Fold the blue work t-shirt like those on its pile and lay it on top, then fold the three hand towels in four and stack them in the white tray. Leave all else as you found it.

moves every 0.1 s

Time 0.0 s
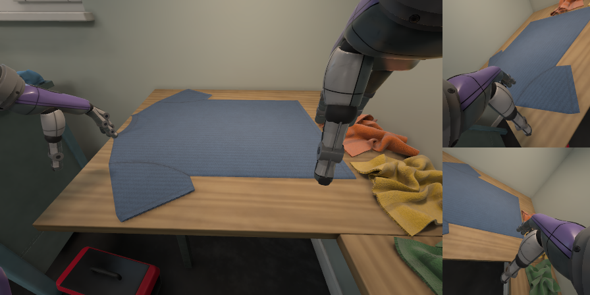C536 R529532291500600500542500591096t515488623i521606624m504606625r487607622e590497245 L432559323500600500459500409096t515512623i521394624m504394625r487393622e383561262 E525537

hold
E500494
E500478
E500453
E486438
E444452
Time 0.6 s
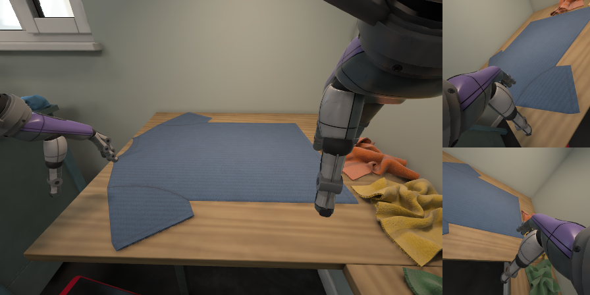C528 R529535291500600500541500591096t515488623i521606624m504606625r487607622e590501246 L431563322500600500459500409096t515512623i521394624m504394625r487393622e383564260 E524528

E399473
E360490
E337497
E325499
E320500
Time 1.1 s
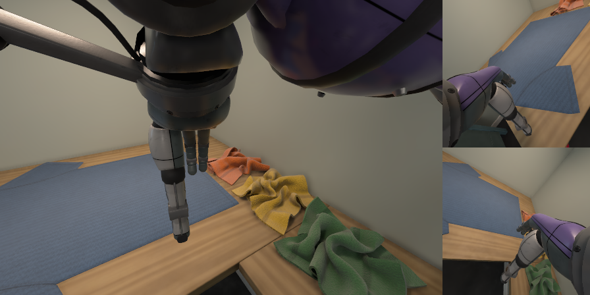C522 R481538294500600500475500597096t515488623i521606624m504606625r487607622e557503297 L386565257501600500525500403096t515512623i521394624m504394625r487393622e386567180 E486523

E322500
E332500
E355510
E408543
E452565
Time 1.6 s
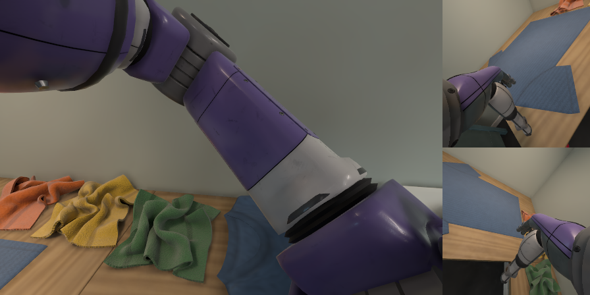C525 R436537258500600500412500547096t515488623i521606624m504606625r487607622e486502315 L399564162500600500588500453096t515512623i521394624m504394625r487393622e457566110 E438525

E483569
E495551
hold
hold
hold
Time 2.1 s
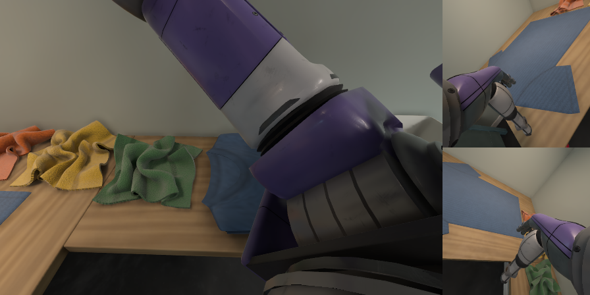C539 R435530255500600500409500542096t515488623i521606624m504606625r487607622e481496315 L403558158500600500591500458096t515512623i521394624m504394625r487393622e463559109 E435540

hold
hold
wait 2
B496500505
B487499517
B473497534
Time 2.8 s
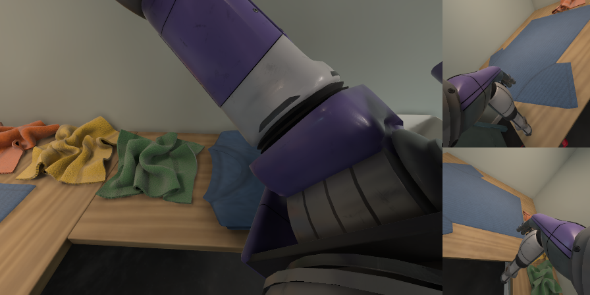C540 R435531255501600500409501542096t515488623i521606624m504606625r487607622e482495316 L403558158501600500591499458096t515512623i521394624m504394625r487393622e462559110 E435540

B460495550
B451493561
B446492568
B445491570
B447492569
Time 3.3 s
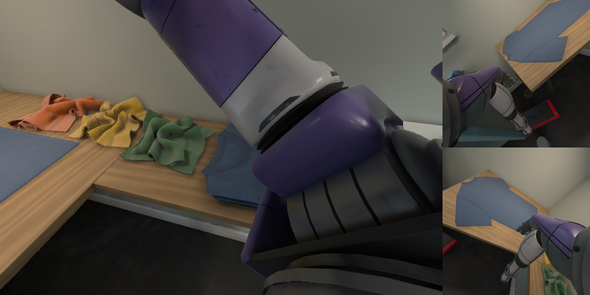C539 R435530255500600500409500542096t515488623i521606624m504606625r487607622e481496318 L403558158500600501591500458096t515512623i521394624m504394625r487393622e458559112 E435540

B451493563
B460494551
B471496537
B485498520
hold
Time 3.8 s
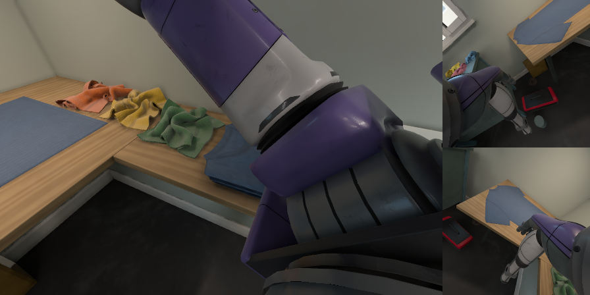C539 R435530255500600500409500542096t515488623i521606624m504606625r487607622e480496316 L403557158500600501591500458096t515512623i521394624m504394625r487393622e463560109 E435540

hold
hold
hold
hold
hold
hold
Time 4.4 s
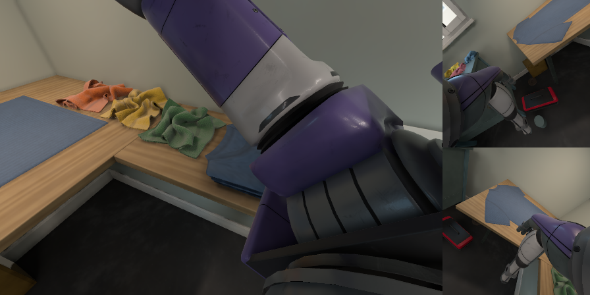C539 R435530255500600500409500542096t515488623i521606624m504606625r487607622e481496315 L403558158500600500591500458096t515512623i521394624m504394625r487393622e463559109 E435540

E510500
E536500
E568500
E594500
E602500
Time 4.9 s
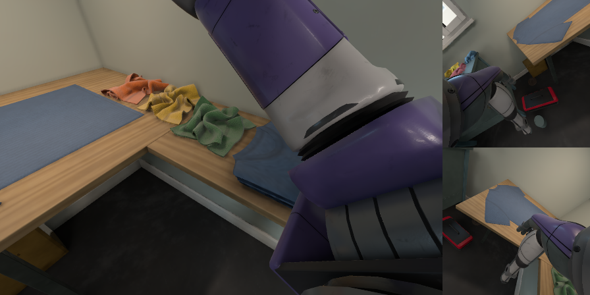C539 R442530268500600500420500560096t515488623i521606624m504606625r487607622e500496318 L390557180500600500580500440096t515512623i521394624m504394625r487393622e439559120 E447540

E587500
E556500
hold
hold
hold
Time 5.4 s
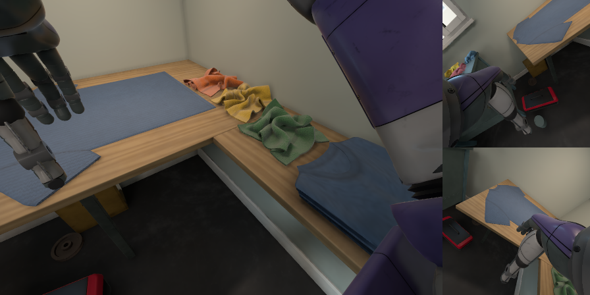C539 R458530284500600500442500582096t515488623i521606624m504606625r487607622e528496313 L382557216501600500558500419096t515512623i521394624m504394625r487393622e410559143 E465540

hold
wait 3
L500501501
L500502502501500499500
L499503505501499498500e498503504
L498505507502498497500e498507506
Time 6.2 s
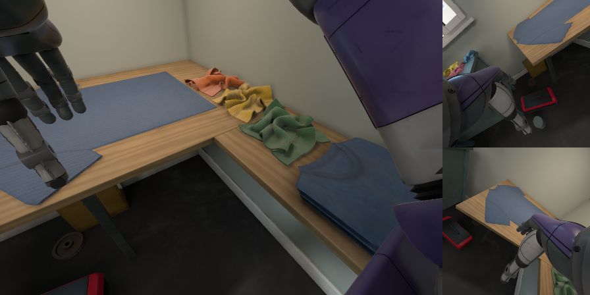C539 R458530284500600500442500582096t515488623i521606624m504606625r487607622e528496313 L381558217502600501558500419096t515512623i521394624m504394625r487393622e409560144 E465540

L498507510503498496500e497509509
L499509513503498494500e496510512
L499509517504499494500e495510515
L499510521504499493500e495511516
L500511525504499493500e494512519
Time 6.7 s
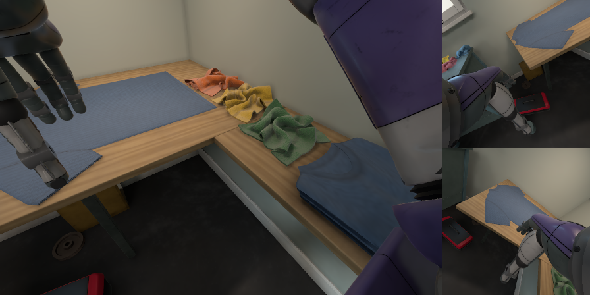C539 R458530284500600500442500582096t515488623i521606624m504606625r487607622e528496313 L381563226513599508560498420096t515512623i521394624m504394625r487393622e407565150 E465540

L502511529504499493500e493512522
L504511533504499493500e491511527
L505509536503500493500e490509528
L507507540503501493500e490508532
L509505542503501494500e490506534
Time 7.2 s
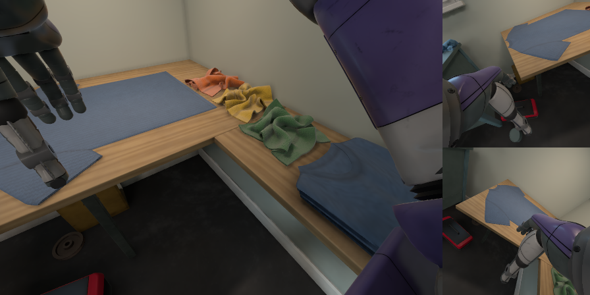C539 R458530284500600500442500582096t515488623i521606624m504606625r487607622e528496313 L384568245526596513560494420096t515512623i521394624m504394625r487393622e402570164 E465540

L512504545502502495500e489503536
L514502546501502497500
L516499547500502499500
L517496545499503500500e490491537
L518495545499503501500e490486537
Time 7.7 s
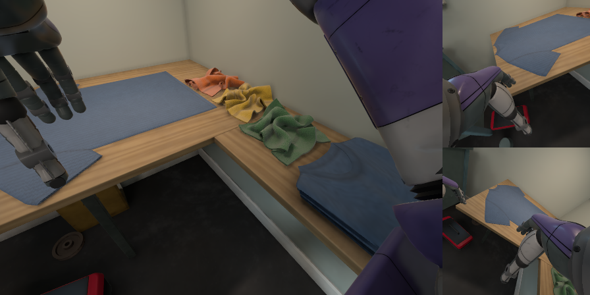C539 R458530284500600500442500582096t515488623i521606624m504606625r487607622e528496313 L392567269530595510556491417096t515512623i521394624m504394625r487393622e396568184 E465540

L517494542499502503500e491483534
L517493539498502505500e492481533
L516492536498501506500e493477531
L514492531498500507500e495476527
L512492528498500508500e496475525
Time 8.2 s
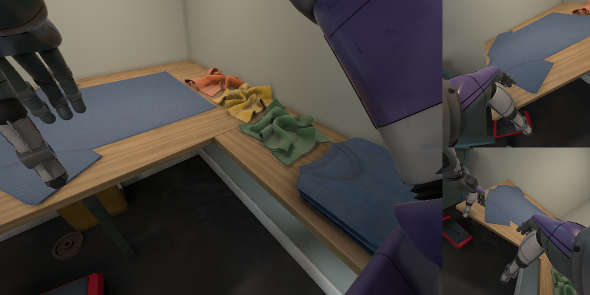C539 R458530284500600500442500582096t515488623i521606624m504606625r487607622e528496313 L400564287521598505555492417096t515512623i521394624m504394625r487393622e392557201 E465540

L509492524498500508500e497476522
L507492521498499508500e498476520
L505493517498499508500e499477516
L503493514499499508500e500480514
L501494511499498507500e500482510
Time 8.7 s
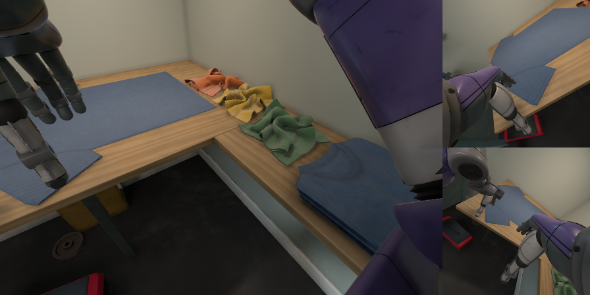C539 R458530284500600500442500582096t515488623i521606624m504606625r487607622e528496313 L402560297506600501557497418096t515512623i521394624m504394625r487393622e391545211 E465540

L500495508499498506500e500484508
L501495506499499505500e500487506
L500497504e500492503
L500498502500500502500
hold
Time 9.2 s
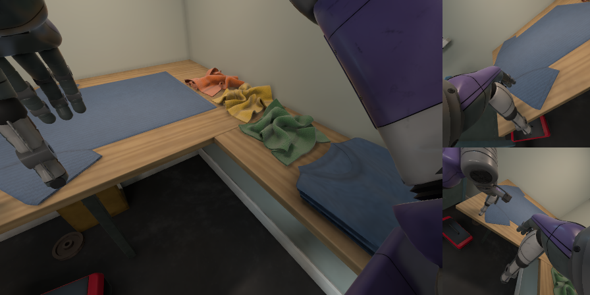C539 R458530284500600500442500582096t515488623i521606624m504606625r487607622e528496313 L402559299500600500558500419096t515512623i521394624m504394625r487393622e391539214 E465540

L500500500
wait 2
R500501502t500504501i500497501m500496500r500496500 Lt500497501i500503501m500504500r500504500
R501502505t500509501i500491501m500491500r500491500 L500500501t500491501i500509501m500510500r500510500
R502504510t500511501i500489501m500488500r500488500 L500501501t500488501i500511501m500512500r500512500
R504505515t500513500i500488500m500488500r500488500 L500502501t500488500i500512500m500512500r500512500
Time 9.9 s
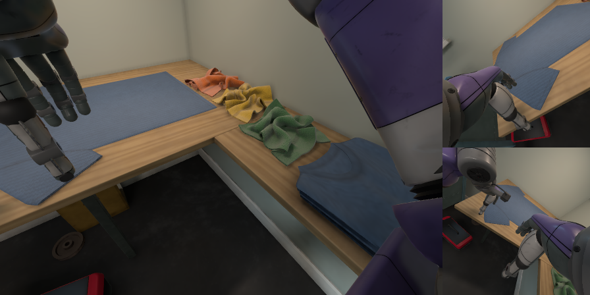C539 R459531286500600500442500582086t515496624i521597626m504598625r488598622e530497314 L402559299500600500558500419086t515504625i521403626m504403625r488402622e391540214 E465540

R505508520t500512500i500489500m500488500r500488500 L500503501t500489500i500511500m500512500r500512500
R505509524t500512500i500489500m500488500r500488500 L500504502t500488500i500511500m500512500r500512500
R506511529t500513500i500489500m500488500r500488500 L501504503t500487500i500511500m500512500r500512500
R507512532t500506500i500490500m500494500r500495500 L501504503t500498500i500500499m499500500r500505500
R508513535t500504500i500495500m500495500r500495500 L501505503t500490499i500505499m500502499r500505500
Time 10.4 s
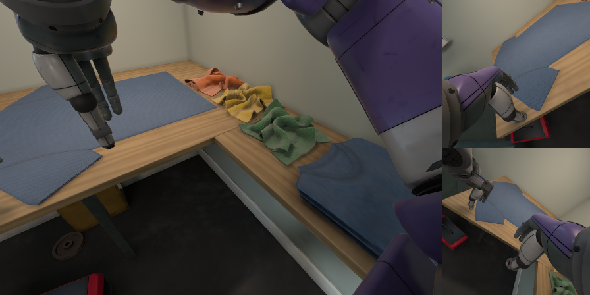C539 R461536299500600500442500582051t515514624i521580626m504580625r488581622e538504319 L402561300500600500558500419053t515487624i521418625m504419625r488420622e392540214 E465540

R508514538t500503500i500497500m500496500r500497500 L500506503t499500500i500502500m500503500r500502500
R508515542t500507499i500496499 L500506503t500496500i500506500r500503500
R509516544t500501500i500499500e526518505 L500506503m500504500
R510517546t500505500i500496500m500498500e526516503 L501506504t501487499i500506500
R510518546t500498500i500501500m500501500e523516502 L501506504t500499500i500501500
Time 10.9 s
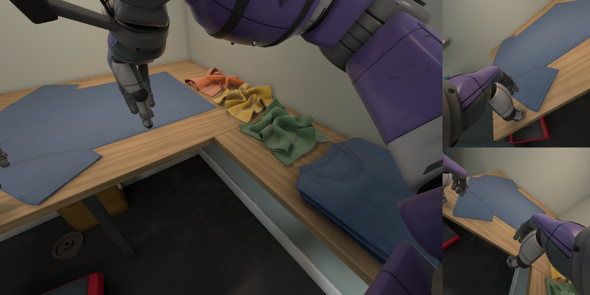C539 R466544321500600500442501582043t515518624i521575625m504576625r488578622e551514322 L402564302500600500558500419044t515482624i521424625m504422625r488422622e392542215 E465540

R511518549t500499500i500501500m500501500e521516501 L501506504t500492499i500505500m500503500
R511519551m500501500 L500507504t500505500i500498500m500501500
R511518550 L500507504
R510518549 L500506503
R511519550 L500507503
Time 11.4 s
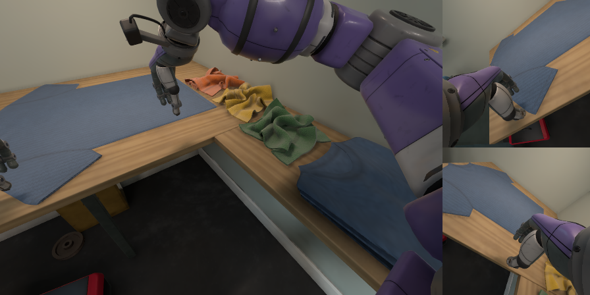C539 R471553347500600499442501582044t515517624i521576625m504577625r488578622e559521323 L402566304500600500558500419043t515482624i521423625m504424625r488423622e393543216 E465540

R511519551 L500507504
R511518550 L501507504
R510517548e498507501 L501506504
R509517546501499500500e495504501 L501506504
R509516546 L500506504
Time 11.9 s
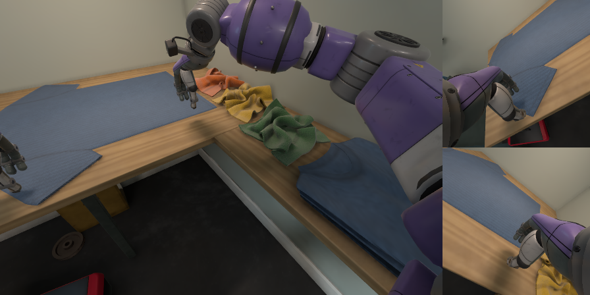C539 R476563373501600500442501581044t515517624i521576625m504577625r488578622e559527323 L403570306500600500558500419044t515482624i521423625m504424625r488423622e393545218 E465540

R508516542 L500507503
R507515539 L500506503
R507514537 L500505503
R506512534 L500504502
R505510529 L501504502
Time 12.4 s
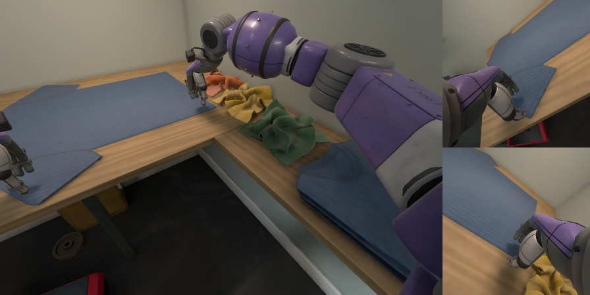C539 R481571393501600500441501581044t515517624i521576625m504577625r488578622e551531325 L403574308500600500558500419044t515482624i521423625m504424625r488423622e394547218 E465540

R504509526 L501503502
R504508522 L500503502
R503507518
R502504512 L500502501
R501502507
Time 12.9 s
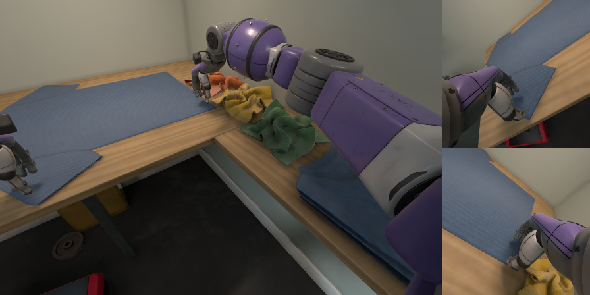C539 R483575404500600500441500581044t515517624i521576625m504577625r488578622e541533325 L403575308500600500558500419044t515482624i521423625m504424625r488423622e394547219 E465540

R501501504
hold
hold
hold
E509500
E532500
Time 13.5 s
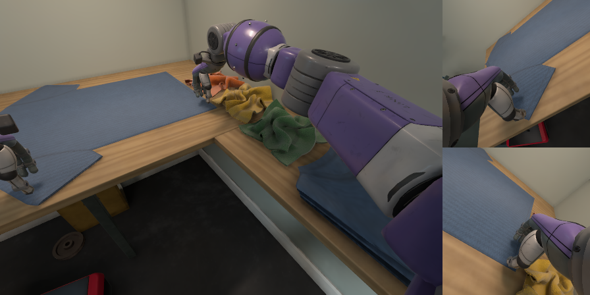C539 R484575405500600500442500581044t515517624i521576625m504577625r488578622e540533325 L403575309500600500558500418044t515482624i521423625m504424625r488423622e394547219 E465540

E564500
E591500
E601500
E589500
E560500
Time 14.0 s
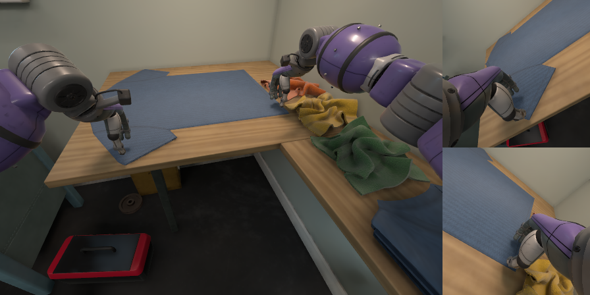C539 R557575397500600500479500598044t515517624i521576625m504577625r488578622e576533301 L444575341500600500520500402044t515482624i521423625m504424625r488423622e400547262 E489540

hold
hold
hold
hold
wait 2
R500501501 L500502500
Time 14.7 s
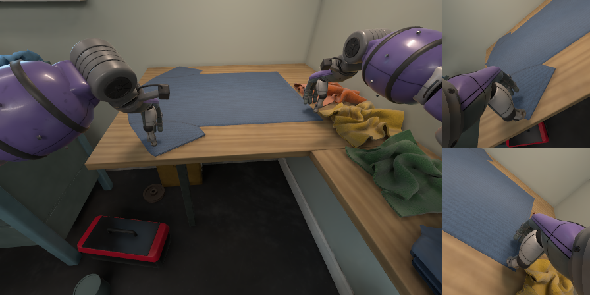C539 R575575390500600500490500599044t515517624i521576625m504577625r488578622e584533292 L457575346500600500510500400044t515482624i521423625m504424625r488423622e405547273 E495540

R500503502 L499503501
R501506503 L499506502
R502507503 L499507503
R502508504 L500508503
R502509504 L499509503
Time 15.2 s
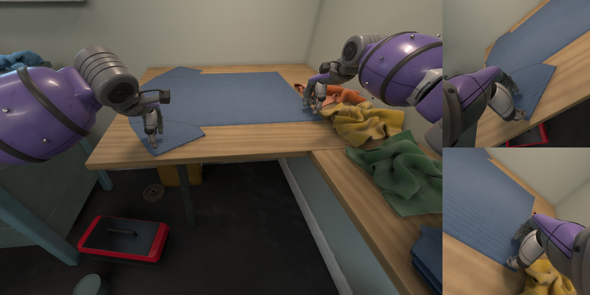C539 R575578391500600500490500599044t515517624i521576625m504577625r488578622e581534293 L457578347500600500510500400044t515482624i521423625m504424625r488423622e405549273 E495540

R502508503 L499509502
R501507502 L499508501
R501506501 L500506500
R500505501 L500505500
R500504500 L500504500
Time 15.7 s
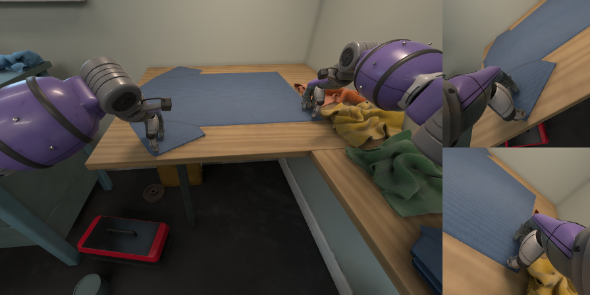C539 R576582392500600500490500599044t515517624i521576625m504577625r488578622e579535294 L456582348500600500510500400044t515482624i521423625m504424625r488423622e405551272 E495540

R500504500 L500504500
R500504500 L500503500
R500503500 L500503500
R500503500
L500502500
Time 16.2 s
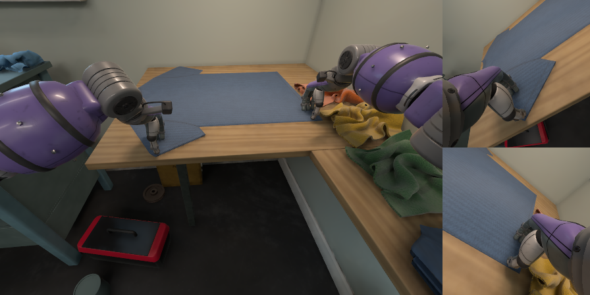C539 R576583392500600500490500599044t515517624i521576625m504577625r488578622e579536294 L456583348500600500510500400044t515482624i521423625m504424625r488423622e405551272 E495540

hold
Ri500501500
hold
Lt500501501
Rt500499500 Li500500501m500499501
hold
Rt500501500i500500501m500499500r500499500 Lt500499500i500501500m500500501r500501500
Rt500505500i500496500m500495500r500495500 Lt500495500i500506500m500505500r500505500
Ri500495500
Ri500494500m500495500r500495500 Lt500495500i500506500m500506500r500505500
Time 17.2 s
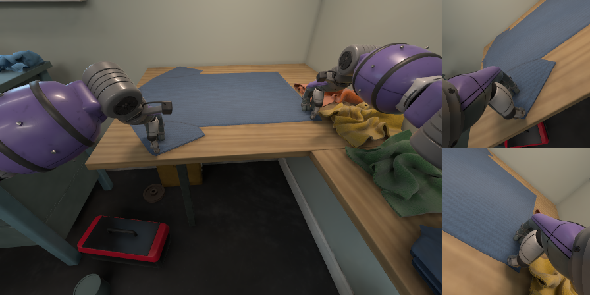C539 R576583392500600501490499599037t515521624i521573625m504573625r488573622e579536294 L456583348500600500510500400036t515479625i521427626m504427625r488427622e405551272 E495540

Rt500504500i500495500m500495500r500495500 Lt500495500i500507500m500505500r500505500
Ri500495500m500495500r500495500 Lt500495500i500507500m500505500r500505500
Rt500504500i500494500m500495500r500495500 Lt500495500i500507500m500506500r500505500
Rt500504500i500494500m500495500r500495500 Lt500494500i500508500m500506500r500505500
Rt500504500i500494500m500495500r500495500 Lt500494500i500508500m500506500r500505500
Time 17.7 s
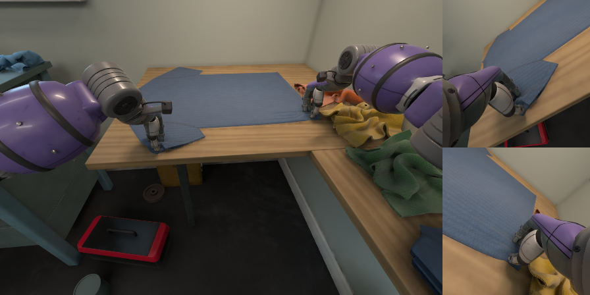C539 R576583392500600501490499599026t515525624i521565626m504566625r488566622e579536294 L456583348500600500510500400021t515472625i521436626m504435626r488434622e405551272 E495540

Rt500504500i500494500m500495500r500495500 Lt500494499i500508499m500506499r500505500
Rt500504500i500494500m500495500r500495500 Lt500494500i500509499m500506500r500505500
Rt500505500i500493500m500495500r500495500 Lt500495500i500508499m500505500r500505500
Rt500505500i500493499m500495500r500495500 Lt500496500i500507499m500505500r500505500
Rt500505500i500493499m500495500r500494500 Lt500494500i500507500m500505500r500505500
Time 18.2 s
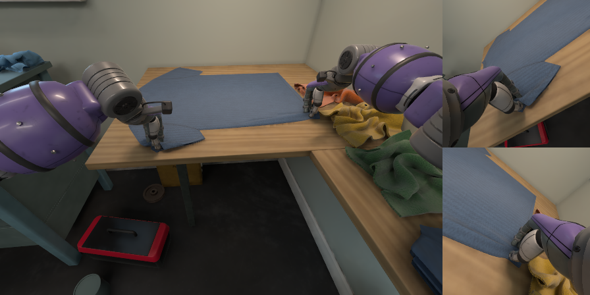C539 R576583392500600501490500599012t515531625i521557626m504559625r488558622e579536294 L456583348500600500510500400005t515465625i521446626m504444625r488442622e405551272 E495540

Rt500505500i500493500m500495500r500494500 Lt500494499i500506499m500505500r500505500
Rt500505500m500495500r500494500 Lt500494500i500506499m500505500r500505500
Rt500506500i500493499m500494500r500494500 Lt500493500m500506500r500506500
Rt500507500i500493498m500494500r500494500 Lt500497499m500506499r500506500
Rt500504499m500493499r500495499 Lt500492498m500502499r500505500
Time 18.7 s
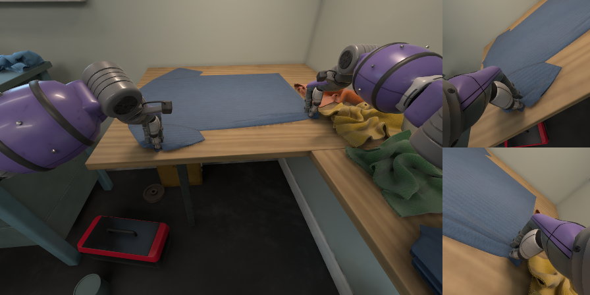C539 R576583392500600500490500599004t515533626i521551626m504553627r487549622e579536294 L456583348500600500510500400000t515463626i522449626m504449626r488451622e405551272 E495540

Rm500493499 Lt502477491i498514494m501506496
Rt501516495i499492497m500495497 Lt504464483i497521490m501510494
Rt503531488i498485493m501492495 Lt505457477i496525487m501512493
Rt505543480i497478489m501489493
Rt505543478i497477488
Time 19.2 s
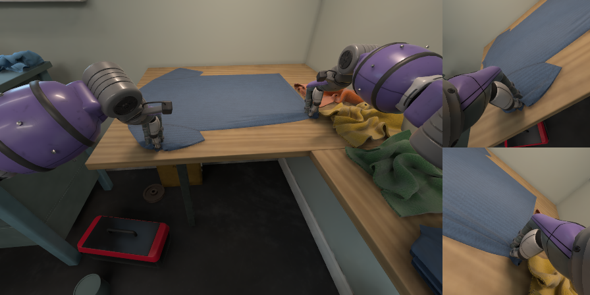C539 R576583392500600500490500599000t515536625i521550626m503551625r487547621e579536294 L457583348500600500510500400000t515460625i522448626m502450625r488453622e405551272 E495540

hold
Lt506460478
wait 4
R500502500 L499500500
R500500499 L499498499
R500497497 L499495498
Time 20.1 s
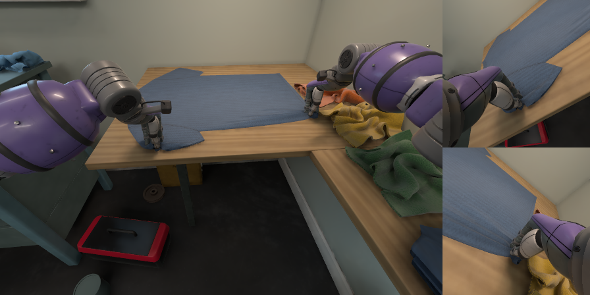C539 R576582392500600500490500599000t515538625i521550626m502549625r487547621e579536294 L456583347500600500510500400000t514460625i522448626m502450625r488453622e405551272 E495540

R500494495t505539479 L500492496
R500493494 L500491495
R500493494 L500493494
R500495492t506537480i496475487m503489494 L500495492e494495497
R501497489e518497491 L500497489
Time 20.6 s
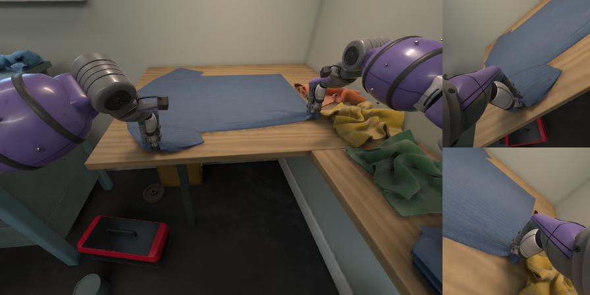C539 R575579388501600500490500599000t515542624i522550626m502549624r487547621e586535291 L456579344500600500510500400000t514460625i522448626m502451625r488453622e403549271 E495540

R501498485e522497488 L500498486
R500498483e523498485 L501498483
R500499482t505537480m503489495e521499486 L500499482
R500499483 L500499483
R501499487 L501500487
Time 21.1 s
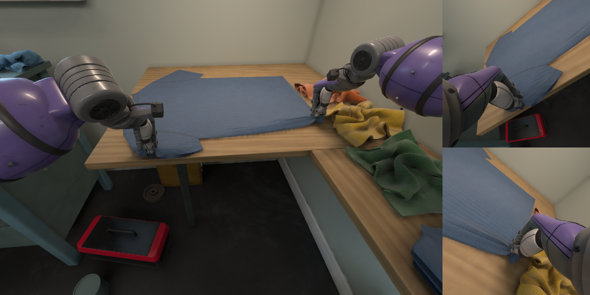C539 R576578380501600500490500599000t515542624i523551626m505550626r487547621e597534284 L456578336500600500510500400000t514460625i522448626m502451625r488453622e400549268 E495540

R501500491m501488493 L501500491
R500500496 L500500496
hold
hold
L500500500
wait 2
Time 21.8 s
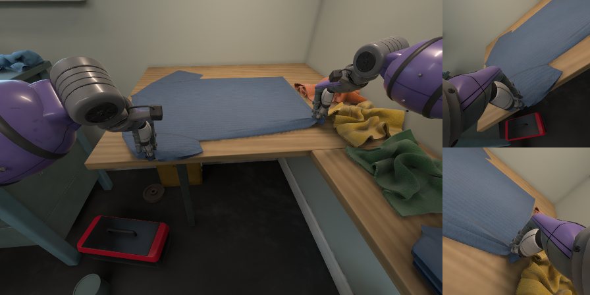C539 R576578378500600500490500599000t515543624i522551626m502548625r487547621e599534282 L456578334500600500510500400000t514460625i522448626m502451625r488453622e399549267 E495540

R500500497 L500500497
R500500494 L500500494
R501500489 L501499489499500500500
R501500485 L501499485498500500500
R502500481 L501500481498500500500
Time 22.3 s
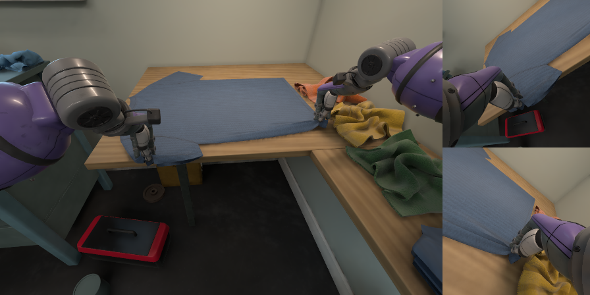C539 R576578373501600500490500599000t515543624i522551626m502548625r487547621e602534279 L457578329500600498510498400000t514460625i522448626m502451625r488453622e398549266 E495540

R502499478 L501500479497500499500
R501499476 L501500477497500499500
R501499475 L501499476497500500500
R501500476 L502499476497500500500
R502500477 L501499477497500500500
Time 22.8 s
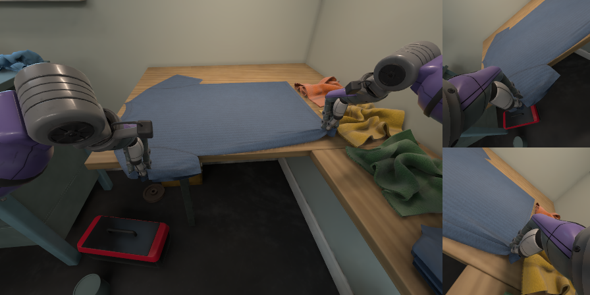C539 R577578361501600500490500599000t515543624i522551626m502548625r487547621e611534270 L458577317501600494510494401000t514460625i522448626m502451625r488453622e395549262 E495540

R501500480 L501500480e495496495
R501500482 L501500483498500500500
R501500487 L501500488498500500500
R501500492 L500500492
L500500496
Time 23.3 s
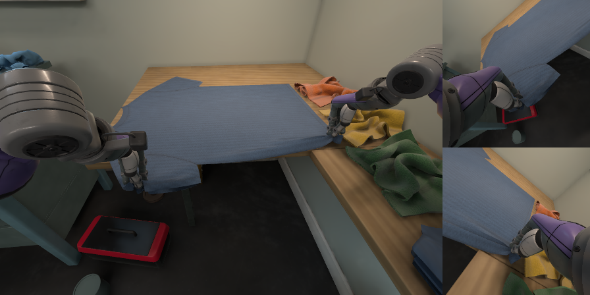C539 R577578354501600500490500599000t515543624i522551626m502548625r487547621e615534263 L458577310501600492510492401000t514460625i522448626m502451625r488453622e393548260 E495540

R500500499
hold
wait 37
R500499500499500500500 L500497501
R500499501498500500500 L500493502499500500500
R500498502497500500500 L500488504498500500500
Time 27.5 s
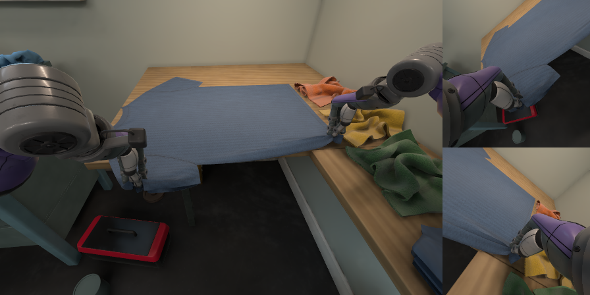C539 R577577354500600499490501599000t515543624i522551626m502548625r487547621e615534264 L458576310501600491510491401000t514460625i522448626m502451625r488453622e393548261 E495540

R501498502496500500500 L500484505497500500500
R501496503495500499500 L499479507497500500500
R500496504494500499500e492493512 L499477509497500499500
R500496504493500499500 L499477510497499499500e504481508
R501496504493501499500 L500477511497500500500e504476508
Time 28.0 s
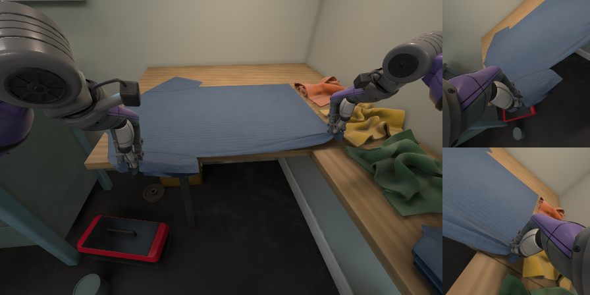C539 R578576355501599489490511599000t515543624i522551626m502548625r487547621e612532269 L458566314502599486510485402000t514460625i522448626m502451625r488453622e396542265 E495540

R501496504493501499500 L500478513497500500500e507478509
R500497505493500499500 L499479515496500500500e506482508
R499497507492500499500 L498480520497500500500m503510495e509479509
R499497508492500499500 L498479524497500500500e512481511
R500497509492500499500 L497480528497500499500e515485513
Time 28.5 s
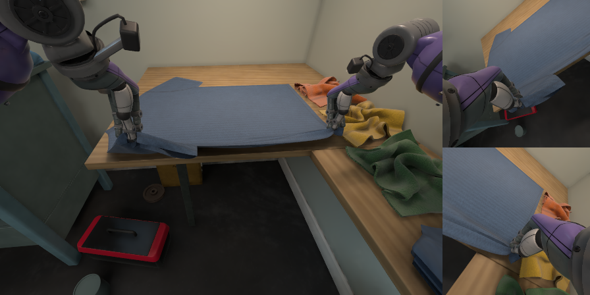C539 R578574357503597475490525596000t515543624i522551626m502548625r487547621e605530276 L457555323502598480510480403000t514460625i522448626m502451625r488453622e400531270 E495540

R500497509492500499500 L497482531497500499500
R500498509492500499500 L497485531497500500500
R499499509492500499500 L498488531497500500500
R500500509492500499500 L498493530497500500500
R499500509492500498500 L497496530497500500500
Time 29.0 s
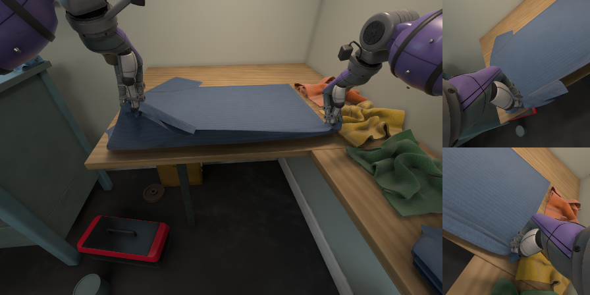C539 R577573361504592461491539592000t515544624i523551626m502548625r487547621e594528286 L456547338503596473509473404000t514460625i522448626m502451625r488453622e410526278 E495540

R499500509492500498500 L497497531497500500500
R499501509493500499500 L497497531497500500500
R500501508494500499500 L497498529497499500500
R500500506495500499500 L497498526498499500500
R500500504497500499500 L498499519499500500500
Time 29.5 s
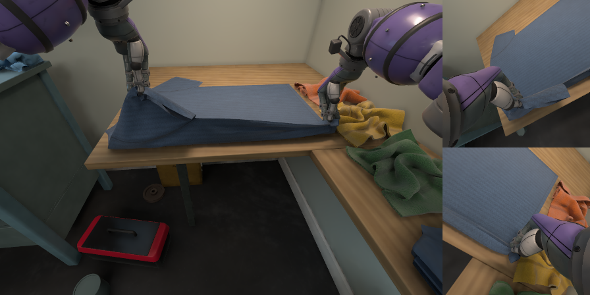C539 R577573365505587451491550586000t515544624i523551626m502548625r487547621e575526295 L454546353504594466510466406000t514460625i522448626m502451625r488453622e424521284 E495540

R500500501498500499500e461497511 L499499513
Re473498507 L499500506500500500500
hold
L500500500
hold
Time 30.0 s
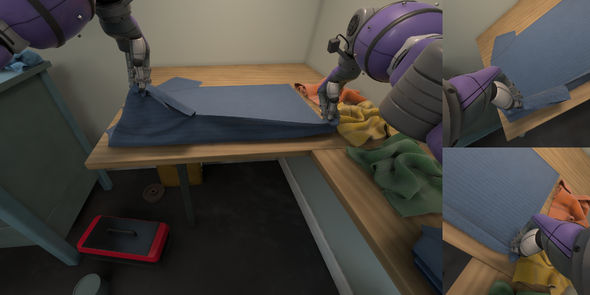C539 R577573365505586449491551585000t515544624i523551626m502548625r487547621e564525298 L454546356504594466509466406000t514460625i522448626m502451625r488453622e428519286 E495540

hold
hold
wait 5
B501500500
R500500499e489499502 L500500499
R500500499e485499502 B501500500
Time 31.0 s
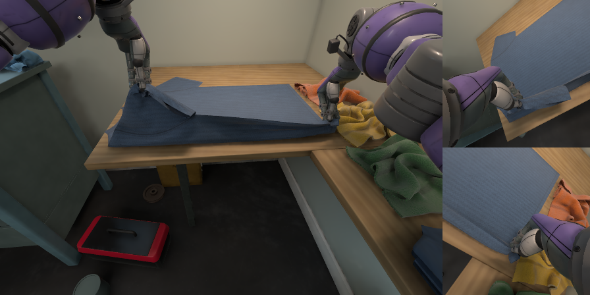C539 R577573365505586449491551585000t515544624i523551626m502548625r487547621e562525298 L454546356504594466509466406000t514460625i522448626m502451625r488453622e427520285 E495540

L500500499 B501500500
R500500499
hold
hold
hold
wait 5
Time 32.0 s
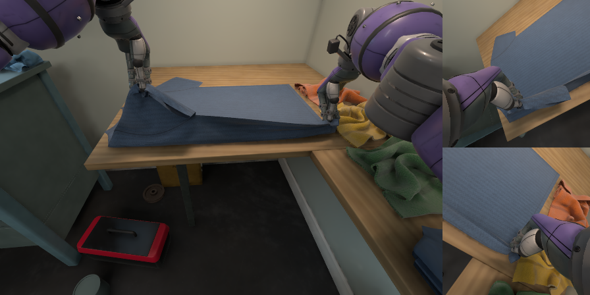C539 R577573365505586449491551585000t515544624i523551626m502548625r487547621e560525299 L454546356504594466509466406000t514460625i522448626m502451625r488453622e427520285 E495540

hold
R501500501
R501500501501500500500
R501500501
hold
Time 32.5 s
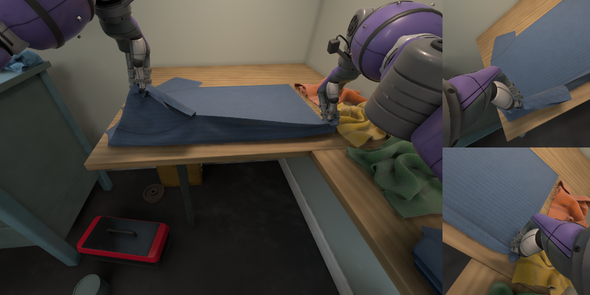C539 R577573365505586450491550586000t515544624i523551626m502548625r487547621e560525299 L454546356504594466509466406000t514460625i522448626m502451625r488453622e427520285 E495540

hold
hold
hold
hold
hold
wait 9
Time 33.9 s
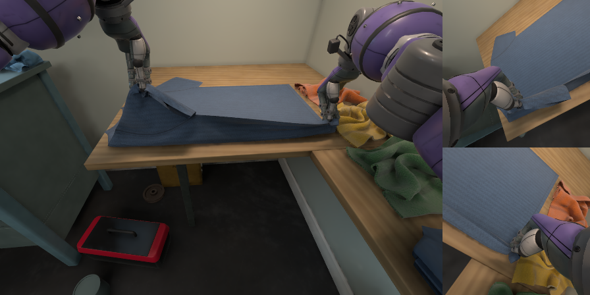C539 R577573365505586450491550586000t515544624i523551626m502548625r487547621e560525299 L454546356504594466509466406000t514460625i522448626m502451625r488453622e427520285 E495540

R501501501
R501502503501500500500
R502503504e520502495
R501502503502500501500e528504494
R502502502503500501500
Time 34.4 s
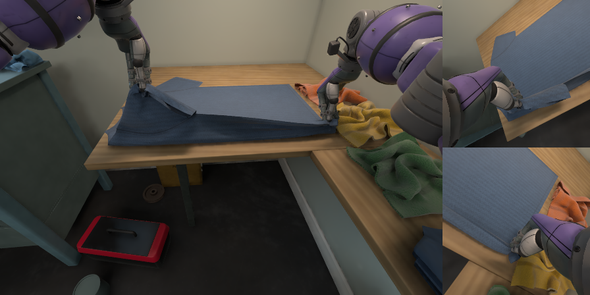C539 R578574367505587452491549587000t515544624i523551626m502548625r487547621e568526297 L454546356504594466509466406000t514460625i522448626m502451625r488453622e427520285 E495540

R501500501504500501500
R500499499504500500500
R499497497504500500500
R499497496504500501500
R499497496503500501500
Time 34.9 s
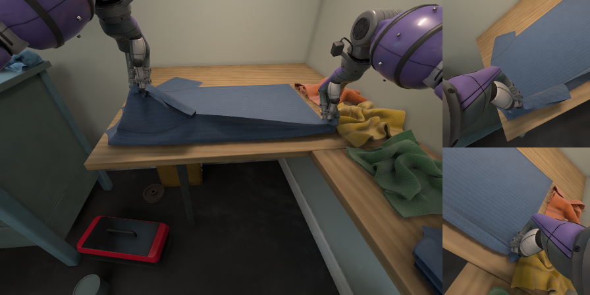C539 R577573366504591458491542590000t515544624i523551626m502548625r487547621e583527292 L454546356504594466509466406000t514460625i522448626m502451625r488453622e427520285 E495540

R500498497502501501500
hold
hold
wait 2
R500500499
R500500498 L500500498 B501500500
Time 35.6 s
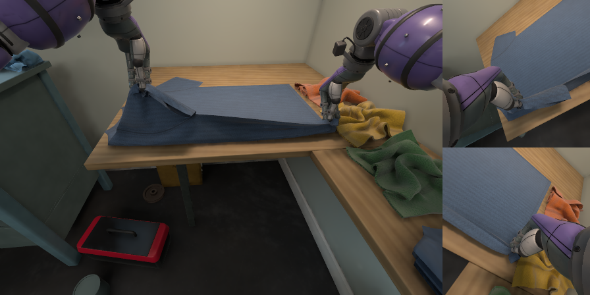C539 R577573365504591459491541591000t515544624i523551626m502548625r487547621e586528290 L454546356504594466509466406000t514460625i522448626m502451625r488453622e427520285 E495540

R500500497 L500500497 B503500500
R500500496 L500500496 B504500500
R501500495 L501500495 B506500500
R501500493 L501500493 B507500500
R501500491 L501500492 B508500500
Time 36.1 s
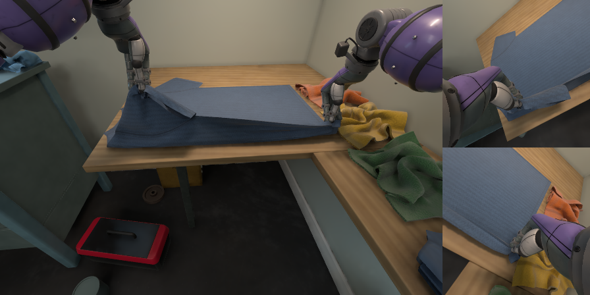C539 R578572363504591459491541591000t515544624i523551626m502548625r487547621e590528288 L454546354504594466509466406000t514460625i522448626m502451625r488453622e425521285 E495540

R501500490 L501500490 B509500501
R502499489 L502500489 B511500501
R502500488500500500500 L501500488 B512500501
R501501487 L502501487 B513500500
R501500485 L502500486 B514500500
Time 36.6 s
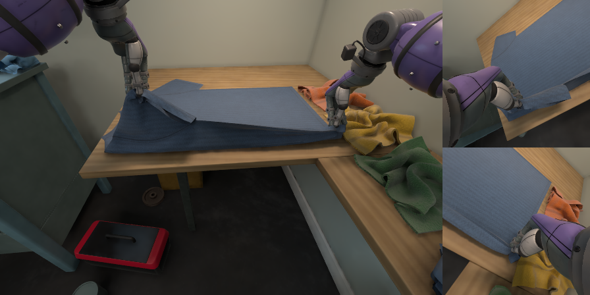C539 R578573357504591460491541591000t515544624i523551626m502548625r487547621e597529283 L455546348504594466509466406000t514460625i522448626m502451625r488453622e419523283 E495540

R502499484 L502500485 B515500500
R502500484 L501500485 B515500501
R502501484 L502500484 B516500501
R502500482 L502499482 B517500501
R502500482 L502500482 B517500500
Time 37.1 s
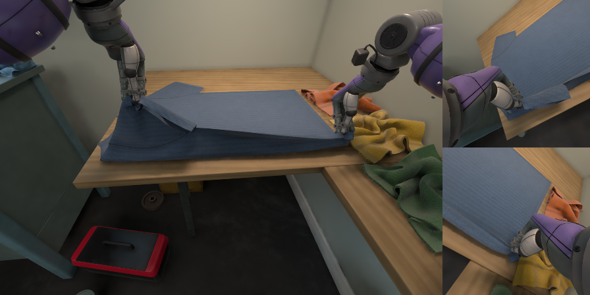C539 R579572348504591460491540591000t515544624i523551626m502548625r487547621e605530277 L456546339503594467509466406000t514460625i522448626m502451625r488453622e414525280 E495540

R502500483 L502501484 B517500500
R503499481 L502499482e491500494 B517500501
R502500482 L502500482e491499494 B517500501
R502500482 L502500482 B517499501
R502501482 L502501483 B518499500
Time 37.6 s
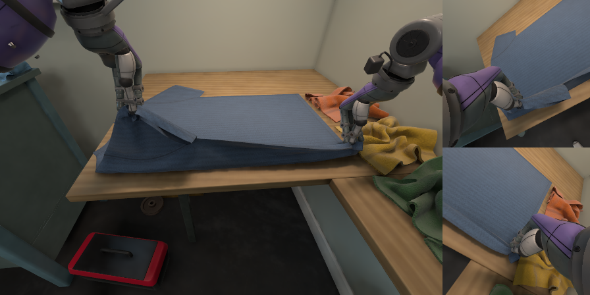C539 R580573339504591460491541591000t515544624i523551626m502548625r487547621e611531269 L457547330504594466509466406000t514460625i522448626m502451625r488453622e409527277 E495540

R502500483 L502499484 B517500500
R502500483 L502500483499501500500 B517500500
R501499483 L501500483 B516500501
R502500484 L502500484 B515500501
R502501486 L502500486 B514500501
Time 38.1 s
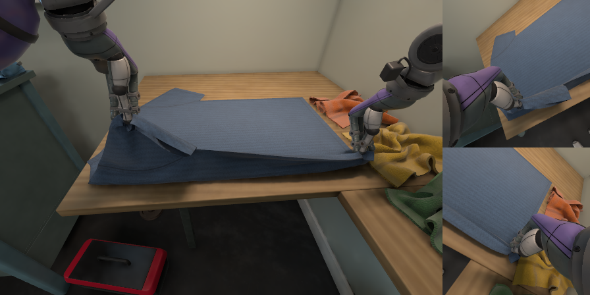C539 R581573330504591460491541591000t515544624i523551626m502548625r487547621e616532262 L458547321503594466509466406000t514460625i522448626m502451625r488453622e405528274 E495540

R502500486 L501499486 B514500500
R502499487 L501500488 B513500500
R502500488500501500500 L501500489 B511500500
R501500489 L501500489 B510500501
R501500490 L501499490 B509500501
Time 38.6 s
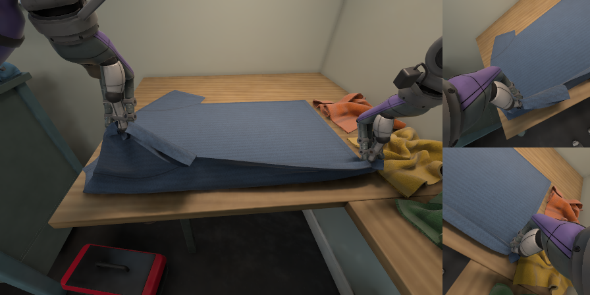C539 R582573324504592460492540591000t515544624i523551626m502548625r487547621e619532257 L459546315503594466509466406000t514460625i522448626m502451625r488453622e403529273 E495540

R500500492 L501500493 B508500500
R501500493 L500500494 B507500500
R501500495 L501500494 B505500500
R500500496 L501500496 B504500500
L500500498
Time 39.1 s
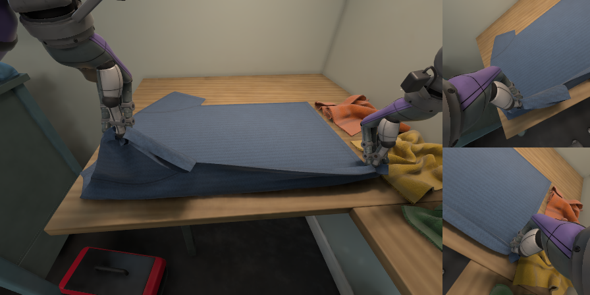C539 R582573320504591460492540591000t515544624i523551626m502548625r487547621e620532254 L459547312503594466509465407000t514460625i522448626m502451625r488453622e402529272 E495540

hold
hold
hold
hold
hold
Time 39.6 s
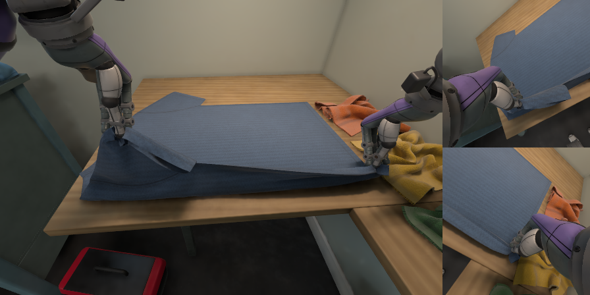C539 R582573320504591460492541591000t515544624i523551626m502548625r487547621e621532254 L459547312503594466509465407000t514460625i522448626m502451625r488453622e402529272 E495540

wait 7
R500500501498500500500 L500502504
R500501503496500500500 L499504509499500500500e500497500
R500501507494500499500 L498507517498500500500e502492501
R499502509492500499500 L498509523497500500500e505490503
R499502510491500499500 L498511527497500500500e507488504
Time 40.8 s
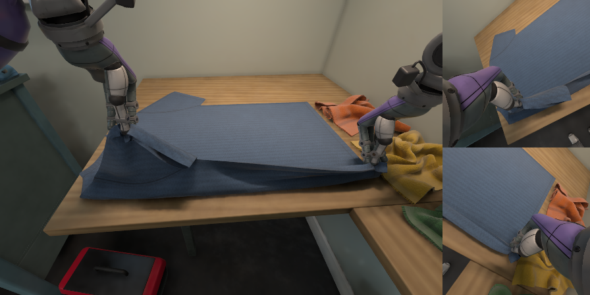C539 R582573322504588452492548587000t515544624i523551626m502548625r487547621e618532259 L458549318503593463508463408000t514460625i522448626m502451625r488453622e403526273 E495540

R499503510490500499500 L498514529497500500500e508489505
R500502509490500499500 L497514528497500499500e510493507
R500503509490500499500 L498515526497500499500
R500502508492500499500 L498516523497500500500
R499504507492499498500 L498520521496500500500
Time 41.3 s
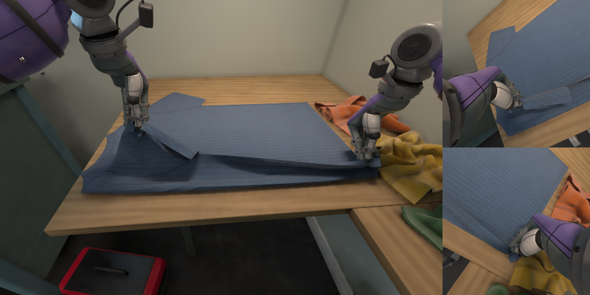C539 R582575326505578438493562578000t515545624i523551626m502548625r487547621e611532270 L457557332504590457508457410000t514460625i522448626m502451625r488453622e409525277 E495540

R499504507492499498500 L498522522495500500500
R499505507493500499500 L499524522495500499500
R500506506493500499500 L499525521494500499500
R500505505493500499500 L499525519494500500500
R500505505494500499500 L499524517495500500500
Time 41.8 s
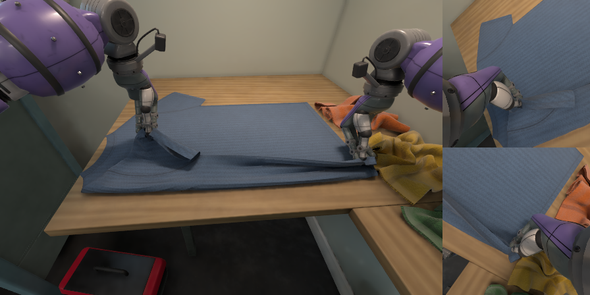C539 R582577329507569428494573569000t515545624i523552626m502549625r487547621e604533278 L457569342505585447507447416000t514459625i522448626m502451625r488453622e419530283 E495540

R500504504495500500500 L499520515496500500500
R500503503496500500500 L499515511497500500500
R500502502 L499510507
R500501501499499499500
hold
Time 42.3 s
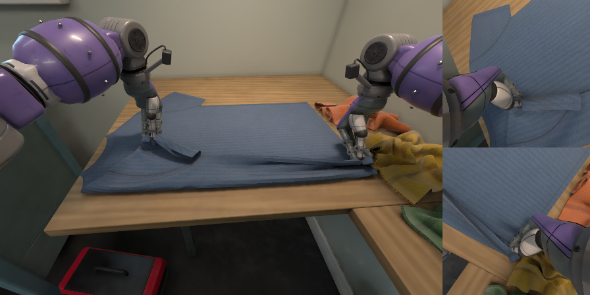C539 R582578331507564424494577564000t515545624i523552626m502549625r487547621e600533281 L456576347505582443507443418000t514459625i522448626m502451625r488453622e426532286 E495540

R500500500500500500500 L501500500500500500500
hold
hold
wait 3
Rt505531483i496477489m503490495r500502501 Lt505464481i496523489m503509495r500499500
R500500500501500500500t502512493i498491496m502500498r499508501 Lt503482491i498509495m502499498r499491501
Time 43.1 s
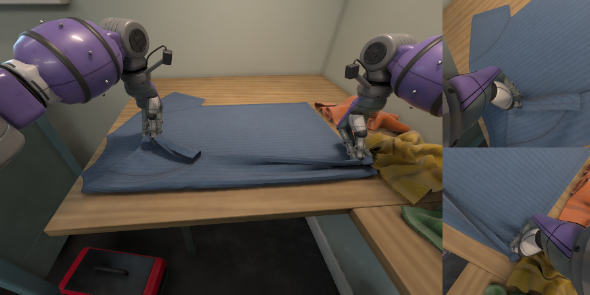C539 R582578331507564424494576564000t515545624i522552626m502549625r487548622e600533281 L456576347505582443507443418000t514459625i522448626m502450625r488452622e426532286 E495540

R500500501503500500500t500488500i499510499m501514500r499515501 L500501501502500500500t501506499i499490500m502486500r499484500
R500500501504500500500t500479501i499517500m501518501r499517500 L500501502503500500500t500517500i499483500m501482501r500481500
R500499501505500501500t501476502i498519500m501519500r501512500 L499501502503500500500t501520501i499481500m501484500r501486500
R500499501506500501500t500485501i499512499m501511500r501509499 L499501501503499500500i499488499m501490500r501491500
R500499501507500501500t500495500i500503499m501504499r501506500 L500502501504499501500t500505500i500497499m500496500
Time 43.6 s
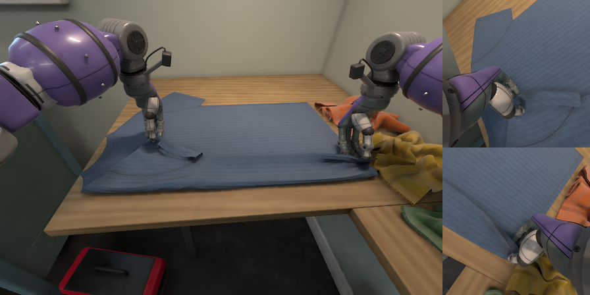C539 R582578331506571430493570571033t515522624i521571625m504570625r487567622e603533278 L456577348505585447508447416033t515477625i521429625m504430625r488431622e424533286 E495540

R500500502507500501500 L500502502505500501500m500499500r500498499
R500500503508500501500t500501500r500502500 L500502504506500501500t500499500
R499500504510500501500 L499502505507500500500
R499499505512500501500 L500502506509500500500
R500500506514500501500 L500502507511500501500
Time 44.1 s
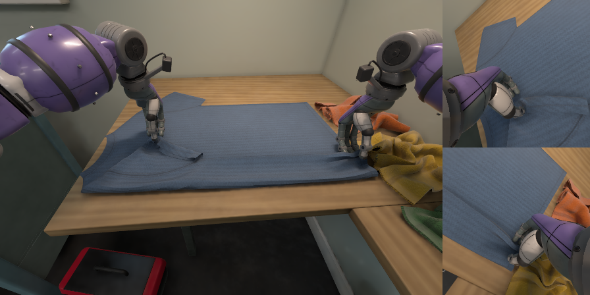C539 R582578334505582444492557582032t515523624i521570625m504570625r488570622e608534274 L456578351504591459508459409032t515477625i521430625m504430625r488429621e420534284 E495540

R500500508516500501500 L500501508512500501500e487500494
R499500509516500502500 L500501509512500501500
R499500510514500502500 L500500511511500501500
R499500511513500501500 L500500513509500501500
R499500513512500501500e505497493 L500500515509500501500
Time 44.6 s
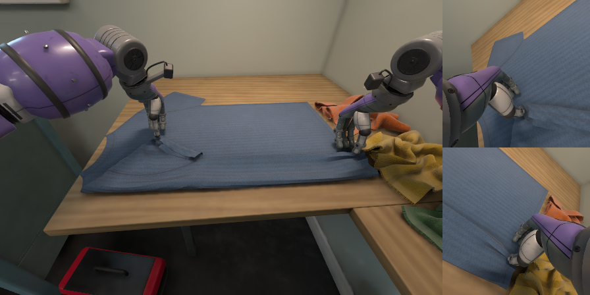C539 R581579340503594467491533594032t515523624i521570625m504570625r488570622e613535267 L456578357502597477509477403032t515477625i521430625m504430625r488429621e416534282 E495540

R499499515512501501500e504498494 L500500516509500500500
R499499517512500501500 L500500518508500500500
R498500518511500501500 L500500519508500501500
R499500519510500501500 L501501519507500501500
R499500517509500501500 L500500517507500500500
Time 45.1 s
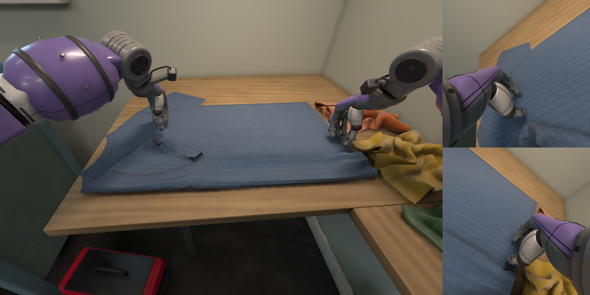C539 R580579350502599486491514599032t515523624i521570625m504570625r488570622e614535265 L456578367501600491509491401032t515477625i521430625m504430625r488429621e418535283 E495540

R499499515508500501500 L500499514506500500500
R498496513507500501500 L499496512504500501500
R499490511506500500500 L499491510503500501500
R499484510505500500500 L500484509503500500500
R499480509504500501500 L499480508503500500500
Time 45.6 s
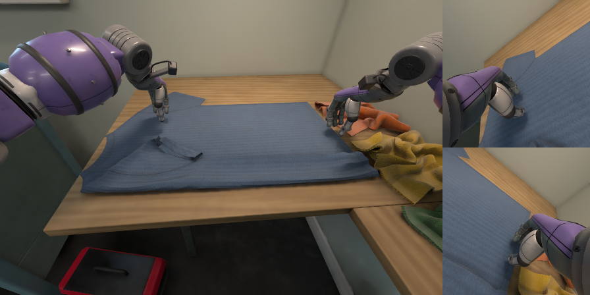C539 R579574356500600496491504599032t515523624i521570625m504570625r488570622e613535266 L456574373500600498509497400032t515477625i521430625m504430625r488429621e421535284 E495540

R499478509504500501500 L500478507503500500500
R500481507 L500482505
R499486504502500500500 L500487503
R500493502
hold
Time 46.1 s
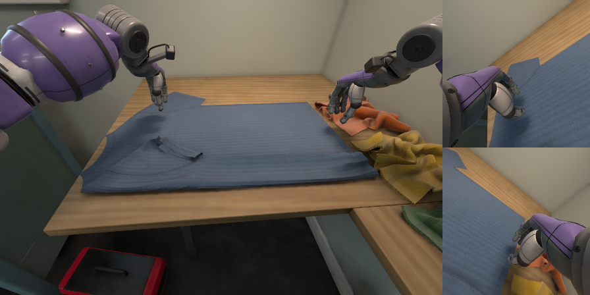C539 R579567359500600500491500600032t515523624i521570625m504570625r488570622e612534268 L455567375500600500509500400032t515477625i521430625m504430625r488429621e423531285 E495540

L500500500
hold
L500500499
L501500495500502500500e493497496
L503501489500504500500
L505501481500507500500
L508503472500509500500
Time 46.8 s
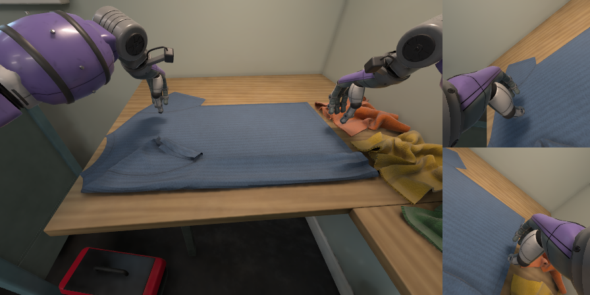C539 R579567359500600500491500600032t515523624i521570625m504570625r488570622e612534268 L457567371500600500504500400032t515477625i521430625m504430625r488429621e418531283 E495540

L510502464500512500500
L511502460500514500500
L512503457499515500500e473504482
L513505454499516500500e474503481
L513505456499516499500e478503482
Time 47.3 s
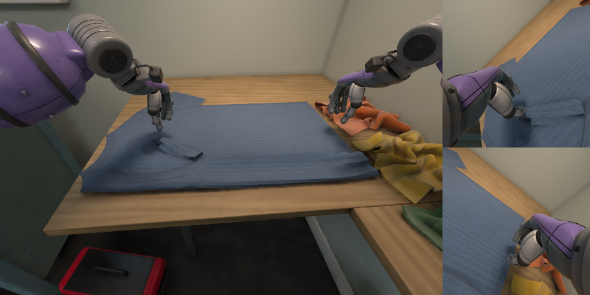C539 R579567359500600500491500600032t515523624i521570625m504570625r488570622e612534268 L462568350499600501479500402032t515477625i521430625m504430625r488429621e404533274 E495540

L513504458499515499500
L511505463499513500500
L509506469499511500500
L507506477499508500500
L506508484499505500500
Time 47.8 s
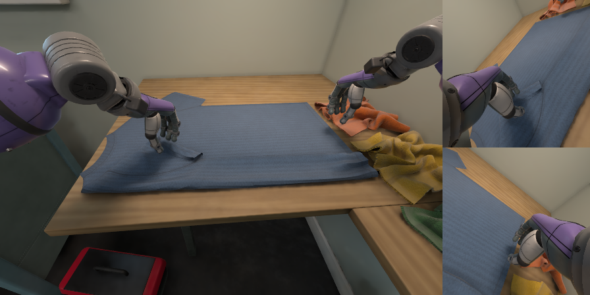C539 R579567359500600500491500600032t515523624i521570625m504570625r488570622e612534268 L468572333500600500459500409032t515477625i521430625m504430625r488429621e397536267 E495540

L504512488500504500500
L503515490500503499500
L503516492
L503516494500502500500
L502514495
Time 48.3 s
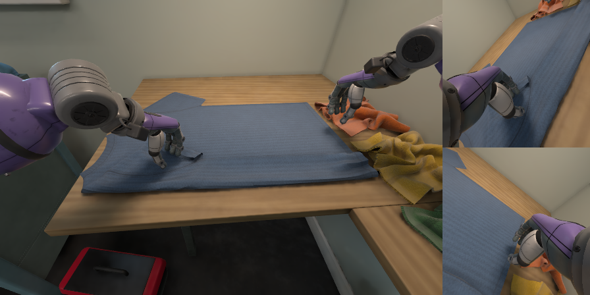C539 R579567359500600500491500600032t515523624i521570625m504570625r488570622e612534268 L470579328500600500454501411032t515477625i521430625m504430625r488429621e395540265 E495540

L500510497
L500504498499501500500
hold
L500500500500500500500
hold
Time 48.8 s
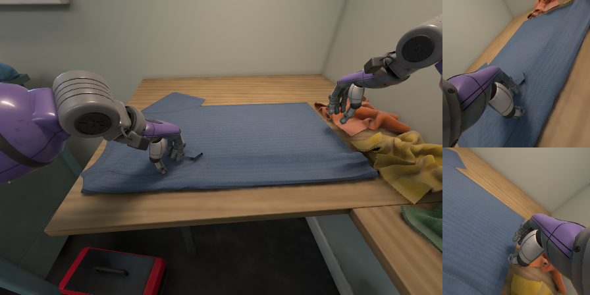C539 R579567359500600500491500600032t515523624i521570625m504570625r488570622e612534268 L470582327500600500453500412032t515477625i521430625m504430625r488429621e395541264 E495540

hold
L502500502
L503500505e504497505
L505500509e504497506
L506500513
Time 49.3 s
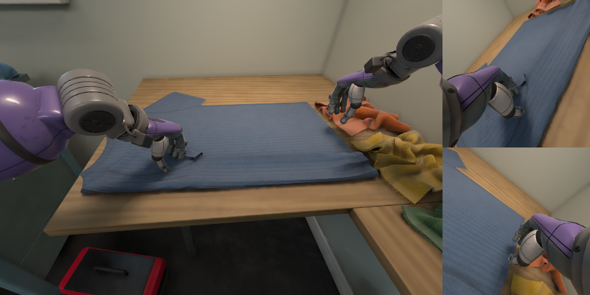C539 R579567359500600500491500600032t515523624i521570625m504570625r488570622e612534268 L471581328500600500454500411032t515477625i521430625m504430625r488429621e396540266 E495540

L508501515
L509501518
L511501519
L511500520
L510500519
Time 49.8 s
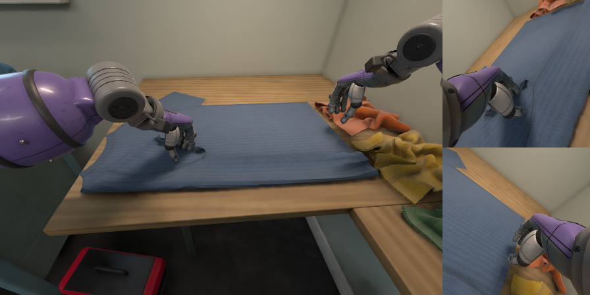C539 R579566359500600500491500600032t515523624i521570625m504570625r488570622e612534268 L476582337500600500453500412032t515477625i521430625m504430625r488429621e403541272 E495540

L510500518
L510500517
L510500517
L511500517
L512500517
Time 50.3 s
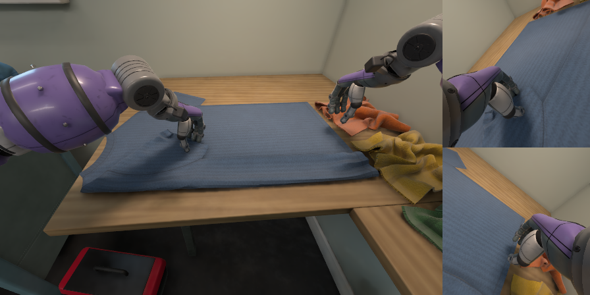C539 R579567359500600500491500600032t515523624i521570625m504570625r488570622e612534268 L481582347500600500453500412032t515477625i521430625m504430625r488429621e411541278 E495540

L512500516e516496510
L511500517
L510500517
L509500517
L506500516
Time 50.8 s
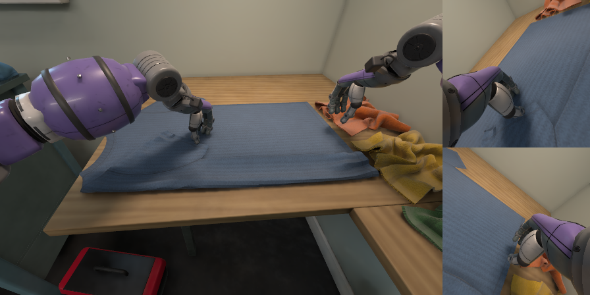C539 R579566359500600500491500600032t515523624i521570625m504570625r488570622e612534268 L487582355500600500453500412032t515477625i521430625m504430625r488429621e420540283 E495540

L503499516
L499495517500497500500
L497490519500494500500
L494484519501490500500
L492478520501487500500
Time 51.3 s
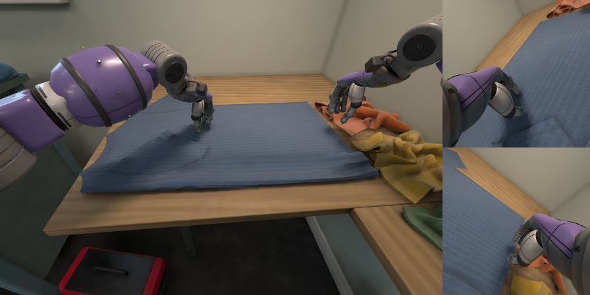C539 R579566359500600500491500600032t515523624i521570625m504570625r488570622e612534268 L486578365500600500461500408032t515477625i521430625m504430625r488429621e427538286 E495540

L491475519501485500500
L491476517500486500500
L494481512500489500500
L496485509500491500500
L498493504
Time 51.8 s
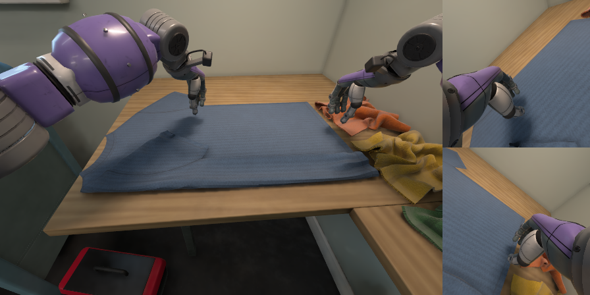C539 R579566359500600500491500600032t515523624i521570625m504570625r488570622e612534268 L482567372501600499482500402032t515477625i521430625m504430625r488429621e433531289 E495540

hold
hold
hold
B507500500
B520500500
B536499500
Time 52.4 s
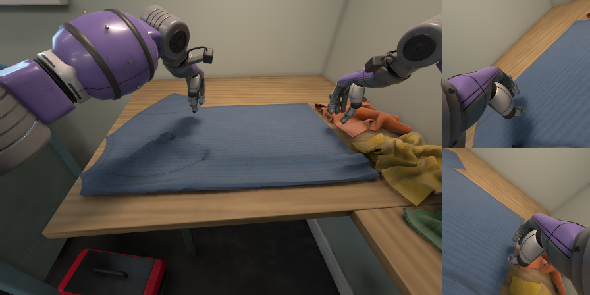C539 R579566359500600501491499600032t515523624i521570625m504570625r488570622e612534269 L482566373500600500483500401032t515477625i521430625m504430625r488429621e434531290 E495540

B549499501
B558499501
L500501501500500500500 B562499501
B562499500
B560499500
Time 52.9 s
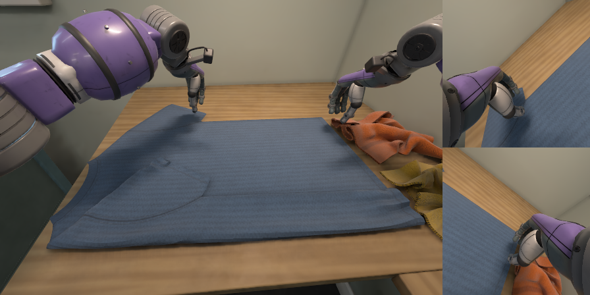C539 R579566359500600500491500600032t515523624i521570625m504570625r488570622e612534268 L482566373500600500483500401032t515477625i521430625m504430625r488429621e434531289 E495540

B552499500
B543500501
B529500501
B513500500
hold
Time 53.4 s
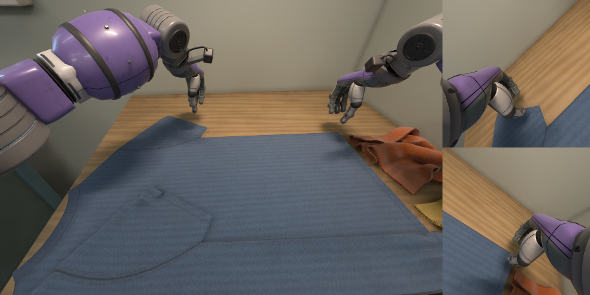C540 R579567359500600500491500600032t515523624i521570625m504570625r488570622e612533267 L482567372500600500483500401032t515477625i521430625m504430625r488429621e434530288 E495540

hold
hold
hold
L499501501
hold
hold
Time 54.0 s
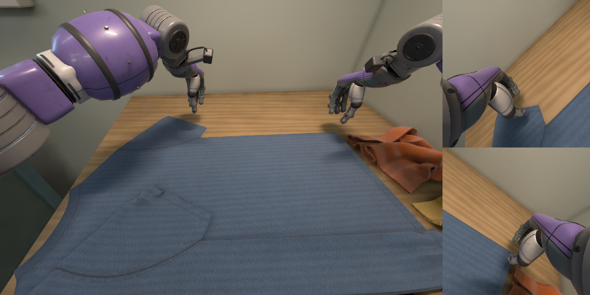C539 R579566359500600500491500600032t515523624i521570625m504570625r488570622e612534268 L482566373500600500483500401032t515477625i521430625m504430625r488429621e433531289 E495540

hold
R500501500t500501500m500501500r500499500 L497501501500499500500t500498500r500502500
R500502500t500507499i500497500m500499500 L494502502500498500500t500493499i500502500m500501500
R500504499t500502500i500499500 L489504503500497500500t500498500i500501500m500502500
R501505499t500506499i500497500r500499500 L484505504500496500500t500495499i500502500
R501507498t501513497i499492498m500496499 L479507505500494500500t500502500m500501500
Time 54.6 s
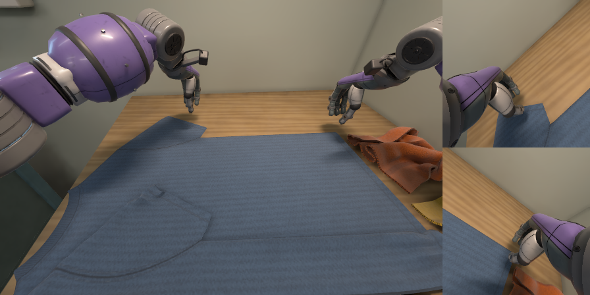C539 R580568359500600500491500600026t515527624i521568625m504569625r488569622e613534268 L478568374500600500487500401026t515473624i521431625m504432625r488431621e432532288 E495540

R501508498t500498500i499500500m500499500 L477508506500493500500
R501509499t500494501i500502500 L475509507500493500500
R501509499m500501501 L474509508500492500500
R500509499 L474508507500492500500
R500508498 L476508506500493501500
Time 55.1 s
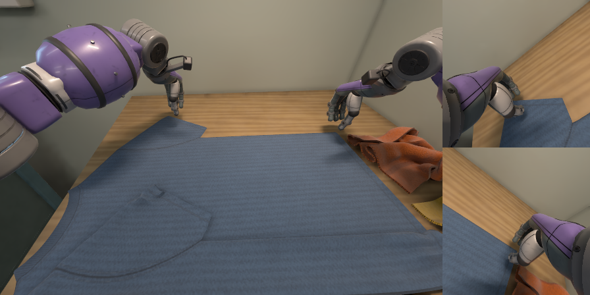C539 R580572358500600500491500600027t515526624i521568625m504568625r488569621e613536266 L465572377500600500500500400027t515474624i521432625m504432625r488431621e429534287 E495540

R501507498 L478507506500494501500
R501506499 L481507505500495500500
R501505499 L486504504500496500500
R500503499 L491503503500497500500
hold
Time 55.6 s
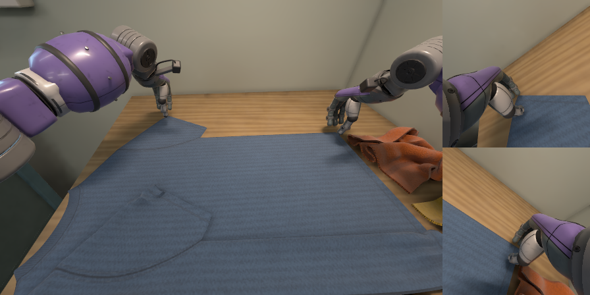C539 R580575358500600500491500600028t515525624i521568625m504568625r488569621e614536266 L456575380500600500509500400027t515474624i521432625m504432625r488431621e428535287 E495540

L499501500
hold
hold
R500503501 L500502501
R500505502 L499505501
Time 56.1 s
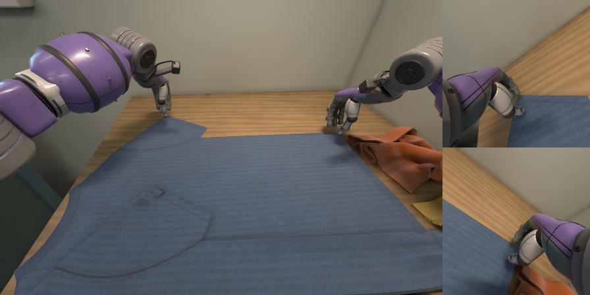C539 R580576358500600500491500600028t515525624i521568625m504568625r488569621e614537266 L456576380500600500509500400027t515474624i521432625m504432625r488431621e428535287 E495540

R501508502 L499508502
R501510502 L499510503
R501511502 L500510503
R501510501 L500510502e501500500
R501508501 L500508501e500500500
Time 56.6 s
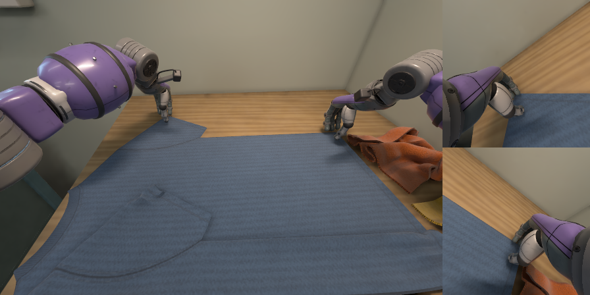C539 R581581358500600500491500600028t515525624i521568625m504568625r488569621e614538266 L456581381500600500509500400027t515474624i521432625m504432625r488431621e429537287 E495540

R500507500 L500506500
R500506500 L500506500
R500505500 L500506500
R500504500 L500504500
L500503500
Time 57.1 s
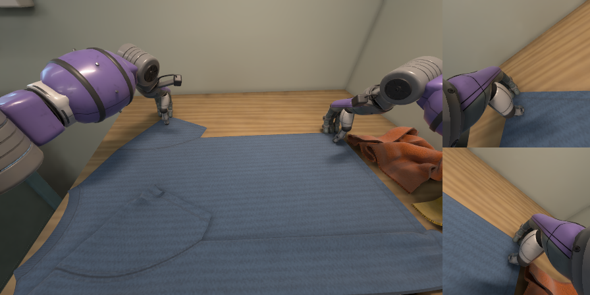C539 R581583359500600500491500600028t515525624i521568625m504568625r488569621e614539266 L456583381500600500509500400027t515474624i521432625m504432625r488431621e428538287 E495540

R500502500 Li500499500
hold
Lt500501500
hold
Rt500502500i500499500m500497500r500497500 Lt500498500i500501500m500502500r500502500
R500502499t500504500i500497500m500495500r500495500 L500502499t500496500i500503500m500505500r500504500
R500502498m500495500 L500502497r500504500
R500502497t500504500i500497500m500495500r500495500 L500502497t500496500i500504500m500505500r500504500
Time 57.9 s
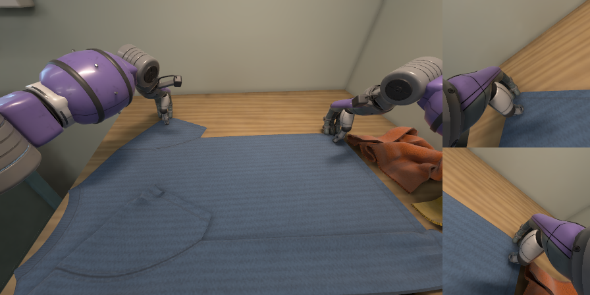C539 R581583358500600500491500600021t515528624i521565625m504564625r488564621e614539266 L456583380500600500509500400021t515471624i521434625m504436625r488435621e428538287 E495540

R501502497t500504500i500497500m500495500r500495500 L500502497t500496500i500504500m500505500r500504500
R501502497t500504500i500497500m500495500r500495500 L500502497m500505500r500504500
R500502497t500503500i500497500m500495500r500495500 L500502497500500500500t500497500i500504500m500505500r500504500
R500502497t500503501i500497501m500495500r500495500 L500502497t500497500i500504500m500505500r500504500
R500502497t500503501i500497501m500495500r500495500 L501502497t500496500m500505500r500504500
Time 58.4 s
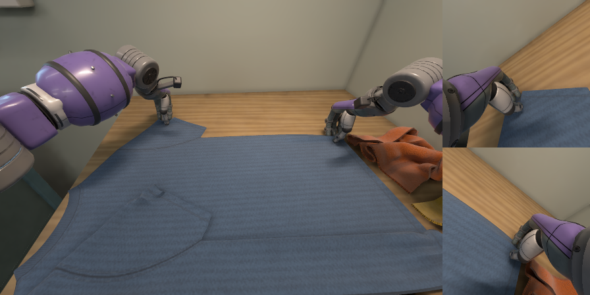C539 R581583357500600500491500600010t515534624i521561626m504556626r488556622e615539264 L456583379500600501509501400009t515466624i521440625m504444625r488441621e426538286 E495540

R501502497t500504500i500496500m500495500r500495500 L500502497i500504500m500505500r500504500
R501502497t500505500i500494500m500494500r500495500 L500502497t500496500i500504500m500505500r500504500
R501502497t500505500i500494500m500494500r500495500 L500502496t500496500m500505500r500504500
R500502497i500494500m500494500r500495500 Lt500496500i500504500m500505500r500505500
Rt500506500i500493499m500495499r500496500 L500502498t500496500i500504500m500505500r500505500
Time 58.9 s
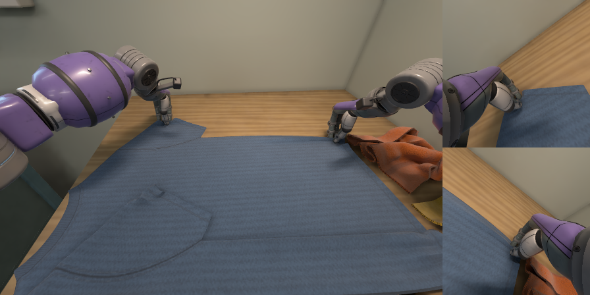C539 R581583355500600501491499600000t515538625i521554626m504550627r487549622e616539263 L456583377500600501509501400000t515461624i521445625m504451625r488448622e424539285 E495540

Rt500508500i500493499m500497499 Lt500496500i500504500r500505500
Rt500505499i500495499m500497499 Lt500495500i500505500r500504500
Rt501519493i499489496m501492497 Lt500494500r500503500
Rt503535485i497479491m502488494 Lt501493499i500506498
Rt505545477i497474487m502486492 Lt501494499i500503499
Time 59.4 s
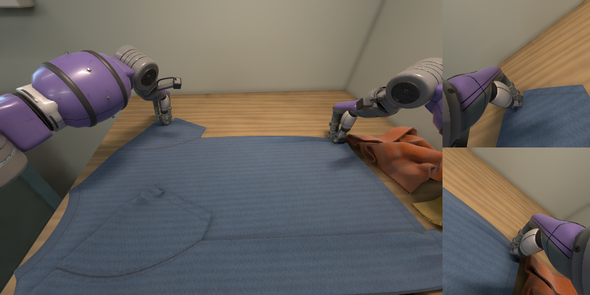C539 R581583355500600501491499600000t517539626i523552626m507549627r488547622e616539263 L456583377500600500509500400000t514459626i521450625m504452626r488453622e424539285 E495540

Ri496474487 Lt502483493i499510496m500505497
R500503499 L500501500t504470485i498516493m501509495
R501501499500500500500 L500498499t506462478i497523489m501512493
R501498498501500500500 L500494499501500500500
R500495497502500500500 L500490498502500500500t506466480i498524488
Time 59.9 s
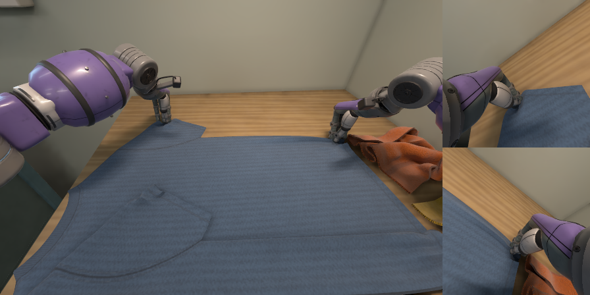C539 R581582354500600501491499600000t516541626i522552626m503548626r488547622e616539262 L456582377500600501509501400000t514454624i521450625m505453626r488453622e423538285 E495540

R500492497503500500500 L500487497503500500500m500512493
R501490497504500500500 L500486496503500501500
R500490497 L500487497
R500493497502500501500 L500490498501500500500
R500496499 L500494499
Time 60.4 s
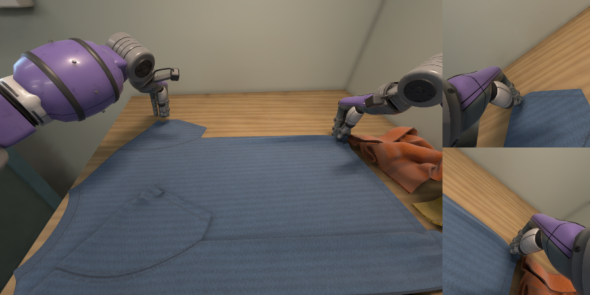C539 R581578353499600506491494599000t516541626i522552626m503548626r488547622e618538259 L456576375500600505509505401000t513453623i521451625m504453626r488453622e420536284 E495540

R500499500501500500500 L500497499501500500500t502503501i500499500m500499500r500498500
R500499500 L500499500m500497500r500496500
Lt501504500i500499500m499496500
Lt500496498i500504499m500499499
Lt501494497i500505498m500501499
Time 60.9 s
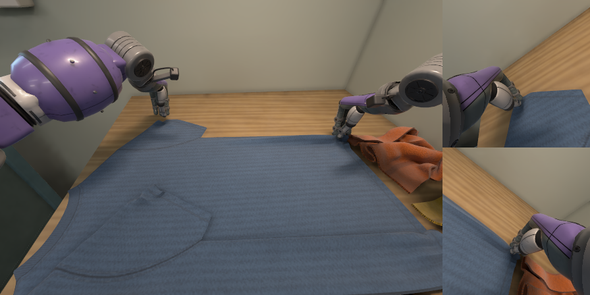C539 R581577353499600507491493599000t516541626i522552626m503548626r488547622e618538259 L456575375499600506509506401000t514456624i522448626m504450625r488449622e420536283 E495540

Lt501497499i500503499m500501500
hold
Lt500499500i500501500m500499500r500499500
L501500500t500509501i500492501m499491501r499490501
Lt500521501i500483502m499482502r500482501
L501501499499500500500t500526500i500478500m500475501r500479500
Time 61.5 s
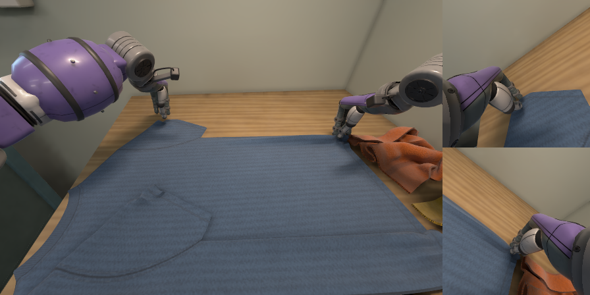C539 R581577353499600507491493599000t516541626i522552626m503548626r488547622e618538259 L456575375499600505509505401015t514469625i522440628m503437627r487436623e420536284 E495540

L502501498i499479499m501483499r501486499
L502501498499500500500m501490498r500490499
L502501498499500500500t501504500i499494498
L503502498498500500500t501501501
L503502498
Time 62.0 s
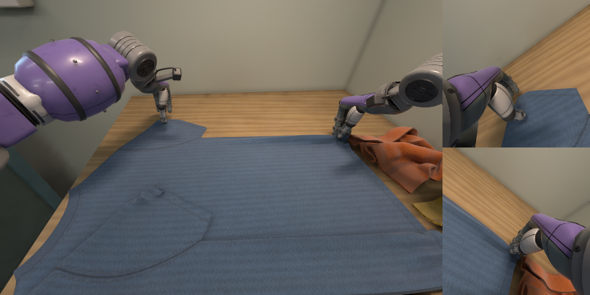C539 R581577353499600507491493599000t516541626i522552626m503548626r488547622e618538259 L458576374500600503509503400045t515484624i521423626m504423625r487423621e420536284 E495540

L503502498499500500500
L502503498499500500500
L503503498
L502503498499500500500
L502503498
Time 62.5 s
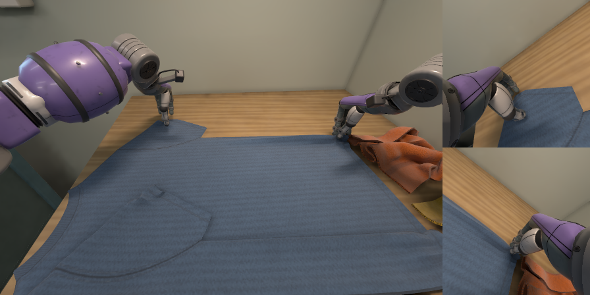C539 R581578353499600507491493599000t516541626i522552626m503548626r488547622e618538259 L459577373499600501509501400045t515483625i521423626m504423625r487423621e421537284 E495540

L502503498499500499500
L501503499
L500503500499500500500
L500504500
L501506500
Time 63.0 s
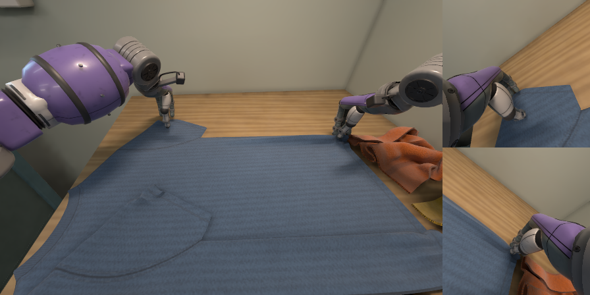C539 R581578353499600507491493599000t516541626i522552626m503548626r488547622e618538259 L459579373500600500509500400045t515483625i521423626m504423625r487423621e421537284 E495540

L500508500
L500508500
L500508500e499500499
L500507500
L500505500
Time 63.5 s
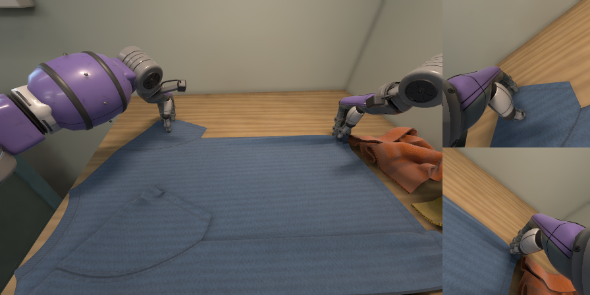C539 R581578353499600507491493599000t516541626i522552626m503548626r488547622e618538259 L459583373500600500509500400045t515483625i521423626m504423625r487423621e421538284 E495540

R500501500 L500504500
hold
Lm501500500
hold
Lt501499499
Lt501497499i500502499m500501500r500501500
L500502499t500495500i500505500m500505500r500505500
L500502497
L500501496t500496500m500505500r500505500
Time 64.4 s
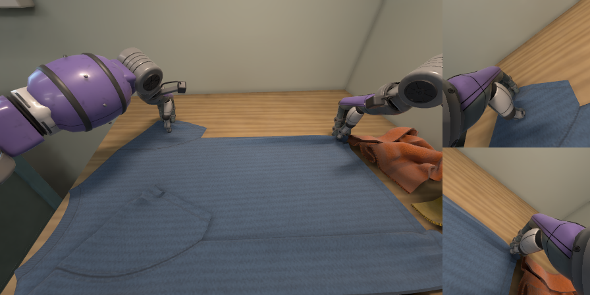C539 R581578353499600507491493599000t516541626i522552626m503548626r488547622e618538259 L459583372500600500509500400037t515479624i521427625m504428625r487427621e421539284 E495540

L500502496t500496500i500505500m500505500r500505500
L500502497t500496500i500506500m500505500r500505500
L500502496t500496500m500505500r500505500
L500502496t500496500i500506500m500505500r500505500
L500502496t500496500i500506500m500505500r500505500
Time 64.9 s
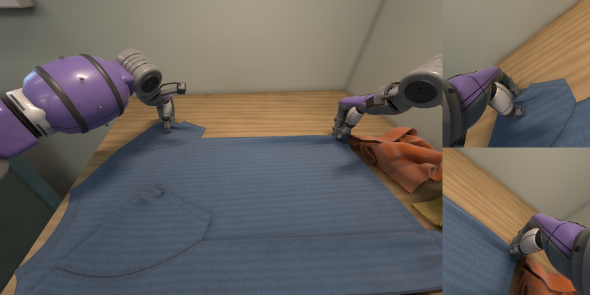C539 R581578353499600507491493599000t516541626i522552626m503548626r488547622e618538259 L460583370500600501509501400024t515474624i521434626m504435625r487435621e419539283 E495540

L500502496t500496500i500506500m500505500r500505500
L501502496t499496500i500506500m500505500r500505500
L501502496t499496500i500506500m500505500r500505500
L500502496t500496500i500506500m500505500r500505500
L500502496t500496500i500506500m500505500r500505500
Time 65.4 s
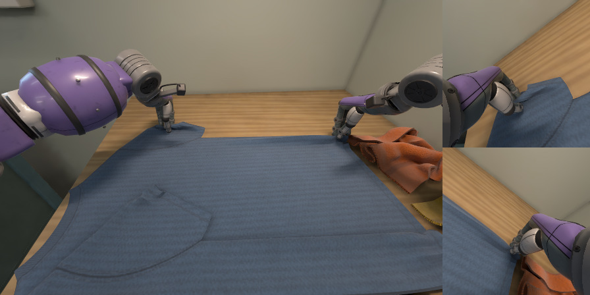C539 R581578353499600507491493599000t516541626i522552626m503548626r488547622e618538259 L460583369500600500509500400010t515467624i521443626m504442625r487443622e418539282 E495540

L500502496t500496500i500507500m500505500r500505500
L501502496t500496500i500507499m500505500r500505500
L501502496t500496500i500508498m500505500r500505500
L500502497t500495500m500505500r500505500
L500502498t500494500m500506500r500505500
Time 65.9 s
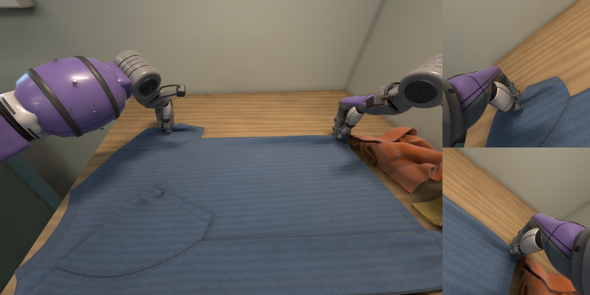C539 R581578353499600507491493599000t516541626i522552626m503548626r488547622e618538259 L460583367500600500509500400001t515465625i522449626m504449626r487450622e416539282 E495540

Lt500496499i499503499m500502499
Lt502480493i498512496m500506497
Lt504466485i497520491m501510494
Lt506459479i497525488m501513493
hold
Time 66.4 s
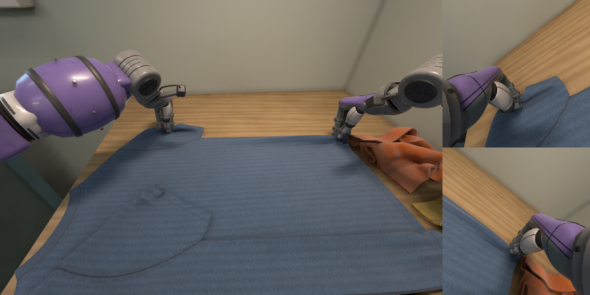C539 R581578353499600507491493599000t516541626i522552626m503548626r488547622e618538259 L460583367500600500509500400000t514463625i521450626m504450626r487453622e416539282 E495540

hold
L499499499500500500500t506460478i497524487m501513493
L499495498501500500500
L500490498502500500500
L501485497502500500500
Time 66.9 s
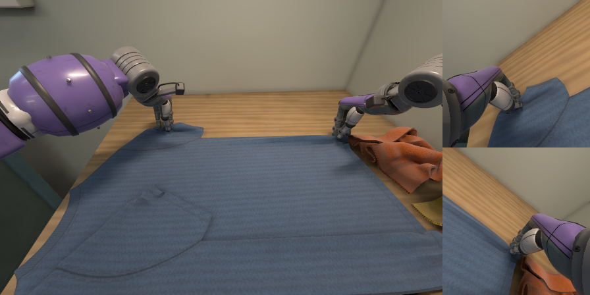C539 R581578353499600507491493599000t516541626i522552626m503548626r488547622e618538259 L460581366500600502509502400000t515462625i522449626m506450626r487453622e415539281 E495540

L501483497502500500500
L500484497503500500500
L500488497
L500492498
hold
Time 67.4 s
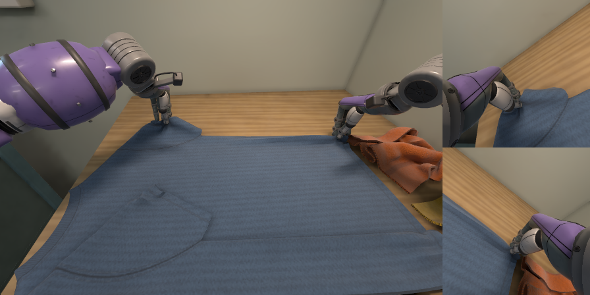C539 R581578353499600507491493599000t516541626i522552626m503548626r488547622e618538259 L460574365500600505509505401000t515462625i522449626m506450626r487453622e414536280 E495540

L500499500
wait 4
R500499499501500500500 L500497498501500501500
R500497498 L501493495
R501495496503500500500 L501487491502500500500e493492496
R501493494504500501500 L501483488502500500500
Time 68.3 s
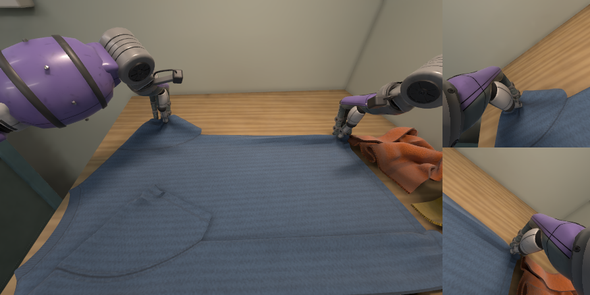C539 R581577352499600509491491599000t516541626i522552626m503548626r488547622e619537257 L460571363499600507509507401000t515462625i522449626m506450626r487453622e412535279 E495540

R501492492505500501500 L501479485503500500500
R500492491505500501500 L502477483503500500500
R501493491505500500500 L501478481503500500500
R501493491505500500500 L502480481503500500500
R501495491505500501500 L502482481503500500500
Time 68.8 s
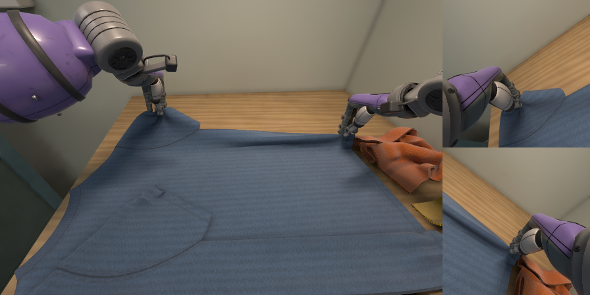C539 R582573348499598518491482598000t516541626i522552626m503548626r488547622e622536251 L461561355499599512509512401000t515462625i522449626m506450626r487453622e407531276 E495540

R501497490505500501500 L502486480503500500500
R501498489505500501500 L501489478503500501500e489494491
R501498488505500500500 L502490475504500501500e488493490
R502498486505500500500 L502490472505500501500
R501499485505500501500 L503491472504500500500
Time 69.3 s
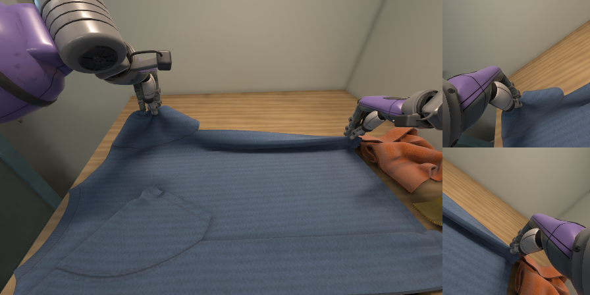C539 R582571343498596527491473596000t516541626i522552626m503548626r488547622e625535242 L462554342498598520509520402000t515462625i522449626m506450626r487453622e401528271 E495540

R501499487505500501500 L503492474504500500500
R501500489504500500500 L502494477503500500500
R501500491503500500500 L501495483503500500500
R500500494502500501500 L501497488
R500500497 L501499494
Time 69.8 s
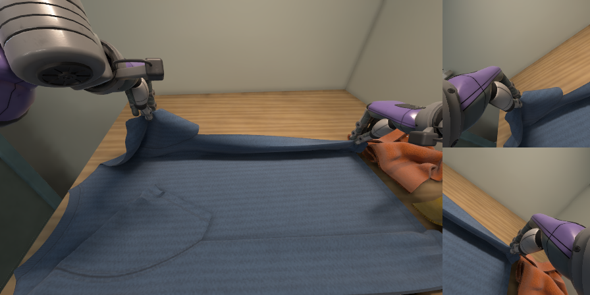C539 R583571338497594534492466594000t516541626i522552626m503548626r488547622e626533235 L463551332498597526509526404000t515462625i522449626m506450626r487453622e397528267 E495540

hold
hold
hold
hold
R500500501 L500500501 B499500500
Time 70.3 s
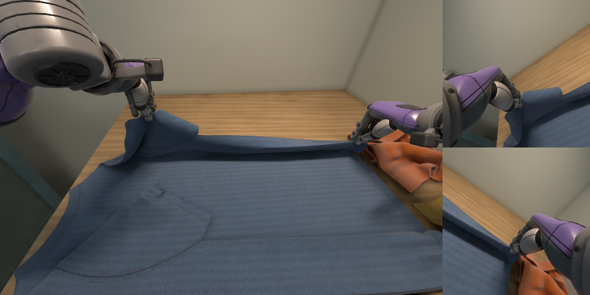C539 R583571337496594534492466594000t516541626i522552626m503548626r488547622e626533234 L463551332498597526509526404000t515462625i522449626m506450626r487453622e397527267 E495540

R500500503 L500500502 B498500500
R500500504 L500500504 B496500500
R499500506 L500500506 B494500500
R499500507 L499500507 B492500500
R499500509 L499500509 B491500500
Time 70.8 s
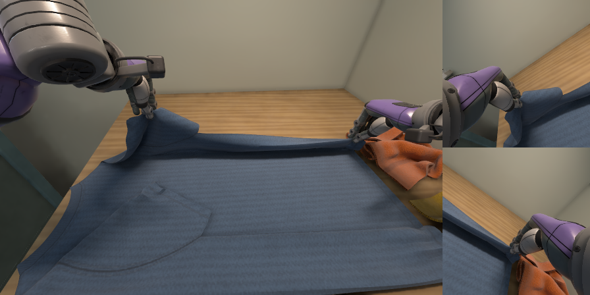C539 R582571340496594534492466594000t516541626i522552626m503548626r488547622e626533237 L463551334498597525509526404000t515462625i522449626m506450626r487453622e398528268 E495540

R499500510501500499500 L499500510 B490500500
R499500512 L499500512e504497503 B488500500
R499499513 L499499512 B486500500
R500499513 L499499513 B485500500
R499500515 L499500515 B485500500
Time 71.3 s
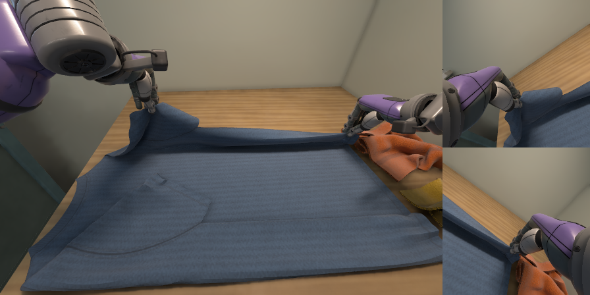C539 R582571346497594534491466594000t516541626i522552626m503548626r488547622e625535242 L462551340498597525509525404000t515462625i522449626m506450626r487453622e400527270 E495540

R499500516 L498500516 B485500500
R498500517 L498500517 B483500500
R498500516e495500515 L498500516 B483500500
R499499516 L499499516 B483500500
R499499517 L499500517 B483500500
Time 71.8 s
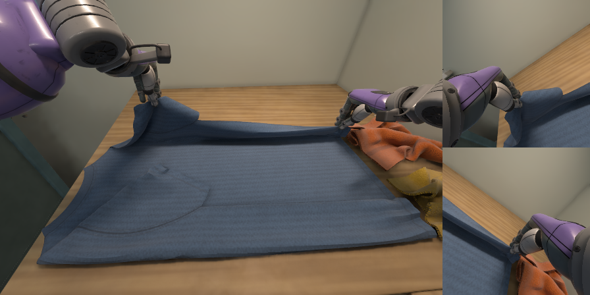C539 R581571355497594534491466593000t516541626i522552626m503548626r488547622e622536250 L461551349498597525509526404000t515462625i522449626m506450626r487453622e402528272 E495540

R498501517 L498501517 B483500500
R498500516 L498500516 B483501500
R499500516 L498499515 B484501500
R499500515 L499500515501500500500 B485500500
R499500514 L499500514e507497505 B486500500
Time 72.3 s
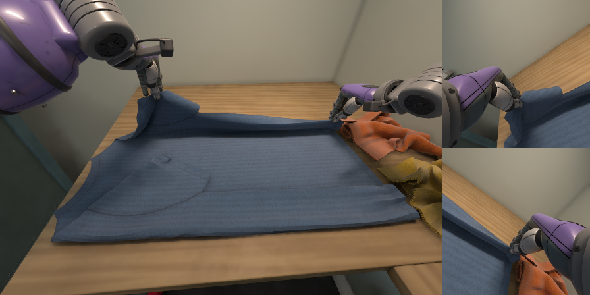C539 R580571363497594534491466594000t516541626i522552626m503548626r488547622e619538257 L461551357498597526509526404000t515462625i522449626m506450626r487453622e406529275 E495540

R499500512 L499500512e504497503 B487500500
R499499511 L498499511 B488500500
R499500510 L499501510 B490500500
R500499509 L500499509 B492500500
R499500507 L500500507 B493500500
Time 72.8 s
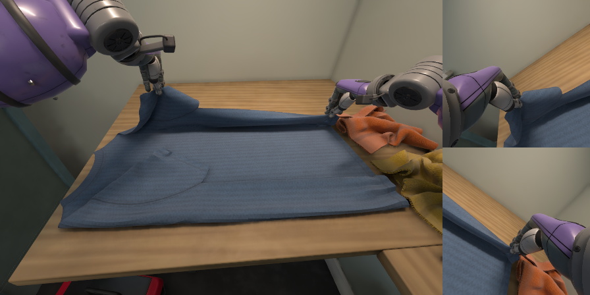C539 R580570369497594534491466594000t516541626i522552626m503548626r488547622e616539262 L460550363498597526509526404000t515462625i522449626m506450626r487453622e408528277 E495540

R499500505 L499500505 B494500500
R500500503 L500500503
R500500502 L500500502 B498500500
hold
hold
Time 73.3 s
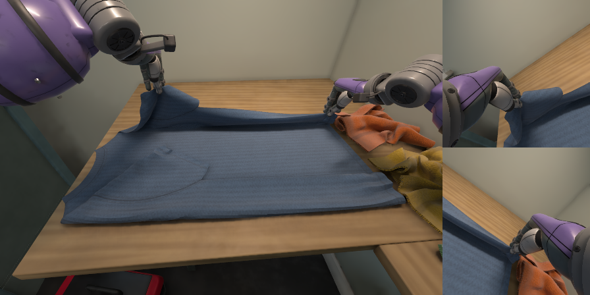C539 R579570370497594534491466594000t516541626i522552626m503548626r488547622e615539263 L460550364498597526509526404000t515462625i522449626m506450626r487453622e409528277 E495540

hold
hold
hold
hold
hold
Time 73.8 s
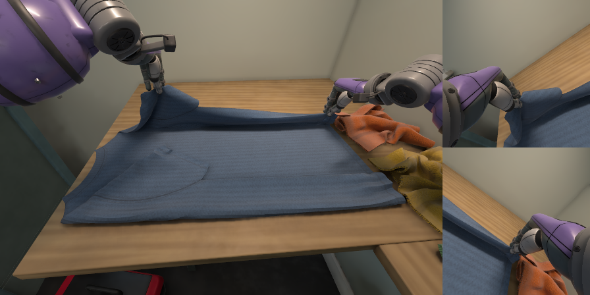C539 R579570370497594534491466593000t516541626i522552626m503548626r488547622e615539263 L460550364498597526509526404000t515462625i522449626m506450626r487453622e409528277 E495540

hold
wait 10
L500500499500503500500
R500500499 L501500497500507500500
R500500498501500500500 L501500494500512500500
R500500498 L501501492500515500500
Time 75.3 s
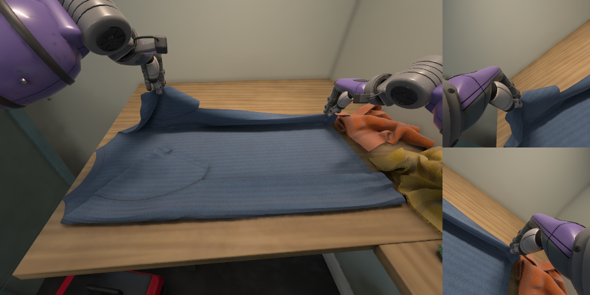C539 R579570370497594535491465593000t516541626i522552626m503548626r488547622e616539263 L460550363501596526497526404000t515462625i522449626m506450626r487453622e407528276 E495540

R500500497502500500500 L501502490500518500500
R501500496 L502502489500519500500
R501501496502500501500 L502501488500517500500
R501501496502500501500 L503502487499514500500
R500502495502500500500 L502503486500509500500
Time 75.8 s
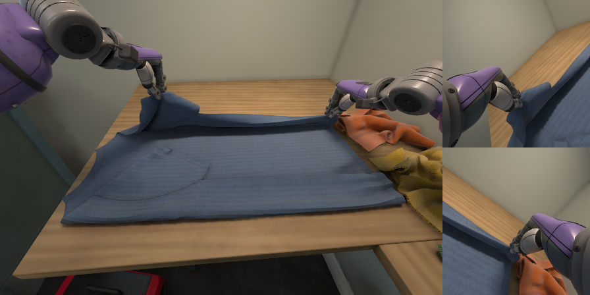C539 R580571368496592538492462592000t516541626i522552626m503548626r488547622e617539260 L462551357508597525470526408000t515462625i522449626m506450626r487453622e400531271 E495540

R501501494503500500500 L501504485501505499500
R502502493504500500500 L501508483502501499500e487503487
R501503493504500501500 L501512481504498498500
R501504492505500501500 L502516478506497498500
R501504491505500501500 L501518478507496498500
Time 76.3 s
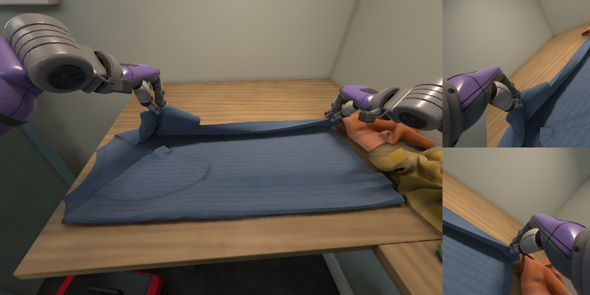C539 R580572364496589545492455589000t516541626i522552626m503548626r488547622e620540255 L463557347510594532471534410000t515462625i522449626m506450626r487453622e394535264 E495540

R501505491505500500500 L501519479507496498500
R501505492505500500500 L501517482506495498500
R501505493505500500500 L501517485505494498500
R501505493504500501500 L501517487505493498500
R501506494504500501500 L501518488504491499500
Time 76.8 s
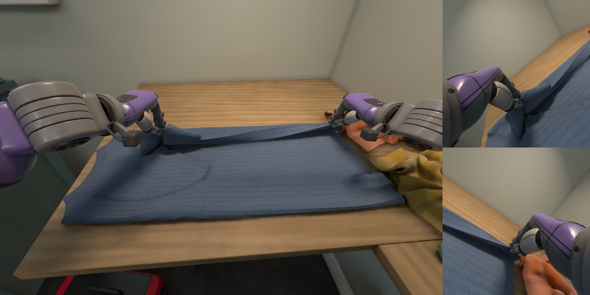C539 R581574361495585552493448585000t516541626i522552626m503548626r488547622e622540250 L463566339509590543482544412000t515462625i522449626m506450626r487453622e390543258 E495540

R500506494504500500500 L501518489504489499500
R500506495503500500500 L501516490504488500500e506513505
R500505496503500501500 L501515492504489500500e506511506
R501504496 L501511494503491500500
R501502497502500500500 L500507496502494500500
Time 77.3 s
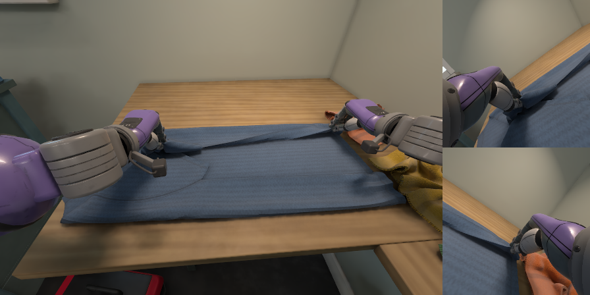C539 R581576358495582557493443582000t516542626i522552626m503548626r488547622e623541247 L463573335501587550499550413000t515462625i522449626m506450626r487453622e392549259 E495540

L500503498
L500502499
hold
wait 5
R500501499499500500500 L500501498500498500500
R500501497 L500502496499497500500
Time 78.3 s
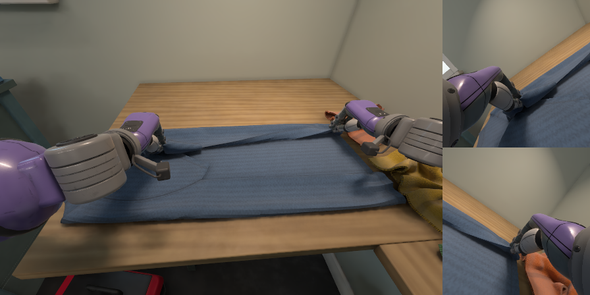C539 R581577358495582557493443582000t516542626i522552626m503548627r488547622e623541247 L463574334499587550501550413000t515462625i522449626m506450626r487453622e393550260 E495540

R501501494498500500500 L501502494498496500500
R501501493498500500500 L502502493498495500500
R501501494498500500500 L502502493498495500500
R501501495 L501502495498496500500
R500501497
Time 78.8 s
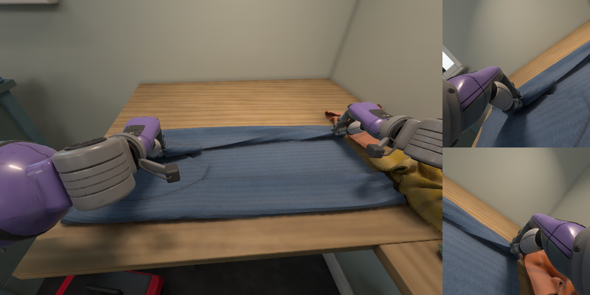C539 R581577355495584554493445583000t516542626i522552626m503548627r488547622e624540245 L463575331496588547508547412000t515462625i522449626m506450626r487453622e395551262 E495540

L500500499
hold
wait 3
R500500500499500500500t504536482i497479490m502491494r500502500 Lt504466483i497521490m499510494r500498500
Rt501514493i499497498m501505499r500508500 L500501500t502486494i499502498m499497498r499489501
R500500500498500499500t500490498i499512499m500514499r499518500 L500501500499500500500t500508499i499486500m498486500r499480500
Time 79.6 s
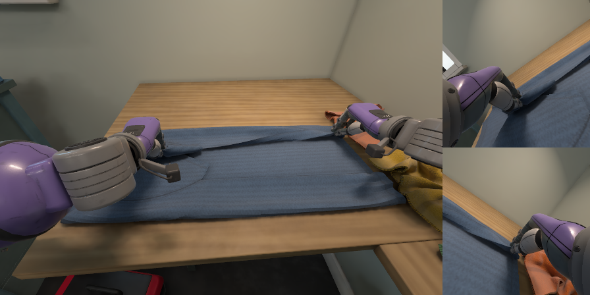C539 R581577355495584554493446584000t516542625i522554627m505551627r488549622e624540245 L463575331496588547508547412000t515461625i522448626m505449626r487450622e395551262 E495540

R500500500497500499500t499481499i499516499m499516499r500521500 L500501500498500500500t500515500i499483500m499480501r500484500
R500500500496500500500t499477499i499517498m500515498r500515500 L500501500497500500500t500519500i499480499m499484499r501491499
R500500500495500500500t499486500i500510499m500511499 L500501500496500500500t500511500i500490499m500491499r501493500
R500500500495500500500t500496500i500502500m500505500 L500501500496500499500t500503500i500497499m500498499
R500500500494500499500r500501500 L500501501496500499500i500502500
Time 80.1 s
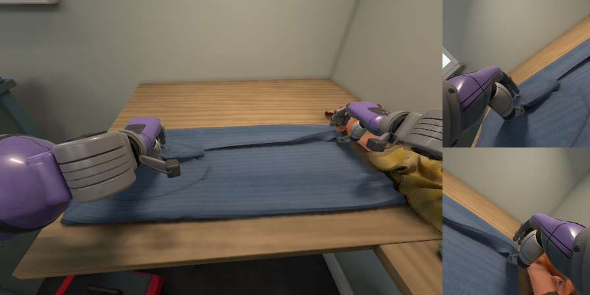C539 R581578355495588547492452588034t515522624i521571625m504570625r487570622e623539246 L463575331496591542508542409033t515477624i521428625m504429625r487430622e395550263 E495540

R501500500494500499500 L500502500495500500500r500499500
R500500500493500499500 L500502500494500500500
R500502500490500499500 L500503499492500499500
R500502499487500499500 L500504497490500499500
R501503498485501499500 L501504495488500499500
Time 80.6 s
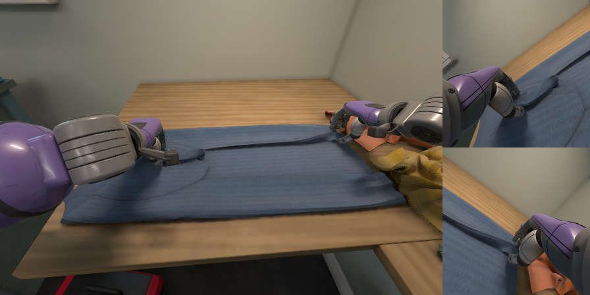C539 R581578354497594533491467594032t515523624i521570625m504570625r487571622e622539250 L463577330497595530509530405032t515477624i521430625m504430625r487429622e396549264 E495540

R500503497484500499500 L501504494487500499500e503492505
R500503496484500499500 L501504493487500499500
R500502495487500499500 L500504493488500499500
R500502493491500499500 L501503491490500499500
R501501492494500499500 L501501489492500499500
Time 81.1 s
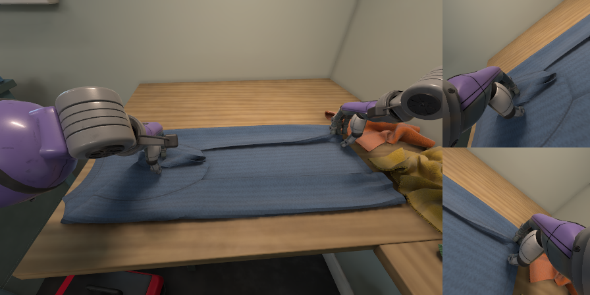C539 R582580351499600509491491599032t515523624i521570625m504570625r487571622e620539255 L464579325499600509509509401031t515476624i521430625m504430625r487429622e398547266 E495540

R501500491496500499500 L501500486492500499500
R501500489497500500500 L501500484492500500500
R501501488497500500500 L502500482493500500500
R501501487497500500500 L502500480494500500500
R501500487497500500500 L501500479494500499500
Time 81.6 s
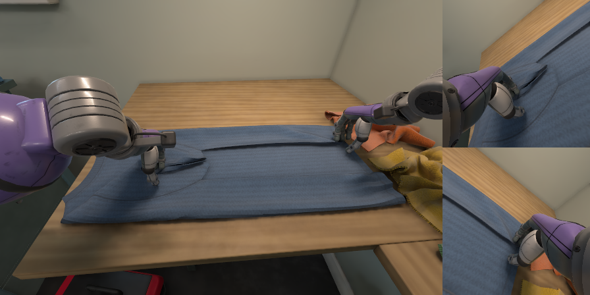C539 R582581345500600503491497600032t515523624i521570625m504570625r487571622e621538253 L465579316500600496509496400031t515476624i521430625m504430625r487429622e397546266 E495540

R502500487 L501500480494500499500e498496498
R501500487498500500500 L502501482494500500500e498496499
R501500488 L502500484495500500500
R501500490 L501500488496500500500
R500500491 L500499490497500500500
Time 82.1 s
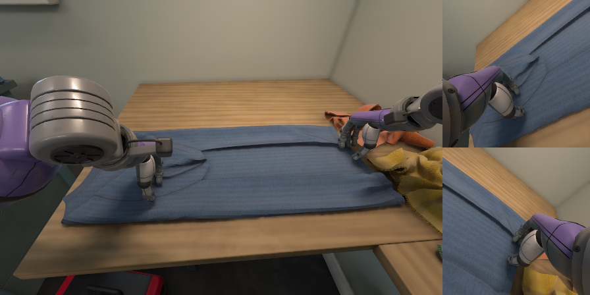C539 R583581338500600500491500600032t515523624i521570625m504570625r487571622e623537249 L466580307501599487509487401031t515476624i521430625m504430625r487429622e396545265 E495540

R500495492 L500496493498500500500
R499489494 L499490495498500500500
R498483494 L497484496498500500500
R497479494 L496481497
R497477495 L496479497499500499500
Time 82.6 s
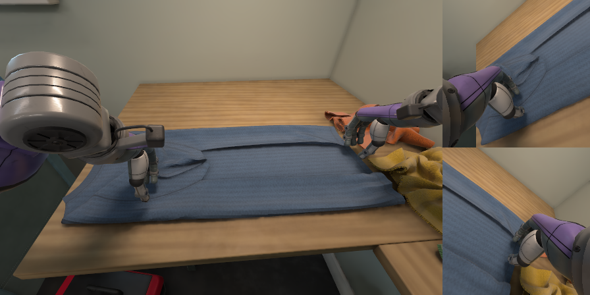C539 R582575335500600500491499600032t515523624i521570625m504570625r487571622e623535246 L465574304501599484509484402031t515476624i521430625m504430625r487429622e396542265 E495540

R497477496 L496479497498500500500
R497483497499500500500 L497483498e497486500
R498488498 L498488499e497485499
R499494499
R500497500 L500498500
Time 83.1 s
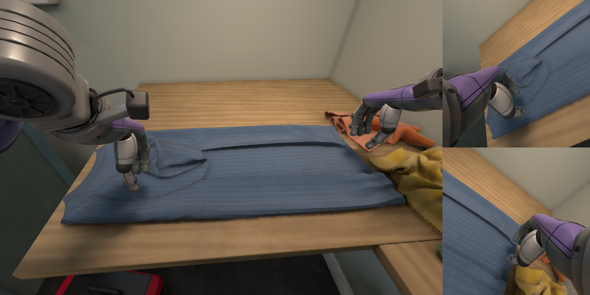C539 R581566333500600500491500600032t515523624i521570625m504570625r487571622e623534247 L463566303501598483509483402031t515476624i521430625m504430625r487429622e395536265 E495540

hold
hold
L500500505
L500500511501500500500
L499500520502500500500
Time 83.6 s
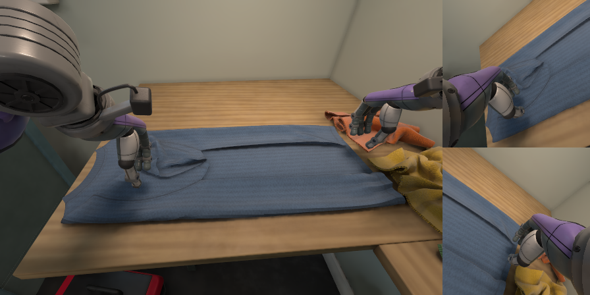C539 R581566333500600500491500600032t515523624i521570625m504570625r487571622e623534247 L463566306501599483509483402031t515476624i521430625m504430625r487429622e396536266 E495540

L499500527504500500500
L499500534504500500500
L499500539505500500500
L499500542505500500500
L498500544506500501500
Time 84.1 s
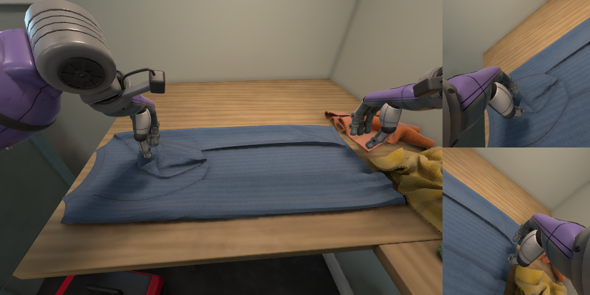C539 R581566333500600500491500600032t515523624i521570625m504570625r487571622e623534247 L463566325501600490509490401031t515476624i521430625m504430625r487429622e400538270 E495540

L499500543506500501500e511499510
L499500542506500500500e512498510
L499500537505500500500e511499509
L499500532505500500500
L499500524
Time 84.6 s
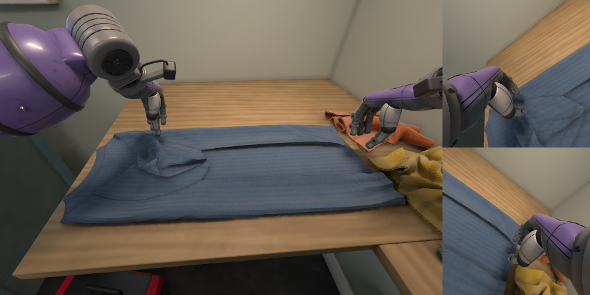C539 R581566333500600500491500600032t515523624i521570625m504570625r487571622e623534247 L462566345500600498509498400031t515476624i521430625m504430625r487429622e406537275 E495540

L499499515503500500500
L500500508
hold
L500500500
hold
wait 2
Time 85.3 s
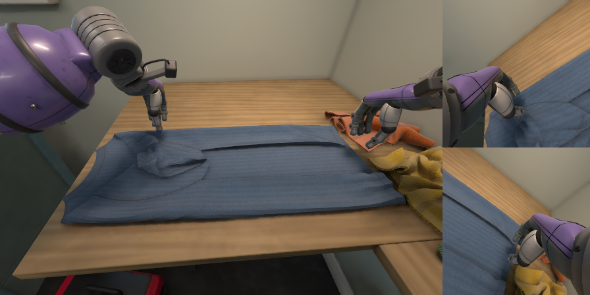C539 R581566333500600500491500600032t515523624i521570625m504570625r487571622e623534247 L462566348500600500509500400031t515476624i521430625m504430625r487429622e407537276 E495540

L500502497499500500500
L499504493497500500500
L498508489495500500500
L497510485494500500500
L496513483493500499500
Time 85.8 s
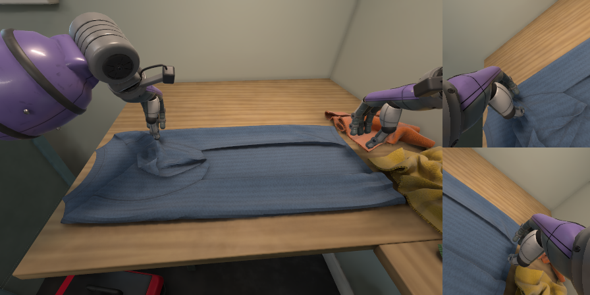C539 R581566333500600500491500600032t515523624i521570625m504570625r487571622e623534247 L461570342500600493509493401031t515476624i521430625m504430625r487429622e406538275 E495540

L496513482493500499500
L497513483495500500500
L499513484496500500500
L500512487
L500511490
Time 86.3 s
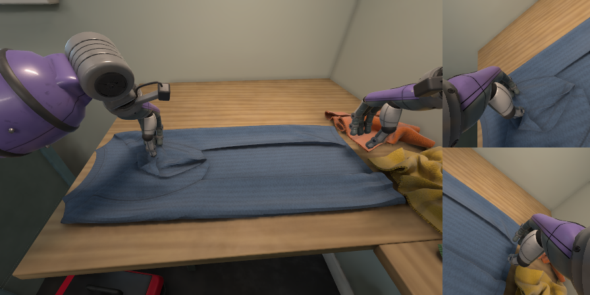C539 R581566333500600500491500600032t515523624i521570625m504570625r487571622e623534247 L460576334501599486509486401031t515476624i521430625m504430625r487429622e403542272 E495540

L501511492
L501511493e496502496
L501508493
L500506492
L501504490
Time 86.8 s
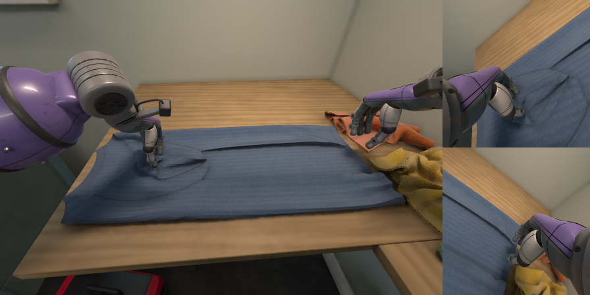C539 R581566333500600500491500600032t515523624i521570625m504570625r487571622e623534247 L460581330501599486509486401031t515476624i521430625m504430625r487429622e401543270 E495540

L501502489
L501500487
L501500486i501500500
L501500485
L501500485
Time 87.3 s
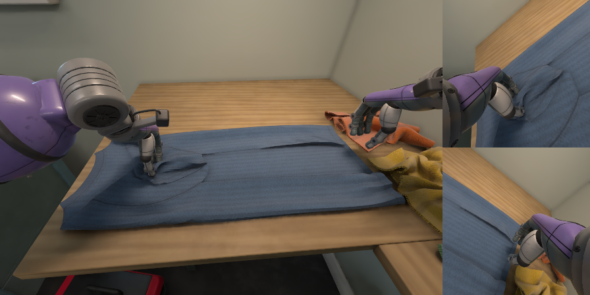C539 R581566333500600500491500600032t515523624i521570625m504570625r487571622e623534247 L461581323501599486509486401032t515476624i521429625m504430625r487429622e398544268 E495540

L501500485
L502500485
L502500484i500501500
L501500485i499501500
L501501485
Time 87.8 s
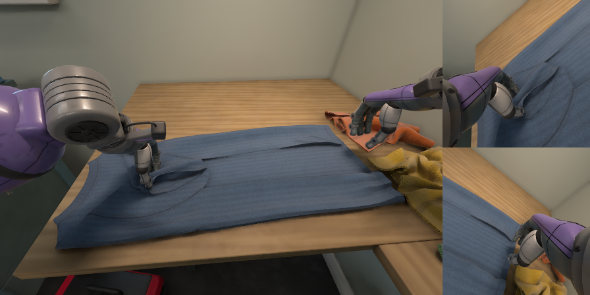C539 R581566333500600500491500600032t515523624i521570625m504570625r487571622e623534247 L462581315501599486509486401032t515476624i521429625m504430625r487429622e396544265 E495540

L501501485i499502500
L502500484e495497496
L502500483
L501500483499500500500
L501500484
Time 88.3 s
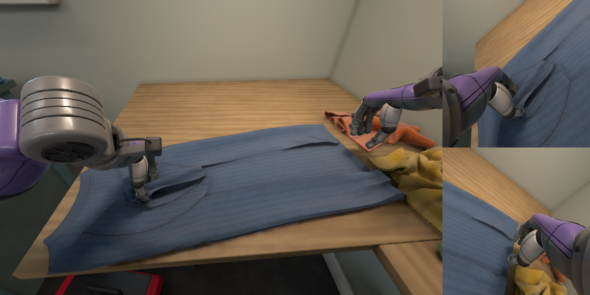C539 R581566333500600500491500600032t515523624i521570625m504570625r487571622e623534247 L462581307501599486509486401031t515476624i521430626m504430625r487429622e394544263 E495540

L501500486
L501500488499500500500i501501500
L501500491
L501499494499500500500
L502495497498500500500
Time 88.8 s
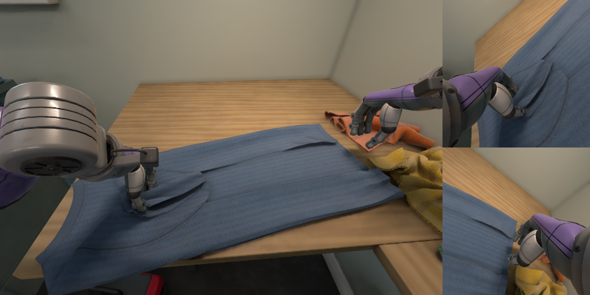C539 R581566333500600500491500600032t515523624i521570625m504570625r487571622e623534247 L463580302501599485509485402031t515476624i522430626m504430625r487429622e393544262 E495540

L504491499
L506484501
L508479501
L509476501499500500500i499500500e509485512
Re500496499 L509478501e507480510
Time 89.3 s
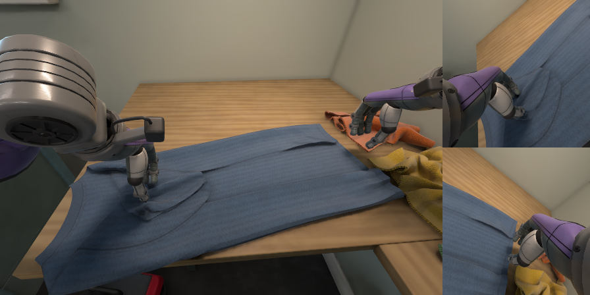C539 R581566333500600500491500600032t515523624i521570625m504570625r487571622e623534247 L467571302501599483509483402031t515476624i521431626m504430625r487429622e396540266 E495540

L507481501i500499500e506480507
L505487501e503485504
L503493500
hold
hold
hold
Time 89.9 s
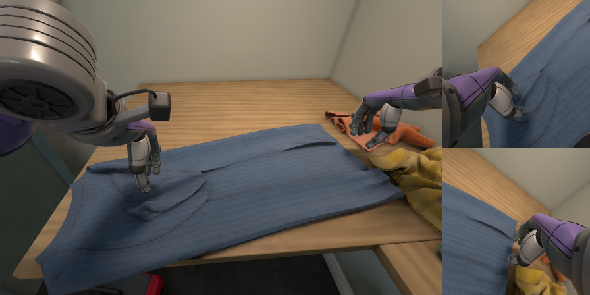C539 R581566333500600500491500600032t515523624i521570625m504570625r487571622e623533247 L468566302501598483509483402032t515476624i521430626m504430625r487429622e398533269 E495540

R500498500 L500498500
R500492500e499498501 L500493500e503503501
R500484500e499493501 L500485500e505502500
R500478499e498487501 L500478500e506497499
R499473499501500500500e498485502 L500473500e507491500
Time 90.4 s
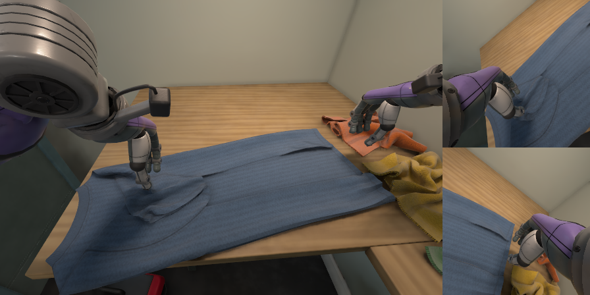C539 R581565335500600500491500600032t515523624i521570625m504570625r487571622e623537249 L468565304501599483509483402032t515476624i521430626m504430625r487429622e400540271 E495540

R500470500e497486503 L500471500e507488501
R500474501e497486503 L500474500e506487500
R500478500e497486503 L500478500e504487499
R500478500e497485502 L500478501e504486498
R500478500e497485502 L500478500501500500500e504486499
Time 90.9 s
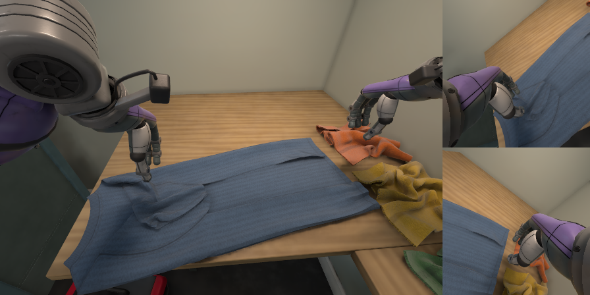C539 R580563338500600501491499600032t515523624i521570625m504570625r487571622e621541253 L468564306501599483509483402032t515476624i521430626m504430625r487429622e403544273 E495540

R500480500e497487503 L500480500e504488499
R500481500e497489503 L500481500500500500500e505489499
R500482500e496489503 L500481500e506489499
R500485501e497488502 L500485500e505491498
R500491501499500500500e497494502 L500491500e504496498
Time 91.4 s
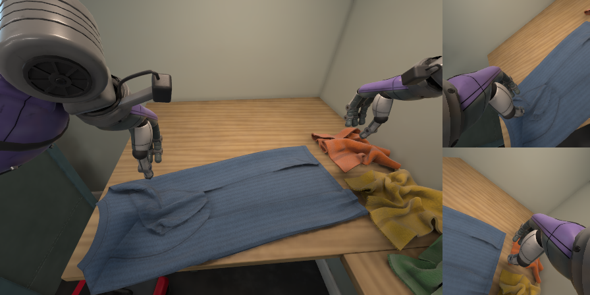C539 R580565340500600501491499600032t515523624i521570625m504570625r487571622e619545256 L468565309502599483509483402032t515476624i521430626m504430625r487429622e405549275 E495540

R500498500e497501502 L500498500499500500500e503501499
hold
hold
hold
hold
B504499498
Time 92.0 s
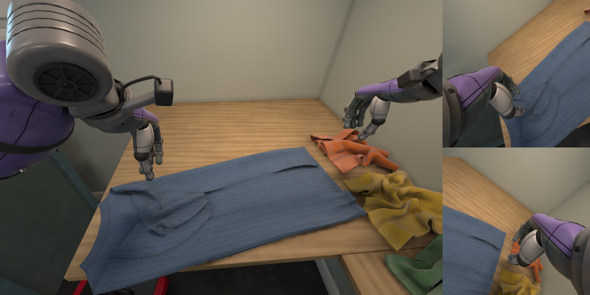C539 R580566340500600500491500600032t515523624i521570625m504570625r487571622e619547257 L468566309502598482509482402032t515476624i521430626m504430625r487429622e405550275 E495540

B515497492
B530493483
B542490477
B543490476
B533492482
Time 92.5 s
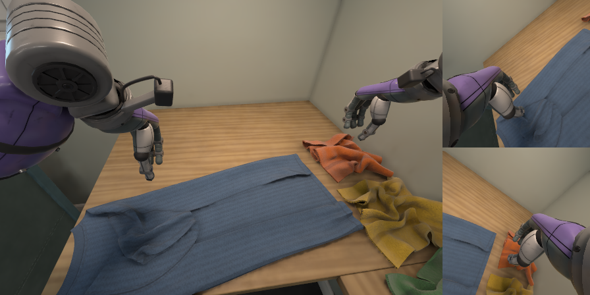C540 R580566340500600500491500600032t515523624i521570625m504570625r487571622e619546256 L468566309502598482509482402032t515476624i521430626m504430625r487429622e405550274 E495540

B516496491
hold
hold
hold
hold
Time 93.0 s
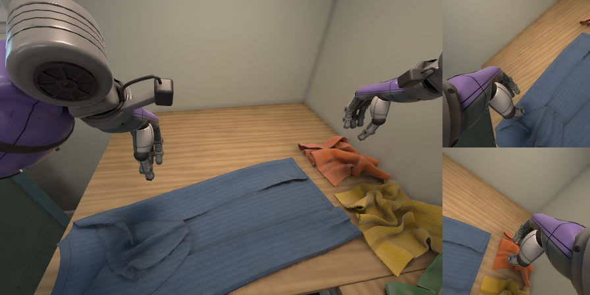C539 R580566340500600500491500600032t515523624i521570625m504570625r487571622e619547257 L468566309502598482509482402032t515476624i521430626m504430625r487429622e406550275 E495540

hold
hold
hold
R499501501500499500500t500495500i500506500m500506500r500506500 L502501500500501500500t500505500i500495500m500495500r500495500
R497502502500498500500t500494500 L505501500501502500500t500506500i500494500m500494500r500494500e498495500
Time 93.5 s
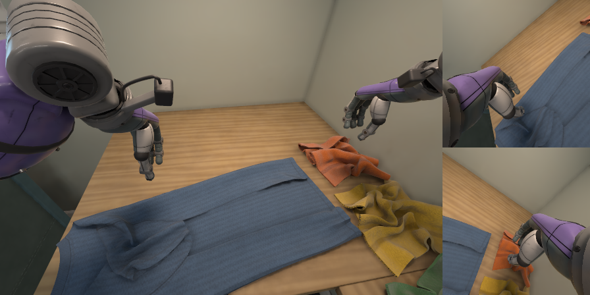C539 R580566340500600500491500600034t515522624i521571625m504571625r487572622e619547257 L468566309502598482508482402033t515477624i521429626m504429625r487429622e406550275 E495540

R495503502500495500500 L509502499502503500500e499493501
R492503503500493500500 L512503498502505500500e500493502
R490505504500491500500 L517505497502507500500e503493504
R488506506500490500500 L520506497503508500500e504491505
R487507506500488500500 L524507497504509500500e505490506
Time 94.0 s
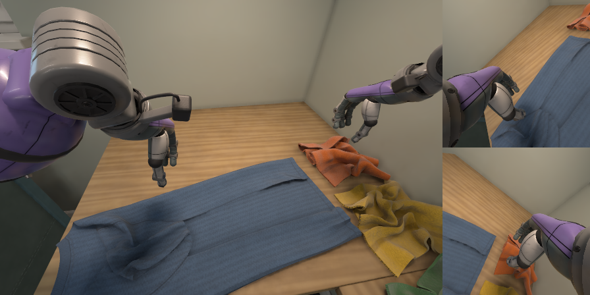C539 R576568342500600500478500598043t515517624i521576625m504576625r487576622e617549259 L475568308500599486499486401043t515482624i521424626m504424625r487424622e406546276 E495540

R485507507500487500500 L526508496504511499500e507491506
R485508507500485500500 L528508496503512499500e511496508
R484509507500484500500 L530509496503512499500
R484510507500484500500 L531509497504512499500
R484510507500484500500 L532510496504513499500
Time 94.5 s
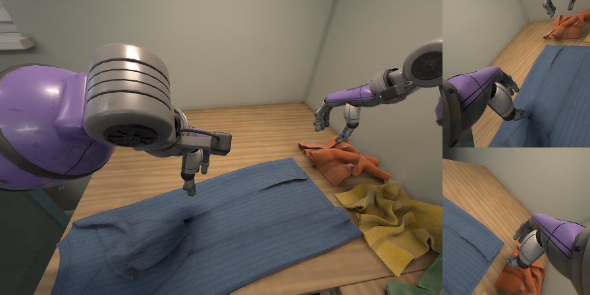C539 R568572346500600499453500588044t515517624i521576625m504576625r487576622e613552265 L490573306498600493478493403043t515482624i521424626m504424625r487424622e413545281 E495540

R485510507501484500500 L532510496504513499500
R486510506501483501500 L533510496503513498500
R487510506500483500500 L532510497503512498500
R488510505500483500500 L532511497502512498500
R491509504500485500500 L530510498502512499500e517504506
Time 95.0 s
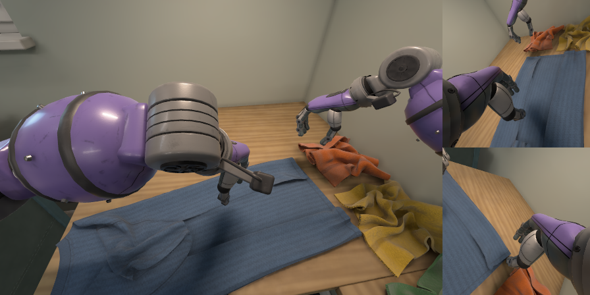C539 R560578349500600500428500570044t515517624i521576625m504576625r487576622e607556271 L507578305499600499456499410043t515482624i521424626m504424625r487424622e423550285 E495540

R493510503500485500500 L529509498501512499500
R495510502500485500500 L528509498501511499500
R497510501500486500500 L527510499500510499500
R497510501500486500500 L529511499500510500500
R498512501500484500500 L531511499500511500500
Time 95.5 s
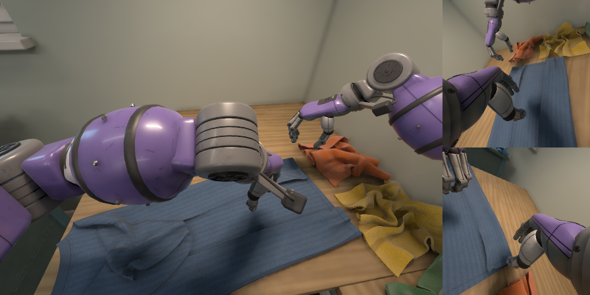C539 R558583350500600500413500548044t515517624i521576625m504576625r487576622e603558275 L522583304500600500439499420043t515482624i521424626m504424625r487424622e433553288 E495540

R498513501500483500500 L532512499500512499500
R498513501500483500500 L533513500500512499500
R497513501500483500500 L534514500501512500500e525503503
R498513501500483500500 L535513500501512500500e525502503
R499513500500483500500 L534513499500512499500e525502502
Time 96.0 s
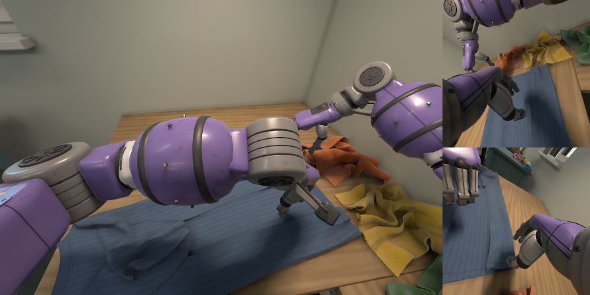C539 R557590350499600500402499519044t515517624i521576625m504576625r487576622e597559280 L539590304499600500424500435043t515482624i521424626m504424625r487424622e446555290 E495540

R498513500500482500500 L534513499500512499500e526505500
R498513501500483499500 L533513500500512500500e526500500
R498513501500484499500 L532513500500511500500e525492501
R499512501500485500500 L529512500500510499500e523492501
R499512500500485500500 L528511500500510499500
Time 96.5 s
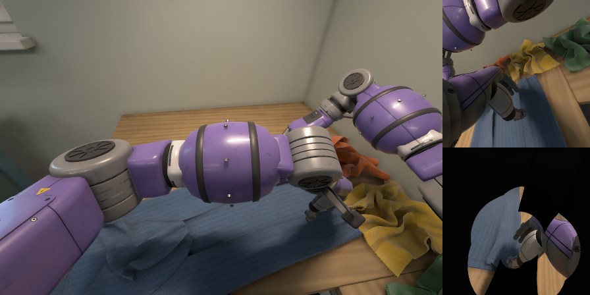C539 R556597351499600500401499489044t515517624i521576625m504576625r487576622e589559286 L556597304499600500412499453043t515482624i521424626m504424625r487424622e460553290 E495540

R499511500500487500500 L525510500500509499500
R499509500500488499500 L523509500501508499500
R499507501500491499500 L518508501501506500500
R499506500500492500500 L515506500500505500500
R500505500500495500500 L511504500500504499500
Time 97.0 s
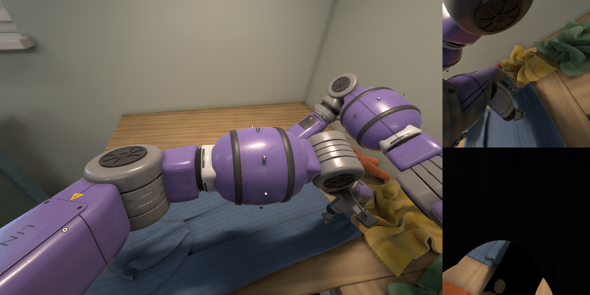C539 R555601351500600500405500470044t515517624i521576625m504576625r487576622e583557290 L567601304500600500406500465043t515482624i521424626m504424625r487424622e470554288 E495540

R500503500500497500500 L507503500
L503502500500501500500
R500500500500499500500
hold
hold
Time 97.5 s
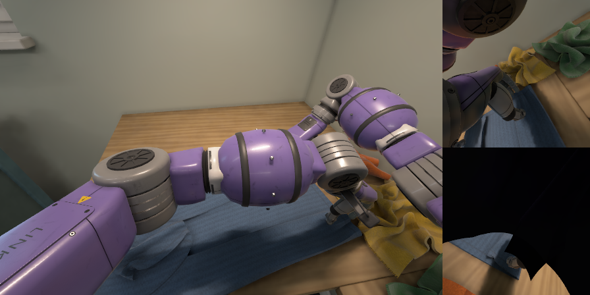C539 R556602351500600500406499466044t515517624i521576625m504576625r487576622e582557291 L569602304500600500406500467043t515482624i521424626m504424625r487424622e472555288 E495540

R499503501 L501502501
R499505501 L501504501
R499509500 L502508500
R499511500 L503511500
R499512500 L503513500
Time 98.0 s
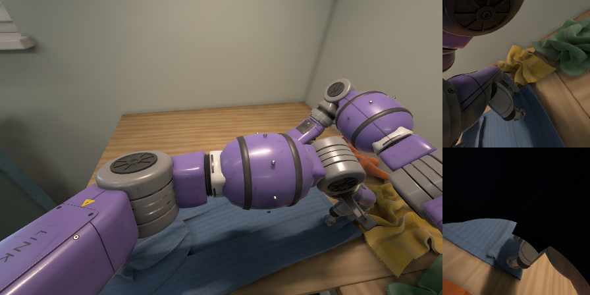C539 R555605351500600500406499467044t515517624i521576625m504576625r487576622e581558291 L570605304500600500406500467043t515482624i521424626m504424625r487424622e473556287 E495540

R499512501 L502513501
R499511501 L501510501
R499509500 L501508500
R500507500 L500507500
R500506500 L500507500
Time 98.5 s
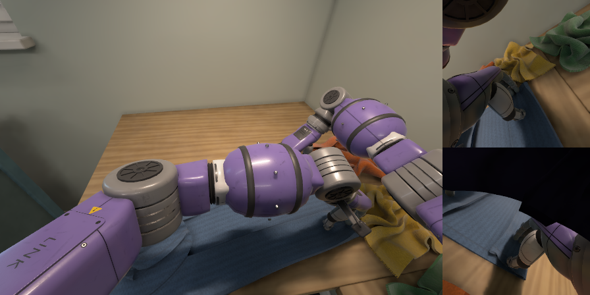C539 R555610351500600500406499467044t515517624i521576625m504576625r487576622e579560291 L571610305500600500406500467043t515482624i521424626m504424625r487424622e474559286 E495540

R500505500 L500506500
R500505500 L500505500
hold
R500503500 L500503500
Lm500500501
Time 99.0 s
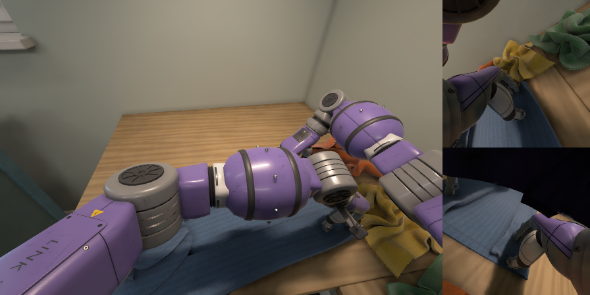C539 R555612351500600500406500467044t515517624i521576625m504576625r487576622e579560291 L571612305501600500406501467043t515482624i521424625m504424625r487424622e474560286 E495540

Li499499500
hold
Ri500501500
R500502500t500503500i500498500m500498500r500497500 Lt501497500i500503500m500503500r500503500
R499502500t500505500i500495500m500496500r500495500 L498502500t500495500i500505500m500505500r500505500
R498502499m500496500r500495500 L497502500r500505500
R497502499i500495500m500496500r500495500 L496502500t500496500i500505500m500505500r500506500e496497502
R497502499t500504500i500495500m500496500r500495500 L496503499t500496500i500505500m500505500r500506500
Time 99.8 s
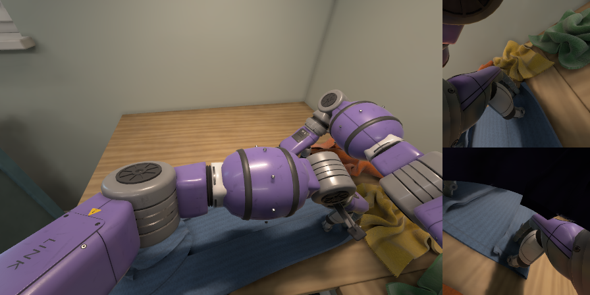C539 R554612351500600500406500467036t515520624i521571625m504571625r487570622e579560291 L570612304501600500406501467033t515478624i521429626m504430625r487430622e473560286 E495540

R497502499t500504500i500495500m500496500r500495500 L496503499t500496500i500505500m500505500r500506500
R497502499t500504500i500495500m500496500r500495500 L496502499t500496500i500506500m500505500r500506500
R497502499t500505500i500495500m500496500r500495500 L495502499t500496500i500506500m500505500r500506500
R497503499t500505500i500495500m500496500r500494500 Lt500496500i500506500m500505500r500506500
R497503499t500505500i500494500m500496500r500494500 L496503500t500496500i500506500m500505500r500506500
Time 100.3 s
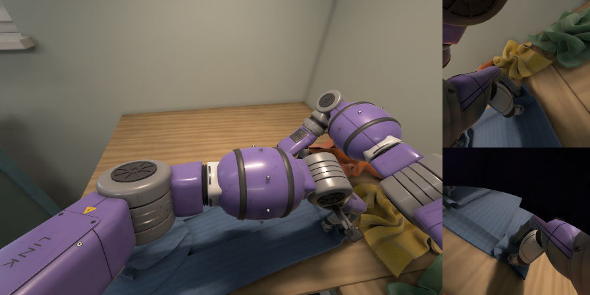C539 R552612350500600500406500467025t515524625i521564626m504565625r487562622e579561291 L569611304501600500406501467021t515472624i521436626m504437625r487440622e471560287 E495540

R497502499t500505500i500494500m500496501r500494500 L496503499t500495500i500507500m500505500r500506500
R497503499t500506500i500494500m500496501r500494500 L495503499t500495500i500507499m500505500r500506500
R497503498t500506500i500493500m500495500r500494500 L495503499t500495500i500508499m500505500r500506500
R497503498t500507500i500493500m500494500r500494499 L496503499t500494500i500508499m501506500r500506499
R497503499t500508500i500493500m500495500r500493499 L496503499t500493500m501506500r500506499
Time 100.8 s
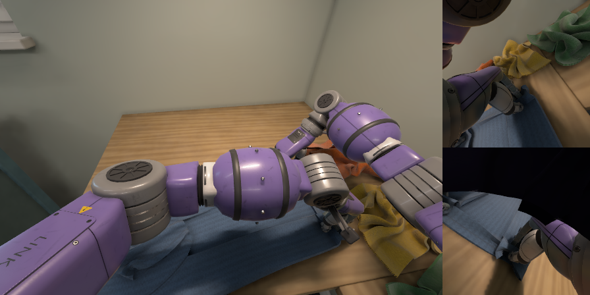C539 R550611350500600500406500467013t515528625i521556626m504557625r487554622e580562290 L567611303501600500406501467009t515468625i521445626m504443626r487449622e469560287 E495540

R497503499t500508499i500492499m500495500r500494499 L496503499t500493499i500507499m500506499r500505500
R497503499t500503499i500492498m500494500r501494500 L496503500t500491499i500507499m500506499
R498503499m500494500 L497503500t500496499i500507499m500502499
Rm500494500 Lt501487496m500504498
Rt500507499i499498499m500498499 Lt503472490i498515494m501509496
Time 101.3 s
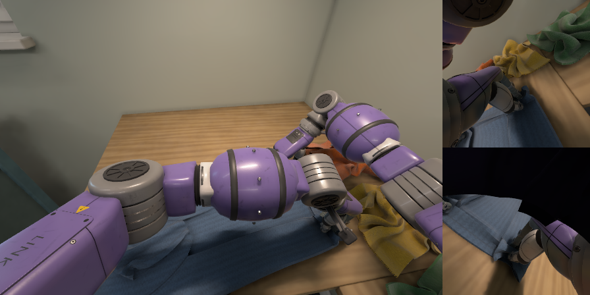C539 R549611349500600500406500466008t515527625i522550625m504551626r488548622e580563290 L566611303500600500406501467005t515467625i522448626m504446626r487452622e468560287 E495540

Rt501521494i498490496m501496497 Lt505460481i497522489m501513494
Rt503535487i498483492m501492495 Lt505458479i497524488m501514494
Rt505544480i498478489m501488494
Rm501489494 Lt506459478
Rm501489494 Lt506458478i497524488
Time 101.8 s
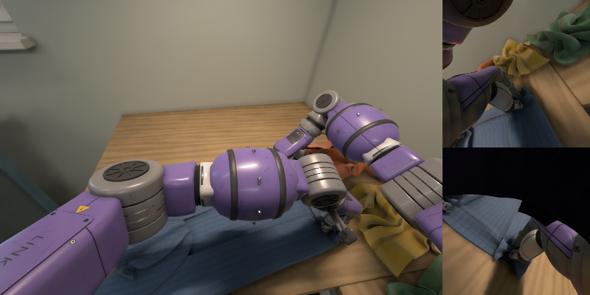C539 R549611349500600500406500466003t515531625i520549625m506550625r488549623e580563290 L566611303500600500406500467002t515465625i521448626m502448626r487451623e468560287 E495540

R500501500t505542480i498477488m501488494 L498501500m503512493
R499498499r500498499 L498498500
R498493499 L497493500500500499500
R497488499t506543480m503488494 L497488499
R497483499e505492500 L496484499
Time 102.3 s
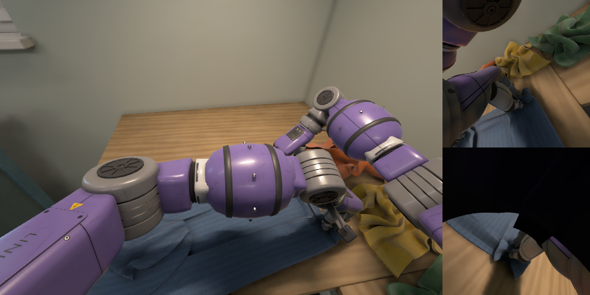C539 R549608349500600500406500466003t515531625i521549625m506550626r487548622e581562289 L565608302501600500406501467002t515464625i522448626m505447626r487451623e466559288 E495540

R497482499m502487493 L497483498500500499500
R497483500 L497483499
R497486499 L497485499501500499500
R498489499t505543479 L498489500
R499492500 L499492499500500499500
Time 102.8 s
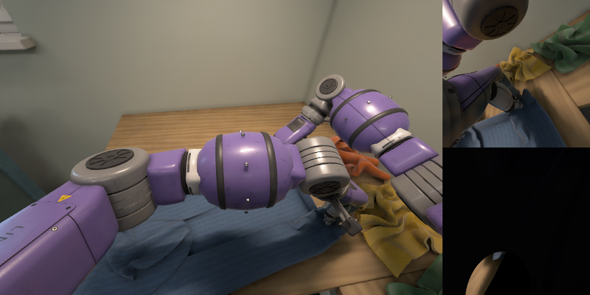C539 R547601348500600500406500467003t515531625i521549625m502550626r487548622e582560290 L563601302503600501406503467002t515464625i522448626m505447626r487451623e464556289 E495540

R499496500
hold
L500500500
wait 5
R498496500 L498496499
R496492499 L495491499500500499500
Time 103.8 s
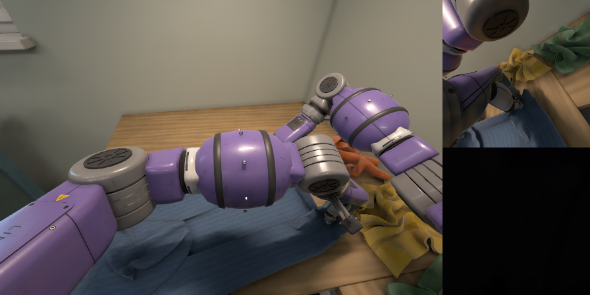C539 R547600348500600500406499467003t515531625i521549625m502550626r487548622e582559290 L563600302503600501406504467002t515464625i522448626m505447626r487451623e463556289 E495540

R492485498 L491485498501500498500e489491504
R489480497 L488481497e485482506
R485475497 L485476496501500498500e482476507
R483474496 L484474496500500497500e480480505
R482475496 L483475496500500497500
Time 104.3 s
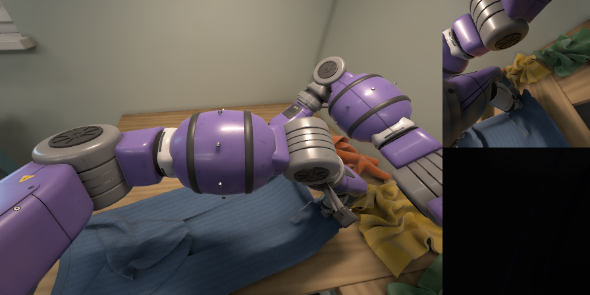C539 R541589347500600500406500466003t515531625i521549625m502550626r487547622e582557291 L557589300507600503406508467002t515464625i522448626m505447626r487451623e455547292 E495540

R483477496 L482477496501500498500
R483480495 L482480495501500498500
R482482495500500499500 L481483495500500497500
R479485495 L478485494500500497500
R476485494500500499500 L476485493501500497500
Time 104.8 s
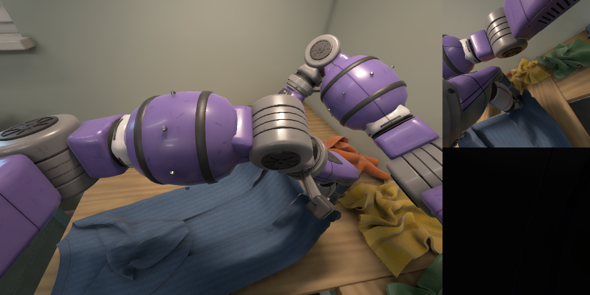C539 R531579344501600500406501466003t515531625i521549625m502550626r487547622e579554293 L547579298513599504406513467002t515464625i522447626m505447626r487451623e443545292 E495540

R474485493501500499500 L475485493501500497500
R474486493501500498500 L474486493501500496500
R477489493501500498500 L476489493501500497500
R479490494500500498500 L479490494501500497500
R485492496500500499500 L485493496
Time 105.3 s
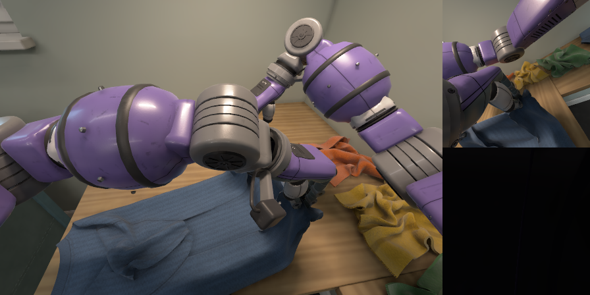C539 R519572341504600501406504467003t515531625i521549625m502550626r487547622e574552296 L535572294519598507407520468001t515464625i522447626m505447626r487451623e429544288 E495540

R490495497 L490496497500500499500
hold
R498499500 L499499499
hold
R500500500
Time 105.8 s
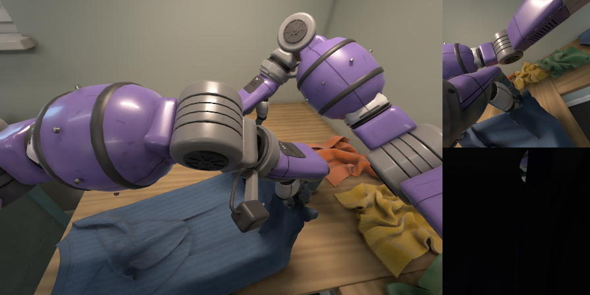C539 R516571340504600501406504466003t515531625i521549625m502550626r487547622e572552296 L532571294519598507408521468001t515464625i522447626m505447626r487451623e426544287 E495540

hold
B499501500
B498504500
L499500500 B497509500
B495515500
B493520500
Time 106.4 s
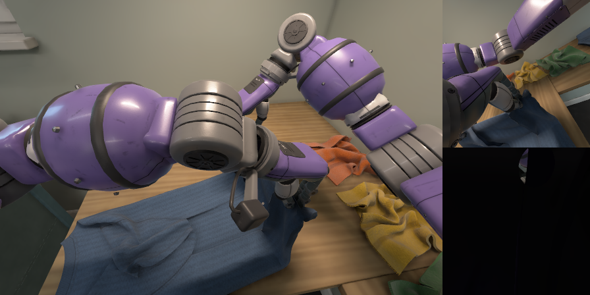C539 R516571340504600501406504466003t515531625i521549625m502550626r487547622e572552296 L532571294519598507408520468001t515464625i522447626m505447626r487451623e426544287 E495540

R499499500501500499500 B491524500
B490527500
B488531500
L500500500 B487534499
B487536499
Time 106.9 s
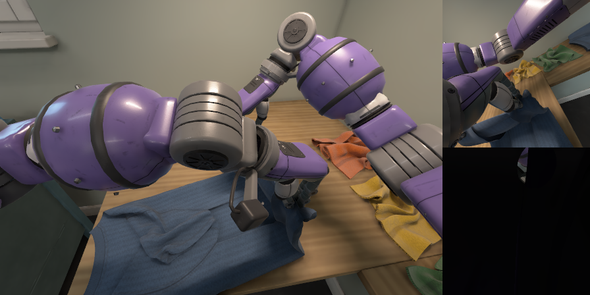C539 R516571340505600502406505467003t515531625i521549625m502550626r487547622e572552296 L532571294519598507408521468001t515464625i522447626m505447626r487451623e426544287 E495540

B487538500
B486538500
B486538500
R500500499 B486538500
B486538500
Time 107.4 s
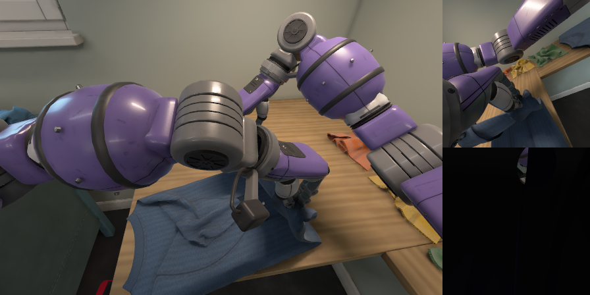C539 R516571340505600502406505467003t515531625i521549625m502550626r487547622e572552296 L532571294519598507408521468001t515464625i522447626m505447626r487451623e426544288 E495540

B487536499
B488533499
B489530500
B490527500
B491522500
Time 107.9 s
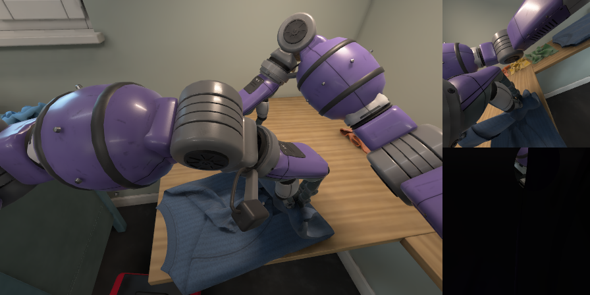C539 R516571340505600502406505467003t515531625i521549625m502550626r487547622e573552296 L532571294520598507408521468001t515464625i522447626m505447626r487451623e427544288 E495540

B493519500
B495514500
B497509500
hold
hold
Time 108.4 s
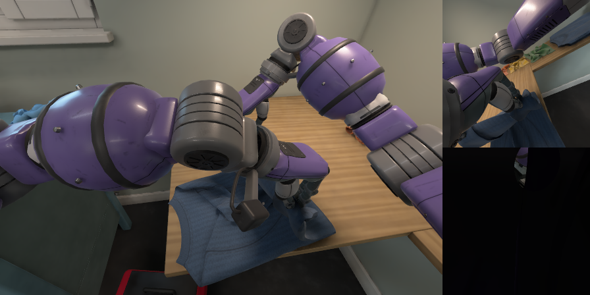C539 R516571340505600502406505467003t515531625i521549625m502550626r487547622e573552296 L532571294520598507408521468001t515464625i522447626m505447626r487451623e427544288 E495540

hold
hold
hold
hold
hold
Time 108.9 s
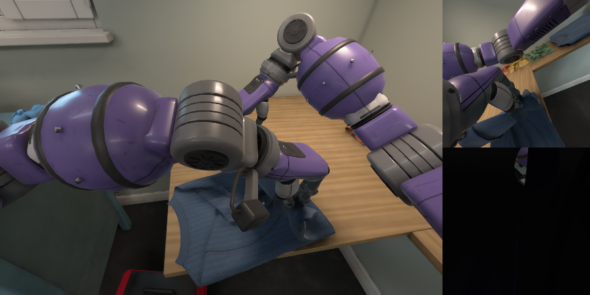C539 R516571340505600502406505467003t515531625i521549625m502550626r487547622e572552296 L532571294519598507408521468001t515464625i522447626m505447626r487451623e426544288 E495540

R497502500501500498500 L497502500500500499500
R493504499501500497500 L493504499501500498500
R488506498502500494500 L488507498501500496500
R483509497503500491500 L484509497502500495500
R479512496504500489500 L481512497502499494500
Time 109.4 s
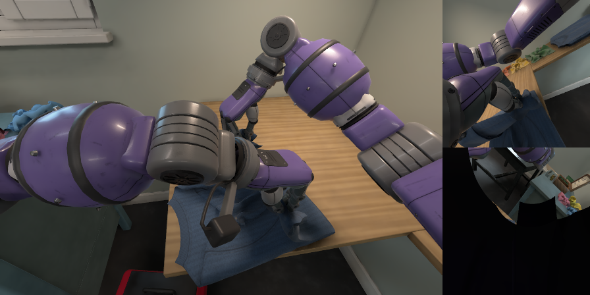C539 R511574339515599506407516467003t515531625i521549625m502550626r487547622e569552297 L527574293525596509409527468001t515464625i522447626m505447626r487451623e420548284 E495540

R476515496504500488500 L478515497503499493500
R476515496505500488500 L477516497503500492500
R476516496505500487500 L477516496502500492500
R478516497504500488500 L479516496502500493500
R480516497504499489500 L481516496502500494500
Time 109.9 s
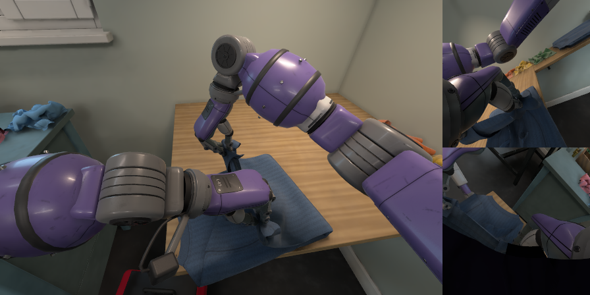C539 R500582338536592513413538469003t515531625i521549625m502549626r488547622e558551299 L516582291538592514414540469001t515463625i522447626m505447626r487451623e404558271 E495540

R482516496504499490500e482495503 L483517496502500494500
R483517496504500490500m503487493e484491503 L485518496502500494500
R484519495504500490500e484490503 L485519496502500494500
R484520494504500490500e482493502 L486520495502500494500
R485521495503500491500e481498500 L486521495502500494500
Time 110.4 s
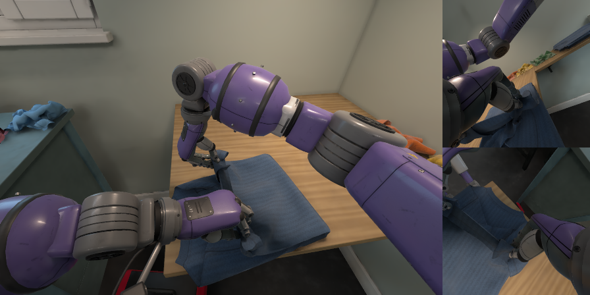C539 R492591335553583519422556472002t515532625i521549625m505550626r488547622e548548301 L509591289547586517419550471001t515463625i522447626m505447626r487451623e394563257 E495540

R486521495503500491500 L487521495502500495500
R487518495503500492500 L489518495502500495500
R489516495503500493500 L491516495501500496500
R492512496502500495500 L493512497501500497500
R496508497501500497500 L496508498
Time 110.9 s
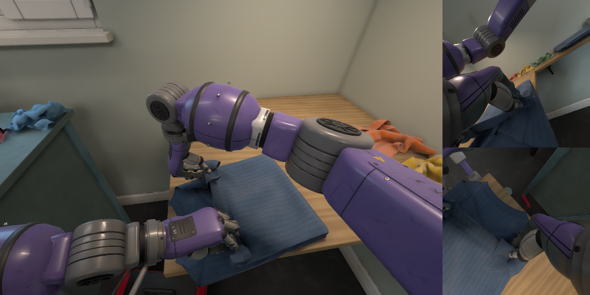C539 R487599333562575522429566475002t515532625i521549625m505549626r488547622e539550300 L504599287554582520423557473001t515463625i522447626m505447626r487451623e390565248 E495540

R498504499 L498504499500500499500
hold
hold
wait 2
R500501499 L500502499
R499503498 L499505498
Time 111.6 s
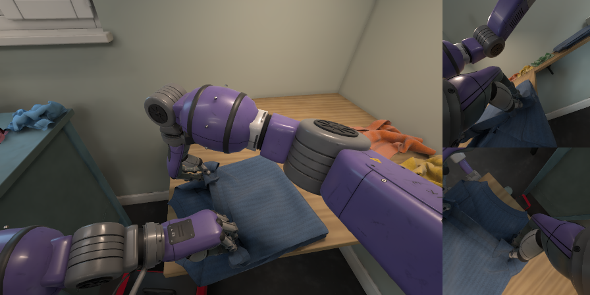C539 R487600333563575523430566475002t515532625i521549625m505549626r488547622e538550299 L504600287554582519423557472001t515463625i522447626m505447626r487451623e389566247 E495540

R499506497 L499508497
R498507497 L498509497
R499506497 L499507497
R499504498 L499506498
R499502499
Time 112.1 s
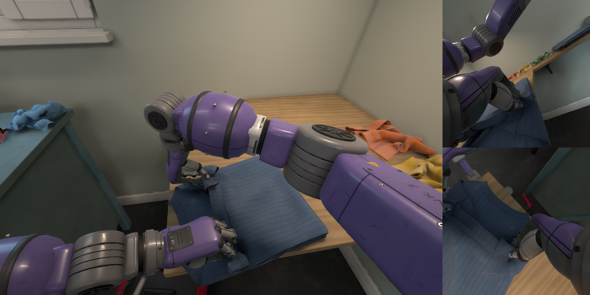C539 R486603331563575523430567475002t515532625i521549625m505549626r488547622e538552299 L503604286554582520423557472001t515463625i522447626m505447626r487451623e389567246 E495540

hold
hold
hold
Rt504539482i498480490m499490494r500502500 Lt504464482i497522490m500511494r500500499
Rt502521492i499496497m499502497r499511501 L499500499500500501500t502483492i499504498m500500497r500492500
R500500500500500501500t500500498i500513501m500515500r500516501 L499500499499500502500t500505499i499490499m500488499r500482500
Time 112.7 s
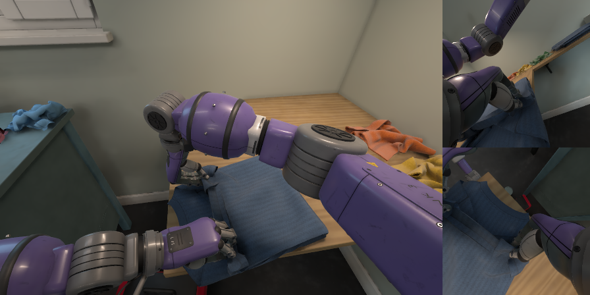C539 R486603331562575523430566475004t515533625i521552626m503553625r487553622e538552299 L503604285553582519422557472003t515462624i522445627m504444626r487447622e389567245 E495540

R500500500499500502500t500492499i500518501m502518500r500519501 L500500500499500503500t500514500i499484499m500488499r500481499
R499500499499500503500t500487500i500519500m501516500r501511499 L500500500499500504500t500517500i499483498m500486499r501486499
R499500499499500503500i500513499r500508499 L499500500498500504500t500512500i500489499m500492500
R499499500499500504500t500496501i500504499m500503500r500504499 L499500500498500505500t500504500i500497500m500496500
R499499500498500504500 L499501500498500506500r500499500
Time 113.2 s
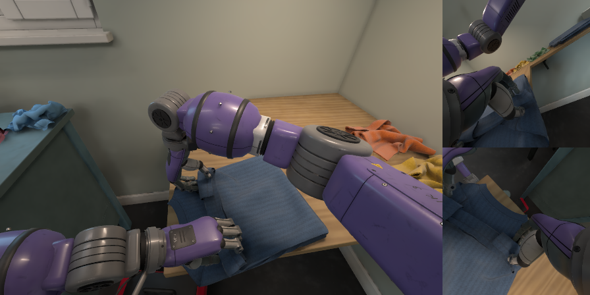C539 R485603331558579521426562474033t515522624i521571625m504571625r487570622e540553299 L502604285547587517418550471034t515477624i521429625m504429625r488430621e390566247 E495540

R499500500498500504500t500501500 L499501500498500506500t500499500i500502500m500501500
R498500499498500506500 L498501499498500507500t500495500i500501500r500504500
R497500499497500509500 L497501499497500509500t500491499i500502500m500502500
R497501499496500511500 L497501499496501511500t501488498i500504499m500502500
R495502498495500513500 L496502499495501513500t500492498m500502499r500502500e506487519
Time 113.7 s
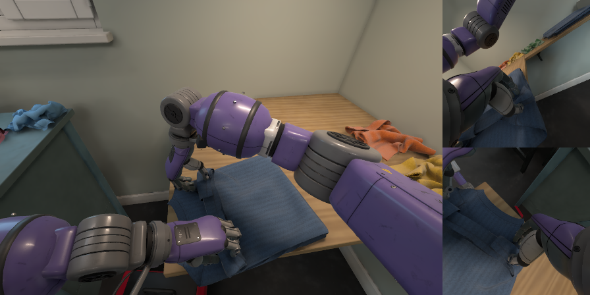C539 R483604330546587516418549470032t515523624i521570625m504570625r487570621e543555299 L501606284533594511411535469021t516467623i521432625m504431625r488434621e391564252 E495540

R494502498495500515500 L494502499495502514500t500497500m500502500r500502500
R492502497495500516500 L492502498495502514500t500502501i500500501r500502500
R492503497495500516500 L492503497496502514500t500503501i500499501
R491502497495500513500 L492502498497502512500t500510501i500497501m500498500r500495500
R490502497496500511500 L491501498497502510500m500497500r500494500
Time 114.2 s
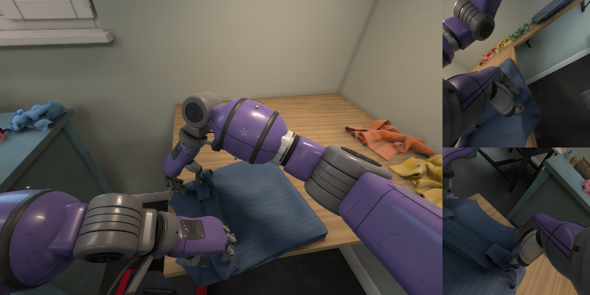C539 R478605328522597508409523467032t515523624i521570625m504570625r487570621e549561297 L496607283510599504405511471025t515472624i521432625m504432625r488433621e394558260 E495540

R488501495496500509500 L488500498497503507500
R487501495497500508500 L486500497498503505500i500499500
R485500494497500508500e498504498 L484500497499503505500
R484500494498500507500 L483501496499503505500
R484500494498500506500 L483501497499503504500
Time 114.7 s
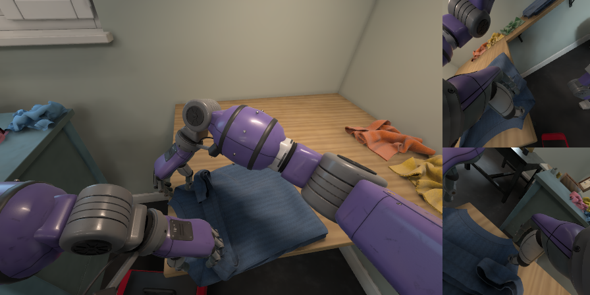C539 R470605325508600503406509466032t515523624i521570625m504570625r487570621e549565296 L487607281501600500403501475031t515476624i521430625m504430625r488430621e392553259 E495540

R484501494498500506500 L483500497499503503500
R484500494498500505500 L484500497499502503500
R487500495499500504500 L486500497499502503500
R490500496499500503500 L488500497499502503500
R492499498 L490499498
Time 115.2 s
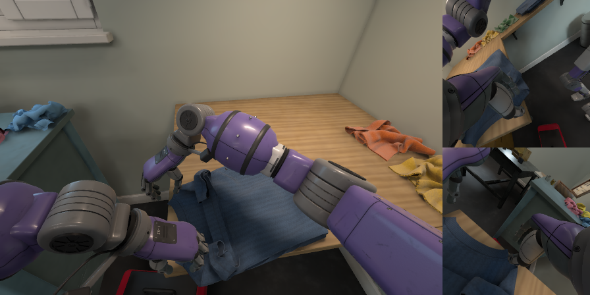C539 R463605323501600500406501466032t515523624i521570625m504570625r487570621e545567295 L480607280496600499402496479031t515476624i521430625m504430625r488430621e388550255 E495540

R495495499500501501500 L492495500499500502500
R497490500500502501500 L494490502500500502500
R498484501500503500500 L495484504500500502500
R498479501500504500500 L495480505500500502500
R498476501500504500500 L495478506
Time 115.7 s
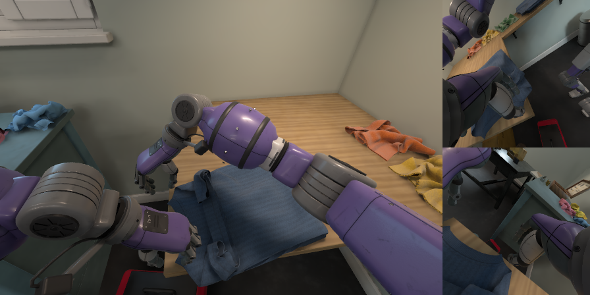C539 R461598323500600500404500471032t515523624i521570625m504570625r487570621e545565295 L476600281493600499402492480031t515476624i521430625m504430625r488430621e386546254 E495540

R499478502500504500500 L495479506499500501500
R499482501500503500500 L497484505499500501500
R499487501500502500500 L498489503e500491502
L499494501
R499498500
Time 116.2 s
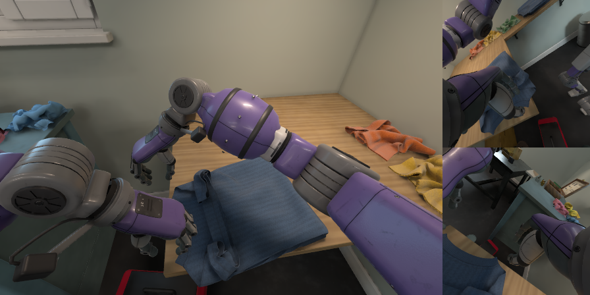C539 R461591323500600500403500474032t515523624i521570625m504570625r487570621e545561297 L475594283492600498402491480031t515476624i521430625m504430625r488430621e386541254 E495540

hold
R500500500
R501500500t500502500i500498500m500497500r500497500 L501500501t500498500i500503500m500502500r500502500
R505500502t500504500i500495500m500495500r500495500 L505500501t500495500i500505500m500504500r500505500
R510501504t500504500m500495500 L511501502500499499500i500505500m500504500
R519501506t500504500i500495500m500495500r500495500 L519501504500498498500i500505500m500504500r500505500
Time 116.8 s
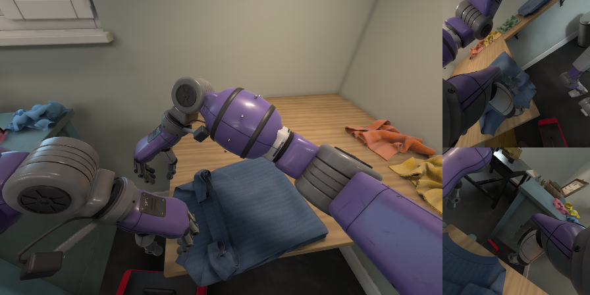C539 R463591324500600500403500474024t515527624i521566625m504566625r487566621e546561297 L477594283492600498403492479024t515473624i521434625m504433625r488434621e387542256 E495540

R526501508500499500500t500504500i500495500m500495500r500495500 L526501506501498498500t500497500i500505500m500504500r500505500
R534502511500498500500t500504500e525499500 L533501508501498497500t500497500m500504500
R537502513t500504500r500498500 L537502508501498497500t500497500i500502500m500503500
R538502513500499500500t500506499i500496499m500498499 L538503508501497497500i500502499m500501500
R539503513500498500500t500501500i500499500m500500499 L538503508501497497500t500489497i500507498m500503499e528507526
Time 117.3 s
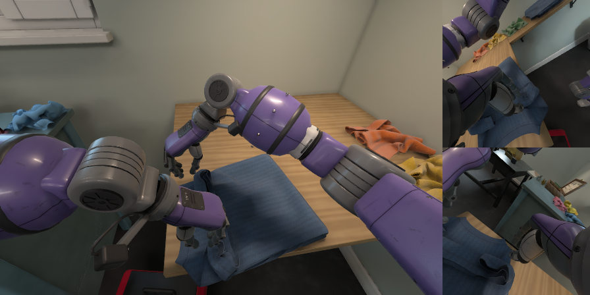C539 R479592330499600501404500472013t515533624i521561625m504561625r487561622e558561296 L494594287496600499403496475015t516469624i521440625m504438625r488439621e398546269 E495540

R537504512m500501500 L536503507501498497500t500499500i500501500m500500501e528505523
R531503510499498499500 L531503506501499497500t500493498i500503499m500502499
R525504507 L524504505t499504502i500496501m500500501
R519506506500498500500 L518505504
R515510504500498500500 L514508502i500496501
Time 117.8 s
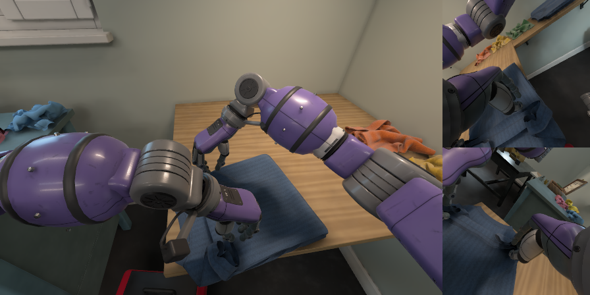C539 R495594335500600500405500469013t515532624i521561625m504561625r487561622e566562295 L509597290500600500404500473011t515466624i521441625m504439625r488439621e411549279 E495540

R514513503500498500500 L513512502
R511515503 L510513502
R509516503500499500500 L508513502
R506516502 L505513501
R503514500500499500500 L503512500
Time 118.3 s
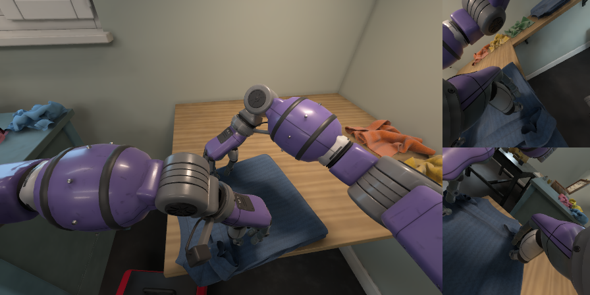C539 R500602336500600500406499467013t515532624i521561625m504561625r487561622e568565293 L514603291500600500404500473013t515467625i521439625m504439626r488439621e416554280 E495540

R500511500 L501510500
R500511500 L500510500
R500511500 L500509500500499501500
R500511500 L500509500
R500509500500500501500 L500508500500500501500
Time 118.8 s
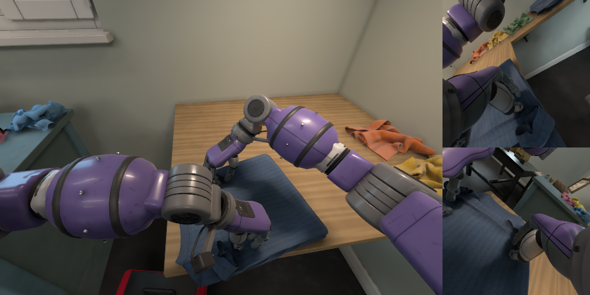C539 R500608336499600500406499466013t515532624i521561625m504561625r487561622e568567292 L514608291499600500404499472013t515467625i521439625m504439626r488439621e416557280 E495540

R500508500 L500508500
R500506500 L500505500
R500504500 L500503500
hold
Ri501501500
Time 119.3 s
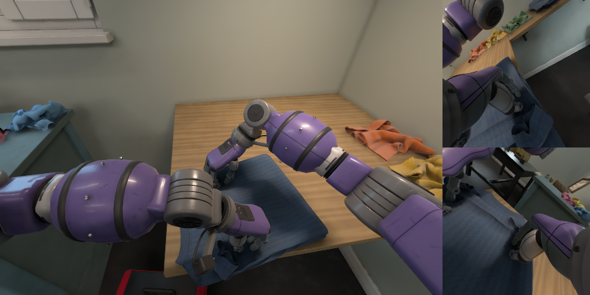C539 R500610336499600500406499466013t515532624i521561625m504561625r487561622e568569291 L514611291499600500404499473013t515467625i521439625m504439626r488439621e417558280 E495540

hold
Lm500499499
Lt501500499
Rt500498500i500503500m500502500r500503500 Lt501501499r500499500
R499501500t500492500i500510500m500508500r500508500 L499501500t501508499i500493500m500494500r500494500
Rt500487500i499517500m500513500r500510500 L498502500t500515500i500486500m500488501r500490500
R497501499t500480500i499524499m500516500r500517500 L498502499t500522499i500478499m500484500r500486500
R497501499t500475499i499528498m500517500r500514501 L497501499t500526498i500474498m500481500r500483500
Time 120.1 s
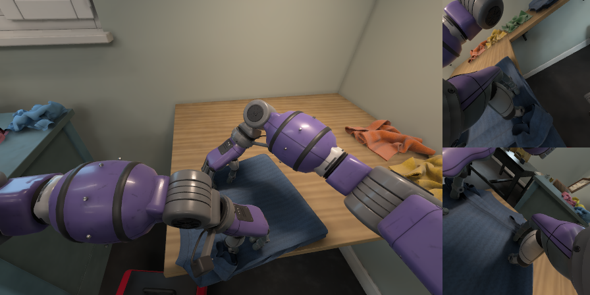C539 R500610336499600500406499466038t515521624i521576625m504573625r487572622e568569291 L514611291499600500404499473037t515480624i521427625m504429625r488429621e416558279 E495540

R497501499t500471498i499529497m500520500r500518500 L497501499t501529497i500471497m500476499r500485501
R497501499t500470496i500530495m500522499r500518500 L497500499t501529496i500471496m500472498r500482501
R496501499t500472494i500524495m500526498r500517499 L497500499t501526496i500475496m500470497r500481500
R497500499t501477493i501512498m500526497r500514500 L497500500t500519496i500480494m501471495r500478498e498497500
R497500499t500498500i501496503m500520497r500509500 L497501499t499500502i500500501m501479496r500482497e498497500
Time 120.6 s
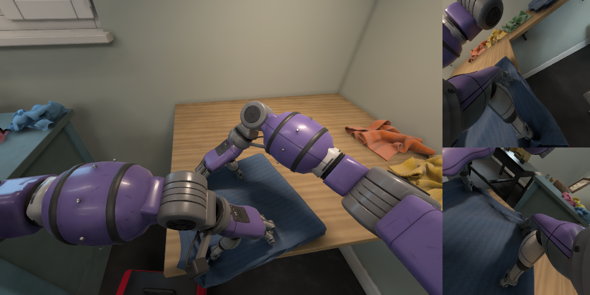C539 R498611335499600500406499466096t515478619i520616619m504609624r487599622e567569291 L512611291499600500404499473096t516521619i521384620m504388622r488400622e414558278 E495540

R497500499t500508504i501490505r500507500 L497500499t499492504i500509504m500490499r500486498
R496500499t499512505m500503499r500504500 L497500499i500511505m500507504r500495500
R497500499m500494502 L497500500m499514505r500502501
R497500498i500498501m500489503 L497500499i500503502m500514504r500505501
R497500498m500490503r500501500 L496500499i500502501m500509502r500504501
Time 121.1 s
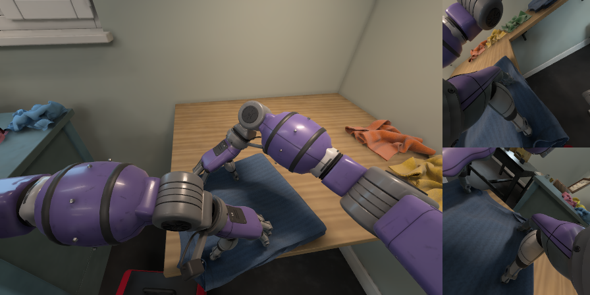C539 R497610335499600500406499466096t515487623i521606624m504613624r487606622e566569291 L510611290499600500404499473096t515513623i521393624m504390624r488391621e413557278 E495540

R496500499m500493501 L496500499m500506501
R496500499m500495501 L496501499
R497500499m500496501 L497501499i500499499
R497501499m500497501 L497501499i501498499
R497501499 L497500499i501497499
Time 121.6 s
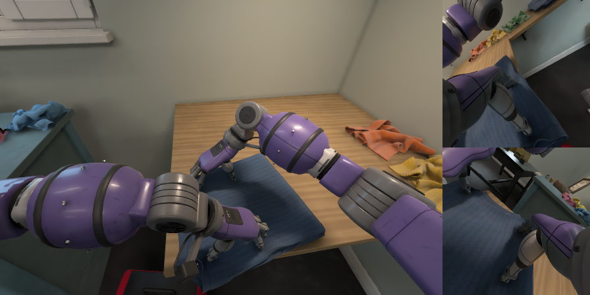C539 R495610334498600500406498466096t515487623i521606624m504605625r487607622e565569292 L509611290499600500404499473096t515512623i521397625m504394625r488393622e411557277 E495540

R497500499 L496500499
R497500499 L496500500i500495498
R497500499 L497501500
R497501499m500501500 L497501499i500499500
R497501499m500502500 L496500499
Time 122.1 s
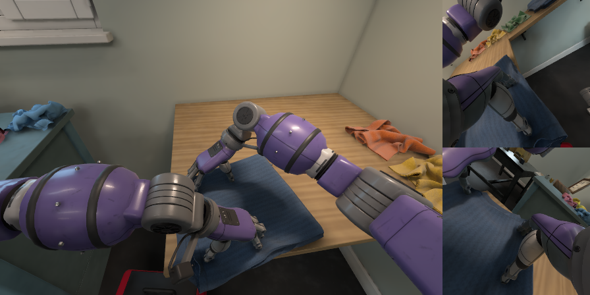C539 R493610334498600500406498466096t515487623i521606624m504604626r487607622e564570292 L507611289499600500404499473096t515512623i521395624m504394625r488393622e410557276 E495540

R496500499 L496500499
R496500499e500497501 L497500499
R497500499m500502499 L497501499m499501501
R497500499m500502499 L497500499
R497501498 L496500499
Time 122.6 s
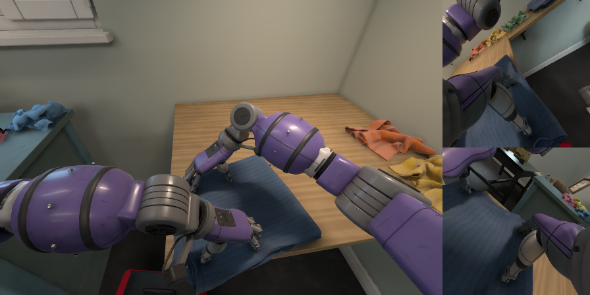C539 R492610333499600500406499466096t515487623i521606624m504606625r487607622e564569292 L505611289499600500404499473096t515512623i521394624m504393626r488393622e408556275 E495540

R496501498 L496500499
R496500499m500501500 L496501499
R497500499 L497501499m500502500
R498500499 L497500500
R498500499 L498500500
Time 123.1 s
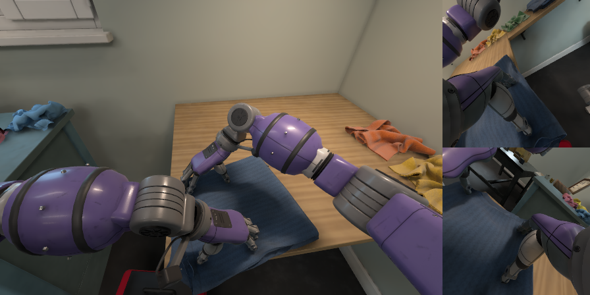C539 R490610332499600500406499466096t515487623i521606624m504607625r487607622e563569292 L504611288499600500404499473096t515513623i521394624m503394626r488393622e407556274 E495540

Lm501501500
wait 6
Rm500500501
hold
hold
Lm500501500
hold
hold
R500498500m500500499 L500498500
R499495500 L500495500
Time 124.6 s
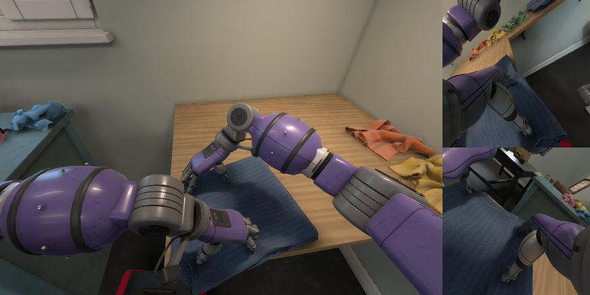C539 R490610332499600500406499466096t515487623i521606624m504606626r487607622e563569292 L503610288499600500404499473096t515513623i521394624m504394625r488393622e406556274 E495540

R499491500 L500491500
R500488500 L500488500
R500484500500500499500 L500485500
R500482500 L500483500500500499500m500499500
R500482500 L500483501
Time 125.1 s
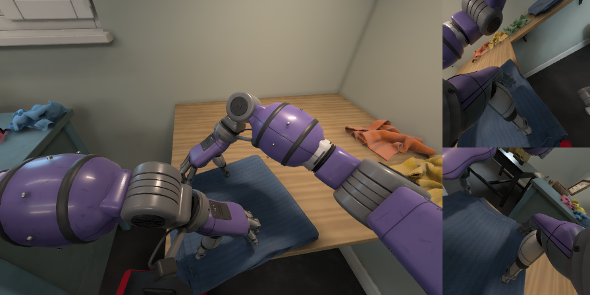C539 R490602332500600500406500466096t515487623i521606624m504606625r487607622e563566293 L503603288500600500404500472096t515513623i521394624m504394625r488393622e406553274 E495540

R500483500 L500484501
R501484500 L500486501e500489503
R503485501500501499500 L500488501e498490502
R507485503500503500500 L499489503e499492501
R512485506500506500500 L499490504e499493501
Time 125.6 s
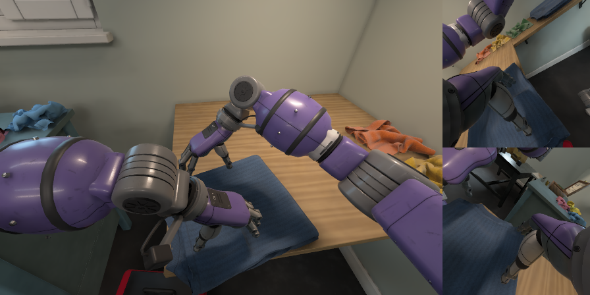C539 R492594333500600500405500469096t515487623i521606624m504606625r487607622e564563295 L503596289500600500404500473096t515513623i521394624m504394625r488393622e406548275 E495540

R518486509500509500500 L499490506500499500500
R523485511500511500500 L500490507
R527485512500513500500 L499490508500499500500
R530485512500514500500 L499491509500499500500
R532486513500515500500 L498492510
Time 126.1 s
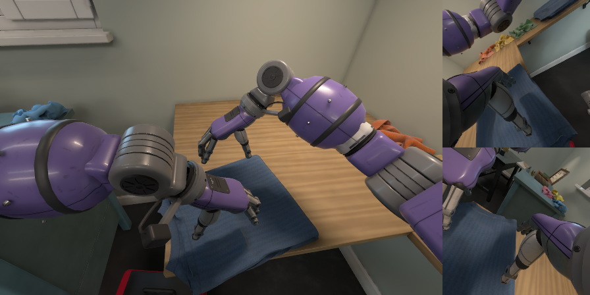C539 R505586339500600500400500490096t515487623i521606624m504606625r487607622e574560293 L503591293500600500404500471096t515513623i521394624m504394625r488393622e405545276 E495540

R534487513500516500500e527491492 L498492510500499500500
R534489511500516500500 L499494509
R534489510500516500500 L499495509500499500500
R532491508500515500500 L499496508500499500500
R532492505500515500500 L498496508
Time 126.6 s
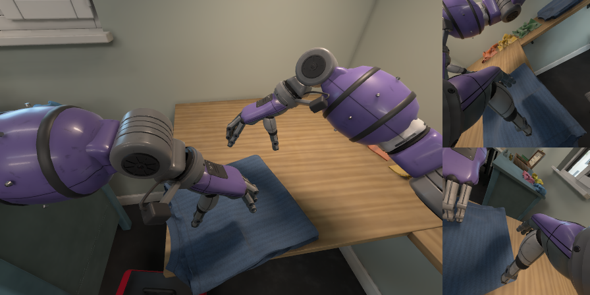C539 R522581344500600500402500519096t515487623i521606624m504606625r487607622e587557288 L502588298500600500405500469096t515513623i521394624m504394625r488393622e406543276 E495540

R532494502500515500500 L499497508500499500500
R535494500500515500500 L499498508
R539494497500516500500 L500498509500499500500
R540494495499518500500 L500498509
R542494493499519500500 L500498509
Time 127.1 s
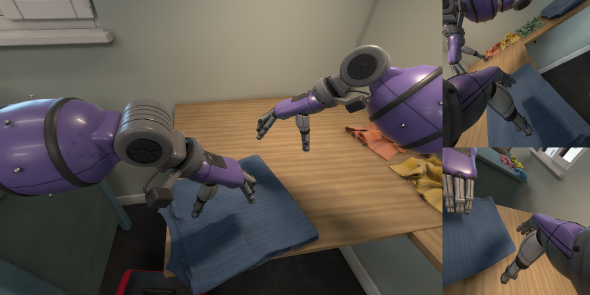C539 R541577343499600500412500547096t515487623i521606624m504606625r487607622e601555278 L502587302500600500405500468096t515513623i521394624m504394625r488393622e406542277 E495540

R543495492500518500500 L500498510501499500500
R543495491500518499500 L501498510
R542495490500518500500e526485470 L501498509500499500500
R539495490500517500500 L500499508
R539496490500517500500 L500499508
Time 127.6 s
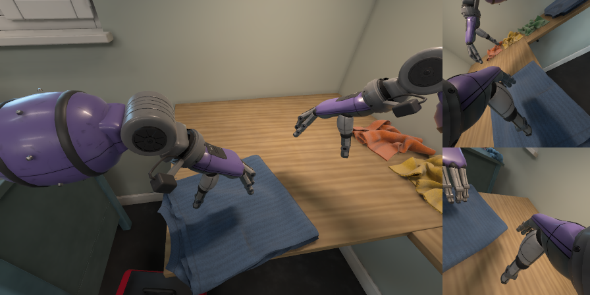C539 R563575338500600500431500573096t515487623i521606624m504606625r487607622e615549263 L502586307500600500406500467096t515513623i521394624m504394625r488393622e407542278 E495540

R536497490499515500500 L501499507500499500500
R532497491499513500500 L501499507
R526498492500511500500 L500499506
R520498494500509500500 L500500505
R515499495500506500500
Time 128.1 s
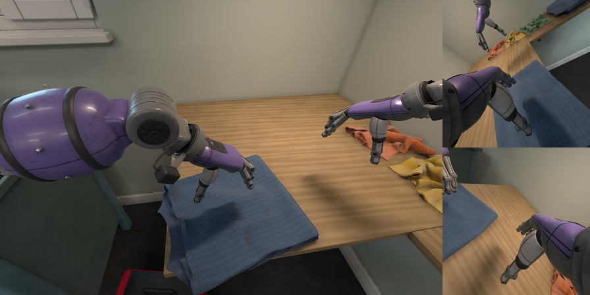C539 R577573334499600500448500586096t515487623i521606624m504606625r487607622e622543250 L502586310500600500406500466096t515513623i521394624m504394625r488393622e409542279 E495540

R510499497500504500500 L501500502
hold
hold
hold
E499502
E495515
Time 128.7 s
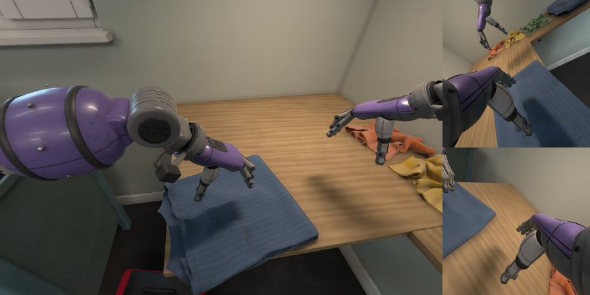C540 R579573334500600500450500587096t515487623i521606624m504606625r487607622e623541248 L502586310500600500406500466096t515513623i521394624m504394625r488393622e409542279 E495540

E490533
E487543
E489536
hold
hold
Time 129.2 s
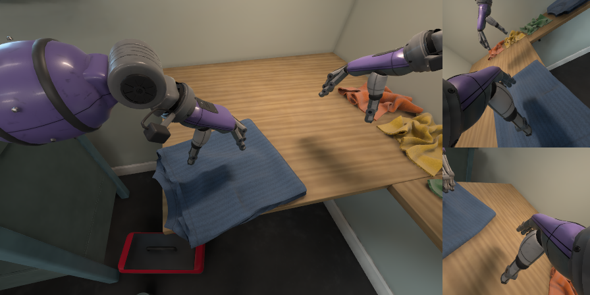C549 R573569339500600500446500584096t515487623i521606624m504606625r487607622e622538256 L498582312500600500408500461096t515513623i521394624m504394625r488393622e406538276 E492550

hold
hold
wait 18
L501504501e501498501
L502509502500499500500
L504516504
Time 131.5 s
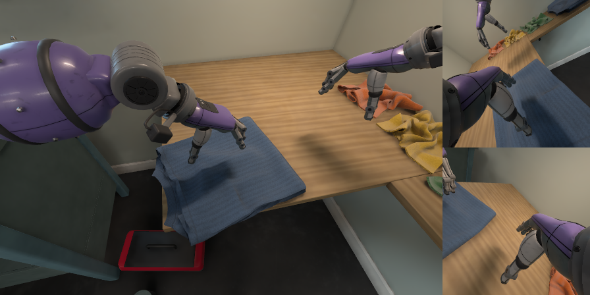C549 R573569339500600500446500584096t515487623i521606624m504606625r487607622e622538256 L498584313500600500408500461096t515513623i521394624m504394625r488393622e407538276 E492550

L505522505500498500500
L506527506500498500500
L506528507500498500500
L506527506
L504524505500498500500
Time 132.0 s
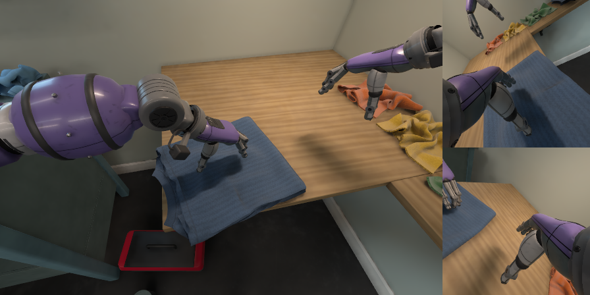C549 R573569339500600500446500584096t515487623i521606624m504606625r487607622e621538256 L501598316500600500409500458096t515513623i521394624m504394625r488393622e410545277 E492550

L503520503
L502515501
L500511500
L500509500e500501500
L500508500
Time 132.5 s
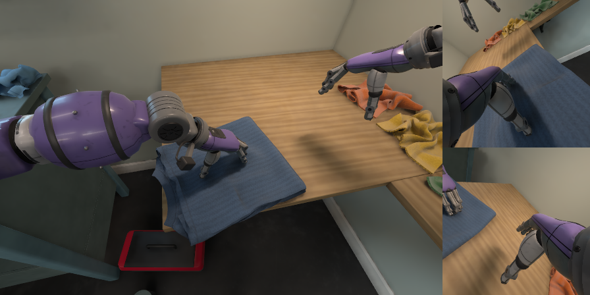C549 R573569339500600500446500584096t515487623i521606624m504606625r487607622e622537256 L502605316500600500410500457096t515513623i521394624m504394625r488393622e412549277 E492550

L500507500
L500505500
L500504500
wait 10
Lm499500500
hold
hold
hold
hold
hold
hold
Lm501500499
hold
hold
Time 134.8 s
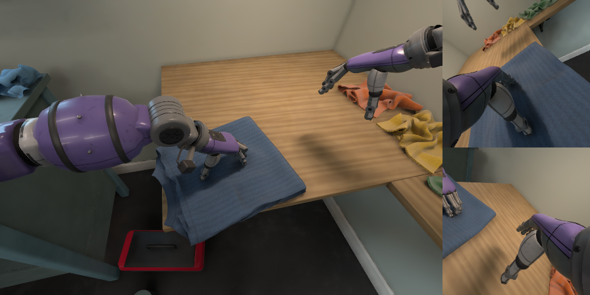C549 R573569339500600500446500584096t515487623i521606624m504606625r487607622e622537256 L502607316500600500410500457096t515513623i521394624m504393625r488393622e412550277 E492550

hold
Lm500500501
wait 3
Lm500501500
L500501501501500499500
hold
L500501501
L501501502
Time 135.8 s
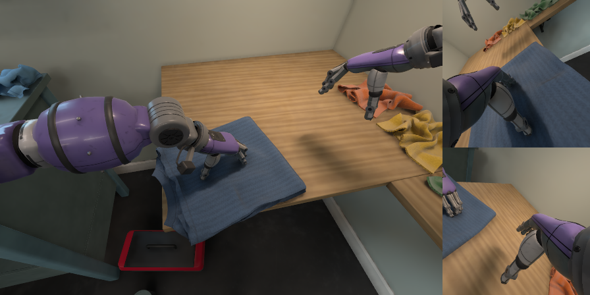C549 R573569339500600500446500584096t515487623i521606624m504606625r487607622e622538256 L502607317501600501410501457096t515513623i521394624m504394625r488393622e412550277 E492550

L502501503500499500500m499500500
L502501505500497500500
L502500506500496500500m499499500
L503500507500495500500
L504500509500494500500t500499500
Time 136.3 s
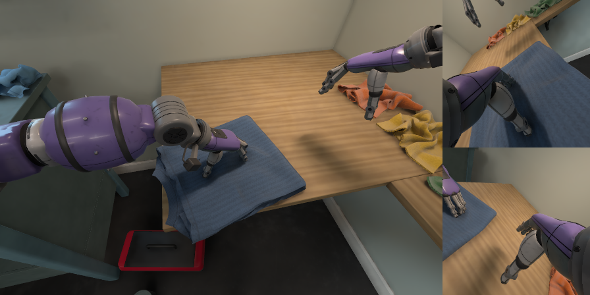C549 R573569339500600500446500584096t515487623i521606624m504606625r487607622e622538256 L503607319501600501413501451096t515513623i521394624m504394625r488393622e413551277 E492550

L505500510500494500500m500499500
L504500510500493500500m500498500
L504501509500493500500
L505501509500492500500
L505501509500492500500
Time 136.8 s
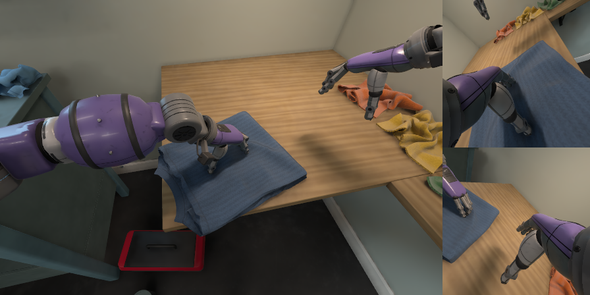C549 R573569339500600500446500584096t515487623i521606624m504606625r487607622e622538256 L506607324501600500420501441096t515512623i521394624m504394625r488393622e417552279 E492550

L504500508500492500500t499499500
L504500507500492500500
L503501506501492500500
L503501505501492500500
L503500503500491500500
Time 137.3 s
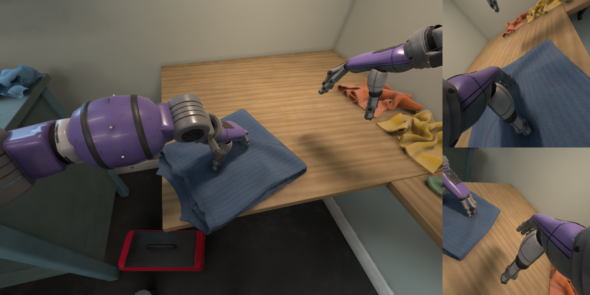C549 R573569339500600500446500584096t515487623i521606624m504606625r487607622e622538256 L507607327502600501429502430096t514512622i521394624m504393625r488393622e420554280 E492550

L503500503500490501500t501498500m499500500
L503501503500490501500
L503500503500489500500t501497500e507501503
L503500503500489500500
L503500503500489500500t501497501
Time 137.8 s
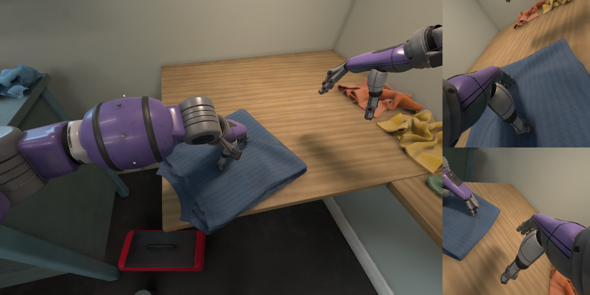C549 R573569339500600500446500584096t515487623i521606624m504606625r487607622e622538256 L509607329501600501444501417096t515509622i521394624m503393625r488393622e423555282 E492550

L503501503500489500500t501499501
L503501502500490500500m500501500
L502500502500490500500
L502500502500491500500
L502500502500493500500t502499500
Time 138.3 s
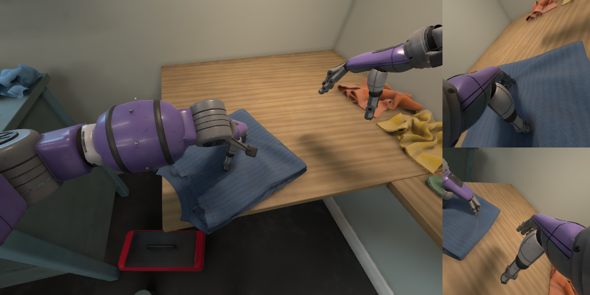C549 R573569339500600500446500584096t515487623i521606624m504606625r487607622e622537256 L510607330501600501459501409096t515509623i521394624m504394625r488393622e427557282 E492550

L501501501500495500500
hold
L500501500500499500500m501500500
hold
hold
Lm500499500
L500500500
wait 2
Lm499500500
hold
L500499500t500489503i500508501m499504500r500504500
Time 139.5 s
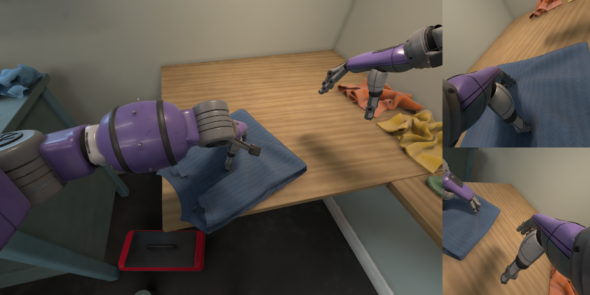C549 R573569339500600500446500584096t515487623i521606624m504606625r487607622e622537256 L510607330501600501462501408096t516509623i521394624m504394625r488393622e428557283 E492550

L500496500t499484502i500514501m500509500r500510500
L500491500t499484501i500515501m500512500r500512500
L500485501i500513500m500512500r500511500
L500480501t500492499i500513500m500512500r500512500e501486505
L500480500499500501500t500491500i500512500m500512500r500512500
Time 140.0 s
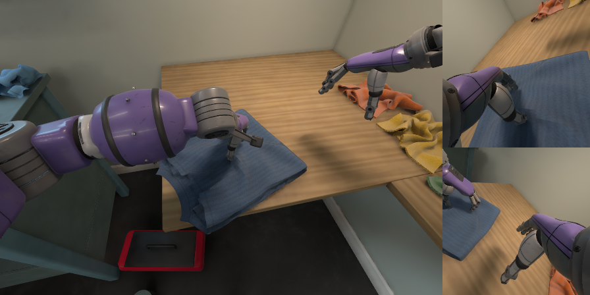C549 R573569339500600500446500584096t515487623i521606624m504606625r487607622e622538256 L510600330500600501462501407060t515489624i521417625m504411625r488411622e428554284 E492550

L499482500t500489500i500512500m500512500r499512500
L495484502500502500500t500490500i500512500m500512500r499512500
L487485506500504500500t500491500i500511500m500512500r500512500
L478486510500507500500t500493500i500505500m500512500r500512500
L470487513500510500500t500498500i500503500m500505500r500505500
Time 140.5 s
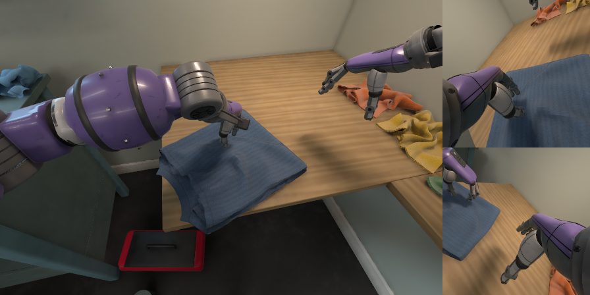C549 R573569339500600500446500584096t515487623i521606624m504606625r487607622e621537256 L504592333500600500455500411030t515476625i521432625m504430625r487430622e423549283 E492550

L463487516500513500500t500497500m500504500r500504500
L460487517499514500500t501491498i500507499m500502499
L460489517499514500500t500500499i500501500m500501500r500501500
L460490517500514500500t500501500i500499500m500501500r500501500
L463491516500513500500
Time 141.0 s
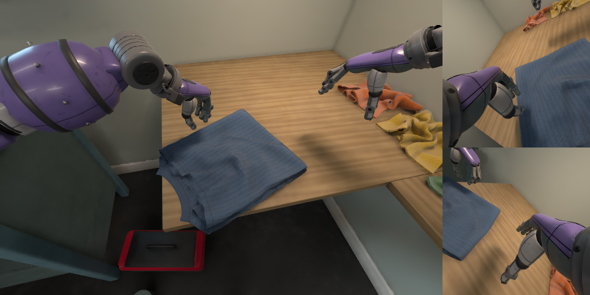C549 R573569339499600500446500584096t515487623i521606624m504606625r487607622e622537256 L483586342500600500435500424026t515474624i521434625m504432625r487432622e410544277 E492550

L469492513500511500500t500501501e488492493
L477495510500509500500
L486497506500506500500
L493499503
hold
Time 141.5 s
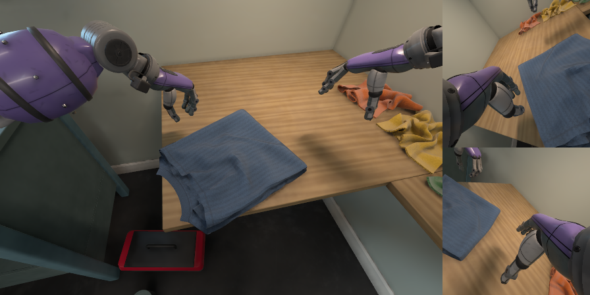C549 R573569339500600500446500584096t515487623i521606624m504606625r487607622e622538256 L475584345500600500427500432026t515474625i521433625m504433625r487432622e406542275 E492550

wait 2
B497497502
B490491505
B480482509
B472474513
B466469516
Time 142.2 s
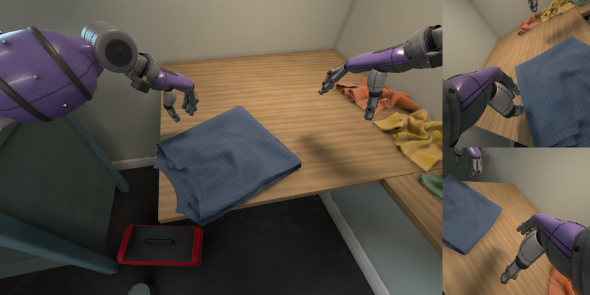C549 R573569339500600500446500584096t515487623i521606624m504606625r487607622e622537256 L475584345500600500427500432026t515474625i521433625m504433625r487432622e407542275 E492550

B464467517
R500500500 B464468517
B468471515
B474477512
B483484508
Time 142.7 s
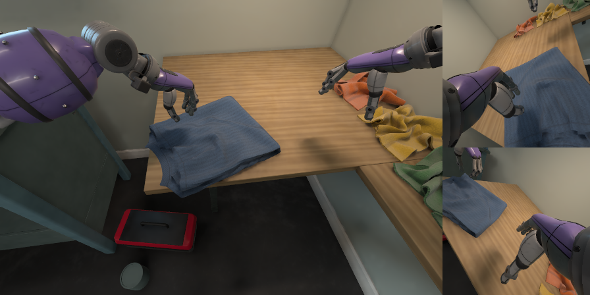C549 R573569340499600500446499584096t515487623i521606624m504606625r487607622e621538257 L475584345500600500427500432026t515474625i521433625m504433625r487432622e406542275 E492550

B493493504
hold
hold
hold
hold
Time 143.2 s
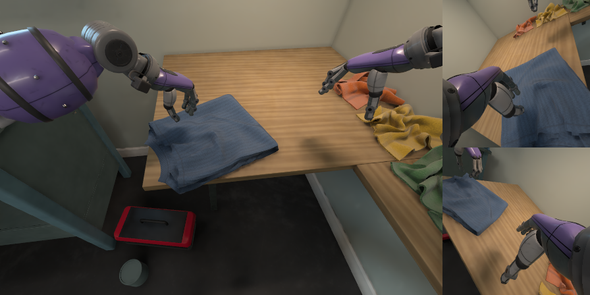C549 R573569339500600500446500584096t515487623i521606624m504606625r487607622e622537256 L475584345500600500427500432026t515474625i521433625m504433625r487432622e407542275 E492550

hold
hold
hold
R497501500500501500500t500510501i500495501m500494500r500495500 L500500501
R493503500500502500500t500516501i500490501m500489500r500489500 L500501502500501500500
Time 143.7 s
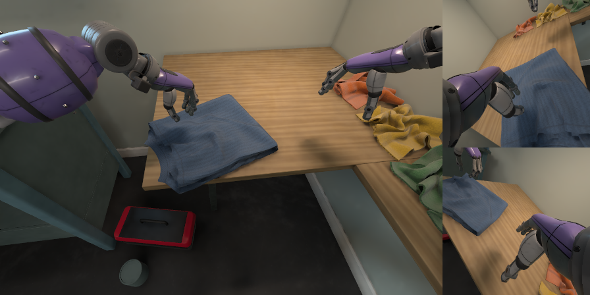C549 R572569339500600500446500584095t515493624i521602625m504603625r487604622e621538256 L475584346500600500427500432026t515474625i521433625m504433625r487432622e407542275 E492550

R486505501500504500500t500516501i500488501m500487500r500489500 L499502505500502500500
R480507502500506500500t500514500i500488500m500487500r500489500 L498504507500503500500
R474510503500507500500t500514500i500488500m500488500r500489500 L497505509500504500500
R470512503500509500500t500513500i500489500m500488500r500489500 L497505509500504500500
R466513503500510500500t500512500i500488500m500488500r500489500 L498506511500504500500
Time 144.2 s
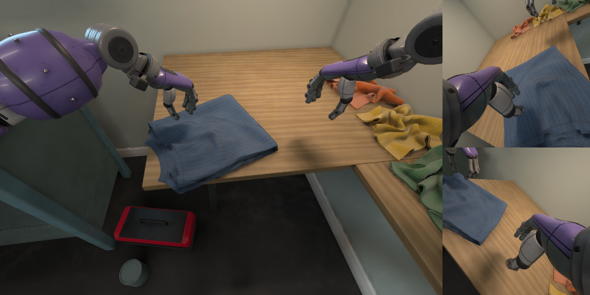C549 R560574340500600500458500591053t515515624i521583626m504583625r487586622e618542262 L474586350500600500422500437026t515474625i521433625m504433625r487432622e409543277 E492550

R463514503500511500500t500510500i500488500m500488500r500488500 L498507512500505500500
R461516503500511500500t500509500i500488500m500488500r500488500 L497508513500506500500
R460517503500511500500t501500500i500498500m500499500 L496507513500506500500
R461517503500511500500t501512497i500492498m500497499r500493500 L497508513501505500500
R461518503500511500500t500501500i500495500m500496500 L497508513501505500500
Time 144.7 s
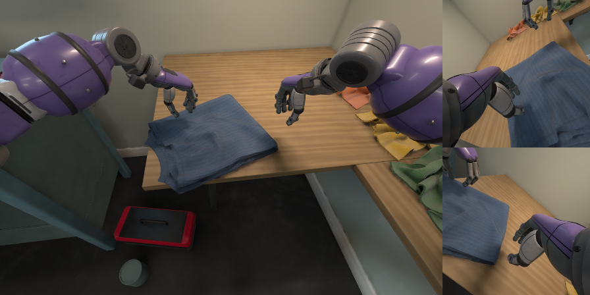C549 R540583342500600500476500597029t516527623i521570625m504573625r487571622e607553275 L472590356501600500417500445026t515474625i521433625m504433625r487432622e415545280 E492550

R464519503500511500500t500501500i500496500m500496500r500496500 L497509512500505500500
R465519502500510500500t500498502i500499501m500496501e471516520 L497509511500505500500
R471517502501508500500t501510498i500495498m500498499 L498509510500504501500
R475516502501507500500t500500501i500499500m500499500 L498509508500503501500
R482516501500506500500i500501500 L499509506500502500500
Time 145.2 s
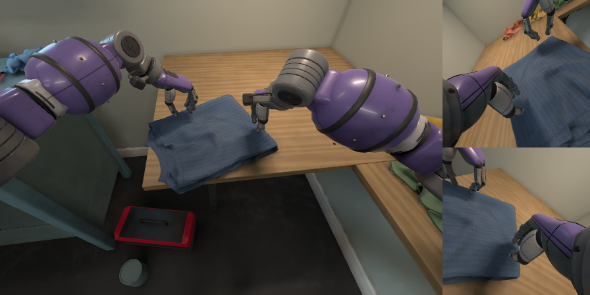C549 R524592343499600500492500600021t516530624i521565625m504568625r487568622e593562284 L471595361500600500413500451026t515474625i521433625m504433625r487432622e422547283 E492550

R487516501t499495501i500503501m500500501 L499509504
R493514501500502500500 L500508502501501500500
R498514500 L500509501
R500514499 L500511500
R501515500 L500513500
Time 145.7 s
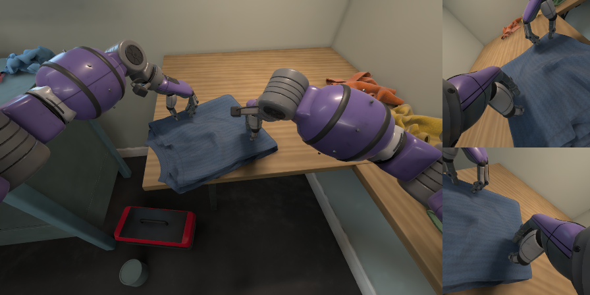C549 R522600343500600500495500600026t515526624i521567625m504567626r487568622e589566284 L471600362500600500412500452026t515474625i521433625m504433625r487432622e424549284 E492550

R500515500 L500513500
R500514500 L499512500
R500513500 L499512500
R500511500 L500511500
R500508500 L501508500
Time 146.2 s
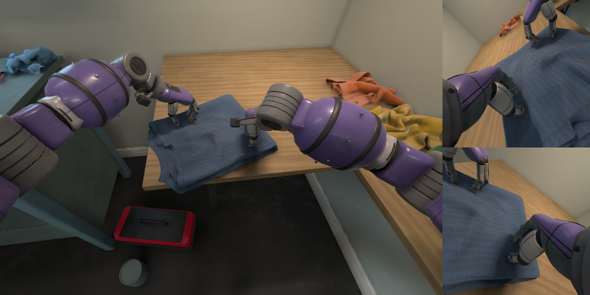C549 R522606343500600500495500600026t515526624i521567625m504567626r487568622e589569282 L471606362500600500412500452026t515474625i521433625m504433625r487432622e426552283 E492550

R500505500 L500505500
R500503500
hold
R500502500
Rr500500499
hold
R501502502500499500500 L500502501
R502502503500498500500 L501502501499499500500t499499499
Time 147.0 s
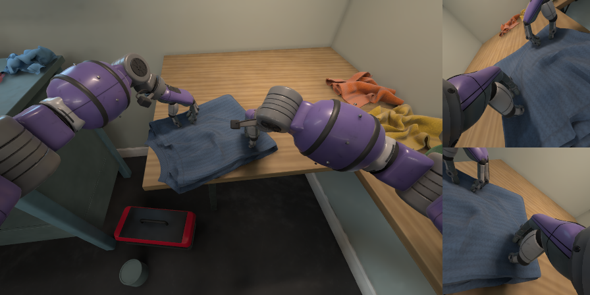C549 R522607344500600500494500600026t515526624i521567625m504567625r487568621e589570282 L471607363500600500412501452026t515474625i521433625m504433625r487433622e426553284 E492550

R503501506500497500500 L501502501499497500500
R505501509500497500500m500501500r500500501 L502502502500496500500i499499501
R506502511500496500500e504493502 L502502502500495500500
R506502513500494500500r500501501 L502501502500494500500t500499500
R507501514500493500500 L502501501500493500500m500499500e494497499
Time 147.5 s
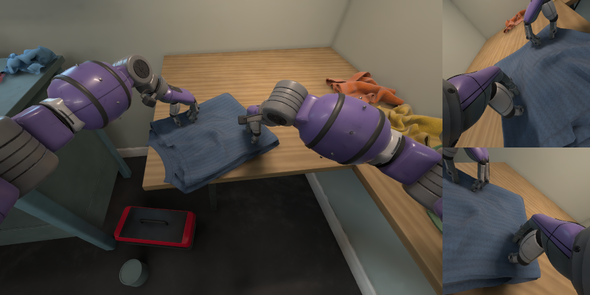C549 R524607349500600500486500599026t515526624i521567625m504567625r487567622e591567283 L472607363500600500417500445026t514474624i520433626m504433625r487433622e426553283 E492550

R507501515500493500500 L503502501500493500500t501499501
R507501516500492500500 L503502501500493500500
R507501516500492500500 L503502500500492500500i501498500m500499501
R506502514500492500500 L502502499500492500500
R505502513500492500500 L502502498500492500500
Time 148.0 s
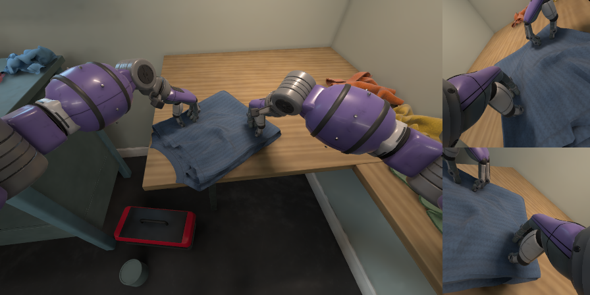C549 R527607356500600500472500596026t515526624i521567625m504567625r487568622e592565284 L473607363500600500425500434026t514473625i521432626m504432626r487433622e423552282 E492550

R504501513500492500500t499501500 L502502496500492500500i500499500
R503501512500492500500 L501502495499492500500t502501500
R501501512501492500500 L500502494499491500500
R500501512501491500500i499500501m499502501 L500502493500490499500m500501500
R500501513500489500500 L500502492500489499500
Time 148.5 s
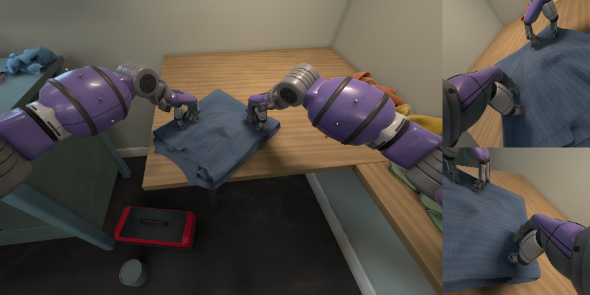C549 R528607362500600500458500591026t515526624i521567626m504567625r487568622e590563286 L473607361501600501436501423026t515473624i521432626m504432626r487433622e418552280 E492550

R499501514500488500500t499502500 L500502491499489500500t501502500i500500499
R498502514500488500500m500501500 L500502491499488500500m500501499
R497502514500488500500i501501500r500501500 L500502490500488500500
R497502514500489500500 L500502491500488500500e492498496
R497501512501489500500 L500502492500489500500i500501500
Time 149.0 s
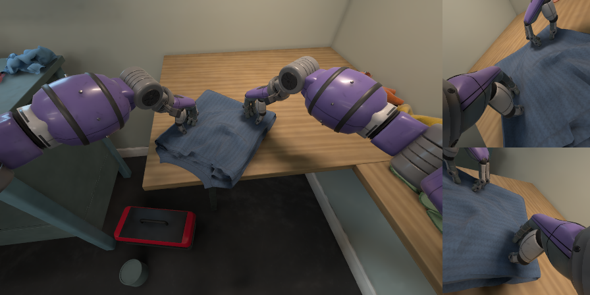C549 R527607368500600500441501580026t515527625i521567626m503568625r487568622e586561290 L473607356500600501454501411026t515473624i521432625m504433625r487433622e414551278 E492550

R497501511501491500500m501501501 L500502493499491500500
R496501509500492501500i500501499 L501502493499493500500i500501501
R497501507500494501500 L501502495499495500500
R498502504500496500500t499500499 L501502497500496500500t501502500
R499502502i500500501r500500499 Lm501499500
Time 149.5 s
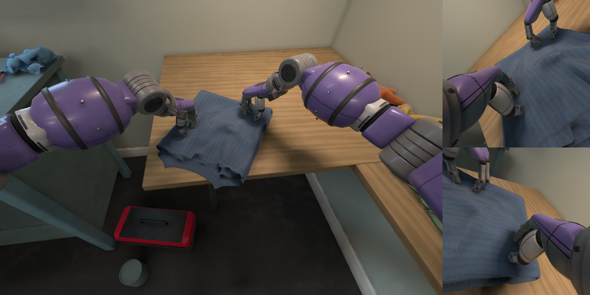C549 R525607372500600500432500573026t515527624i521568625m504568626r487568622e582560292 L474607354500600501463501407026t515473624i521433626m504433625r487433622e412551277 E492550

Lt501502501
Ri500499500 Lt501502501
Rr500500501
Rm499500500 Lm499500501
hold
Rt500501501
Rm500501500
R500501501500499500500 L500502499499499500500
R499501502500498500500i500501500 L500502497499498500500i501501499
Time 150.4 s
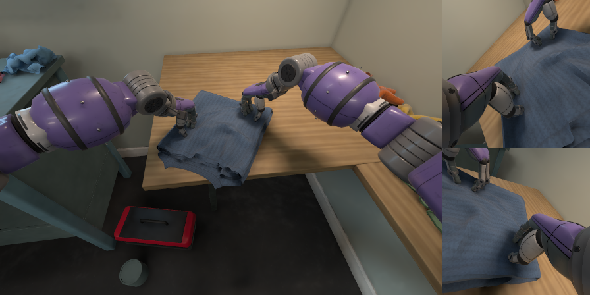C549 R525607372500600500432500573026t515526625i521567625m504567625r488568622e581560292 L474607354500600500464500407026t515474624i521433626m504433626r487433622e412552277 E492550

R498502503500496500500 L501502496500497500500
R496502504500494500500 L501502494500495500500
R495501505500493500500 L501502492500493500500
R494501506500492500500t499501499 L501502490499491500500
R493502506500490500500 L501502489500491500500i499500500m500500499
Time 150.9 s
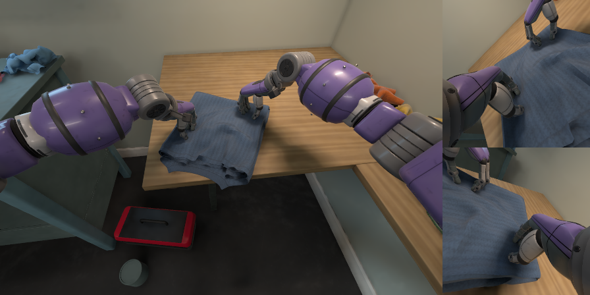C549 R523607374500600500425500566026t515526625i521567625m504567625r488568622e577559295 L474607350500600500474500404026t515474624i522433625m504433626r487433622e411553276 E492550

R493502506500489500500 L502502489500490500500
R492501506500490500500r500500499 L502502488499490500500
R492501505500490500500 L503502487499490500500i500500501e500501500
R492502504500490500500 L503502488500490500500
R492501503500490501500r500500501 L503501488500491500500
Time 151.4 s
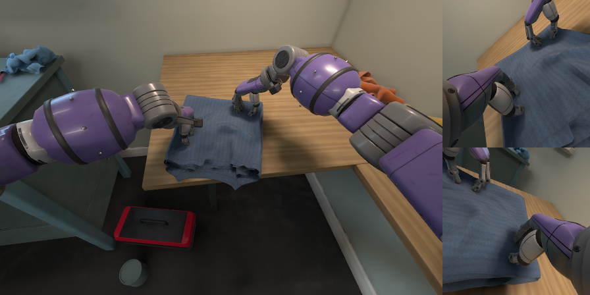C549 R520607376500600500414500551026t515526624i521567625m504567625r488568621e569557298 L475606345500600501491501400026t515474624i521433626m504433625r487433622e411554275 E492550

R493501502500492500500i500500501m501502501 L503502489499492500500
R494501500500493500500 L503502490499493500500t501503500m500500501
R494501498500494500500 L503501490500494500500
R496502496500495500500 L503501489500495500500
R496502494500495500500 L503502487499496500500
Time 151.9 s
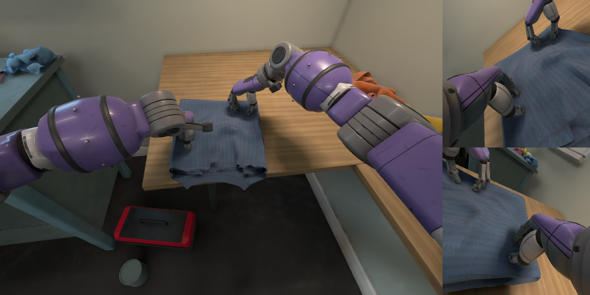C549 R517607376500600500409500541026t514526624i521567626m505568626r488567622e564556300 L477606339501600501504501400027t515474624i521433626m504432626r487433622e412556275 E492550

R497502492500496500500m499500500r500501500 L503502486499496500500i499500500
R497501490500496500500t501501500i500500499 L503502484499496501500t500501501
R498501489500496500500 L503502483500496501500
R499502488499496500500t502500501 L504502483500497500500i500500499
R499502487499496500500 L503502483499497500500m500501499e499501499
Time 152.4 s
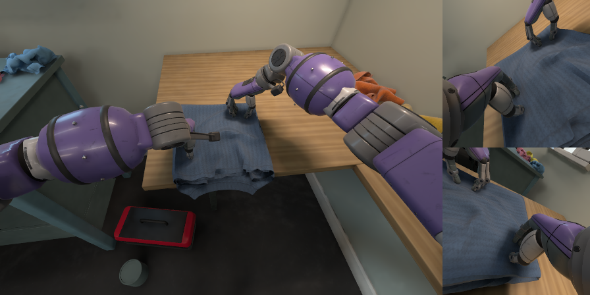C549 R516607371500600500406500534025t514527624i521567625m504568626r488568622e568558298 L478606332500600501510501401026t515474625i520433626m504432626r487433622e412558274 E492550

R499501488499496500500e510501496 L503502484499497500500
R499502489500497500500 L503502485499497500500i501500500
R499502490500498500500t502499500m500499500 L503502486499498500500t499502500
R499502491499498500500 L502502488499498500500
R499502493 L502502491
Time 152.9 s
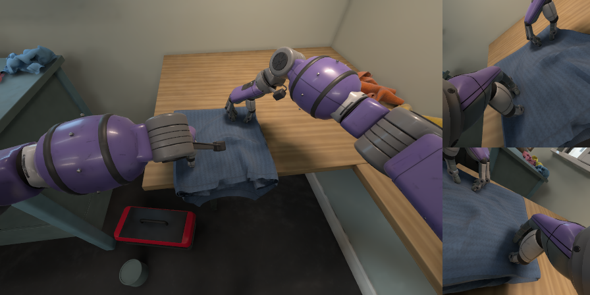C549 R515607366500600500404500530025t515527625i521567625m504568625r488568622e572559297 L480607325501600500515500401026t515473625i521432625m504433625r487433622e411558273 E492550

R499501495t502499500 L501502494m500499500
R500501497500499500500m501500500
Rt501499500 Lm500499501
hold
Lt500503500
Li500501501
L501501499
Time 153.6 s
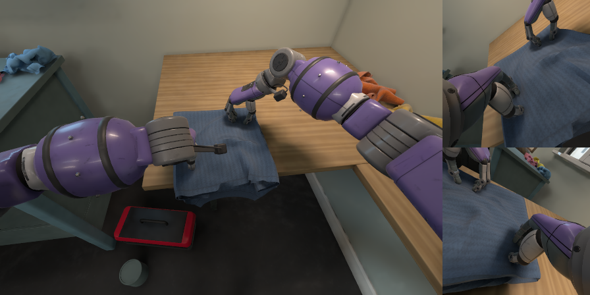C549 R515607365500600500404500528025t515527624i521567625m505567625r488568622e573559296 L480607323501600500516500401026t515474624i521432625m504432625r487433622e411559273 E492550

R500502498t501498500 L501501498
R501502497 L501502497
R501501495 L500502495
R501501494t500499501m499500500 L500502494
R501501495 L501502494i499500499
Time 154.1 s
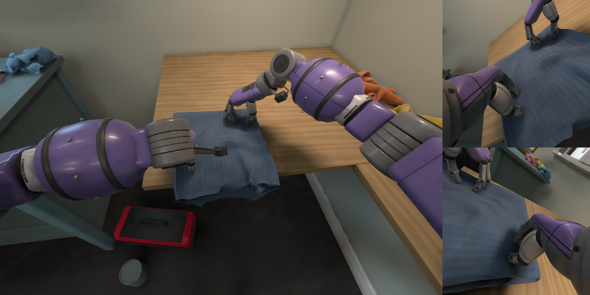C549 R515607363500600500404500528026t515526624i521567625m504567625r488568622e575560295 L480606322501600500516500401026t515474624i521433626m504432626r487433622e411559273 E492550

R501502496 L501502495
hold
Rt501499500 Lt501502501
Lm500500499
Lt501501501i501501500
hold
R500501500t501494500i500505501m500505500r500504500 L500501499t500507500i501496500m500495500r500495500
R500499500t501487500i500512501m501512500r500510500 L500499499t500514500i500488500m500490501r500489500
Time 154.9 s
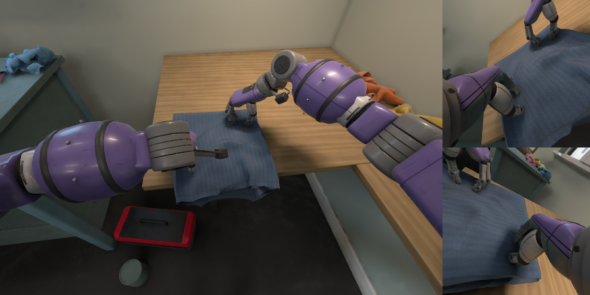C549 R516607362500600500404500528027t515526624i521568625m504568625r488569622e576560295 L480606321501600500515500401027t515474625i521432625m504432625r487432622e411559273 E492550

R500496499t502479499i500519500m501520499r500512500 L500496500t500522499i500481499m500485501r500488500
R500492500t501473498i500519499m501525498r500514500 L500492500t501528498i500475498m500480500r500486500
R500489500t501475497i500513499m500515499r500514500 L501489500t501527497i500481499m500485500r500485500
R500486500t499490500i500506500m500505501 L501487500t500520497i500493500
R500485500t499503501m499498501 L500485500t499500500i500502501m500498500
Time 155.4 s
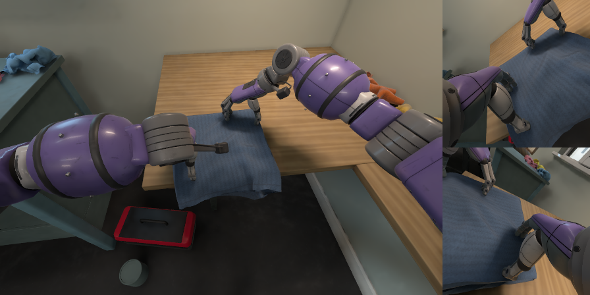C549 R516602362500600500404500528083t516494623i521591625m504593624r488589622e576559295 L481602320501600500515500401086t516508622i521404624m504409625r487410622e411558273 E492550

R500484500t499508502 L500485500t499490502i500505501e500490504
R500486500r500501500 L500486500e500490504
R500487500 L500487500t500494501
R501489499500501501500t500501500 L499489500
R503490498500504501500 L498490502501500500500
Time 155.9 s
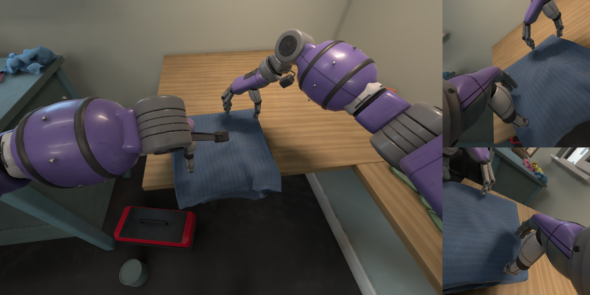C549 R516595362500600500404500529074t515502624i521591625m504591625r487591622e577556296 L480595320501600500515500401074t515498624i521409625m504409625r487409622e411554275 E492550

R505491496500507501500 L497491503t500499500
R507490494500509501500 L495490504502501501500
R510490492501512502500 L493490505502501501500
R512491490501515502500 L491490506502502500500
R513491489501516503500e526497485 L491491507502502500500
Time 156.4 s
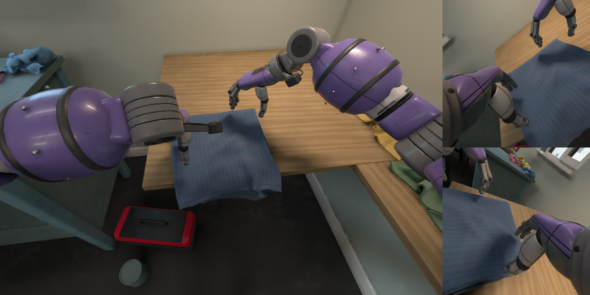C549 R520590359498600502411497546073t515503624i521591625m504591625r487591622e587556291 L477590323500600503514503401073t515497624i521409625m504409625r487409622e408551274 E492550

R513490489501517503500 L490491507503502501500
R514491488501518503500 L490491508503502501500
R515492487502519502500 L489492508503502500500
R515492487502519502500 L489492508503502500500
R514492487502519502500 L489492507503502500500
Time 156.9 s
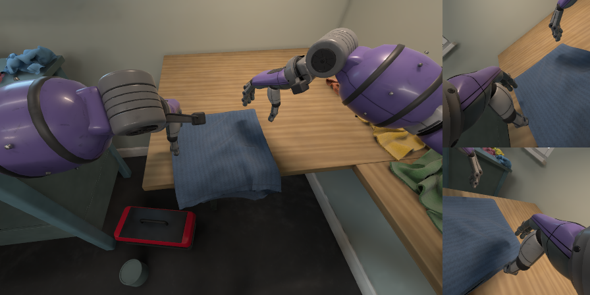C549 R527586353494600506431491572073t515503624i521591625m504591625r487591622e599555282 L472586327499600508510508401073t515497624i521409625m504409625r487409622e404549271 E492550

R513493487502518502500 L490493507503502500500
R513494489502517502500 L491494507503502500500
R512495490501515502500 L492495506503502500500
R510496492501512501500 L492496505
R507497493501510500500 L494497504502501500500
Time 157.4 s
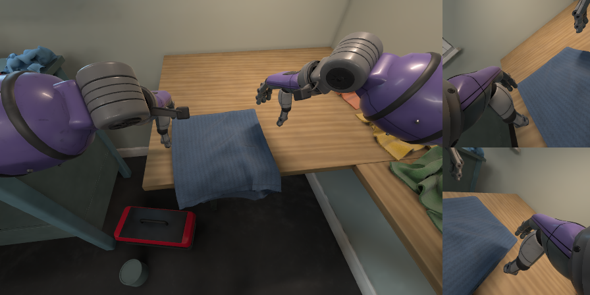C549 R533583347494599511455487588073t515503624i521591625m504591625r487591622e606554276 L467583330500599513506513401073t515497624i521409625m504409625r487409622e400547268 E492550

R505498495501507500500 L496497503
R503499497500504500500 L498499502501501500500
R502500499500502500500
R500500500
L500500500
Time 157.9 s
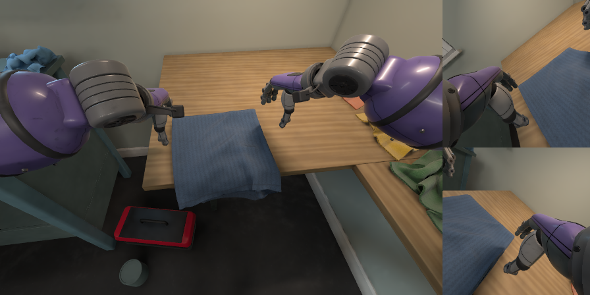C549 R535582346494599513462486591073t515503624i521591625m504591625r487591622e607554274 L466582331500599514505514401073t515497624i521409625m504409625r487409622e399547267 E492550

hold
R500500500 B498500500
B489497500
B476493500
B461488499
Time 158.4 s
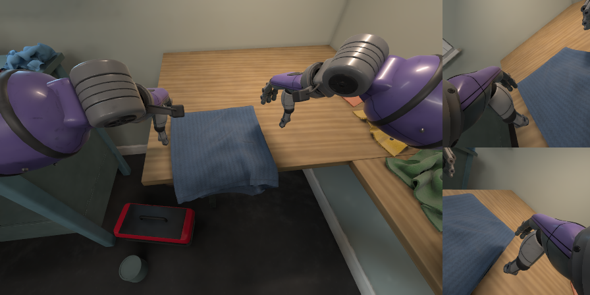C550 R535582346495599512461487591073t515503624i521591625m504591625r487591622e607553275 L466583331500599514505514401073t515497624i521409625m504409625r487409622e399547268 E492550

B450485499
B443482499
B441482499
B444483499
B452485500
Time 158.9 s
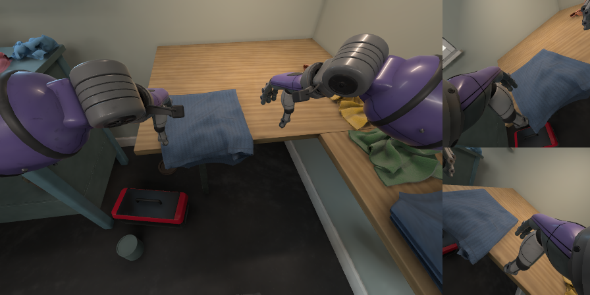C549 R535582346494599513461486591073t515503624i521591625m504591625r487591622e606554278 L466582331500599514505514401073t515497624i521409625m504409625r487409622e398547270 E492550

B462488500
L499501502 B476493500
hold
hold
hold
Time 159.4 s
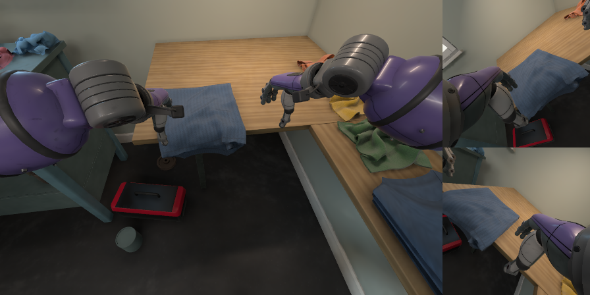C549 R535582346494599513461486591073t515503624i521591625m504591625r487591622e608554274 L466582331500599514505514401073t515497624i521409625m504409625r487409622e399547267 E492550

hold
hold
hold
hold
Rt500499500m500501500r500501500
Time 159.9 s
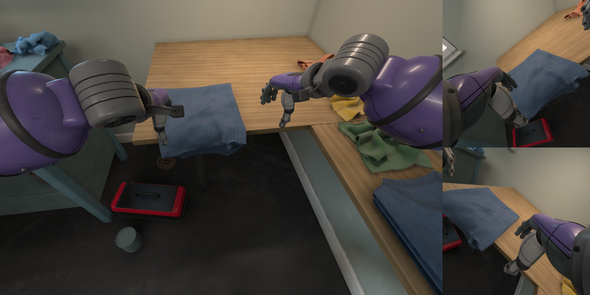C549 R535582346494599513461486591073t515503624i521591625m504591625r487591622e607554274 L466582331500599514505514401073t515497624i521409625m504409625r487409622e399547267 E492550

R499501498502500501500t500494500i500506500m500506500r500507500 L500501499502500500500t500505500i500495500m500495500r500495500
R497502496504501502500t500488499i500509500m500512500r500512500 L499502497504500500500t500511500i500489500m500489500r500490500
R494504493506502502500t500487499i500513499m500514501 L498504495507499501500t500514499i500486499m500485500r500489500
R492505490509504503500r500508499 L498505493510498501500r500491500
R490507487512504504500t500496499i500505499r500505500 L497507491513498501500r500494500
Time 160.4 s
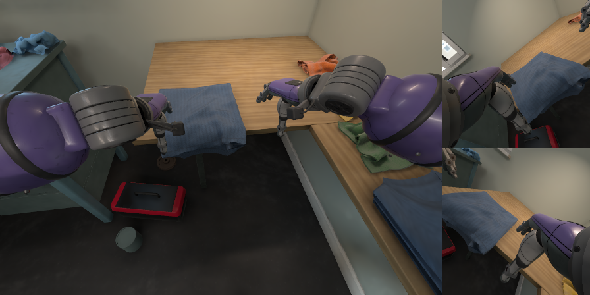C549 R532584343491597524466475591096t515489623i521605624m503606626r487604622e609556271 L465584330498597526507526404096t515512623i521395624m504394625r487396622e398550265 E492550

R487508485515504505500 L497509489515498501500
R485510483516505506500 L497510488517498501500
R484511482517506506500 L497510488518498502500
R484510483518506505500 L497510488518498502500e497517486
R484510483518505505500 L496511488518498502500e498517486
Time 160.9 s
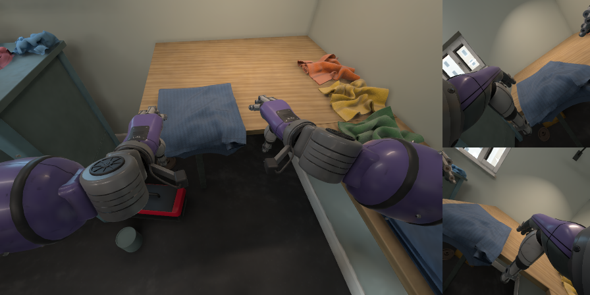C549 R524588335486584553478446581096t515488623i521606624m504607626r487607622e608568263 L463588325494584554509555417096t515512623i521394624m504393625r487394622e395559257 E492550

R485510483517505504500 L496510489517498502500e500518487
R486510485516505503500 L497510490516498502500e502518488
R488509487514505503500 L498509491515498502500e503515490
R489508489512504502500 L498508493513498502500
R492506492509503501500 L499505495509499501500
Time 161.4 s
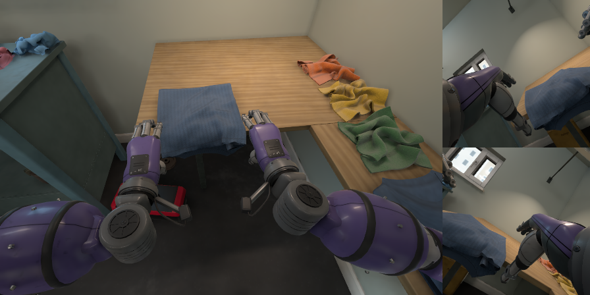C549 R518592329486567572487426566096t515488623i521606624m504607626r487607622e600583254 L462592321490567574509574434096t515512623i521394624m504393625r487394622e396567252 E492550

R495504495506502501500 L499503497505499501500
R498502497
R499501499501500500500 L500501500501500500500
R500500500
hold
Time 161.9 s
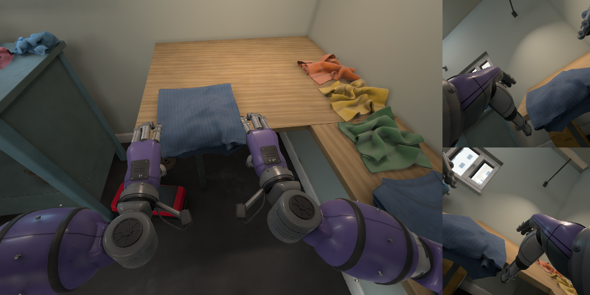C549 R517593328486564575489423563096t515488623i521606624m504607626r487607622e598586252 L462593320489564576509577437096t515512623i521394624m504393625r487394622e396569250 E492550

hold
hold
R500500501
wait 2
L499500501
hold
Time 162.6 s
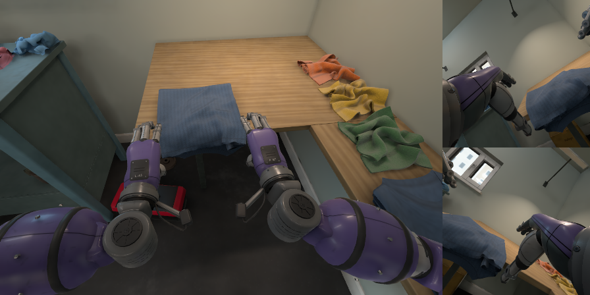C549 R517593328486564575489423563096t515488623i521606624m504607626r487607622e598586252 L462593320489564576509577437096t515512623i521394624m504393625r487394622e396568250 E492550

hold
Re503494508
Re506487517
Re507481523
Re506479524
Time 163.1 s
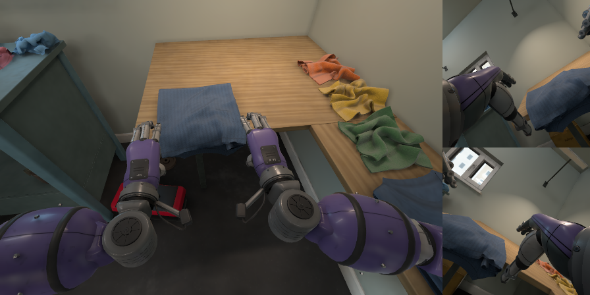C549 R517592328486564575489423563096t515488623i521606624m504607626r487607622e600581258 L461592320489564576509577437096t515512623i521394624m504393625r487394622e396568250 E492550

Re505479523
Re503480522
Re502480522
Re500480521
Re499482519
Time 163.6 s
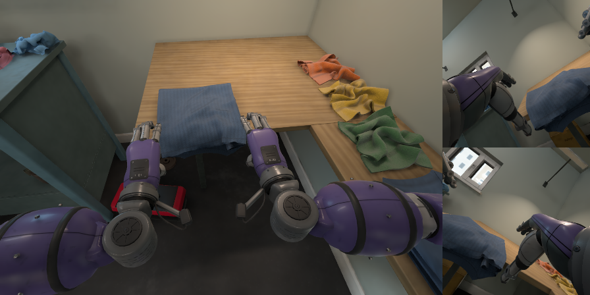C549 R517592328486564576489423563096t515488623i521606624m504607626r487607622e601571269 L461592320489564576509577437096t515512623i521394624m504393625r487394622e396568250 E492550

hold
hold
hold
hold
R500503500501500500500 L501502500501500500500
R499505500503500500500 L501505500503500501500
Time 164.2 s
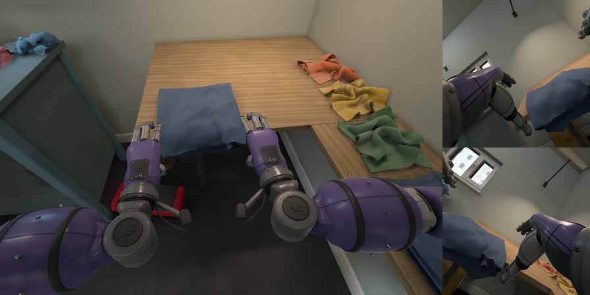C549 R517593328487564576489423563096t515488623i521606624m503607626r487607622e601568272 L462593320489563577509577437096t515512623i521394624m504393625r487394622e396569250 E492550

R499509500506500501500 L501510500506500501500
R499513500509501502500 L501514500509500501500
R498517500511501502500e491514497 L501519500511500502500
R498520500513501502500e488515498 L502522500513500502500
R498523500515500502500e486518497 L502524500514500502500
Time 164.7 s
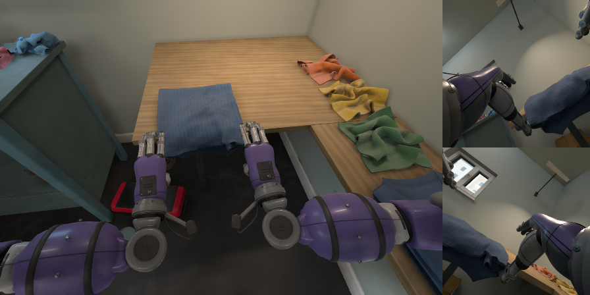C549 R516600329486548587492412547096t515488623i521606624m504607626r487607622e598575270 L462601321487548587507588453096t515512623i521394624m504393625r487394622e400575249 E492550

R498524499516501503500e483521496 L503526500515500502500
R498524499515501503500e480521497 L502526500516500502500
R497524500515501502500 L502526500516500502500
R497522501515501502500 L502525500515500502500
R498521500514501502500 L502523501513500502500
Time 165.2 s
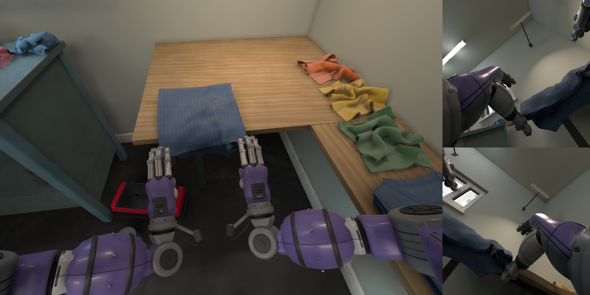C549 R515611329485521597497402521096t515488623i521606624m503607626r487607622e587585268 L463613321486521597503598479096t515512623i521394624m504393625r487394622e410585249 E492550

R498519500512500502500 L502520501512500502500
R498516500509500501500 L501516501510500502500e520515496
R499512500507501501500 L501513500507500501500
R499507500504501501500 L500508500504500500500
R500503500502500500500
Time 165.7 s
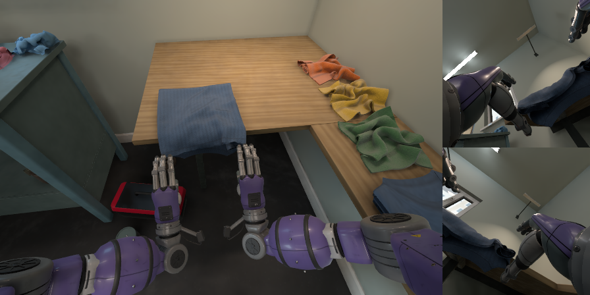C549 R514617329486507599499400507096t515488623i521606624m504607626r487607622e578591267 L464619322486507599501600493096t515512623i521394624m504393625r487394622e420592248 E492550

R500501500
L500500500
hold
R500500501
R500500503 L500500503
R499500507 L499500507
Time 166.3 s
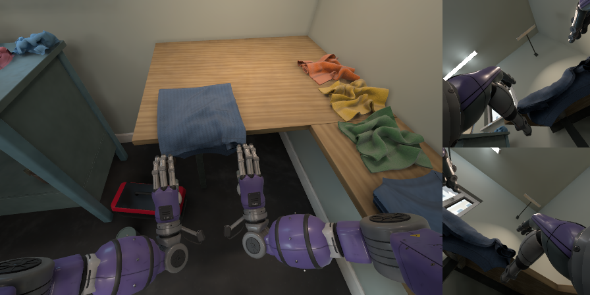C549 R514617330485507599499400507096t515488623i521606624m503607626r487607622e577591267 L464619322486507599501600493096t515512623i521394624m504393625r487394622e420592248 E492550

R498500512 L498500512
R498500516 L498500517
R497500521 L497500521
R497500524 L497500524
R497499526 L496500526
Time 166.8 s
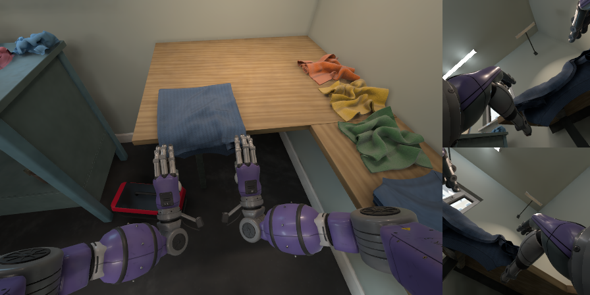C549 R513617340485507599499400506096t515488623i521606624m503607626r487607622e574591270 L462619333486507599501600493096t515512623i521394624m504393625r487394622e423591252 E492550

R496500526 L496500527
R496500526e486497512 L496500527
R496500525e485497511 L497500526
R497500522e487497508 L497500522
R498500519 L497500519
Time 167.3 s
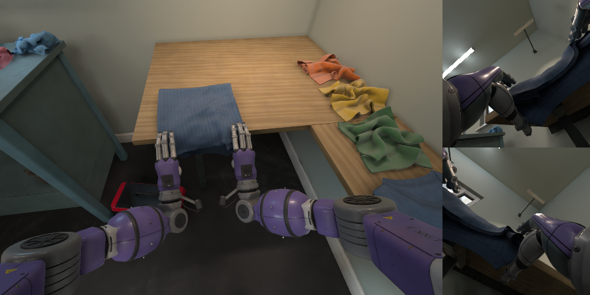C549 R511617353485507599499400506096t515488623i521606624m503607626r487607622e566590275 L460619346486507599501600493096t515512623i521394624m504393625r487394622e429591257 E492550

R498500513 L498501513
R499499509 L499500509
R499500504
L500500502
hold
hold
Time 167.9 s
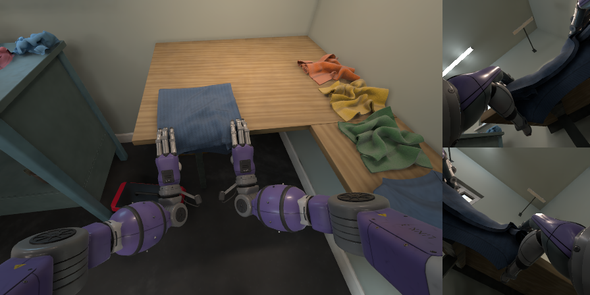C549 R510617356485507599499400507096t515488623i521606624m503607626r487607622e564590276 L460620349486507599502600493096t515512623i521394624m504393625r487394622e432590259 E492550

hold
hold
Rt500505501i500499500m501499499r500499500 L500499499t500499500i500504501m500501500r500501500
R500499500t500512501i500494501m500493499r500493500 L500497499t500494501i500510501m500507500r500506500
R500497499t500516501i500489501m500488499r500488500 L500495499t500489501i500514501m500512500r500511500
R501495498t500514501i500485501m500488500 L500494499t500485501i500512500m500512500r500511499
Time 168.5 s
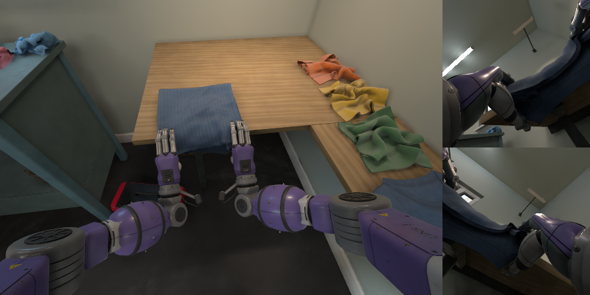C549 R510616355485507599499400507081t515501624i521597625m504597625r487598622e564589276 L460618349486507599502600493084t515504624i521407626m504402625r487402622e431590259 E492550

R501495498t500513500i500487500m500487500r500490499 L500493498t500487500i500511500m500512500r500511499
R501495498t500513500i500488500m500487500r500489500 L500493498t500488500i500511500m500512500r500511500
R500494498t500512500i500489500m500488500r500489500 L500493498t500487500i500512500m500512500r500513500
R500495498t500511500i500488500m500488500r500488500 L500493497t500487500i500512500m500512500r500513500
R500495497t500509500i500488500m500488500r500488500 L501493497t500489500i500511500m500512500r500512500
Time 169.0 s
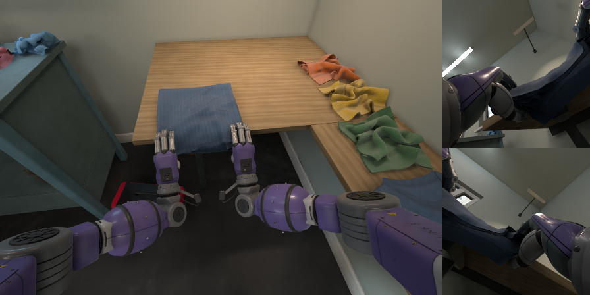C549 R511614354485507599499400507044t515519624i521577626m504578625r487581622e567588276 L460614347486507599501600493046t515484624i521424626m504421625r487421621e427588258 E492550

R501496497t500498500i500499500m500499500 L501494497t500491500i500505500m500511500r500511500
R501496497499500500500t501513497i500492498m500497499r500492500 L500495496t500498500i500504500m500505500r500505500
R500495497t502528492i499484496m500493498r500494500 L500495495499500500500t500498500m500504500r500504500
R500495496499500500500t503537486i499478494m500487497 L501495496498500500500t500496499i500504499r500504500e491495501
R501496496499500500500t503528488i500483495m500489497r500495500 L500495496t501481495i499511497m500506498r500507500
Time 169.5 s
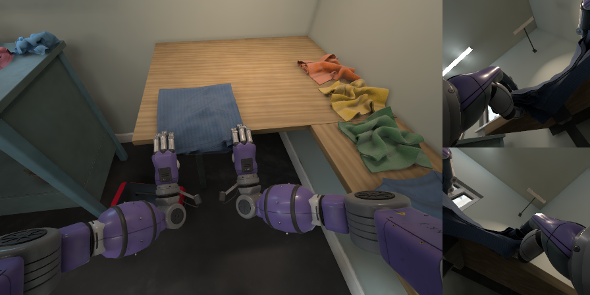C549 R511611353486509599499400508006t516543618i520562623m504567623r487570622e571587276 L460612345486509599501600491031t515477624i521431625m504430625r487431622e423587258 E492550

R501497497498500500500t502512496i500490498m500493499r500494500 L500495497499500500500t503470491i499518495m500509497r500506500
R500498498t501504500i500493499m500497501r500494500 L501497498498500500500t502478494i499513497r500505500
R500498499498500500500t500499502i500495500m500499502r500495500 L500498499498500500500t500493499i500506499m500504500r500504500
R500499500498500500500t499497502i500496500m500499501r500495500 L500499499498500500500t500500501i500504500r500505500
R500498500497500499500t499496502i500497500r500495500 L500498499498500500500t500502501r500505500
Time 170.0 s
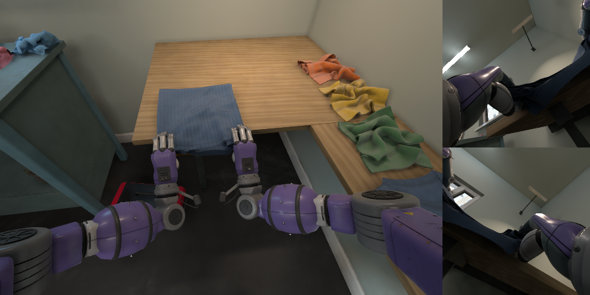C549 R511611352486512598498401512008t516540622i521561624m504564624r487562622e573587276 L461610344486512598501599488010t516463622i521438624m504437624r487438622e420586257 E492550

R500498499497500499500t499496501i500498500 L500498499497500499500t500502501i500503500m500502501r500505500
R500498499497500500500t500496501i500499500 L500499500497500499500t499503501i500502500m500501501
R500500500497500500500t500497501 L500499500497500500500t499502501
Rt500497501i500501500 L500499500498500500500t499502501r500502500
R500499500499500500500m500500501
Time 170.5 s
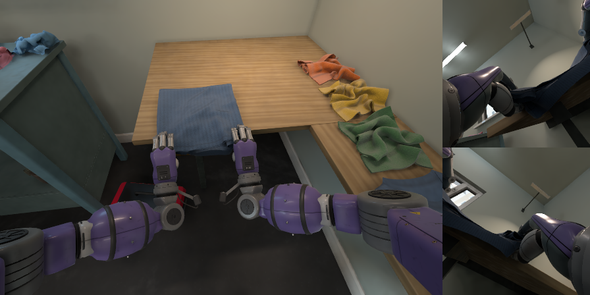C549 R511610352486517598498401517013t515534623i521561625m504564624r487559622e576586276 L461610344486517598502599483015t516469624i521439625m504438625r487442622e418585257 E492550

R500499500t500498501
Rt500498501i500501501 Lm500501500r500501500
Rr500499500
Lt499500500
Ri500499500r500498500 Lr500501499
Rt500501500
Rt501510497i500494498m500497499 Lt500505501i501495502m500495502r500495501
Rt502523492i499487496m501493498 Lt500521503i501477504m500480504r500479504
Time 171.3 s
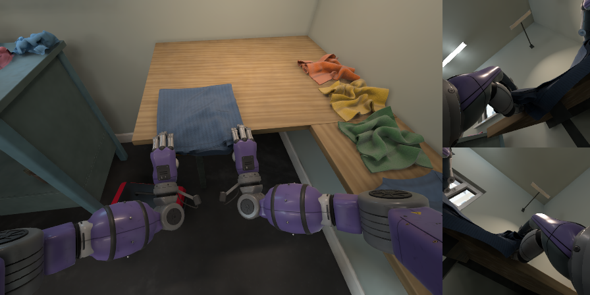C549 R511610352486517598498401517009t516536623i521559625m504562625r487557622e576586276 L461610344486517598502599483021t515472625i521437626m504436626r487441622e418585257 E492550

Rt504533485i499481493m501490496 Lt500536500i500464501m500464502r500465503
Rt504530485i499482492m501491496 L500500499t500536498i500465498m500463499r501463500
Rt504530484i499481491m500491496r500498499 Li500476496m500475497r501474498
Rr500497499 L500500499501500500500m500487497r500483497
Rt504530484i499480492 L500500499r500491497
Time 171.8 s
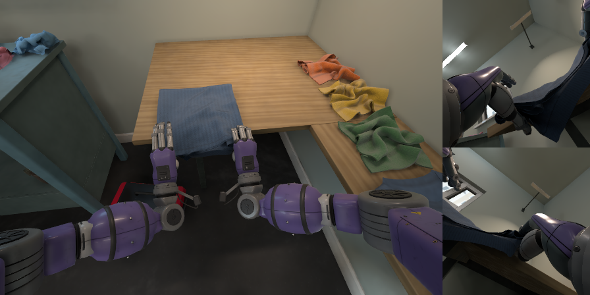C549 R511610352486517598498401517003t516540622i521559625m504559624r487558622e576586276 L461610344486516598502599484096t515511623i521396625m504395626r488396623e418585257 E492550

Ri499479491m500491496r500497500 L501501498502500500500r500495498
Rr500496500
Rt502531483i493480491m501490496 L501500499502500501500
Rt502532483i492481492 L500500499
L500501498501500500500
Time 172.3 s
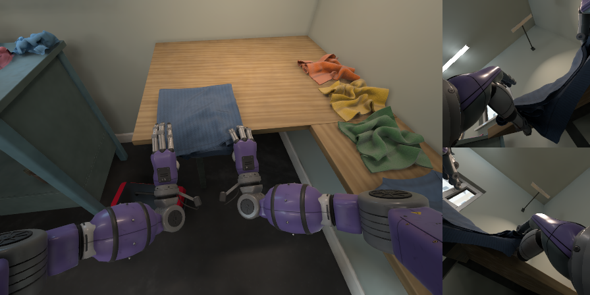C549 R511610352486517598498401517003t517540623i525558625m505558624r487556623e576586276 L461610343486513598502599487096t515512623i521396625m504393625r488394621e419585257 E492550

Rm500490496 L500501499501500500500
Ri496479490m500490496r501497499 L500500499502500500500
Rt504532483i497478490r501497499
Rm500490496 L500500499501500500500
L500500500501500500500
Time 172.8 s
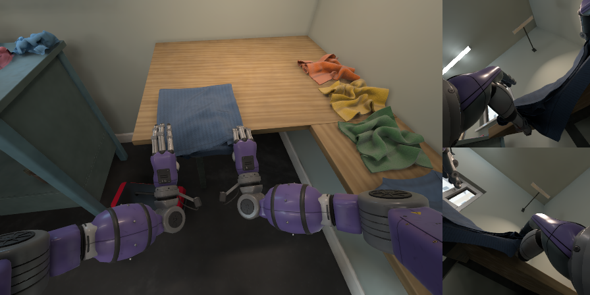C549 R511610352486517598498401517003t514540623i517558625m505557624r487555623e576586276 L461610343486511598502599489096t515512623i521396625m504393625r488394621e419586257 E492550

L500502500502500500500
L500503500
L500504500501500501500
L500504500502500501500
L500506500
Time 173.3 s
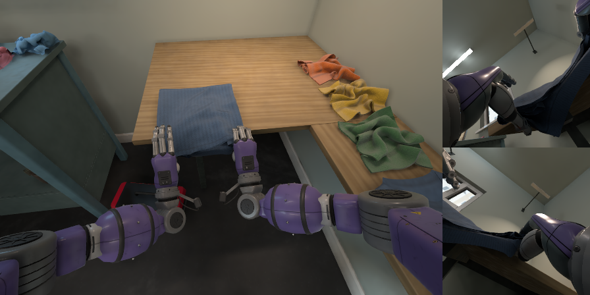C549 R511610352486517598498401517003t514540623i517558625m504557624r487555623e576586276 L461612343486508599501600492096t515512623i521396625m504393625r488394621e421587257 E492550

L500507500501500500500
L500508500501500500500
L500508500502500500500
L500508500
L500507500501500500500
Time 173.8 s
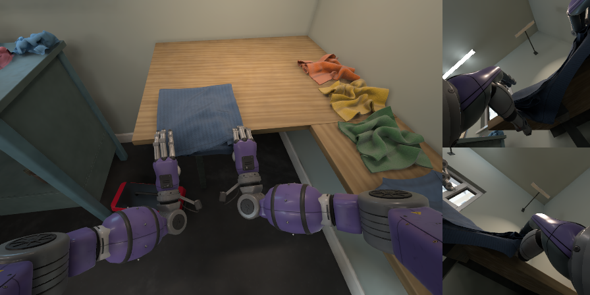C549 R511610352486517598498401517003t514540623i517558625m504557624r487555623e576586276 L461616343486505599501600495096t515512623i521396625m504393625r488394621e425589257 E492550

L501507500501500500500
L500506500
L500506500501500500500
L500505500
hold
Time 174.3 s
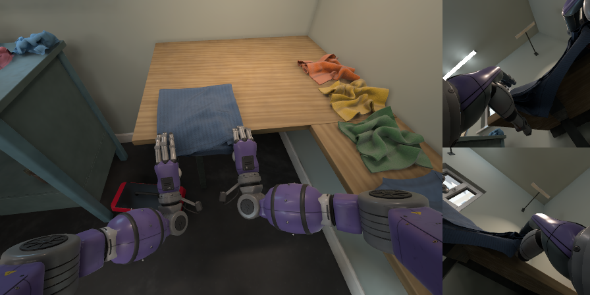C549 R511610352486517598498401517003t514540623i517558625m504557624r487555623e576586276 L461618343486504599501600497096t515512623i521396625m504393625r488394621e429591257 E492550

L500501500
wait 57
L500500503
L499500507
L499500511
L499500514
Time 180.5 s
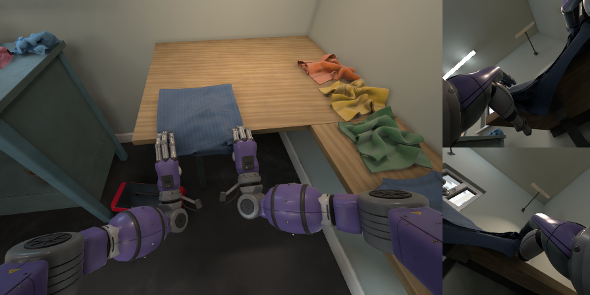C549 R511610352486517598498401517003t514540623i517558625m504557624r487555623e576586276 L461619345486504599501600496096t515512623i521396625m504393625r488394621e431591258 E492550

L499499516
L499499515
L499500512
L500500508
L500500505
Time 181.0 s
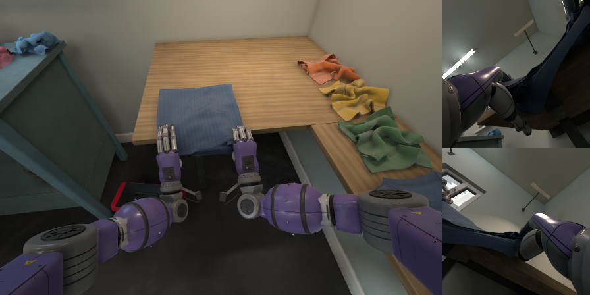C549 R511610352486517598498401517003t514540623i517558625m504557624r487555623e576586276 L460618352486503599501600497096t515512623i521396625m504393625r488394621e436590261 E492550

hold
hold
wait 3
L501501499
hold
hold
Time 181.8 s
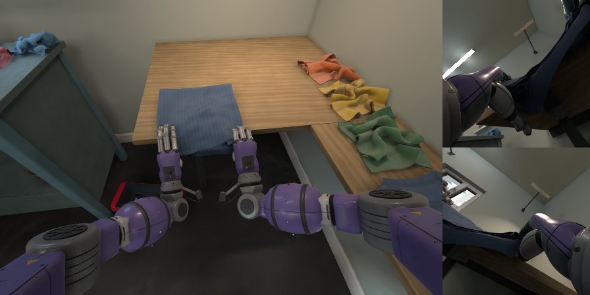C549 R511610352486517598498401517003t514540623i517558625m504557624r487555623e576586276 L460619352486504599501600496096t515512623i521396625m504393625r488394621e437590261 E492550

hold
L500498500
L500495500
L500492500
L500490499
L500489499
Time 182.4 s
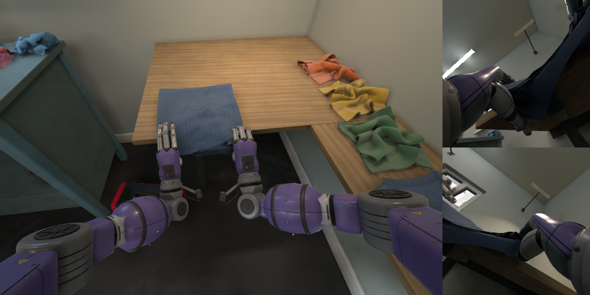C549 R511610352486517598498401517003t514540623i517558625m504557624r487555623e576586276 L461616352486504599501600496096t515512623i521396625m504393625r488394621e433589261 E492550

L499489499
L500490498e490494502
L500492496
L501493494
L500493492
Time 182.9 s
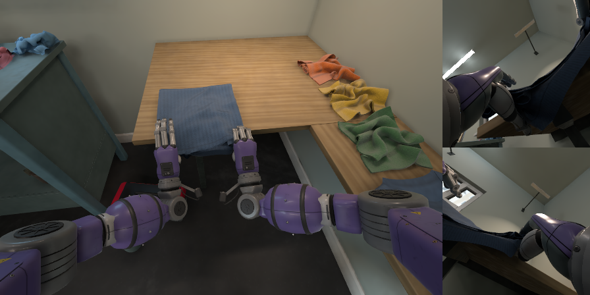C549 R511610352486517598498401517003t514540623i517558625m504557624r487555623e576586276 L461611350486504599501600496096t515512623i521396625m504393625r488394621e428587261 E492550

L500492492
L500492493
L501492494
L501492494
L500492494
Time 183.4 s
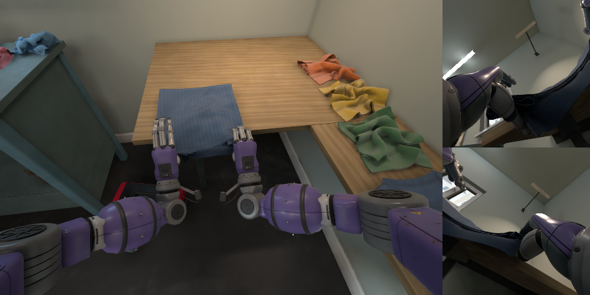C549 R511610352486517598498401517003t514540623i517558625m504557624r487555623e576586276 L461607346486504599501600496096t515512623i521396625m504393625r488394621e422586259 E492550

L500492495
L500493495
L500493496
L500493496
L500492496
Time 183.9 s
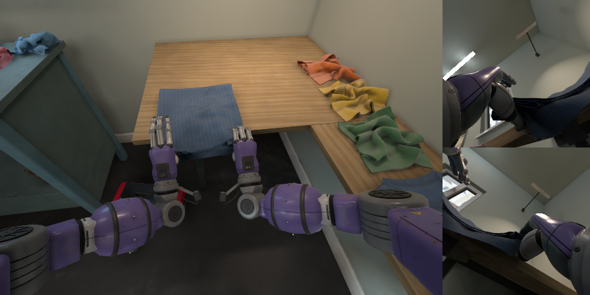C549 R511610352486517598498401517003t514540623i517558625m504557624r487555623e576586276 L461603344486504599501600496096t515512623i521396625m504393625r488394621e419584258 E492550

L500493496
L500493497
L500495498
L500497498
L500499499
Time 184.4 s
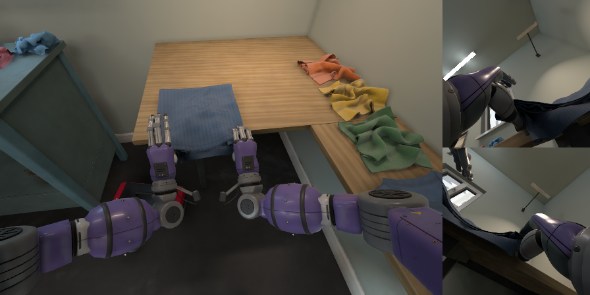C549 R511610352486517598498401517003t514540623i517558625m504557624r487555623e576586276 L461600342486504599501600496096t515512623i521396625m504393625r488394621e416583257 E492550

hold
hold
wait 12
L500501500t500491501i500504500m500505500r500505500
L500503500499500500500i500504500
L500504500t500492501i500503500m500505500r500505500
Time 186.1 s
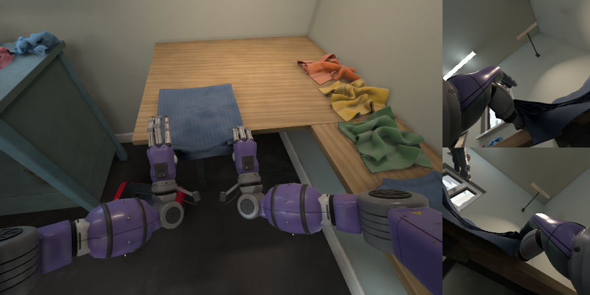C549 R511610352486517598498401517003t514540623i517558625m504557624r487555623e576586276 L461601342486504599501600496089t515504624i521403627m504398625r488398622e416584257 E492550

L500503500499500500500t500494500i500499499m500505500r500505500
L500503501499500500500t500494500i500497498m500505500r500505500
L500503501t500494500i500496498m500505500r500505500
L500504500499500500500t500493500i500491497m500505500r500505500
L500504500t500493500m500505500r500505500
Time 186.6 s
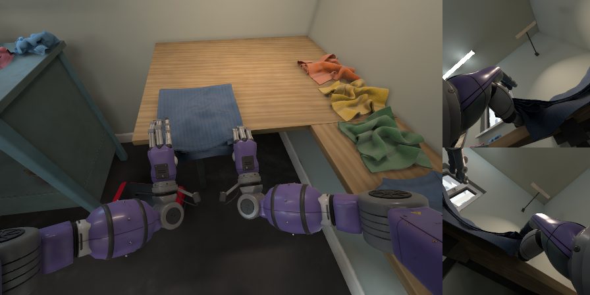C549 R511610352486517598498401517003t514540623i517558625m504557624r487555623e576586276 L461603343486506599501600494076t515495624i521403627m504405625r488406621e417584257 E492550

L500504500499500500500t500494500i500492498m500505500r500505500
L500503500499500500500t500495500m500505500r500505500
L500503500498500500500t500495500m500505500r500505500
L500504501t500495500m500505500r500505500e500498503
L500504501t500496500m500505500r500505500
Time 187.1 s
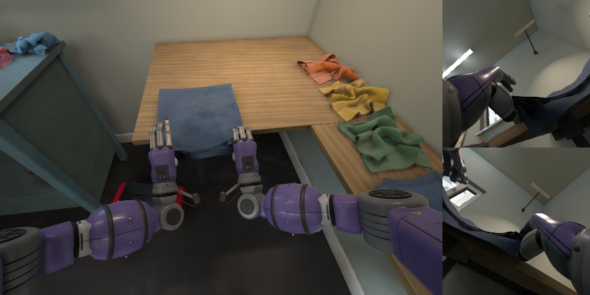C549 R511610352486517598498401517003t514540623i517558625m504557624r487555623e576585276 L461605343486508599501600492068t515488624i521397625m504413625r488413621e417584257 E492550

L500503501499500500500t500497500m500505500r500505500
L500503500t500497500m500505500r500505500
L500503500499500499500t500497500m500505500r500505500
L500504500499500499500m500505500r500505500
L500504500499500500500t500498500m500505500r500505500
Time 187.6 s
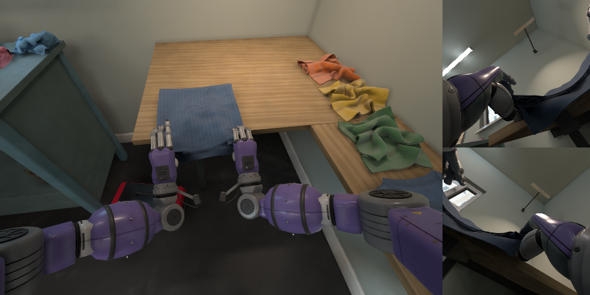C549 R511610352486517598498401517003t514540623i517558625m504557624r487555623e576585276 L461606343486510598502600490061t515484624i521397625m504420625r488421621e418584257 E492550

L500503500499500500500t500498500m500505500r500505500
L501503500499500500500t500498500m500505500r500505500
L501503500499500500500t500498500m500505500r500505500
L500504500499500500500t500498500m500505500r500505500
L500504501499500500500t500497500m500505500r500505500
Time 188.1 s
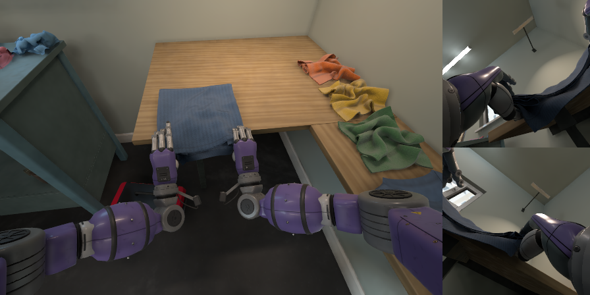C549 R511610352486517598498401517003t514540623i517558625m504557624r487555623e576585276 L461608343486511598502599489054t515482624i521397625m504428625r488429621e418585257 E492550

L500504501499500500500m500505500r500505500
L500503500499500500500t500497500m500505500r500505500
L500503500499500500500m500505500r500505500
L500503500498500500500t500497500m500505500r500505500
L500503500m500505500r500505500
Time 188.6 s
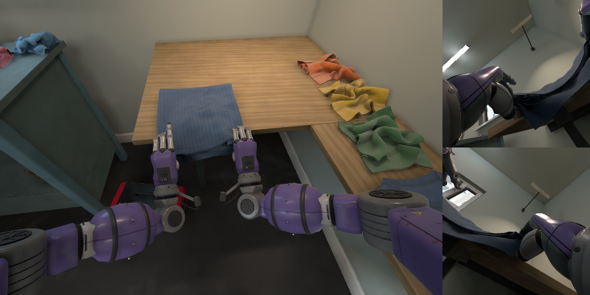C549 R511610352486517598498401517003t514540623i517558625m504557624r487555623e576586276 L461610343486514598502599486047t515478624i521397625m504436625r488437622e418585257 E492550

L499502500t500497500m500505500r499505500
Lt500497500m500505500r499505500
Lt500497500m500505500r500505500
Lt500497500m500505500r500505500
Lt500497500m500505500r500505500
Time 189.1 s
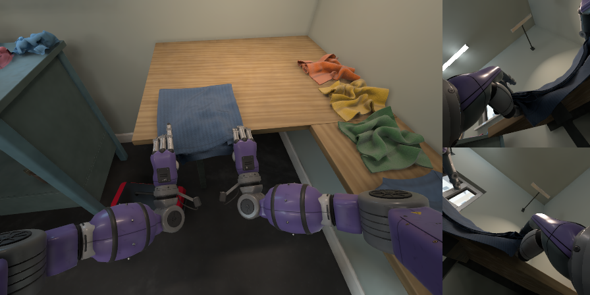C549 R511610352486517598498401517003t514540623i517558625m504557624r487555623e576586276 L461610343486514598502599486039t515474624i521397625m504443625r487444622e418585257 E492550

Lt500497500m500505500r500505500
Lt500496500m500506500r500505500
Lt500496500m500506500r500506500
Lt500496500m500506499r500505500
Lt500496500m500506499
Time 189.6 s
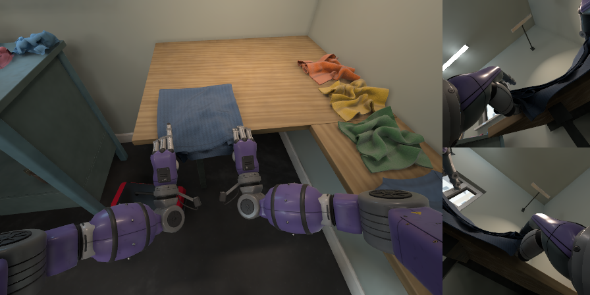C549 R511610352486517598498401517003t514540623i517558625m504557624r487555623e576586276 L461610343486514598502599486033t515471625i521397625m504449627r487452622e418585257 E492550

Lt500495500
Lt500494500
Lt500493499
Lt500492499
Lt501490497i500503501m501506497r500486500
Lt502476491i500512503m501510494r500478500
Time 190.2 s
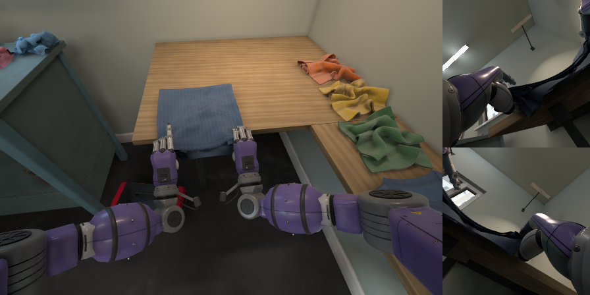C549 R511610352486517598498401517003t514540623i517558625m504557624r487555623e576586276 L461610343486514598502599486030t515468625i521397625m503449628r487450622e418585257 E492550

Lt504464483i499521504m502515492
Lt504463481i499520503m502516491
Lt503470484i500514501
Lt499481489i500507500
Lt497487492
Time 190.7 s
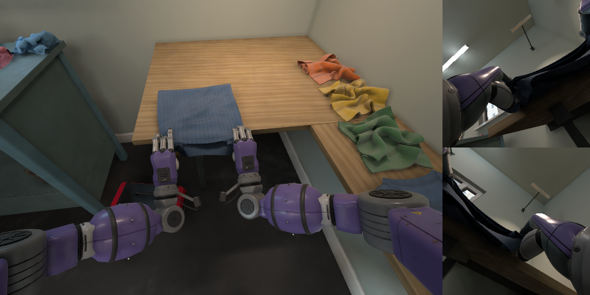C549 R511610352486517598498401517003t514540623i517558625m504557624r487555623e576586276 L461610343486514598501599486000t524444616i520419629m504450627r487431622e418585257 E492550

Lr500501499
Li500504500
hold
Lt496487492
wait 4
Li500504500
hold
hold
R500498501499500500500 L500498500499500499500
R500495501498500500500 L500496501498500499500
R500491502497500499500 L500491502497500499500
R499488502497500499500 L501488503496500499500
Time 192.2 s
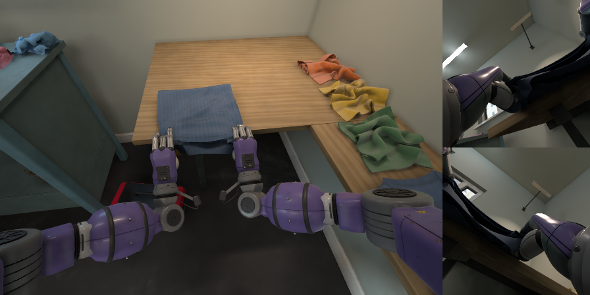C549 R511608352486520597497402519003t514540623i517558625m504557624r487555623e578584276 L461609343486517598502599484000t524444616i520419629m504450627r487432621e417584257 E492550

R499485503496500500500t505533483e509490505 L501484503495500499500
R499483503495500500500r500498499 L501482503494500499500
R499481504494500499500 L499480504493500499500
R498480505494500499500 L500479505493500499500
R499480505494500499500r500498499 L500479505493500499500e488486504
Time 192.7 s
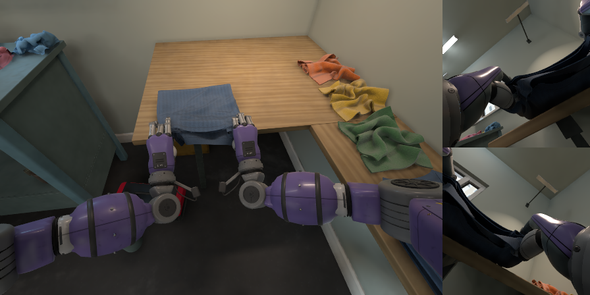C549 R510600354486529595496404528003t514540623i517558625m504557624r487554622e583579278 L461600345486528595504596473000t524444616i520419629m504451626r487431621e410579257 E492550

R499480505493500499500 L500480505492500499500
R499480506492500499500 L500480506492500499500
R499479507492500499500m500490496 L499480506491500498500
R498477509491500499500e508482509 L499477508490500498500
R498475510489500498500i502477490 L499474510488500498500
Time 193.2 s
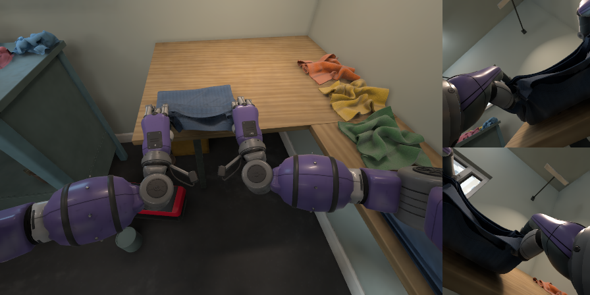C549 R510590357487542590494409542003t514540623i517558625m504557625r487554622e587573281 L461590348487543590506590458000t524444616i520419629m504451626r487431621e405572258 E492550

R498474511487500498500t506534482 L499473512487500498500
R498473512486500498500 L499473512487500498500e493477511
R498473512486500498500r501497500 L498473512487500498500r500501500
R498473513486500498500m501490495 L498473513486500498500
R498476512487500499500 L499476512487500498500
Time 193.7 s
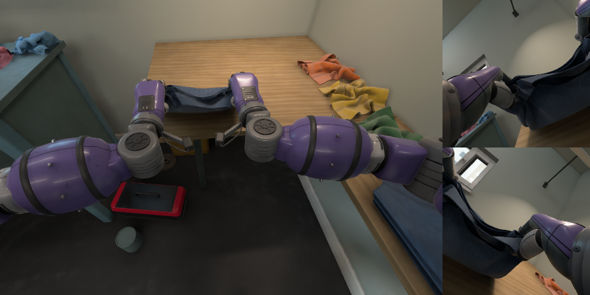C549 R509577363489563577491422562003t516539624i522557625m504557625r487554623e589562287 L460577354489563577509578438000t524444616i520419629m504452626r487432621e402561264 E492550

R498476511488499499500e497476513 L499476512488500498500
R498482508490499498500r500498499e498478511 L499481509490500499500
R499483508491500499500 L499483508492500499500
R499489506493500499500 L499489506494500499500
R499492504496500499500 L499493504496500499500
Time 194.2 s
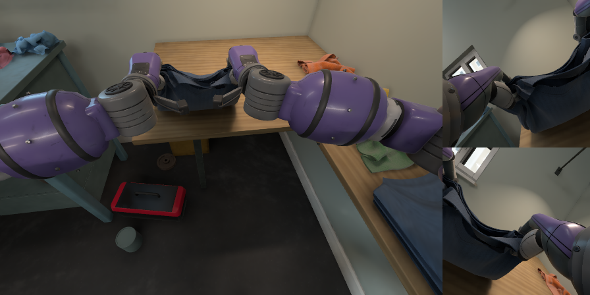C549 R508568367490575565489434575003t516539624i522557625m504557624r487553623e587552292 L460568359491575565510566426000t524444617i520419629m504452626r487432621e402553268 E492550

R500496502498500500500
L500498500
hold
hold
L500500500
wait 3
R500498500 L500498500
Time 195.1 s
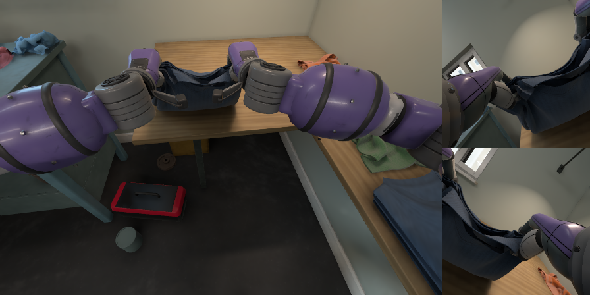C549 R508567368490577564489436576003t516539624i522557625m504557624r487553623e587551293 L460567359491576564511565424000t524444617i520419629m504452626r487432621e402552269 E492550

R500493500e496509496 L500493500e504507497
R500486500e493513493 L500486500e508511494
R500480500e491508491 L500480500e511509493
R500475500501500500500e491501492 L500475500e512503493
R500469500e489497492 L500469500501499500500e513498494
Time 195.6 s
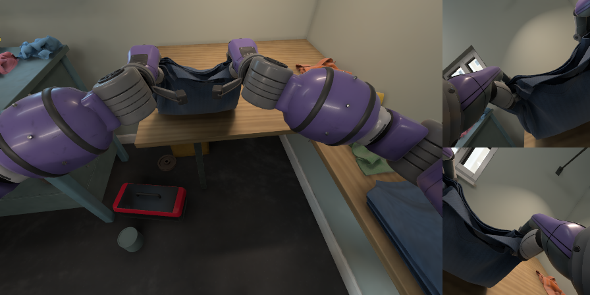C549 R507565369490576564489435575003t516539624i522557625m504557624r487553623e584561291 L460565361491576564511565424000t524444617i520419629m504452626r487432621e406561268 E492550

R500471499501501500500e490493492 L500471499e512494494
R500474499e492489493 L500474499e510490494
R500476500501500500500e493487493 L500476500e509488494
R500477500e493487492 L500477500501500500500e509487494
R500476500e492486492 L500476500e509486493
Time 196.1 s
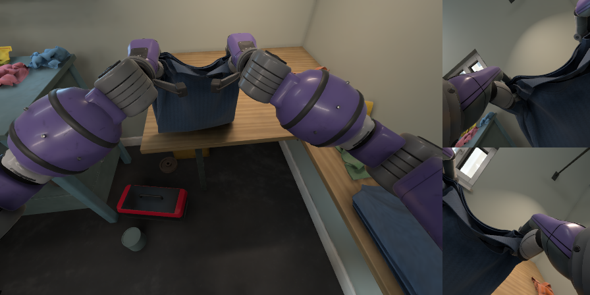C549 R507564373490576565489435575003t516539624i522557625m504557624r487553623e579568291 L459564365490576565511565425000t524444617i520419629m504452626r487432621e411569269 E492550

R500476500e492484491 L500477500e509484492
R500478499e493483490 L500478499e509483492
R500476499501500500500e492482490 L500476499e511483492
R500477500e492482489 L500477499e511483491
R500478500e491482488 L500479500e512483490
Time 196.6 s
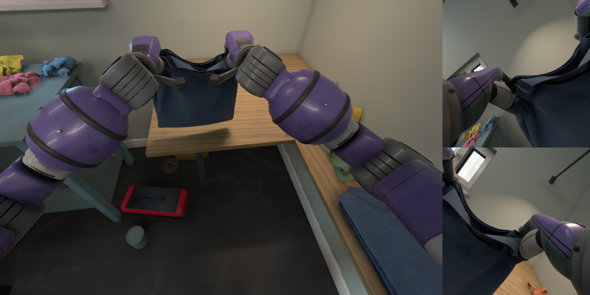C549 R506564379490575565489434574003t516539624i522557625m504557624r487553623e574573293 L458565371490575565511566426000t524444617i520419629m504452626r487432621e415573271 E492550

R500479499e489483487 L500479500e514483489
R500481499e488484486 L500480500e515484488
R500484500e486485484 L501484499e517485487
R500492500499500500500e486486483 L501493500499500500500e518487485
R500499501498500500500e485493484 L500499501498500500500e518494487
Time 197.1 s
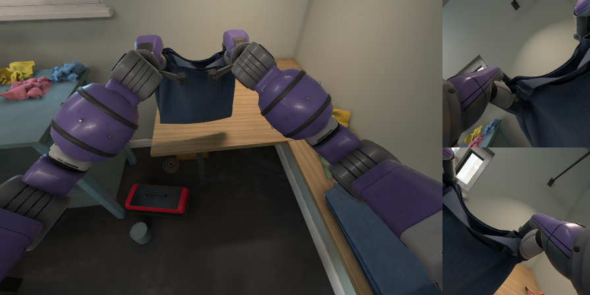C549 R504568390490575565489434574003t516539624i522557625m504557624r487553623e566576295 L457568381491576565511566425000t524444617i520419629m504452626r487432621e422577276 E492550

R500506501e488502490 L499506501e514502492
R500509500 Le507507497
R500500500500501500500
Li500504500
hold
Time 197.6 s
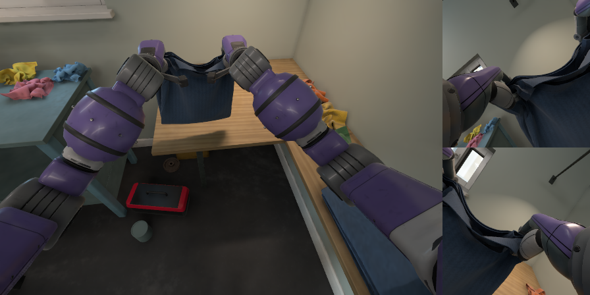C549 R504572392491577564489436576003t516539624i522557625m504557624r487553623e563579295 L456572384491577564511564424000t524444617i520419629m504452626r487432621e425580276 E492550

hold
hold
hold
hold
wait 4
Le492492502
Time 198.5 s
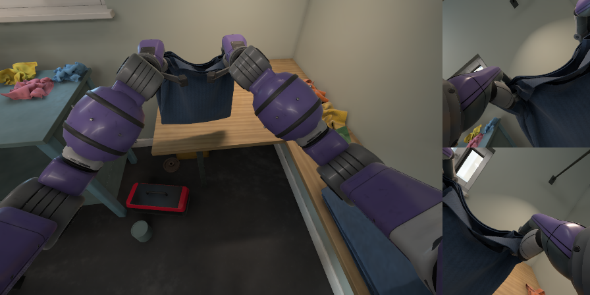C549 R504572392491577564489436576003t516539624i522557625m504557624r487553623e563579295 L456571384491576564511564424000t524444617i520420629m504452626r487432621e425580276 E492550

L501499500e481481505
Le475473507
Le475470507
Le478469507
Le481468506
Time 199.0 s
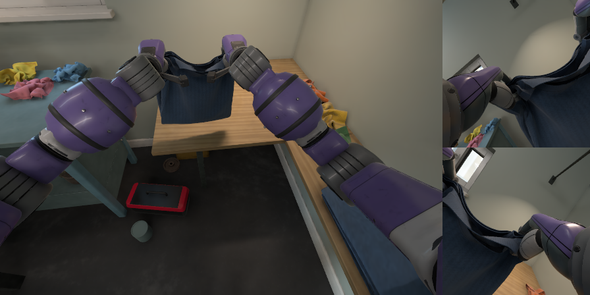C549 R504571392491577564489436576003t516539624i522557625m504557624r487553623e563579295 L456571384490576564511565425000t524444617i520420629m504452626r487432621e414567279 E492550

Le484467506
Le487467506
Le489467506
Le492466506
Le494465506
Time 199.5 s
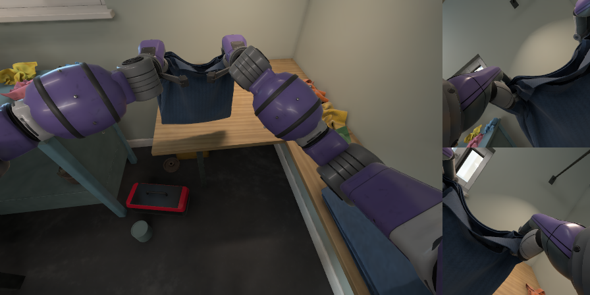C549 R504572392491577564489436576003t516539624i522557625m504557624r487553623e563579295 L456572384490576564511565425000t524444617i520420629m504452626r487432621e408550282 E492550

Le497466506
Le500466506
Le502465505
L501498499e504466505
R501500499500499500500 L501500498e504479503
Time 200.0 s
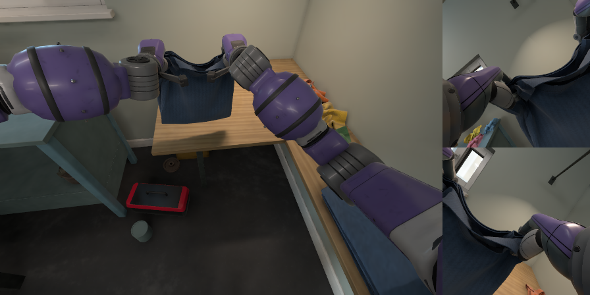C549 R504571392491576564490436576003t516539624i522557625m504557624r487553623e563579295 L456571384490576564511565425000t524444617i520420629m504452626r487432621e408533285 E492550

R502499498499499499500 L502499497499500499500
R504498497499498499500 L505499494498499499500
R506500495498498499500 L508500491497499500500
R508500494497497499500 L512500489497498500500
R510498493497497498500 L513499487497498500500
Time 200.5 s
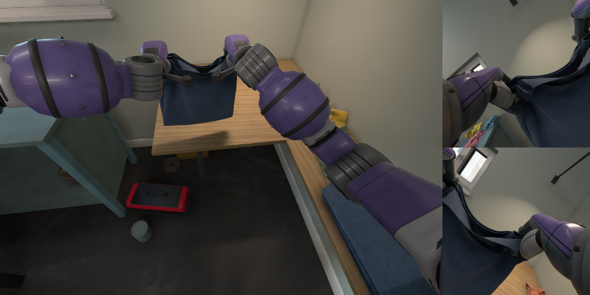C549 R506571390490578561486438577003t516539624i522557625m504557624r487553623e566578295 L459572380490578561513562423000t524444617i520420629m504452626r487432621e409530286 E492550

R512498491497496498500 L515500484496497499500
R513499490497495498500 L516500482496497499500e507495504
R514499489496495497500 L519500479496497499500e509494505
R515499488495495497500 L521500478495497499500e510495506
R516499487495494497500 L522501477494496499500e512497507
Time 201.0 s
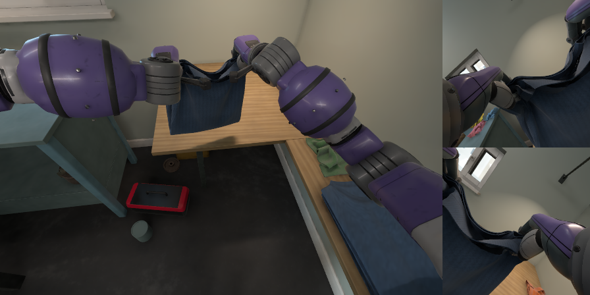C549 R513571385489583555477444579003t516539624i522557625m504556624r487553623e576575293 L468572371488583555518556419000t524444617i520420629m504452626r487432621e413528288 E492550

R518499487495493496500 L522501476494496499500e514497508
R518498487496493496500 L523500476495496499500e515497508
R518499486495493496500 L524500474495496498500e517498508
R517499486495493496500 L524500474494496498500
R519499486495493495500 L524501473494496498500e521495508
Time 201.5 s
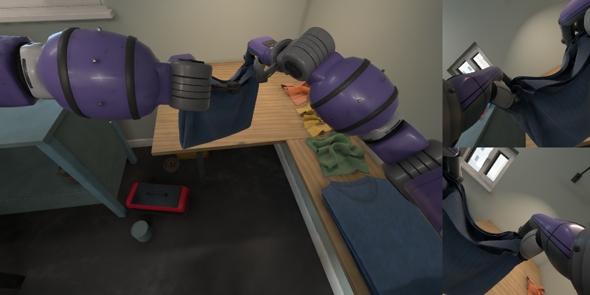C549 R522571378489588547463452580003t516539624i522557625m504556624r487553623e589570289 L480572357487588546525547416000t524444617i520420629m504452626r487432621e421527292 E492550

R518500486496493495500 L524502474494496499500e523494509
R518499486496493495500 L524501474494496499500e523497508
R518499486496493495500 L524501475494496498500e523501507
R518498486496493495500 L523500475494496498500e522502506
R516500487496493495500 L521501476494496498500e522503506
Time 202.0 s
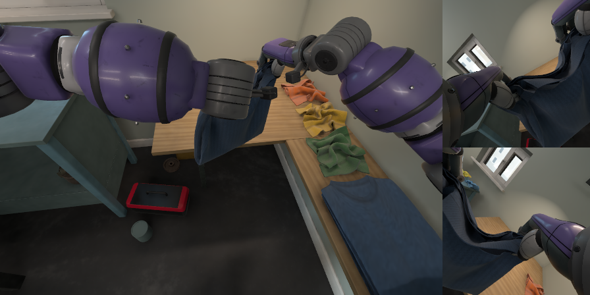C549 R532571370492591540449462577003t517539624i522557625m504556624r487553622e599563285 L492574343487593535532538413000t524444617i520420629m504453626r487432621e432526296 E492550

R515500488497494495500 L521501478495496498500e521503505
R514499489497494495500 L520501479496497498500e522497504
R514499489497494496500 L518500481496497498500e521490503
R513500490497495496500 L516500482496497499500e520486502
R511500491498496496500 L514500485496497499500e518486501
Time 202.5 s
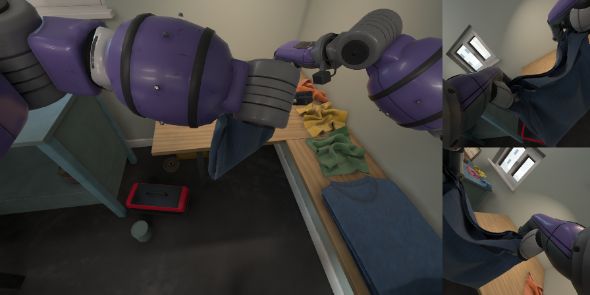C549 R539571364496594534438470573003t517539624i522557625m504556624r487553622e606558280 L502574332488595527538530413000t524444617i520420629m504453626r487432621e443524298 E492550

R508499493499496497500 L512500487497498499500e515487500
R507500494499497498500 L509501489498498499500e512491500
R505500496499498498500 L506499492498499499500e508492499
R503500497 L504499495e505492499
R501500499 Le503494499
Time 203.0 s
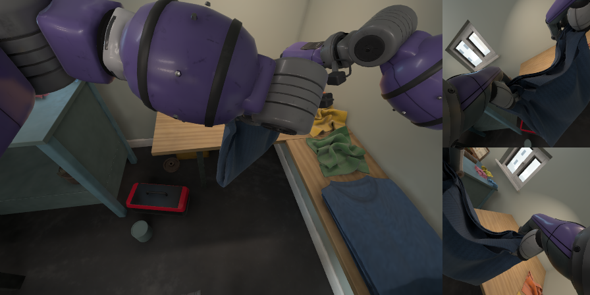C549 R543571361498594533434474570003t517539624i522556625m504556624r487553622e609555278 L507574327489597523541526413000t524444617i520420629m504453625r487432621e449518298 E492550

hold
hold
hold
L500500500
B500499498
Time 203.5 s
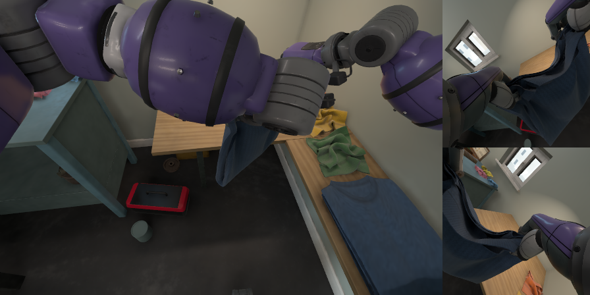C549 R543571361498594533434474570003t517539624i522556625m504556624r487553622e609555278 L507574327489597523541526412000t524444617i520420629m504453625r487432621e449518298 E492550

B495494487
B486487470
B479480454
B476477449
B479480455
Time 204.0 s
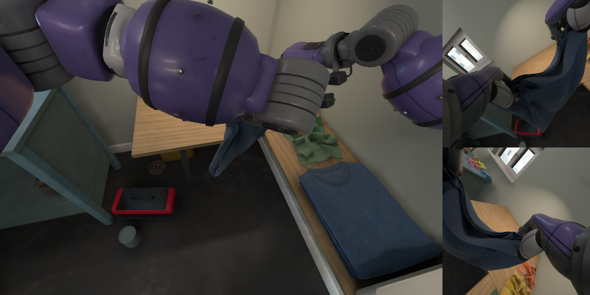C549 R543571361498594533434474570003t517538624i522556625m504556624r487553622e608555278 L507574327489597523541526412000t525444617i519420629m504453625r487432621e449518298 E492550

R498500501500499500500 B488488473
B496496490
B500500499
B500500499
B499498496
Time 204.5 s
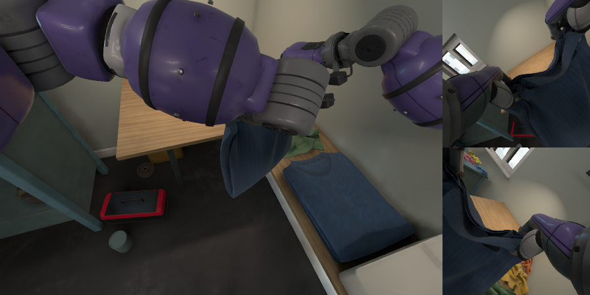C549 R543571361498594533433474570003t517538624i522556625m504556624r487553622e610555277 L507574327489597523541525412000t525444617i519420629m504453625r487432621e450518297 E492550

B497497494
B496496492
Lt495487492 B496496491
B496495490
B495495489
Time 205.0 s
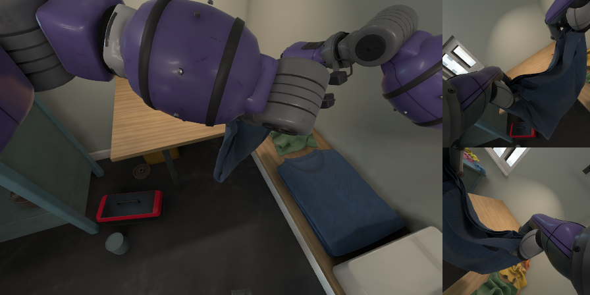C549 R543571361498594533433474570003t517538624i522556625m504556624r487553622e609555278 L507574327489597523541526412000t525444616i519420629m504453625r487432621e449518298 E492550

B494494487
B494494486
B493493485
B493493485
B493493484
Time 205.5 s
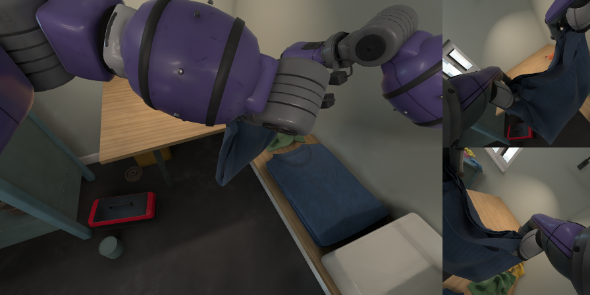C549 R543571361498594533433474570003t517538624i522556625m504556624r487553622e609555278 L507574327489597523541526412000t525444616i519420629m504453625r487432621e449518298 E492550

B493493483
L500500500 B492492483
B492492483
B492492482
B492492482
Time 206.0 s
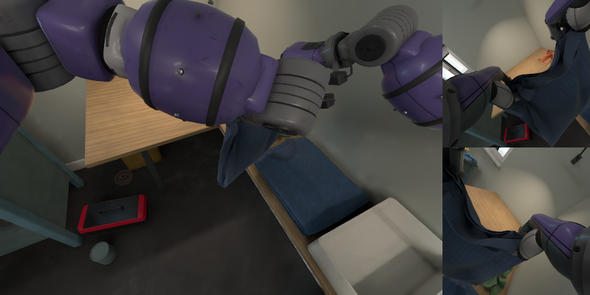C549 R543571361498594533433474570003t517538624i522556625m504556624r487553622e609555278 L507574327489597523541526412000t525443616i519420629m504454625r487432621e449518298 E492550

R500500500 B492492482
B493492483
B493492483
B493493484
B493493484
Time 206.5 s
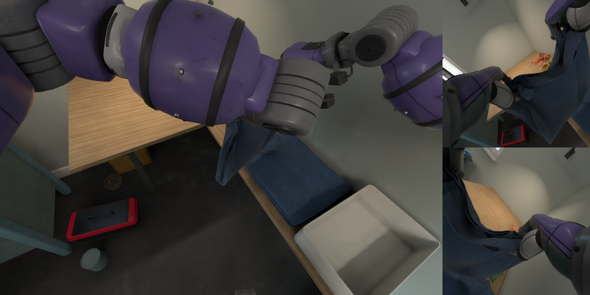C549 R543571361498594533433474570003t517538624i522556625m504556624r487553622e609555277 L507574327489597523541526412000t525443616i519420629m504454625r487432621e449518298 E492550

B493493485
B493493485
Rt504536481 B494494486
B495495487
B495495489
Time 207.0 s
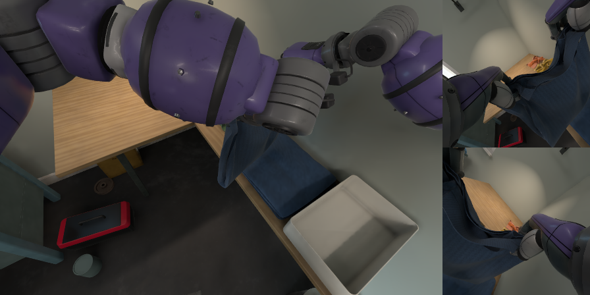C549 R543571361498594533433474570003t516538624i522556625m504556624r487553622e609555278 L507574327489597523541526412000t525443616i519420629m504454625r487432621e449518298 E492550

Rm501490496r500498499 B495495490
B496496492
B497497493
B498497494
Ri498478490 B498498495
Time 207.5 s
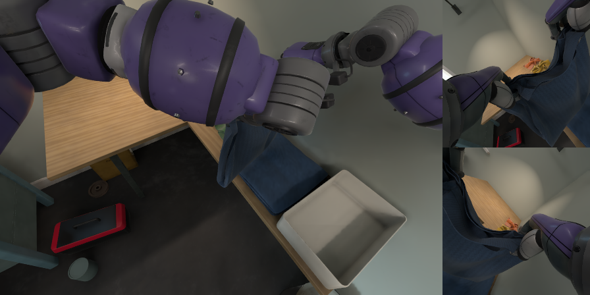C549 R543571361498594533433474570003t517538624i522556625m505556624r487552622e609555278 L507574327489597523541526412000t525443616i519420629m504454625r487432621e449518298 E492550

hold
hold
hold
hold
hold
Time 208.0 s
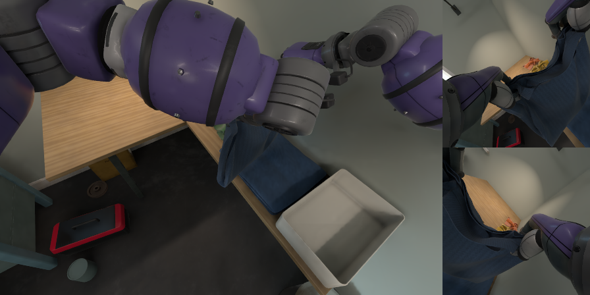C549 R543571361498594533433474570003t515538624i518556625m505556624r487552622e609555278 L507574327489597523541526412000t525443616i519420629m504454625r487432621e449518298 E492550

hold
hold
hold
hold
hold
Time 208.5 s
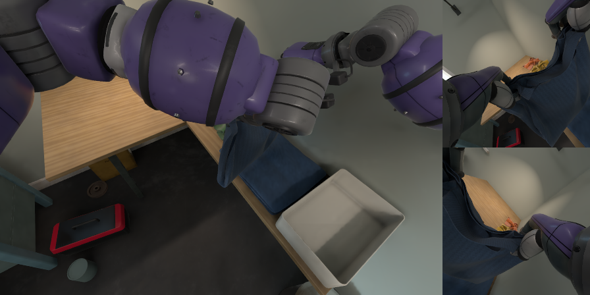C549 R543571361498594533433474570003t515538624i518556625m505556624r487552622e609555278 L507574327489597523541526412000t525443616i519420629m504454625r487432621e449518298 E492550

hold
hold
hold
hold
hold
hold
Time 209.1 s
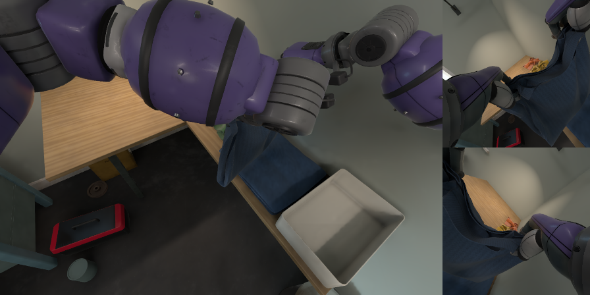C549 R543571361498594533433474570003t515538624i518556625m505556624r487552622e609555278 L507574327489597523541526412000t525443616i519420629m504454625r487432621e449518298 E492550

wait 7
E499501
E486509
E466523
E450533
E453532
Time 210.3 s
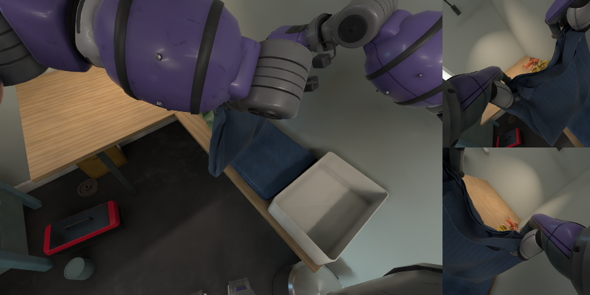C553 R529569366494594533427474563003t515538624i518556625m505556624r487552622e603554289 L497573328487597522550526417000t525443616i519420629m504454625r487432621e442516293 E486554

hold
hold
hold
hold
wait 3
R499500500
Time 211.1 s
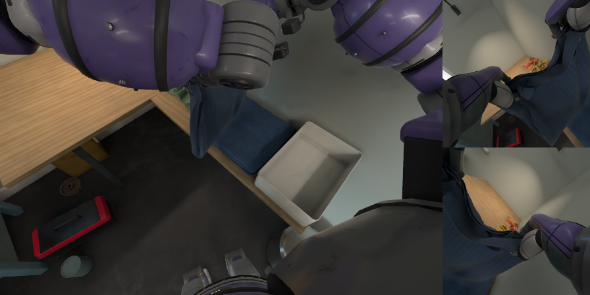C557 R515568369491594532420474555003t515538624i518556625m505556624r487552622e596552301 L486571328485597520558526423000t525443616i519420629m504454625r487432621e436515287 E480558

R498500501 L498500500 B500500498
R496500501500499500500 L497500500500499500500 B499501496
R494500502 L496500501500498500500 B499501494
R492499502500498500500 L495500501500498500500 B498501492
R490499503500498500500 L493500501500498500500 B498501489
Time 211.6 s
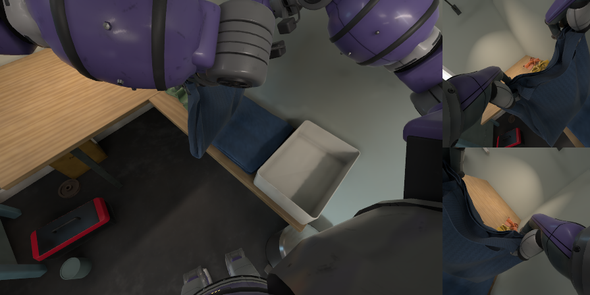C557 R512568370490594532419474553003t515538624i518556625m505556624r487552622e594553302 L485571328484597520560526424000t525443616i519420629m504454625r487432621e435515287 E480558

R489500504500498500500 L492500501500498500500 B498501487
R487500504500497500500 L490499501500497500500 B498502486
R485500504500497500500 L489499501500496500500 B497502484
R483500504500496500500 L488500501500496500500 B497502483
R482500504500496500500 L488500501500496500500 B497502481
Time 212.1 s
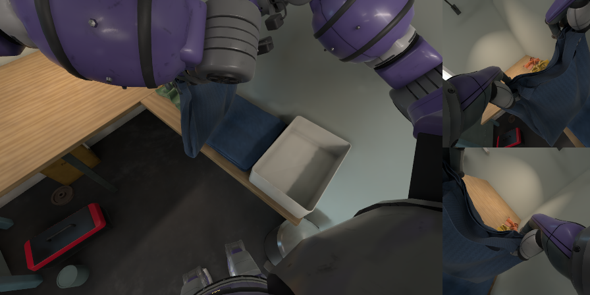C557 R505568372489594531417474549003t515538624i518556625m505556624r487552622e588555306 L480571329483597519564525427000t525443616i519420629m504454625r487432621e432515286 E480558

R481499505500496500500 L487500501500496500500 B497503480
R479500505500496500500 L486500501500496500500 B496503478
R477500504501495500500 L485500501500495500500 B496503477
R478499503501495500500 L485499500501495500500 B496503476
R477499504500495500500 L484499500501495500500 B496503475
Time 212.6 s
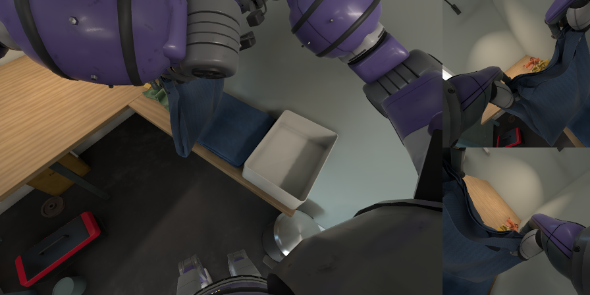C557 R494568374486594530413474542003t515538624i518556625m505556624r487552622e578556311 L472571329482597518569526433000t525443616i519420629m504454625r487432621e427516285 E480558

R476500504500496500500 L483500500500495500500e491497496 B495503475
R476500504500496500500 L483500500500495500500 B495503475
R476499503500495500500 L484499499500495500500 B496503475
R477499502500495500500 L485499499500495500500 B496503475
R477500502500495500500 L485500500500495500500 B496503476
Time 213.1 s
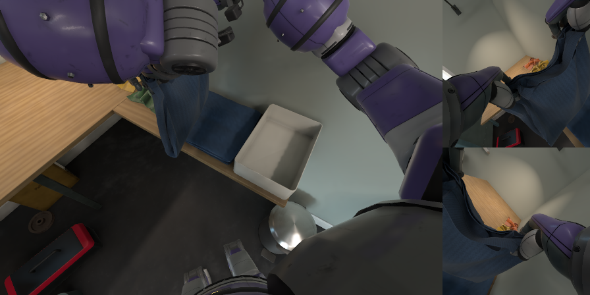C557 R481568376484594528410474534003t515538624i518556625m505556624r487552622e567556316 L464571329480597516575526439000t525443616i519420629m504454625r487432621e422515283 E480558

R477501502500495500500 L484501499500495500500 B496503476
R477499500501495501500 L485500497500495500500 B496503477
R477500500501496500500 L485500498500495500500 B496503477
R479500500500496500500 L486499498500496500500 B496503478
R481499500500496500500 L487499498500496500500 B496503480
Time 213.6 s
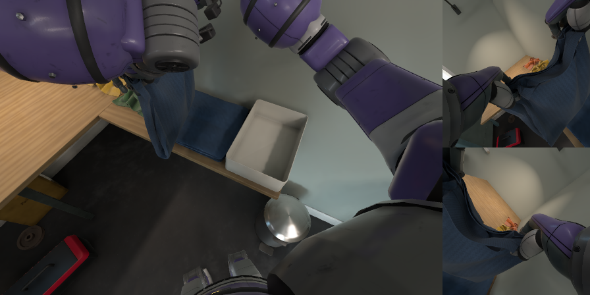C557 R469568376481594527407474526003t515538624i518556625m505556624r487552622e557555319 L456571328479597514580526446000t525443616i519420629m504454625r487432621e418516281 E480558

R482500500500497500500 L488500498500496500500 B497503481
R483500500500497500500 L490500498500496500500e495497497 B497502483
R485500500500497500500 L490500498500497500500 B497502484
R487500499500497500500 L491499499500497500500 B497502486
R489499499 L493500498 B498502487
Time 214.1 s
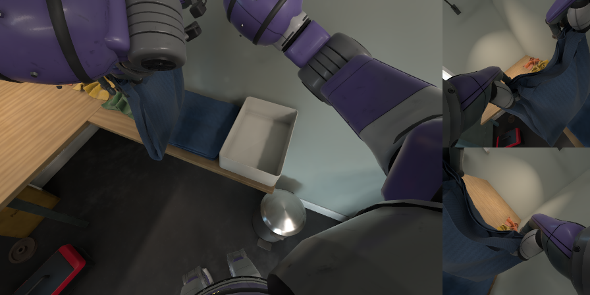C557 R461568375480594526406474521003t515538624i518556625m505556624r487552622e550554320 L450571327478597513583526451000t525443616i519420629m504454625r487432621e414515278 E480558

R490499499500498500500 L494500498500498500500 B499501490
R492500500500498500500 L495501499500498500500 B499501492
R494500500 L496500500 B499500494
R497500500 B499500496
L499499499
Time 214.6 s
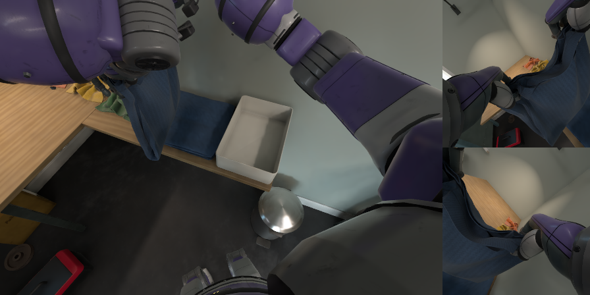C557 R457568375479594525405474518003t515538624i518556625m505556624r487552622e546554320 L448571326478597512584525453000t525443616i519420629m504454625r487432621e413516278 E480558

hold
hold
hold
hold
hold
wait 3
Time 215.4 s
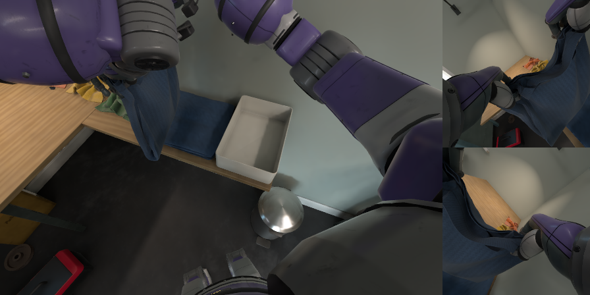C557 R457568375479594525405474518003t515538624i518556625m505556624r487552622e546554320 L448571326478597512584526453000t525443616i519420629m504454625r487432621e413516278 E480558

R502500501 L502500501
R505501501 L504501501500501500500e504494501
R509501502500501500500 L507501503500502500500e507491502
R513501503501502499500 L510501504500503499500e509490503
R517502505501503499500 L514502506500503499500e512489505
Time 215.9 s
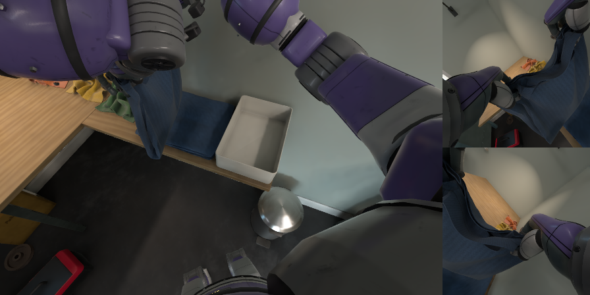C557 R461568376480594527405475520003t515538624i518556625m505556624r487552622e549554320 L451572328479597513583525450000t525443616i519420629m504454625r487432621e416513279 E480558

R519503506500503499500 L516503506500504499500e515488506
R523503507500503499500 L518502508500505500500e515492506
R525504506500503499500 L520503508499505499500e514499507
R527504507501503499500 L522504509499506499500
R527505508501503498500 L522504509500506499500
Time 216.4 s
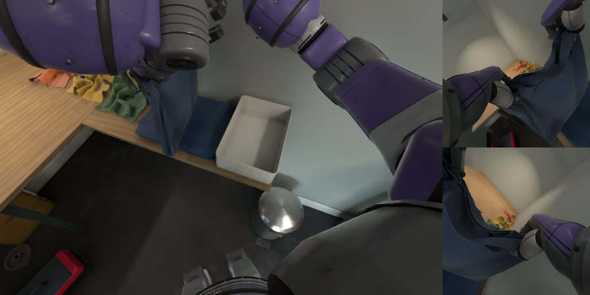C557 R474570380483594528406476525003t515538624i518556625m505556624r487552622e558555318 L461574332481597514578523442000t525443616i519420629m504454625r487432621e423510282 E480558

R527503508501503498500 L522503509500506499500
R527504507500503499500 L522504509500506499500
R527505507500504499500 L522504509499506499500
R525504507501503499500 L521503509500505499500
R523503506501503498500 L519503508500505499500e514501504
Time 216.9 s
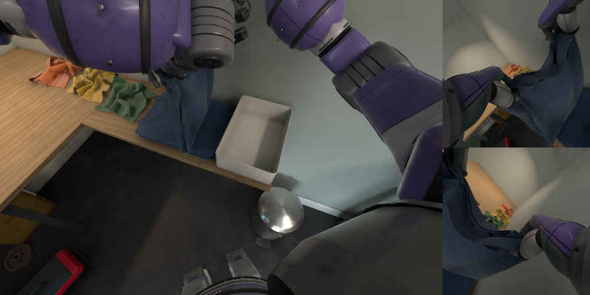C557 R488573384487594530407478530003t515538624i518556625m505556624r487552622e566556316 L473576337484598515572522434000t525443616i519420629m504455624r487432621e431513286 E480558

R521503506500503498500 L517504507500505499500e513500503
R518502505500502499500 L514502506500504500500
R515503504500502499500 L512503505500503500500
R511502503 L509501503500502499500
R507501502 L505500502500502499500
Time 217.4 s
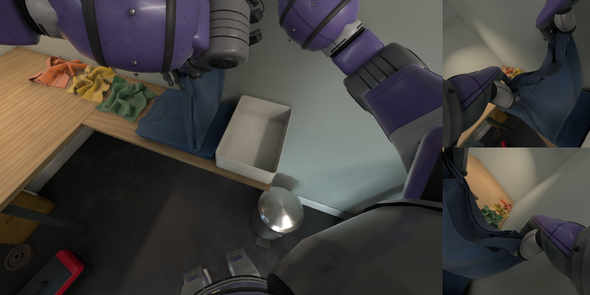C557 R496574386490595531408479533003t515538624i518556625m505556624r487552622e571556315 L479577340485598515568521430000t525443616i519420629m504455624r487432621e436514287 E480558

L502500501
hold
hold
hold
hold
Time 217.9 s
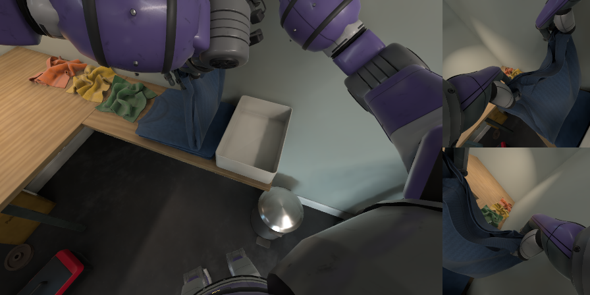C557 R496574386490595531408479533003t515538624i518556625m505556624r487552622e572556315 L479577340486598515568521430000t525443616i519420629m504455624r487432621e436514287 E480558

hold
R500499499
hold
hold
R500500500
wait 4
R501500499 L501499499
R503500499 L502499499
R506501498 L505500498500501500500
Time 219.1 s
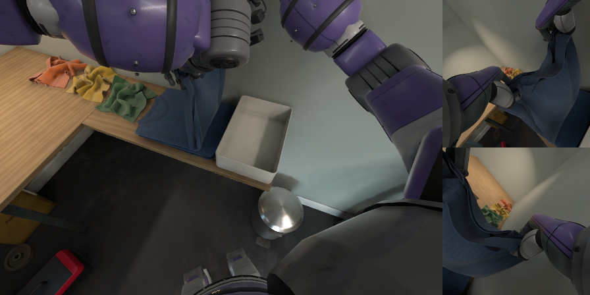C557 R496574386490595531408480533003t515538624i518556625m505556624r487552622e572556314 L480577340486598515568521430000t525443616i519420629m504455624r487432621e437514287 E480558

R509501498 L507501498499502499500
R511501497500501499500 L509501497499502499500
R512501496 L510501497499502499500e503507502
R514502495499500499500 L511501497499502500500e503510503
R514502496 L511501497499503499500e503510503
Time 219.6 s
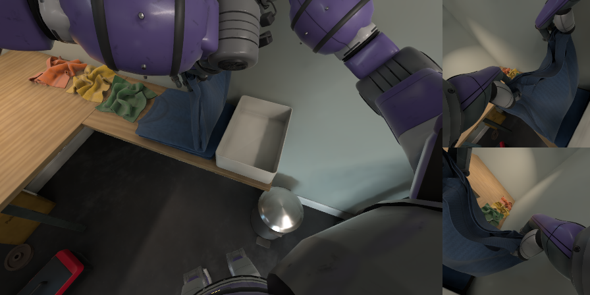C557 R502575384491595531408481533003t515538624i518556625m505555624r487552622e577556312 L484578338487598514566519427000t525443616i519420629m504455624r487432621e438516288 E480558

R513502496499500499500 L511501497e503509502
R513501496 L510500497500502499500e503509502
R512501496500500499500 L509501497500502500500e503509502
R510502497500500499500 L508501497500502500500e502510502
R507500498 L506500499500502499500e501509501
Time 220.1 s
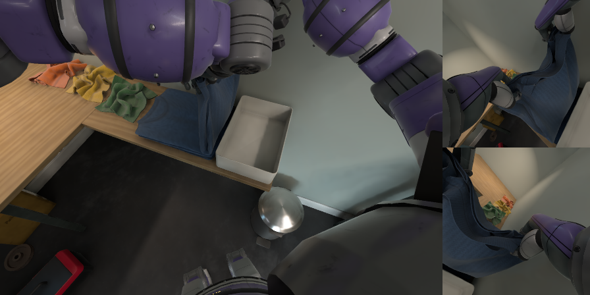C557 R509575382492595530408482533003t515538624i518556625m505555624r487552622e582556309 L489578337488598514563518424000t525443616i519420629m504455624r487432621e440521289 E480558

R505501499 L503501499e500508500
L501500500e500505500
hold
hold
hold
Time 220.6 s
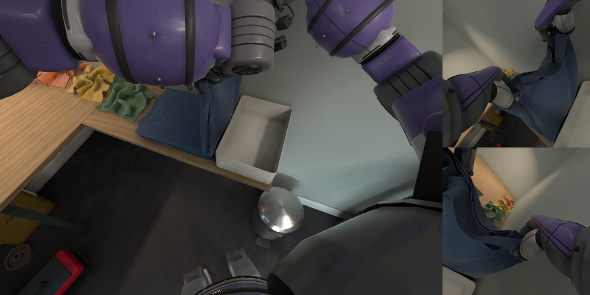C557 R510576382493595530407482533003t515538624i518556625m505555624r487552622e583556309 L490578337489598514562517424000t525443616i519420629m504455624r487432621e440523289 E480558

hold
hold
hold
hold
hold
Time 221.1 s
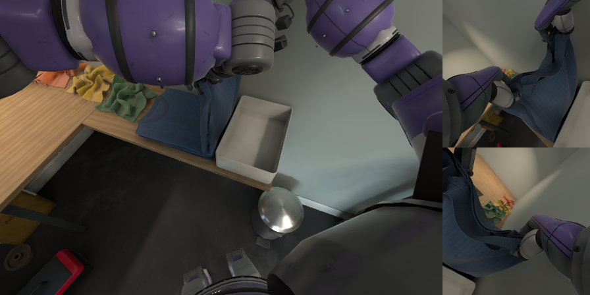C557 R510576382493595530407482533003t515538624i518556625m505555624r487552622e583556309 L490578337489598514562517424000t525443616i519420629m504455624r487432621e440523289 E480558

hold
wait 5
R500501500 L500501500
R499503500 L499502500e499508500
R498505500 L498504500e498512500
R497506501 L498505501500499500500e498512500
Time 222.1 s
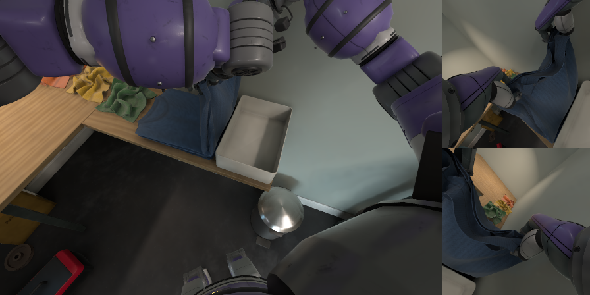C557 R509577382493595530407482533003t515538624i518556625m505555624r487552622e583556309 L490579337489598514562517424000t525443616i519420629m504455624r487432621e439526289 E480558

R497508501 L497507501
R496509502 L497508501
R496510502 L496509501500499500500
R495510502 L495509501e499499500
R494511502500500499500 L494509502500499500500e498498500
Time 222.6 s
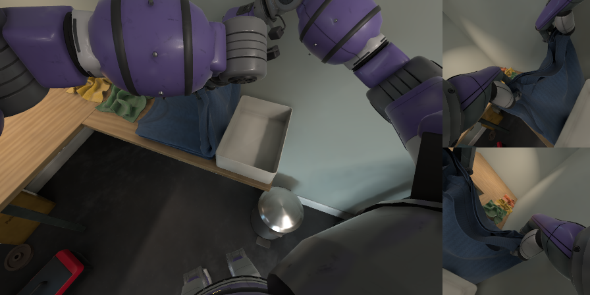C557 R507582383493595530407482533003t515538624i518556625m505555624r487552622e581558309 L488583337489598513563517425000t525443616i519420629m504455624r487432621e438528289 E480558

R492511502 L493509503500499500500
R490512503500500499500 L492511503499498499500
R489514504 L490512503499497499500
R487514505499500499500 L489512504499497499500
R486514505499500498500 L488512505499497499500
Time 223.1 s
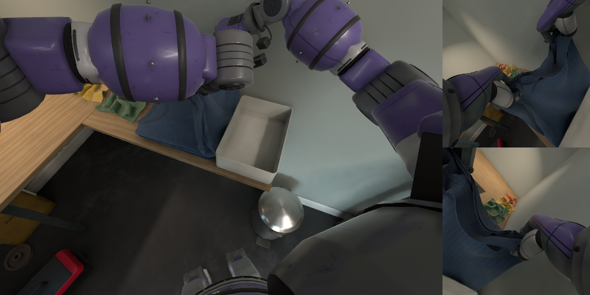C557 R502588385494595529407484533003t515538624i518556625m505555624r487552622e576561311 L484589339489599512566516427000t525443616i519420629m504455624r487432621e436531289 E480558

R486513505 L488512505499497499500
R486513505500500499500 L488513504499497499500
R487513505500500498500 L489513504499497499500
R486514505 L488513505499497499500
R485515505500500498500 L486514505499497499500
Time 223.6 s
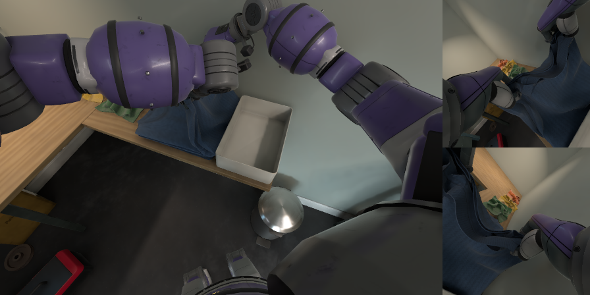C557 R495596387497596528407487533003t515538624i518556625m505555624r487552622e568563313 L478596341491599509570513430000t525443616i519420629m504455624r487432621e433535288 E480558

R484515506 L485515505499497499500
R484515506499501498500 L485515505499496498500
R485514505 L485513506499496498500
R486512505500500499500 L487512505499497499500
R488511504500500499500 L489511504500497499500
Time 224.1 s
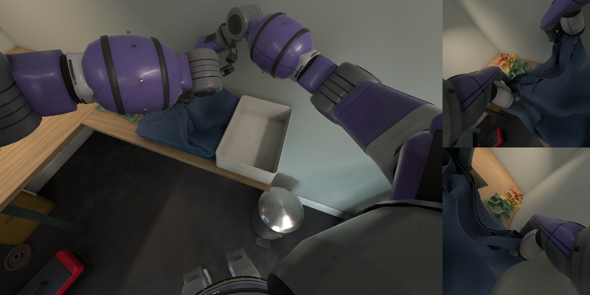C557 R487603390500596527406490534003t515538624i518556625m505555624r487552622e558564315 L470603344493600506575510434000t525443616i519420629m504455624r487432621e430539286 E480558

R491508503 L492508503500498499500
R494505502500500499500 L495505502
R497503501 L498502501500499500500
hold
R501500500
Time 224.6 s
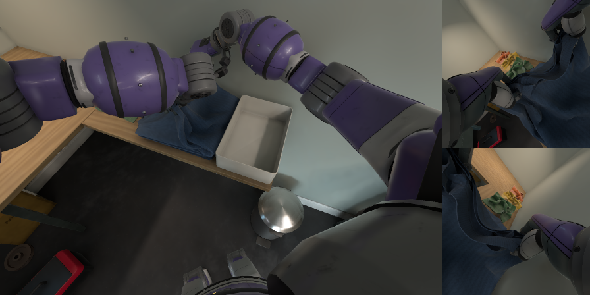C557 R484606391501596527406491534003t515538624i518556625m505555624r487552622e554564315 L468606345493600506576509436000t525443616i519420629m504455624r487432621e429541286 E480558

hold
hold
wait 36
L500500499
R502500499 L501500499 B501500501
R505500498 L503500498 B502501502
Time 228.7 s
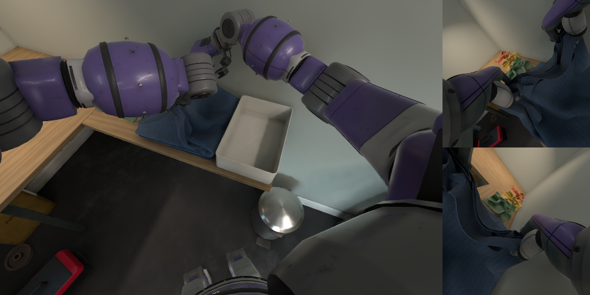C557 R485606391501596527406491534003t515538624i518556625m505555624r487552622e555564315 L468606344493600506576509436000t525443616i519420629m504455624r487432621e429541286 E480558

R507500497500501500500 L506500498500501500500 B504501504
R508500496 L508500497 B505502505
R511500495500501500500 L509500496500501500500 B507502506
R513500494500502500500 L511500495499502500500 B508502507
R515500493 L513500494 B509503509
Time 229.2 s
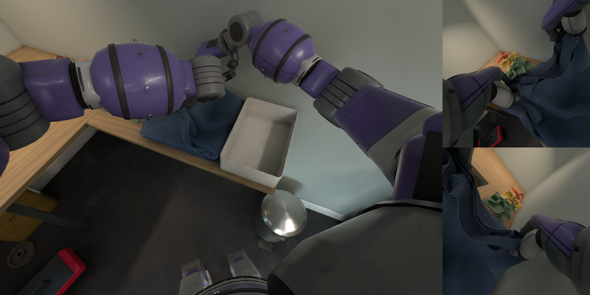C557 R491605388501596528407491536003t515538624i518556625m505555624r487552622e561565313 L473605342493600506575509434000t525443616i519420629m504455624r487432621e431541286 E480558

R518501492499502500500 L515500494500502500500 B510503510
R520500491499502500500 L516500492500502499500 B511504511
R520500490500503500500 L516500492500502500500 B512504512
R522500489500503500500e525498491 L518500490500503500500 B513504513
R523501489 L519501490500503500500 B513504513
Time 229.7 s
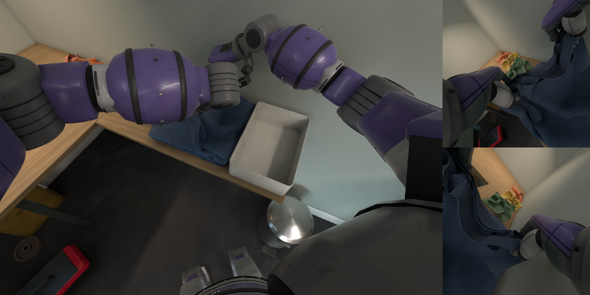C557 R501606383502596527409491540003t515538624i518556625m505555624r487552622e573566308 L481606338494600506572509431000t525443616i519420629m504455624r487432621e436542287 E480558

R525500488499502500500 L521500489500503500500 B514505514
R525501486500503499500 L521501489500503500500 B515505515
R525500485500504499500 L521500488500503500500 B516505516
R527500485500504500500 L522500487500503500500 B517505516
R528500485499503501500 L523500487500503500500e515500503 B517506516
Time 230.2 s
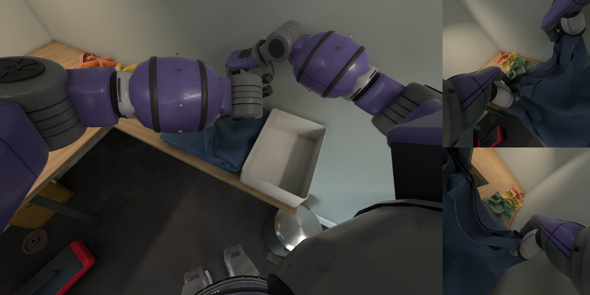C557 R515606376504596527411491545003t515538624i518556625m505555624r487552622e587565301 L493606332494600507568509427000t525443616i519420629m504455624r487432621e442544288 E480558

R528500484499503500500 L522500487500503500500e515499503 B517506516
R527500484500503500500 L522500486499503500500 B516505517
R526499483500503500500 L522499485500503500500 B516505517
R527500483499503500500 L522500486500503500500 B517505516
R526500483499503500500 L521500486500503499500 B517505515
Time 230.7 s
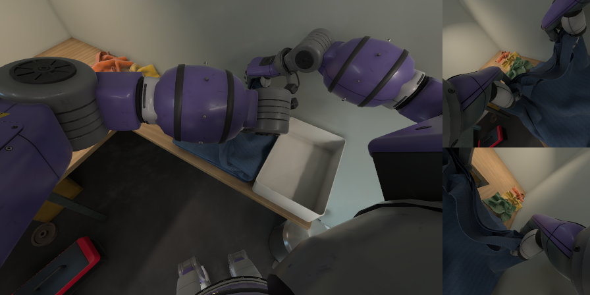C557 R529606367505596527414491550003t515538624i518556625m505555624r487552622e601559292 L504606325494600507564509424000t525443616i519420629m504455624r487432621e450545289 E480558

R524501484500503500500 L520500486500503499500 B516505515
R524500483500503500500 L520500486500503500500 B515506516
R523500483500503500500 L519500486500503500500 B515505515
R522499484500503500500 L518500486500503500500e515500500 B514505514
R520500485499503500500 L517500487e514499500 B514504513
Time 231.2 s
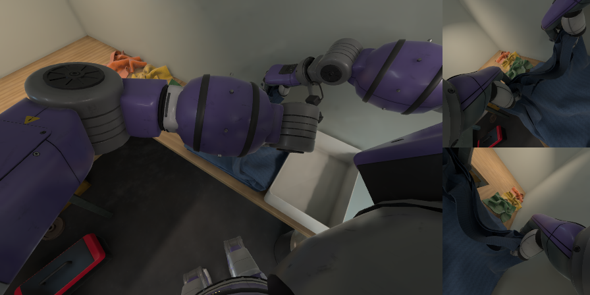C557 R541606359507596527417491554003t515538624i518556625m505555624r487552622e612548283 L514606317495600507560509420000t525443616i519420629m504455624r487432621e458546289 E480558

R519501486499503500500 L515500489500502500500 B512504512
R517500487 L514500489499502500500 B511504511
R515500488500502499500 L513500489500502500500 B510503510
R513499488 L511499490500502500500 B510503509
R512500491500501500500 L509500493 B508502508
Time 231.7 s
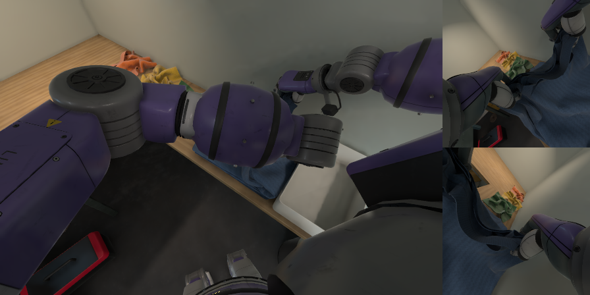C557 R549605352508596526419491557003t515538624i518556625m505555624r487552622e616535279 L521605312495600507557509418000t525443616i519420629m504455624r487432621e463547288 E480558

R510501492499501500500 L508500494500501500500 B507502507
R508500493 L506500494500501500500 B505502506
R506500494500501500500 L506500495 B504502504
R504499496 L504500497 B503501503
R502500498
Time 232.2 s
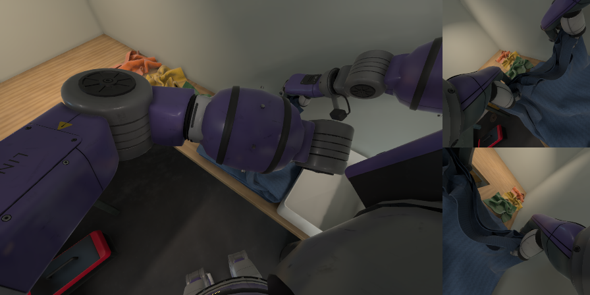C557 R553605349509596526419492559003t515538624i518556625m505555624r487552622e617528278 L524606310495600507556509417000t525443616i519420629m504455624r487432621e466548288 E480558

hold
hold
hold
hold
R500500500
hold
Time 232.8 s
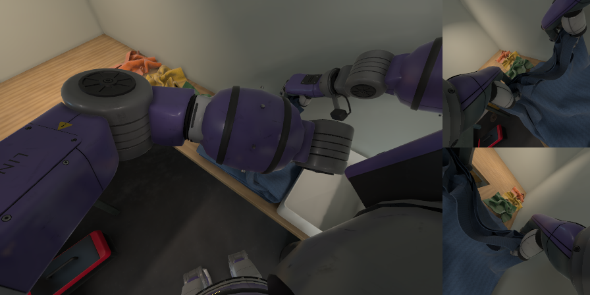C557 R553606349509596526419492559003t515538624i518556625m505555624r487552622e617528278 L524606310495600507556509417000t525443616i519420629m504455624r487432621e466548288 E480558

hold
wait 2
R498502502499500499500 L498502502499499499500
R495504505499500498500 L495504504498499498500e492509499
R490508508498500497500 L491508507497498497500e486517497
R487511511497500495500 L488511509497498496500e482521495
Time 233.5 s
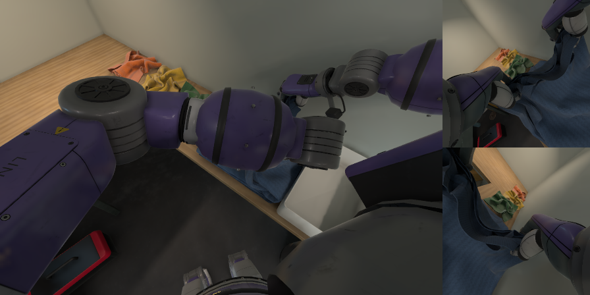C557 R551607351511596524419494559003t515538624i518556625m505555624r487552622e616534279 L522607311497600504557505418000t525443616i519420629m504455624r487432621e463551287 E480558

R484514513496501494500 L485514512496497494500e478522494
R482516515495501493500 L483516514495496493500e476522492
R481516515495500493500 L481517515494496493500e477522491
R481515515495500493500 L481516514494496493500
R482516514495500493500 L482516512494495493500
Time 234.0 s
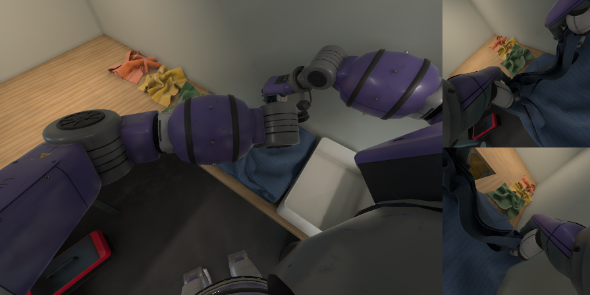C557 R542616358522596515420509559003t515538624i518556625m505555624r487552622e606556288 L513615318509599495562491422000t525443616i519420629m504455624r487432621e451562284 E480558

R483514513495500493500 L484515511495495493500
R483515512495500492500 L484515511495496492500
R483514513495500492500 L484514511495495491500
R483514513494500491500 L484514511494495491500
R484514512494500491500 L484514511494495491500
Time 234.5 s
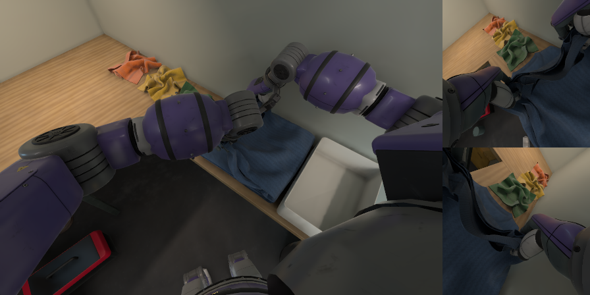C557 R534623364536593505422526557003t515538624i518556625m505555624r487552622e589567298 L506623323524596486566474429000t525443616i519420629m504455624r487432621e442566280 E480558

R484514512495500492500 L484514510495495491500
R485513511495500492500 L485514509495495492500
R486512510495500493500 L486512508496495492500
R487511509495500493500t505537480 L488511507496495493500
R488511509496500494500 L488511507496495493500
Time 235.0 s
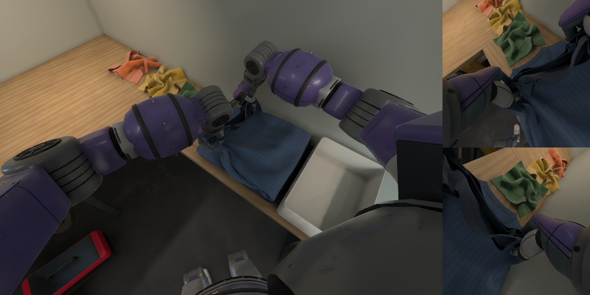C557 R527630370548588496427542553003t515538624i518556625m505555624r487552622e572570306 L499630328539590481566458438000t525443616i519420629m504455624r487432621e436569277 E480558

R488511509496500494500 L489511508496495493500e491499498
R489511509496500494500 L488512507497495493500e490498498
R489510508496500494500 L488510507497496493500
R490509507497500494500 L490509506497496494500
R491508506497500495500 L492508505498496495500
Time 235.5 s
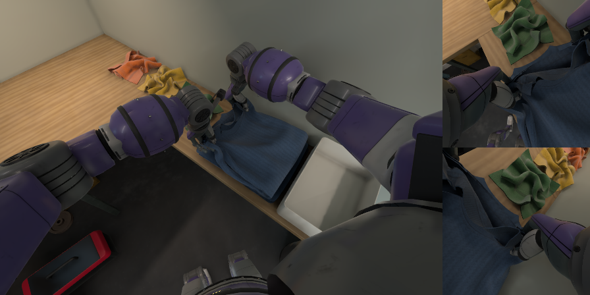C557 R522635374557581490432554550003t516538624i518556625m505555624r487552622e556570312 L494635331551583479565446446000t525443616i520420629m504455624r487432621e432570275 E480558

R494506504498500497500 L494506503499497496500
R496503503499500498500 L496503503499498498500
L498501501
hold
R500501500
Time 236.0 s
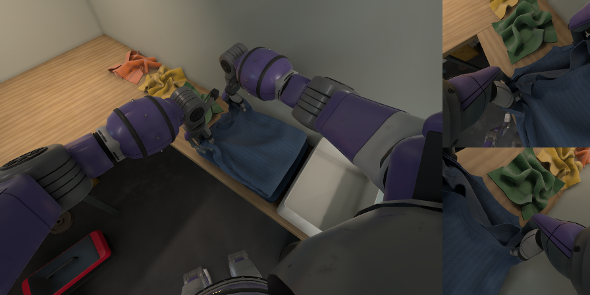C557 R520636375560579488434557549003t516538624i518556625m505555624r487552622e550569313 L492636332555581479565443449000t525443616i520420629m504455624r487432621e431571274 E480558

hold
hold
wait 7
Rt503529486i502485493m500496497r500503500 Lt494495497i501503500m500502498r500498501
Rt501506496i502503499m499509500r500513501 Lt491518506i501500499m499484502r500491501
Rt499482500i502519501m499517501r500524501 Lt490538508i501498497m500467502r500487500
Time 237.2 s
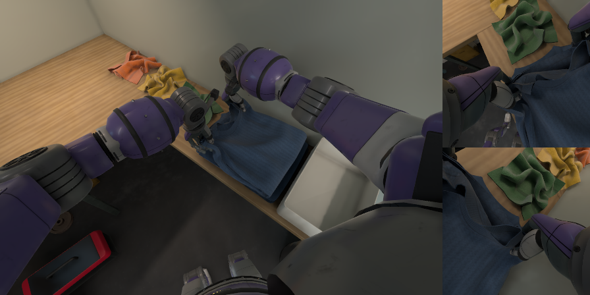C557 R520637375560579488434557549004t516538624i520557625m504558624r487556622e550569313 L492636332555581479565443449000t525444617i520420629m504453624r487430622e431571274 E480558

Rt499474500i501524500m500521501r501525499 Lt491541508i501497497m500463503r500488500
Rt499472501i501523500m500519501 Lt492542503m501472499r500492500
Rt500486500i500510499m500510500 Lt497519500m501489498
Rt500497500i500502500r500502500 Lt499506500m500498499
Ri500498500 Lt501498500
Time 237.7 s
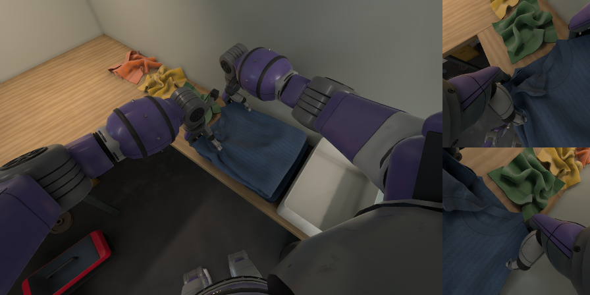C557 R520637375560579488434557549054t515512624i521582625m504581625r488581621e550569313 L492636332555581479565443449060t514491624i521417626m504416625r487417622e431571274 E480558

hold
Lm500501500
Lt500499500
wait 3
R499500501500500501500 L498501501
R497500502501500502500 L497501503501500501500
R494501504502500503500 L494501504502500503500
R492501506503500504500 L492500505503501504500
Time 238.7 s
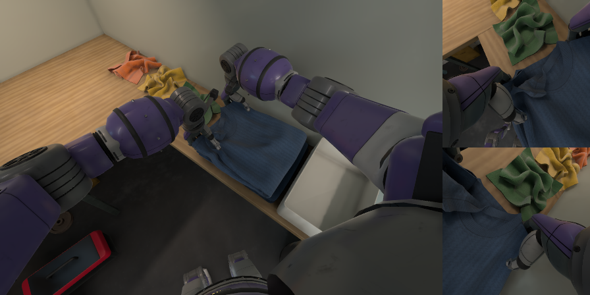C557 R518637376558581489433555550052t515513624i521581625m504581625r488581622e550569313 L491637333553582480566445449057t515489624i521417626m504417625r487417622e431571274 E480558

R490501507504500505500 L490500507503501506500
R489501508505500506500 L489501508503501506500
R489502509505500507500 L489501508504500507500
R489501509505500507500 L488501508504500507500
R489500508505500507500 L489500508504501507500
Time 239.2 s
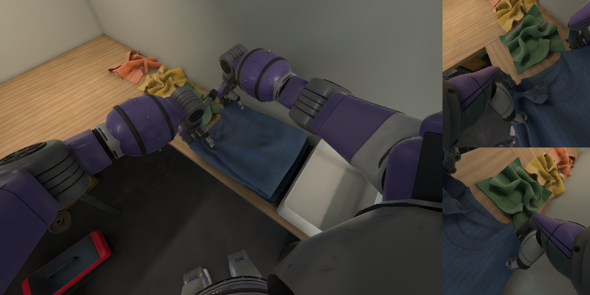C557 R512638380549587496427543554052t515513624i521581625m504581625r488581622e549570312 L485637337543589485571456445057t515489624i521417626m504417625r487417622e431569275 E480558

R489500508505500506500 L489499508503501507500
R489500508505500507500 L489499507504501507500
R489500508506499507500 L489500507504501507500
R489499508506499507500 L488500507504500508500
R489499508505500507500 L488499508504500508500
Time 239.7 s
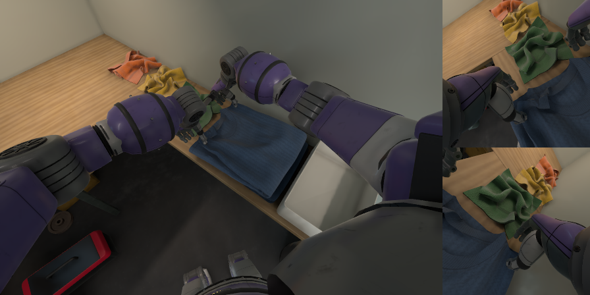C557 R506638385538592505423529556052t515513624i521581625m504581625r488581622e549571311 L478637341531594490575469441057t515489624i521417626m504417625r487417622e432568277 E480558

R489499508505500508500 L488499508504500508500
R490499508505500507500 L488499508504500508500
R491498507505500506500 L489498507504501508500
R491497506504500506500 L490497505504501507500
R492492505504500505500 L490493505503500506500e498493504
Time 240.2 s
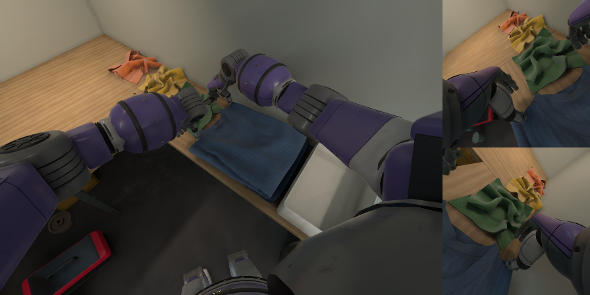C557 R500637389526596512420514558052t515513624i521581625m504581625r488581622e549572311 L472637345518598497577484439057t515489624i521417626m504417625r487417622e432566278 E480558

R492487505504500505500 L490488505503500507500
R493483504504500505500 L490483505503500507500
R493481504504500505500 L491481504503500506500
R493481503503500504500 L491480504503500505500
R493482503503500504500 L492482504502500505500
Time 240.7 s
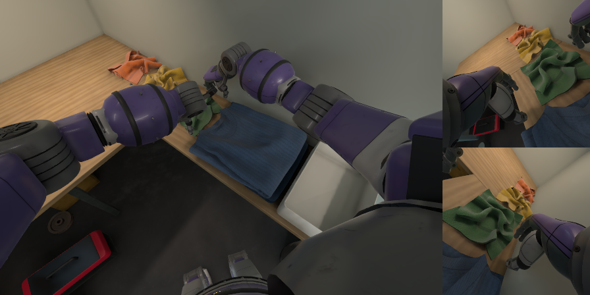C557 R496628391518596519419504559052t515513624i521581625m504581625r488581622e552572311 L466628348507600502578496438057t515489624i521417626m504417625r487417622e430561279 E480558

R495486502502500503500 L495486503502500503500
R498491501501500502500 L497490502501500502500
R499495501
hold
hold
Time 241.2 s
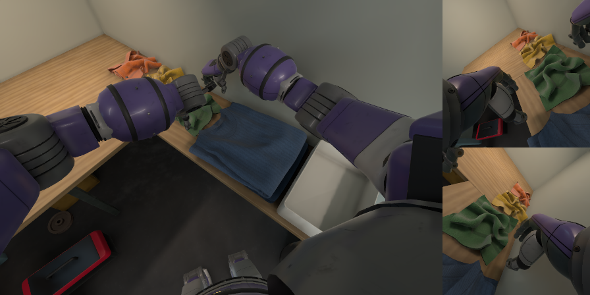C557 R495624392515597521419500559052t515513624i521581625m504581625r488581622e553572311 L465624349503600504579500438057t515489624i521417626m504417625r487417622e429559280 E480558

L500500500
Rt500503500i500497500m500497500r500497500 Lt500497500i500503500m500503500r500503500
R499500498500501500500t500505500i500495500m500495500r500495500 L498500500500501500500t500495500i500505500m500505500r500505500
R497500497500502500500 L496499500500502500500m500505500r500505500
R494500495499503501500t500504500i500498500m500499500 L493499501500505500500t500496500i500505500m500505500r500505500
R491499492499505501500t501515498i500493499m500497499 L490499501500507500500t500496500
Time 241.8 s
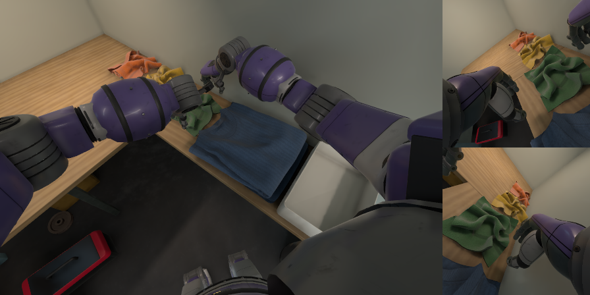C557 R493624390515597519421500562042t515519624i521576625m504576625r488576622e553572310 L463624349503600504575500434046t515484625i521423626m504423625r487423622e427559279 E480558

R489499489499506501500t500502500i500499500m500499500 L486499501500509500500t500491499i500505499e483493496
R487499487498507502500t501510498i500493499m500495499 L483499501500510501500t500499500i500501500m500501500
R485499485498509502500t499493501i500503501m500500501 L480499502499512501500t500494499i500504499m500503499
R483498484498510502500 L478499502499514500500t500502500i500499500m500501500
R481498483498511502500e492505497 L475497502500516500500
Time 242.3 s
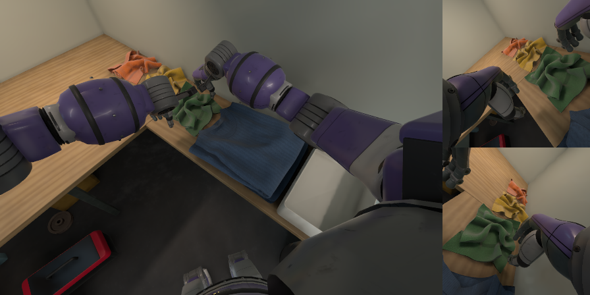C557 R486623383514598514432499573039t515521624i521575625m504574625r488576622e551576308 L453623350503600502560500420038t515479624i521427625m504426625r487424622e417556276 E480558

R480498481497512503500 L474498502500517500500m500499501
R479497480497512503500 L473498502500517501500
R479498479497512503500 L473498503500517501500
R478498479498513503500 L472498503499518500500
R478499478498513504500 L471498502499519500500e480487487
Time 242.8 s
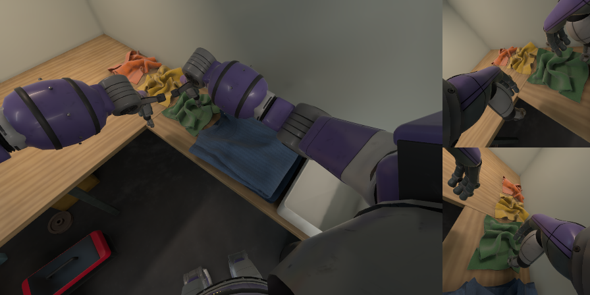C557 R475622372511599507450500587041t515519624i521575626m504575625r488576622e544580305 L439622351502600501532500405041t515481624i521425625m504425626r487424622e405552268 E480558

R478498479498513504500 L471498502500518501500
R478498479498513503500 L472497502500518501500
R479499479498512503500 L473499502499517500500
R480498481499512503500 L474498503500517500500
R481498482499511503500 L475498502500516501500
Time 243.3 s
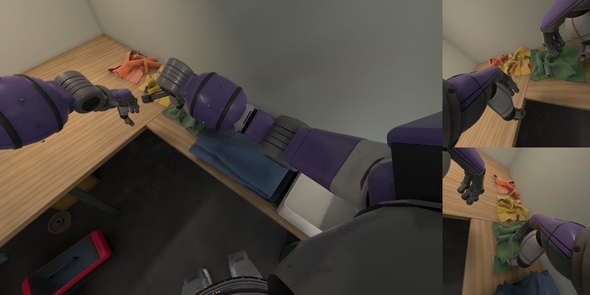C557 R464621361505600502471500596041t515519624i521575626m504575625r488576622e535583301 L425621352501600500500500400041t515481624i521425625m504425626r487424622e398546263 E480558

R482498482499510503500 L476498502500515501500
R485499484499509503500 L479498502500513501500
R486499486499509503500 L482499501500512501500
R488499488500507502500 L485499501500510500500
R491499490500505501500 L487499501500508500500
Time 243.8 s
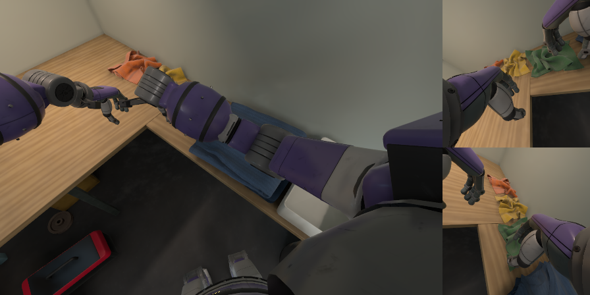C557 R456620354501600501486499599041t515519624i521575626m504575625r488576622e527585296 L415620353501600500479500402041t515481624i521425625m504425626r487424622e396545261 E480558

R494500493500504501500 L491499501500506500500
R496500496 L495499501500504500500
hold
hold
R500500500500501500500
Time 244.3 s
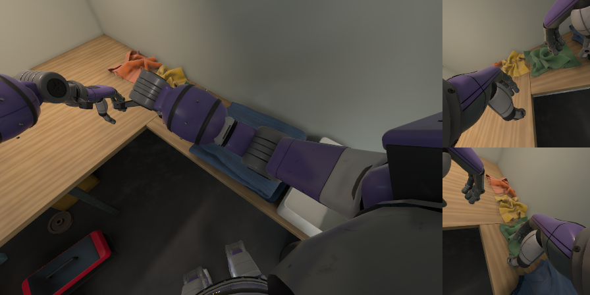C557 R455620352500600501489499599041t515519624i521575626m504575625r488576622e525586295 L413620353500600500475500403041t515481624i521425625m504425626r487424622e396546261 E480558

hold
hold
hold
B500502496
B501507490
B502512483
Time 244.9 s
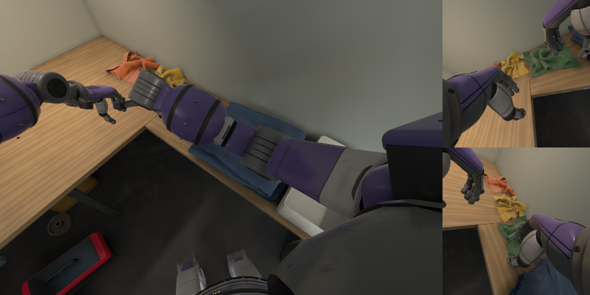C557 R454620352500600501489499599041t515519624i521575626m504575625r488576622e524586295 L413620353500600500475500403041t515481624i521425625m504425626r487424622e396546261 E480558

R498500500 B503517477
B503522470
L499500500 B504526463
B505529457
B505532454
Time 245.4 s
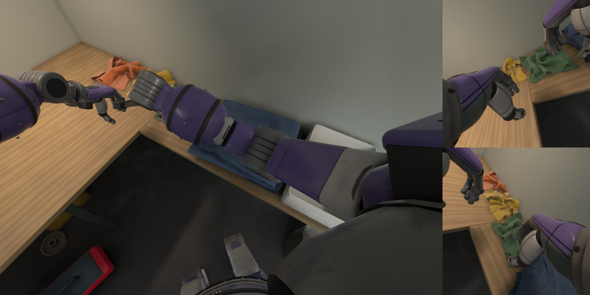C557 R454620352500600501489499599041t515519624i521575626m504575625r488576622e525586296 L413620353500600500475500403041t515481624i521425625m504425626r487424622e397546260 E480558

B506535450
B506536448
B507538445
B507538445
B507538445
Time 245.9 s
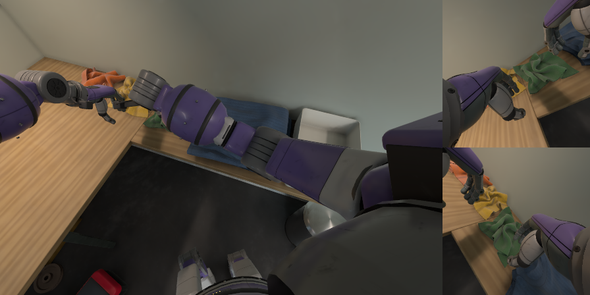C557 R455620352500600501489499599041t515519624i521575626m504575625r488576622e526586296 L413620353500600500475500403041t515481624i521425625m504425626r487424622e398546260 E480558

B507538445
B506537447
B505534451
B505531455
B505528459
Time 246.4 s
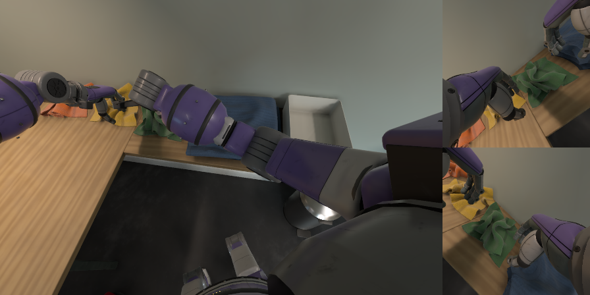C557 R455620352500600501489499599041t515519624i521575626m504575625r488576622e525586296 L413620353500600500475500403041t515481624i521425625m504425626r487424622e397546260 E480558

B504524465
B503520471
B502516478
B502511485
B501505493
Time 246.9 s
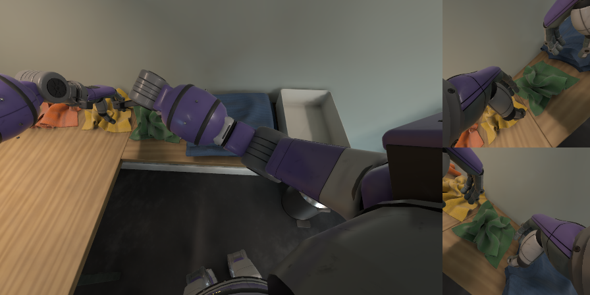C557 R455620352500600501489499599041t515519624i521575626m504575625r488576622e525586295 L413620353500600500475500403041t515481624i521425625m504425626r487424622e397546261 E480558

hold
hold
hold
hold
hold
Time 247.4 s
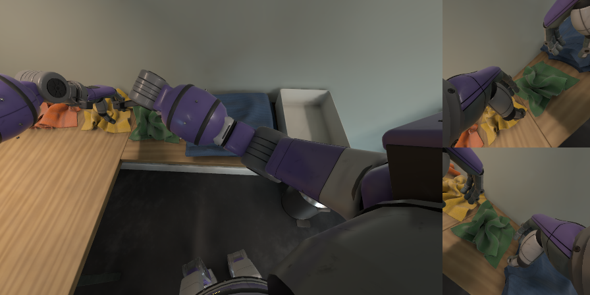C557 R455620352500600501489499599041t515519624i521575626m504575625r488576622e525586295 L413620353500600500475500403041t515481624i521425625m504425626r487424622e396546261 E480558

hold
hold
R500499500 L500499500
R500498500 L500498500
Re500506503 Le493500500
R500499501e500511506 L500498501e489502500
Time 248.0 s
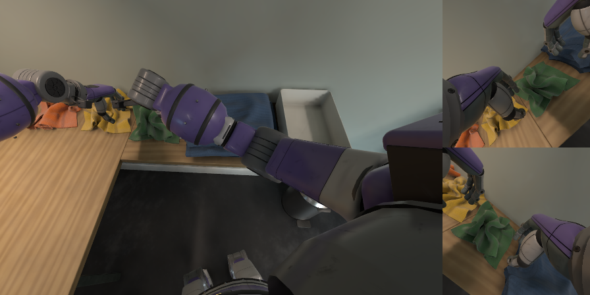C557 R455619351500600500489500599041t515519624i521575626m504575625r488576622e525585294 L413619352500600500475500403041t515481624i521425625m504425626r487424622e396545260 E480558

R500500500e500517508 Le485505500
Re498517510 Le484503499
Re498520510 Le484507499
Re497522511 Le484510499
R500498501e495523512 Le485512499
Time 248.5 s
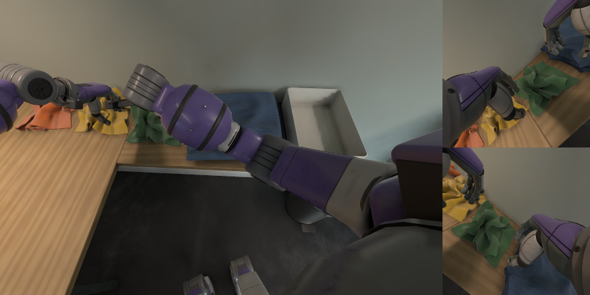C557 R458610342500600500489500599041t515519624i521575626m504575625r488576622e527586290 L416610344500600500475500403041t515481624i521425625m504425626r487424622e391540252 E480558

Re494523512 L500498500e486513499
R500499500e493523512 Le488514499
Re492521511 Le490515499
R500500500e492520511 L500499500e491515499
Re492518510 L500500500e493514499
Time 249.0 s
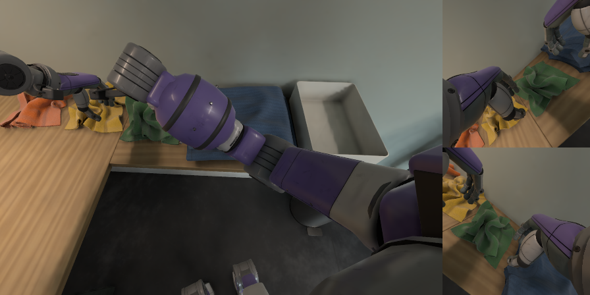C557 R461596336500600501489499599041t515519624i521575626m504575625r488576622e526584289 L419596337500600500475500403041t515481624i521425625m504425626r487424622e388534244 E480558

Re492516509 Le494513500
R500500500e493513508 L500501500e496512500
R500501500e495510506 Le497510500
Re496508504 Le498508500
R500501500 L500501500
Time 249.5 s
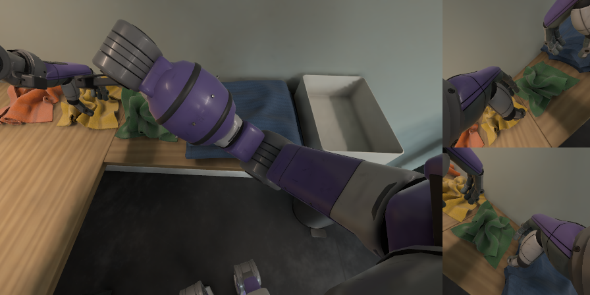C557 R462588333500600501489499599041t515519624i521575626m504575625r488576622e524583290 L420588334500600500475500403041t515481624i521425625m504425626r487424622e387532241 E480558

R500502500
hold
L500502500
hold
hold
E504497
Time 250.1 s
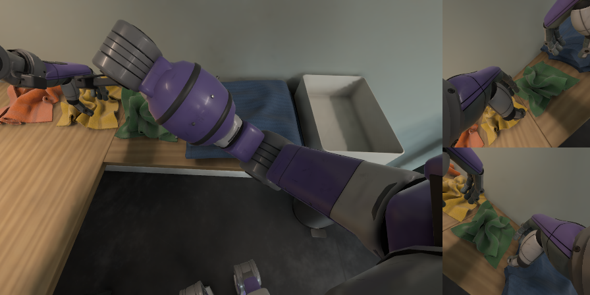C557 R462589333500600501489499599041t515519624i521575626m504575625r488576622e524583290 L420588334500600500475500403041t515481624i521425625m504425626r487424622e387532241 E480558

E523485
E550467
E573452
E576450
E556464
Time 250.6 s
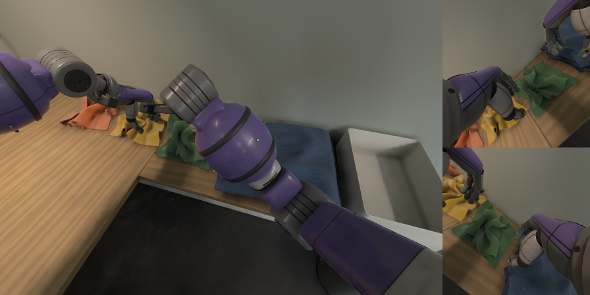C547 R492593337500600501517499599041t515519624i521575626m504575625r488576622e540587279 L452592350500600500449500414041t515481624i521425625m504425626r487424622e394536270 E496547

R500500500
hold
hold
hold
hold
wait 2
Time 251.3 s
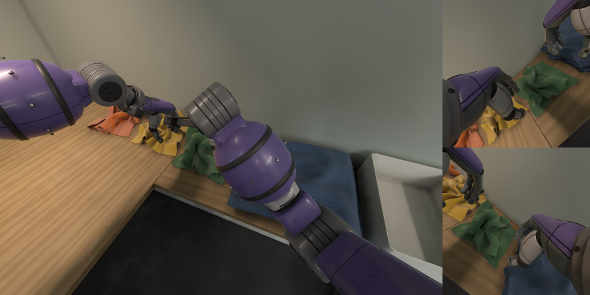C544 R499594337500600500524499597041t515519624i521575626m504575625r488576622e543588276 L460593352500600500443500418041t515481624i521425625m504425626r487424622e397537276 E500545

Re513494510
R499500500e526484520
Re533475524
Re531469522
Re529466520
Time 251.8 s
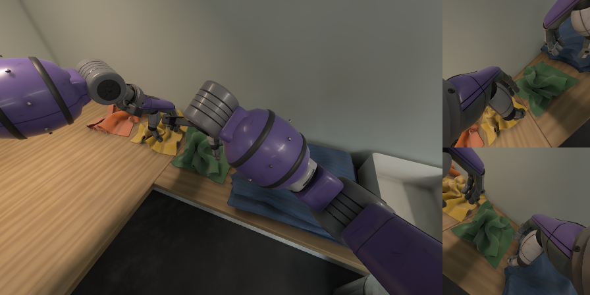C544 R499593337501600501524499597041t515519624i521575626m504575625r488576622e555578284 L460593352500600500443500418041t515481624i521425625m504425626r487424622e397537276 E500545

Re526464519
Re523461518
Re519459516
Re516457514
Re512461511
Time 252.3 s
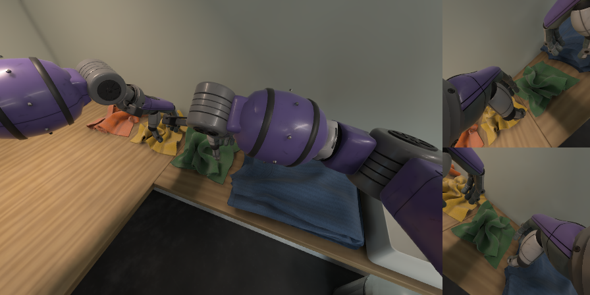C544 R499593337501600501524499597041t515519624i521575626m504575625r488576622e565558293 L460593352500600500443500418041t515481624i521425625m504425626r487424622e397537276 E500545

R501500500
hold
hold
hold
R500503500t500501500i500498500m500498500r500499500 L500503501t500499500m500502499r500502500
R501506500t501504500m500499500r500497500 L501506501t500498500
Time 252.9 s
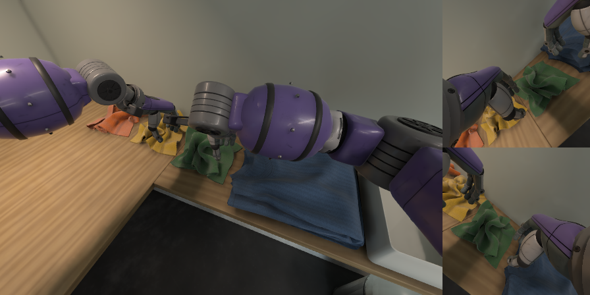C544 R499593337500600501524499597040t515519624i521575626m504574625r488576622e567553295 L460593352500600500443500418040t515481624i521425625m504425625r487424622e397537276 E500545

R501510501500501500500t501509499i500495499m500497499 L502510502t500491499i500504500m500503499
R501513502t500501500i500499500m500499500 L502514502t500498500i500500501m500500501
R501518502500501500500t500498500e500506498 L502518503t500492499i500504500m500502500
R502520502500502500500m500501500e501506498 L503520504t500504501i500499500m500499501
R502522502 L503522504
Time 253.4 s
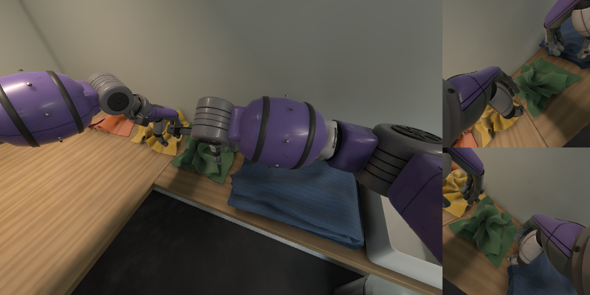C544 R500601337500600500526500597036t515522624i521573625m504573625r488573622e567556294 L461601353500600499443500418031t515474624i521428625m504428625r487426622e399541278 E500545

R502523502500502500500 L503523504i500499500m500499500
R502523502 L503523504501499500500
R502521502500501501500 L503521504
R502519502500501501500 L502519503e506506504
R501516501500502500500 L502516503
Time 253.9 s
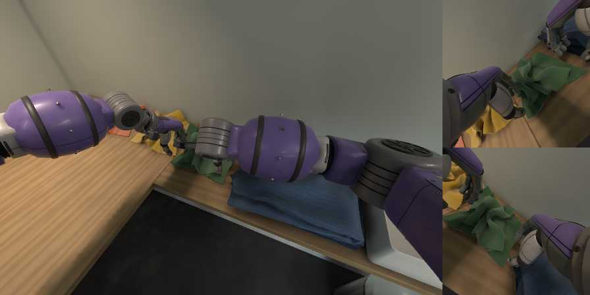C544 R501612339500600500528500596037t515521624i521573625m504573625r488573622e566562292 L463612355500600500444500417037t515479625i521427625m504427625r487426622e402546280 E500545

R501512501 L501512502
R500507500 L501508501
R500503500
R500501500
L500500500
hold
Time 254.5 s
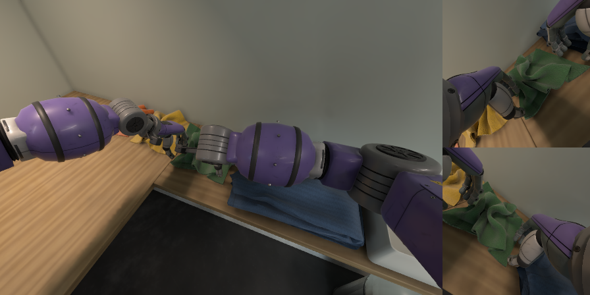C544 R501615339500600500529500596037t515521624i521573625m504573625r488573622e566563291 L463615356500600500444500417037t515479625i521427625m504427625r487426622e404547280 E500545

hold
R500502500 L500502500
R500503500 L500503500
R500506500 L500506500
R500508500 L499508500
R500510500 L499510500
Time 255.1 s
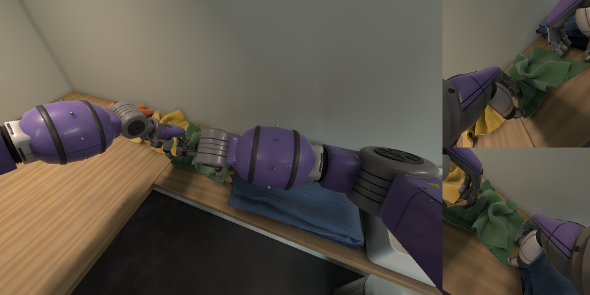C544 R501618339500600500529500596037t515521624i521573625m504573625r488573622e566564291 L463618356500600500444500417037t515479625i521427625m504427625r487426622e404548280 E500545

R500510500 L499510501
R500511500e499501499 L500511501
R500512500 L500511500
R500510500 L500510500
R500509500r499501500 L499510500
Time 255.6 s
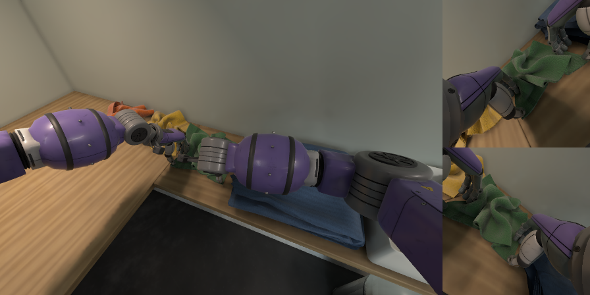C544 R501624339500600500529500596037t515521624i521573625m504573625r488573622e565566290 L463624356500600500444500417037t515479625i521427625m504427625r487426622e405551281 E500545

R500507500 L499507500
R501505500 L500505500
R501503500
hold
Rm500500501
Ri500501500
Rt500502500i500497500m500498500r500497500 Lt500496499i500502500m500502500r500504500
Rt500504500i500495500m500495500r500495500 L500503500t500494500i500504500m500504500r500506500
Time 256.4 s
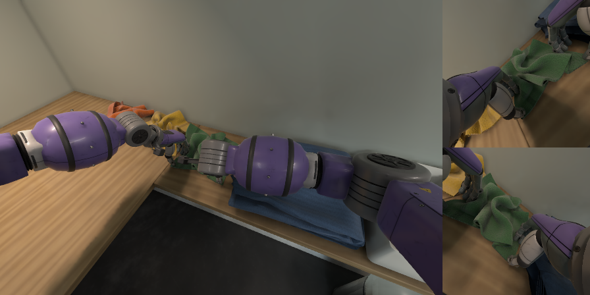C544 R501625339500600501529499596037t515521624i521572625m504573625r487574622e565567290 L463625357500600501444501417036t515479624i521428625m504428625r487427622e406552281 E500545

R501503501 L501503501m500504500r500506500
R501503501t500504500i500495500m500495500r500495500 L501503502i500504500m500504500r500506500
R501503501t500504500i500495500m500495500r500495500 L501503502t500495500i500504500m500504500r500506500
R501503501t500504500i500495500m500495500r500495500 L501503502t500495500i500504500m500504500r500506500
Rt500504500i500494500m500495500r500495500 L501503502t500495499i500504500m500504500r500506499
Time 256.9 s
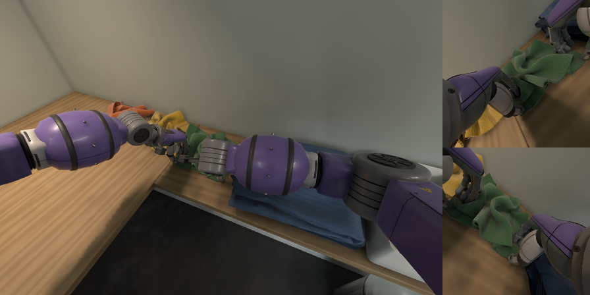C544 R501625340500600501529499596024t515526624i521566626m504565625r487567622e565567290 L464625358500600501444501417024t515473625i521433625m504434625r487437622e407552282 E500545

R501503501t500504500i500494500m500495500r500494500 L501503502t500495500i500504500m500504500r500506499
Rt500504500i500494500m500495500r500494500 L501503502t500495500i500504500m500504500r500506500
R501503501t500505500i500494500m500495500r500494500 L501503502i500504500m500504500r500505500
Rt500505500i500493500m500495500r500494500 L501503502t500495500i500504500m500504500r500505500
R501504501t500506500i500493500m500495500r500494499 L501503502t500494499i500504500m500504500r500505500
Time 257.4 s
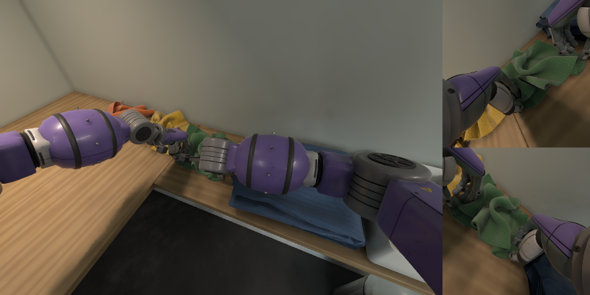C544 R501625341500600501529499596013t515530625i521558626m504558625r488559622e565567290 L464625359500600501444501417013t515467625i521439625m504440625r487445622e408552282 E500545

Rt500506500i500493499m500495500r500494499 L501503502i500505500m500504500r500505500
R501504500t500507500i500492499m500495500r500494499 L501503502t500494500i500505500m500504500r500505500
R501504500t500508499i500493498m500494499r500495500 L501503502i500505500m500504500r500505500
R501504501t500504499m500494500r500495500 L501503502t500495500i500505500m500504500
Ri500498500m500494500r500495500 L501503502t500497499i500506500m500505500
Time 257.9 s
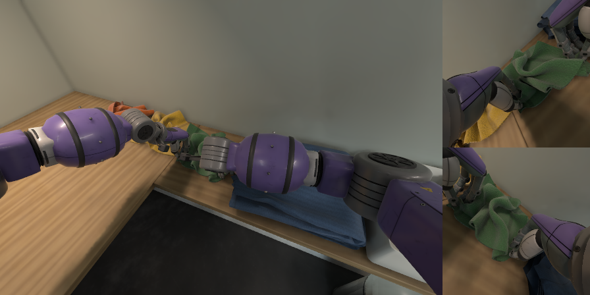C544 R502625341500600500529500596003t515533626i522551626m504552626r487552622e565567290 L465625360500600501444501417004t515464625i521445626m504445625r487453622e409553283 E500545

R500504501t500511497i499496499m500498499r500495500 Li500507499m500505500
Rt502526491i498488495m501495496 Li500507499m500506500
Rt504539482i498481491m501492494 Li500503499m500506499
Rt505543479i498478489m501490494 Lt501487497i499507498m500503498
Lt503472490i498514494m501506496
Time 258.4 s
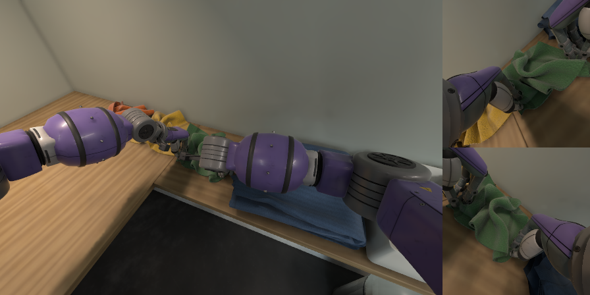C544 R501624342500600500529500596000t515535625i520550626m503549624r487547622e565567290 L465625360500600501444501417002t515467626i521449626m504449626r487453622e410553283 E500545

Ri498477488 Lt505459481i498521490m501510494
Rt505542478m502491495 Lt506457478i498524488m501512493
R501502500 L499501500
R501498500 L500498499i498525487
R500492499 L500491498499499500500
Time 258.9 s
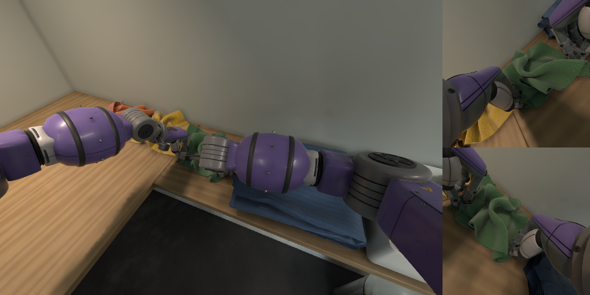C544 R502624341500600500529500596000t515536625i522551626m504549624r487547622e565566290 L465624360500600500444500417000t516463625i522449626m506449626r487453622e409552283 E500545

R499483498i497476488m501489495 L499483498
R498476497500501500500t504535483i497480490m501492496 L498476498500498500500
R498473497t503527489i498484493m500494497e501487506 L497474497500498500500e491484498
R498473498t502522492i498486494m498495498e500486506 L497473497500498500500
R498475498t502523492e500487505 L497474498500498500500
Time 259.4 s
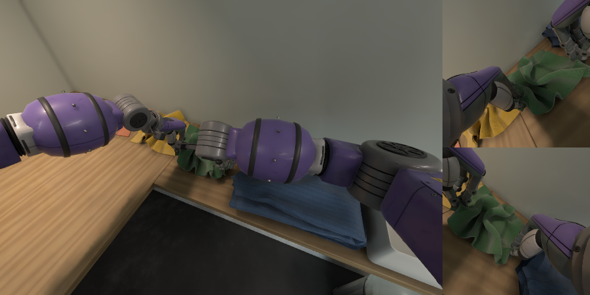C544 R501613340500600500530500595000t514537625i518552626m505548625r487547622e566561292 L464613358500600500447500415000t515463625i522449626m506449626r487453622e405546282 E500545

R498479498499501500500t503524491i501484494 L499478498500498500500
R498485498 L499486498
R499491499t502525490i499483493m500494497 L500491499
Rt502526490i499483493
R500500500t503527489m500493497 L500499500
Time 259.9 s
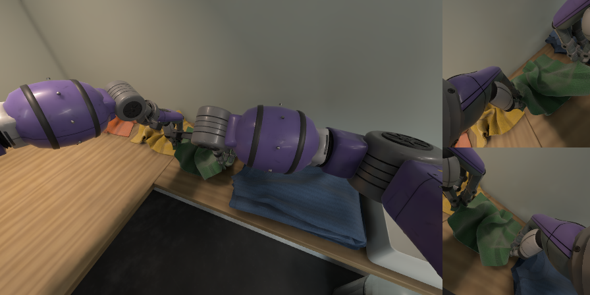C544 R500606339500600499531501595000t515537625i520552626m504548625r487547622e565559293 L464606358500600500448500414000t515463625i522449626m506449626r487453622e404543281 E500545

R500500500t503528488i499482492
Rt503528488m501493496
Rt503530487i497483492m501492496
hold
Rt503530487i496483492
Rt504530487i497482492
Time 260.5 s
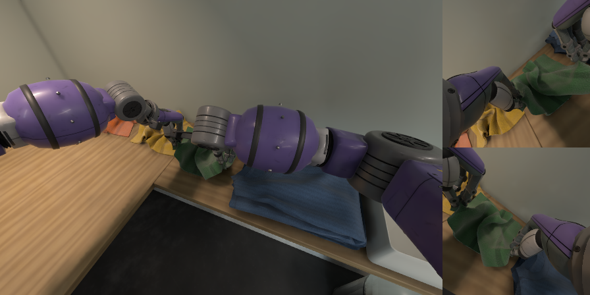C544 R500606339500600499531501595000t514539625i522550626m503548625r487547622e565559293 L464606358500600500448500414000t515463625i522449626m506449626r487453622e403543281 E500545

Rt504531486i497481491
R500498500501500500500t504532486m502491495 L499498499
R500494500501499500500t504532485i496481491 L497494499501499500500
R500487499501498499500t504533485 L493487497501498499500
R499481498502498499500t504533484i496480490 L489482495501497499500
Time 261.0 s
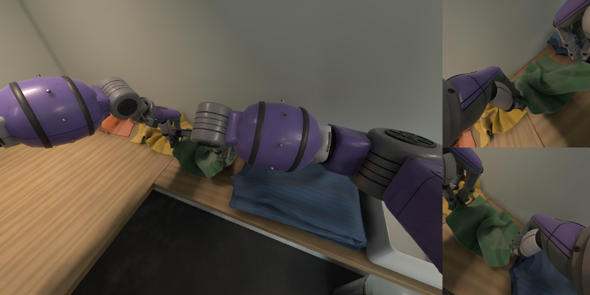C544 R500602339501600501529499596000t516540625i523550625m507548626r487547622e565558293 L462602357501600501450501413000t515463625i522449626m506449626r487453622e402542280 E500545

R499476497502497500500t503534483m498490494 L485477494502497499500
R499472496502497500500 L483472493503496499500
R499469496503496499500t504535482i496479489e503483504 L482468492503496498500
R499467496504496499500e503481505 L481468490502495498500
R499468496504496499500t504536481i496478489m497489494 L480468490503495498500
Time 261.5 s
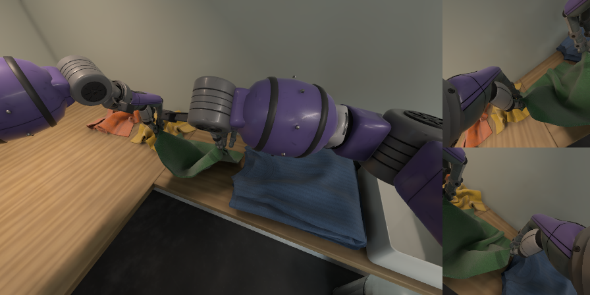C544 R500587337501600507523493597000t516540625i522550626m507548626r487547622e567550295 L453587353503600506457507410000t515463625i522449626m506449626r487453622e393536272 E500545

R499469496503496499500t504537481 L480469490503495499500e484487481
R498471496503496499500t504537480i496477488 L482470491503495499500
R498473496504496499500t504538480i496476488 L483473490503495498500
R497473495505495499500t504538479m497489493 L482474488504495498500
R495472494505495499500t504539478i496475487m497488493 L480472486505494498500
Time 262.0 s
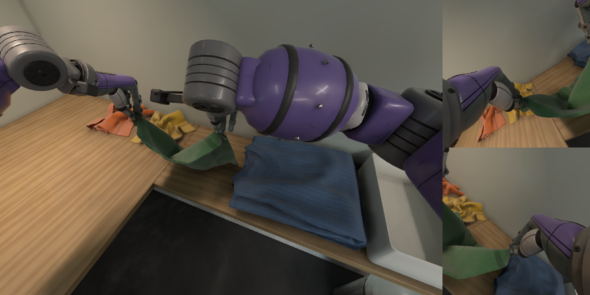C544 R499572335502599514515486598000t515540625i522550626m507548626r487547622e568543296 L443572348505599514465515407000t515462625i522449626m506449626r487453622e385532261 E500545

R493470494506494499500e500481502 L479471484505493498500
R492470494506494499500i496475487e500472502 L478470483506493498500
R493472494506494499500e502472501 L479471483506493498500
R493473494506494500500e500478500 L480474484506493499500
R493476494505495500500e498487501 L483476486505494499500
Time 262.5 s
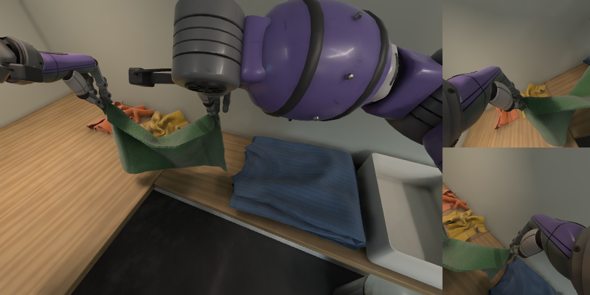C544 R495557333501597525505474597000t515540625i522550626m506548626r487547622e568532297 L432557340506597525478526406000t515462625i522448626m506448626r487453622e379530247 E500545

R493479495505496500500t505539478m499488493e497490501 L485480487504495499500
R495485496504496500500 L488485490503496499500
R496488498503497500500 L492489493503497499500
R499495500 L496495497
hold
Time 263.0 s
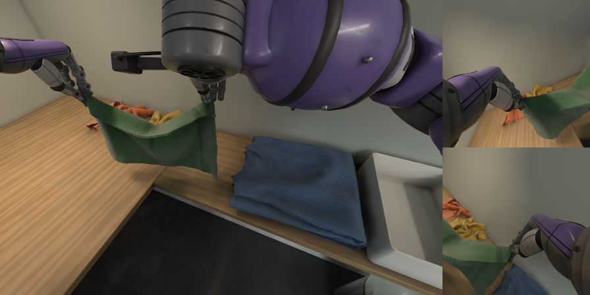C544 R493550331500595530500470595000t514543624i522547625m503549626r487547622e567528297 L428551336506595530484531406000t515462625i522448626m506448626r487453622e376529239 E500545

R500500500500500500500
hold
L500499500
hold
hold
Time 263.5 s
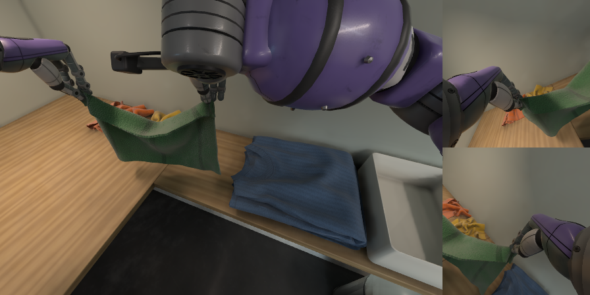C544 R493550331500595531500469595000t514543624i522547625m503549626r487547622e567528297 L428550336506595530483531406000t515462625i522448626m506448626r487453622e376529240 E500545

hold
hold
hold
hold
hold
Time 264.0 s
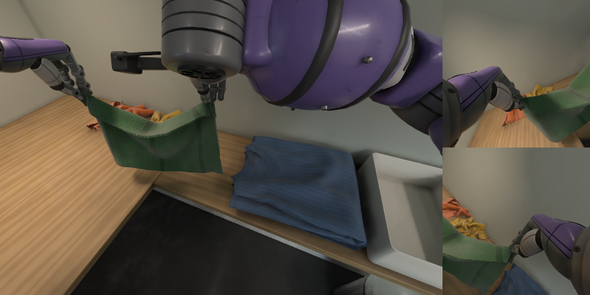C544 R493550331500595530500470595000t514543624i522547625m503549626r487547622e567528297 L428550336506595530483531406000t515462625i522448626m506448626r487453622e376529240 E500545

hold
hold
hold
hold
hold
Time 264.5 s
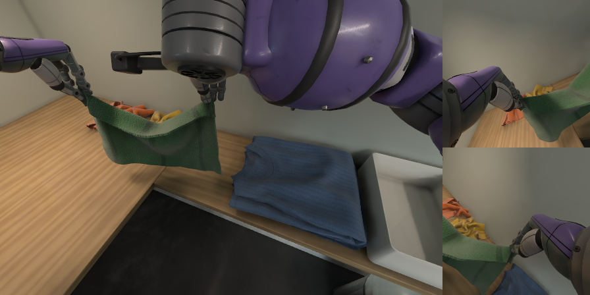C544 R493550331500595530500470595000t514543624i522547625m503549626r487547622e567528297 L428550336506595530483531406000t515462625i522448626m506448626r487453622e376529240 E500545

hold
hold
hold
hold
hold
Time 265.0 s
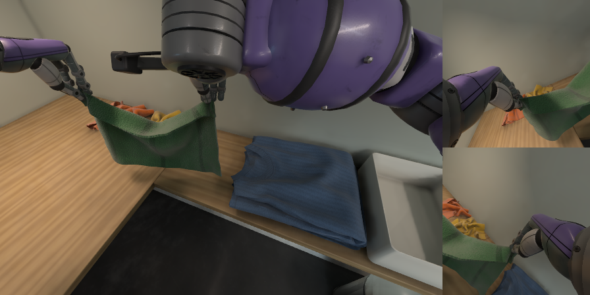C544 R493550331500595530500470595000t514543624i522547625m503549626r487547622e567528297 L428550336506595530483531406000t515462625i522448626m506448626r487453622e376529240 E500545

hold
hold
hold
hold
hold
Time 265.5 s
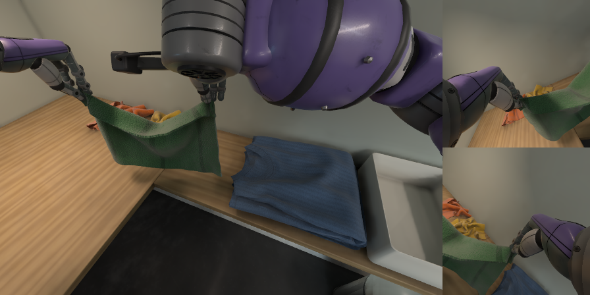C544 R493550331500595530500470595000t514543624i522547625m503549626r487547622e567528297 L428550336506595530483531406000t515462625i522448626m506448626r487453622e376529240 E500545

hold
hold
hold
hold
hold
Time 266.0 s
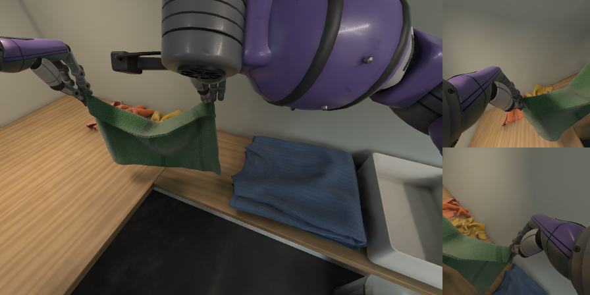C544 R493550331500595530500470595000t514543624i522547625m503549626r487547622e567528297 L428550336506595530483531406000t515462625i522448626m506448626r487453622e376529240 E500545

hold
hold
hold
hold
hold
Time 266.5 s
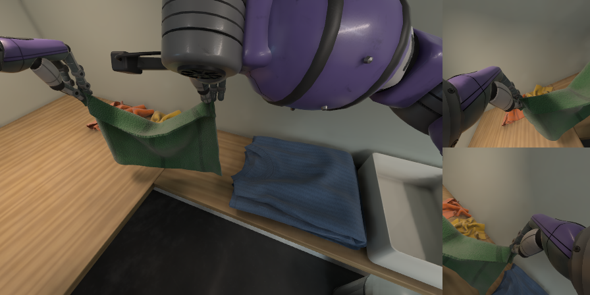C544 R493550331500595530500470595000t514543624i522547625m503549626r487547622e567528297 L428550336506595530483531406000t515462625i522448626m506448626r487453622e376529240 E500545

hold
hold
hold
hold
hold
hold
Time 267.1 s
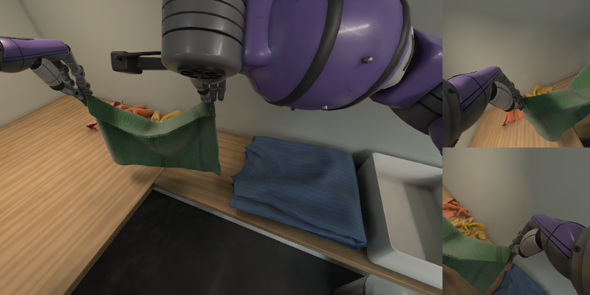C544 R493550331500595530500470595000t514543624i522547625m503549626r487547622e567528297 L428550336506595530483531406000t515462625i522448626m506448626r487453622e376529240 E500545

hold
hold
hold
hold
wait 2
B500500504
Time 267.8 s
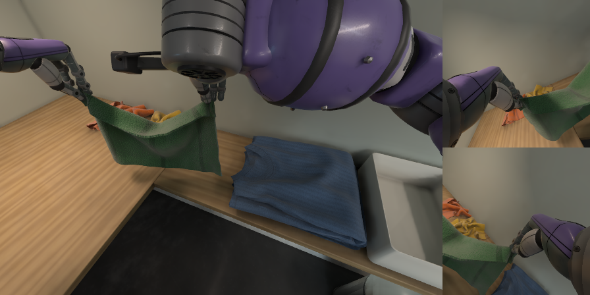C544 R493550331500595530500470595000t514543624i522547625m503549626r487547622e567528297 L428550336506595530483531406000t515462625i522448626m506448626r487453622e376529240 E500545

B500500512
B500500522
B500500532
B500500542
B500500551
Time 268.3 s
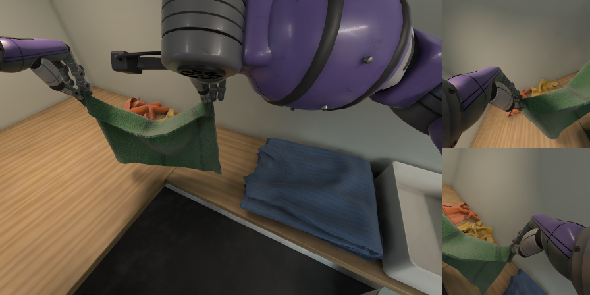C544 R493550331500595530500470595000t514543624i522547625m503549626r487547622e567528297 L428550336506595530483531406000t515462625i522448626m506448626r487453622e376529239 E500545

B500500557
B500500566
Rt506534480 B500500571
B500500576
B500500580
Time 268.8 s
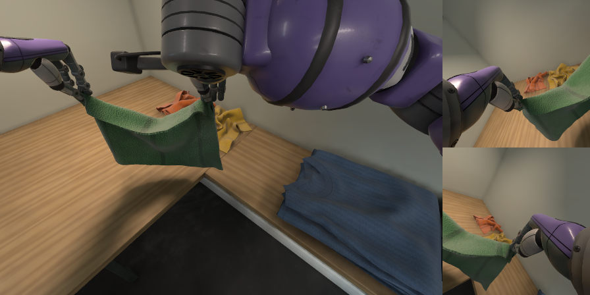C544 R493550331500595530500470595000t513546623i522547625m503549627r487547622e567528297 L428550336506595530483531406000t514462625i522449626m506448626r487453622e376529239 E500545

B500500582
B500500586
B500500585
B500500582
B500501580
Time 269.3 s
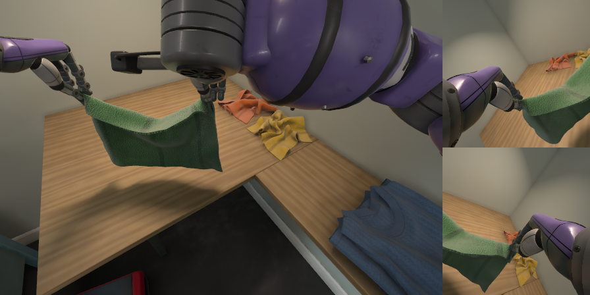C544 R493550331500595530500470595000t513546623i522547625m503550627r487547622e567528297 L428550336506595530483531406000t513462625i522449626m506447626r487453622e376529239 E500545

B500501578
B500500574
B500500565
B500500558
Li497524488 B500500551
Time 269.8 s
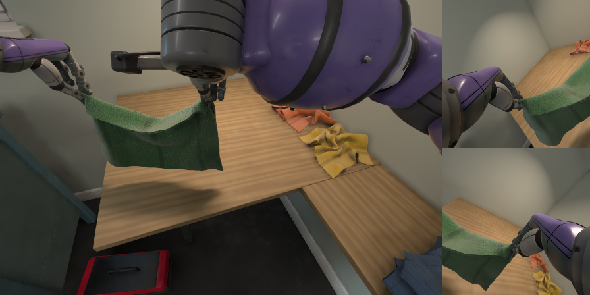C544 R493550331500595530500470595000t513546623i522547625m503549627r487547622e567528297 L428550336506595530483531406000t513462625i522449626m506447626r487453622e376529240 E500545

B500500542
B500500534
B500500524
B500500513
hold
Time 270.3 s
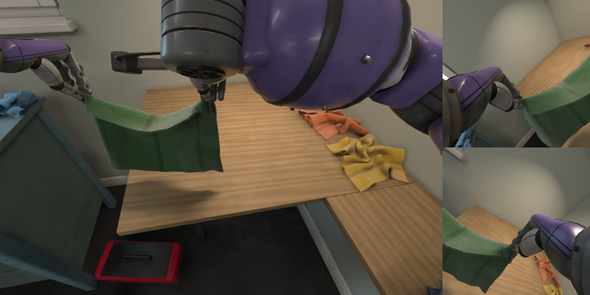C544 R493550331500595530500470595000t513546623i522547625m503549627r487547622e567528297 L428550336506595530483531406000t513462625i521449626m506447626r487453622e376529240 E500545

hold
hold
hold
hold
hold
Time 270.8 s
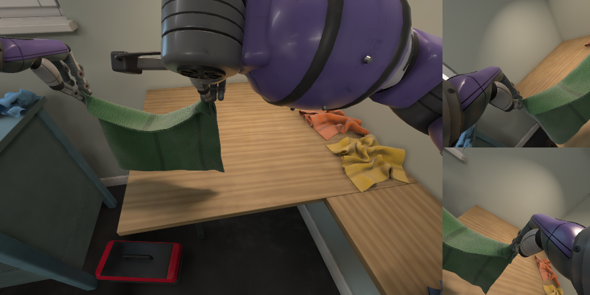C544 R493550331500595530500470595000t513546623i522547625m503549627r487547622e567528297 L428550336506595530483531406000t513462625i521449626m506447626r487453622e376529240 E500545

hold
hold
hold
hold
hold
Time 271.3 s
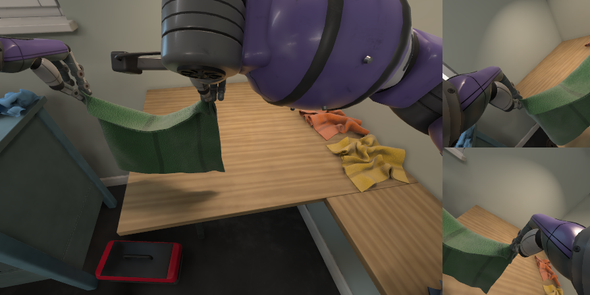C544 R493550331500595530500470595000t513546623i522547625m503549627r487547622e567528297 L428550336506595530483531406000t513462625i521449626m506447626r487453622e376529240 E500545

hold
hold
hold
hold
hold
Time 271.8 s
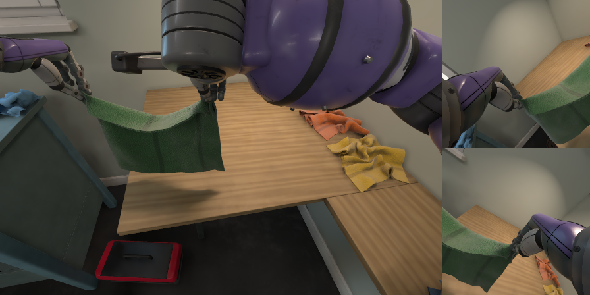C544 R493550331500595530500470595000t513546623i522547625m503549627r487547622e567528297 L428550336506595530483531406000t513462625i521449626m506447626r487453622e376529240 E500545

hold
hold
hold
hold
hold
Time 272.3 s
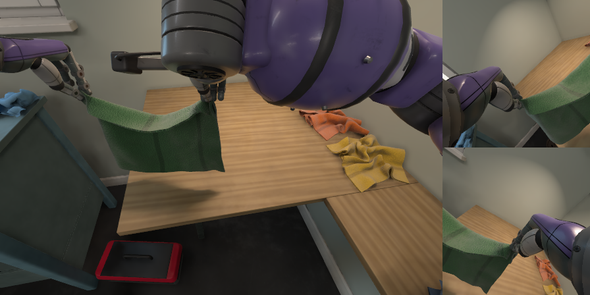C544 R493550331500595530500470595000t513546623i522547625m503549627r487547622e567528297 L428550336506595530483531406000t513462625i521449626m506447626r487453622e376529240 E500545

hold
hold
hold
hold
hold
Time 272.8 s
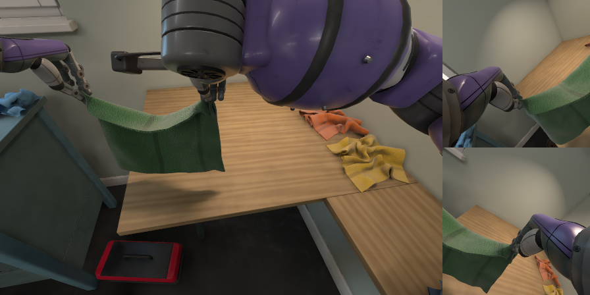C544 R493550331500595530500470595000t513546623i522547625m503549627r487547622e567528297 L428550336506595530483531406000t513462625i521449626m506447626r487453622e376529240 E500545

hold
hold
R503501500 L502501500
R506502500 L505502499
R512503499499499500500 L509503498499499500500
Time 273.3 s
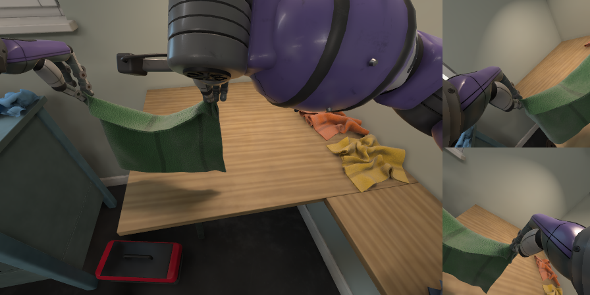C544 R494551331500595530500470595000t513546623i522547625m503549627r487547622e568528297 L429551335506595530484531406000t513462625i521449626m506447626r487453622e376529240 E500545

R517504499 L513504497499498500500
R523506499499499500500 L517506496499497500500
R526508499498499500500 L520508496499498501500
R529509499498499500500 L521509496498498501500
R532509499498499500500e535504484 L523509495498497500500
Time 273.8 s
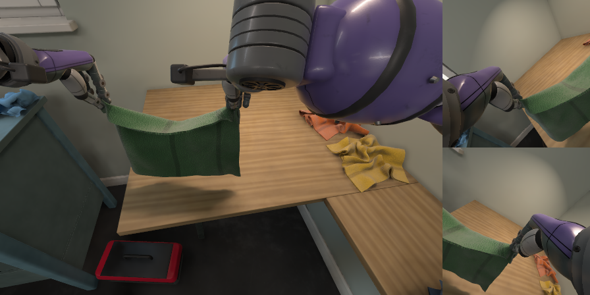C544 R507555331499596528498472596000t513547623i522547625m503549627r487547622e580532293 L439555333504596528487528405000t513462625i521449626m506447626r487453622e378529245 E500545

R533509498498499500500 L524509495498497500500
R534509498498498500500 L525509494498497500500
R533510498498498500500 L525509494498497500500
R532509499498499500500 L525509495498497501500
R531509499498499500500 L523509496498497501500
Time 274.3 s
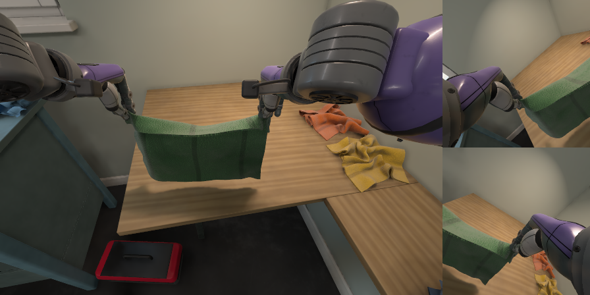C544 R524560330499597525496475597000t513547623i522547625m503549627r487547622e598535282 L451560331502597525492525403000t512462625i521449626m506447626r487453622e382529256 E500545

R528507499498499500500 L520508496498498500500e510497518
R523507499 L518507496498498500500
R520506499499499500500 L515505497499498500500
R514504499 L510505498499499500500i497524488
R510502499 L507503498499499500500
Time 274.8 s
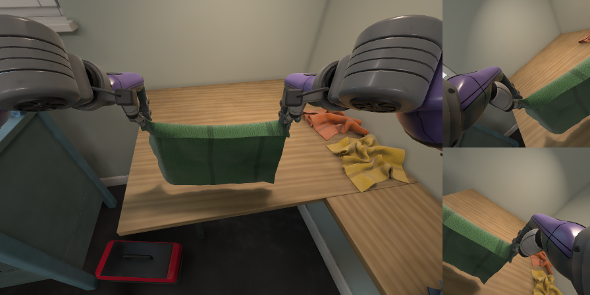C544 R535563329498597523494477597000t513547623i522547625m503549627r487547622e608537272 L459563329501597523495523403000t513462625i522450626m506447626r487453622e387529264 E500545

R504501500
hold
Lm499514493
hold
hold
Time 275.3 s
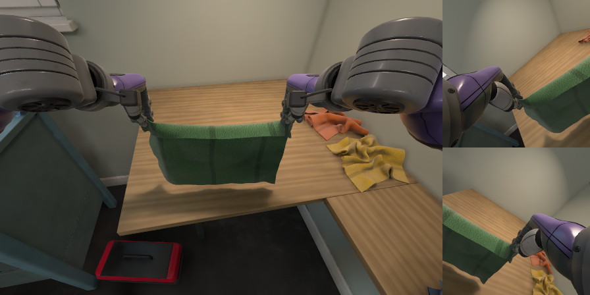C544 R536563329499597523494477597000t513547623i522547625m503549627r487547622e609537271 L460563329501597522496522403000t512462625i522450626m504448626r487453622e388529265 E500545

Lm501514493
hold
hold
Lt508459478
hold
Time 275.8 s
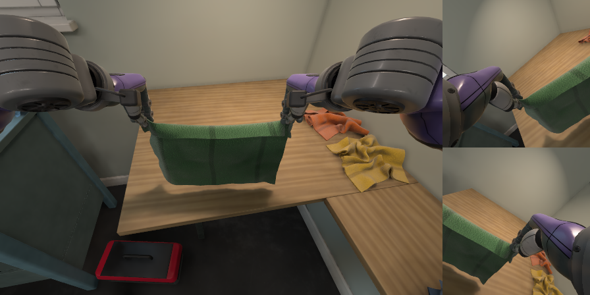C544 R536563329499597523494477597000t513547623i522547625m503549627r487547622e609537271 L460563329501597522496522403000t513462625i522450626m505448626r487453622e388529265 E500545

hold
hold
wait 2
L500501500500498500500
R501501500499500500500 L500502500500496500500
R501503501 L501503501499493500500
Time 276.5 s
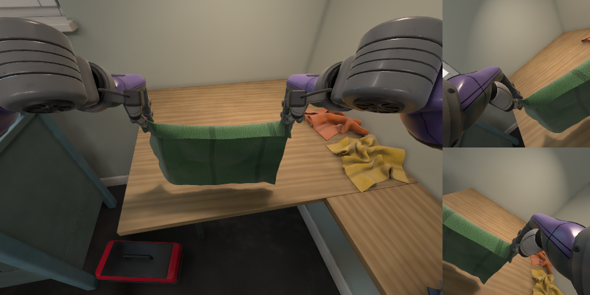C544 R536563329499598522494478597000t513547623i522547625m503549627r487547622e609537271 L459563329500597522500522403000t513462625i522450626m505448626r487453622e388529265 E500545

R501504501499500500500 L502504501499490500500
R502505501498500500500 L502505501498488500500
R502506501 L502505501498486500500
R502506501498500500500 L501505501498486500500
R502506501 L502506501499485500500e514496516
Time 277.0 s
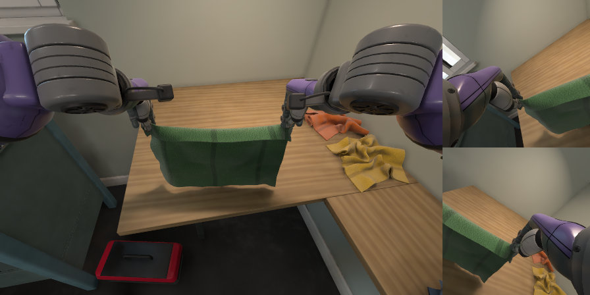C544 R537566330499598519494481598000t513547623i522547625m503549627r487547622e609538271 L460566329496598519522519404000t512462625i522450626m505448626r487453622e394529273 E500545

R502505501498500500500 L502505501499486500500e514497515
R501504501 L502504502499488500500
R500503501e500497500 L501503501499492500500
R500502501 L500502500499495500500
L500501500499497500500
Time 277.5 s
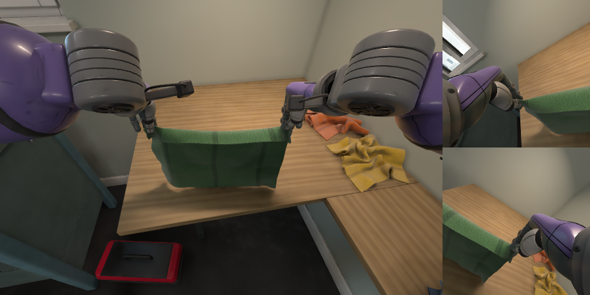C544 R537568330499598518494482598000t513547623i522547625m503549627r487547622e609538270 L461568329493598516537517409000t512462625i522450626m505448627r487453622e400528278 E500545

R501500499499500500500
hold
R500500500
hold
hold
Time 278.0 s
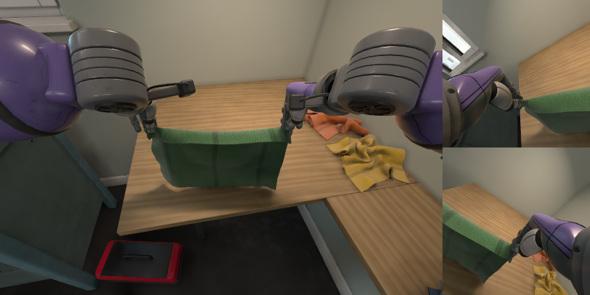C544 R537568330499599517494483598000t513547623i522547625m503549627r487547622e609537270 L461568329493599516538517409000t512462625i522450626m505448627r487453622e400528279 E500545

hold
hold
hold
hold
hold
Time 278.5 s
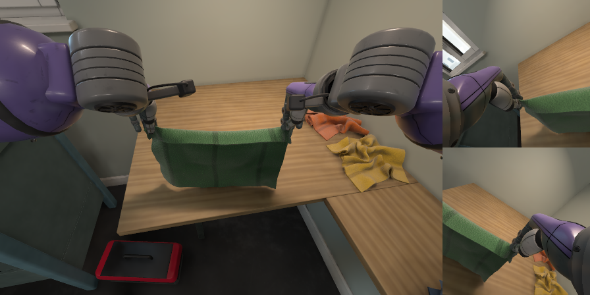C544 R537568330499599517494483598000t513547623i522547625m503549627r487547622e609538270 L461568329493599516538517409000t512462625i522450626m505448627r487453622e400528279 E500545

hold
hold
hold
R502502501 L501502501
R504504503 L504504503
R508507505 L507506505
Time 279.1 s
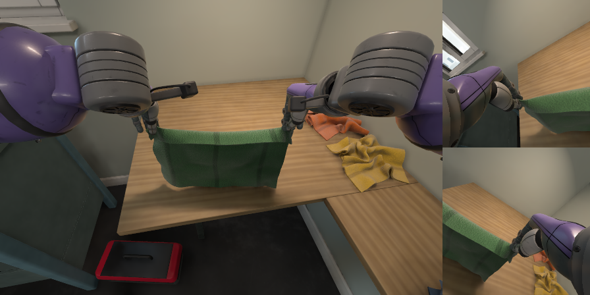C544 R538569331499599517494483598000t513547623i522547625m503549627r487547622e610538270 L462569330493599516537517409000t512462625i522450626m505448627r487453622e401529280 E500545

R510509507 L510508507
R512510508499500500500 L511511508499500499500
R512511509 L512512509
R512512509499500500500 L511512509
R511512510 L511512510
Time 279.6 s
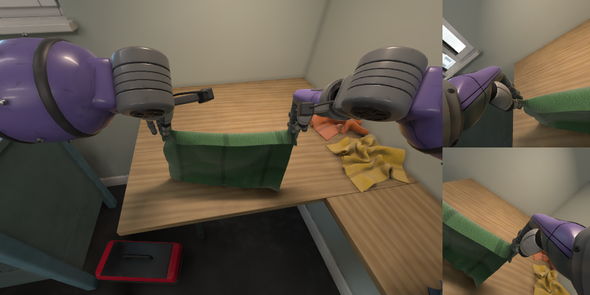C544 R544575335499599516494484599000t513547623i522547625m503549627r487547622e612540267 L467575335494599515538516409000t512462625i522450626m505448627r487453622e406532284 E500545

R510513511 L511513511499501500500
R510513512499500500500 L510513513499502500500
R510513514 L509513514499503499500e508503505
R510514516 L509514515499503499500
R509515516 L509514516500503500500
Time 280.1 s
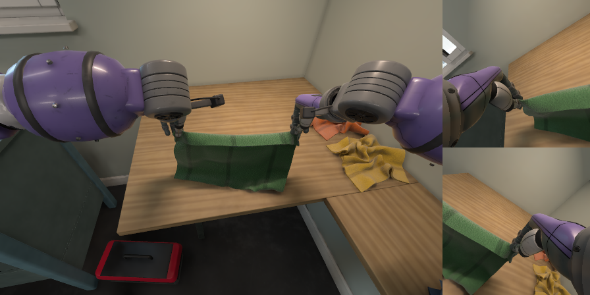C544 R549582342499599514494486599000t513547623i522547625m503550627r487547622e612542266 L473582342495599513534514407000t512462625i522450626m505448627r487453622e411534287 E500545

R508514517500500500500 L508514516500504500500
R507514517 L507514517500504500500
R505514517 L505514517500503499500
R505514518 L505514518500503500500
R505514520e493502508 L504513520501504500500
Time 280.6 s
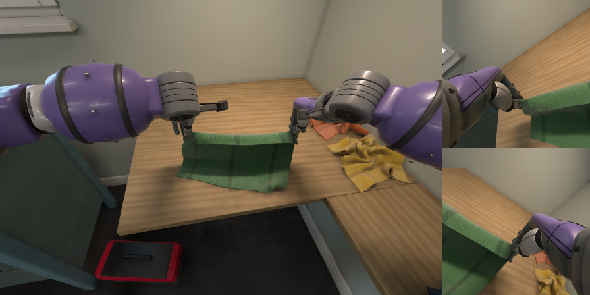C544 R552589351499599514494486599000t513547623i522547625m503550627r487547622e610545268 L476589351496599513528514405000t512462625i522450626m505448627r487453622e415538289 E500545

R504514520500501500500 L503514520501504500500
R503512520 L503514520500504499500
R502513520500501500500 L503513520500504500500
R503512520 L502512520501503500500e507504503
R502513520 L502513520501503500500e509503504
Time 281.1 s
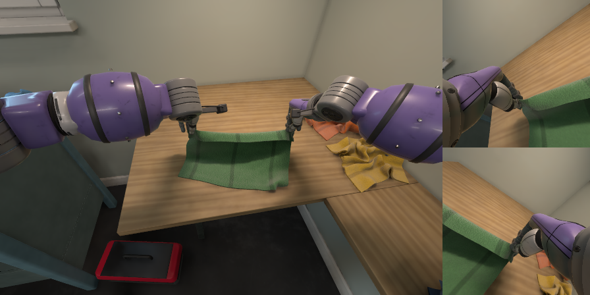C544 R554596362499599513496486599000t513547623i522547625m503550627r487547622e605548273 L477596362497599513522514403000t512462625i522450626m505448627r487453622e419541291 E500545

R501513521501501500500 L501512521500504500500
R501513522 L501513522500504500500
R501513523500502500500 L500513523500504499500
R501513523 L500513523501504499500
R500512522 L500512522501503500500
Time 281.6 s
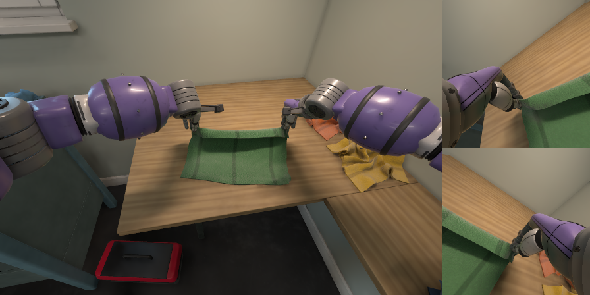C544 R554603374500599513498487599000t513547623i522547625m503550627r487547622e598551279 L478603373498599513515513402000t512462625i522450626m505448626r487453622e425545293 E500545

R500511519501501500500 L500511519501503500500
R500509517 L500508517500503500500
R500506512 L500507512500502500500
R500504508500501500500 L500504508
R500502504 L500502503
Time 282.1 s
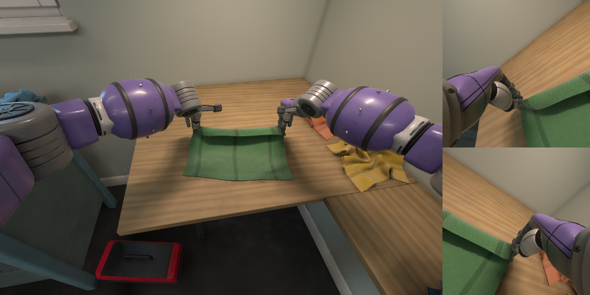C544 R554607380500599514499486599000t513547623i522547625m503550627r487547622e591553284 L478607380498599513512513402000t512462625i522450626m505448626r487453622e430547294 E500545

L500500501
hold
hold
R500500497 L499500499500501500500
R500500494499501500500 L499500496499502500500
R500500490e507496497 L499500493498502500500
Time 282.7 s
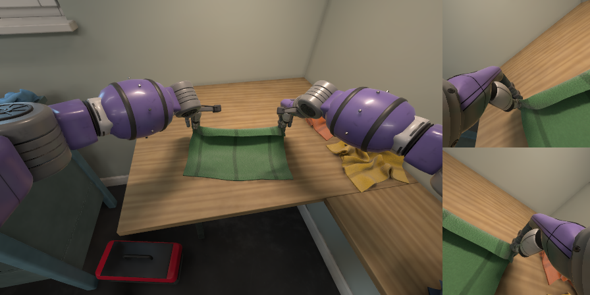C544 R554607379500599513500487599000t513547623i522547625m503550627r487547622e591553283 L477607379499599513510513401000t512462625i522450626m505448626r487453622e430547294 E500545

R500500486498501500500 L500500491498503500500e493495499
R500500483497502500500 L500500489497503500500
R499500481496502500500 L499500487497504499500
R499501481496501500500 L499501486496504499500
R499501482496500500500 L499501486496504500500
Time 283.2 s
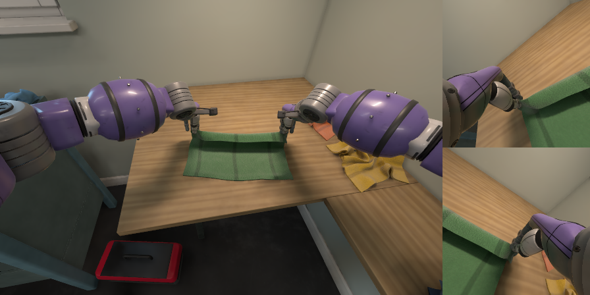C544 R554607371500600509502491600000t513547623i522547625m503550627r487547622e596552280 L477607373500600508505508400000t513462625i522450626m505448626r487453622e425546293 E500545

R499502483496500500500 L500501485496503500500
R499503482496500500500 L499503484496503500500
R499504481495499500500 L499505482495503500500
R499505482495499501500 L499505481495503500500
R500506483495499500500 L499506482495503500500
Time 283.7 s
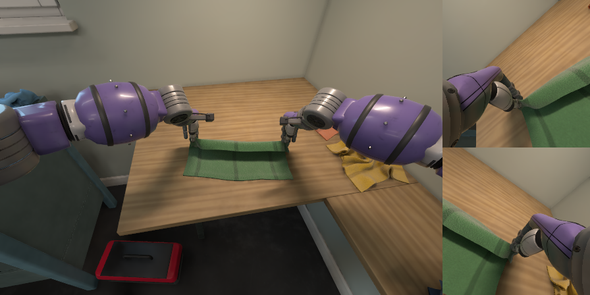C544 R553608361500600501501499600000t513547623i522547625m503550627r487547622e600552277 L477608364500600501499501400000t513462625i522450626m505448626r487453622e420546291 E500545

R500507484495499500500 L499507483495503500500
R499507485495499500500 L499507485495502500500e495498498
R500507487495499500500 L500507487495502500500
R499508487495499500500 L500507488495503501500
R499509488495499500500 L499509487495503501500
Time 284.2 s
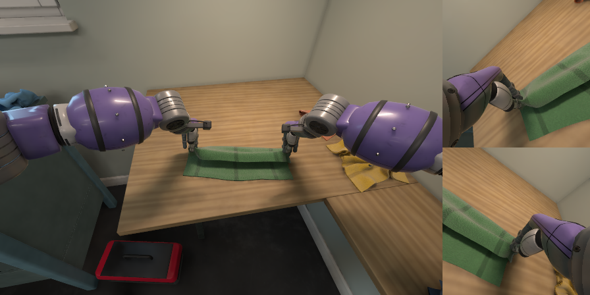C544 R553612353500600493500507600000t513547623i522547625m503550627r487547622e602553275 L477612356499600493494493400000t513462625i522450626m505448626r487453622e417546289 E500545

R499508489495500500500 L499509488496502500500
R500507490496500500500 L499508490496502500500
R500506493497499500500 L500505493496502500500
R500505495498499500500 L500504495
hold
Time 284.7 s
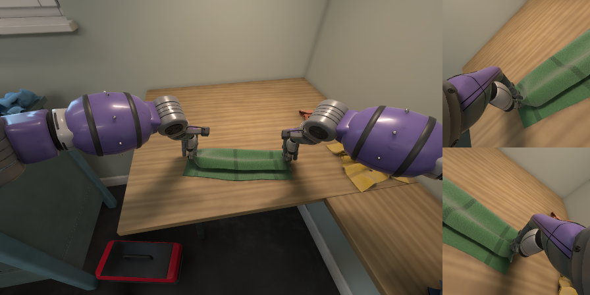C544 R553616348501599487499513599000t513547623i522547625m503550627r487547622e602553274 L476616351499599486491486401000t513462625i522450626m505448626r487453622e416547288 E500545

hold
hold
hold
R500501498499500501500 L500501499499500500500
R500502496498500500500 L500502497498500500500
R500503495498500500500e501497501 L500503495498500500500
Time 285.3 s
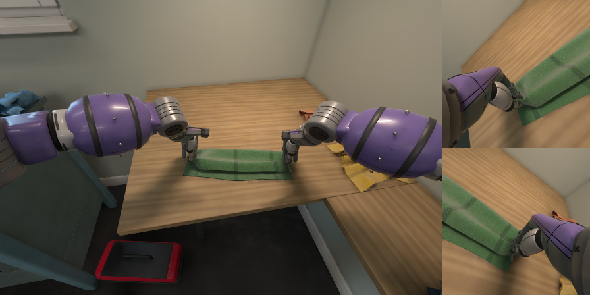C544 R553616347501599485499515599000t513547623i522547625m503550627r487547622e603553274 L476616350499599485491485402000t513462625i522450626m505448626r487453622e416547288 E500545

R499504495498500500500 L500504494498500501500
R500505496 L500505496
R500505498 L500505498499500500500
R500507499 L500507499500500500500
R500508500 L500508499501500500500
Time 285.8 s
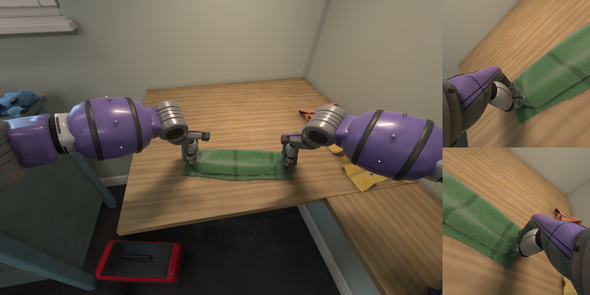C544 R553619346500599483499517599000t513547623i522547625m503550627r487547622e603553274 L476619349498599483491483402000t513462625i522450626m505448626r487453622e416548288 E500545

R500509499501500500500 L500509500502500500500
R500508499502500500500 L500508500
R500507499502500500500t507532481 L500506500502500500500e500500499
R501505500 L500505499
hold
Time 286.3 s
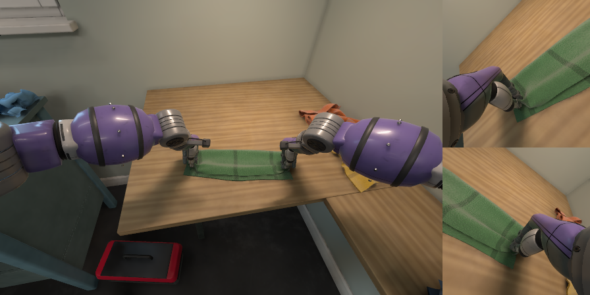C544 R553622346500599486499514599000t513547623i522547625m503550627r487547622e603555273 L476623349498599486491486401000t513462625i522450626m505448626r487453622e416550288 E500545

R500503500
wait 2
Rt506531482i496479489 Lt507460479r500499500
R500502499501500500500t505518491i498490495m502496495r499507501 Lt505473487i498512494m500505496r500493501
Rt502493500i500510501m501513499r499520502 L500501500501500500500t503499497i499492500m499489499r498480502
R500502498501500500500t502473502i500524502m500524499r499529501 L500501499t502518500i500477500m499474501r500474501
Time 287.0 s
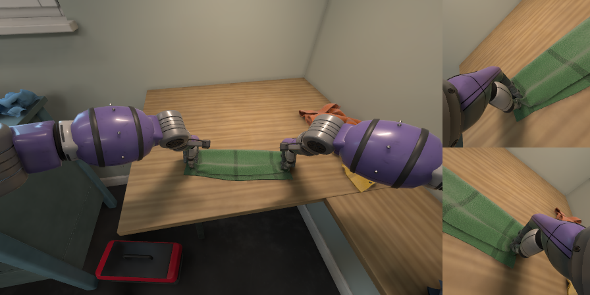C544 R553623346500599487499513599000t513544622i522550625m503557626r486560624e603555273 L476623349498599487491487401003t513462623i522445626m504443625r486441623e416550288 E500545

R500501498501500500500t502469502i499528500m501522499r500520500 L499501498501500499500t503523500i499477500m499478500r500482500
R500501497501500500500t502472501i499524499m501518498r502508498 L499500498501500499500t502523500i499477498m500484499r502492498
R500501497501500500500t500489500i498523498m502512498r501504498 L499500498502500500500t500509500i498484498m500492499r501494498
R500502498502500500500t500498500i499518498m501508499 L499501497502500500500i499489498m500495499
R500501498t500502500i499514499m501503500 L499501497502500500500r500496500
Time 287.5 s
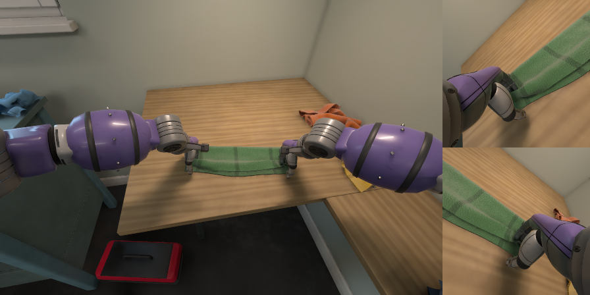C544 R553623344500599490499510599051t515516624i520580623m504584624r487576622e604556271 L476623347499599490491490401050t515484624i520417624m504421625r487424621e414551287 E500545

R500501497502500500500 L500500497t500499500i500499500
R500501497i500506501m500496500 L500500498501500500500t500499500i500502501
R500502497501500500500i500503502m500494500 L499501498501500500500i501506502m500501501
R500501498501500500500i500501502m500492500 L499501498501500500500i501507501m500502500
R500501498i500499502m500492500 L500501498501500500500i501506501m500503501
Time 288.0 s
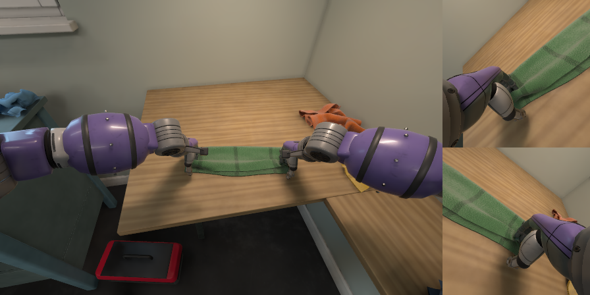C544 R553622343500600493499507600050t515517624i520583625m504580625r487577622e606556270 L476623346499600492491492401046t515483624i521421625m504421625r487423622e413551286 E500545

R500502498i500498501m500493500 L500500499501500500500i500505500
R500502498500500500500i500497501m500494500 Li500504500m500502501
Ri501496501
Ri501496500 L500501499
Ri501496500
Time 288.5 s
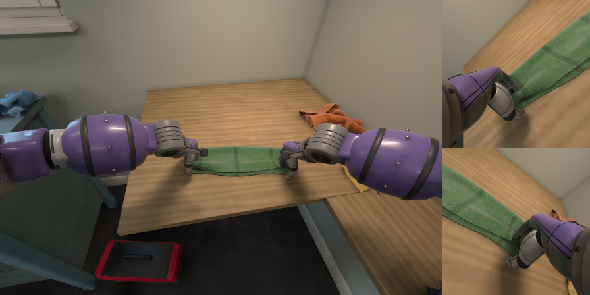C544 R553622343500600494499506600045t515517624i521579626m504574625r487577621e606556269 L476623346499600493491493401043t515483624i521425625m504424626r487423622e412551285 E500545

Ri500496500
Ri500496500
Rm500500501 Lm500500499
Ri500496500m500501501
L501501500i500500501
Rm500502500
hold
Ri499497499m500503500 Li500499500m500500501
Li500499499
R500500499 L500498500
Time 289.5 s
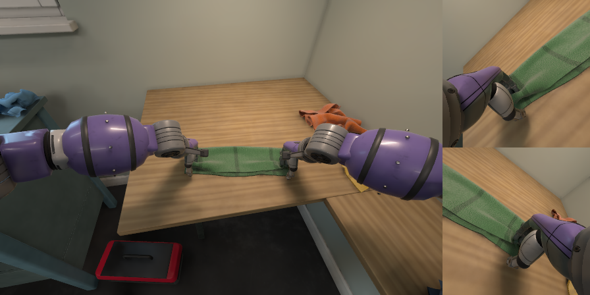C544 R553622343500600494499506600043t515517624i521576625m504576625r487577621e606556269 L476623346499600493491493401043t515483624i521425626m504424625r487423622e412551285 E500545

R501496499500500500500 L499494500501500500500
R501489499 L499488500
R501482498501500500500m500501500 L498482499502500500500
R501476498502500500500i500501500 L498477498502500500500
R501473498503500500500 L497473498503500499500e491486498
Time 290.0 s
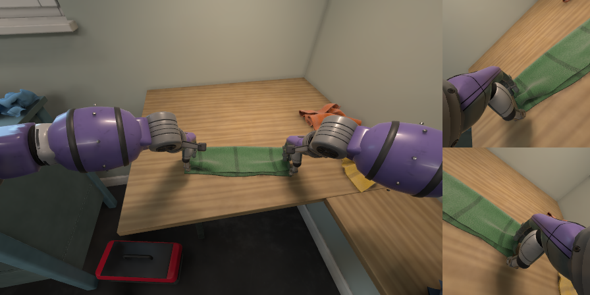C544 R553614342500600496499504600043t515517624i521574625m504577625r487577621e608554268 L475615345499600496491496400044t515483624i521424625m504424626r487423622e410549284 E500545

R501472498503500500500i500502500m500499500 L498472498503500499500e491485498
R501475498502500500500 L498475498502500500500e493487498
R501478499502500500500 L498479499502500500500
R501485499 L498484499
R500492499501500500500 L499491499
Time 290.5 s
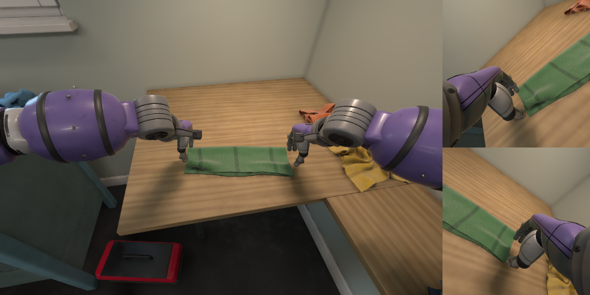C544 R554603341500600500499500600044t515517624i521576625m504576625r487577621e611549266 L474603344500600500491500400044t515483624i521424625m504424626r487423622e406542283 E500545

R500496500
hold
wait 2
R499500501500499500500i500501500m500501500
R498500501500497500500
R495500502500494500500
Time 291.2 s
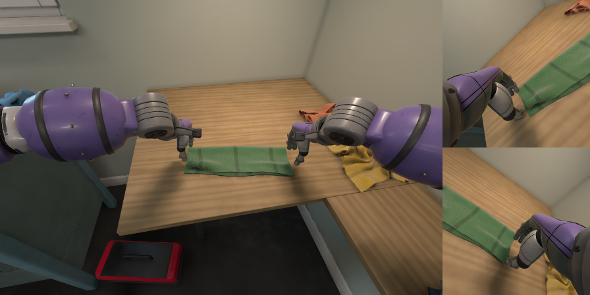C544 R553603341500600500497500600044t515517624i521576625m504577625r487577621e611549266 L474603344500600500491500400044t515483624i521424625m504424626r487423622e406542283 E500545

R493500503500492500500
R491500504500490500500e498496504
R490500504500488500500
R488500505500486500500
R487500506500485500500
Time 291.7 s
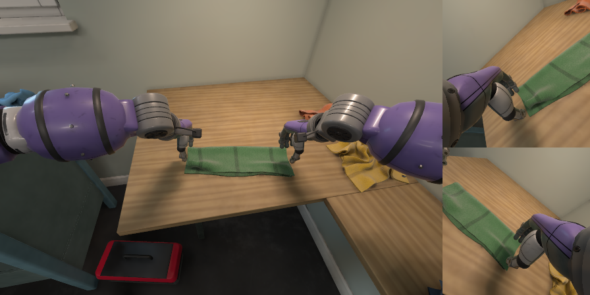C544 R549603343500600500478500598045t515517624i521577625m504577625r487577621e609548268 L474603344500600500491500400044t515483624i521424625m504424626r487423622e406542283 E500545

R486500506500483500500
R485500506500483500500
R484500506500482500500
R485500507500482501500
R484500507500482501500
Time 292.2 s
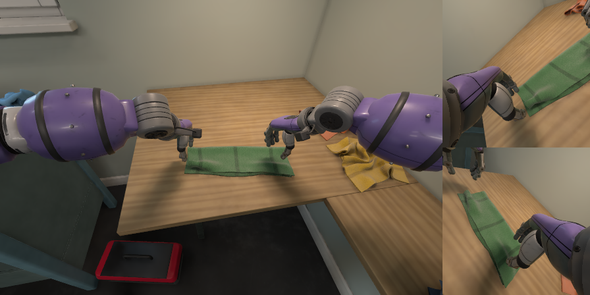C544 R541603347500600500449500586045t515517624i521577625m504577625r487577621e606548272 L474603344500600500491500400044t515483624i521424625m504424626r487423622e406542283 E500545

R485500506500482500500
R484500506500482500500
R485500506500483500500
R487500505500485500500e489499511
R488501504500486500500e489499510
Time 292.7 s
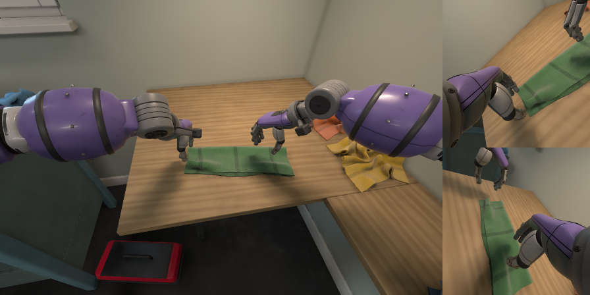C544 R533603350500600500425500566045t515517624i521577625m504577625r487577621e600548278 L474603344500600500491500400044t515483624i521424625m504424626r487423622e406542283 E500545

R488501504500487500500
R487502504500486500500
R487504504500486500500
R486505504500485500500
R485507504500485500500
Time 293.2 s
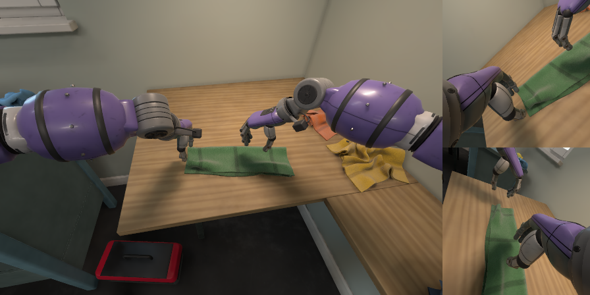C544 R526604352500600500410500545045t515517624i521577625m504577625r487577621e592550284 L474603344500600500491500400044t515483624i521424625m504424626r487423622e406542283 E500545

R486508504500485500500
R486508504500486500500
R486509504500486500500
R488509504501487500500
R489509504501488500500
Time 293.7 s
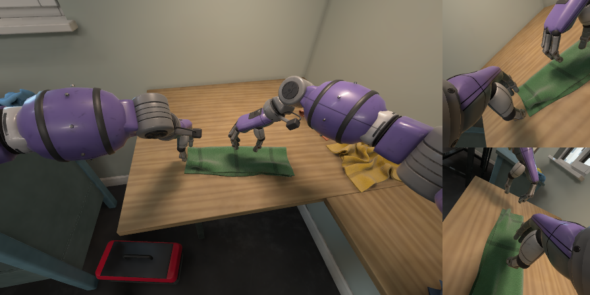C544 R519608354500600500402500520045t515517624i521577625m504577625r487577621e581554289 L474603344500600500491500400044t515483624i521424625m504424626r487423622e406542283 E500545

R490510503500489500500
R491510502500491500500
R493509502500493500500
R495508501500495500500
R497508501500497500500
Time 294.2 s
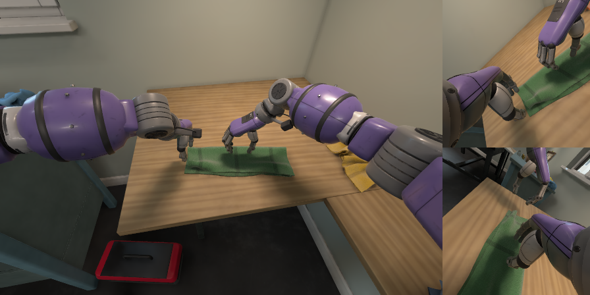C544 R515613355500600500400500505045t515517624i521577625m504577625r487577621e572556292 L474603344500600500491500400044t515483624i521424625m504424626r487423622e406542283 E500545

R498508501500498499500
R499509501
R499509500500499500500
R500510500
R500509500
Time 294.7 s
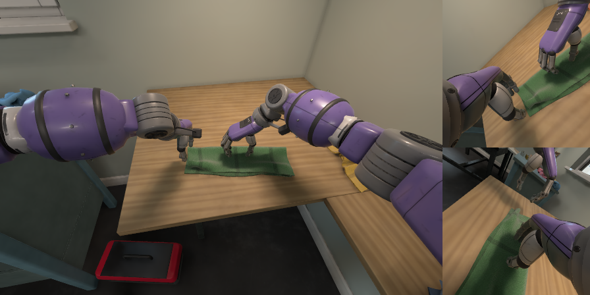C544 R514618355500600500400500503045t515517624i521577625m504577625r487577621e569558292 L474603344500600500491500400044t515483624i521424625m504424626r487423622e406542283 E500545

R500510500500499500500
R500509500
R499509500
R500508500
R500507500
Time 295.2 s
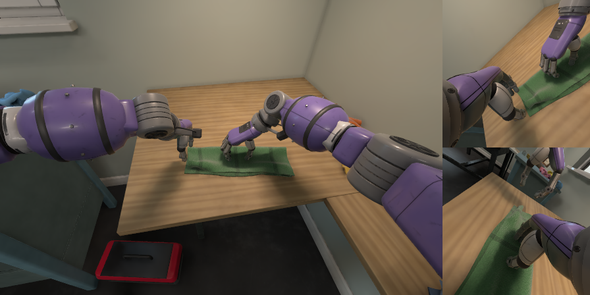C544 R514622355500600500400500502045t515517624i521577625m504577625r487577621e566560292 L474603344500600500491500400044t515483624i521424625m504424626r487423622e406542283 E500545

R500506500
hold
R500504500
Rt499500500i501500501
R500503500
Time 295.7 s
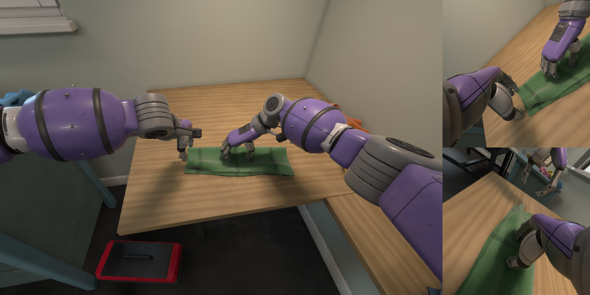C544 R514624355500600500400500502044t515517624i521576625m504577625r487577621e565561292 L474603344500600500491500400044t515483624i521424625m504424626r487423622e406542283 E500545

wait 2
Rt499503500i500497500m500498500r500497500
Rt500505500i500494500m500495500r500495500
hold
R501503500500499499500t500505500i500494499m500496500r500495500
Rt500504500i500494499m500496500r500495500
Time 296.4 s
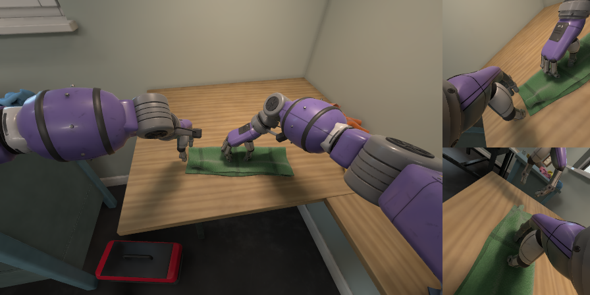C544 R514624355500600500400500501037t515520624i521571626m504572625r487572621e565561292 L474603344500600500491500400044t515483624i521424625m504424626r487423622e406542283 E500545

Rt500504500i500494500m500496500r500495500
Rt500505500m500496500r500495500
Ri500496500m500496501r500495500
Rt500505500i500494500m500496501r500495500
Rt500506500i500494500m500496501r500495500
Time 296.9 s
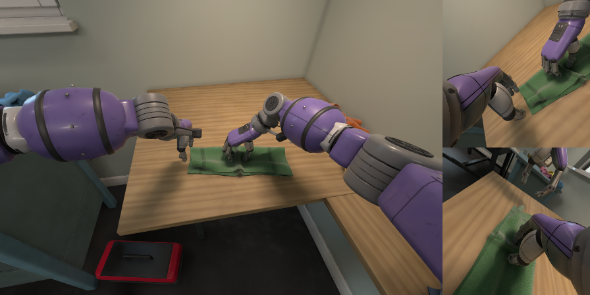C544 R514624355500600500400500501026t515524625i521565626m504566625r487564622e565560293 L474603344500600500491500400044t515483624i521424625m504424626r487423622e406542283 E500545

Rt500506500i500494500m500495500r500495500
Rt500506500i500493500m499495500r500495500
Rt500507500i500493500m499495500r500495500
Rt500507499i500493499m500495500r500495500
Rt500508499i500492499m500495500r500494500
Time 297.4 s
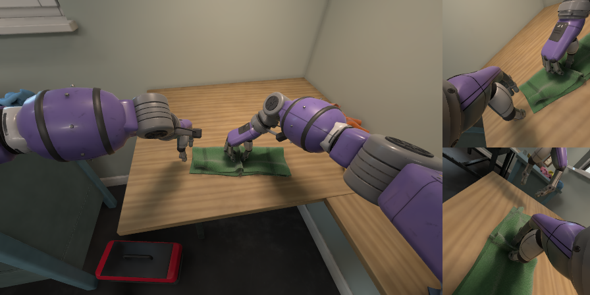C544 R514623355500600500400500501013t515529625i521557626m504559625r487557622e565560293 L474603344500600500491500400044t515483624i521424625m504424626r487423622e406542283 E500545

Rt500504499i500492499m500495500r500494500
Rm500495500r500494500
R501504499i500498499m500494500r500493499
Ri500499499m500494500
Ri500500499m500494499
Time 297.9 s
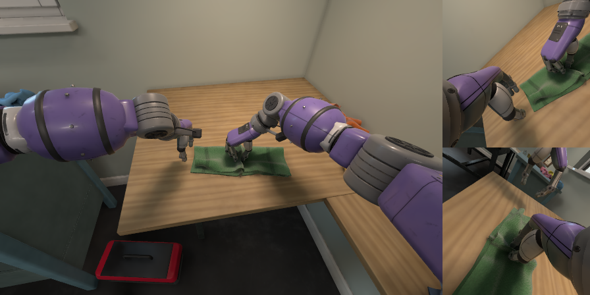C544 R514623355500600500400500501009t515528625i521552626m504553626r487548622e565560293 L474603344500600500491500400044t515483624i521424625m504424626r487423622e406542283 E500545

Rt500507499i500497499m500498499
Rt501522494i499488496m501495497
Rt503535487i498481492m501491495
Rt505543479i497476487m501488493
hold
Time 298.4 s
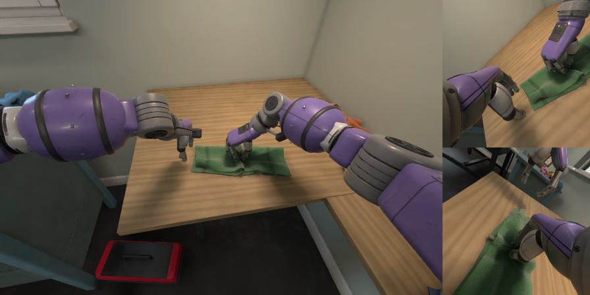C544 R514623355500600500400500501004t515532625i521551626m505551626r487548622e565560293 L474603344500600500491500400044t515483624i521424625m504424626r487423622e406542283 E500545

Rt505541480
Ri497475487
Rm500487493
hold
hold
hold
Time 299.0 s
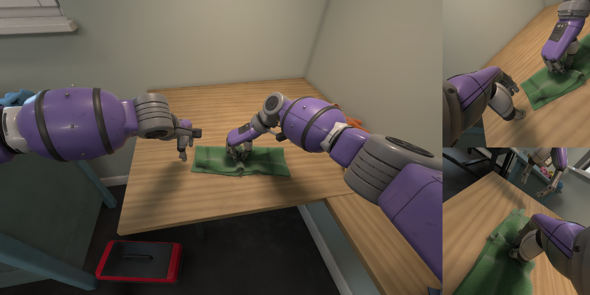C544 R514623355500600500400500501004t516532625i521552626m508551626r487547622e565560293 L474603344500600500491500400044t515483624i521424625m504424626r487423622e406542283 E500545

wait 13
R501502499
R501499499
R501494499e506494501
R501488500
R501483500
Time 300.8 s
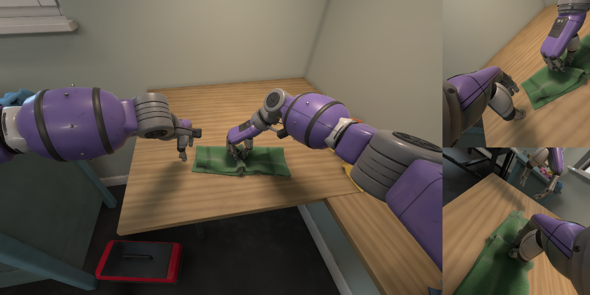C544 R514620355500600500400500501004t516533625i521552626m508551626r487547621e567558293 L474603344500600500491500400044t515483624i521424625m504424626r487423622e406542283 E500545

R500481500
R500481500
R500481500
R500483500
R500485500
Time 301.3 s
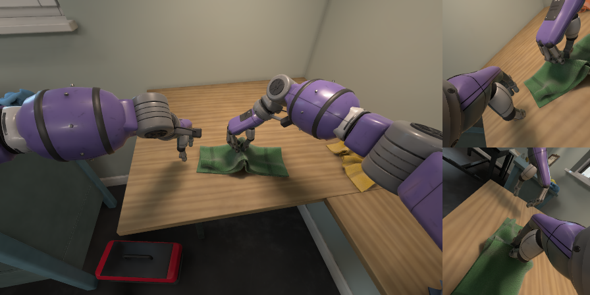C544 R514610355500600500400500501004t516533625i521552626m508551626r487547621e570554293 L474603344500600500491500400044t515483624i521424625m504424626r487423622e406542283 E500545

R499489500
R500492500
hold
R500499500
hold
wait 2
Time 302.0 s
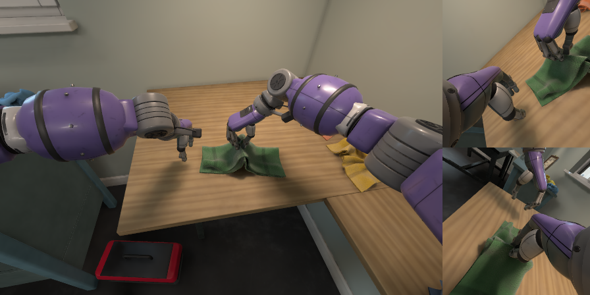C544 R514608355500600500400500501004t516533625i521552626m508551626r487547621e571553293 L474603344500600500491500400044t515483624i521424625m504424626r487423622e406542283 E500545

R500497500500501500500 L500499500
R501494499 L499498500
R502488499500502500500 L498497499500501500500
R503483499500503500500 L498496499
R503478499500504500500e511488499 L497494499500502500500
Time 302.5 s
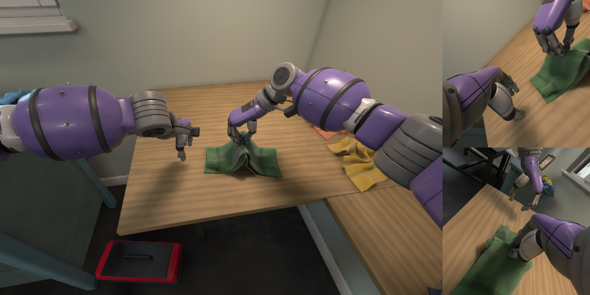C544 R515602355500600500400500505004t516533625i521552626m508552626r487547621e574551293 L473601344500600500490500401044t515483624i521424625m504424626r487423622e405541283 E500545

R503476498500504500500e513486497 L497493498500502500500
R503473497500504500500 L496493498500502500500
R504471497500505500500 L496492498500502500500
R504471498500505500500 L496492498500502500500
R504470498500505500500 L496492498500502500500
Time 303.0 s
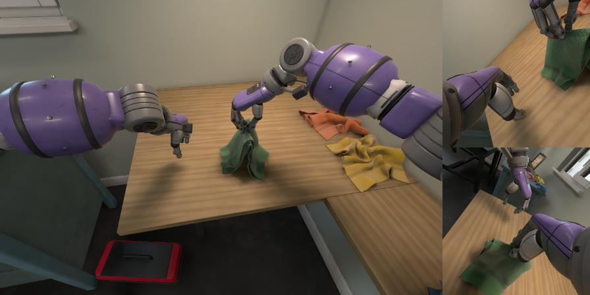C544 R517588354500600500401500513004t515533625i521551626m508552626r487547621e580545292 L471598343500600500486500401044t515483624i521424625m504424626r487423622e403539281 E500545

R503472498499505501500 L496493498500502500500
R503473498499505501500 L496493499500502500500
R503477498500504500500 L497494499500502500500
R503481498500503500500e505486500 L498495499
R502486499500502500500e504490499 L498496499500501500500
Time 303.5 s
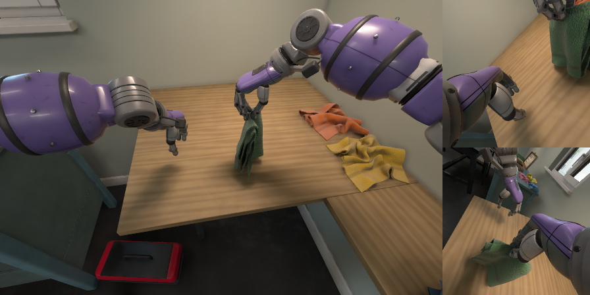C544 R518576353500600500402500520004t515533625i521551626m508552626r487547621e584538291 L470594342500600500483500401044t515483624i521424625m504424626r487423622e401538279 E500545

R501491499
R500496500500501500500 L499499500
hold
R500500500
hold
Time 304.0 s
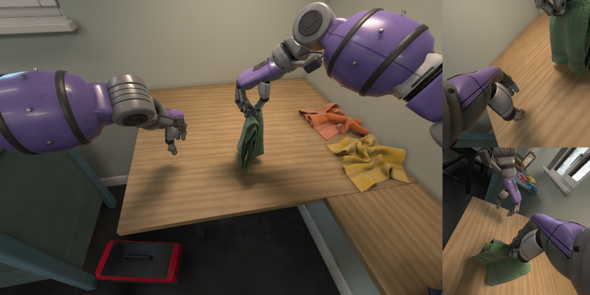C544 R518574352500600500402500522004t515533625i521551626m508552626r487547621e584537291 L469594342500600500483500402044t515483624i521424625m504424626r487423622e400537279 E500545

hold
hold
hold
hold
hold
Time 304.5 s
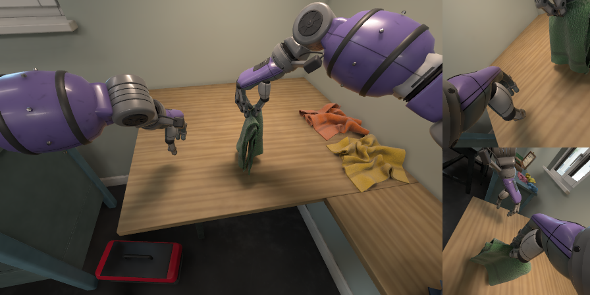C544 R518574352500600500402500522004t515533625i521551626m508552626r487547621e584537291 L469594342500600500483500402044t515483624i521424625m504424626r487423622e400537279 E500545

hold
hold
hold
hold
hold
R501498499500501500500 L500499499
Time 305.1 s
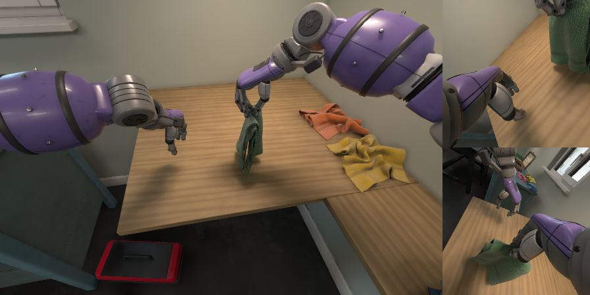C544 R518574352500600500402500522004t515533625i521551626m508552626r487547621e584537291 L469594342500600500483500402044t515483624i521424625m504424626r487423622e400537279 E500545

R503497498500503500500
R505494497500506500500 L499498499500501500500
R507493496500509501500 L498497499
R508491494501512502500 L498495499500501500500
R510489492501514502500 L497495499500502500500
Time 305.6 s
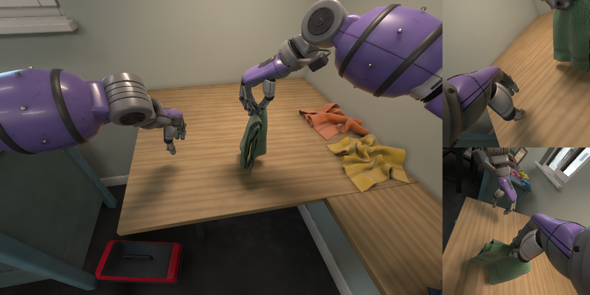C544 R521571351499600501406498534004t514533625i521551626m508552626r487547621e590536288 L469593342500600500481500402044t515483624i521424625m504424626r487423622e399537278 E500545

R511488491500515502500 L497494499
R512487491500516501500 L497494499500501500500
R513487491501518501500 L497494499500502500500
R513487491501518502500e519490484 L497494498
R512488490501517502500e517490485 L497494498500502500500
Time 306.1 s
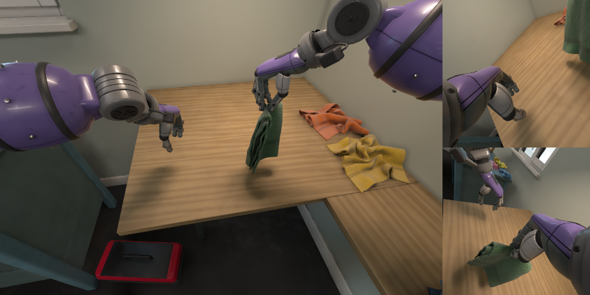C544 R527565346496600503420495560003t512533624i521551626m508552626r487547621e600533280 L467590341500600500478500402044t515483624i521424625m504424626r487423622e398536277 E500545

R512488490501516501500e515491485 L497494499e496494497
R511490491501516501500 L496494499500501500500
R510491492501515501500 L497493499500501500500
R511493491501515501500 L497496498500502500500
R511492491501515501500 L498495499500502500500
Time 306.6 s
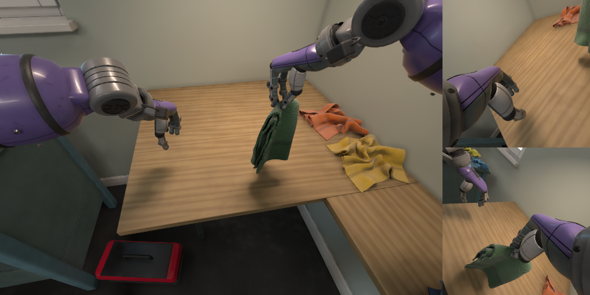C544 R533560341495600506440492580003t511533624i521550626m508553626r487547621e607529273 L466587340500600500476500403044t515483624i521424625m504424626r487423622e396534275 E500545

R511491490501516501500t509539481 L498494499
R510492490501517501500 L497494499500501500500
R511492490501517500500 L496494498500502500500
R511492489501517500500 L497494498
R510493489501517500500 L497494499500502500500
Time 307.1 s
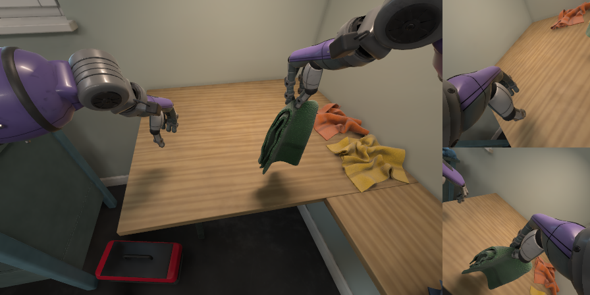C544 R539555336497599510467489594003t509534624i521549625m508553627r487547622e611527268 L464584340500600500473500404044t515483624i521424625m504424626r487423622e394532273 E500545

R510494490502516500500t510539481 L497495499
R510494491502515500500e503493495 L497495499500501500500
R509494492501513500500 L498496499500501500500
R507495493500511500500 L498496499500501500500
R505496494501510500500 L498497499
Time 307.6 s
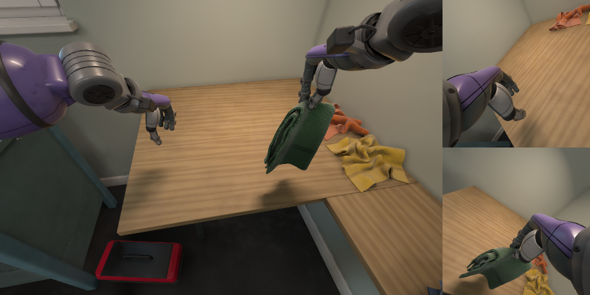C544 R544552332499599513492487599002t508534624i521549625m509553627r487548622e612525266 L463581339500600500471500404044t515483624i521424625m504424626r487423622e393532272 E500545

R504497495501507500500 L499498499500501500500
R502498497500504500500
R501499499 L500499500
hold
hold
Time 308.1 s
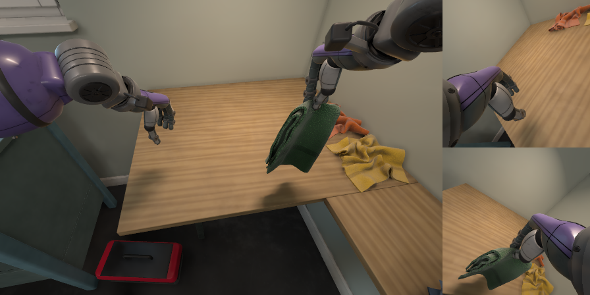C544 R545552331500599514499486599002t508534624i521548625m509554627r487548622e612524266 L463581339500600500470500405044t515483624i521424625m504424626r487423622e393531272 E500545

hold
B500500499
B499500495
B498499489
B497498481
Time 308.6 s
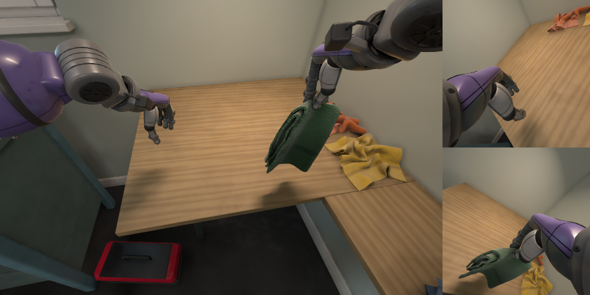C544 R545552331500599514499486599002t507534624i521548625m509554627r487548622e612524266 L463581339500600500470500405044t515483624i521424625m504424626r487423622e393531272 E500545

B495497473
B494497464
B492496457
B491496451
B490495444
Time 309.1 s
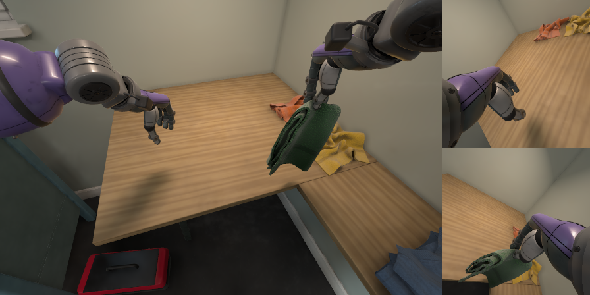C544 R545552331500599514499486599002t507534623i521548625m509554627r487548622e612524266 L463581339500600500470500405044t515483624i521424625m504424626r487423622e393531272 E500545

B489495439
B488494432
B487494427
B486494423
B485494420
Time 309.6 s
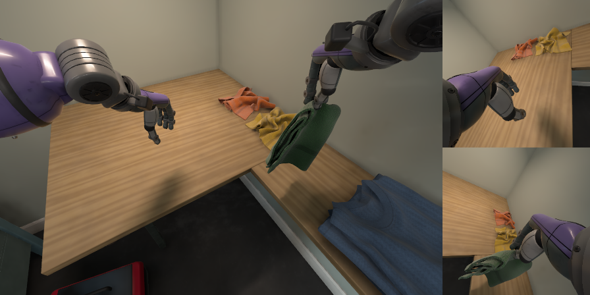C544 R545552331499599514499486599001t506534623i521547625m509554627r487548622e612524266 L463581339500600500470500405044t515483624i521424625m504424626r487423622e393531272 E500545

B485493417
B484493414
B484493412
L500500499500500500500 B484493414
R499500499500501499500 B485493413
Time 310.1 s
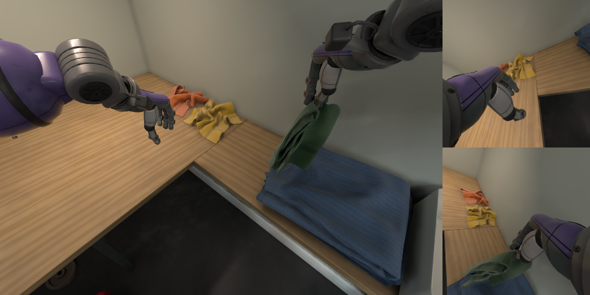C544 R545552331499599514499486599000t504535623i521546624m509554627r487548622e612524266 L462581339500600500470500405044t515483624i521424625m504424626r487423622e393531272 E500545

B484493413
R500500500 B485493416
B485493416
B486494421
B486494423
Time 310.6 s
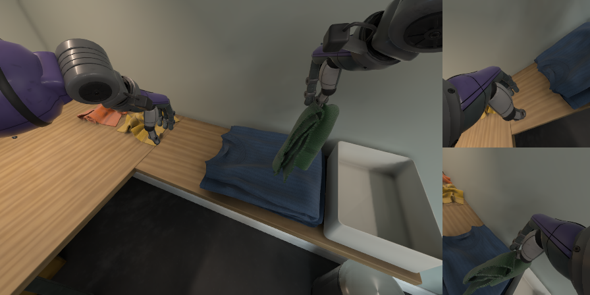C544 R545552331500599514500486599000t503536622i521545624m509554627r487548622e612524267 L462581339500600500470500405044t515483624i521424625m504424626r487423622e393531272 E500545

B487494428
Rt516536483 B488494432
B489495439
B490495445
B491496451
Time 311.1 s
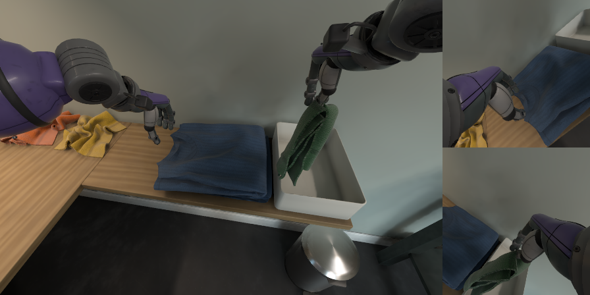C544 R545552331500599514500486599000t502537622i521544623m509554627r486549622e612524267 L462581339500600500470500405044t515483624i521424625m504424626r487423622e393531272 E500545

B492496458
B494497464
B495498473
B497498481
B498499488
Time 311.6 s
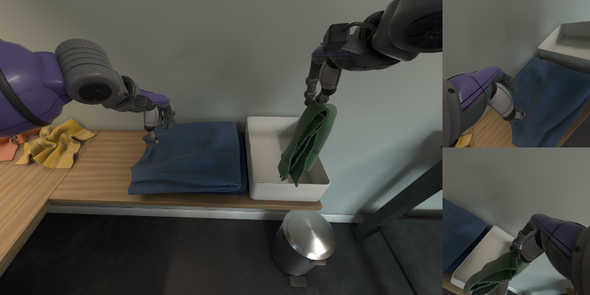C544 R545552331500599514500486599000t501537622i520543623m509554627r486549622e612524267 L462581339500600500470500405044t515483624i521424625m504424626r487423622e393531272 E500545

hold
hold
hold
hold
hold
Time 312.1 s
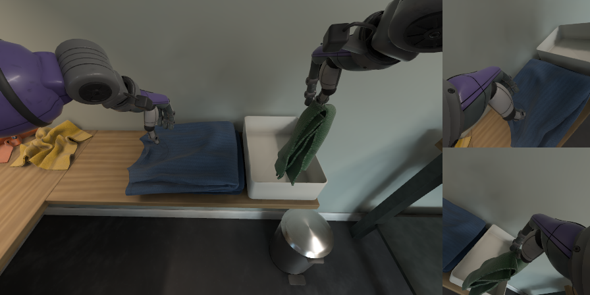C544 R545552331500599514500486599000t501537622i520543623m509554627r486549622e612524267 L463581339500600500470500405044t515483624i521424625m504424626r487423622e393531272 E500545

hold
hold
hold
hold
hold
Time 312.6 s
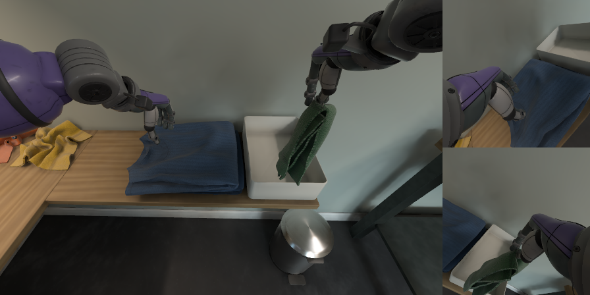C544 R545552331500599514500486599000t501537622i520543623m509554627r486549622e612524267 L463581339500600500470500405044t515483624i521424625m504424626r487423622e393531272 E500545

hold
hold
hold
hold
hold
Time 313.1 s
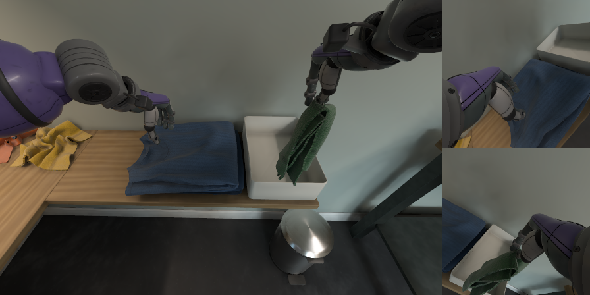C544 R545552331500599514500486599000t501537622i520543623m509554627r486549622e612524267 L462581339500600500470500405044t515483624i521424625m504424626r487423622e393531272 E500545

hold
hold
hold
hold
hold
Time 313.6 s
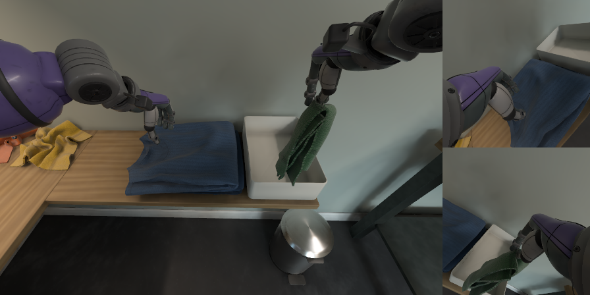C544 R545552331500599514500486599000t501537622i520543623m509554627r486549622e612524267 L463581339500600500470500405044t515483624i521424625m504424626r487423622e393531272 E500545

hold
hold
hold
hold
hold
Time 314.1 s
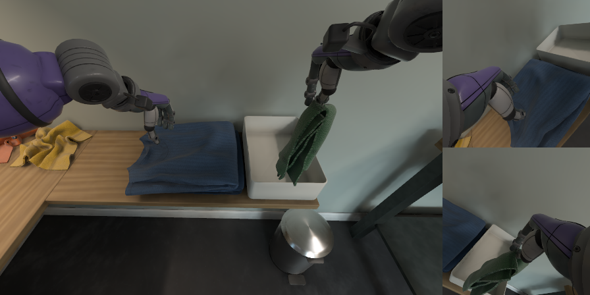C544 R545552331500599514500486599000t501537622i520543623m509554627r486549622e612524267 L463581339500600500470500405044t515483624i521424625m504424626r487423622e393531272 E500545

hold
hold
hold
hold
hold
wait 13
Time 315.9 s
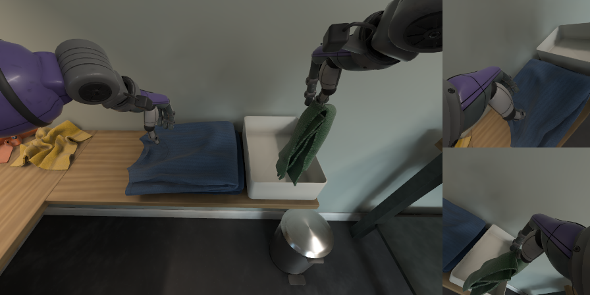C544 R545552331500599514500486599000t501537622i520543623m509554627r486549622e612524267 L463581339500600500470500405044t515483624i521424625m504424626r487423622e393531272 E500545

hold
hold
hold
hold
hold
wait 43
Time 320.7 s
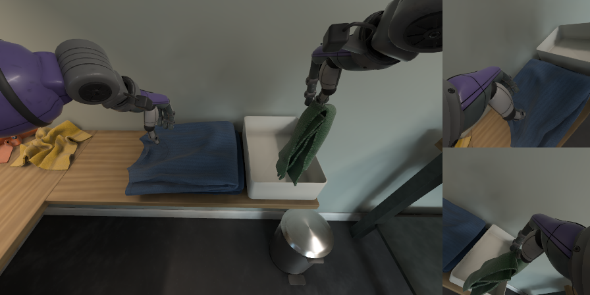C544 R545552331500599514500486599000t501537622i520543623m509554627r486549622e612524267 L463581339500600500470500405044t515483624i521424625m504424626r487423622e393531272 E500545

R500500501500499500500
R500500502500497499500
R500500504500495499500
R499500506500493498500
R499500508500491498500
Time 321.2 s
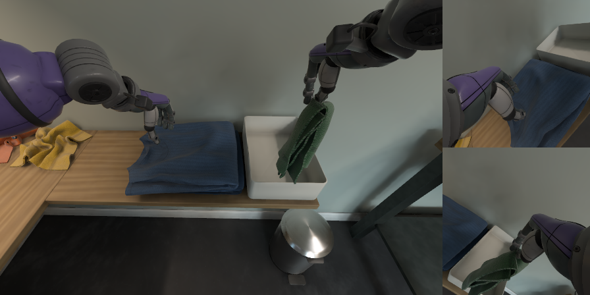C544 R545552333501599514491486599000t501537622i520543623m509554627r486549622e612525267 L462581339500600500470500405044t515483624i521424625m504424626r487423622e393531272 E500545

R499500509499488497500
R499500510500487497500
R499500511500485497500
R499500512500484497500
R499499512501484496500
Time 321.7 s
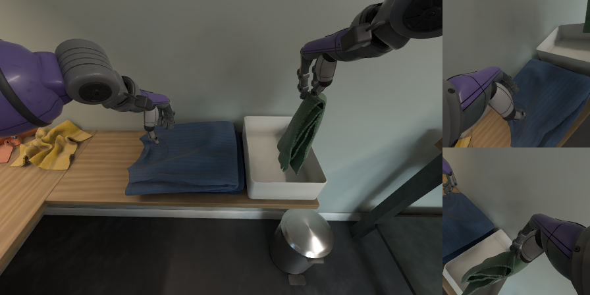C544 R544552338503599514466488593000t502537622i520543623m509554627r487549622e612526267 L462581339500600500470500405044t515483624i521424625m504424626r487423622e393531272 E500545

R498499512501484496500
R498500512501484497500
R499500512501484497500
R500500512502484497500
R499500511502485497500e497499504
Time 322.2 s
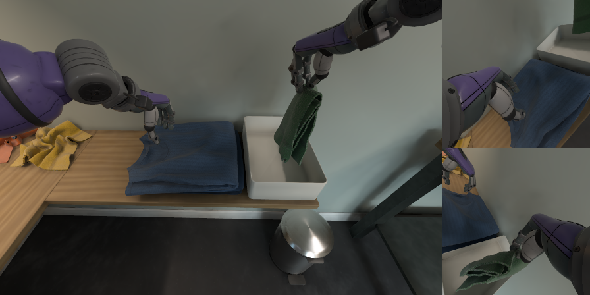C544 R544552345505598518440489579000t503537622i521544623m509555627r487548622e610527269 L462581339500600500470500405044t515483624i521424625m504424626r487423622e393531272 E500545

R499500511502486497500e496499505
R499500511502486497500e496500505
R499500510502486497500
R499501510503486497500
R500501511503486497500
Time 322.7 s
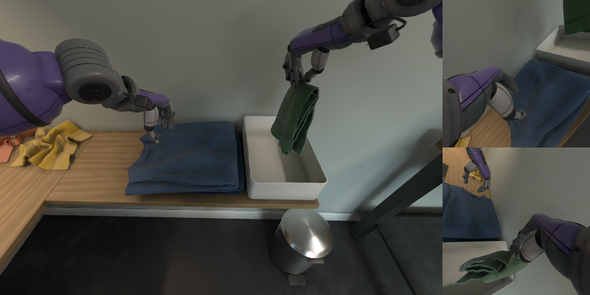C544 R543552350505597523422490561000t503537622i521544623m509555628r487548622e608527272 L462581339500600500470500405044t515483624i521424625m504424626r487423622e393531272 E500545

R500501511503485497500
R500502512503484497500
R500502511503484497500
R499502511503484497500
R499502511504484498500
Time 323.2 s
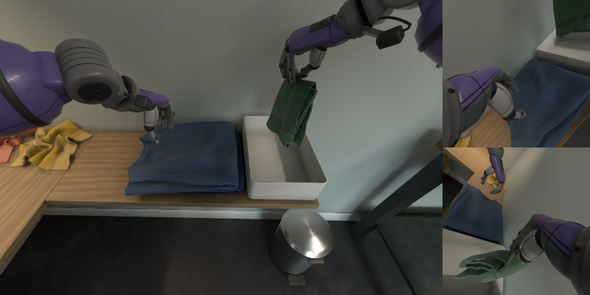C544 R543553356503596529407492536000t504537622i521544624m509555628r487547622e604529277 L462580339500600500470500405044t515483624i521424625m504424626r487423622e393531272 E500545

R500502512504485498500t515536483
R501502511504486498500
R500502510504486498500m496483491
R500502509503488498500
R499502508503489499500
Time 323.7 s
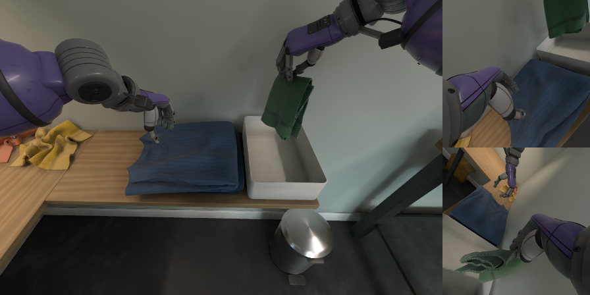C544 R543554362498594535401493513000t503537622i521545624m505555628r487547621e598531281 L463580339500600500470500405044t515483624i521424625m504424626r487423622e393531272 E500545

R500502506502491499500m500482491
R500501505502493499500t516536483
R500501504502495499500
R500501503501496500500t517537483
hold
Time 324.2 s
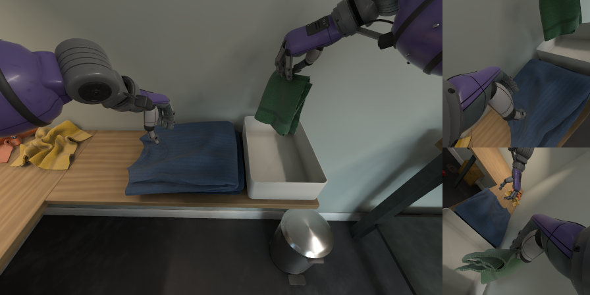C544 R542554364494593537400493501000t502537622i520543623m502555628r487547621e595532284 L463580339500600500470500405044t515483624i521424625m504424626r487423622e393531272 E500545

hold
hold
hold
R500499500
Re501496499
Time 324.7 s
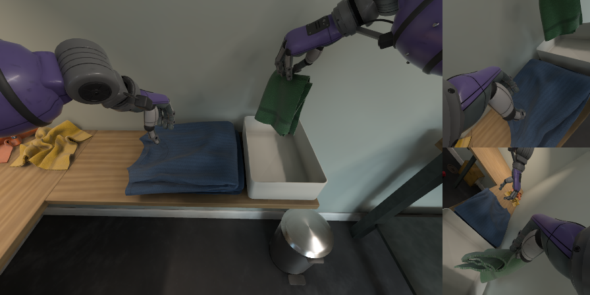C544 R542554364494593537400493501000t502537622i520543623m502555628r487547622e595532284 L463581339500600500470500405044t515483624i521424625m504424626r487423622e393531272 E500545

hold
hold
hold
hold
hold
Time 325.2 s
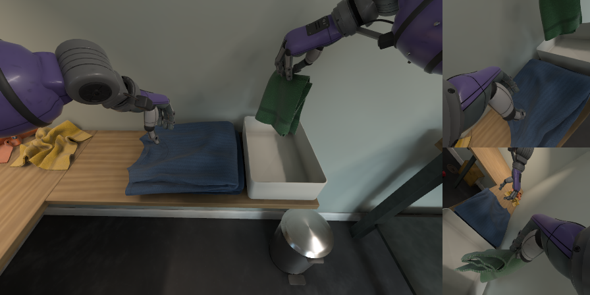C544 R542554364494593537400493501000t502537622i520543623m502555628r487547622e595531284 L462581339500600500470500405044t515483624i521424625m504424626r487423622e393531272 E500545

hold
hold
hold
hold
hold
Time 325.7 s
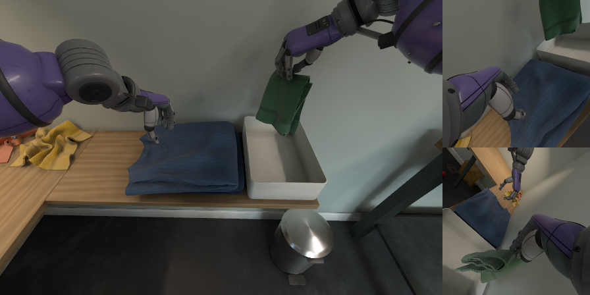C544 R542554364494593537400493501000t502537622i520543623m502555628r487547622e595531284 L463581339500600500470500405044t515483624i521424625m504424626r487423622e393531272 E500545

hold
hold
hold
hold
hold
hold
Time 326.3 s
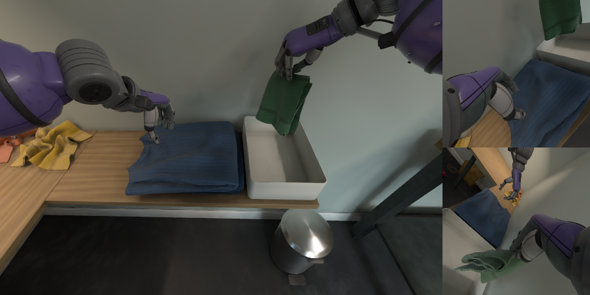C544 R542554364494593537400493501000t502537622i520543623m502555628r487547622e595531284 L463581339500600500470500405044t515483624i521424625m504424626r487423622e393531272 E500545

R500501500501498498500
R501501500502496497500
R501502500503493495500
R501503500504491494500t517537482
R502505501505488492500
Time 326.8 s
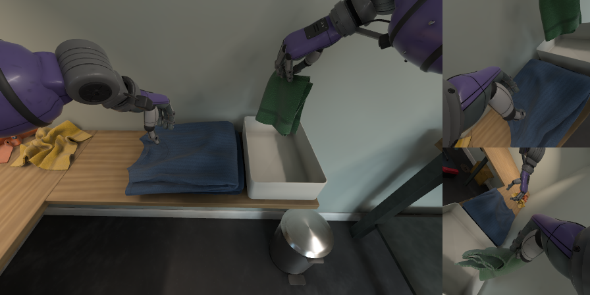C544 R543555364496591541400501490000t502537622i520543623m502555628r487547621e594531285 L462581339500600500470500405044t515483624i521424625m504424626r487423622e393531272 E500545

R503505501506486491500
R503505501506485491500
R503506500506484491500m503482490
R503506501506484491500
R502507501506485492500
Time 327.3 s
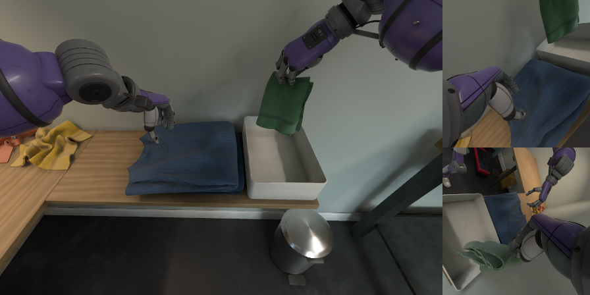C544 R545558365497586551408518464000t504537623i520543623m506555628r487547621e591531287 L462581339500600500470500405044t515483624i521424625m504424626r487423622e393531272 E500545

R502506501504487493500
R502507500503488493500
R501507500503488492500
R501509501502488492500
R501509502502488492500
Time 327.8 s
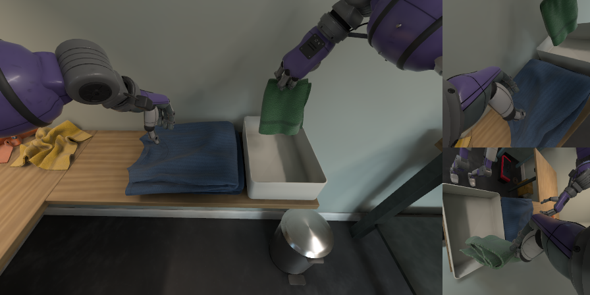C544 R545562366497584554422532447000t504537623i521543623m507555628r487547621e588530289 L462581339500600500470500405044t515483624i521424625m504424626r487423622e393531272 E500545

R501510501502488492500e493496504
R502509501502488492500
R501509501502489493500
R501508501502491494500
R501507500502493495500
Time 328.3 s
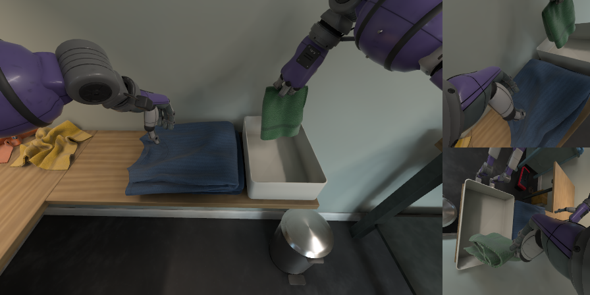C544 R546567367496582557437543435000t505538623i521544623m507555628r487547621e584530291 L463581339500600500470500405044t515483624i521424625m504424626r487423622e393531272 E500545

R501505500501495496500
R500503500501497497500
R500502500
hold
hold
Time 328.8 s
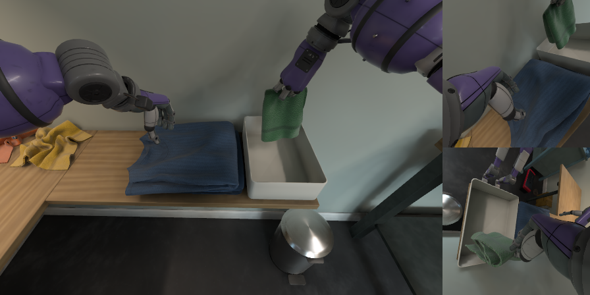C544 R546568366497581558441545433000t505538623i521544623m507555628r487547621e584530291 L463581339500600500470500405044t515483624i521424625m504424626r487423622e393531272 E500545

hold
R500500500500499500500
hold
hold
hold
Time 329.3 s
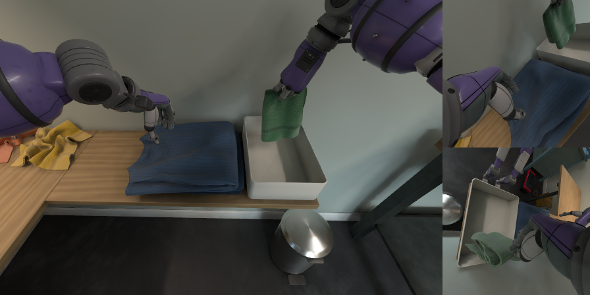C544 R546568366496582558442545432000t505538623i521544623m507555628r487547621e584530291 L463581339500600500470500405044t515483624i521424625m504424626r487423622e393531272 E500545

hold
hold
hold
R499502501
R499504502
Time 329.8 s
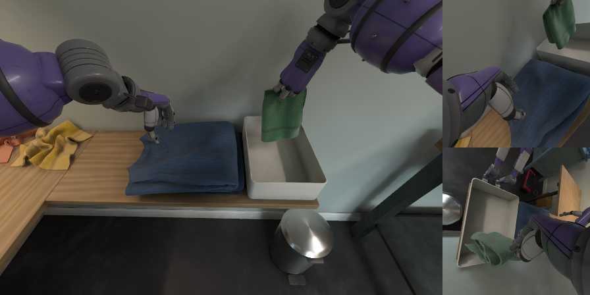C544 R546569367496582558442545432000t505538623i521544623m507555628r487547621e584530291 L462581339500600500470500405044t515483624i521424625m504424626r487423622e393531272 E500545

R498508504
R498511505
R498515505
R498515505
R498516504
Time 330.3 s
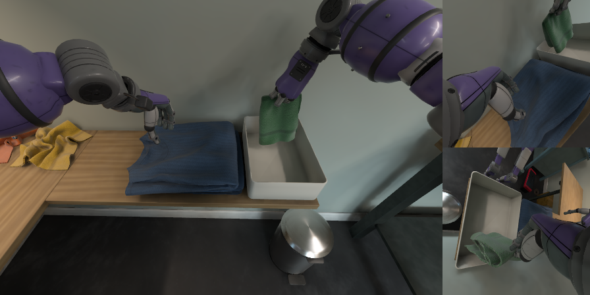C544 R545575369496582558442545432000t505538623i521544623m507555628r487547621e581533292 L462581339500600500470500405044t515483624i521424625m504424626r487423622e393531272 E500545

R498515503
R499514501
R500513498500500500500
R501513495499501500500
R500513494498501500500
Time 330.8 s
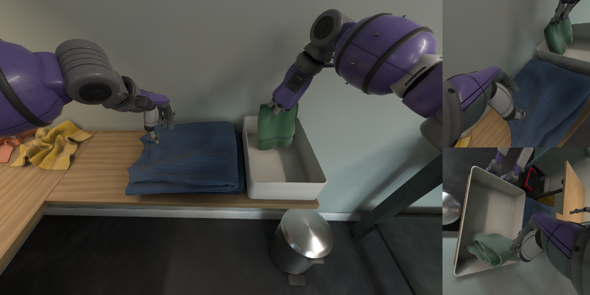C544 R545583368497582557441545432000t505538623i521544623m507555628r487547621e582537292 L463581339500600500470500405044t515483624i521424625m504424626r487423622e393531272 E500545

R500514493497501500500
R500514492
R500514490497501500500e507504496
R500514490497501501500
R500515489496501501500
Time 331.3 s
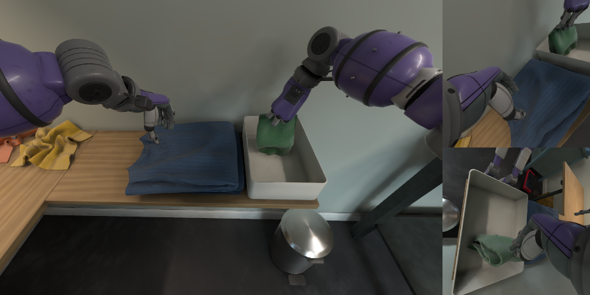C544 R545590364497585553440541431000t505538623i521544623m507555628r487547621e584540291 L462581339500600500470500405044t515483624i521424625m504424626r487423622e393531272 E500545

R500517487495501501500
R501516485494502500500
R501517484494503501500
R500517484494503501500
R500516485494502501500
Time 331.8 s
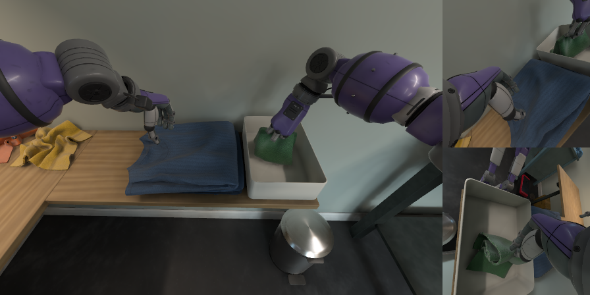C544 R545599356498590544436533430000t505538623i521544623m507555628r487547621e587545288 L462581339500600500470500405044t515483624i521424625m504424626r487423622e393531272 E500545

R500515486494502500500
R500516485494503500500
R500516485494503501500
R500517485493503501500
R500517485493503501500e503505497
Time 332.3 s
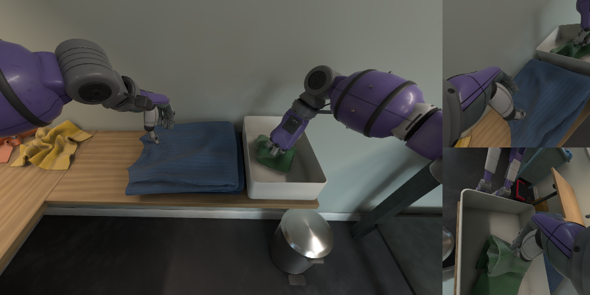C544 R545607348499594534433524430000t505539622i521544623m507555628r487547621e589549286 L462581339500600500470500405044t515483624i521424625m504424626r487423622e393531272 E500545

R500517485493503501500
R501516486493503501500
R500515486494503500500
R500513488495503500500
R500511490495502500500m498481490
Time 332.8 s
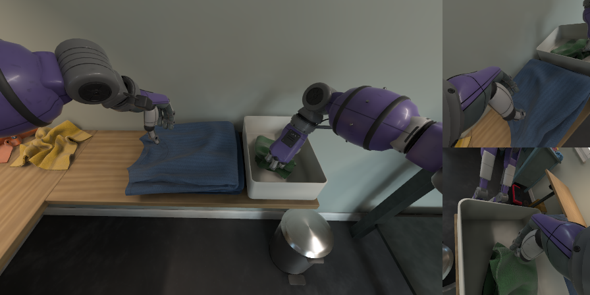C544 R545615340500597524429517432000t504539622i521544623m507556628r487547621e591552284 L463581339500600500470500405044t515483624i521424625m504424626r487423622e393531272 E500545

R500508493496501501500
R500506495t515534483
R501503498499501500500
Rt515534483
R500500500
hold
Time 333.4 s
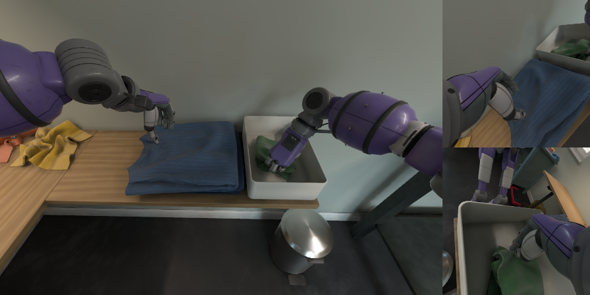C544 R545617338500598521428514432000t504539622i521543623m506556629r487547621e591554283 L463581339500600500470500405044t515483624i521424625m504424626r487423622e393531272 E500545

hold
R500498502501499500500
R500494504502499500500
R500489507503499500500
R500485509505498499500
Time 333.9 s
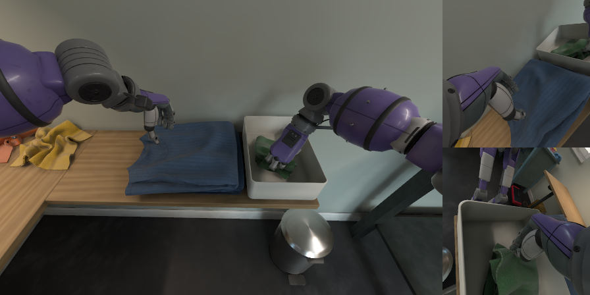C544 R545614340499597524429516432000t504539622i521543623m506556629r487547621e591553284 L463581339500600500470500405044t515483624i521424625m504424626r487423622e393531272 E500545

R500481512507497499500
R500478515507497499500
R500476516507497499500
R499475517508496499500
R499476517508496500500e498486504
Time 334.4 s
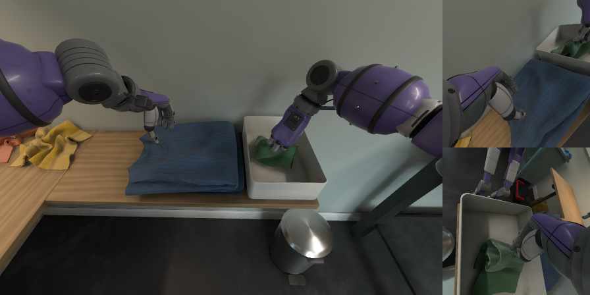C544 R545602349499593537433527430000t504539622i521543623m506556629r487547621e591548286 L463581339500600500470500405044t515483624i521424625m504424626r487423622e393531272 E500545

R500477517508497500500
R500479516507497499500
R499482515506497499500
R499482516506498499500
R500482517506498499500
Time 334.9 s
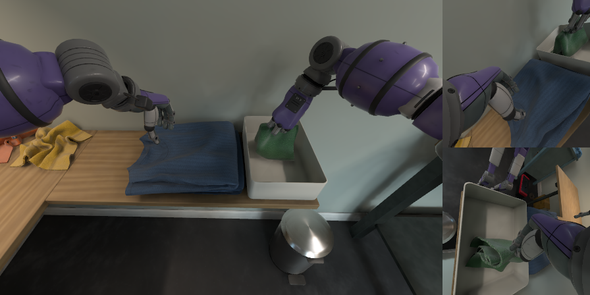C544 R545592358498588547437535431000t504539622i521543623m506555628r487547621e588542288 L463581339500600500470500405044t515483624i521424625m504424626r487423622e393531272 E500545

R500480519506498499500
R500481519506498499500
R499481519506498499500
R500482518506498499500
R500483518505498500500
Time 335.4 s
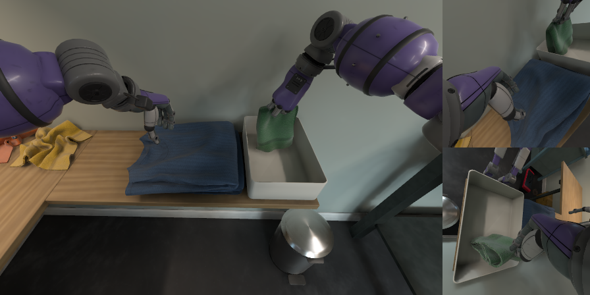C544 R545582368497583556440543432000t504539622i521543623m506555628r487547621e582537292 L463581339500600500470500405044t515483624i521424625m504424626r487423622e393531272 E500545

R500484517505498500500
R499487514504498499500
R500489512504498499500
R500492509
R500495506502500500500
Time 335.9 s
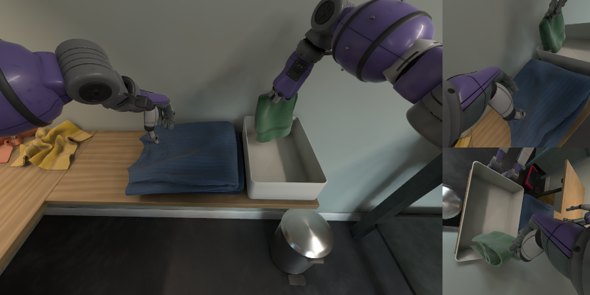C544 R544576374495580560442547433000t504539622i521543623m506555628r487547621e576533295 L463581339500600500470500405044t515483624i521424625m504424626r487423622e393531272 E500545

hold
hold
hold
hold
hold
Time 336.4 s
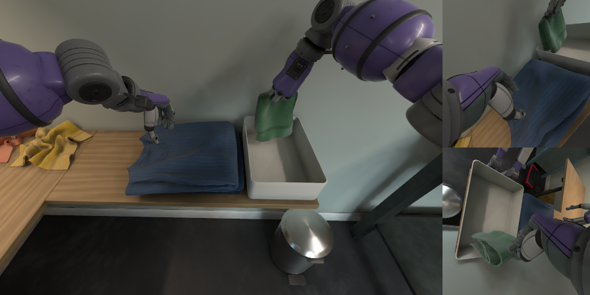C544 R544576375496580560442547434000t504539622i521543623m506555628r487547621e576533295 L463581339500600500470500405044t515483624i521424625m504424626r487423622e393531272 E500545

hold
hold
hold
hold
hold
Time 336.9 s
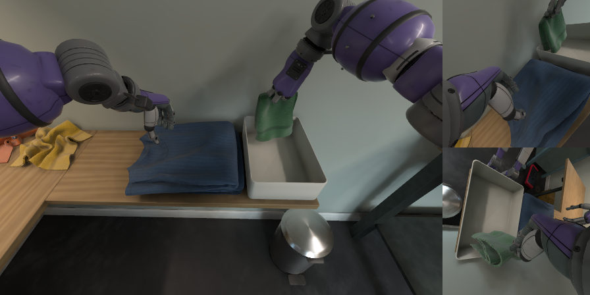C544 R544576375496580560442547434000t504539622i521543623m506555628r487547621e576533295 L462581339500600500470500405044t515483624i521424625m504424626r487423622e393531272 E500545

hold
hold
hold
R500501500
R499504500
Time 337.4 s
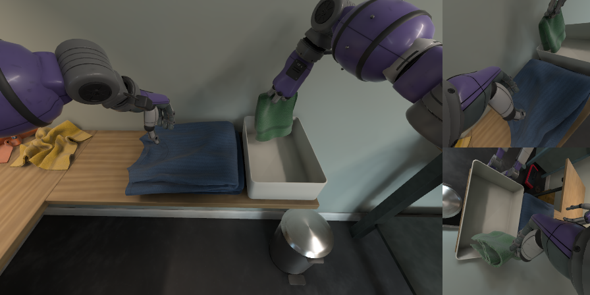C544 R544576375496580560442547434000t504539622i521543623m506555628r487547621e576533295 L462581339500600500470500405044t515483624i521424625m504424626r487423622e393531272 E500545

R499507499
R499509499
R500510499
R499511498
R499510496e507502497
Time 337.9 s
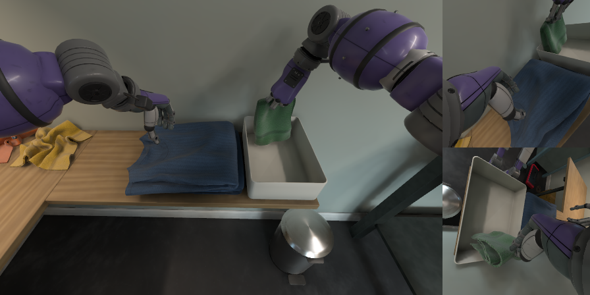C544 R544581374496580560442547434000t504539622i521543623m506555628r487547621e577536294 L463581339500600500470500405044t515483624i521424625m504424626r487423622e393531272 E500545

R500509493
R500507488500499500500
R500508484
R500507483
R501508483
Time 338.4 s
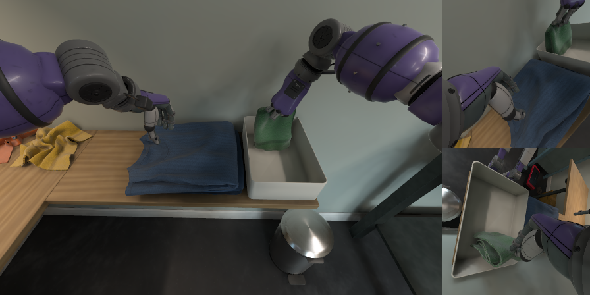C544 R544585367496579561442548433000t504539622i521543623m506555628r487547621e585538290 L463581339500600500470500405044t515483624i521424625m504424626r487423622e393531272 E500545

R501508482
R500508481499500500500
R500508479
R500508479498500500500
R501509480
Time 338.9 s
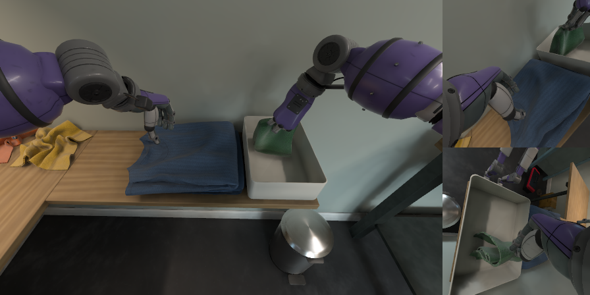C544 R544590357496581559442547433000t504539622i521543623m506555628r487547621e593541285 L462581339500600500470500405044t515483624i521424625m504424626r487423622e393531272 E500545

R500507483498501501500
R500505487
R500503491
hold
R500501499
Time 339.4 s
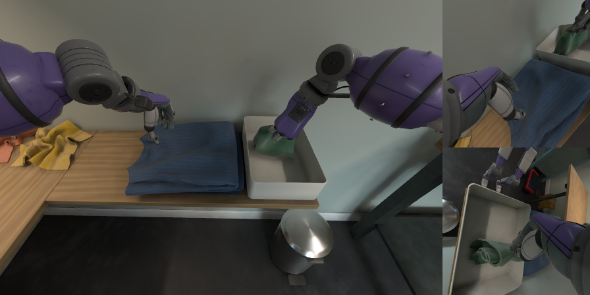C544 R544592352496581558441545433000t504539622i521543623m506555628r487547621e597543282 L462581339500600500470500405044t515483624i521424625m504424626r487423622e393531272 E500545

R500500500
hold
hold
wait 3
R500501501
R500503502
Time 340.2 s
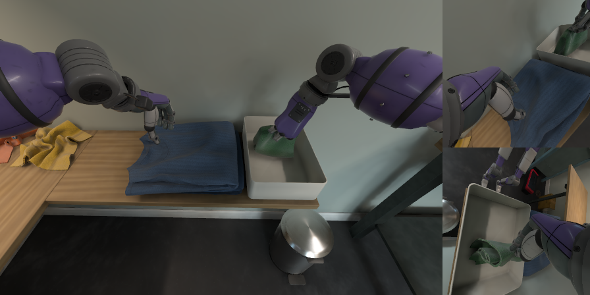C544 R544592352496581558441545433000t504539622i521543623m506555628r487547621e597543282 L463581339500600500470500405044t515483624i521424625m504424626r487423622e393531272 E500545

R500505503
R500507504e497499503
R500508505
R500509506
R500510507
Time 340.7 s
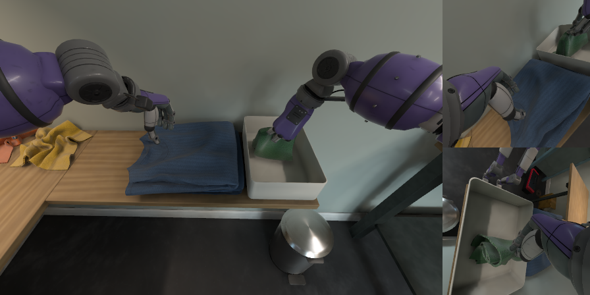C544 R544595354496581558441545433000t504539622i521543623m506555628r487547621e595544283 L463581339500600500470500405044t515483624i521424625m504424626r487423622e393531272 E500545

R500510507
R500509506500500499500
R500508505
R500505504
R500504502
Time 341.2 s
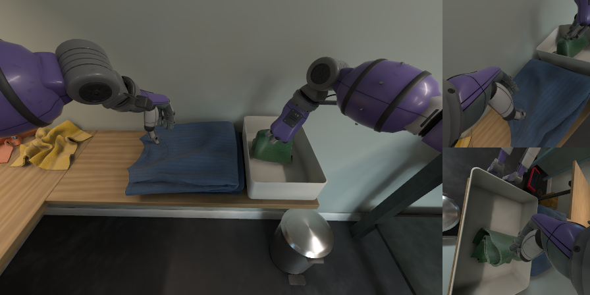C544 R544600357496582558442545432000t504539622i521543623m506555628r487547621e593546285 L463581339500600500470500405044t515483624i521424625m504424626r487423622e393531272 E500545

hold
hold
hold
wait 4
R500497501
R500494501
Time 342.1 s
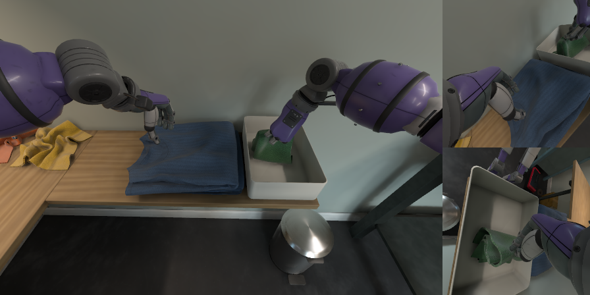C544 R544600357496581558442545433000t504539622i521543623m506555628r487547621e592546285 L463581339500600500470500405044t515483624i521424625m504424626r487423622e393531272 E500545

R500489501499500501500
R500486500499501501500
R500481500499501501500
R500479500499501500500
R500476501498502500500
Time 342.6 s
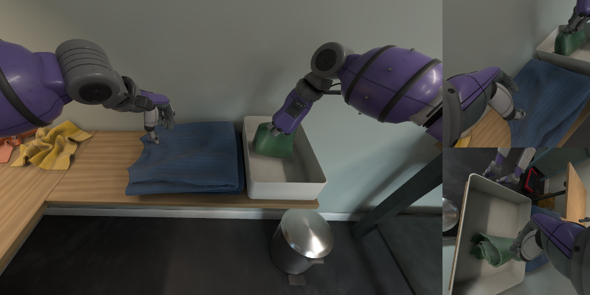C544 R544592357496582557440544433000t504539622i521543623m506555628r487547621e592543285 L462581339500600500470500405044t515483624i521424625m504424626r487423622e393531272 E500545

R499476501498502501500
R500475501498502501500
R500476501498502501500e497486504
R500477501498502501500
R500479501498502501500
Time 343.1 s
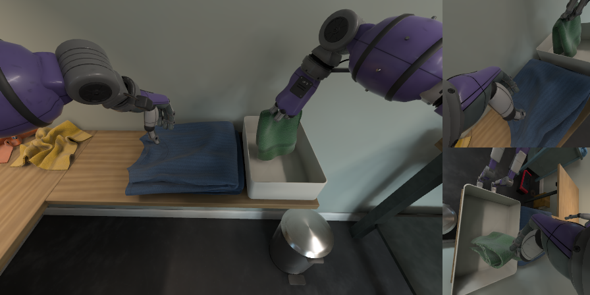C544 R544579358497584554437540433000t504539622i521543623m506555628r487547621e591536287 L462581339500600500470500405044t515483624i521424625m504424626r487423622e393531272 E500545

R500482500497503501500
R500484500497504502500
R500484500497506503500
R500483499496508503500
R499483498495510504500
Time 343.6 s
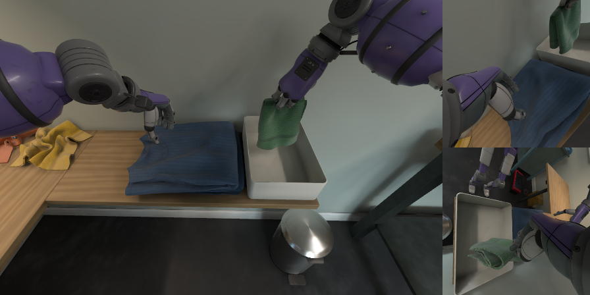C544 R544570357498587549430534437000t504540622i521543623m506555628r487547621e590533288 L463581339500600500470500405044t515483624i521424625m504424626r487423622e393531272 E500545

R500484498495512505500
R501485497495514506500
R500484497495515507500
R500485497496516508500e509494495
R500486496496516508500
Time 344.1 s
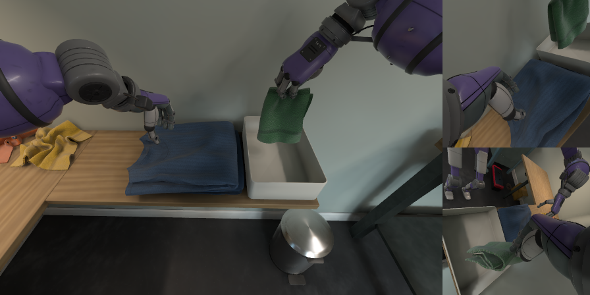C544 R544562356499591541413520454000t503540622i520542622m506556629r487548622e592531286 L463581339500600500470500405044t515483624i521424625m504424626r487423622e393531272 E500545

R501487495496517507500
R500488495496518508500i498485491
R500490496497517508500r501499500
R500492496498517507500
R500494495498516506500
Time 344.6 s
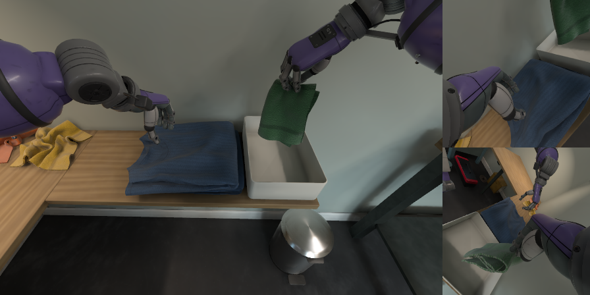C544 R544557353499593536402505483000t503541621i520541622m506556629r487549622e599530281 L462581339500600500470500405044t515483624i521424625m504424626r487423622e393531272 E500545

R500495495498515505500
R500497495499515505500
R500498495499515505500
R500499495499514504500
R500499494498514504500
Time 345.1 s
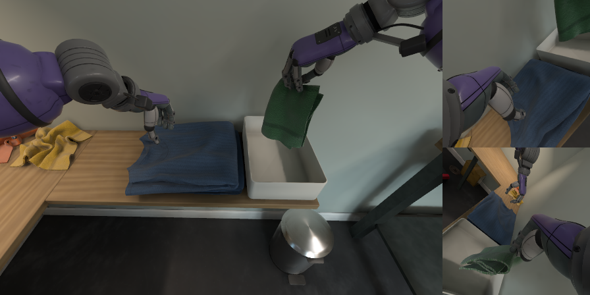C544 R544555351500594533401497510000t502541621i520539621m506556629r487549623e605531276 L462581339500600500470500405044t515483624i521424625m504424626r487423622e393531272 E500545

R500499494498514504500e510496489
R500499494498514504500
R500499494498514504500
R500499494498514504500r502492496
R500498494498515504500
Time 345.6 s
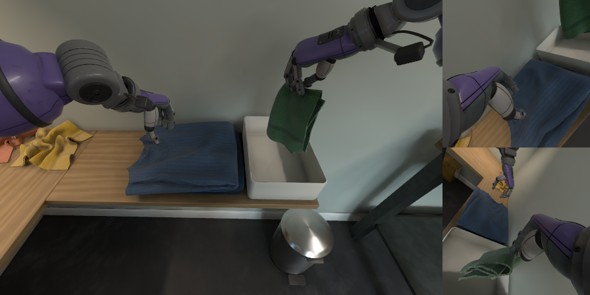C544 R544555347502596529407491535000t502542621i520538621m506556629r487550623e609530271 L462581339500600500470500405044t515483624i521424625m504424626r487423622e393531272 E500545

R500499493498515505500
R500499493498514505500r501493496
R501500493498514504500
R501499493498514504500
R500500493498514504500
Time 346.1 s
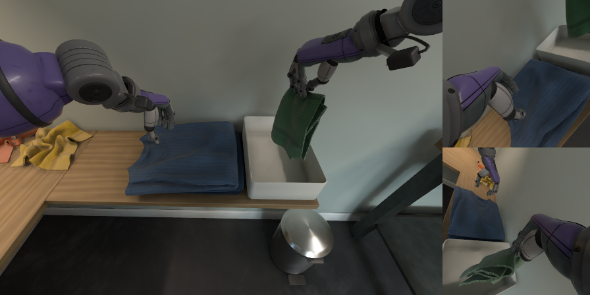C544 R545555344501597525420486558000t502542621i520538620m506556629r487546621e613530266 L463581339500600500470500405044t515483624i521424625m504424626r487423622e393531272 E500545

R500499493498514504500
R500499493499515504500
R500499493499514504500r501499500
R500500493499514504500
R500500493499514504500e502495496
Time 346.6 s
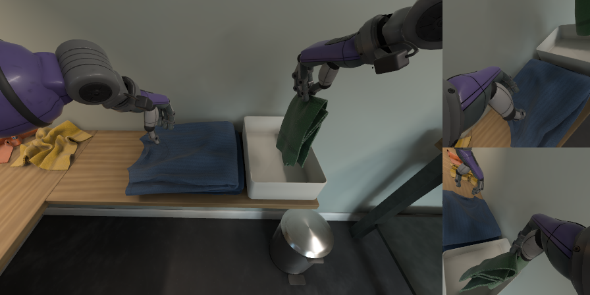C544 R545554340500597523439482577000t501543621i520536619m506556629r488544620e615530263 L462581339500600500470500405044t515483624i521424625m504424626r487423622e393531272 E500545

R500500493499514503500t517530485i499491495
R500499493498513503500
R500499494498514503500
R500500494499514503500
R500501493499515502500
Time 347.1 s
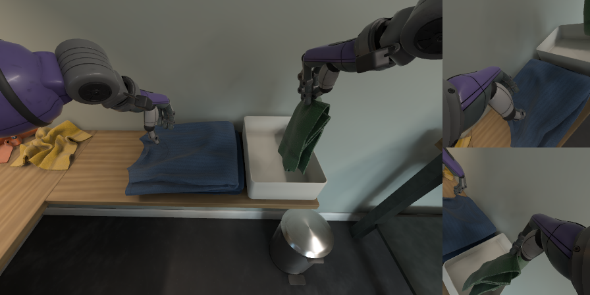C544 R545554336500598521461481590000t501544620i519534619m506556629r489544620e615528262 L462581339500600500470500405044t515483624i521424625m504424626r487423622e393531272 E500545

R500501493498515502500
R500500493498516502500
R500501493499517503500
R500501492499517503500
R500502492499517503500
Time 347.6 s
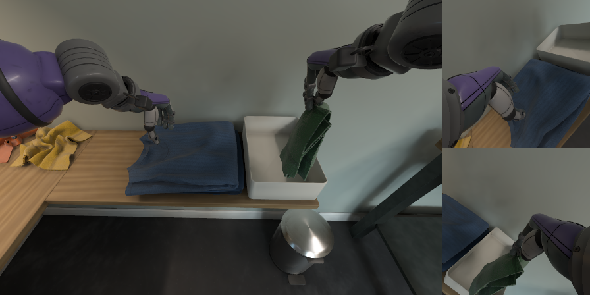C544 R545555332500598518490482598000t501544620i519532617m506556629r489544620e613528265 L462581339500600500470500405044t515483624i521424625m504424626r487423622e393531272 E500545

R500501492499517503500
R499502493499517503500
R500502493499517503500e492495510
R500502493499516502500
R500501493500515502500t516525487
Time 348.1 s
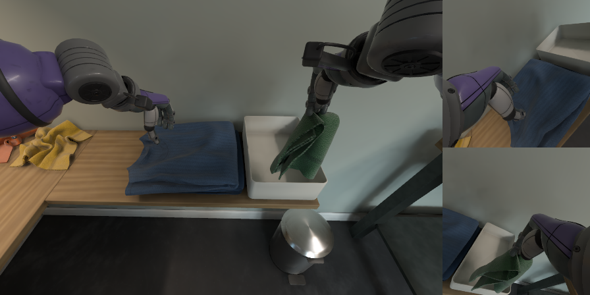C544 R545555328500599517520483596000t503548619i519530616m506558630r489543620e610526269 L463581339500600500470500405044t515483624i521424625m504424626r487423622e393531272 E500545

R500501493500515502500
R500502494500514502500
R500502495500512502500
R499502495500510502500
R499501496500509502500e495494505
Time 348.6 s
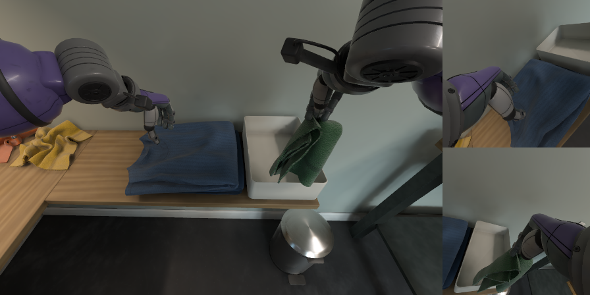C544 R545556325500598518543484589000t503548619i519530616m506559630r489543620e606526274 L463580339500600500470500405044t515483624i521424625m504424626r487423622e393531272 E500545

R500501497500508501500e496493504
R501500498499505500500
R500500498499503500500e499494501
Re499494500
hold
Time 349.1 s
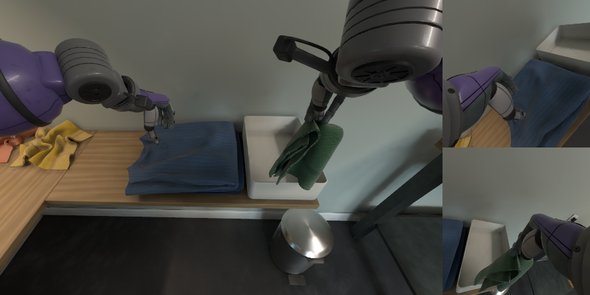C544 R545556324500599517550485585000t503548619i519530616m506559630r489543620e605523275 L463580339500600500470500405044t515483624i521424625m504424626r487423622e393531272 E500545

Ri500498499
hold
hold
Ri499495497m499477488
hold
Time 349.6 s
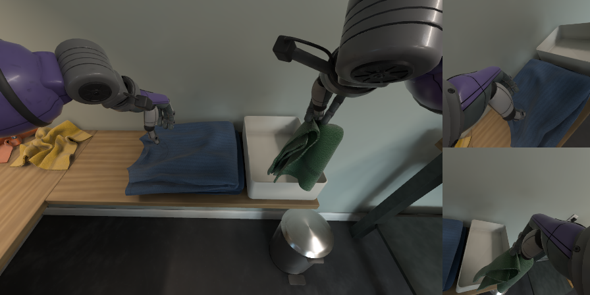C544 R545557324500599517550485585000t503549619i519531617m506559630r489543620e605523275 L463581339500600500470500405044t515483624i521424625m504424626r487423622e393531272 E500545

hold
hold
hold
hold
hold
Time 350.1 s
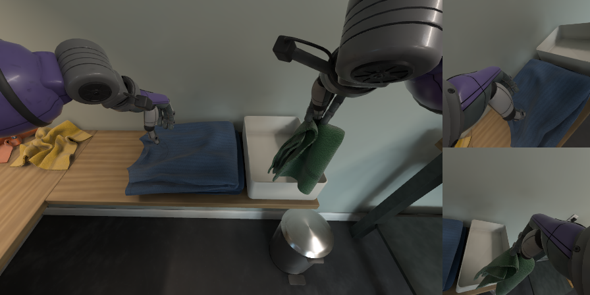C544 R545557324500599517550485585000t505551618i519531617m502559630r489542619e605523275 L463581339500600500470500405044t515483624i521424625m504424626r487423622e393531272 E500545

hold
hold
Ri500497498
hold
hold
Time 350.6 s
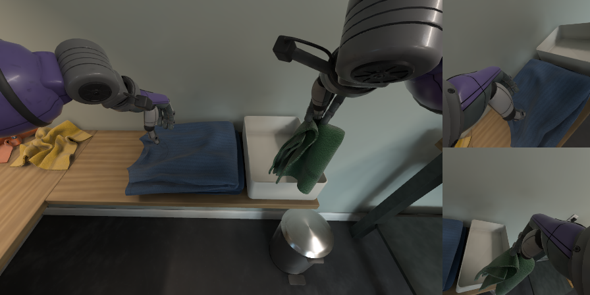C544 R545557324500599517550485585000t505551618i519531617m502559630r489542619e605523275 L462581339500600500470500405044t515483624i521424625m504424626r487423622e393531272 E500545

hold
hold
hold
hold
hold
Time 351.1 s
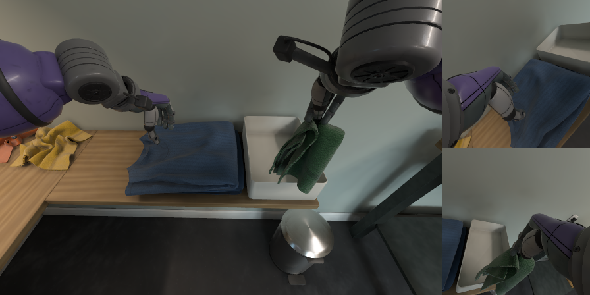C544 R545557324500599517550485585000t505551618i519531617m502559630r489542619e605523275 L462581339500600500470500405044t515483624i521424625m504424626r487423622e393531272 E500545

hold
hold
hold
hold
hold
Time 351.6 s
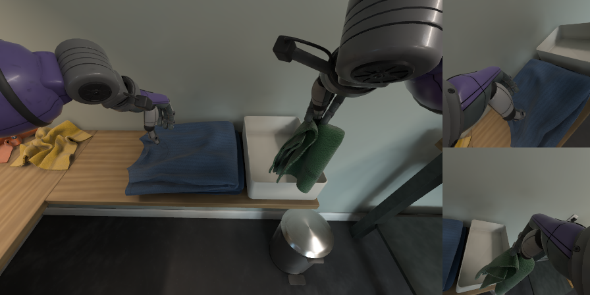C544 R545557324500599517550485585000t505551618i519531617m502559630r489542619e605523275 L462581339500600500470500405044t515483624i521424625m504424626r487423622e393531272 E500545

hold
hold
hold
hold
hold
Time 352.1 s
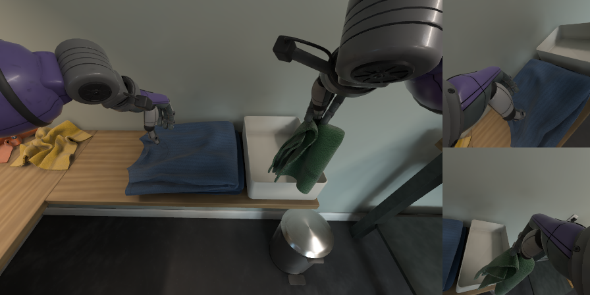C544 R545557324500599517550485585000t505551618i519531617m502559630r489542619e605523275 L463581339500600500470500405044t515483624i521424625m504424626r487423622e393531272 E500545

hold
hold
hold
hold
hold
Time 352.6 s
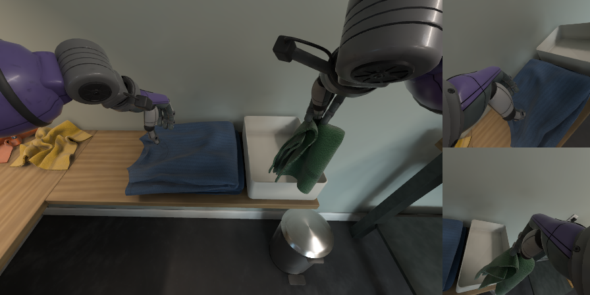C544 R545557324500599517550485585000t505551618i519531617m502559630r489542619e605523275 L462581339500600500470500405044t515483624i521424625m504424626r487423622e393531272 E500545

hold
R500501497500501500500
R500501494499501500500e501492498
R500502489497501500500e501488497
R500502485496502501500e501486495 Le500500500
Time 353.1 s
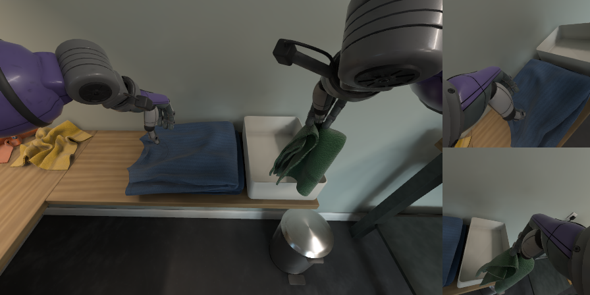C544 R545558321500599515552487585000t505551618i519531616m502559630r489542619e605521274 L463581339500600500470500405044t515483624i521424625m504424626r487423622e393531272 E500545

R500503482496503501500e500487496
R501504481495503500500e500487496
R501504482495503500500e500487496
R500505485495503500500e499486497
R500505489496502500500e497488498
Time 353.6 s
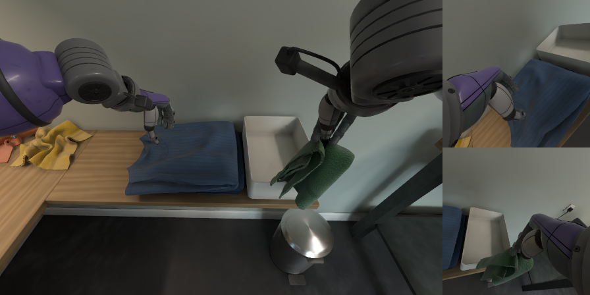C544 R545560312500600507556494582000t505551618i519531616m502559630r489542619e605514272 L462581339500600500470500405044t515483624i521424625m504424626r487423622e393531272 E500545

R500507494497502500500e498492499
R500510498497503500500e498501503
R500513500497503500500e497504505
R500517500498503500500
R500520500499503500500
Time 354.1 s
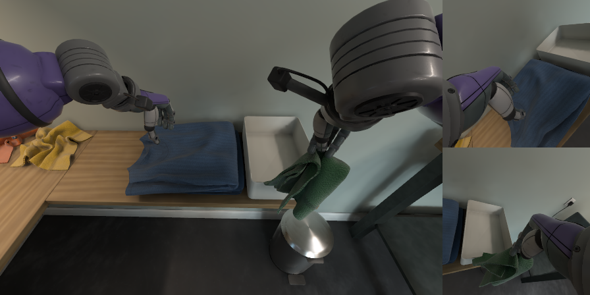C544 R545567311500600503560497580000t505551618i519531616m502559630r489542619e604514274 L462581339500600500470500405044t515483624i521424625m504424626r487423622e393531272 E500545

R500520500499502500500
R500519500499502500500
R500515500499502500500
R500510500
hold
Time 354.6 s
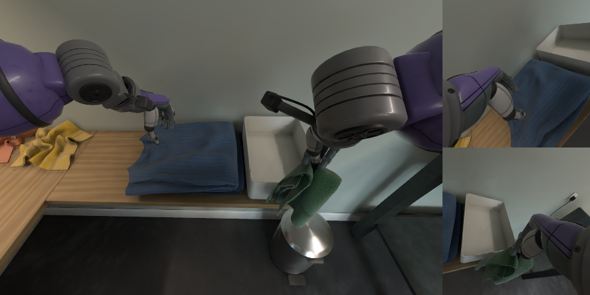C544 R545574311500600501562499578000t505551618i519531616m502559630r489542619e603518276 L463581339500600500470500405044t515483624i521424625m504424626r487423622e393531272 E500545

hold
hold
hold
hold
hold
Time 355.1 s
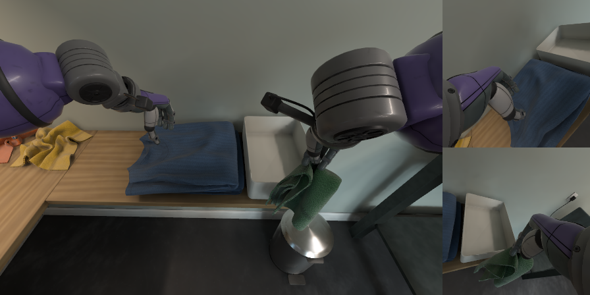C544 R545574311500600502562499578000t505551618i519531616m502559630r489542619e603518276 L463581339500600500470500405044t515483624i521424625m504424626r487423622e393531272 E500545

hold
hold
hold
hold
hold
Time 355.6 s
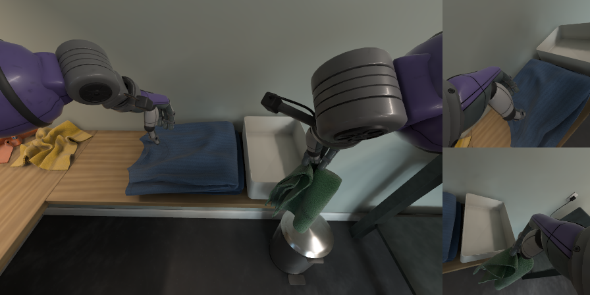C544 R545574311500600502562499578000t505551618i519531616m502559630r489542619e603518276 L463581339500600500470500405044t515483624i521424625m504424626r487423622e393531272 E500545

hold
hold
hold
hold
hold
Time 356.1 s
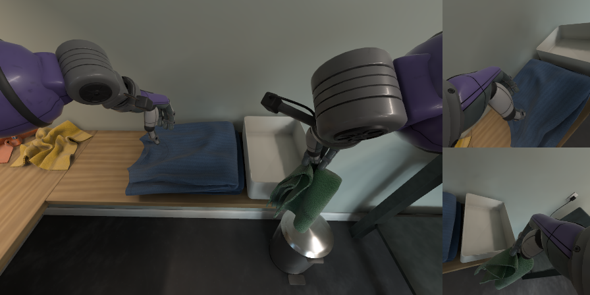C544 R545574311500600502562499578000t505551618i519531616m502559630r489542619e603518276 L462581339500600500470500405044t515483624i521424625m504424626r487423622e393531272 E500545

hold
hold
hold
hold
hold
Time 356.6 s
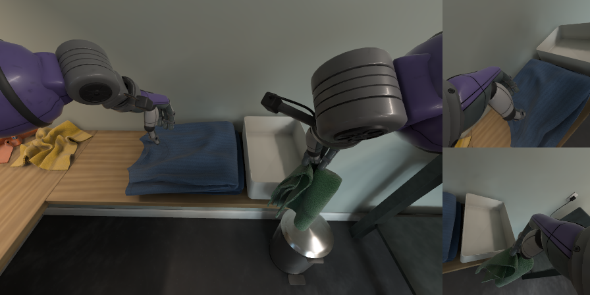C544 R545574311500600502562499578000t505551618i519531616m502559630r489542619e603518276 L463581339500600500470500405044t515483624i521424625m504424626r487423622e393531272 E500545

hold
hold
hold
hold
hold
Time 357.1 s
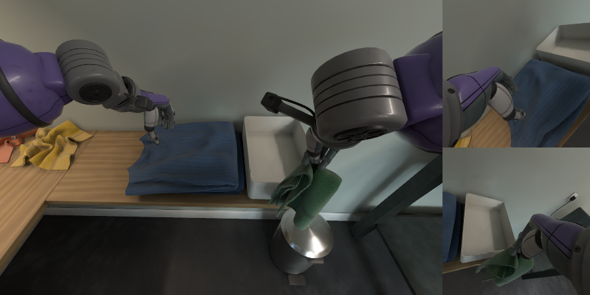C544 R545574311500600502562499578000t505551618i519531616m502559630r489542619e603518276 L463581339500600500470500405044t515483624i521424625m504424626r487423622e393531272 E500545

hold
hold
hold
hold
hold
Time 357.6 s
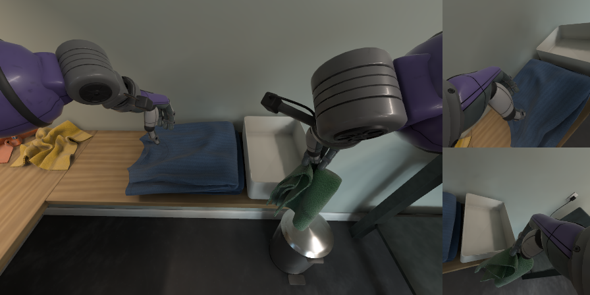C544 R545574311500600502562499578000t505551618i519531616m502559630r489542619e603518276 L463581339500600500470500405044t515483624i521424625m504424626r487423622e393531272 E500545

hold
hold
R500502503
R500505506
R500508510
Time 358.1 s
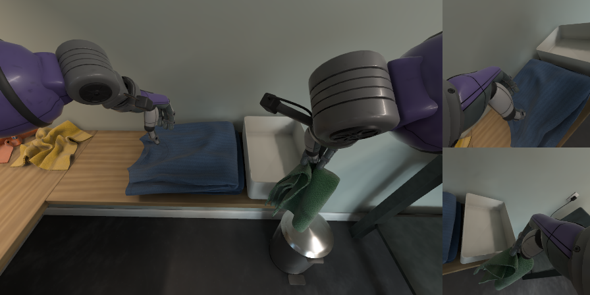C544 R545576312500600502562499578000t505551618i519531616m502559630r489542619e603519276 L462581339500600500470500405044t515483624i521424625m504424626r487423622e393531272 E500545

R500511514
R500514517
R500516520499500500500e495506506
R501517520e494505506
R501517520e494506506
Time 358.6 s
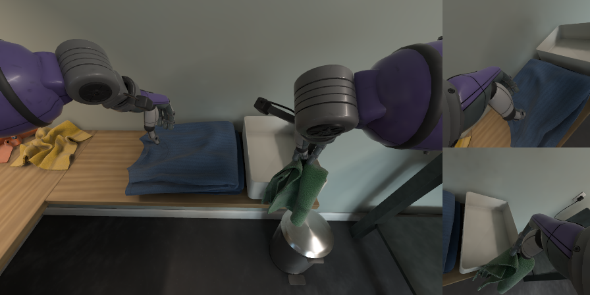C544 R545583322501600500563500578000t505551618i519531616m502559630r489542619e600522279 L463581339500600500470500405044t515483624i521424625m504424626r487423622e393531272 E500545

R501517520
R500516519500500500500
R500518518499501500500
R500518517
R500519517499500500500
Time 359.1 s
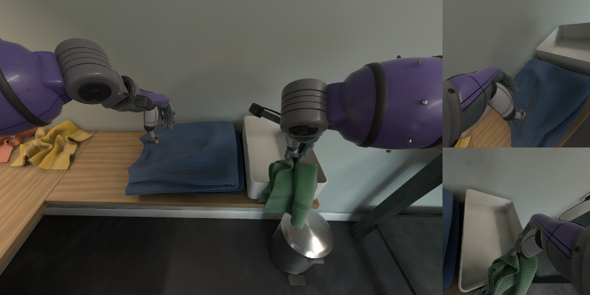C544 R545592331501600499563501578000t505551618i519531616m502559630r489542619e597526282 L462580339500600500470500405044t515483624i521424625m504424626r487423622e393531272 E500545

R500519518
R500519517499500501500
R501519517499500501500e492506506
R500517516499500500500
R500517515499500500500
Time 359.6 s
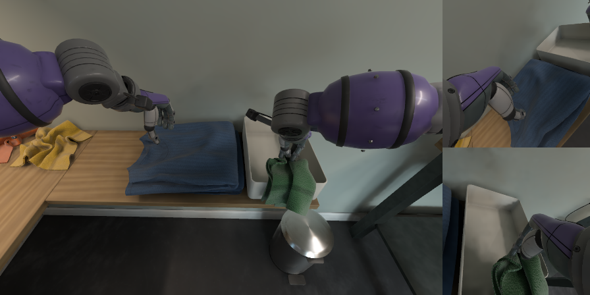C544 R545602340500600496563503578000t505551618i519531616m502559630r489542619e593530286 L462581339500600500470500405044t515483624i521424625m504424626r487423622e393531272 E500545

R500517514499500500500
R500516514499500500500
R499515513499500500500
R499513513499500500500
R500510514499500500500
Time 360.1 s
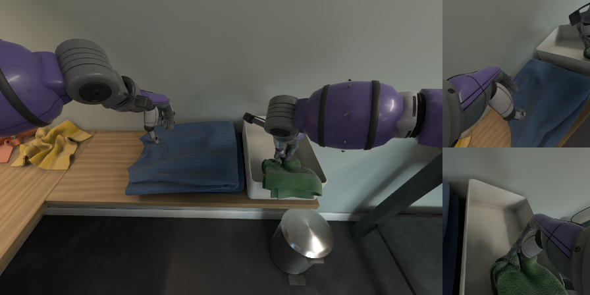C544 R545610347500600493563505578000t505551618i519531616m502559630r489542619e588535289 L463581339500600500470500405044t515483624i521424625m504424626r487423622e393531272 E500545

R500508515499500500500
R500508517498500500500
R500507518498500500500
R500506519498499500500
R499505518497499500500e485502507
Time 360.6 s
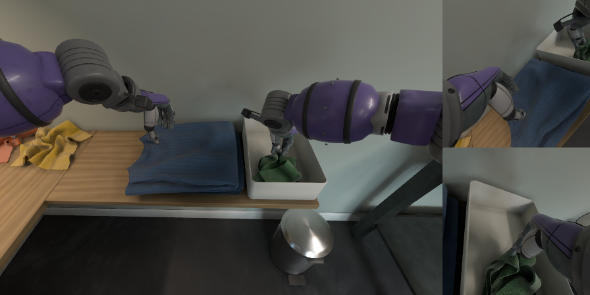C544 R545614356500599489562508578000t505551618i519531616m502559630r489542619e582538292 L463581339500600500470500405044t515483624i521424625m504424626r487423622e393531272 E500545

R500505517e485502507
R500504516498500500500e486502506
R500503512
R500502508499500500500
hold
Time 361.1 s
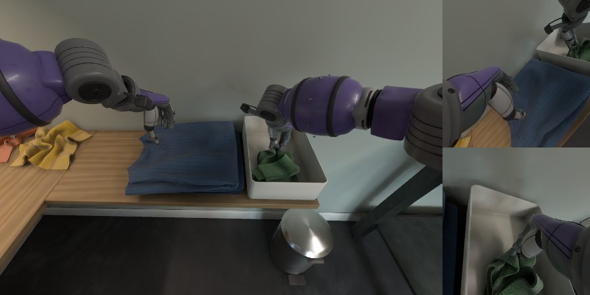C544 R545615362500599486562511578000t505551618i519531616m502559630r489542619e576539294 L463580339500600500470500405044t515483624i521424625m504424626r487423622e393531272 E500545

hold
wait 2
R500499499t513519491i500499499m503477489
R500497498t512513494i500502501m503479490r499502501
R500494496501500500500t511510496i500504502m502480490
R500492494t510507498i500504503m501481491r499502501
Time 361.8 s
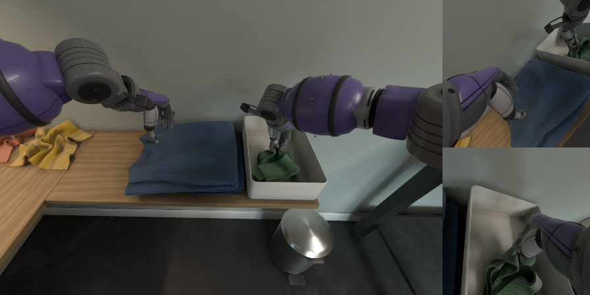C544 R545614361500599487562510578000t506551618i519533617m503560631r488543619e577539294 L463580339500600500470500405044t515483624i521424625m504424626r487423622e393531272 E500545

R500490492502501500500t510505499i501505503
R500488491t510503500m505483492
R501487490502500500500t508502500r500502501
R500487490i500503502m502483492
R500487490502500500500t508501501
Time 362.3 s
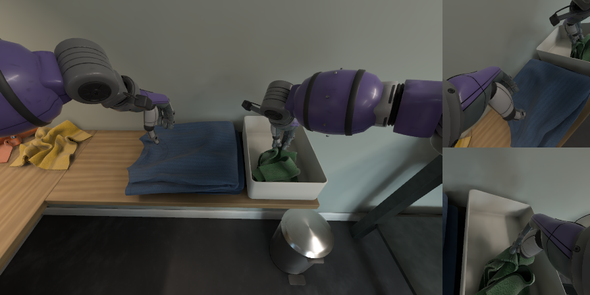C544 R545608356500600490562508578000t509551619i520536620m503559631r488543620e582535292 L463580339500600500470500405044t515483624i521424625m504424626r487423622e393531272 E500545

R500486490
R500484488501500500500t507500501r499502501
R500483487501500500500
R500480486502500500500e510486494
R500479485
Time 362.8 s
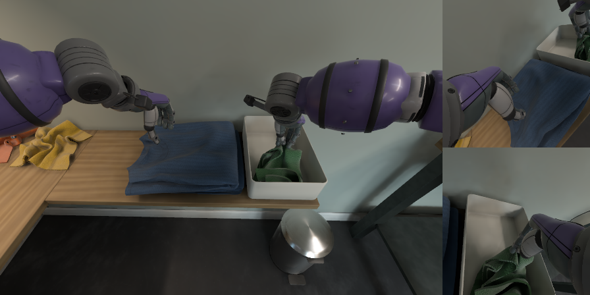C544 R545600350500600493562505578000t509551619i519537620m504559631r488544620e587531289 L462580339500600500470500405044t515483624i521424625m504424626r487423622e393531272 E500545

R500478484501500500500i501502501
R501480484501500500500m501484492
R501481486
R500483488501500500500i500502501
R500489492
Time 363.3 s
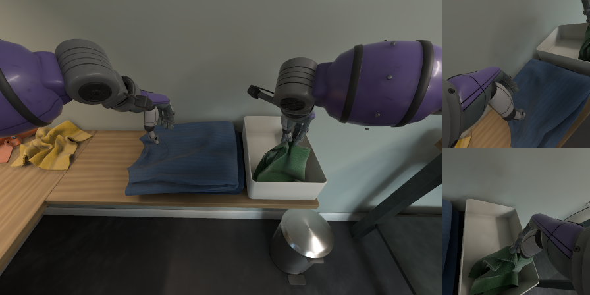C544 R545589343500600496562503578000t509551619i520538621m503559631r488544620e593525285 L463581339500600500470500405044t515483624i521424625m504424626r487423622e393531272 E500545

R499493495
R500496497
hold
hold
hold
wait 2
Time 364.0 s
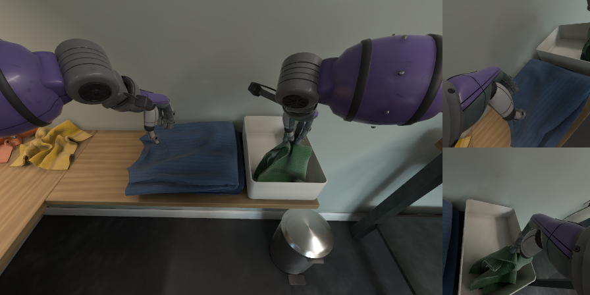C544 R545587341500600496562503578000t509551619i520538621m503559631r488544620e593525285 L462581339500600500470500405044t515483624i521424625m504424626r487423622e393531272 E500545

R500501503
R500503506
R500507510
R500510514499500500500
R499512517e488502508
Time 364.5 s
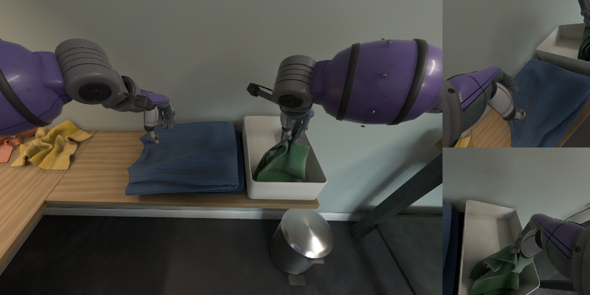C544 R545591346500600495563504578000t509551619i520538621m503559631r488544620e591526286 L462581339500600500470500405044t515483624i521424625m504424626r487423622e393531272 E500545

R499513519499500500500e488504508
R500513520499500500500e488507508
R500515519e489509507
R499513518499500500500
R500515518499499500500
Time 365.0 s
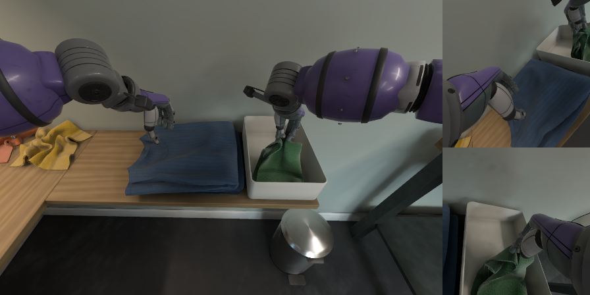C544 R545598356500600492563506578000t509551619i520538621m503559631r488544620e585529290 L462581339500600500470500405044t515483624i521424625m504424626r487423622e393531272 E500545

R500515519499497500500
R500516518500496500500t507500501
R500516518500495500500
R500517516500495501500
R500516515500495501500
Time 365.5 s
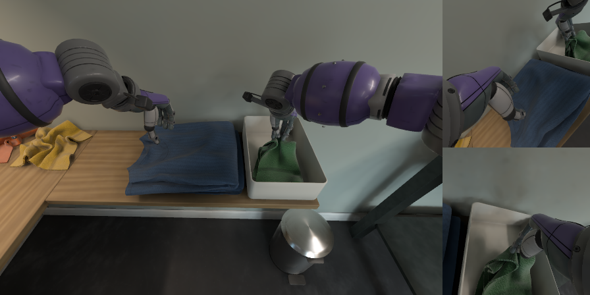C544 R545607365500600491556508582000t509551619i520538621m503559631r488544620e579535293 L463581339500600500470500405044t515483624i521424625m504424626r487423622e393531272 E500545

R500515513500495500500
R500514512501495500500
R499514511501496500500
R500514510501496500500
R500514509501496500500
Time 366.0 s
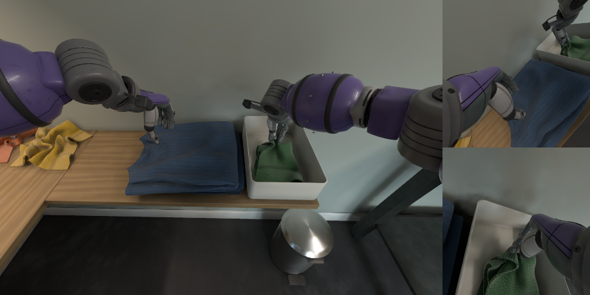C544 R545614371501600491549507587000t509551619i520538621m503559631r488544620e575540295 L463581339500600500470500405044t515483624i521424625m504424626r487423622e393531272 E500545

R500513508502496501500
R500511507501497501500e495504501
R500507506501498500500
R500505504501498500500
hold
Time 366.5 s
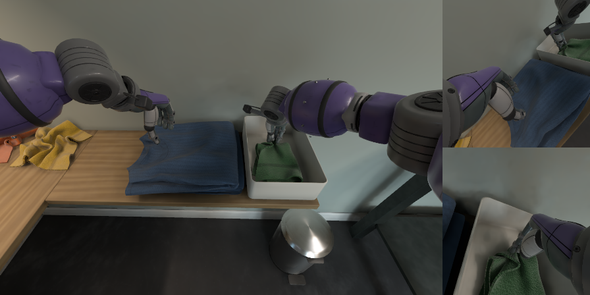C544 R545618374500600493545506589000t509551619i520538621m503559631r488544620e572543295 L463581339500600500470500405044t515483624i521424625m504424626r487423622e393531272 E500545

hold
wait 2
Rt507497502i501504502m501486493r500503501
Rt507488504i501512504m500498496r499512502
Rt505477505i502525505m500509497r499522502
Rt505474504i501527504m501508495r499524502
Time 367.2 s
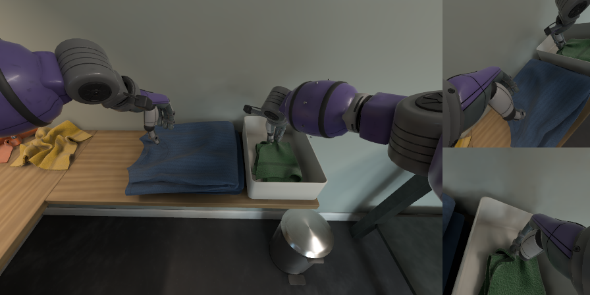C544 R545618374500600493545506589003t511539622i521550625m503564628r487558621e572543295 L462581339500600500470500405044t515483624i521424625m504424626r487423622e393531272 E500545

Rt506475504i501524503m501510496r500520501
Rt503486501i500514500m501505498r501509500
Rr500502500
Rt499500500r500499500
Rt499502500
Rt499503500
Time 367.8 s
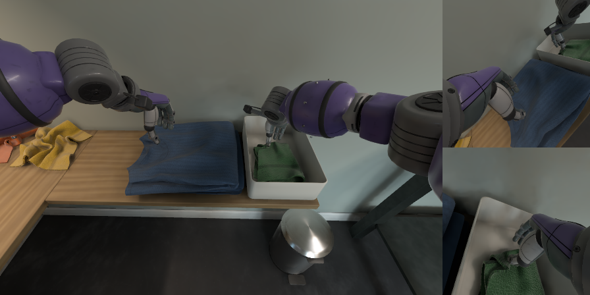C544 R545618374500600493545506589032t515523624i521570625m504570625r487570622e572543295 L463581339500600500470500405044t515483624i521424625m504424626r487423622e393531272 E500545

hold
Rt500501500
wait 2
R497500500
R494500500
R490500500501499500500
R488499500502499500500
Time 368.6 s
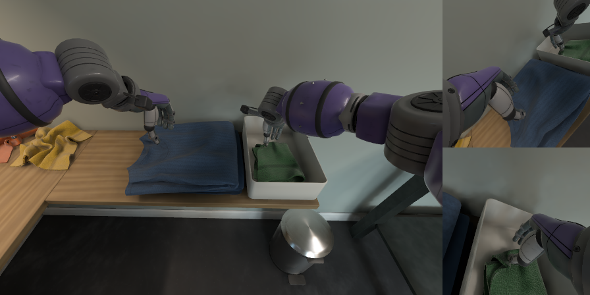C544 R542618374500600494544505590031t515524624i521570625m504570625r487570622e571543295 L463581339500600500470500405044t515483624i521424625m504424626r487423622e393531272 E500545

R486499499502498500500
R487499499502498500500
R489498499502498500500
R492495499502498500500
R494490498503497501500
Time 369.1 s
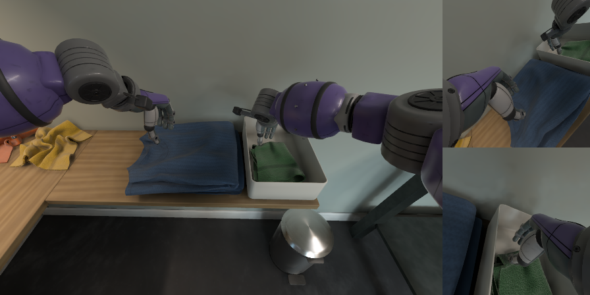C544 R536617374501600498541502591031t515524624i521570625m504570625r487570622e570543296 L463581339500600500470500405044t515483624i521424625m504424626r487423622e393531272 E500545

R495485497504497501500
R496481496504496500500
R497479495503496500500e512485497
R499478494502496500500e513484496
R500477492501495500500e514484495
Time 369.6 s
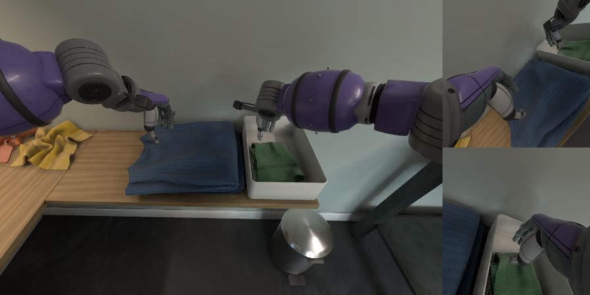C544 R535606371500600504534496594031t515524624i521570625m504570625r487570622e576537294 L463581339500600500470500405044t515483624i521424625m504424626r487423622e393531272 E500545

R502475489500494500500
R503473486499493500500
R504471484499492500500
R504471484500492500500
R504474484500493499500
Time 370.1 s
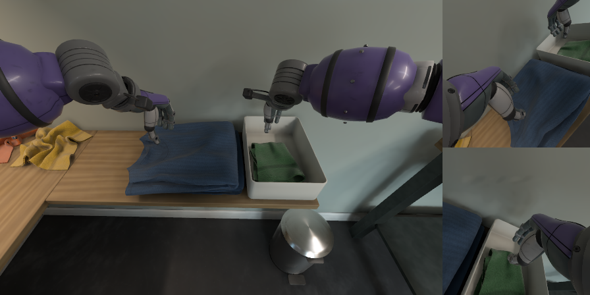C544 R537592364500600504522496598031t515524624i521570625m504570625r487570622e587529290 L463581339500600500470500405044t515483624i521424625m504424626r487423622e393531272 E500545

R503477485499494499500e516485489
R502483489499495500500e511488492
R502489493e508493494
R501495497500498500500e504497497
R500498499500499500500
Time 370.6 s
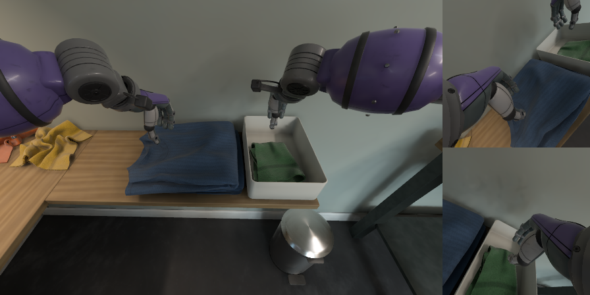C544 R538585359500600504515496599031t515524624i521570625m504570625r487570622e592524286 L462580339500600500470500405044t515483624i521424625m504424626r487423622e393531272 E500545

R500500500
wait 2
Rt500496501i499505501m500496498r500499499
Rt500485502i498517502m500483487r501487493
Rt500473501i496525501m501474467r502474476
Rt500470498i495528497m502480461r502471456
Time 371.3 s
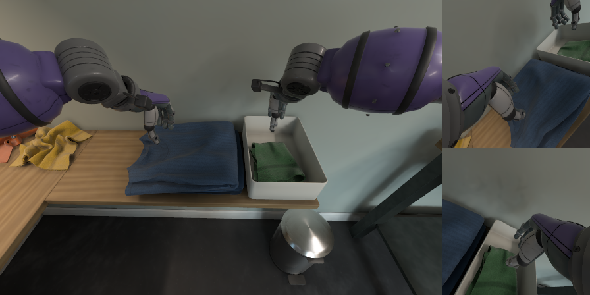C544 R538585359500600504515496599045t515510627i519587628m505553611r487556613e592524286 L462580339500600500470500405044t515483624i521424625m504424626r487423622e393531272 E500545

Rt500478496i496519496m501491469r503483458
Rt500489497m501498481r501496470
Rr500500489
Rm500500495r500501495
Rm500500498r500501498
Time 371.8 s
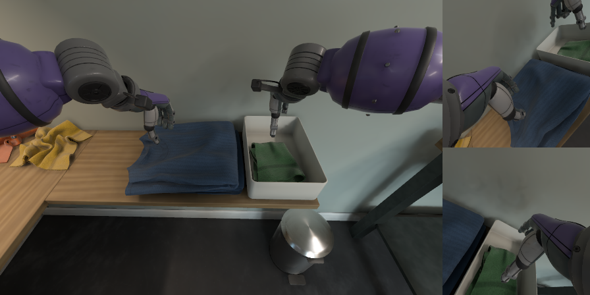C544 R538585359500600504515496599071t515488623i515605624m506544575r490540567e592524286 L462580339500600500470500405044t515483624i521424625m504424626r487423622e393531272 E500545

Rt500502501i500498501
R500500500500499500500t500511502i500489502
R500500499500498500500t500516501i500483501
R500500497500496501500
R500500495500493501500t500509500i500490500
R501501493499490501500t500510500i500489500
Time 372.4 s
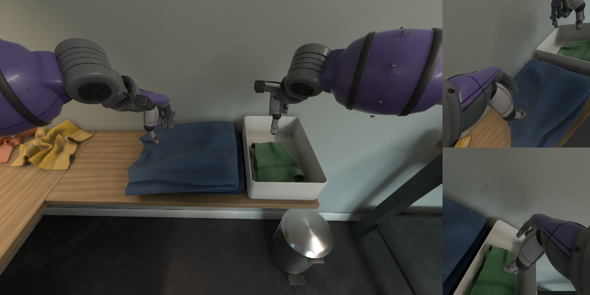C544 R537585358499600504509496599046t515504624i515588625m506543575r490540567e594524285 L463580339500600500470500405044t515483624i521424625m504424626r487423622e393531272 E500545

R501501492499488502500t500514500i500487500
R501501491499486502500i500488500
R500501490499484502500t500510500i500490500
R500501490499483502500t500509500i500495500
R500502489499482502500t500498500i500499500e512499489
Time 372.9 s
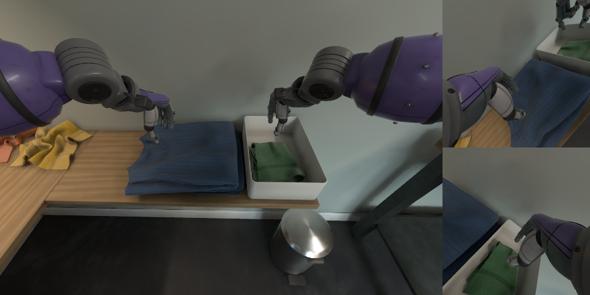C544 R538586353496600501483498599021t515521625i515571625m506543574r490540566e600526280 L463580339500600500470500405044t515483624i521424625m504424626r487423622e393531272 E500545

R501502488499483502500t500503499i500493499m500500499r500500499
R501502488498483502500t500502500i499498500m500501500
R500503489498482502500t500504500i500498500
R500502490498483502500t501508499i501494499m500500498r500500498
R500502490498484502500t500501500i500499500m500499500r500500501
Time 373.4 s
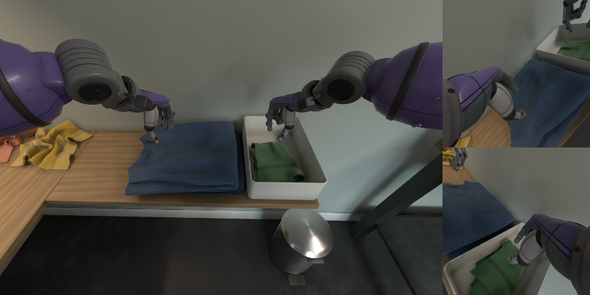C544 R538587347493600497453500588016t515525624i516567625m506544574r490541565e605527275 L462581339500600500470500405044t515483624i521424625m504424626r487423622e393531272 E500545

R500502490498485502500i500502500m500500501r500500501
R500502491499485502500i499504501
R500503491498486502500
R500504491498486501500
R500505490498485501500
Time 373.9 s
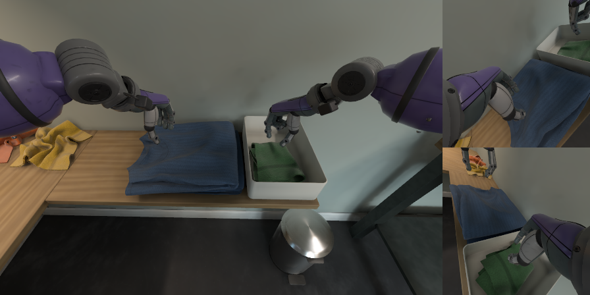C544 R537589342491599491432501573017t515524624i515569626m506544575r490541566e607530274 L462581339500600500470500405044t515483624i521424625m504424626r487423622e393531272 E500545

R500504490498485501500e500504500
R500505489497485501500e499504501
R499505490497485501500e498506502
R499507490497485501500e497507503
R499507490498486501500
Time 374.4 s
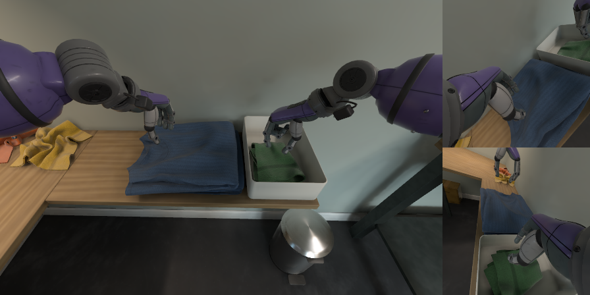C544 R537591336493599485415502552017t515524624i515569626m506544575r490541566e606533274 L462581339500600500470500405044t515483624i521424625m504424626r487423622e393531272 E500545

R499507490498486501500
R499507491498487500500
R499508492498489500500
R499508493498491500500
R500508494498492500500
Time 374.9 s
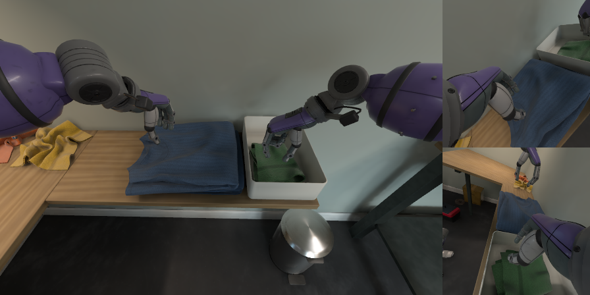C544 R537595332496598480405502532017t515524624i515569626m506544575r490541566e604537276 L463581339500600500470500405044t515483624i521424625m504424626r487423622e393531272 E500545

R499508495499494500500
R499508496500496500500
R499509497500497500500
R500510498
R500512498500499500500
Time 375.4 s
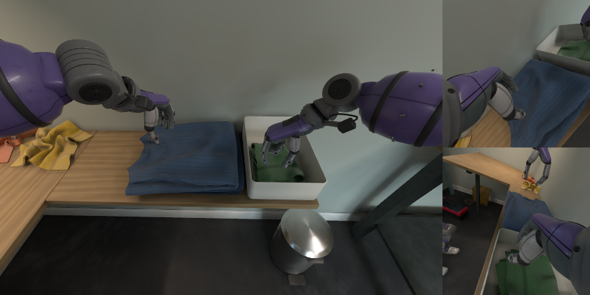C544 R537600330497598479403502525017t515524624i515569626m506544575r490541566e603539277 L463581339500600500470500405044t515483624i521424625m504424626r487423622e393531272 E500545

R500513499500499500500
R500515499
R499515499500499500500
R499516498e498503502
R499515498
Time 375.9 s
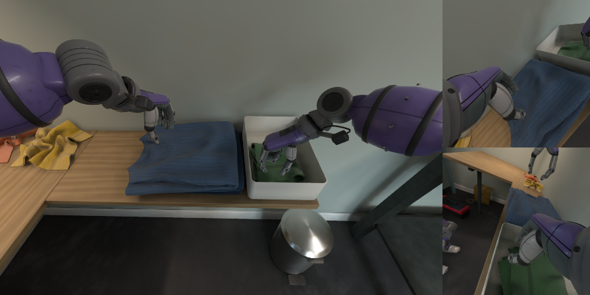C544 R536607329497598479403502523017t515524624i515569626m506544575r490541566e602542278 L463581339500600500470500405044t515483624i521424625m504424626r487423622e393531272 E500545

R500514499
R500514499500499500500
R500512500
R500510499
R500508499
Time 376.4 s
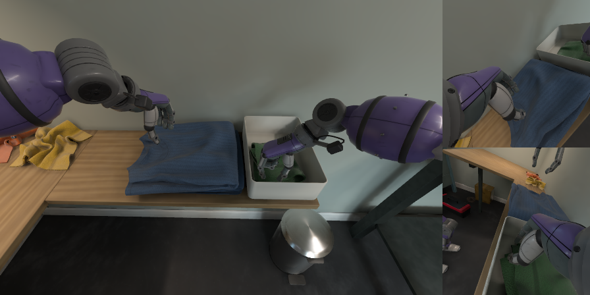C544 R536614328498598479403502523017t515524624i515569626m506544575r490541566e601545278 L462580339500600500470500405044t515483624i521424625m504424626r487423622e393531272 E500545

R500505499
R500503500
hold
hold
hold
R500503500
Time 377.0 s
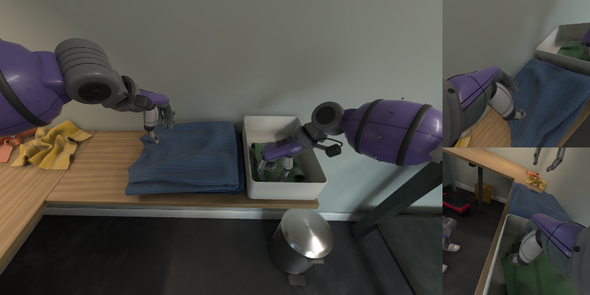C544 R536615328498598479403502523017t515524624i515569626m506544575r490541566e601546278 L462580339500600500470500405044t515483624i521424625m504424626r487423622e393531272 E500545

R500506501
R500510502
R499512503500501500500
R499514502
R500514502
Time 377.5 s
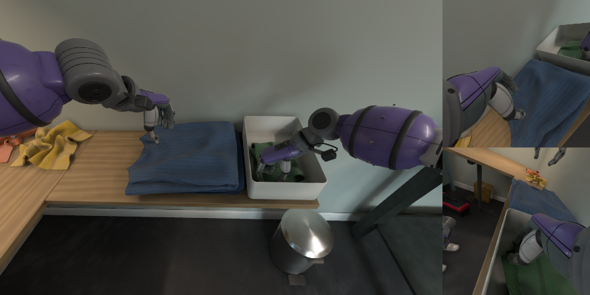C544 R536621329497598479403503523017t515524624i515569626m506544575r490541566e599549279 L462580339500600500470500405044t515483624i521424625m504424626r487423622e393531272 E500545

R500511502
R500508502
hold
R500504500500501499500
Ri500501500
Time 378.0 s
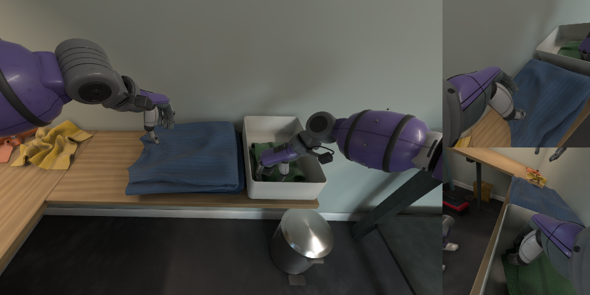C544 R536623330498598479403503524017t516524624i515568626m506544575r490541566e598550279 L463580339500600500470500405044t515483624i521424625m504424626r487423622e393531272 E500545

R501504500500500500500t498501500
Ri499502500
Rt498502500
Rt498504500i499498500
R500504500t498509500i500492500
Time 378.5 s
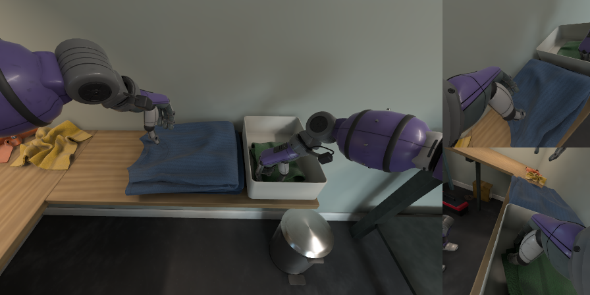C544 R536623330497598479403503524016t516525625i515568625m506544575r490541566e598550279 L463580339500600500470500405044t515483624i521424625m504424626r487423622e393531272 E500545

R499504500t499510500i501491500
R497504500t499507499i501495499m500500499r500500499
R496504500t500512497i502490497m500500497r500500497
R496504500t500515495i502488496
R496504500m500500497r500500497
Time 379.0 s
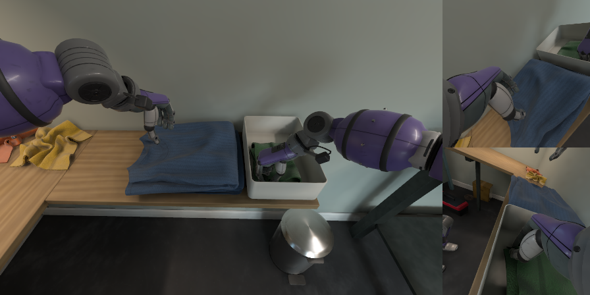C544 R535623331498598479403503524000t517537623i517555623m506544572r490541563e597550280 L463580339500600500470500405044t515483624i521424625m504424626r487423622e393531272 E500545

R496503500m500500497r500500497
R496503500m500500497
R497503500t500507498m500500497r500500497
R498503500m500500497r500500497
Rt500508498m500500497
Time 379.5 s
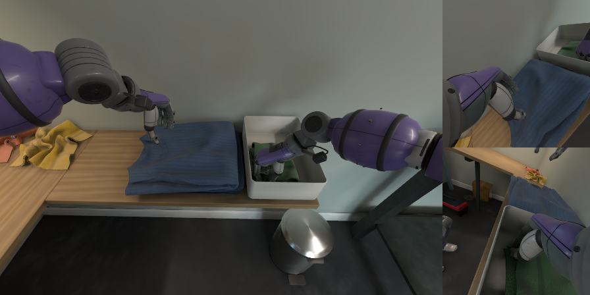C544 R533623331498598479403503524000t517537623i517555623m506544567r490541559e596551281 L463580339500600500470500405044t515483624i521424625m504424626r487423622e393531272 E500545

Rm500500497r500501497
Rm500500497
Ri501493498m500500497
Rr500501499
R499501500t499504499i500497499m500500501r500500502
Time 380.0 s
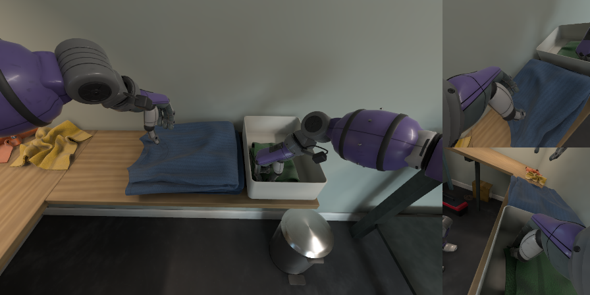C544 R533623331498598479403503524000t517538623i517555624m507544563r490542556e596551281 L463580339500600500470500405044t515483624i521424625m504424626r487423622e393531272 E500545

R498500500t499496501i499505501m500500504r500499505
R498498500t498491501i498510501m500500507e499495502
R498496500t498490501i498510501r500499506
R498495500t499491501m500500503r500499506
R498496500t499494501m500500502
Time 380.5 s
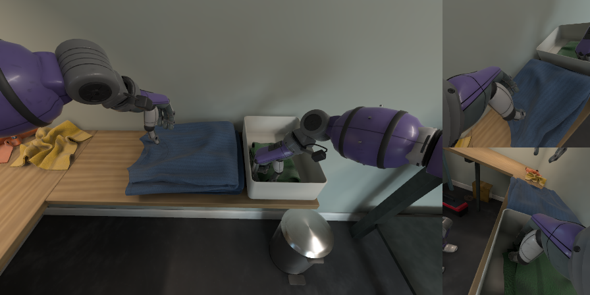C544 R532622331498598479403503524012t515527624i515566625m507544570r490540565e596549281 L462581339500600500470500405044t515483624i521424625m504424626r487423622e393531272 E500545

Rt500497500m500500502
R500499500t500501500
Rm499500502
Ri500499500m499500502
R500499500t501506499i501495499m500500501r500500499
R500498500t501510498i502490498m500500497r500500497
R500495500t500499500i500501500m500500501r499500500
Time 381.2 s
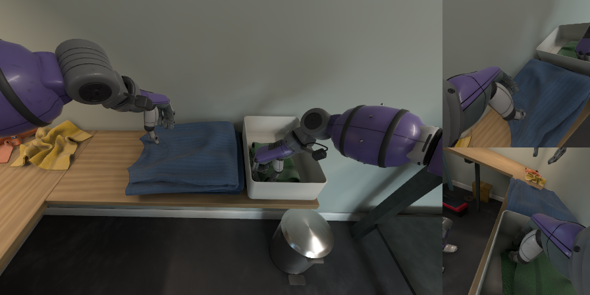C544 R532621331498598479403503524006t516532624i516562624m506544573r490540565e596549281 L463581339500600500470500405044t515483624i521424625m504424626r487423622e393531272 E500545

R501491500t499496501i499504501r500500501
R502487501m500500502
R502485501501501500500m500500501
R502483501
R502482500
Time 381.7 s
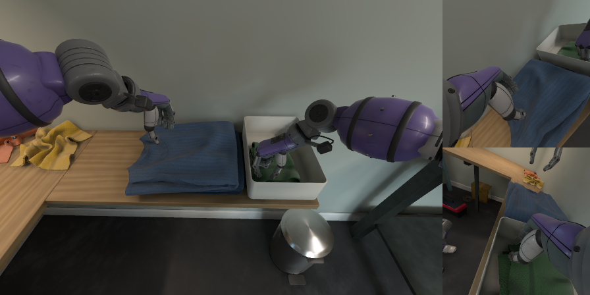C544 R533614331497598480403502525012t515528625i515565625m506544574r490540566e599546280 L463581339500600500470500405044t515483624i521424625m504424626r487423622e393531272 E500545

R502481501500501500500
R502482502501502500500
R502482502501503500500
R501482502501504500500
R502480504502507500500e508486494
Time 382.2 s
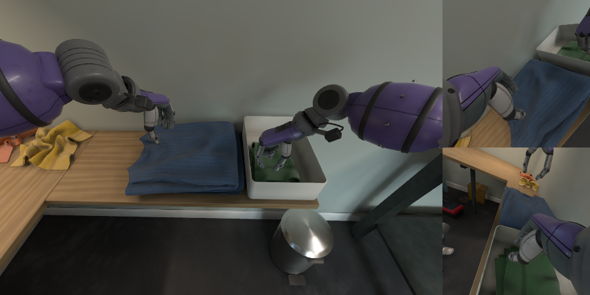C544 R534605332497598482404502529012t515528625i515565625m506544575r490540566e601541278 L462581339500600500470500405044t515483624i521424625m504424626r487423622e393531272 E500545

R502480505502510500500e508485494
R502479507502513500500e509486492
R502479507502515500500e508486493
R502480508503515500500
R501482508503516499500
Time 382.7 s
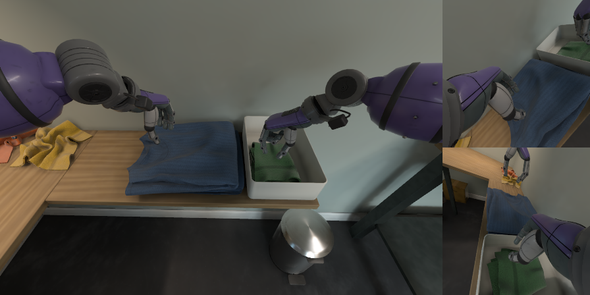C544 R535594336493599487413501550012t515528625i515565625m506544575r490540566e605534275 L462581339500600500470500405044t515483624i521424625m504424626r487423622e393531272 E500545

R501483508502516499500
R501487508502516499500
R501490508502516499500
R500492508502515498500
R499494509502515498500
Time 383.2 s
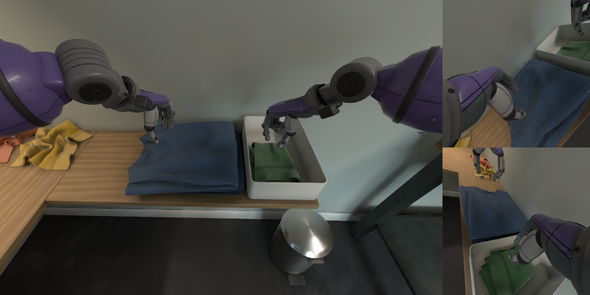C544 R535588340493600493431500573012t515528625i515565625m506544575r490540566e607528274 L462581339500600500470500405044t515483624i521424625m504424626r487423622e393531272 E500545

R499495510502517498500e496487503
R500495510501518498500
R500494510501519498500
R499496510501519497500
R499497510501519497500
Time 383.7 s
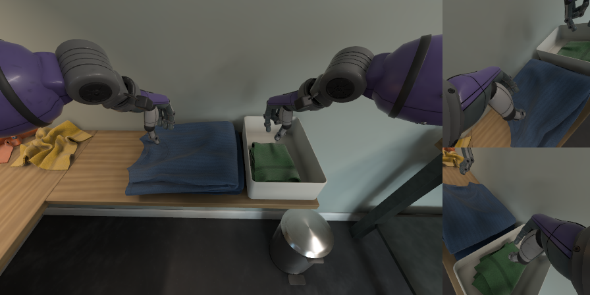C544 R535585346495600497458500591012t515528625i515565625m506544575r490540566e604523276 L463581339500600500470500405044t515483624i521424625m504424626r487423622e393531272 E500545

R499497510501518497500
R500496510501517498500
R499496510501516498500
R499498508501514498500
R500498506501511498500
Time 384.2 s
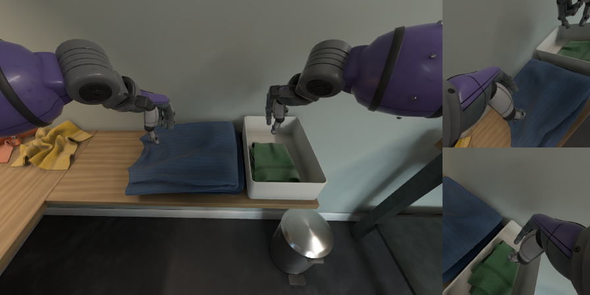C544 R535583351499600500487500599012t515528625i515565625m506544575r490540566e598522281 L463581339500600500470500405044t515483624i521424625m504424626r487423622e393531272 E500545

R500499504500508499500
R500499503500505499500
hold
hold
hold
B501501501
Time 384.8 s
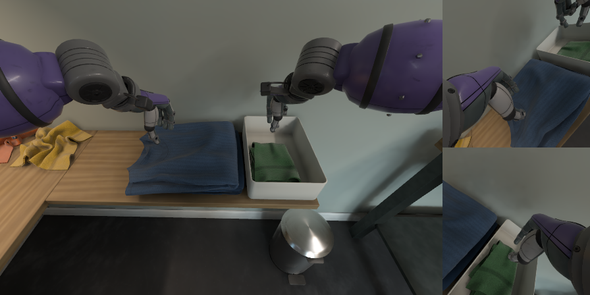C544 R535583352500600500495500600012t515528625i515565625m506544575r490540566e596521282 L463581339500600500470500405044t515483624i521424625m504424626r487423622e393531272 E500545

B502504505
B505509510
B507514516
B510519521
B512523526
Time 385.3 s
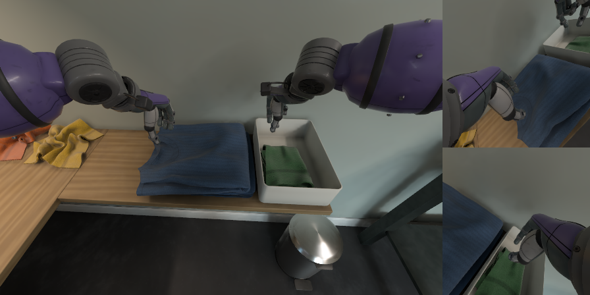C544 R535583352500600500495500600012t515528625i515565625m506544575r490540566e596521282 L462581339500600500470500405044t515483624i521424625m504424626r487423622e393531272 E500545

B514527530
B516530535
B517533538
B519536541
B519538542
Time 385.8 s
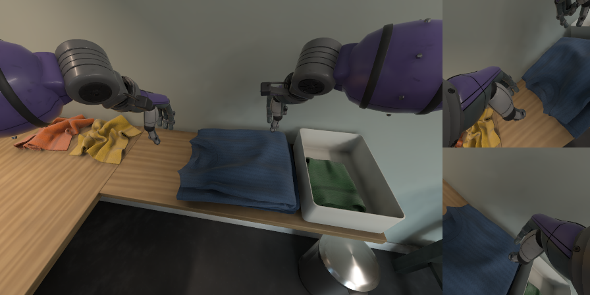C544 R535583352500600500495500600012t515528625i515565625m506544575r490540566e596521282 L462581339500600500470500405044t515483624i521424625m504424626r487423622e393531272 E500545

B520539544
B520540546
B520541547
B520540546
B520539544
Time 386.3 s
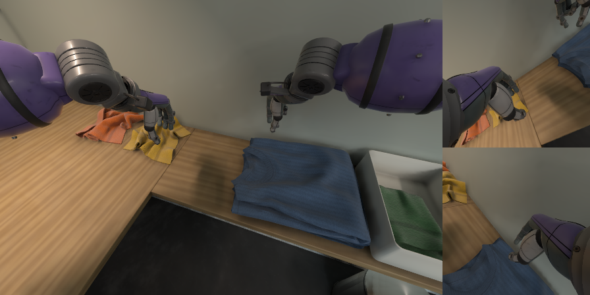C544 R535583352500600500495500600012t515528625i515565625m506544575r490540566e596521282 L463581339500600500470500405044t515483624i521424625m504424626r487423622e393531271 E500545

B519538543
B517534539
B517532537
B515529533
B513525529
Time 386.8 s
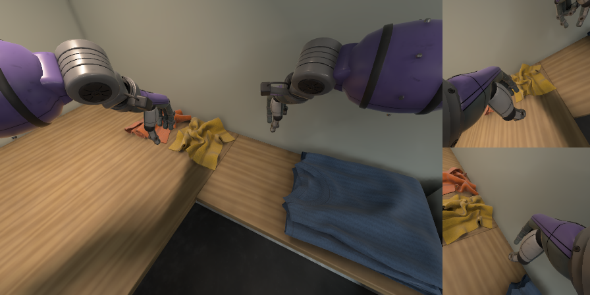C544 R535583352501600500495500600012t515528625i515565625m506544575r490540566e596521282 L463581339500600500470500405044t515483624i521424625m504424626r487423622e393531272 E500545

B511521525
B509517519
B507512513
B504507508
hold
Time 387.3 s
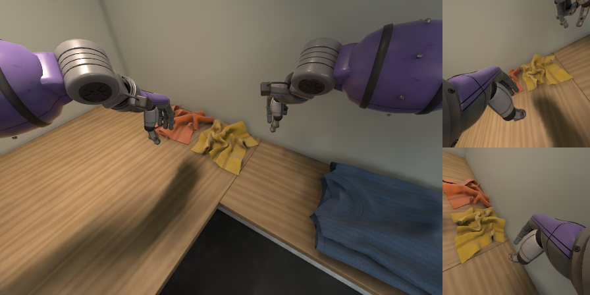C544 R535583352501600500495500600012t515528625i515565625m506544575r490540566e597521282 L463581339500600500470500405044t515483624i521424625m504424626r487423622e393531271 E500545

hold
hold
hold
hold
Ri500501500
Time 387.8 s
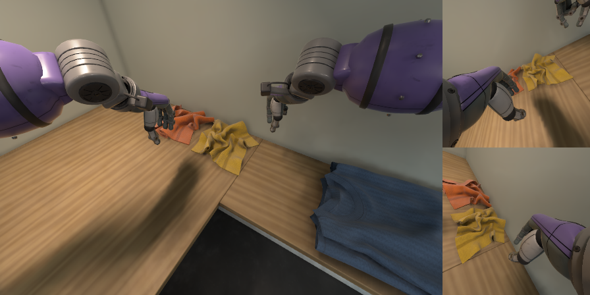C544 R535583352500600500495500600012t515528625i515565625m506544575r490540566e596521282 L462581339500600500470500405044t515483624i521424625m504424626r487423622e393531272 E500545

Rt500494501i500508501m500501503r500500502
Rt500482502i500520503m499507527r500497516
Rt500468500i502527501m497532546r498517544
Rt501467498i504525499m498555544r496548553
Ri503516498m499549524r497563537
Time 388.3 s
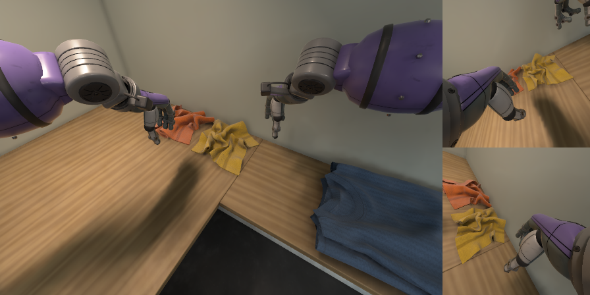C544 R535583352500600500495500600068t515499626i517593627m504572620r488554610e596521282 L463581339500600500470500405044t515483624i521424625m504424626r487423622e393531272 E500545

Rt500489497i502510497r499550512
Ri503507498m500515500r501525499
Rm500509499r501510498
Rt500499500m500506499
Rt500510501i500497500m500494499r500496499 L500500501t500499500m500501500r500503500
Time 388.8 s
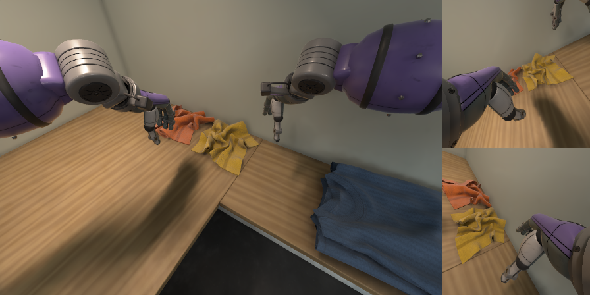C544 R535583352500600500495500600096t515488623i521604625m504606625r488606622e596521282 L463581339500600500470500405044t515483624i521424625m504424626r487423622e393531272 E500545

R498501500500501500500t500516502i500490501m500488500r500489500 L501501503t500492499i500504500m500503499
R496503499500502500500t500515501i500489500m500488500r500488500 L503503506500501500500t500498500i500501500m500502500r500502500
R493505499500503500500t500512500m500488500r500488500 L505506510500502500500t500494499i500503499m500502499r500501500
R492506498500503500500t500511500i500493499m500488500r500488500 L507508514500503500500t501485497i500509499m500505499
R489508498500504500500t500513500i500489500m500488500r500488500 L509509518500503500500t500501500i500501500m500501500
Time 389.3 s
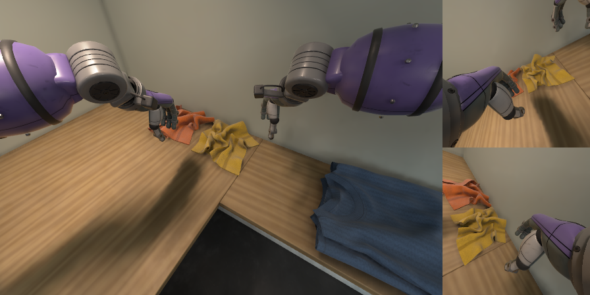C544 R533585352500600500498500600066t515508625i521591625m504588625r488589622e594522284 L464583343500600500468500405031t515474623i521429625m504428625r487426622e395532275 E500545

R488509497500505500500t500512500i500488500m500488500r500488500 L510510520500504500500m500499501
R486510497500506500500t500509500i500488500m500489500r500489500 L510512522500504500500
R485511498500506500500t500502500i500495500m500495500r500495500 L511513523500504500500
R485512498500506500500t500502500i500495500m500496500r500496500 L511514524501504500500
R486513497500507500500i500498500m500499500 L511514524501504500500
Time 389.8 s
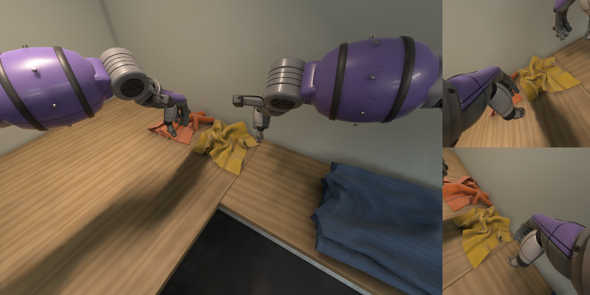C544 R526590350500600500508500600041t515519625i521576625m504575625r488575622e588525288 L470589354500600500461500408037t515479624i521428625m504427626r487426622e404536282 E500545

R486512497500507500500t501512498i500492499m500496499 L511515523500504500500e519505513
R487513498500506500500t500502500i500498500m500499500 L510514521500504500500
R489513499500505500500t500498500e487505507 L509514519501504500500
R490513498500505500500e488504506 L508514516501504500500
R492513498500504500500t500497500e490506505 L506514512501503500500
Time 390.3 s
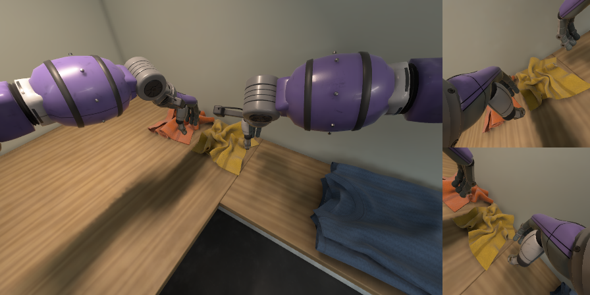C544 R519597349500600500519500598036t515522624i521573625m504573625r488574622e580528293 L475597365500600500454499411037t515479624i521427625m504427626r487426622e413539288 E500545

R494514499500504500500e491507504 L504514510501502500500
R494516500500503500500 L504517509500502500500
R494517500500503500500 L504518510500502500500
R495520500500503500500 L504520509500502500500
R496519500500504500500 L504520508500502500500
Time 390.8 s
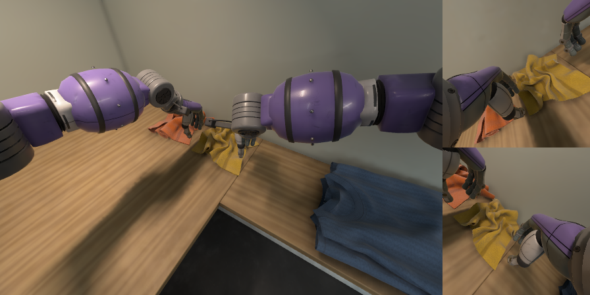C544 R516605349500600500525500597037t515521624i521573625m504573625r488574622e575533295 L477606370500600499450499413037t515479624i521427625m504427626r487426622e420544291 E500545

R496520499500504500500 L503519507501502500500
R496518500 L503518506501502500500
R496517500500502500500 L502516506
R497513500500502500500e493505502 L502513504500501500500
R498509500 L501509503500501500500
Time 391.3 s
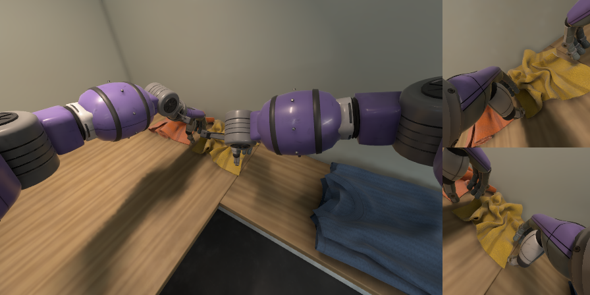C544 R514614349500600499530501595037t515521624i521573625m504573625r488574622e571539296 L478614373500600500448500415037t515479624i521427625m504427626r487426622e425550292 E500545

R499505500501501500500 L501505502
L500502501
hold
hold
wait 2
R501500500
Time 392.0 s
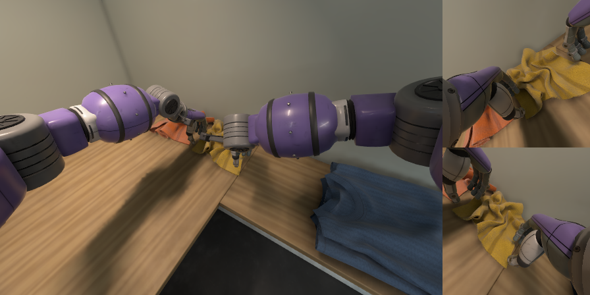C544 R514616349500600500531500595037t515521624i521573625m504573625r488574622e571539296 L479616374500600500447500415037t515479624i521427625m504427626r487426622e426551292 E500545

hold
hold
hold
R500502500 L500502500
R500505500 L500504500
R500508500 L501508500
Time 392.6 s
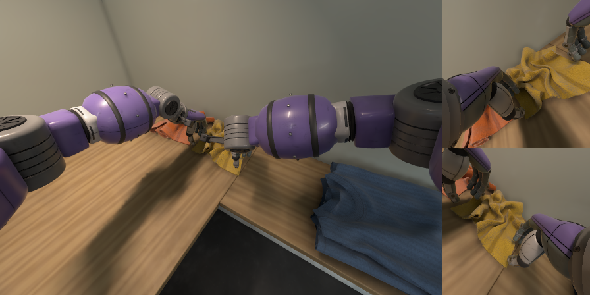C544 R514617349500600500531500595037t515521624i521573625m504573625r488574622e571540296 L479617374500600500447500415037t515479624i521427625m504427626r487426622e426551292 E500545

R500510500 L500510501
R500512500 L500513500
R500513500 L501513500
R500513500 L501513500
R500512500 L500511501
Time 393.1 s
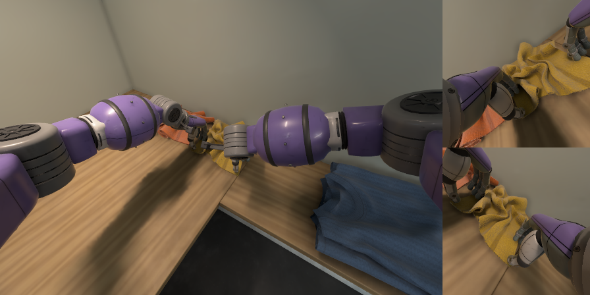C544 R514623349500600500531500595037t515521624i521573625m504573625r488574622e569544296 L479623374500600500447500415037t515479624i521427625m504427626r487426622e429555292 E500545

R500509500 L499509500
R500506500 L500506500
hold
R500503500 L500503500
Li500499501
hold
Rt500502500i500497500m500498500r500497500 Lt500498501i500501501m500503500r500503500
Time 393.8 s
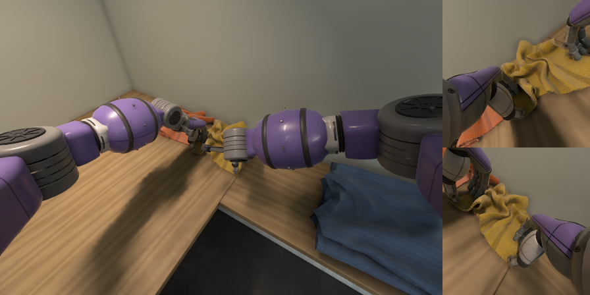C544 R514625349500600501531499595037t515521624i521573625m504573625r488574622e569545296 L479625374500600500448500415037t515479624i521428626m504427625r487426622e430556292 E500545

Rt500505500i500495500m500495500r500495500 Lt500496500i500505500m500505500r500505500
R500503501r500495500 L501503501t500495500i500506500r500505500
R501503502i500495500m500495500r500495500 L501503502t500495500i500507500m500505500r500505500
R501503502t500504500i500495500m500495500r500495500 Lt500496500i500506500m500505500r500505500
R501503501t500504500i500495500r500495500 L501503501t500496500i500507499m500505500r500505500
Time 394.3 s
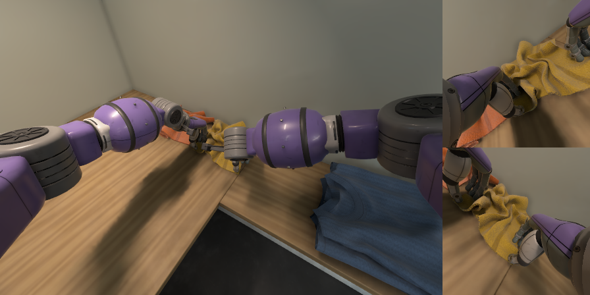C544 R514625350500600501531499595026t515525624i521566626m504565625r488566622e569545296 L479625375500600501447501415024t515474624i521435626m504435625r488434622e431556292 E500545

R501503501t500504500i500495500m500495500r500495500 Lt500495500i500507499m500505500r500505500
R501503502t501505500i500494500m500495500r500495500 L500503501t500495500i500506500m500505500r500505500
Rt501505500i500494500m500495500r500495500 L500503502t500495500i500505500m500504500r500505500
R501503501t500505500i500494500m500495500r500495500 L501503502t500495500i500505500m500505500r500505500
R501504501t500505500i500494500m500495500r500495500e498498501 Lt500494500i500506500r500505500
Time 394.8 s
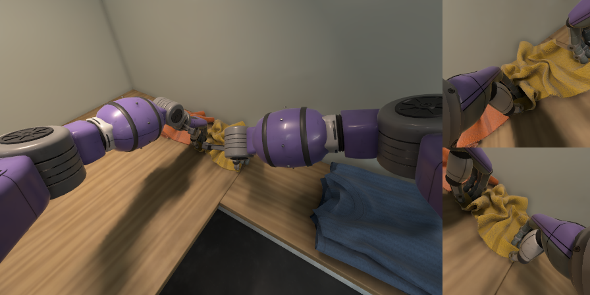C544 R514625351500600501531499595013t515530625i521559626m504558625r488558622e569545296 L480625376500600500448500415013t514470625i521443626m504442625r487442622e432556293 E500545

R501504502t500505500i500494500m500495500r500495500 L500503501t501493499i500506499m500504500r500505500
Rt500506500i500493500m500495500r500495500 L501503502t501497499i500507499m500505500r500505500
R501504501t500507500i500493499m500495500r500495500 Li500503499m500505500r500505500
R501504502t500508499i500492498m500495500r500495500 L501503502m500505500r500506500
R501504502t500504499i500493498m500495500r500495500 Lm500505500r500506500
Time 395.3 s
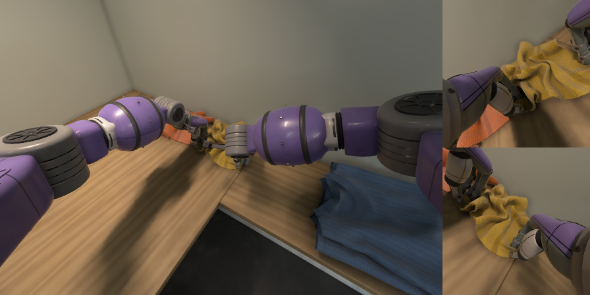C544 R515624352500600501531499595004t515532626i521552626m504552626r488550622e568544296 L480625376500600500447500415010t514472625i521445626m504448626r487450622e434556293 E500545

Rm500494500r500496500 L501503502m500505500
R501504501t501515496i499494498m500498498 Lt501489498i500505499m500502499
Rt503530489i498487494m501494496 Lt503474492i499513495m501505497
R500504500t505542481i498480490m501491494 Lt505461484i498520491m501509495
Rt506543478i498477488m501489494 Lt507458480i498523489m501510494
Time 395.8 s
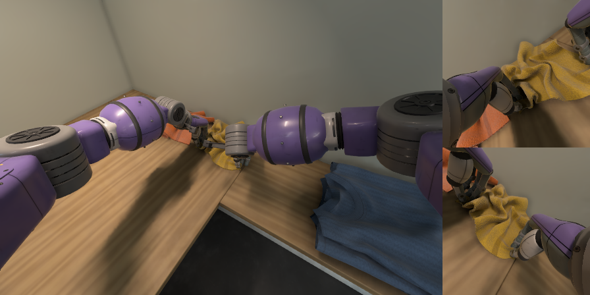C544 R515625352500600500531500595000t514535625i520551626m504550625r488547622e568544296 L481625377500600500447500415002t513466624i522449625m504450625r487453622e434556293 E500545

Lm501511494
hold
Lt507462481i498520490m499512494
hold
Li498520490
R501501499 L500500499
R501496498 L499496498e494493500
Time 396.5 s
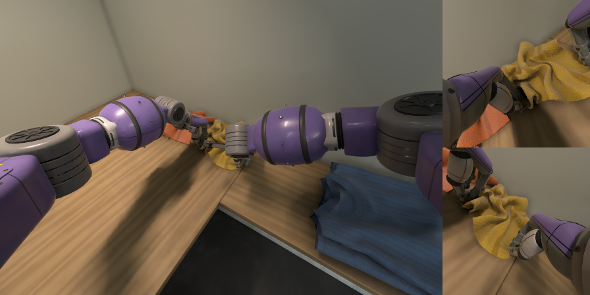C544 R515624352500600500531500595000t515536625i522551626m502550625r488547622e568544296 L480624377500600500448500415001t514466624i521450625m508449626r487453622e434556293 E500545

R502489497 L497489496500499500500t506461481
R502481497500499500500t505540479 L496481495500498500500m497513493
R503476496 L495476493500497500500
R503473495 L495473492500497500500i497521490
R503474495e510482498 L495473493500497500500t508460480i497522489m503513493
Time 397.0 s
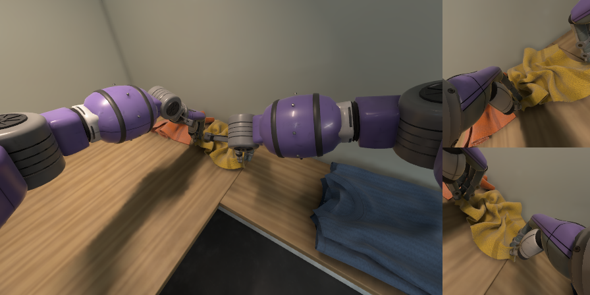C544 R516615350500600500530500595000t516537625i522552626m502550625r488547622e573539295 L478615374500600501451500413000t512466624i521450625m502451625r487453622e426549292 E500545

R502475495499499500500e509482498 L495475493499498500500
R502481496e507487498 L496481494499498499500t508459480i497522489
R502485498e506491498 L498486496m503513493
R501493499 L499493498
Lm503514493
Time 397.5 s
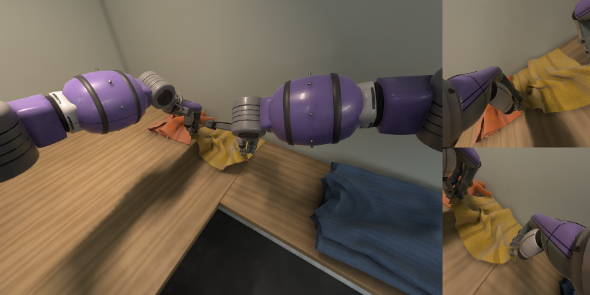C544 R517606348500600500529500596000t516538625i522552626m502550625r488547622e576533295 L477606371500600500453500412001t512466625i521451625m502451626r487453622e420545291 E500545

Lt508458479i497522488
R500500500
Li497522488
hold
hold
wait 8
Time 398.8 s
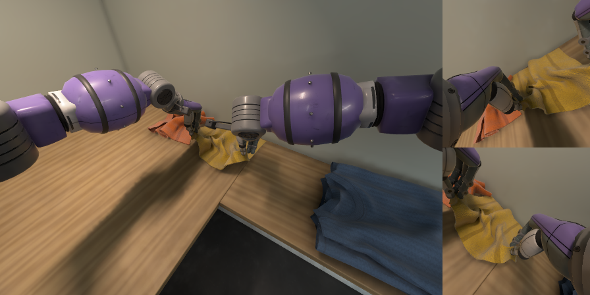C544 R517605348500600500529500596000t515539624i522552626m501551626r488547622e576533295 L477606371500600500453500412000t512466625i522451625m502451626r487453622e420544291 E500545

hold
hold
hold
hold
hold
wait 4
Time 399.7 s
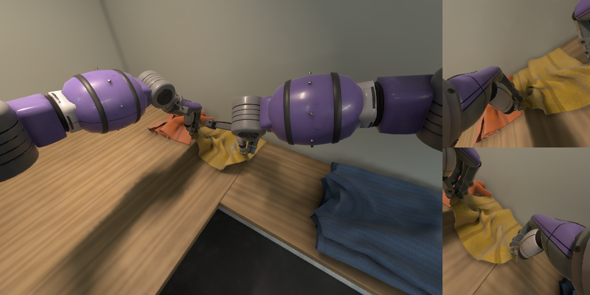C544 R517605348500600500529500596000t514540624i522552626m501551626r488547622e576533295 L477606371500600500453500412000t512466625i522451625m502451626r487453622e420544291 E500545

hold
hold
Rt506536480
hold
hold
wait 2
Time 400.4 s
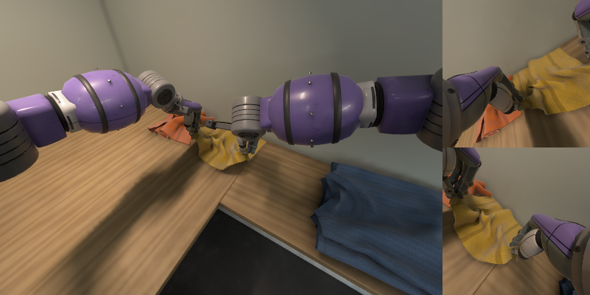C544 R517606348500600500529500596000t514541624i522552626m501552626r488547622e576533295 L477606371500600500453500412000t512466625i522451625m502451626r487453622e420544291 E500545

hold
hold
hold
hold
hold
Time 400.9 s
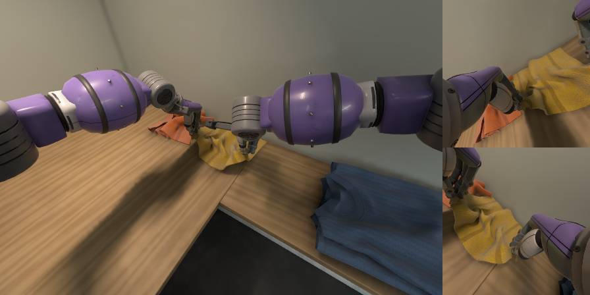C544 R517606348500600500529500596000t513541624i522552626m501552626r488547622e576533295 L477606371500600500453500412000t512466625i522451625m502451626r487453622e420544291 E500545

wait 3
R501497499501500500500 L499497498500499500500
R502494498501499500500 L498494496501498500500
R504489496501499500500 L495489493501496500500
R506485495501499499500 L493485489501495500500e485488494
R508480494502498499500 L492480486502494499500
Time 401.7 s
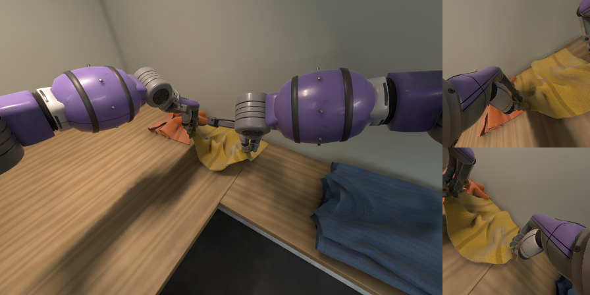C544 R519602347501600501528499596000t513541624i522552626m501552626r488547622e578531293 L475601368500600501458501409000t512466625i522451625m502451626r487453622e416542289 E500545

R510478493502498499500 L490477484502493499500
R511476491502498500500 L489476482502492499500
R511474491502498500500e517483490 L489474482502492499500
R510475491502497499500 L490475481502492499500
R510474492503497499500 L489474481502492499500
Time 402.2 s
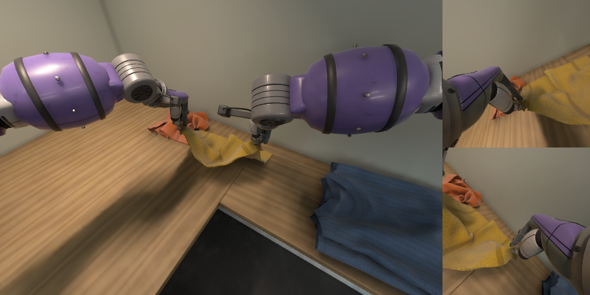C544 R524589343501600505524495597000t513541624i522552626m501552626r488547622e587523289 L470589359502600506471506405000t512466625i522451625m502451626r487453622e405536283 E500545

R509476493503497499500 L490476482502492499500
R509478493502497499500 L490478483502493500500e487488489
R508480493502497499500 L491480483502494500500e489488490
R507480493502497500500 L492481484502495500500
R506481492502496500500 L493482482502495499500
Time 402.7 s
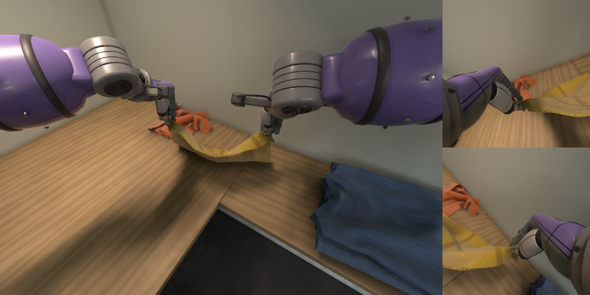C544 R529578339502599510518490598000t513541624i522553626m501552626r488547622e594518284 L465578350502599510483511402000t511466625i522451625m502451626r487453622e398531277 E500545

R506480492503495499500 L493480482502495499500
R506480492503495499500 L493479481502494500500
R506479492503495499500e513491487 L493479480503494500500
R506480492503494500500e512491486 L494481480503495500500
R506482492503494500500e511492486 L495482481503495500500
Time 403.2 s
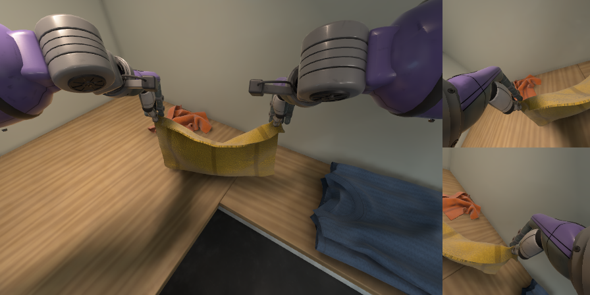C544 R532567335502599516509484598000t513541624i522553626m501551626r488547622e600514277 L461567340501599516492516402000t511466625i522451625m502451626r487453622e392528271 E500545

R505483493503495500500 L496483482502495500500
R505484494502495500500 L496484483502496500500
R504486495502496500500 L497486486502497500500
R503489495502496500500 L497489488502497500500
R502493496 L498493492
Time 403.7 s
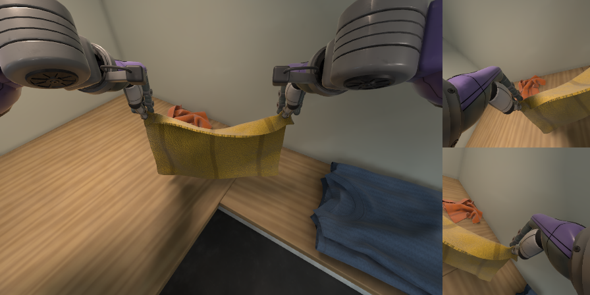C544 R534559332500598520501480598000t513541623i522553626m501551626r488547622e605512271 L459559332500598520499520402000t511466625i522451625m502450626r487453622e390525267 E500545

R502495498501498500500 L499495495500499500500
L500497498500499500500
R500499500 L500499499
hold
hold
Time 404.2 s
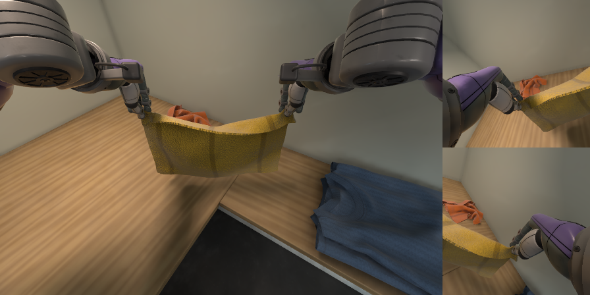C544 R534558331500598521499479598000t513541623i522553626m501551626r488547622e606512270 L459558331500598521501521402000t511466625i522451625m502450626r487453622e390525267 E500545

hold
hold
hold
hold
hold
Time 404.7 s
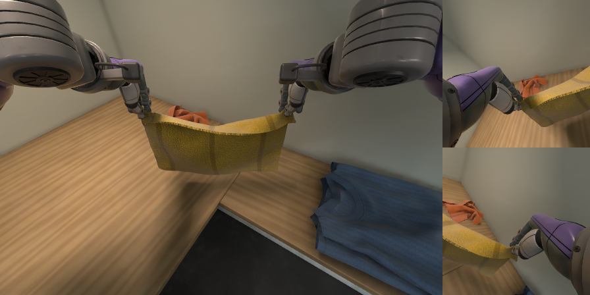C544 R535558331500598521499479598000t513541623i522553626m501551626r488547622e606512270 L459558331500598521501521402000t511466625i522451625m502450626r487453622e390525267 E500545

hold
hold
hold
hold
hold
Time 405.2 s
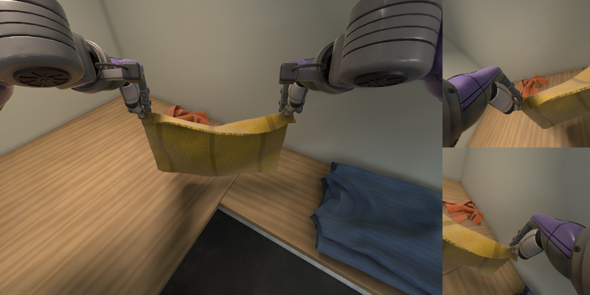C544 R534558331500598521499479598000t513541623i522553626m501551626r488547622e606512270 L459558331500598521501521402000t511466625i522451625m502450627r487453622e390525267 E500545

hold
hold
hold
hold
B500500505
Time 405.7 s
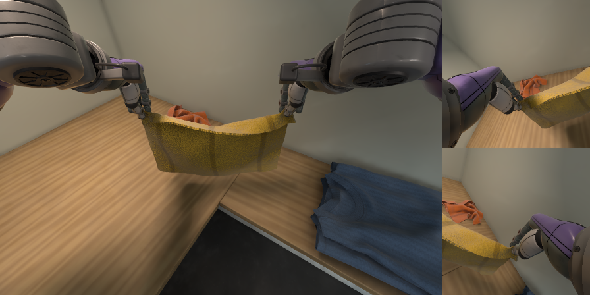C544 R535558331500598521499479598000t513541623i522553626m501551626r488547622e606512270 L459558331500598521501521402000t511466625i522451625m502450627r487453622e390525267 E500545

B500500516
B500500529
B500500542
B500500555
B500500564
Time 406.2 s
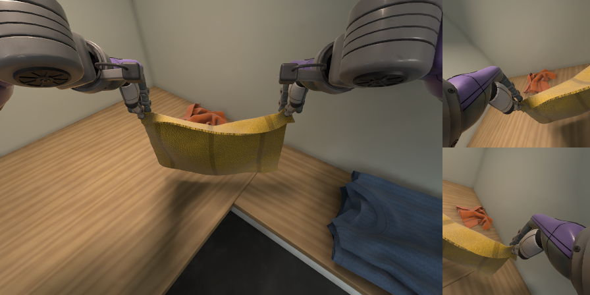C544 R534558331500598521499479598000t513542623i523553626m501551626r488547622e606512270 L459558331500598521501521402000t511466625i522451625m502450627r487453622e390525267 E500545

B500500572
B500500577
B500500578
B500500580
B500500575
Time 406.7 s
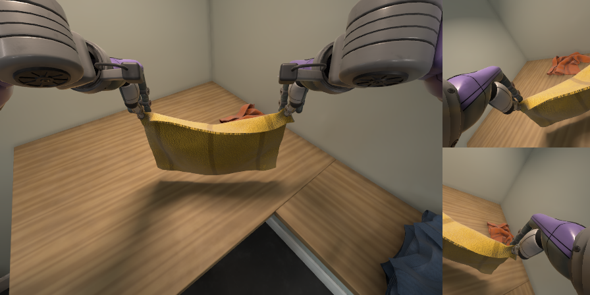C544 R535558331500598521499479598000t514542623i523553627m501551626r488547622e606512270 L459558331500598521501521402000t510466625i521451625m502450627r487453622e390525267 E500545

Li497522489 B500500571
B500500563
B500500554
Li497521489 B500500543
B500500530
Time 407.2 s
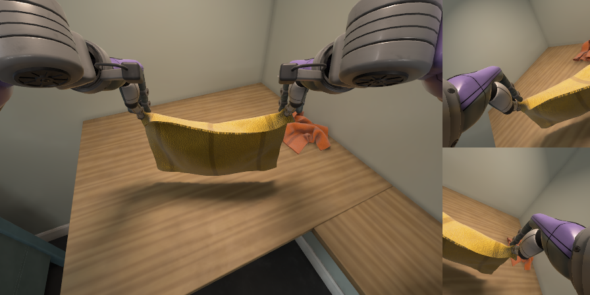C544 R535558331500598521499479598000t514542623i523553627m501551626r488547622e606512270 L459558331500598521501521402000t510466625i521453625m502450627r487453622e390525267 E500545

B500500516
hold
hold
hold
hold
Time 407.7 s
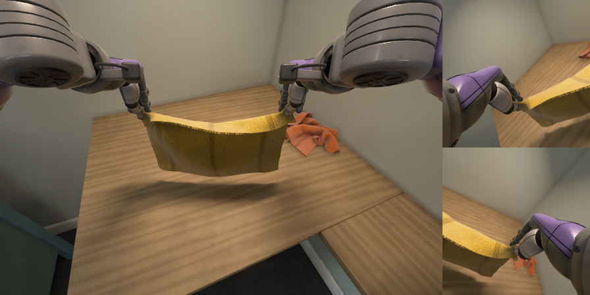C544 R534558331500598521499479598000t514542623i523553627m501551626r488547622e606512270 L459558331500598521501521402000t510466625i521453625m502450627r487453622e389525267 E500545

hold
hold
hold
hold
hold
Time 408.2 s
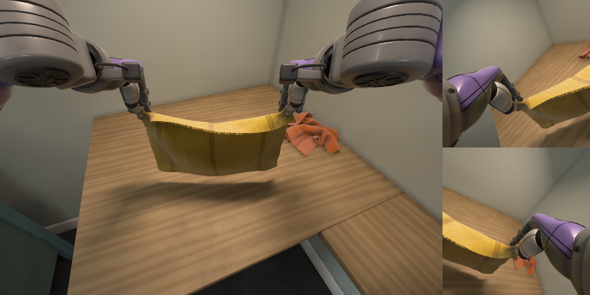C544 R534558331500598521499479598000t514542623i523553627m501551626r488547622e606512270 L459558331500598521501521402000t510466625i521453625m502450627r487453622e390525267 E500545

hold
hold
hold
hold
hold
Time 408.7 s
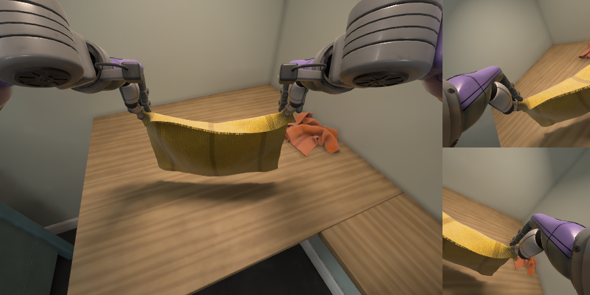C544 R535558331500598521499479598000t514542623i523553627m501551626r488547622e606512270 L459558331500598521501521402000t510466625i521453625m502450627r487453622e390525267 E500545

hold
hold
R500503498 L500503498
R501507496 L499507496
R501513495 L499513494
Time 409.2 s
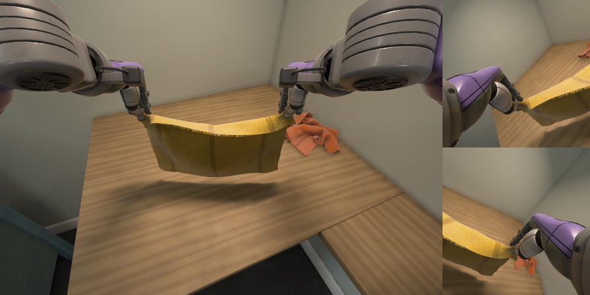C544 R535559331500598521499479598000t514542623i523553627m501551626r488547622e606513270 L459559330500598521501521402000t510466625i521453625m502450627r487453622e389525267 E500545

R501516494 L499516494
R501517494 L499517495
R501516497 L499515497
R501515502 L499514502
R501512508499500500500 L499512508
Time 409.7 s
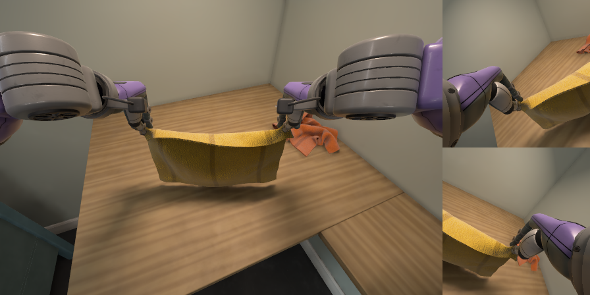C544 R535567329500598521499479598000t514542623i523553627m501551626r488547622e607517271 L459567329500598521501521402000t510466625i521453625m502450627r487453622e388529265 E500545

R501510515 L499511515499500500500
R501510519499500500500e494502507 L499511519
R501511520499500500500e494500507 L499511520499500500500
R501511520499500500500 L499512519499500500500
R500513520499500500500 L499513520499500500500
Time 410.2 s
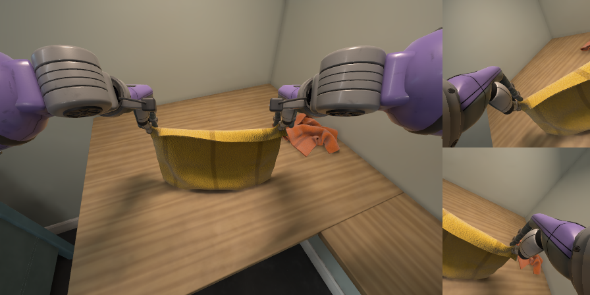C544 R536573338500598519499481598000t514542623i523553627m501551626r488547622e605519274 L458573338500598519501519402000t510466625i521453625m502451627r487453622e391532269 E500545

R500515520499500500500 L500514520499500500500
R500516520498500500500 L500515520499500500500
R501516520 L500516520498500500500e509503510
R500517521499500500500 L500517521t510457479e509503510
R500517522499500500500 L500517523499500500500
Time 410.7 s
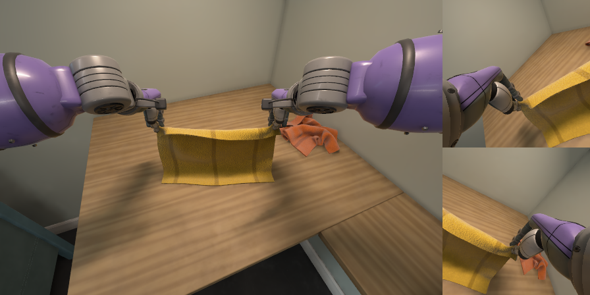C544 R536581349500599516500484599000t514542623i523553627m501551626r488547622e600522279 L458581348500599515501515401000t510466625i521453625m502451626r487453622e395534274 E500545

R500519523498499500500 L500520523499500500500
R500520524 L499520524499500500500
R500520524499500500500e487507511 L500520523499500500500
R500519523 L500519523499500500500
R500518523500500500500 L500519523
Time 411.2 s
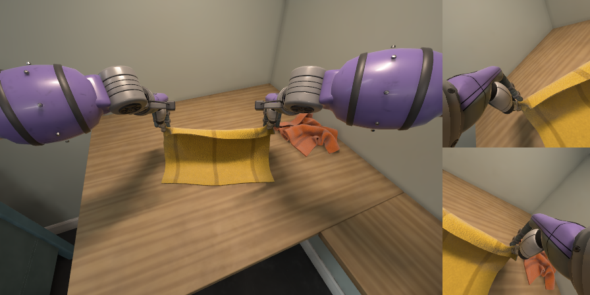C544 R535591361500599513499487599000t514542623i523553627m501551626r488547622e594527285 L458591360500599513500513401000t510466625i521453625m502451627r487453622e401538280 E500545

R500519523499500500500 L500518524499500499500
R500517525 L500517525
R500517525 L500516525e517505512
R500517526500500500500 L500517526
R501516526e479509511 L500516526500500501500
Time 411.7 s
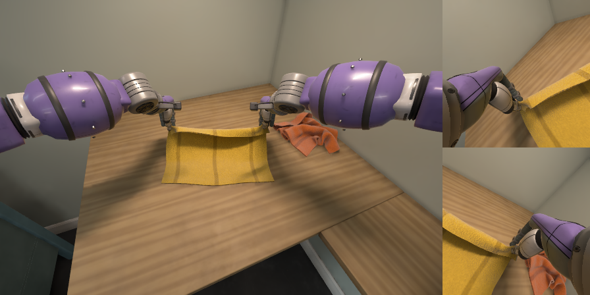C544 R535601373500599511499489599000t514542623i523553627m501551626r488547622e585533291 L458600373500599511500511401000t510466625i521453625m502451627r487453622e410542286 E500545

R500515524 L499515524
R500512521500500500500 L499512521
R500509515 L500509515
R500505510 L500506510
R500503505 L500503504500499500500
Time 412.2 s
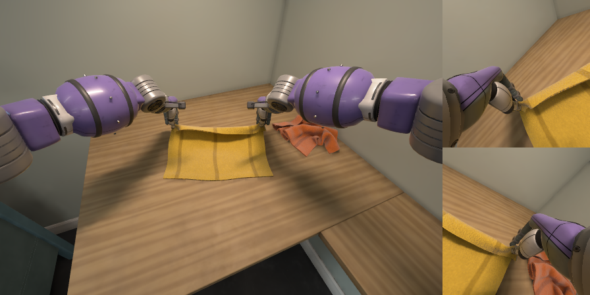C544 R535607383500599510499490599000t514542623i523553627m501551626r488547622e576537294 L458607383500599511500511401000t510466625i521453625m502451627r487453622e419545290 E500545

hold
L500500500
hold
hold
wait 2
R500500497499500500500 L500500497499500500500
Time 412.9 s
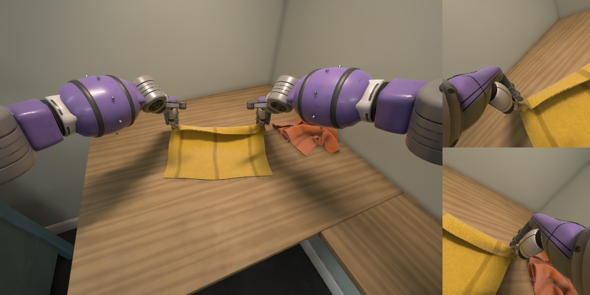C544 R535607383500599510499490599000t514542623i523553627m501551626r488547622e575538295 L458607383500599511501511401000t510466625i521453625m502451626r487453622e419546290 E500545

R500499494498499500500 L500499493498500500500
R500499490497498500500 L499499487497499500500
R500499487496498500500 L499499483496498499500
R500500484494499500500 L499500480495498499500
R500500482494499500500 L499500479494499500500
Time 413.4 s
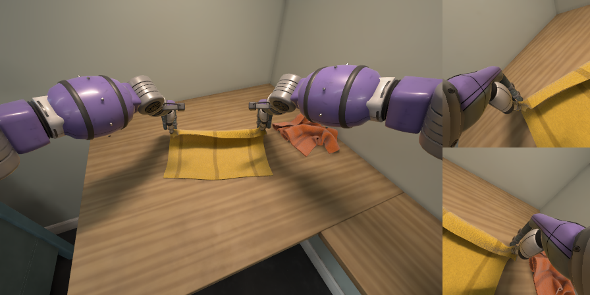C544 R535607377500600503497497600000t514542623i523553627m501551626r488547622e579536293 L457607375500600504503504400000t510466625i521453625m502451626r487453622e415545288 E500545

R501501481495499500500 L499500479494499500500e490493496
R501501481495499500500e509493496 L500501479494500500500
R502503480495500500500 L500503479495500500500
R501505479495500500500 L500505478495500500500
R501508479495500500500 L499508479495500500500
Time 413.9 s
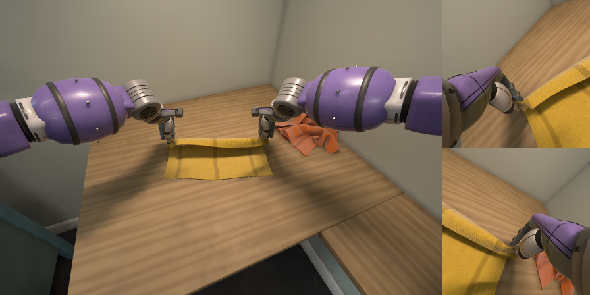C544 R536608366500600495497505600000t514542623i523553627m501552626r488547622e584534291 L457608363500600495504495400000t510466625i521453625m502451626r487453622e410543285 E500545

R502507480495500500500 L500508480495500500500
R502508481496500500500 L500508482496500500500
R501509483497500500500 L500508484497500500500
R501510485497500500500 L500509486497500499500
R501510486497500500500e504500498 L499511486497500499500
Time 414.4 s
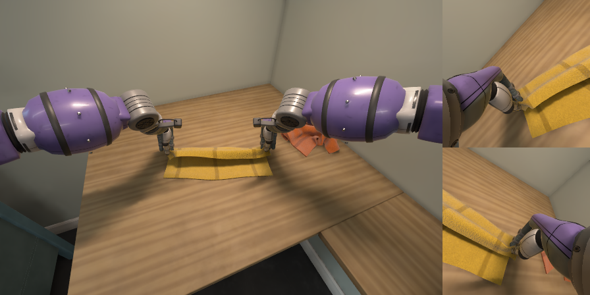C544 R537613357500599489497511599000t514542623i523553627m501552626r488547622e588535289 L457613354501599489504489401000t510466625i521453625m502451626r487453622e406545283 E500545

R501510488 L500510487497500500500
R500509489498499499500 L500509489
R501507492 L500507492499500500500
R501505494498500500500 L499506494499500500500
R501503497
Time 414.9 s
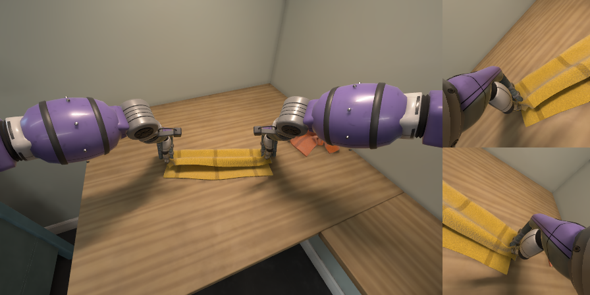C544 R537616352501599486497514599000t514542623i523553627m501552626r488547622e590535288 L457616349501599486504486401000t510466625i521453625m502451626r487453622e404546281 E500545

hold
hold
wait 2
R500501499 L500501499
R500503497 L500503497
R500505496 L499506496
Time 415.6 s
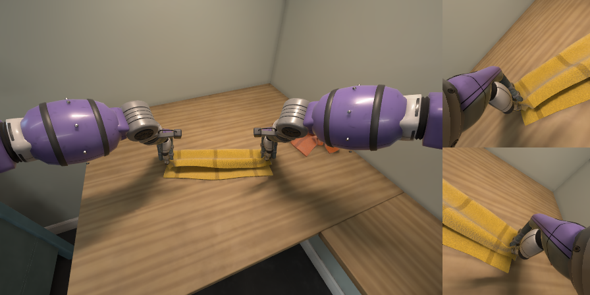C544 R537617351501599486497514599000t514542623i523553627m501552626r488547622e590536288 L457617349500599486504486401000t510466625i521453625m502451626r487453622e404547281 E500545

R501506497 L499507496
R501507498 L499507498
R500508499 L499507499
R500508500 L499508500e501500501
R500508500 L499508500
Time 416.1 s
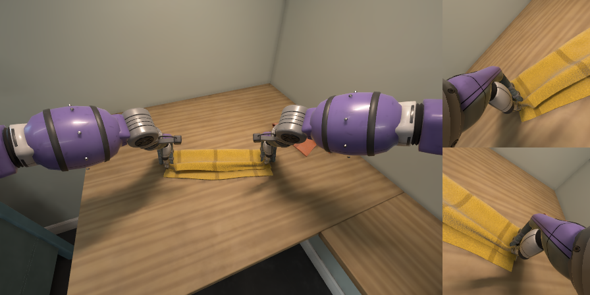C544 R537621351500599486497514599000t514542623i523553627m501552626r488547622e590538288 L457621348501599486504486401000t510466625i521453625m502451626r487453622e404548280 E500545

R501506500 L500506500
R501505500 L500504500
hold
hold
hold
Rt505530484i496478489m504491494r499503500 Lt509462482i498516492m503510494r500497500
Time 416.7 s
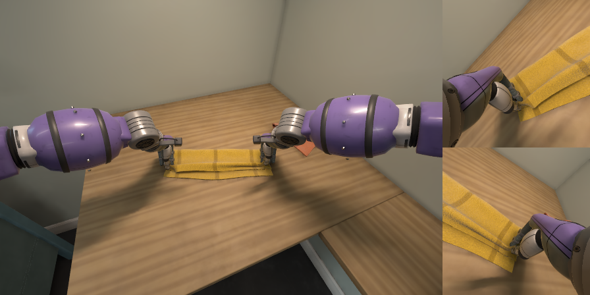C544 R537622351500599486497514599000t514542623i523553627m501552626r488547622e589539288 L457622348500599486504486401000t510466625i521453625m502451626r487453622e404548281 E500545

R500502499t503509495i498495497m503503498r499509501 Lt506482493i499499499m501495499r499489501
Rt501485500i499517500m500520500r499523501 Lt505507499i500479501m500481499r499478502
Rt500475501i498521499m500522499r500523500 Lt504518500i500472501m499479500r500478500
Rt501472502i498521498m501520499r501517499 Lt504522501i500472500m500482499
Rt500484501i498517498m501513499r501509499 Lt501514500i500480498m501486499r501491498
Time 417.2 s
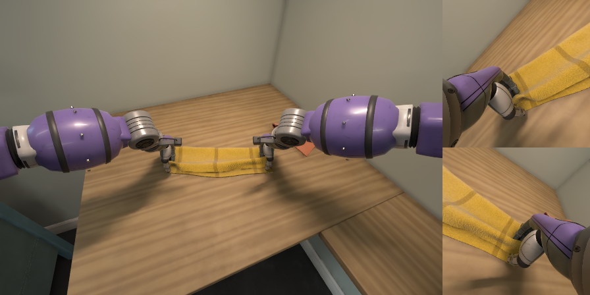C544 R537622351501599486497514599041t515518624i521574625m504575625r487572622e589539288 L457622348500599486504486401041t515482625i521425626m504428625r487429622e404548281 E500545

Rt500495500i499512498m501508500r500505499 L500501500t500504500i500488498m500490499r500494499
Rt500501500i499508499 L500501500t500499500m500493500
Rr500502500 Lm500496500
Ri500501501m500500501 Li500500501m500498500
Ri500499501m500499501 Li500502501m501500500
Ri500498501m500498501 Li500503501m500501500
Ri500497501 Li500504501m500502501
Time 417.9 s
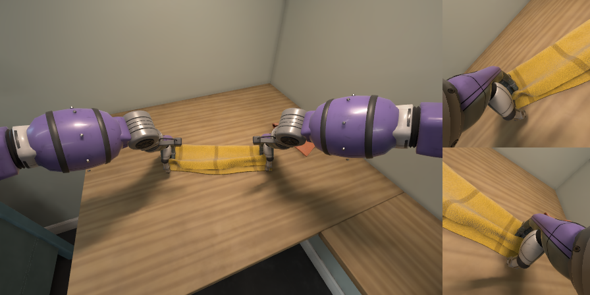C544 R537622351501599486497514599048t515517624i520581625m504579625r488577622e589539288 L457622348500599487504486401048t515483625i521419625m504421625r487424621e404548280 E500545

Ri501497501m500498500 Li500504501m500502501
Ri501496501m500498500 Li500504501m500502501
Ri501496501m500498500 Li500504500m500502500
R500501499m500498500 L500501499i500504500m500502500
R500501498i500497500 L500501498
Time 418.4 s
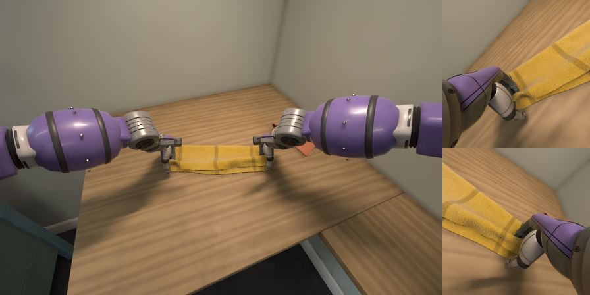C544 R537622350501599486497514599044t515517624i521577626m504576625r488577622e589539288 L457622348501599487504487401044t515483625i521424626m504424625r487424621e404548280 E500545

R500501497 L500501498
R500501497 L500501497
R500501497 L500501497
R500501497 L500500497
R500501497i500498499m499500500 L500500497i500501499
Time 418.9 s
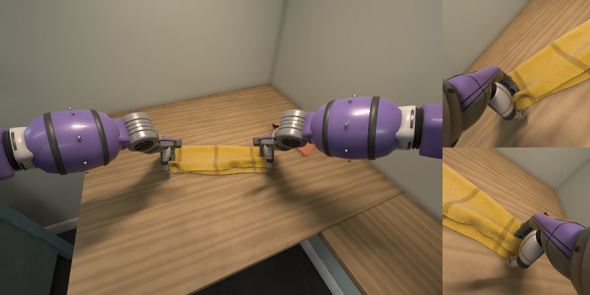C544 R537622349501599486497514599043t515517624i521576626m504576625r488577622e590539287 L457622346501599486504486401043t515483625i521424626m504424625r487424621e404548280 E500545

R501501497 L500501497
R501501497 L500501497m499500500
R500501497m500501500
R499500498i499500500 L500500498
R500500498500500500500i500501500
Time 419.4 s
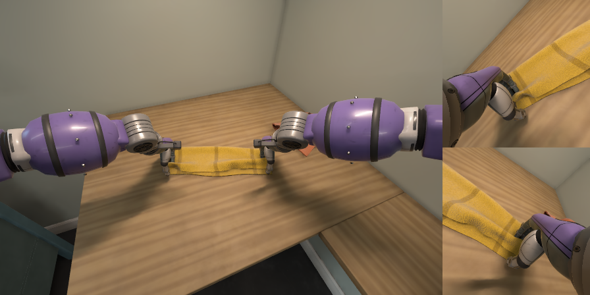C544 R537622348501599486497514599043t515517624i521575625m504576625r488577622e591539287 L457622345500599486504486401043t515482625i521425625m503424625r487424621e403548279 E500545

R500498499 L500498499
R500495499501500500500e502494499 L500495499501500500500i500500501m501499500
R500491500i500500501 L500491499
R500488500502500500500 L500489500502500500500
R500486500502500500500 L500486500502500500500i500499500
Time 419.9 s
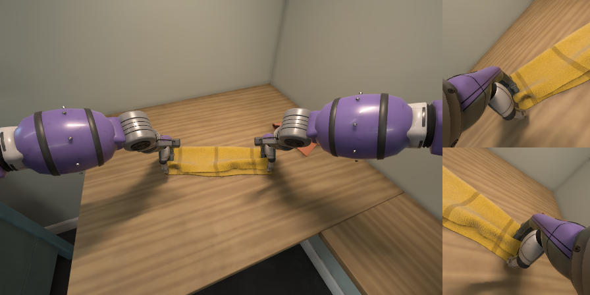C544 R537619347501599488497512599044t515517624i521576626m504576625r488577622e592537286 L457619345500599489504489401043t515482625i521425626m504423625r487424621e402547279 E500545

R500485500503500500500 L501484500503500500500
R499481501504500500500 L500481500504500500500
R500476501506500500500 L500477501506500500500
R500475501507500500500 L500475502506500500500
R500480501506500501500e506490496 L500479502505500500500e495490497
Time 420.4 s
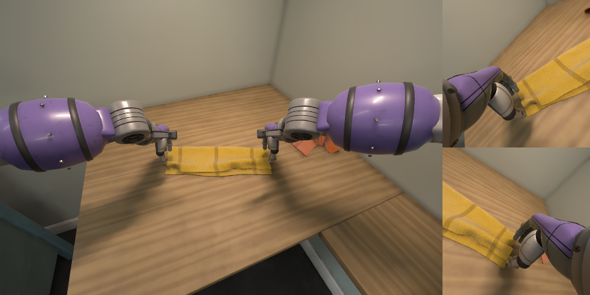C544 R537608348500600498497502600044t515517624i521576626m504576625r488577622e596533284 L457608346500600497504497400044t515482625i521424626m504423625r487424621e399544277 E500545

R500487502 L500486502504500500500
R500494501501500500500
L500499500
hold
hold
B504500503
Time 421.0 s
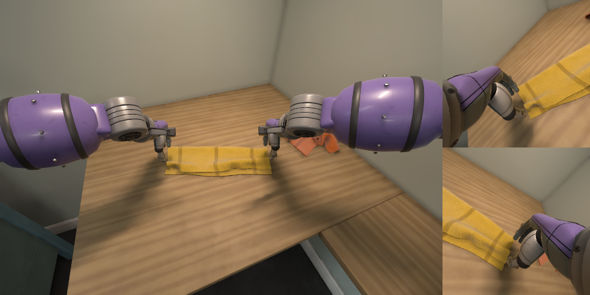C544 R537605348500600500497500600044t515517624i521576626m504576625r488577622e597531283 L457605346500600500504500400044t515482625i521424626m504423625r487424621e398542276 E500545

B514501510
B524502518
B527502520
B517501512
hold
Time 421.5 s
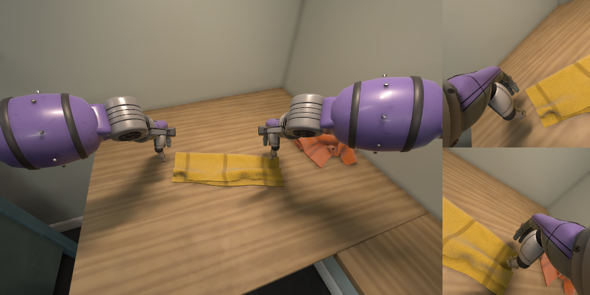C545 R537606348500600499497501600044t515517624i521576626m504576625r488577622e597531281 L457606345501600499504499400044t515482625i521424626m504423625r487424621e398542274 E500545

R501497496501500500500
hold
hold
hold
hold
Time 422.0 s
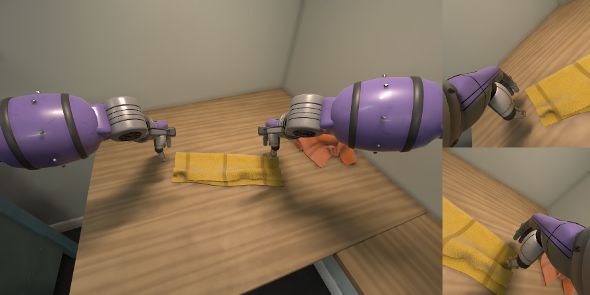C545 R537605349500600500497500600044t515517624i521576626m504576625r488577622e597531283 L457605346500600500504500400044t515482625i521424626m504423625r487424621e398542276 E500545

hold
R499499500500498500500t500496500i500504499m500504500r500504500 L499498499
R497498500500496500500t500490500i500510499m500510500r500510500 L498497500500501500500
R495497499500493500500t500488500i500512500m500512500r500512500 L497494499
R492495498500489500500 L496492498500502500500
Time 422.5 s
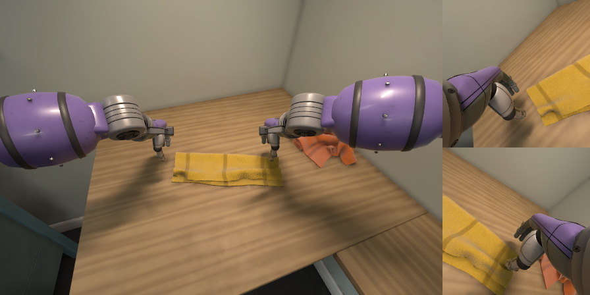C544 R536604348500600500491500600060t515509624i521585625m504585625r488586622e597530283 L456604346500600500503500400044t515482625i521424626m504423625r487424621e397541275 E500545

R490494499500486500500i500504500 L494489497500503500500
R488494499500484500500r500501500 L493488497500503500500
R487494499500483500500 L492487497500503500500
R487494498500482500500e498492501 L492486497500503500500
R486495498500481500500e497493502 L493486496500503500500
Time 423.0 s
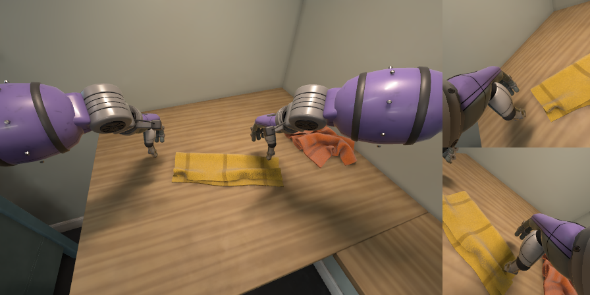C544 R530601348501600500463500593069t515505624i521589625m504589625r488589622e596528283 L453598344500600500498500400044t515482625i521424626m504423625r487424621e393539272 E500545

R486496499500482501500e494494504 L493487497500503500500
R486498499500482501500 L493488497500503500500
R487497500500483500500 L493488497500503500500
R487501499500483500500 L493491495499503500500
R486501501500482500500 L492490495500503500500
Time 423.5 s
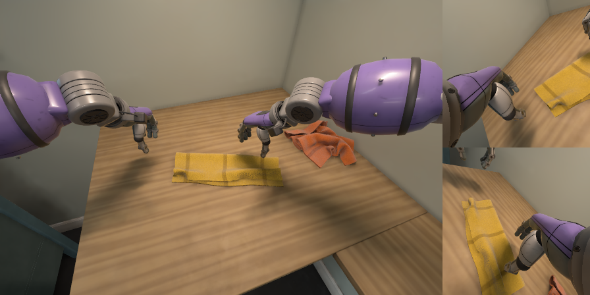C544 R523600347500600500436500577069t515505624i521589625m504589625r488589622e593526285 L449592342500600500492500400044t515482625i521424626m504423625r487424621e390536268 E500545

R485504501500481500500 L492490495500503500500
R484505501500480500500 L492490495500503500500
R484506501500481500500 L493491495500503500500
R484506501500481500500 L493491495500503500500
R485507501500481500500 L494491494500503500500
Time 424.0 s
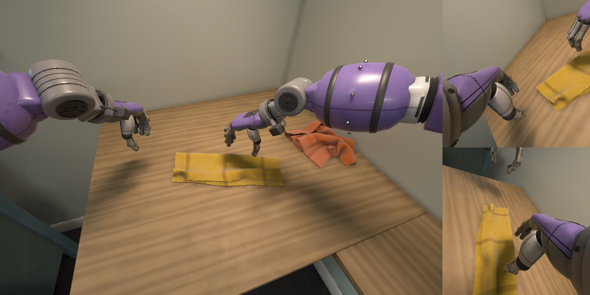C544 R514603348500600500413500550069t515505624i521589625m504589625r488589622e588533289 L445587339500600500487500401044t515482625i521424626m504423625r487424621e386534263 E500545

R486507501500482500500 L494492495
R487507501500484500500 L495493495500502500500
R489507501501486500500 L496493496499502500500
R491508500501488500500 L497494497499502500500
R494508500500490500500e490507504 L497495499500502500500
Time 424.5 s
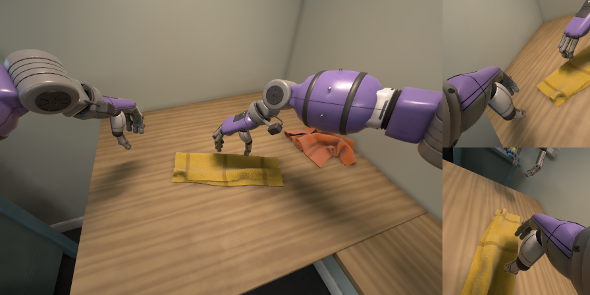C544 R508607348500600500403500525069t515505624i521589625m504589625r488589622e581541292 L443583337500600500483500401044t515482625i521424626m504423625r487424621e384533260 E500545

R495509500500492500500e490506504 L498496499
R495510500500492500500 L498497499500501500500
R494511499500492500500 L499496499500501500500
R495513499500493500500 L499498499500501500500
R496511500500494500500 L499498499500501500500
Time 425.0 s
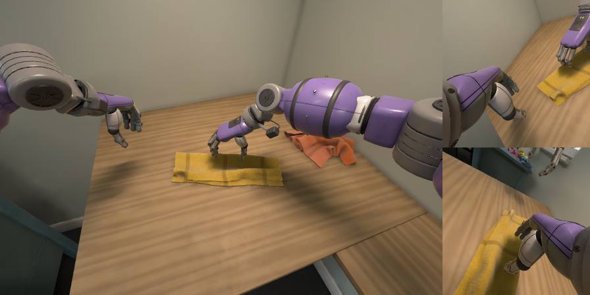C544 R505612348500600500401500510069t515505624i521589625m504589625r488589622e575545294 L442581337500600500481500402044t515482625i521424626m504423625r487424621e384532258 E500545

R497510499500495500500 L499498499
R498507500500496500500 L499498499500501500500
R499505500
R500503500500499500500
hold
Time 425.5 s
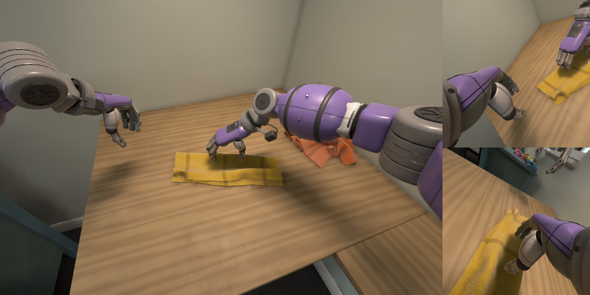C544 R505615347500600500400500504069t515505624i521589625m504589625r488589622e573548294 L442580336500600500479500402044t515482625i521424626m504423625r487424621e383532258 E500545

hold
hold
R499501500
R499504501
R499507500
R499510500
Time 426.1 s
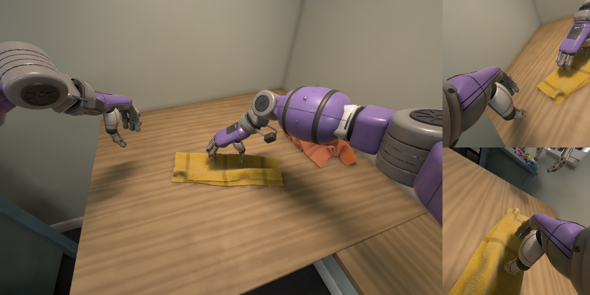C544 R504617348500600500400500504069t515505624i521589625m504589625r488589622e572549294 L442580336500600500480500402044t515482625i521424626m504423625r487424621e383532258 E500545

R499512500
R499513500
R499512500
R498511500
R498508500
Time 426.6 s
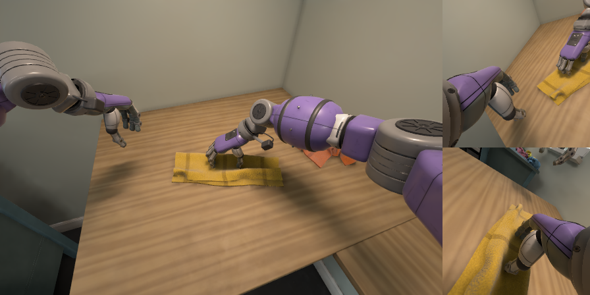C544 R503623348500600500400500504069t515505624i521589625m504589625r488589622e570553294 L442580336500600500479500402044t515482625i521424626m504423625r487424621e383532258 E500545

R499505500
R500504500
Rt500501500
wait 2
Rt500506500i500494500m500495500r500495500
hold
Rt500506500r500495500
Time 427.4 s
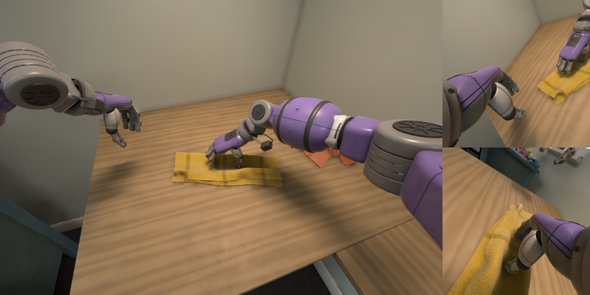C544 R503624348500600500400500504062t515507624i521585625m504585625r488585622e569554294 L442580336500600500479500402044t515482625i521424626m504423625r487424621e383532258 E500545

Rt500506500i500494500m500495500r500495500
Rt500506500r500495500
Rt500506500i500495500m500495500r500495500
Rt500505500i500495500m500496500r500495500
Rt500505500i500495500m500496500r500495500
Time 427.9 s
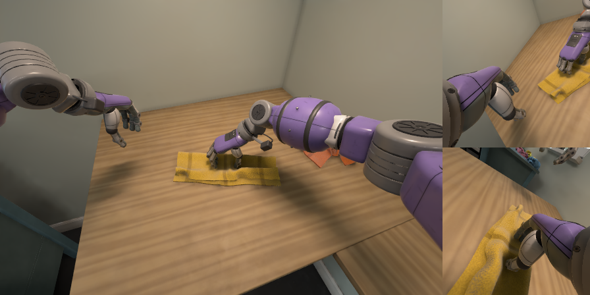C544 R503624348500600500400500504052t515512624i521579625m504579625r488578622e569554294 L442580336500600500480500402044t515482625i521424626m504423625r487424621e383532258 E500545

Rt500505500i500495500m500496500r500495500
Rt500505500i500495500m500496500r500495500
Rt500505500i500495500m500496501r500495500
Rt500505500i500495500m500496501r500495500
Rt500505500i500495500m500496500r500495500
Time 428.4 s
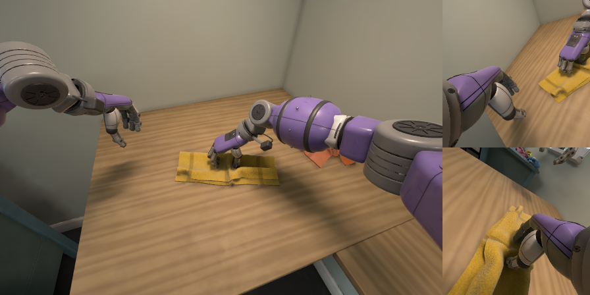C544 R503624348500600500400500504042t515516624i521574625m504574625r488571622e569554294 L442580336500600500480500402044t515482625i521424626m504423625r487424621e383532258 E500545

Rt500505500i500495500m500495500r500495500
Rt500505500i500495500m500495500r500494500
Rt500505500i500494500m500495500r500494500
Rt500505500i500494500m500495500r500494500
Rt500505500i500494500m500495500r500494500
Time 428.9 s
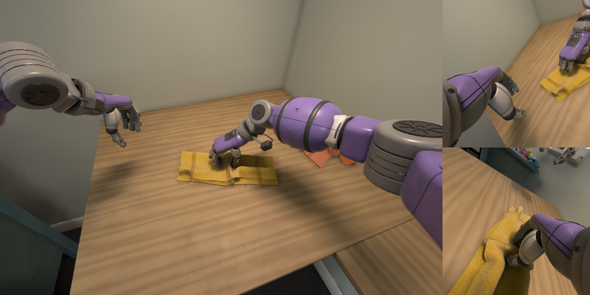C544 R503624348500600500400500504032t515520625i521567626m504567625r488562622e569554294 L442580336500600500480500402044t515482625i521424626m504423625r487424621e383532258 E500545

Rt500506500i500494500m500495500r500494500
Rt500506500i500494500m500495500r500494500
Rt500507499i500493499m500495500r500494499
Rt500507499i500493499m500496500r500494499
Rt500507500i500493500m500496501r500494500
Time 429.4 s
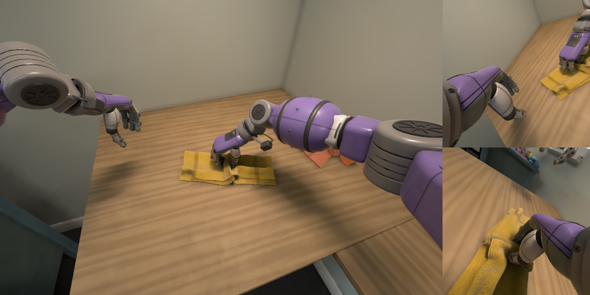C544 R503624348500600500400500504018t515526624i521560626m504560625r487554622e569553294 L442580336500600500479500402044t515482625i521424626m504423625r487424621e383532258 E500545

Rm500496500r500495500
Rt500506500i500493499m500495500r500495500
Rt500504499i500491499m500494500r500495499
hold
Ri499494499m500494500
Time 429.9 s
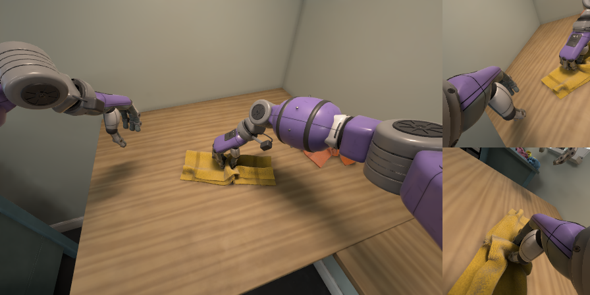C544 R503623348500600500400500504012t515526625i522553627m504554626r487548622e569553294 L442580336500600500480500402044t515482625i521424626m504423625r487424621e383532258 E500545

Ri499498499m500493499
Rm500493499
Rt501510498i500493498m501497498
Rt502516497i500491497m501497498
Rt502522495i499489496m501495497
hold
Rt502521494
Ri499488495
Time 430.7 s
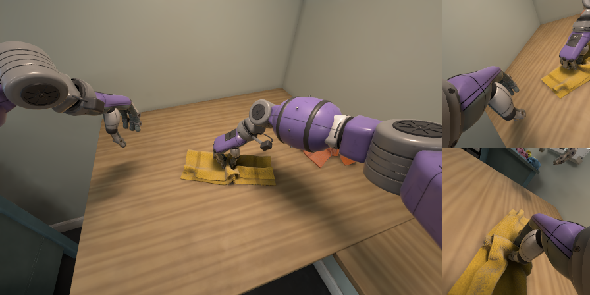C544 R503623348500600500400500504008t515528625i522551626m504552626r487547621e569553294 L442580336500600500480500402044t515482625i521424626m504423625r487424621e383532258 E500545

hold
hold
hold
Rm500494497
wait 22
R501502499
R501500499
R501497500
R501493500e503492501
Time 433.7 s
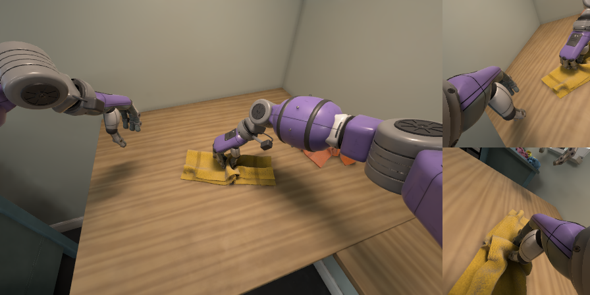C544 R503623348500600500400500504008t515528625i522550626m504551626r487547622e569553294 L442580336500600500479500402044t515482625i521424626m504423625r487424621e383532258 E500545

R501489500
R501486500
R500485500
R500483500
R500484500
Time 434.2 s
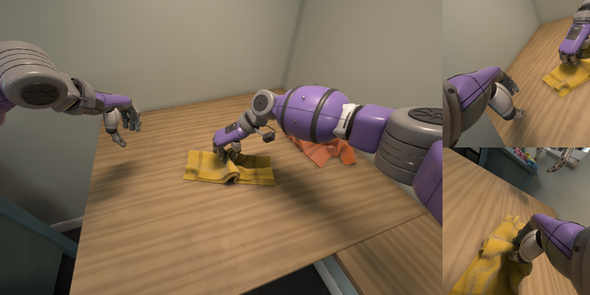C544 R503616348500600500400500504008t515528625i522550626m503551626r487547621e572548294 L442580336500600500479500402044t515482625i521424626m504423625r487424621e383532258 E500545

R500484500
R500483500
R499481500
R500479500
R500479500e503485501
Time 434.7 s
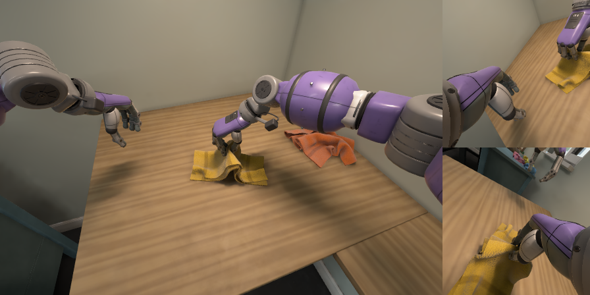C544 R503606348500600500400500504008t515528625i522550626m503551626r487547621e574543295 L442580336500600500480500402044t515482625i521424626m504423625r487424621e383532258 E500545

R500477500
R500477500
R500478500
R500479500
R500481500
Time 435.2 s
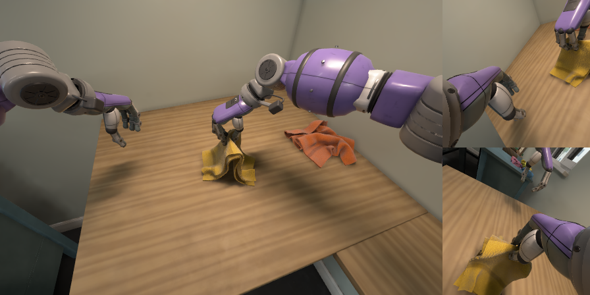C544 R503595348500600500400500504008t515528625i522550626m503551626r487547621e575537295 L442580336500600500479500402044t515482625i521424626m504423625r487424621e383532258 E500545

R500482499
R500481499500501500500
R500480499500502500500
R501481499e503487499
R501480499500502500500e503485499 Le501496500
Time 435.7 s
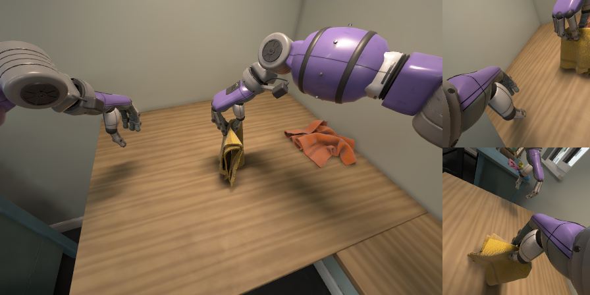C544 R503585347500600500400500506008t515528625i522550626m503551626r487547621e577531294 L442580336500600500480500402044t515482625i521424626m504423625r487424621e383532258 E500545

R500482499500503500500
R500483499
R500486498500502500500
R500488498500502500500 L500500500
R501492499500502500500
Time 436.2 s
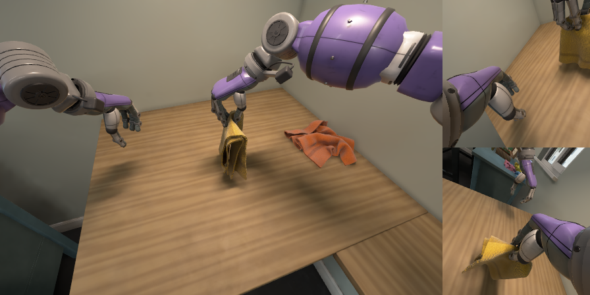C544 R504577346500600500401500510008t514528625i522550626m503551626r487547621e578527293 L442580336500600500480500402044t515482625i521424626m504423625r487424621e383531258 E500545

R501494500
hold
hold
hold
hold
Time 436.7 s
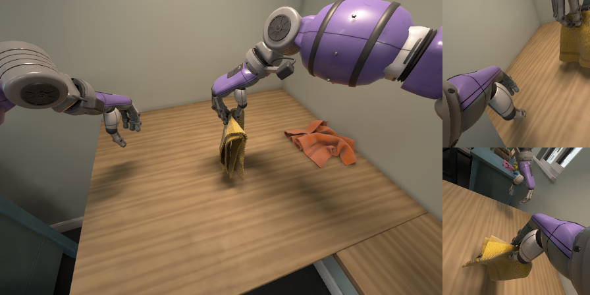C544 R504575346500600500401500511008t514528625i522550626m503551626r487547621e578526293 L442580336500600500480500402044t515482625i521424626m504423625r487424621e383531258 E500545

hold
hold
hold
hold
hold
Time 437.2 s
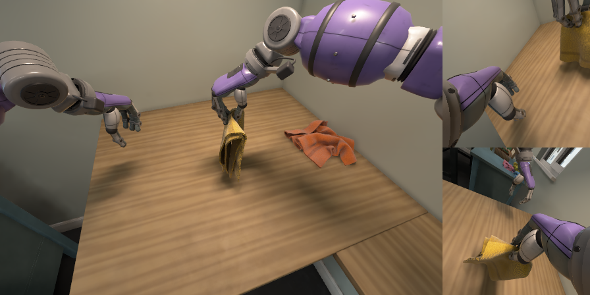C544 R504575346500600500401500511008t514528625i522550626m503551626r487547621e578526293 L442580336500600500479500402044t515482625i521424626m504423625r487424621e383531258 E500545

hold
hold
hold
hold
hold
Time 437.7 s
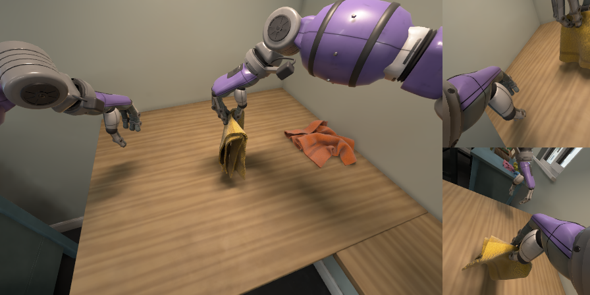C544 R504575346500600500401500511008t514528625i522550626m503551626r487547621e578526293 L442580336500600500479500402044t515482625i521424626m504423625r487424621e383531258 E500545

hold
hold
hold
hold
hold
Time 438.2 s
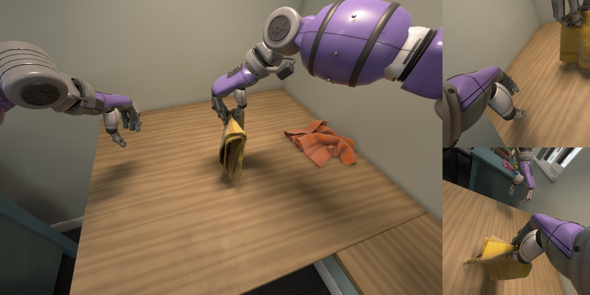C544 R504575346500600500401500511008t514528625i522550626m503551626r487547622e578526293 L442580336500600500480500402044t515482625i521424626m504423625r487424621e383531258 E500545

hold
hold
hold
hold
R501499500500502500500
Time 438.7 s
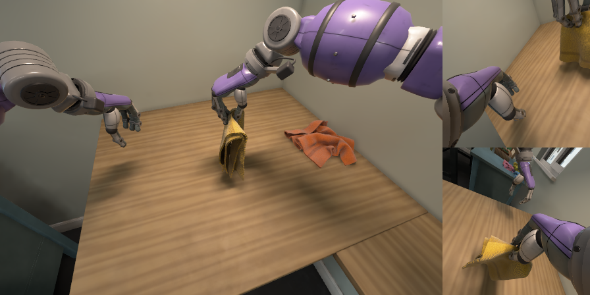C544 R504575346500600500401500511008t514528625i522550626m503551626r487547622e578526293 L442580336500600500480500402044t515482625i521424626m504423625r487424621e383531258 E500545

R503497500500504500500
R505496500500506500500
R507495500500508500500
R509494500500511501500
R511492500500514501500
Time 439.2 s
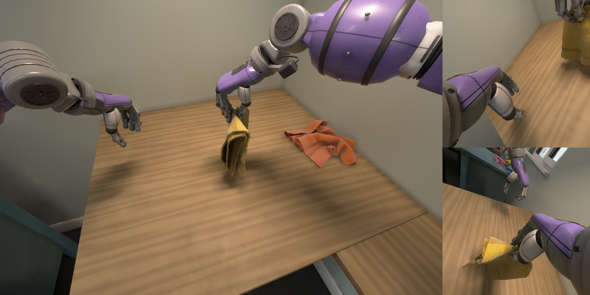C544 R507573347500600501403500523007t513528625i522550626m503552626r487547622e583524291 L442580336500600500479500402044t515482625i521424626m504423625r487424621e383531258 E500545

R513491500500516501500e515485490
R514490500500517501500
R514490500500517501500
R514491499500517501500
R515490500501518501500
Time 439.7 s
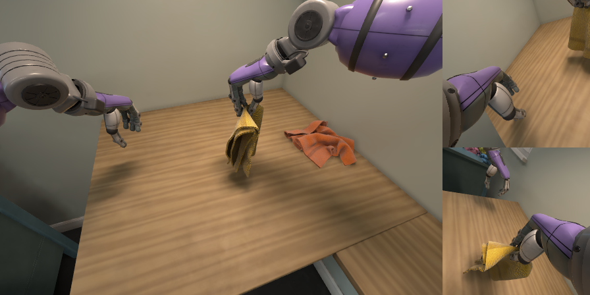C544 R514569347498600501414498551007t511528625i522550625m503552626r487548622e591517285 L442580336500600500479500402044t515482625i521424626m504423625r487424621e383531258 E500545

R515491500501517501500
R514492500501516501500
R513493499500516500500e507486490
R514493499500516500500e507485489
R514492499501516501500
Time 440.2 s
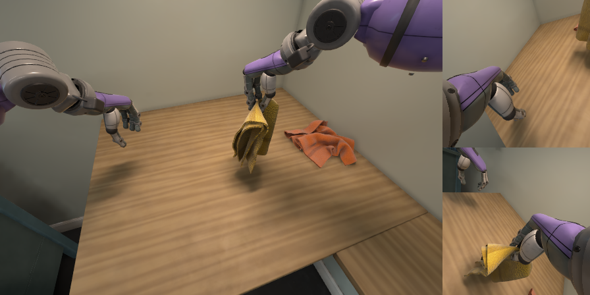C544 R521564346497600503432496573007t510529625i522549625m503552626r487548622e596510280 L442580336500600500480500402044t515482625i521424626m504423625r487424621e383531258 E500545

R516492499502517501500
R517493499502518501500
R518493499502519501500
R518492499502520501500t507519495
R518493499502520501500i498490496e505492491
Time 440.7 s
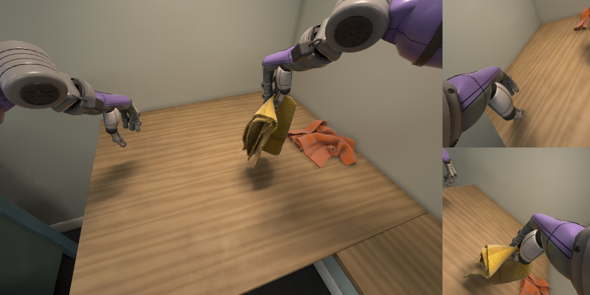C544 R530561346497600508459492591007t509529624i522549625m503552626r487548622e600507274 L442580336500600500479500402044t515482625i521424626m504423625r487424621e383531258 E500545

R517493498502519501500e503491492
R516493498502518500500
R516493499502517500500t508520495i498490496m501492497
R515495499502516500500e504502497
R513495499501514500500e504505499
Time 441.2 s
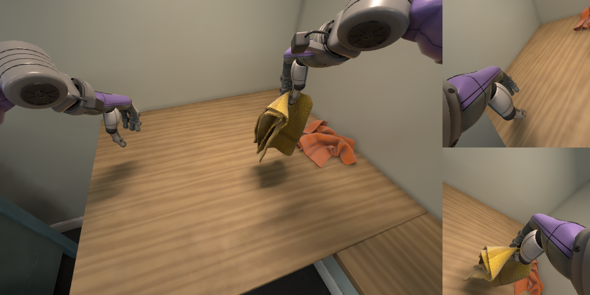C544 R538557346499599512490488599006t508529624i522548625m504552627r487548622e602504271 L442580336500600500480500402044t515482625i521424626m504423625r487424621e383531258 E500545

R511496499501512500500
R509497499501510500500t509521495
R507498499501507499500
R504498499501505499500
R502499500
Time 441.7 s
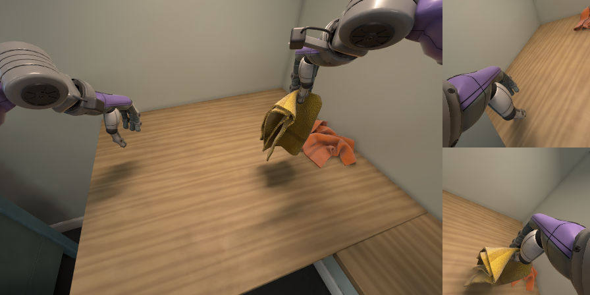C544 R543556345501599514505486599006t507529624i522547625m504552627r487548622e603505270 L442580336500600500480500402044t515482625i521424626m504423625r487424621e383531258 E500545

R501500500500501500500m501491496
R500500500
hold
hold
hold
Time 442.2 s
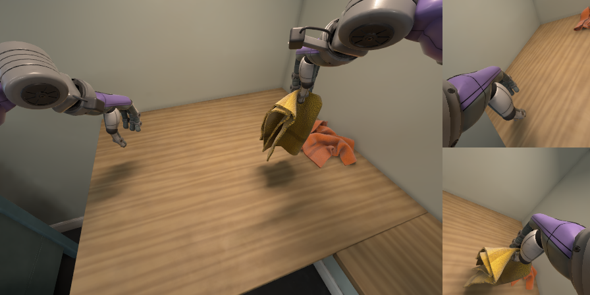C544 R543556345501599514506486599006t507529625i522547625m505552627r487548622e603505270 L442580336500600500479500402044t515482625i521424626m504423625r487424621e383531258 E500545

hold
B498498496
B495496488
B491493478
B487489469
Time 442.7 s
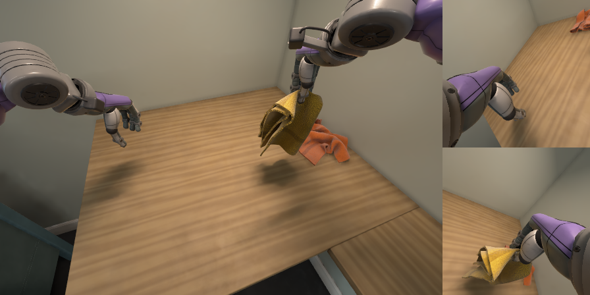C544 R543556345501599514506486599006t507529624i522547625m505552627r487548622e603505270 L442580336500600500479500402044t515482625i521424626m504423625r487424621e384531258 E500545

B483486461
B480484454
B476481446
B473479438
B470477433
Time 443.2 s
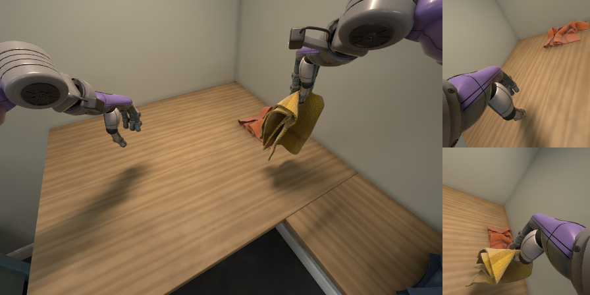C544 R543556345501599514506486599005t506529624i522547624m505552627r487548622e603505270 L442580336500600500479500402044t515482625i521424626m504423625r487424621e383531258 E500545

B467476426
B466474423
B465473419
B463472416
B462472415
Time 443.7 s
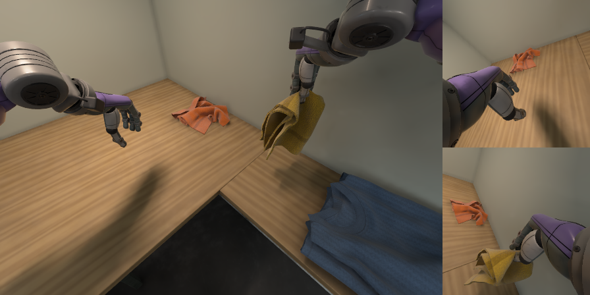C545 R543556345501599514506486599005t505529624i522546624m505552627r487548622e603505270 L442580336500600500479500402044t515482625i521424626m504423625r487424621e383531258 E500545

Rt511521495 B462472414
B461472413
B462472414
B463473418
B464473420
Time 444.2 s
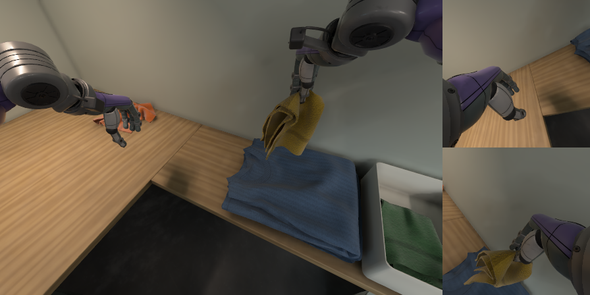C544 R543556345501599514506486599005t505529624i522546624m505552627r487548622e603505270 L442580336500600500479500402044t515482625i521424626m504423625r487424621e383531258 E500545

B467475425
B469476429
B472478435
B475480442
B478483448
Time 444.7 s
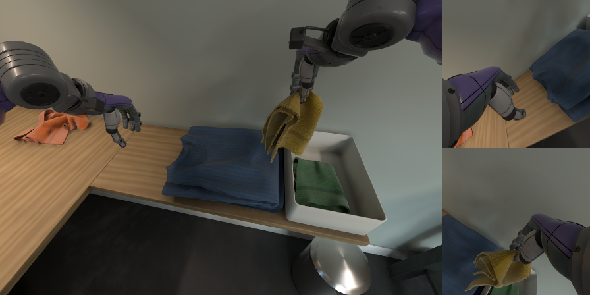C544 R543556345501599514506486599004t504529624i521546624m505552627r487548622e603505270 L442580336500600500480500402044t515482625i521424626m504423625r487424621e383531258 E500545

B481485456
B484488464
B488491473
B493494482
B497497492
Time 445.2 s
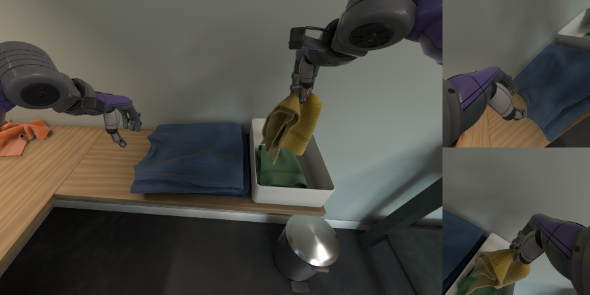C544 R543556345501599514506486599004t504530624i521546624m505552627r487548622e603505271 L442580336500600500480500402044t515482625i521424626m504423625r487424621e383531258 E500545

hold
hold
hold
hold
hold
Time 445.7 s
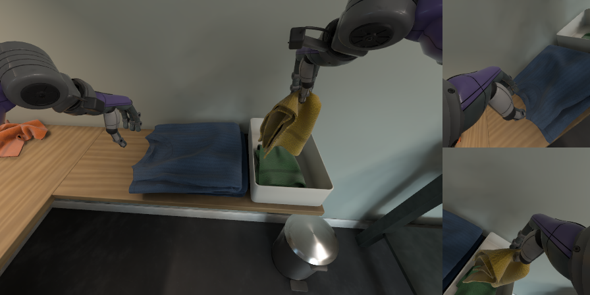C544 R543556345501599514506486599004t504530624i521546624m505552627r487548622e603505270 L442580336500600500479500402044t515482625i521424626m504423625r487424621e383531258 E500545

hold
hold
hold
hold
hold
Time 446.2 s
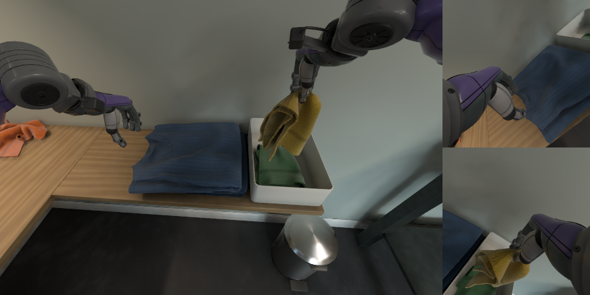C544 R543556345501599514506486599004t504530624i521546624m505552627r487548622e603505270 L442580336500600500480500402044t515482625i521424626m504423625r487424621e383531258 E500545

hold
hold
hold
hold
hold
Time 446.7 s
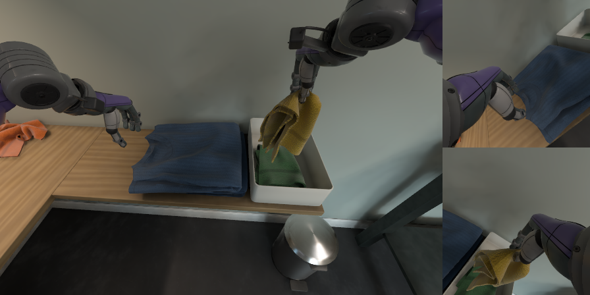C544 R543556345501599514506486599004t504530624i521546624m505552627r487548622e603505270 L442580336500600500480500402044t515482625i521424626m504423625r487424621e383531258 E500545

hold
hold
hold
hold
hold
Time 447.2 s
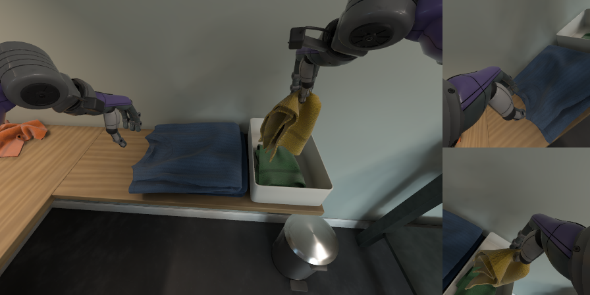C544 R543556345501599514506486599004t504530624i521546624m505552627r487548622e603505270 L442580336500600500480500402044t515482625i521424626m504423625r487424621e383531258 E500545

hold
hold
hold
hold
hold
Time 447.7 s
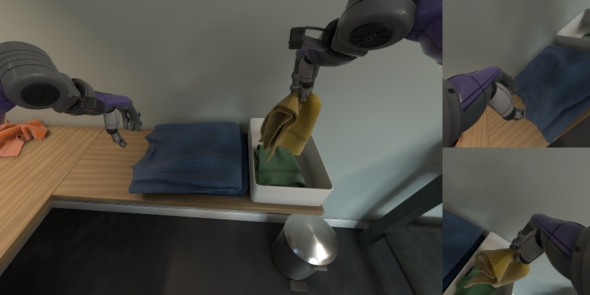C544 R543556345501599514506486599004t504530624i521546624m505552627r487548622e603505270 L442580336500600500480500402044t515482625i521424626m504423625r487424621e383531258 E500545

hold
hold
hold
R501500503500501500500
R502501507
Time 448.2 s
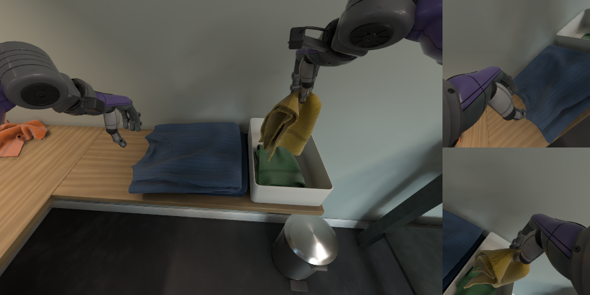C544 R543556346501599514507486599004t504530624i521546624m505552627r487548622e603505271 L442580336500600500480500402044t515482625i521424626m504423625r487424621e383531258 E500545

R503502512501502500500
R503502517502503500500
R504503521502504500500
R505504524503505500500
R505504525503505500500
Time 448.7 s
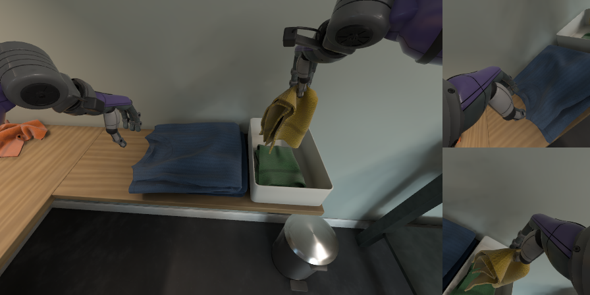C544 R545557355502599517512483598004t504530624i521546624m505552627r487548622e600507274 L442580336500600500480500402044t515482625i521424626m504423625r487424621e383531258 E500545

R505504524503504500500e489502511
R504504521503504500500e490500509
R503504518502504500500
R502505515502503499500
R502506513502502499500
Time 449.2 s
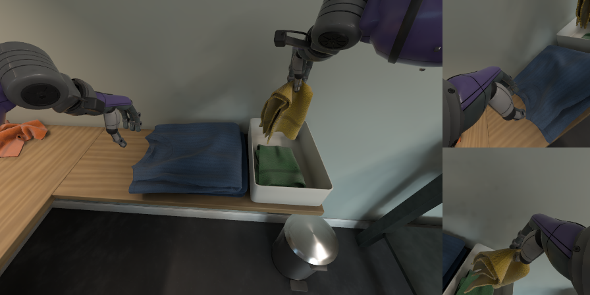C544 R547560366504598520518479596004t504530624i521546624m505552627r487548622e595508279 L442580336500600500480500402044t515482625i521424626m504423625r487424621e383531258 E500545

R501508512502502500500
R501509512502502500500
R501510512502502500500
R501512512502502499500
R501512511502502499500
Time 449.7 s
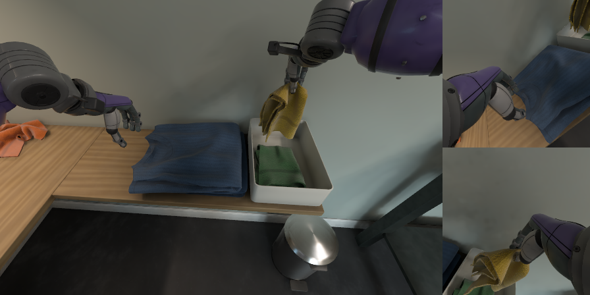C544 R547565372505597523521476595004t504530624i521546624m505552627r487548622e592511283 L442580336500600500480500402044t515482625i521424626m504423625r487424621e383531258 E500545

R501512510502502500500
R500510509502502500500
R500510508
R500509507502501500500
R501508505502501500500e496501503
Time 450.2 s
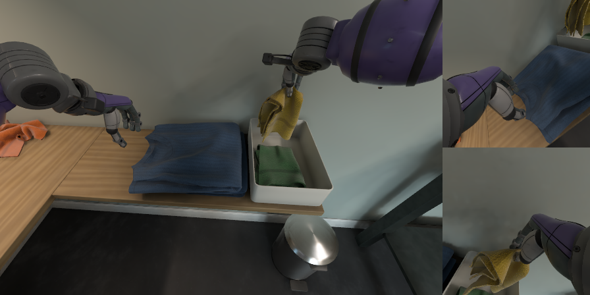C544 R548570377506596526523474594004t504530624i521546624m505552627r487548622e589515286 L442580336500600500480500402044t515482625i521424626m504423625r487424621e383531258 E500545

R500505504e495499503
R500502503501501500500e498500501
hold
hold
hold
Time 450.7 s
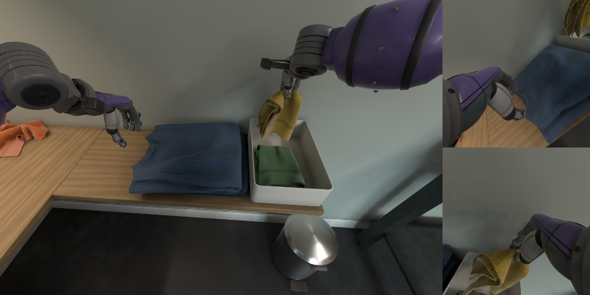C544 R548572378506596527524472593004t504530624i521546624m505552627r487548622e588515287 L442580336500600500479500402044t515482625i521424626m504423625r487424621e383531258 E500545

hold
hold
hold
hold
R499500501
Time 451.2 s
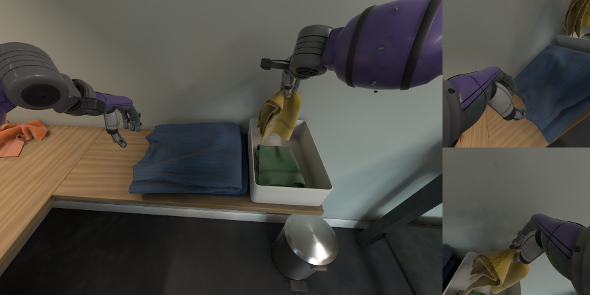C544 R548572378506596527524472593004t504530624i521546624m505552627r487548622e588515287 L442581336500600500480500402044t515482625i521424626m504423625r487424621e383531258 E500545

hold
hold
hold
hold
hold
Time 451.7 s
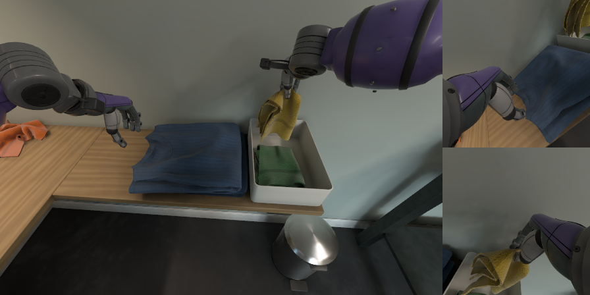C544 R548572378506596527524472593004t504530624i521546624m505552627r487548622e588515287 L442581336500600500480500402044t515482625i521424626m504423625r487424621e383531258 E500545

hold
hold
hold
R500500502
R500502504501500500500
R500504506502500499500
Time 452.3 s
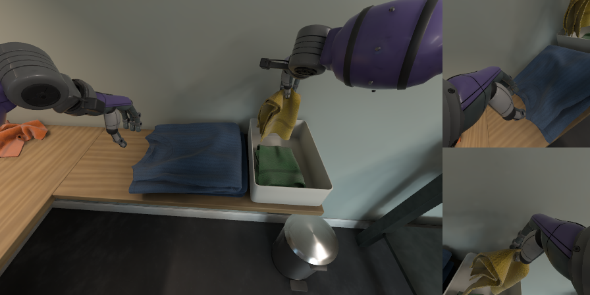C544 R547572379506596527524472593004t504530624i521546624m505552628r487548622e587516287 L442581336500600500480500402044t515482625i521424626m504423625r487424621e383531258 E500545

R500506508503500499500
R500507509503500499500
R500508509503500499500
R500507507503500499500
R500507505503501500500
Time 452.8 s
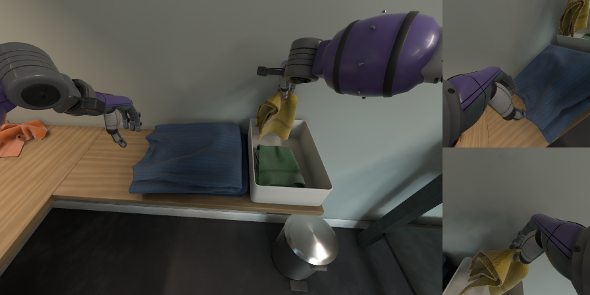C544 R548576384508594532523467592004t504530624i521546624m505552628r487548622e585519289 L442581336500600500480500402044t515482625i521424626m504423625r487424621e383531258 E500545

R500507502502501500500
R500508500
R500508499501500500500
R500508499
R500506499501500500500
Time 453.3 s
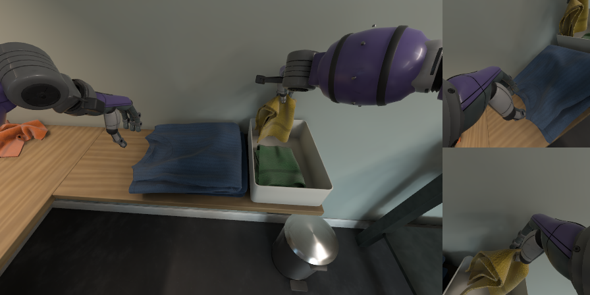C544 R548580384508594534523465591004t504530624i521546624m505552628r487548622e585522290 L442581336500600500479500402044t515482625i521424626m504423625r487424621e383531258 E500545

R500505498
R500504496501500500500
R500503494
R500501491
R500501488501500499500e506496496
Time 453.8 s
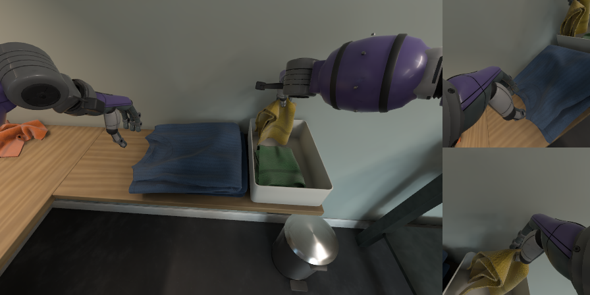C544 R548582381508593535523464590004t504530624i521546624m505552628r487548622e587523289 L442581336500600500479500402044t515482625i521424626m504423625r487424621e383531258 E500545

R500501486
R500501485
R499500485
R499502485
R500503485
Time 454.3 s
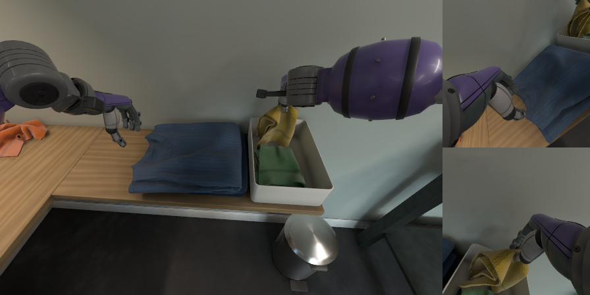C544 R547582374509593536523463590004t504530624i521546624m505552628r487548622e591521286 L442580336500600500480500402044t515482625i521424626m504423625r487424621e383531258 E500545

R500503485
R499503485e505497496
R499504484
R499504484
R500506484
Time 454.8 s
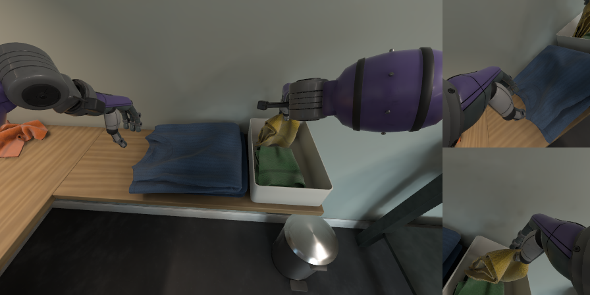C544 R547584366509593536523463590004t504530624i521546624m505552628r487548622e594522284 L442581336500600500479500402044t515482625i521424626m504423625r487424621e383531258 E500545

R499505484
R499505485
R499505487
R499505488
R499506488
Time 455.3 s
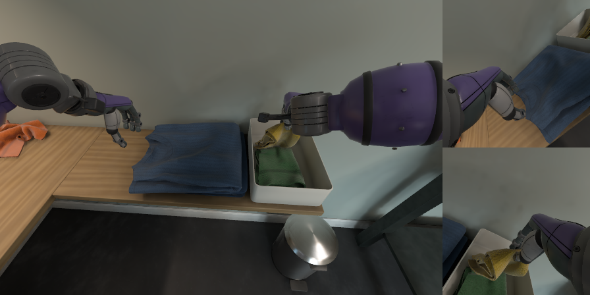C544 R547587358509593536523463590004t504530624i521546624m505552628r487548622e597523282 L442581336500600500479500402044t515482625i521424626m504423625r487424621e383531258 E500545

R499506488e503501498
R499506489e503500498
R500505491e503500498
R500504493
R500503495
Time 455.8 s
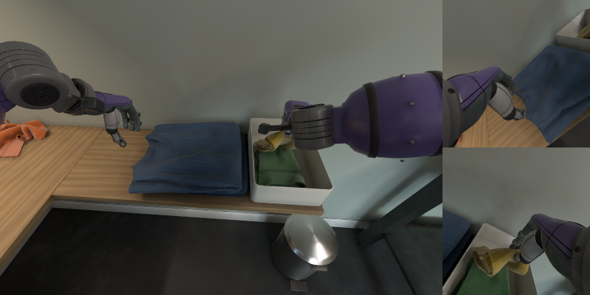C544 R547589353509593536523463590004t504530624i521546624m505552628r487548622e598524281 L442580336500600500479500402044t515482625i521424626m504423625r487424621e383531258 E500545

hold
hold
hold
R500502498
R500504496
R500507492499500501500
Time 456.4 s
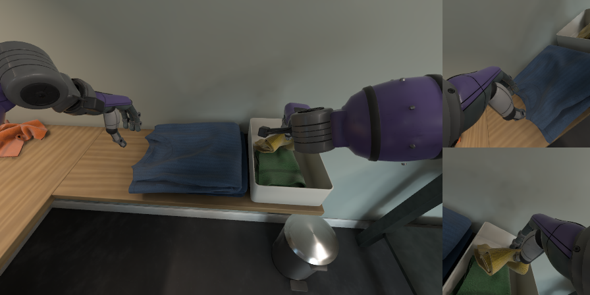C544 R546590352509593536523463590004t504530624i521546624m505552628r487548622e599524281 L442580336500600500480500402044t515482625i521424626m504423625r487424621e383531258 E500545

R499509489
R499511487498500500500
R499512486498499500500
R500513487498499501500
R500513487498500501500e502502499
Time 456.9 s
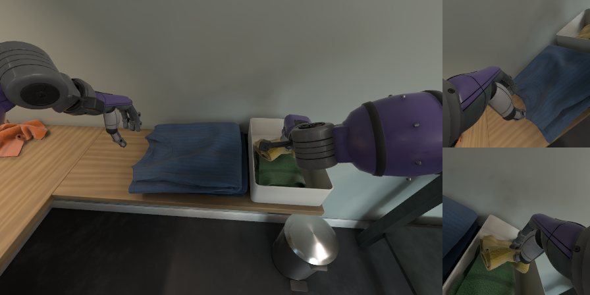C544 R546596345508594533522466591004t504530624i521546624m505552628r487548622e600527280 L442580336500600500479500402044t515482625i521424626m504423625r487424621e383531258 E500545

R500512488497500501500
R499511490497499500500
R499512491497499501500
R499512492496500501500
R500512492496500501500
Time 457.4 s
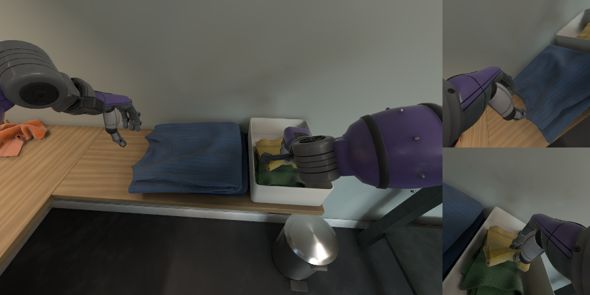C544 R546602340506596528522471593004t504530624i521546624m505552628r487548622e601529279 L442580336500600500479500402044t515482625i521424626m504423625r487424621e383531258 E500545

R499511493496499501500
R500511493496499501500
R500510494496500501500
R500510495496500501500
R500509496496499501500
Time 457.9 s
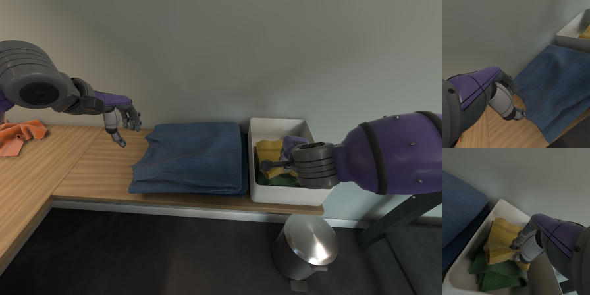C544 R545608336504598522521478595004t504530624i521546624m505552627r487548622e601531279 L442580336500600500480500402044t515482625i521424626m504423625r487424621e383531258 E500545

R500509496497499500500e502508498
R500509496497500500500e504509497
R500508497497500501500
R500507497497499501500
R500505498
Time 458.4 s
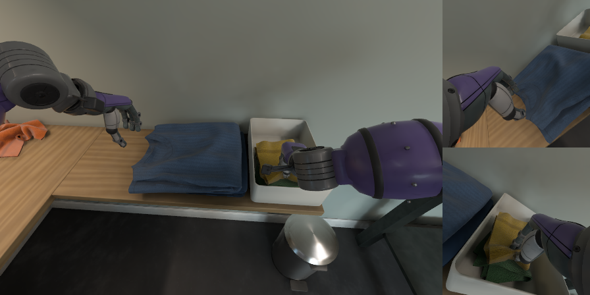C544 R545612334503599516520483597004t505530624i521546624m505552627r487547622e602534278 L442580336500600500480500402044t515482625i521424626m504423625r487424621e383531258 E500545

R500504498
R500502499499500500500
hold
hold
hold
Rt511518496i499496498m500494496r500502500
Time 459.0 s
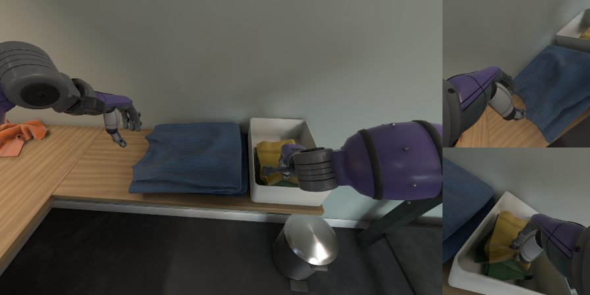C544 R545613334503599515519485597004t505530624i521546624m505552627r487547622e602535278 L442580336500600500479500402044t515482625i521424626m504423625r487424621e383531258 E500545

Rt511507498i500511502m499505498r499512501
Rt510495500i501522502m499517498r500521501
Rt510491500i500526501m499519498r500522500
Rt506489501i499522498m500516499r502516499
Rt503492500m500510500r501508499
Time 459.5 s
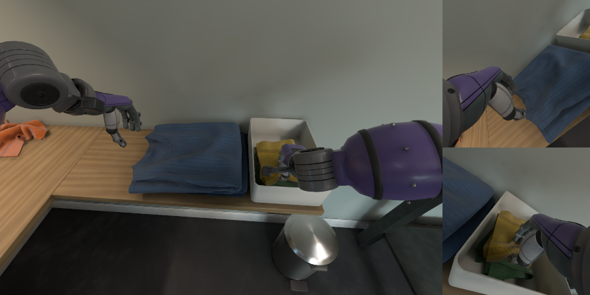C544 R545613334503599515519485597036t515521625i521572625m504573625r488572621e602535278 L442580336500600500480500402044t515482625i521424626m504423625r487424621e383531258 E500545

Rt500497500i500504500m500503500
Rt499500499m500499500
Rt499501500i500498500
hold
Rm500501500r500498500
Rt500506499i500497500m500499500r500495500
R500500500499500500500t501510499i500495500m500498500
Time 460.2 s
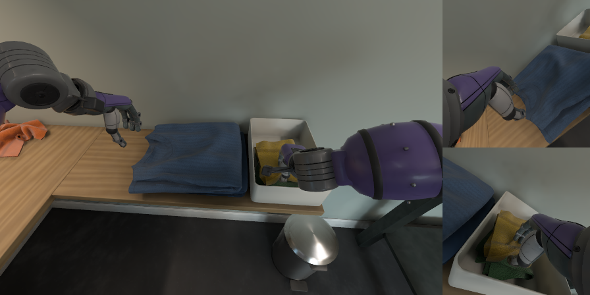C544 R545613334503599515519485597037t515521624i521573625m504573625r488572621e602535278 L442580336500600500480500402044t515482625i521424626m504423625r487424621e383531258 E500545

Rt501510498i500495499
Rt500506499m500497499r500497500
Rt500501500i500498500m500498500r500497500
Rt499498501i500500501
R500499500499500501500t500497501i500501501r500498500
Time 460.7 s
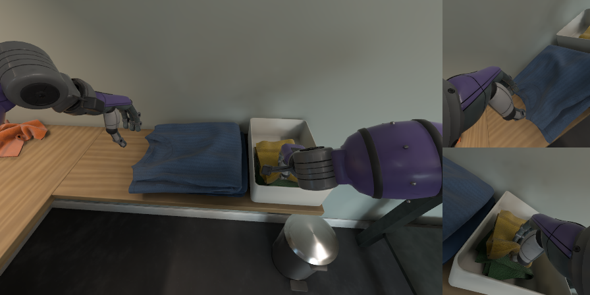C544 R545613334503599514519485597025t516529623i521568625m504570625r488566621e602535278 L442580336500600500480500402044t515482625i521424626m504423625r487424621e383531258 E500545

R500498500m500499500r500498500
R500497500i500499500r500498500
R500496499i500499500
R500494499t500499500
R500492500499499500500i500501500
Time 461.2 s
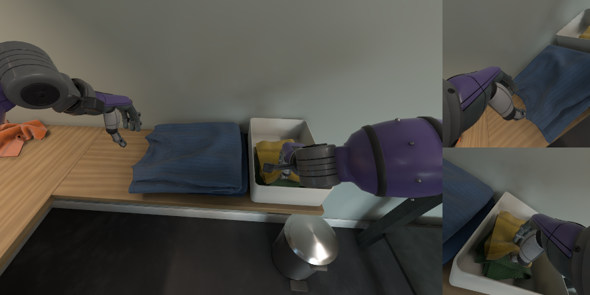C544 R545611333502599513519486597026t515527624i521567625m504569625r488564621e603534277 L442580336500600500479500402044t515482625i521424626m504423625r487424621e383531258 E500545

R500490500
R500488500499499500500t500496500i500504500m500502500r500508500
R500488500499499500500t500494500i500505500m500504500r500509500
R500486501499499500500r500508500
R499482503498498500500e501487498
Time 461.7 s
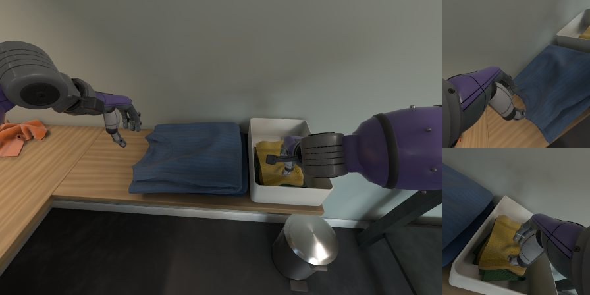C544 R545605333502599512518488598036t515521624i521573625m504572625r488572621e604530276 L442580336500600500479500402044t515482625i521424626m504423625r487424621e383531258 E500545

R499477504498497500500e500483498
R498475506497497501500
R498476506497497501500
R498475508497497500500
R499477510497497500500
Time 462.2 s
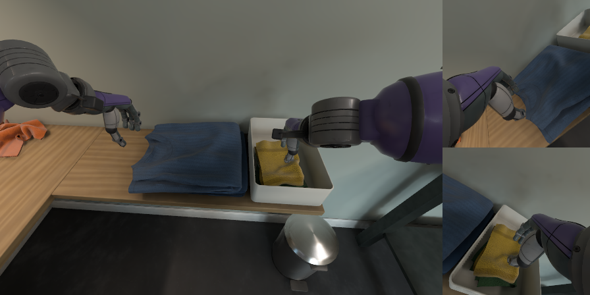C544 R544593336501600507512493599037t515520624i521573625m504573625r488573621e605522274 L442580336500600500480500402044t515482625i521424626m504423625r487424621e383531258 E500545

R499477512497497500500
R498477514497497501500
R498480514496497501500e495487502
R499482513497497500500e493486503
R499487509498498500500e494491503
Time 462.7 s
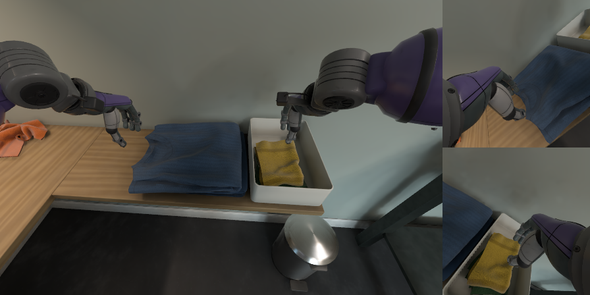C544 R544582343500600501507499600037t515520624i521573625m504573625r488573621e603516275 L442580336500600500479500402044t515482625i521424626m504423625r487424621e383531258 E500545

R499493505499499500500
hold
R500499501
hold
hold
B501501503
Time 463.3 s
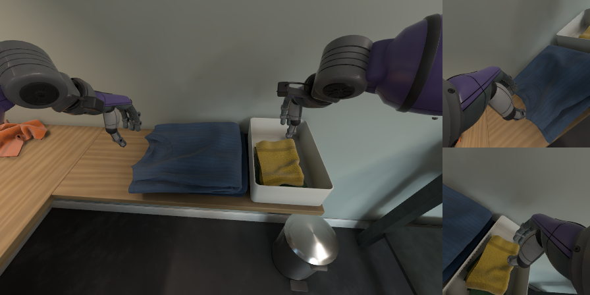C544 R543580344500600500506500600037t515520624i521573625m504573625r488573621e602515275 L442580336500600500479500402044t515482625i521424626m504423625r487424621e383531258 E500545

B505504509
B511509519
B516514530
B522519541
B526523550
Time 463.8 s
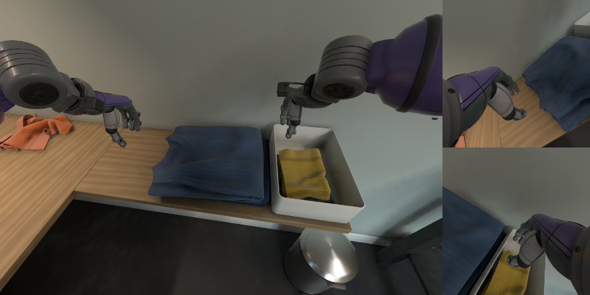C544 R543580344500600500506500600037t515520624i521573625m504573625r488573621e604515272 L442580336500600500480500402044t515482625i521424626m504423625r487424621e385531259 E500545

B530527558
B533530565
B537534573
B539537578
B541539581
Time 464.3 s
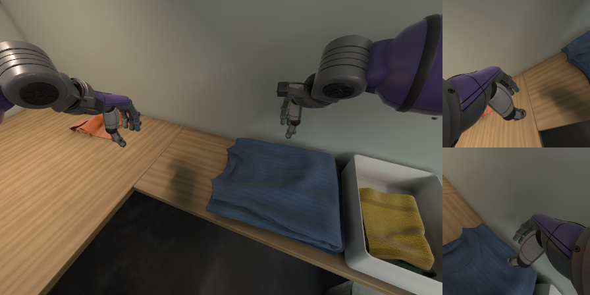C544 R543580344500600500506500600037t515520624i521573625m504573625r488573621e606515270 L442580336500600500480500402044t515482625i521424626m504423625r487424621e387531259 E500545

B542540583
B541539583
B540538581
B540538581
B539537578
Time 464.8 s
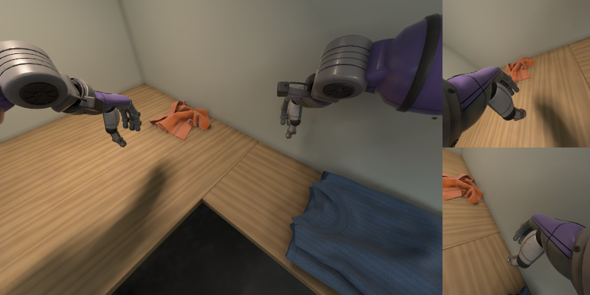C544 R543580344500600500506500600037t515520624i521573625m504573625r488573621e606515270 L442580336500600500480500402044t515482625i521424626m504423625r487424621e386531259 E500545

B537535573
B535532567
B530527559
B526523552
B521519542
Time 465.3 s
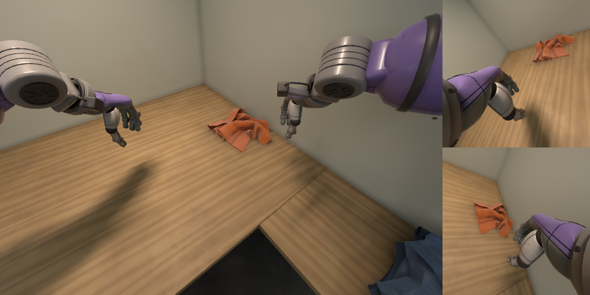C544 R543580344500600500506500600037t515520624i521573625m504573625r488573621e604515272 L442580336500600500479500402044t515482625i521424626m504423625r487424621e385531258 E500545

B517515532
B512510522
B507505512
hold
hold
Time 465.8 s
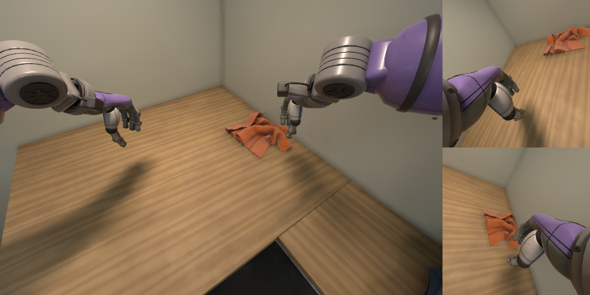C544 R543580344500600500506500600037t515520624i521573625m504573625r488573621e602515275 L442580336500600500479500402044t515482625i521424626m504423625r487424621e383531258 E500545

hold
hold
hold
hold
hold
R499503502500501500500
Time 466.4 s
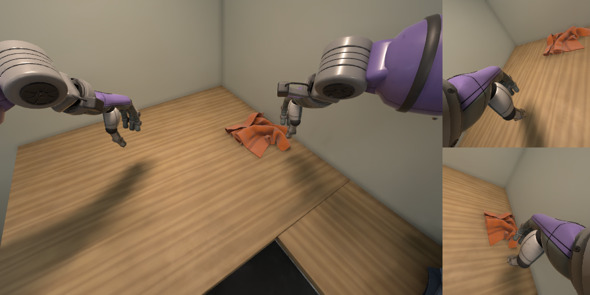C544 R543580344500600500506500600037t515520624i521573625m504573625r488573621e602515275 L442580336500600500480500402044t515482625i521424626m504423625r487424621e383531258 E500545

R498506505500503500500
R496511509500506500500
R495515512500509500500
R494519515500511500500
R494522517500512500500
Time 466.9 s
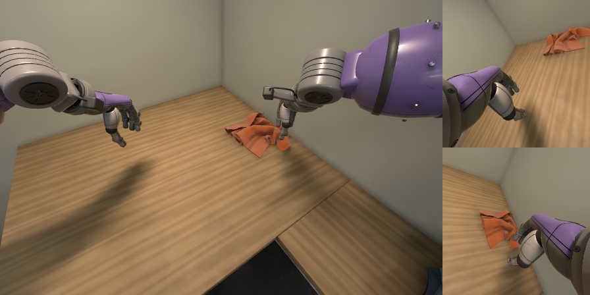C544 R541586349500600500518500598037t515520624i521573625m504573625r488573621e596518281 L442580336500600500480500402044t515482625i521424626m504423625r487424621e383531258 E500545

R493523518500512500500
R493524518500512500500e475511519
R494522517501512500500e475509517
R495521515501511500500e477512515
R496520513500509499500
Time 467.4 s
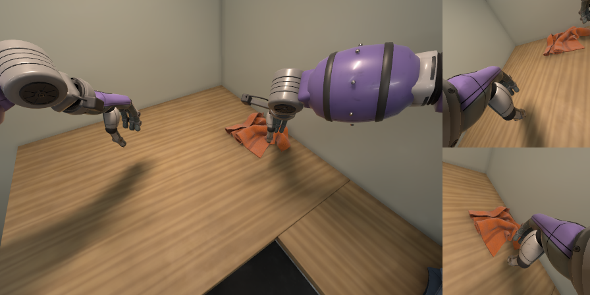C544 R538598358500600500539500592037t515520624i521573625m504573625r488573621e585524290 L442580336500600500480500402044t515482625i521424626m504423625r487424621e383531258 E500545

R497520511500508500500
R498519511501508500500
R498518511501508500500
R498519511500508500500
R498518510500507500500
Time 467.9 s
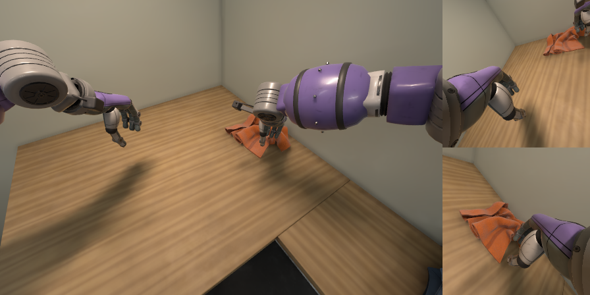C544 R537608364500600500552500585037t515520624i521573625m504573625r488573621e576531295 L442580336500600500480500402044t515482625i521424626m504423625r487424621e383531258 E500545

R499517509500507500500
R499514508501506500500
R500511505501504500500
R500508503500502500500
hold
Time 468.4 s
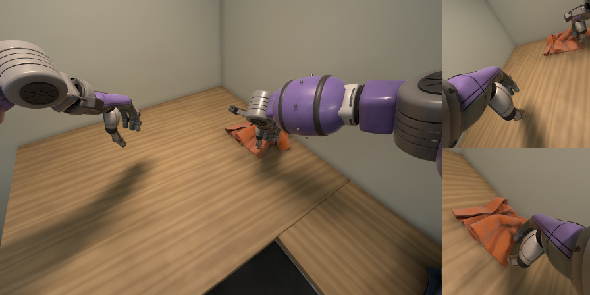C544 R537615367499600500559500581037t515520624i521573625m504573625r488573621e570537296 L442580336500600500479500402044t515482625i521424626m504423625r487424621e383531258 E500545

hold
R500500500
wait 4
R501500500
hold
hold
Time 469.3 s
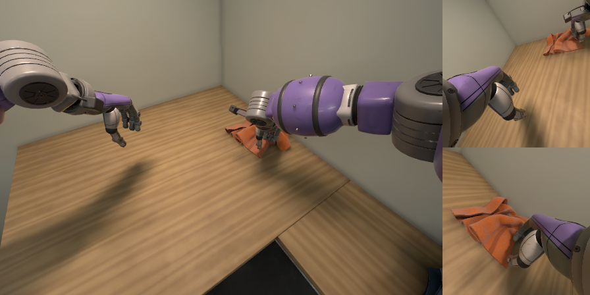C544 R537615367499600500559500581037t515520624i521573625m504573625r488573621e570537296 L442580336500600500480500402044t515482625i521424626m504423625r487424621e383531258 E500545

hold
R500502500
R500504500
R500508500e495501502
R500511501e495503501
R499512501
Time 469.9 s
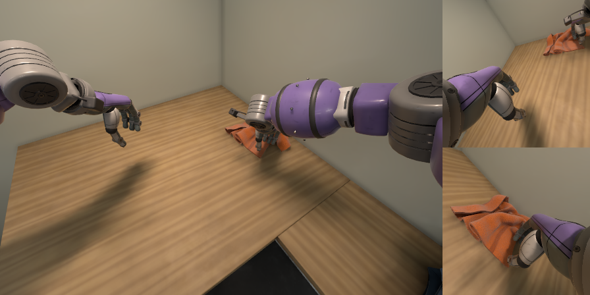C544 R537618368500600500559500581037t515520624i521573625m504573625r488573621e569538297 L442580336500600500480500402044t515482625i521424626m504423625r487424621e383531258 E500545

R499513501
R500512501
R500512501
R500509501
R500506501
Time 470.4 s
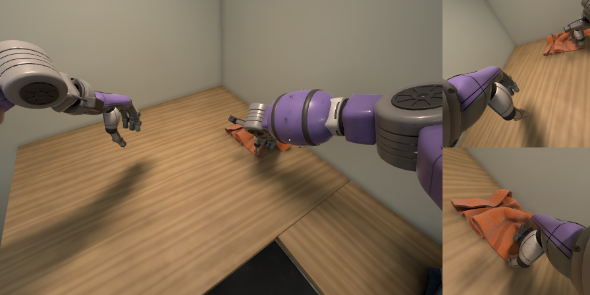C544 R536624368500600500559500581037t515520624i521573625m504573625r488573621e567542297 L442580336500600500480500402044t515482625i521424626m504423625r487424621e383531258 E500545

Rt500502500i500499500r500496500
Rt500507499i500497500m500499500r500495500
Rt501511499i500495500m500498500
Ri500495499
Rt500504499m500498500r500498500
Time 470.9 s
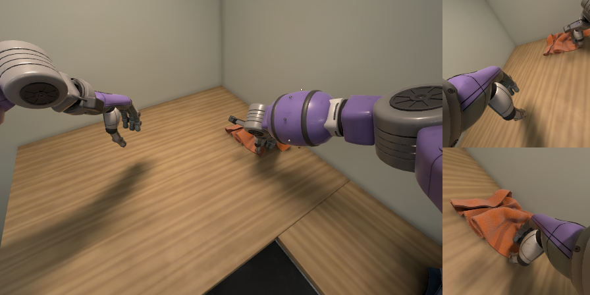C544 R537624368500600500559500580026t516529623i521569625m504571624r488569621e567542297 L442580336500600500479500402044t515482625i521424626m504423625r487424621e383531258 E500545

R500503499t500508499i500494499m500496500r500497500
Rt501519494i500488497m500492498
R501502500t503529488i500482495m500489497r500498500
R501502501t503526488i499483494m501490497r500496500
R501501501i499486496m501493499r500495500
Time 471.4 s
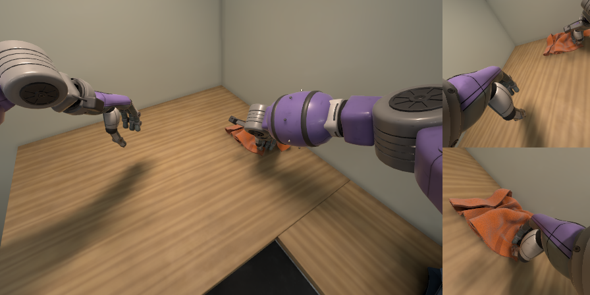C544 R537625369500600500559500581001t517544619i521560623m504560622r488565621e567543297 L442580336500600500479500402044t515482625i521424626m504423625r487424621e383531258 E500545

R501501501i499485495m500495499r500495500
R502501502t503520490i500484495m500494499r500496500
Rt503521489i500483494m500494499r500496500
R501501501t503522489i500482494m500494499
R501501501t503523488i499482493m500494498r500497500
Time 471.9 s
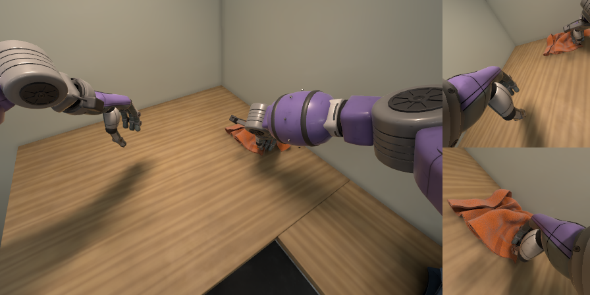C544 R537624369500600500559500580000t517544620i522559624m504556623r488558621e567543297 L442580336500600500480500402044t515482625i521424626m504423625r487424621e383531258 E500545

R501502502t503524488i498481493m500494498r500497500
R501502502t503525487m500493497
Ri499480492r500498500
R502502501m501493497r500498500
R502502502t504526486i498479491
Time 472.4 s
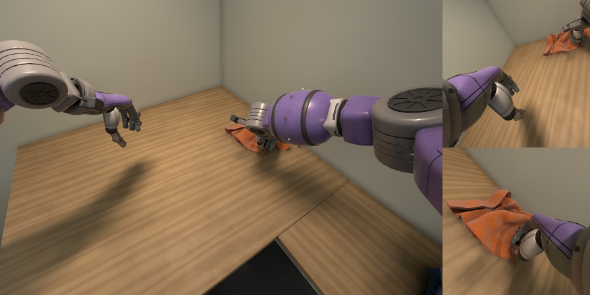C544 R538624370500600500559500580000t516545621i526556624m504556623r488554621e566543297 L442580336500600500480500402044t515482625i521424626m504423625r487424621e383531258 E500545

R501502502i494482492m501492497r500498500
hold
R501502501t504526486
Ri500480491m501492497
hold
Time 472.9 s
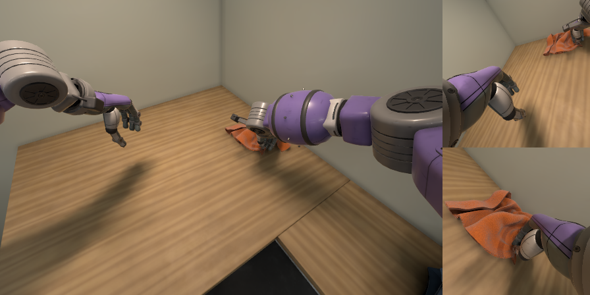C544 R538624371500600500559500580000t514545621i521557625m504555624r488552621e566543297 L442580336500600500480500402044t515482625i521424626m504423625r487424621e383531258 E500545

Rm501491496
Rt504526486i493482492m500490496r500499500
Ri492484493
hold
Rt503527485i491484493m501490496r500499500
Rt504527485i493482492r500498500
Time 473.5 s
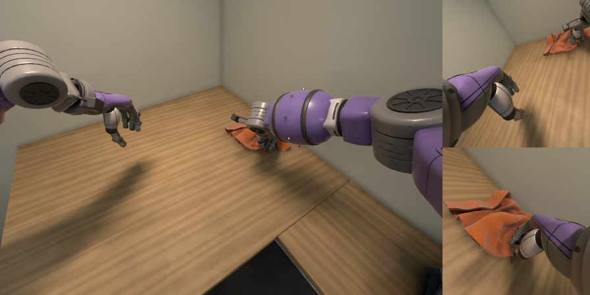C544 R538624371499600500559500580000t515546621i527554625m504555624r488551621e566543297 L442580336500600500480500402044t515482625i521424626m504423625r487424621e383531258 E500545

R500502499m501489495
R500500498i495481491
R501498498t506527485i500479490
R501493496
R501489495500499500500
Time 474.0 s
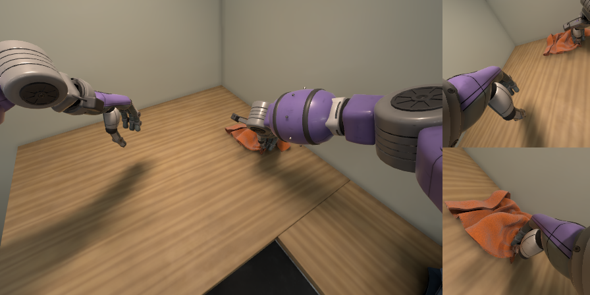C544 R538623370500600500559500581000t514547621i521555625m504555625r488550621e567542296 L442580336500600500479500402044t515482625i521424626m504423625r487424621e383531258 E500545

R502485493t506527484
R502485492500499500500e511486498
R502486491500498500500e511487498
R501488490e511488497
R502491488500498500500
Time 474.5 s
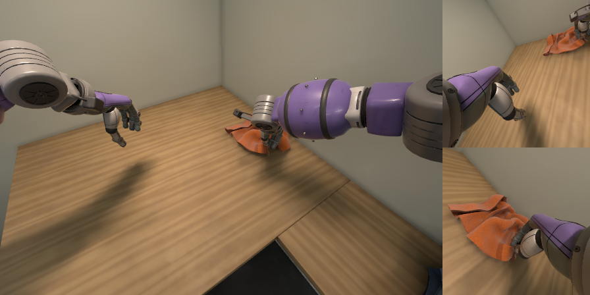C544 R539616365500600501557500582000t514547621i522555625m504555625r488550621e574536295 L442580336500600500479500402044t515482625i521424626m504423625r487424621e383531258 E500545

R502493485499498500500
R503494479499497500500
R503494475500497500500
R504495472500497500500e518491492
R504496470500497500500e518491491
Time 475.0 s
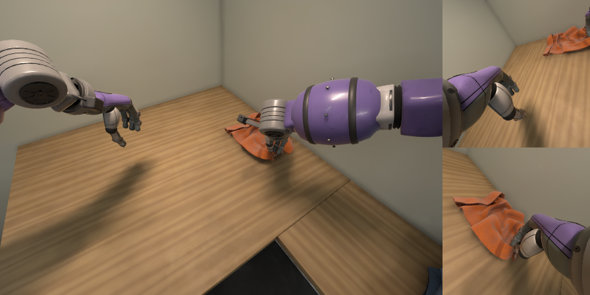C544 R541612354500600501553500585000t514547621i522555625m504555625r488550621e582531292 L442580336500600500479500402044t515482625i521424626m504423625r487424621e383531258 E500545

R503497470499497500500e518493490
R503498472499497500500e517495490
R503498474499497500500e515496491
R503500476500497500500e513498492
R503501476499497500500e512499492
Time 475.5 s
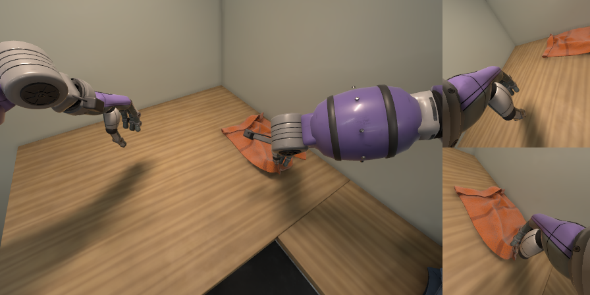C544 R542611340500600501549500587000t514547621i522555625m504555625r488550621e591529287 L442580336500600500479500402044t515482625i521424626m504423625r487424621e383531258 E500545

R503501476499497500500e512499492
R503502477500497500500e509500493
R503502478500497500500
R503501479
R502503479499498500500
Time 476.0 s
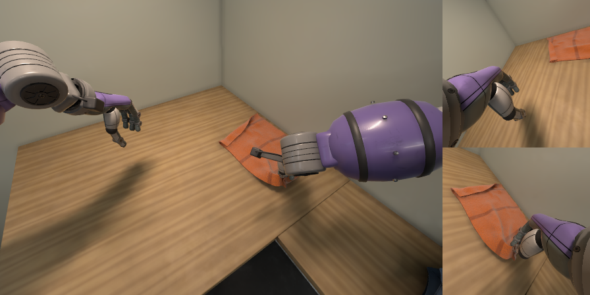C544 R544612328500600500544500590000t514547621i522555625m504555625r488550621e597529283 L442580336500600500479500402044t515482625i521424626m504423625r487424621e383531258 E500545

R502502482499498500500
R502501485499498500500
R501501490500498500500
R500501494
R500501497
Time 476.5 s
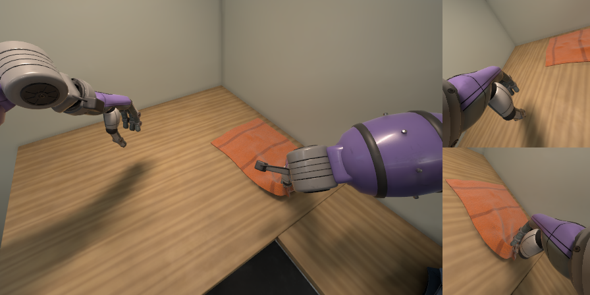C544 R545613321500600500542500591000t514547621i522555625m504555625r488550621e600530281 L442580336500600500479500402044t515482625i521424626m504423625r487424621e383531258 E500545

hold
hold
hold
R501500498 L503501502500501500500t500498500i500501500r500503500
R502500497499500500500 L508502504500502500500t500490498i500505499m500503499
R503500494 L515504508500503500500t500497500i500503500m500502500r500502500
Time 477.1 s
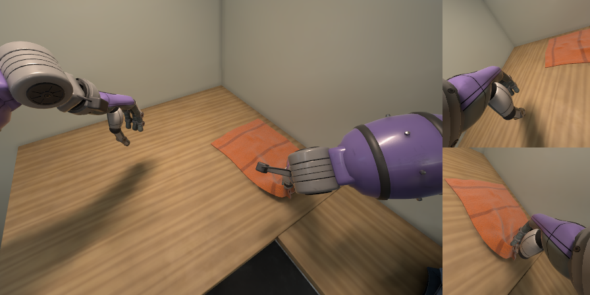C544 R545613320500600499542501591000t514547621i522555625m504555625r488550621e600530280 L444581337500600500478500403037t515477624i521426625m504425625r487426621e384531259 E500545

R503500492498499501500 L520505511500504500500t500493499i500504500m500503500
R504500490498499501500 L526507514500506500500t501486497i500508499m500505499
R505500489498499501500 L530508516500507500500t500503500i500499500m500501500
R505500489497499501500e511503490 L532510518500508500500i500498500
R505500489497499501500e512505489 L533511518500508500500
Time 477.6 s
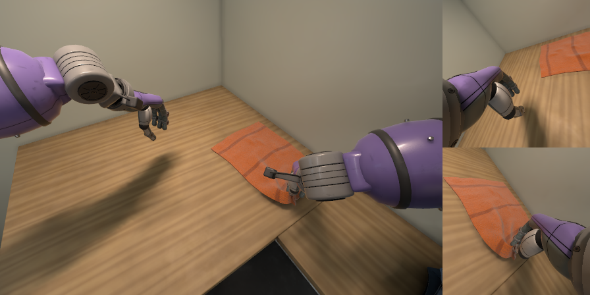C544 R548613315498600495540505591000t514547621i522555625m504555625r488550621e604531276 L458585345500600500466500406035t515477624i521428625m504427625r487426621e392533271 E500545

R505500489497499501500 L534511518500508500500
R504500490498499501500 L534511517501508500500i500499500e525503524
R503500493498499501500 L530511515501507500500
R503500494498499501500 L528512514501506500500
R502500496 L527514513500506500500
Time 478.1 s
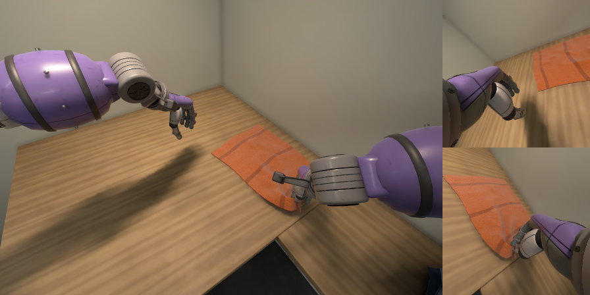C544 R550613310496600492539509592000t514547621i522555625m504555625r488550621e608531272 L475591354500600500454500411038t515480624i521427625m504427625r487426621e405535283 E500545

R502500497499500501500 L527516513500507500500
R502500497 L528519513500507500500
R502500497499499500500 L529521512501507500500
R501500497499499500500 L529522512501507500500
R501500497 L528523512501507500500e528511512
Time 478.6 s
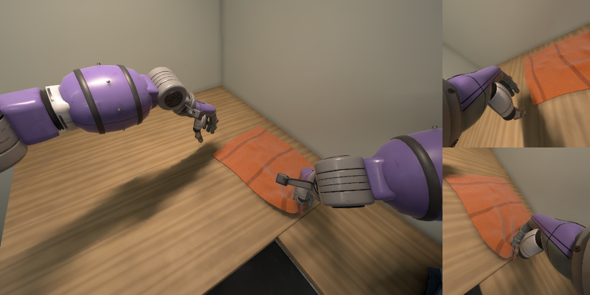C544 R550613309496599490538510592000t514547621i522555625m504555625r488550621e609531271 L489601360500600500443499418038t515480624i521427625m504427625r487426621e418541291 E500545

R501500498499500501500 L527522511500506499500e528510510
R501500498 L525521510500506500500
R501500499499500500500 L521519509501505500500
L517517507501504500500
R500500499 L512511505501503500500
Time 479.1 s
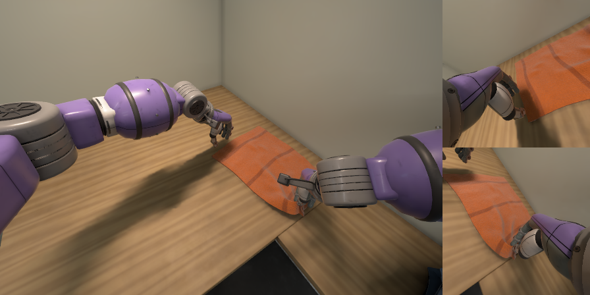C544 R551613308496599489538512592000t514547621i522555625m504555625r488550621e610531270 L500611365500600500436500423038t515480624i521427625m504427625r487426621e432547295 E500545

L508507503500502500500
L504503501
hold
hold
hold
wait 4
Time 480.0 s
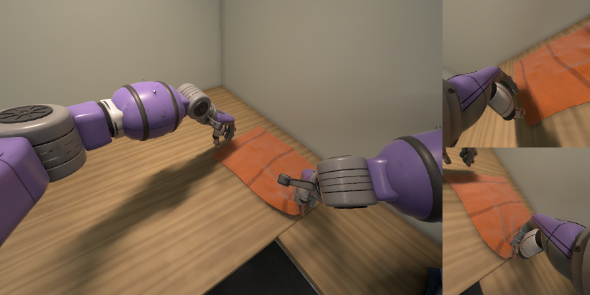C544 R551613308496599489538512592000t514547621i522555625m504555625r488550621e610531270 L502612365500600500435500424038t515480624i521427625m504427625r487426621e435549295 E500545

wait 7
L500501500
L500502500
L500504500
L499507500
L498510499500501500500
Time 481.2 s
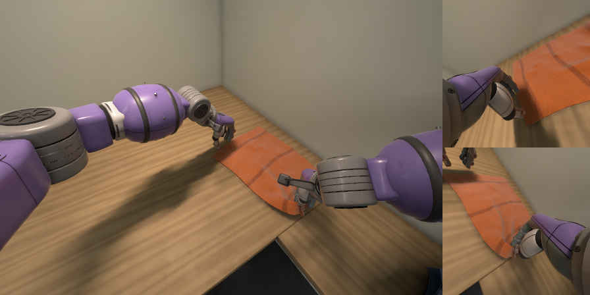C544 R551613308496599489538512592000t514547621i522555625m504555625r488550621e610531270 L502615365500600500435499424038t515480624i521427625m504427625r487426621e435550295 E500545

L498512499
L498513499
L498514498
L498514498
L498512499500501500500
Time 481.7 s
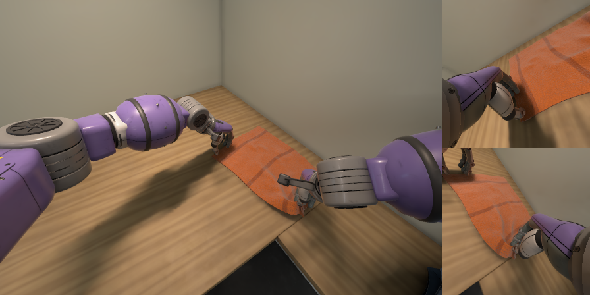C544 R551613308496599489538512592000t514547621i522555625m504555625r488550621e610531270 L501621364500600500434500425038t515480624i521427625m504427625r487426621e435553294 E500545

L498511499
L498509500
L499505500
hold
L499503500500500500500
hold
Lt500499501
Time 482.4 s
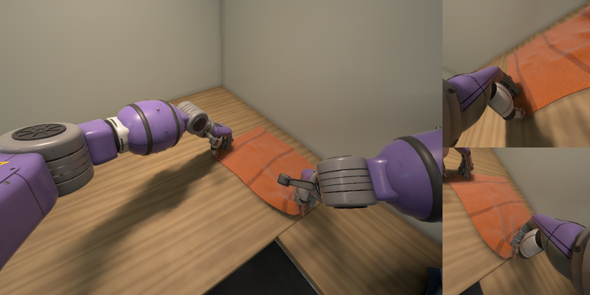C544 R551613308496599489538512592000t514547621i522555625m504555625r488550621e610532270 L500624364500600500434500425038t515480625i521427625m504427625r487426621e436555294 E500545

Lm499500501
Lt500496500i500504500m500504500r500505500
L500503500t500494499
L500503501t500494499m500505500
Lt500495500i500504500m500504500r500505500
L501502500i500504500m500504500
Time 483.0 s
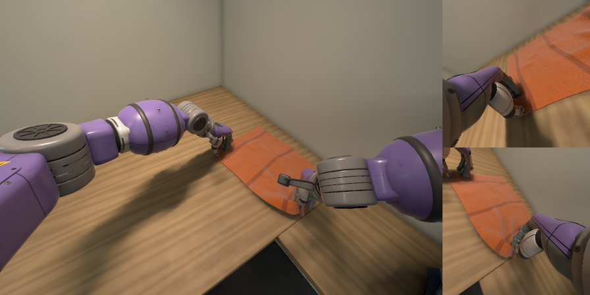C544 R551613308495599489538512592000t514547621i522555625m504555625r488550621e610531270 L500624365500600500434500425027t515474624i521432625m504433625r487433621e436556294 E500545

L501503500t500497500i500504500m500505500r500505500
L501503501t500496500i500504500r500505500
Lt500495500i500504500m500504500r500505500
L501503501i500504500m500504500r500505500
Lt500495500i500504500m500504500r500505500
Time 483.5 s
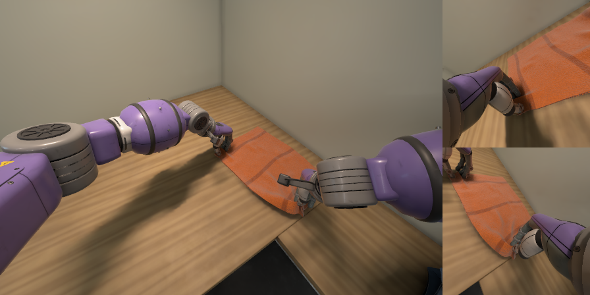C544 R551613308496599489538512592000t514547621i522555625m504555625r488550621e610532270 L501624366500600500434500425016t515469625i521437625m504439625r487440621e437556294 E500545

L501503501t500495500i500504500m500504500r500505500
Lt500495500i500504500m500504500r500505500
Lt500495500i500504500m500504500r500505500
L500503500t500494499i500505500m500504500r500505500
L501503501t500493499i500505500m500505500r500505500
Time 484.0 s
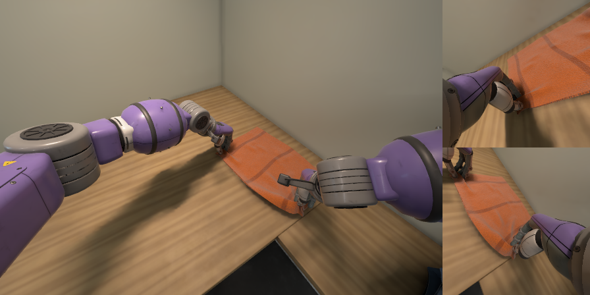C544 R551613308496599489538512592000t514547621i522555625m504555625r488550621e610532270 L502624366500600500434500425006t515464625i521443626m504444625r487448622e438556294 E500545

L501503501t500493499i500505500m500505500r500505500
Li500506500m500505500r500504500
Lt500498499i500507499m500505500
Li500508498m500506499
Lt501491498i499506498m500502499
Lt502475492i498513495m500505497
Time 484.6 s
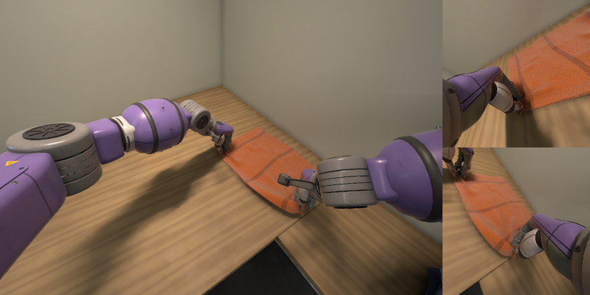C544 R551613308495599489538512592000t514547621i522555625m504555625r488550621e610531270 L502624366500600500434500425002t515466625i522448626m504450626r487453622e439556294 E500545

Lt504463483i498520490m501508494
Lt506458478i498524488m501511493
hold
hold
R500499501 L499500499
R500497502501500500500 L497496498i498525488m501512494
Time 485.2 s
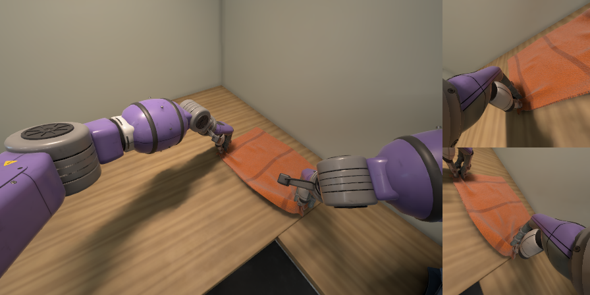C544 R551612308495599489538512592000t514547621i522555625m504555625r488550621e610531270 L502624366500600500434500425000t515462625i521447626m504449625r487453622e438556294 E500545

R500495503 L495490496500499500500e489490501
R500493503502501499500 L493483495500498500500
R499491504503501498500 L491477493500498500500
R498490505504501498500 L489475492500497500500
R498488505504501498500 L488473491500497500500
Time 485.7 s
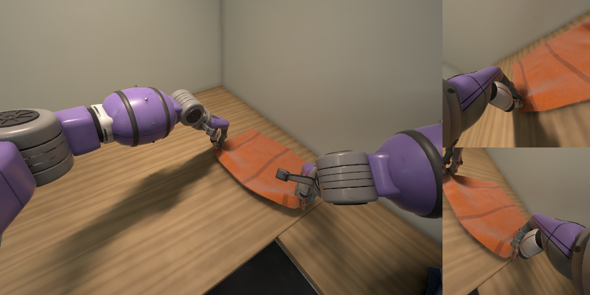C544 R550608310498600494540506591000t514547621i522555625m504555625r488550621e609530270 L497614363500600500437500423000t515463625i521448626m508449625r487453622e430550294 E500545

R498487505504501498500 L488472491500497500500
R498487505504501498500 L487473490499497500500
R497487506504501498500e496492504 L487473490500496500500e480482495
R496485506503500499500e496490504 L486475489500495500500
R495482506503498499500 L485476488500494499500
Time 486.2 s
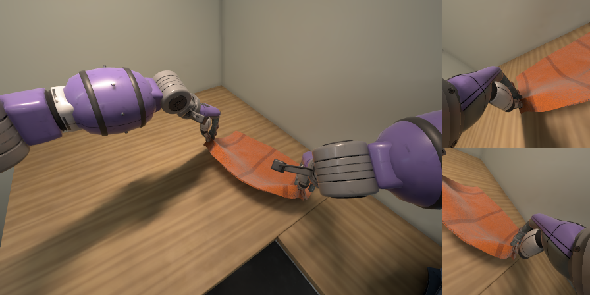C544 R549601313500600501541499591000t514547621i522555625m504555625r488550621e608527272 L490600357500600501442501418000t515463625i521448626m508449625r487453622e419541291 E500545

R494479507503496499500 L482476486501493499500
R494476508503495498500 L480474485502491499500
R493474509503494499500 L479475484502490499500
R493473509503493499500 L479475483502489498500
R493473509502493499500e500484496 L479475483503489498500
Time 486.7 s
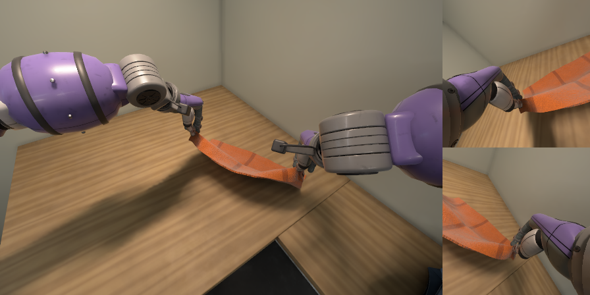C544 R546588318502600507532493595000t514547621i522555625m504555625r488550621e607522271 L480587349503600505458506410000t515462625i521448626m508449625r487453622e406536284 E500545

R493474509502493499500 L480476483503489499500e479488484
R493475509503493499500 L481477484503489499500e482487485
R493476509503493499500 L483478486503490499500
R494479509503493500500 L485481486502491499500
R494479509503493500500 L486479487502491499500
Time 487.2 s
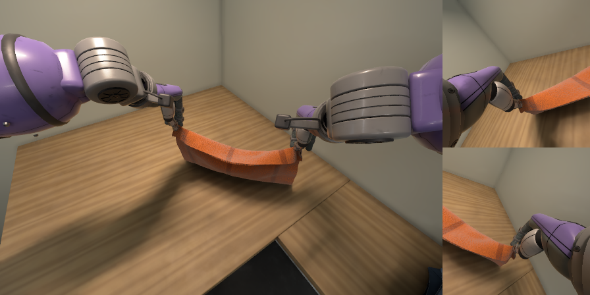C544 R542575323502599512519488597000t514547621i522555625m504555625r488550621e607515270 L471575341503599511475512404000t515462625i521448626m508449625r487453622e397531276 E500545

R493479508503494500500 L486479486502491500500
R492479508503493499500 L486479486503491500500
R492479509503493500500 L487479486503491500500
R492480508503493500500 L488480486503492499500
R493481508503494500500 L489481487502492500500
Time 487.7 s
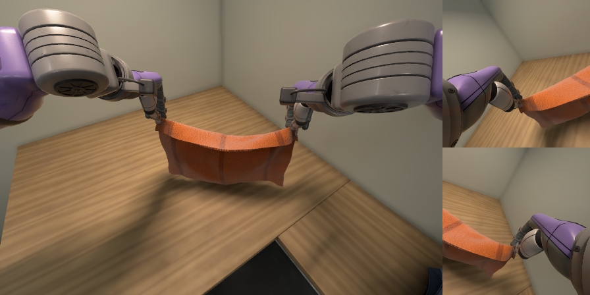C544 R538565327501599517507483598000t514547621i522555625m504555625r488550621e607512269 L464564334502598517490518402000t514462625i521448626m508449626r487453622e392527270 E500545

R493482507503494500500e498491498 L489482488502492500500
R494485506503495500500 L492485490502493500500
R495487505502496500500 L493488492502495500500
R497492504502497500500 L495492494501497500500
R498494503501497500500 L497494496500498500500
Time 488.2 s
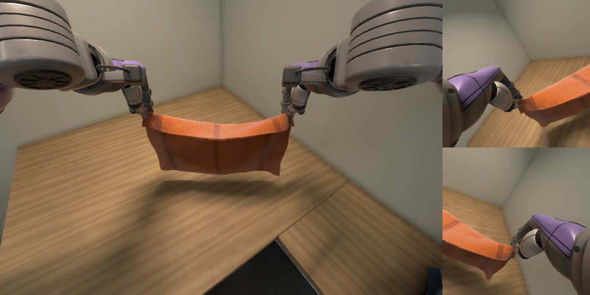C544 R535558330500598521500479598000t513547621i522555625m504555625r488550621e606509268 L460558330500598521500521402000t514462625i521448626m508449626r487453622e390525267 E500545

hold
L500499500500499501500
hold
hold
hold
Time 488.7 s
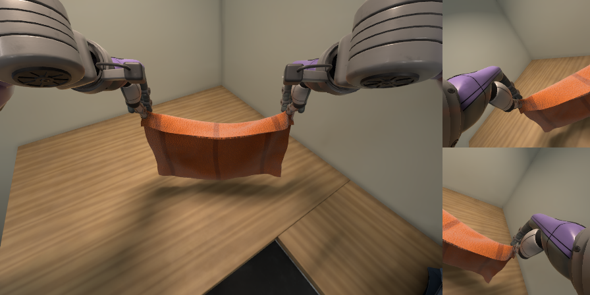C544 R535558330500598521499479598000t513547621i522555625m504555625r488550621e607509268 L460557330499598520501520402000t514462625i521448626m508449626r487453622e390524267 E500545

hold
hold
hold
hold
hold
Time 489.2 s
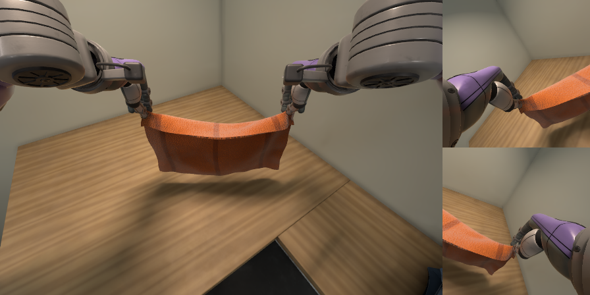C544 R535558330500598521499479598000t513547621i522555625m504555625r488550621e607509268 L460557330499598520501520402000t514462625i521448626m508449626r487453622e390524267 E500545

hold
hold
hold
hold
hold
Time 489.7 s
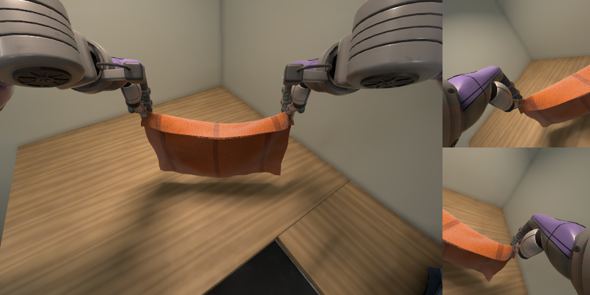C544 R535558330500598521499479598000t513547621i522555625m504555625r488550621e607509268 L460557330499598520501520402000t514462625i521448626m508449626r487453622e390524267 E500545

hold
hold
hold
hold
hold
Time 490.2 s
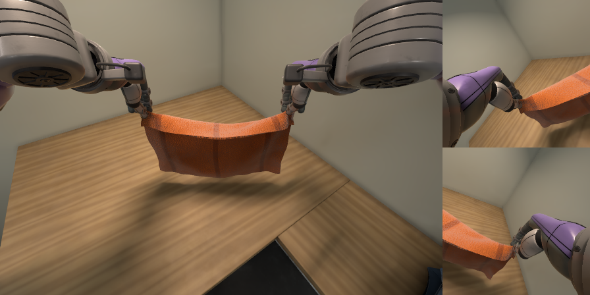C544 R535558330500598521499479598000t513547621i522555625m504555625r488550621e607509268 L460557330499598520501520402000t514462625i521448626m508449626r487453622e390524267 E500545

hold
hold
hold
hold
hold
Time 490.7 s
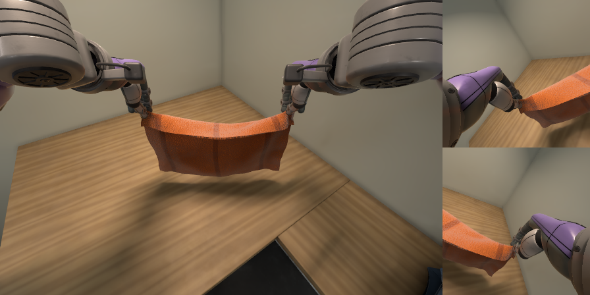C544 R535558330500598521499479598000t513547621i522555625m504555625r488550621e607509268 L460557330499598520501520402000t514462625i521448626m508449626r487453622e390524267 E500545

hold
hold
hold
hold
hold
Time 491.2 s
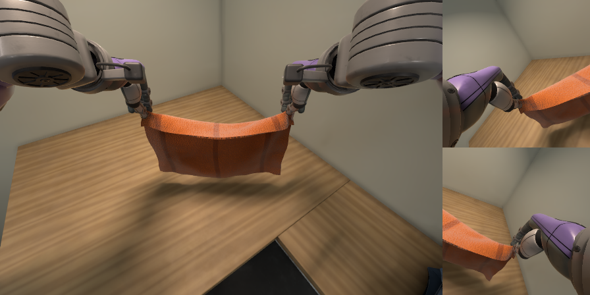C544 R535558330500598521499479598000t513547621i522555625m504555625r488550621e607509268 L460557330499598520501520402000t514462625i521448626m508449626r487453622e390524267 E500545

hold
hold
hold
hold
hold
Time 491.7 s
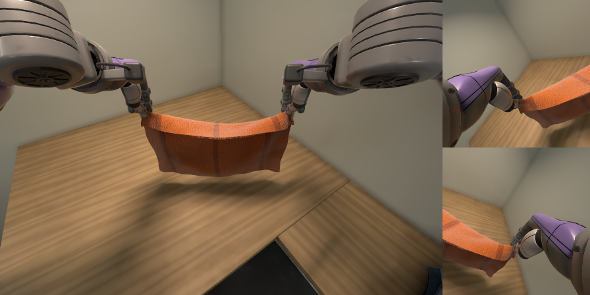C544 R535558330500598521499479598000t513547621i522555625m504555625r488550621e607509268 L460557330499598520501520402000t514462625i521448626m508449626r487453622e390524267 E500545

hold
hold
hold
hold
hold
hold
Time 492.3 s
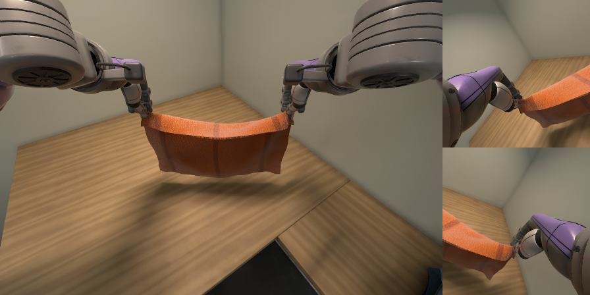C544 R535558330500598521499479598000t513547621i522555625m504555625r488550621e607509268 L460557330499598520501520402000t514462625i521448626m508449626r487453622e390524267 E500545

hold
hold
hold
hold
hold
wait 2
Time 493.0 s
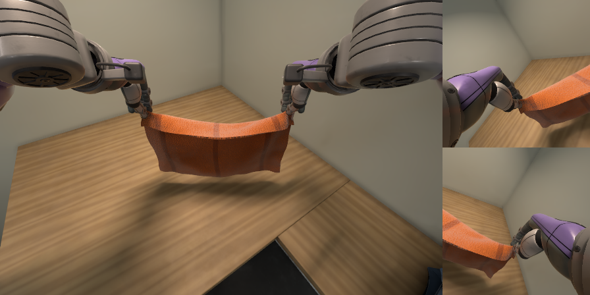C544 R535558330500598521499479598000t513547621i522555625m504555625r488550621e607509268 L460557330499598520501520402000t514462625i521448626m508449626r487453622e390524267 E500545

hold
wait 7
R500503499 L499504499
R500508498 L498508498
R500513497 L497513497
R500516496 L497516496e496503495
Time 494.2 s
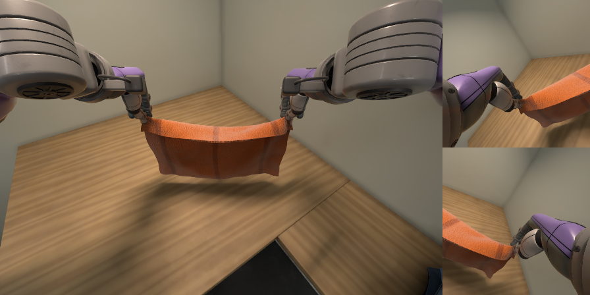C544 R535562329500598521499479598000t513547621i522555625m504555625r488550621e607510269 L459561329499598520501520402000t514462625i521448626m508449626r487453622e389526267 E500545

R501517496 L498518496
R501517498 L498516498
R501515503 L499515503
R500512508 L499512508
R501510514499500500500 L499511514
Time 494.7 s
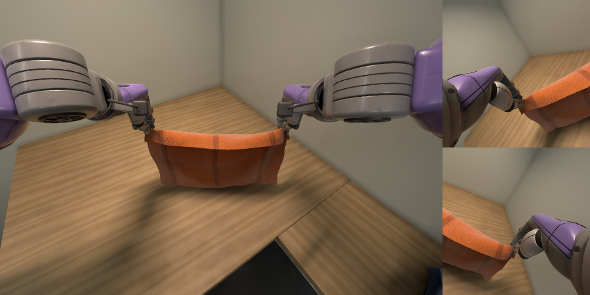C544 R536569331500598521499479598000t513547621i522555625m504555625r488550621e607514270 L458569330499598520501520402000t514462625i521448626m508449626r487453622e389529266 E500545

R501510518e494501507 L498510518499500499500
R501511520499500500500 L498511519
R501512519499500500500 L499512519499500500500
R501513518499500500500 L500513519499500500500
R501514519499500500500 L500514519498500500500
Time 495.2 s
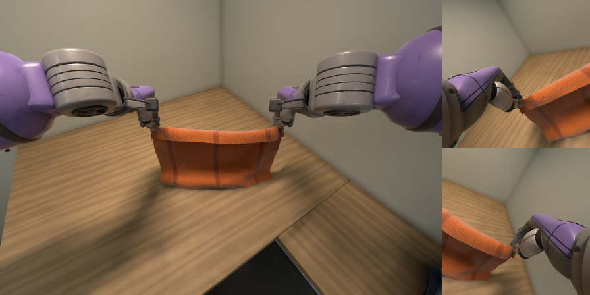C544 R536575341500598518499482598000t513547621i522555625m504555625r488550621e604516274 L458575340500598518501518402000t514462625i521448626m508449626r487453622e391531269 E500545

R500515520498500500500 L499515520498500500500
R500516520 L500516520e508503509
R500517521499500500500 L500517521499500500500
R500518522499500500500 L500517522499500500500
R500519522498500500500e489506511 L500519522498500500500
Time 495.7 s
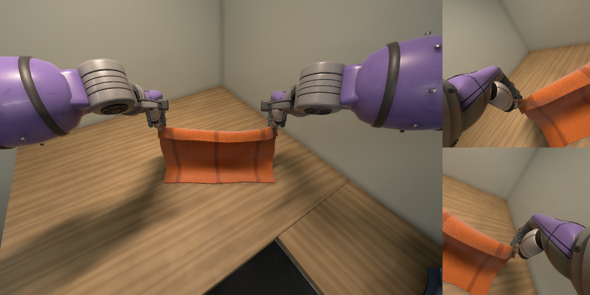C544 R536584351500599515499485599000t513547621i522555625m504555625r488550621e599520280 L458584351500599515501515401000t514462625i521448626m508449626r487453622e395534275 E500545

R500520523e488507511 L500520523
R500520524499500500500e486507512 L500520524499500500500
R500519524e486510512 L500519524
R500519524499500500500e485511512 L500519523499500500500
R500518522 L499518522
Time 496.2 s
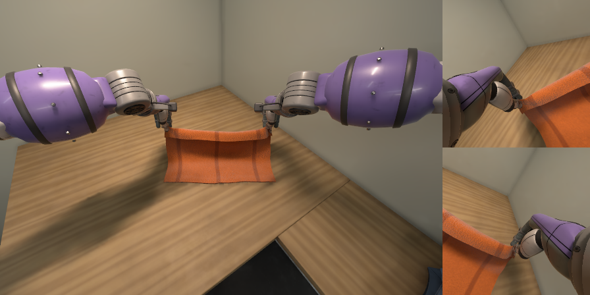C544 R536595363500599512499488599000t513547621i522555625m504555625r488550621e592525286 L458594363500599512500512401000t514462625i521448626m508449626r487453622e402539281 E500545

R500515524 L500515524
R500518524499499500500 L500518525500499500500
R500516525 L500516525
R500515526 L499516525499500500500
R500514523 L499514523
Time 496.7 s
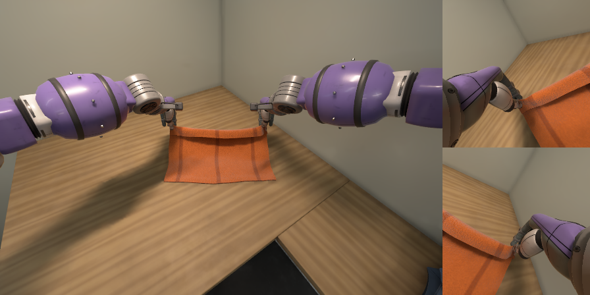C544 R536603376500599510499490599000t513547621i522555626m504555625r488550621e583531292 L458603376500599510500510401000t514462625i521448626m508449626r487453622e411543287 E500545

R500512519e483508508 L500512520
R500508515 L500508515
R500505510500500500500 L500505510
R500503505 L500502504
L500501501
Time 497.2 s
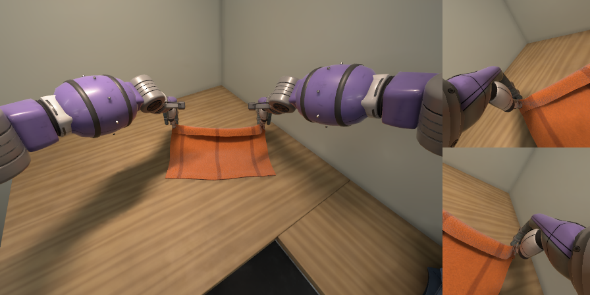C544 R536606382500599510499490599000t513547621i522555625m504555625r488550621e576534294 L458606382500599510500510401000t514462625i521448626m508449626r487453622e418545290 E500545

hold
hold
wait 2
R500500498499500500500 L500500497499499500500e499496500
R501499495498499500500 L500500493498499500500e497495500
R501499491497499500500 L500499488497498500500
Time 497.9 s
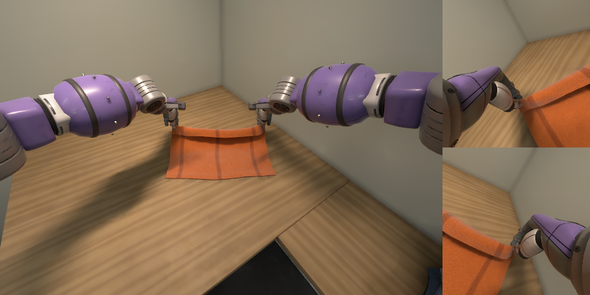C544 R536606381500600509498491600000t513547621i522555626m504555625r488550621e577534294 L458606380500600509501509400000t514462625i521448626m508449626r487453622e417544290 E500545

R502499488496498500500 L500499484495498500500
R501499486494498500500 L501499481494498500500
R501500484494498500500 L501500480494499500500
R501501484495499500500 L500501480495499500500
R501501483495499500500 L500501480495499500500
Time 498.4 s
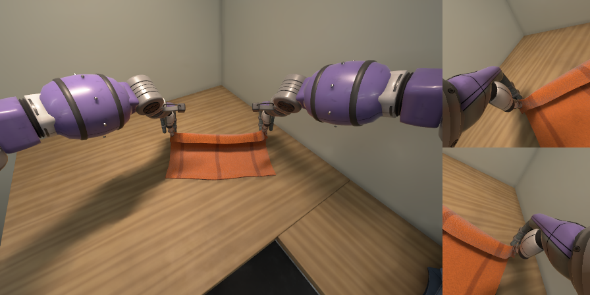C544 R537606373500600500496500600000t513547621i522555626m504555625r488550621e581532292 L458606369500600500504500400000t514462625i521448626m508449626r487453622e413543287 E500545

R502503481495500500500 L500503479495500500500
R501505479495500500500e508494496 L501505479495500499500
R501507478495500500500 L501507479495500499500
R501507479495500500500 L501508480495500500500e493499495
R502508481496500500500 L500508482496500500500e494498496
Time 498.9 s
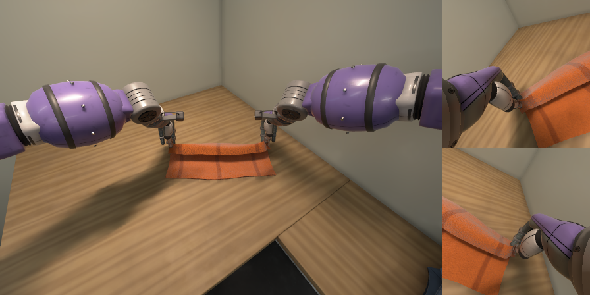C544 R537609362500600492496508600000t513547621i522555626m504555625r488550621e586530290 L459609358500600492504492400000t514462625i521448626m508449626r487453622e408543284 E500545

R502509483497500499500 L500508484497500500500
R501510484497500499500 L500510484497500500500
R500510484497500500500 L500511483497500500500
R501510486497500500500 L500510485498500500500
R501510487 L501509487498500500500
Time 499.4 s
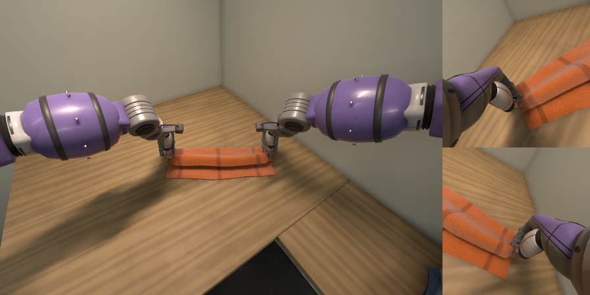C544 R538614353501599487496513599000t513547621i522555626m504555625r488550621e589531288 L459614350501599488504488401000t514463625i521448626m508449626r487453622e405544282 E500545

R501508490498499500500 L501507491498500500500
R500505493 L500505494
R500502497
L499501499
hold
L500500500
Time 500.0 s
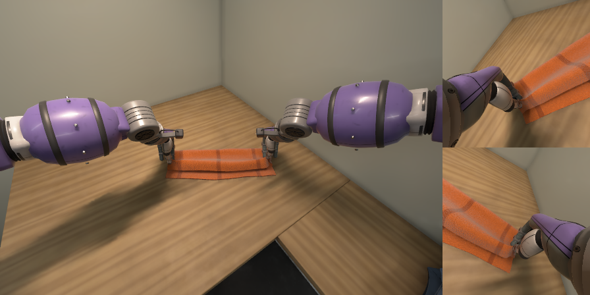C544 R538616351501599486495514599000t513547621i522555626m504555625r488550621e590532288 L459616348501599486504486401000t514463625i521448626m508449626r487453622e404545281 E500545

hold
R500501500 L500501500
R501502499 L500502499
R501504498 L500504498
R501505498 L500505498
R501507498 L500507499
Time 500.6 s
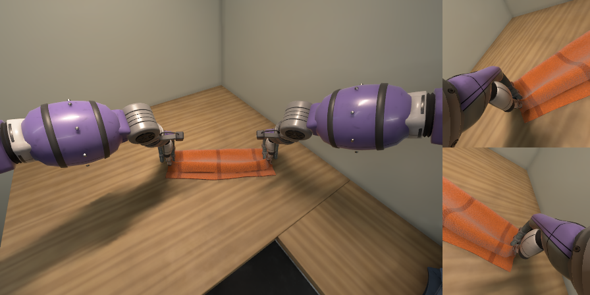C544 R538618350501599486495514599000t513547621i522555626m504555625r488550621e590533287 L459618347501599486504486401000t514463625i521448626m508449626r487453622e404546281 E500545

R501508500 L500508500
R501508501 L500508501
R500507501 L499507501
R500505501 L499505501
hold
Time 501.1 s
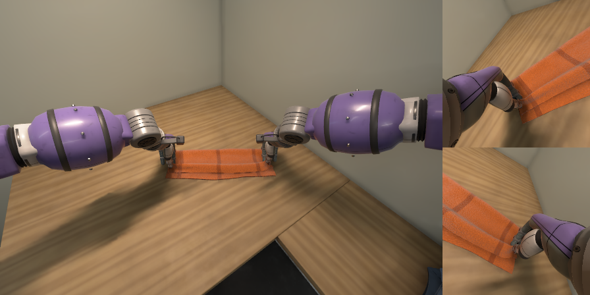C544 R538621351501599486495514599000t513547621i522555626m504555625r488550621e590535288 L459621348501599486504486401000t514463625i521448626m508449626r487453622e405548281 E500545

hold
hold
Rt505522488i498482492m500491496r499502501 Lt505464482i498519491m496510494r500498500
Rt503503497i499497497m500503499r499512501 Lt503485493i499503497m496497498r500492500
R500501499t502479503i499514500m500516500r499524501 L500501499t501512500i500484501m498482500r498473502
Rt502470504i500520500r500519500 Lt502522500i500477499m500478500r499475500
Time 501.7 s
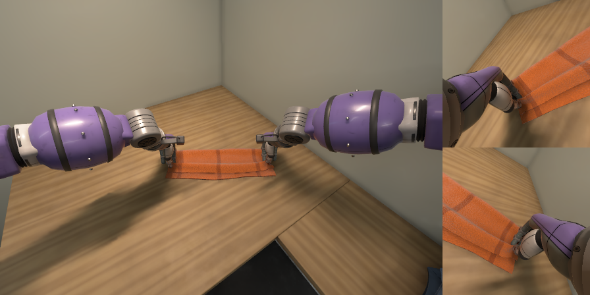C544 R538621351501599486495514599000t513545621i522559625m504560625r487561623e590535288 L459621347501599486504486401003t513462624i521444626m504443625r487443622e405548281 E500545

Rt502467504i499520500m501518501r501516499 Lt502525500i500476499m500480500r501482500
Rt500483501i500510500 Lt501515500i500487499r502492499
Rt500496500m500505500 Lt500504500i500496500m500496500
Ri500499500 Lt500499500i500501500
Rt500502500
hold
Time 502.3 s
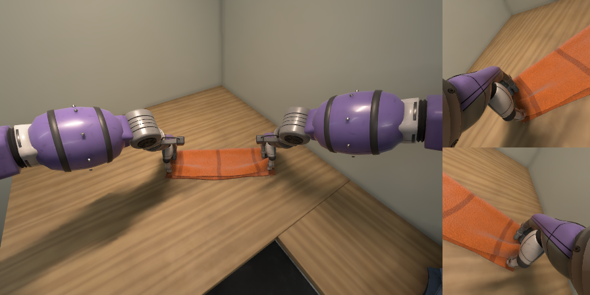C544 R538621350501599486495514599044t515517625i521576625m504576625r488577622e590535288 L459621347501599486504486401045t515483624i521424625m504423625r488423622e405548281 E500545

hold
R500500499 L500500499
R500500498 L500500498
R501501497 L500500497
R500501497 L500501497
R500501496 L500501497
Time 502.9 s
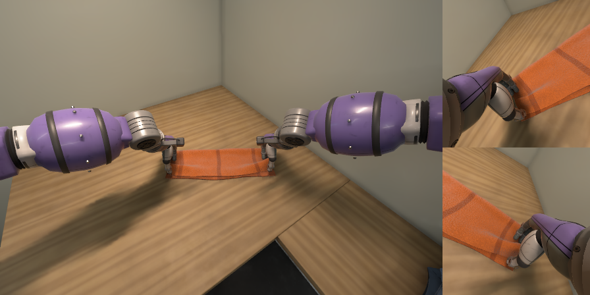C544 R538621349501599486495514599044t515517625i521576625m504576625r488577622e590535287 L459621346501599486504486401045t515483624i521424625m504423625r488423622e404548280 E500545

R500500496e502497499 L500501496
R501500497e501497500 L500500496e499497500
R500501497e500498500 L500500497
R500500497 L501500498
R500501497 L501501497
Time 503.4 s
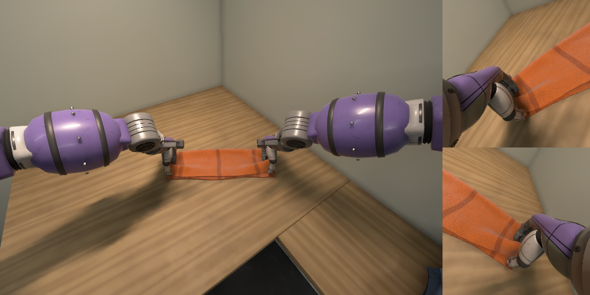C544 R539622347501599486495514599044t515517625i521576625m504576625r488577622e591535287 L459622345501599486504486401045t515483624i521424625m504423625r488423622e404548280 E500545

R500499498 L500499497
R500497498 L500497498
R500494498501501500500 L500494498501500500500
R500492498 L500492498
R500489498502500500500 L500489498502500500500
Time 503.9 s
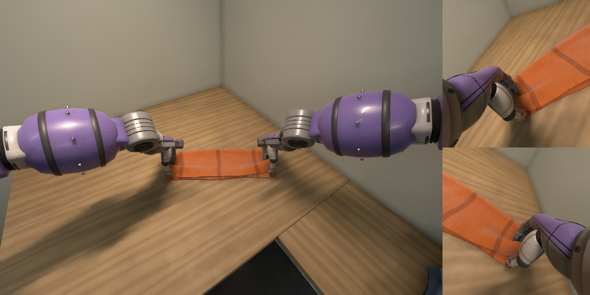C544 R539619347500599487496513599044t515517625i521576625m504576625r488577622e592534286 L459619343500599487504487401045t515483624i521424625m504423625r488423622e402547279 E500545

R500487498503500500500 L500487499502500500500
R500485499503500500500 L500485499503500500500
R500482500504500500500 L500482500504500500500
R500478502506500500500 L500478501506500500500
R500477502506500501500e506490495 L500477502507500500500
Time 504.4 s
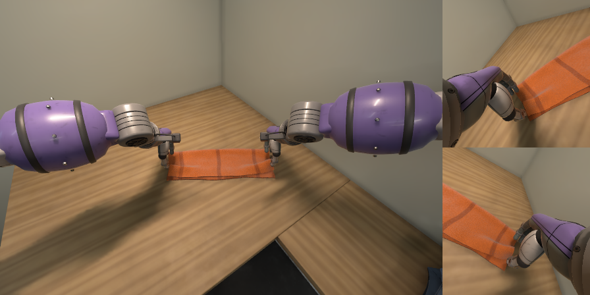C544 R538609347500600496496504600044t515517625i521576625m504576625r488577622e596530284 L459609344501600496504496400045t515483624i521424625m504423625r488423622e400544277 E500545

R500481502505500501500 L500481502506500501500
R500488501504500500500 L500487502
R500495501 L500494501501500500500
hold
hold
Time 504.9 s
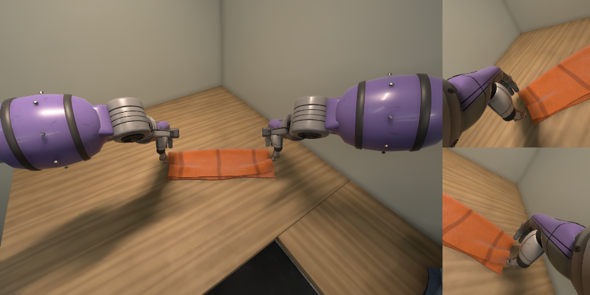C544 R539605348500600500496500600044t515517625i521576625m504576625r488577622e597528282 L459605344500600500504500400045t515483624i521424625m504423625r488423622e398542277 E500545

hold
B500500505
B500500519
B500500537
B500500550
B500500550
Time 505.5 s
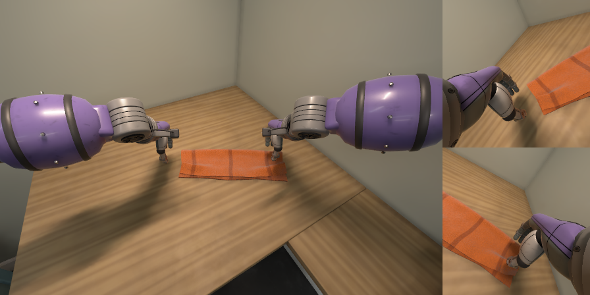C544 R539605348500600500496500600044t515517625i521576625m504576625r488577622e597528282 L459605344500600500504500400045t515483624i521424625m504423625r488423622e398542276 E500545

B500500537
B500500517
hold
hold
hold
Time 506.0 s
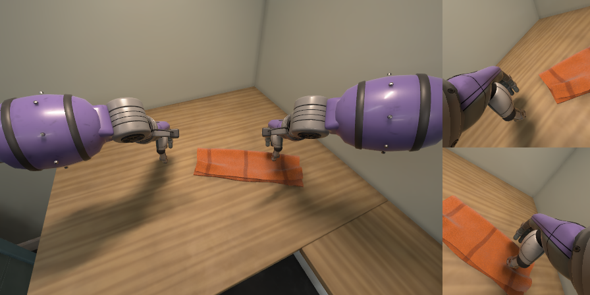C544 R539605348500600500496500600044t515517625i521576625m504576625r488577622e597528282 L459605344500600500504500400045t515483624i521424625m504423625r488423622e398542276 E500545

hold
hold
R499499500500498500500t500495500i500505500m500505500r500505500 L499499499
R499499500500496500500t500489500i500511500m500511500r500511500 L499497498500501500500
R498498501500493500500t500488500i500512500m500511500r500511500 L497494497
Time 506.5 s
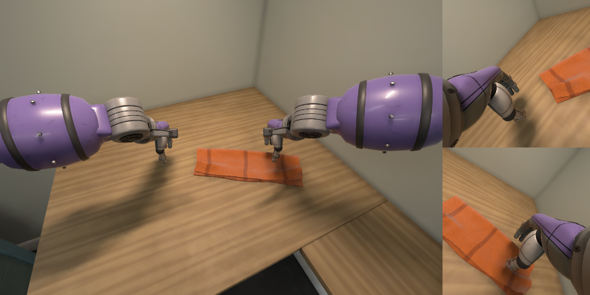C544 R538605348500600500492500600058t515510625i521584626m504584625r488584622e597528282 L458604344500600500503500400045t515483624i521424625m504423625r488423622e398542276 E500545

R496497501500491500500 L496492497500502500500
R495495502500488500500i500503500m500503500r500503500 L495490495500503500500
R494495502500486500500 L494488494500503500500
R494495502500484500500 L493487494500503500500
R493496501500483500500 L492487495500503500500
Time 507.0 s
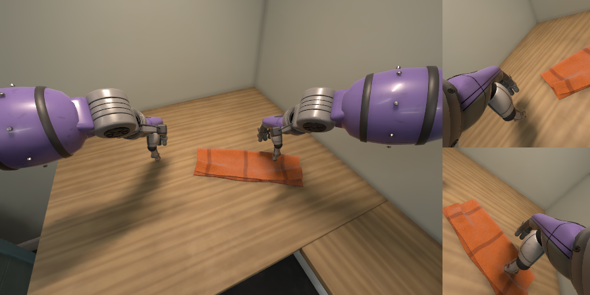C544 R535603349500600500468500595069t515505625i521589626m504588625r488589622e598526282 L455598341500600500499500400045t515483624i521424625m504423625r488423622e394540273 E500545

R493496502500482500500e498493501 L493487495500503500500
R492497502500482500500e495491503 L493487494500503500500
R492497502500483500500 L493488495500503500500
R493498501500484500500 L493488496500503500500
R493501501500484500500 L493491497499503500500
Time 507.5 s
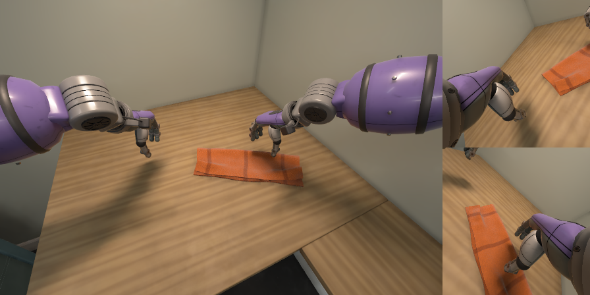C544 R532601349500600500441500581069t515505625i521589626m504588625r488589622e596523283 L452592339500600500493500400045t515483624i521424625m504423625r488423622e390537268 E500545

R492503501500483500500 L492490498500503500500
R492504502500482500500 L492490499500503500500
R491505501500481500500 L492490499500503500500
R491506501500481500500 L492491499
R491507501500481500500 L491491499500502500500
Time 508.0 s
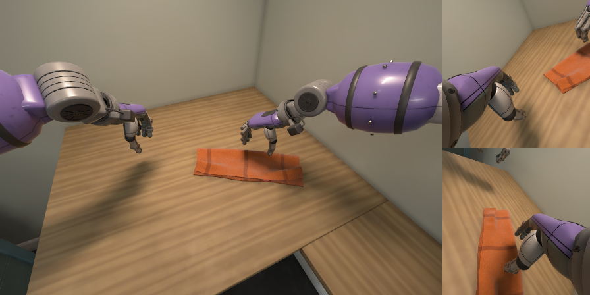C544 R527603350500600500418500558069t515505625i521589626m504588625r488589622e594529285 L447587338500600500489500401045t515483624i521424625m504423625r488423622e387535264 E500545

R491508501500481500500 L491491500500503500500
R491509500500482501500 L493491500500503500500
R493509501500484500500e489513506 L494493500500502500500e497493495
R494509501500486500500 L495494499499502500500
R494508501501488500500 L495494499499502500500
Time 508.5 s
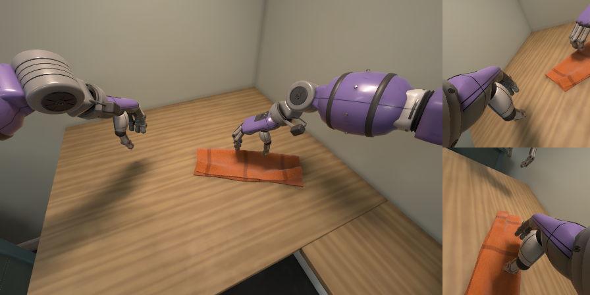C544 R523608350500600500405500532069t515505625i521589626m504588625r488589622e589538288 L444583338500600500484500401045t515483624i521424625m504423625r488423622e385532261 E500545

R496510500500490500500 L497495499500502500500
R496509501500492500500 L498495499
R497511500500492500500 L498496499500502500500
R496511500500492500500 L498497499
R497512500500493500500 L499497499500501500500
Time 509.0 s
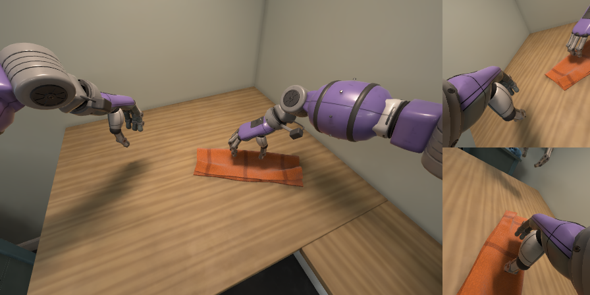C544 R521614350500600500401500517069t515505625i521589626m504588625r488589622e584544290 L443581337500600500481500402045t515483624i521424625m504423625r488423622e384532260 E500545

R497510501500495500500 L500497498500501500500
R499511500500496499500
R499510500 L500499499500501500500
R500509500
R500509500
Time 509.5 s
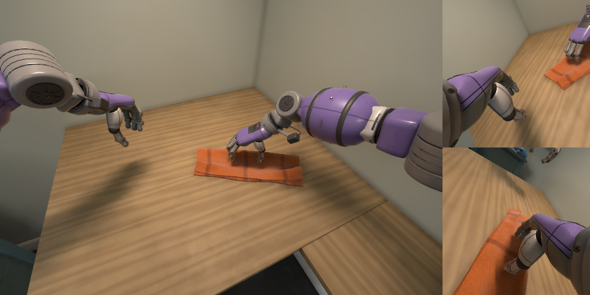C544 R520619350500600500401500512069t515505625i521589626m504588625r488589622e580548291 L443580337500600500480500402045t515483624i521424625m504423625r488423622e384531259 E500545

R500509500
R500509500
R500509500
R500508500
R500506500
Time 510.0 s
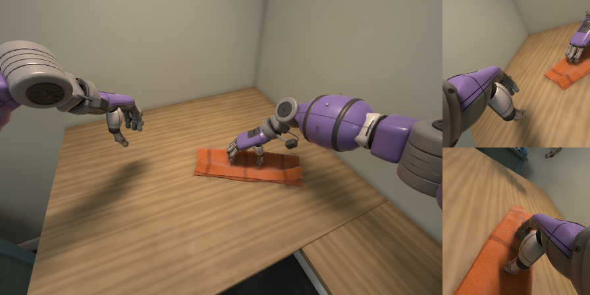C544 R520623350500600500401500512069t515505625i521589626m504588625r488589622e579551291 L443580337500600500480500402045t515483624i521424625m504423625r488423622e384531259 E500545

R500505500
R500504500
R500504500t500501500
R500504500500500500500 L500500501
hold
hold
Rt499502500m500501501
Rm500502501
L499500501
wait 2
Rt499502499 L500500501
hold
Rt500504500i500498500m500498500r500497500
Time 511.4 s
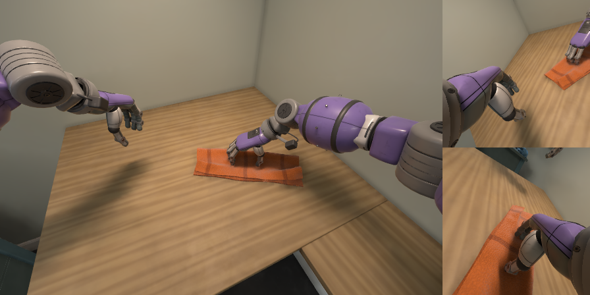C544 R520623351500600500401500512068t515505624i521588626m504588625r488589622e579552291 L443580337500600500480500402045t515483624i521424625m504423625r488423622e384531259 E500545

Rt500508501i500496500m500495500r500495500
Ri500496500
Ri500495500m500495500r500495500
Ri500495500m500495500r500495500
Ri500495500m500495500r500495500
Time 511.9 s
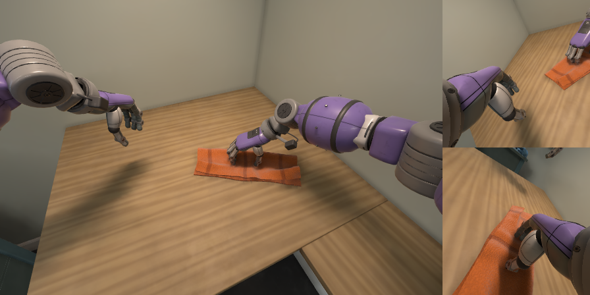C544 R520623351500600500401500512059t515510625i521584625m504584625r488582622e579552291 L443580337500600500480500402045t515483624i521424625m504423625r488423622e384531259 E500545

Ri500495500m500495500r500495500
Rt500504500i500495500m500495500r500495500
Ri500495500m500495500r500495500
Ri500495500m500495500r500495500
Rt500504500i500495500m500495500r500495500
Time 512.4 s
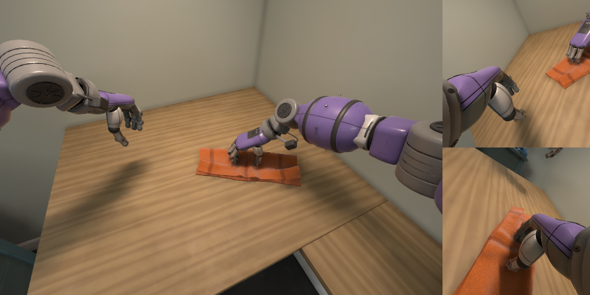C544 R520623351500600500401500512052t515511625i521579625m504578625r488574622e579551291 L443580337500600500480500402045t515483624i521424625m504423625r488423622e384531259 E500545

Rt500505500i500495500m500495500r500495500
Ri500495500m500495500r500495500
Rt500505500i500495500m500495500r500495500
Rt500506500i500495500m500495500r500495500
Ri500494500m500495500r500495500
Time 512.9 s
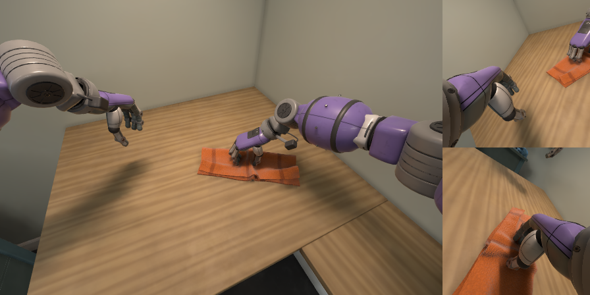C544 R520623351500600500401500512043t514514625i521573626m504571625r488567622e579551291 L443580337500600500480500402045t515483624i521424625m504423625r488423622e384531259 E500545

Rt501506500i500494500m500495500r500495500
Rt501507500i500494500r500495500
Rt501507500i500494500m500496501r500495500
Rt500508499i500494499m500496500r500494500
Rt500508499i500493499m500495500r500494500
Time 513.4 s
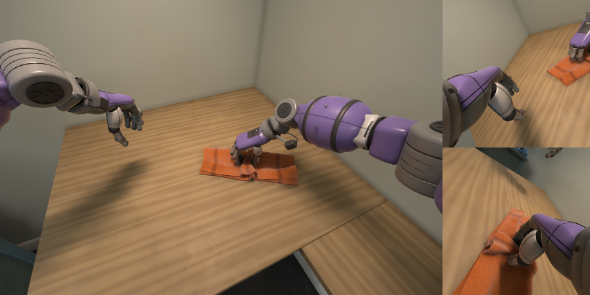C544 R520623351500600500401500512029t515521625i521565626m504565625r488559622e579551291 L443580337500600500480500402045t515483624i521424625m504423625r488423622e384531259 E500545

Rt500507500i500494500m500495500r500494500
Rt500506500m500496500r500494499
Rt500506500i500495500m500496500r500494499
Rt500508499i500493499m500495500r500494499
Rt500508499i500493499r500495500
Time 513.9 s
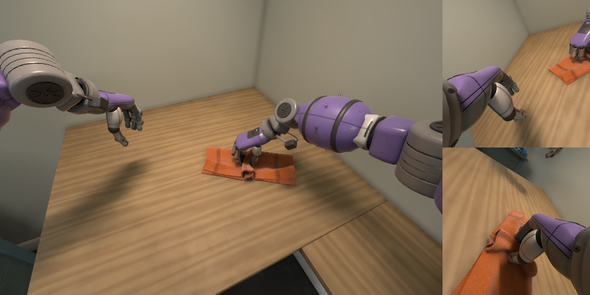C544 R520623351500600500401500512017t514526625i521559626m504558625r488551622e579551291 L443580337500600500480500402045t515483624i521424625m504423625r488423622e384531259 E500545

Rt501504499i500493499m500495500r500496500
Ri500494500m500495500
Ri500493500m500495500
Ri500493499m500494500
Ri500493498m500494500
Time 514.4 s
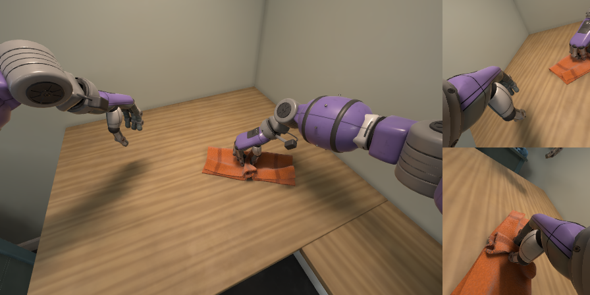C544 R520623351500600500401500512012t515525625i522552626m504553626r487548622e579551291 L443580337500600500480500402045t515483624i521424625m504423625r488423622e384531259 E500545

Ri499496499m500498499
Rt501512498i499494498m500497498
Rt501518496i499491496m500496497
Rt502521495i499489496m500494497
hold
hold
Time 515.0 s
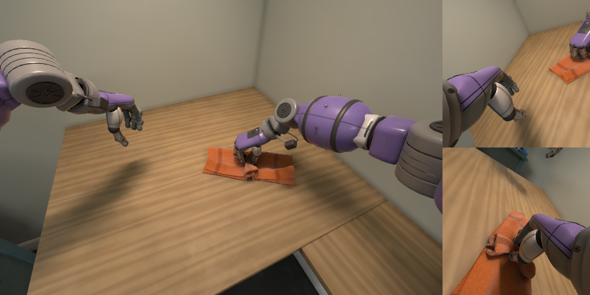C544 R520623351500600500401500512008t515527625i522550625m503551625r487548622e579551291 L443580337500600500480500402045t515483624i521424625m504423625r488423622e384531259 E500545

Rt502520495m501495498
Ri498489496
Rm501494498
hold
hold
Rt501521494
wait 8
R500504499
Re499498501
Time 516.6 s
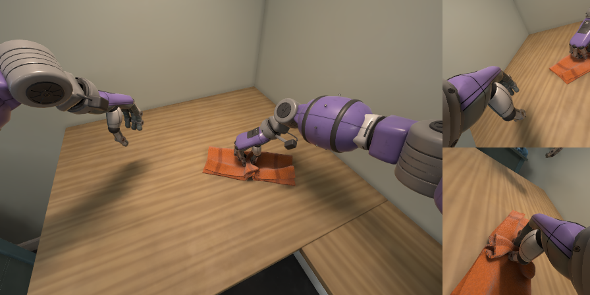C544 R520623351500600500401500512007t515527625i523548625m504550626r487548622e579551291 L443580337500600500480500402045t515483624i521424625m504423625r488423622e384531259 E500545

hold
hold
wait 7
R501502499
R501500499
R501497499
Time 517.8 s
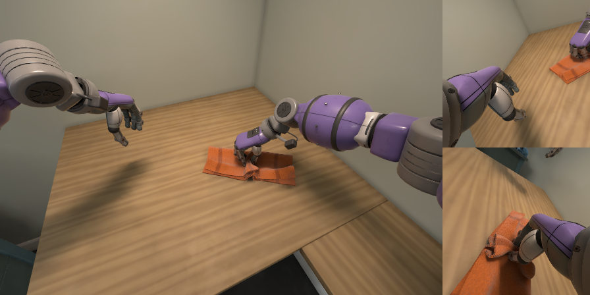C544 R520623351500600500401500512007t515527625i523548625m504550626r487548622e579550291 L443580337500600500480500402045t515483624i521424625m504423625r488423622e384531259 E500545

R501492499
R500488499
R500485500
R500484500
R501483500 L500500500
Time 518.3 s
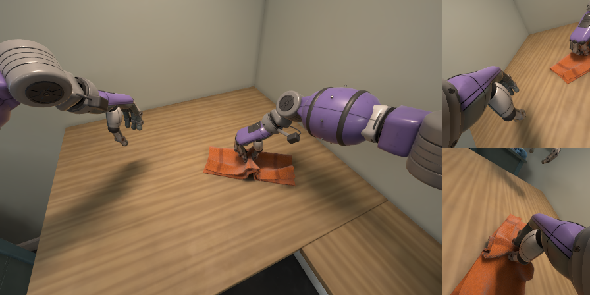C544 R520617350500600500401500512007t515527625i523548625m504550626r487548622e581547291 L443580337500600500480500402045t515483624i521424625m504423625r488423622e384531259 E500545

R501484500
R500484500
R500482500
R500481500e503487500
R500479500
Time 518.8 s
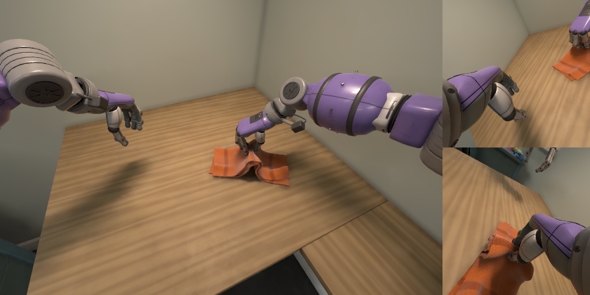C544 R520608350500600500401500512007t515527625i523548625m504550626r487548622e583542291 L443580337500600500480500402045t515483624i521424625m504423625r488423622e384531259 E500545

R500479500
R500478500
R500478500
R500477500
R500478500
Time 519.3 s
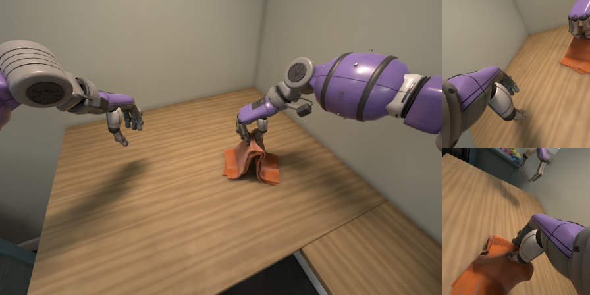C544 R520597350500600500401500512007t515527625i523548625m504550626r487548622e585536290 L443580337500600500480500402045t515483624i521424625m504423625r488423622e384531259 E500545

R500478500e502486499
R500480500
R501481500500501500500
R502481500500503500500
R502480499500504500500
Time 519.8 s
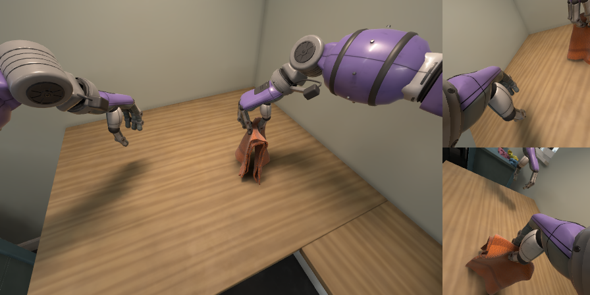C544 R521586350500600500401500514007t515527625i523548625m504550626r487548622e586530290 L443580337500600500480500402045t515483624i521424625m504423625r488423622e384531259 E500545

R502481499500504500500
R502481499500505500500
R503482499500506500500
R503483499500506500500e506487495
R503486499500506500500e506487494
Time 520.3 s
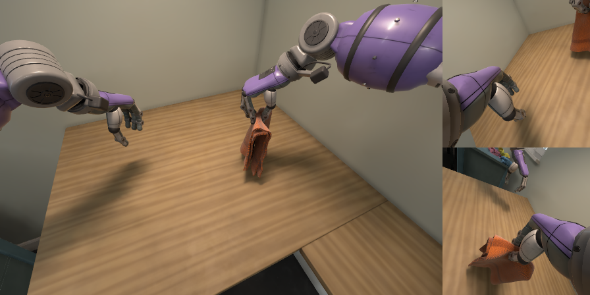C544 R522577350500600500403500523007t514527625i523548625m504550626r487548622e589525288 L443580337500600500480500402045t515483624i521424625m504423625r488423622e384531259 E500545

R504487499500508501500
R505487499500510501500
R506489498500512501500
R506488498500513501500
R507489498500514501500
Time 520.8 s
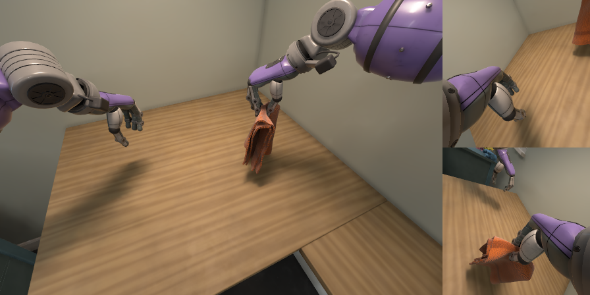C544 R525571349499600500409499541007t513527625i523548625m504551626r487548622e594520284 L443581337500600500480500402045t515483624i521424625m504423625r488423622e384532259 E500545

R508489498501515501500m500494497
R508490498501516501500
R508490498501517501500e509485488
R508491498501518501500e507484489
R508492498501517501500e507487489
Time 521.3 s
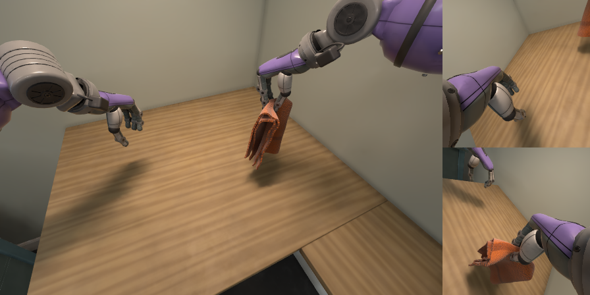C544 R529565348498600503425496566007t511527625i523547625m503551626r487548622e599513278 L443580337500600500480500402045t515483624i521424625m504423625r488423622e384531259 E500545

R508492498501516501500t505521495e506489490
R508493498501516501500e505488490
R508493498501516501500e504488491
R508494498501516501500m501493497e503489492
R509494498501516501500t507522495
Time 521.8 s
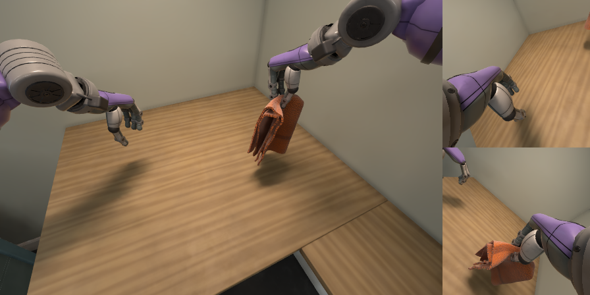C544 R533561347497600506447493584006t509527625i522546624m503551626r487549622e602507273 L443580337500600500480500402045t515483624i521424625m504423625r488423622e384531259 E500545

R509495498501517501500
R510494498502518501500t507522494
R509494498502518500500m501492496e503501497
R509494498502518500500t508522494
R509496498502518500500
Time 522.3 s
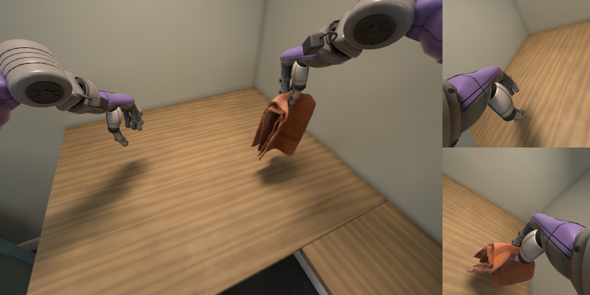C544 R538558346498600509475490596006t508528625i522546624m504551627r487549623e603506270 L443580337500600500480500402045t515483624i521424625m504423625r488423622e384531259 E500545

R509495498502518500500
R508496498501516500500
R508496499501515500500
R507496499502513500500e499503503
R505497499502511500500e500504503
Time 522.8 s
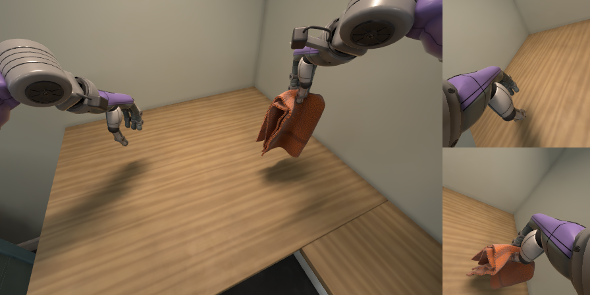C544 R542556346500599513503487599005t507528625i522545624m504551627r487549623e603505270 L443580337500600500480500402045t515483624i521424625m504423625r488423622e384531259 E500545

R505498499501509500500
R504499499500507500500
R502499499500505500500
hold
hold
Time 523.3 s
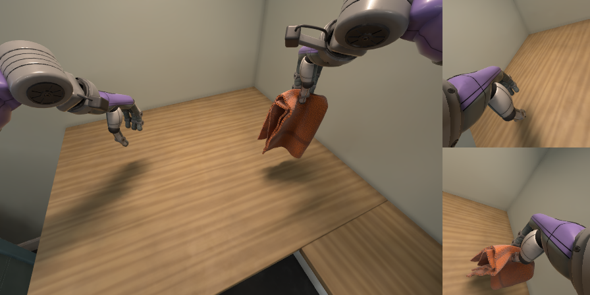C544 R544556345502599514514486598005t507528625i522545624m504551627r487549623e602505271 L443580337500600500480500402045t515483624i521424625m504423625r488423622e384531259 E500545

hold
hold
hold
hold
hold
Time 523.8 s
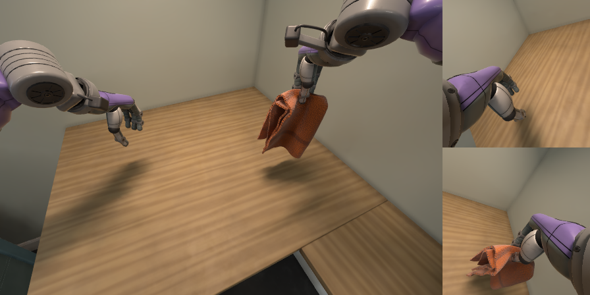C544 R544556345502599514514486598005t507528625i522545624m504551627r487549623e602505271 L443580337500600500480500402045t515483624i521424625m504423625r488423622e384531259 E500545

hold
hold
hold
hold
B500500499
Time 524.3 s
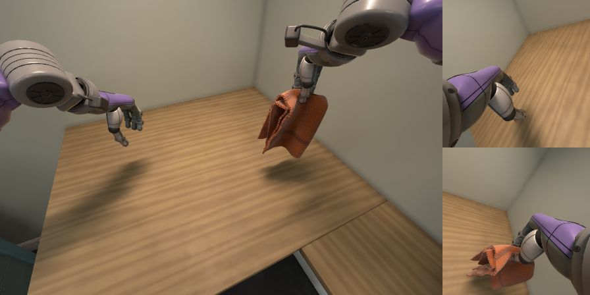C544 R544556345502599514514486598005t507528625i522545624m504551627r487549623e602505271 L443580337500600500480500402045t515483624i521424625m504423625r488423622e384531259 E500545

B498498495
B494496487
B488493477
B484490467
B479486458
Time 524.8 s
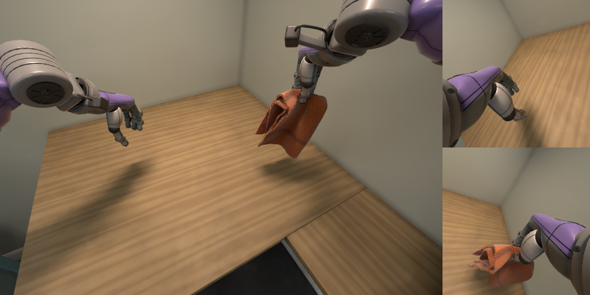C544 R544556345502599514514486598005t507528625i522545624m504551627r487549623e601505274 L443580337500600500480500402045t515483624i521424625m504423625r488423622e383531259 E500545

B476484451
R501500500 B472482443
B469481437
B466480431
B462478425
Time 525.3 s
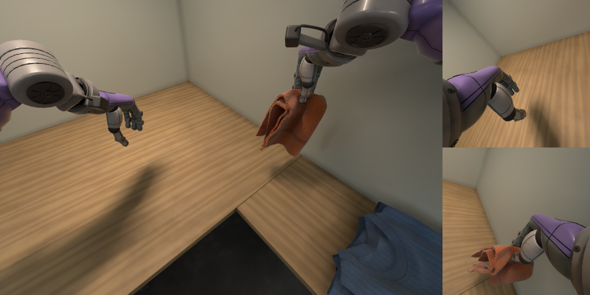C544 R544556345502599514514486598005t506528625i522545624m504551627r487549623e599505275 L443580337500600500480500402045t515483624i521424625m504423625r488423622e382531258 E500545

B460477421
B458476417
B458476416
B458475416
B458475415
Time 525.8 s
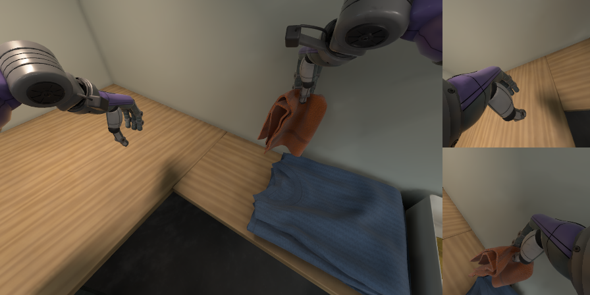C544 R544556346502599514514486598004t505528624i522544623m504551627r487549623e599505276 L443580337500600500480500402045t515483624i521424625m504423625r488423622e381531258 E500545

B459476417
B458476416
Rt511521495 B460477420
B462477424
B465478428
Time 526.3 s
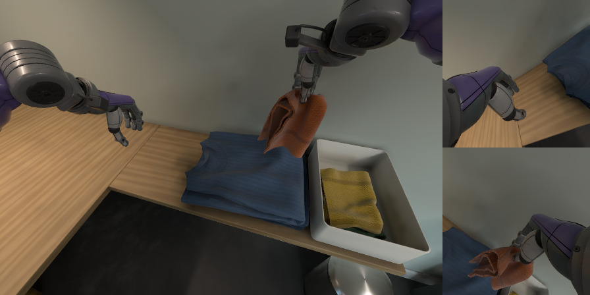C544 R544556346501599514514486598003t505529624i522544623m504551627r487549623e599505276 L443580337500600500480500402045t515483624i521424625m504423625r488423622e381531258 E500545

B468480435
B471483442
B475485450
B479487457
B484489466
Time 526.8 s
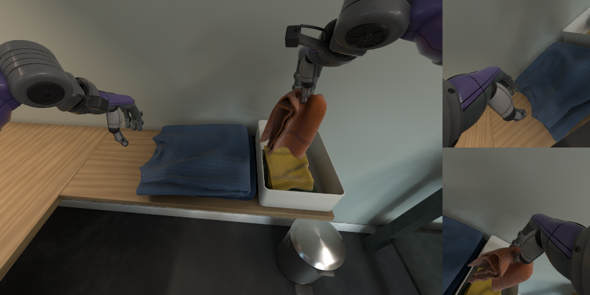C544 R544556346501599514514486598003t504529624i522543623m504551627r487549622e601505274 L443580337500600500480500402045t515483624i521424625m504423625r488423622e383531259 E500545

B488492474
B493495484
hold
hold
hold
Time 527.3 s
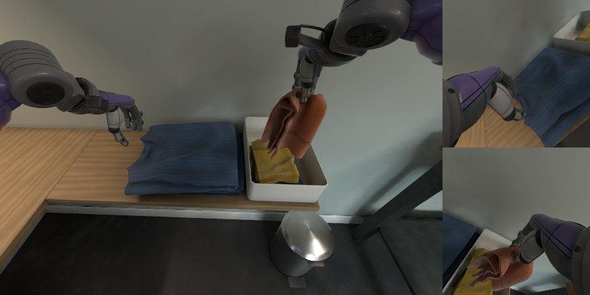C544 R544556345502599514514486598003t504529624i522543623m504551627r487549622e602505271 L443580337500600500480500402045t515483624i521424625m504423625r488423622e384531259 E500545

hold
hold
hold
hold
hold
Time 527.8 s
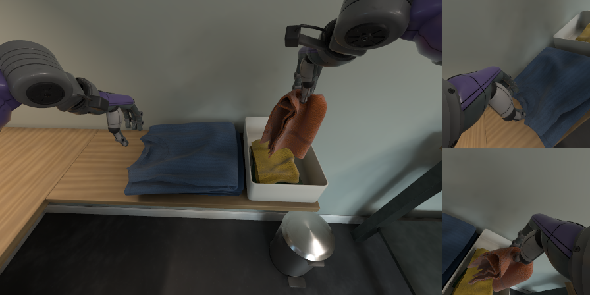C544 R544556346502599514514486598003t504529624i522543623m504551627r487549622e602505271 L443580337500600500480500402045t515483624i521424625m504423625r488423622e384531259 E500545

hold
hold
hold
hold
hold
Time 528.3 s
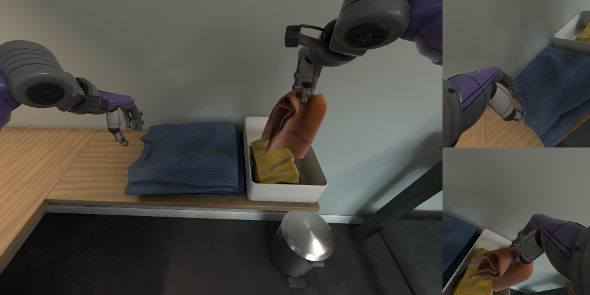C544 R544556346502599514514486598003t504529624i522543623m504551627r487549622e602505271 L443580337500600500480500402045t515483624i521424625m504423625r488423622e384531259 E500545

hold
hold
hold
hold
hold
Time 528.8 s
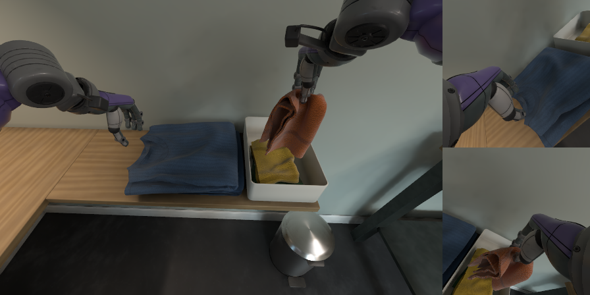C544 R544556346502599514514486598003t504529624i522543623m504551627r487549622e602505271 L443580337500600500480500402045t515483624i521424625m504423625r488423622e384531259 E500545

hold
hold
hold
hold
hold
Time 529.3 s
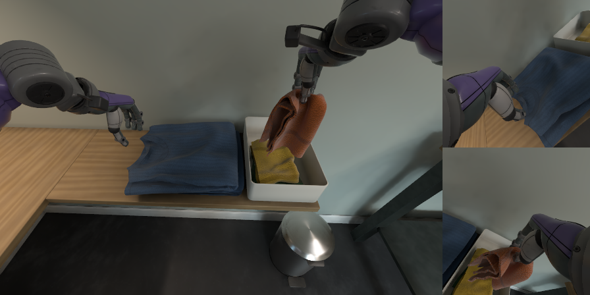C544 R544556346502599514514486598003t504529624i522543623m504551627r487549622e602505271 L443580337500600500480500402045t515483624i521424625m504423625r488423622e384531259 E500545

hold
hold
hold
hold
hold
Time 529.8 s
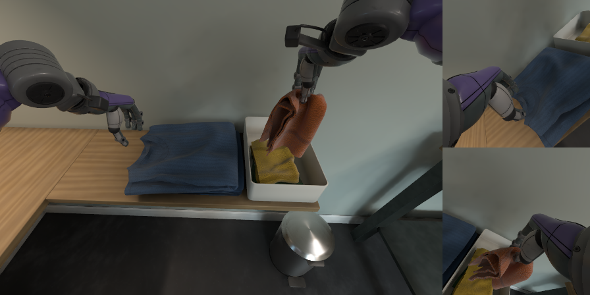C544 R544556346502599514514486598003t504529624i522543623m504551627r487549622e602505271 L443580337500600500480500402045t515483624i521424625m504423625r488423622e384531259 E500545

hold
hold
R500500503
R500500507501500500500
R499501512
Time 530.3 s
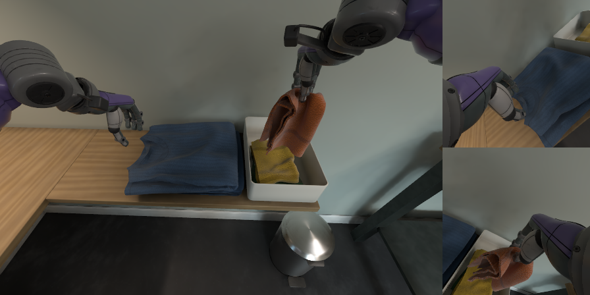C544 R544556347502599515514485598003t504529624i522543623m504551627r487549622e602505272 L443580337500600500480500402045t515483624i521424625m504423625r488423622e384531259 E500545

R499501517502501500500
R499502521503501499500
R499502524503501499500
R499502525503501500500
R499502525504501500500e489501510
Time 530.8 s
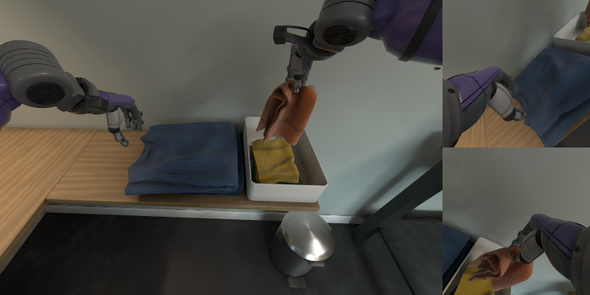C544 R543557359503598519515481597003t504529624i522543623m504551627r487549622e597507277 L443580337500600500480500402045t515483624i521424625m504423625r488423622e384531259 E500545

R500502523504501499500
R499502521503501499500
R500504519503501500500
R500504518503501500500
R500506517503501500500
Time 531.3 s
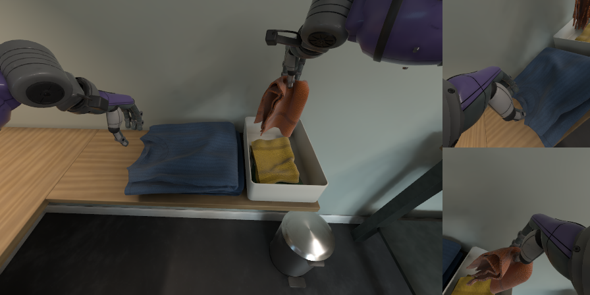C544 R543559370504597524516476596003t504529624i522543623m504551627r487549622e592508282 L443580337500600500480500402045t515483624i521424625m504423625r488423622e384531259 E500545

R500506517503500499500
R500508517503500499500
R500508516503501499500e490504508
R500508514503501500500e492505507
R500507513503501500500e494505505
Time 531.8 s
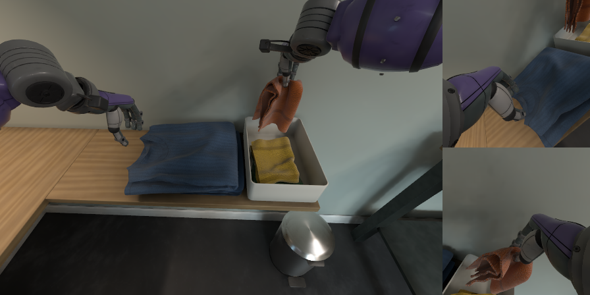C544 R543563378505596528516471594003t505529624i522543623m504551627r487549622e588511286 L443580337500600500480500402045t515483624i521424625m504423625r488423622e384531259 E500545

R500508511503500500500e495506505
R500509508
R500507506502500500500
R500507504
R500508503502500500500
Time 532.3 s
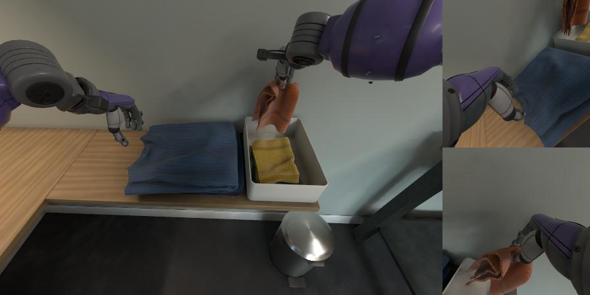C544 R543567382505595531517469593003t505529624i522544623m504551627r487549622e586514288 L443580337500600500480500402045t515483624i521424625m504423625r488423622e384531259 E500545

R500508503
R500507503
R500507502501501500500
R500507502
R500507502501500499500
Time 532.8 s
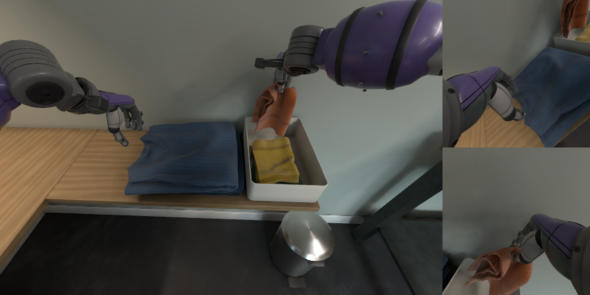C544 R543571383506594533517467593003t505529624i522544623m504551627r487549622e585517289 L443580337500600500480500402045t515483624i521424625m504423625r488423622e384531259 E500545

R500505501
R500505500501500500500
R500504499
R500504497501500500500
R500503495
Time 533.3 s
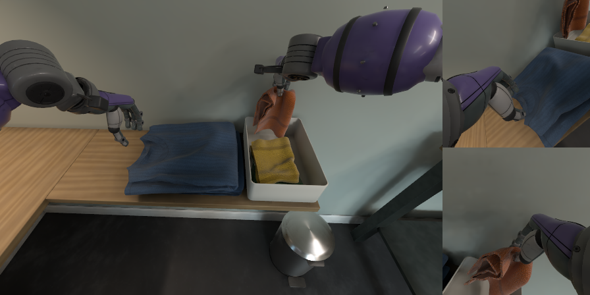C544 R543573383506594534516465592003t505529624i522544623m504551627r487549622e586518289 L443580337500600500480500402045t515483624i521424625m504423625r488423622e384531259 E500545

R501503493
R500502490
R500502489501500500500e506497496
R500502488
R500502488
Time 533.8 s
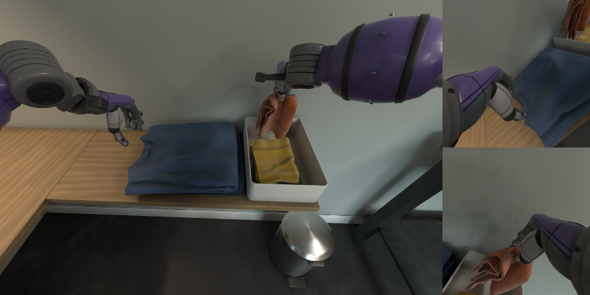C544 R543574378506593535516464592003t505530624i522544623m504551627r487549622e589518287 L443580337500600500480500402045t515483624i521424625m504423625r488423622e384531259 E500545

R500502487
R500502488
R500503487
R500504487501500500500
R500504486
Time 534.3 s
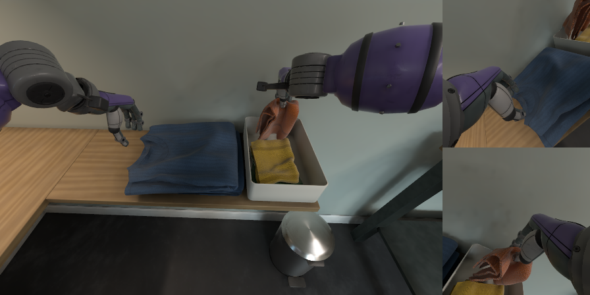C544 R543576371506593536516463592003t505530624i522544623m504551627r487548622e593519285 L443580337500600500480500402045t515483624i521424625m504423625r488423622e384531259 E500545

R500504485e506499496
R500505484e505498496
R500505485
R500505486501500500500
R499504487
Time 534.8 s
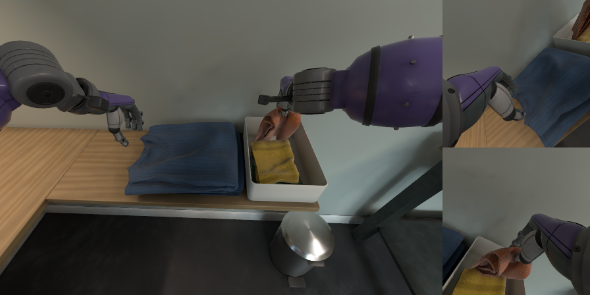C544 R543578363506593537516462591003t505530624i522544623m504551627r487548622e596519282 L443580337500600500480500402045t515483624i521424625m504423625r488423622e384531259 E500545

R500505488
R500505489
R500506489
R499506489
R500506489
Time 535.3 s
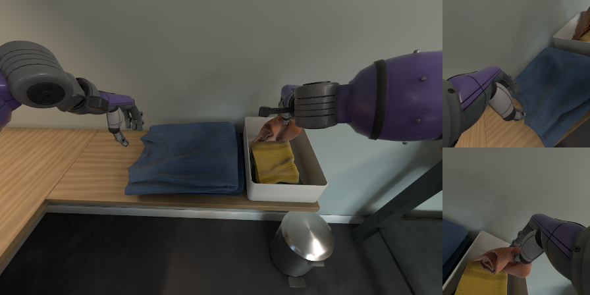C544 R543581357506593537516462591003t505530624i522544623m504551627r487548622e598521281 L443580337500600500480500402045t515483624i521424625m504423625r488423622e384531259 E500545

R500505491
R500504494
R499503496
hold
hold
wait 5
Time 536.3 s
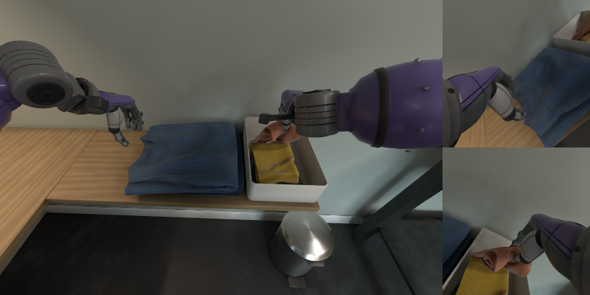C544 R543583355506593537516462591003t505530624i522544623m504551627r487548622e599522280 L443580337500600500480500402045t515483624i521424625m504423625r488423622e384531259 E500545

R499501498
R499503496e500498500
R500507492e501499499
R500509489499500500500
R500511486
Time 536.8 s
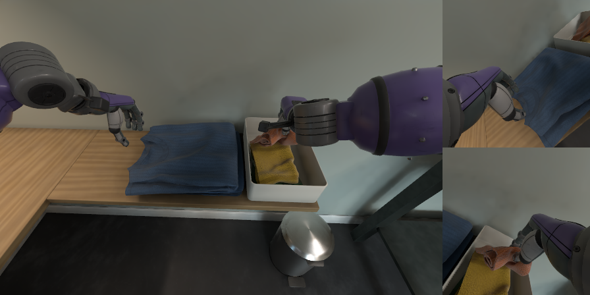C544 R543586351506593536516463592003t505530624i522544623m504551627r487548622e599523280 L443581337500600500480500402045t515483624i521424625m504423625r488423622e384532259 E500545

R499513485499499500500
R499512486
R500513486499499500500
R500512488
R499511489
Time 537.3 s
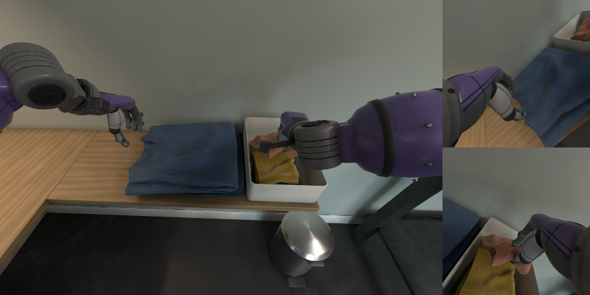C544 R543593344506593536515464592003t505530624i522544623m504551627r487548622e601527279 L443581337500600500480500402045t515483624i521424625m504423625r488423622e384532259 E500545

R499511490499500500500
R500512490498499500500
R500512491e501502500
R500511491498500500500
R499510492
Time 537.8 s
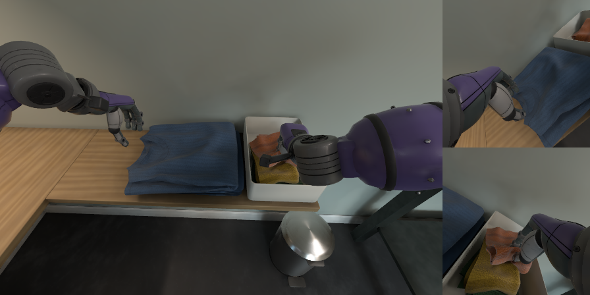C544 R542598339505594533514466593003t505530624i522544623m504551627r487548622e602528279 L443580337500600500480500402045t515483624i521424625m504423625r488423622e384531259 E500545

R499509493499499501500
R500510494498499501500
R500509495
R499508496499499500500
R499508496498499500500
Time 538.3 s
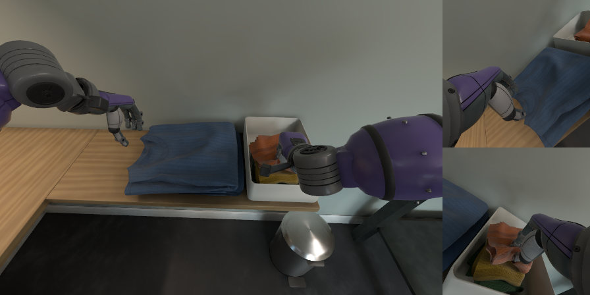C544 R542603336504595531512469594003t505529624i522544623m504551627r487548622e602531278 L443580337500600500480500402045t515483624i521424625m504423625r488423622e384531259 E500545

R500508496
R500507497499500500500
R500505498499499500500
R500503499
hold
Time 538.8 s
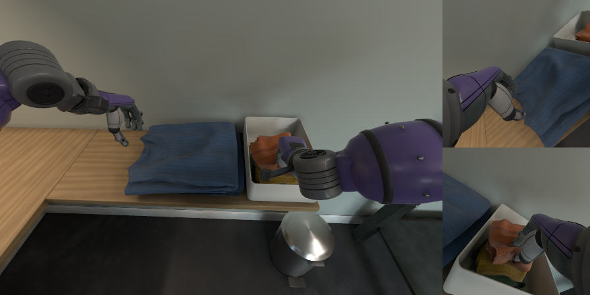C544 R542605335504596529511470595003t505529624i522544623m504551627r487548622e602532278 L443580337500600500480500402045t515483624i521424625m504423625r488423622e384531259 E500545

R500501499
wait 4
Rt511518496i499498499m500494497r500501500
Rt510507498i500509502m499505498r499511501
Rt510495500i500523503m500514499r499521500
Rt509491500i500524502m500517499r500522500
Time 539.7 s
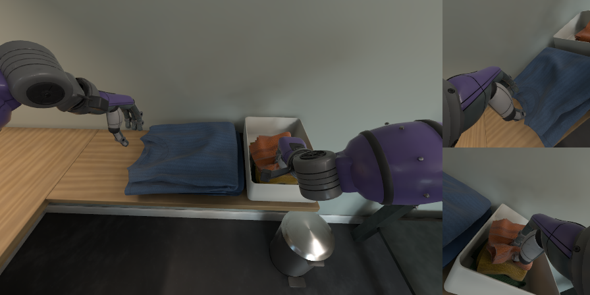C544 R542606335504596529511471595010t510530624i522552626m504557626r487558623e602533278 L443580337500600500480500402045t515483624i521424625m504423625r488423622e384531259 E500545

Rt506489500i499520498m501516498r501516499
Rt502493500i499513498m500511499
Rt500498500i499506500m500505500
Ri500502501
hold
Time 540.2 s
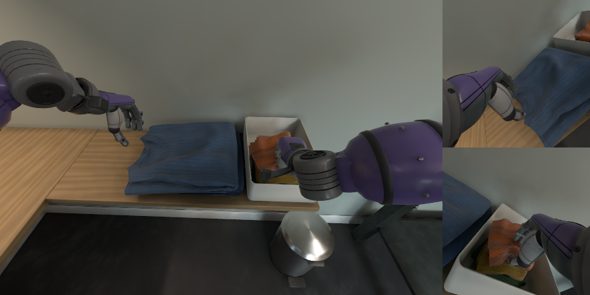C544 R542606335504596529512471595038t515520624i521573626m504574625r488574622e602533278 L443580337500600500480500402045t515483624i521424625m504423625r488423622e384531259 E500545

R500500499
hold
R500500498499500500500
hold
R500499499
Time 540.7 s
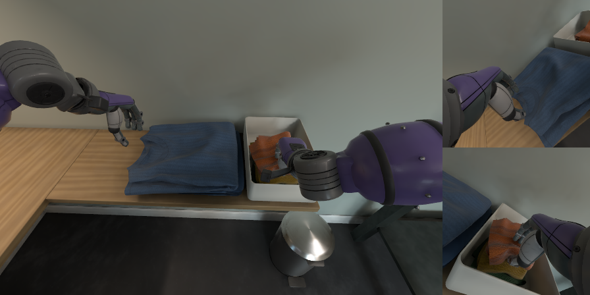C544 R542606334504596528512471595038t515520624i521573626m504574625r488574622e602532278 L443580337500600500480500402045t515483624i521424625m504423625r488423622e384531259 E500545

R500499498
R500499498
R500499498499500500500
R500499498
R500498498e501494500
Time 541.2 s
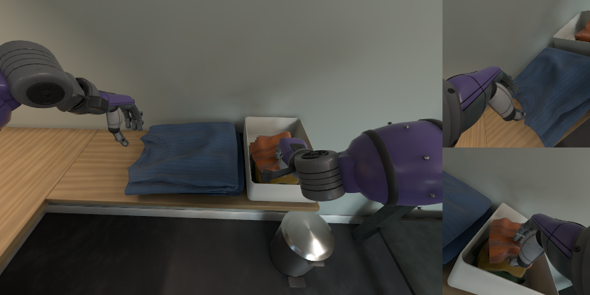C544 R542605333504596528512472595038t515520624i521573626m504574625r488574622e603532278 L443580337500600500480500402045t515483624i521424625m504423625r488423622e384531259 E500545

R500497498499500500500
R500495499
R500493499498500501500
R500491499498499501500
R500490499498499500500
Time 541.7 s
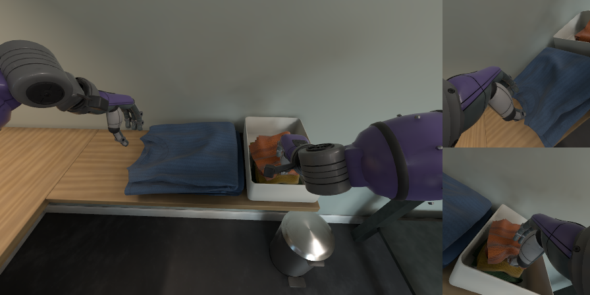C544 R542601332503597525511475596038t515520624i521573626m504574625r488574622e604529277 L443580337500600500480500402045t515483624i521424625m504423625r488423622e384531259 E500545

R500489499497499500500
R500488499497499500500
R500486501497499501500
R499483504496499501500
R499481508494499500500e499482499
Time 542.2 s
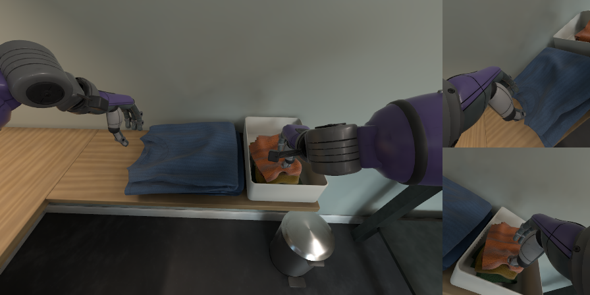C544 R542594333501598519509481598038t515520624i521573626m504574625r488574622e605525275 L443580337500600500480500402045t515483624i521424625m504423625r488423622e384531259 E500545

R498479510493498500500e498481500
R498479510494498500500e497483499
R498480510494498501500e497485499
R498483510494498501500
R498484511494498500500
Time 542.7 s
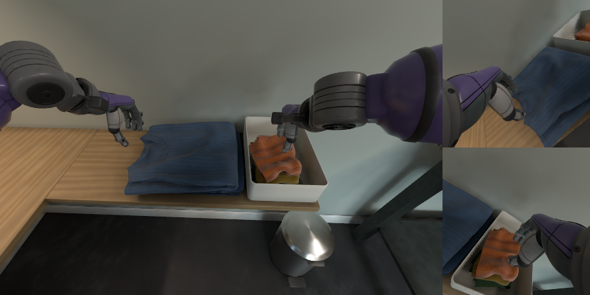C544 R541584338500600507506493600038t515520624i521573626m504574625r488574622e603516275 L443580337500600500480500402045t515483624i521424625m504423625r488423622e384531259 E500545

R498482512495497500500
R498485511496497500500
R499488510496498500500
R499491508497499500500
R499495504498499501500
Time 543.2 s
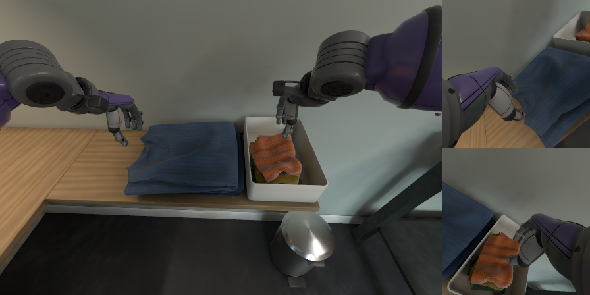C544 R540578342500600500502500600038t515520624i521573626m504574625r488574622e601512276 L443580337500600500480500402045t515483624i521424625m504423625r488423622e384531259 E500545

hold
R501500501500500500500
hold
R500500500
R499502499500499500500t500495500i500506500m500505500r500505500
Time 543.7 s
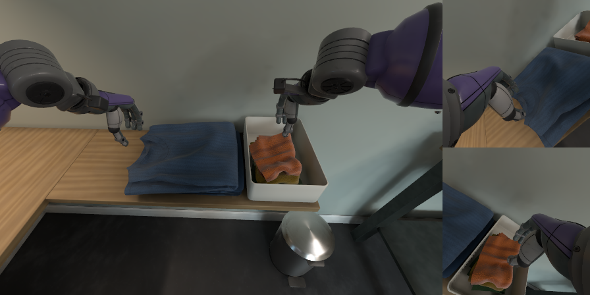C544 R540578342500600500502500600038t515520624i521573626m504574625r488574622e601512276 L443580337500600500480500402045t515483624i521424625m504423625r488423622e384531259 E500545

R499504499500496500500t500491500i500509500m500509500r500509500
R499509498500493500500
R499513497500490500500r500505500e505505497
R498517496500486500500i500502500e505506497
R498519496500484500500
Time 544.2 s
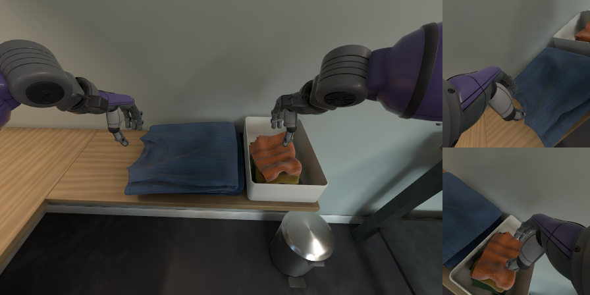C544 R539584341500600500484500599055t515512624i521582626m504582625r487583622e602514275 L443580337500600500480500402045t515483624i521424625m504423625r488423622e384531259 E500545

R498522495500484500500
R497522495500484500500
R497520496500486500500
R498519497500489501500
R499517498500492501500
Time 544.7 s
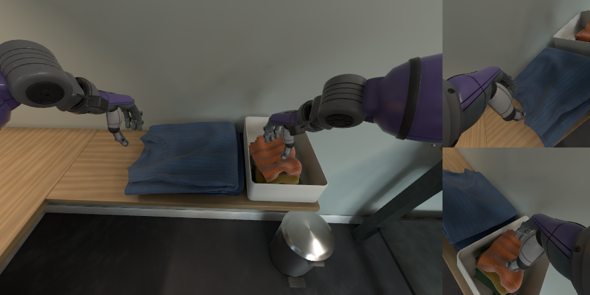C544 R538594339500600500461500592056t515511624i521582626m504582625r487583622e605520274 L443580337500600500480500402045t515483624i521424625m504423625r488423622e384531259 E500545

R499515499500495500500
R499514499500497500500e499503502
R499513499500497500500
R500513499
R500513499500498500500
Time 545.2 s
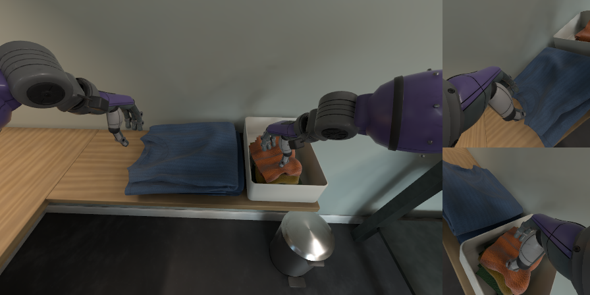C544 R538602339500600500456501590056t515511624i521582626m504582625r487583622e604523276 L443580337500600500480500402045t515483624i521424625m504423625r488423622e384531259 E500545

R499511500
R499510500500498500500
R499508500
R500505500
R500503500
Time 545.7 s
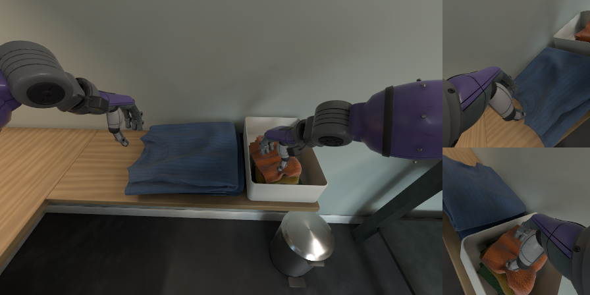C544 R537606339500600500453500589056t515511624i521582626m504582625r487583622e603526277 L443580337500600500480500402045t515483624i521424625m504423625r488423622e384531259 E500545

hold
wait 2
R501501500500501500500t500495500i500505500m500505500r500505500
R501501501500503500500t500489500i500511500m500511500r500511500
R502501502500506500500t500484500i500514500m500514500r500514500
R502501503500508500500t500488500
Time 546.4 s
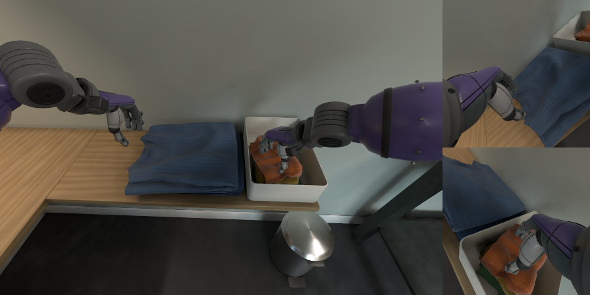C544 R538606339500600500457500590076t515502624i521593626m504592626r487593622e603527277 L443580337500600500480500402045t515483624i521424625m504423625r488423622e384531259 E500545

R503501504500510500500t500494500
R502500504501511500500
R502500504501510500500t500501500
R502500504500509500500
R503501504500509500500e497499503
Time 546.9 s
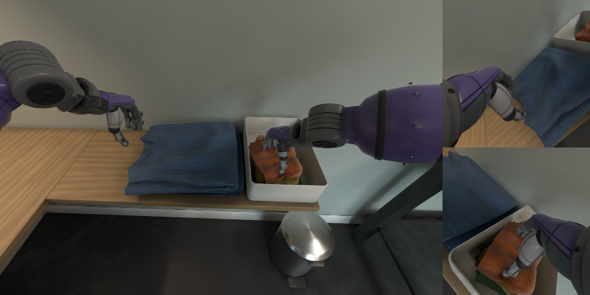C544 R539607341500600500474500597086t515496624i521597626m504597625r487598622e603529278 L443580337500600500480500402045t515483624i521424625m504423625r488423622e384531259 E500545

R503501504500510500500
R502500504500509500500
R502500504500508500500
R502500504500507500500
R502500503500505500500
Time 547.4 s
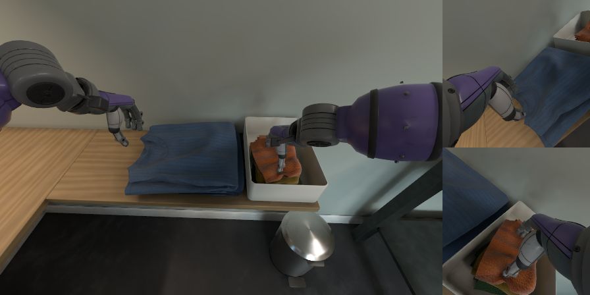C544 R540607343500600500489500599086t515496624i521597626m504597625r488598622e601529279 L443580337500600500480500402045t515483624i521424625m504423625r488423622e384531259 E500545

hold
R500500500
hold
Rt501500500
hold
R500497500
R500494500
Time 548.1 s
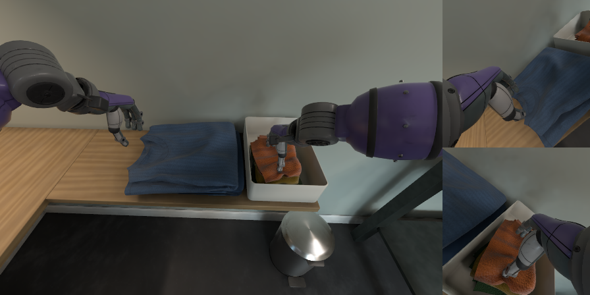C544 R540606343500600500491500600086t515496624i521597626m504597625r488598622e601529279 L443580337500600500480500402045t515483624i521424625m504423625r488423622e384531259 E500545

R500490500
R500487500
R500485500
R500483500
R500482500e502488497
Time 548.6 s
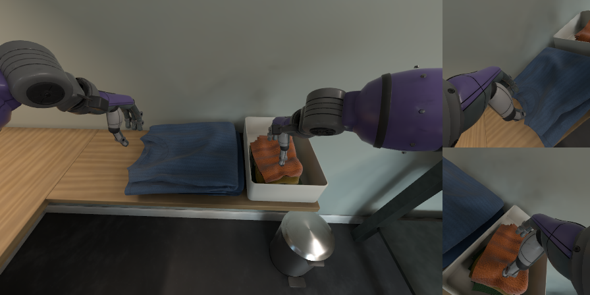C544 R540598343500600500491500600086t515496624i521597626m504597625r488598622e602526278 L443580337500600500480500402045t515483624i521424625m504423625r488423622e384531259 E500545

R500481500500501500500e500487498
R500479499
R500475499500502500500
R500475499500503500500
R499474499500503500500
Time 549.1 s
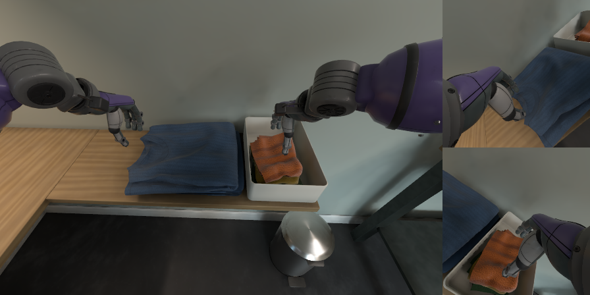C544 R540587343500600500495500600086t515496624i521597626m504597625r488598622e602520277 L443581337500600500480500402045t515483624i521424625m504423625r488423622e384532259 E500545

R499477499500503499500
R499479499
R499484500500502500500
R500490500e498491499
R500495500e498495500
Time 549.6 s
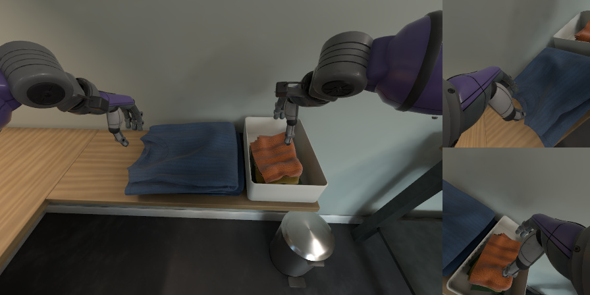C544 R540578343500600501498499600086t515496624i521597626m504597625r488598622e602515276 L443580337500600500480500402045t515483624i521424625m504423625r488423622e384531259 E500545

R500498500e499498500
hold
hold
R501500499t500498500i500503500m500503500r500503500 L500500499t500503500i500497500m500497500r500497499
R501499498t500492499i500508499m500509500r500509500 L500499498t500508500i500491500m500492500r500491499
R503498496i500508499 L499498496t500514500i500486500m500486500r500486500
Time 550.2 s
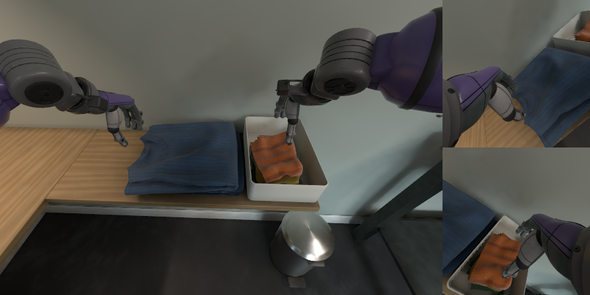C544 R540577342500600500498500600093t515493624i521601625m504601626r487601622e602514275 L443580337500600500480500402050t515486624i521420625m504420625r488420621e384531259 E500545

R504497493 L499497495t500517500i500483500m500483500r500484500
R505497491500499500500 L499497493t500518500i500483500m500482500r500484500
R506496490 L499496492500499500500t500516499i500485499m500484500r500487500
R507495488499499500500 L498495491
R508494487 L498494490i500496499r500493500
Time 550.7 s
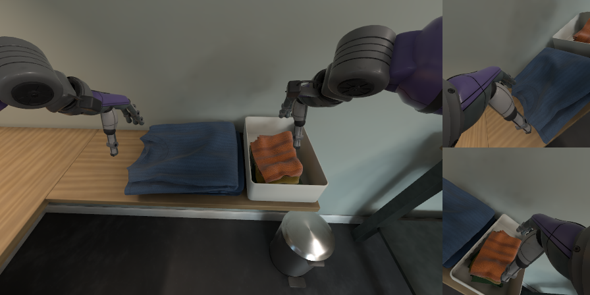C544 R543575337500600500497500600096t515488623i521604625m504606625r487606622e606515271 L442578333500600500481500402096t515510624i521395625m504395626r487398622e383531256 E500545

R509494486500499500500 L498494489
R509494486500499500500 L499494488500499500500
R509494485500499500500 L498494488t500501500
R509494485500499500500 L498494488
R509494485500498500500 L498493488
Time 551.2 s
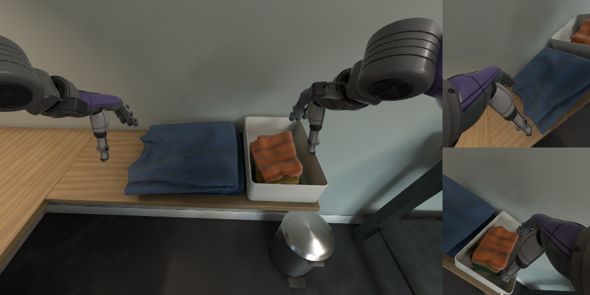C544 R548572330500600501495499600096t515488623i521604625m504606625r487606622e612515263 L441575327500600501482501402096t515513623i521394624m504394626r487393622e380530252 E500545

R509494486 L498493488499499500500
R509494487499499500500e509499485 L498494489
R508494487 L498495490500499500500
R507495488500499500500 L499495490
R507496489 L499496491
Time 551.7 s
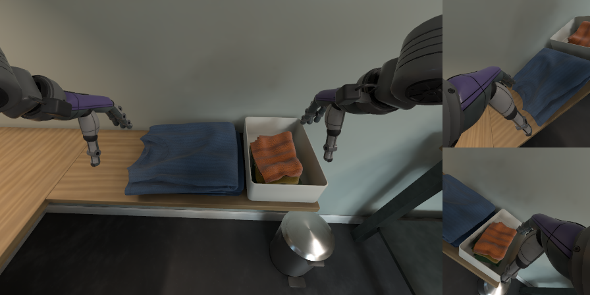C544 R552570323500600500493500600096t515488623i521604625m504606625r487606622e617517256 L440572321500600501483501401096t515512623i521394624m504394626r487393622e379530247 E500545

R506496491 L499496493
R505496492499499500500 L499497494
R503497495 L499498496
R502499497 L499498497499499500500
hold
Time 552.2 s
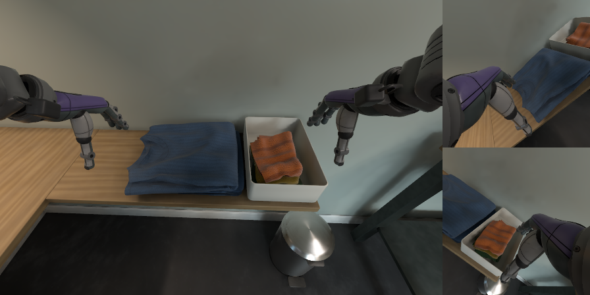C544 R554568320500600500492500600096t515488623i521604625m504606625r487606622e619518252 L440570318500600500483500401096t515512623i521394624m504394626r487393622e378530245 E500545

L500500500500500500500
hold
hold
hold
hold
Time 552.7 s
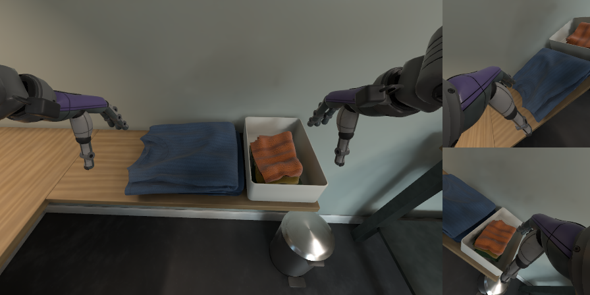C544 R554568320500600500492500600096t515488623i521604625m504606625r487606622e619518252 L440570318500600500483500401096t515512623i521394624m504394626r487393622e378530245 E500545

hold
hold
hold
hold
hold
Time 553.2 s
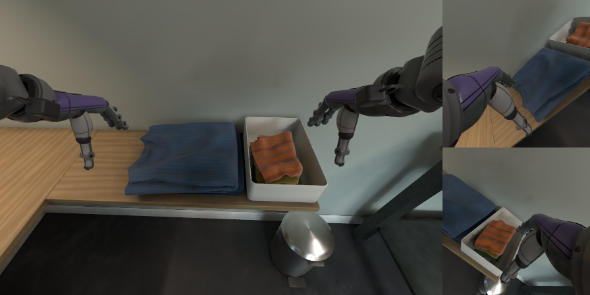C544 R554568320500600500492500600096t515488623i521604625m504606625r487606622e619518252 L440570318500600500483500401096t515512623i521394624m504394626r487393622e378530245 E500545

done
